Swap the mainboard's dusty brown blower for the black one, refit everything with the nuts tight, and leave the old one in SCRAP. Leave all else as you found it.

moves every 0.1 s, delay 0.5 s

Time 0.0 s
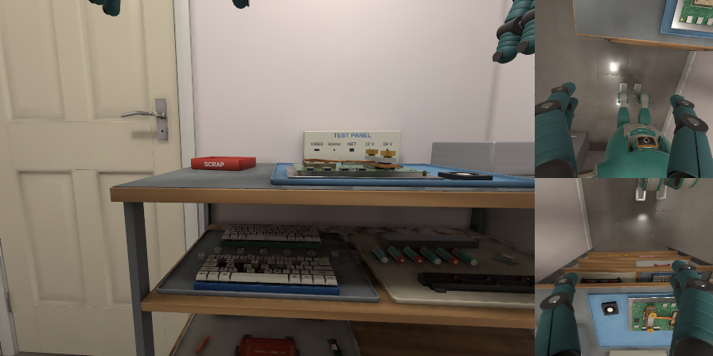C508 R573479307500600500400500504126t500425646i512574647m488574647e624437256 L473460322500600501600500497126t500575645i512426647m488426647e408422289 E502508

hold
R500501500 L500501500
Re500498499 Le499498500
Re500494499 Le499496500
Re501491498 Le498493500
Re501489498 L500502500e498491499
R500502501e500487497 Le498489499
Re500485497 Le498488499
Re500482497 Le498485498
Re500480497 Le498484498
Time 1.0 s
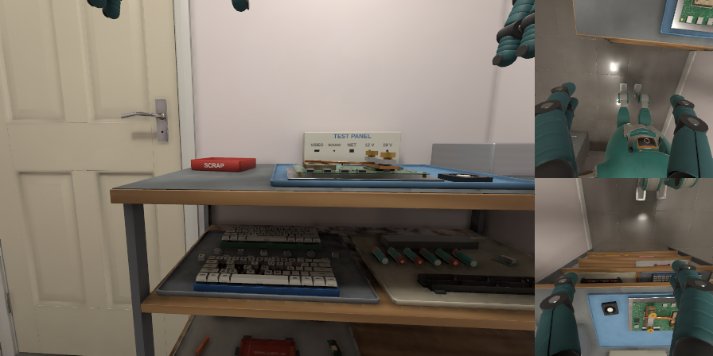C508 R573481306500600500400500504126t500425646i512574647m488574647e625437255 L473462322500600501600500497126t500575645i512426647m488426647e408422288 E502508

Re499478497 Le499483498
Re498477497 L500502500e499482497
Re497477498 Le500482497
Re497476498 Le501482496
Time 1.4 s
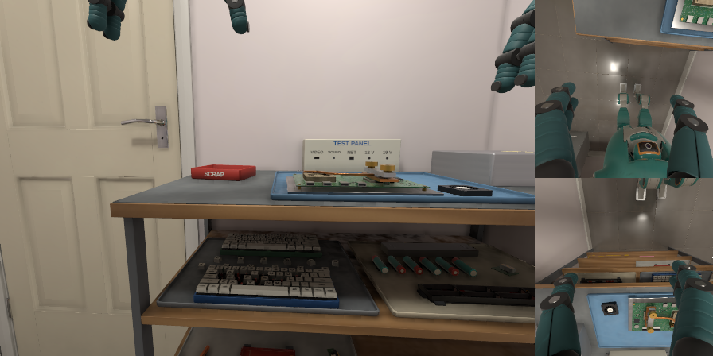C508 R573488306500600500400500504126t500425646i512574647m488574647e625437253 L473469321500600501600500497126t500575645i512426647m488426647e407424287 E502508

Re496474498 L500500500e502481495
Re494475499 Le503482494
R500500500e494478499 L500500500e504483494
Re495482499 L499501500e504487495
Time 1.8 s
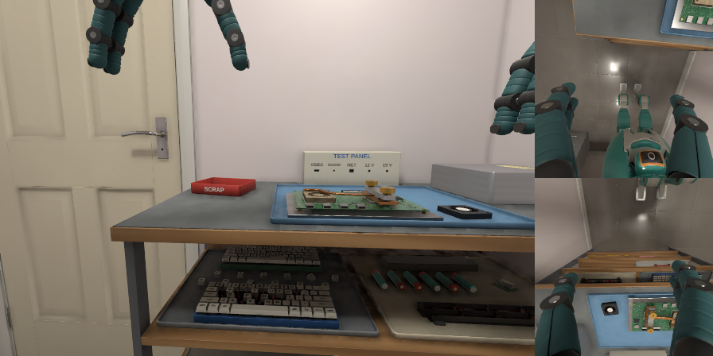C508 R573498304500600500400500504126t500425646i512574647m488574647e624438251 L473480320500600501600500497126t500575645i512426647m488426647e407427284 E502508

R500498500e495484498 L500498500e503488494
Re495488499 Le503491495
R500499500 L500499500
Re498494498 L500496500e501495497
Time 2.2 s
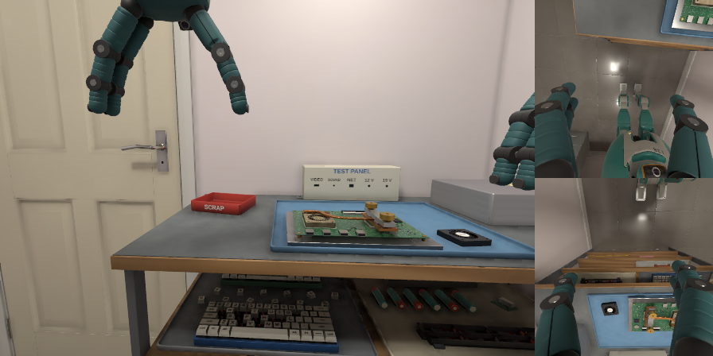C508 R573510303500600500400500504126t500425646i512574647m488574647e622439249 L472491318500600501600500497126t500575645i512426647m488426647e408431280 E502508

hold
L500497500
L500499500
hold
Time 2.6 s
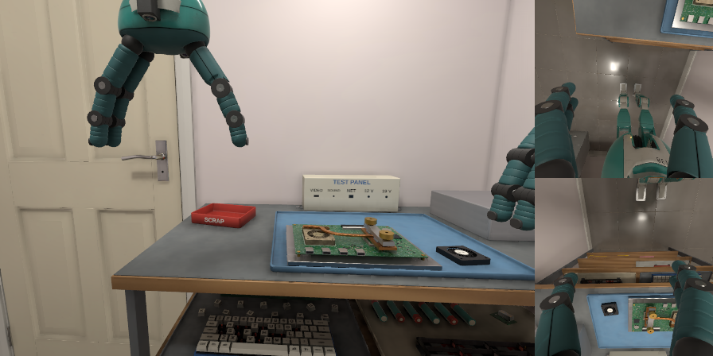C508 R573517302500600500400500504126t500425646i512574647m488574647e620441247 L472498318500600501600500497126t500575645i512426647m488426647e409434278 E502508

hold
B502500500
B509500499
B520499498
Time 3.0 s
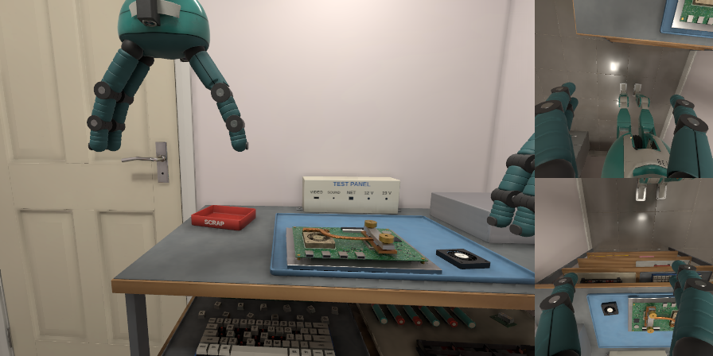C508 R573518302500600500400500504126t500425646i512574647m488574647e620441248 L472499318500600500600500497126t500575645i512426647m488426647e409434278 E502508

B532499498
B544499497
R500501503 B553498496
B559498495
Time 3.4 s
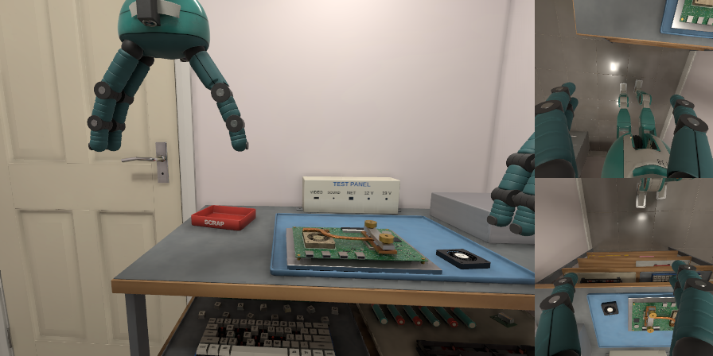C508 R573517302500600500400500504126t500425646i512574647m488574647e620441248 L472498318500600501600500497126t500575645i512426647m488426647e409434278 E502508

B563498495
B565498495
B566498495
B564498495
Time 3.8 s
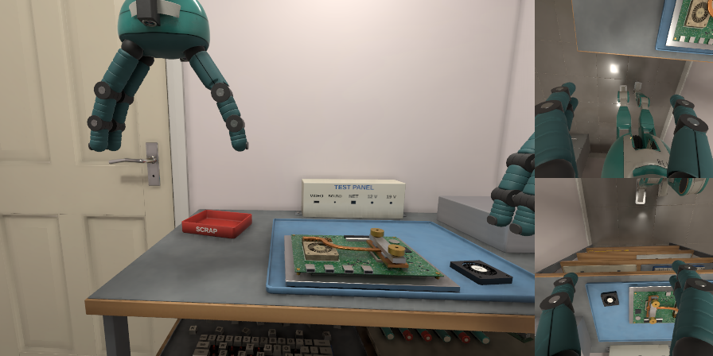C508 R573517302500600500400500504126t500425646i512574647m488574647e620441248 L472499318500600501600500497126t500575645i512426647m488426647e409434278 E502508

B559498495
B551498496
B543498497
B532499498
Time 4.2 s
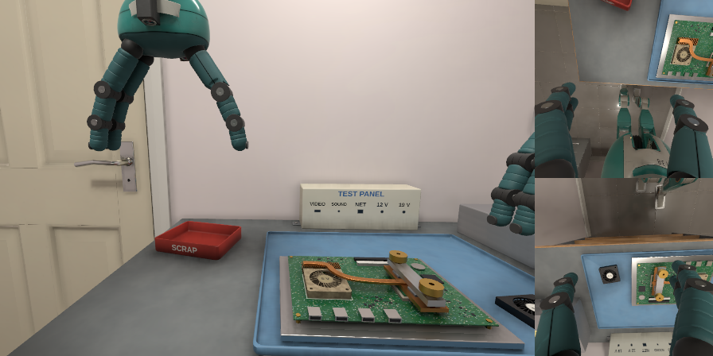C508 R573517302500600500400500504126t500425646i512574647m488574647e620441247 L472499318500600501600500497126t500575645i512426647m488426647e409434278 E502508

B521500498
hold
hold
hold
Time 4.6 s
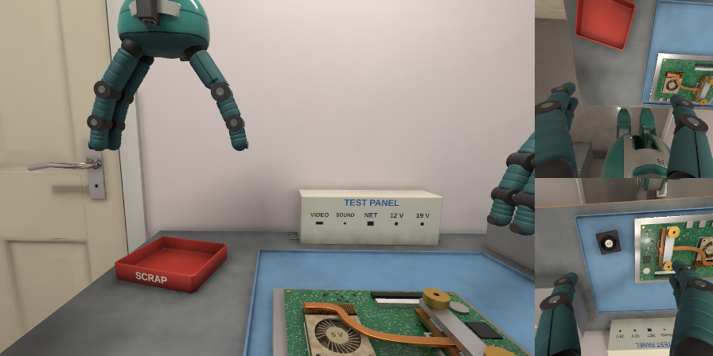C508 R573517302500600500400500504126t500425646i512574647m488574647e620440247 L472499318500600500600500497126t500575645i512426647m488426647e409434277 E502508

hold
hold
hold
hold
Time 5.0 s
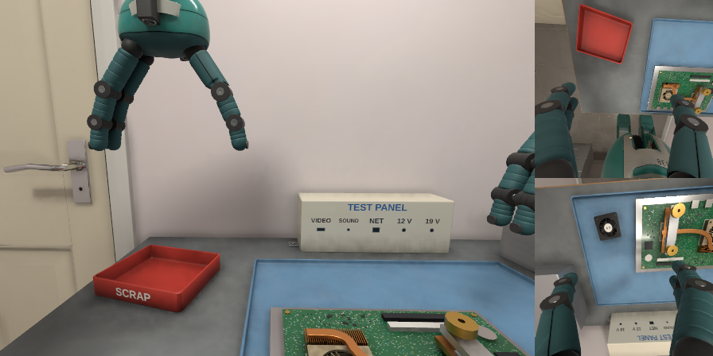C508 R573517302500600500400500504126t500425646i512574647m488574647e620441248 L472498318500600501600500497126t500575645i512426647m488426647e409434278 E502508

hold
hold
hold
E499501
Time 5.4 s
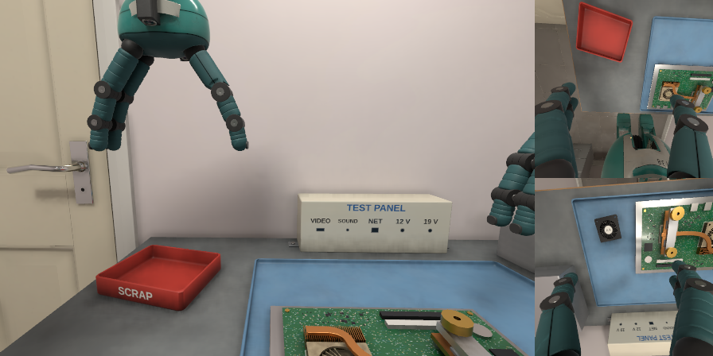C508 R573517302500600500400500504126t500425646i512574647m488574647e620441247 L472499318500600500600500497126t500575645i512426647m488426647e409434277 E502508

E486516
E462544
E436575
E420595
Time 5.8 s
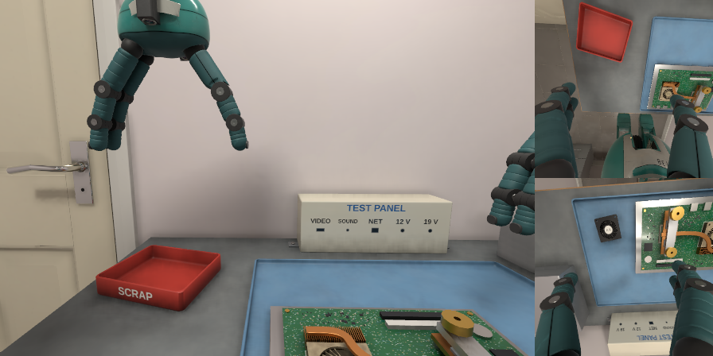C508 R573517302500600500400500504126t500425646i512574647m488574647e620441247 L472499318500600501600500497126t500575645i512426647m488426647e409434277 E502508

E420594
E439572
hold
hold
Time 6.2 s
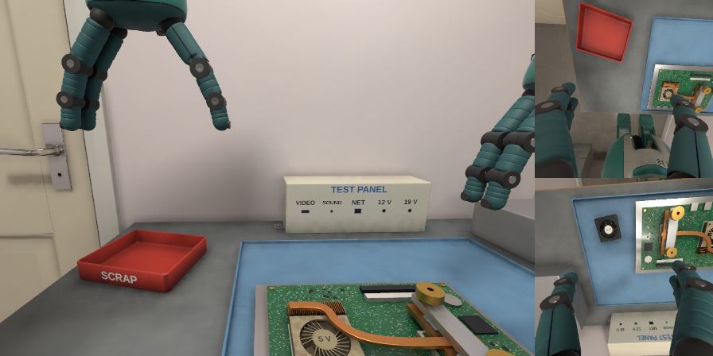C517 R563514311500600500400500492126t500425646i512574647m488574647e616437262 L461495314500600501600500509126t500575645i512426647m488426647e404430266 E495516

hold
hold
hold
hold
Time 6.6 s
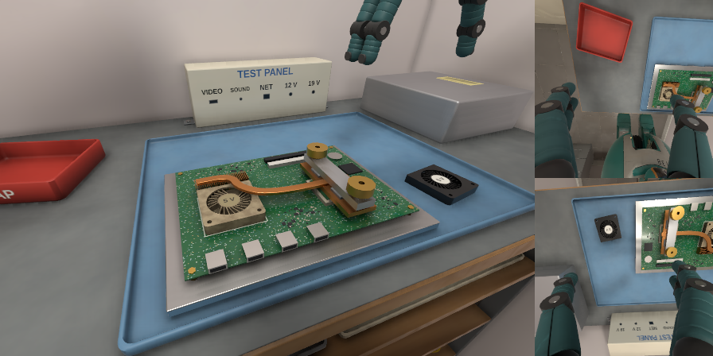C536 R536506326500600500407500464126t500425646i512574647m488574647e601430295 L438487301500600501593500537126t500575645i512426647m488426647e397423239 E478536

hold
R496510493500490500500t500508500i500492500m500492500
R491522485500479500500t500512500i500488500m500488500
R486532477500468500500t500511500i500489500m500489500
R482535472500460500500t500509499i500490499m500490499
R480529468500453500500t500507500i500489500m500489500e482506513
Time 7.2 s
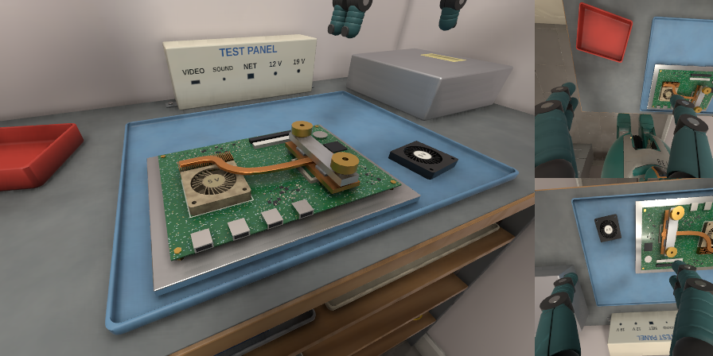C537 R535506327500600500407500462126t500425646i512574647m488574647e600429297 L437487300500600501592500539126t500575645i512426647m488426647e396422237 E477537

R479520466500450500500t500506500i500489500m500489500e481503512
R479510465500450501500t500506500i500488500m500488500e479501510
R479504465500451501500t500507500i500489500m500489500e479500509
R482499471500459500500t500507500i500489500m500489500e481497507
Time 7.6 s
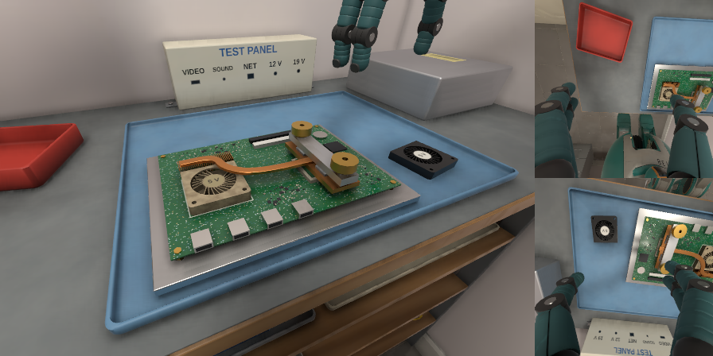C537 R530516320500600500426500432108t500437646i512562647m488562647e596432301 L437487300500600501592500539126t500575645i512426647m488426647e396422237 E477537

R487499478500470500500t500508500i500488500m500488500e484497505
R494501487499484500500t500508500i500488500m500488500
Rt500509500i500488500m500488500
Rt500509500i500488500m500488500
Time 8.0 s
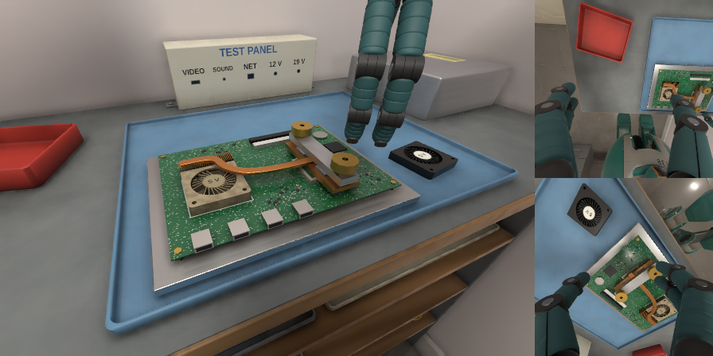C537 R521523306500600500490500400086t500445646i512548647m488548647e588433306 L437487300500600501592500539126t500575645i512426647m488426647e396422237 E477537

Rt500509500i500489500m500489500
R499500500500500500500t500512500i500494500m500494500
Rt500512500i500496500m500496500
Rt500512500
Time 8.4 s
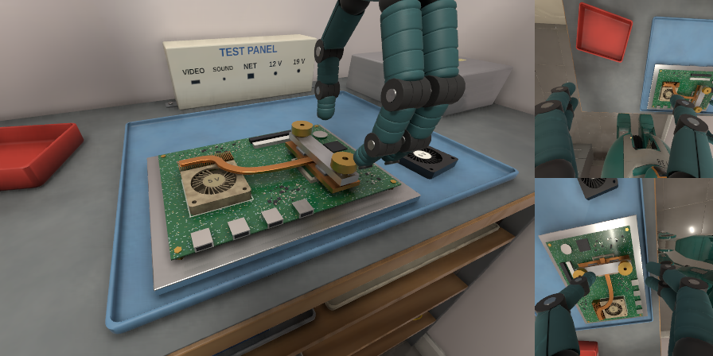C537 R517523297500600500528500404064t500454646i512535647m488535647e583432307 L437487300500600501592500539126t500575645i512426647m488426647e396422237 E477537

Rt500505499i500495499m500495499
Rt500501500i500499500m500499500
R501501500500493500500t500503500
R500502500500484500500t500503500i500502500m500502500
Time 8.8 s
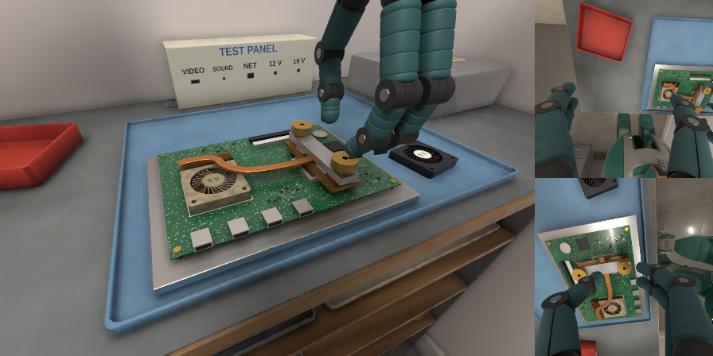C537 R516523298500600500528500404041t500466646i512524647m488524647e583432307 L437487300500600501592500539126t500575645i512426647m488426647e396422237 E477537

R500503500500477500500
R500503500500474500500
R501503500500473500500
R500503500500473500500e498499500
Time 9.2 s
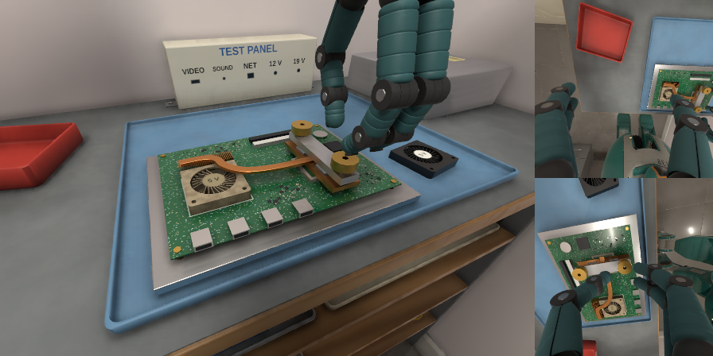C537 R516523298500600500529500404031t500473646i512521647m488521647e583432307 L437487300500600501592500539126t500575645i512426647m488426647e396422237 E477537

R500503499500473500500
R500503500501473500500
R501506499500473500500
R500506500500474500500
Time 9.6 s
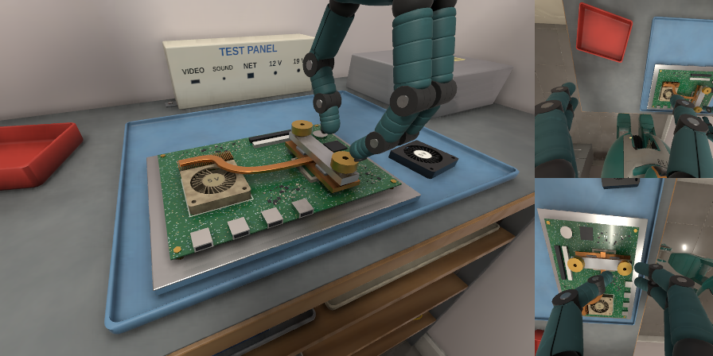C537 R516524298500600500559500420029t500476646i512522647m488522647e583434308 L437487300500600501592500539126t500575645i512426647m488426647e396422237 E477537

R500508500500482500500
R500511500500492500500
R500509500
hold
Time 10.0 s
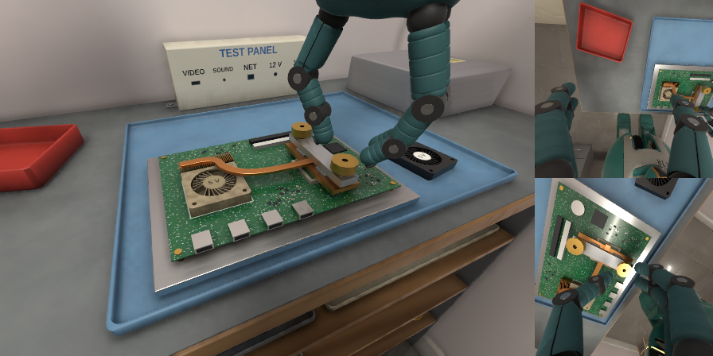C537 R517526297500600500586500449029t500476646i512523647m488523647e583435308 L437487300500600501592500539126t500575645i512426647m488426647e396422237 E477537

hold
R500500500t500502500i500498500m500498500
R499500500t500505500i500495500m500495500
R499500500500499500500t500505500
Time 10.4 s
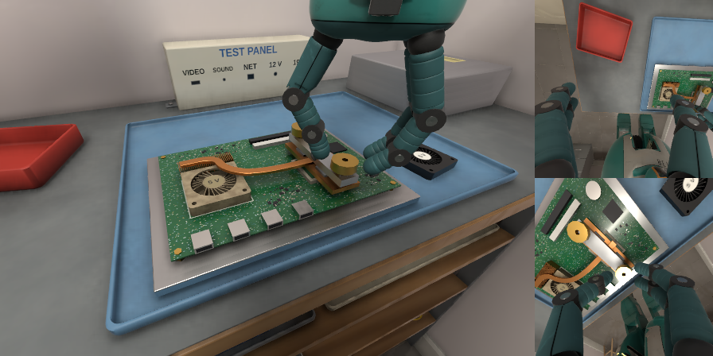C537 R517530297500600500595500470029t500476646i512523647m488523647e582438310 L437487300500600501592500539126t500575645i512426647m488426647e396422237 E477537

R500500500500497500500t500505500i500495500m500495500
R500500500500490500500t500505500i500495500m500495500
R500500500500481500500t500503498i500498499m500498499e499498500
R500500500500468500500t500514494i500490496m500490496
R500500499500456500500t500524487i500483492m500482492
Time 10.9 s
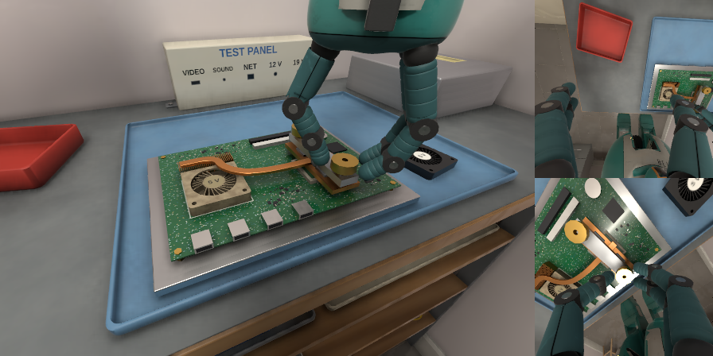C537 R516530297500600500595500470022t500480646i512519647m488519647e582438310 L437487300500600501592500539126t500575645i512426647m488426647e396422237 E477537

R501500499500450500500t500528485i500480491m500479491e502501500
R501500499500449500500t500529484i500480491m500478490
R501499499500449500500m500478490e500498499
R502499499500449500500t500528485
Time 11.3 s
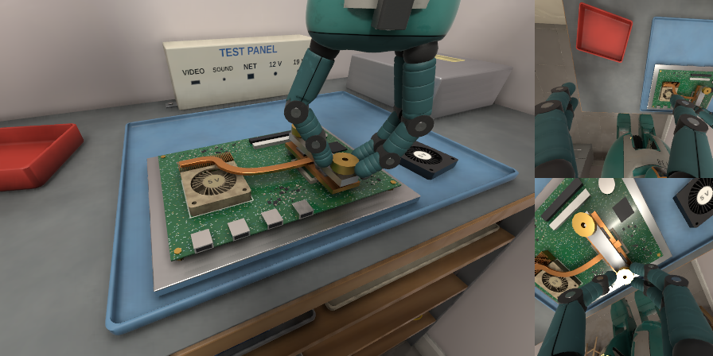C537 R516530297500600500600500497017t500482645i512516646m488516646e581437310 L437487300500600501592500539126t500575645i512426647m488426647e396422237 E477537

R502499499500449500500
R502500500500449500500e502501500
R502500500500449500500
R502499500500449500500e501498499
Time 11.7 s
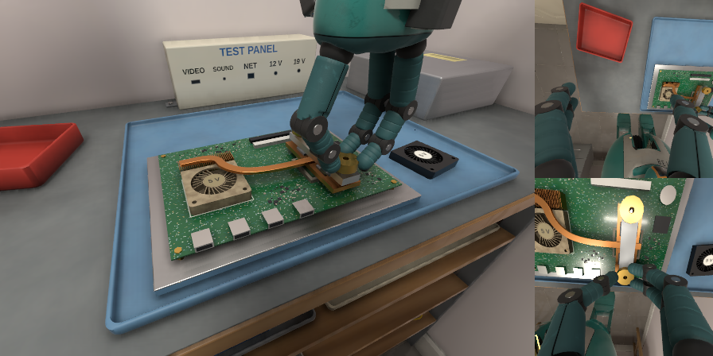C537 R516530297500600500575500566013t500484644i512513645m488515646e582438310 L437487300500600501592500539126t500575645i512426647m488426647e396422237 E477537

R502499501500448500500
R502500501500449500500
R502500502500449500500e501499499
R502499502501449500500
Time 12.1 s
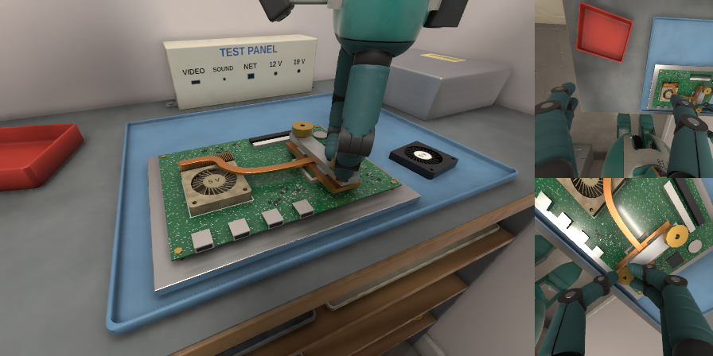C537 R516530297500600500510500599013t500484644i512514645m488515646e582438310 L437487300500600501592500539126t500575645i512426647m488426647e396422237 E477537

R502499502501449500500
R501500502500449500500
R501500502500449500500e502500500
R501499502500452500500
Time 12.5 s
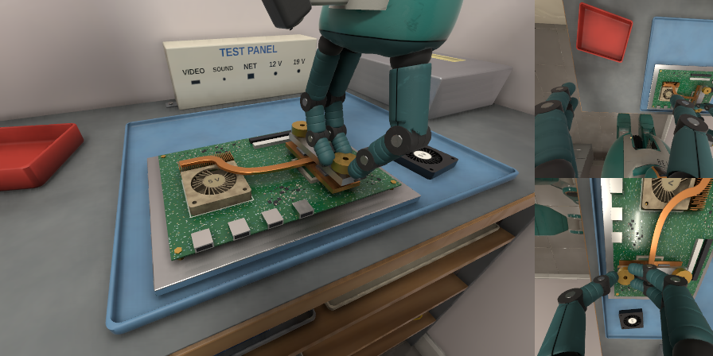C537 R517530297500600500439500579013t500484644i512514645m488515646e582438310 L437487300500600501592500539126t500575645i512426647m488426647e396422237 E477537

R500499502500470500500
R500500502500489500500
hold
Rm500477489
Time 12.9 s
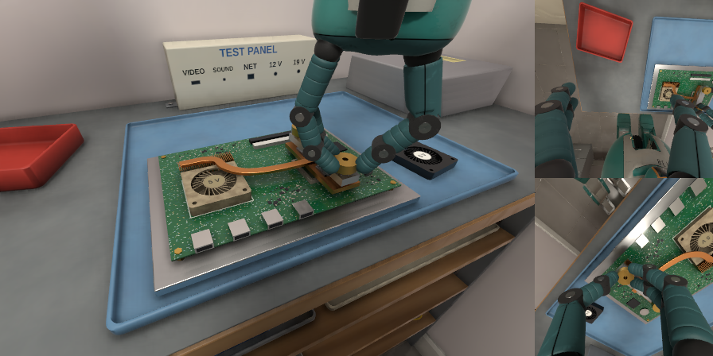C537 R517530297500600500401500516013t500484644i512514645m488516646e583439310 L437487300500600501592500539126t500575645i512426647m488426647e396422237 E477537

Rt500521490i500485494m500482492
R500499502t500507497i500495498m500494498
R500498501501504500500t500499500i500501500m500501500
R500498501501511500500t500498500i500502500m500502500
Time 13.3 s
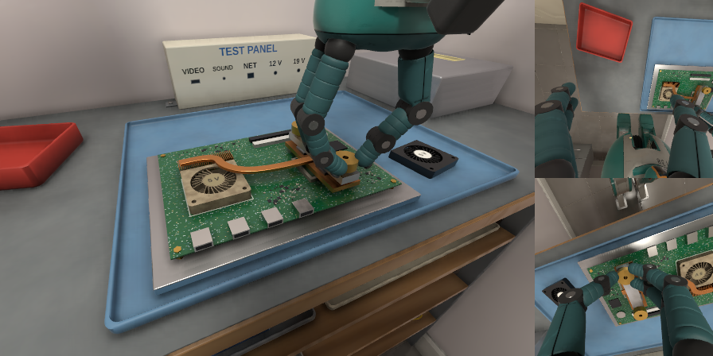C537 R517530297500600500401500489013t500484644i512514645m488516646e583439310 L437487300500600501592500539126t500575645i512426647m488426647e396422237 E477537

R500498501500520500500t500498500i500502500m500502500e499497499
R500498501500534500500
R500499500500547500500t500499500
R499500499500554500500i500499499e498498500
R499500500499555500500
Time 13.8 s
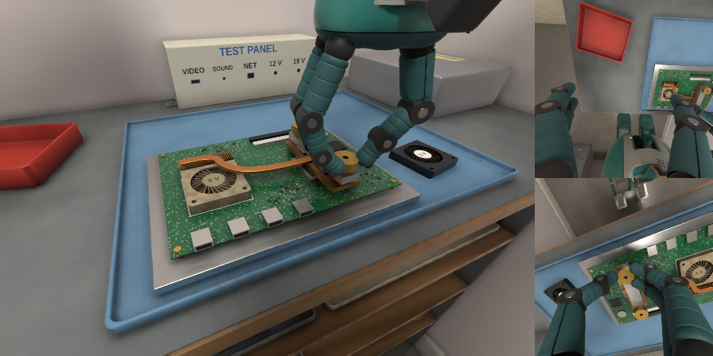C537 R517530297500600500400500495018t500482645i512516646m488518646e583439310 L437487300500600501592500539126t500575645i512426647m488426647e396422237 E477537

R499500500500555500500
R500501499500555500500e497498500
R500500500500554500500
R499500500500555500500
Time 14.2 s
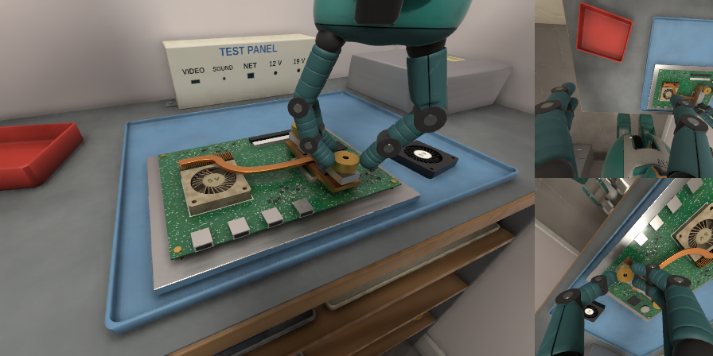C537 R517529297500600500416500554021t500481645i512518646m488519646e583438309 L437487300500600501592500539126t500575645i512426647m488426647e396422237 E477537

R499500500500555500500e499500501
R499500500500555500500t500501499
R499500500500555501500e499497499
R500499501500555501500
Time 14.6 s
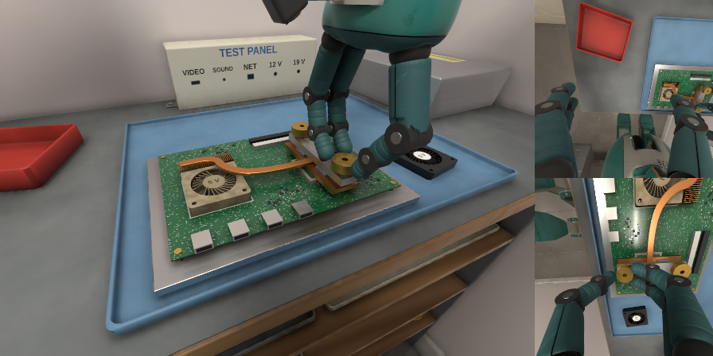C537 R517529297500600500481500598021t500480645i512517645m488519646e582437309 L437487300500600501592500539126t500575645i512426647m488426647e397422237 E477537

R500500501500555500500t500501500
R500501500499555500500
R500500501500554500500e499499500
R500500501500554500500
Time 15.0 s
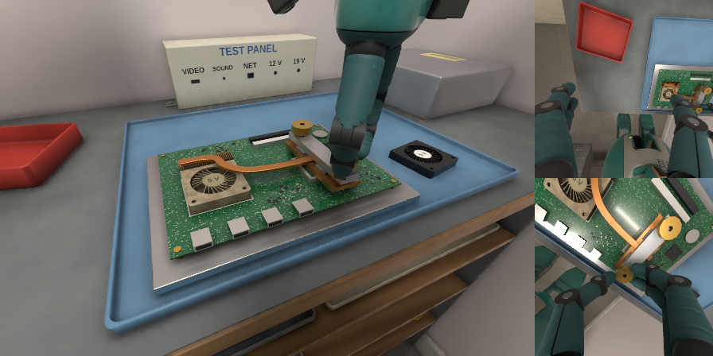C537 R516529297500600500558500582020t500481644i512517645m488519646e582437309 L437487300500600501592500539126t500575645i512426647m488426647e396422237 E477537

R500500500500554500500e499498500
R500500501500555500500
R501500501500555500500e499497499
R501500501500554500500
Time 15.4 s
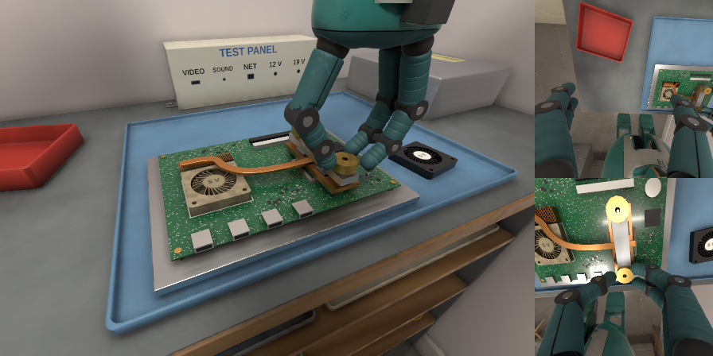C537 R516529297500600500599500515020t500481644i512517645m488519646e582437309 L437487300500600501592500539126t500575645i512426647m488426647e396422237 E477537

R500500500500554500500
R500501500499555500500e499499500
R501500500499554500500
R501500500500554500500
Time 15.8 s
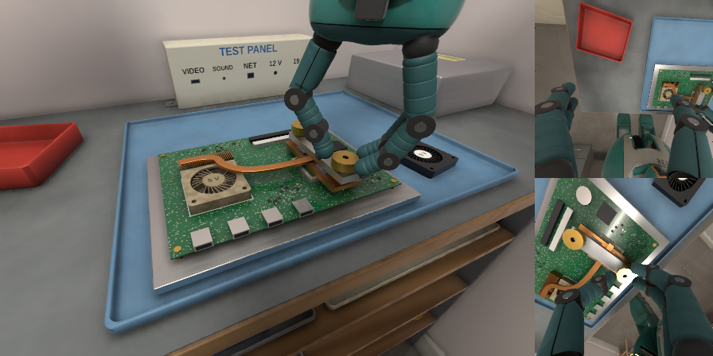C537 R516529298500600500579500439020t500481644i512517645m488519646e582436309 L437487300500600501592500539126t500575645i512426647m488426647e396422237 E477537

R501501500500555500500e500500500
R500501500500555500500
R500501499500555500500e498498500
R500501500500551500500
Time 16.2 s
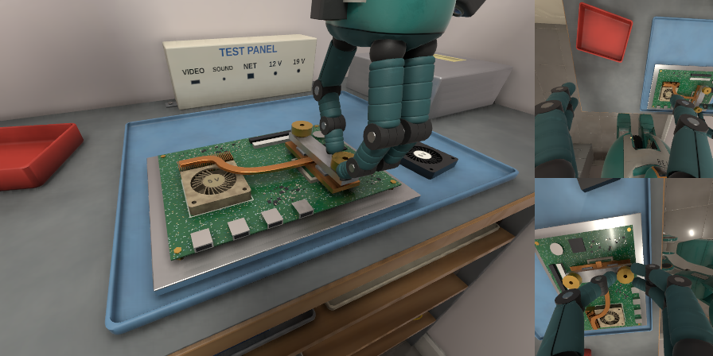C537 R517529298500600500511500401020t500481644i512517645m488519646e582436309 L437487300500600501592500539126t500575645i512426647m488426647e396422237 E477537

R500501500500532500500
R500500500500512500500
R500500500500502500500t500499500
hold
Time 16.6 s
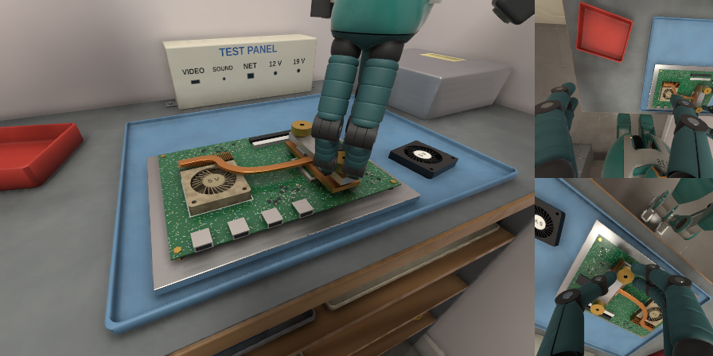C537 R517530298500600500436500423020t500481644i512517645m488519646e582436309 L437487300500600501592500539126t500575645i512426647m488426647e396422237 E477537

hold
R500500500500499500500t500502501i500503501m500497500
R500500500500496500500m500496500
R499500500500490500500t500503501i500503501m500496500
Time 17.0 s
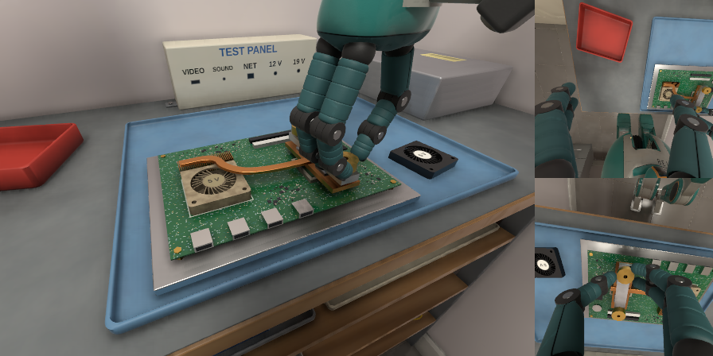C537 R517530297500600500417500445021t500481644i512518645m488519646e582436309 L437487300500600501592500539126t500575645i512426647m488426647e396422237 E477537

R499500500500481500500t500502499i500499500m500498499
R500501500500466500500t500509496i500493498m500494497e500499500
R500501500500453500500t500514494i500489497m500491497
R499500500500447500500t500510496i500492498m500493498e499499500
R500499499500445500500t500511495i500492497m500491497
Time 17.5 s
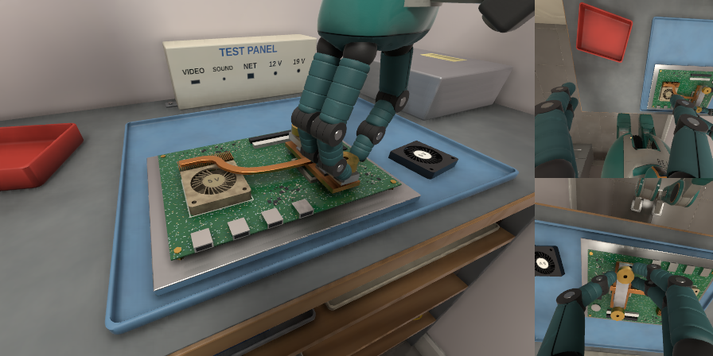C537 R517530298500600500421500439020t500482645i512520646m488517647e582436309 L437487300500600501592500539126t500575645i512426647m488426647e396422237 E477537

R500499499500446500500t500513495i500491497
R500500499500445500500t500514494m500490496e499500500
R500500499500445500500t500516493i500489496m500489496
R500499499501446500500t500517492i500488496m500487495
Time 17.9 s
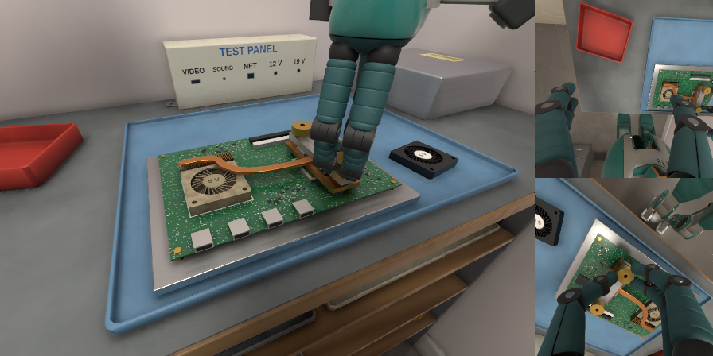C537 R517530298500600500471500404015t500484644i512517645m488515646e581436309 L437487300500600501592500539126t500575645i512426647m488426647e396422237 E477537

R501499500501445500500t500519492i500486496m500486495e501501500
R501499500500445500500i500487495
R501499500500446499500m500487495e499499500
R501500500501445500500
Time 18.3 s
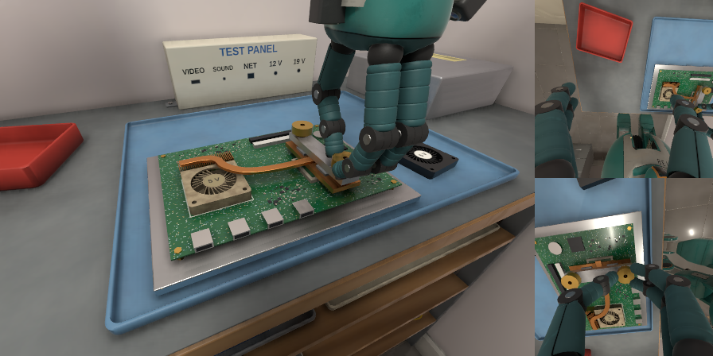C537 R516530298500600500549500413015t500484644i512517645m488515645e581436309 L437487300500600501592500539126t500575645i512426647m488426647e396422237 E477537

R500500500501445500500e500499500
R501499501500446500500
R501499501500446500500
R500500501500445500500e501499500
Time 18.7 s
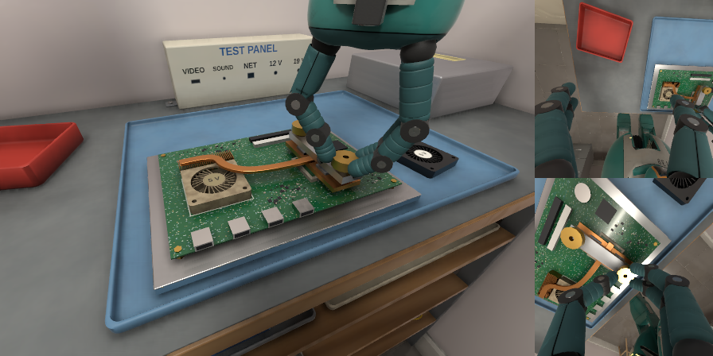C537 R516530297500600500599500484014t500484645i512516645m488514646e581437310 L437487300500600501592500539126t500575645i512426647m488426647e396422237 E477537

R500499501500445500500
R500499501501446500500
R500500501501445501500e501499499
R500499501500445500500
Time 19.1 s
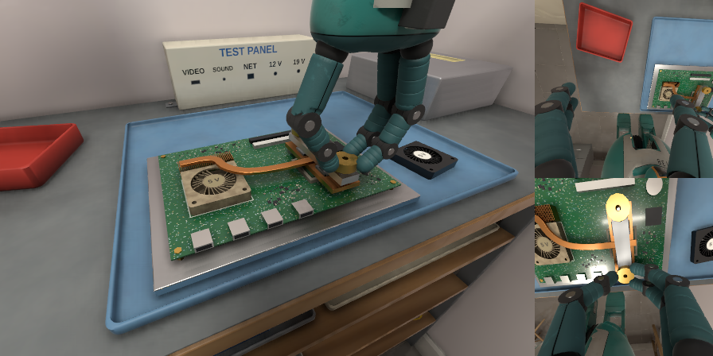C537 R516530297500600500585500552014t500484645i512516645m488514646e582438310 L437487300500600501592500539126t500575645i512426647m488426647e396422237 E477537

R500499501500445500500
R500499501500445500500
R499499501500445500500e501499500
R499499501500445500500
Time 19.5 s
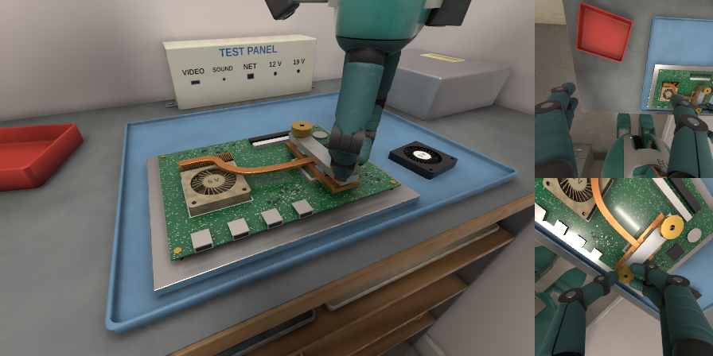C537 R517530297500600500522500598014t500484645i512516645m488514646e582437310 L437487300500600501592500539126t500575645i512426647m488426647e396422237 E477537

R499499501500446501500
R499499501500446501500e501498499
R499499500500445500500
R499499500500448500500
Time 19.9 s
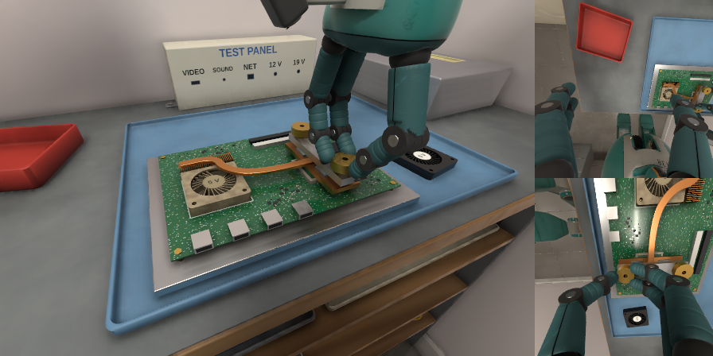C537 R517530297501600500444500583014t500484645i512516645m488514646e582438309 L437487300500600501592500539126t500575645i512426647m488426647e396422237 E477537

R499499500500468500500
R499499499500488500500
hold
hold
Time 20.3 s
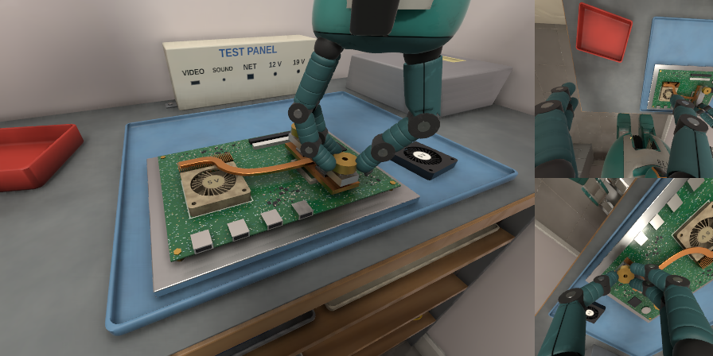C537 R517530297500600500400500508014t500484645i512516645m488514646e582438309 L437487300500600501592500539126t500575645i512426647m488426647e396422237 E477537

R499499499500501500500t500514494i500490497m500491497
R499498499500504500500t500505498i500496499m500497499
R499498499500510500500t500499500i500501500m500501500
R500498499500519501500t500498500i500502500m500502500
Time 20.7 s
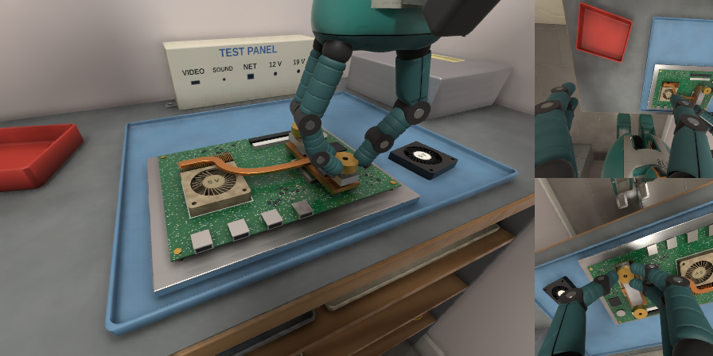C537 R517530297500600500401500489014t500484645i512516645m488514646e583438309 L437487300500600501592500539126t500575645i512426647m488426647e396422237 E477537

R500498499500534501500t500498500i500503500m500503500e500495498
R500498499500548500500
R499499499500554500500
R500500500499555500500i500499500
R500500500499555500500e499498500
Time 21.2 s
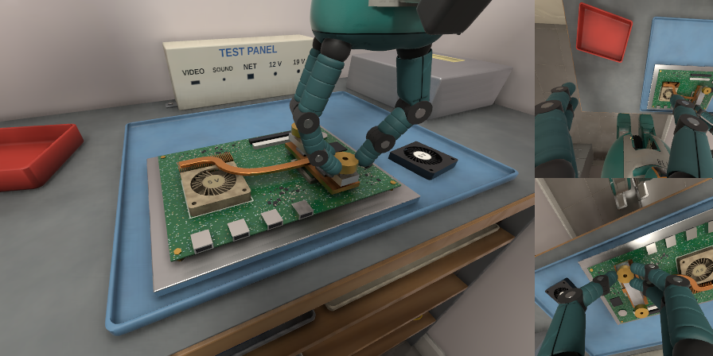C537 R517530297500600500400500499018t500482645i512517646m488516646e583438309 L437487300500600501592500539126t500575645i512426647m488426647e396422237 E477537

R500500500500555500500t500499500i500499500m500501500
R499500499500554500500i500501500
R499500500500554500500t500499500m500501500e499499500
R499500500500555500500t500499500m500502500
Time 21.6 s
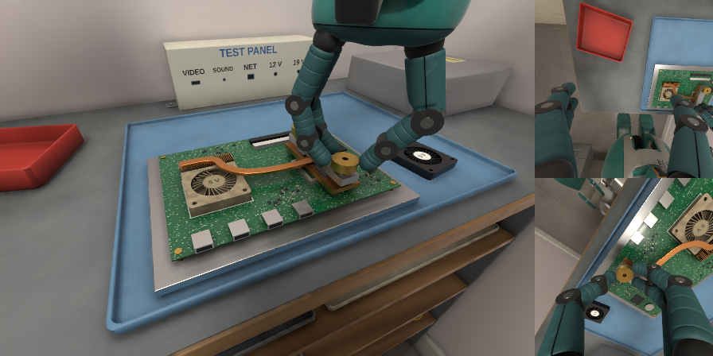C537 R517529297500600500422500563022t500480645i512519646m488518646e583438309 L437487300500600501592500539126t500575645i512426647m488426647e396422237 E477537

R499500500500555500500t500499500i500501500e498498500
R500500500500555500500t500499500
R500500501500555500500e498497499
R500500501500555500500i500501500
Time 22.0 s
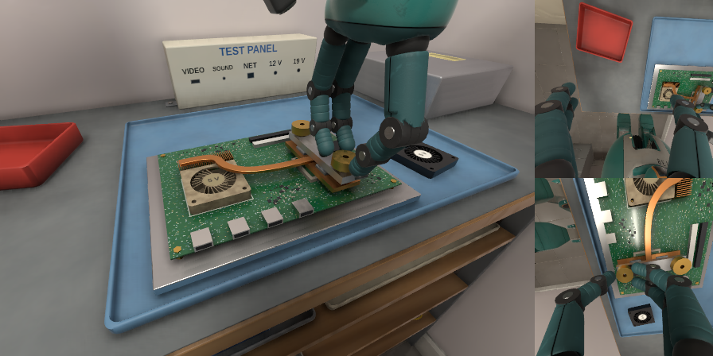C537 R517529297500600500491500600022t500480645i512519646m488519646e582437309 L437487300500600501592500539126t500575645i512426647m488426647e396422237 E477537

R499500501500555500500
R499501500500555500500e498500501
R500500501500555500500
R500499501500555500500e498497499
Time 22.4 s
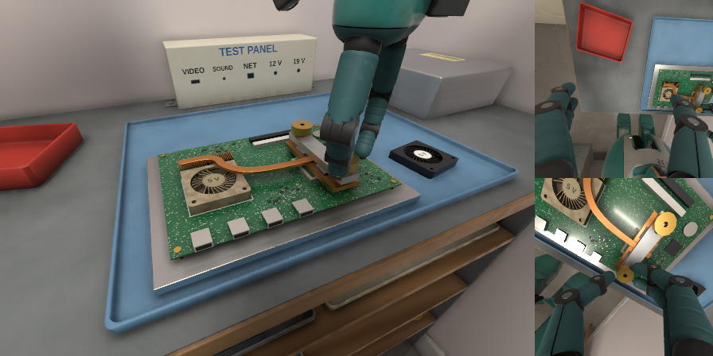C537 R516529297500600500566500575025t500478645i512520646m488521646e582436309 L437487300500600501592500539126t500575645i512426647m488426647e396422237 E477537

R500499501500554500500
R500500500500554500500
R501501500499555500500e501500500
R501500500500555500500
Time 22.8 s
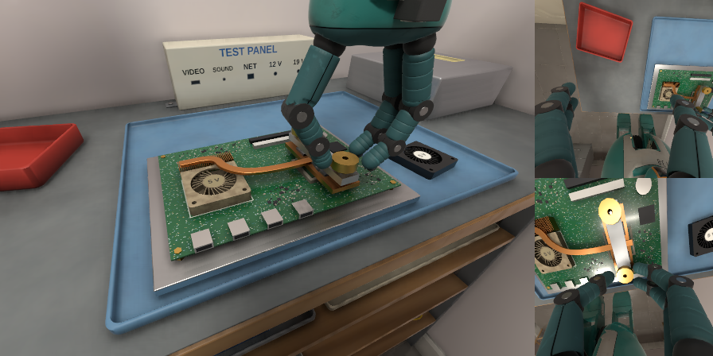C537 R516529297500600500600500504025t500478645i512521646m488521646e581436309 L437487300500600501592500539126t500575645i512426647m488426647e396422237 E477537

R501500500500555500500e500497499
R500500500500555500500
R500500500500555500500
R501501500500555500500e500499500
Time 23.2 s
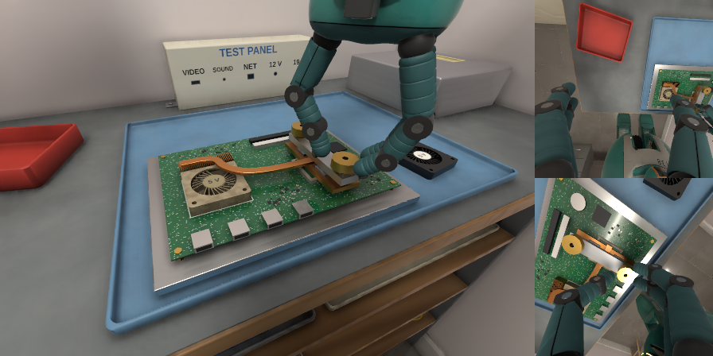C537 R516529298500600500572500431025t500478645i512521646m488521646e581435309 L437487300500600501592500539126t500575645i512426647m488426647e396422237 E477537

R501501500500555500500
R501501500500555500500e498497499
R501501500500551500500
R500501500500533500500
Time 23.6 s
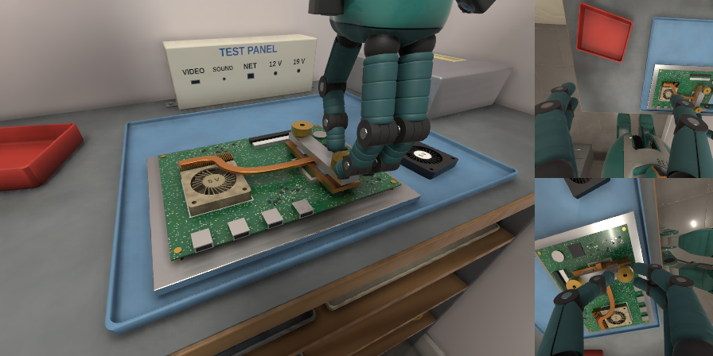C537 R516529298500600500499500400025t500478645i512521646m488521646e581435309 L437487300500600501592500539126t500575645i512426647m488426647e396422237 E477537

hold
hold
hold
R500500499500499500500t500504500i500497500m500497500
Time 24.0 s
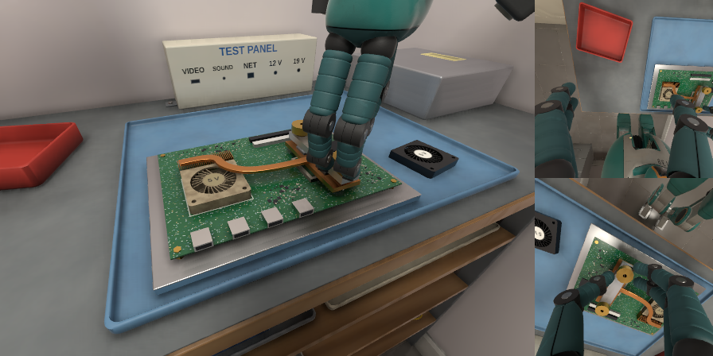C537 R517529298500600500427500431025t500478645i512521646m488521646e581434308 L437487300500600501592500539126t500575645i512426647m488426647e396422237 E477537

R500500499500497500500m500496500
R500500500500490500500t500505500i500496500
R500500500500481500500t500499500i500496500m500496500
R500500500500466500500t500501500i500501501m500500501
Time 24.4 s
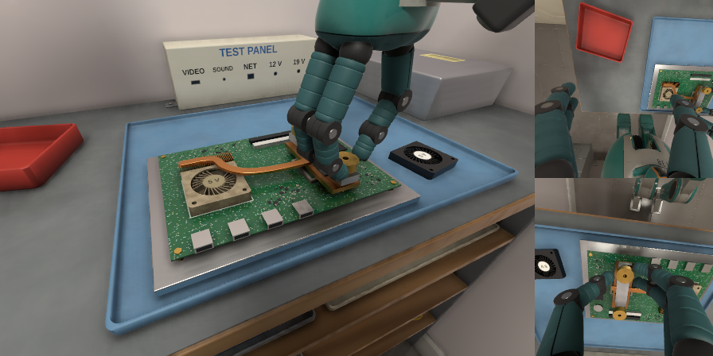C537 R517530298500600500416500446025t500478645i512521646m488521646e581434309 L437487300500600501592500539126t500575645i512426647m488426647e396422237 E477537

R499500500500453500500t500508497i500496499m500495499e499499500
R499500501500447500500t500517493i500490496m500490496
R499500500500446500500t500522490i500485494m500485494
R500500500500445500500t500520491m500486494e500501500
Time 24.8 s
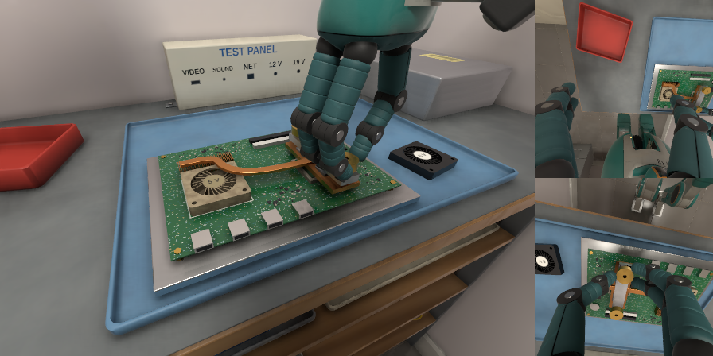C537 R517530297500600500425500434019t500481646i512517646m488517646e581435309 L437487300500600501592500539126t500575645i512426647m488426647e396422237 E477537

R500499499500444500500t500520491i500485494m500486494
R500499499500445500500
R500500499500446500500e498499500
R500499499500445500500
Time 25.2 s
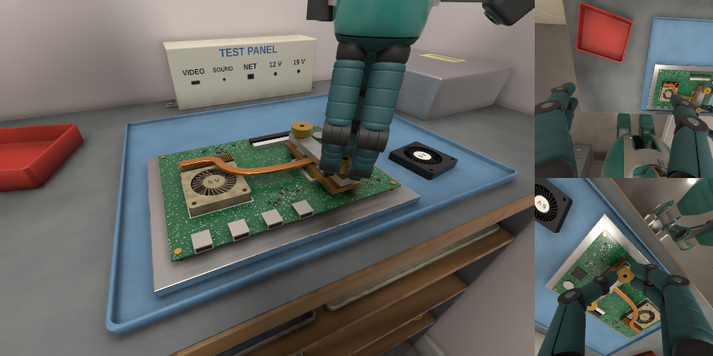C537 R516530298500600500488500401015t500484645i512516646m488515646e581435309 L437487300500600501592500539126t500575645i512426647m488426647e396422237 E477537

R500499499501445500500
R501499500500445500500
R501499500500445500500e501501500
R501500500500445500500
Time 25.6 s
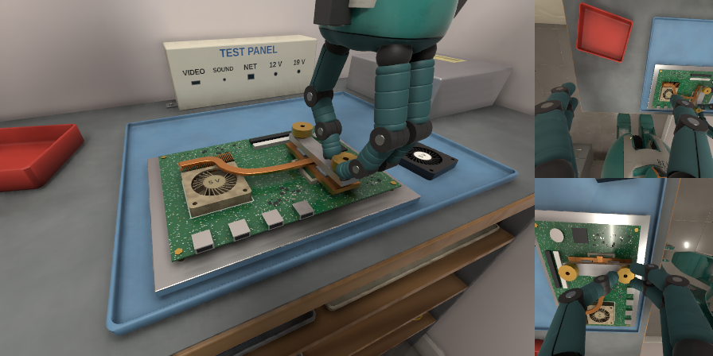C537 R516530297500600500564500423014t500484645i512516646m488515646e581436309 L437487300500600501592500539126t500575645i512426647m488426647e396422237 E477537

R501499500501445500500e500498499
R501499500500445500500
R500499500500445500500
R500499501500445500500e501500500
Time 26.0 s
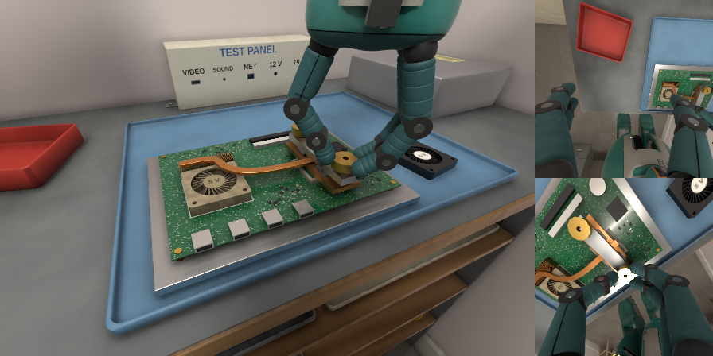C537 R516530297500600500600500492014t500484645i512516646m488515646e581436309 L437487300500600501592500539126t500575645i512426647m488426647e396422237 E477537

R500499501500445500500
R500499501500445500500e501500500
R500499501500445501500
R500499501500446501500e501499499
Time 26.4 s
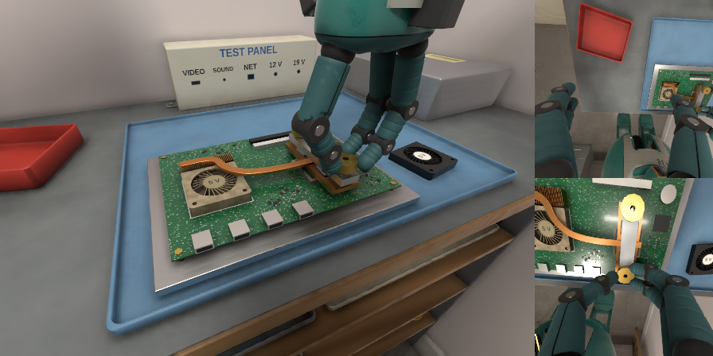C537 R516530297500600500574500567014t500484645i512516646m488515646e581437310 L437487300500600501592500539126t500575645i512426647m488426647e396422237 E477537

R500499501500445500500
R499499501501445500500
R499499501500445500500e501500500
R499499501500446500500
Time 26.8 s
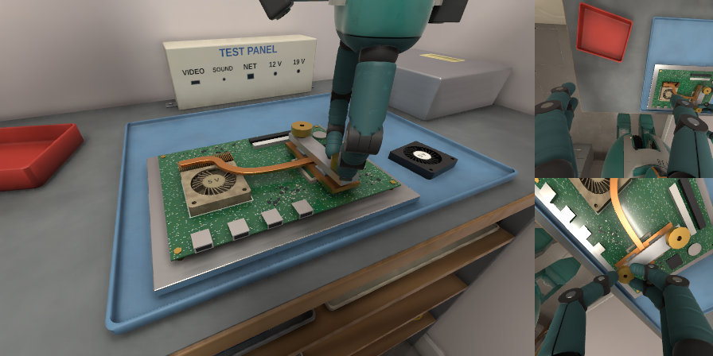C537 R517530297500600500502500600014t500484645i512516646m488515646e582437310 L437487300500600501592500539126t500575645i512426647m488426647e396422237 E477537

R499499501500445500500e500500500
R499499501500445500500
R499499500500449500500e502499500
R499499500500467501500
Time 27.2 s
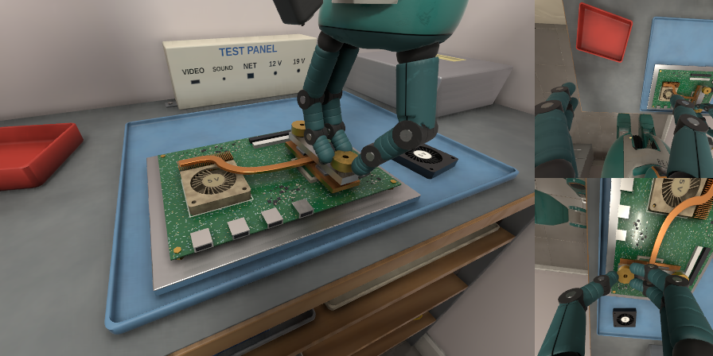C537 R517530297500600500423500563014t500484645i512516646m488515646e582437309 L437487300500600501592500539126t500575645i512426647m488426647e396422237 E477537

hold
R499499499500498500500
hold
Rt500515494i500489496m500489496
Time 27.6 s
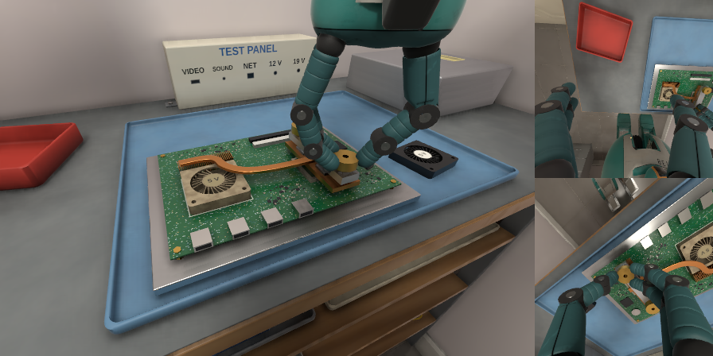C537 R517529297500600500400500500014t500484645i512516646m488515646e582437309 L437487300500600501592500539126t500575645i512426647m488426647e396422237 E477537

R499499499500502500500t500505498i500496499m500496499
R499498499500504500500t500499500i500501500m500501500
R499498499500510500500t500498500i500502500m500502500
R500498499500519500500t500498500i500503500m500503500
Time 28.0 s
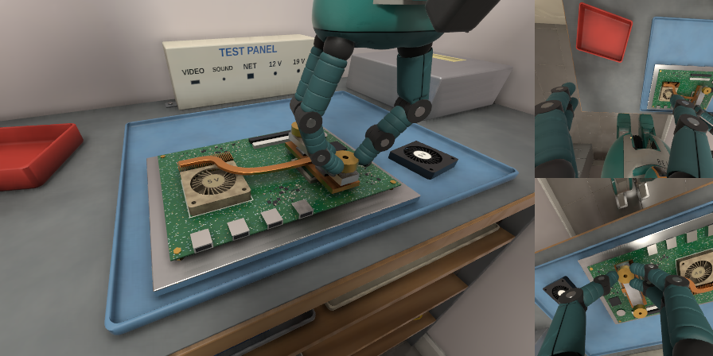C537 R517530297500600500401500489014t500484645i512516646m488515646e583438309 L437487300500600501592500539126t500575645i512426647m488426647e396422237 E477537

R500498499499534500500e500496499
R500499499499548500500t500500499i500501500
R500500500500554500500t500499500m500501500
R500500500501555500500i500501500m500501500e499498500
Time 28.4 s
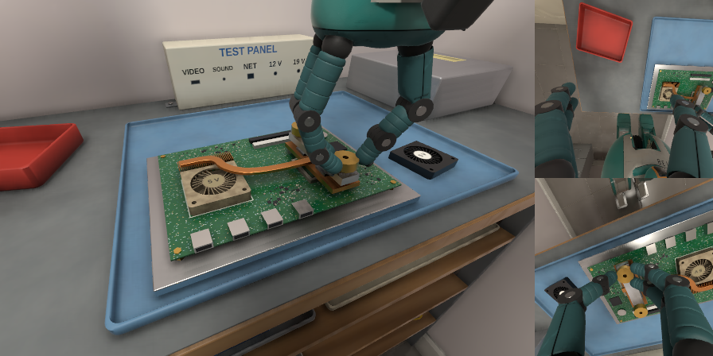C537 R517529297500600501400500496019t500481645i512517646m488517646e582437309 L437487300500600501592500539126t500575645i512426647m488426647e396422237 E477537

R500500500500554500500t500498500m500501500
R499500500500555500500m500502500
R499500500500555500500t500499500i500501500e499499500
R499500500500555500500
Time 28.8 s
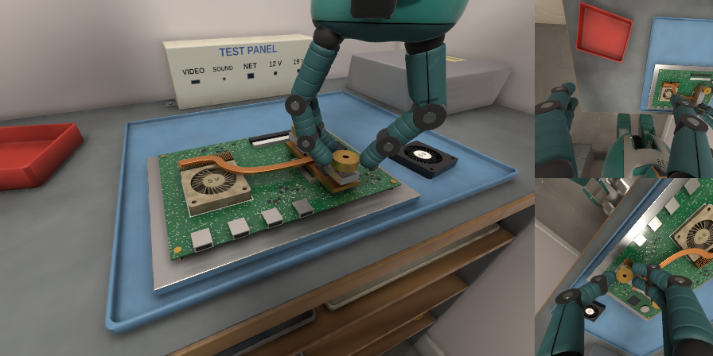C537 R517529297500600500423500563022t500480645i512519646m488519646e582437309 L437487300500600501592500539126t500575645i512426647m488426647e396422237 E477537

R499500500500555500500e497495499
R500500500500555500500
R499499500500555500500t500499500
R500500500500555500500
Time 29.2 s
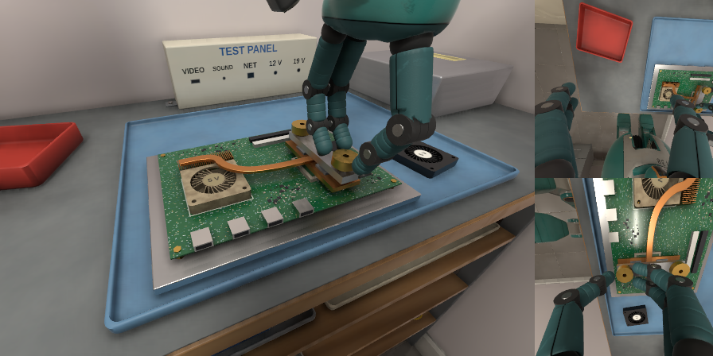C537 R517528297500600500482500598025t500479645i512520646m488520646e582436309 L437487300500600501592500539126t500575645i512426647m488426647e396422237 E477537

R500500500500555500500e500499500
R500500501500555500500
R499500501500555500500e499498500
R499500501500555500500
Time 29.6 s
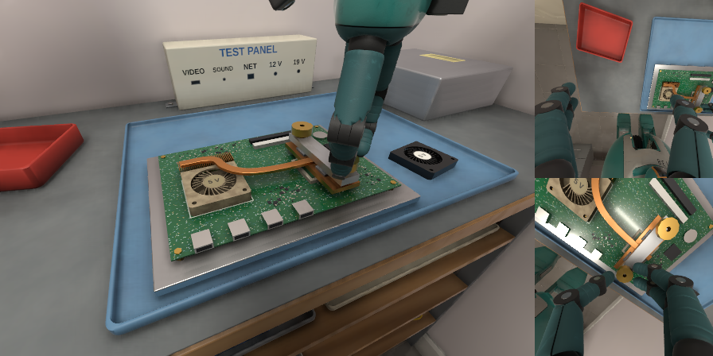C537 R516529297500600500567500574025t500478645i512520646m488521646e581436309 L437487300500600501592500539126t500575645i512426647m488426647e396422237 E477537

R500500500500555500500e498497499
R501500500500555500500
R500500501500555500500
R500501501500555500500e499498500
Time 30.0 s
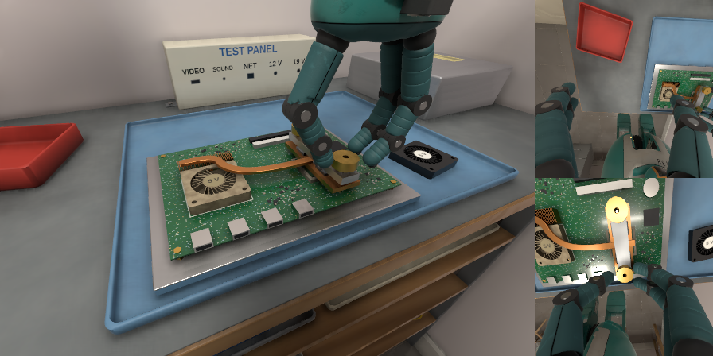C537 R516528297500600500600500503026t500478645i512520646m488521646e581435309 L437487300500600501592500539126t500575645i512426647m488426647e396422237 E477537

R500500501500555500500
R501499500500555500500
R502500499500556500500e500497499
R501500500500555500500
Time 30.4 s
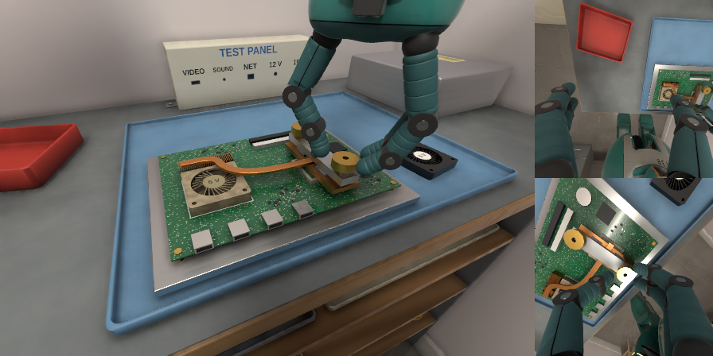C537 R516529298500600500578500437026t500478645i512520646m488521646e581435309 L437487300500600501592500539126t500575645i512426647m488426647e396422237 E477537

R500501500500555500500
R500501500500555500500e499499500
R501501499500555500500
R501501500500551500500e498497499
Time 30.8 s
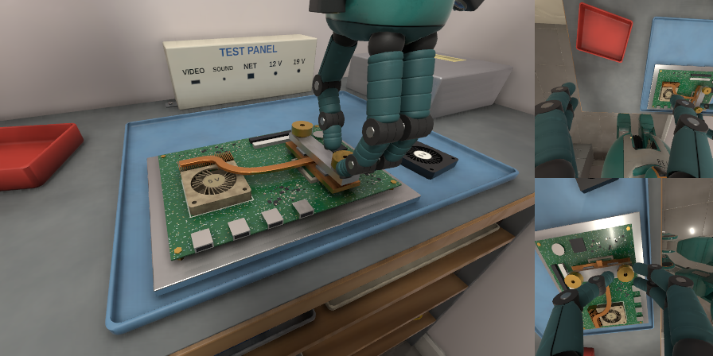C537 R517529298500600500498500400026t500478645i512520646m488521646e581434309 L437487300500600501592500539126t500575645i512426647m488426647e396422237 E477537

R500501500500532500500
R500500500500512501500
hold
R500500500500500500500
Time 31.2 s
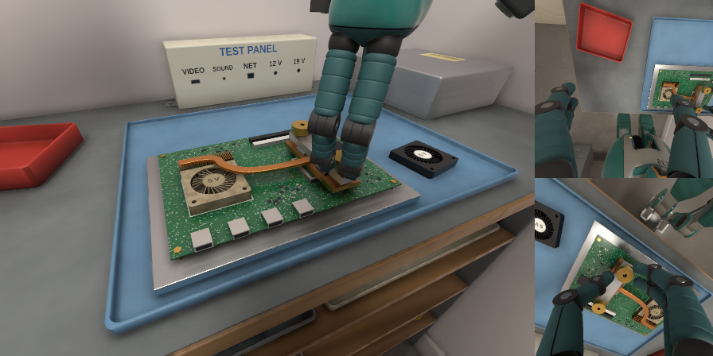C537 R517529298500600500433500426026t500478645i512520646m488521646e580433308 L437487300500600501592500539126t500575645i512426647m488426647e396422237 E477537

hold
hold
R500501500t500503500i500497500m500497500
R500502500t500504500i500496500m500496500
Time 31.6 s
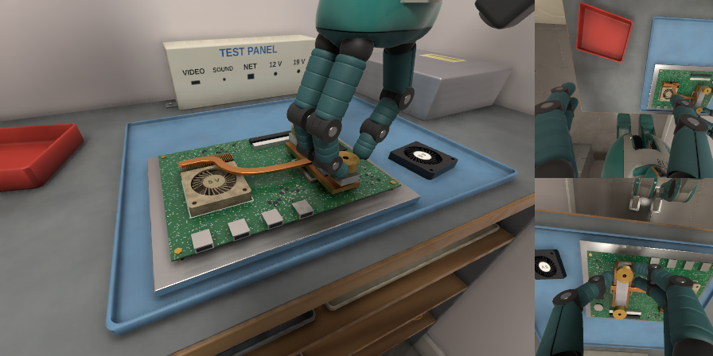C537 R517529297499600500415500448026t500478645i512520646m488521646e581433308 L437487300500600501592500539126t500575645i512426647m488426647e396422237 E477537

R501502500500499500500m500496500
R500501500500497500500t500504500i500496500m500496500
R500500500500490500500t500503499i500498499m500498499
R500500500500481500500t500510496i500493497m500492497
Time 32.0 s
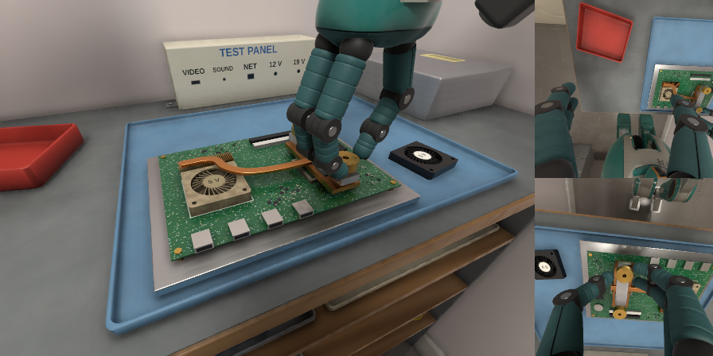C537 R517529297500600500415500448025t500478645i512520646m488520646e580433308 L437487300500600501592500539126t500575645i512426647m488426647e396422237 E477537

R500500500500466500500t500518492i500487495m500487495
R499500500500453500500t500519492i500486495m500486495e499500500
R499499500500447500500t500519492i500486495m500486495
R499499500500445500500i500486495
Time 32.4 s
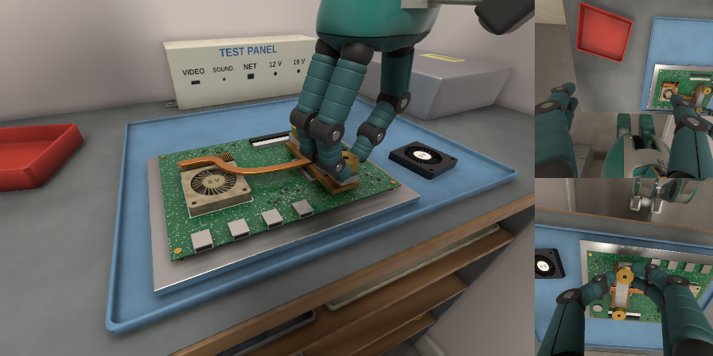C537 R517530297500600500419500442018t500481645i512517646m488517646e580433309 L437487300500600501592500539126t500575645i512426647m488426647e396422237 E477537

R499500500500445500500e500502501
R499499500500445500500
R499499499500445500500e498499500
R500499499501445500500
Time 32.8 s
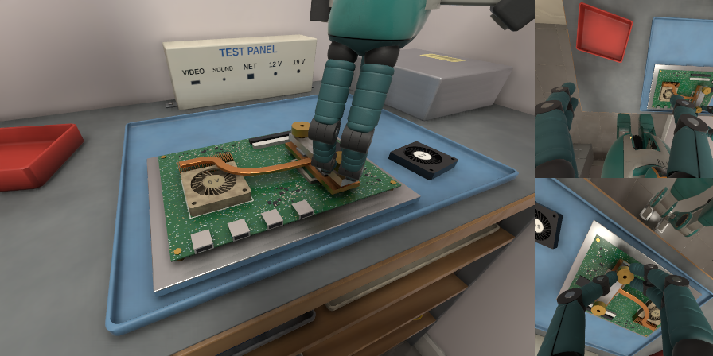C537 R517530298500600500468500405015t500483644i512515645m488515646e580434309 L437487300500600501592500539126t500575645i512426647m488426647e397422237 E477537

R500500499501445500500
R500500499500445500500e499500500
R500499500500445500500
R500499499500445500500
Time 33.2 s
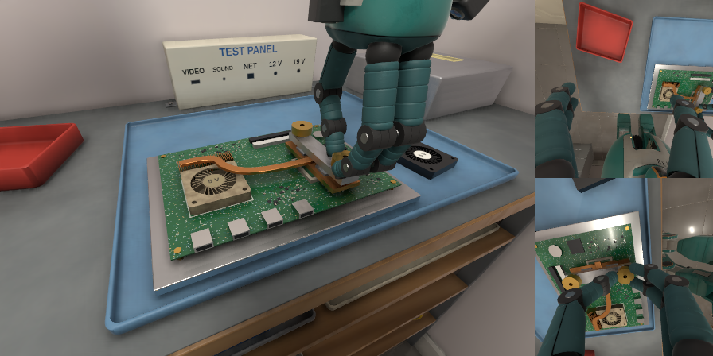C537 R516530298500600499546500411015t500484644i512516646m488515646e580435309 L437487300500600501592500539126t500575645i512426647m488426647e396422237 E477537

R500499499500445500500e499500500
R500499500500445500500
R500499500500444500500
R500499500500445500500e501500500
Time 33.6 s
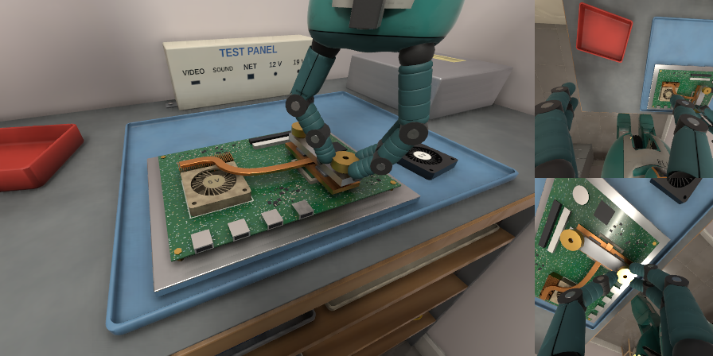C537 R516530297500600500598500482015t500484644i512515646m488515646e580435309 L437487300500600501592500539126t500575645i512426647m488426647e397422237 E477537

R500500500500445501500
R500499500500445501500
R500499500500445500500e501500500
R500500500500444500500
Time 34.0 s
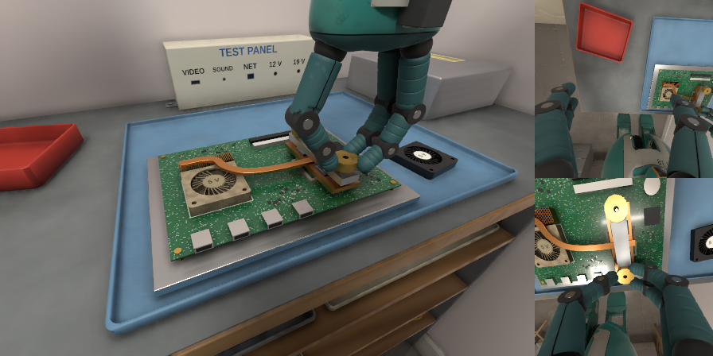C537 R516530297501600500581500559015t500484644i512515646m488515646e580436309 L437487300500600501592500539126t500575645i512426647m488426647e396422237 E477537

R500499500500445500500e501500500
R500499500500445500500
R500499500500445500500e501500500
R500499500500445500500
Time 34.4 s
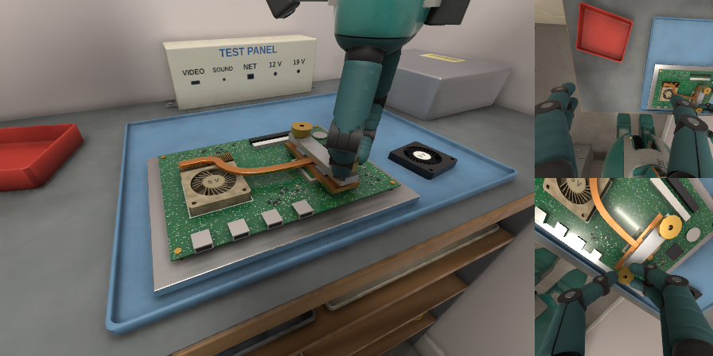C537 R516530297500600500523500597015t500484644i512515646m488515646e581436309 L437487300500600501592500539126t500575645i512426647m488426647e396422237 E477537

R500499500500445500500e501499499
R500499501500444500500
R499499501500445500500
R499499500500449500500e500500500
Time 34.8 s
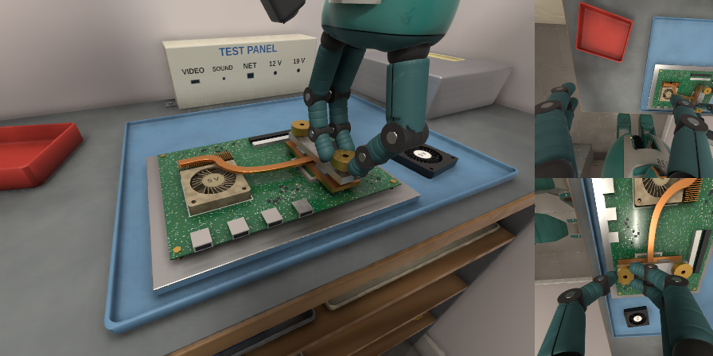C537 R517529297500600500445500583015t500484644i512515646m488515646e581436309 L437487300500600501592500539126t500575645i512426647m488426647e396422237 E477537

R500499500500467500500
hold
R500499500500498500500
hold
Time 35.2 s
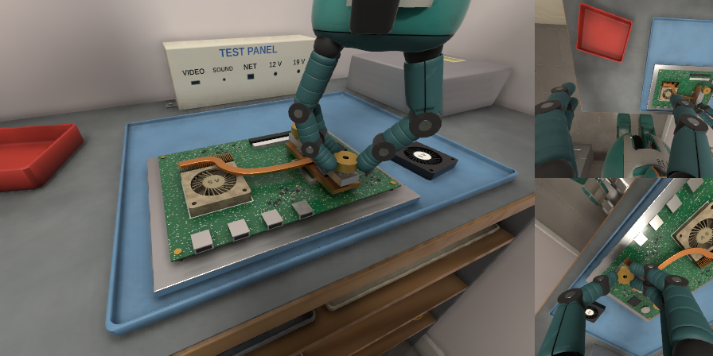C537 R517530297500600500402500518015t500483645i512515646m488515646e582437309 L437487300500600501592500539126t500575645i512426647m488426647e396422237 E477537

hold
hold
hold
R499499499
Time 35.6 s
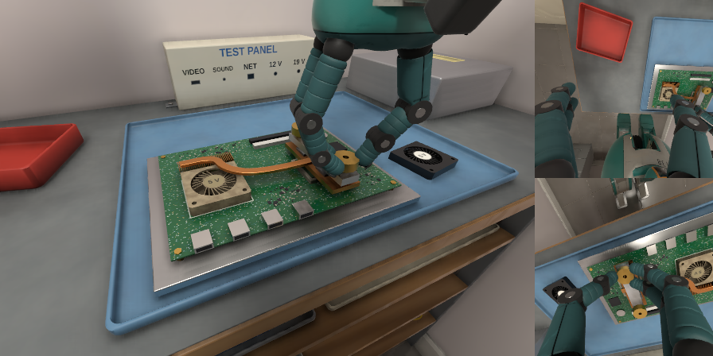C537 R517530297500600500401500489015t500484645i512515646m488515646e582437309 L437487300500600501592500539126t500575645i512426647m488426647e396422237 E477537

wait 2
R500498499500501500500t500510496i500493497m500493497
R500497499500503500500t500501500i500499500m500499500
R500497499500510500500t500498500i500501500m500501500
R500497499500519500500t500497500i500503500m500502500
R500498499499534500500m500502500e499497499
R500499500499547500500
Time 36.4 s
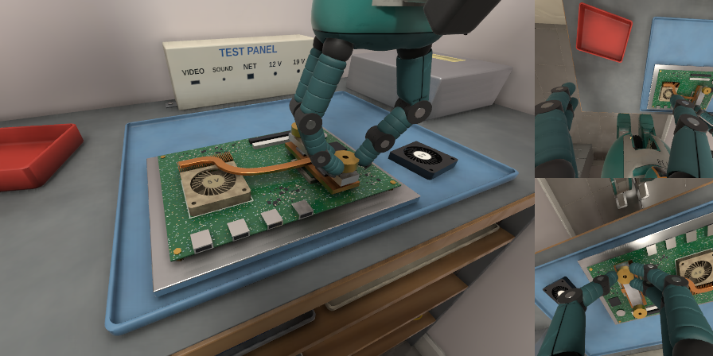C537 R517530297500600500401500489015t500483645i512515646m488515646e582437309 L437487300500600501592500539126t500575645i512426647m488426647e396422237 E477537

R500500500500553500500
R500500500500555500500i500501500m500502500e499499500
R500500499500555500500t500499500i500502500
R499500499500555500500m500502500e497497500
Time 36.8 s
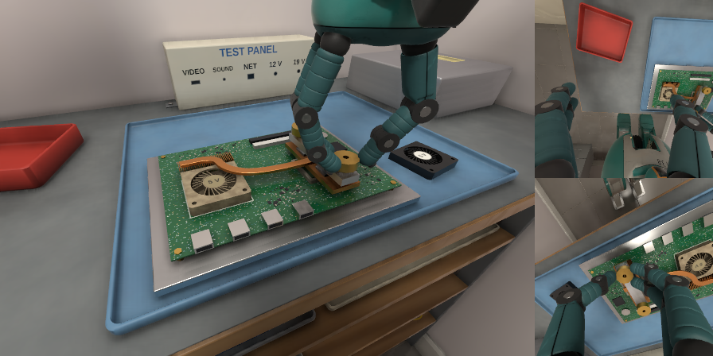C537 R517529297500600500401500510020t500480645i512517646m488518646e582436309 L437487300500600501592500539126t500575645i512426647m488426647e396422237 E477537

R499500500500555500500t500499500
R499500500500555500500
R499500500500554500500t500499500e498498500
R499500500500555500500
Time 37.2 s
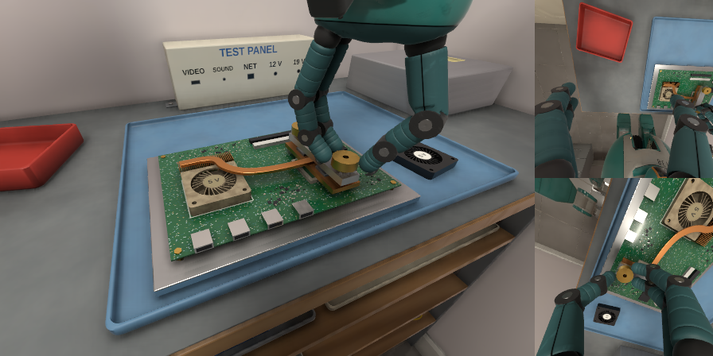C537 R517528297500600500445500583023t500480645i512519646m488519646e582435309 L437487300500600501592500539126t500575645i512426647m488426647e396422237 E477537

R499500501500555500500
R500501500500555500500e499498500
R500500500500555500500
R499499500500555500500
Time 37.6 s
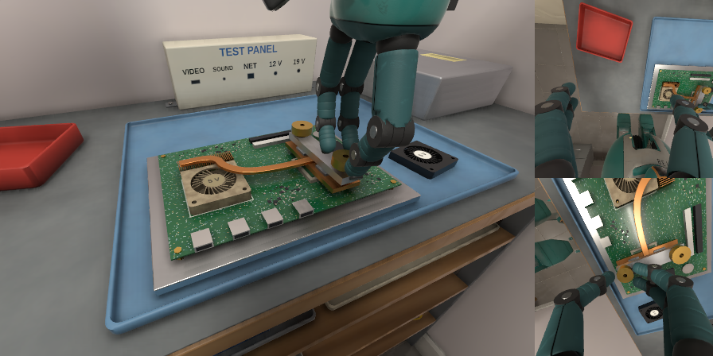C537 R516528297500600500512500599025t500479645i512520646m488520646e581435309 L437487300500600501592500539126t500575645i512426647m488426647e396422237 E477537

R500500501500555500500e498496499
R500500501500555500500
R500500501500555500500
R500500501500555500500
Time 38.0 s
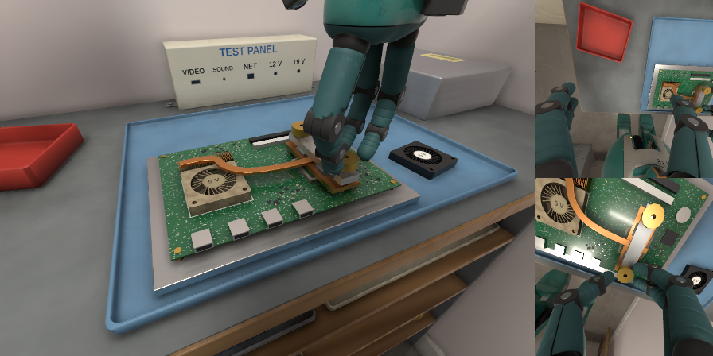C537 R516529297500600500580500560025t500478645i512520646m488520646e580434309 L437487300500600501592500539126t500575645i512426647m488426647e396422237 E477537

R501500501500555500500e500497499
R501500500500554500500
R500500500500554500500
R500500500500555500500e500499500
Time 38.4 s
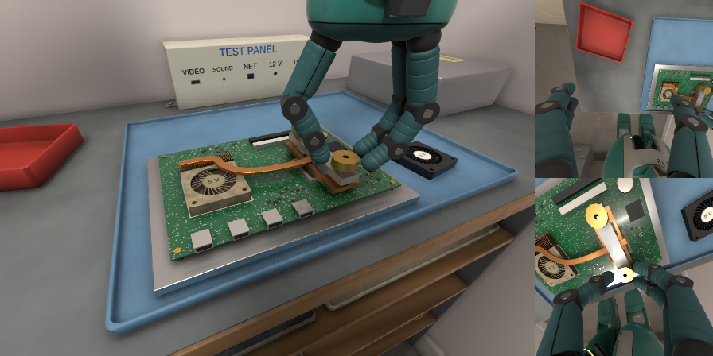C537 R516529297500600500599500483025t500478645i512520646m488520646e580434309 L437487300500600501592500539126t500575645i512426647m488426647e396422237 E477537

R501500500500555500500
R501500500500555500500e499497499
R501500500500555500500
R500501500500555500500
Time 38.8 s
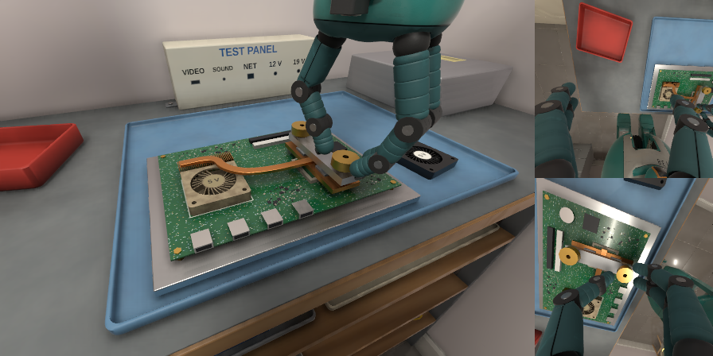C537 R516529297500600500556500417025t500478645i512520646m488520646e580433309 L437487300500600501592500539126t500575645i512426647m488426647e396422237 E477537

R500502500500555500500e499498500
R501502500500551500500
R501500500500532500500
R500500499500512500500
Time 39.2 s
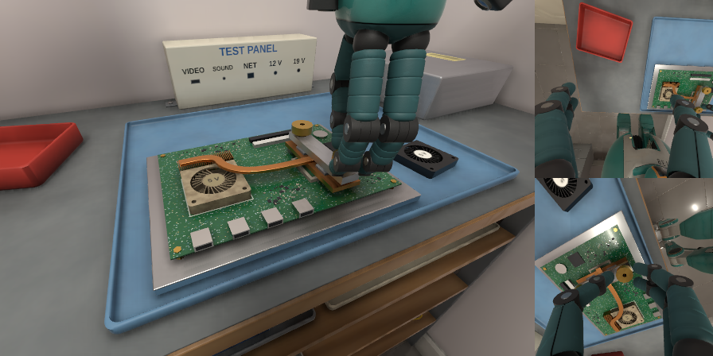C537 R517528298500600500479500402025t500478645i512520646m488520646e580432308 L437487300500600501592500539126t500575645i512426647m488426647e396422237 E477537

hold
R500500500500500500500
hold
hold
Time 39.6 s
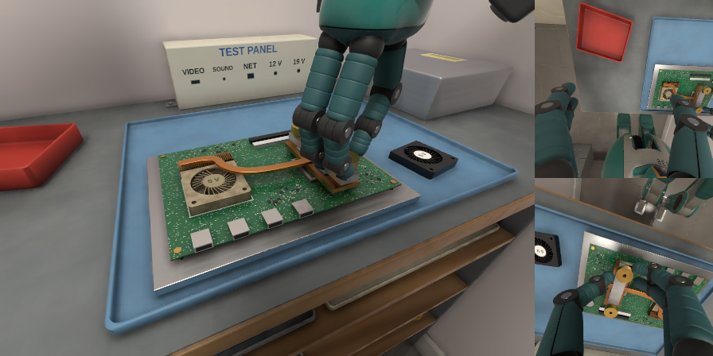C537 R517529297500600500418500443025t500478645i512520646m488520646e580432308 L437487300500600501592500539126t500575645i512426647m488426647e396422237 E477537

R500501500
hold
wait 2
R501501500500499500500t500504500i500496500m500495500
R501502500500497500500
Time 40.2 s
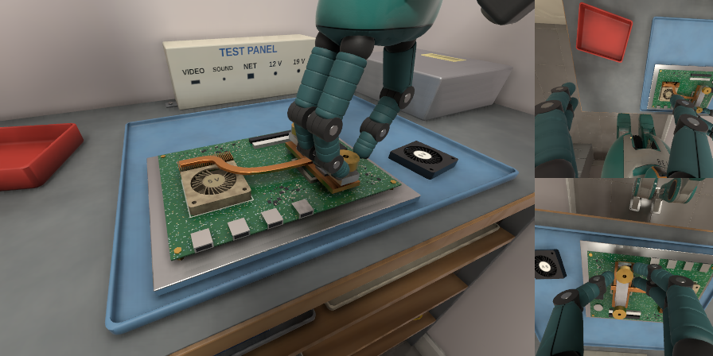C537 R517529297500600500415500447025t500478645i512520646m488520646e580432308 L437487300500600501592500539126t500575645i512426647m488426647e396422237 E477537

R500501501500490500500t500504500m500495500
R500500501500481500500i500500501m500499500
R500500500500466500500t500505498i500497499m500496498e500500500
R500500500500453500500t500510496i500492497m500492497
R499500500500446500500t500514494i500488495m500489495e499499500
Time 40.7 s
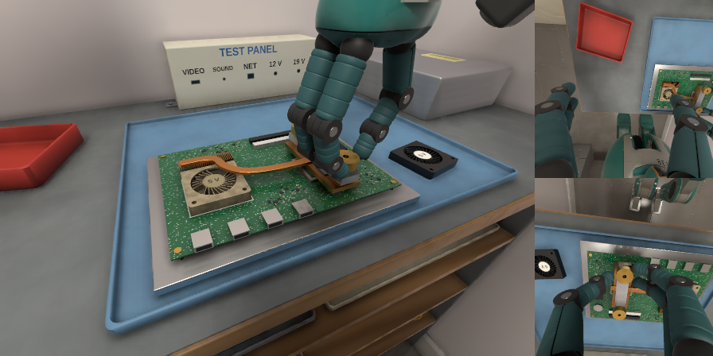C537 R517530297500600500416500446022t500480645i512519646m488519647e580432308 L437487300500600501592500539126t500575645i512426647m488426647e396422237 E477537

R499500500500446500500i500490496m500489496
R499499500500445500500t500513495
R499499500500445500500i500491497e499499500
R499499500500445500500
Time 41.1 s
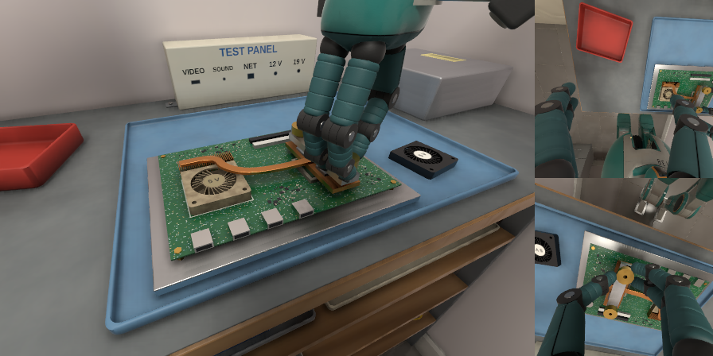C537 R517530298500600500442500419018t500482645i512517646m488516646e580433308 L437487300500600501592500539126t500575645i512426647m488426647e396422237 E477537

R499499499500445500500
R500499499500445500500e501501500
R500499499500445500500
R500499499500444500500
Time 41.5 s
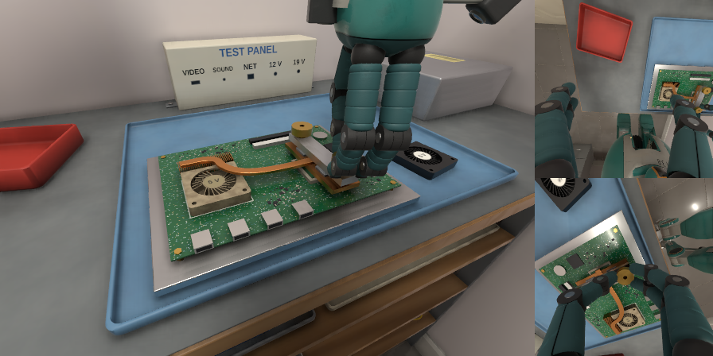C537 R517530298500600500518500402015t500483644i512516645m488515646e580433309 L437487300500600501592500539126t500575645i512426647m488426647e396422237 E477537

R500500499500445500500e501501501
R500499499500445501500
R500499499500445500500e501499500
R501499499500445500500
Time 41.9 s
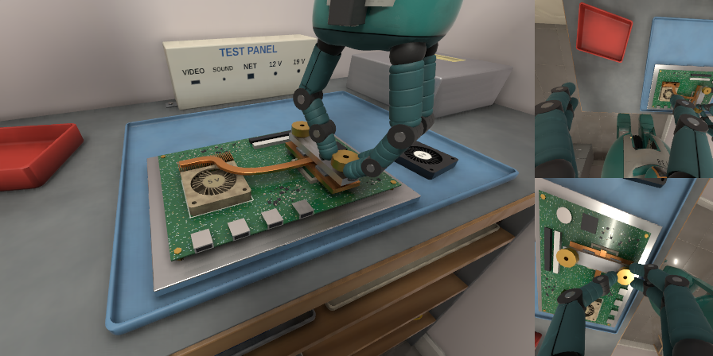C537 R516530297500600500584500445015t500483645i512515645m488516646e580434309 L437487300500600501592500539126t500575645i512426647m488426647e397422237 E477537

R501499499500445500500e500499499
R501500499500445500500
R501499500500445500500t500515494i500490496m500488496
R501499500500445500500t500514495i500491497m500489497e502500500
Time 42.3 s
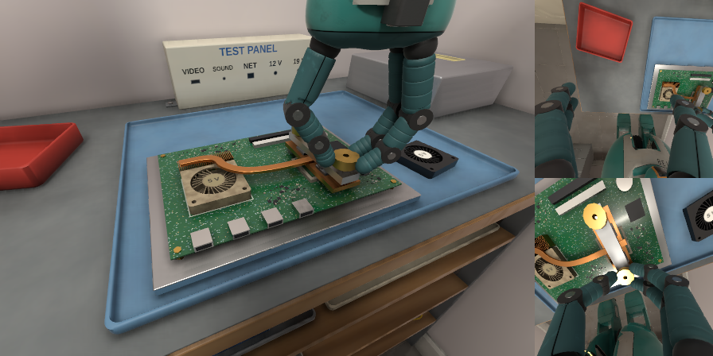C537 R516529297500600500597500523015t500483645i512515645m488515646e580434309 L437487300500600501592500539126t500575645i512426647m488426647e396422237 E477537

R501499500500445500500t500513495m500490497
R501499500500445500500t500515494i500490497m500489496e500498499
R501499500500445500500t500513495i500491497m500490496
R501500501500445500500
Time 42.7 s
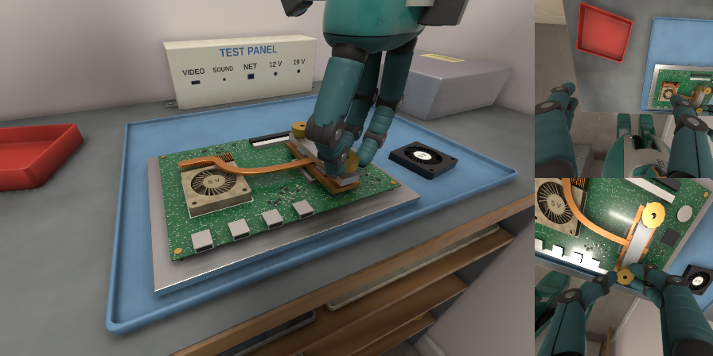C537 R516530297500600500542500591015t500483645i512515645m488515646e581435309 L437487300500600501592500539126t500575645i512426647m488426647e397422237 E477537

R501500501500445500500t500515494i500489496m500488496e502501500
R501499501500445500500t500513494i500491496m500490496
R500499501500445500500t500515494i500489496m500488496
R500499501500445500500t500517493i500488495m500486495e501500500
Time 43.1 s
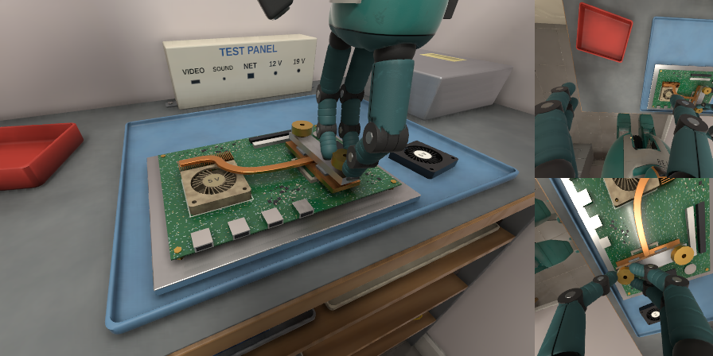C537 R517530297500600500473500596015t500483645i512515646m488515646e581435309 L437487300500600501592500539126t500575645i512426647m488426647e397422237 E477537

R500499501500449501500t500515493i500489496m500488495
R500500501500468500500t500513494i500490496
R500500500500488500500t500515493i500489496m500487495
Rt500514494i500490496m500488495
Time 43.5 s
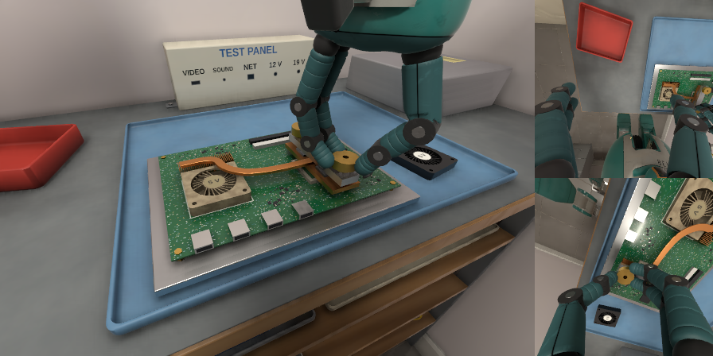C537 R517530297500600500411500547015t500483645i512515646m488515646e582436309 L437487300500600501592500539126t500575645i512426647m488426647e397422237 E477537

R500500500500500500500t500512495i500491497m500490496
hold
Rm500489496
R500499500
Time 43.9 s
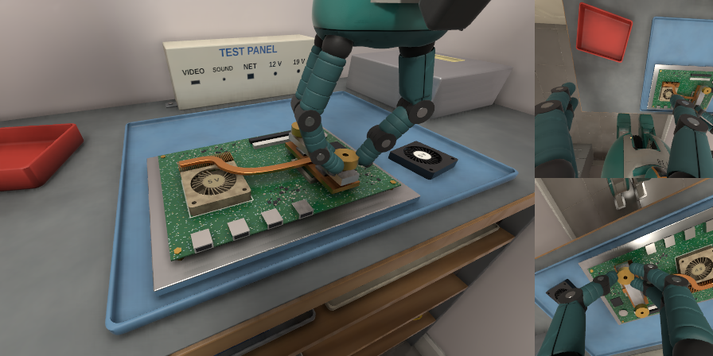C537 R517530297500600500401500490015t500484645i512515646m488515646e582436309 L437487300500600501592500539126t500575645i512426647m488426647e396422237 E477537

R500498500
hold
R500498500
R500497500
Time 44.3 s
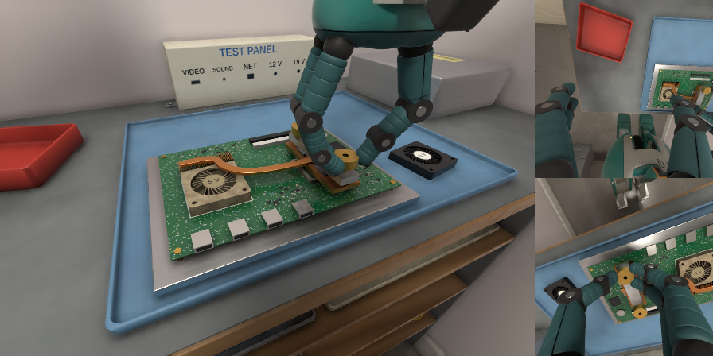C537 R517530297500600500401500489015t500484645i512515646m488516646e582436309 L437487300500600501592500539126t500575645i512426647m488426647e396422237 E477537

R500496500
R500496500
hold
hold
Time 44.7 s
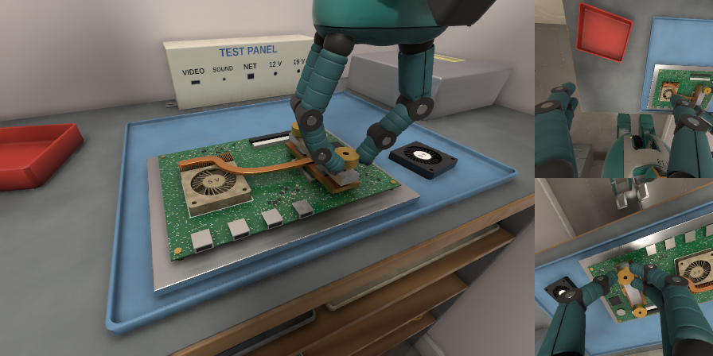C537 R517529297500600500401500489015t500484645i512515646m488516646e582436309 L437487300500600501592500539126t500575645i512426647m488426647e396422237 E477537

hold
hold
hold
R500498500500513500500t500507497i500496499m500494498
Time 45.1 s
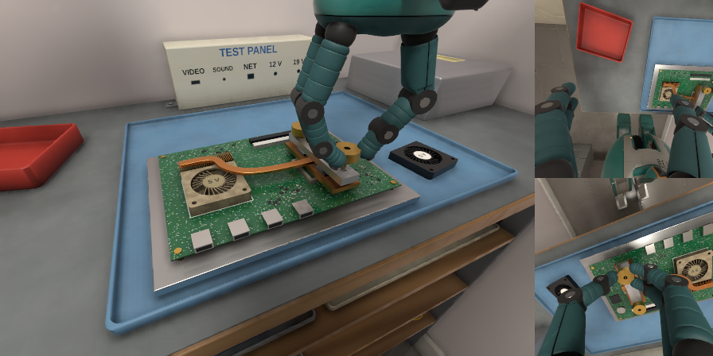C537 R517528297500600500401500489015t500484645i512514646m488516647e583435308 L437487300500600501592500539126t500575645i512426647m488426647e396422237 E477537

R500496500500527500500t500507498i500497499m500495498e499495498
R500495500500539500500t500506498e500494498
R500494501500546500500i500498499m500496499e501495498
R504496507500550500500t500505498i500499500e507497497
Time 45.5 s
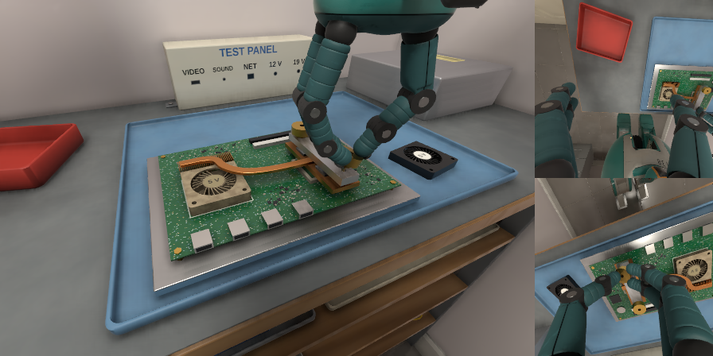C537 R517527297500600500401500489007t500487643i512511644m488512645e583435308 L437487300500600501592500539126t500575645i512426647m488426647e396422237 E477537

R507495514500551500500e511497495
R510498519500552500500e513499495
R512499522500551500500i500498499e513499494
R512498523500551500500t500504499i500498500e513499494
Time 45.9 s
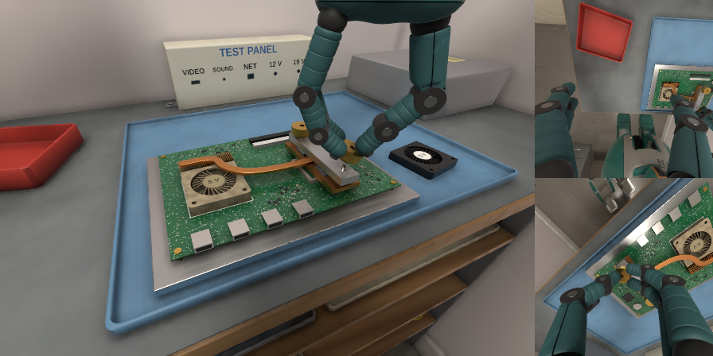C537 R517525297500600500409500541007t500487644i512511645m488512645e583433308 L437487300500600501592500539126t500575645i512426647m488426647e396422237 E477537

R512498522500551500500i500499500m500496499e513498494
R512500522500551500500t500503499m500497499e510502496
R512498523501551500500t500502499i500501500m500498500e510499495
R512500522500551500500t500501499m500499500e507499496
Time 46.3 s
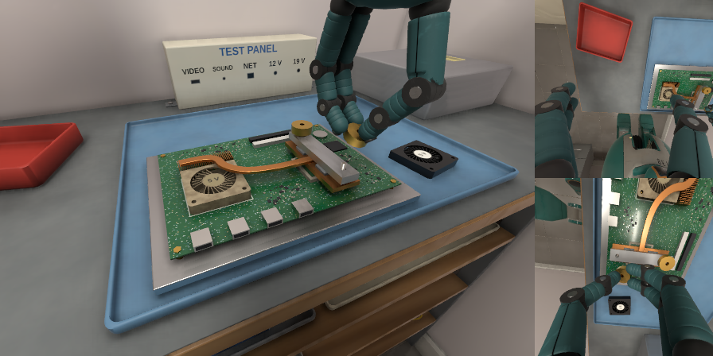C537 R521524305500600500462500593007t500487644i512511645m488512645e588433306 L437487300500600501592500539126t500575645i512426647m488426647e396422237 E477537

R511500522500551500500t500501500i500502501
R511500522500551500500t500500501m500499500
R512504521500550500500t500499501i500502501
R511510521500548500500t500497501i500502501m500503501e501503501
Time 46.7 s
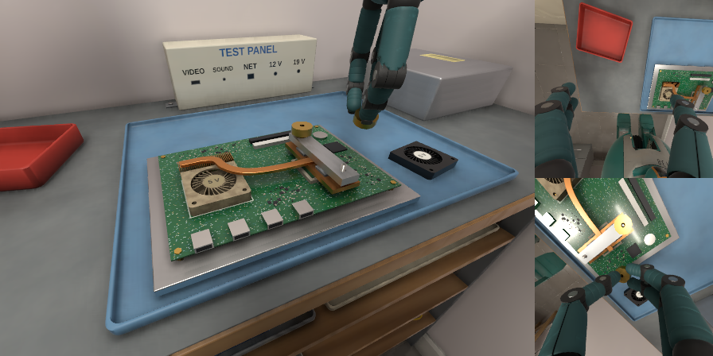C537 R526524314500600500536500593008t500487644i512511645m488512646e592433303 L437487300500600501592500539126t500575645i512426647m488426647e396422237 E477537

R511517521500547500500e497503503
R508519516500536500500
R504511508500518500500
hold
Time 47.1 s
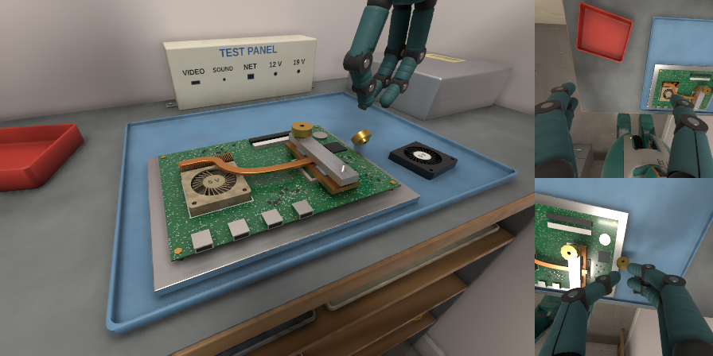C537 R531524324500600500590500543009t500487645i512513646m488511646e595434302 L437487300500600501592500539126t500575645i512426647m488426647e396422237 E477537

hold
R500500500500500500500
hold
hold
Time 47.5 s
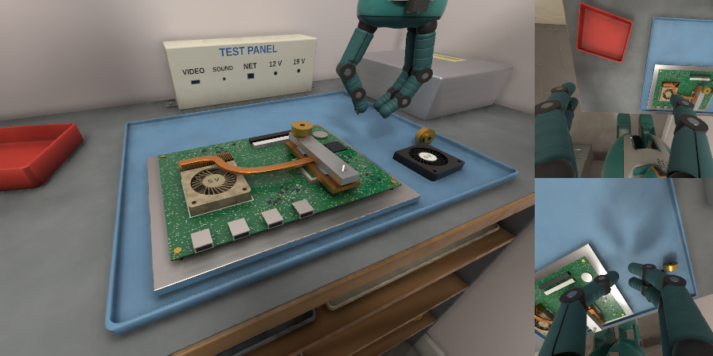C537 R535531330500600499600500494013t500484645i512514647m488514647e594435304 L437487300500600501592500539126t500575645i512426647m488426647e396422237 E477537

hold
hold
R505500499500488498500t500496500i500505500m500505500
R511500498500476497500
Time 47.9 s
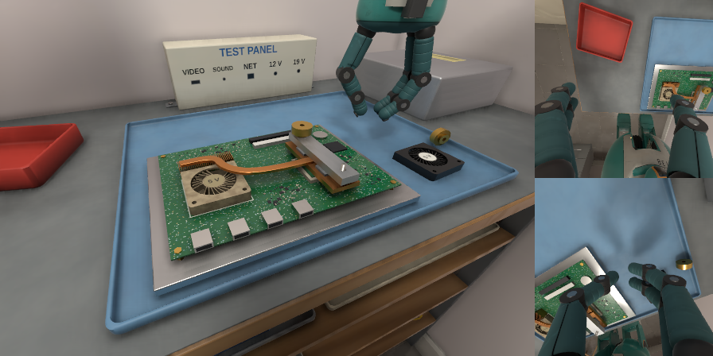C537 R535531330500600499600500493013t500484645i512514647m488514647e594435304 L437487300500600501592500539126t500575645i512426647m488426647e396422237 E477537

R516501498500465495500
R519501498499457494500t500498500e507499496
R520501497498453493500e506498496
R521501497497452493500e507501496
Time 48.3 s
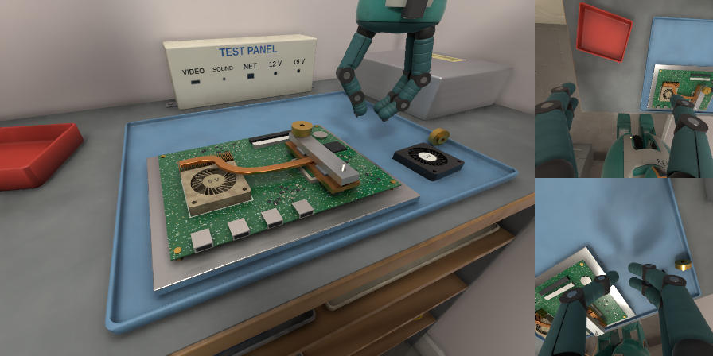C537 R536531330502600499600498505017t500483645i512516647m488516647e594435304 L437487300500600501592500539126t500575645i512426647m488426647e396422237 E477537

R521502497496452493500e507501496
R521501497494453493500
R521501497493453492500
R520501498493456492500
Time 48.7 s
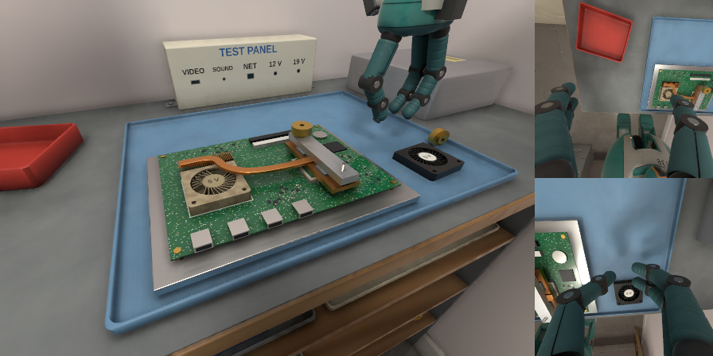C537 R543531329509600501583492556022t500480645i512519647m488519647e597435302 L437487300500600501592500539126t500575645i512426647m488426647e396422237 E477537

R517501498494464493500
R512501498495473495500e502499498
R506500499496485497500e500497499
hold
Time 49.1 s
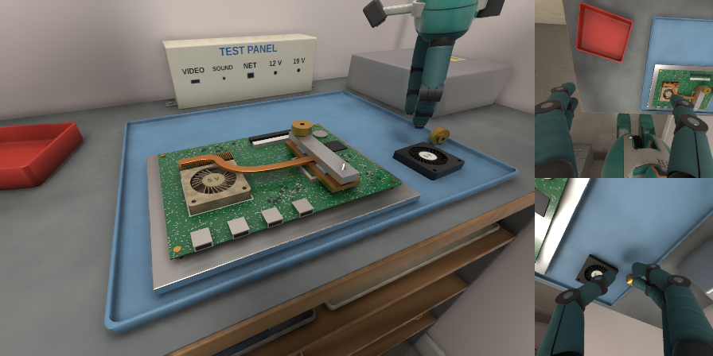C537 R553531328518598502526493596022t500480645i512519647m488519647e600436300 L437487300500600501592500539126t500575645i512426647m488426647e396422237 E477537

hold
hold
R501508500
R503515501
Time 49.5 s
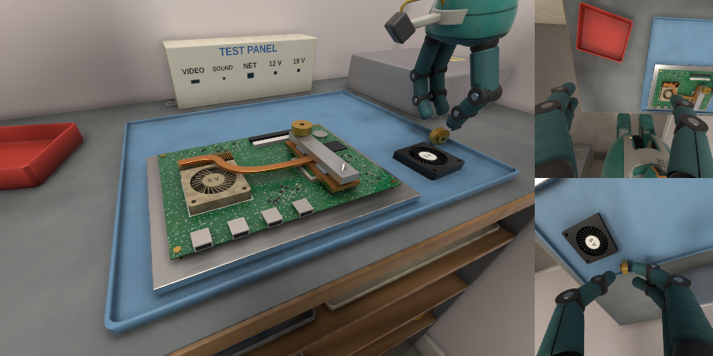C537 R558532327525597504485500599022t500480645i512519647m488519647e602436299 L437487300500600501592500539126t500575645i512426647m488426647e396422237 E477537

R504517501
R503513501
R501507500
hold
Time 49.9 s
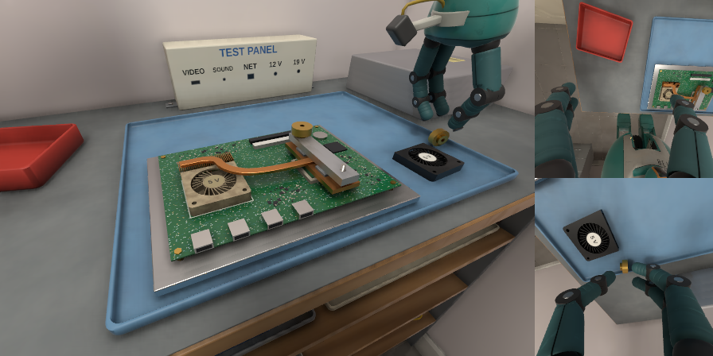C537 R559534327525597503485500599022t500480645i512519647m488519647e602437300 L437487300500600501592500539126t500575645i512426647m488426647e396422237 E477537

R500500500
hold
hold
hold
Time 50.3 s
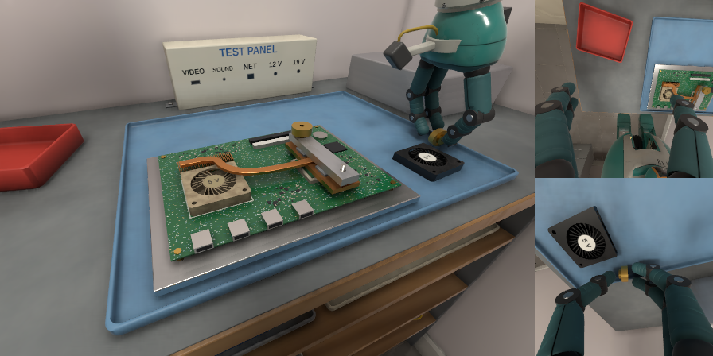C537 R560539328525597503485500599022t500480645i512519647m488519647e601439301 L437487300500600501592500539126t500575645i512426647m488426647e396422237 E477537

Rt500505500i500495500m500495500
hold
Rt500505500i500495500m500495500
Rt500505500i500495500m500495500
Rt500505500i500495500m500495500
Rt500503499i500498499m500498499
Rt500506497i500495498m500495498
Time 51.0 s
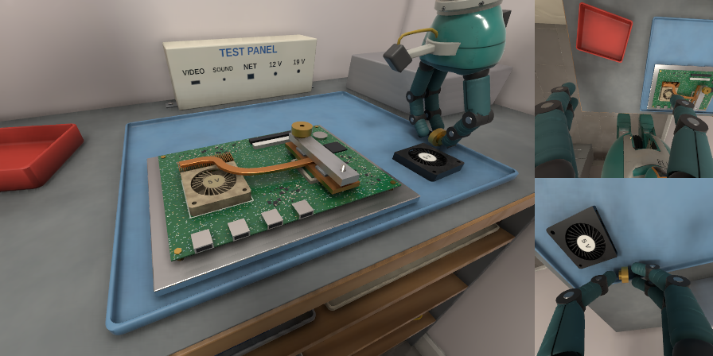C537 R560539328525597503485500599016t500483645i512516647m488516647e601439301 L437487300500600501592500539126t500575645i512426647m488426647e396422237 E477537

Rt500510495i500492496m500493496
R500495500
R499487500501500500500t500510496i500491497m500492497
R492484502504500501500
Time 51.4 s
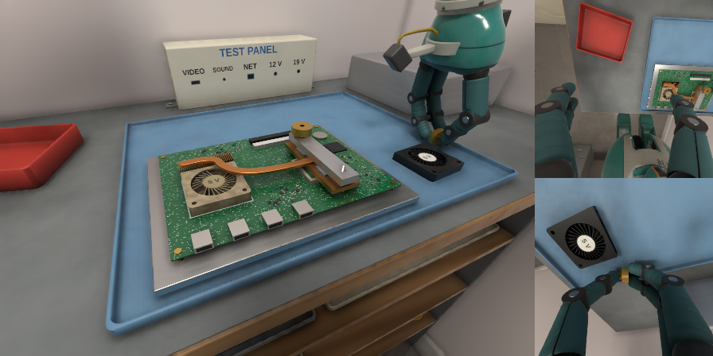C537 R560539328525597503485500599010t500486646i512513647m488513647e601439301 L437487300500600501592500539126t500575645i512426647m488426647e396422237 E477537

R480488506510500502500
R470494509515500502500
R465499510518500502500e476495513
R464502510518500503500
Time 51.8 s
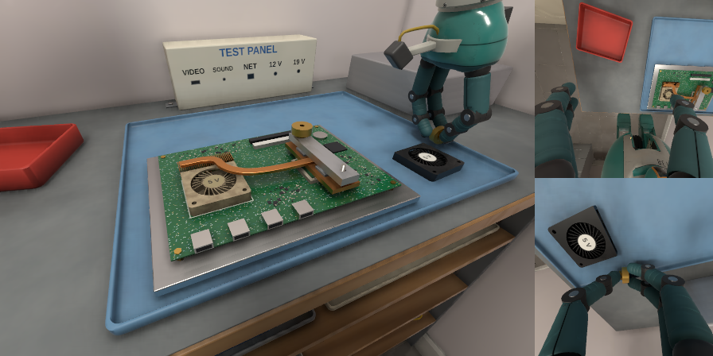C537 R559536328525597504485500599008t500487645i512512646m488512646e602438300 L437487300500600501592500539126t500575645i512426647m488426647e396422237 E477537

R465503510518500503500
R472507508515500502500
R484512505509500502500
R493512502
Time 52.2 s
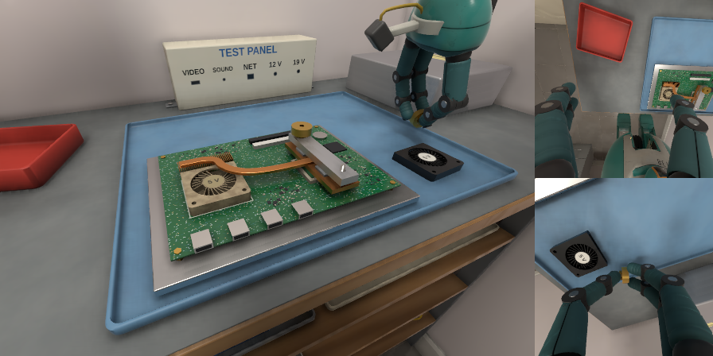C537 R548533332522595523485480597008t500487645i512512647m488512646e596436303 L437487300500600501592500539126t500575645i512426647m488426647e396422237 E477537

hold
R500501500
hold
hold
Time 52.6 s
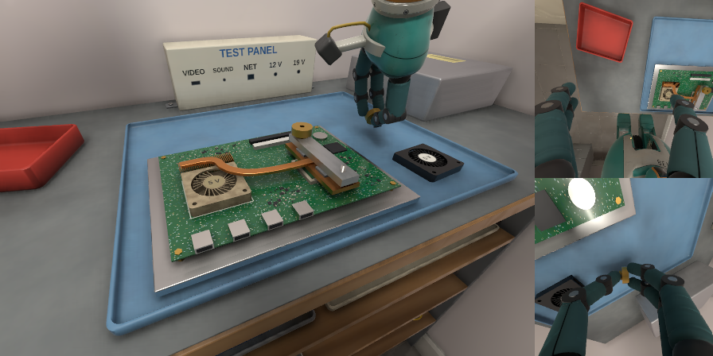C537 R537536335519589542486460591008t500487645i512512647m488512646e585439309 L437487300500600501592500539126t500575645i512426647m488426647e397422237 E477537

R500501500
R500502500
R500503500
R500504500
R500503500
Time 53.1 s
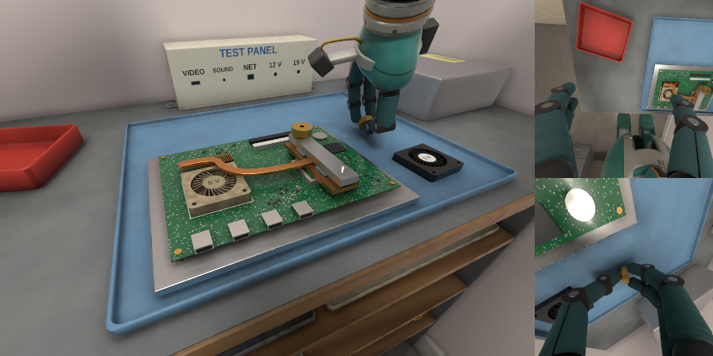C537 R536538336519589543486459590008t500487645i512512647m488512646e584440309 L437487300500600501592500539126t500575645i512426647m488426647e397422237 E477537

hold
hold
Rt500505498i500495498m500496499
Rt500501500i500499500m500499500
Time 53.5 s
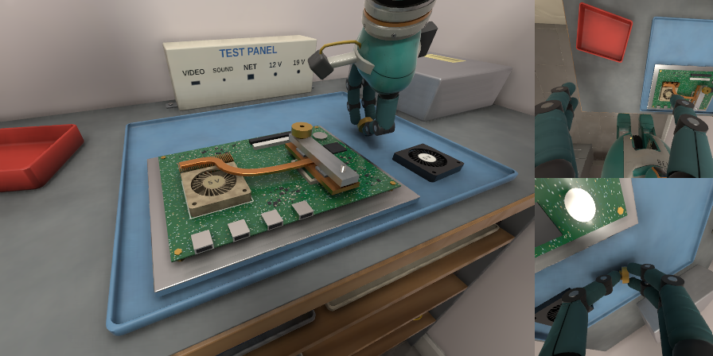C537 R536539336519589543486459590008t500487645i512512647m488512646e584441310 L437487300500600501592500539126t500575645i512426647m488426647e397422237 E477537

Rt500498500i500502500m500501500
Rt500497500i500503500m500503500
R500501500t500497500i500504500m500504500
hold
Rt500498500
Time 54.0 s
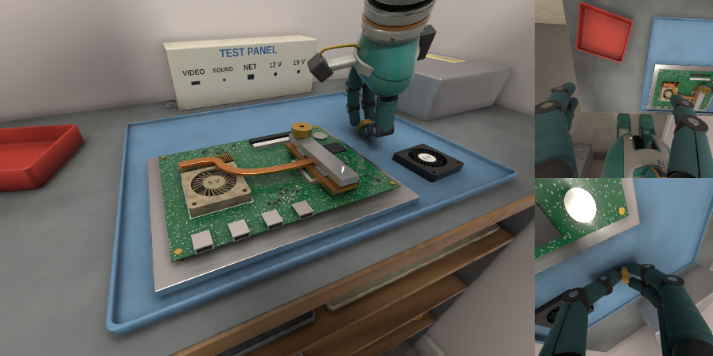C537 R536539336519589542486459590009t500487645i512513647m488513646e584441310 L437487300500600501592500539126t500575645i512426647m488426647e397422237 E477537

Rt500497500
hold
hold
R501498498t500497501
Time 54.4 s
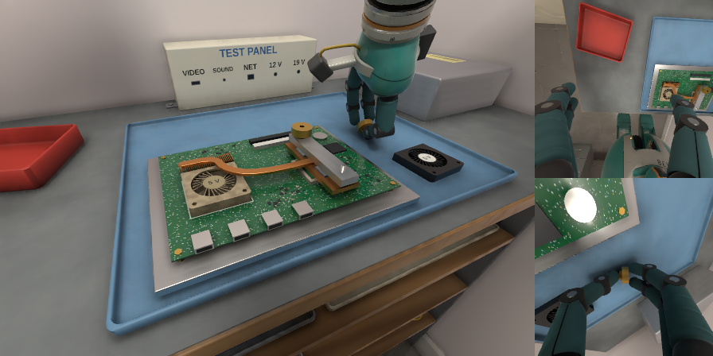C537 R536540336519589542486459590015t500484645i512516647m488516647e584441310 L437487300500600501592500539126t500575645i512426647m488426647e397422237 E477537

R501494495
R501490494
R501489493t500501500
R501490495497502502500t500501500
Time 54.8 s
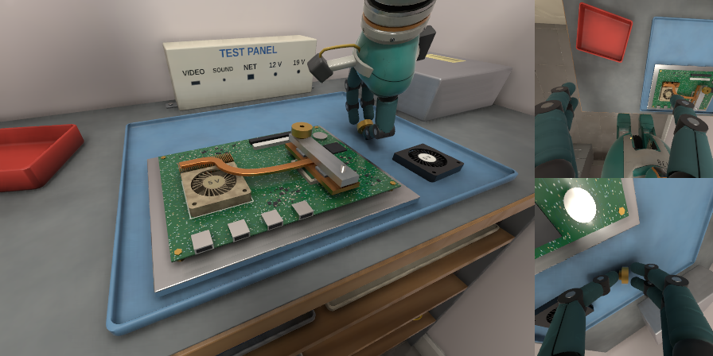C537 R536540336519589542486459590016t500484644i512517647m488517647e584441310 L437487300500600501592500539126t500575645i512426647m488426647e397422237 E477537

R501491498492506506500
R501492501488509509500
R501493502486510510500
R501494503485510510500t500499500
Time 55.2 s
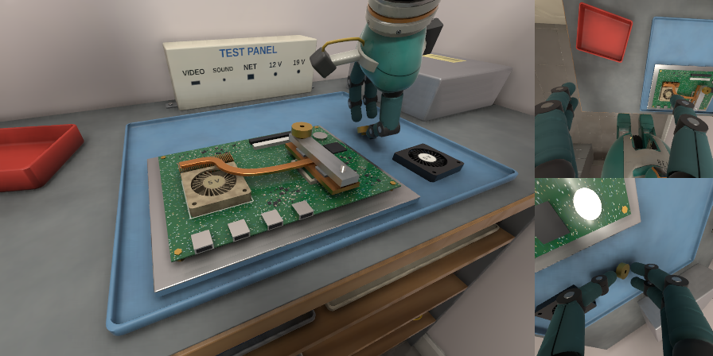C537 R537537334518589542487460590019t500481645i512517647m488517647e585439309 L437487300500600501592500539126t500575645i512426647m488426647e397422237 E477537

R500494503485510510500e510498494
R500495502485510508500
R500495502486509507500
R500496502490507505500
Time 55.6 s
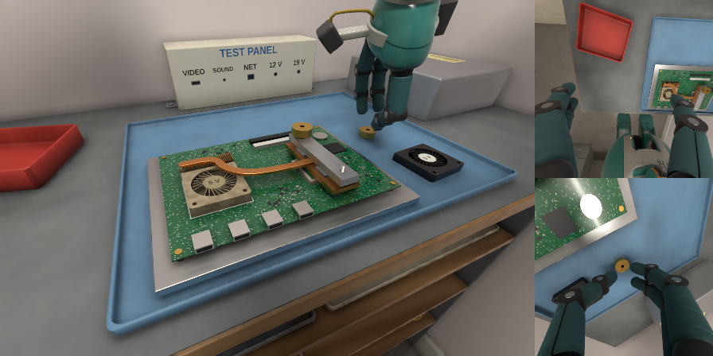C537 R537533332513595529499471596018t500482645i512517647m488517647e592438305 L437487300500600501592500539126t500575645i512426647m488426647e397422237 E477537

hold
hold
hold
R494489496500506500500t500496500i500504499m500504500
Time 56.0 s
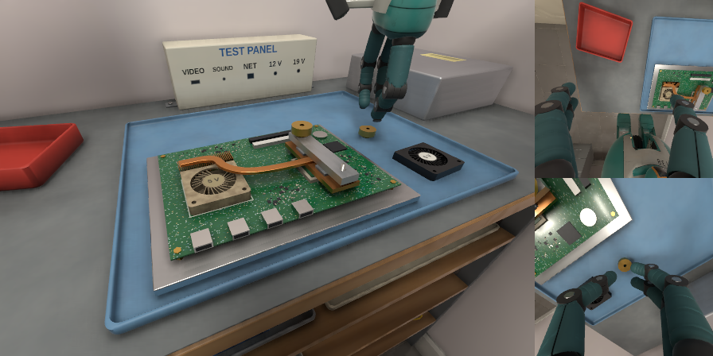C537 R537530333503600506516493599019t500481645i512517647m488517647e596437303 L437487300500600501592500539126t500575645i512426647m488426647e396422237 E477537

R487479491500514500500t500495500i500505499m500505500
R474481483500527500500i500505500m500505500
R463491476500539500500e472489509
R456497472500546500500e464487511
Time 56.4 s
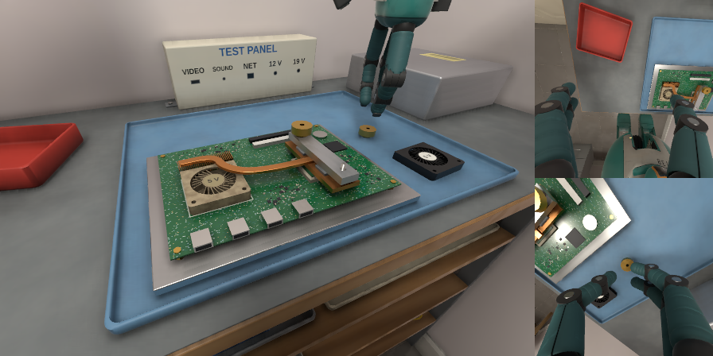C537 R537530333500600500520500598019t500481645i512517647m488517647e596437303 L437487300500600501592500539126t500575645i512426647m488426647e396422237 E477537

R456499473500547500500e461490511
R463500476499541500500e465491508
R471500481499531500500
R483499489500518501500
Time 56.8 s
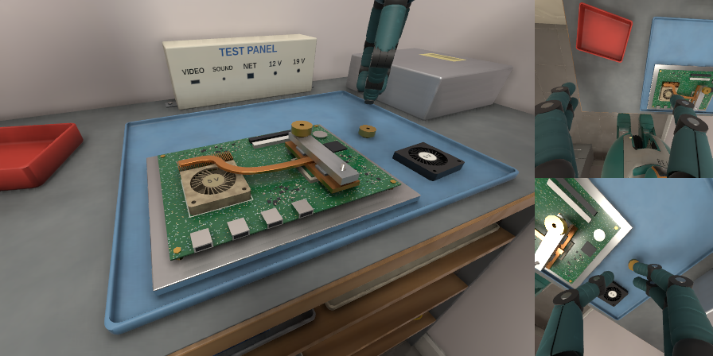C537 R526523326500600500555500584028t500477645i512522647m488522647e590433305 L437487300500600501592500539126t500575645i512426647m488426647e396422237 E477537

hold
R500500499
R500500500500500500500
R500500500
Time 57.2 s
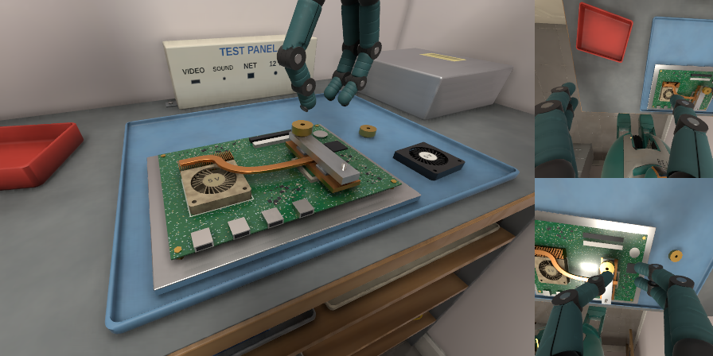C537 R510523316501600500592499540029t500476645i512522647m488522647e575429308 L437487300500600501592500539126t500575645i512426647m488426647e396422237 E477537

R500500500500501500500
R500501500500509500500
R500503501500520500500
R500504501500527500500
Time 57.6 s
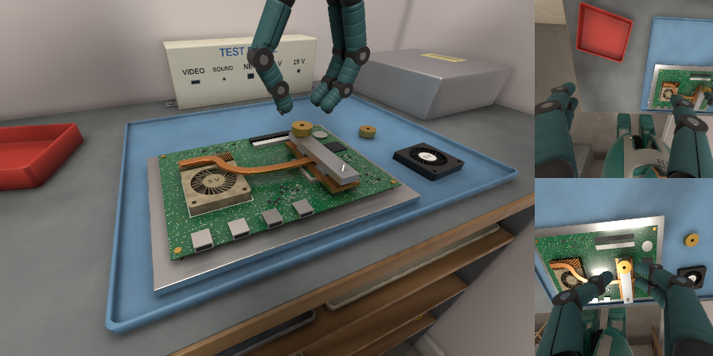C537 R509523315500600500594500534029t500476645i512522647m488522647e574429308 L437487300500600501592500539126t500575645i512426647m488426647e396422237 E477537

R500504501500529500500
R500504501500530500500
R500505501500531500500e494495499
R499505501500531500500
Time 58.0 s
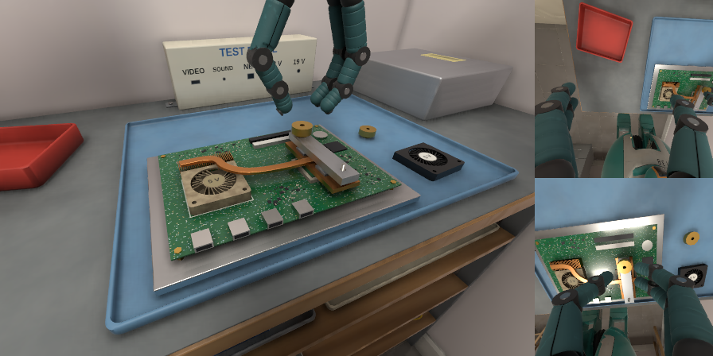C537 R509523315500600500597500525029t500476645i512522647m488522647e574429308 L437487300500600501592500539126t500575645i512426647m488426647e396422237 E477537

R499505501500530500500
R500509500500521500500
R500513500500510500500
R500511500500503500500
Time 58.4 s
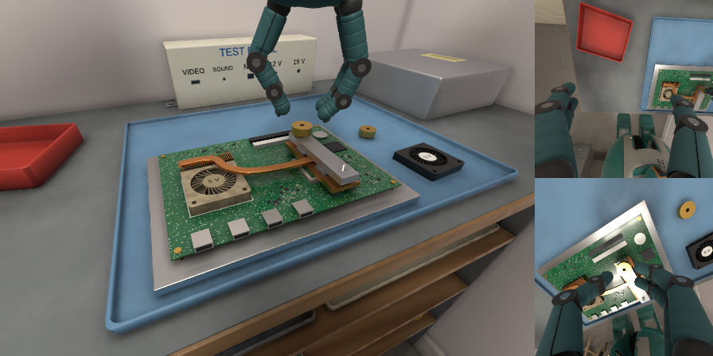C537 R509525316500600500597500476029t500476645i512522647m488522647e572428308 L437487300500600501592500539126t500575645i512426647m488426647e396422237 E477537

hold
hold
Rt500502500i500497500m500497500
Rt500504500i500494500m500495500
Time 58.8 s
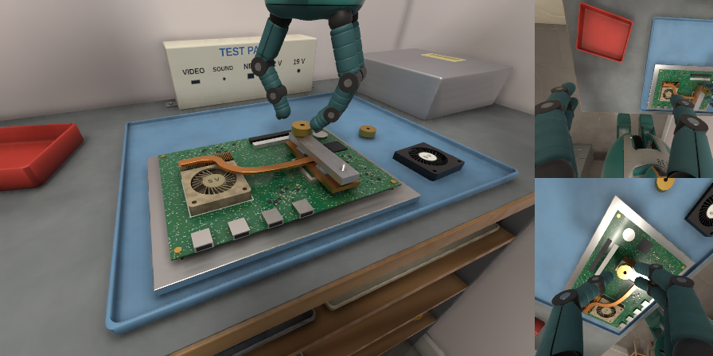C537 R509528316500600500586500448029t500476645i512522647m488522647e570429309 L437487300500600501592500539126t500575645i512426647m488426647e396422237 E477537

R500500500500499500500t500504500m500495500
R500500500500496500500t500504500i500494500m500495500
R500500500500490500500t500504500m500495500
R500500500500482500500t500504500
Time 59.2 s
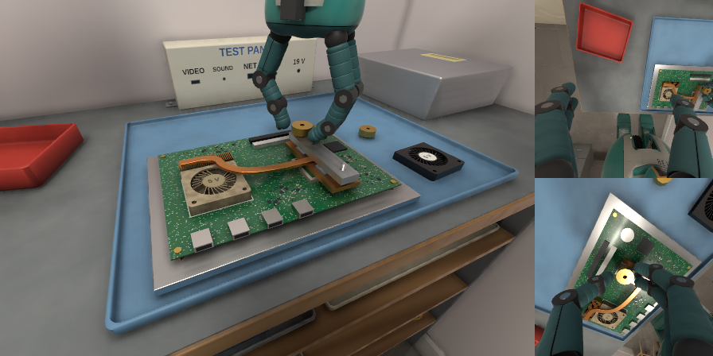C537 R508530316500600500585500447027t500477645i512521647m488521647e569429309 L437487300500600501592500539126t500575645i512426647m488426647e396422237 E477537

R500500500500468500500t500505498i500495498m500496498
R500500500500456500500t500516493i500485494m500488495e503504501
R500500499500450500500t500525487i500478490m500480491
R500500499500449500500
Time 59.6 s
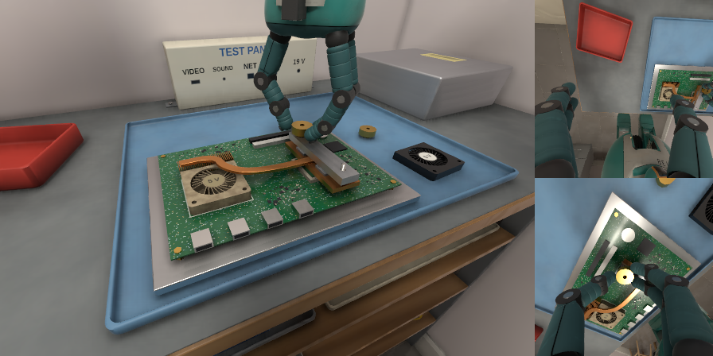C537 R509530316500600500589500453019t500481645i512517647m488517647e570430310 L437487300500600501592500539126t500575645i512426647m488426647e396422237 E477537

R500500499500449500500t500525487i500479490m500480491e503504501
R500499499500449500500t500525487i500478490
R500499499500449500500t500526487m500480491
R501499499500448500500m500479491e504504501
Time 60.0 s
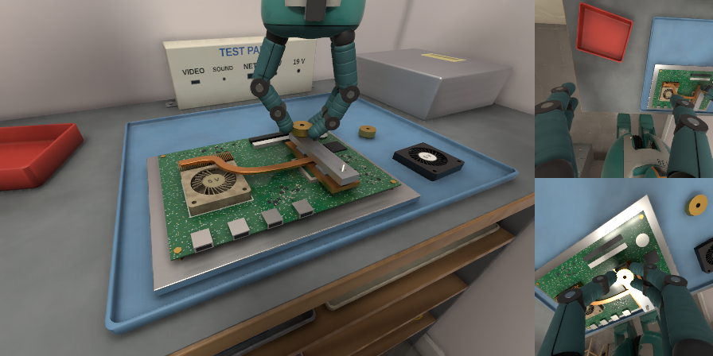C537 R509531316500600500598500519014t500483645i512515646m488515646e571432310 L437487300500600501592500539126t500575645i512426647m488426647e396422237 E477537

R501499500500448500500
R501499500500449500500
R501499500500449500500e504503500
R501500500500449500500
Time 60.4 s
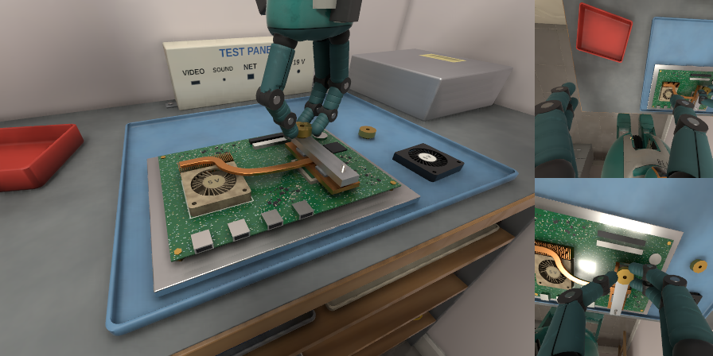C537 R509531315500600500566500575014t500484644i512514646m488515646e573434311 L437487300500600501592500539126t500575645i512426647m488426647e396422237 E477537

R501500500500449500500
R501500500500448500500e503503501
R501499500500448500500
R501499501500449500500
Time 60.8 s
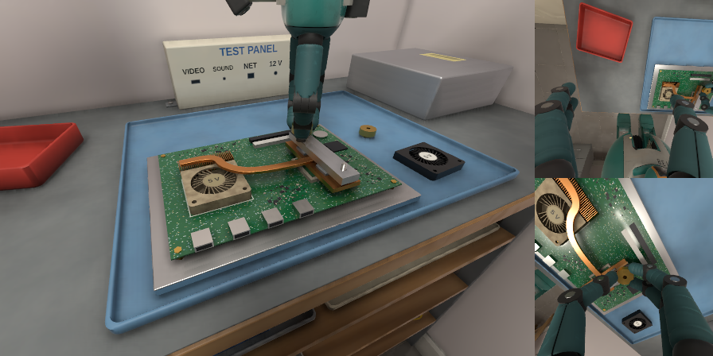C537 R509530315500600500497500600014t500484644i512514646m488514646e574436311 L437487300500600501592500539126t500575645i512426647m488426647e396422237 E477537

R501500501500449500500e502503500
R501500501500453500500
R500500501500470500500t500525487m500480491
hold
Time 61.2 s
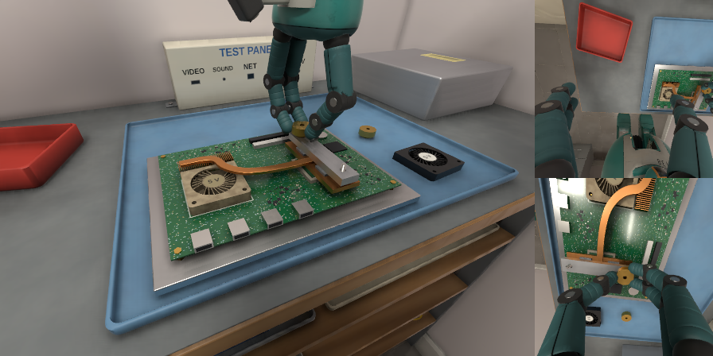C537 R509530315500600500422500563014t500484644i512514646m488515646e575437311 L437487300500600501592500539126t500575645i512426647m488426647e396422237 E477537

hold
R500499500500500499500
hold
hold
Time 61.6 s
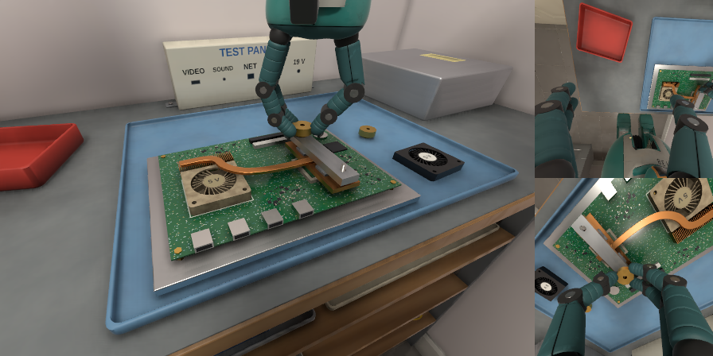C537 R509530316499600500401499513014t500484644i512514646m488515646e576439312 L437487300500600501592500539126t500575645i512426647m488426647e396422237 E477537

hold
hold
hold
hold
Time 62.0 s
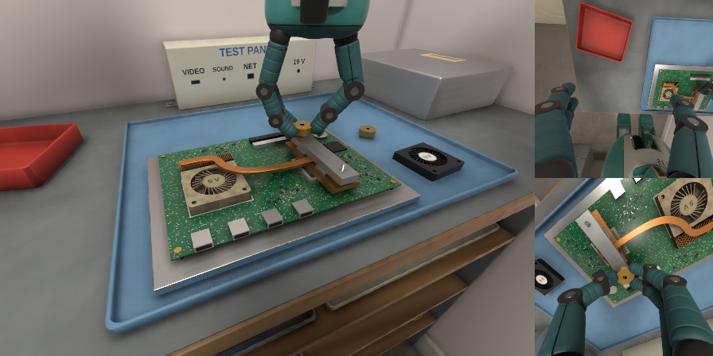C537 R509530316500600500401500513014t500484644i512514646m488515646e576439312 L437487300500600501592500539126t500575645i512426647m488426647e396422237 E477537

hold
R500498500500501500500t500513495i500489496m500490496
R500498500500503500500t500499500i500499500m500499500
R500497500500510500500t500499500i500501500m500501500
R500497500500519500500t500498500i500502500m500502500
R500498500500534500500t500498499i500503499m500503499e499495499
R500499499500548500500
R500500499500554500500m500502500e497495499
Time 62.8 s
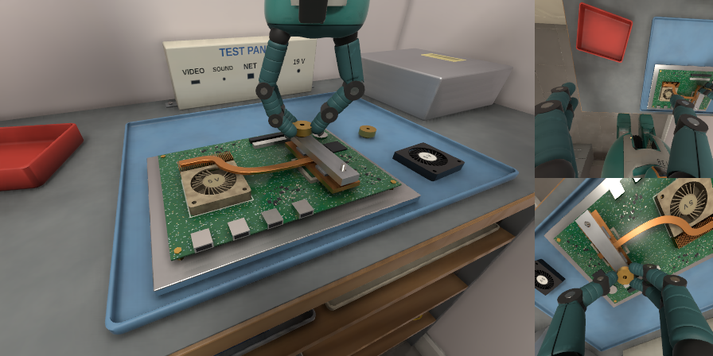C537 R509530316500600500401500515016t500483645i512515647m488515646e576439312 L437487300500600501592500539126t500575645i512426647m488426647e396422237 E477537

R499500499500555500500i500503500m500502500
R499500499499555500500t500500501e496495499
R500501500499555500500t500499501m500502500
R499500501500556500500
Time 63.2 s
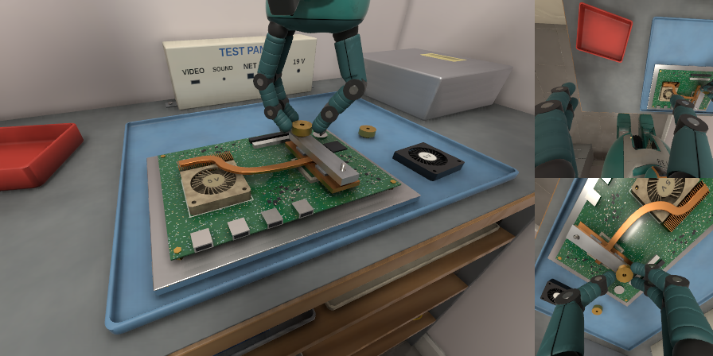C537 R509529316500600500425500567022t500480644i512518646m488518646e576437311 L437487300500600501592500539126t500575645i512426647m488426647e396422237 E477537

R499500500500556500500e496495499
R499499500500555500500
R500500500500555500500e496493498
R500500501500556500500
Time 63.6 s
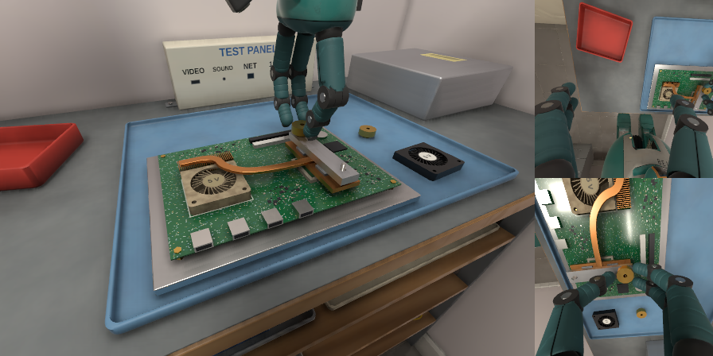C537 R509529315500600500487500599024t500479645i512521646m488520646e574435311 L437487300500600501592500539126t500575645i512426647m488426647e396422237 E477537

R499500501500556500500
R499501500500556500500e495495499
R500500501500556500500
R501499501500556500500e495492497
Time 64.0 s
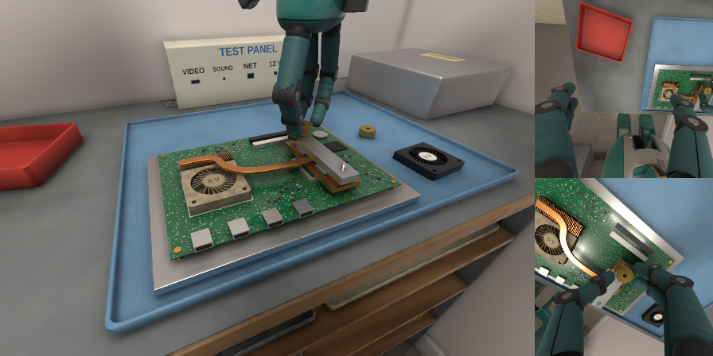C537 R509529315500600500563500577025t500479645i512521646m488521646e573433310 L437487300500600501592500539126t500575645i512426647m488426647e396422237 E477537

R500499501500555500500
R500500500500555500500
R501502500499555500500e495493498
R500500501500555500500
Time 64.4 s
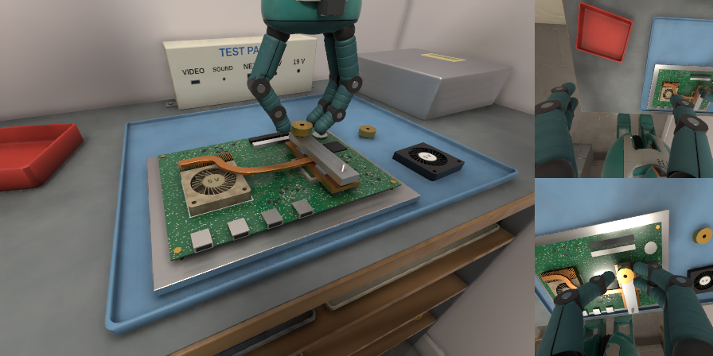C537 R508529316500600500600500506025t500479645i512521646m488521646e571431310 L437487300500600501592500539126t500575645i512426647m488426647e396422237 E477537

R500499501500555500500
R501499500500556500500
R501500500500556500500
R501500500500555500500e498498499
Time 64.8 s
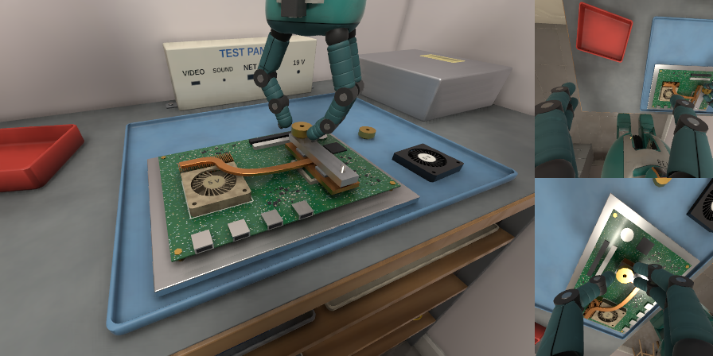C537 R509530316500600500573500431025t500479645i512521646m488521646e569428309 L437487300500600501592500539126t500575645i512426647m488426647e396422237 E477537

R501500500499555500500
R501501500499556500500e500500500
R500501499500556500500e500502501
R501502499500555500500
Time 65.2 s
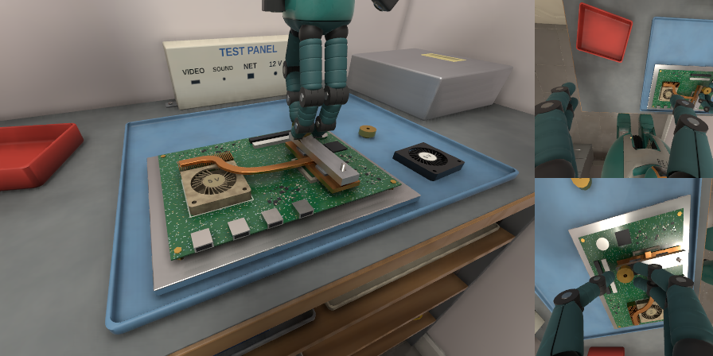C537 R509529316500600500499500400025t500479645i512521646m488521646e567425308 L437487300500600501592500539126t500575645i512426647m488426647e396422237 E477537

R501502499500551500500
R500500500500533500500
R499500500500513500500
R500500500
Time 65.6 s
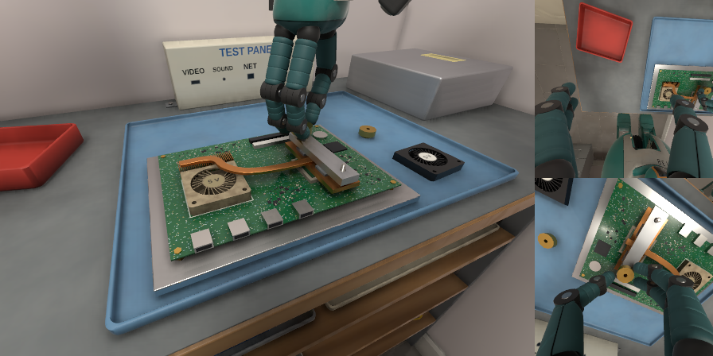C537 R509530316500600500420500440025t500479645i512521646m488521646e567425308 L437487300500600501592500539126t500575645i512426647m488426647e396422237 E477537

hold
Rt500503500i500497500m500497500
R500500500500499500500t500504500i500496500m500496500
R500501500500496500500i500496500
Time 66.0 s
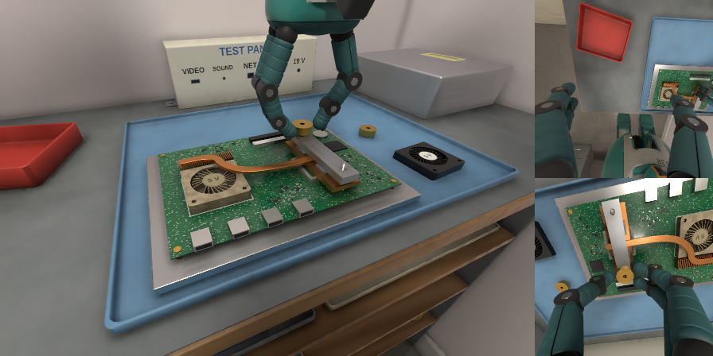C537 R509530316500600500403500475025t500479645i512521646m488521646e566423307 L437487300500600501592500539126t500575645i512426647m488426647e396422237 E477537

R500501500500490500500t500503500i500496500m500496500
R500500500500481500500t500503499i500498499m500498499
R500500500500466500500t500511495i500492497m500493497
R500500500500452500500t500518492i500487495m500487495e505506502
R499500501500446500500t500519491i500486494m500487495
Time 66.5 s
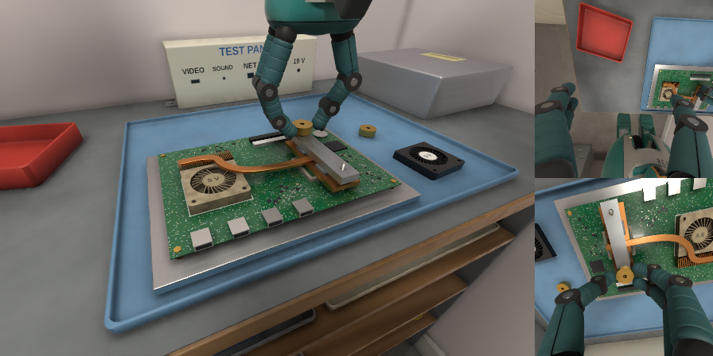C537 R509530316500600500403500474020t500481645i512518646m488518646e566423307 L437487300500600501592500539126t500575645i512426647m488426647e396422237 E477537

R499499500500444500500t500519492i500486495m500486495
R499499500500445500500
R499499500500444500500e504506502
R499499499500444500500
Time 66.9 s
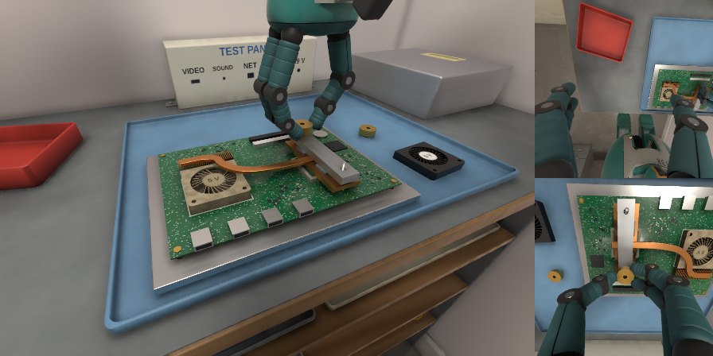C537 R509530316500600500420500440016t500483644i512516646m488516646e568426308 L437487300500600501592500539126t500575645i512426647m488426647e396422237 E477537

R499499499500445500500
R499499499500444500500e503505502
R499499499500444500500
R499499498501444500500
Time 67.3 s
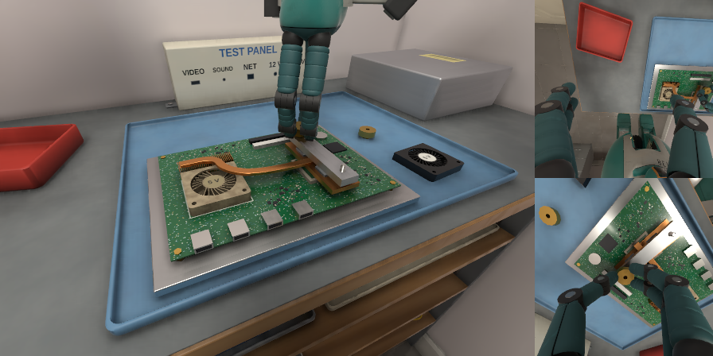C537 R509530316500600500499500400014t500484644i512515646m488516646e570430309 L437487300500600501592500539126t500575645i512426647m488426647e396422237 E477537

R500499498500445500500e504504501
R500499498500444500500
R500499498500444500500
R501499499500444500500e503503500
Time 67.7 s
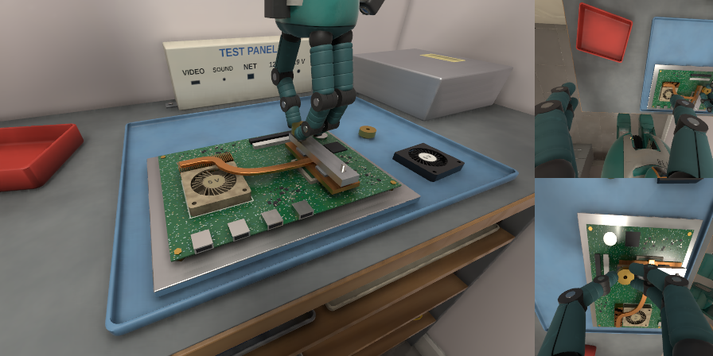C537 R509530316500600500565499424015t500484645i512515646m488516646e571432310 L437487300500600501592500539126t500575645i512426647m488426647e396422237 E477537

R501499499500445500500
R501499499500445500500
R501500499500444500500e504504501
R501499499500444500500
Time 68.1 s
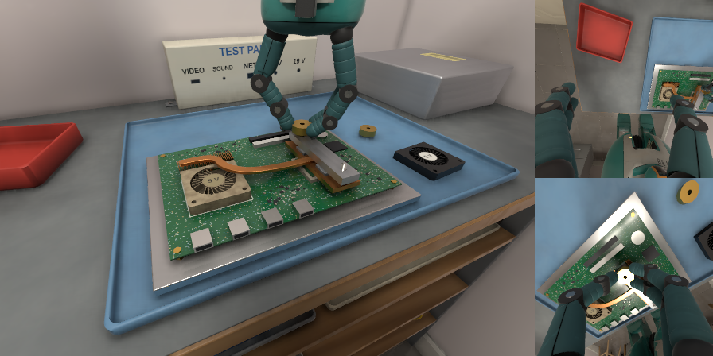C537 R508530316500600500600500496015t500484645i512515646m488516646e573435311 L437487300500600501592500539126t500575645i512426647m488426647e396422237 E477537

R502499499500445500500
R502499500500444500500e503503500
R502499500500444500500
R501499500500444500500
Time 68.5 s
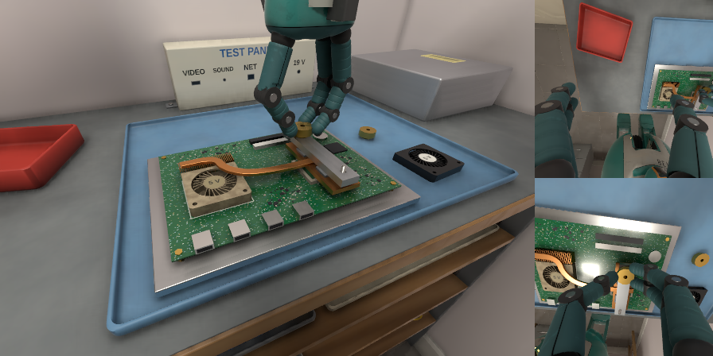C537 R508530315500600500571500570015t500484645i512515646m488516646e574437311 L437487300500600501592500539126t500575645i512426647m488426647e397422237 E477537

R501499501500444500500e503504501
R501499501500445500500
R501499501500445500500e502501500
R501499501500444500500
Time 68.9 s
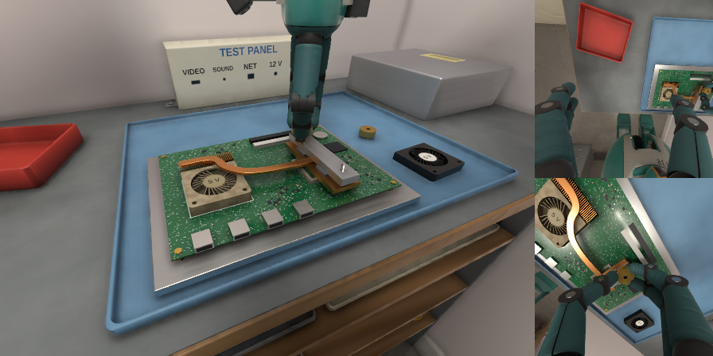C537 R509530315500600500497500600015t500484645i512515646m488516646e576438311 L437487300500600501592500539126t500575645i512426647m488426647e397422237 E477537

R500499501501448500500
R500499501500467500500
hold
R500499500500498500500
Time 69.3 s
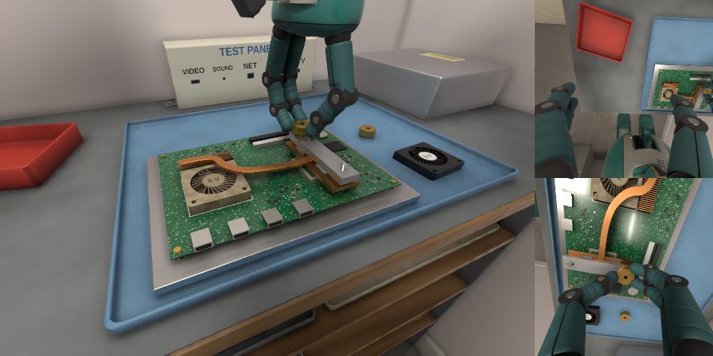C537 R509530315500600500425500566014t500484645i512515646m488516646e577440312 L437487300500600501592500539126t500575645i512426647m488426647e396422237 E477537

hold
Rt500514494i500490496m500489496
R500499500500501500500t500505498i500496499m500496499
R500498500500504500500t500499500i500501500m500501500
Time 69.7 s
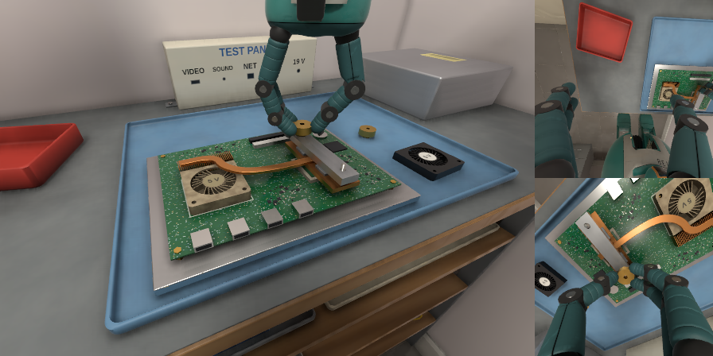C537 R509530315500600500401500512014t500484645i512515646m488516646e577441312 L437487300500600501592500539126t500575645i512426647m488426647e396422237 E477537

R500498500500510500500t500498500i500502500m500502500e499495499
R500498500500519500500t500497500i500503500m500503500
R499498500500533500500
R500499499500546500500m500501500
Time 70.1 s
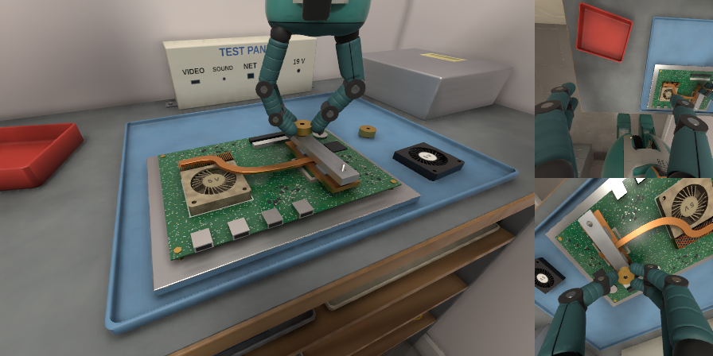C537 R509530315500600500401500512015t500484645i512516646m488516646e578441312 L437487300500600501592500539126t500575645i512426647m488426647e396422237 E477537

R500500499500553500500e498495499
R500500499500554500500t500499500i500501500
R499500500500554500500m500501500
R499500500499555500500t500498500i500501500e497495499
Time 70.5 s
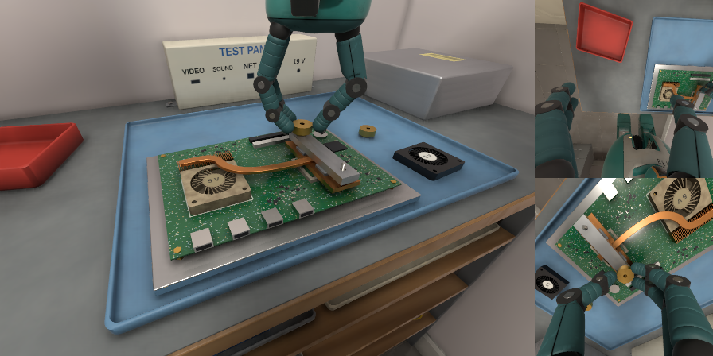C537 R509529316500600500406500533021t500481645i512519646m488519646e577440312 L437487300500600501592500539126t500575645i512426647m488426647e396422237 E477537

R499500500499555500500
R499500500500554500500i500501500m500501500
R500501500500554500500
R500500501500554500500e497494499
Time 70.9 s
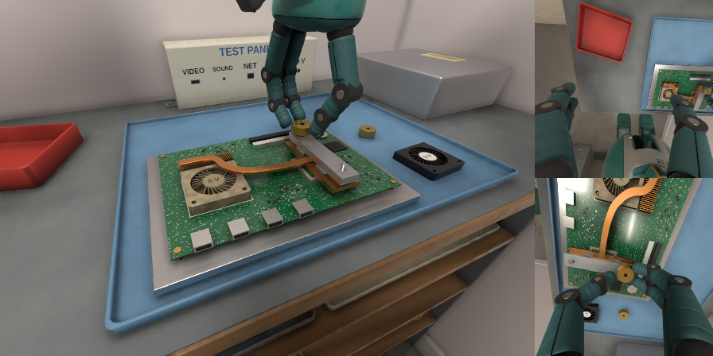C537 R509529315500600501455500589023t500480645i512520646m488519646e576438311 L437487300500600501592500539126t500575645i512426647m488426647e396422237 E477537

R500499501500554500500
R499499500500555500500
R499499500500555500500e497494498
R500500500500554500500
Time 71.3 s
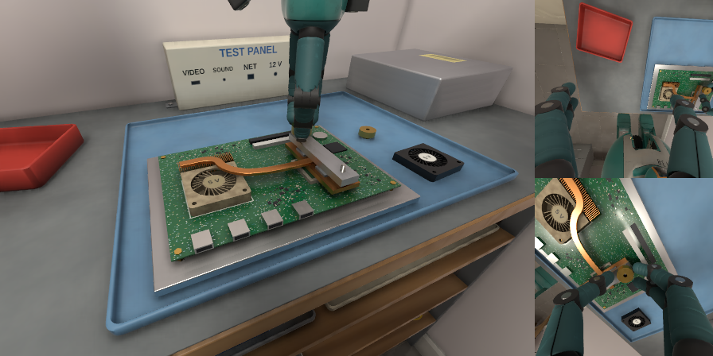C537 R509529315500600500533500594026t500478645i512521646m488520646e575437311 L437487300500600501592500539126t500575645i512426647m488426647e396422237 E477537

R500500501500554500500
R500502501500555500500e496495499
R500500501500554500500
R500499500500554500500
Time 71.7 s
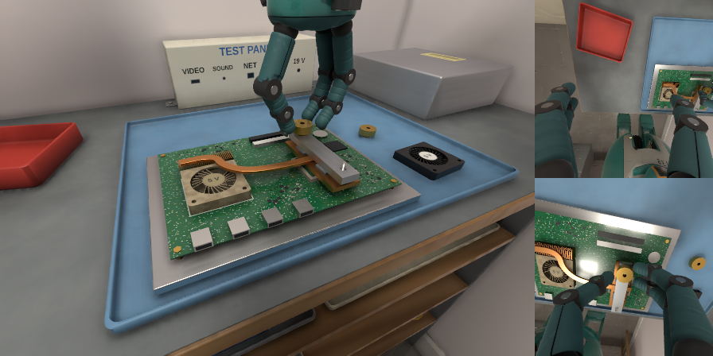C537 R509529315500600500591500542026t500478645i512521646m488521646e574434311 L437487300500600501592500539126t500575645i512426647m488426647e396422237 E477537

R501500500500554500500e496493498
R501500501500555500500
R500500501500555500500
R500499500500554500500
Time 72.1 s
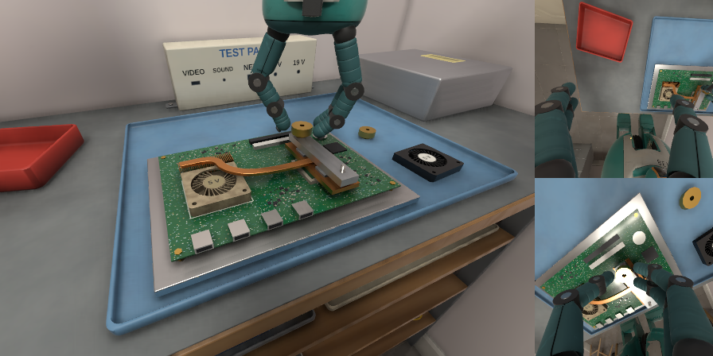C537 R509529316500600500593500464026t500478645i512521646m488521646e572432310 L437487300500600501592500539126t500575645i512426647m488426647e397422237 E477537

R501500500499554500500e495491497
R501501500499555500500
R500500500500554500500
R500500500500555500500
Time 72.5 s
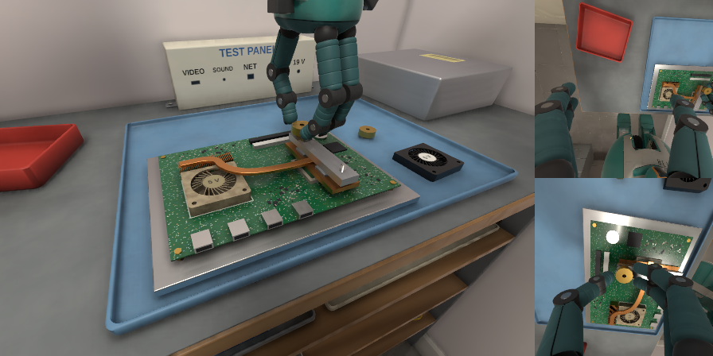C537 R509529316500600500538500408026t500478645i512521646m488521646e571430309 L437487300500600501592500539126t500575645i512426647m488426647e396422237 E477537

R501501499500555500500
R501502499500551500500e493492497
R500501500500531500500
R500500500500512500500
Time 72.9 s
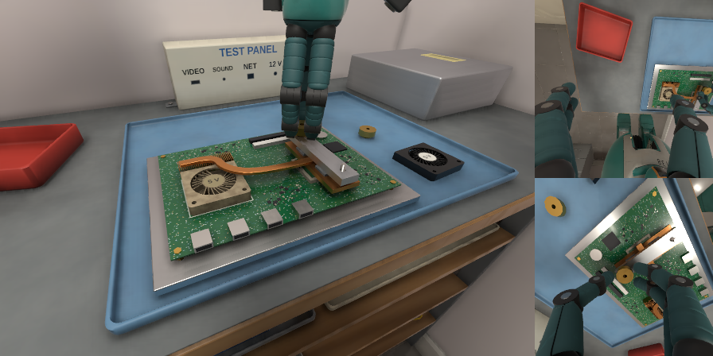C537 R509529316500600500461500408026t500478645i512521646m488521646e569426308 L437487300500600501592500539126t500575645i512426647m488426647e396422237 E477537

hold
hold
hold
hold
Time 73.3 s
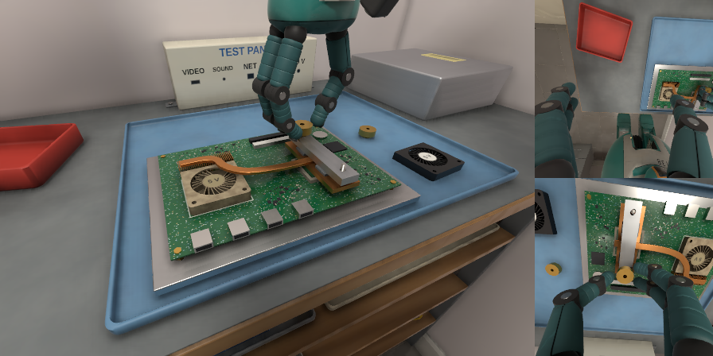C537 R509530316500600500409500459026t500478645i512521646m488521646e566424307 L437487300500600501592500539126t500575645i512426647m488426647e396422237 E477537

R500501500
hold
R500501500
hold
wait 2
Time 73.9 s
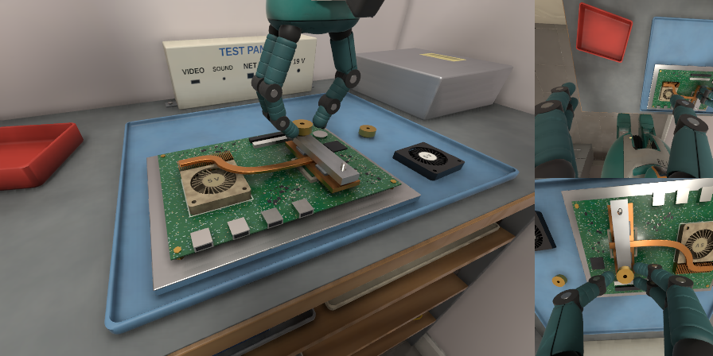C537 R509529316500600500407500463026t500478645i512521646m488521646e566423307 L437487300500600501592500539126t500575645i512426647m488426647e396422237 E477537

Rt500504500i500495500m500496500
R500501500
R500501500500499500500m500496500
R500500500500496500500i500499500m500499500
R500500500500490500500t500507498i500495498m500495498
R500500500500481500500t500514494i500489496m500489496
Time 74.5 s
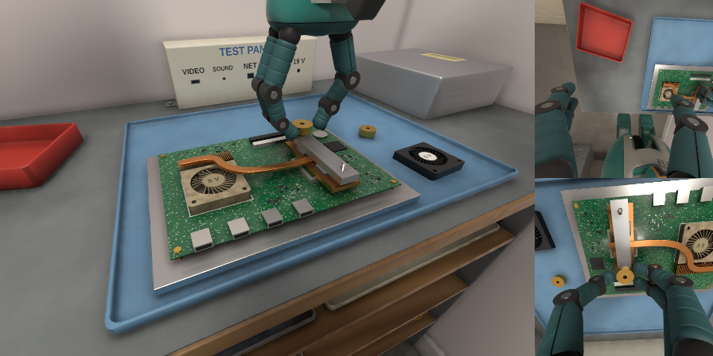C537 R509530316500600500407500463025t500478645i512520646m488520646e566424307 L437487300500600501592500539126t500575645i512426647m488426647e396422237 E477537

R500500500500467500500t500520491i500484494m500485494
R499499501500453500500
R499499501500447500500m500485495e504506502
R499499500500446500500
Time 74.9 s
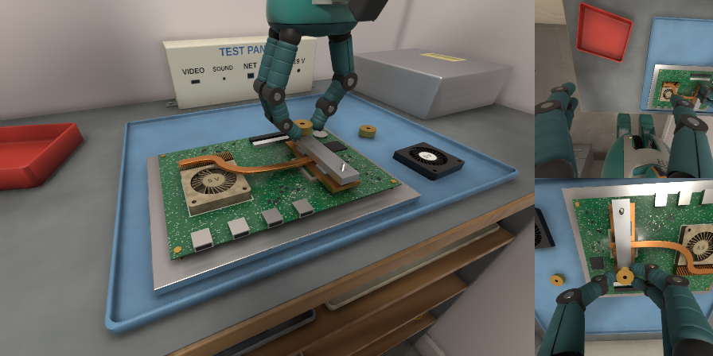C537 R509530316500600500412500453017t500482645i512516646m488517646e567424307 L437487300500600501592500539126t500575645i512426647m488426647e396422237 E477537

R498499500500445500500
R498500500500446500500m500485494
R499499499500446500500e503505502
R499499499501445500500
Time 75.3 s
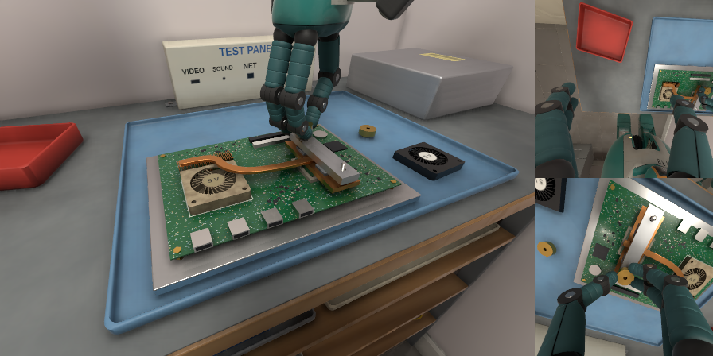C537 R509530316500600500460500408014t500484644i512514646m488516646e569427308 L437487300500600501592500539126t500575645i512426647m488426647e396422237 E477537

R499499499500445500500
R499499498500446500500e503504501
R499499498500446500500
R499499498500445500500
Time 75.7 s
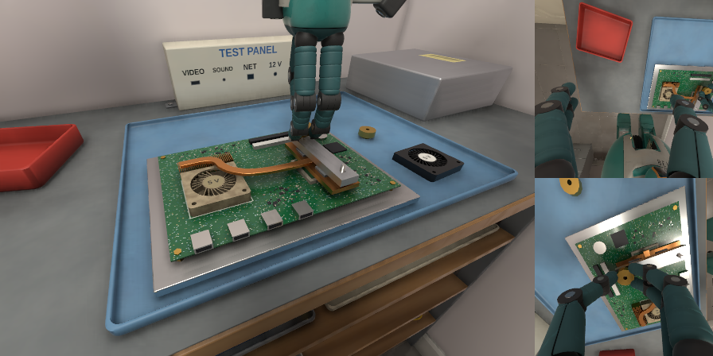C537 R509530316500600500529500404014t500484644i512514646m488516646e570430309 L437487300500600501592500539126t500575645i512426647m488426647e396422237 E477537

R500499498500445500500e504505501
R500499498500446501500
R500499498500446500500
R501499498500446500500e502503501
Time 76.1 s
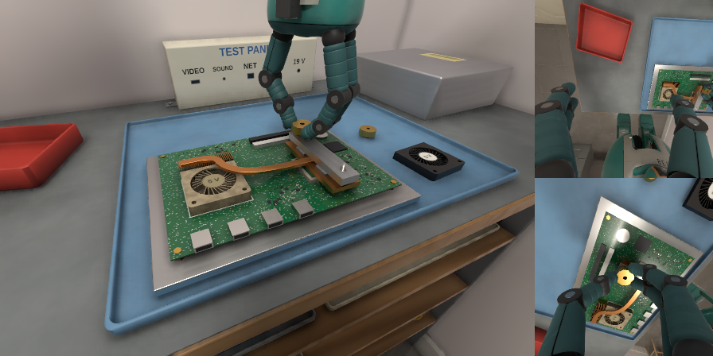C537 R509530316500600500589500454014t500484644i512514646m488515646e572433310 L437487300500600501592500539126t500575645i512426647m488426647e396422237 E477537

R501499498500446500500
R501499498500446500500
R502499499500446500500e503503500
R502499499500445500500
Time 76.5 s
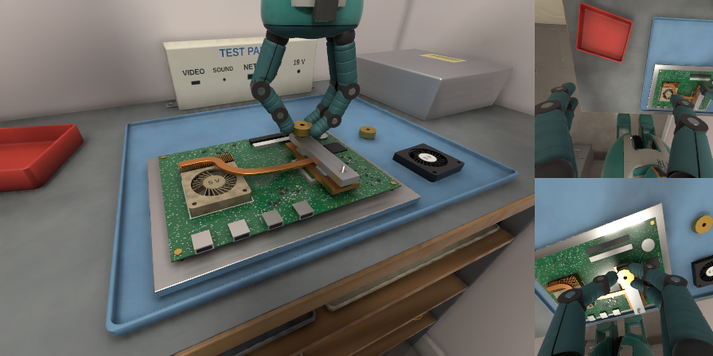C537 R508530316500600500595500532014t500484644i512514646m488516646e573436311 L437487300500600501592500539126t500575645i512426647m488426647e396422237 E477537

R502499499500445500500
R502499500500446500500e503503500
R502499500500446500500
R501499500500446500500
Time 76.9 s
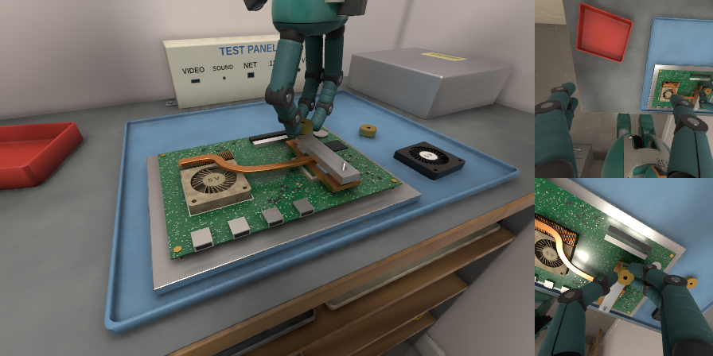C537 R508530315500600500543500590014t500484644i512514646m488515646e575437311 L437487300500600501592500539126t500575645i512426647m488426647e396422237 E477537

R501499501500446500500e502502500
R501499501500445500500
R501499501501446500500
R501499501500450500500
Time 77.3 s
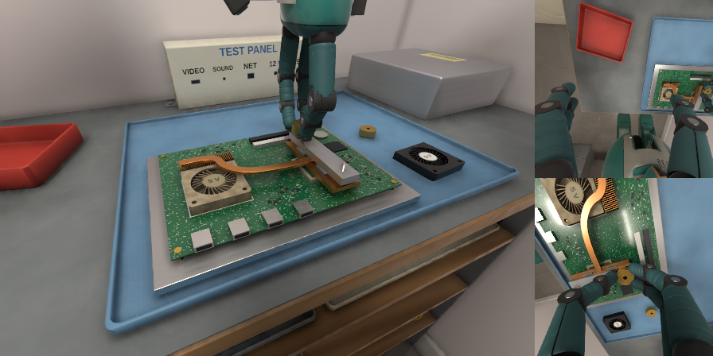C537 R509530315500600500456500590014t500484644i512514646m488516646e576438312 L437487300500600501592500539126t500575645i512426647m488426647e396422237 E477537

R500499501500468500500e500499500
R500499501500487500500
hold
hold
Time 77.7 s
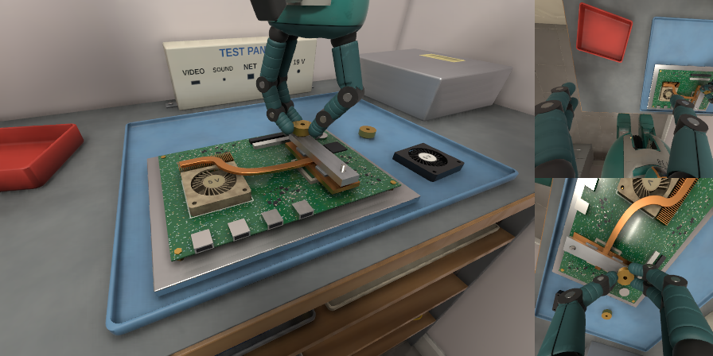C537 R509530315500600500408500540014t500484644i512514646m488516646e577440312 L437487300500600501592500539126t500575645i512426647m488426647e396422237 E477537

R500498500500502500500t500514494i500490496m500488495
R500498500500504500500t500505498i500497499m500496499
R500497500500510500500t500499500i500501500m500501500
R500497500500519500500t500498500i500502500m500502500
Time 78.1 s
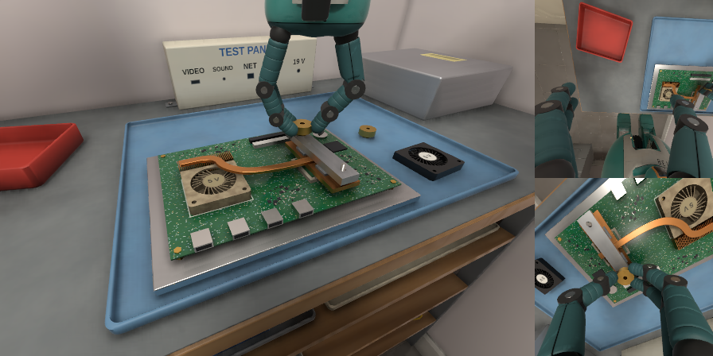C537 R509530315500600500401500512014t500484644i512514646m488516646e577440312 L437487300500600501592500539126t500575645i512426647m488426647e396422237 E477537

R500498500500534500500t500497500i500502500m500502500
R500499500500547500500
R500500499500554500500i500501500e497495499
R500500499500555500500t500501500
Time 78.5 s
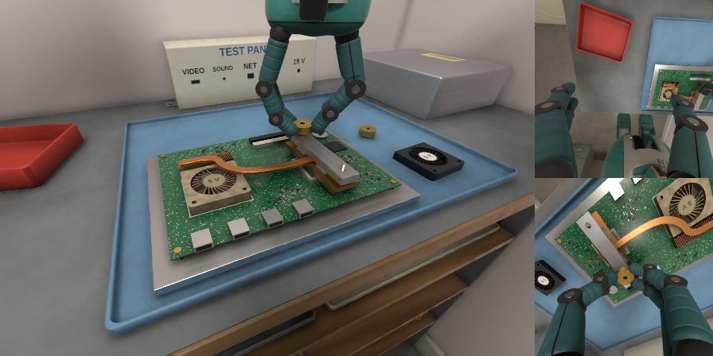C537 R509530315500600500402500519017t500482645i512515646m488517647e577440312 L437487300500600501592500539126t500575645i512426647m488426647e396422237 E477537

R499500499499555500500
R499501500499556500500e496496500
R499500500500556500500
R499500500500555500500i500501500m500501500
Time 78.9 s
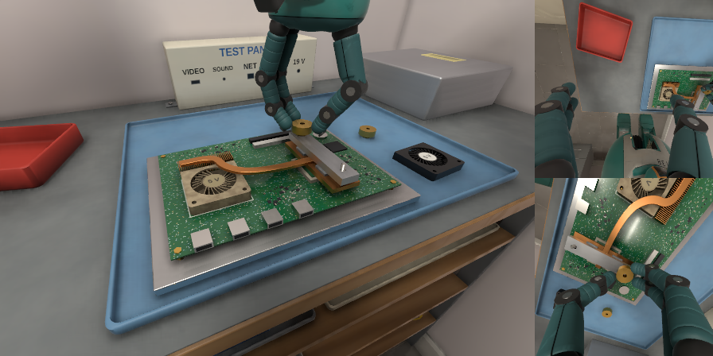C537 R509529315500600500431500573021t500480645i512518646m488519647e577439311 L437487300500600501592500539126t500575645i512426647m488426647e396422237 E477537

R499499500500555500500e497493498
R500500500500556500500t500499500
R500499501500555500500i500501500m500501500
R500501501499555500500t500498500i500501500m500501500e497495499
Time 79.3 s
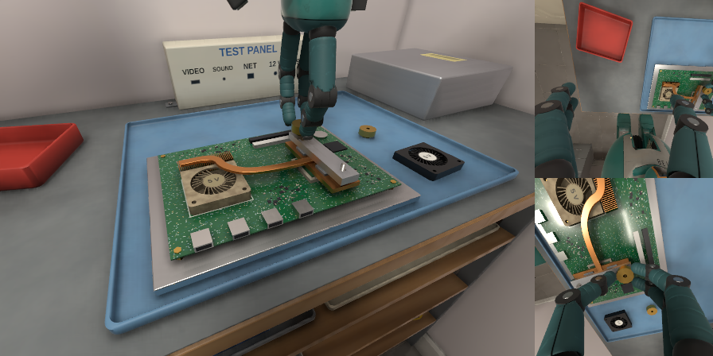C537 R509529315500600500506500600021t500481645i512518646m488519647e575437311 L437487300500600501592500539126t500575645i512426647m488426647e396422237 E477537

R500500501500555500500i500502500m500501500
R499500500500555500500
R500500500500555500500t500499501
R500499501500556500500e496493498
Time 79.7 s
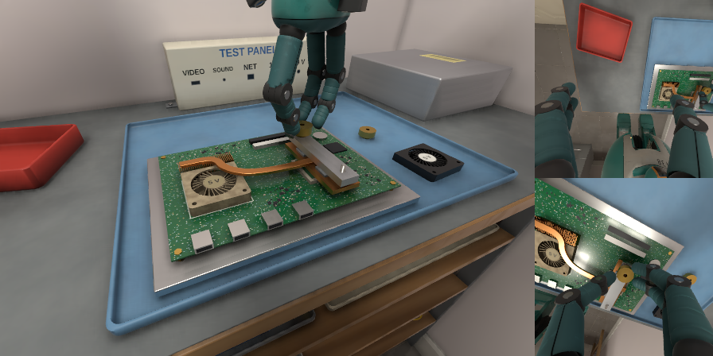C537 R509529315500600500576500564022t500480645i512519646m488520647e574436311 L437487300500600501592500539126t500575645i512426647m488426647e397422237 E477537

R500500501500556500500
R500500501500555500500
R501500501500555500500
R501500500500555500500e496493498
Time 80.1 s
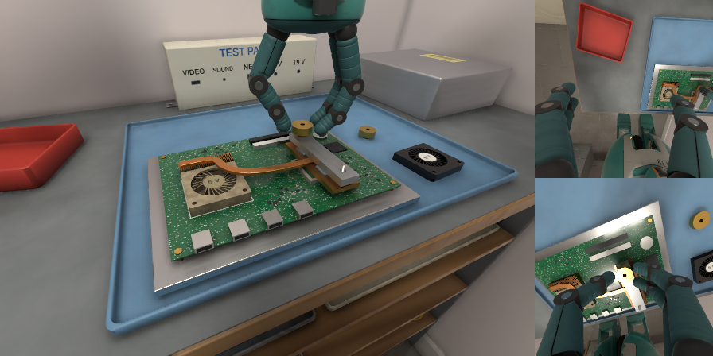C537 R509529316500600500599500489025t500479645i512521646m488520647e573434310 L437487300500600501592500539126t500575645i512426647m488426647e396422237 E477537

R501500500500555500500
R500500500500556500500e494491497
R500500500500555500500
R500500500500555500500
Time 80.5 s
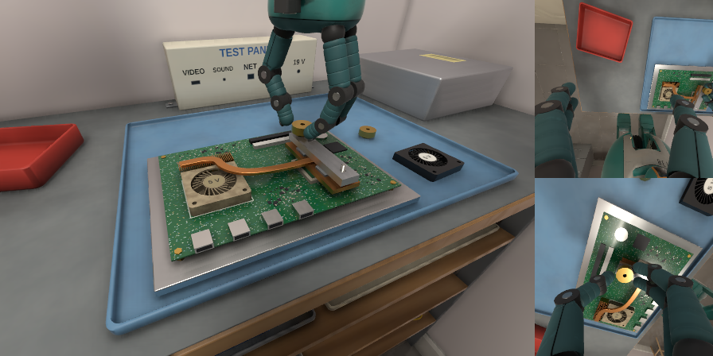C537 R509529316500600500560500420026t500478646i512521646m488520647e572431310 L437487300500600501592500539126t500575645i512426647m488426647e396422237 E477537

R501501500499555500500e495491497
R501500500500556500500
R501501499500555500500
R500501499500551500500
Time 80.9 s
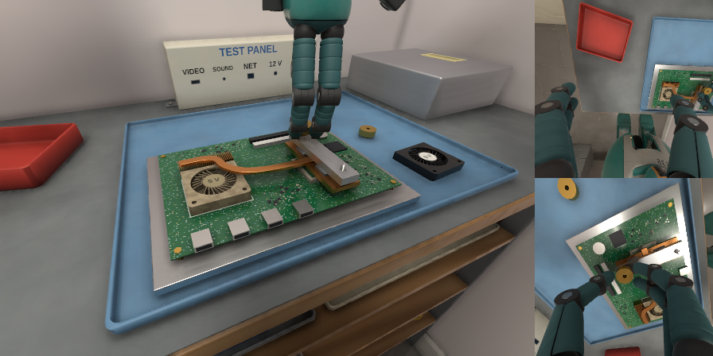C537 R509529316500600500483500401026t500478646i512521646m488520647e569428308 L437487300500600501592500539126t500575645i512426647m488426647e397422237 E477537

R500501500500533500500
hold
R500500500500502500500
hold
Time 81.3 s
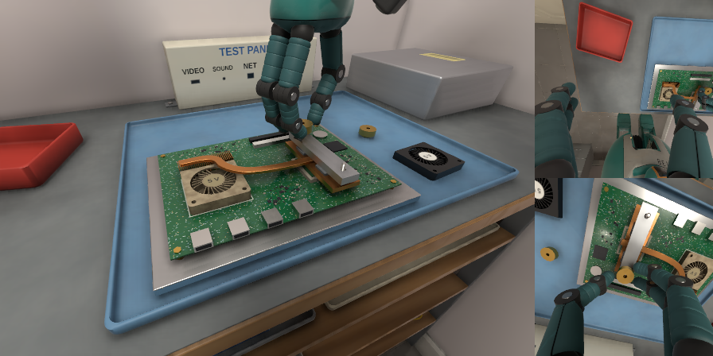C537 R509529316500600500417500445026t500478646i512521646m488520647e567424307 L437487300500600501592500539126t500575645i512426647m488426647e396422237 E477537

hold
R500501500500498500500t500505500i500496500m500496500
R500502500500496500500t500506500i500495500m500495500
R500501500500490500500m500495500
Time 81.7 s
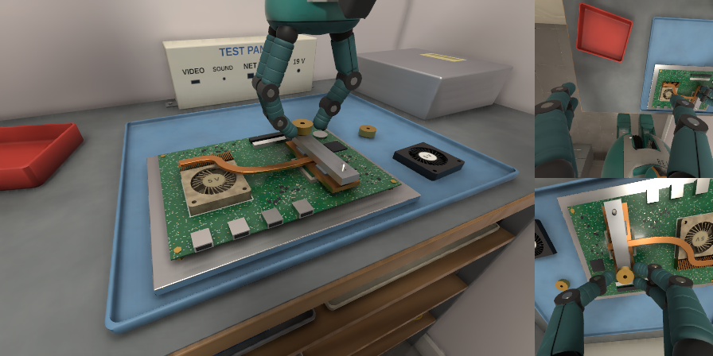C537 R509530316500600500404500471026t500478646i512521646m488520647e565423307 L437487300500600501592500539126t500575645i512426647m488426647e396422237 E477537

R500500500500481500500t500502499i500499500m500499500
R500500500500466500500t500510496i500494498m500494498
R499500501500453500500t500517492i500489495m500489495e505507503
R499500501500447500500t500518492i500488495m500487495
R499500500500445500500t500519492i500488496m500486495
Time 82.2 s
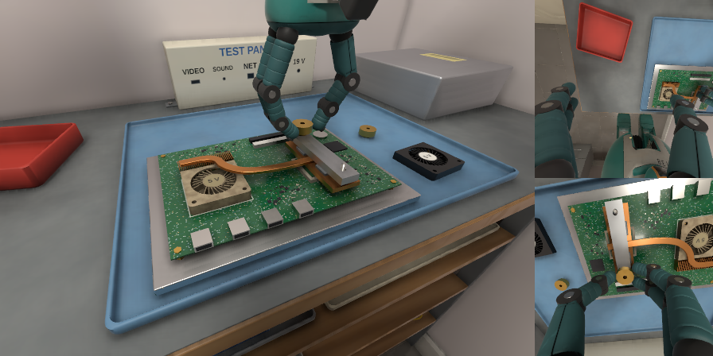C537 R509530316500600500406500467019t500482646i512518647m488517647e566423307 L437487300500600501592500539126t500575645i512426647m488426647e396422237 E477537

R498499500500445500500t500520491i500487495m500484494e505506502
R498499499500445500500
R498499499500445500500
R499500499500445500500e504506502
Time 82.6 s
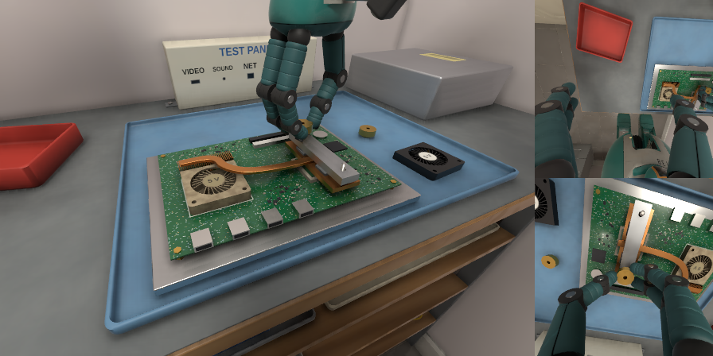C537 R509530316500600500445500416015t500484645i512515645m488516646e568426308 L437487300500600501592500539126t500575645i512426647m488426647e396422237 E477537

R499499499500445500500
R499499498500445500500
R499500498500445500500e503505502
R500499498500444500500
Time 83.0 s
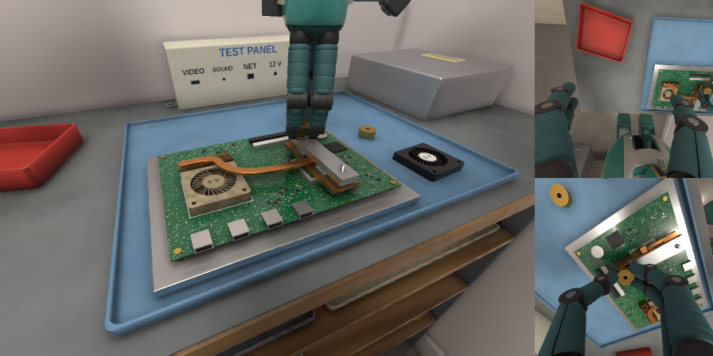C537 R509530316500600500513500401014t500484645i512515646m488516646e570430309 L437487300500600501592500539126t500575645i512426647m488426647e396422237 E477537

R500499498500444500500
R500499498500445500500e503504501
R501499498500445500500t500519492i500488496m500485494
R501499498500445500500
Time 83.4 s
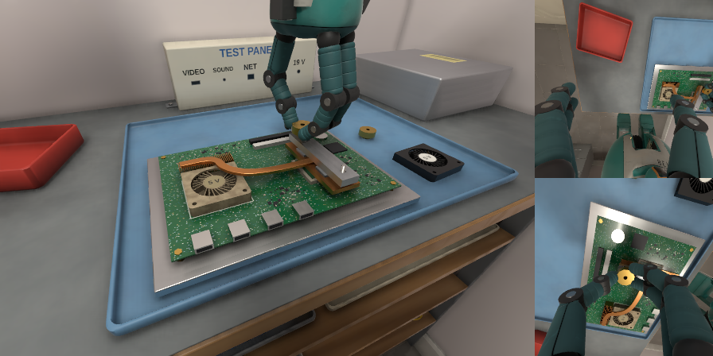C537 R509530316500600500580500441014t500484645i512515646m488516646e572433310 L437487300500600501592500539126t500575645i512426647m488426647e396422237 E477537

R501499499500445500500e503503500
R501499499500445500500
R501499499500444500500t500517493i500489496m500486495
R502500499500445500500t500516493i500490496m500487495e503504501
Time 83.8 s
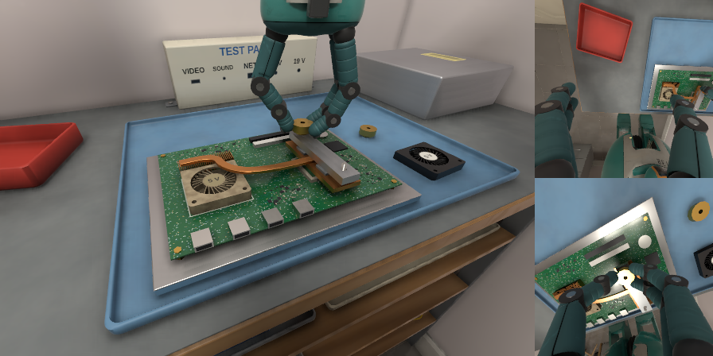C537 R508530316500600500598500518014t500484645i512515646m488516646e573434311 L437487300500600501592500539126t500575645i512426647m488426647e396422237 E477537

R502499500500444500500t500515493i500491496m500488495
R502499500500445500500t500514494i500491497m500488496
R501499500500445500500m500489496e503503500
R501499501500444500500
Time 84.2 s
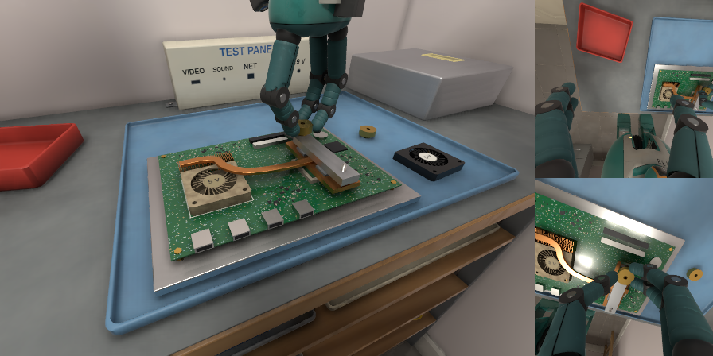C537 R508530315500600500555500584014t500484645i512515646m488516646e575437311 L437487300500600501592500539126t500575645i512426647m488426647e396422237 E477537

R501500501500444500500
R501500501500445500500t500513495i500491497e502501500
R500499501501445500500
R500499501501449500500
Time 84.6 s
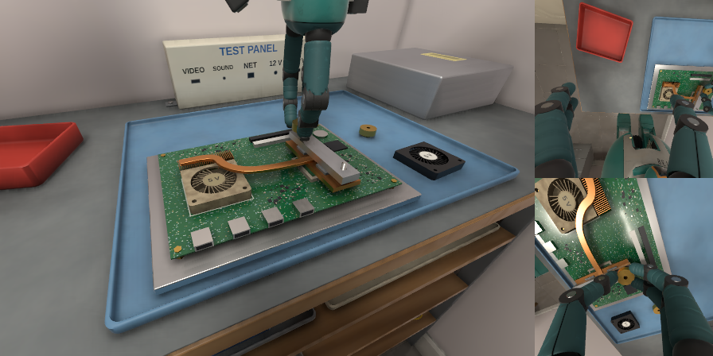C537 R509530315500600500467500594015t500484645i512516646m488516646e576438312 L437487300500600501592500539126t500575645i512426647m488426647e396422237 E477537

R500500501500468500500
R500499500500488500500t500512495i500493497m500490496
hold
hold
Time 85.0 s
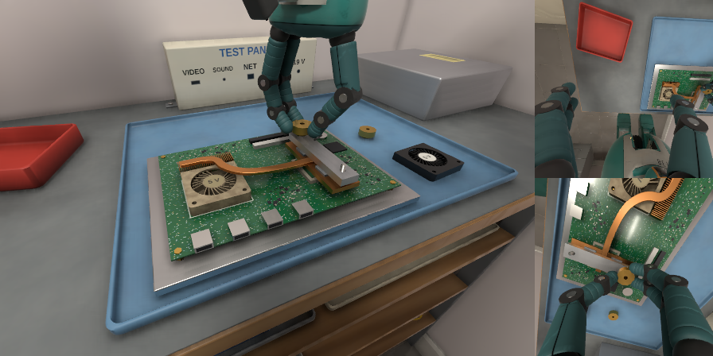C537 R509530315500600500413500550015t500484645i512516646m488516646e577440312 L437487300500600501592500539126t500575645i512426647m488426647e396422237 E477537

hold
hold
R499499500
Rt500513495i500492497m500489496
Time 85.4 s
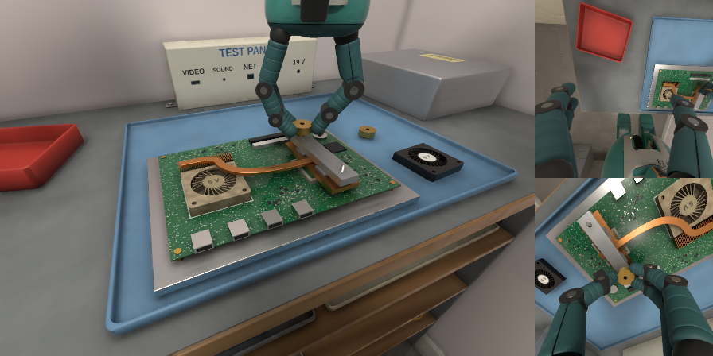C537 R509530315500600500401500513015t500484645i512515646m488516646e577441312 L437487300500600501592500539126t500575645i512426647m488426647e396422237 E477537

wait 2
R499498500500501500500t500507498i500496499m500494498
R499497500500503500500t500500499i500500501m500500501
R499497500500509500500t500499500i500502500m500502500
R500497500500519500500t500498500i500503500m500503500
R500499500500534500500t500497499i500504499m500504499e499495499
R500500499500547500500
R500500499500553500500t500498500i500501500m500501500
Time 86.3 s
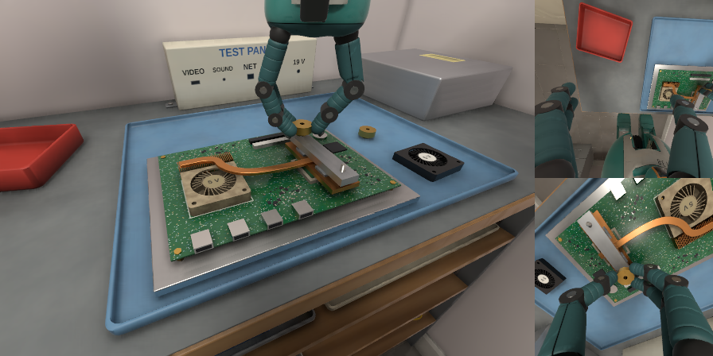C537 R509530315500600500401500515017t500483646i512516646m488517647e577440312 L437487300500600501592500539126t500575645i512426647m488426647e396422237 E477537

R500500499499554500500e498495499
R500500500500555500500i500501500
R499500500500554500500i500501500m500501500
R499500500500555500500m500501500e498495499
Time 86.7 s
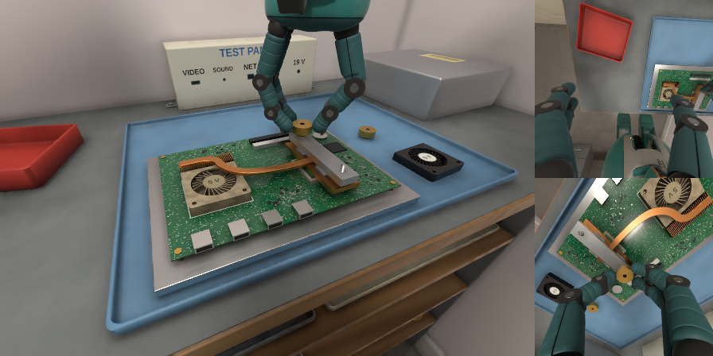C537 R509529315500600500419500558024t500479645i512519646m488520646e576439311 L437487300500600501592500539126t500575645i512426647m488426647e396422237 E477537

R500500500500555500500
R499499500500555500500
R500501500500554500500e497495499
R499500501500554500500
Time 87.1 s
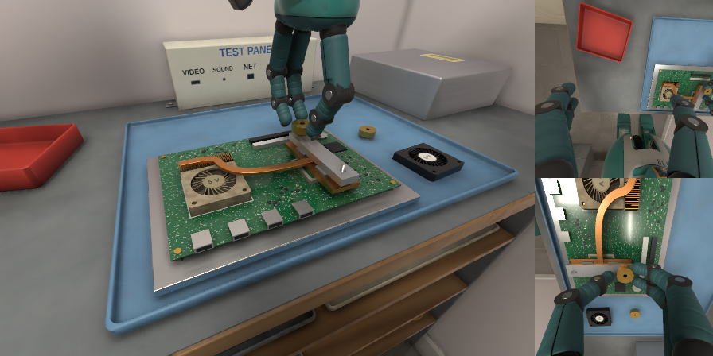C537 R509529315500600500475500597025t500478646i512520646m488520647e576438311 L437487300500600501592500539126t500575645i512426647m488426647e396422237 E477537

R499500501500554500500
R500500500500555500500e497495499
R500500500500555500500
R500500501500555500500e496493498
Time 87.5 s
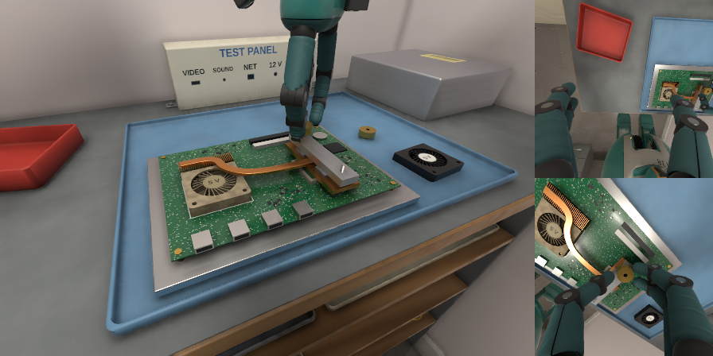C537 R509529315500600500553500585026t500478646i512520646m488521647e574436311 L437487300500600501592500539126t500575645i512426647m488426647e396422237 E477537

R500499501500555500500
R500499501500554500500
R500501500500554500500e496495499
R500500501500555500500
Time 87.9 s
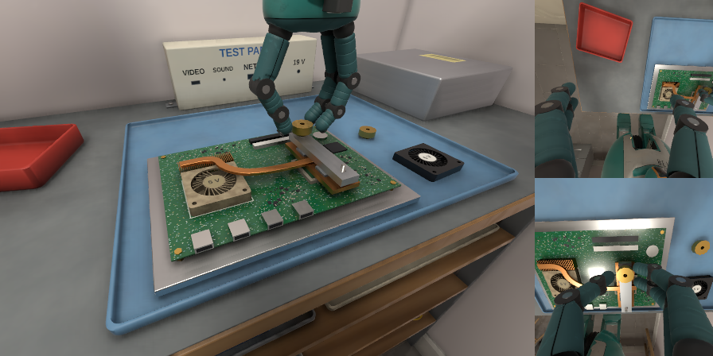C537 R508529315500600500598500521026t500478646i512520646m488521647e573433310 L437487300500600501592500539126t500575645i512426647m488426647e396422237 E477537

R501500500500555500500e496491497
R501499501500555500500
R501500500500554500500
R501501500500554500500
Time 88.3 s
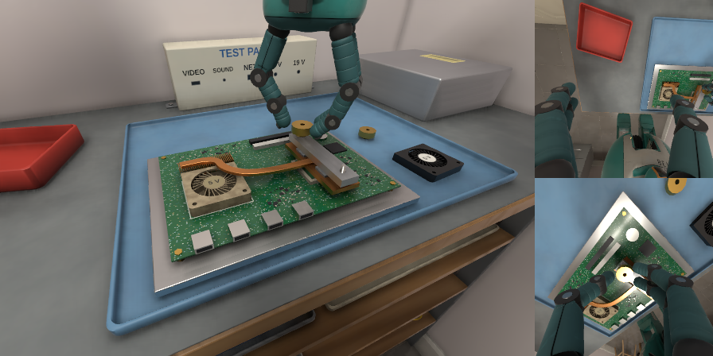C537 R508529316500600500583500444026t500478646i512520646m488521647e571431310 L437487300500600501592500539126t500575645i512426647m488426647e396422237 E477537

R501500500500555500500e494492497
R500500500500555500500
R500501499499554500500
R501501499499554500500e493490496
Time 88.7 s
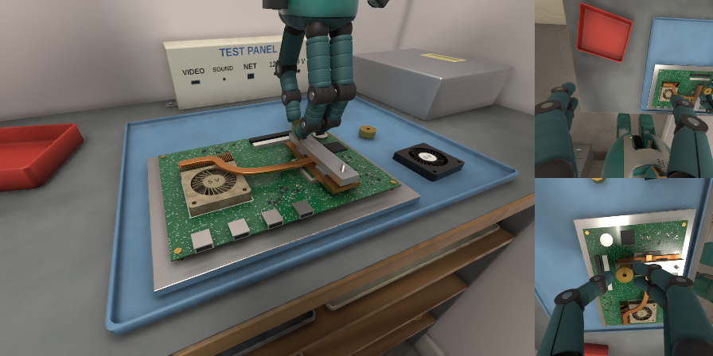C537 R509529316500600500517500401026t500478646i512520646m488521647e570428309 L437487300500600501592500539126t500575645i512426647m488426647e396422237 E477537

R501501500500551500500
R500501500500533500500
R500501499500512500500
R500500500
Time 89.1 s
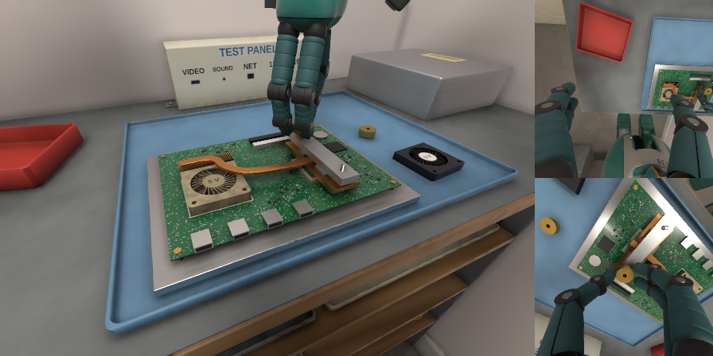C537 R509529316500600500441500419026t500478646i512520646m488521647e568425308 L437487300500600501592500539126t500575645i512426647m488426647e396422237 E477537

hold
Rt500505500i500497501m500496500
R500501500500499500500i500496501m500495500
R500502501500497500500t500505500i500496500m500495500
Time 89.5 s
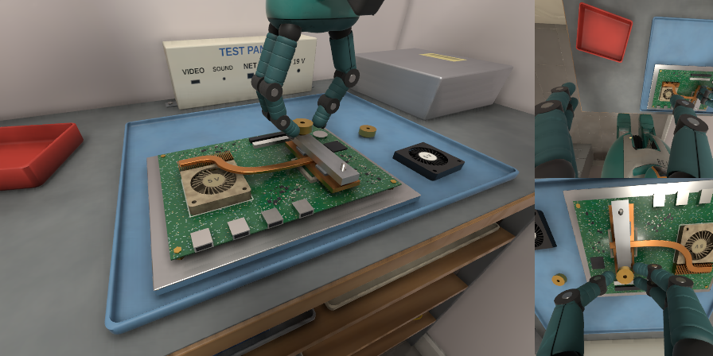C537 R509529316500600500406500466026t500478646i512520646m488521647e565422306 L437487300500600501592500539126t500575645i512426647m488426647e396422237 E477537

R500502501500490500500t500502499i500499499m500499499
R499501500500481500500t500509497i500495498m500495498
R499500500500466500500t500515493i500489496m500490496
R499500500500453500500t500520491i500486495m500486495
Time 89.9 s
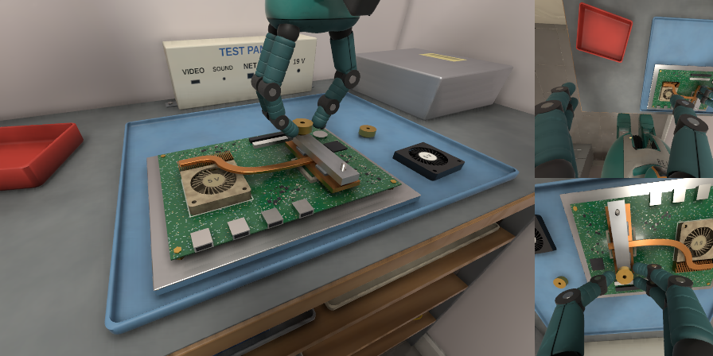C537 R509529316500600500406500466021t500481646i512519647m488519647e565422306 L437487300500600501592500539126t500575645i512426647m488426647e396422237 E477537

R499500500500446500500t500520490i500487495
R498499500500445500500t500521491i500487495m500485495e504508503
R498499500500445500500
R498499500500445500500
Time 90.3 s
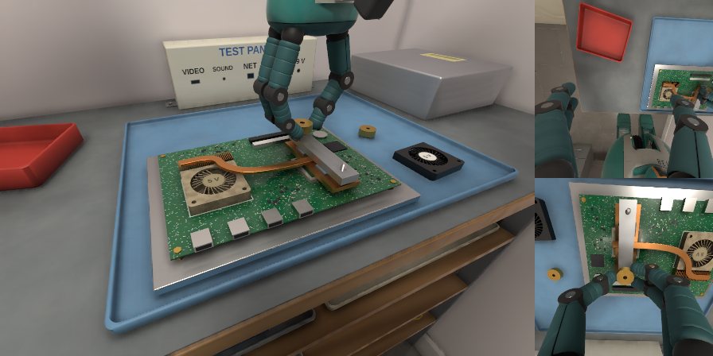C537 R509530316500600500420500441016t500483645i512516646m488516646e566424307 L437487300500600501592500539126t500575645i512426647m488426647e396422237 E477537

R498500499500445501500e504506502
R499499499500445501500t500519491m500486494
R499499498500445500500t500518492i500488496m500487495
R499500498500445500500
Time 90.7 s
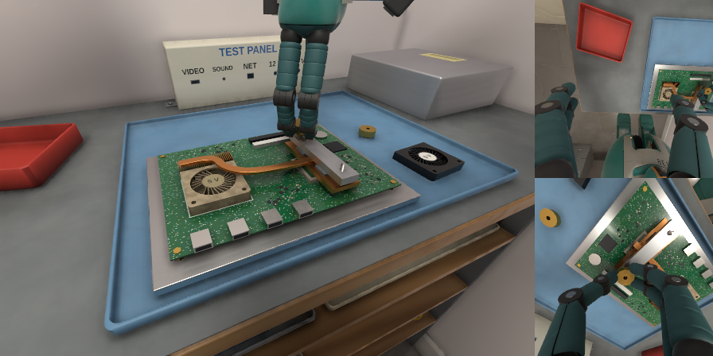C537 R509530316501600500486500401014t500484645i512515646m488516646e569428309 L437487300500600501592500539126t500575645i512426647m488426647e396422237 E477537

R499499498500445500500t500517492i500489496e502503501
R499499498501446500500
R500500498501446500500t500516493i500489496m500488495
R500499498500445500500
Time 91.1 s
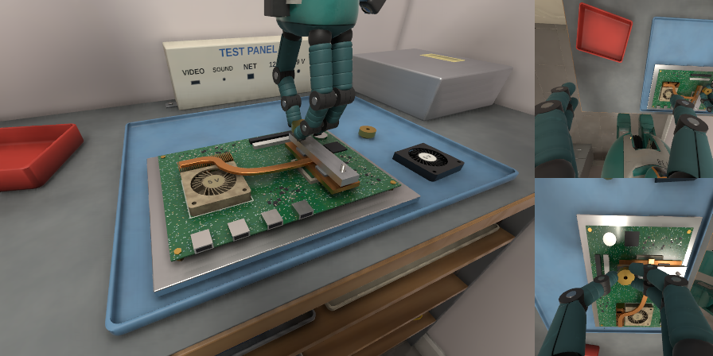C537 R509530316500600500562500422014t500484645i512515646m488516646e571431310 L437487300500600501592500539126t500575645i512426647m488426647e396422237 E477537

R500499499500445500500i500490496e503504501
R501499499500446500500
R501499499500446500500
R501500499500445500500e503504501
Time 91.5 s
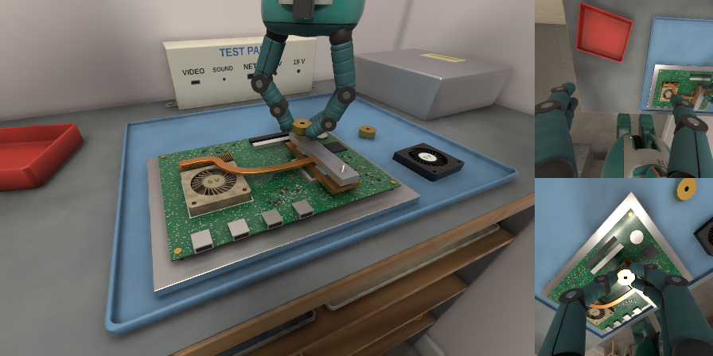C537 R508530316500600500600500490015t500484645i512515646m488516646e572433310 L437487300500600501592500539126t500575645i512426647m488426647e396422237 E477537

R501499499500445500500
R501499500500445500500
R501499500500445500500t500517492i500489496m500487495e503503500
R501499500500445500500
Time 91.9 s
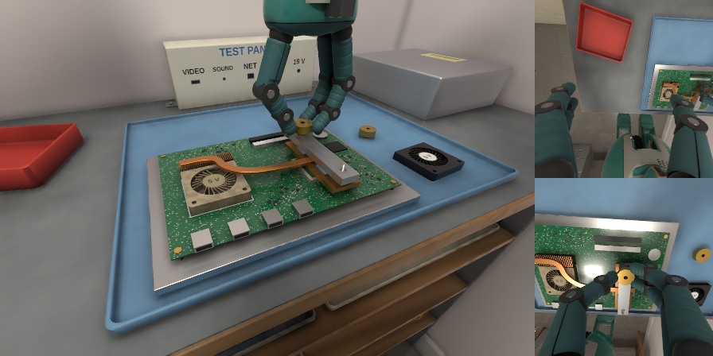C537 R508530315500600500576500565015t500484645i512515646m488516646e574436311 L437487300500600501592500539126t500575645i512426647m488426647e396422237 E477537

R501499501500446500500
R501499501500446500500e503503500
R501499501500445500500
R500500501500445500500
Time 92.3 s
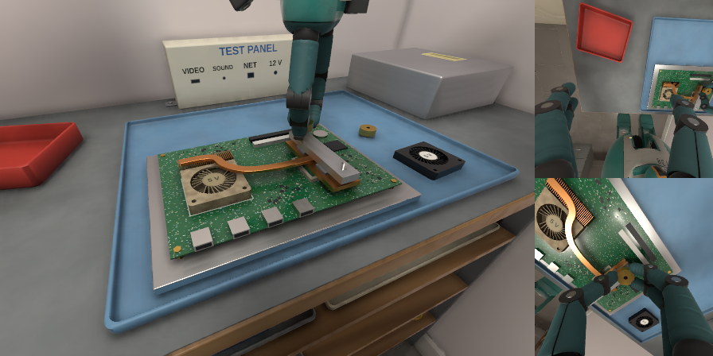C537 R509530315500600500505500600015t500484645i512515646m488516646e575437311 L437487300500600501592500539126t500575645i512426647m488426647e396422237 E477537

R500501501500445500500e501503501
R500500501500449500500t500518492i500488496m500485495
R499500501500468500500m500485494
Ri500487495
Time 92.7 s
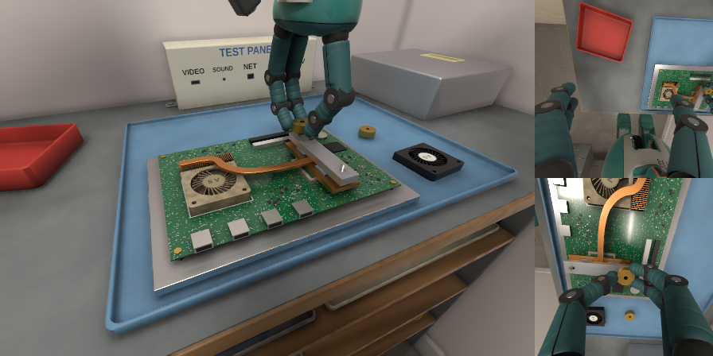C537 R509530315500600500425500566014t500484645i512515646m488516646e576439311 L437487300500600501592500539126t500575645i512426647m488426647e397422237 E477537

R499500500500498500500i500488495m500486494
hold
hold
R499499500
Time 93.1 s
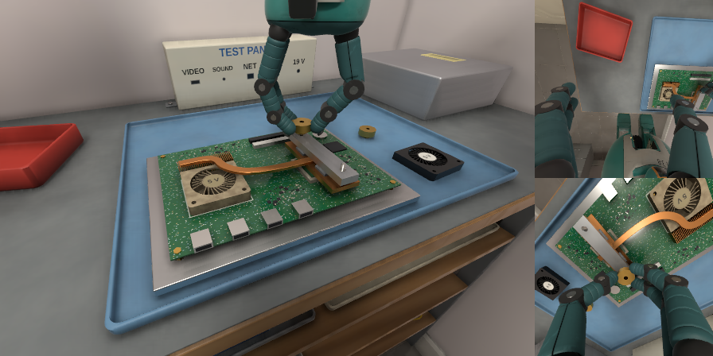C537 R509530316500600500401500514014t500484645i512515646m488516646e577440312 L437487300500600501592500539126t500575645i512426647m488426647e396422237 E477537

hold
hold
R499498500
hold
R499497500
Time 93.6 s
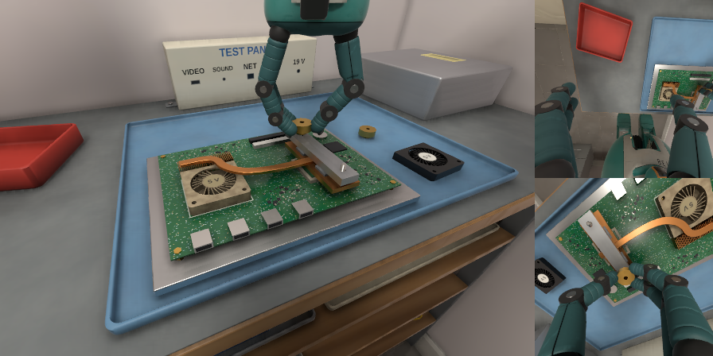C537 R509530315500600500401500513014t500484645i512515646m488516646e577440312 L437487300500600501592500539126t500575645i512426647m488426647e396422237 E477537

R500497500
R500496500
R500497500
R500498500
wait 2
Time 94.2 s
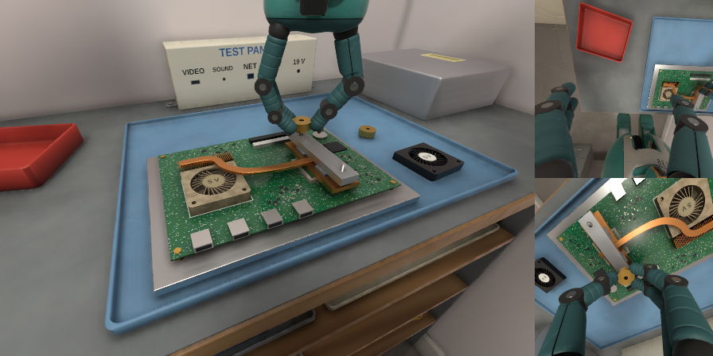C537 R509529316500600500401500513014t500484645i512515646m488516646e577440312 L437487300500600501592500539126t500575645i512426647m488426647e396422237 E477537

hold
hold
R501500500
R501501500
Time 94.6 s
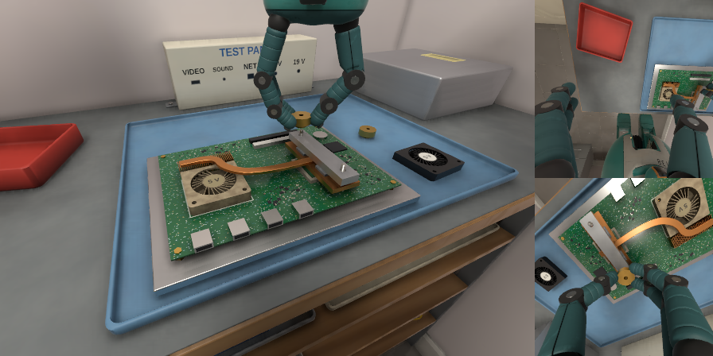C537 R509528316500600500401500513014t500484645i512515646m488516646e577439312 L437487300500600501592500539126t500575645i512426647m488426647e396422237 E477537

hold
R500500500
hold
R500499500500502500500
R500498500500512500500
R500496500500524500500
R499493502500535500500e499492498
R499492505500544500500e498492498
R497494513500548500500e496494499
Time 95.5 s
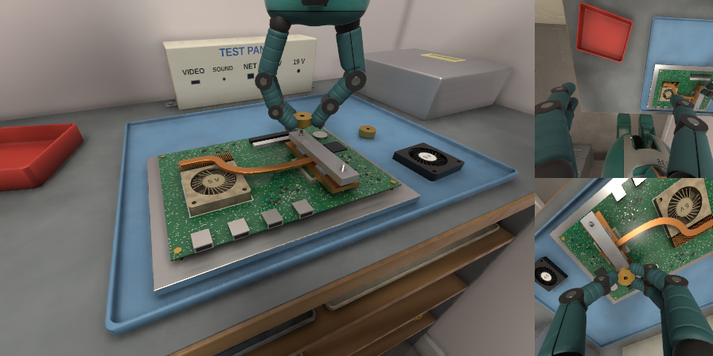C537 R509528316500600500401500513014t500484645i512515646m488516646e577439311 L437487300500600501592500539126t500575645i512426647m488426647e396422237 E477537

R495497521500549500500e494496500
R493498525500548500500
R493499525500548500500
R494499525500548500500
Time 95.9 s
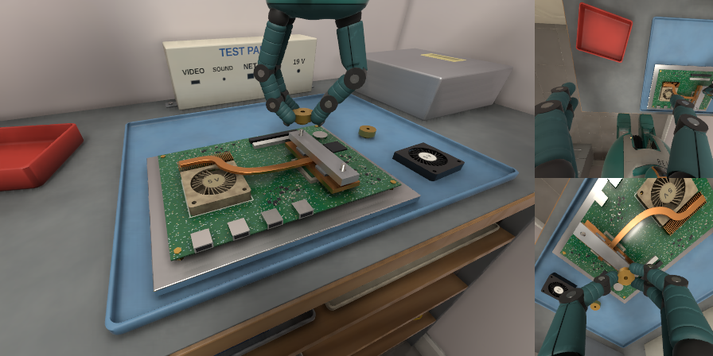C537 R509526316500600500414500550014t500484645i512515646m488516646e577437311 L437487300500600501592500539126t500575645i512426647m488426647e396422237 E477537

R494499525501549500500e488498502
R495500524501548500500e487497501
R494502524500548500500e486501502
R494508524500546500500e485505503
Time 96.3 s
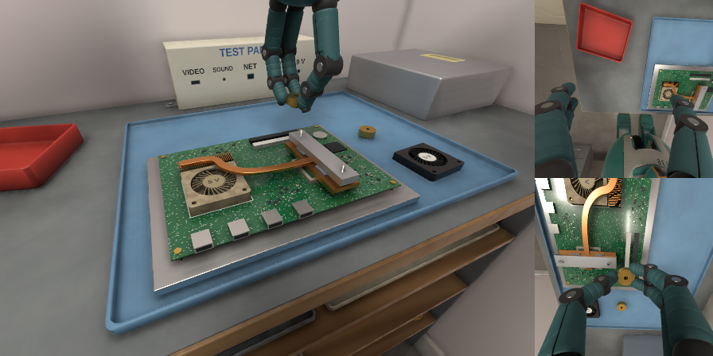C537 R507525325500600499468500595014t500484645i512515646m488516646e574437311 L437487300500600501592500539126t500575645i512426647m488426647e396422237 E477537

R494520523500544500500e483512506
R495527521500538500500e483515506
R496531518501531500500
R498526511501519500500
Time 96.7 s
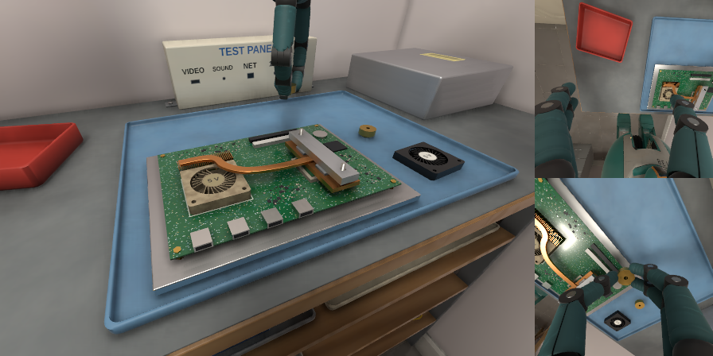C537 R505524336500600500539500592014t500484645i512515646m488516646e568436312 L437487300500600501592500539126t500575645i512426647m488426647e397422237 E477537

R499520504500509501500
R499510501
R500503500501500500500
R500500500
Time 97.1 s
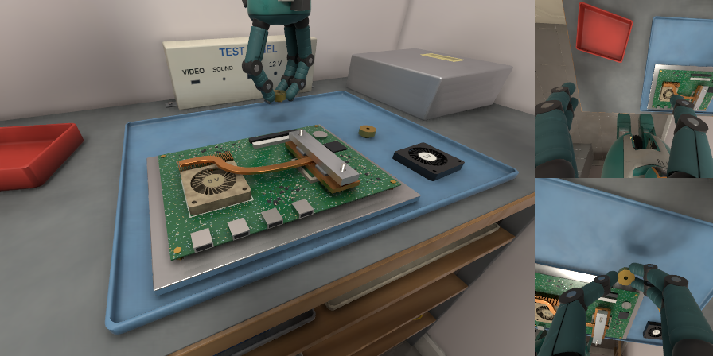C537 R502533345500600499584500554014t500484645i512515646m488516646e561443315 L437487300500600501592500539126t500575645i512426647m488426647e396422237 E477537

hold
Rt500513495i500491497m500489496
Rt500505498i500497499m500496499
Rt500499500i500501500m500501500
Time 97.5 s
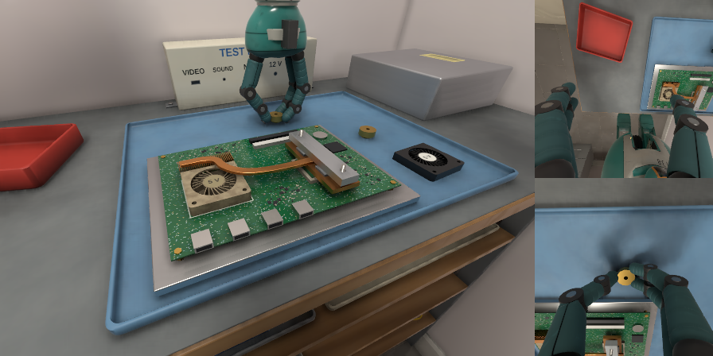C537 R502540347500600500591500542014t500484645i512515646m488516646e559446315 L437487300500600501592500539126t500575645i512426647m488426647e396422237 E477537

Rt500498500i500502500m500502500
Rt500497500i500503500m500503500
Rt500497500i500503500m500503500
Ri500503500m500503500
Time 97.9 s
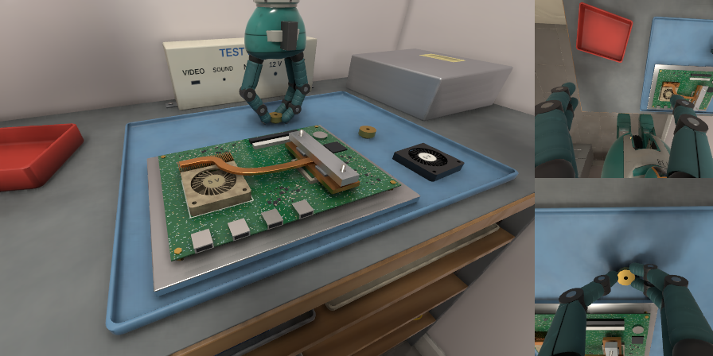C537 R502540347500600501590500543015t500484645i512515646m488516646e559446315 L437487300500600501592500539126t500575645i512426647m488426647e396422237 E477537

Rt500498500m500501500
Rt500498500i500502500m500501500
Rt500498500
R500499500499502500500
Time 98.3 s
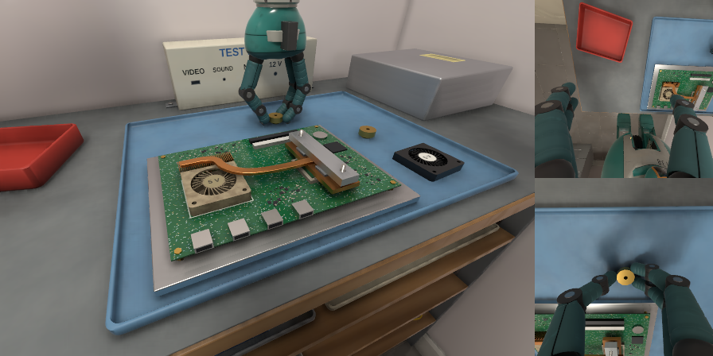C537 R502540347500600501590500543022t500481645i512519646m488520646e559446315 L437487300500600501592500539126t500575645i512426647m488426647e396422237 E477537

R500492500499514500500t500499500
R500484499500527500500
R501476498500539500500
R502474494500548500500e501475493
R504478486500553500500e503471491
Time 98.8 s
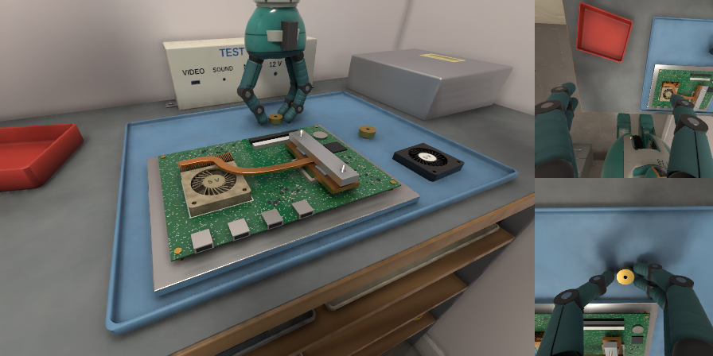C537 R502540347500600500591500542027t500478645i512521646m488521646e559446315 L437487300500600501592500539126t500575645i512426647m488426647e396422237 E477537

R506484477500553500500
R509489471499553500500
R509490469499553500500
R510493467499553500500e503474487
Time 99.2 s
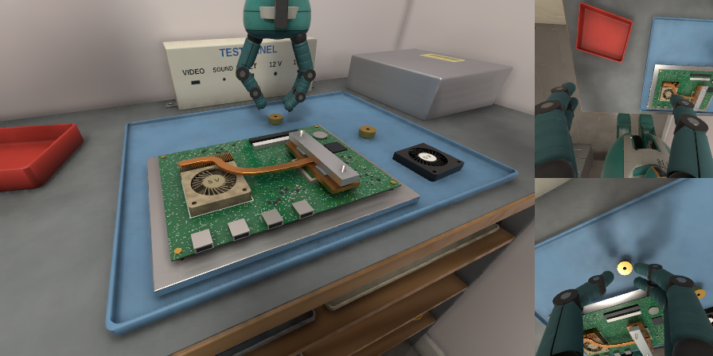C537 R502532346500600500599500489027t500477645i512521646m488521646e560439313 L437487300500600501592500539126t500575645i512426647m488426647e396422237 E477537

R509495467500553500500e500473486
R509497469500553500500e497475486
R510501469499553499500e494478487
R509498469499554500500e491474484
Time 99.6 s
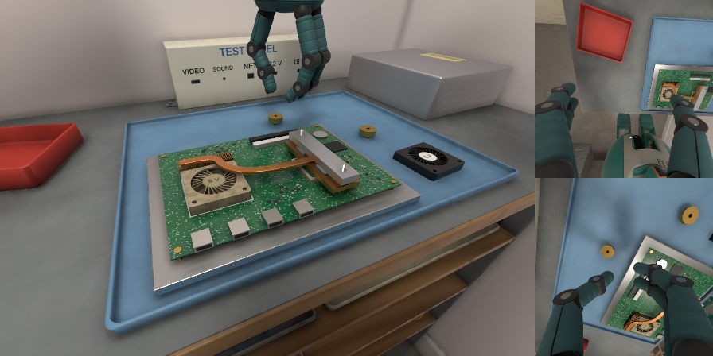C537 R506525333500600500555500416027t500477645i512521646m488521646e564427309 L437487300500600501592500539126t500575645i512426647m488426647e396422237 E477537

R510501467499554500500
R509503468499551500500
R509504470500548500500e489484487
R508504474500542500500e497492493
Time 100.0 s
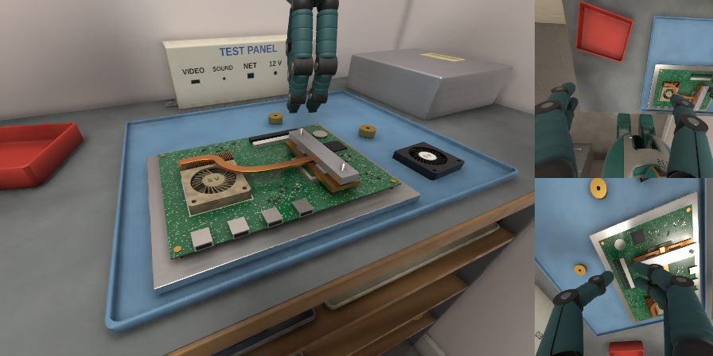C537 R509524321500600501490501400027t500477645i512521646m488521646e563416303 L437487300500600501592500539126t500575645i512426647m488426647e396422237 E477537

R507504478499533500500e501496497
R504502487499520500500e501499499
R501500495500508500500e501500500
hold
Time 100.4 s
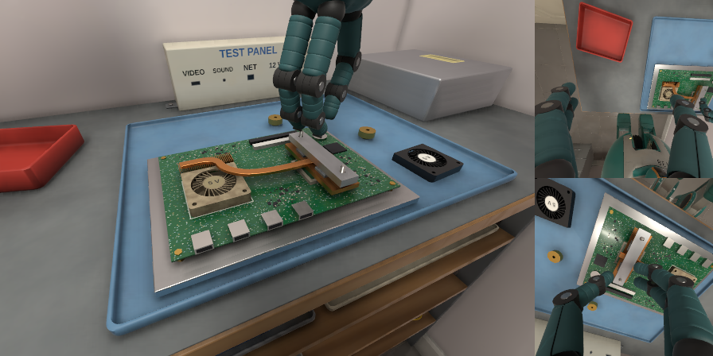C537 R513525307500600501425500434027t500477645i512521646m488521646e557407296 L437487300500600501592500539126t500575645i512426647m488426647e397422237 E477537

hold
R500509501
R499517502500499500500e491511509
R499518501e492512510
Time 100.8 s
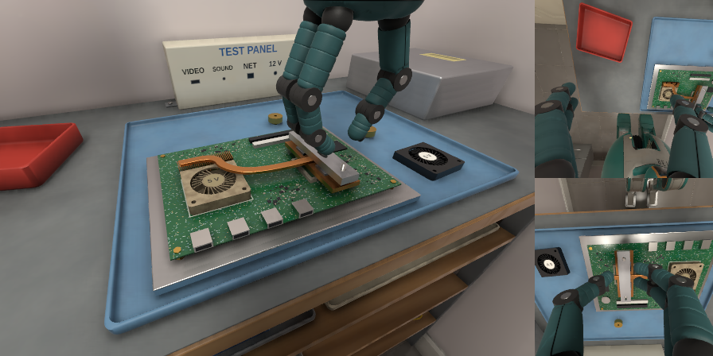C537 R515526301500600500408500462027t500477645i512521646m488521646e557406295 L437487300500600501592500539126t500575645i512426647m488426647e396422237 E477537

R500514501e492510507
R500506500e497504503
R500503499e499503502
Re501501501
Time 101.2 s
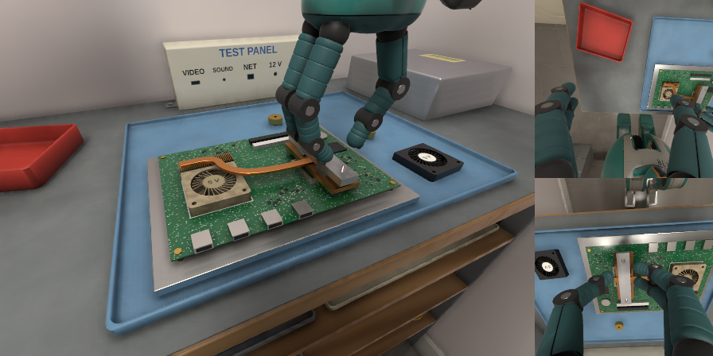C537 R515530301500600500408500461027t500477645i512521646m488521646e555408297 L437487300500600501592500538126t500575645i512426647m488426647e396422237 E477537

hold
R500499501500500500500
hold
hold
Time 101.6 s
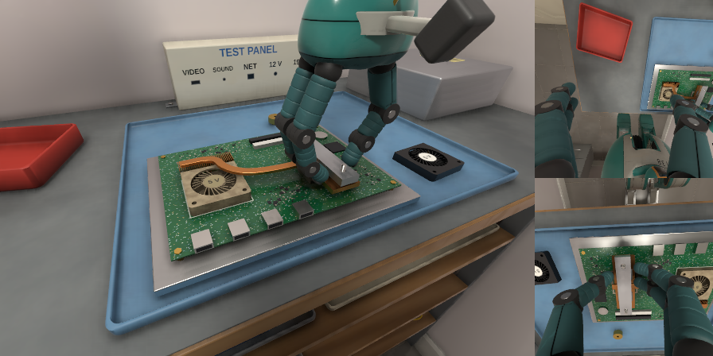C537 R515533301500600500408500461027t500477645i512521646m488521646e553410299 L437487300500600501592500539126t500575645i512426647m488426647e396422237 E477537

hold
hold
Rt500505500i500496500m500495500
hold
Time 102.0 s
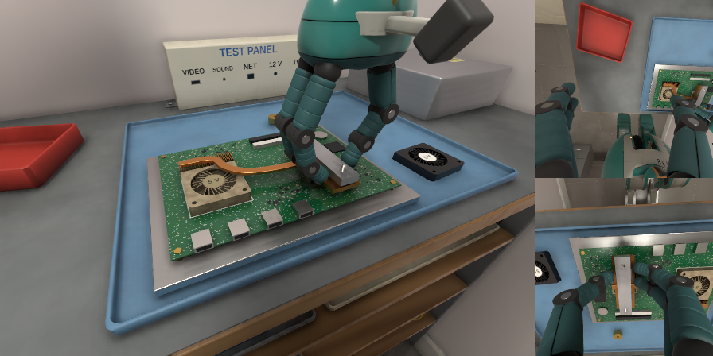C537 R515534301500600500408500461027t500477645i512521646m488521646e553411299 L437487300500600501592500539126t500575645i512426647m488426647e396422237 E477537

Ri500496500
Rt500505500i500496500m500495500
Rt500505500i500496500m500501500
Rt500499500i500499500
Rt500506497i500495498m500495498
Rt500512494i500490496m500489496
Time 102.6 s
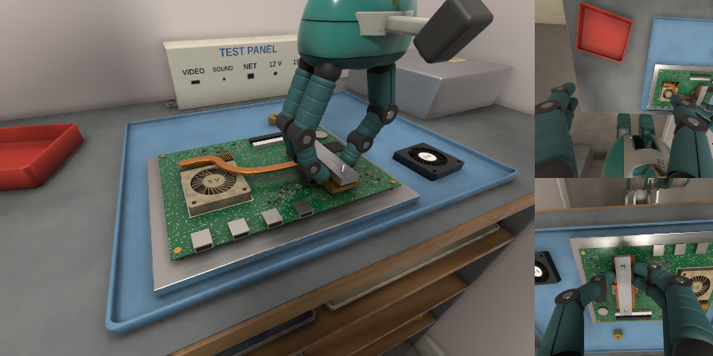C537 R515533301500600500408500461020t500481645i512519646m488518646e554411299 L437487300500600501592500539126t500575645i512426647m488426647e396422237 E477537

Rt500517493i500486495m500486495
hold
R500497500i500487495
R500491500
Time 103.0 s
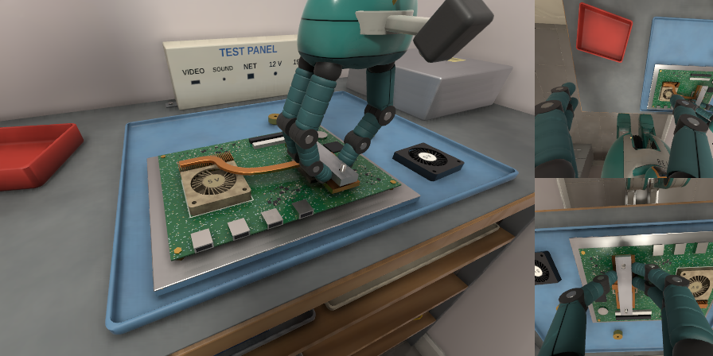C537 R515533301500600500408500461018t500482645i512517647m488518646e554411299 L437487300500600501592500539126t500575645i512426647m488426647e396422237 E477537

R500486500m500487495
R500484500
R500488500
R500494500
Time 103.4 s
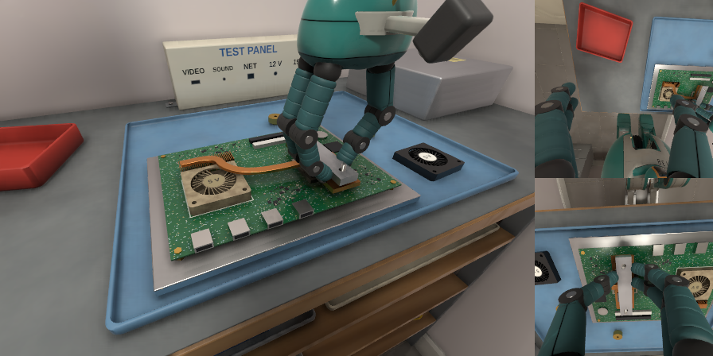C537 R515533301500600500408500461015t500485645i512516646m488516646e554411299 L437487300500600501592500539126t500575645i512426647m488426647e396422237 E477537

hold
hold
hold
R503496509e513504503
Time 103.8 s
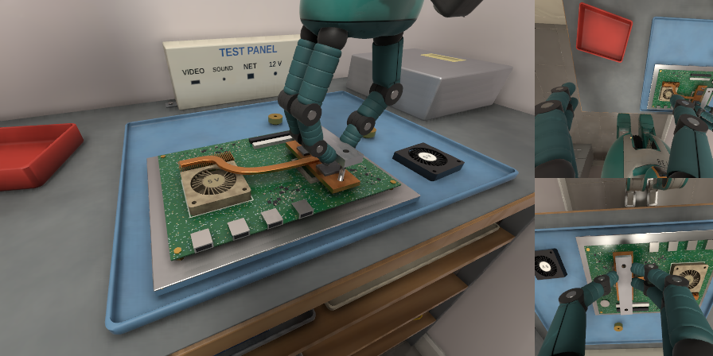C537 R515527301500600500408500461015t500485645i512516646m488516646e558408297 L437487300500600501592500539126t500575645i512426647m488426647e396422237 E477537

R506492521e527511507
R510493534e538521512
R514497542501500500500e541529514
R515498547e540532513
R514500546e532534511 Le499502501
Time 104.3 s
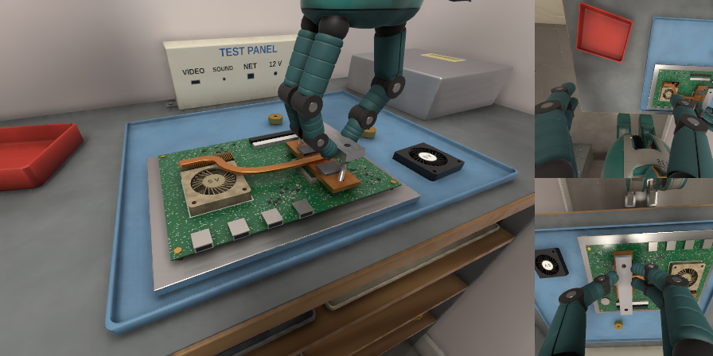C537 R515527302500600500408500461015t500485645i512516646m488516646e561408297 L437487300500600501592500539126t500575645i512426647m488426647e396422237 E477537

R514500547501500501500e526531508
R514504546e514524507
R513513541
R510523535501501500500
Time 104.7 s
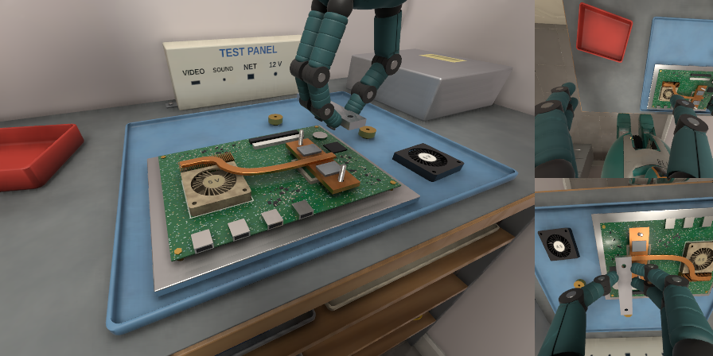C537 R521524319500600500408500461015t500485645i512516646m488516646e577419303 L437487300500600501592500539126t500575645i512426647m488426647e396422237 E477537

R508530528
R506529523
R504524513
R502518505
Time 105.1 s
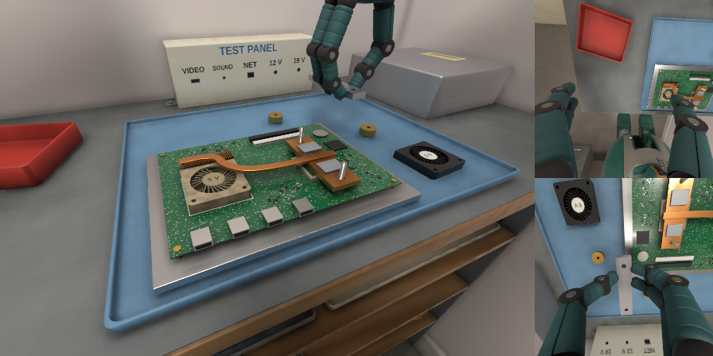C537 R526526337499600501408500461015t500485645i512516646m488516646e584431306 L437487300500600501592500539126t500575645i512426647m488426647e397422237 E477537

R500509501
R500503500501500500500
hold
hold
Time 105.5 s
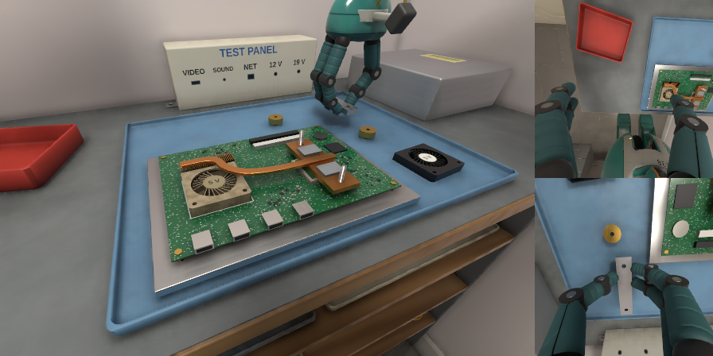C537 R530539348499600501408500462015t500485645i512516646m488516646e580439310 L437487300500600501592500539126t500575645i512426647m488426647e397422237 E477537

R500501500t500511496i500490497m500490497
Rt500504499i500497499m500497499
Rt500499500i500501500m500501500
Rt500498500i500502500m500502500
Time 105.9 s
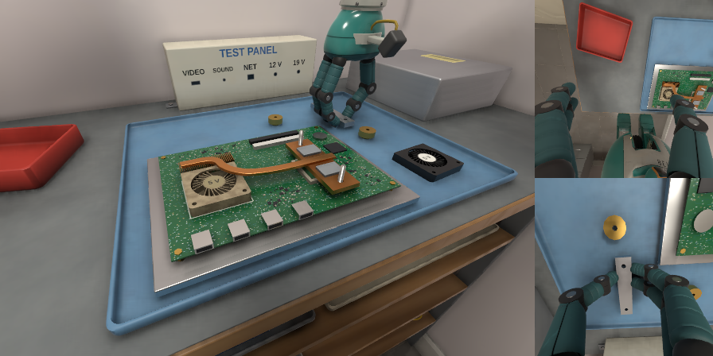C537 R530541348499600502408500462015t500485645i512516646m488516646e580440311 L437487300500600501592500539126t500575645i512426647m488426647e397422237 E477537

Rt500497500i500503500m500503500
Rt500496500i500505500m500504500
Rt500493500i500506500m500505500
Rt500492501i500507501m500506500
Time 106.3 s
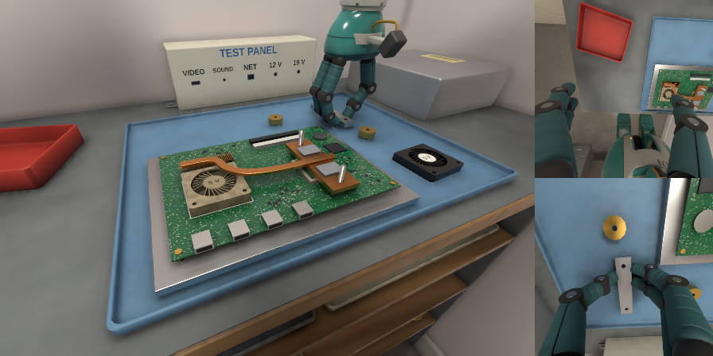C537 R530541348499600502408500462017t500483645i512517646m488518646e580440311 L437487300500600501592500539126t500575645i512426647m488426647e397422237 E477537

Rt500492501i500506501m500506500
Rt500494501i500505501
Rt500495501i500505501m500500501
Rt500501500i500501501m500499500
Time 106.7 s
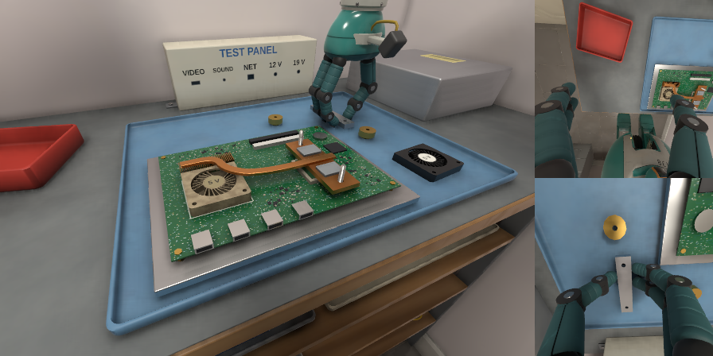C537 R530541348499600502408500462022t500481644i512520646m488520646e580440311 L437487300500600501592500539126t500575645i512426647m488426647e397422237 E477537

R500499500t500509498i500495499m500493499
R500492500t500516495i500489497m500489497
R500483500t500516494i500487496m500487496
R500479500t500494502i500503501m500503501
R500481500i500508503
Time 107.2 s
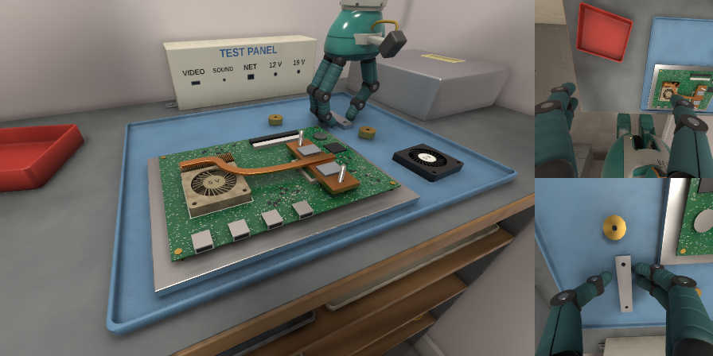C537 R530541348499600502408500462033t500474645i512524646m488525647e580440311 L437487300500600501592500539126t500575645i512426647m488426647e397422237 E477537

R500489500
hold
hold
hold
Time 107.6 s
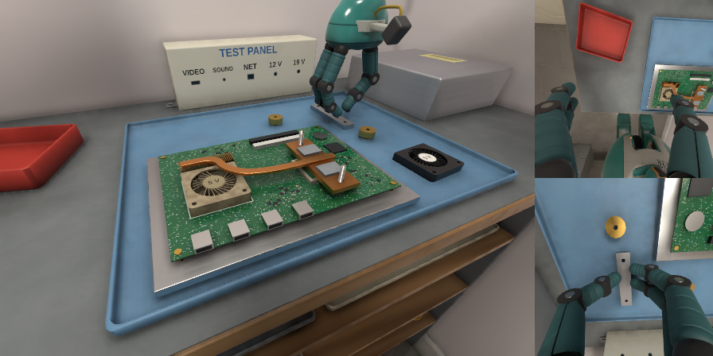C537 R530535348499600503408500462009t500488641i512514644m488515644e582437309 L437487300500600501592500539126t500575645i512426647m488426647e397422237 E477537

R497487497500496500500t500504500i500496500m500496500
R494476490500491500500i500495500
R486478476500478499500t500504500m500495500e501485494
R478489462500465499500t500503499i500497499m500497499e496489497
R473496455500457499500t500501500i500499500m500498500e492491499
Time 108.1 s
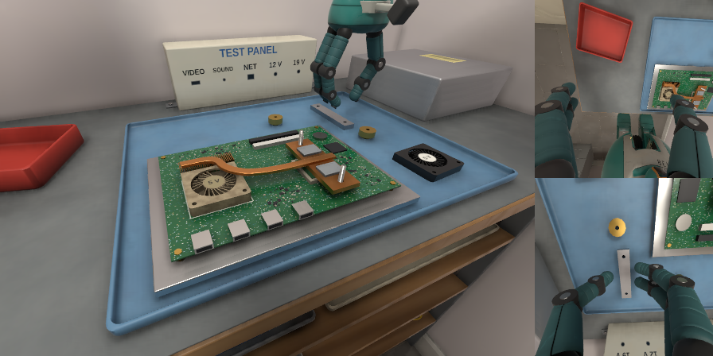C537 R530533348499600502408500462029t500477645i512523647m488523646e582436309 L437487300500600501592500539126t500575645i512426647m488426647e397422237 E477537

R472498453500455499500t500505499i500495499m500496499
R473501452500455499500t500511496i500491497m500492497
R473502454500455499500t500502500i500498500m500499500
R473504455500457499500t500496501i500503501m500503501
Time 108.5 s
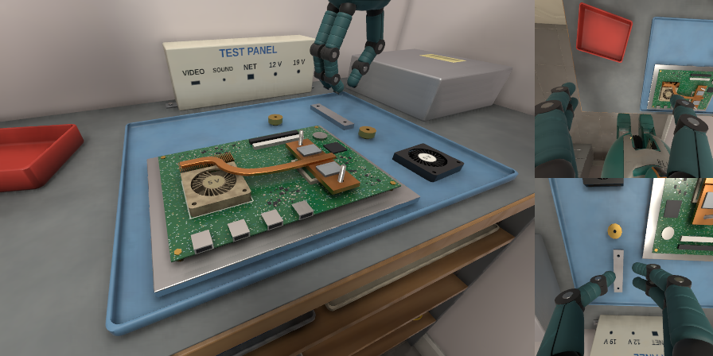C537 R525525341499600502419501441021t500481645i512518647m488518646e583431307 L437487300500600501592500538126t500575645i512426647m488426647e396422237 E477537

R473508455500459499500t500493503m500505502e471500506
R478509463500467500500e473499504
R484508474500477500500
R492505486499488500500
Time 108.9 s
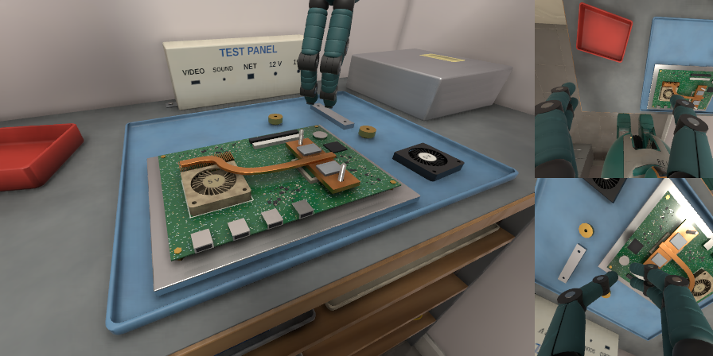C537 R514524321499600502473502404008t500488643i512512645m488513645e577429308 L437487300500600501592500539126t500575645i512426647m488426647e397422237 E477537

hold
hold
hold
R500508500500500500500
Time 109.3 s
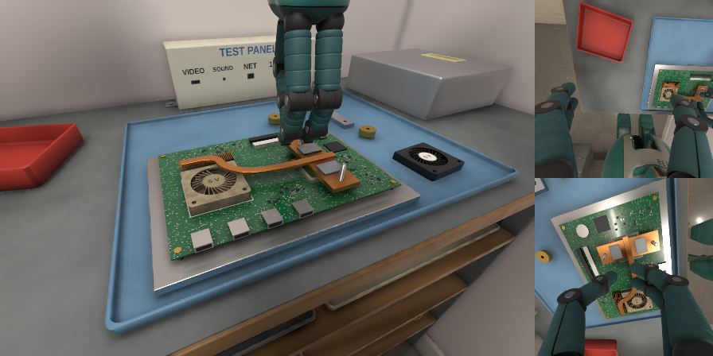C537 R503527304499600503527503404018t500482646i512517646m488517646e565429310 L437487300500600501592500539126t500575645i512426647m488426647e397422237 E477537

R499515501
R500516501
R500513501
R500511500
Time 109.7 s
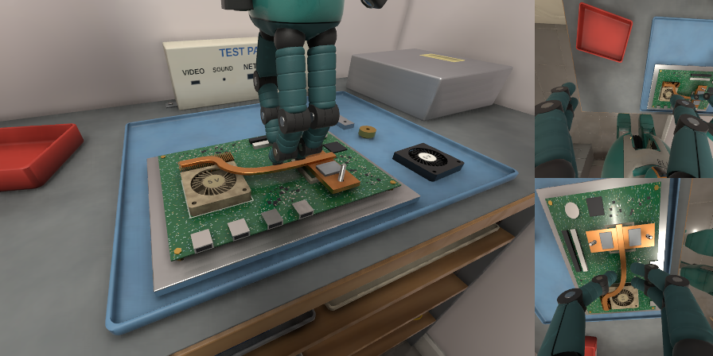C537 R502528302499600502533502406019t500481646i512517646m488517646e565429310 L437487300500600501592500539126t500575645i512426647m488426647e397422237 E477537

R500509500
R500505500
hold
hold
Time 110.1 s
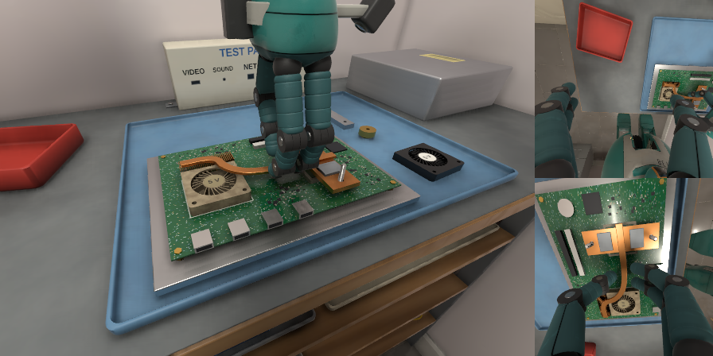C537 R502534302499600501533502406019t500481646i512517646m488517646e563433311 L437487300500600501592500539126t500575645i512426647m488426647e397422237 E477537

R500499500i500501501
R500497500
R500497500
hold
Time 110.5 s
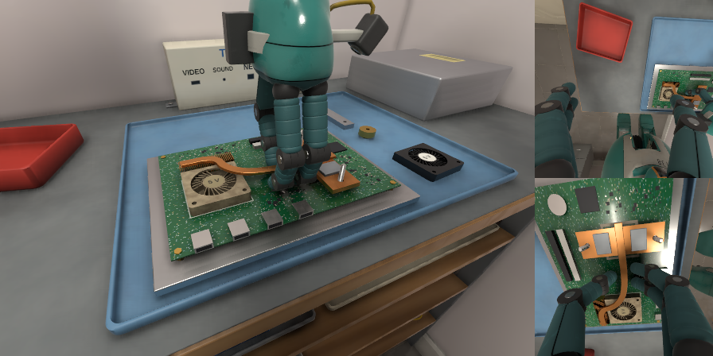C537 R502536302499600502533502406019t500481646i512517646m488517646e562434312 L437487300500600501592500539126t500575645i512426647m488426647e397422237 E477537

R501499500
hold
Rt500505500i500495500m500496501
Ri500494500
Rt500506500i500494500m500495500
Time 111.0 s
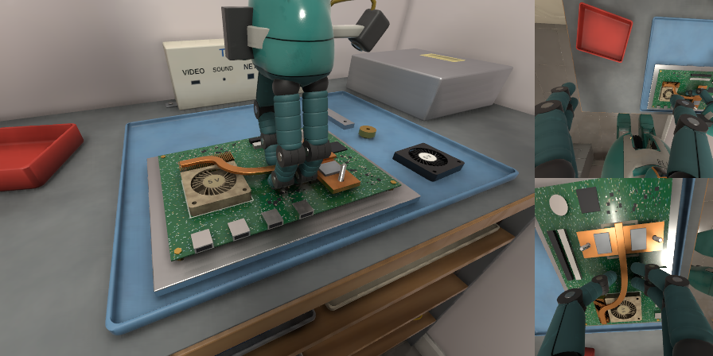C537 R502536302499600502533502406019t500481646i512518647m488517646e562434312 L437487300500600501592500539126t500575645i512426647m488426647e397422237 E477537

Rt500506500i500493500m500494500
Rt500506500i500494500m500494500
Rt500500499i500498499m500494499
Rt500506497i500494497m500495498
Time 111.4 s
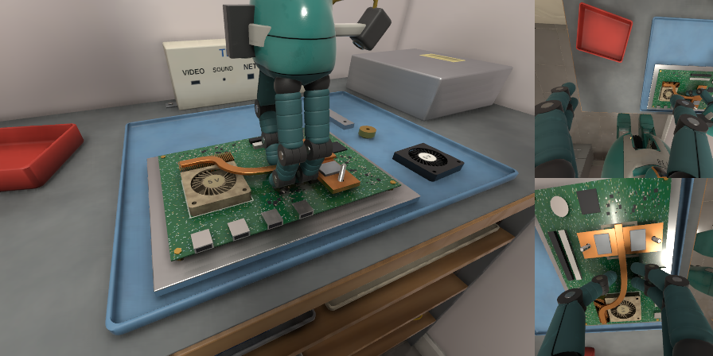C537 R502535302499600502533502406016t500483646i512516647m488516647e562434312 L437487300500600501592500539126t500575645i512426647m488426647e397422237 E477537

Rt500517492i500486494m500488495
Rt500526486i500480491m500482491
Rt500528484i500478489m500480489
hold
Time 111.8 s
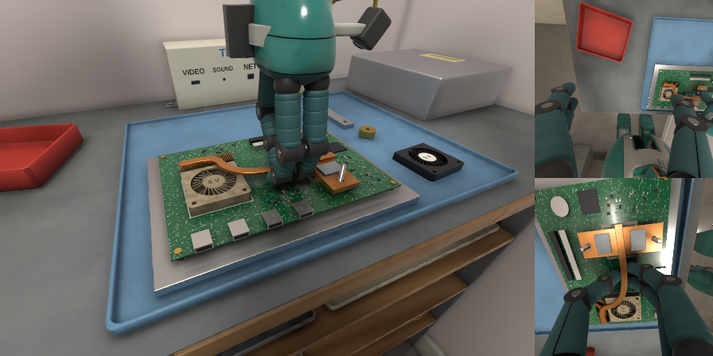C537 R502535302499600502533502406007t500487646i512511648m488511648e562434312 L437487300500600501592500539126t500575645i512426647m488426647e397422237 E477537

R500496500
R500493500
R499491500
R499491499
R500490500
R500490500
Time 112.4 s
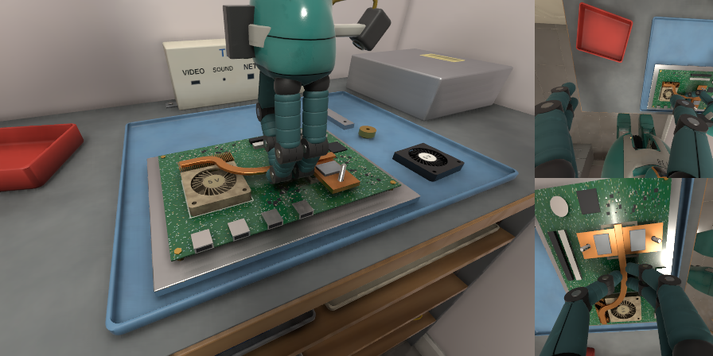C537 R502535302499600501533502406003t500489645i512510647m488509646e563433312 L437487300500600501592500539126t500575645i512426647m488426647e397422237 E477537

R500489500
R500488500
R500492500
hold
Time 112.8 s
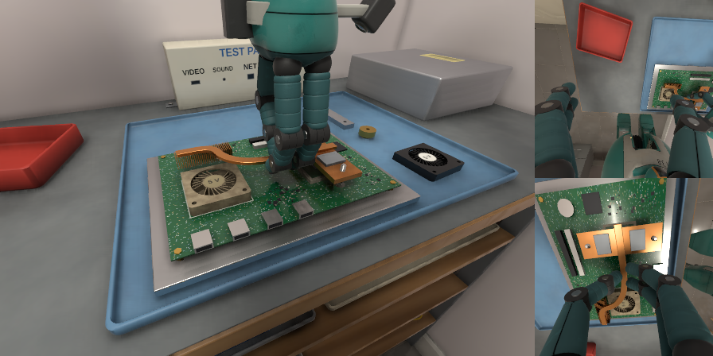C537 R502531302499600502533502406003t500489645i512510647m488510646e564431311 L437487300500600501592500539126t500575645i512426647m488426647e397422237 E477537

hold
hold
R496495506
R491490512499500501500
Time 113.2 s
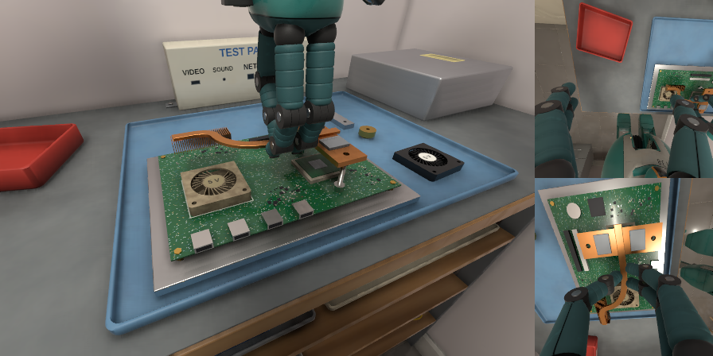C537 R502527302499600502533502406003t500489645i512510647m488510646e565429310 L437487300500600501592500539126t500575645i512426647m488426647e397422237 E477537

R485491520e493499500
R481496526500500501500e488503502
R478498530500500501500e485507504
R479499530500500501500e485508504
R479499529500501502500
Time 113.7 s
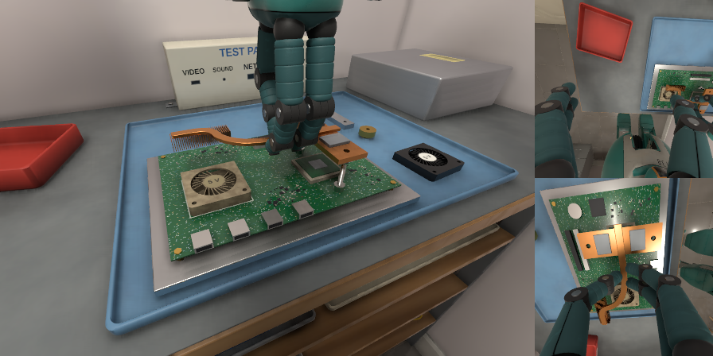C537 R501526304499600501533502406003t500489645i512510647m488510646e565429310 L437487300500600501592500539126t500575645i512426647m488426647e397422237 E477537

R478498529
R479503529500500501500
R479507528500500501500
R482515525
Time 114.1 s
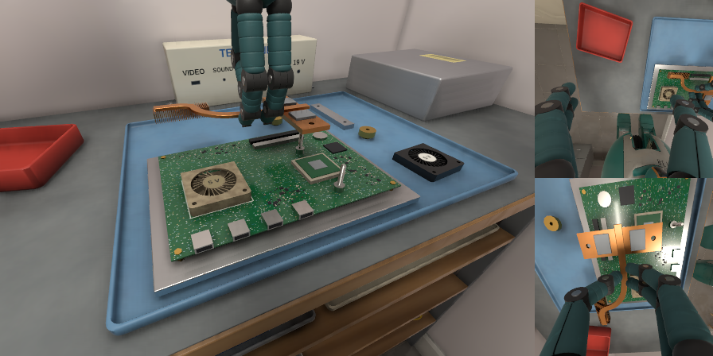C537 R493524315498600500533501406003t500489645i512510647m488510646e559432311 L437487300500600501592500539126t500575645i512426647m488426647e396422237 E477537

R484521522500501501500
R487525518
R490526515501500501500
R494522509
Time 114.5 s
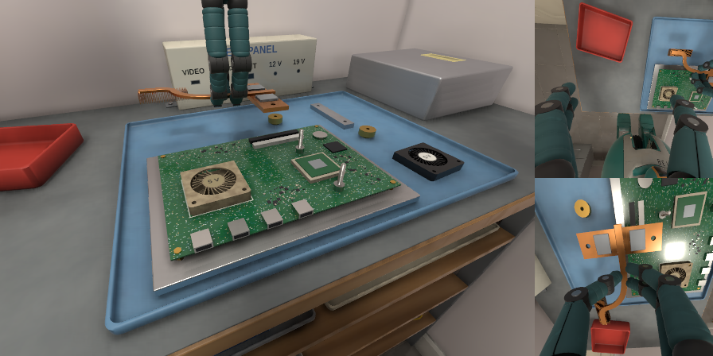C537 R482526329496600499533501405003t500489645i512510647m488510646e551438313 L437487300500600501592500539126t500575645i512426647m488426647e397422237 E477537

R497516504
R499508501500500501500
R500503500
hold
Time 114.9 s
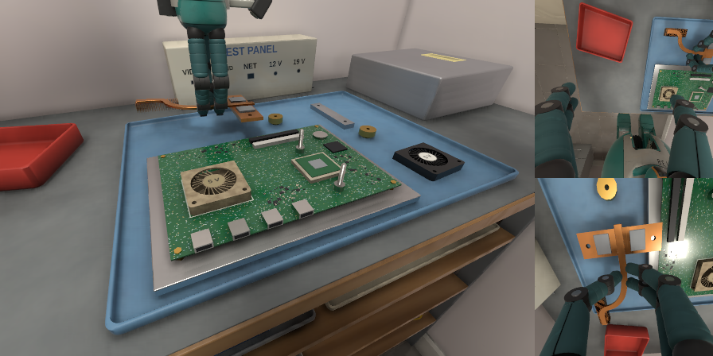C537 R477534336495600499532500405003t500489645i512510647m488510646e544447314 L437487300500600501592500539126t500575645i512426647m488426647e397422237 E477537

hold
R500500500t500514493i500488495m500489495 L506512499t500492500i500509500m500509500
Rt500500499i500499500m500499500 L513524499t500488500i500512500m500512500
Rt500499500i500501500m500501500 L519536499t500489500i500511500m500511500
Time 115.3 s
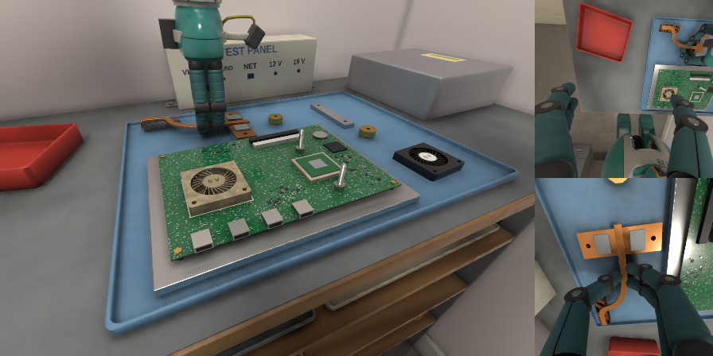C537 R476540338495600499532501405003t500489645i512510647m488510646e543451315 L437487300500600501592500539126t500575645i512426647m488426647e397422237 E477537

R500497500t500498500i500503500m500503500 L523542499t500491499i500511499m500511499
R501487500t500498500i500504500m500504500 L525546499t500493500i500511500m500511500
R504476499500502500500t500493500i500509500m500508500 L525545498t500494500i500511500m500511500
R516471495500508499500t500485500i500516500m500515500 L529542498t500494500i500512500m500512500e516515522
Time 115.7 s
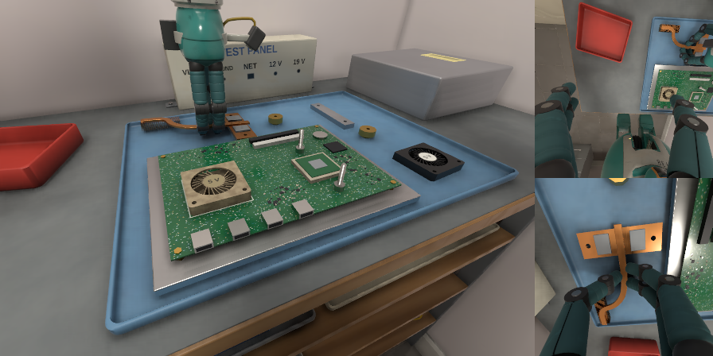C537 R476541338494600499532501405004t500489645i512510647m488510647e543451315 L439490300500600501592500539122t500571646i512431647m488431647e397424239 E477537

R529473491499516499500t500478500i500522500m500522500 L534537498500500500500t500493500i500510500m500510500e522513524
R541479488499522499500t500476500i500524500m500525500e537471496 L542526498t500492500i500505500m500505500e527509524
R547487486498524499500e540475494 L548515498t500492500i500503500m500503500e532506523
R548492486498525499500i500510499 L550510498t500497500i500501500m500501500e535504521
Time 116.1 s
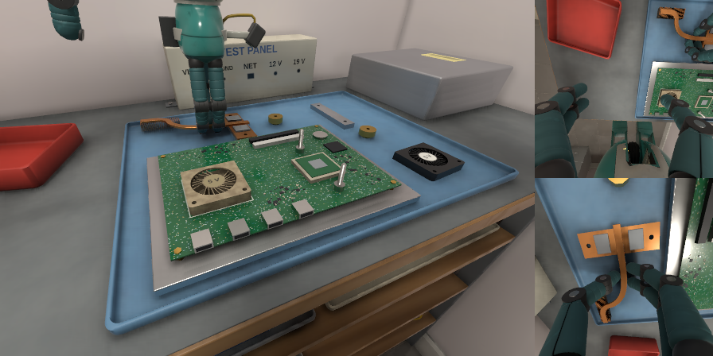C537 R476537338494600500532501405011t500486646i512513647m488513647e544447315 L449508299500600500592500539096t500559646i512445647m488445647e401431247 E477537

R548493486499526499500 L548510498t500494500i500509499m500509499
R548496485499526498500 L539511498t500499500i500501500m500501500
R548497485499527498500 L528510499t500496500
R548499486499527498500 L514506500
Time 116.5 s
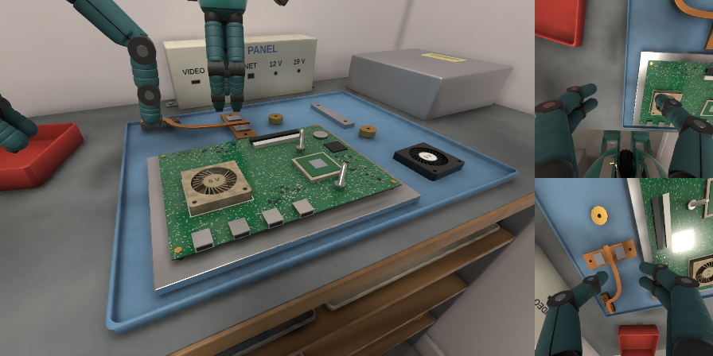C537 R490526334495600500507500400058t500462646i512536647m488536647e559436313 L464522298500600500592500539078t500551646i512455647m488455647e412435257 E477537

R548500486499527499500
R548503486499526499500 L500500500
R547508486499526498500e543508482
R545514486499524498500e540514483
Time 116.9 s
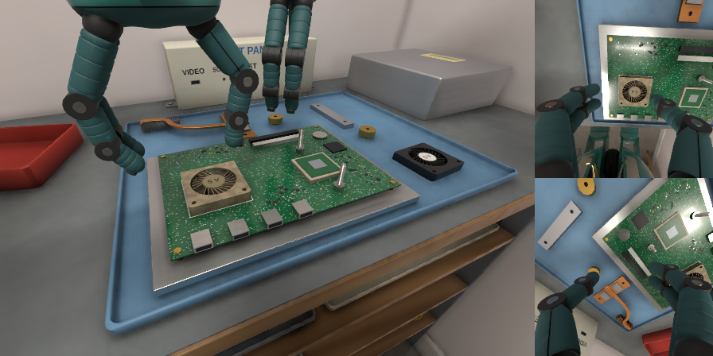C537 R510524328497600500469499405069t500456646i512543647m488543647e577430308 L483527297500600500592500539070t500546646i512459646m488459646e425438264 E477537

R543518487499522499500e539518482
R535517490500517499500e530517485
R524513494500512499500e520509488
R512507497
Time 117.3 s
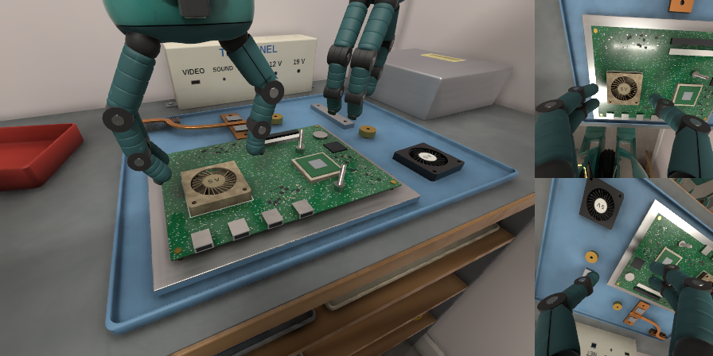C537 R531525321498600500435499424070t500456646i512543646m488543647e596430300 L485528297500600500592500539070t500544646i512457647m488457647e426438265 E477537

hold
R500500500500500500500
hold
L500501500
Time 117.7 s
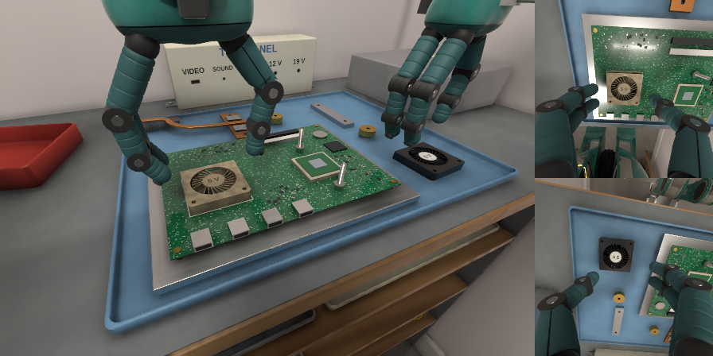C537 R548531316500600500415500447070t500456646i512543646m488543647e609436293 L485528297500600500592500539070t500544646i512457647m488457647e426438264 E477537

L500509500
L500517499500499500500
L500518499
L500514500
L500508500
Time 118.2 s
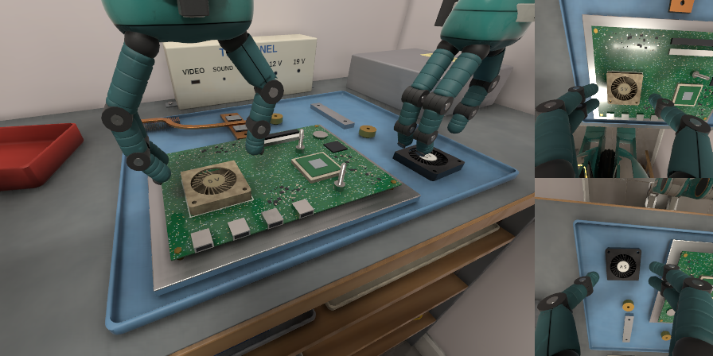C537 R550533316500600500414500449070t500456646i512543646m488543647e610437293 L485528297500600500592500539070t500544646i512457647m488457647e426438265 E477537

hold
hold
Lt500492500i500508500m500508500
Lt500499500i500501500m500501500
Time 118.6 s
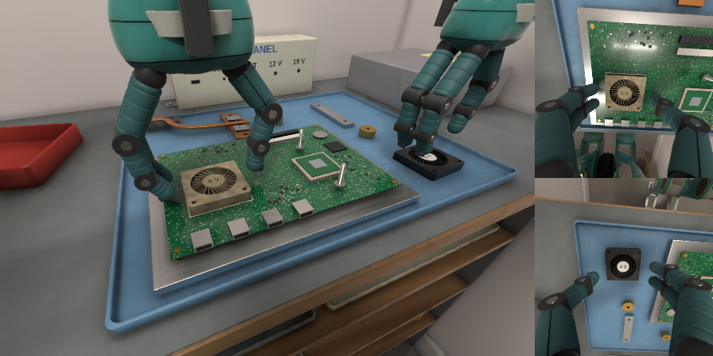C537 R550533316500600500414500449070t500456646i512543646m488543647e610437293 L485534297500600500592500539070t500544646i512457647m488457647e426442266 E477537

Lt500494500i500505500m500505500
Lt500489498i500509499m500509499
Lt500485497i500512498m500512498
Lt500487498i500511499m500511499
Lt500487498i500512499m500511499
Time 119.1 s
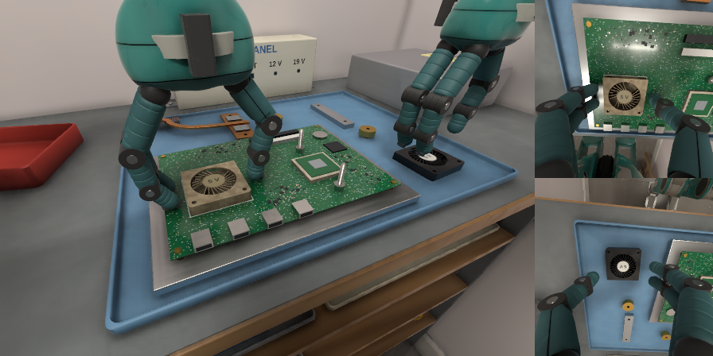C537 R550533316500600500414500449070t500456646i512543646m488543647e610437293 L485535297500600500592500539064t500541646i512460647m488460647e427443266 E477537

L500500500
L500499500t500486497
L500496500
L500492500
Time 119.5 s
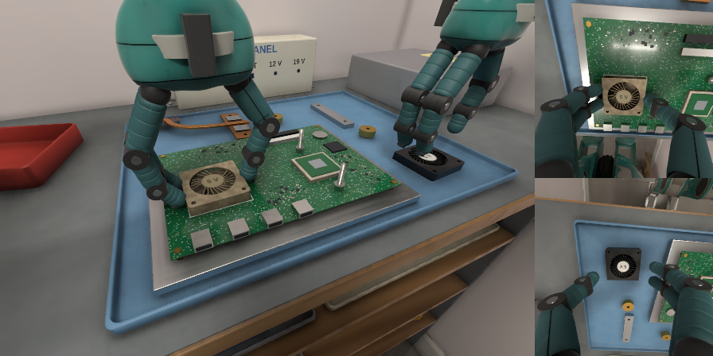C537 R550533316500600500414500449070t500456646i512543646m488543647e610437293 L485535297500600500592500539054t500535645i512464646m488465646e427443266 E477537

L500489500
L500491500
hold
hold
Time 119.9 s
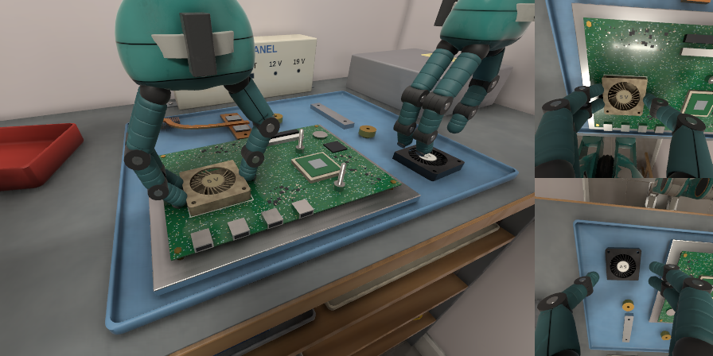C537 R550533316500600500414500449070t500456646i512543646m488543647e610437293 L485535297500600500592500539053t500535645i512465647m488465647e426442266 E477537

hold
L496487502
L490474503
L481465505
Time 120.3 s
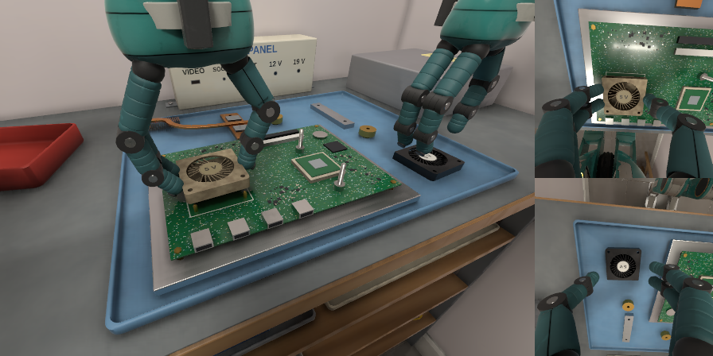C537 R550533316500600500414500449070t500456646i512543646m488543647e610437293 L485531297500600500592500539053t500535645i512465647m488465647e426440265 E477537

L472465506499502500500e480481485
L462474509499504500500
L454487511500505501500
L449496512500506501500
L448499513500506501500
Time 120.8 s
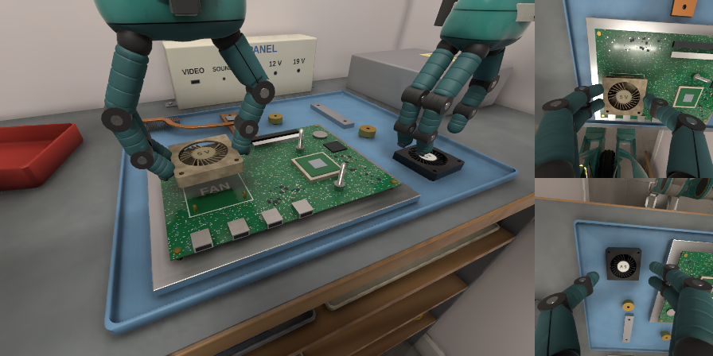C537 R550533316500600500414500449070t500456646i512543646m488543647e610437293 L482524298500600500592500539053t500535645i512465647m488465647e422436262 E477537

L449500513500506500500
L450500512500506500500
L449500512500506501500
L449500512500506501500e485505489
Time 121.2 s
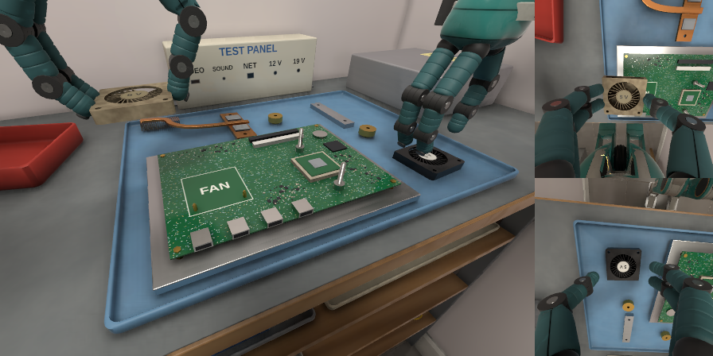C537 R550533316500600500414500449070t500456646i512543646m488543647e610437293 L465515302500600500594500534053t500535645i512465647m488465647e410433255 E477537

L450501512500506501500
R500500500 L451504512500506501500
L456518510499505501500
L464528509500504501500
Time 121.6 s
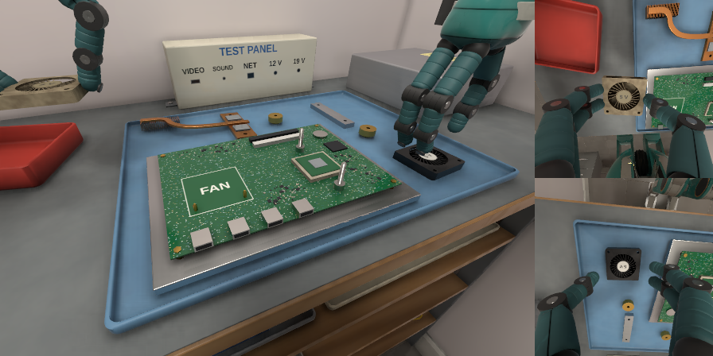C537 R550533316500600500414500449070t500456646i512543646m488543647e610437293 L443515308499600500597500525053t500535645i512465647m488465647e399437249 E477537

L478531506
L490526503
L497515501
hold
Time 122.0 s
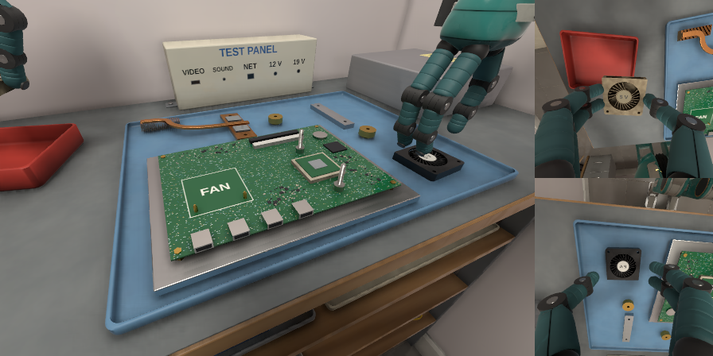C537 R550533316500600500414500449070t500456646i512543646m488543647e610437293 L422516313498600500599502517053t500535645i512465647m488465647e394441246 E477537

hold
hold
L499508501500500499500
L498516503
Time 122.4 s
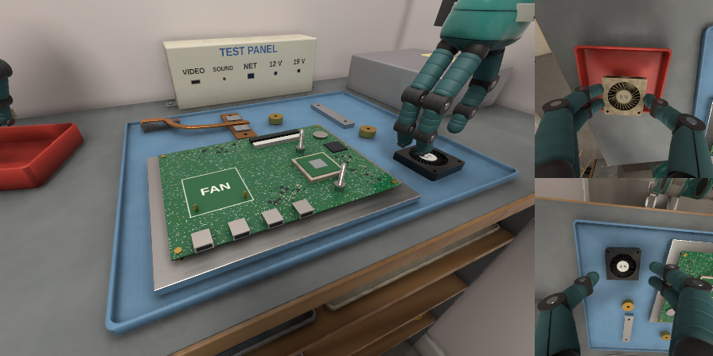C537 R550533316500600500414500449070t500456646i512543646m488543647e610437293 L413528315498600500599502514053t500535645i512465647m488465647e393448247 E477537

L498521503500500498500
L499520503
L499517502
L500512501
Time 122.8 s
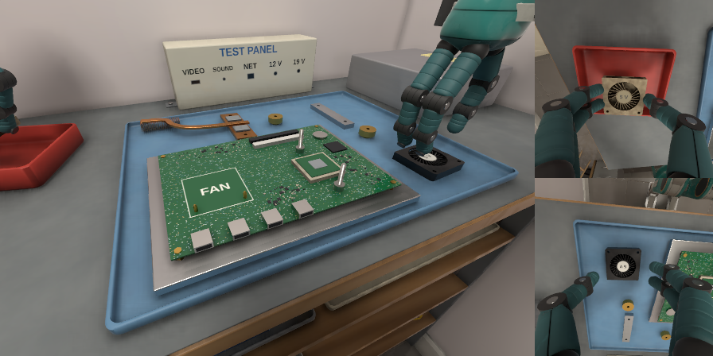C537 R550533316500600500414500449070t500456646i512543646m488543647e610437293 L413530315498600500599502514053t500535645i512465647m488465647e393449247 E477537

L500506500
hold
hold
R501509499500504500500 Lt500490499i500508499m500508499
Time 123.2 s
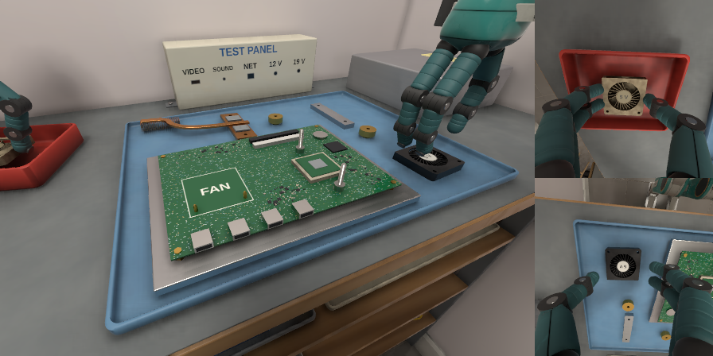C537 R550533316500600500414500449070t500456646i512543646m488543647e610437293 L413539316500600500599500514053t500535645i512465647m488465647e394454249 E477537

R502518498500508500500 Lt500497500i500503500m500503500
R502519499500506500500 Lt500501500i500499500m500499500
R501515500 L500498500t500502500i500498500m500498500
R500509500 L499487500t500503500i500496500m500496500e500490499
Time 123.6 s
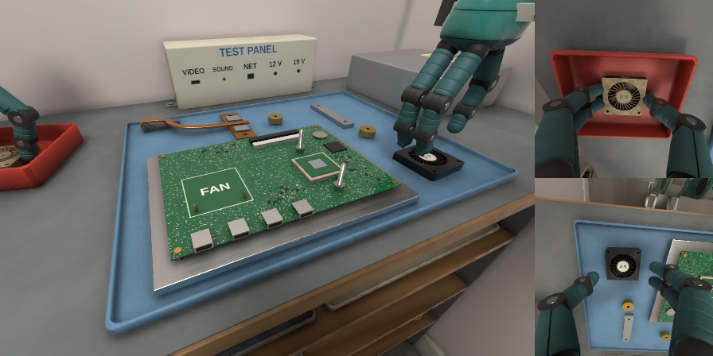C537 R550533316500600500414500449070t500456646i512543646m488543647e610437293 L413540316500600500599500514053t500535645i512465647m488465647e394455249 E477537

L500472500t500504500i500495500m500495500e500482496
L501458500t500505500i500495500m500495500e499477494
L500450499e499475492
L499450494e497474489
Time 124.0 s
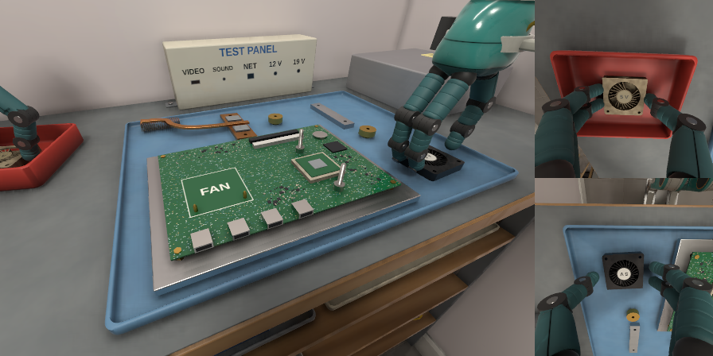C537 R550540315500600500410500456070t500456646i512543646m488543647e608439295 L413539316500600500599500514056t500538646i512464647m488464647e394455249 E477537

L498450488
L497464472
L494475458
L493485450
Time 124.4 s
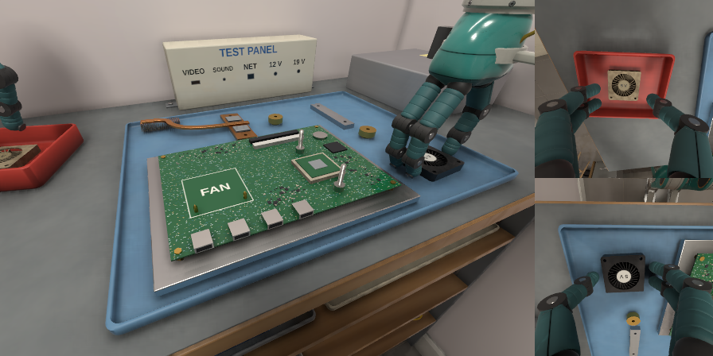C537 R550541315500600500410500456070t500456646i512543646m488543647e608439296 L412524316500600500599500514066t500542646i512459647m488459647e393446247 E477537

L493488448
L493490448
L493491450499500499500e485491454
L494493459e490493462
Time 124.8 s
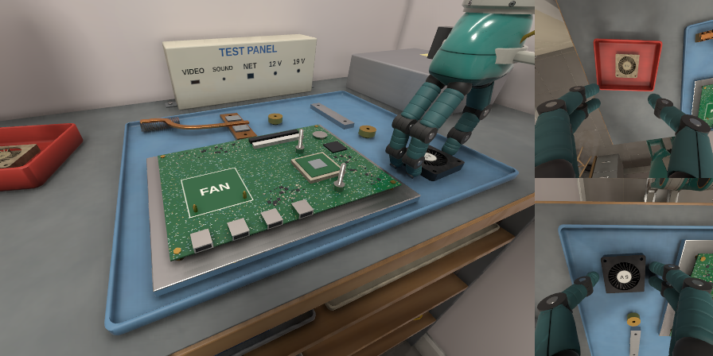C537 R550541315500600500410500456070t500456646i512543646m488543647e608439295 L411507305499600500599501514067t500543646i512458647m488459647e387436235 E477537

L497495470e493499473
R500500500 L498497484
hold
hold
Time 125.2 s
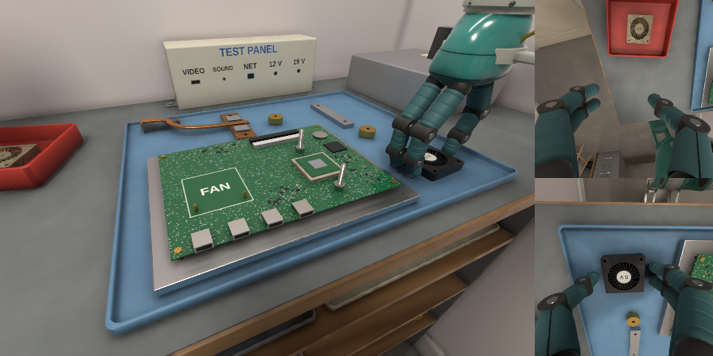C537 R550541315500600500410500456070t500456646i512543646m488543647e608439296 L407502281500600501599500514067t500543646i512458647m488459647e379431215 E477537

hold
Rt500504500i500496500m500496500
Rt500511500i500489500m500489500
Rt500504500i500497500m500497500
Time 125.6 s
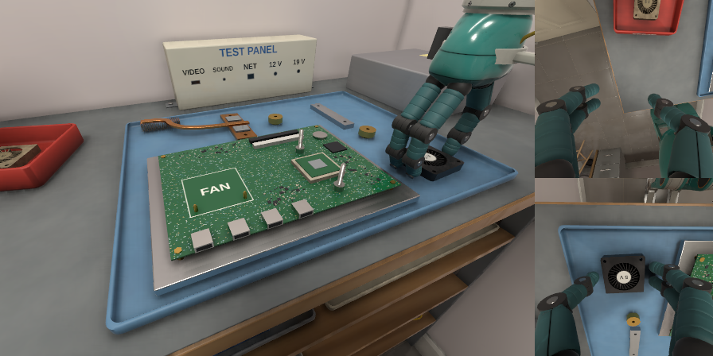C537 R550541315500600500410500456070t500456646i512543646m488543647e608439296 L407501275500600500599500514067t500543646i512458647m488459647e377431207 E477537

Rt500502500i500498500m500498500
Rt500501500i500499500m500499500
Rt500508498i500494499m500494499
Rt500513498i500491499m500490499
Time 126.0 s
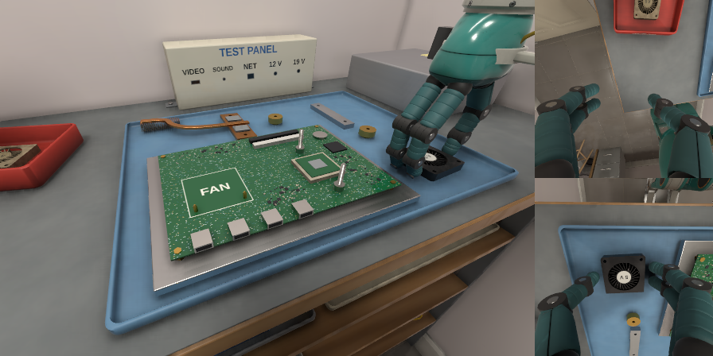C537 R550541315500600500410500456063t500460646i512539647m488540647e608439296 L407501275500600500599500514067t500543646i512458647m488459647e377431207 E477537

Rt500501500i500499500m500499500
Rt500505500i500496500m500496500
Rt500510498i500492499m500492499
R500499500t500514497i500489498m500489498
R500493500t500514497
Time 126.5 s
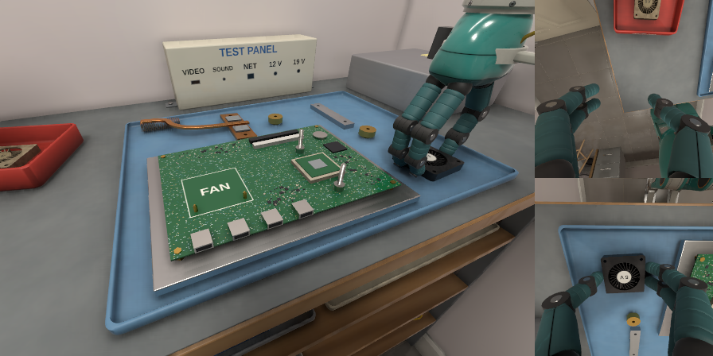C537 R550541315500600500410500456055t500464645i512536646m488536647e608439296 L407501275500600500599500514067t500543646i512458647m488459647e377431207 E477537

R498485500t500514497i500488498m500489498
R491474498500501500500
R481467495
R467472490
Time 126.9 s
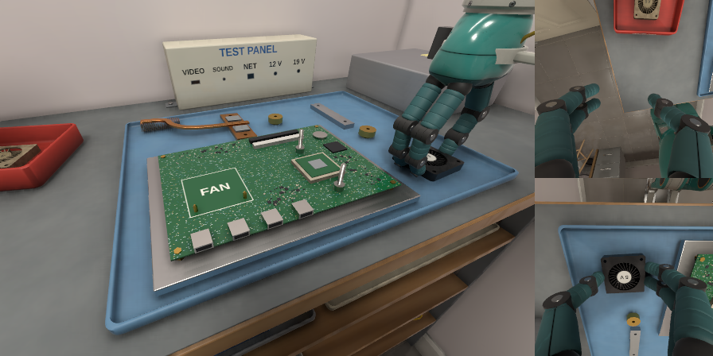C537 R550541315500600500410500456054t500465646i512536646m488536647e608439295 L407501275500600500599500514067t500543646i512458647m488459647e377431207 E477537

R454482486500501499500
R448489485
R446492485500502500500
R447495485e448489520
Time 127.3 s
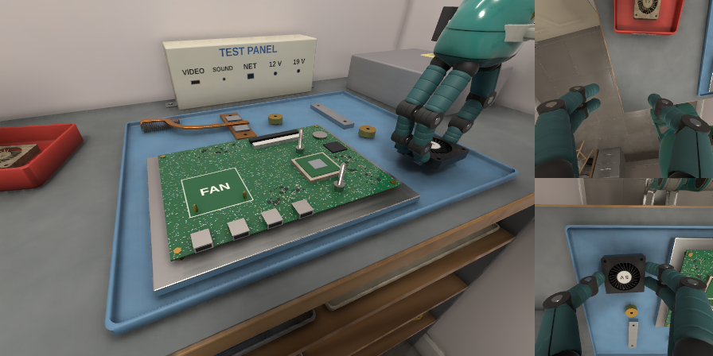C537 R548532315500600500410500457053t500465645i512535646m488535647e609436294 L407501275500600500599500514067t500543646i512458647m488459647e377431207 E477537

R446497484
R447500485500502501500
R447503485
R448509484499501500500e434489501
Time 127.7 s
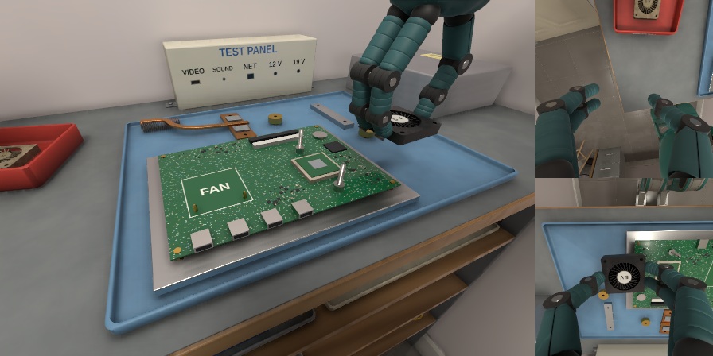C537 R528525309501600500409501458053t500465645i512535646m488535647e591432304 L407501275500600500599500514067t500543646i512458647m488459647e377431207 E477537

R451514485499501500500e426475488
R463518490e436478483
R478519494e456489486
R491513498e478496493
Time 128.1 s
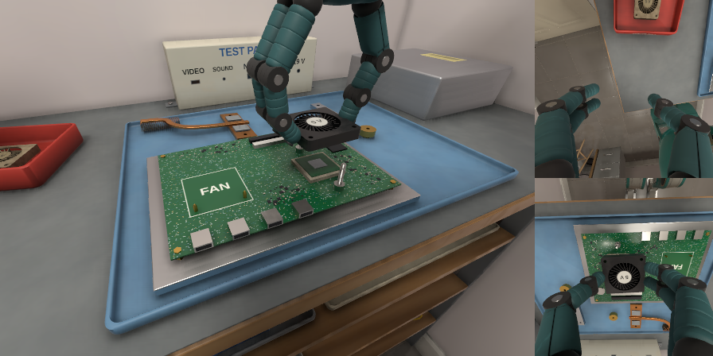C537 R505524303500600500408500460053t500465645i512535646m488535647e567430310 L407501275500600500599500514067t500543646i512458647m488459647e377431207 E477537

Re493498497
hold
hold
hold
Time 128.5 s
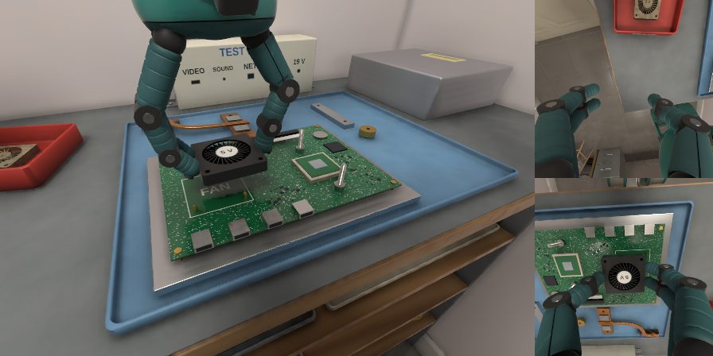C537 R487531298501600500408501461053t500465645i512535646m488535647e541423305 L407501275500600500599500514067t500543646i512458647m488459647e377431207 E477537

hold
R500501500
R500503500500501501500
R500505500e496498498
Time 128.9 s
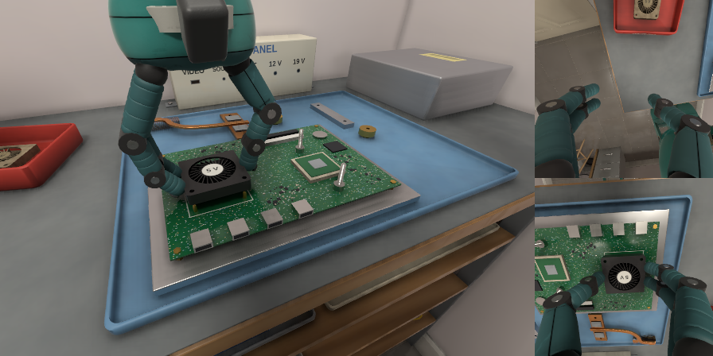C537 R486533297500600500408500461053t500465645i512535646m488535647e539422304 L407501275500600500599500514067t500543646i512458647m488459647e377431207 E477537

R500506500
R500505500
R500504500
R500505500e495499498
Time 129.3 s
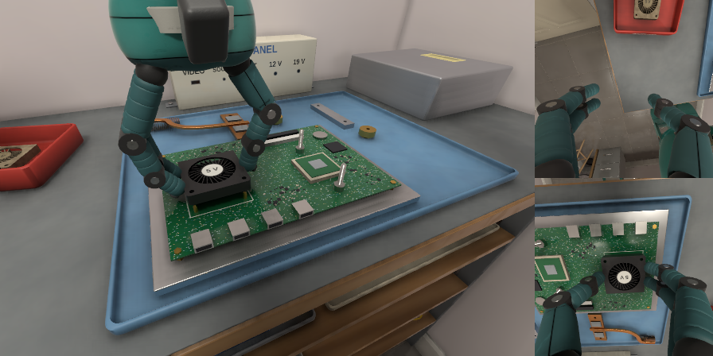C537 R486534297499600500408499462053t500465645i512535646m488535647e539422304 L407501275500600500599500514067t500543646i512458647m488459647e377431207 E477537

hold
hold
hold
hold
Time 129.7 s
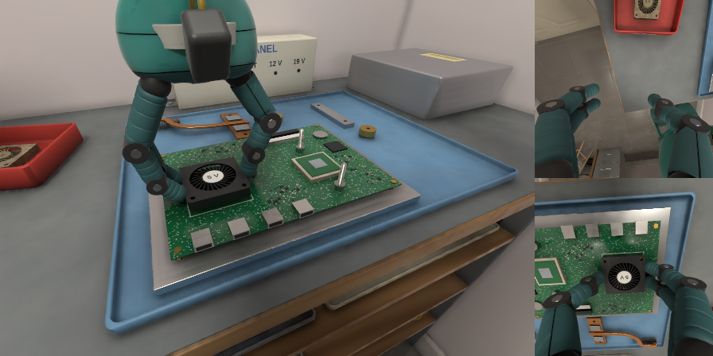C537 R486535297499600500408499462053t500465645i512535646m488535647e537422304 L407501275500600500599500514067t500543646i512458647m488459647e377431207 E477537

hold
hold
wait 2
Rt500509498i500493499m500493499
Rt500501500i500499500m500499500
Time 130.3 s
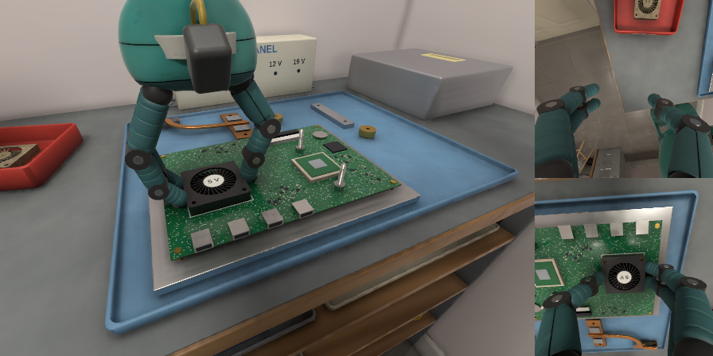C537 R486536297499600500408499462057t500463645i512537646m488537647e536422303 L407501275500600500599500514067t500543646i512458647m488459647e377431207 E477537

Rt500499500i500501500m500501500
Rt500498500i500503500m500503500
Rt500497500i500504500m500504500
Rt500493500i500506500m500506500
Rt500493500i500504500m500504500
Rt500493500
Rt500498500
hold
Rt500501500
Rt500501500
R500497500
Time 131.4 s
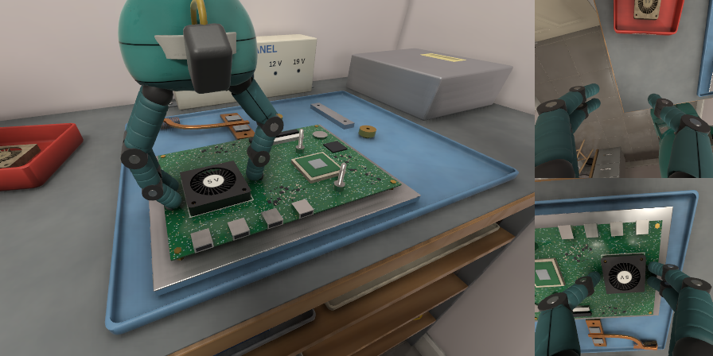C537 R486536297499600500408499462068t500456645i512541646m488541647e536422303 L407501275500600500599500514067t500543646i512458647m488459647e377431207 E477537

R500490500
R500484500
R500482500
R500486500
L500500500
R500498500
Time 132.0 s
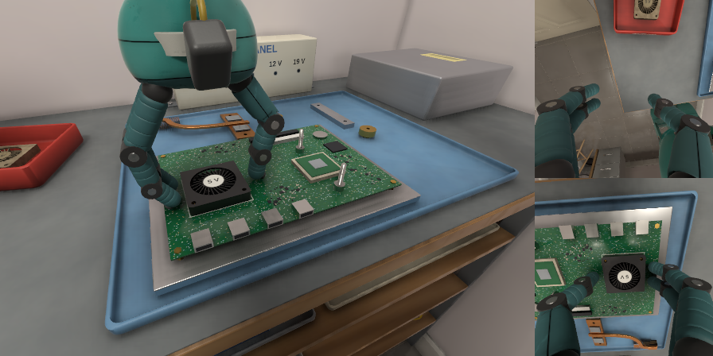C537 R486534297499600500407499462068t500456646i512542646m488542647e537421303 L407501275500600500599500514067t500543646i512458647m488459647e377431207 E477537

hold
hold
R499492505500494500500t500507500i500493500m500493500
R497486513500486501500t500512500i500488500m500488500
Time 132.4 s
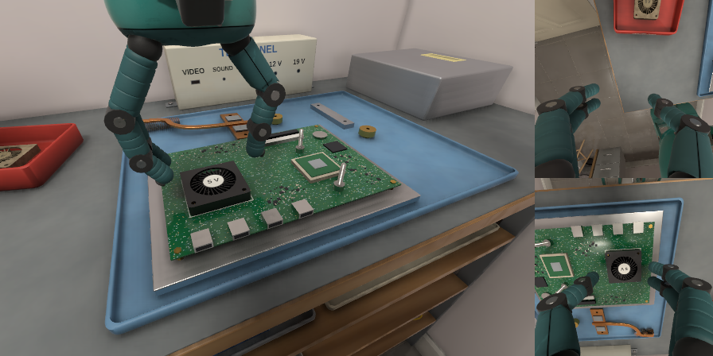C537 R485529297499600500408499462068t500456646i512542646m488542647e539418302 L407501275500600500599500514067t500543646i512458647m488459647e377431207 E477537

R493488526501473501500t500512500i500488500m500488500
R491495536501462501500t500512500i500488500m500488500
R489498541501456501500t500512500i500488500m500488500
R489499542501454502500t500512500i500488500m500488500
R490500542502454502500t500503499i500498499m500498499
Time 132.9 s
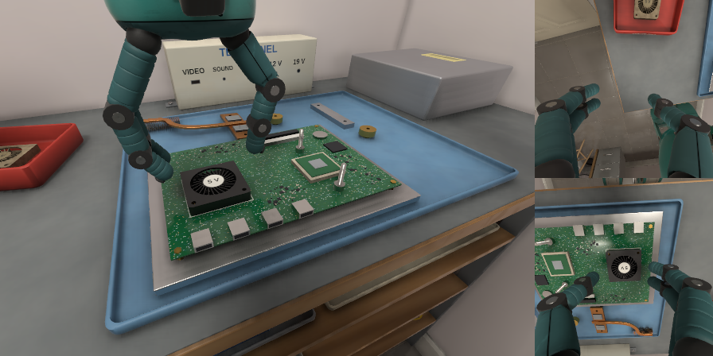C537 R485526299499600500410499456062t500459646i512539646m488539647e542418303 L407501275500600500599500514067t500543646i512458647m488459647e377431207 E477537

R490504541502454501500t500507498i500495499m500494499
R489512539502456501500t500502500i500499500m500499500
R490520536502461502500t500507498i500495499m500495499
R493521528502471502500t500509497i500493498m500493498
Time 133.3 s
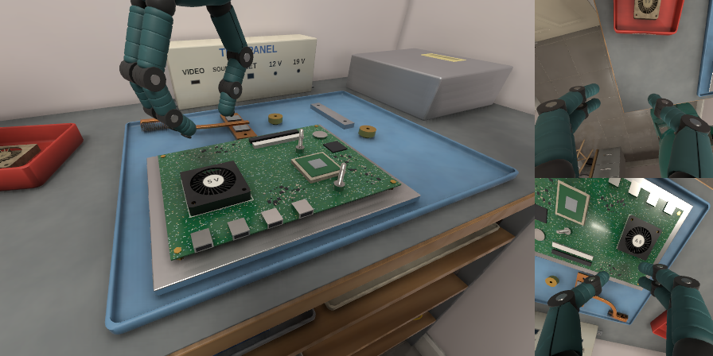C537 R481524314498600500447498415033t500475646i512524647m488524647e547428309 L407501275500600500599500514067t500543646i512458647m488459647e377431207 E477537

R496517518502481501500t500499500i500501500m500500501
R497509508501490500500t500502500i500498500m500498500
R499503503t500495503i500502502m500502502
Rt500501500i500499500m500498499
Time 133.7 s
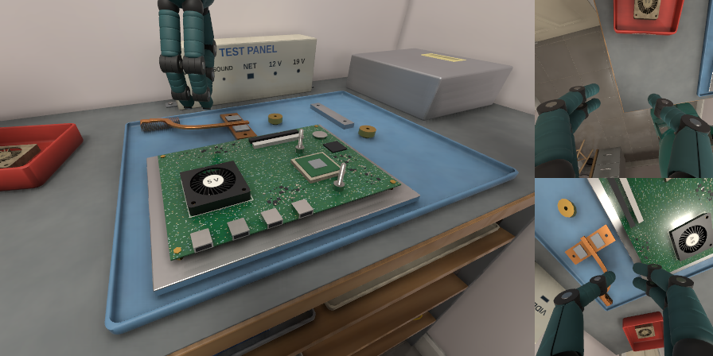C537 R477527331496600499509499400021t500481645i512519646m488519646e545441313 L407501275500600500599500514067t500543646i512458647m488459647e377431207 E477537

Rt500497501i500501501m500501500
R500502500t500498501
R500509500500499501500m500502501
R500516500499499502500
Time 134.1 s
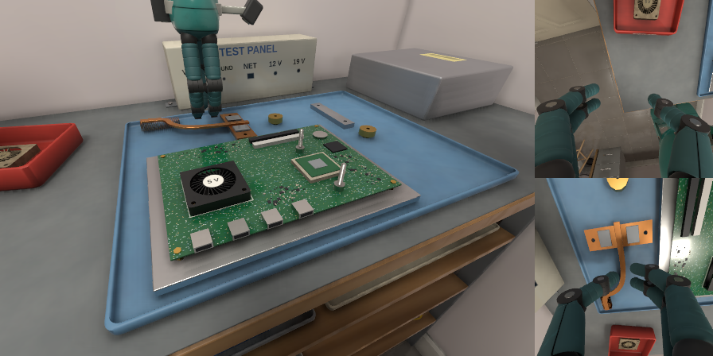C537 R475533338495600499533501406015t500484644i512517645m488516646e543447314 L407501275500600500599500514067t500543646i512458647m488459647e377431207 E477537

R500517501
R500514501
R500508500
hold
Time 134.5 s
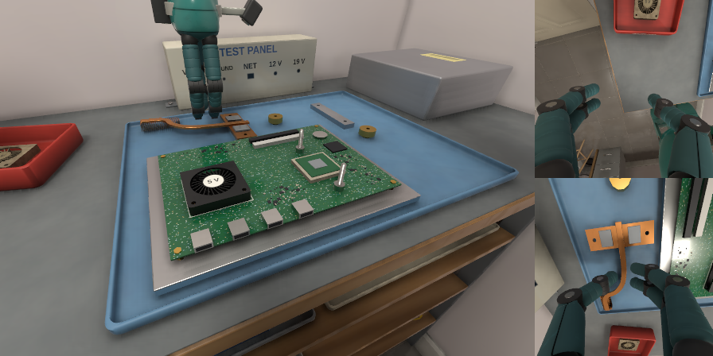C537 R475534338495600499533501406018t500482645i512517646m488516646e543448314 L407501275500600500599500514067t500543646i512458647m488459647e377431207 E477537

hold
Rt500506500i500495500m500495500
hold
R500501500t500506500m500495500
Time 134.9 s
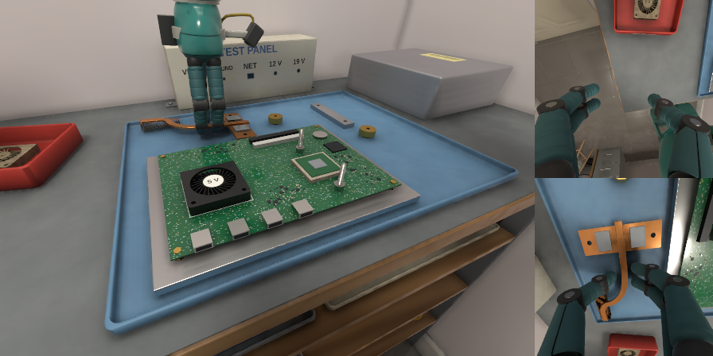C537 R475540338494600498534501406019t500481646i512518646m488518647e543451315 L407501275500600500599500514067t500543646i512458647m488459647e377431207 E477537

Rt500506500i500495500m500494500
Rt500501500i500495500m500495500
Ri500494500m500494500
Ri500493499m500499499
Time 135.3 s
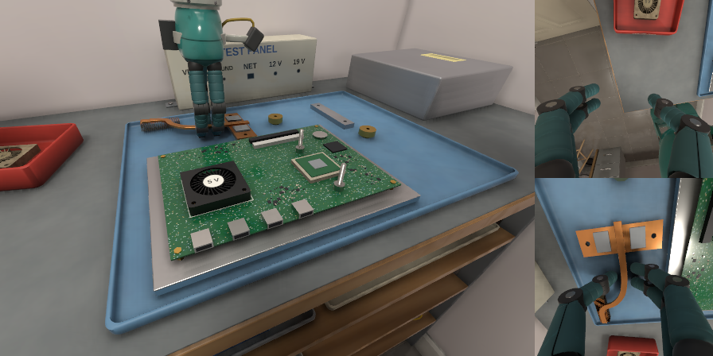C537 R475540338494600498533501406013t500485646i512516647m488515647e543451315 L407501275500600500599500514067t500543646i512458647m488459647e377431207 E477537

Ri500493499m500500499
Ri500493499
Ri500493499
hold
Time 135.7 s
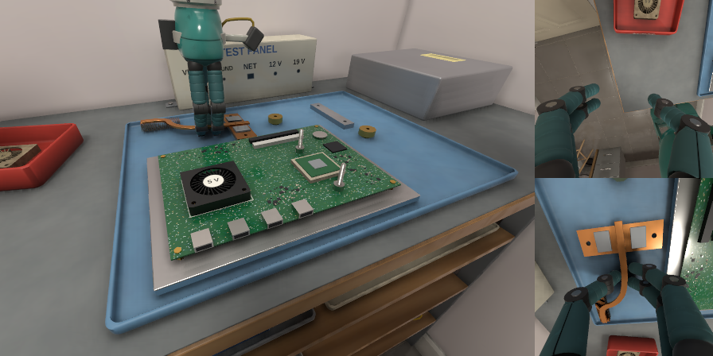C537 R475540338494600498533500406009t500487646i512514647m488511648e542451315 L407501275500600500599500514067t500543646i512458647m488459647e377431207 E477537

Rt500511495i500491496m500492497
Rt500521489i500484492m500485493
Rt500528484i500478488m500479490
Rt500526485
hold
Rt500525486
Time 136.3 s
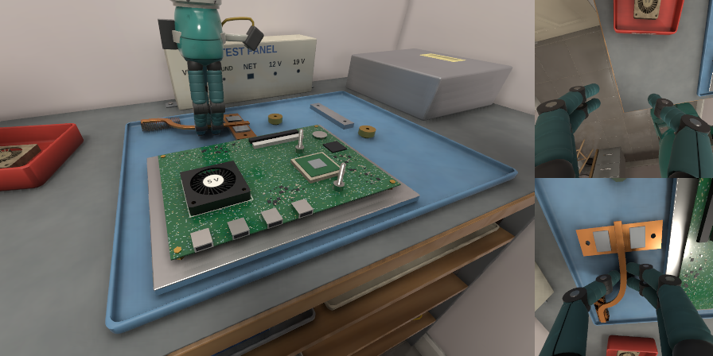C537 R475540338494600498533500406006t500487646i512511648m488510646e542451315 L407501275500600500599500514067t500543646i512458647m488459647e377431207 E477537

hold
R500498501
R500493501
R500485500e501487498
R500477498e502483497
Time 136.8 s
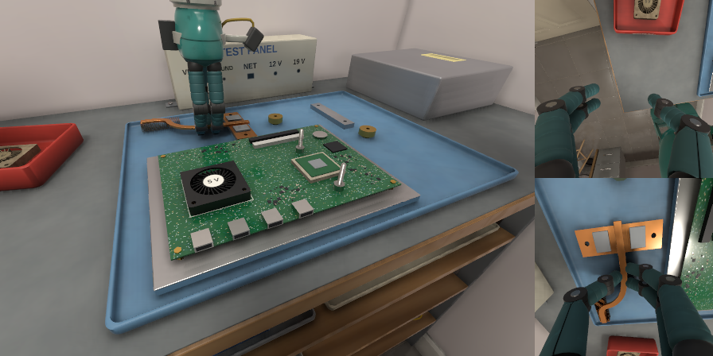C537 R475541338494600498533501406003t500489645i512510646m488509646e542451315 L407501275500600500599500514067t500543646i512458647m488459647e377431207 E477537

R504473494
R510475486500500499500
R515480479
R518485475501500499500
R520489473501500498500
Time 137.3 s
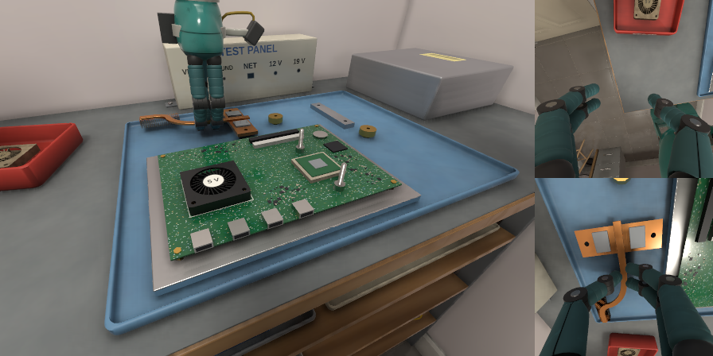C537 R475537338494600499533501406003t500489645i512510646m488509646e543447314 L407501275500600500599500514067t500543646i512458647m488459647e377431207 E477537

R520492472
R520495472
R520497472500501498500
R521498472
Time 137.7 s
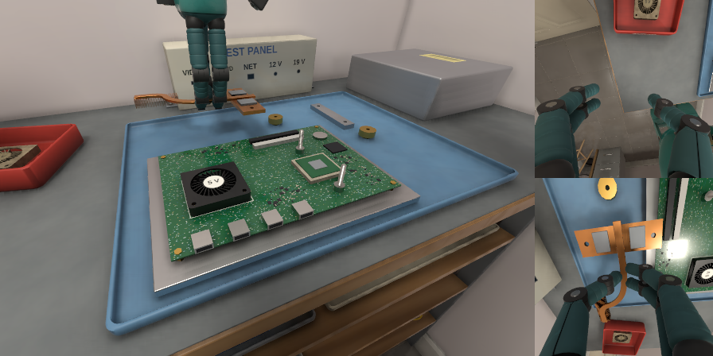C537 R480527331494600499533501406003t500489645i512510646m488509646e551439313 L407501275500600500599500514067t500543646i512458647m488459647e377431207 E477537

R520499472500500498500
R521501472e511490495
R520503473500500498500e508489495
R516506478
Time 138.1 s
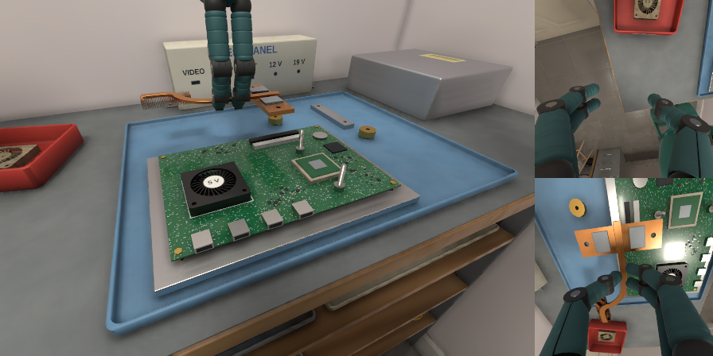C537 R489524319496600500533501406003t500489645i512510646m488509646e558433311 L407501275500600500599500514067t500543646i512458647m488459647e377431207 E477537

R509510486
R504509494
R502505498
hold
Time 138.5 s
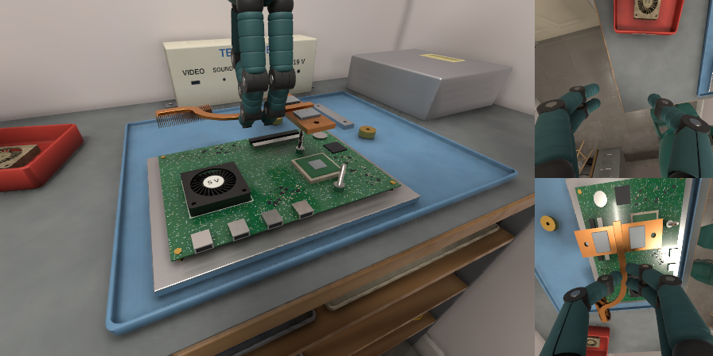C537 R498524307499600500533501406003t500489645i512510646m488509646e563428309 L407501275500600500599500514067t500543646i512458647m488459647e377431207 E477537

Ri500479490m500479489
hold
R499501500
R499503499500501501500
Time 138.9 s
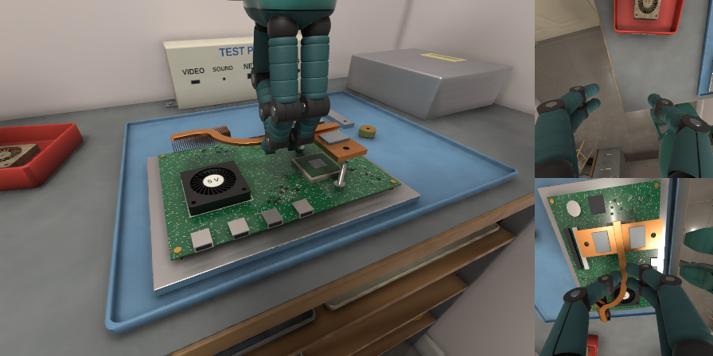C537 R501528302500600500533500405003t500489645i512510646m488509646e564428310 L407501275500600500599500514067t500543646i512458647m488459647e377431207 E477537

R499505499
R500505499500501501500
R500505500
R500505500
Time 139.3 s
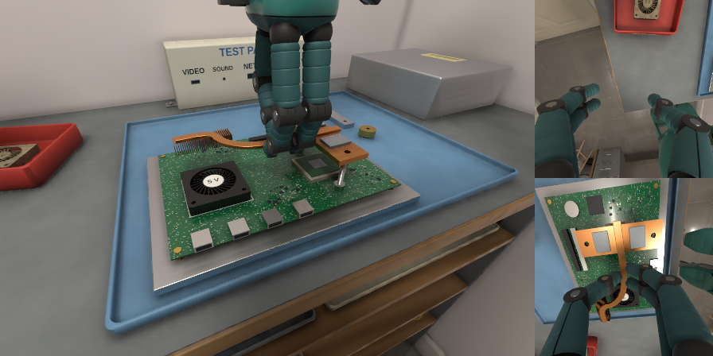C537 R501528302500600500533500405003t500489645i512510646m488509646e564429310 L407501275500600500599500514067t500543646i512458647m488459647e377431207 E477537

R500505500
R500505500
R500505500
R500505500
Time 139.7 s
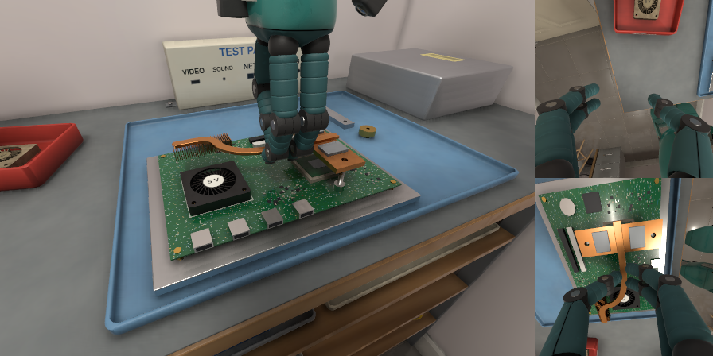C537 R501530302498600500531500405003t500489645i512509646m488509646e563430310 L407501275500600500599500514067t500543646i512458647m488459647e377431207 E477537

R500505500
R500505500
R500505500
R500503500
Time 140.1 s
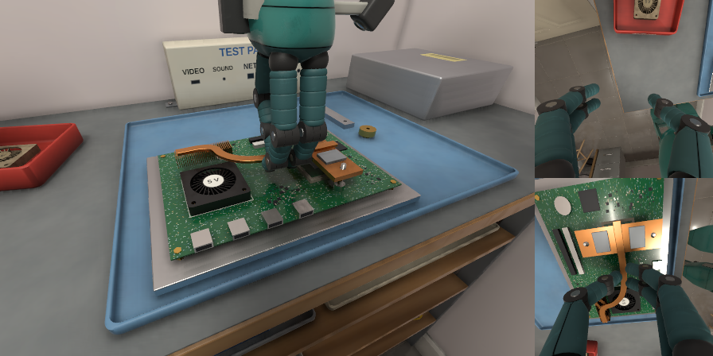C537 R501532302498600500531500405003t500489645i512509646m488509646e563431311 L407501275500600500599500514067t500543646i512458647m488459647e377431207 E477537

hold
hold
R500500500t500513494i500489495m500489495
Rt500501500i500499500m500499500
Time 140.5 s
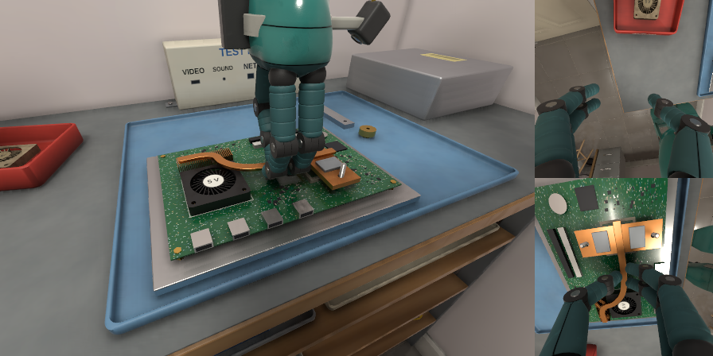C537 R501535302498600500531500405003t500489645i512509646m488509646e562433312 L407501275500600500599500514067t500543646i512458647m488459647e377431207 E477537

Rt500499500i500501500m500501500
Rt500498500i500503500m500503500
Rt500497499i500504499m500504499
Rt500494500i500507500m500506500
Rt500494500
Rt500497500i500504500
Rt500499500m500502500
hold
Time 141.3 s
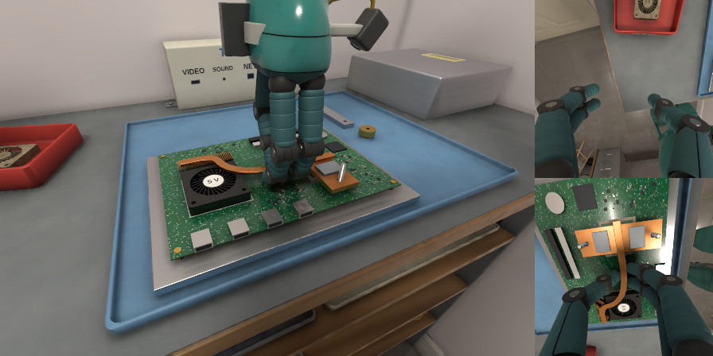C537 R501535302498600500531501405009t500486645i512512647m488512646e562433312 L407501275500600500599500514067t500543646i512458647m488459647e377431207 E477537

Rm500501500
hold
R500496500
R500488500
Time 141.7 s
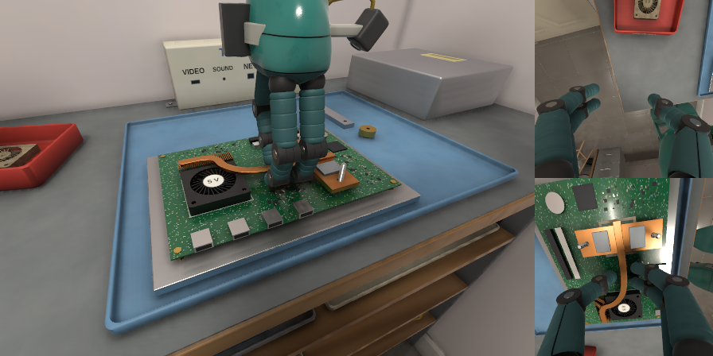C537 R501535302498600500531501405020t500481645i512518646m488517646e562433312 L407501275500600500599500514067t500543646i512458647m488459647e377431207 E477537

R500483500
R500483499
R500487500
R500494500
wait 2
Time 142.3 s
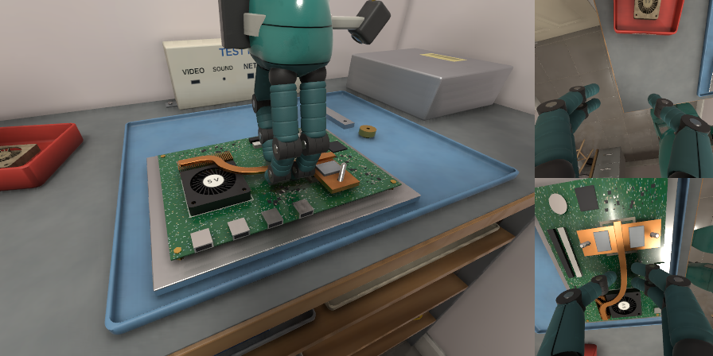C537 R501532302498600500531501405020t500481645i512518646m488518646e563431311 L407501275500600500599500514067t500543646i512458647m488459647e377431207 E477537

Rt500497501i500503501m500503501
Rt500484505i500516505m500516505
Rt500466506i500535505m500536505
Rt500452500i500543501m500544501
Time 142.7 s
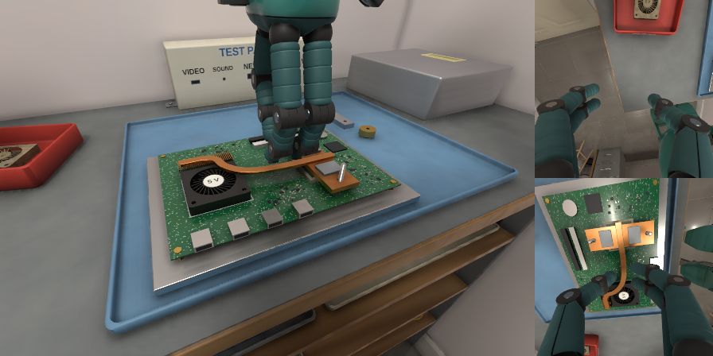C537 R501528302498600500531501405020t500481645i512518646m488518646e565429310 L407501275500600500599500514067t500543646i512458647m488459647e377431207 E477537

Rt500462496i500541495m500541495
Rt500475494m500526495
Rt500488496
hold
hold
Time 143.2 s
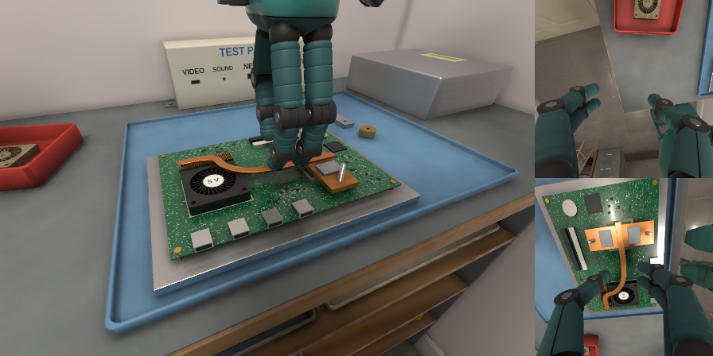C537 R501528302498600500531501405065t500458651i512540652m488540652e565429310 L407501275500600500599500514067t500543646i512458647m488459647e377431207 E477537

Ri500501500
R502496504499503500500t500509500i500491500m500491500
R505490511499509500500t500513500i500487500m500488499
R511489522500518500500t500512500i500488500m500490499
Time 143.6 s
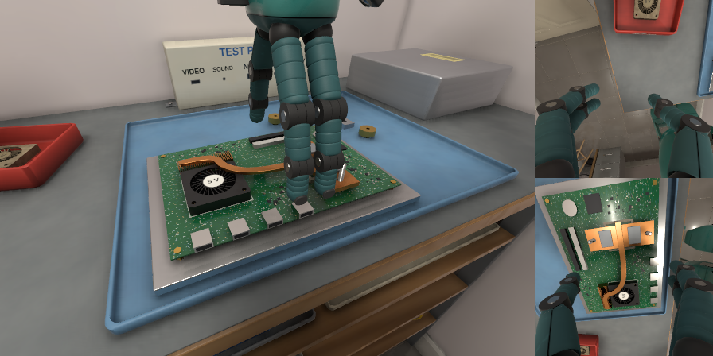C537 R501528302498600500531501405126t500426646i512573647m488574647e565429310 L407501275500600500599500514067t500543646i512458647m488459647e377431207 E477537

R517493534500528500500t500509500i500489500m500490499e520495495
R521497542499535500500t500507500i500488500m500488500
R522498545499537500500t500506500i500488500m500488500
R522499544499537499500t500506500i500488500m500488500
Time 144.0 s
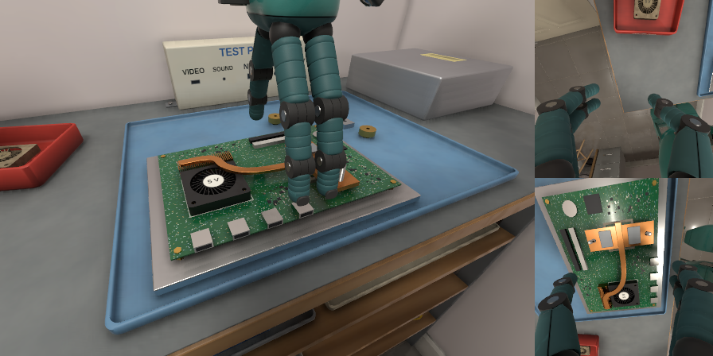C537 R502527303498600499528500404122t500429646i512569647m488569648e567429309 L407501275500600500599500514067t500543646i512458647m488459647e377431207 E477537

R522499544500538499500t500506500i500488495m500488496
R522502544500538499500t500507499i500488490m500488491
R522507543500537500500t500508500i500487485m500487485
R520515541500534500500t500509497i500489488m500488488
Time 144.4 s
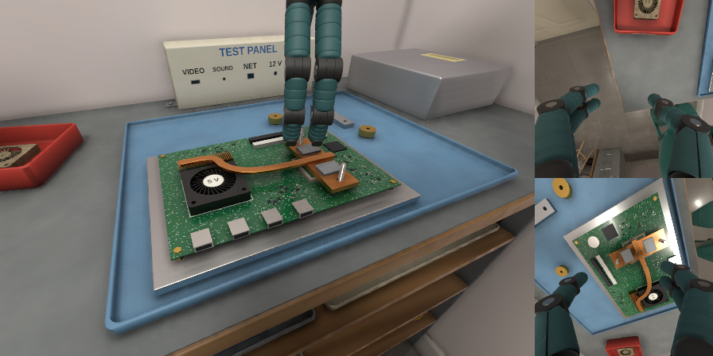C537 R510524320498600499479499402093t500443646i512552647m488553647e575429308 L407501275500600500599500514067t500543646i512458647m488459647e377431207 E477537

R518523538500530500500t500510493i500490493m500489492e493513507
R515526531500524499500t500510490i500490498m500489497e492514507
R511523523501517499500t500513486i500495499m500494499e493515507
R506515513500510500500t500511490i500496500m500495500e496510504
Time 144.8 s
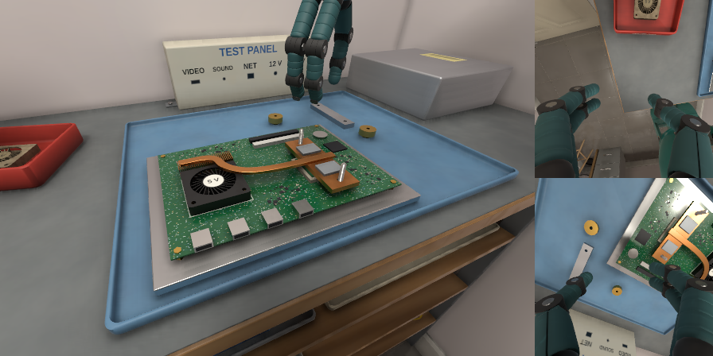C537 R519524337499600499435499424072t500449645i512538640m488539641e579432308 L407501275500600500599500514067t500543646i512458647m488459647e377431207 E477537

R503506505t500509494i500498500m500498500
Rt500506498
Rt500505500
Rt500505500
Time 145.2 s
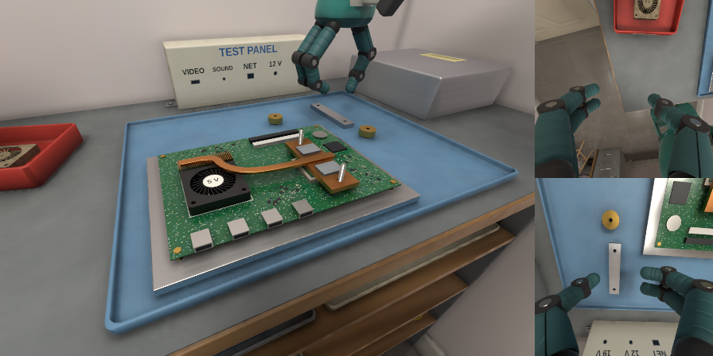C537 R526534351499600499410499457046t500462638i512525631m488525631e576438311 L407501275500600500599500514067t500543646i512458647m488459647e377431207 E477537

R499506500t500506499i500498499m500498499
R500516499501499500500t500501500i500499500m500499500
R500521498500498500500t500503499i500496499m500496499
R500520499t500499501i500501501m500501501
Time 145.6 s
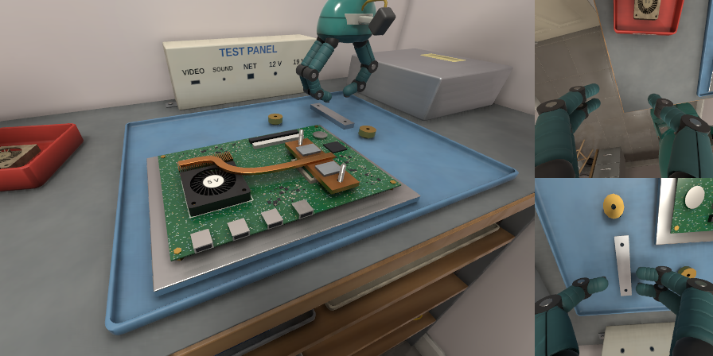C537 R528537354499600499407499462032t500473629i512522631m488522630e576439312 L407501275500600500599500514067t500543646i512458647m488459647e377431207 E477537

R500513500
R500506500
R500501500501500500500i500501500m500501500
hold
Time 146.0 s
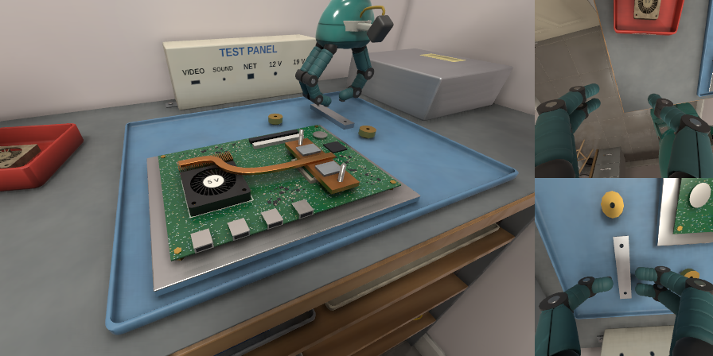C537 R528541353499600500408499461026t500478629i512521630m488521630e575442313 L407501275500600500599500514067t500543646i512458647m488459647e377431207 E477537

Rt500498501i500501500
Rt500504500i500495500m500495500
hold
hold
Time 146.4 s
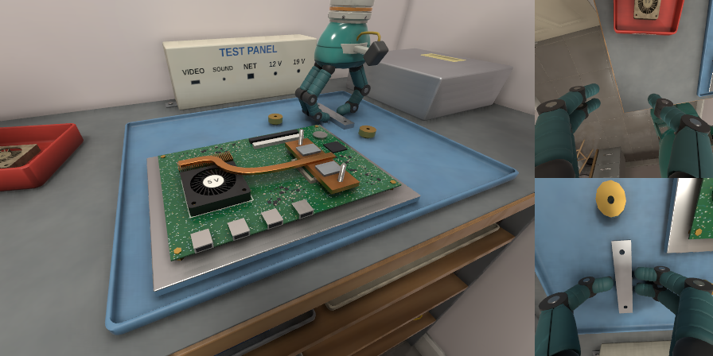C537 R527545353499600500408499460026t500478629i512521631m488522631e574444313 L407501275500600500599500514067t500543646i512458647m488459647e377431207 E477537

Rt500503500i500495500m500495500
Ri500495500m500495500
Rt500498500i500498500m500495500
Rt500500499m500499499
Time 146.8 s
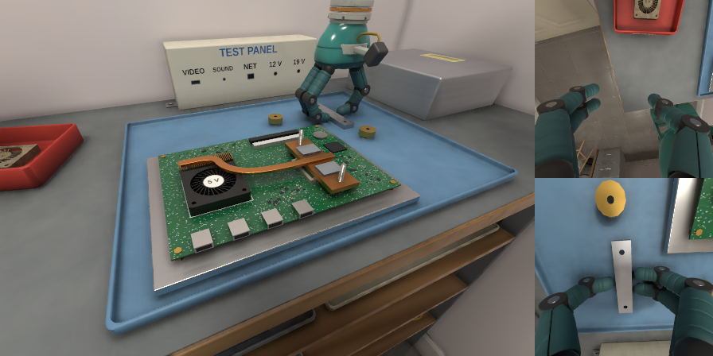C537 R528545353499600500408499460022t500480629i512518630m488519630e574444313 L407501275500600500599500514067t500543646i512458647m488459647e377431207 E477537

Rt500503498i500498498m500498498
Rt500507497i500497498m500497498
Rt500506498
Rt500506498i500495498m500495498
hold
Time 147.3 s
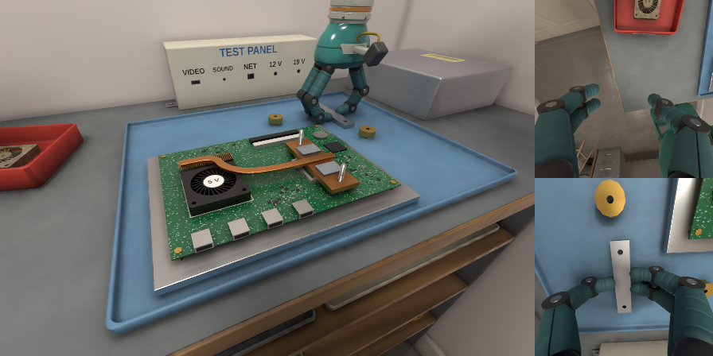C537 R527545353499600500408499460018t500480629i512515630m488515631e574444313 L407501275500600500599500514067t500543646i512458647m488459647e377431207 E477537

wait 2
R500497500
R500491500
R499480497
R497468492
R494463482
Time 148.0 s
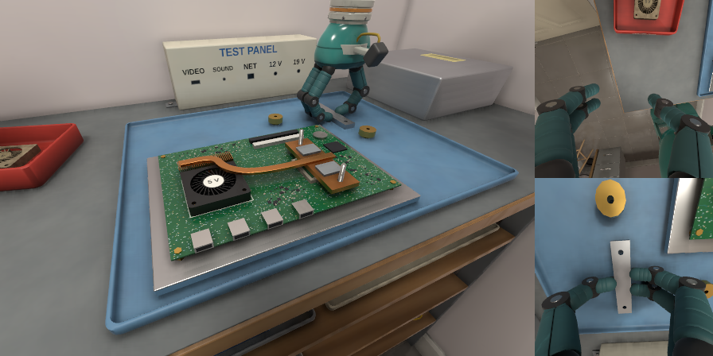C537 R528545353499600500408499460016t500482628i512515630m488515630e574444313 L407501275500600500599500514067t500543646i512458647m488459647e377431207 E477537

R490468468
R487475457500500499500
R486481453
R485487452e498479491
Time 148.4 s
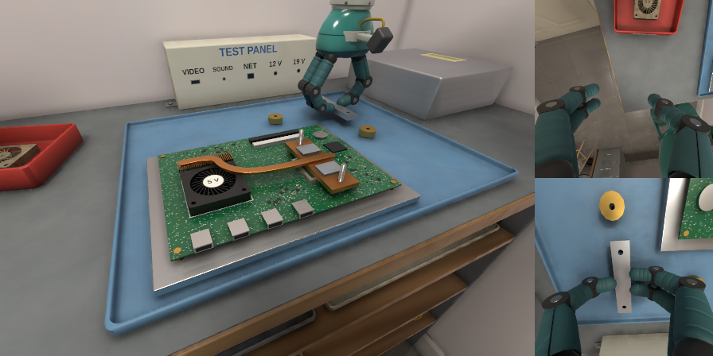C537 R527535351499600500408499461015t500482629i512515630m488515630e577439311 L407501275500600500599500514067t500543646i512458647m488459647e377431207 E477537

R485494451499501500500
R484500450
R484506451
R488512459
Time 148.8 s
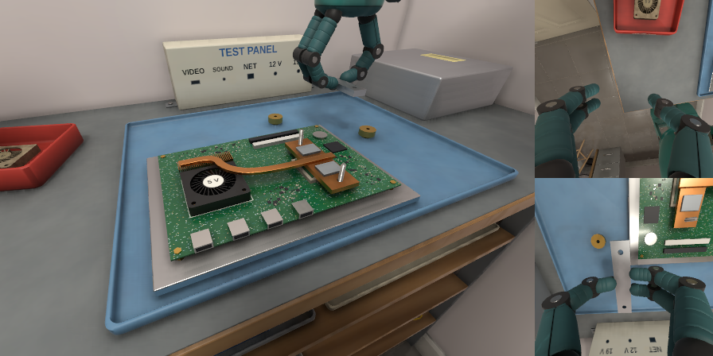C537 R522526335499600501408500460015t500482629i512515630m488515630e580429307 L407501275500600500599500514067t500543646i512458647m488459647e377431207 E477537

R492517472
R495515485
R498507495
hold
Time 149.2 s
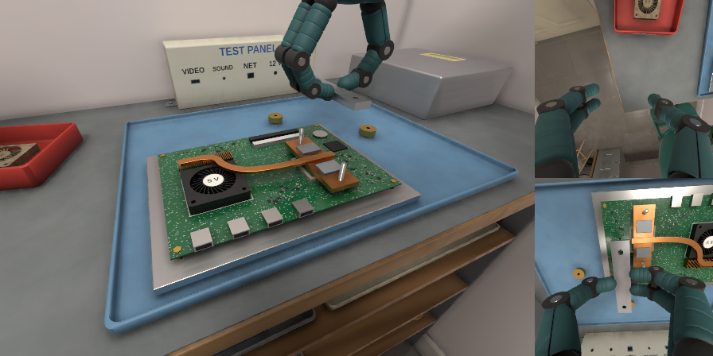C537 R515525314499600500408500461015t500482629i512514630m488515630e575422305 L407501275500600500599500514067t500543646i512458647m488459647e377431207 E477537

hold
R500502500
R500504500
R500505500501500500500
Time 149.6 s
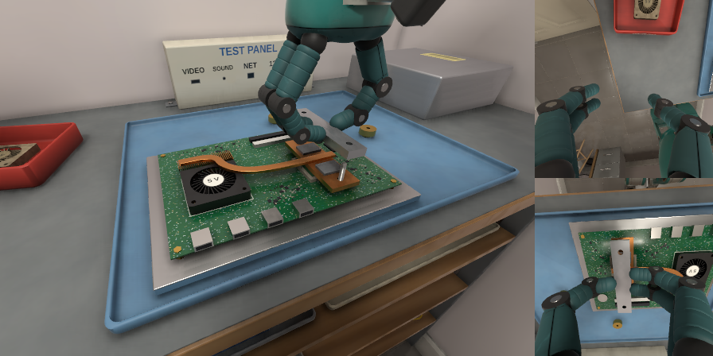C537 R513530306499600500408499461015t500482629i512514630m488515630e570423306 L407501275500600500599500514067t500543646i512458647m488459647e377431207 E477537

R500505500
R500506500
R500506500
R500505500
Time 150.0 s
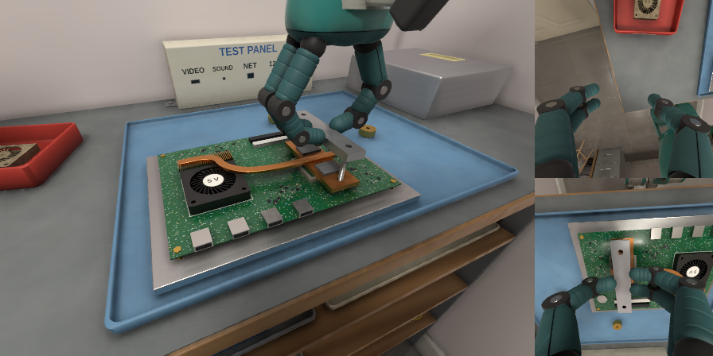C537 R513531306499600500408499461015t500482629i512514630m488515630e570424307 L407501275500600500599500514067t500543646i512458647m488459647e377431207 E477537

R500505500
R500505500
R500505500
R500505500
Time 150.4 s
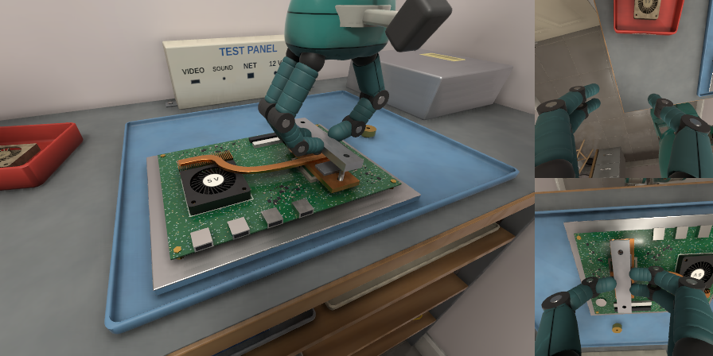C537 R513533306499600501408499461015t500482629i512514630m488515630e569425308 L407501275500600500599500514067t500543646i512458647m488459647e377431207 E477537

R500504500
R500502500
R500501500
hold
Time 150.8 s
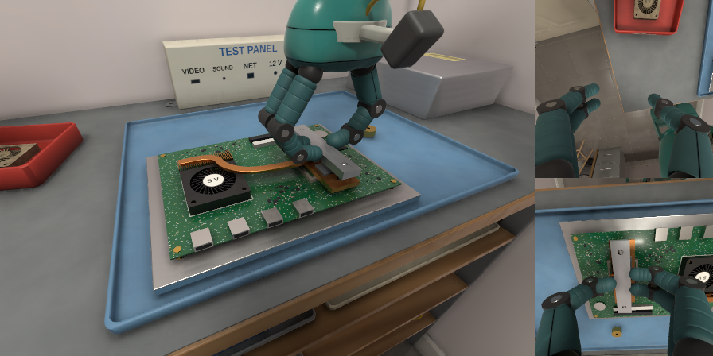C537 R513536306499600501408500461015t500482629i512514630m488515630e568426308 L407501275500600500599500514067t500543646i512458647m488459647e377431207 E477537

hold
Rt500504498i500497499m500497499
Rt500501500i500499500m500499500
Rt500499500i500501500m500501500
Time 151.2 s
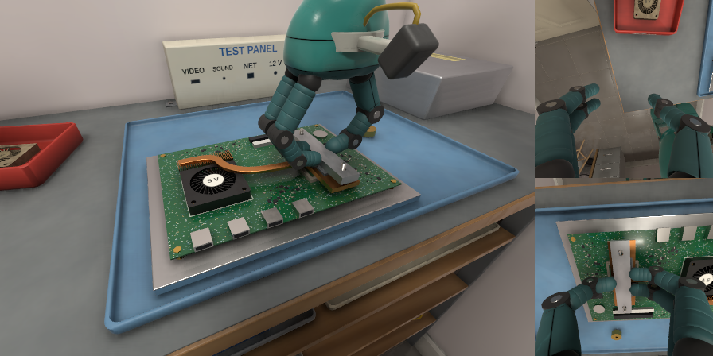C537 R513537306499600501408500461015t500482629i512515630m488515630e567427309 L407501275500600500599500514067t500543646i512458647m488459647e377431207 E477537

Rt500498500i500502500m500502500
Rt500496500i500504500m500504500
Rt500495500i500505500m500505500
Rt500494501i500507500m500507500
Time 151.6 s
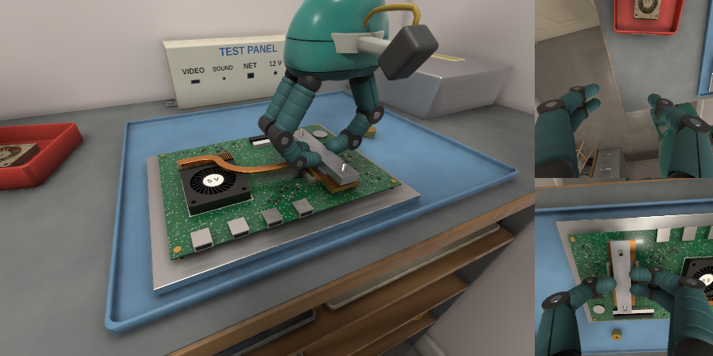C537 R513537306499600501408500461017t500481629i512515630m488515630e567427309 L407501275500600500599500514067t500543646i512458647m488459647e377431207 E477537

Rt500495501m500505500
Rt500496501
Rm500501500
Rt500498501
hold
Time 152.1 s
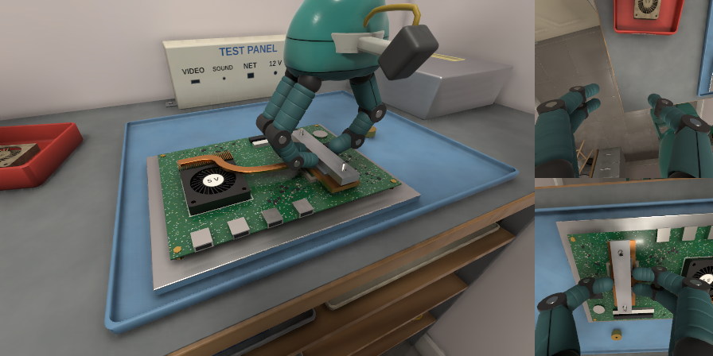C537 R513537306499600501408500461028t500476628i512521630m488521630e567427309 L407501275500600500599500514067t500543646i512458647m488459647e377431207 E477537

R500498500t500499502i500500501
R500492500
R500485500t500501501e505489494
R500482500t500503499
R500485500
R500492500
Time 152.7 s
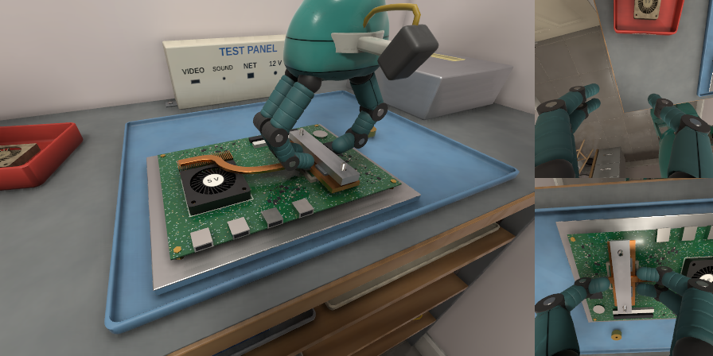C537 R513537306499600501408500461033t500474629i512523630m488523630e567426309 L407501275500600500599500514067t500543646i512458647m488459647e377431207 E477537

hold
hold
Rt500500501m500500501
Rt500493507i500507506m500507507
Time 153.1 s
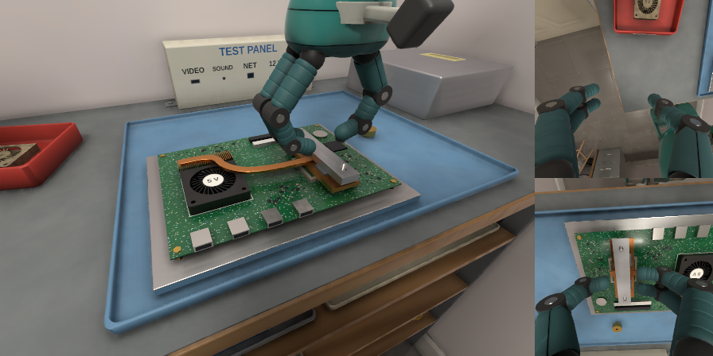C537 R513531306499600501408500461032t500475630i512523631m488523630e570423306 L407501275500600500599500514067t500543646i512458647m488459647e377431207 E477537

Rt500478515i500523515m500523515
Rt500461516i500535516m500535516
Rt500462510i500539510m500539510
Rt500472502m500526503
Rt500484498i500517498m500517498
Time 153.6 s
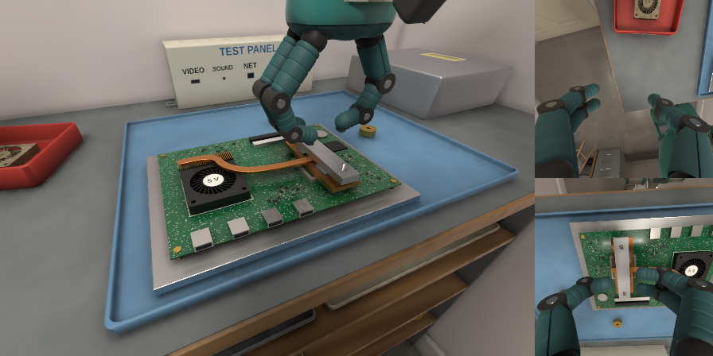C537 R513529306499600501408500461033t500474631i512525632m488525632e570422306 L407501275500600500599500514067t500543646i512458647m488459647e377431207 E477537

hold
Ri500504499
R500497501500499500500t500505500i500495500m500496500
R499489504500493500500t500512500i500488500m500488500
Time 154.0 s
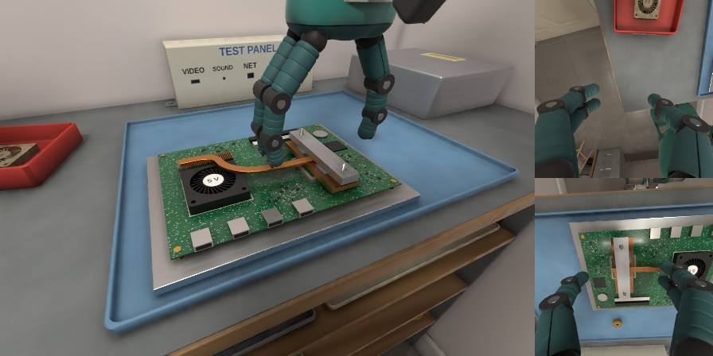C537 R513529306499600501408500461117t500432647i512567648m488567648e570422306 L407501275500600500599500514067t500543646i512458647m488459647e377431207 E477537

R497483509501483500500t500512500i500488500m500488500
R495487518501467500500t500510499i500489499m500489499
R494495525500455499500t500507500i500489500m500489500
R493499528500449499500t500505500i500489500m500488500e500513507
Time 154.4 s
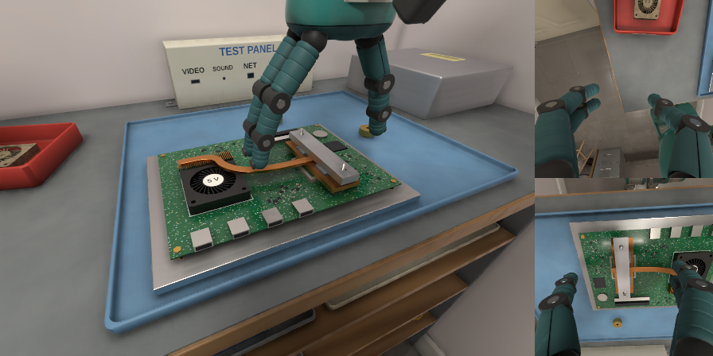C537 R513529306499600501408500461126t500426646i512573647m488573647e570422306 L407501275500600500599500514067t500543646i512458647m488459647e377431207 E477537

R493499528500448500500t500505500i500488500m500488500e498511506
R493498528501447500500t500506500i500488500m500488500
R493499527501448499500t500508500i500488500m500488500
R493500527501448499500t500509500i500488500m500488500
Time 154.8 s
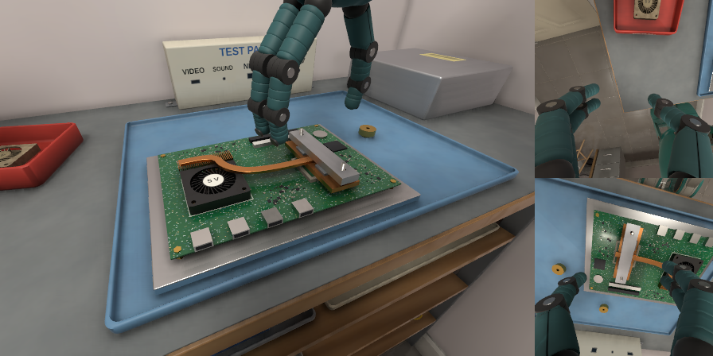C537 R511524313499600501433500426100t500440646i512557647m488557647e573424306 L407501275500600500599500514067t500543646i512458647m488459647e377431207 E477537

R493501527500448500500t500509500i500488500m500488500
R493502527500448500500t500509500i500488500m500488500e493514506
R493505527501448500500t500509500i500488500m500488500e490514506
R492511528501447500500t500509500i500493500m500494500e487519508
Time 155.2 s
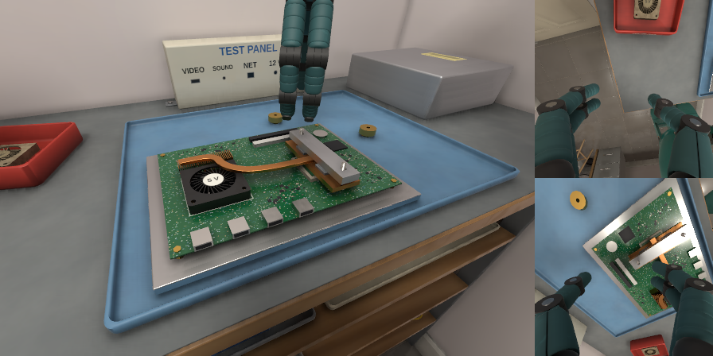C537 R508523325499600500503501400079t500447646i512543647m488543647e572429309 L407501275500600500599500514067t500543646i512458647m488459647e377431207 E477537

R493519527500450500500t500512500i500495500m500495500e487524509
R494519523501459500500t500512500i500496500m500496500
R495515517501470500500t500513500
R498509508501484500500t500503499i500496499m500496499
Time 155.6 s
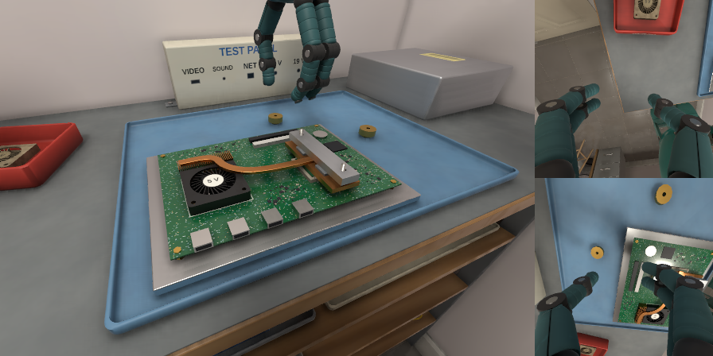C537 R505525337499600500572500430054t500458646i512529647m488529647e569436312 L407501275500600500599500514067t500543646i512458647m488459647e377431207 E477537

R500503503t500505498i500494499m500494499
Rt500503500i500499500m500499500
R500500500500500500500t500503500i500501500m500501500
hold
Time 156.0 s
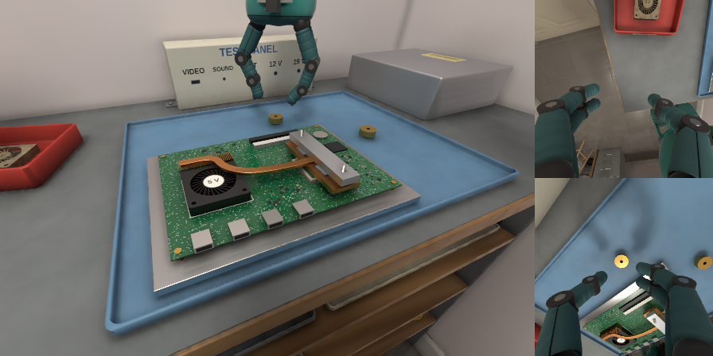C537 R502532346500600499599500483035t500472646i512523647m488523647e564445315 L407501275500600500599500514067t500543646i512458647m488459647e377431207 E477537

hold
R499509500
R499517500
R500519500
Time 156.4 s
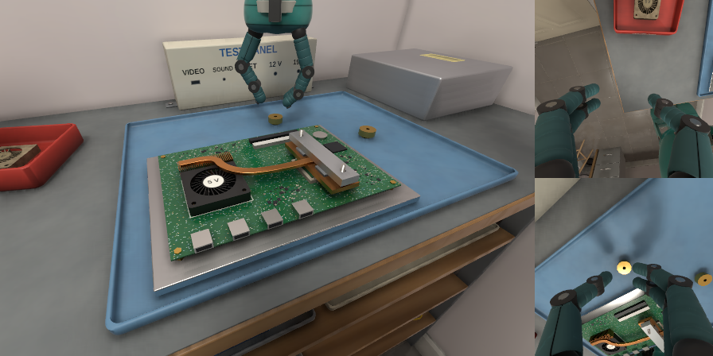C537 R502533347500600500599500488028t500476645i512521646m488521646e563446315 L407501275500600500599500514067t500543646i512458647m488459647e377431207 E477537

R500514501
R500508500
hold
hold
R500500500
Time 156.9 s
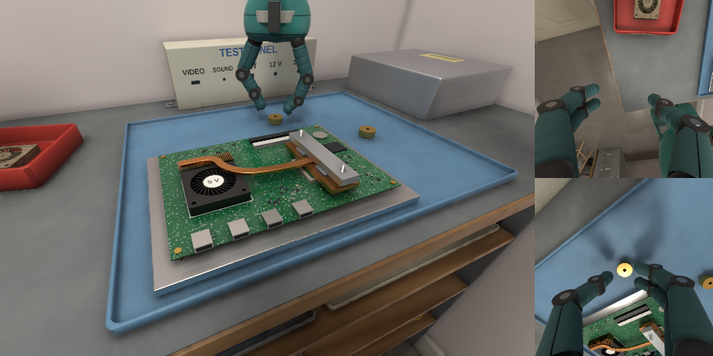C537 R502538347500600500599500488029t500476645i512522646m488522646e562449316 L407501275500600500599500514067t500543646i512458647m488459647e377431207 E477537

Rt500504500i500497500m500497500
Ri500496500m500496500
Rt500504500
Rt500504500i500496500m500496500
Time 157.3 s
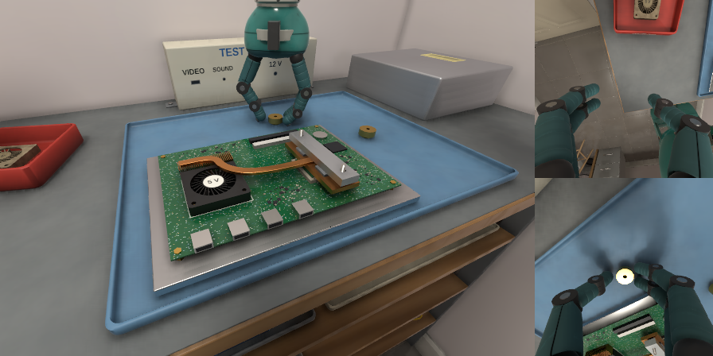C537 R502540347500600500599500488029t500476645i512522646m488522646e562450316 L407501275500600500599500514067t500543646i512458647m488459647e377431207 E477537

Rt500504500i500496500m500496500
Rt500501500i500501500m500501500
Rt500505498i500497499m500497499
Rt500510496i500493498m500493498
R500498500t500513495i500490497m500490497
R500486500500499500500
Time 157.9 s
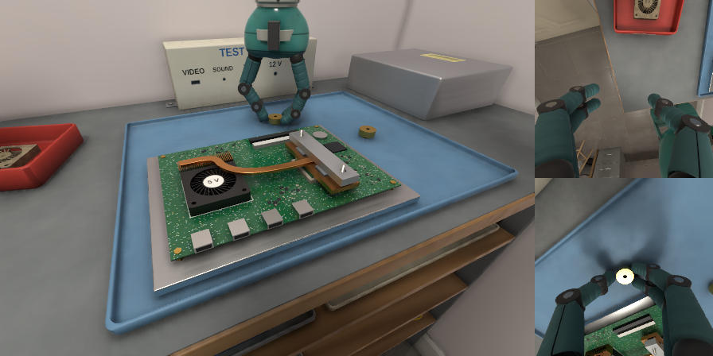C537 R502540347500600500599500488019t500482645i512517646m488517646e562450316 L407501275500600500599500514067t500543646i512458647m488459647e377431207 E477537

R500472498500495500500t500512495i500490496m500489496
R502468492500478500500
R504473485500460500500e513484496
R505482482500451500500i500490497e514489496
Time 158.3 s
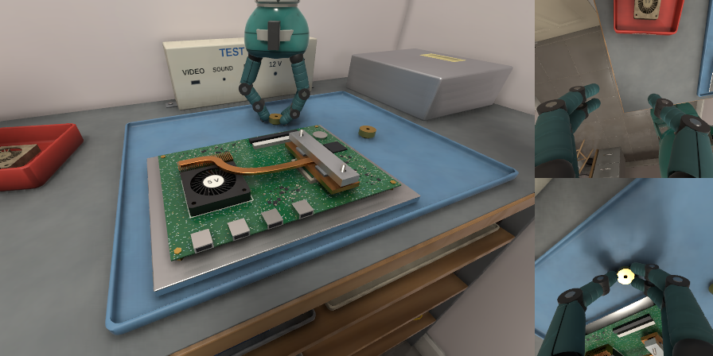C537 R502540347500600500599500488016t500484645i512516646m488517646e562450316 L407501275500600500599500514067t500543646i512458647m488459647e377431207 E477537

R504489481500448500500e513494497
R504491481500447500500e512497497
R505495480500446499500e512499498
R505495481500446500500e511499498
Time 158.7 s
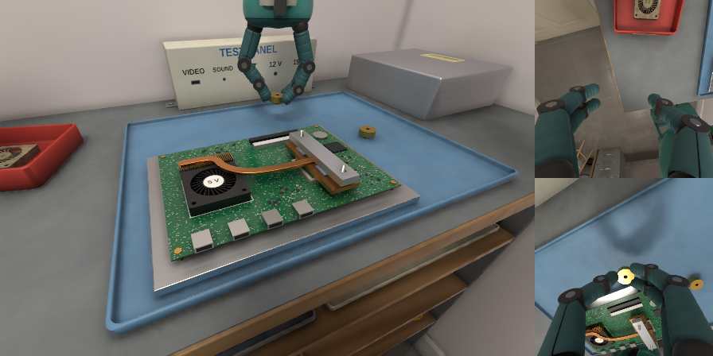C537 R503528344500600500598500519015t500484645i512516646m488516646e566443315 L407501275500600500599500514067t500543646i512458647m488459647e377431207 E477537

R505499481499446500500e511500498
R504498482500447500500
R505499481500447500500
R505501480499446499500
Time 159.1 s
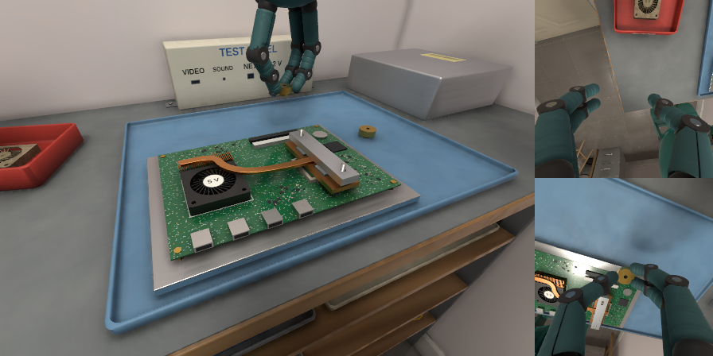C537 R504524336500600501557499583015t500484645i512516646m488516646e572442313 L407501275500600500599500514067t500543646i512458647m488459647e377431207 E477537

R504501481500446500500e507501499
R504503481500447500500e505501499
R505504481500448500500e506502499
R504504484500457500500e505502499
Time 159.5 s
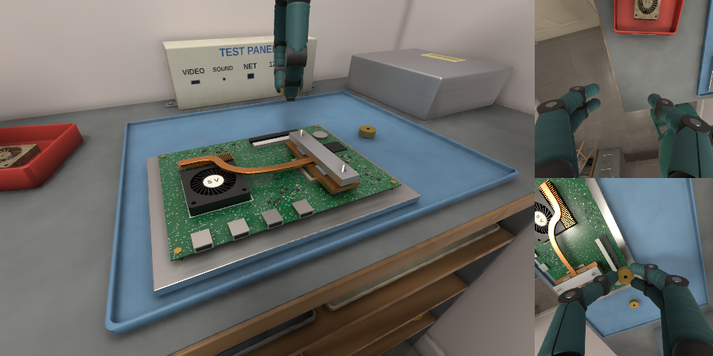C537 R507524327500600500481500598015t500484645i512516646m488516646e576442313 L407501275500600500599500514067t500543646i512458647m488459647e377431207 E477537

R504505486499467500500e503501499
R501502493500482500500e501501500
R500501498500494500500
hold
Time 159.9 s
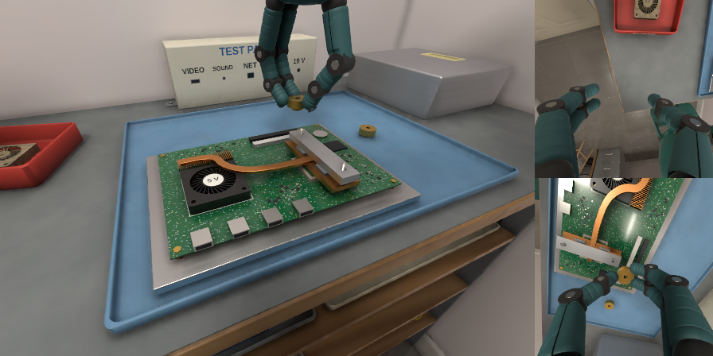C537 R509525318500600500413500549015t500484645i512516646m488516646e579443312 L407501275500600500599500514067t500543646i512458647m488459647e377431207 E477537

hold
hold
hold
R500501500500499500500
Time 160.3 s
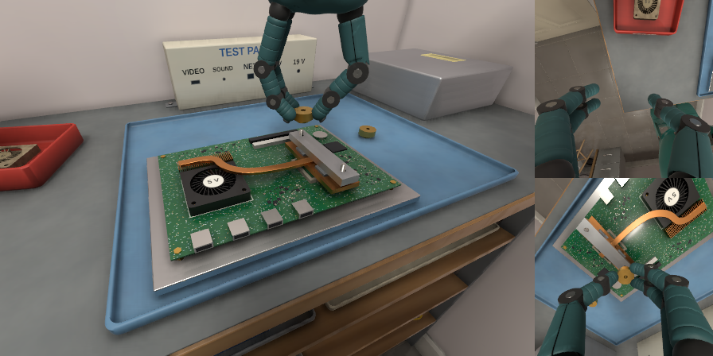C537 R509526316500600500404500528015t500484645i512516646m488516646e580443312 L407501275500600500599500514067t500543646i512458647m488459647e377431207 E477537

R500501500500498500500
R500501500500497500500
R500501500500496500500
R500501500500496500500
R500501500500496500500
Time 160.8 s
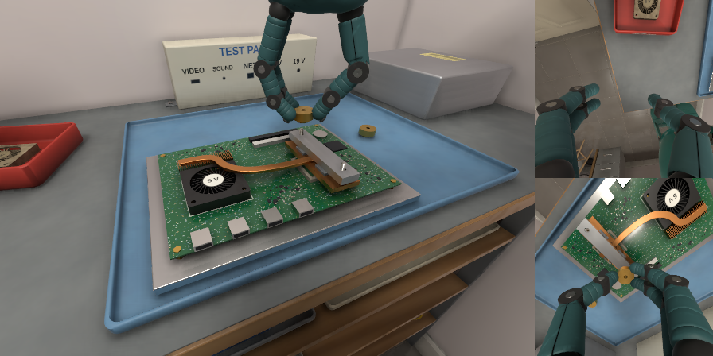C537 R509526316500600500404500528015t500484645i512516646m488516646e580443312 L407501275500600500599500514067t500543646i512458647m488459647e377431207 E477537

R500501500500496500500
R500502500500496500500
R500502500500497500500
R500501500500497500500
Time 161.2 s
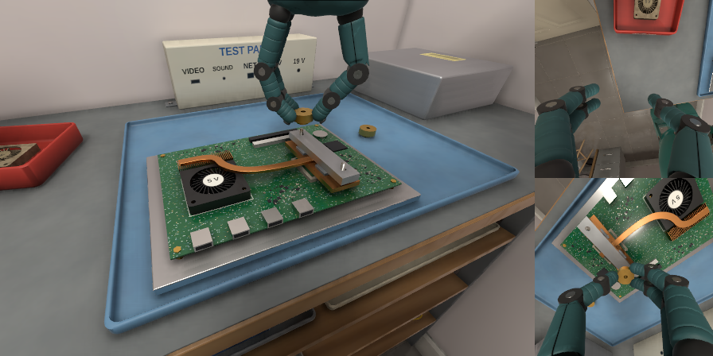C537 R509526316500600500403500523015t500484645i512516646m488516646e580444312 L407501275500600500599500514067t500543646i512458647m488459647e377431207 E477537

R500502500500497500500
R500503500500497500500
R500504500
R500505500
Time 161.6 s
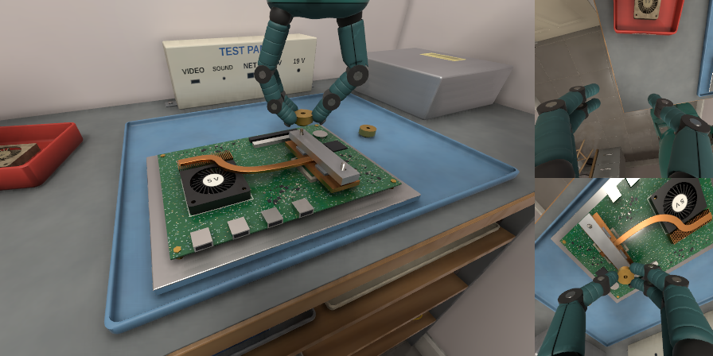C537 R509527316500600500402500518015t500484645i512516646m488516646e580444312 L407501275500600500599500514067t500543646i512458647m488459647e377431207 E477537

R500504500
hold
hold
R500501500500508500500t500517493i500486494m500486494
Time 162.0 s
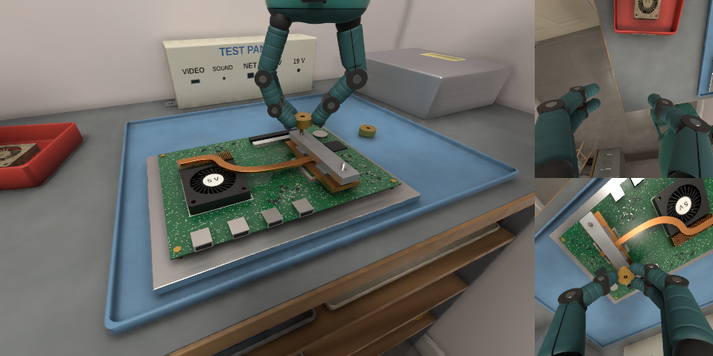C537 R509528316500600500401500513015t500484645i512516646m488516646e580445313 L407501275500600500599500514067t500543646i512458647m488459647e377431207 E477537

R500501500500519500500t500518492i500485494m500485494
R500500500500535500500t500519492i500485494m500484494e498496499
R500500499500548500500m500485494
R499500499500555500500
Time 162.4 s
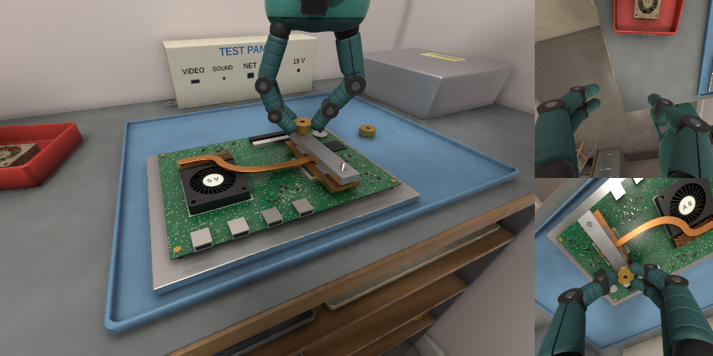C537 R509529316500600500401500513015t500484645i512516646m488516646e579445313 L407501275500600500599500514067t500543646i512458647m488459647e377431207 E477537

R499501499500556500500
R499500500499556500500e497496500
R499500500499556500500
R499501500500556500500
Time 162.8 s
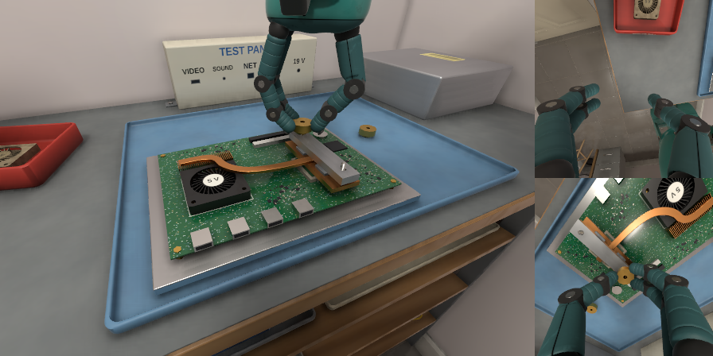C537 R509529315500600500413500548015t500484645i512515646m488516646e579445312 L407501275500600500599500514067t500543646i512458647m488459647e377431207 E477537

R499500500500556500500
R499500500500556500500e497496500
R499501501500556500500
R499501501500556500500
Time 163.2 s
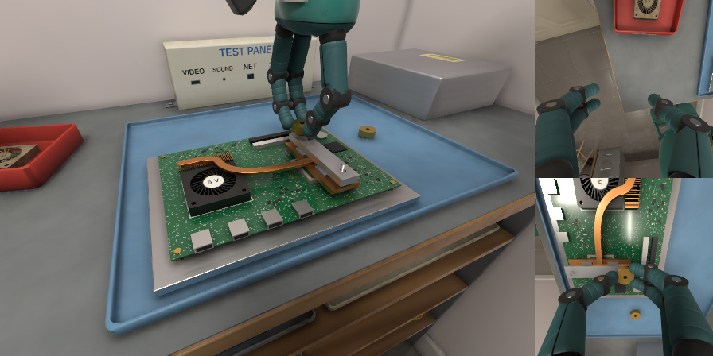C537 R509529315500600500476500597014t500484645i512515646m488516646e578444312 L407501275500600500599500514067t500543646i512458647m488459647e377431207 E477537

R499500501500556500500e498496499
R500501501500556500500
R500501501500557500500
R500501501499557500500e498497500
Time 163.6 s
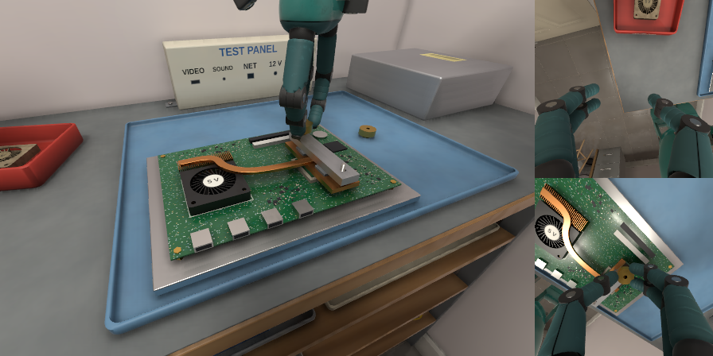C537 R508529315500600500555500584014t500484645i512515646m488516646e577442313 L407501275500600500599500514067t500543646i512458647m488459647e377431207 E477537

R500500501500556500500
R500501501500556500500
R500500501500556500500e499496499
R501501501500556500500
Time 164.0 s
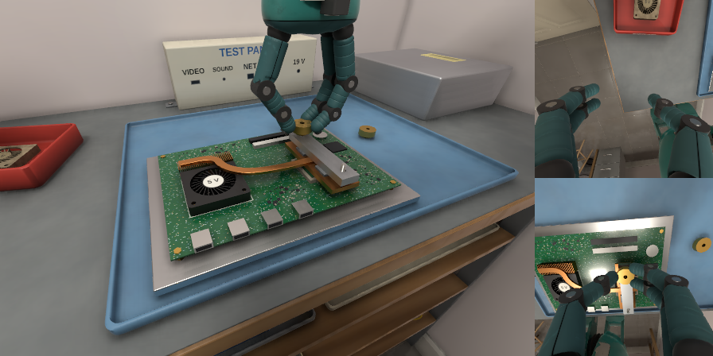C537 R508530316500600500600500506014t500484645i512515646m488516646e577442312 L407501275500600500599500514067t500543646i512458647m488459647e377431207 E477537

R501501501500556500500
R501501500500556500500e499495499
R501501500500556500500
R501501500500556500500
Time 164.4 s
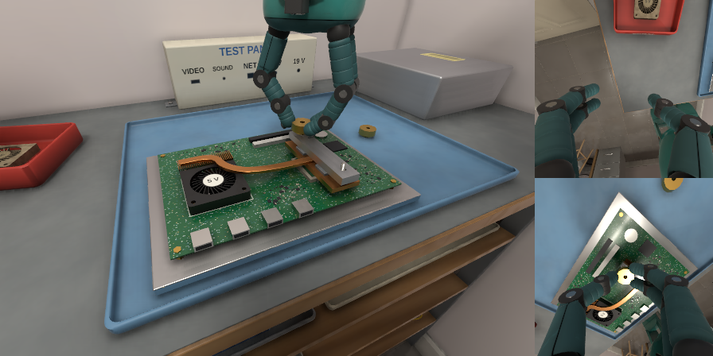C537 R508529316500600500579500439014t500484645i512515646m488516646e576440312 L407501275500600500599500514067t500543646i512458647m488459647e377431207 E477537

R501501500500556500500
R501501500500557500500e498495499
R501501499500556500500
R500501499500556500500
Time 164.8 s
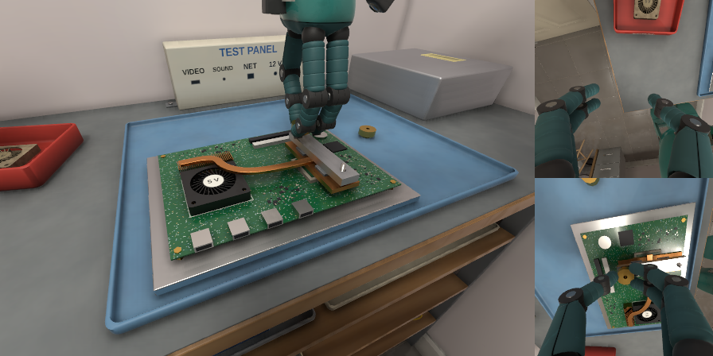C537 R509529316500600500508500400014t500484645i512515646m488516646e576438312 L407501275500600500599500514067t500543646i512458647m488459647e377431207 E477537

R500501499500553500500e497495499
R500501500500534500500
hold
hold
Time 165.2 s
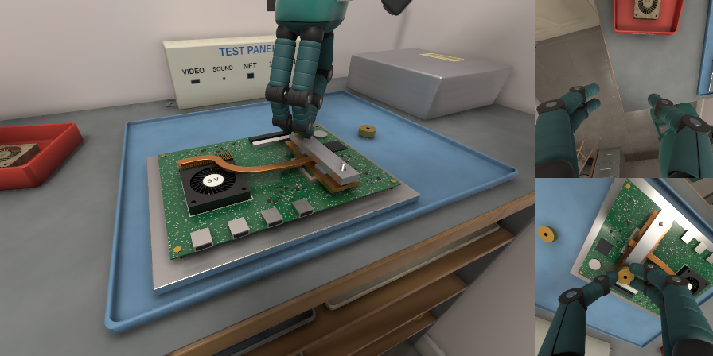C537 R509529316500600500433500426014t500484645i512515646m488516646e575436311 L407501275500600500599500514067t500543646i512458647m488459647e377431207 E477537

hold
R500500500500499500500t500510496i500492497m500492497
R500500500500496500500t500499500i500499500m500499500
R500499500500489500500t500499500i500501500m500501500
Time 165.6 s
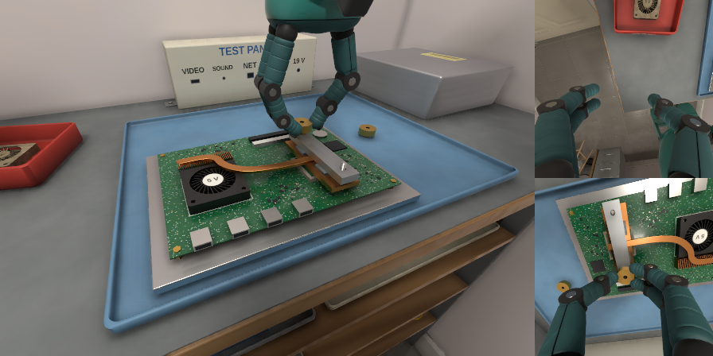C537 R509529316500600500403500478014t500484645i512515646m488516646e574435311 L407501275500600500599500514067t500543646i512458647m488459647e377431207 E477537

R500499501500481500500t500498500i500503500m500503500
R500499501500466500500t500498500m500503500
R500499501500452500500e502502500
R500499501500445500500i500501500
R499500501500444500500
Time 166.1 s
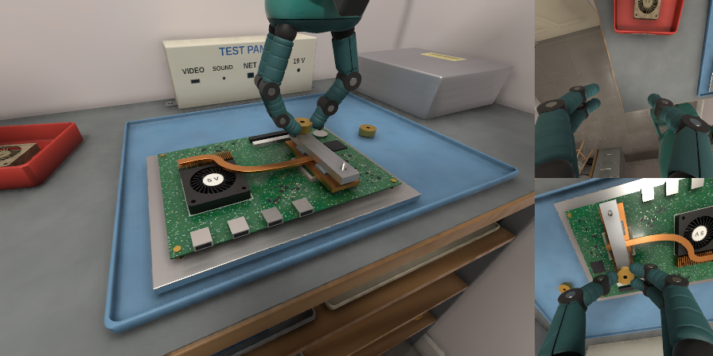C537 R509529316500600500403500474017t500482645i512516646m488516646e575435311 L407501275500600500599500514067t500543646i512458647m488459647e377431207 E477537

R499501501500444500500
R498500501500444500500t500499500i500501500e500502501
R499500500500445500500m500501500
R499500500501444500500t500499500
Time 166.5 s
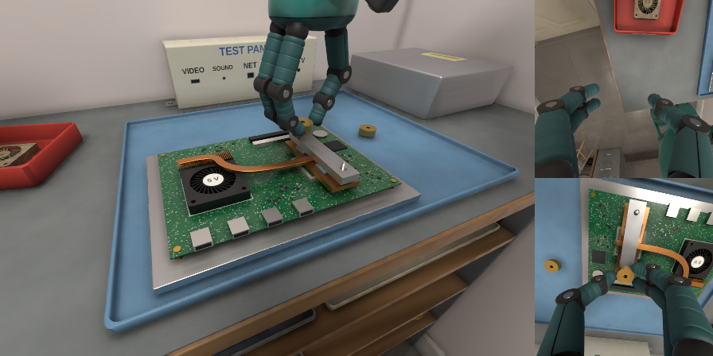C537 R509529316500600500432500427022t500480645i512519646m488519646e576437311 L407501275500600500599500514067t500543646i512458647m488459647e377431207 E477537

R499500500500444500500t500499500i500501500
R499500499500444500500e500503501
R499500499500444500500
R499500499500443500500
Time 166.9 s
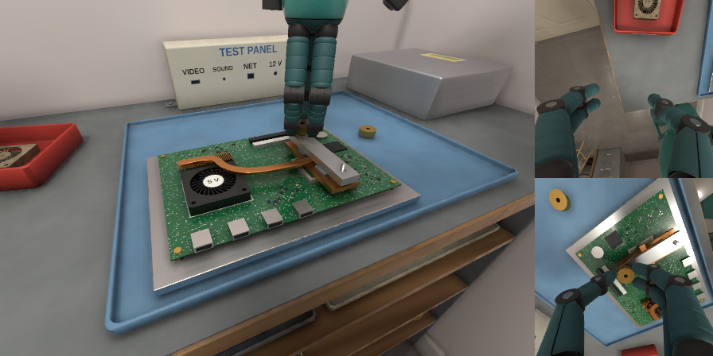C537 R509529316500600500507500400023t500479645i512519646m488519646e576439312 L407501275500600500599500514067t500543646i512458647m488459647e377431207 E477537

R499500499500444500500e501502500
R500500499500444500500
R500500499500444500500
R500502499500444500500e501503501
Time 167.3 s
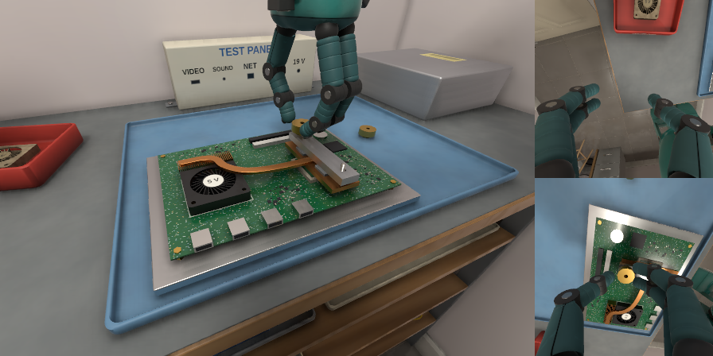C537 R508529316500600500578500437025t500478645i512520646m488520646e576440312 L407501275500600500599500514067t500543646i512458647m488459647e377431207 E477537

R500500499500444501500
R500499499500444500500
R501500499500444500500e501502500
R501501499500444500500
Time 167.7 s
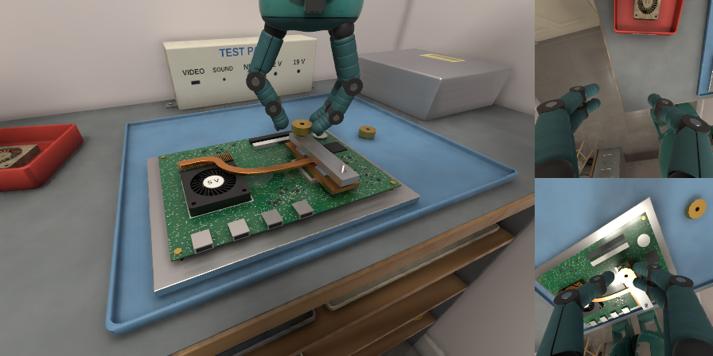C537 R508529316500600500599500515025t500478645i512520646m488520646e577443312 L407501275500600500599500514067t500543646i512458647m488459647e377432207 E477537

R501500500500444500500
R501500500500444500500e502501500
R501500500500445500500
R501500500500444500500
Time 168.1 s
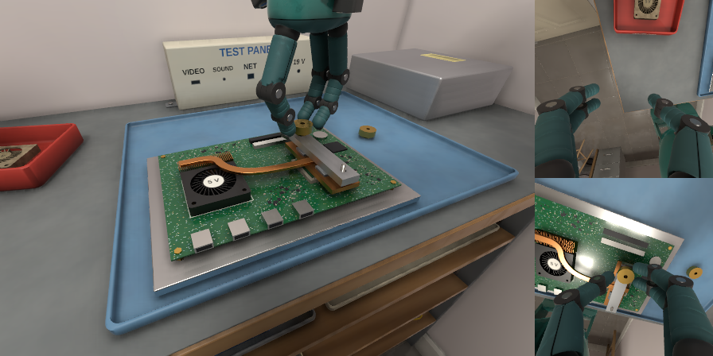C537 R508529315500600500547500588025t500478645i512520646m488520646e577443312 L407501275500600500599500514067t500543646i512458647m488459647e377431207 E477537

R501501501500444500500
R501501501500444500500e502501500
R501501501500444500500
R501501501500448500500
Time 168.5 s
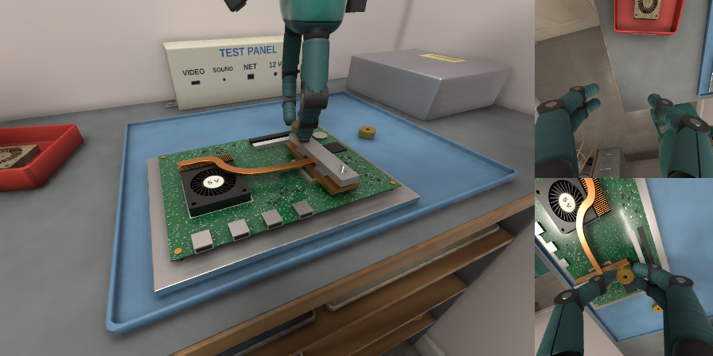C537 R509529315500600500467500594025t500478645i512520646m488520646e578444312 L407501275500600500599500514067t500543646i512458647m488459647e377431207 E477537

R500501501500467500500
R500501500
hold
hold
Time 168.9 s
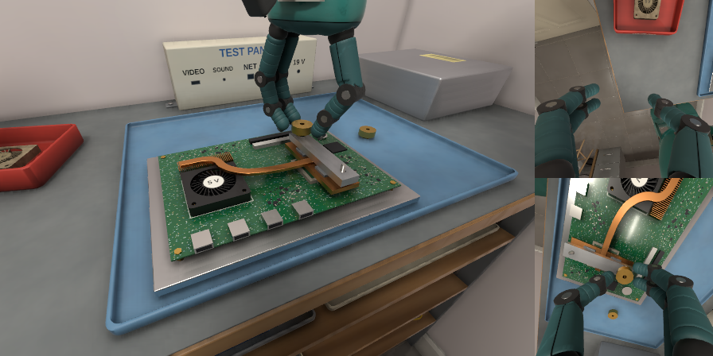C537 R509530315500600500413500549025t500478645i512520646m488520646e579446313 L407501275500600500599500514067t500543646i512458647m488459647e377431207 E477537

R500500500500501500500t500504500i500497500m500497500
R500500500500503500500t500505500
R500500500500510500500i500496500m500496500
R500500500500519500500t500499500i500496501m500496501e499496500
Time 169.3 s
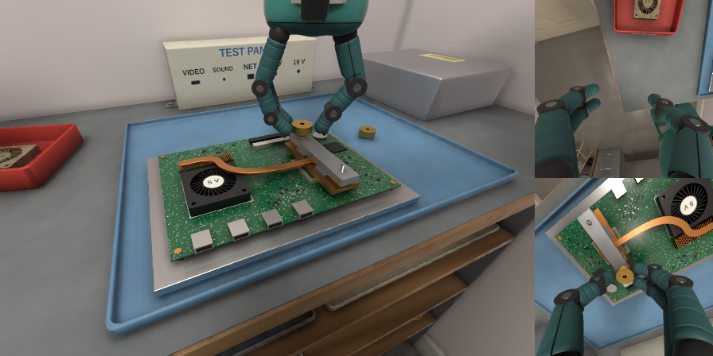C537 R509530316500600500401500512025t500478645i512520646m488520646e579447313 L407501275500600500599500514067t500543646i512458647m488459647e377431207 E477537

R500500499500534500500t500504499i500498500m500499500
R500500499500548500500t500512496i500494498m500494498
R500500499500555500500t500518492i500489495m500488495
R499500500500556500500t500514494i500491496m500489495e498495499
R499499500500556500500t500514494i500490496m500488495
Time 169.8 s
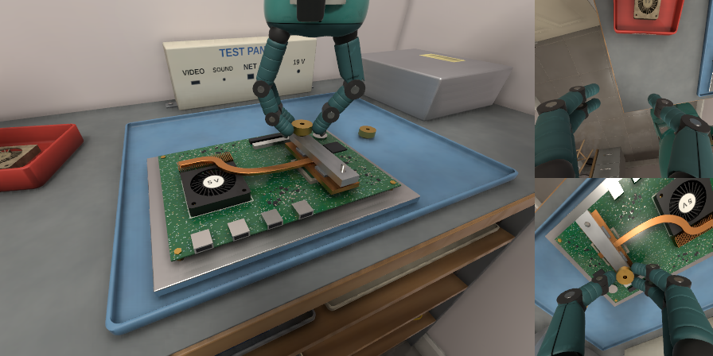C537 R509530316500600500404500526019t500481646i512517646m488517646e579446313 L407501275500600500599500514067t500543646i512458647m488459647e377431207 E477537

R499499500500556500500i500489496m500488496
R499500500500556500500m500489496
R499499501500556500500e498496500
R499499501500556500500
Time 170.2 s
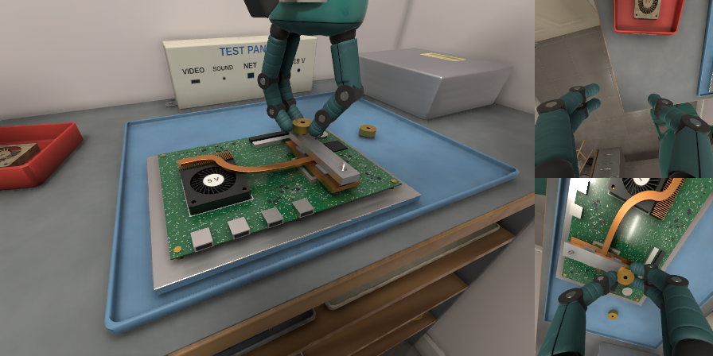C537 R509530315500600500439500579015t500484645i512516646m488517646e578445313 L407501275500600500599500514067t500543646i512458647m488459647e377431207 E477537

R499500501500556500500t500515494i500489496
R500500501500556500500t500514494e499496499
R500500501500556500500
R500500501500556500500t500516494m500489496
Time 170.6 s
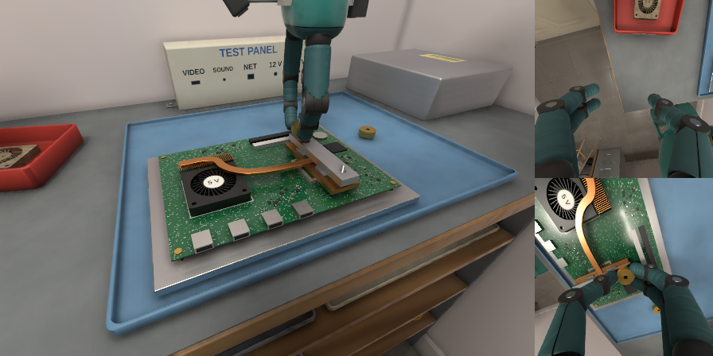C537 R509530315500600500517500599015t500484645i512516646m488516646e578444313 L407501275500600500599500514067t500543646i512458647m488459647e377432207 E477537

R500500501500556500500t500518492i500487495m500487495
R501499501500556500500t500514494i500490496m500489496e498495499
R501500501500556500500
R501500501500556500500t500517493i500488496m500488496
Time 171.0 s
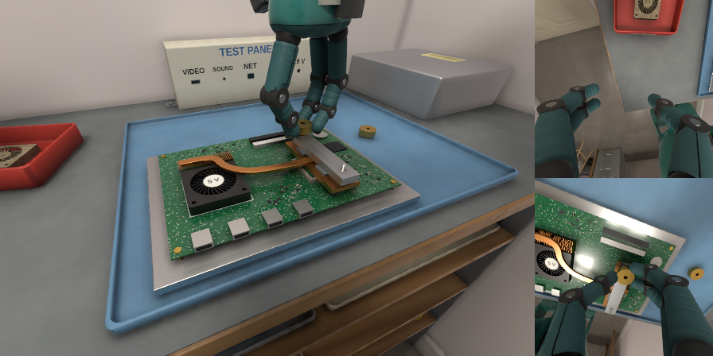C537 R508530315500600500584500554015t500484645i512516646m488516646e577443312 L407501275500600500599500514067t500543646i512458647m488459647e377431207 E477537

R501500500499556500500t500519492i500487495m500486495e499496499
R501500500499556500500t500514494i500490496m500490496
R501500500500556500500t500515493i500489496m500489496
R501500500500556500500t500517493i500488496m500488496
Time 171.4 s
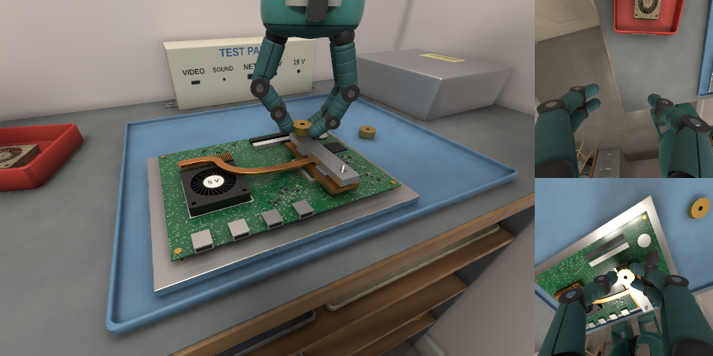C537 R508530316500600500594500465015t500484645i512516646m488516646e577442312 L407501275500600500599500514067t500543646i512458647m488459647e377431207 E477537

R501500500500556500500t500514495i500490497m500490497e498494499
R501500499500555500500
R501500499500555500500t500515494i500489496m500489496
R501500499499556500500t500515494i500490497m500490497
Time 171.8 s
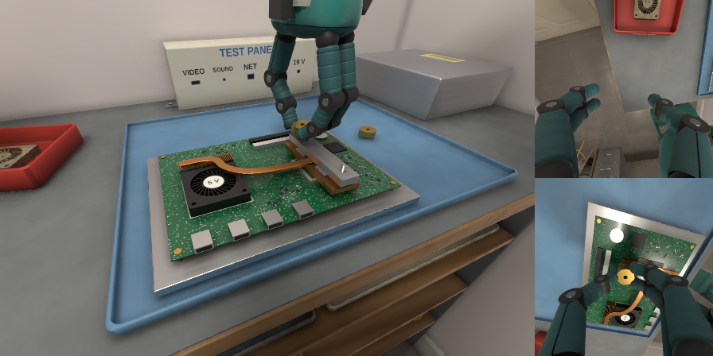C537 R509531316500600500547500412015t500484645i512516646m488516646e576441312 L407501275500600500599500514067t500543646i512458647m488459647e377431207 E477537

R501500499499556500500t500513495i500492497m500492497e497495499
R500500499500556500500
R500500499500552500500t500511495i500492497m500492497
R500500499500534500500t500511496i500493498
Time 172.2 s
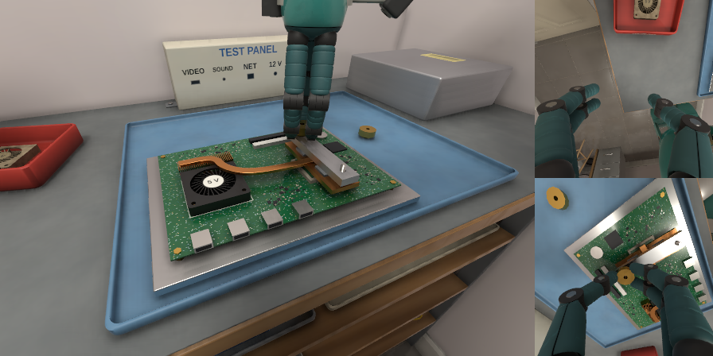C537 R509530316500600501458501409015t500484645i512516646m488516646e576439312 L407501275500600500599500514067t500543646i512458647m488459647e377431207 E477537

Rt500512495i500492497
Rt500511496i500493498
hold
Rt500508497i500494498m500494498
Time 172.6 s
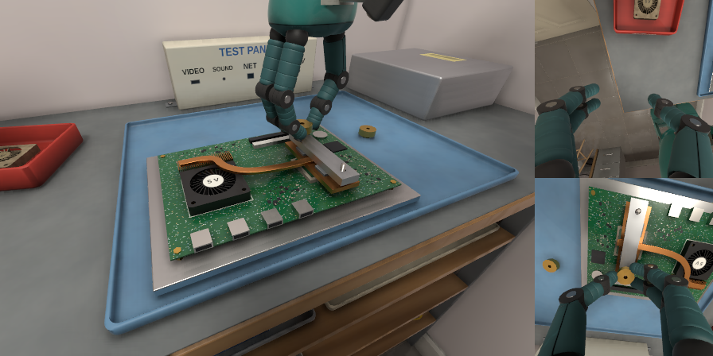C537 R509530316500600500409500458015t500484645i512516646m488516646e575437311 L407501275500600500599500514067t500543646i512458647m488459647e377431207 E477537

R500499500500499500500t500503499i500498499m500498499
R500499500500497500500t500499500i500501500m500501500
R500499500500490500500t500498500i500502500m500502500
R500498500500481500500t500497500i500503500m500503500
R500498500500466500500t500497500i500503500m500503500e501500500
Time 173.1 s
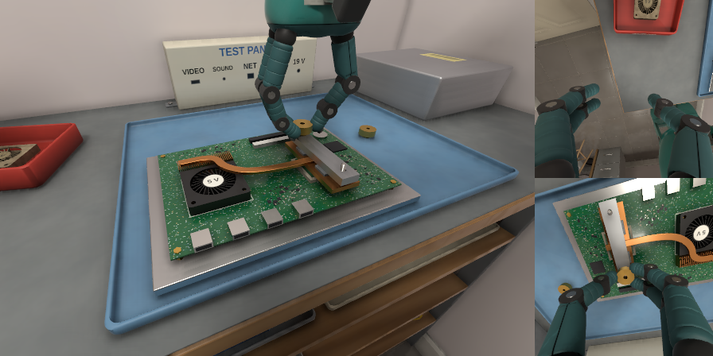C537 R509530316500600500403500477016t500483645i512516646m488516646e575437311 L407501275500600500599500514067t500543646i512458647m488459647e377431207 E477537

R499499501500452500500m500502500
R499500501500446500500
R500500501500444500500t500499500e501503500
R500500500500444500500
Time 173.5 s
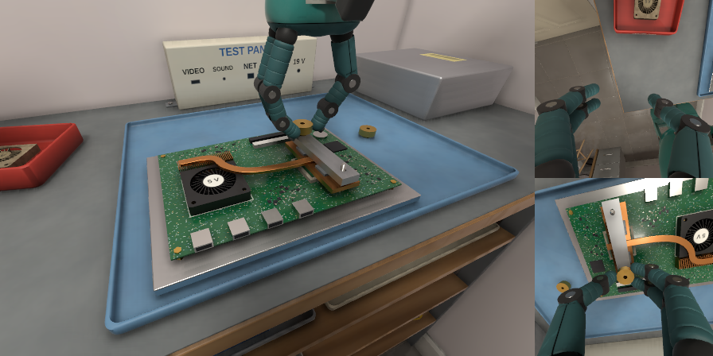C537 R509530316500600500405500467020t500481646i512518647m488518646e575437311 L407501275500600500599500514067t500543646i512458647m488459647e377431207 E477537

R499500500500444500500
R499502500500444500500
R499500500500444500500e500502501
R500499500500444500500
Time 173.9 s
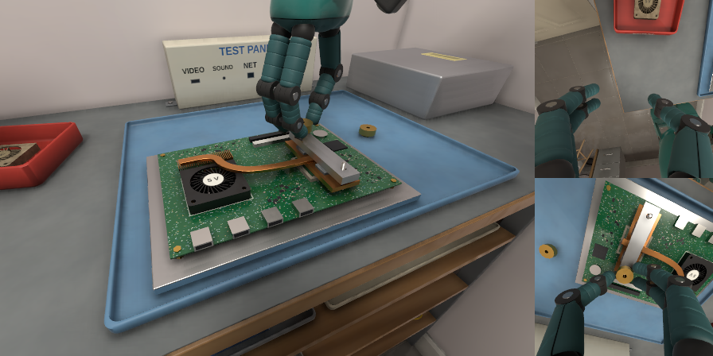C537 R509529316500600500448500414025t500479646i512520647m488520647e576438312 L407501275500600500599500514067t500543646i512458647m488459647e377431207 E477537

R499499499500444500500m500501500
R499500499501444500500e501504501
R500501499501444500500
R500500500500444500500e501502500
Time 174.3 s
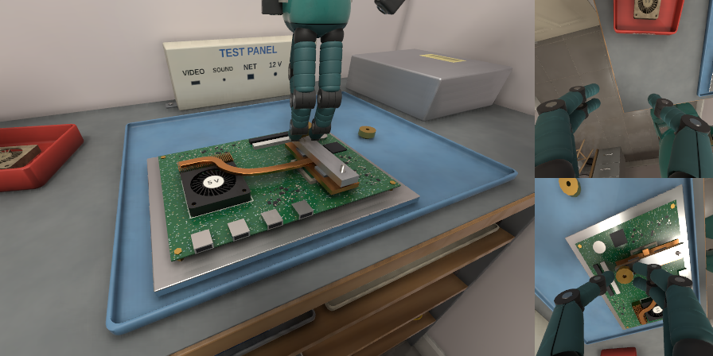C537 R509530316500600500527500404025t500478646i512520647m488520647e577440312 L407501275500600500599500514067t500543646i512458647m488459647e377432207 E477537

R500500500500444500500
R500500499500444500500
R500501498500444500500e501502501
R500500499500444500500
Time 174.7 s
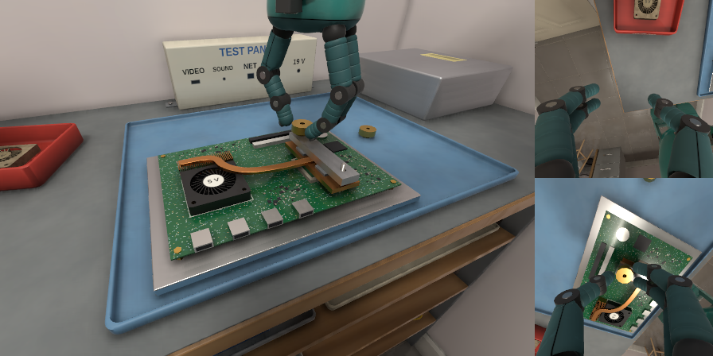C537 R508529316500600500590500455026t500478646i512520647m488521647e577442312 L407501275500600500599500514067t500543646i512458647m488459647e377431207 E477537

R501500500500444500500
R500498500500444500500e502500499
R501500499500444500500
R501500500500444500500
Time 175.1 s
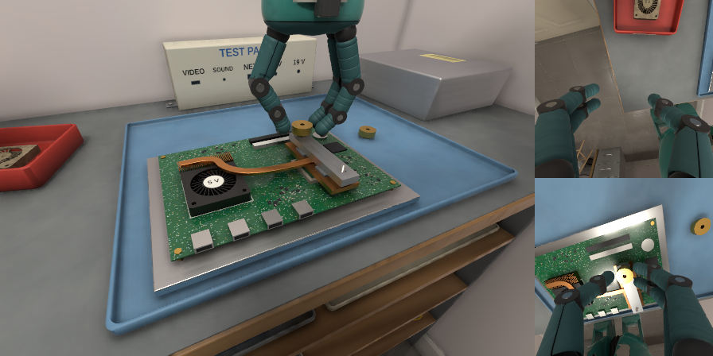C537 R508529315500600500589500545026t500478646i512520647m488521647e577443312 L407501275500600500599500514067t500543646i512458647m488459647e377431207 E477537

R501502500500444500500
R501500501500444500500e501501500
R501500500500444500500
R500500500500444500500
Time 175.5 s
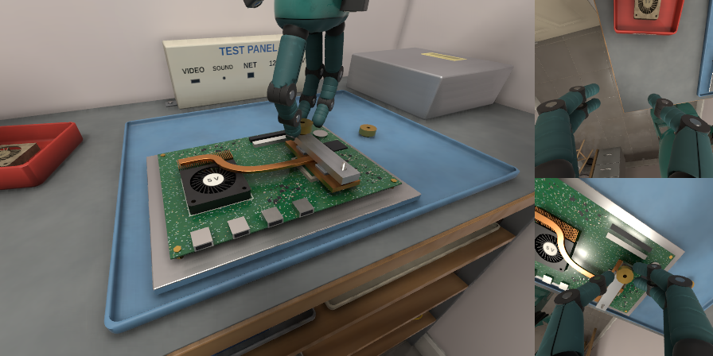C537 R509529315500600500538500593026t500478646i512520647m488521647e578443312 L407501275500600500599500514067t500543646i512458647m488459647e377431207 E477537

R500501500500444500500e501502501
R500501501500444500500
R501501501500448500500
R500500501501467500500
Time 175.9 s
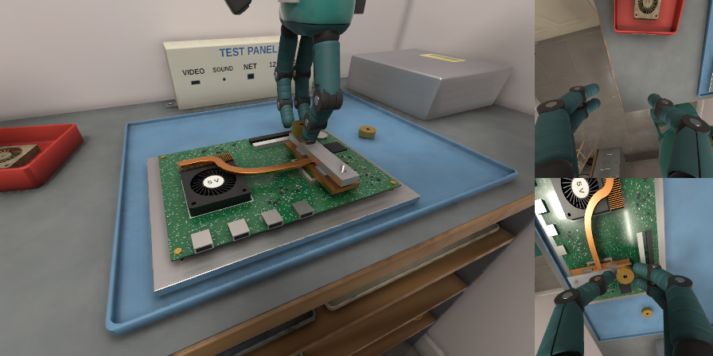C537 R509530315500600500457500590026t500478646i512520647m488521647e579445312 L407501275500600500599500514067t500543646i512458647m488459647e377431207 E477537

hold
R500501500500498500500
R500500500
hold
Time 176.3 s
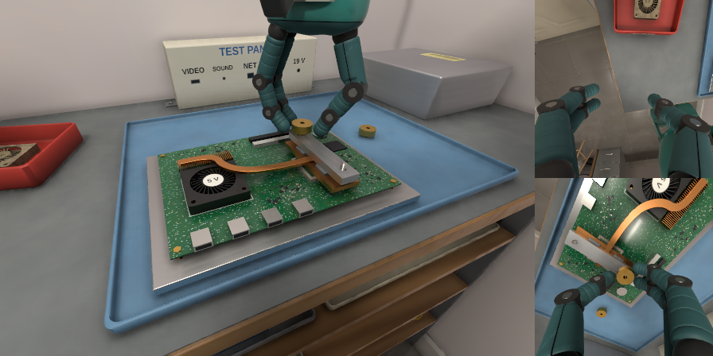C537 R509530315500600500405500530026t500478646i512520647m488521647e580446313 L407501275500600500599500514067t500543646i512458647m488459647e377431207 E477537

hold
hold
R500500500500502500500t500506500i500495500m500495500
R500500500500504500500
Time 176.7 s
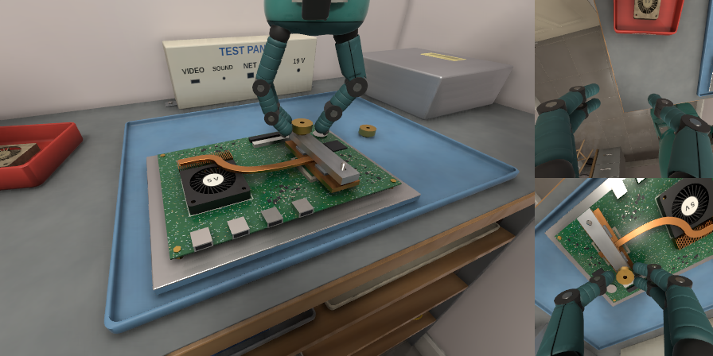C537 R509530316500600500401500511026t500478646i512520647m488521647e580447313 L407501275500600500599500514067t500543646i512458647m488459647e377431207 E477537

R500500500500510500500i500495500m500495500
R500500500500518500500t500504498i500498499m500498499e499496499
R500500500500534500500t500511495i500492497m500493497
R500500500500548500500t500518492i500487495m500487495
R499500499500555500500t500518492i500487495e499498500
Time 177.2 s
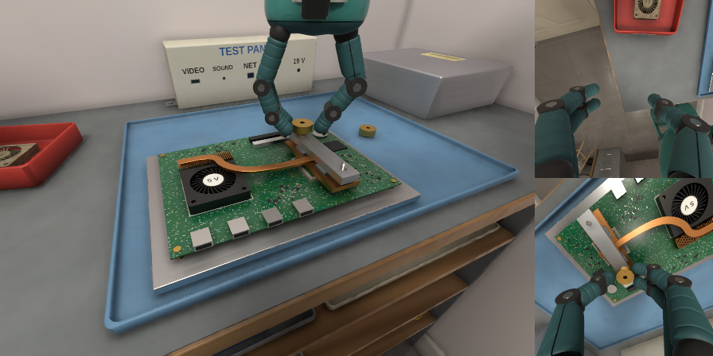C537 R509530316500600500401500514019t500482646i512518647m488518647e580446313 L407501275500600500599500514067t500543646i512458647m488459647e377431207 E477537

R499500499500556500500t500519491i500486494m500487495
R499500500500555500500t500513494i500490496m500492497
R499500500500556501500t500512495e498496500
R499500500500557501500
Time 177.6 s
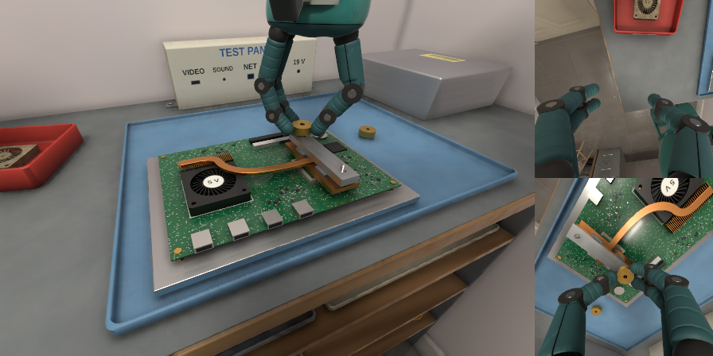C537 R509530315500600500418500557015t500484645i512516646m488516646e579446313 L407501275500600500599500514067t500543646i512458647m488459647e377431207 E477537

R499499501499556500500
R499499501499556500500t500515494i500489496m500491497
R499500501500556500500t500513494i500490496m500492497e497496499
R499500501500556500500t500515493i500489496m500491497
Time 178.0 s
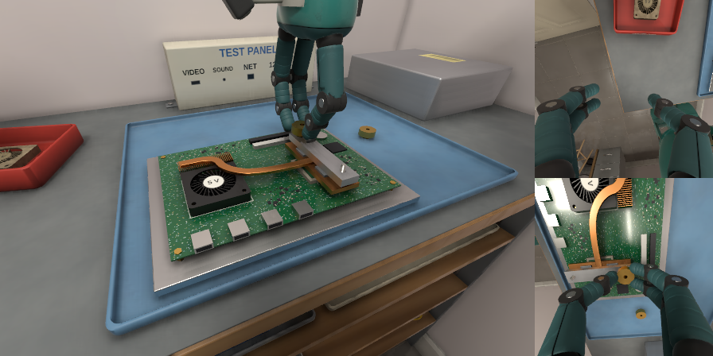C537 R509530315500600500486500599015t500484645i512516646m488516646e578445313 L407501275500600500599500514067t500543646i512458647m488459647e377431207 E477537

R500500501500556500500t500514494i500490496m500492497
R500500501500556500500t500515494i500489496m500491497e498496500
R500500501500556500500t500513494i500490496m500492497
R501500501500556500500t500515494i500489496m500491497
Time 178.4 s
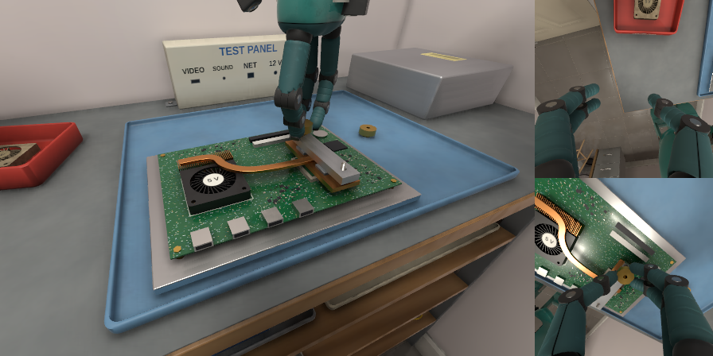C537 R509530315500600500563500577015t500484645i512516646m488516646e578444313 L407501275500600500599500514067t500543646i512458647m488459647e377431207 E477537

R501500501500556500500t500514494i500490496m500492497
R501500501499556500500t500513494e498495499
R501500501499556500500t500515494i500489496m500491497
R501500501500556500500t500517492i500487495m500489496
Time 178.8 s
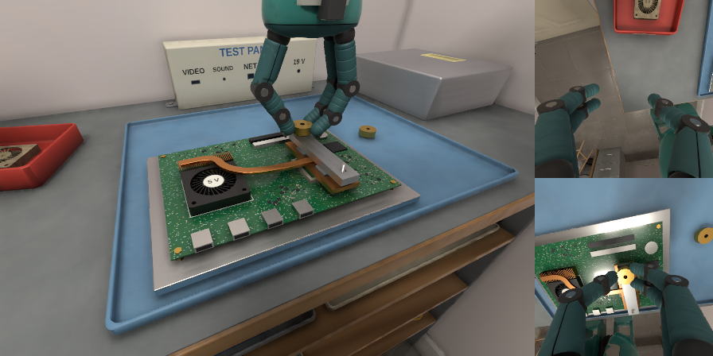C537 R508530316500600500600500506015t500484645i512516646m488516646e577442313 L407501275500600500599500514067t500543646i512458647m488459647e377431207 E477537

R501500500500556500500t500516493i500489496m500490497
R502500500500556500500t500513494i500491496m500492497e498496499
R502500500499556500500t500513495
R501500499499556500500t500514494i500490496m500491497
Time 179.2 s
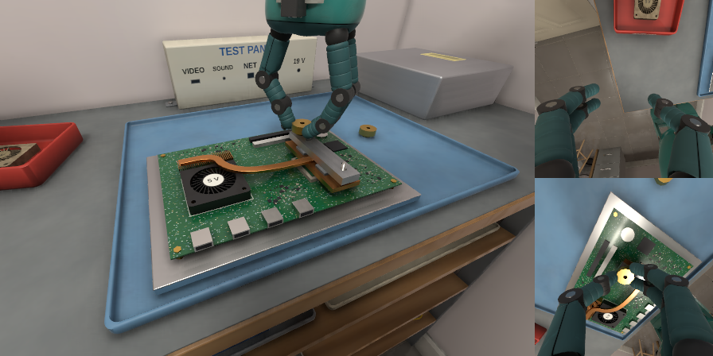C537 R508530316500600500573500431015t500484645i512516646m488516646e577441312 L407501275500600500599500514067t500543646i512458647m488459647e377431207 E477537

R501500499500556500500t500516493i500488496m500490496e498495499
R501500499500556500500t500518492i500486495m500488496
R501500499500556500500t500519491m500487495
R501500499499556500500t500516493i500487495m500489496e497496499
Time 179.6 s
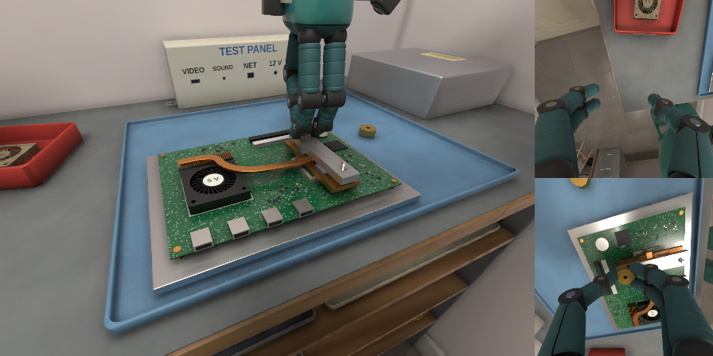C537 R509530316500600500499500400015t500484645i512516646m488516646e577440312 L407501275500600500599500514067t500543646i512458647m488459647e377431207 E477537

R500500499499552500500t500513495i500490497m500493498
R500500499500533500500t500514494i500489496m500491497
R500500499500512500500t500513495i500490497m500492498
Rm500492497
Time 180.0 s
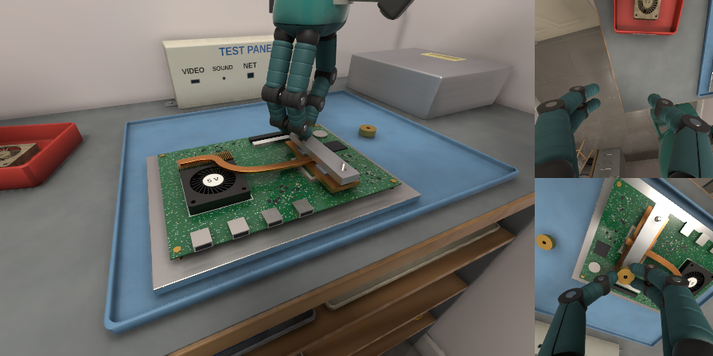C537 R509530316500600500419500441014t500484645i512516646m488515646e576438312 L407501275500600500599500514067t500543646i512458647m488459647e377431207 E477537

Rt500514494i500489496m500491497
Rt500511495i500491497m500493497
R500499500500499500500t500504499i500497499m500498499
R500499500500497500500t500499500i500501500m500501500
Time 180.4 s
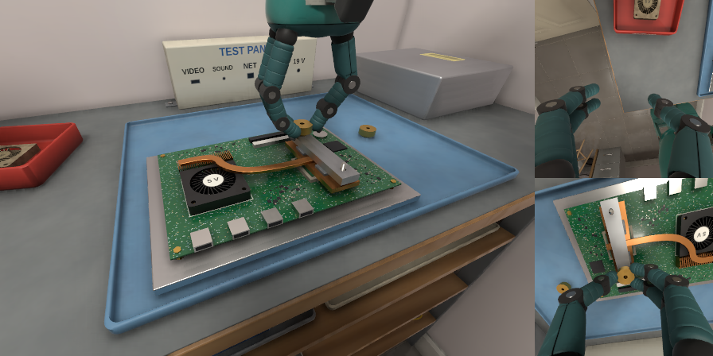C537 R509530316500600500403500477015t500484645i512516646m488516646e575437311 L407501275500600500599500514067t500543646i512458647m488459647e377431207 E477537

R500498500500490500500t500498500i500502500m500502500
R500498500500481500500t500497500i500503500m500503500
R500499500500466500500
R499499500501452500500e500501500
R499499501501446500500t500499500
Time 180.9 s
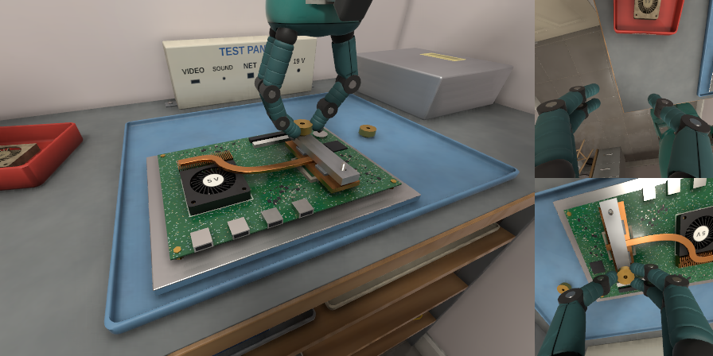C537 R509530316500600500403500475017t500483645i512517646m488517646e576437311 L407501275500600500599500514067t500543646i512458647m488459647e377431207 E477537

R499500501500444500500t500498500i500501500m500501500
R500502500500444499500e500505502
R499500500500444500500
R499499500500444500500i500501500
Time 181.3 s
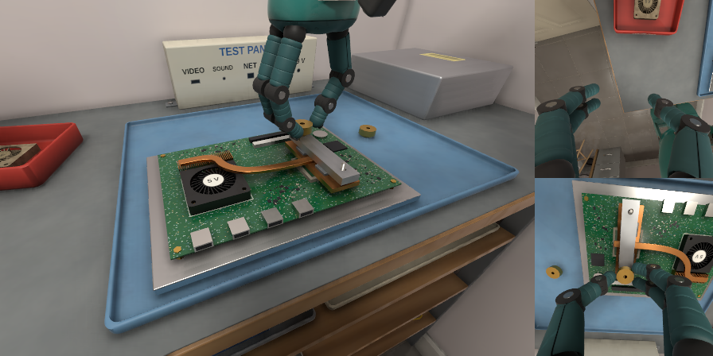C537 R509529316500600500425500434023t500480645i512519646m488520646e576438311 L407501275500600500599500514067t500543646i512458647m488459647e377431207 E477537

R500499500500444500500e501501500
R500500500500444500500
R499500500501445500500
R499501500500444500500e501504501
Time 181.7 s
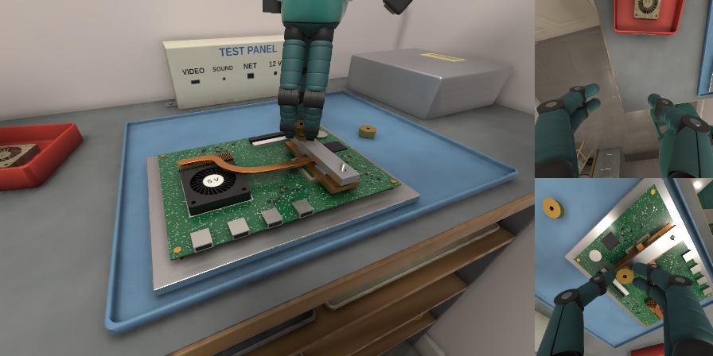C537 R509529316500600500507500400025t500478645i512520646m488520646e577440312 L407501275500600500599500514067t500543646i512458647m488459647e377431207 E477537

R500500499500444500500
R500500499500444500500
R500500499500444500500e501501500
R500500499500444500500
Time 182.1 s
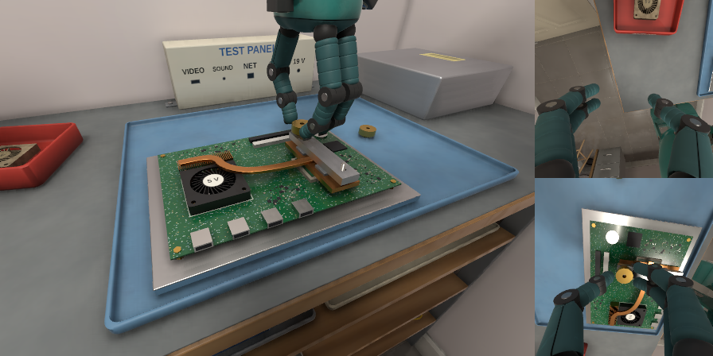C537 R509529316500600500571500430026t500478645i512521646m488520646e577441312 L407501275500600500599500514067t500543646i512458647m488459647e377431207 E477537

R500500499500444500500
R500501499500444500500e502504501
R501500500500444500500
R501499500500444500500e502500500
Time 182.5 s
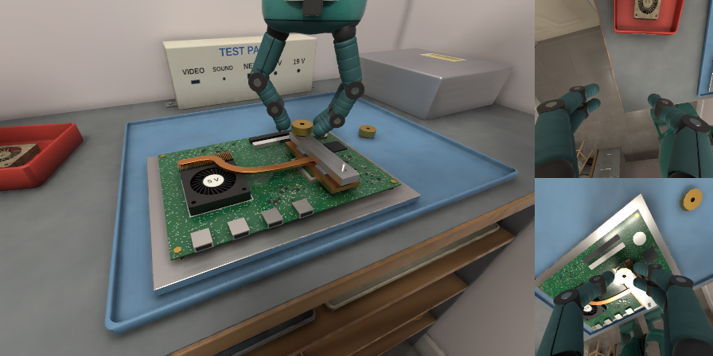C537 R509530316500600500600500505026t500478645i512521646m488520646e577443312 L407501275500600500599500514067t500543646i512458647m488459647e377431207 E477537

R501499500500444500500
R500500500500444500500
R500500500500444500500e502502500
R501500500500444500500
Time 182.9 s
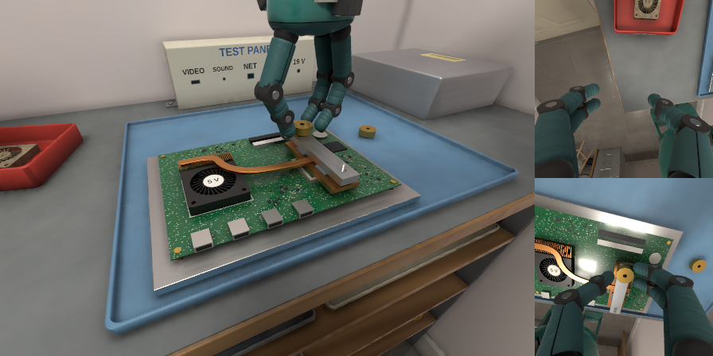C537 R509530315500600500564500577026t500478645i512521646m488520646e578444313 L407501275500600500599500514067t500543646i512458647m488459647e377431207 E477537

R501500500500444500500
R501502500500444500500e502502500
R501501501500444500500
R500501501500444500500
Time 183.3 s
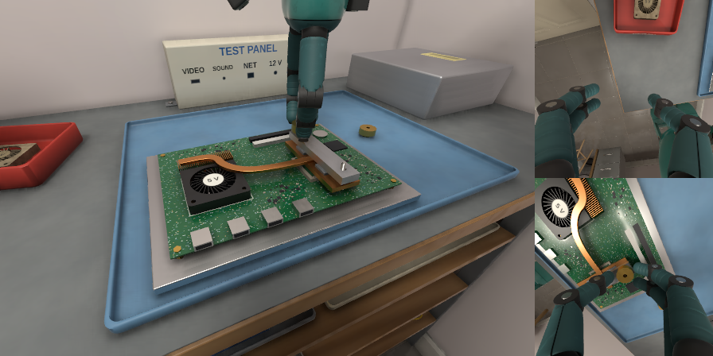C537 R509529315500600500488500599026t500478645i512521646m488520646e579445313 L407501275500600500599500514067t500543646i512458647m488459647e377431207 E477537

R500502501500448500500e500502500
R500501500500467500500
R500499500500488500500
hold
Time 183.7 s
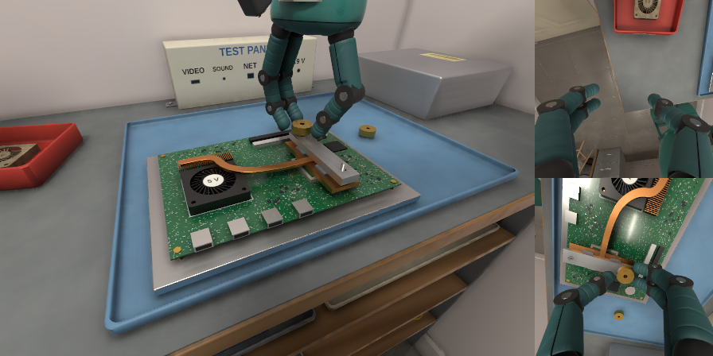C537 R509530315500600500418500558026t500478645i512521646m488520646e579446313 L407501275500600500599500514067t500543646i512458647m488459647e377431207 E477537

R500500500500500500500
Rt500504500i500496500m500497500
R500500500500501500500t500505500
R500500500500504500500i500496500m500496500
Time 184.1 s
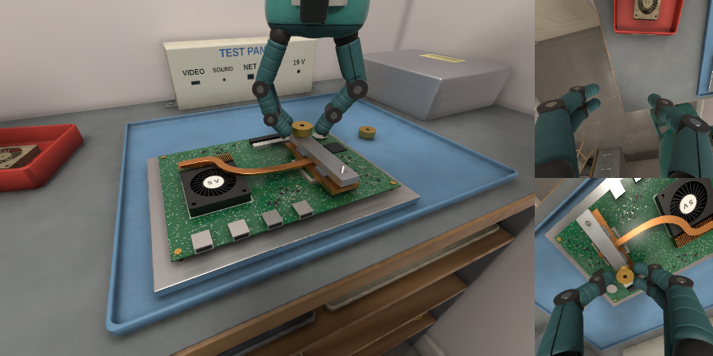C537 R509530316500600500401500512026t500478645i512521646m488520646e579447313 L407501275500600500599500514067t500543646i512458647m488459647e377431207 E477537

R500500500500510500500t500503500i500496500m500496500
R500500500500519500500t500504499m500498500
R500500500500534500500t500512495i500492497m500493497
R500500500500548500500t500519491i500487494m500487494e499497500
R499500500500554500500t500519491i500486494m500486494
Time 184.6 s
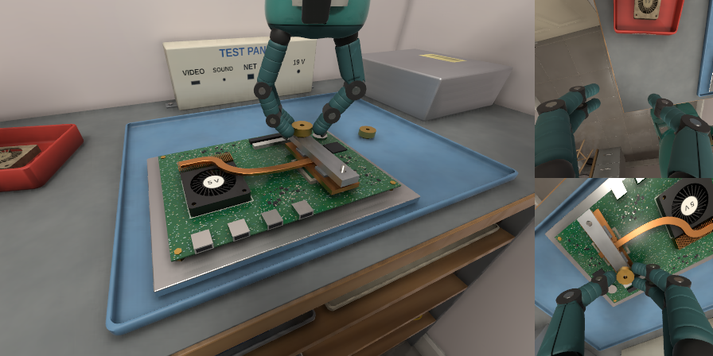C537 R509530316500600500401500514019t500482645i512518646m488518646e579447313 L407501275500600500599500514067t500543646i512458647m488459647e377431207 E477537

R499499500500556500500t500520491i500485494m500485495
R499499500500556500500m500486495e499496500
R499499500500556500500
R499499500500556500500
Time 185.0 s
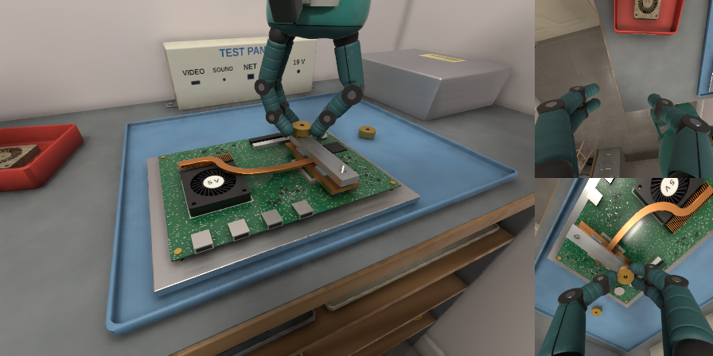C537 R509530315500600500418500557015t500484645i512516646m488516646e579446313 L407501275500600500599500514067t500543646i512458647m488459647e377431207 E477537

R499499501500556500500e499496499
R499500501500556500500
R500499501500556500500
R500500501500557500500e499497500
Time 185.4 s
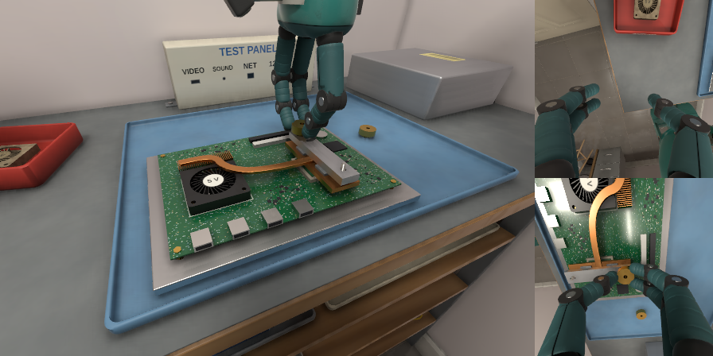C537 R509530315500600500486500599014t500484645i512516646m488516646e578445313 L407501275500600500599500514067t500543646i512458647m488459647e377431207 E477537

R500500501500556500500
R500499501500556500500
R501499501500556500500e499496499
R501500501500556500500
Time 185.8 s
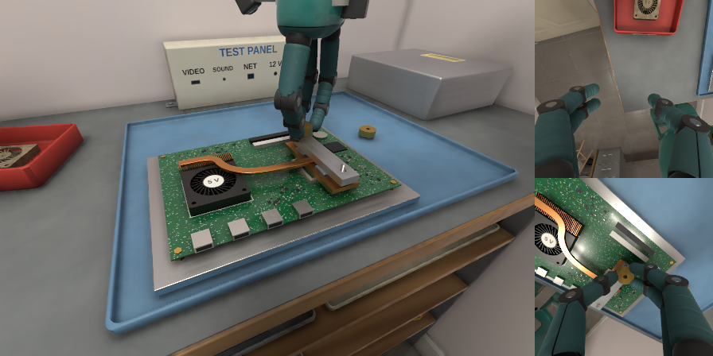C537 R509530315500600500563500578015t500484645i512515646m488515646e578444313 L407501275500600500599500514067t500543646i512458647m488459647e377431207 E477537

R501500501500556500500
R501500501500556500500e499496499
R501500501500556500500
R501500500500556500500
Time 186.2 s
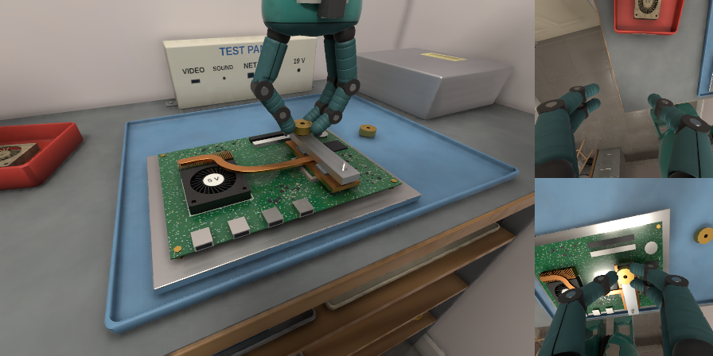C537 R508530316500600500600500506015t500484645i512515646m488515646e577443313 L407501275500600500599500514067t500543646i512458647m488459647e377431207 E477537

R501500500499556500500e499496499
R502499500499556500500
R502500500500556500500
R501500500500556500500
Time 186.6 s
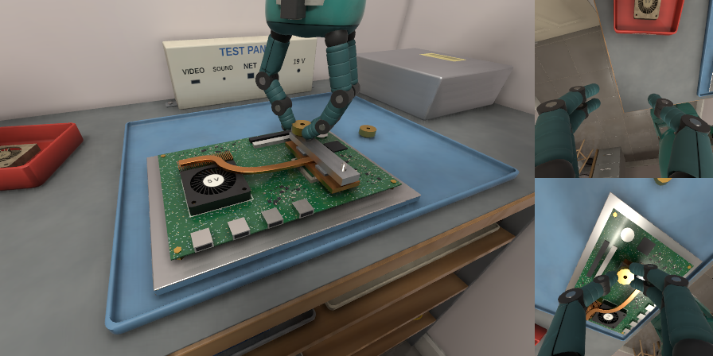C537 R509530316500600500572500431015t500484645i512515646m488516646e577442312 L407501275500600500599500514067t500543646i512458647m488459647e377431207 E477537

R501499499500556500500e498494499
R501500499500556500500
R501500499500556500500
R501499499499556500500e498495499
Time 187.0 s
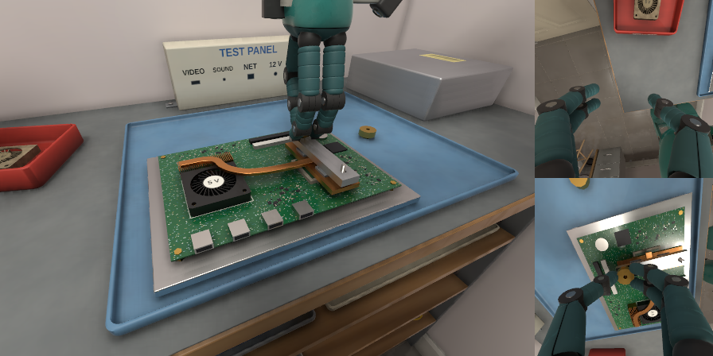C537 R509531316500600500498500400014t500484645i512515646m488516646e577441312 L407501275500600500599500514067t500543646i512458647m488459647e377431207 E477537

R501500499499552500500
R500500499500533500500
R500499500500513500500
R500500500
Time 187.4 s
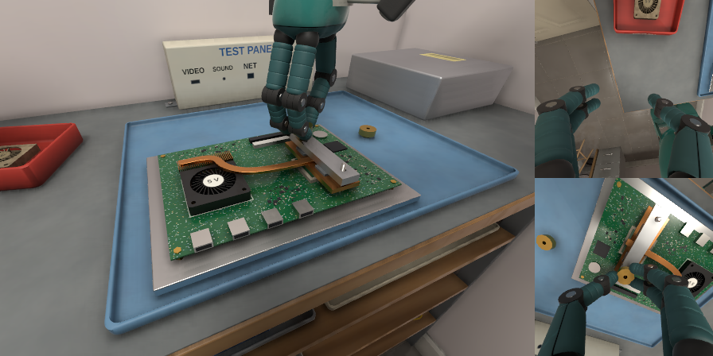C537 R509530316500600500419500442014t500484645i512515646m488516646e576439312 L407501275500600500599500514067t500543646i512458647m488459647e377431207 E477537

hold
Rt500515494i500489496m500489496
Rt500505498i500496499m500496499
Rt500499500i500501500m500501500
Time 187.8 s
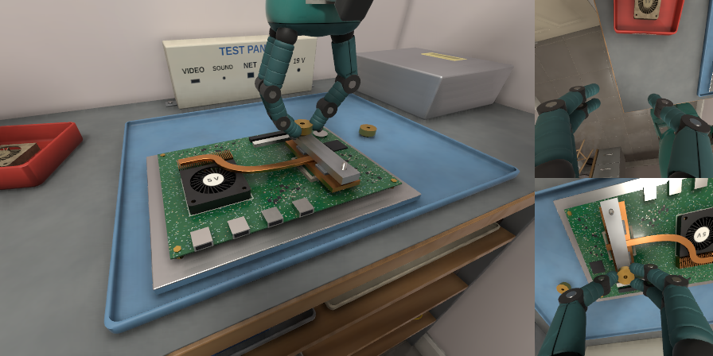C537 R509530316500600500402500478014t500484645i512516646m488516646e576437311 L407501275500600500599500514067t500543646i512458647m488459647e377431207 E477537

Rt500498500i500502500m500502500
R500500500t500497500i500503500m500503500
Rt500497500i500504500m500504500
Rt500497500
Rt500497500m500502500
Ri500502500
Rt500498500m500501500
R500499500500498500500
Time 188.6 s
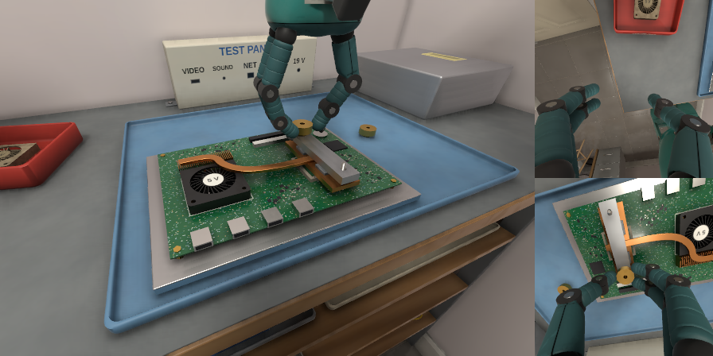C537 R509530316500600500402500478022t500480645i512519646m488519646e576437311 L407501275500600500599500514067t500543646i512458647m488459647e377431207 E477537

R500495500500487500500
R500491500500473500500
R502488501500460500500
R505488503500452500500e509496496
R512491508500449500500e514498495
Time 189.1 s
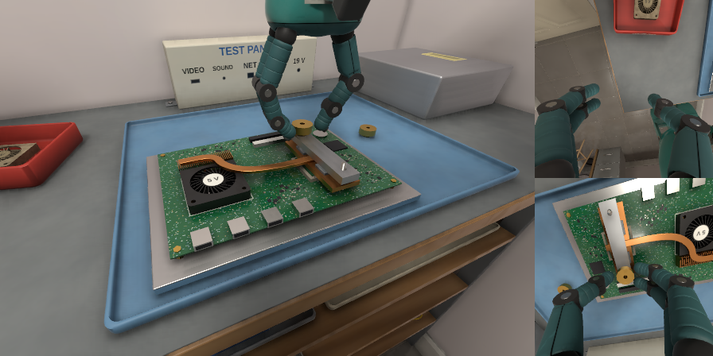C537 R509530316500600500403500477028t500477645i512522646m488522646e576437311 L407501275500600500599500514067t500543646i512458647m488459647e377431207 E477537

R518495513501448500500e518502495
R522499515500447500500e522506495
R523498516500446500500e522505494
R522498516500447500500e520503493
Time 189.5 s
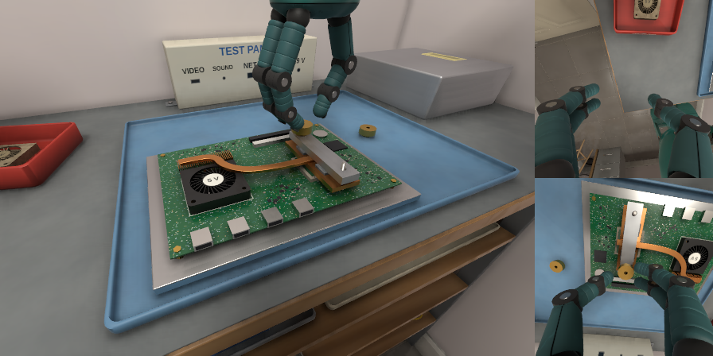C537 R510526316500600500428500430028t500477645i512522646m488522646e578437311 L407501275500600500599500514067t500543646i512458647m488459647e377431207 E477537

R522501515500447500500e517505494
R521500515501448500500e518504493
R522504515501448500500e514507495
R522510516500447500500e514506495
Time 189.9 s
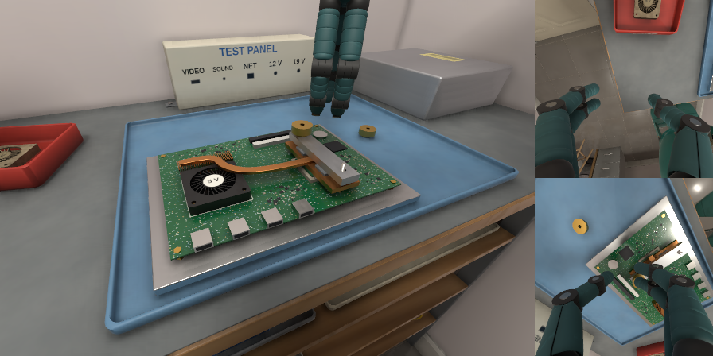C537 R519524322500600500497500400028t500477645i512522646m488522646e587438308 L407501275500600500599500514067t500543646i512458647m488459647e377431207 E477537

R521516516500448500500
R519520513501457500500
R514518510501468500500
R508511506500483500500
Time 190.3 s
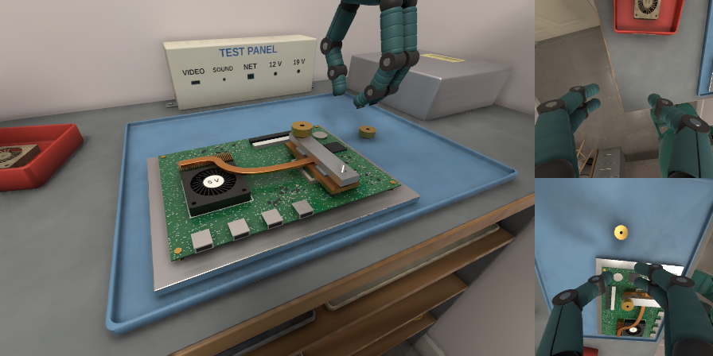C537 R529525330500600500575500433028t500477645i512522646m488522646e594440305 L407501275500600500599500514067t500543646i512458647m488459647e377431207 E477537

R502504502500494500500
R500500500
hold
R500501500
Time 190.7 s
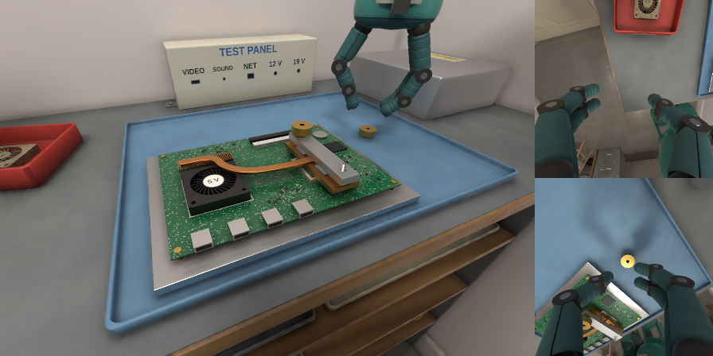C537 R536532334500600500598500480028t500477645i512522646m488522646e598445304 L407501275500600500599500514067t500543646i512458647m488459647e377431207 E477537

R500508500
R500516499
R500517499
R500514500
R500508500
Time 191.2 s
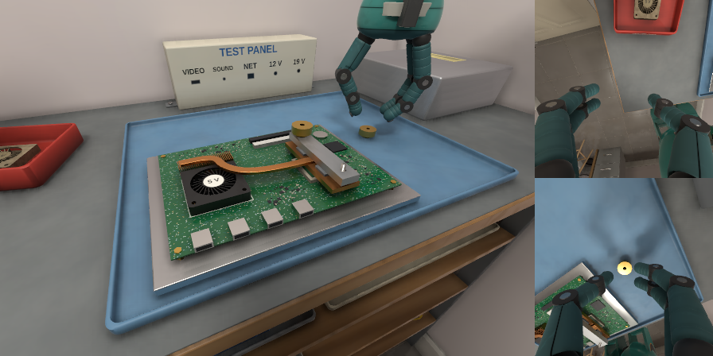C537 R537533335500600500599500486028t500477645i512522646m488522646e598445304 L407501275500600500599500514067t500543646i512458647m488459647e377431207 E477537

hold
hold
R500500500
Rt500504500i500496500m500497500
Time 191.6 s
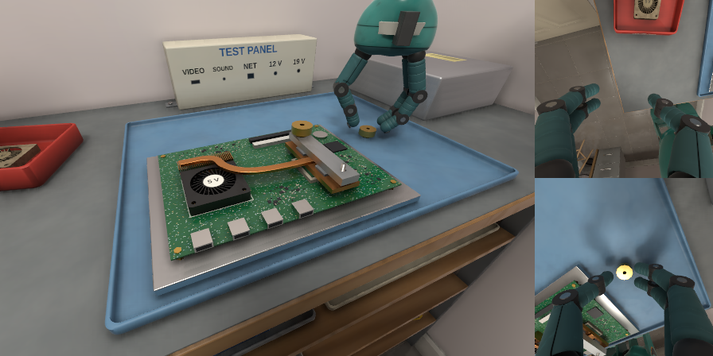C537 R537539335500600500599500486028t500477645i512522646m488522646e597448306 L407501275500600500599500514067t500543646i512458647m488459647e377431207 E477537

Rm500496500
Rt500504500i500496500
Rt500504500i500496500m500496500
Rt500504500i500496500m500496500
Rt500499500
Rt500504498i500497499m500498499
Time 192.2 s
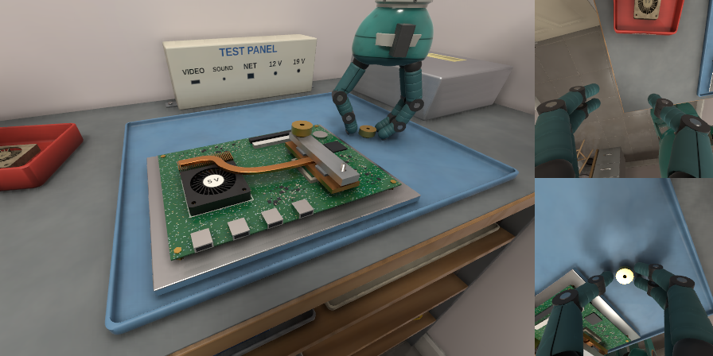C537 R537540335500600500599500486025t500478645i512521646m488521646e597448306 L407501275500600500599500514067t500543646i512458647m488459647e377431207 E477537

Rt500510496i500494498m500494498
R500498500t500515494i500492496m500492496
R500486500500499500500t500513495i500491497
R499474498500495500500i500490497m500490497
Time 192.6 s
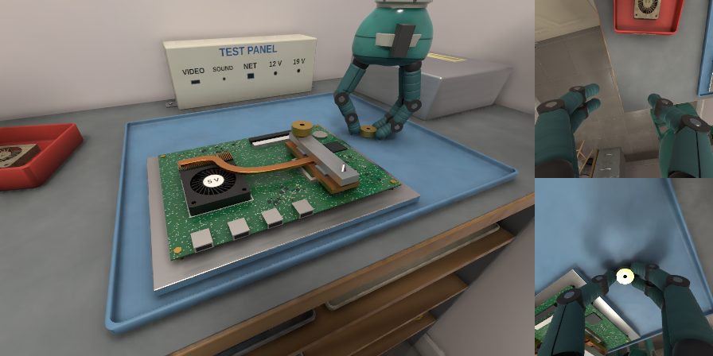C537 R537540335500600500599500485019t500482646i512517647m488517646e597448306 L407501275500600500599500514067t500543646i512458647m488459647e377431207 E477537

R495470492501480500500i500490497
R492474485500464500500e502486495
R490481481500454500500i500490496m500491497
R489489480500450500500
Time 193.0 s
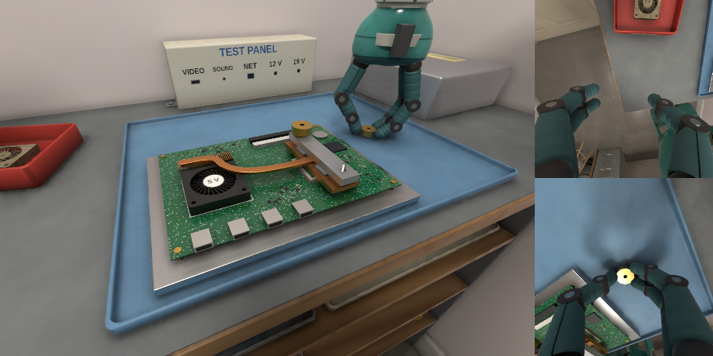C537 R537539335500600500599500486016t500484644i512516646m488516646e598447305 L407501275500600500599500514067t500543646i512458647m488459647e377431207 E477537

R490493479500448499500
R489494480500448500500
R489495480500448500500e497495501
R489496479500449500500
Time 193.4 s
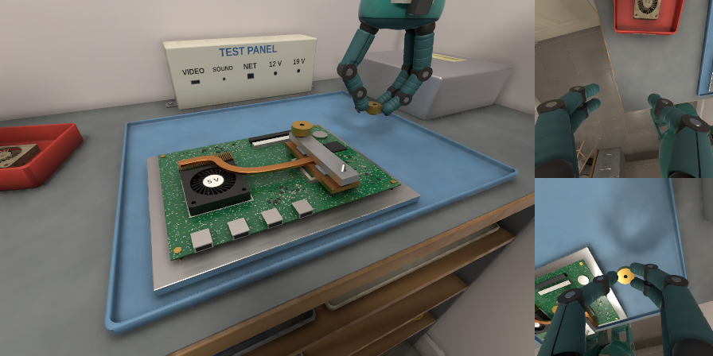C537 R535528330500600500597500522015t500484644i512516646m488516646e599442303 L407501275500600500599500514067t500543646i512458647m488459647e377431207 E477537

R489497479500449500500
R490499480500448500500
R490500481499448500500e492500504
R490500481500448500500e491499504
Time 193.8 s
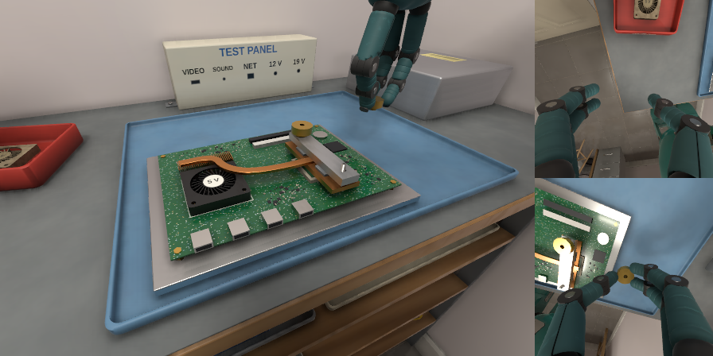C537 R529524321500600500547500588015t500484644i512516646m488516646e598442304 L407501275500600500599500514067t500543646i512458647m488459647e377431207 E477537

R489501480500448500500e490499505
R489502479500449500500e489502506
R489503479500449500500e488501506
R490504479500451500500
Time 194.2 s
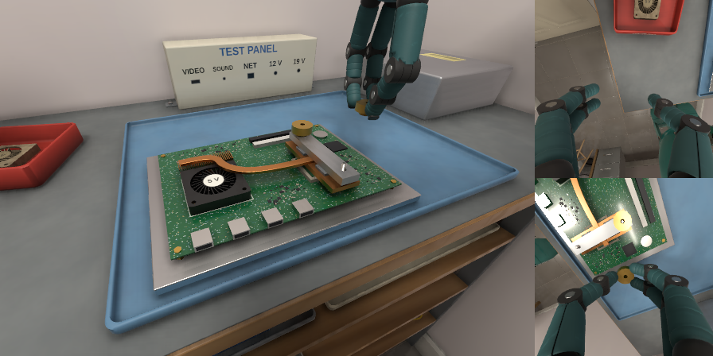C537 R525524313500600500482500598015t500484644i512516646m488516646e595442305 L407501275500600500599500514067t500543646i512458647m488459647e377431207 E477537

R491505482500458500500
R493504486500469500500
R496502493500483500500
hold
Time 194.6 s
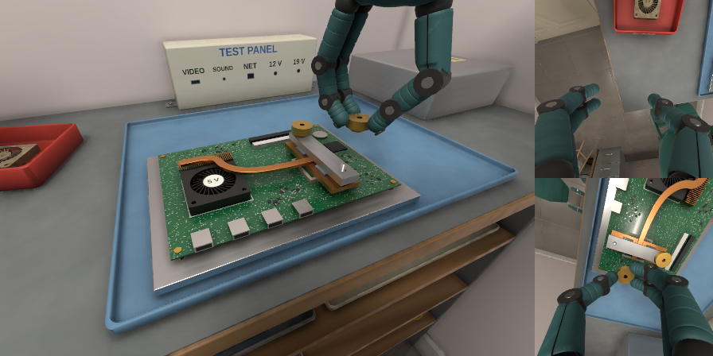C537 R521524304500600500419500558015t500484644i512516646m488516646e591442307 L407501275500600500599500514067t500543646i512458647m488459647e377431207 E477537

R500500500
hold
hold
R500500500500499500500
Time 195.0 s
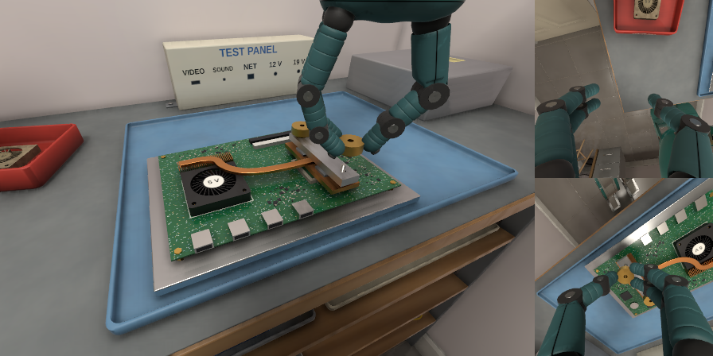C537 R517526297500600500400500507015t500484644i512516646m488516646e587443310 L407501275500600500599500514067t500543646i512458647m488459647e377431207 E477537

R500501500500497500500
R500501500500496500500
R500501500500496500500
R500501500500496500500
R500502500500496500500
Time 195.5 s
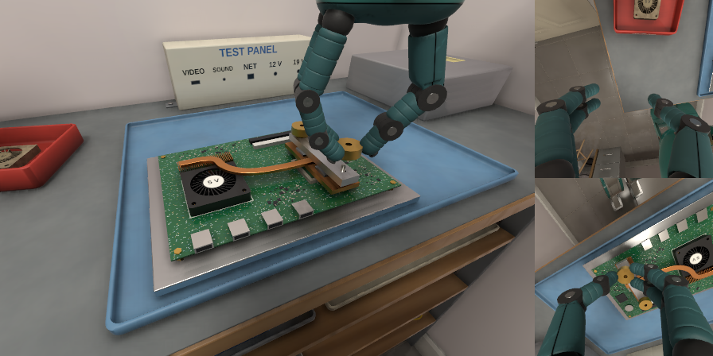C537 R517526297500600500400500505015t500484644i512516646m488516646e587443310 L407501275500600500599500514067t500543646i512458647m488459647e377431207 E477537

R500502500500497500500
R500501500500497500500
R500501500500496500500
R500502500500496500500
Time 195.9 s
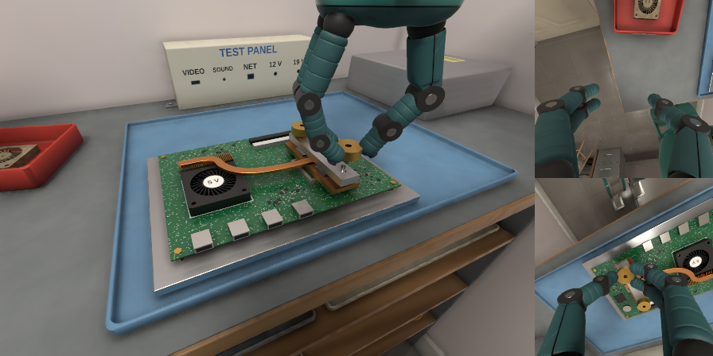C537 R517527297500600500400500500015t500484644i512516646m488516646e587444310 L407501275500600500599500514067t500543646i512458647m488459647e377431207 E477537

R500503500500497500500
R500504500500498500500
R500504500
R500504500
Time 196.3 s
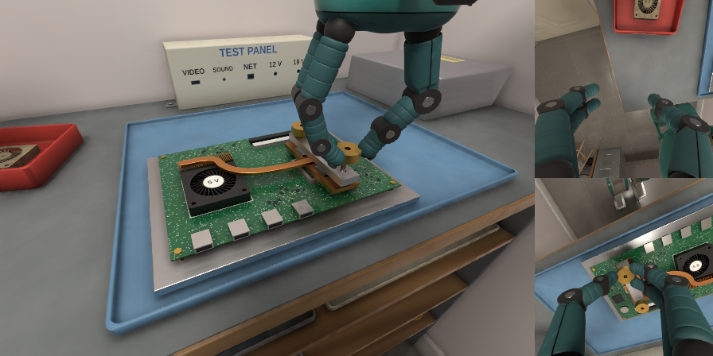C537 R517527297500600500400500495015t500484644i512516646m488516646e586444310 L407501275500600500599500514067t500543646i512458647m488459647e377431207 E477537

R500503500
hold
hold
R500501500500508500500t500517493i500486494m500486494
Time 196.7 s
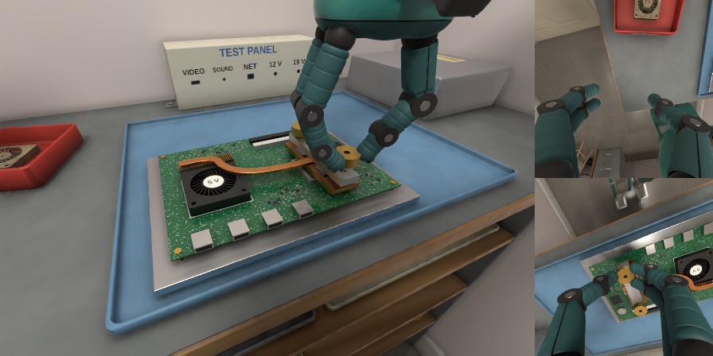C537 R517529297500600500400500490015t500484644i512516646m488516646e586445310 L407501275500600500599500514067t500543646i512458647m488459647e377431207 E477537

R500501499500519500500t500518493i500485494m500485494e499497500
R500500499500535500500t500518492
R500500499499548500500
R500501498499554500500e499500501
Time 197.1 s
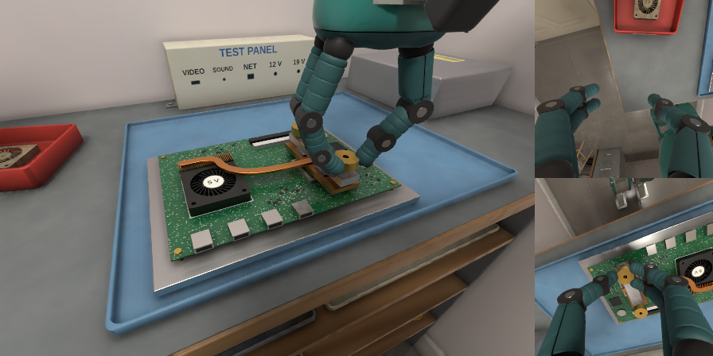C537 R517530297500600500400500490015t500483644i512515646m488516646e586446310 L407501275500600500599500514067t500543646i512458647m488459647e377431207 E477537

R500500498500555500500
R499500498500556500500
R499500499500556500500e498500500
R499501499500556500500
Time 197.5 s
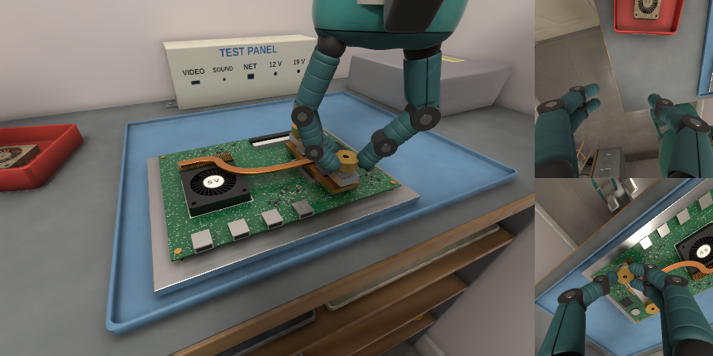C537 R517530297500600500411500546014t500484645i512515646m488515645e586445310 L407501275500600500599500514067t500543646i512458647m488459647e377431207 E477537

R499501499500556500500
R499501499499556500500e497499500
R499500500499556500500
R499500500500556500500
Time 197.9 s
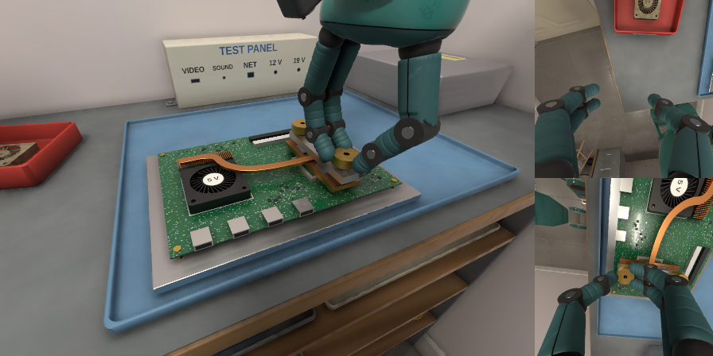C537 R517529297500600500463500593014t500484644i512515646m488515645e585445311 L407501275500600500599500514067t500543646i512458647m488459647e377431207 E477537

R499501500500556500500
R499501500500555500500e499499501
R499500500500556500500
R499500500500556500500
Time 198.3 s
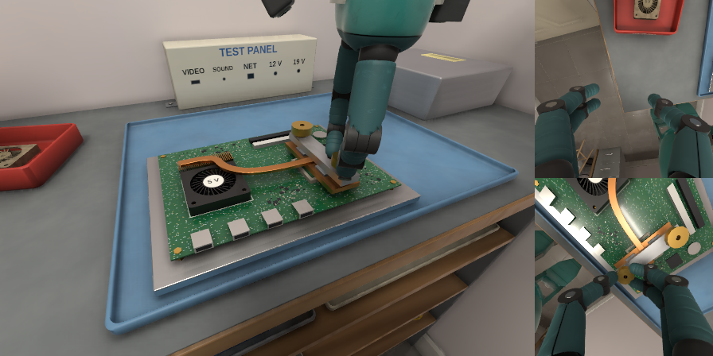C537 R516530297500600500543500590014t500484644i512515646m488515645e585445311 L407501275500600500599500514067t500543646i512458647m488459647e377431207 E477537

R500501501500556500500e500500500
R500501501500556500500
R500500501500556500500
R500501501500556500500e501499500
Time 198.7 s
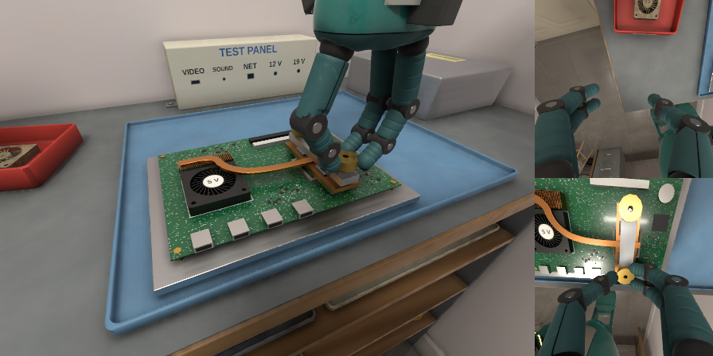C537 R516529297500600500596500530014t500484644i512515646m488515645e584445311 L407501275500600500599500514067t500543646i512458647m488459647e377431207 E477537

R501501501500556501500
R501500500500556500500
R501501500500556500500e500499500
R501501500500556500500
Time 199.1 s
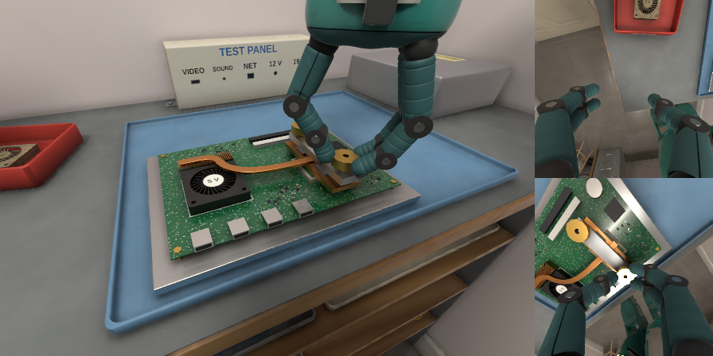C537 R516529297500600500587500451014t500484644i512515646m488515645e585445311 L407501275500600500599500514067t500543646i512458647m488459647e377431207 E477537

R501501500500556500500
R501501500500556500500e501500500
R501501499500556500500
R501501499500556500500
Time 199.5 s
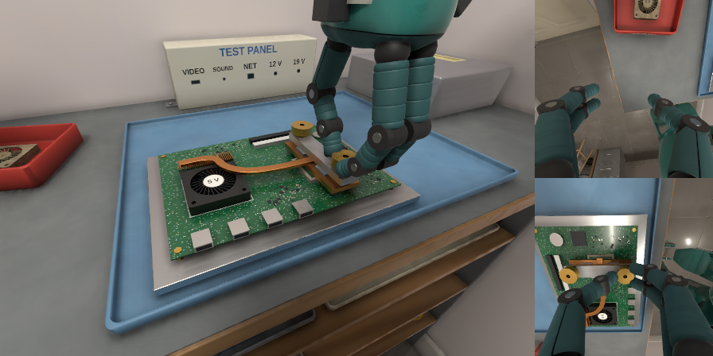C537 R516530298500600500523500403014t500484644i512515646m488515645e585445311 L407501275500600500599500514067t500543646i512458647m488459647e377431207 E477537

R501501499500552500500e501500500
R501501499500533500500
hold
R500501499500502500500
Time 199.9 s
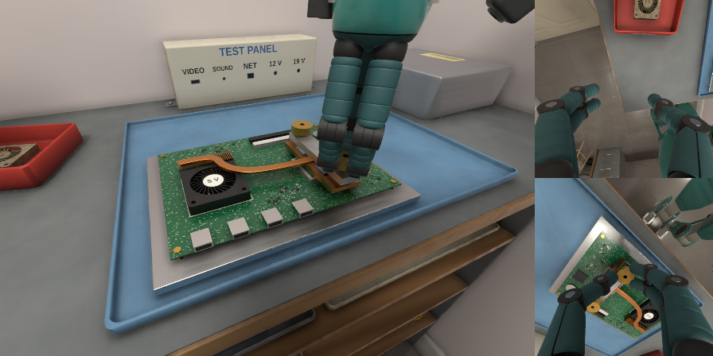C537 R517530298500600500444500417014t500484644i512515646m488515645e585445311 L407501275500600500599500514067t500543646i512458647m488459647e377431207 E477537

hold
hold
R500500500500498500500t500514495i500489496m500490496
R500500500500496500500t500505499i500496499m500496499
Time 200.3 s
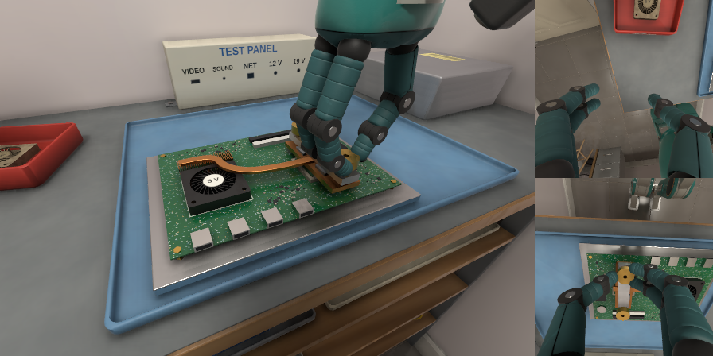C537 R517530298500600500411500454014t500484644i512515646m488515645e586445311 L407501275500600500599500514067t500543646i512458647m488459647e377431207 E477537

R500499500500490500500t500499500i500501500m500501500
R500499500500481500500t500498500i500502500m500502500
R500499500500466500500t500498500i500502500m500502500
R499499500500452500500e499498500
R499499501500445500500t500499500i500501500
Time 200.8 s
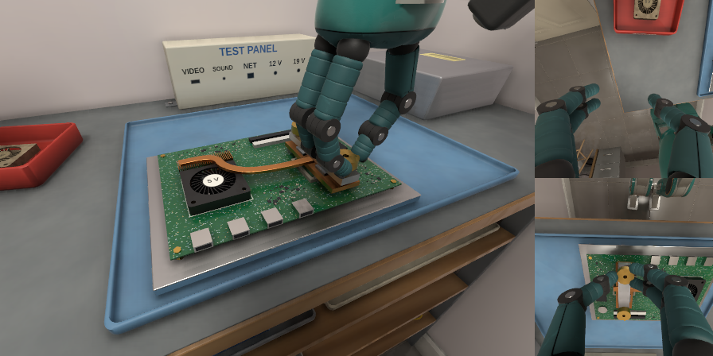C537 R517529297500600500412500453015t500483645i512515646m488515645e586445311 L407501275500600500599500514067t500543646i512458647m488459647e377431207 E477537

R499500501500444500500t500500499
R499500500500445500500i500501500m500501500e498499500
R499500500500444500500i500501500
R499500500500443500500
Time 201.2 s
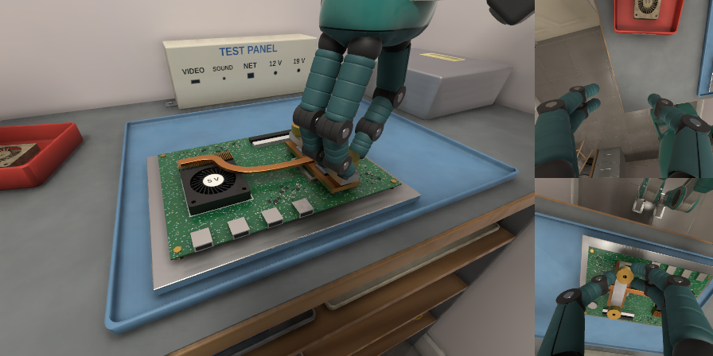C537 R517529297500600500435500424020t500480645i512518646m488518646e586445311 L407501275500600500599500514067t500543646i512458647m488459647e377431207 E477537

R499501499500444500500t500499500i500501500m500501500e498500501
R499500499501444500500t500499501i500501500m500501500
R499500499501444500500t500498501i500501500m500502500
R499500499500444500500e499499500
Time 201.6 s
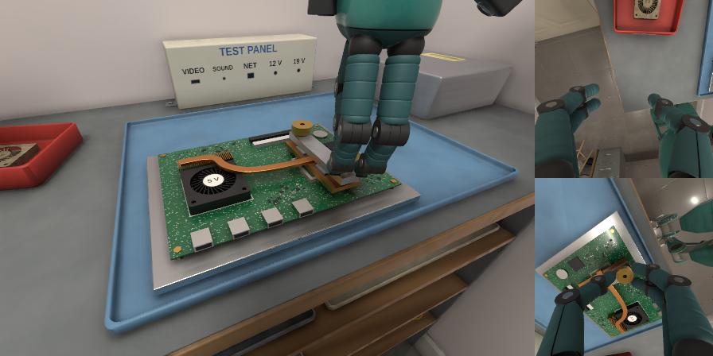C537 R516529298500600500511500401021t500480645i512519646m488518646e585445311 L407501275500600500599500514067t500543646i512458647m488459647e377431207 E477537

R500500499500444500500i500501500
R500500499500444500500
R501500499500445500500e501501500
R500500499500444500500
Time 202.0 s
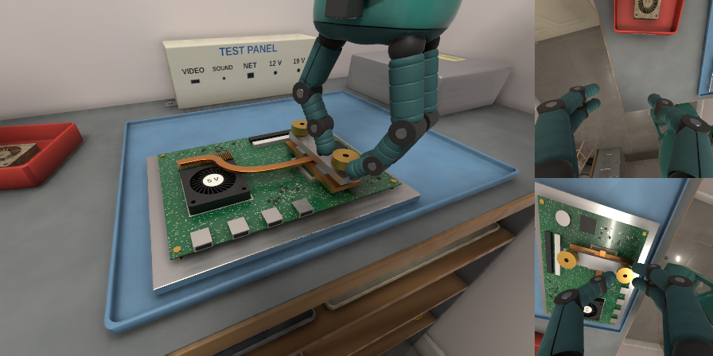C537 R516529297500600500581500441023t500479645i512520646m488519646e585445311 L407501275500600500599500514067t500543646i512458647m488459647e377431207 E477537

R500500499500444500500e501498500
R501500499500444500500
R501500499500444500500
R501500500500444500500e501499499
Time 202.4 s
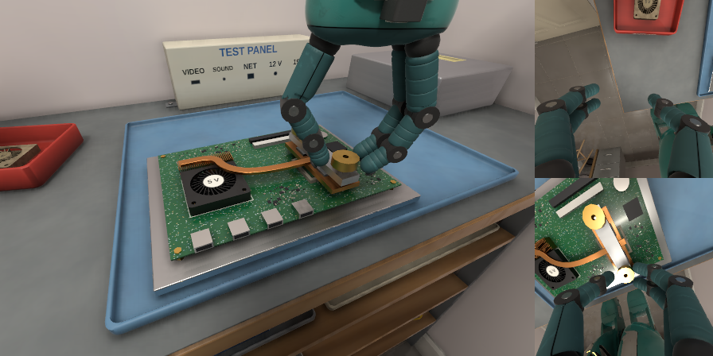C537 R516529297500600500598500519025t500478645i512520646m488521646e585445311 L407501275500600500599500514067t500543646i512458647m488459647e377431207 E477537

R501500500500445500500
R501500500500444500500
R501501500500444500500e501500500
R501500501500444500500
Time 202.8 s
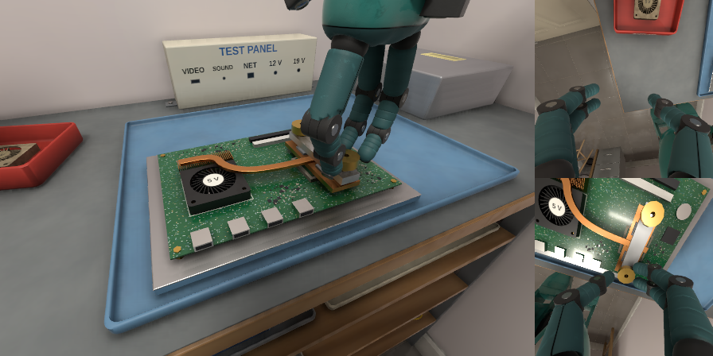C537 R516529296500600500553500585025t500478645i512521646m488521646e585445311 L407501275500600500599500514067t500543646i512458647m488459647e377431207 E477537

R501500501500444500500
R501500501500444500500e501500500
R500501501500444500500
R500501501500444500500
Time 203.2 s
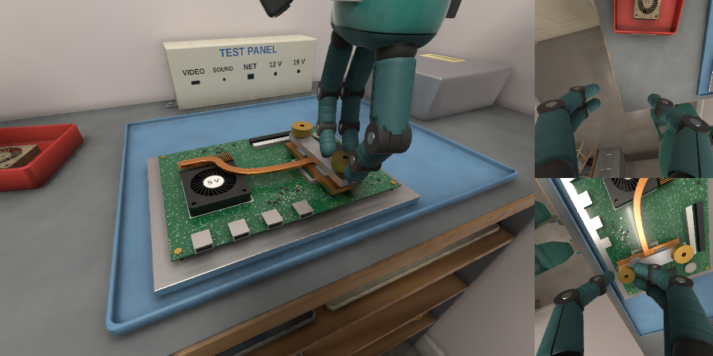C537 R517529296500600500474500596025t500478645i512521646m488521646e585445311 L407501275500600500599500514067t500543646i512458647m488459647e377431207 E477537

R500501501501448500500e500499500
R500501501501467500500
R500500500500487500500
hold
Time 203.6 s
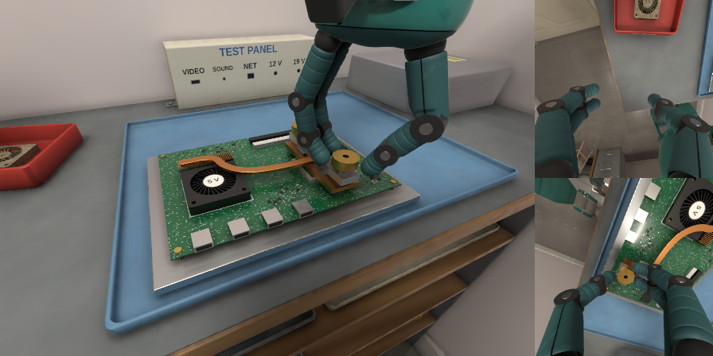C537 R517529297500600500411500546025t500478645i512521646m488521646e586445311 L407501275500600500599500514067t500543646i512458647m488459647e377431207 E477537

hold
R500501500500502500500t500504500i500497500m500497500
R500501500500504500500t500505500i500496500
R500501500500510500500m500497500
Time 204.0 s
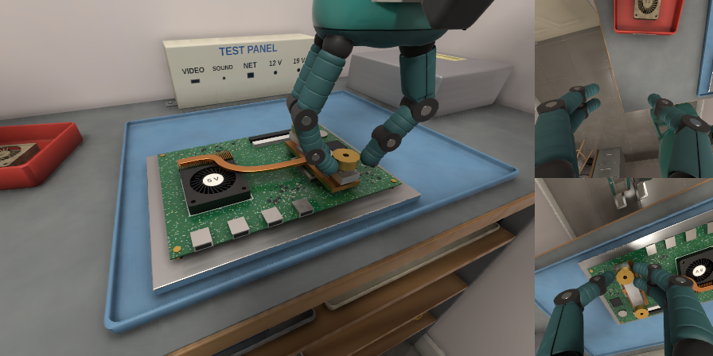C537 R517529297500600500401500488025t500478645i512521646m488521646e586445311 L407501275500600500599500514067t500543646i512458647m488459647e377431207 E477537

R500500500500519500500t500501500i500496500m500496500
R499500500500534500500i500501500m500501500
R499500499500548500500t500509497i500495499m500495499e499499500
R500500500500554500500t500517493i500490496m500490496
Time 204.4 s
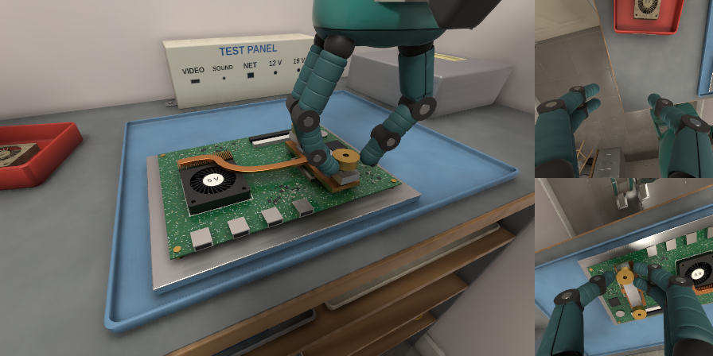C537 R517530297500600500400500490021t500481645i512519646m488519646e586445311 L407501275500600500599500514067t500543646i512458647m488459647e377431207 E477537

R499500500500555500500t500521490i500485494m500485494
R499500500500556500500e500499501
R499499500500556500500t500520491i500485494m500485495
R499499500500556500500
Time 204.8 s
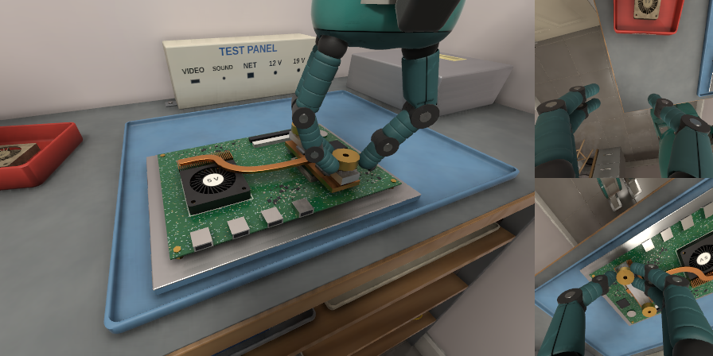C537 R517530297500600500407500537018t500482645i512517646m488518646e585446311 L407501275500600500599500514067t500543646i512458647m488459647e377431207 E477537

R499499500500556500500e501499500
R499500501500556500500
R499500501500557500500e499498500
R499500501500556500500
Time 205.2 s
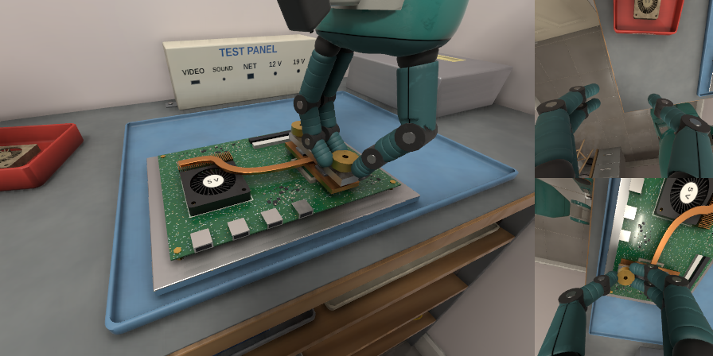C537 R517530297500600500454500589015t500484645i512516646m488516645e585446311 L407501275500600500599500514067t500543646i512458647m488459647e377431207 E477537

R500500501500556500500
R500500501500556500500e500499500
R500500501500555500500
R500500501500556500500
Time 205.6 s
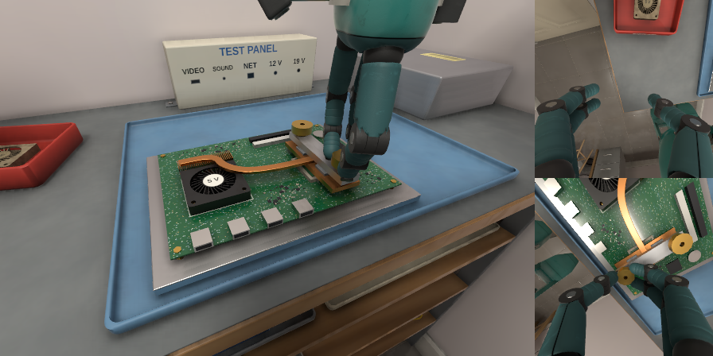C537 R516530297500600500534500594015t500484645i512515646m488516646e585446311 L407501275500600500599500514067t500543646i512458647m488459647e377431207 E477537

R500500501500557500500e501500500
R501500500500556500500
R501500500500556500500
R501500500500556500500e501499499
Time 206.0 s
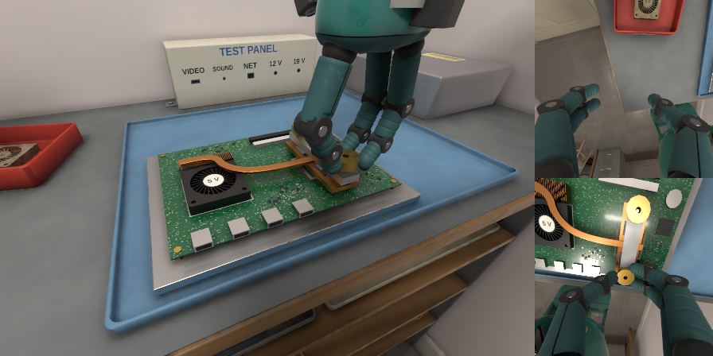C537 R516530297500600500592500540015t500484645i512515646m488516646e585446311 L407501275500600500599500514067t500543646i512458647m488459647e377431207 E477537

R501500500500556500500
R501500500500555500500
R501500499500556500500e501499500
R501500499500556500500
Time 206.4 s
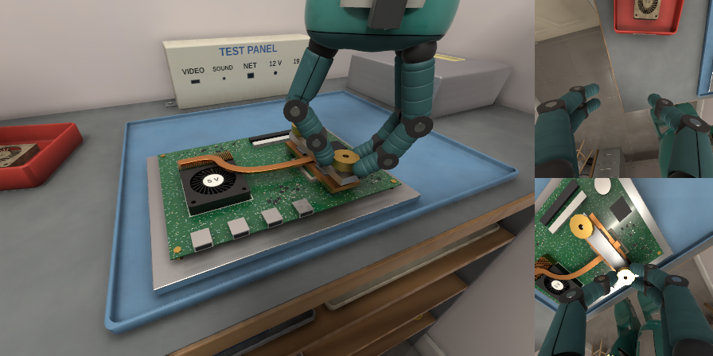C537 R516530297500600500591500459015t500484645i512515646m488516646e585446311 L407501275500600500599500514067t500543646i512458647m488459647e377431207 E477537

R501500499500556500500
R500500499500556500500e501499501
R500500499500556500500
R500500499500555500500
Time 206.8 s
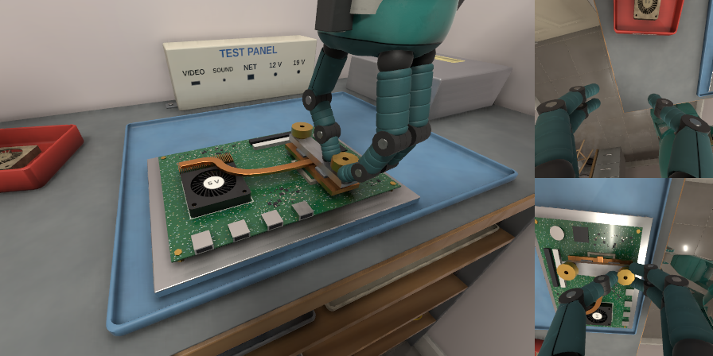C537 R516531298500600500533500405015t500484645i512515646m488516646e585447311 L407502275500600500599500514067t500543646i512458647m488459647e377432207 E477537

R500500499500552501500e501499499
R500500499500533501500
R499500500500513500500
R499500500
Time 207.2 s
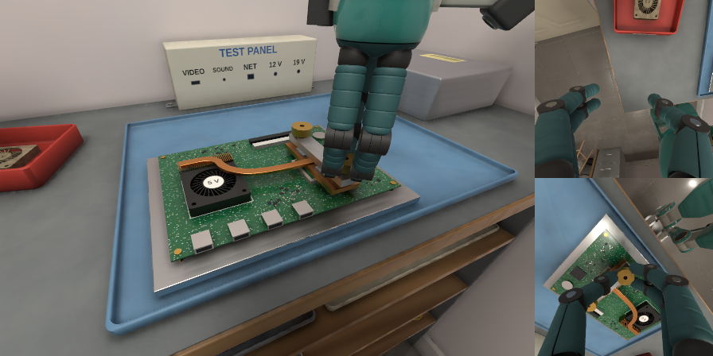C537 R517530298500600500444500417014t500484645i512515646m488516646e585446311 L407501275500600500599500514067t500543646i512458647m488459647e377431207 E477537

hold
Rt500515494i500489496m500489496
R499499500500498500500t500505498i500496499m500496499
R499499500500496500500t500499500i500501500m500501500
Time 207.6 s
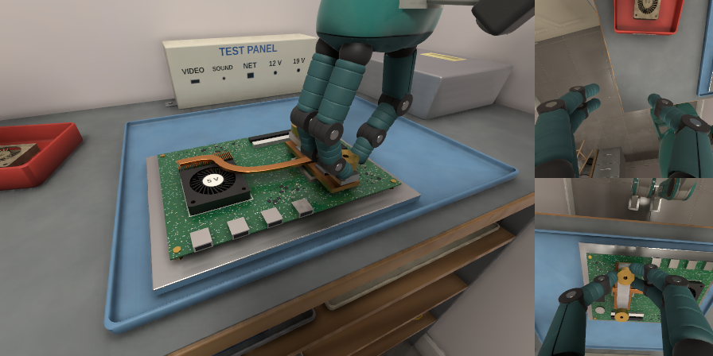C537 R517530297500600500411500454014t500484645i512515646m488516646e586446311 L407501275500600500599500514067t500543646i512458647m488459647e377431207 E477537

R499498500500490500500t500498500i500502500m500502500
R500498500500481500500t500498500i500503500m500504500
R500498501500466500500m500503500
R500499501500452500500m500501500e500498499
R499500500500446500500t500500499
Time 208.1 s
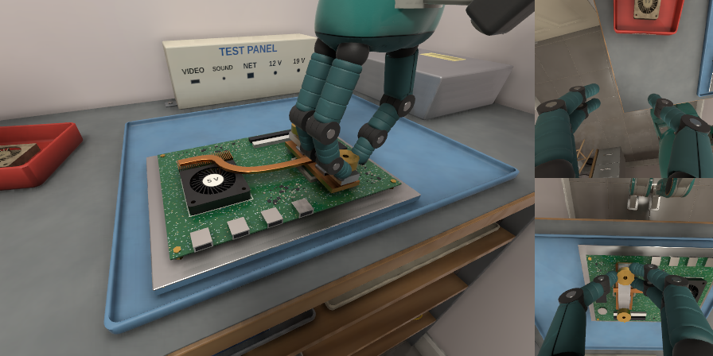C537 R517530297500600500412500453016t500483645i512516646m488516646e586446311 L407501275500600500599500514067t500543646i512458647m488459647e377431207 E477537

R499500500500444500500t500499500i500501500m500501500
R499501500500444500500t500498500
R499500500500444500500i500501500e499499501
R500500499500444500500i500501500
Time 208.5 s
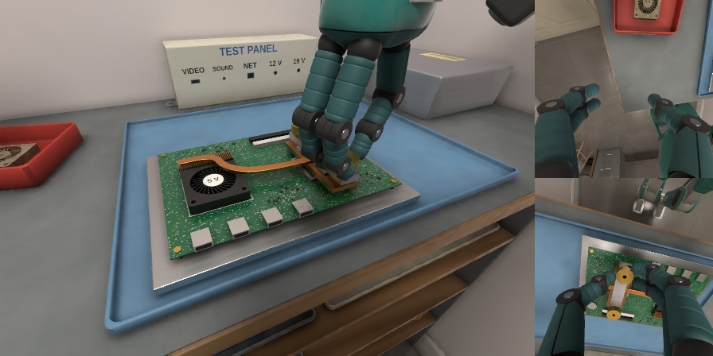C537 R517529298500600500435500424022t500480645i512519646m488519646e586446311 L407501275500600500599500514067t500543646i512458647m488459647e377431207 E477537

R500500499500444500500
R499499500501445500500e499498500
R499500500501445500500i500501500
R499500499500444500500
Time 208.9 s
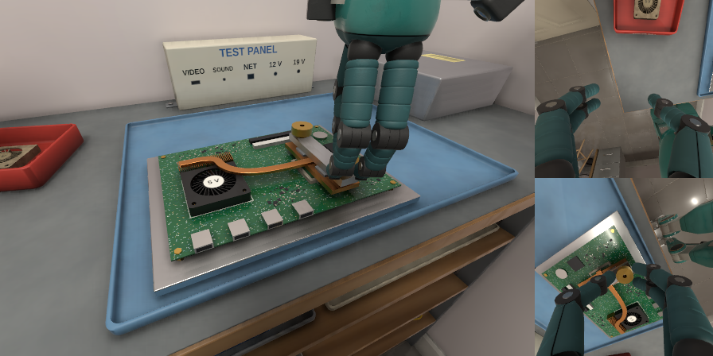C537 R516530298500600500511500401024t500479645i512519646m488520646e585446311 L407501275500600500599500514067t500543646i512458647m488459647e377431207 E477537

R500501499500444500500e500499500
R500500500500444500500
R500500499500444500500
R501500499500444500500e500500499
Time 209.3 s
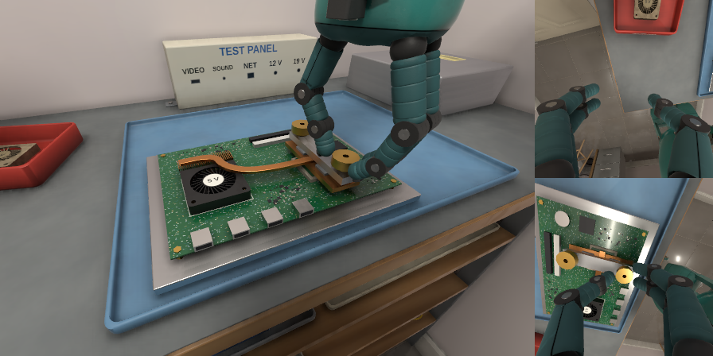C537 R516529297500600501586500449025t500478645i512520646m488520646e585446311 L407501275500600500599500514067t500543646i512458647m488459647e377431207 E477537

R501500500500445500500
R500500500500445500500
R501501499500444500500e500500500
R501500499500444500500
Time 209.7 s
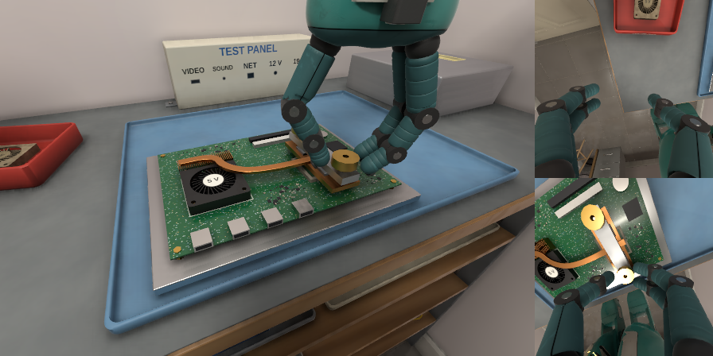C537 R516529297500600500598500519025t500478645i512521646m488520646e585446311 L407501275500600500599500514067t500543646i512458647m488459647e377431207 E477537

R501499500500444500500
R500499500500445500500e501499500
R500500500500444500500
R501500500500444500500e500498499
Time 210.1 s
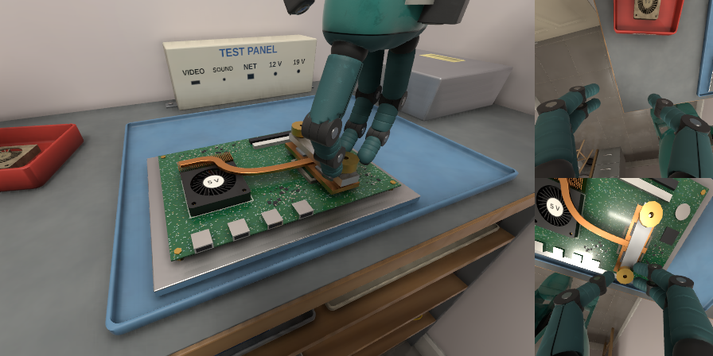C537 R516530297500600500553500585025t500478645i512521646m488520646e585446311 L407501275500600500599500514067t500543646i512458647m488459647e377431207 E477537

R501500501500444500500
R500501501500444500500
R500502501500444500500e499502501
R500501501500444500500
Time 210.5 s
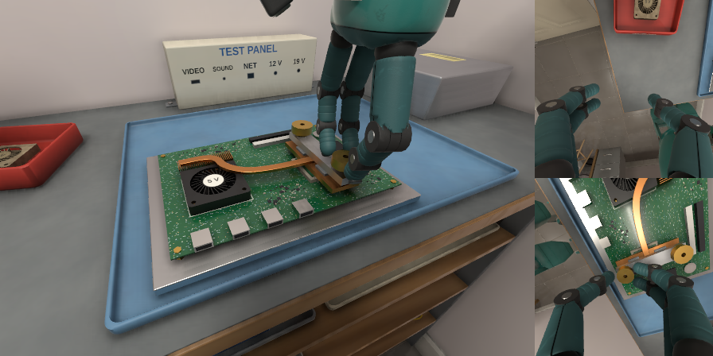C537 R516529297500600500474500597025t500478645i512521646m488520646e585446311 L407501275500600500599500514067t500543646i512458647m488459647e377431207 E477537

R501501500500448500500
R500500500500467500500e500498499
R500501500500488500500
hold
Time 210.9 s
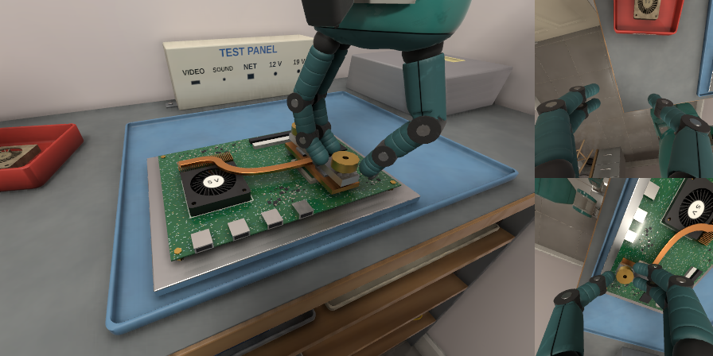C537 R517530297500600500411500546025t500478645i512521646m488520646e586446311 L407501275500600500599500514067t500543646i512458647m488459647e377432207 E477537

R500502500500500500500
hold
R500499500t500504500i500497500m500497500
R501499500500501500500i500496500m500496500
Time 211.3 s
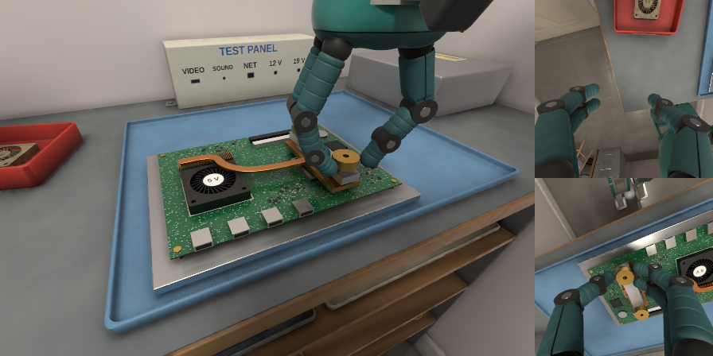C537 R517530297500600500401500488025t500478645i512521646m488520646e586446310 L407501275500600500599500514067t500543646i512458647m488459647e377431207 E477537

R500498500500503500500t500504500
R500498500500510500500t500501500i500496500m500496500
R500499500500519500500t500504498i500498499m500498499
R500500500500534500500t500512495i500493497m500492497
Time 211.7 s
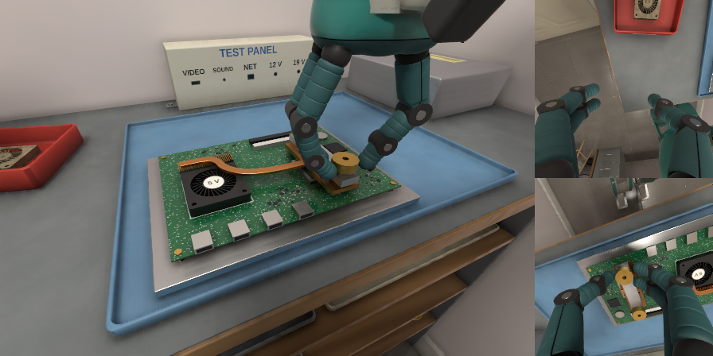C537 R517531297500600500401500488024t500479645i512521646m488520646e586446311 L407502275500600500599500514067t500543646i512458647m488459647e377431207 E477537

R500500499500548500500t500520491i500487495m500487495e499499501
R499500499500554500500t500520491i500487495m500486494
R499500499500556500500i500486495m500485494
R499499500500556500500e499499499
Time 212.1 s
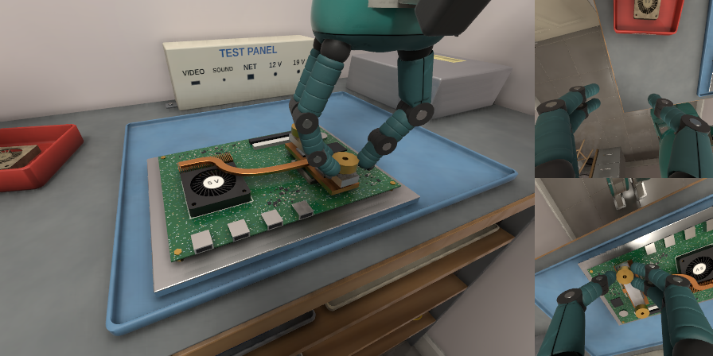C537 R517530297500600500400500503018t500481645i512517646m488517646e586446310 L407502275500600500599500514067t500543646i512458647m488459647e377431207 E477537

R499500500500556500500
R498500500500556500500
R499500500500556500500e499499501
R499500500500555501500
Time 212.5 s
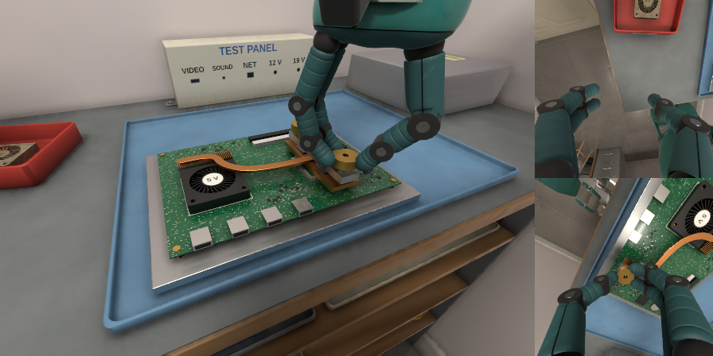C537 R517529297500600500429500571015t500484644i512516645m488516645e586446311 L407501275500600500599500514067t500543646i512458647m488459647e377431207 E477537

R499500500500556500500
R499500501500556500500e499499500
R499500501500556500500
R499500501500555500500
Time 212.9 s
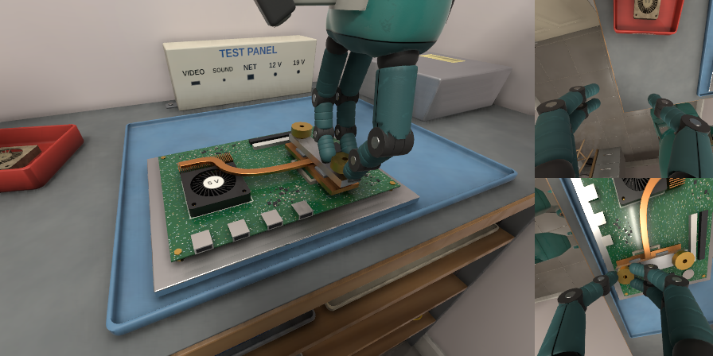C537 R517530297500600500504500600015t500484644i512515645m488515645e585446311 L407501275500600500599500514067t500543646i512458647m488459647e377431207 E477537

R499500501500556500500e500500501
R500500501500556500500
R500500501500556500500
R500500501500556500500e501498500
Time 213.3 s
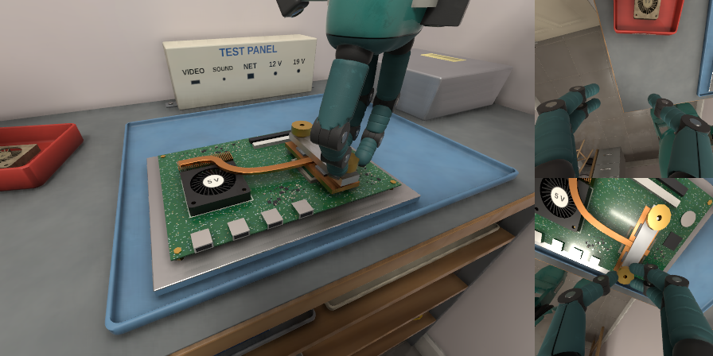C537 R516530297500600500576500565015t500484644i512515645m488515645e585446311 L407501275500600500599500514067t500543646i512458647m488459647e377431207 E477537

R500500501500556500500
R500500501500556500500
R501500501500556500500e501499499
R501500500500556501500
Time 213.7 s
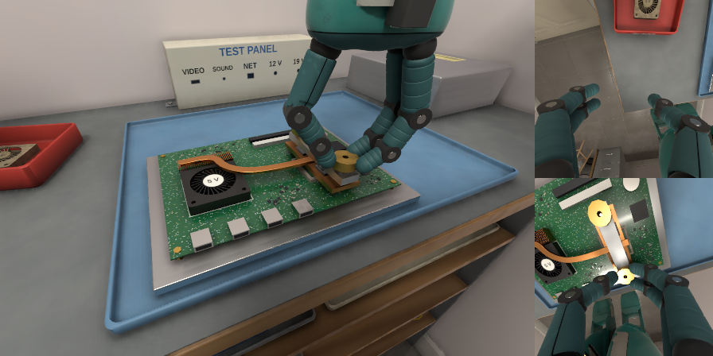C537 R516530297500600500599500489015t500484644i512515645m488515645e585447311 L407501275500600500599500514067t500543646i512458647m488459647e377431207 E477537

R501500500500556500500
R501500500500556500500e500500500
R501500500500556500500
R501500499500556500500
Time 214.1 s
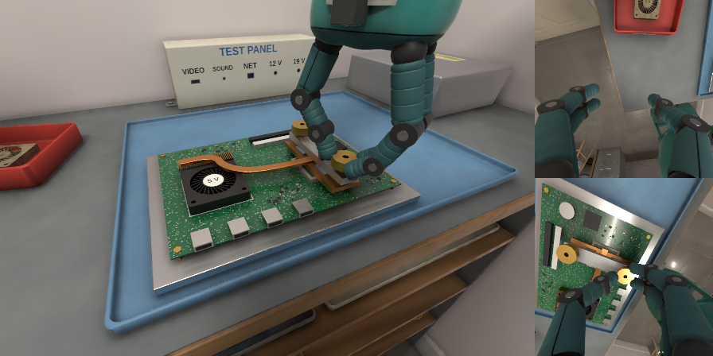C537 R516530298500600500551500414015t500484644i512515646m488515645e585446311 L407501275500600500599500514067t500543646i512458647m488459647e377431207 E477537

R501500499500556500500e500499500
R500500499500555500500
R500500499500552500500
R500500499500533500500
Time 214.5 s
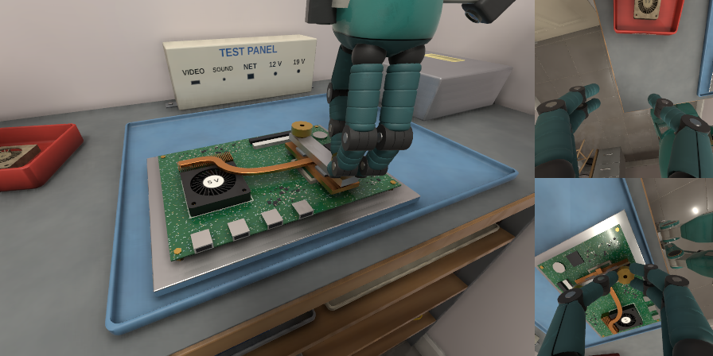C537 R517530298500600500482500402015t500484644i512515646m488515645e586446311 L407501275500600500599500514067t500543646i512458647m488459647e377431207 E477537

R500500500500513501500
hold
R500500500500500500500
Rt500514494i500490496m500489496
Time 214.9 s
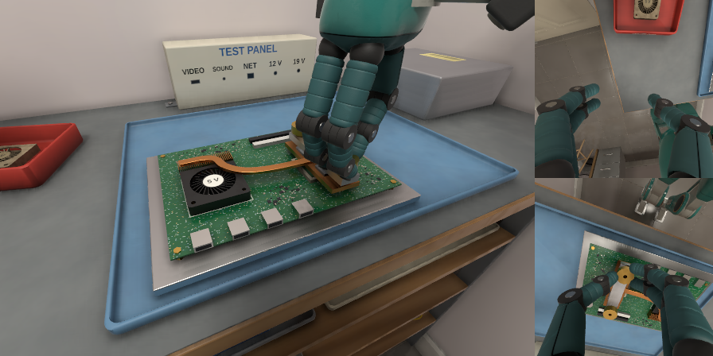C537 R517530298500600500417500445015t500484644i512515646m488515645e586447311 L407501275500600500599500514067t500543646i512458647m488459647e377431207 E477537

R499499500500498500500t500505498i500496499m500496499
R499499500500496500500t500499500i500501500m500501500
R500499500500490500500t500498500i500502500m500502500e499496499
R500498500500481500500t500498500i500503500m500503500
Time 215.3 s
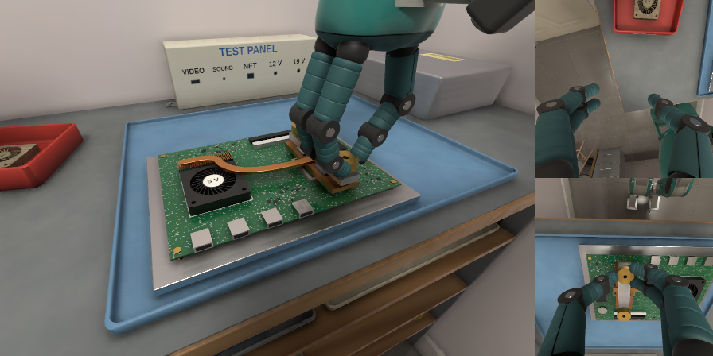C537 R517530298500600500411500455014t500484644i512515646m488515645e586447311 L407501275500600500599500514067t500543646i512458647m488459647e377431207 E477537

R500498500500466500500
R500500500500453500500m500501500
R499500501500446500500e498499501
R499500500500444500500
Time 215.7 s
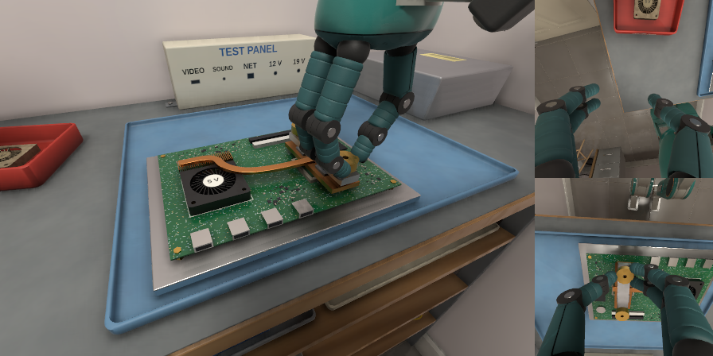C537 R517530297500600500415500448019t500481645i512517646m488517646e586446311 L407501275500600500599500514067t500543646i512458647m488459647e377431207 E477537

R499500500500444500500t500499500i500501500m500501500
R499499500501445500500e499499500
R499500500501445500500
R499500499500444500500t500499501i500501501m500501501
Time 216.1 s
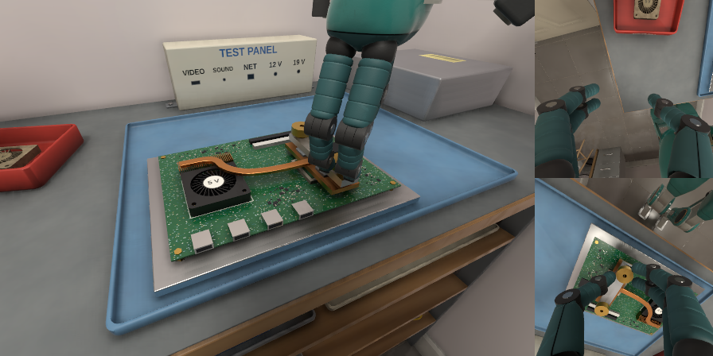C537 R517529298500600500461500408022t500480645i512519646m488519646e586446311 L407501275500600500599500514067t500543646i512458647m488459647e377431207 E477537

R500501499500444500500m500501501e499499500
R500500500500445500500
R500499500500444500500t500499500m500501500
R500500499500444500500
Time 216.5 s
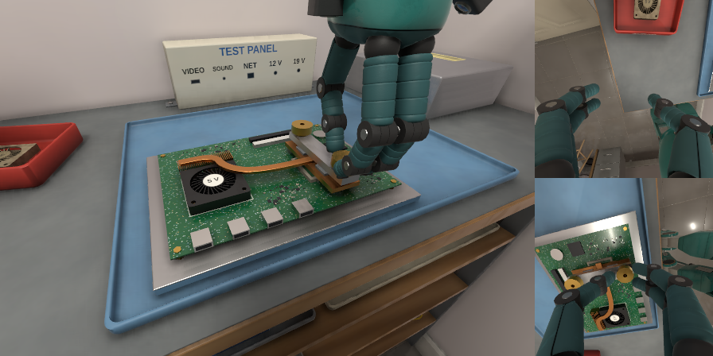C537 R516529298500600500541500409023t500479645i512520646m488519646e585446311 L407501275500600500599500514067t500543646i512458647m488459647e377431207 E477537

R500500499500444500500e499499500
R500500499500444500500
R500500500500444500500
R500500499500445500500e500499500
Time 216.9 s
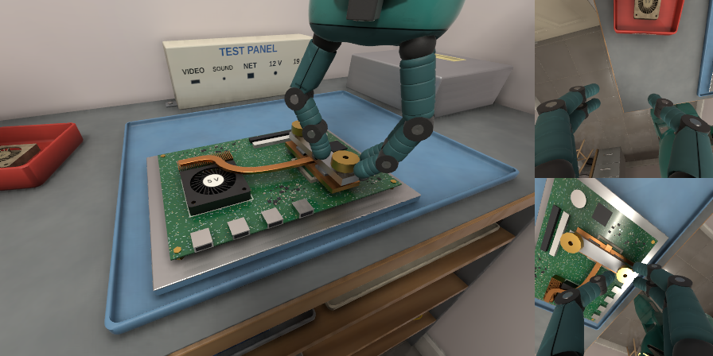C537 R516529297500600500595500468025t500478646i512521647m488520647e585446311 L407501275500600500599500514067t500543646i512458647m488459647e377431207 E477537

R500500500500444500500
R501500499500444500500
R501501500500444500500e501499500
R501500500500444500500
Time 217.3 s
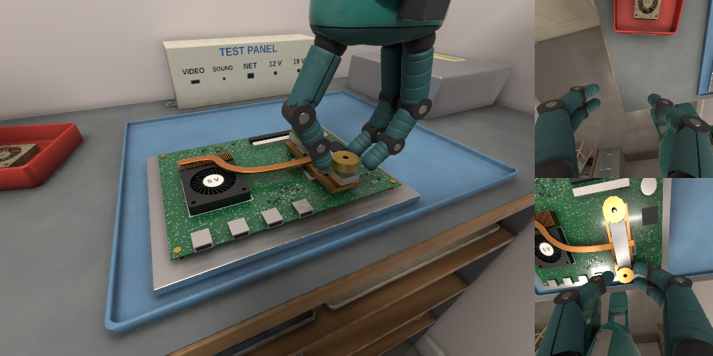C537 R516529297500600500588500548026t500478646i512521647m488521647e585446311 L407501275500600500599500514067t500543646i512458647m488459647e377431207 E477537

R500500500500445500500
R501500500500445500500e501499499
R501500500500444500500
R500499501500444500500
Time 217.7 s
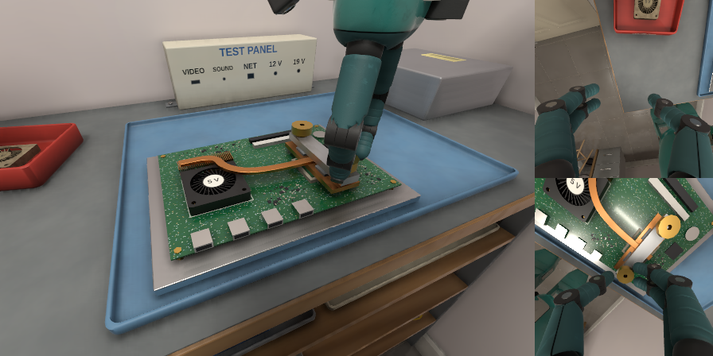C537 R516529297500600500524500597026t500478646i512521647m488521647e585446311 L407501275500600500599500514067t500543646i512458647m488459647e377431207 E477537

R500501501500445500500e501500500
R500501501500444500500
R501501500500444500500
R501502500500448500500e500500500
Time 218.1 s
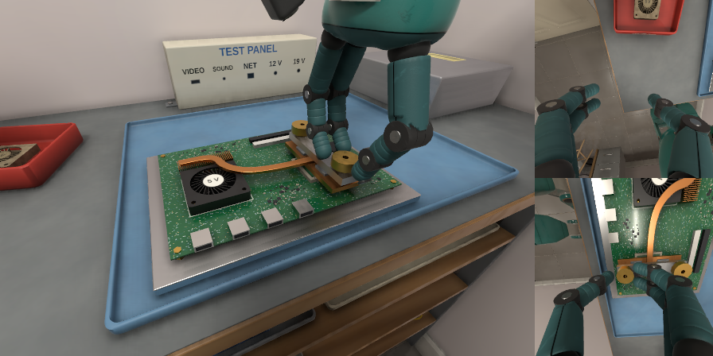C537 R517529297500600500445500584026t500478646i512521647m488521647e586446311 L407501275500600500599500514067t500543646i512458647m488459647e377431207 E477537

R500501501500467500500
hold
R500500500500498500500
hold
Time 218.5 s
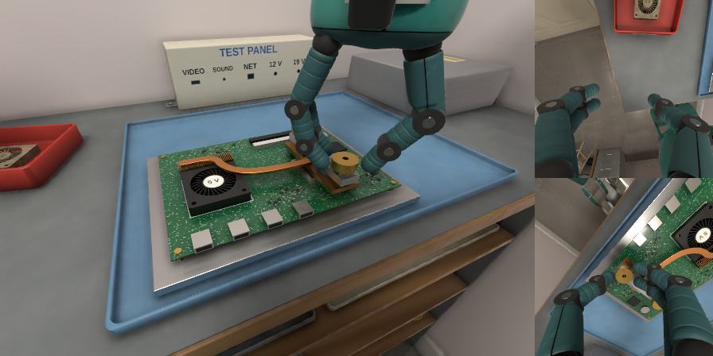C537 R517530297500600500401500517026t500478646i512521647m488521647e586447311 L407501275500600500599500514067t500543646i512458647m488459647e377431207 E477537

Rt500505500i500495500m500496500
R500500500500502500500m500495500
R500500500500504500500t500505500i500495500m500495500
R500500500500510500500t500503499i500498499m500498499
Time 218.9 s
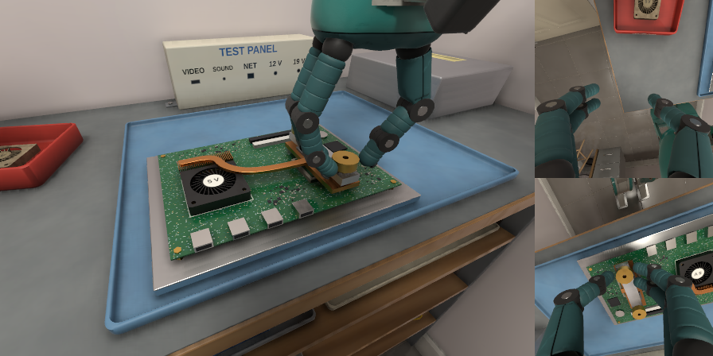C537 R517530297500600500401500488026t500478646i512521647m488521647e586446311 L407501275500600500599500514067t500543646i512458647m488459647e377431207 E477537

R500500500500518500500t500508497i500494498m500495498
R500500499500534500500t500513494i500490496m500491496
R499500499500548500500t500514494i500490496m500490496e499499500
R499500499500555500500t500514494i500489496m500490496
R499500499500556500500t500515494i500488495m500489496
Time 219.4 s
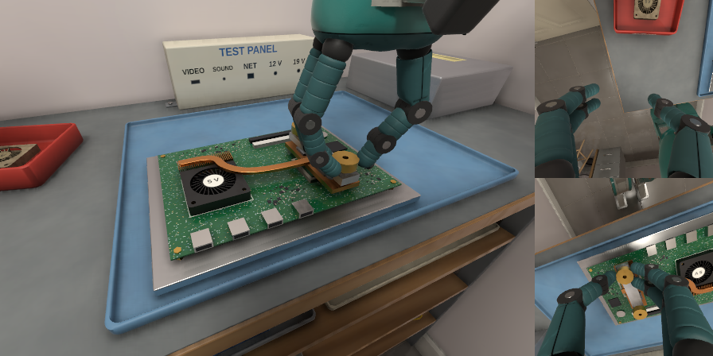C537 R517530297500600500400500492019t500481646i512517647m488517647e586446311 L407501275500600500599500514067t500543646i512458647m488459647e377431207 E477537

R499500499500556500500i500488496e499499501
R499499500500556500500
R499500500500556500500
R499500500500556500500e500499500
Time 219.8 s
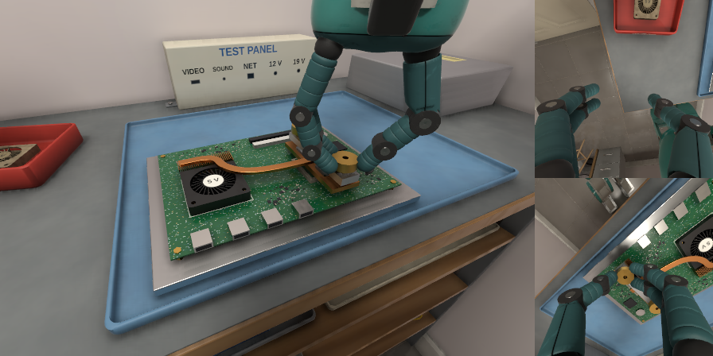C537 R517530297500600500411500546015t500483645i512515646m488516646e586447311 L407501275500600500599500514067t500543646i512458647m488459647e377431207 E477537

R499500500500556500500
R499500500500556500500
R499500500500556500500e500500501
R499500500500556500500
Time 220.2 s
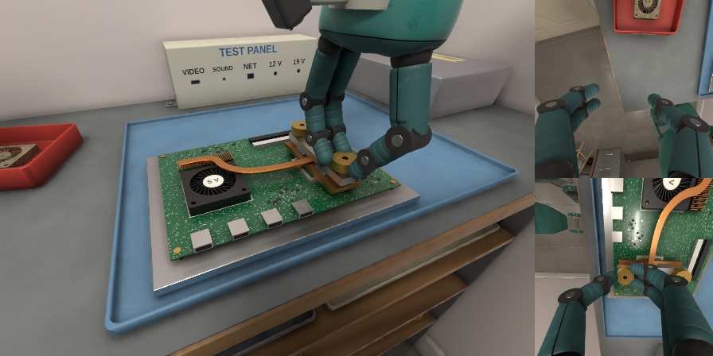C537 R517530297500600500473500596015t500484645i512515646m488516646e585447311 L407501275500600500599500514067t500543646i512458647m488459647e377431207 E477537

R499500500500556500500
R500500500500556501500e501499499
R500500501500556501500t500517492i500485494m500487495
R500500501500556500500t500518492m500486495
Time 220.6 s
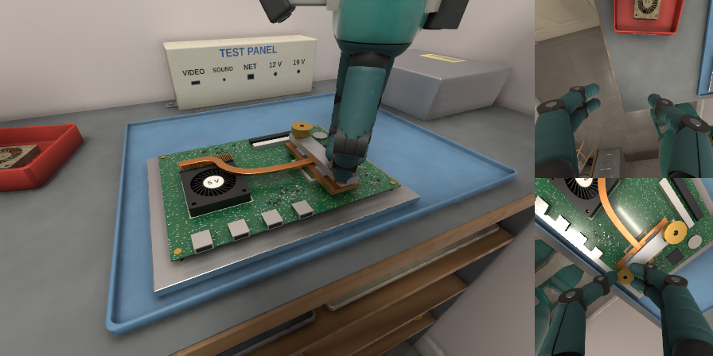C537 R516530297500600500552500585015t500484645i512515646m488516646e585447311 L407501275500600500599500514067t500543646i512458647m488459647e377432207 E477537

R500500500499556500500e499500500
R500500500500556500500i500485494
R500500500500556500500t500519491i500484493m500486495
R500500500500555500500e500500500
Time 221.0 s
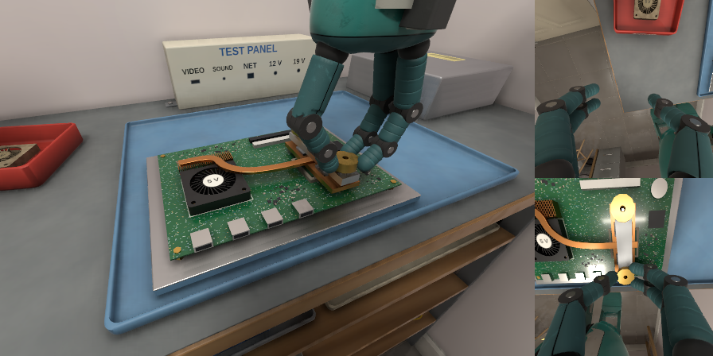C537 R516530297500600500600500510015t500484645i512515646m488516646e585447311 L407501275500600500599500514067t500543646i512458647m488459647e377431207 E477537

R500500500500556500500
R500500500500556500500
R500500500500556500500e501499500
R501500500500556500500
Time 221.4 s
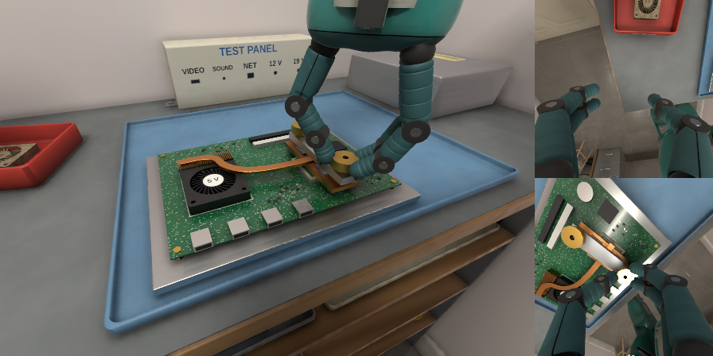C537 R516530297500600500575500433015t500484645i512515646m488515646e585447311 L407501275500600500599500514067t500543646i512458647m488459647e377431207 E477537

R500500499500555500500
R500500499500556501500e501499499
R500500499500556501500
R500500499500552500500
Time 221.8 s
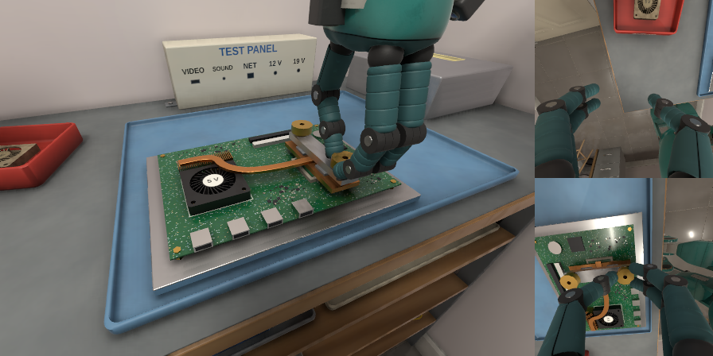C537 R516530298500600500512500401014t500484645i512515646m488515646e585447311 L407501275500600500599500514067t500543646i512458647m488459647e377431207 E477537

R500500500500533500500
hold
R500500500500502500500
hold
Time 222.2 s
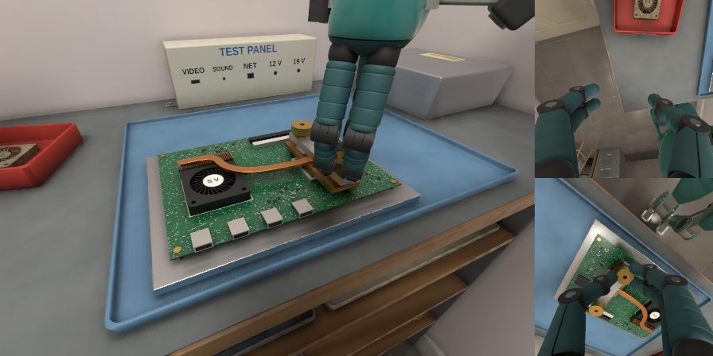C537 R517530297500600500436500423014t500484645i512515646m488515646e586447311 L407501275500600500599500514067t500543646i512458647m488459647e377431207 E477537

hold
R499499500500499500500t500513495i500490496m500491497
R499499500500497500500t500504498i500496499m500497499
R499498500500490500500t500499500i500501500m500501500
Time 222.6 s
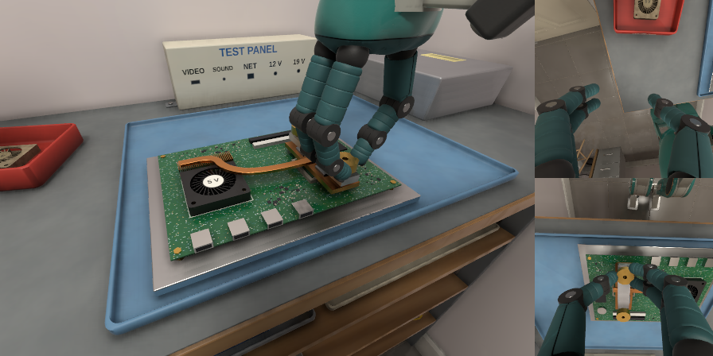C537 R517530297500600500411500454014t500484645i512515646m488515646e586448311 L407501275500600500599500514067t500543646i512458647m488459647e377431207 E477537

R500498500500481500500t500498500i500502500m500502500
R500498500500466500500t500498500i500503500m500504500e499496499
R500499500500452500500m500503500
R499500501500446500500
R499500500500444500500e498500501
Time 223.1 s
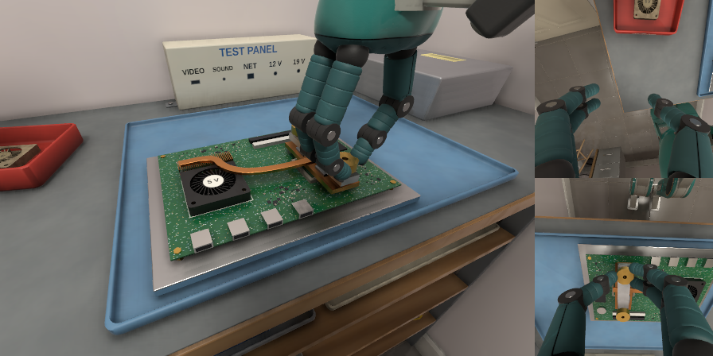C537 R517530297500600500413500451016t500482645i512515646m488516646e586448311 L407501275500600500599500514067t500543646i512458647m488459647e377431207 E477537

R499500500500444500500i500502500
R500500500500444500500t500499500
R500499500501445500500m500501500e499498499
R500500499501445500500i500501500
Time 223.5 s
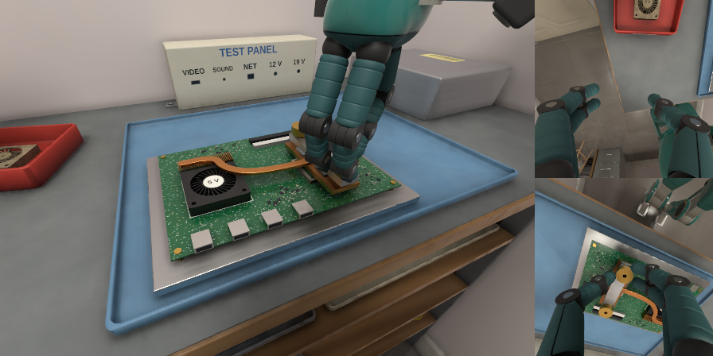C537 R517530297500600500452500412022t500480645i512518646m488519646e586447311 L407501275500600500599500514067t500543646i512458647m488459647e377431207 E477537

R499500499500444500500t500499500
R499501499500444499500e498501502
R499500500500444500500
R500500499500444500500e500499500
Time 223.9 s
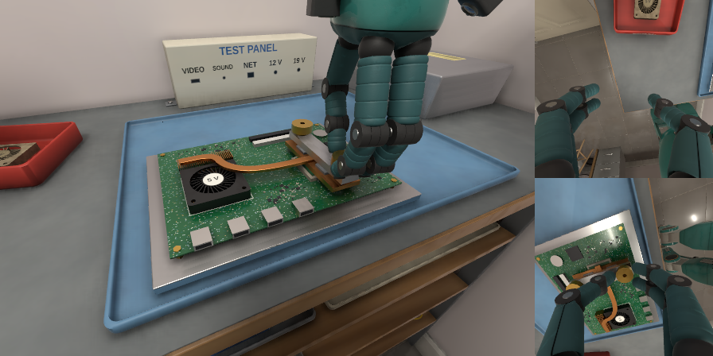C537 R516529298500600500532500405023t500479645i512520646m488519646e586447311 L407501275500600500599500514067t500543646i512458647m488459647e377431207 E477537

R500499500500445500500
R500500499500444500500
R500501499500444500500e500499500
R501500499500444500500
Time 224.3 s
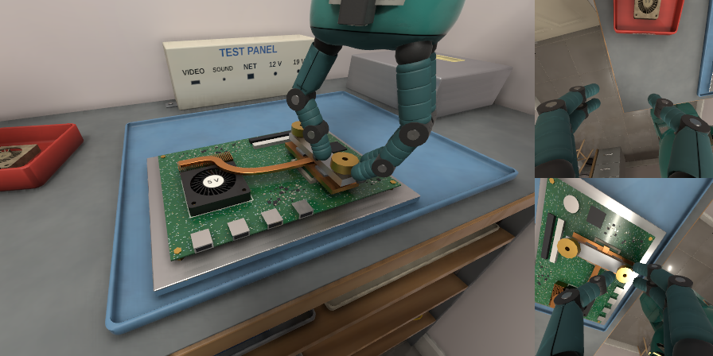C537 R516529297500600500595500469025t500478645i512520646m488520646e585447311 L407501275500600500599500514067t500543646i512458647m488459647e377431207 E477537

R501500500500444500500
R501500500500444500500e501499500
R501500500500444500500
R500500499500445500500
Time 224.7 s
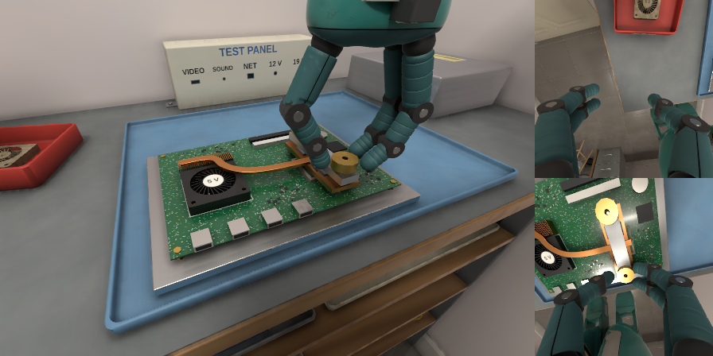C537 R516530297500600500592500539025t500478645i512521646m488520646e585447311 L407501275500600500599500514067t500543646i512458647m488459647e377431207 E477537

R500500500500444500500e501499500
R501500500500444500500
R501500500500445500500
R501500501500444500500e501499499
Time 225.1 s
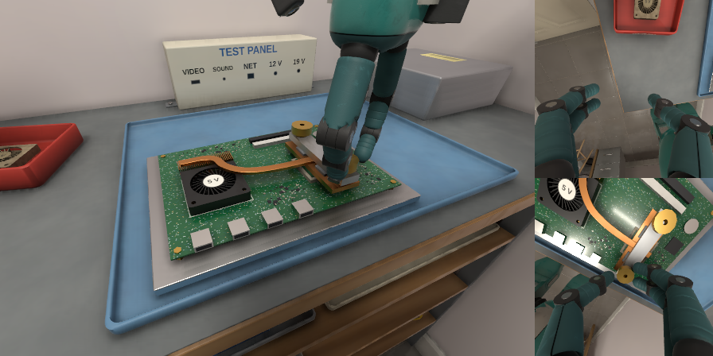C537 R516529297500600500524500597025t500478645i512521646m488520646e585446311 L407501275500600500599500514067t500543646i512458647m488459647e377431207 E477537

R500501501500444500500
R500501501500444500500
R500502500500444500500e500500500
R500501501500448500500
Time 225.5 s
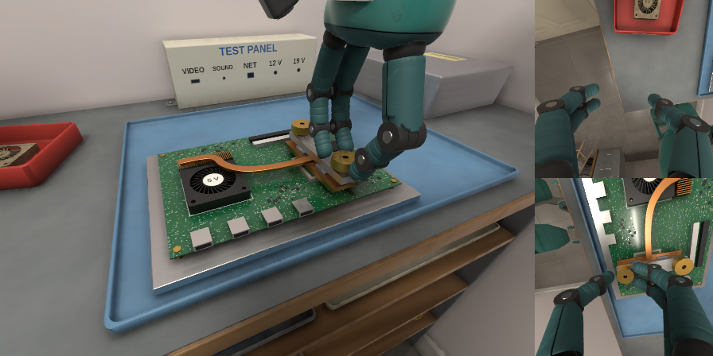C537 R517529297500600500455500589025t500478645i512521646m488520646e586447311 L407501275500600500599500514067t500543646i512458647m488459647e377431207 E477537

R500500501500467500500
R500501500500488500500
hold
hold
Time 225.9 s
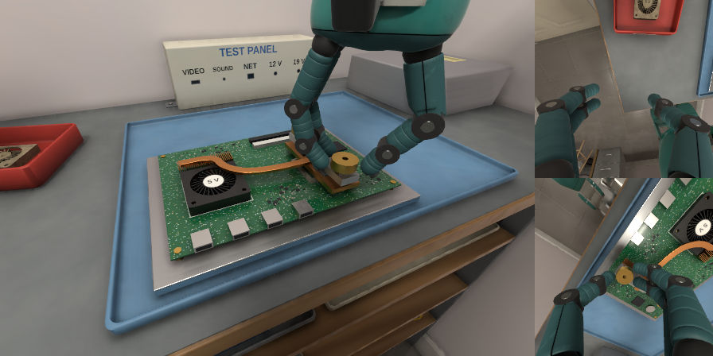C537 R517530297500600500404500528025t500478645i512521646m488520646e586447311 L407501275500600500599500514067t500543646i512458647m488459647e377431207 E477537

R500499500500501500500t500504500i500495500m500496500
R500499500500503500500
R500499500500510500500t500504500
R500500500500519500500t500501500i500500499m500501500
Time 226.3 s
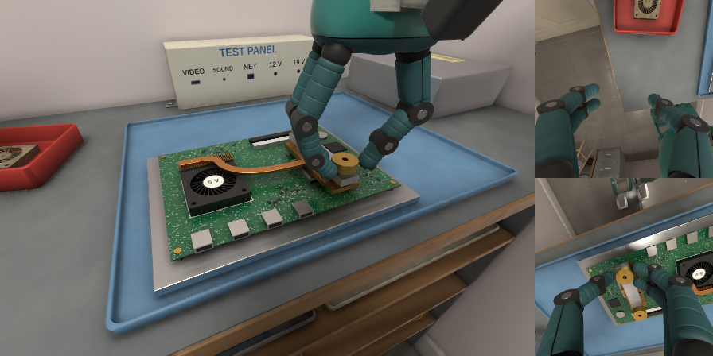C537 R517530297500600500401500488025t500478645i512521646m488520646e586447311 L407501275500600500599500514067t500543646i512458647m488459647e377431207 E477537

R500500499500534500500t500508497i500495498m500496498e500498500
R500500499500548500500t500516493i500489496m500489496
R499500499500554500500t500520490i500485494m500485494
R499500500500555500500i500486495e499501501
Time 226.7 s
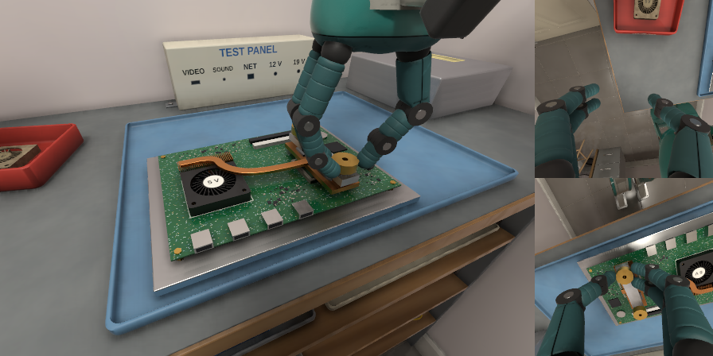C537 R517530297500600500400500495019t500481646i512517647m488517646e586447311 L407501275500600500599500514067t500543646i512458647m488459647e377431207 E477537

R499500500500555500500t500519492m500485495
R499499500500555500500e500498500
R499499500500556500500
R499500500500555500500t500516493i500489496m500487495
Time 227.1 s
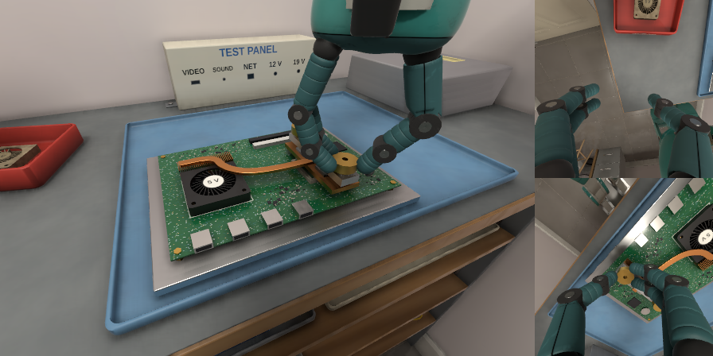C537 R517530297500600500416500554015t500483644i512515645m488517646e586447311 L407501275500600500599500514067t500543646i512458647m488459647e377431207 E477537

R500500500500555500500t500512495i500492497m500489496e500500500
R500500500500556500500
R500500500500556500500t500513495i500491497m500488496
R500500500500556500500t500515493i500490496m500486495e500499500
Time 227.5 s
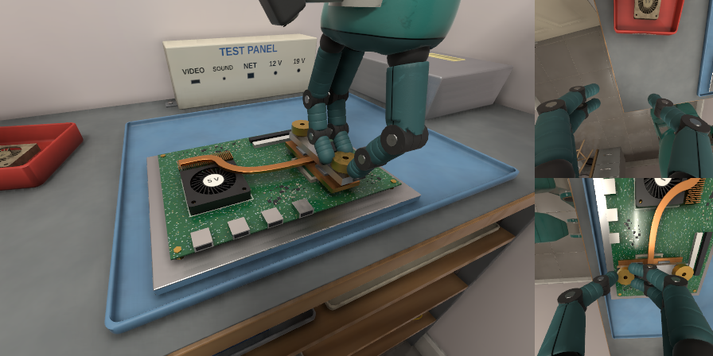C537 R516530297500600500482500598014t500484645i512514646m488516646e585447311 L407501275500600500599500514067t500543646i512458647m488459647e377431207 E477537

R501500500500555500500t500517492i500488495m500484494
R501500500500555500500t500518492i500487495
R501500499499556500500e500500500
R501500499499553500500
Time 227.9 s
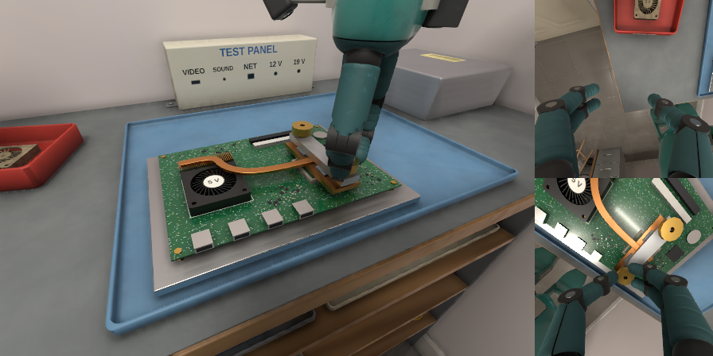C537 R516530297500600500559500581015t500484645i512514646m488517646e585448311 L407501275500600500599500514067t500543646i512458647m488459647e377431207 E477537

R500500499500543500500
R500500498500533500500
R500500498500527500500
R500500498500526500500e500498500
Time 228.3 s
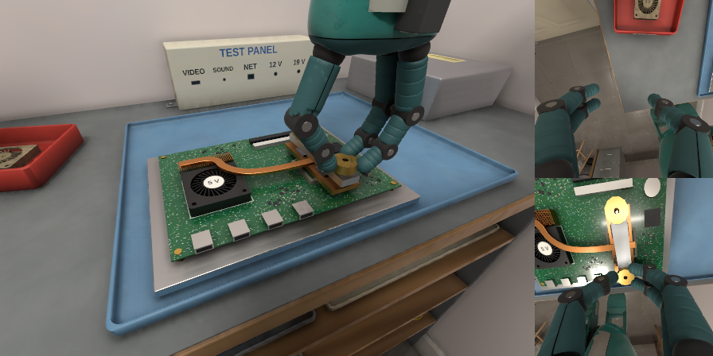C537 R516530297500600500599500512014t500484644i512514646m488517646e585448311 L407501275500600500599500514067t500543646i512458647m488459647e377431207 E477537

R500500498500526500500
R500500498500525500500
R500500498499525501500
R499500498499525501500
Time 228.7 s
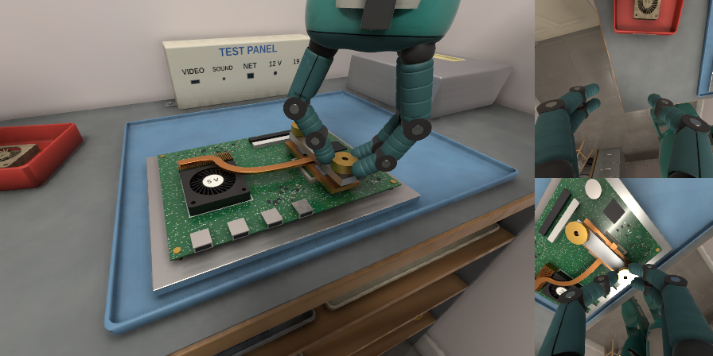C537 R516530298500600500591500459014t500484644i512514646m488516646e585448311 L407501275500600500599500514067t500543646i512458647m488459647e377431207 E477537

R499500498500526500500e499498500
R499500498500526500500
R499500498500526500500
R499500499500526500500
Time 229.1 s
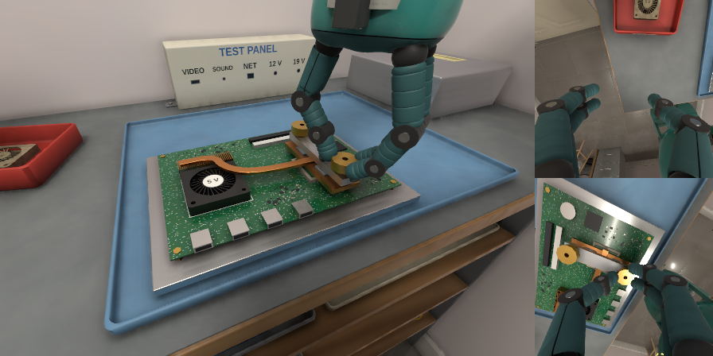C537 R516530298500600500570500428014t500484644i512514646m488516646e586448311 L407501275500600500599500514067t500543646i512458647m488459647e377431207 E477537

R499500499500525500500
R499500499500524501500
R499500499500519501500e499498500
R498500499500513500500
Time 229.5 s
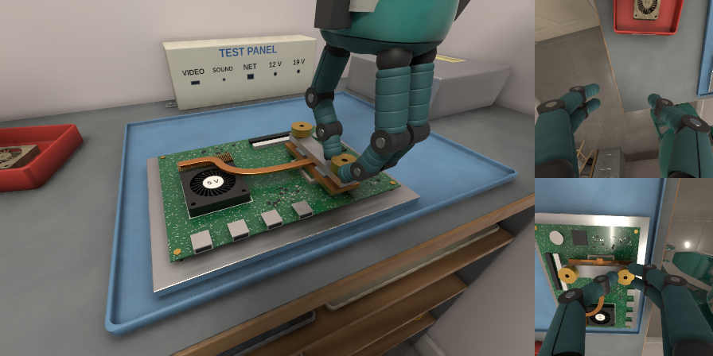C537 R517530298500600500533500406014t500484644i512514646m488516646e586448311 L407501275500600500599500514067t500543646i512458647m488459647e377431207 E477537

R498500499500509500500i500489496m500484493
R498500499500508500500
R498500499500508501500
R498500499500508501500
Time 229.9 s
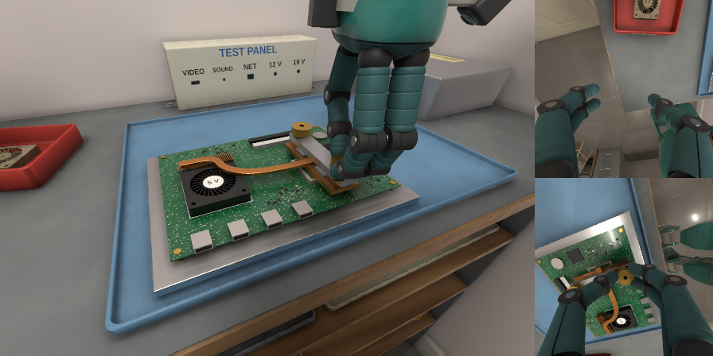C537 R517530298500600500502500400014t500484644i512513645m488516646e586448311 L407501275500600500599500514067t500543646i512458647m488459647e377431207 E477537

R498500499500508500500
R498500499500509500500
R498500500500509500500
R498500500500508501500
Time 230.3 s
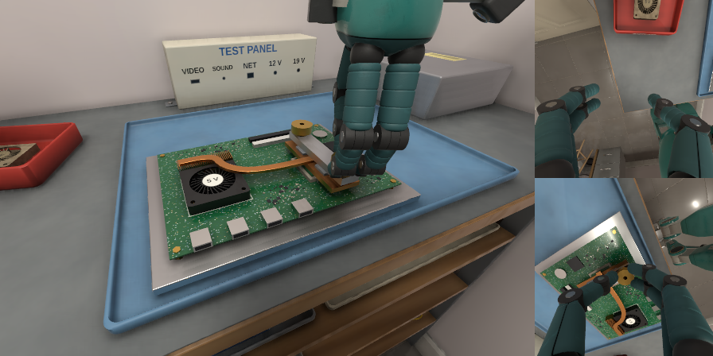C537 R517530298500600500491500400014t500484645i512513645m488516646e586447311 L407501275500600500599500514067t500543646i512458647m488459647e377431207 E477537

R500500500500499500500
hold
hold
hold
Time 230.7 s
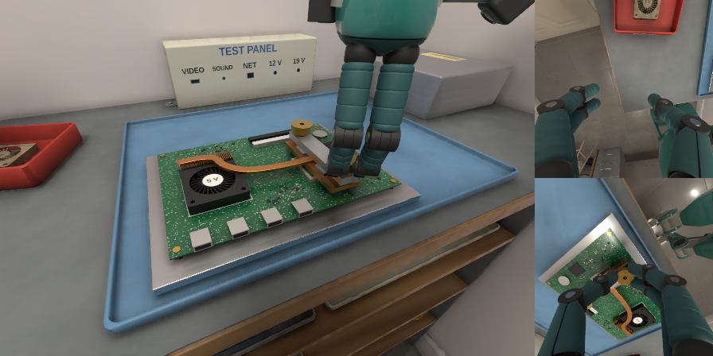C537 R517530298501600500477500403014t500484645i512513645m488516646e586448311 L407501275500600500599500514067t500543646i512458647m488459647e377431207 E477537

hold
Rt500516493i500491496m500486494
Rt500507498i500496499m500494498
Rt500499500i500501500m500501500
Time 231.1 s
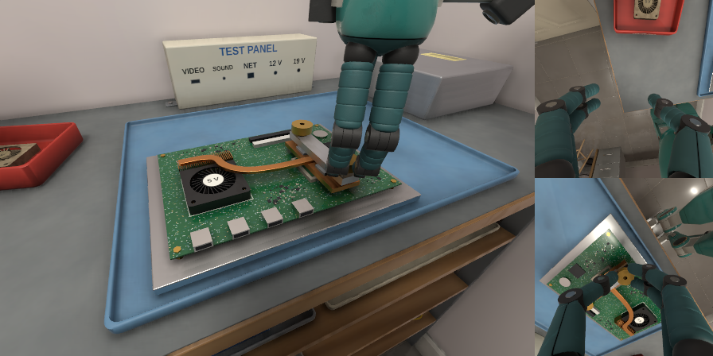C537 R517530298501600500479500402016t500483645i512514646m488517646e586448311 L407501275500600500599500514067t500543646i512458647m488459647e377431207 E477537

Rt500498500i500502500m500502500
Rt500497500i500503500m500503500
Rt500497500i500504500m500503500
Rm500503500
Rm500501500
Rt500499500i500503500
Rt500498500i500503500m500501500
Ri500503500
R500497500500490500500
R500494500500476500500i500502501m500501501
R500491500500463500500
R500489500500453500500t500499500e502493498
R499489502500449500500e501492498
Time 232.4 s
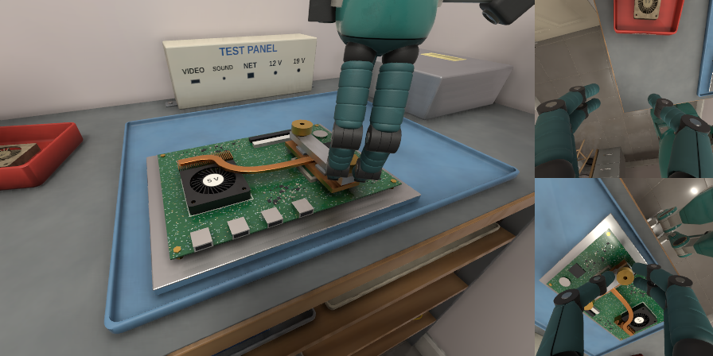C537 R517530298501600500479500402026t500478645i512520646m488521646e586448311 L407501275500600500599500514067t500543646i512458647m488459647e377431207 E477537

R498491504499448500500e500494498
R496493507500448500500
R496496509500447500500
R496498510500447500500
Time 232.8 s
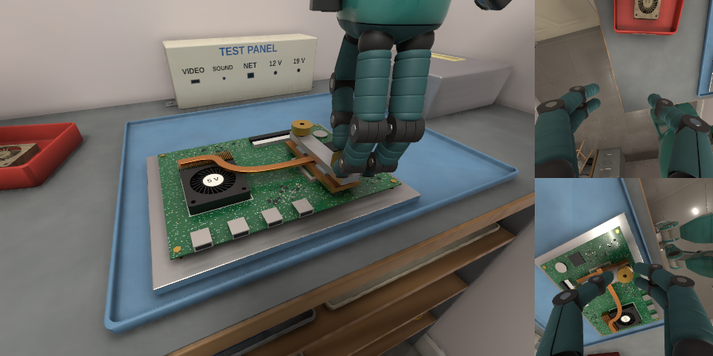C537 R517527298500600500519500402029t500477645i512523647m488523647e587446310 L407501275500600500599500514067t500543646i512458647m488459647e377431207 E477537

R495497511500447500500
R495498510500448500500e496501502
R495498510500448500500e496498501
R495498510500448500500
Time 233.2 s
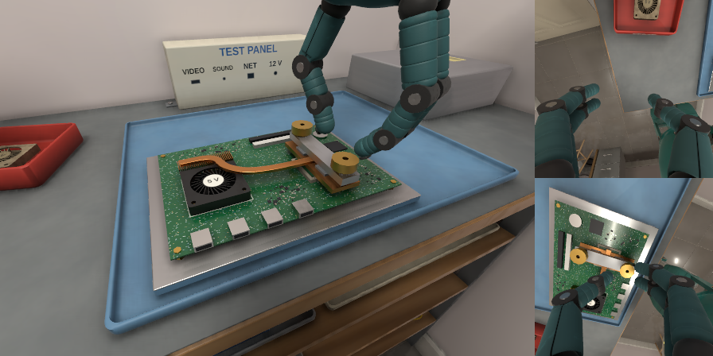C537 R516524300500600500582500443029t500476645i512523647m488523647e587445310 L407501275500600500599500514067t500543646i512458647m488459647e377431207 E477537

R496498510500447500500
R496501509500447500500
R495500510500447500500
R495500510500447500500e496501502
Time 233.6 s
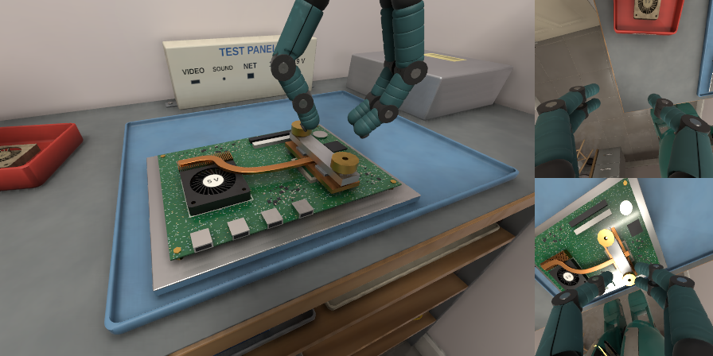C537 R514523305500600500597500526029t500476645i512523647m488523647e585446311 L407501275500600500599500514067t500543646i512458647m488459647e377431207 E477537

R496500510500447500500e497499501
R496500510500447501500
R495499510500448501500
R496501508500456500500
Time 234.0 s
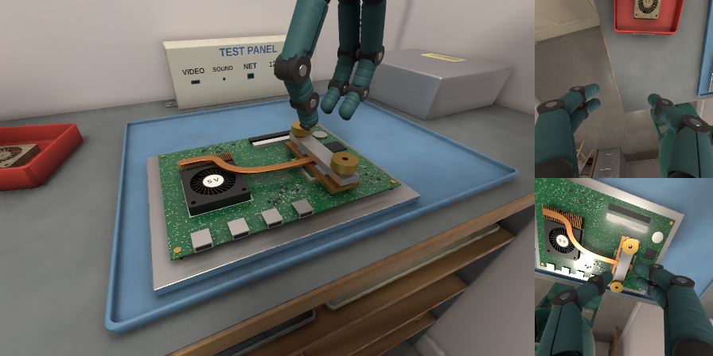C537 R512522308500600500559500581029t500476645i512523647m488523647e584448312 L407501275500600500599500514067t500543646i512458647m488459647e377431207 E477537

R497500507501466500500
R498500505501480500500
hold
R500500500
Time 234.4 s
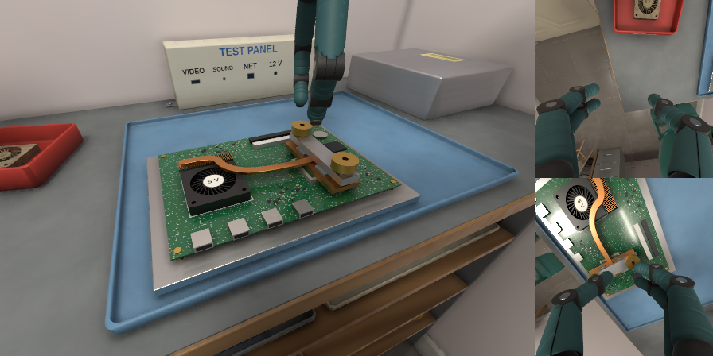C537 R510522313500600500485500599029t500476645i512523647m488523647e583449312 L407501275500600500599500514067t500543646i512458647m488459647e377431207 E477537

hold
R500500499500499500500
R500501500500491500500
R500503500500481500500e499499500
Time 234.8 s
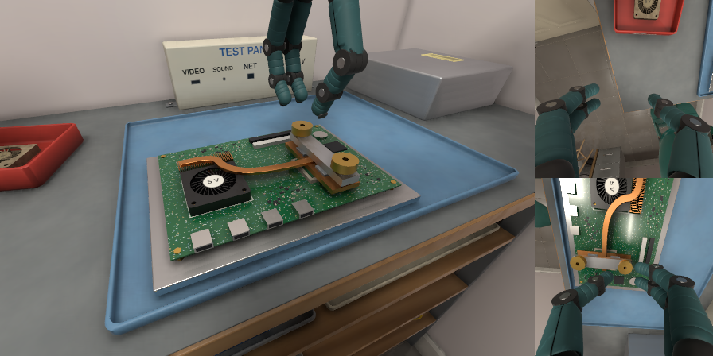C537 R509523315500600500446500584029t500476645i512523647m488523647e582450313 L407501275500600500599500514067t500543646i512458647m488459647e377431207 E477537

R500504500500474500500
R500504500500471500500
R500505500500470500500
R500505501500469500500
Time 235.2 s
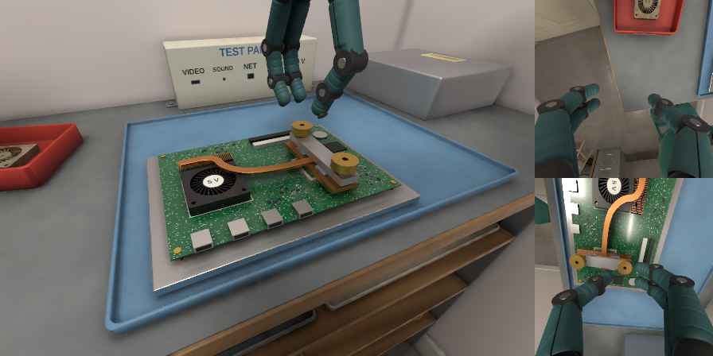C537 R509523315500600500442500581029t500476645i512523647m488523647e582450313 L407501275500600500599500514067t500543646i512458647m488459647e377431207 E477537

R500505501500469500500
R500505500500471500500
R500509500500480500500
R500513500500491500500e498503502
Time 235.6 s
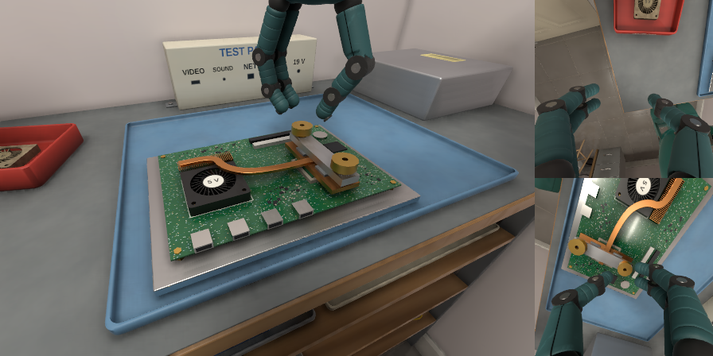C537 R509525315500600500414500551029t500476645i512523647m488523647e582451313 L407501275500600500599500514067t500543646i512458647m488459647e377431207 E477537

R500511500500497500500
R500504500
hold
hold
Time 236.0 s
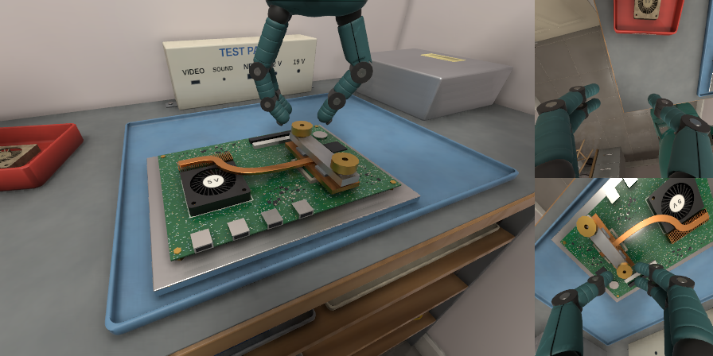C537 R509527315500600500401500514029t500476645i512523647m488523647e582453313 L407501275500600500599500514067t500543646i512458647m488459647e377431207 E477537

R501501500t500502501i500497500m500497500
R501501500500501500500t500504501i500495500m500494500
R501500500500502500500t500505500i500494500
R500500500500503500500t500506500i500494500m500494500
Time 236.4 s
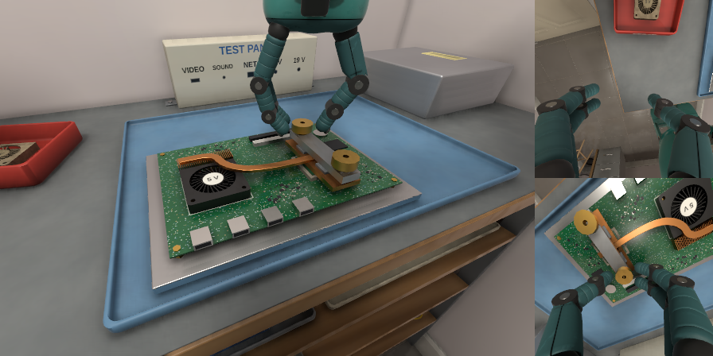C537 R509529315500600500401500511029t500476645i512523647m488523647e581453314 L407500275500600500599500514067t500543646i512458647m488459647e377431207 E477537

R500500500500510500500t500504499i500497499m500497499
R500500500500519500500t500509496i500494497m500493497
R500500500500534500500t500515493i500489495m500488495
R500500500500546500500t500516493i500488496m500487495
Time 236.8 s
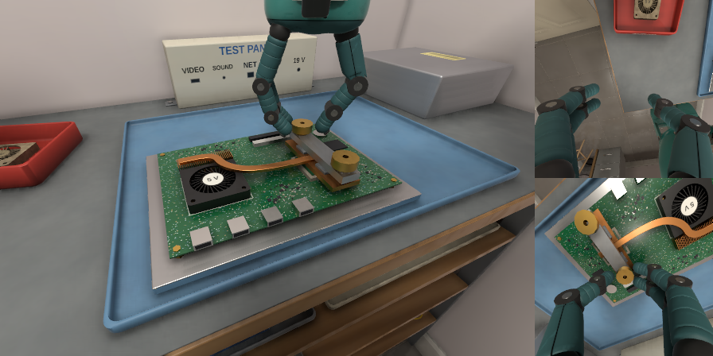C537 R509529315500600500401500512022t500479646i512519647m488518647e582453314 L407501275500600500599500514067t500543646i512458647m488459647e377431207 E477537

R500499499500553500500t500518492i500487495m500485494e499498500
R499499500499554500500i500486495m500485494
R499500500499555500500t500519491i500485494m500484493
R500500500500555500500e499498499
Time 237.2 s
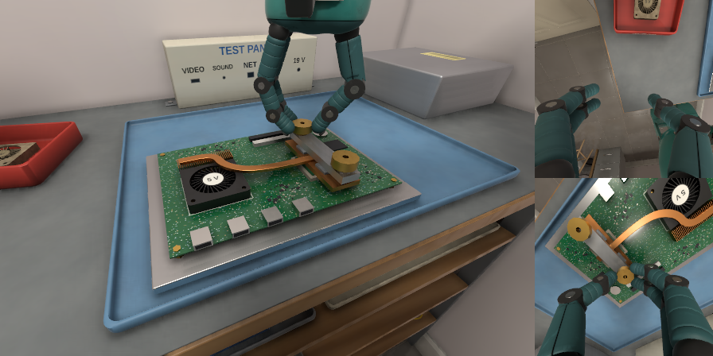C537 R509530315500600500408500540016t500483645i512516646m488516646e582453314 L407501275500600500599500514067t500543646i512458647m488459647e377431207 E477537

R500499500500554500500m500484494
R500499500500554500500
R500500500500554500500
R500500500500554500500e499497500
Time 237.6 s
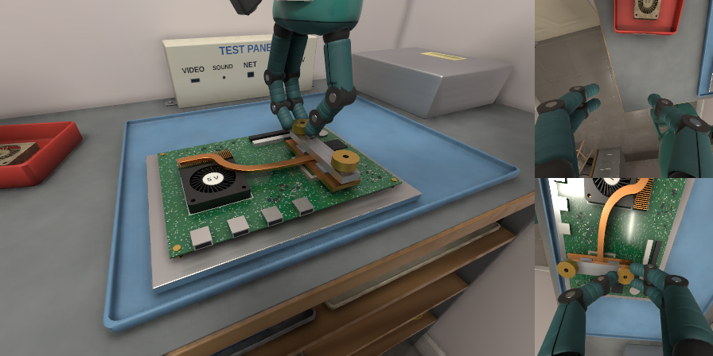C537 R509530315500600499464501593015t500484645i512515646m488516646e581453314 L407500275500600500599500514067t500543646i512458647m488459647e377431207 E477537

R500500500500554500500
R500499500500555500500
R500500501499555500500
R500500501499555500500e499498500
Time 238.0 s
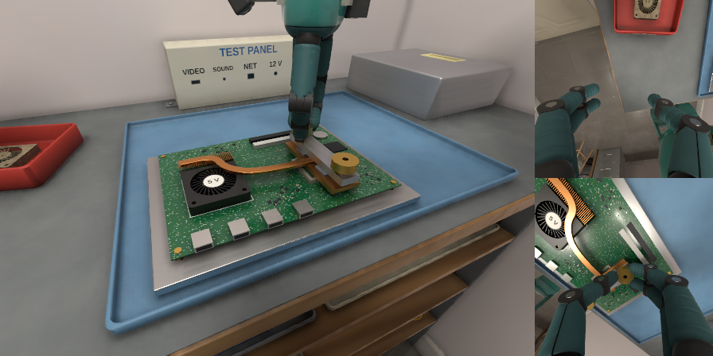C537 R509530315500600500542500591015t500484645i512515646m488516646e581454314 L407501275500600500599500514067t500543646i512458647m488459647e377431207 E477537

R501499500500554500500
R501500500500552500500
R501500500500543500500
R501499500500533500500
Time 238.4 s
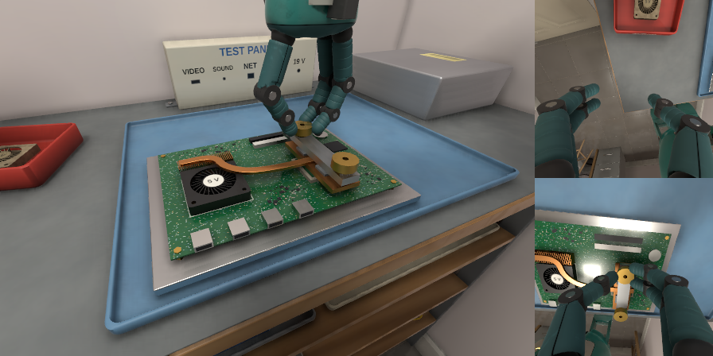C537 R508530315500600500594500533015t500484645i512515646m488516646e581453314 L407501275500600500599500514067t500543646i512458647m488459647e377431207 E477537

R501500500500528500500
R501500500500527500500e499496500
R501499500500527500500
R501499500500526500500
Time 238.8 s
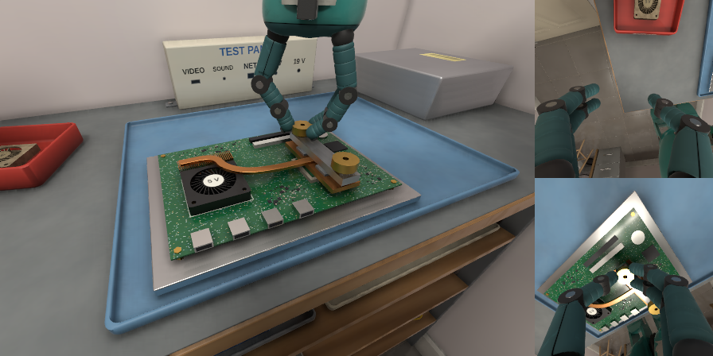C537 R508530316500600500592500462014t500484645i512515646m488515646e581453314 L407501275500600500599500514067t500543646i512458647m488459647e377431207 E477537

R501500500500526500500
R501500499500525500500
R501499499500520500500
R500500500500513500500
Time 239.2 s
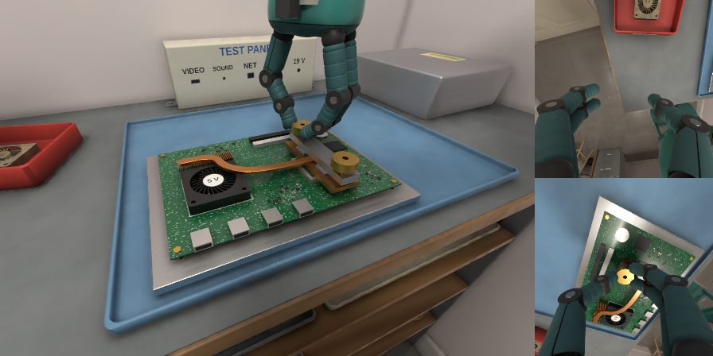C537 R509530316500600500570500428014t500484645i512515646m488515646e581451314 L407501275500600500599500514067t500543646i512458647m488459647e377431207 E477537

R500500500500509500500
R501499499500509500500
R500500500500499500500
Ri500487495
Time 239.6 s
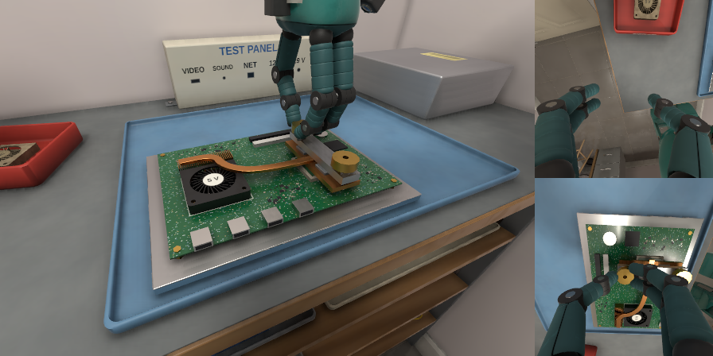C537 R509530316500600500541500409014t500484645i512515646m488515646e581452314 L407501275500600500599500514067t500543646i512458647m488459647e377431207 E477537

hold
hold
hold
Rt500515494i500490497m500488496
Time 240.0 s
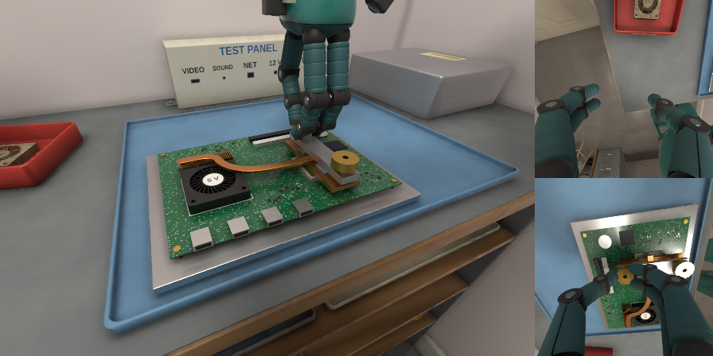C537 R509530316500600500534500406014t500484645i512515646m488515646e581452314 L407501275500600500599500514067t500543646i512458647m488459647e377431207 E477537

Rt500505498i500496499m500496499
Rt500499500i500501500m500501500
Rt500498500i500502500m500502500
Rt500497500i500503500m500503500
Rt500496500i500504500m500504500
Rt500487500i500514500m500513500
Rt500482500i500520500m500519500
hold
Rt500491500i500510500
hold
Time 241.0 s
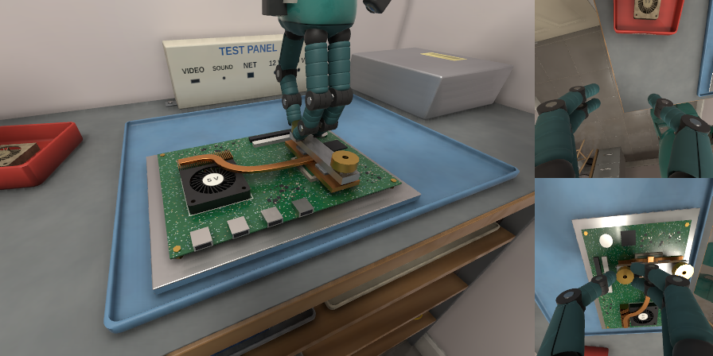C537 R509530316500600500536500407021t500480645i512518646m488518647e581452314 L407501275500600500599500514067t500543646i512458647m488459647e377431207 E477537

hold
R500498500
R500486500
R501471499
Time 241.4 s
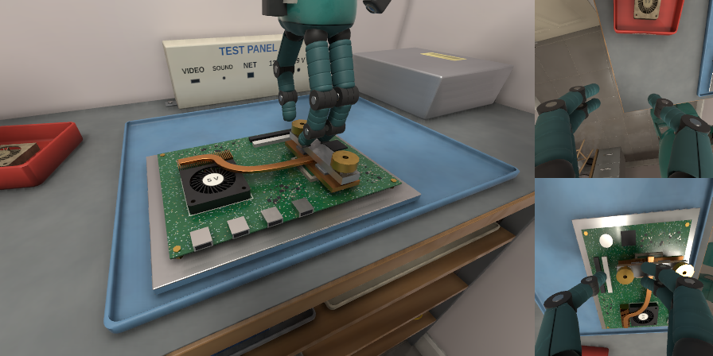C537 R509530316500600500536500407055t500464645i512536646m488535647e581452314 L407501275500600500599500514067t500543646i512458647m488459647e377431207 E477537

R505458494
R510452488
R517453481
R521458476e522476484
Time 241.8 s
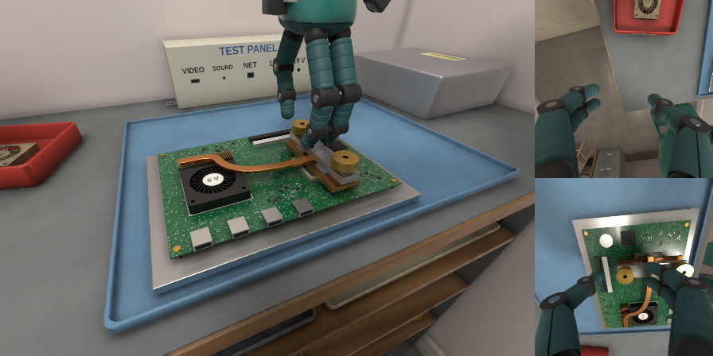C537 R509528316500600500536500407059t500462645i512538646m488538647e581451313 L407501275500600500599500514067t500543646i512458647m488459647e377431207 E477537

R519466478
R514475483
R508487491
hold
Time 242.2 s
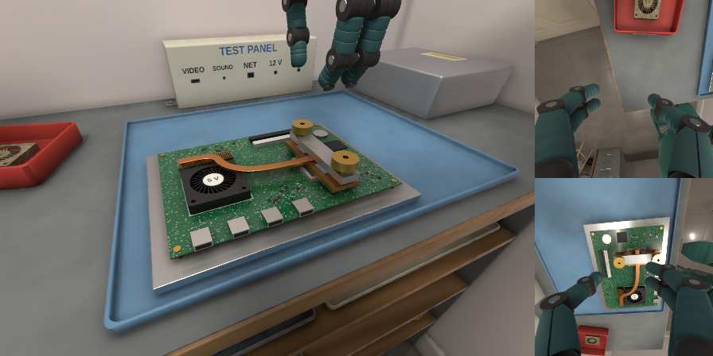C537 R513509311500600501536501407059t500461645i512538646m488538647e587442309 L407501275500600500599500514067t500543646i512458647m488459647e377431207 E477537

hold
hold
hold
hold
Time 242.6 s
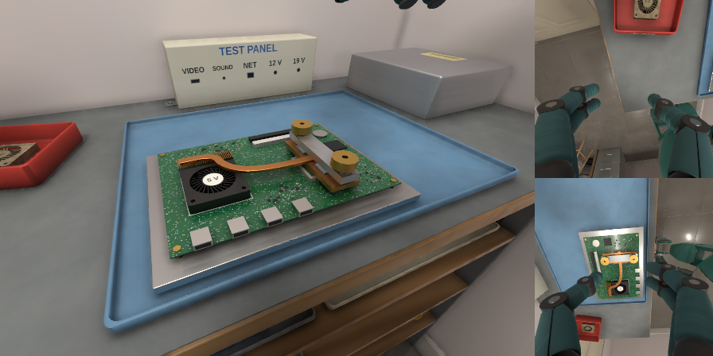C537 R519497304500600501536501407059t500461645i512538646m488538647e594436304 L407501275500600500599500514067t500543646i512458647m488459647e377431207 E477537

hold
hold
hold
hold
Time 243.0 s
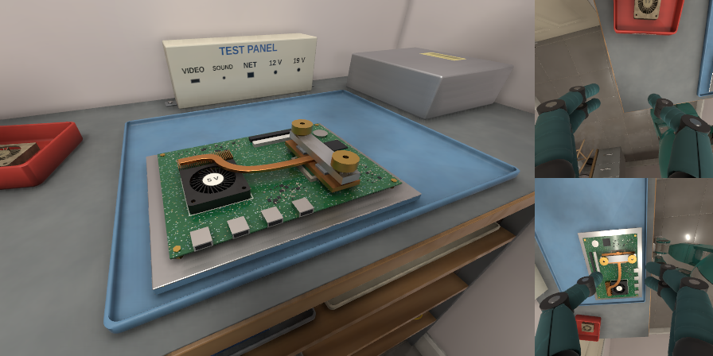C537 R519497304500600500536500407059t500461645i512538646m488538647e594436304 L407501275500600500599500514067t500543646i512458647m488459647e377431207 E477537

hold
hold
hold
hold
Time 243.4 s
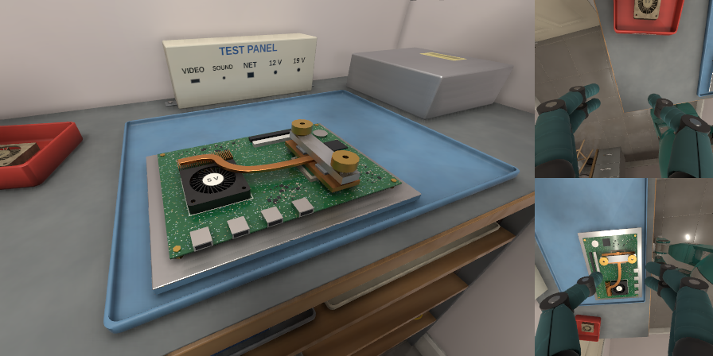C537 R519497304500600500536500407059t500461645i512538646m488538647e594436304 L407501275500600500599500514067t500543646i512458647m488459647e377431207 E477537

hold
hold
hold
hold
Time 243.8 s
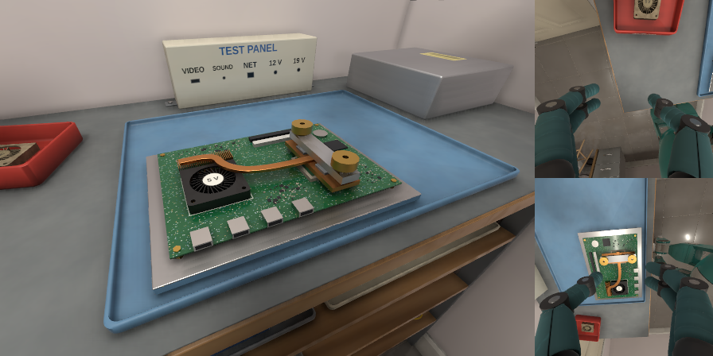C537 R519497304500600500536500407059t500461645i512538646m488538647e593436304 L407501275500600500599500514067t500543646i512458647m488459647e377431207 E477537

done
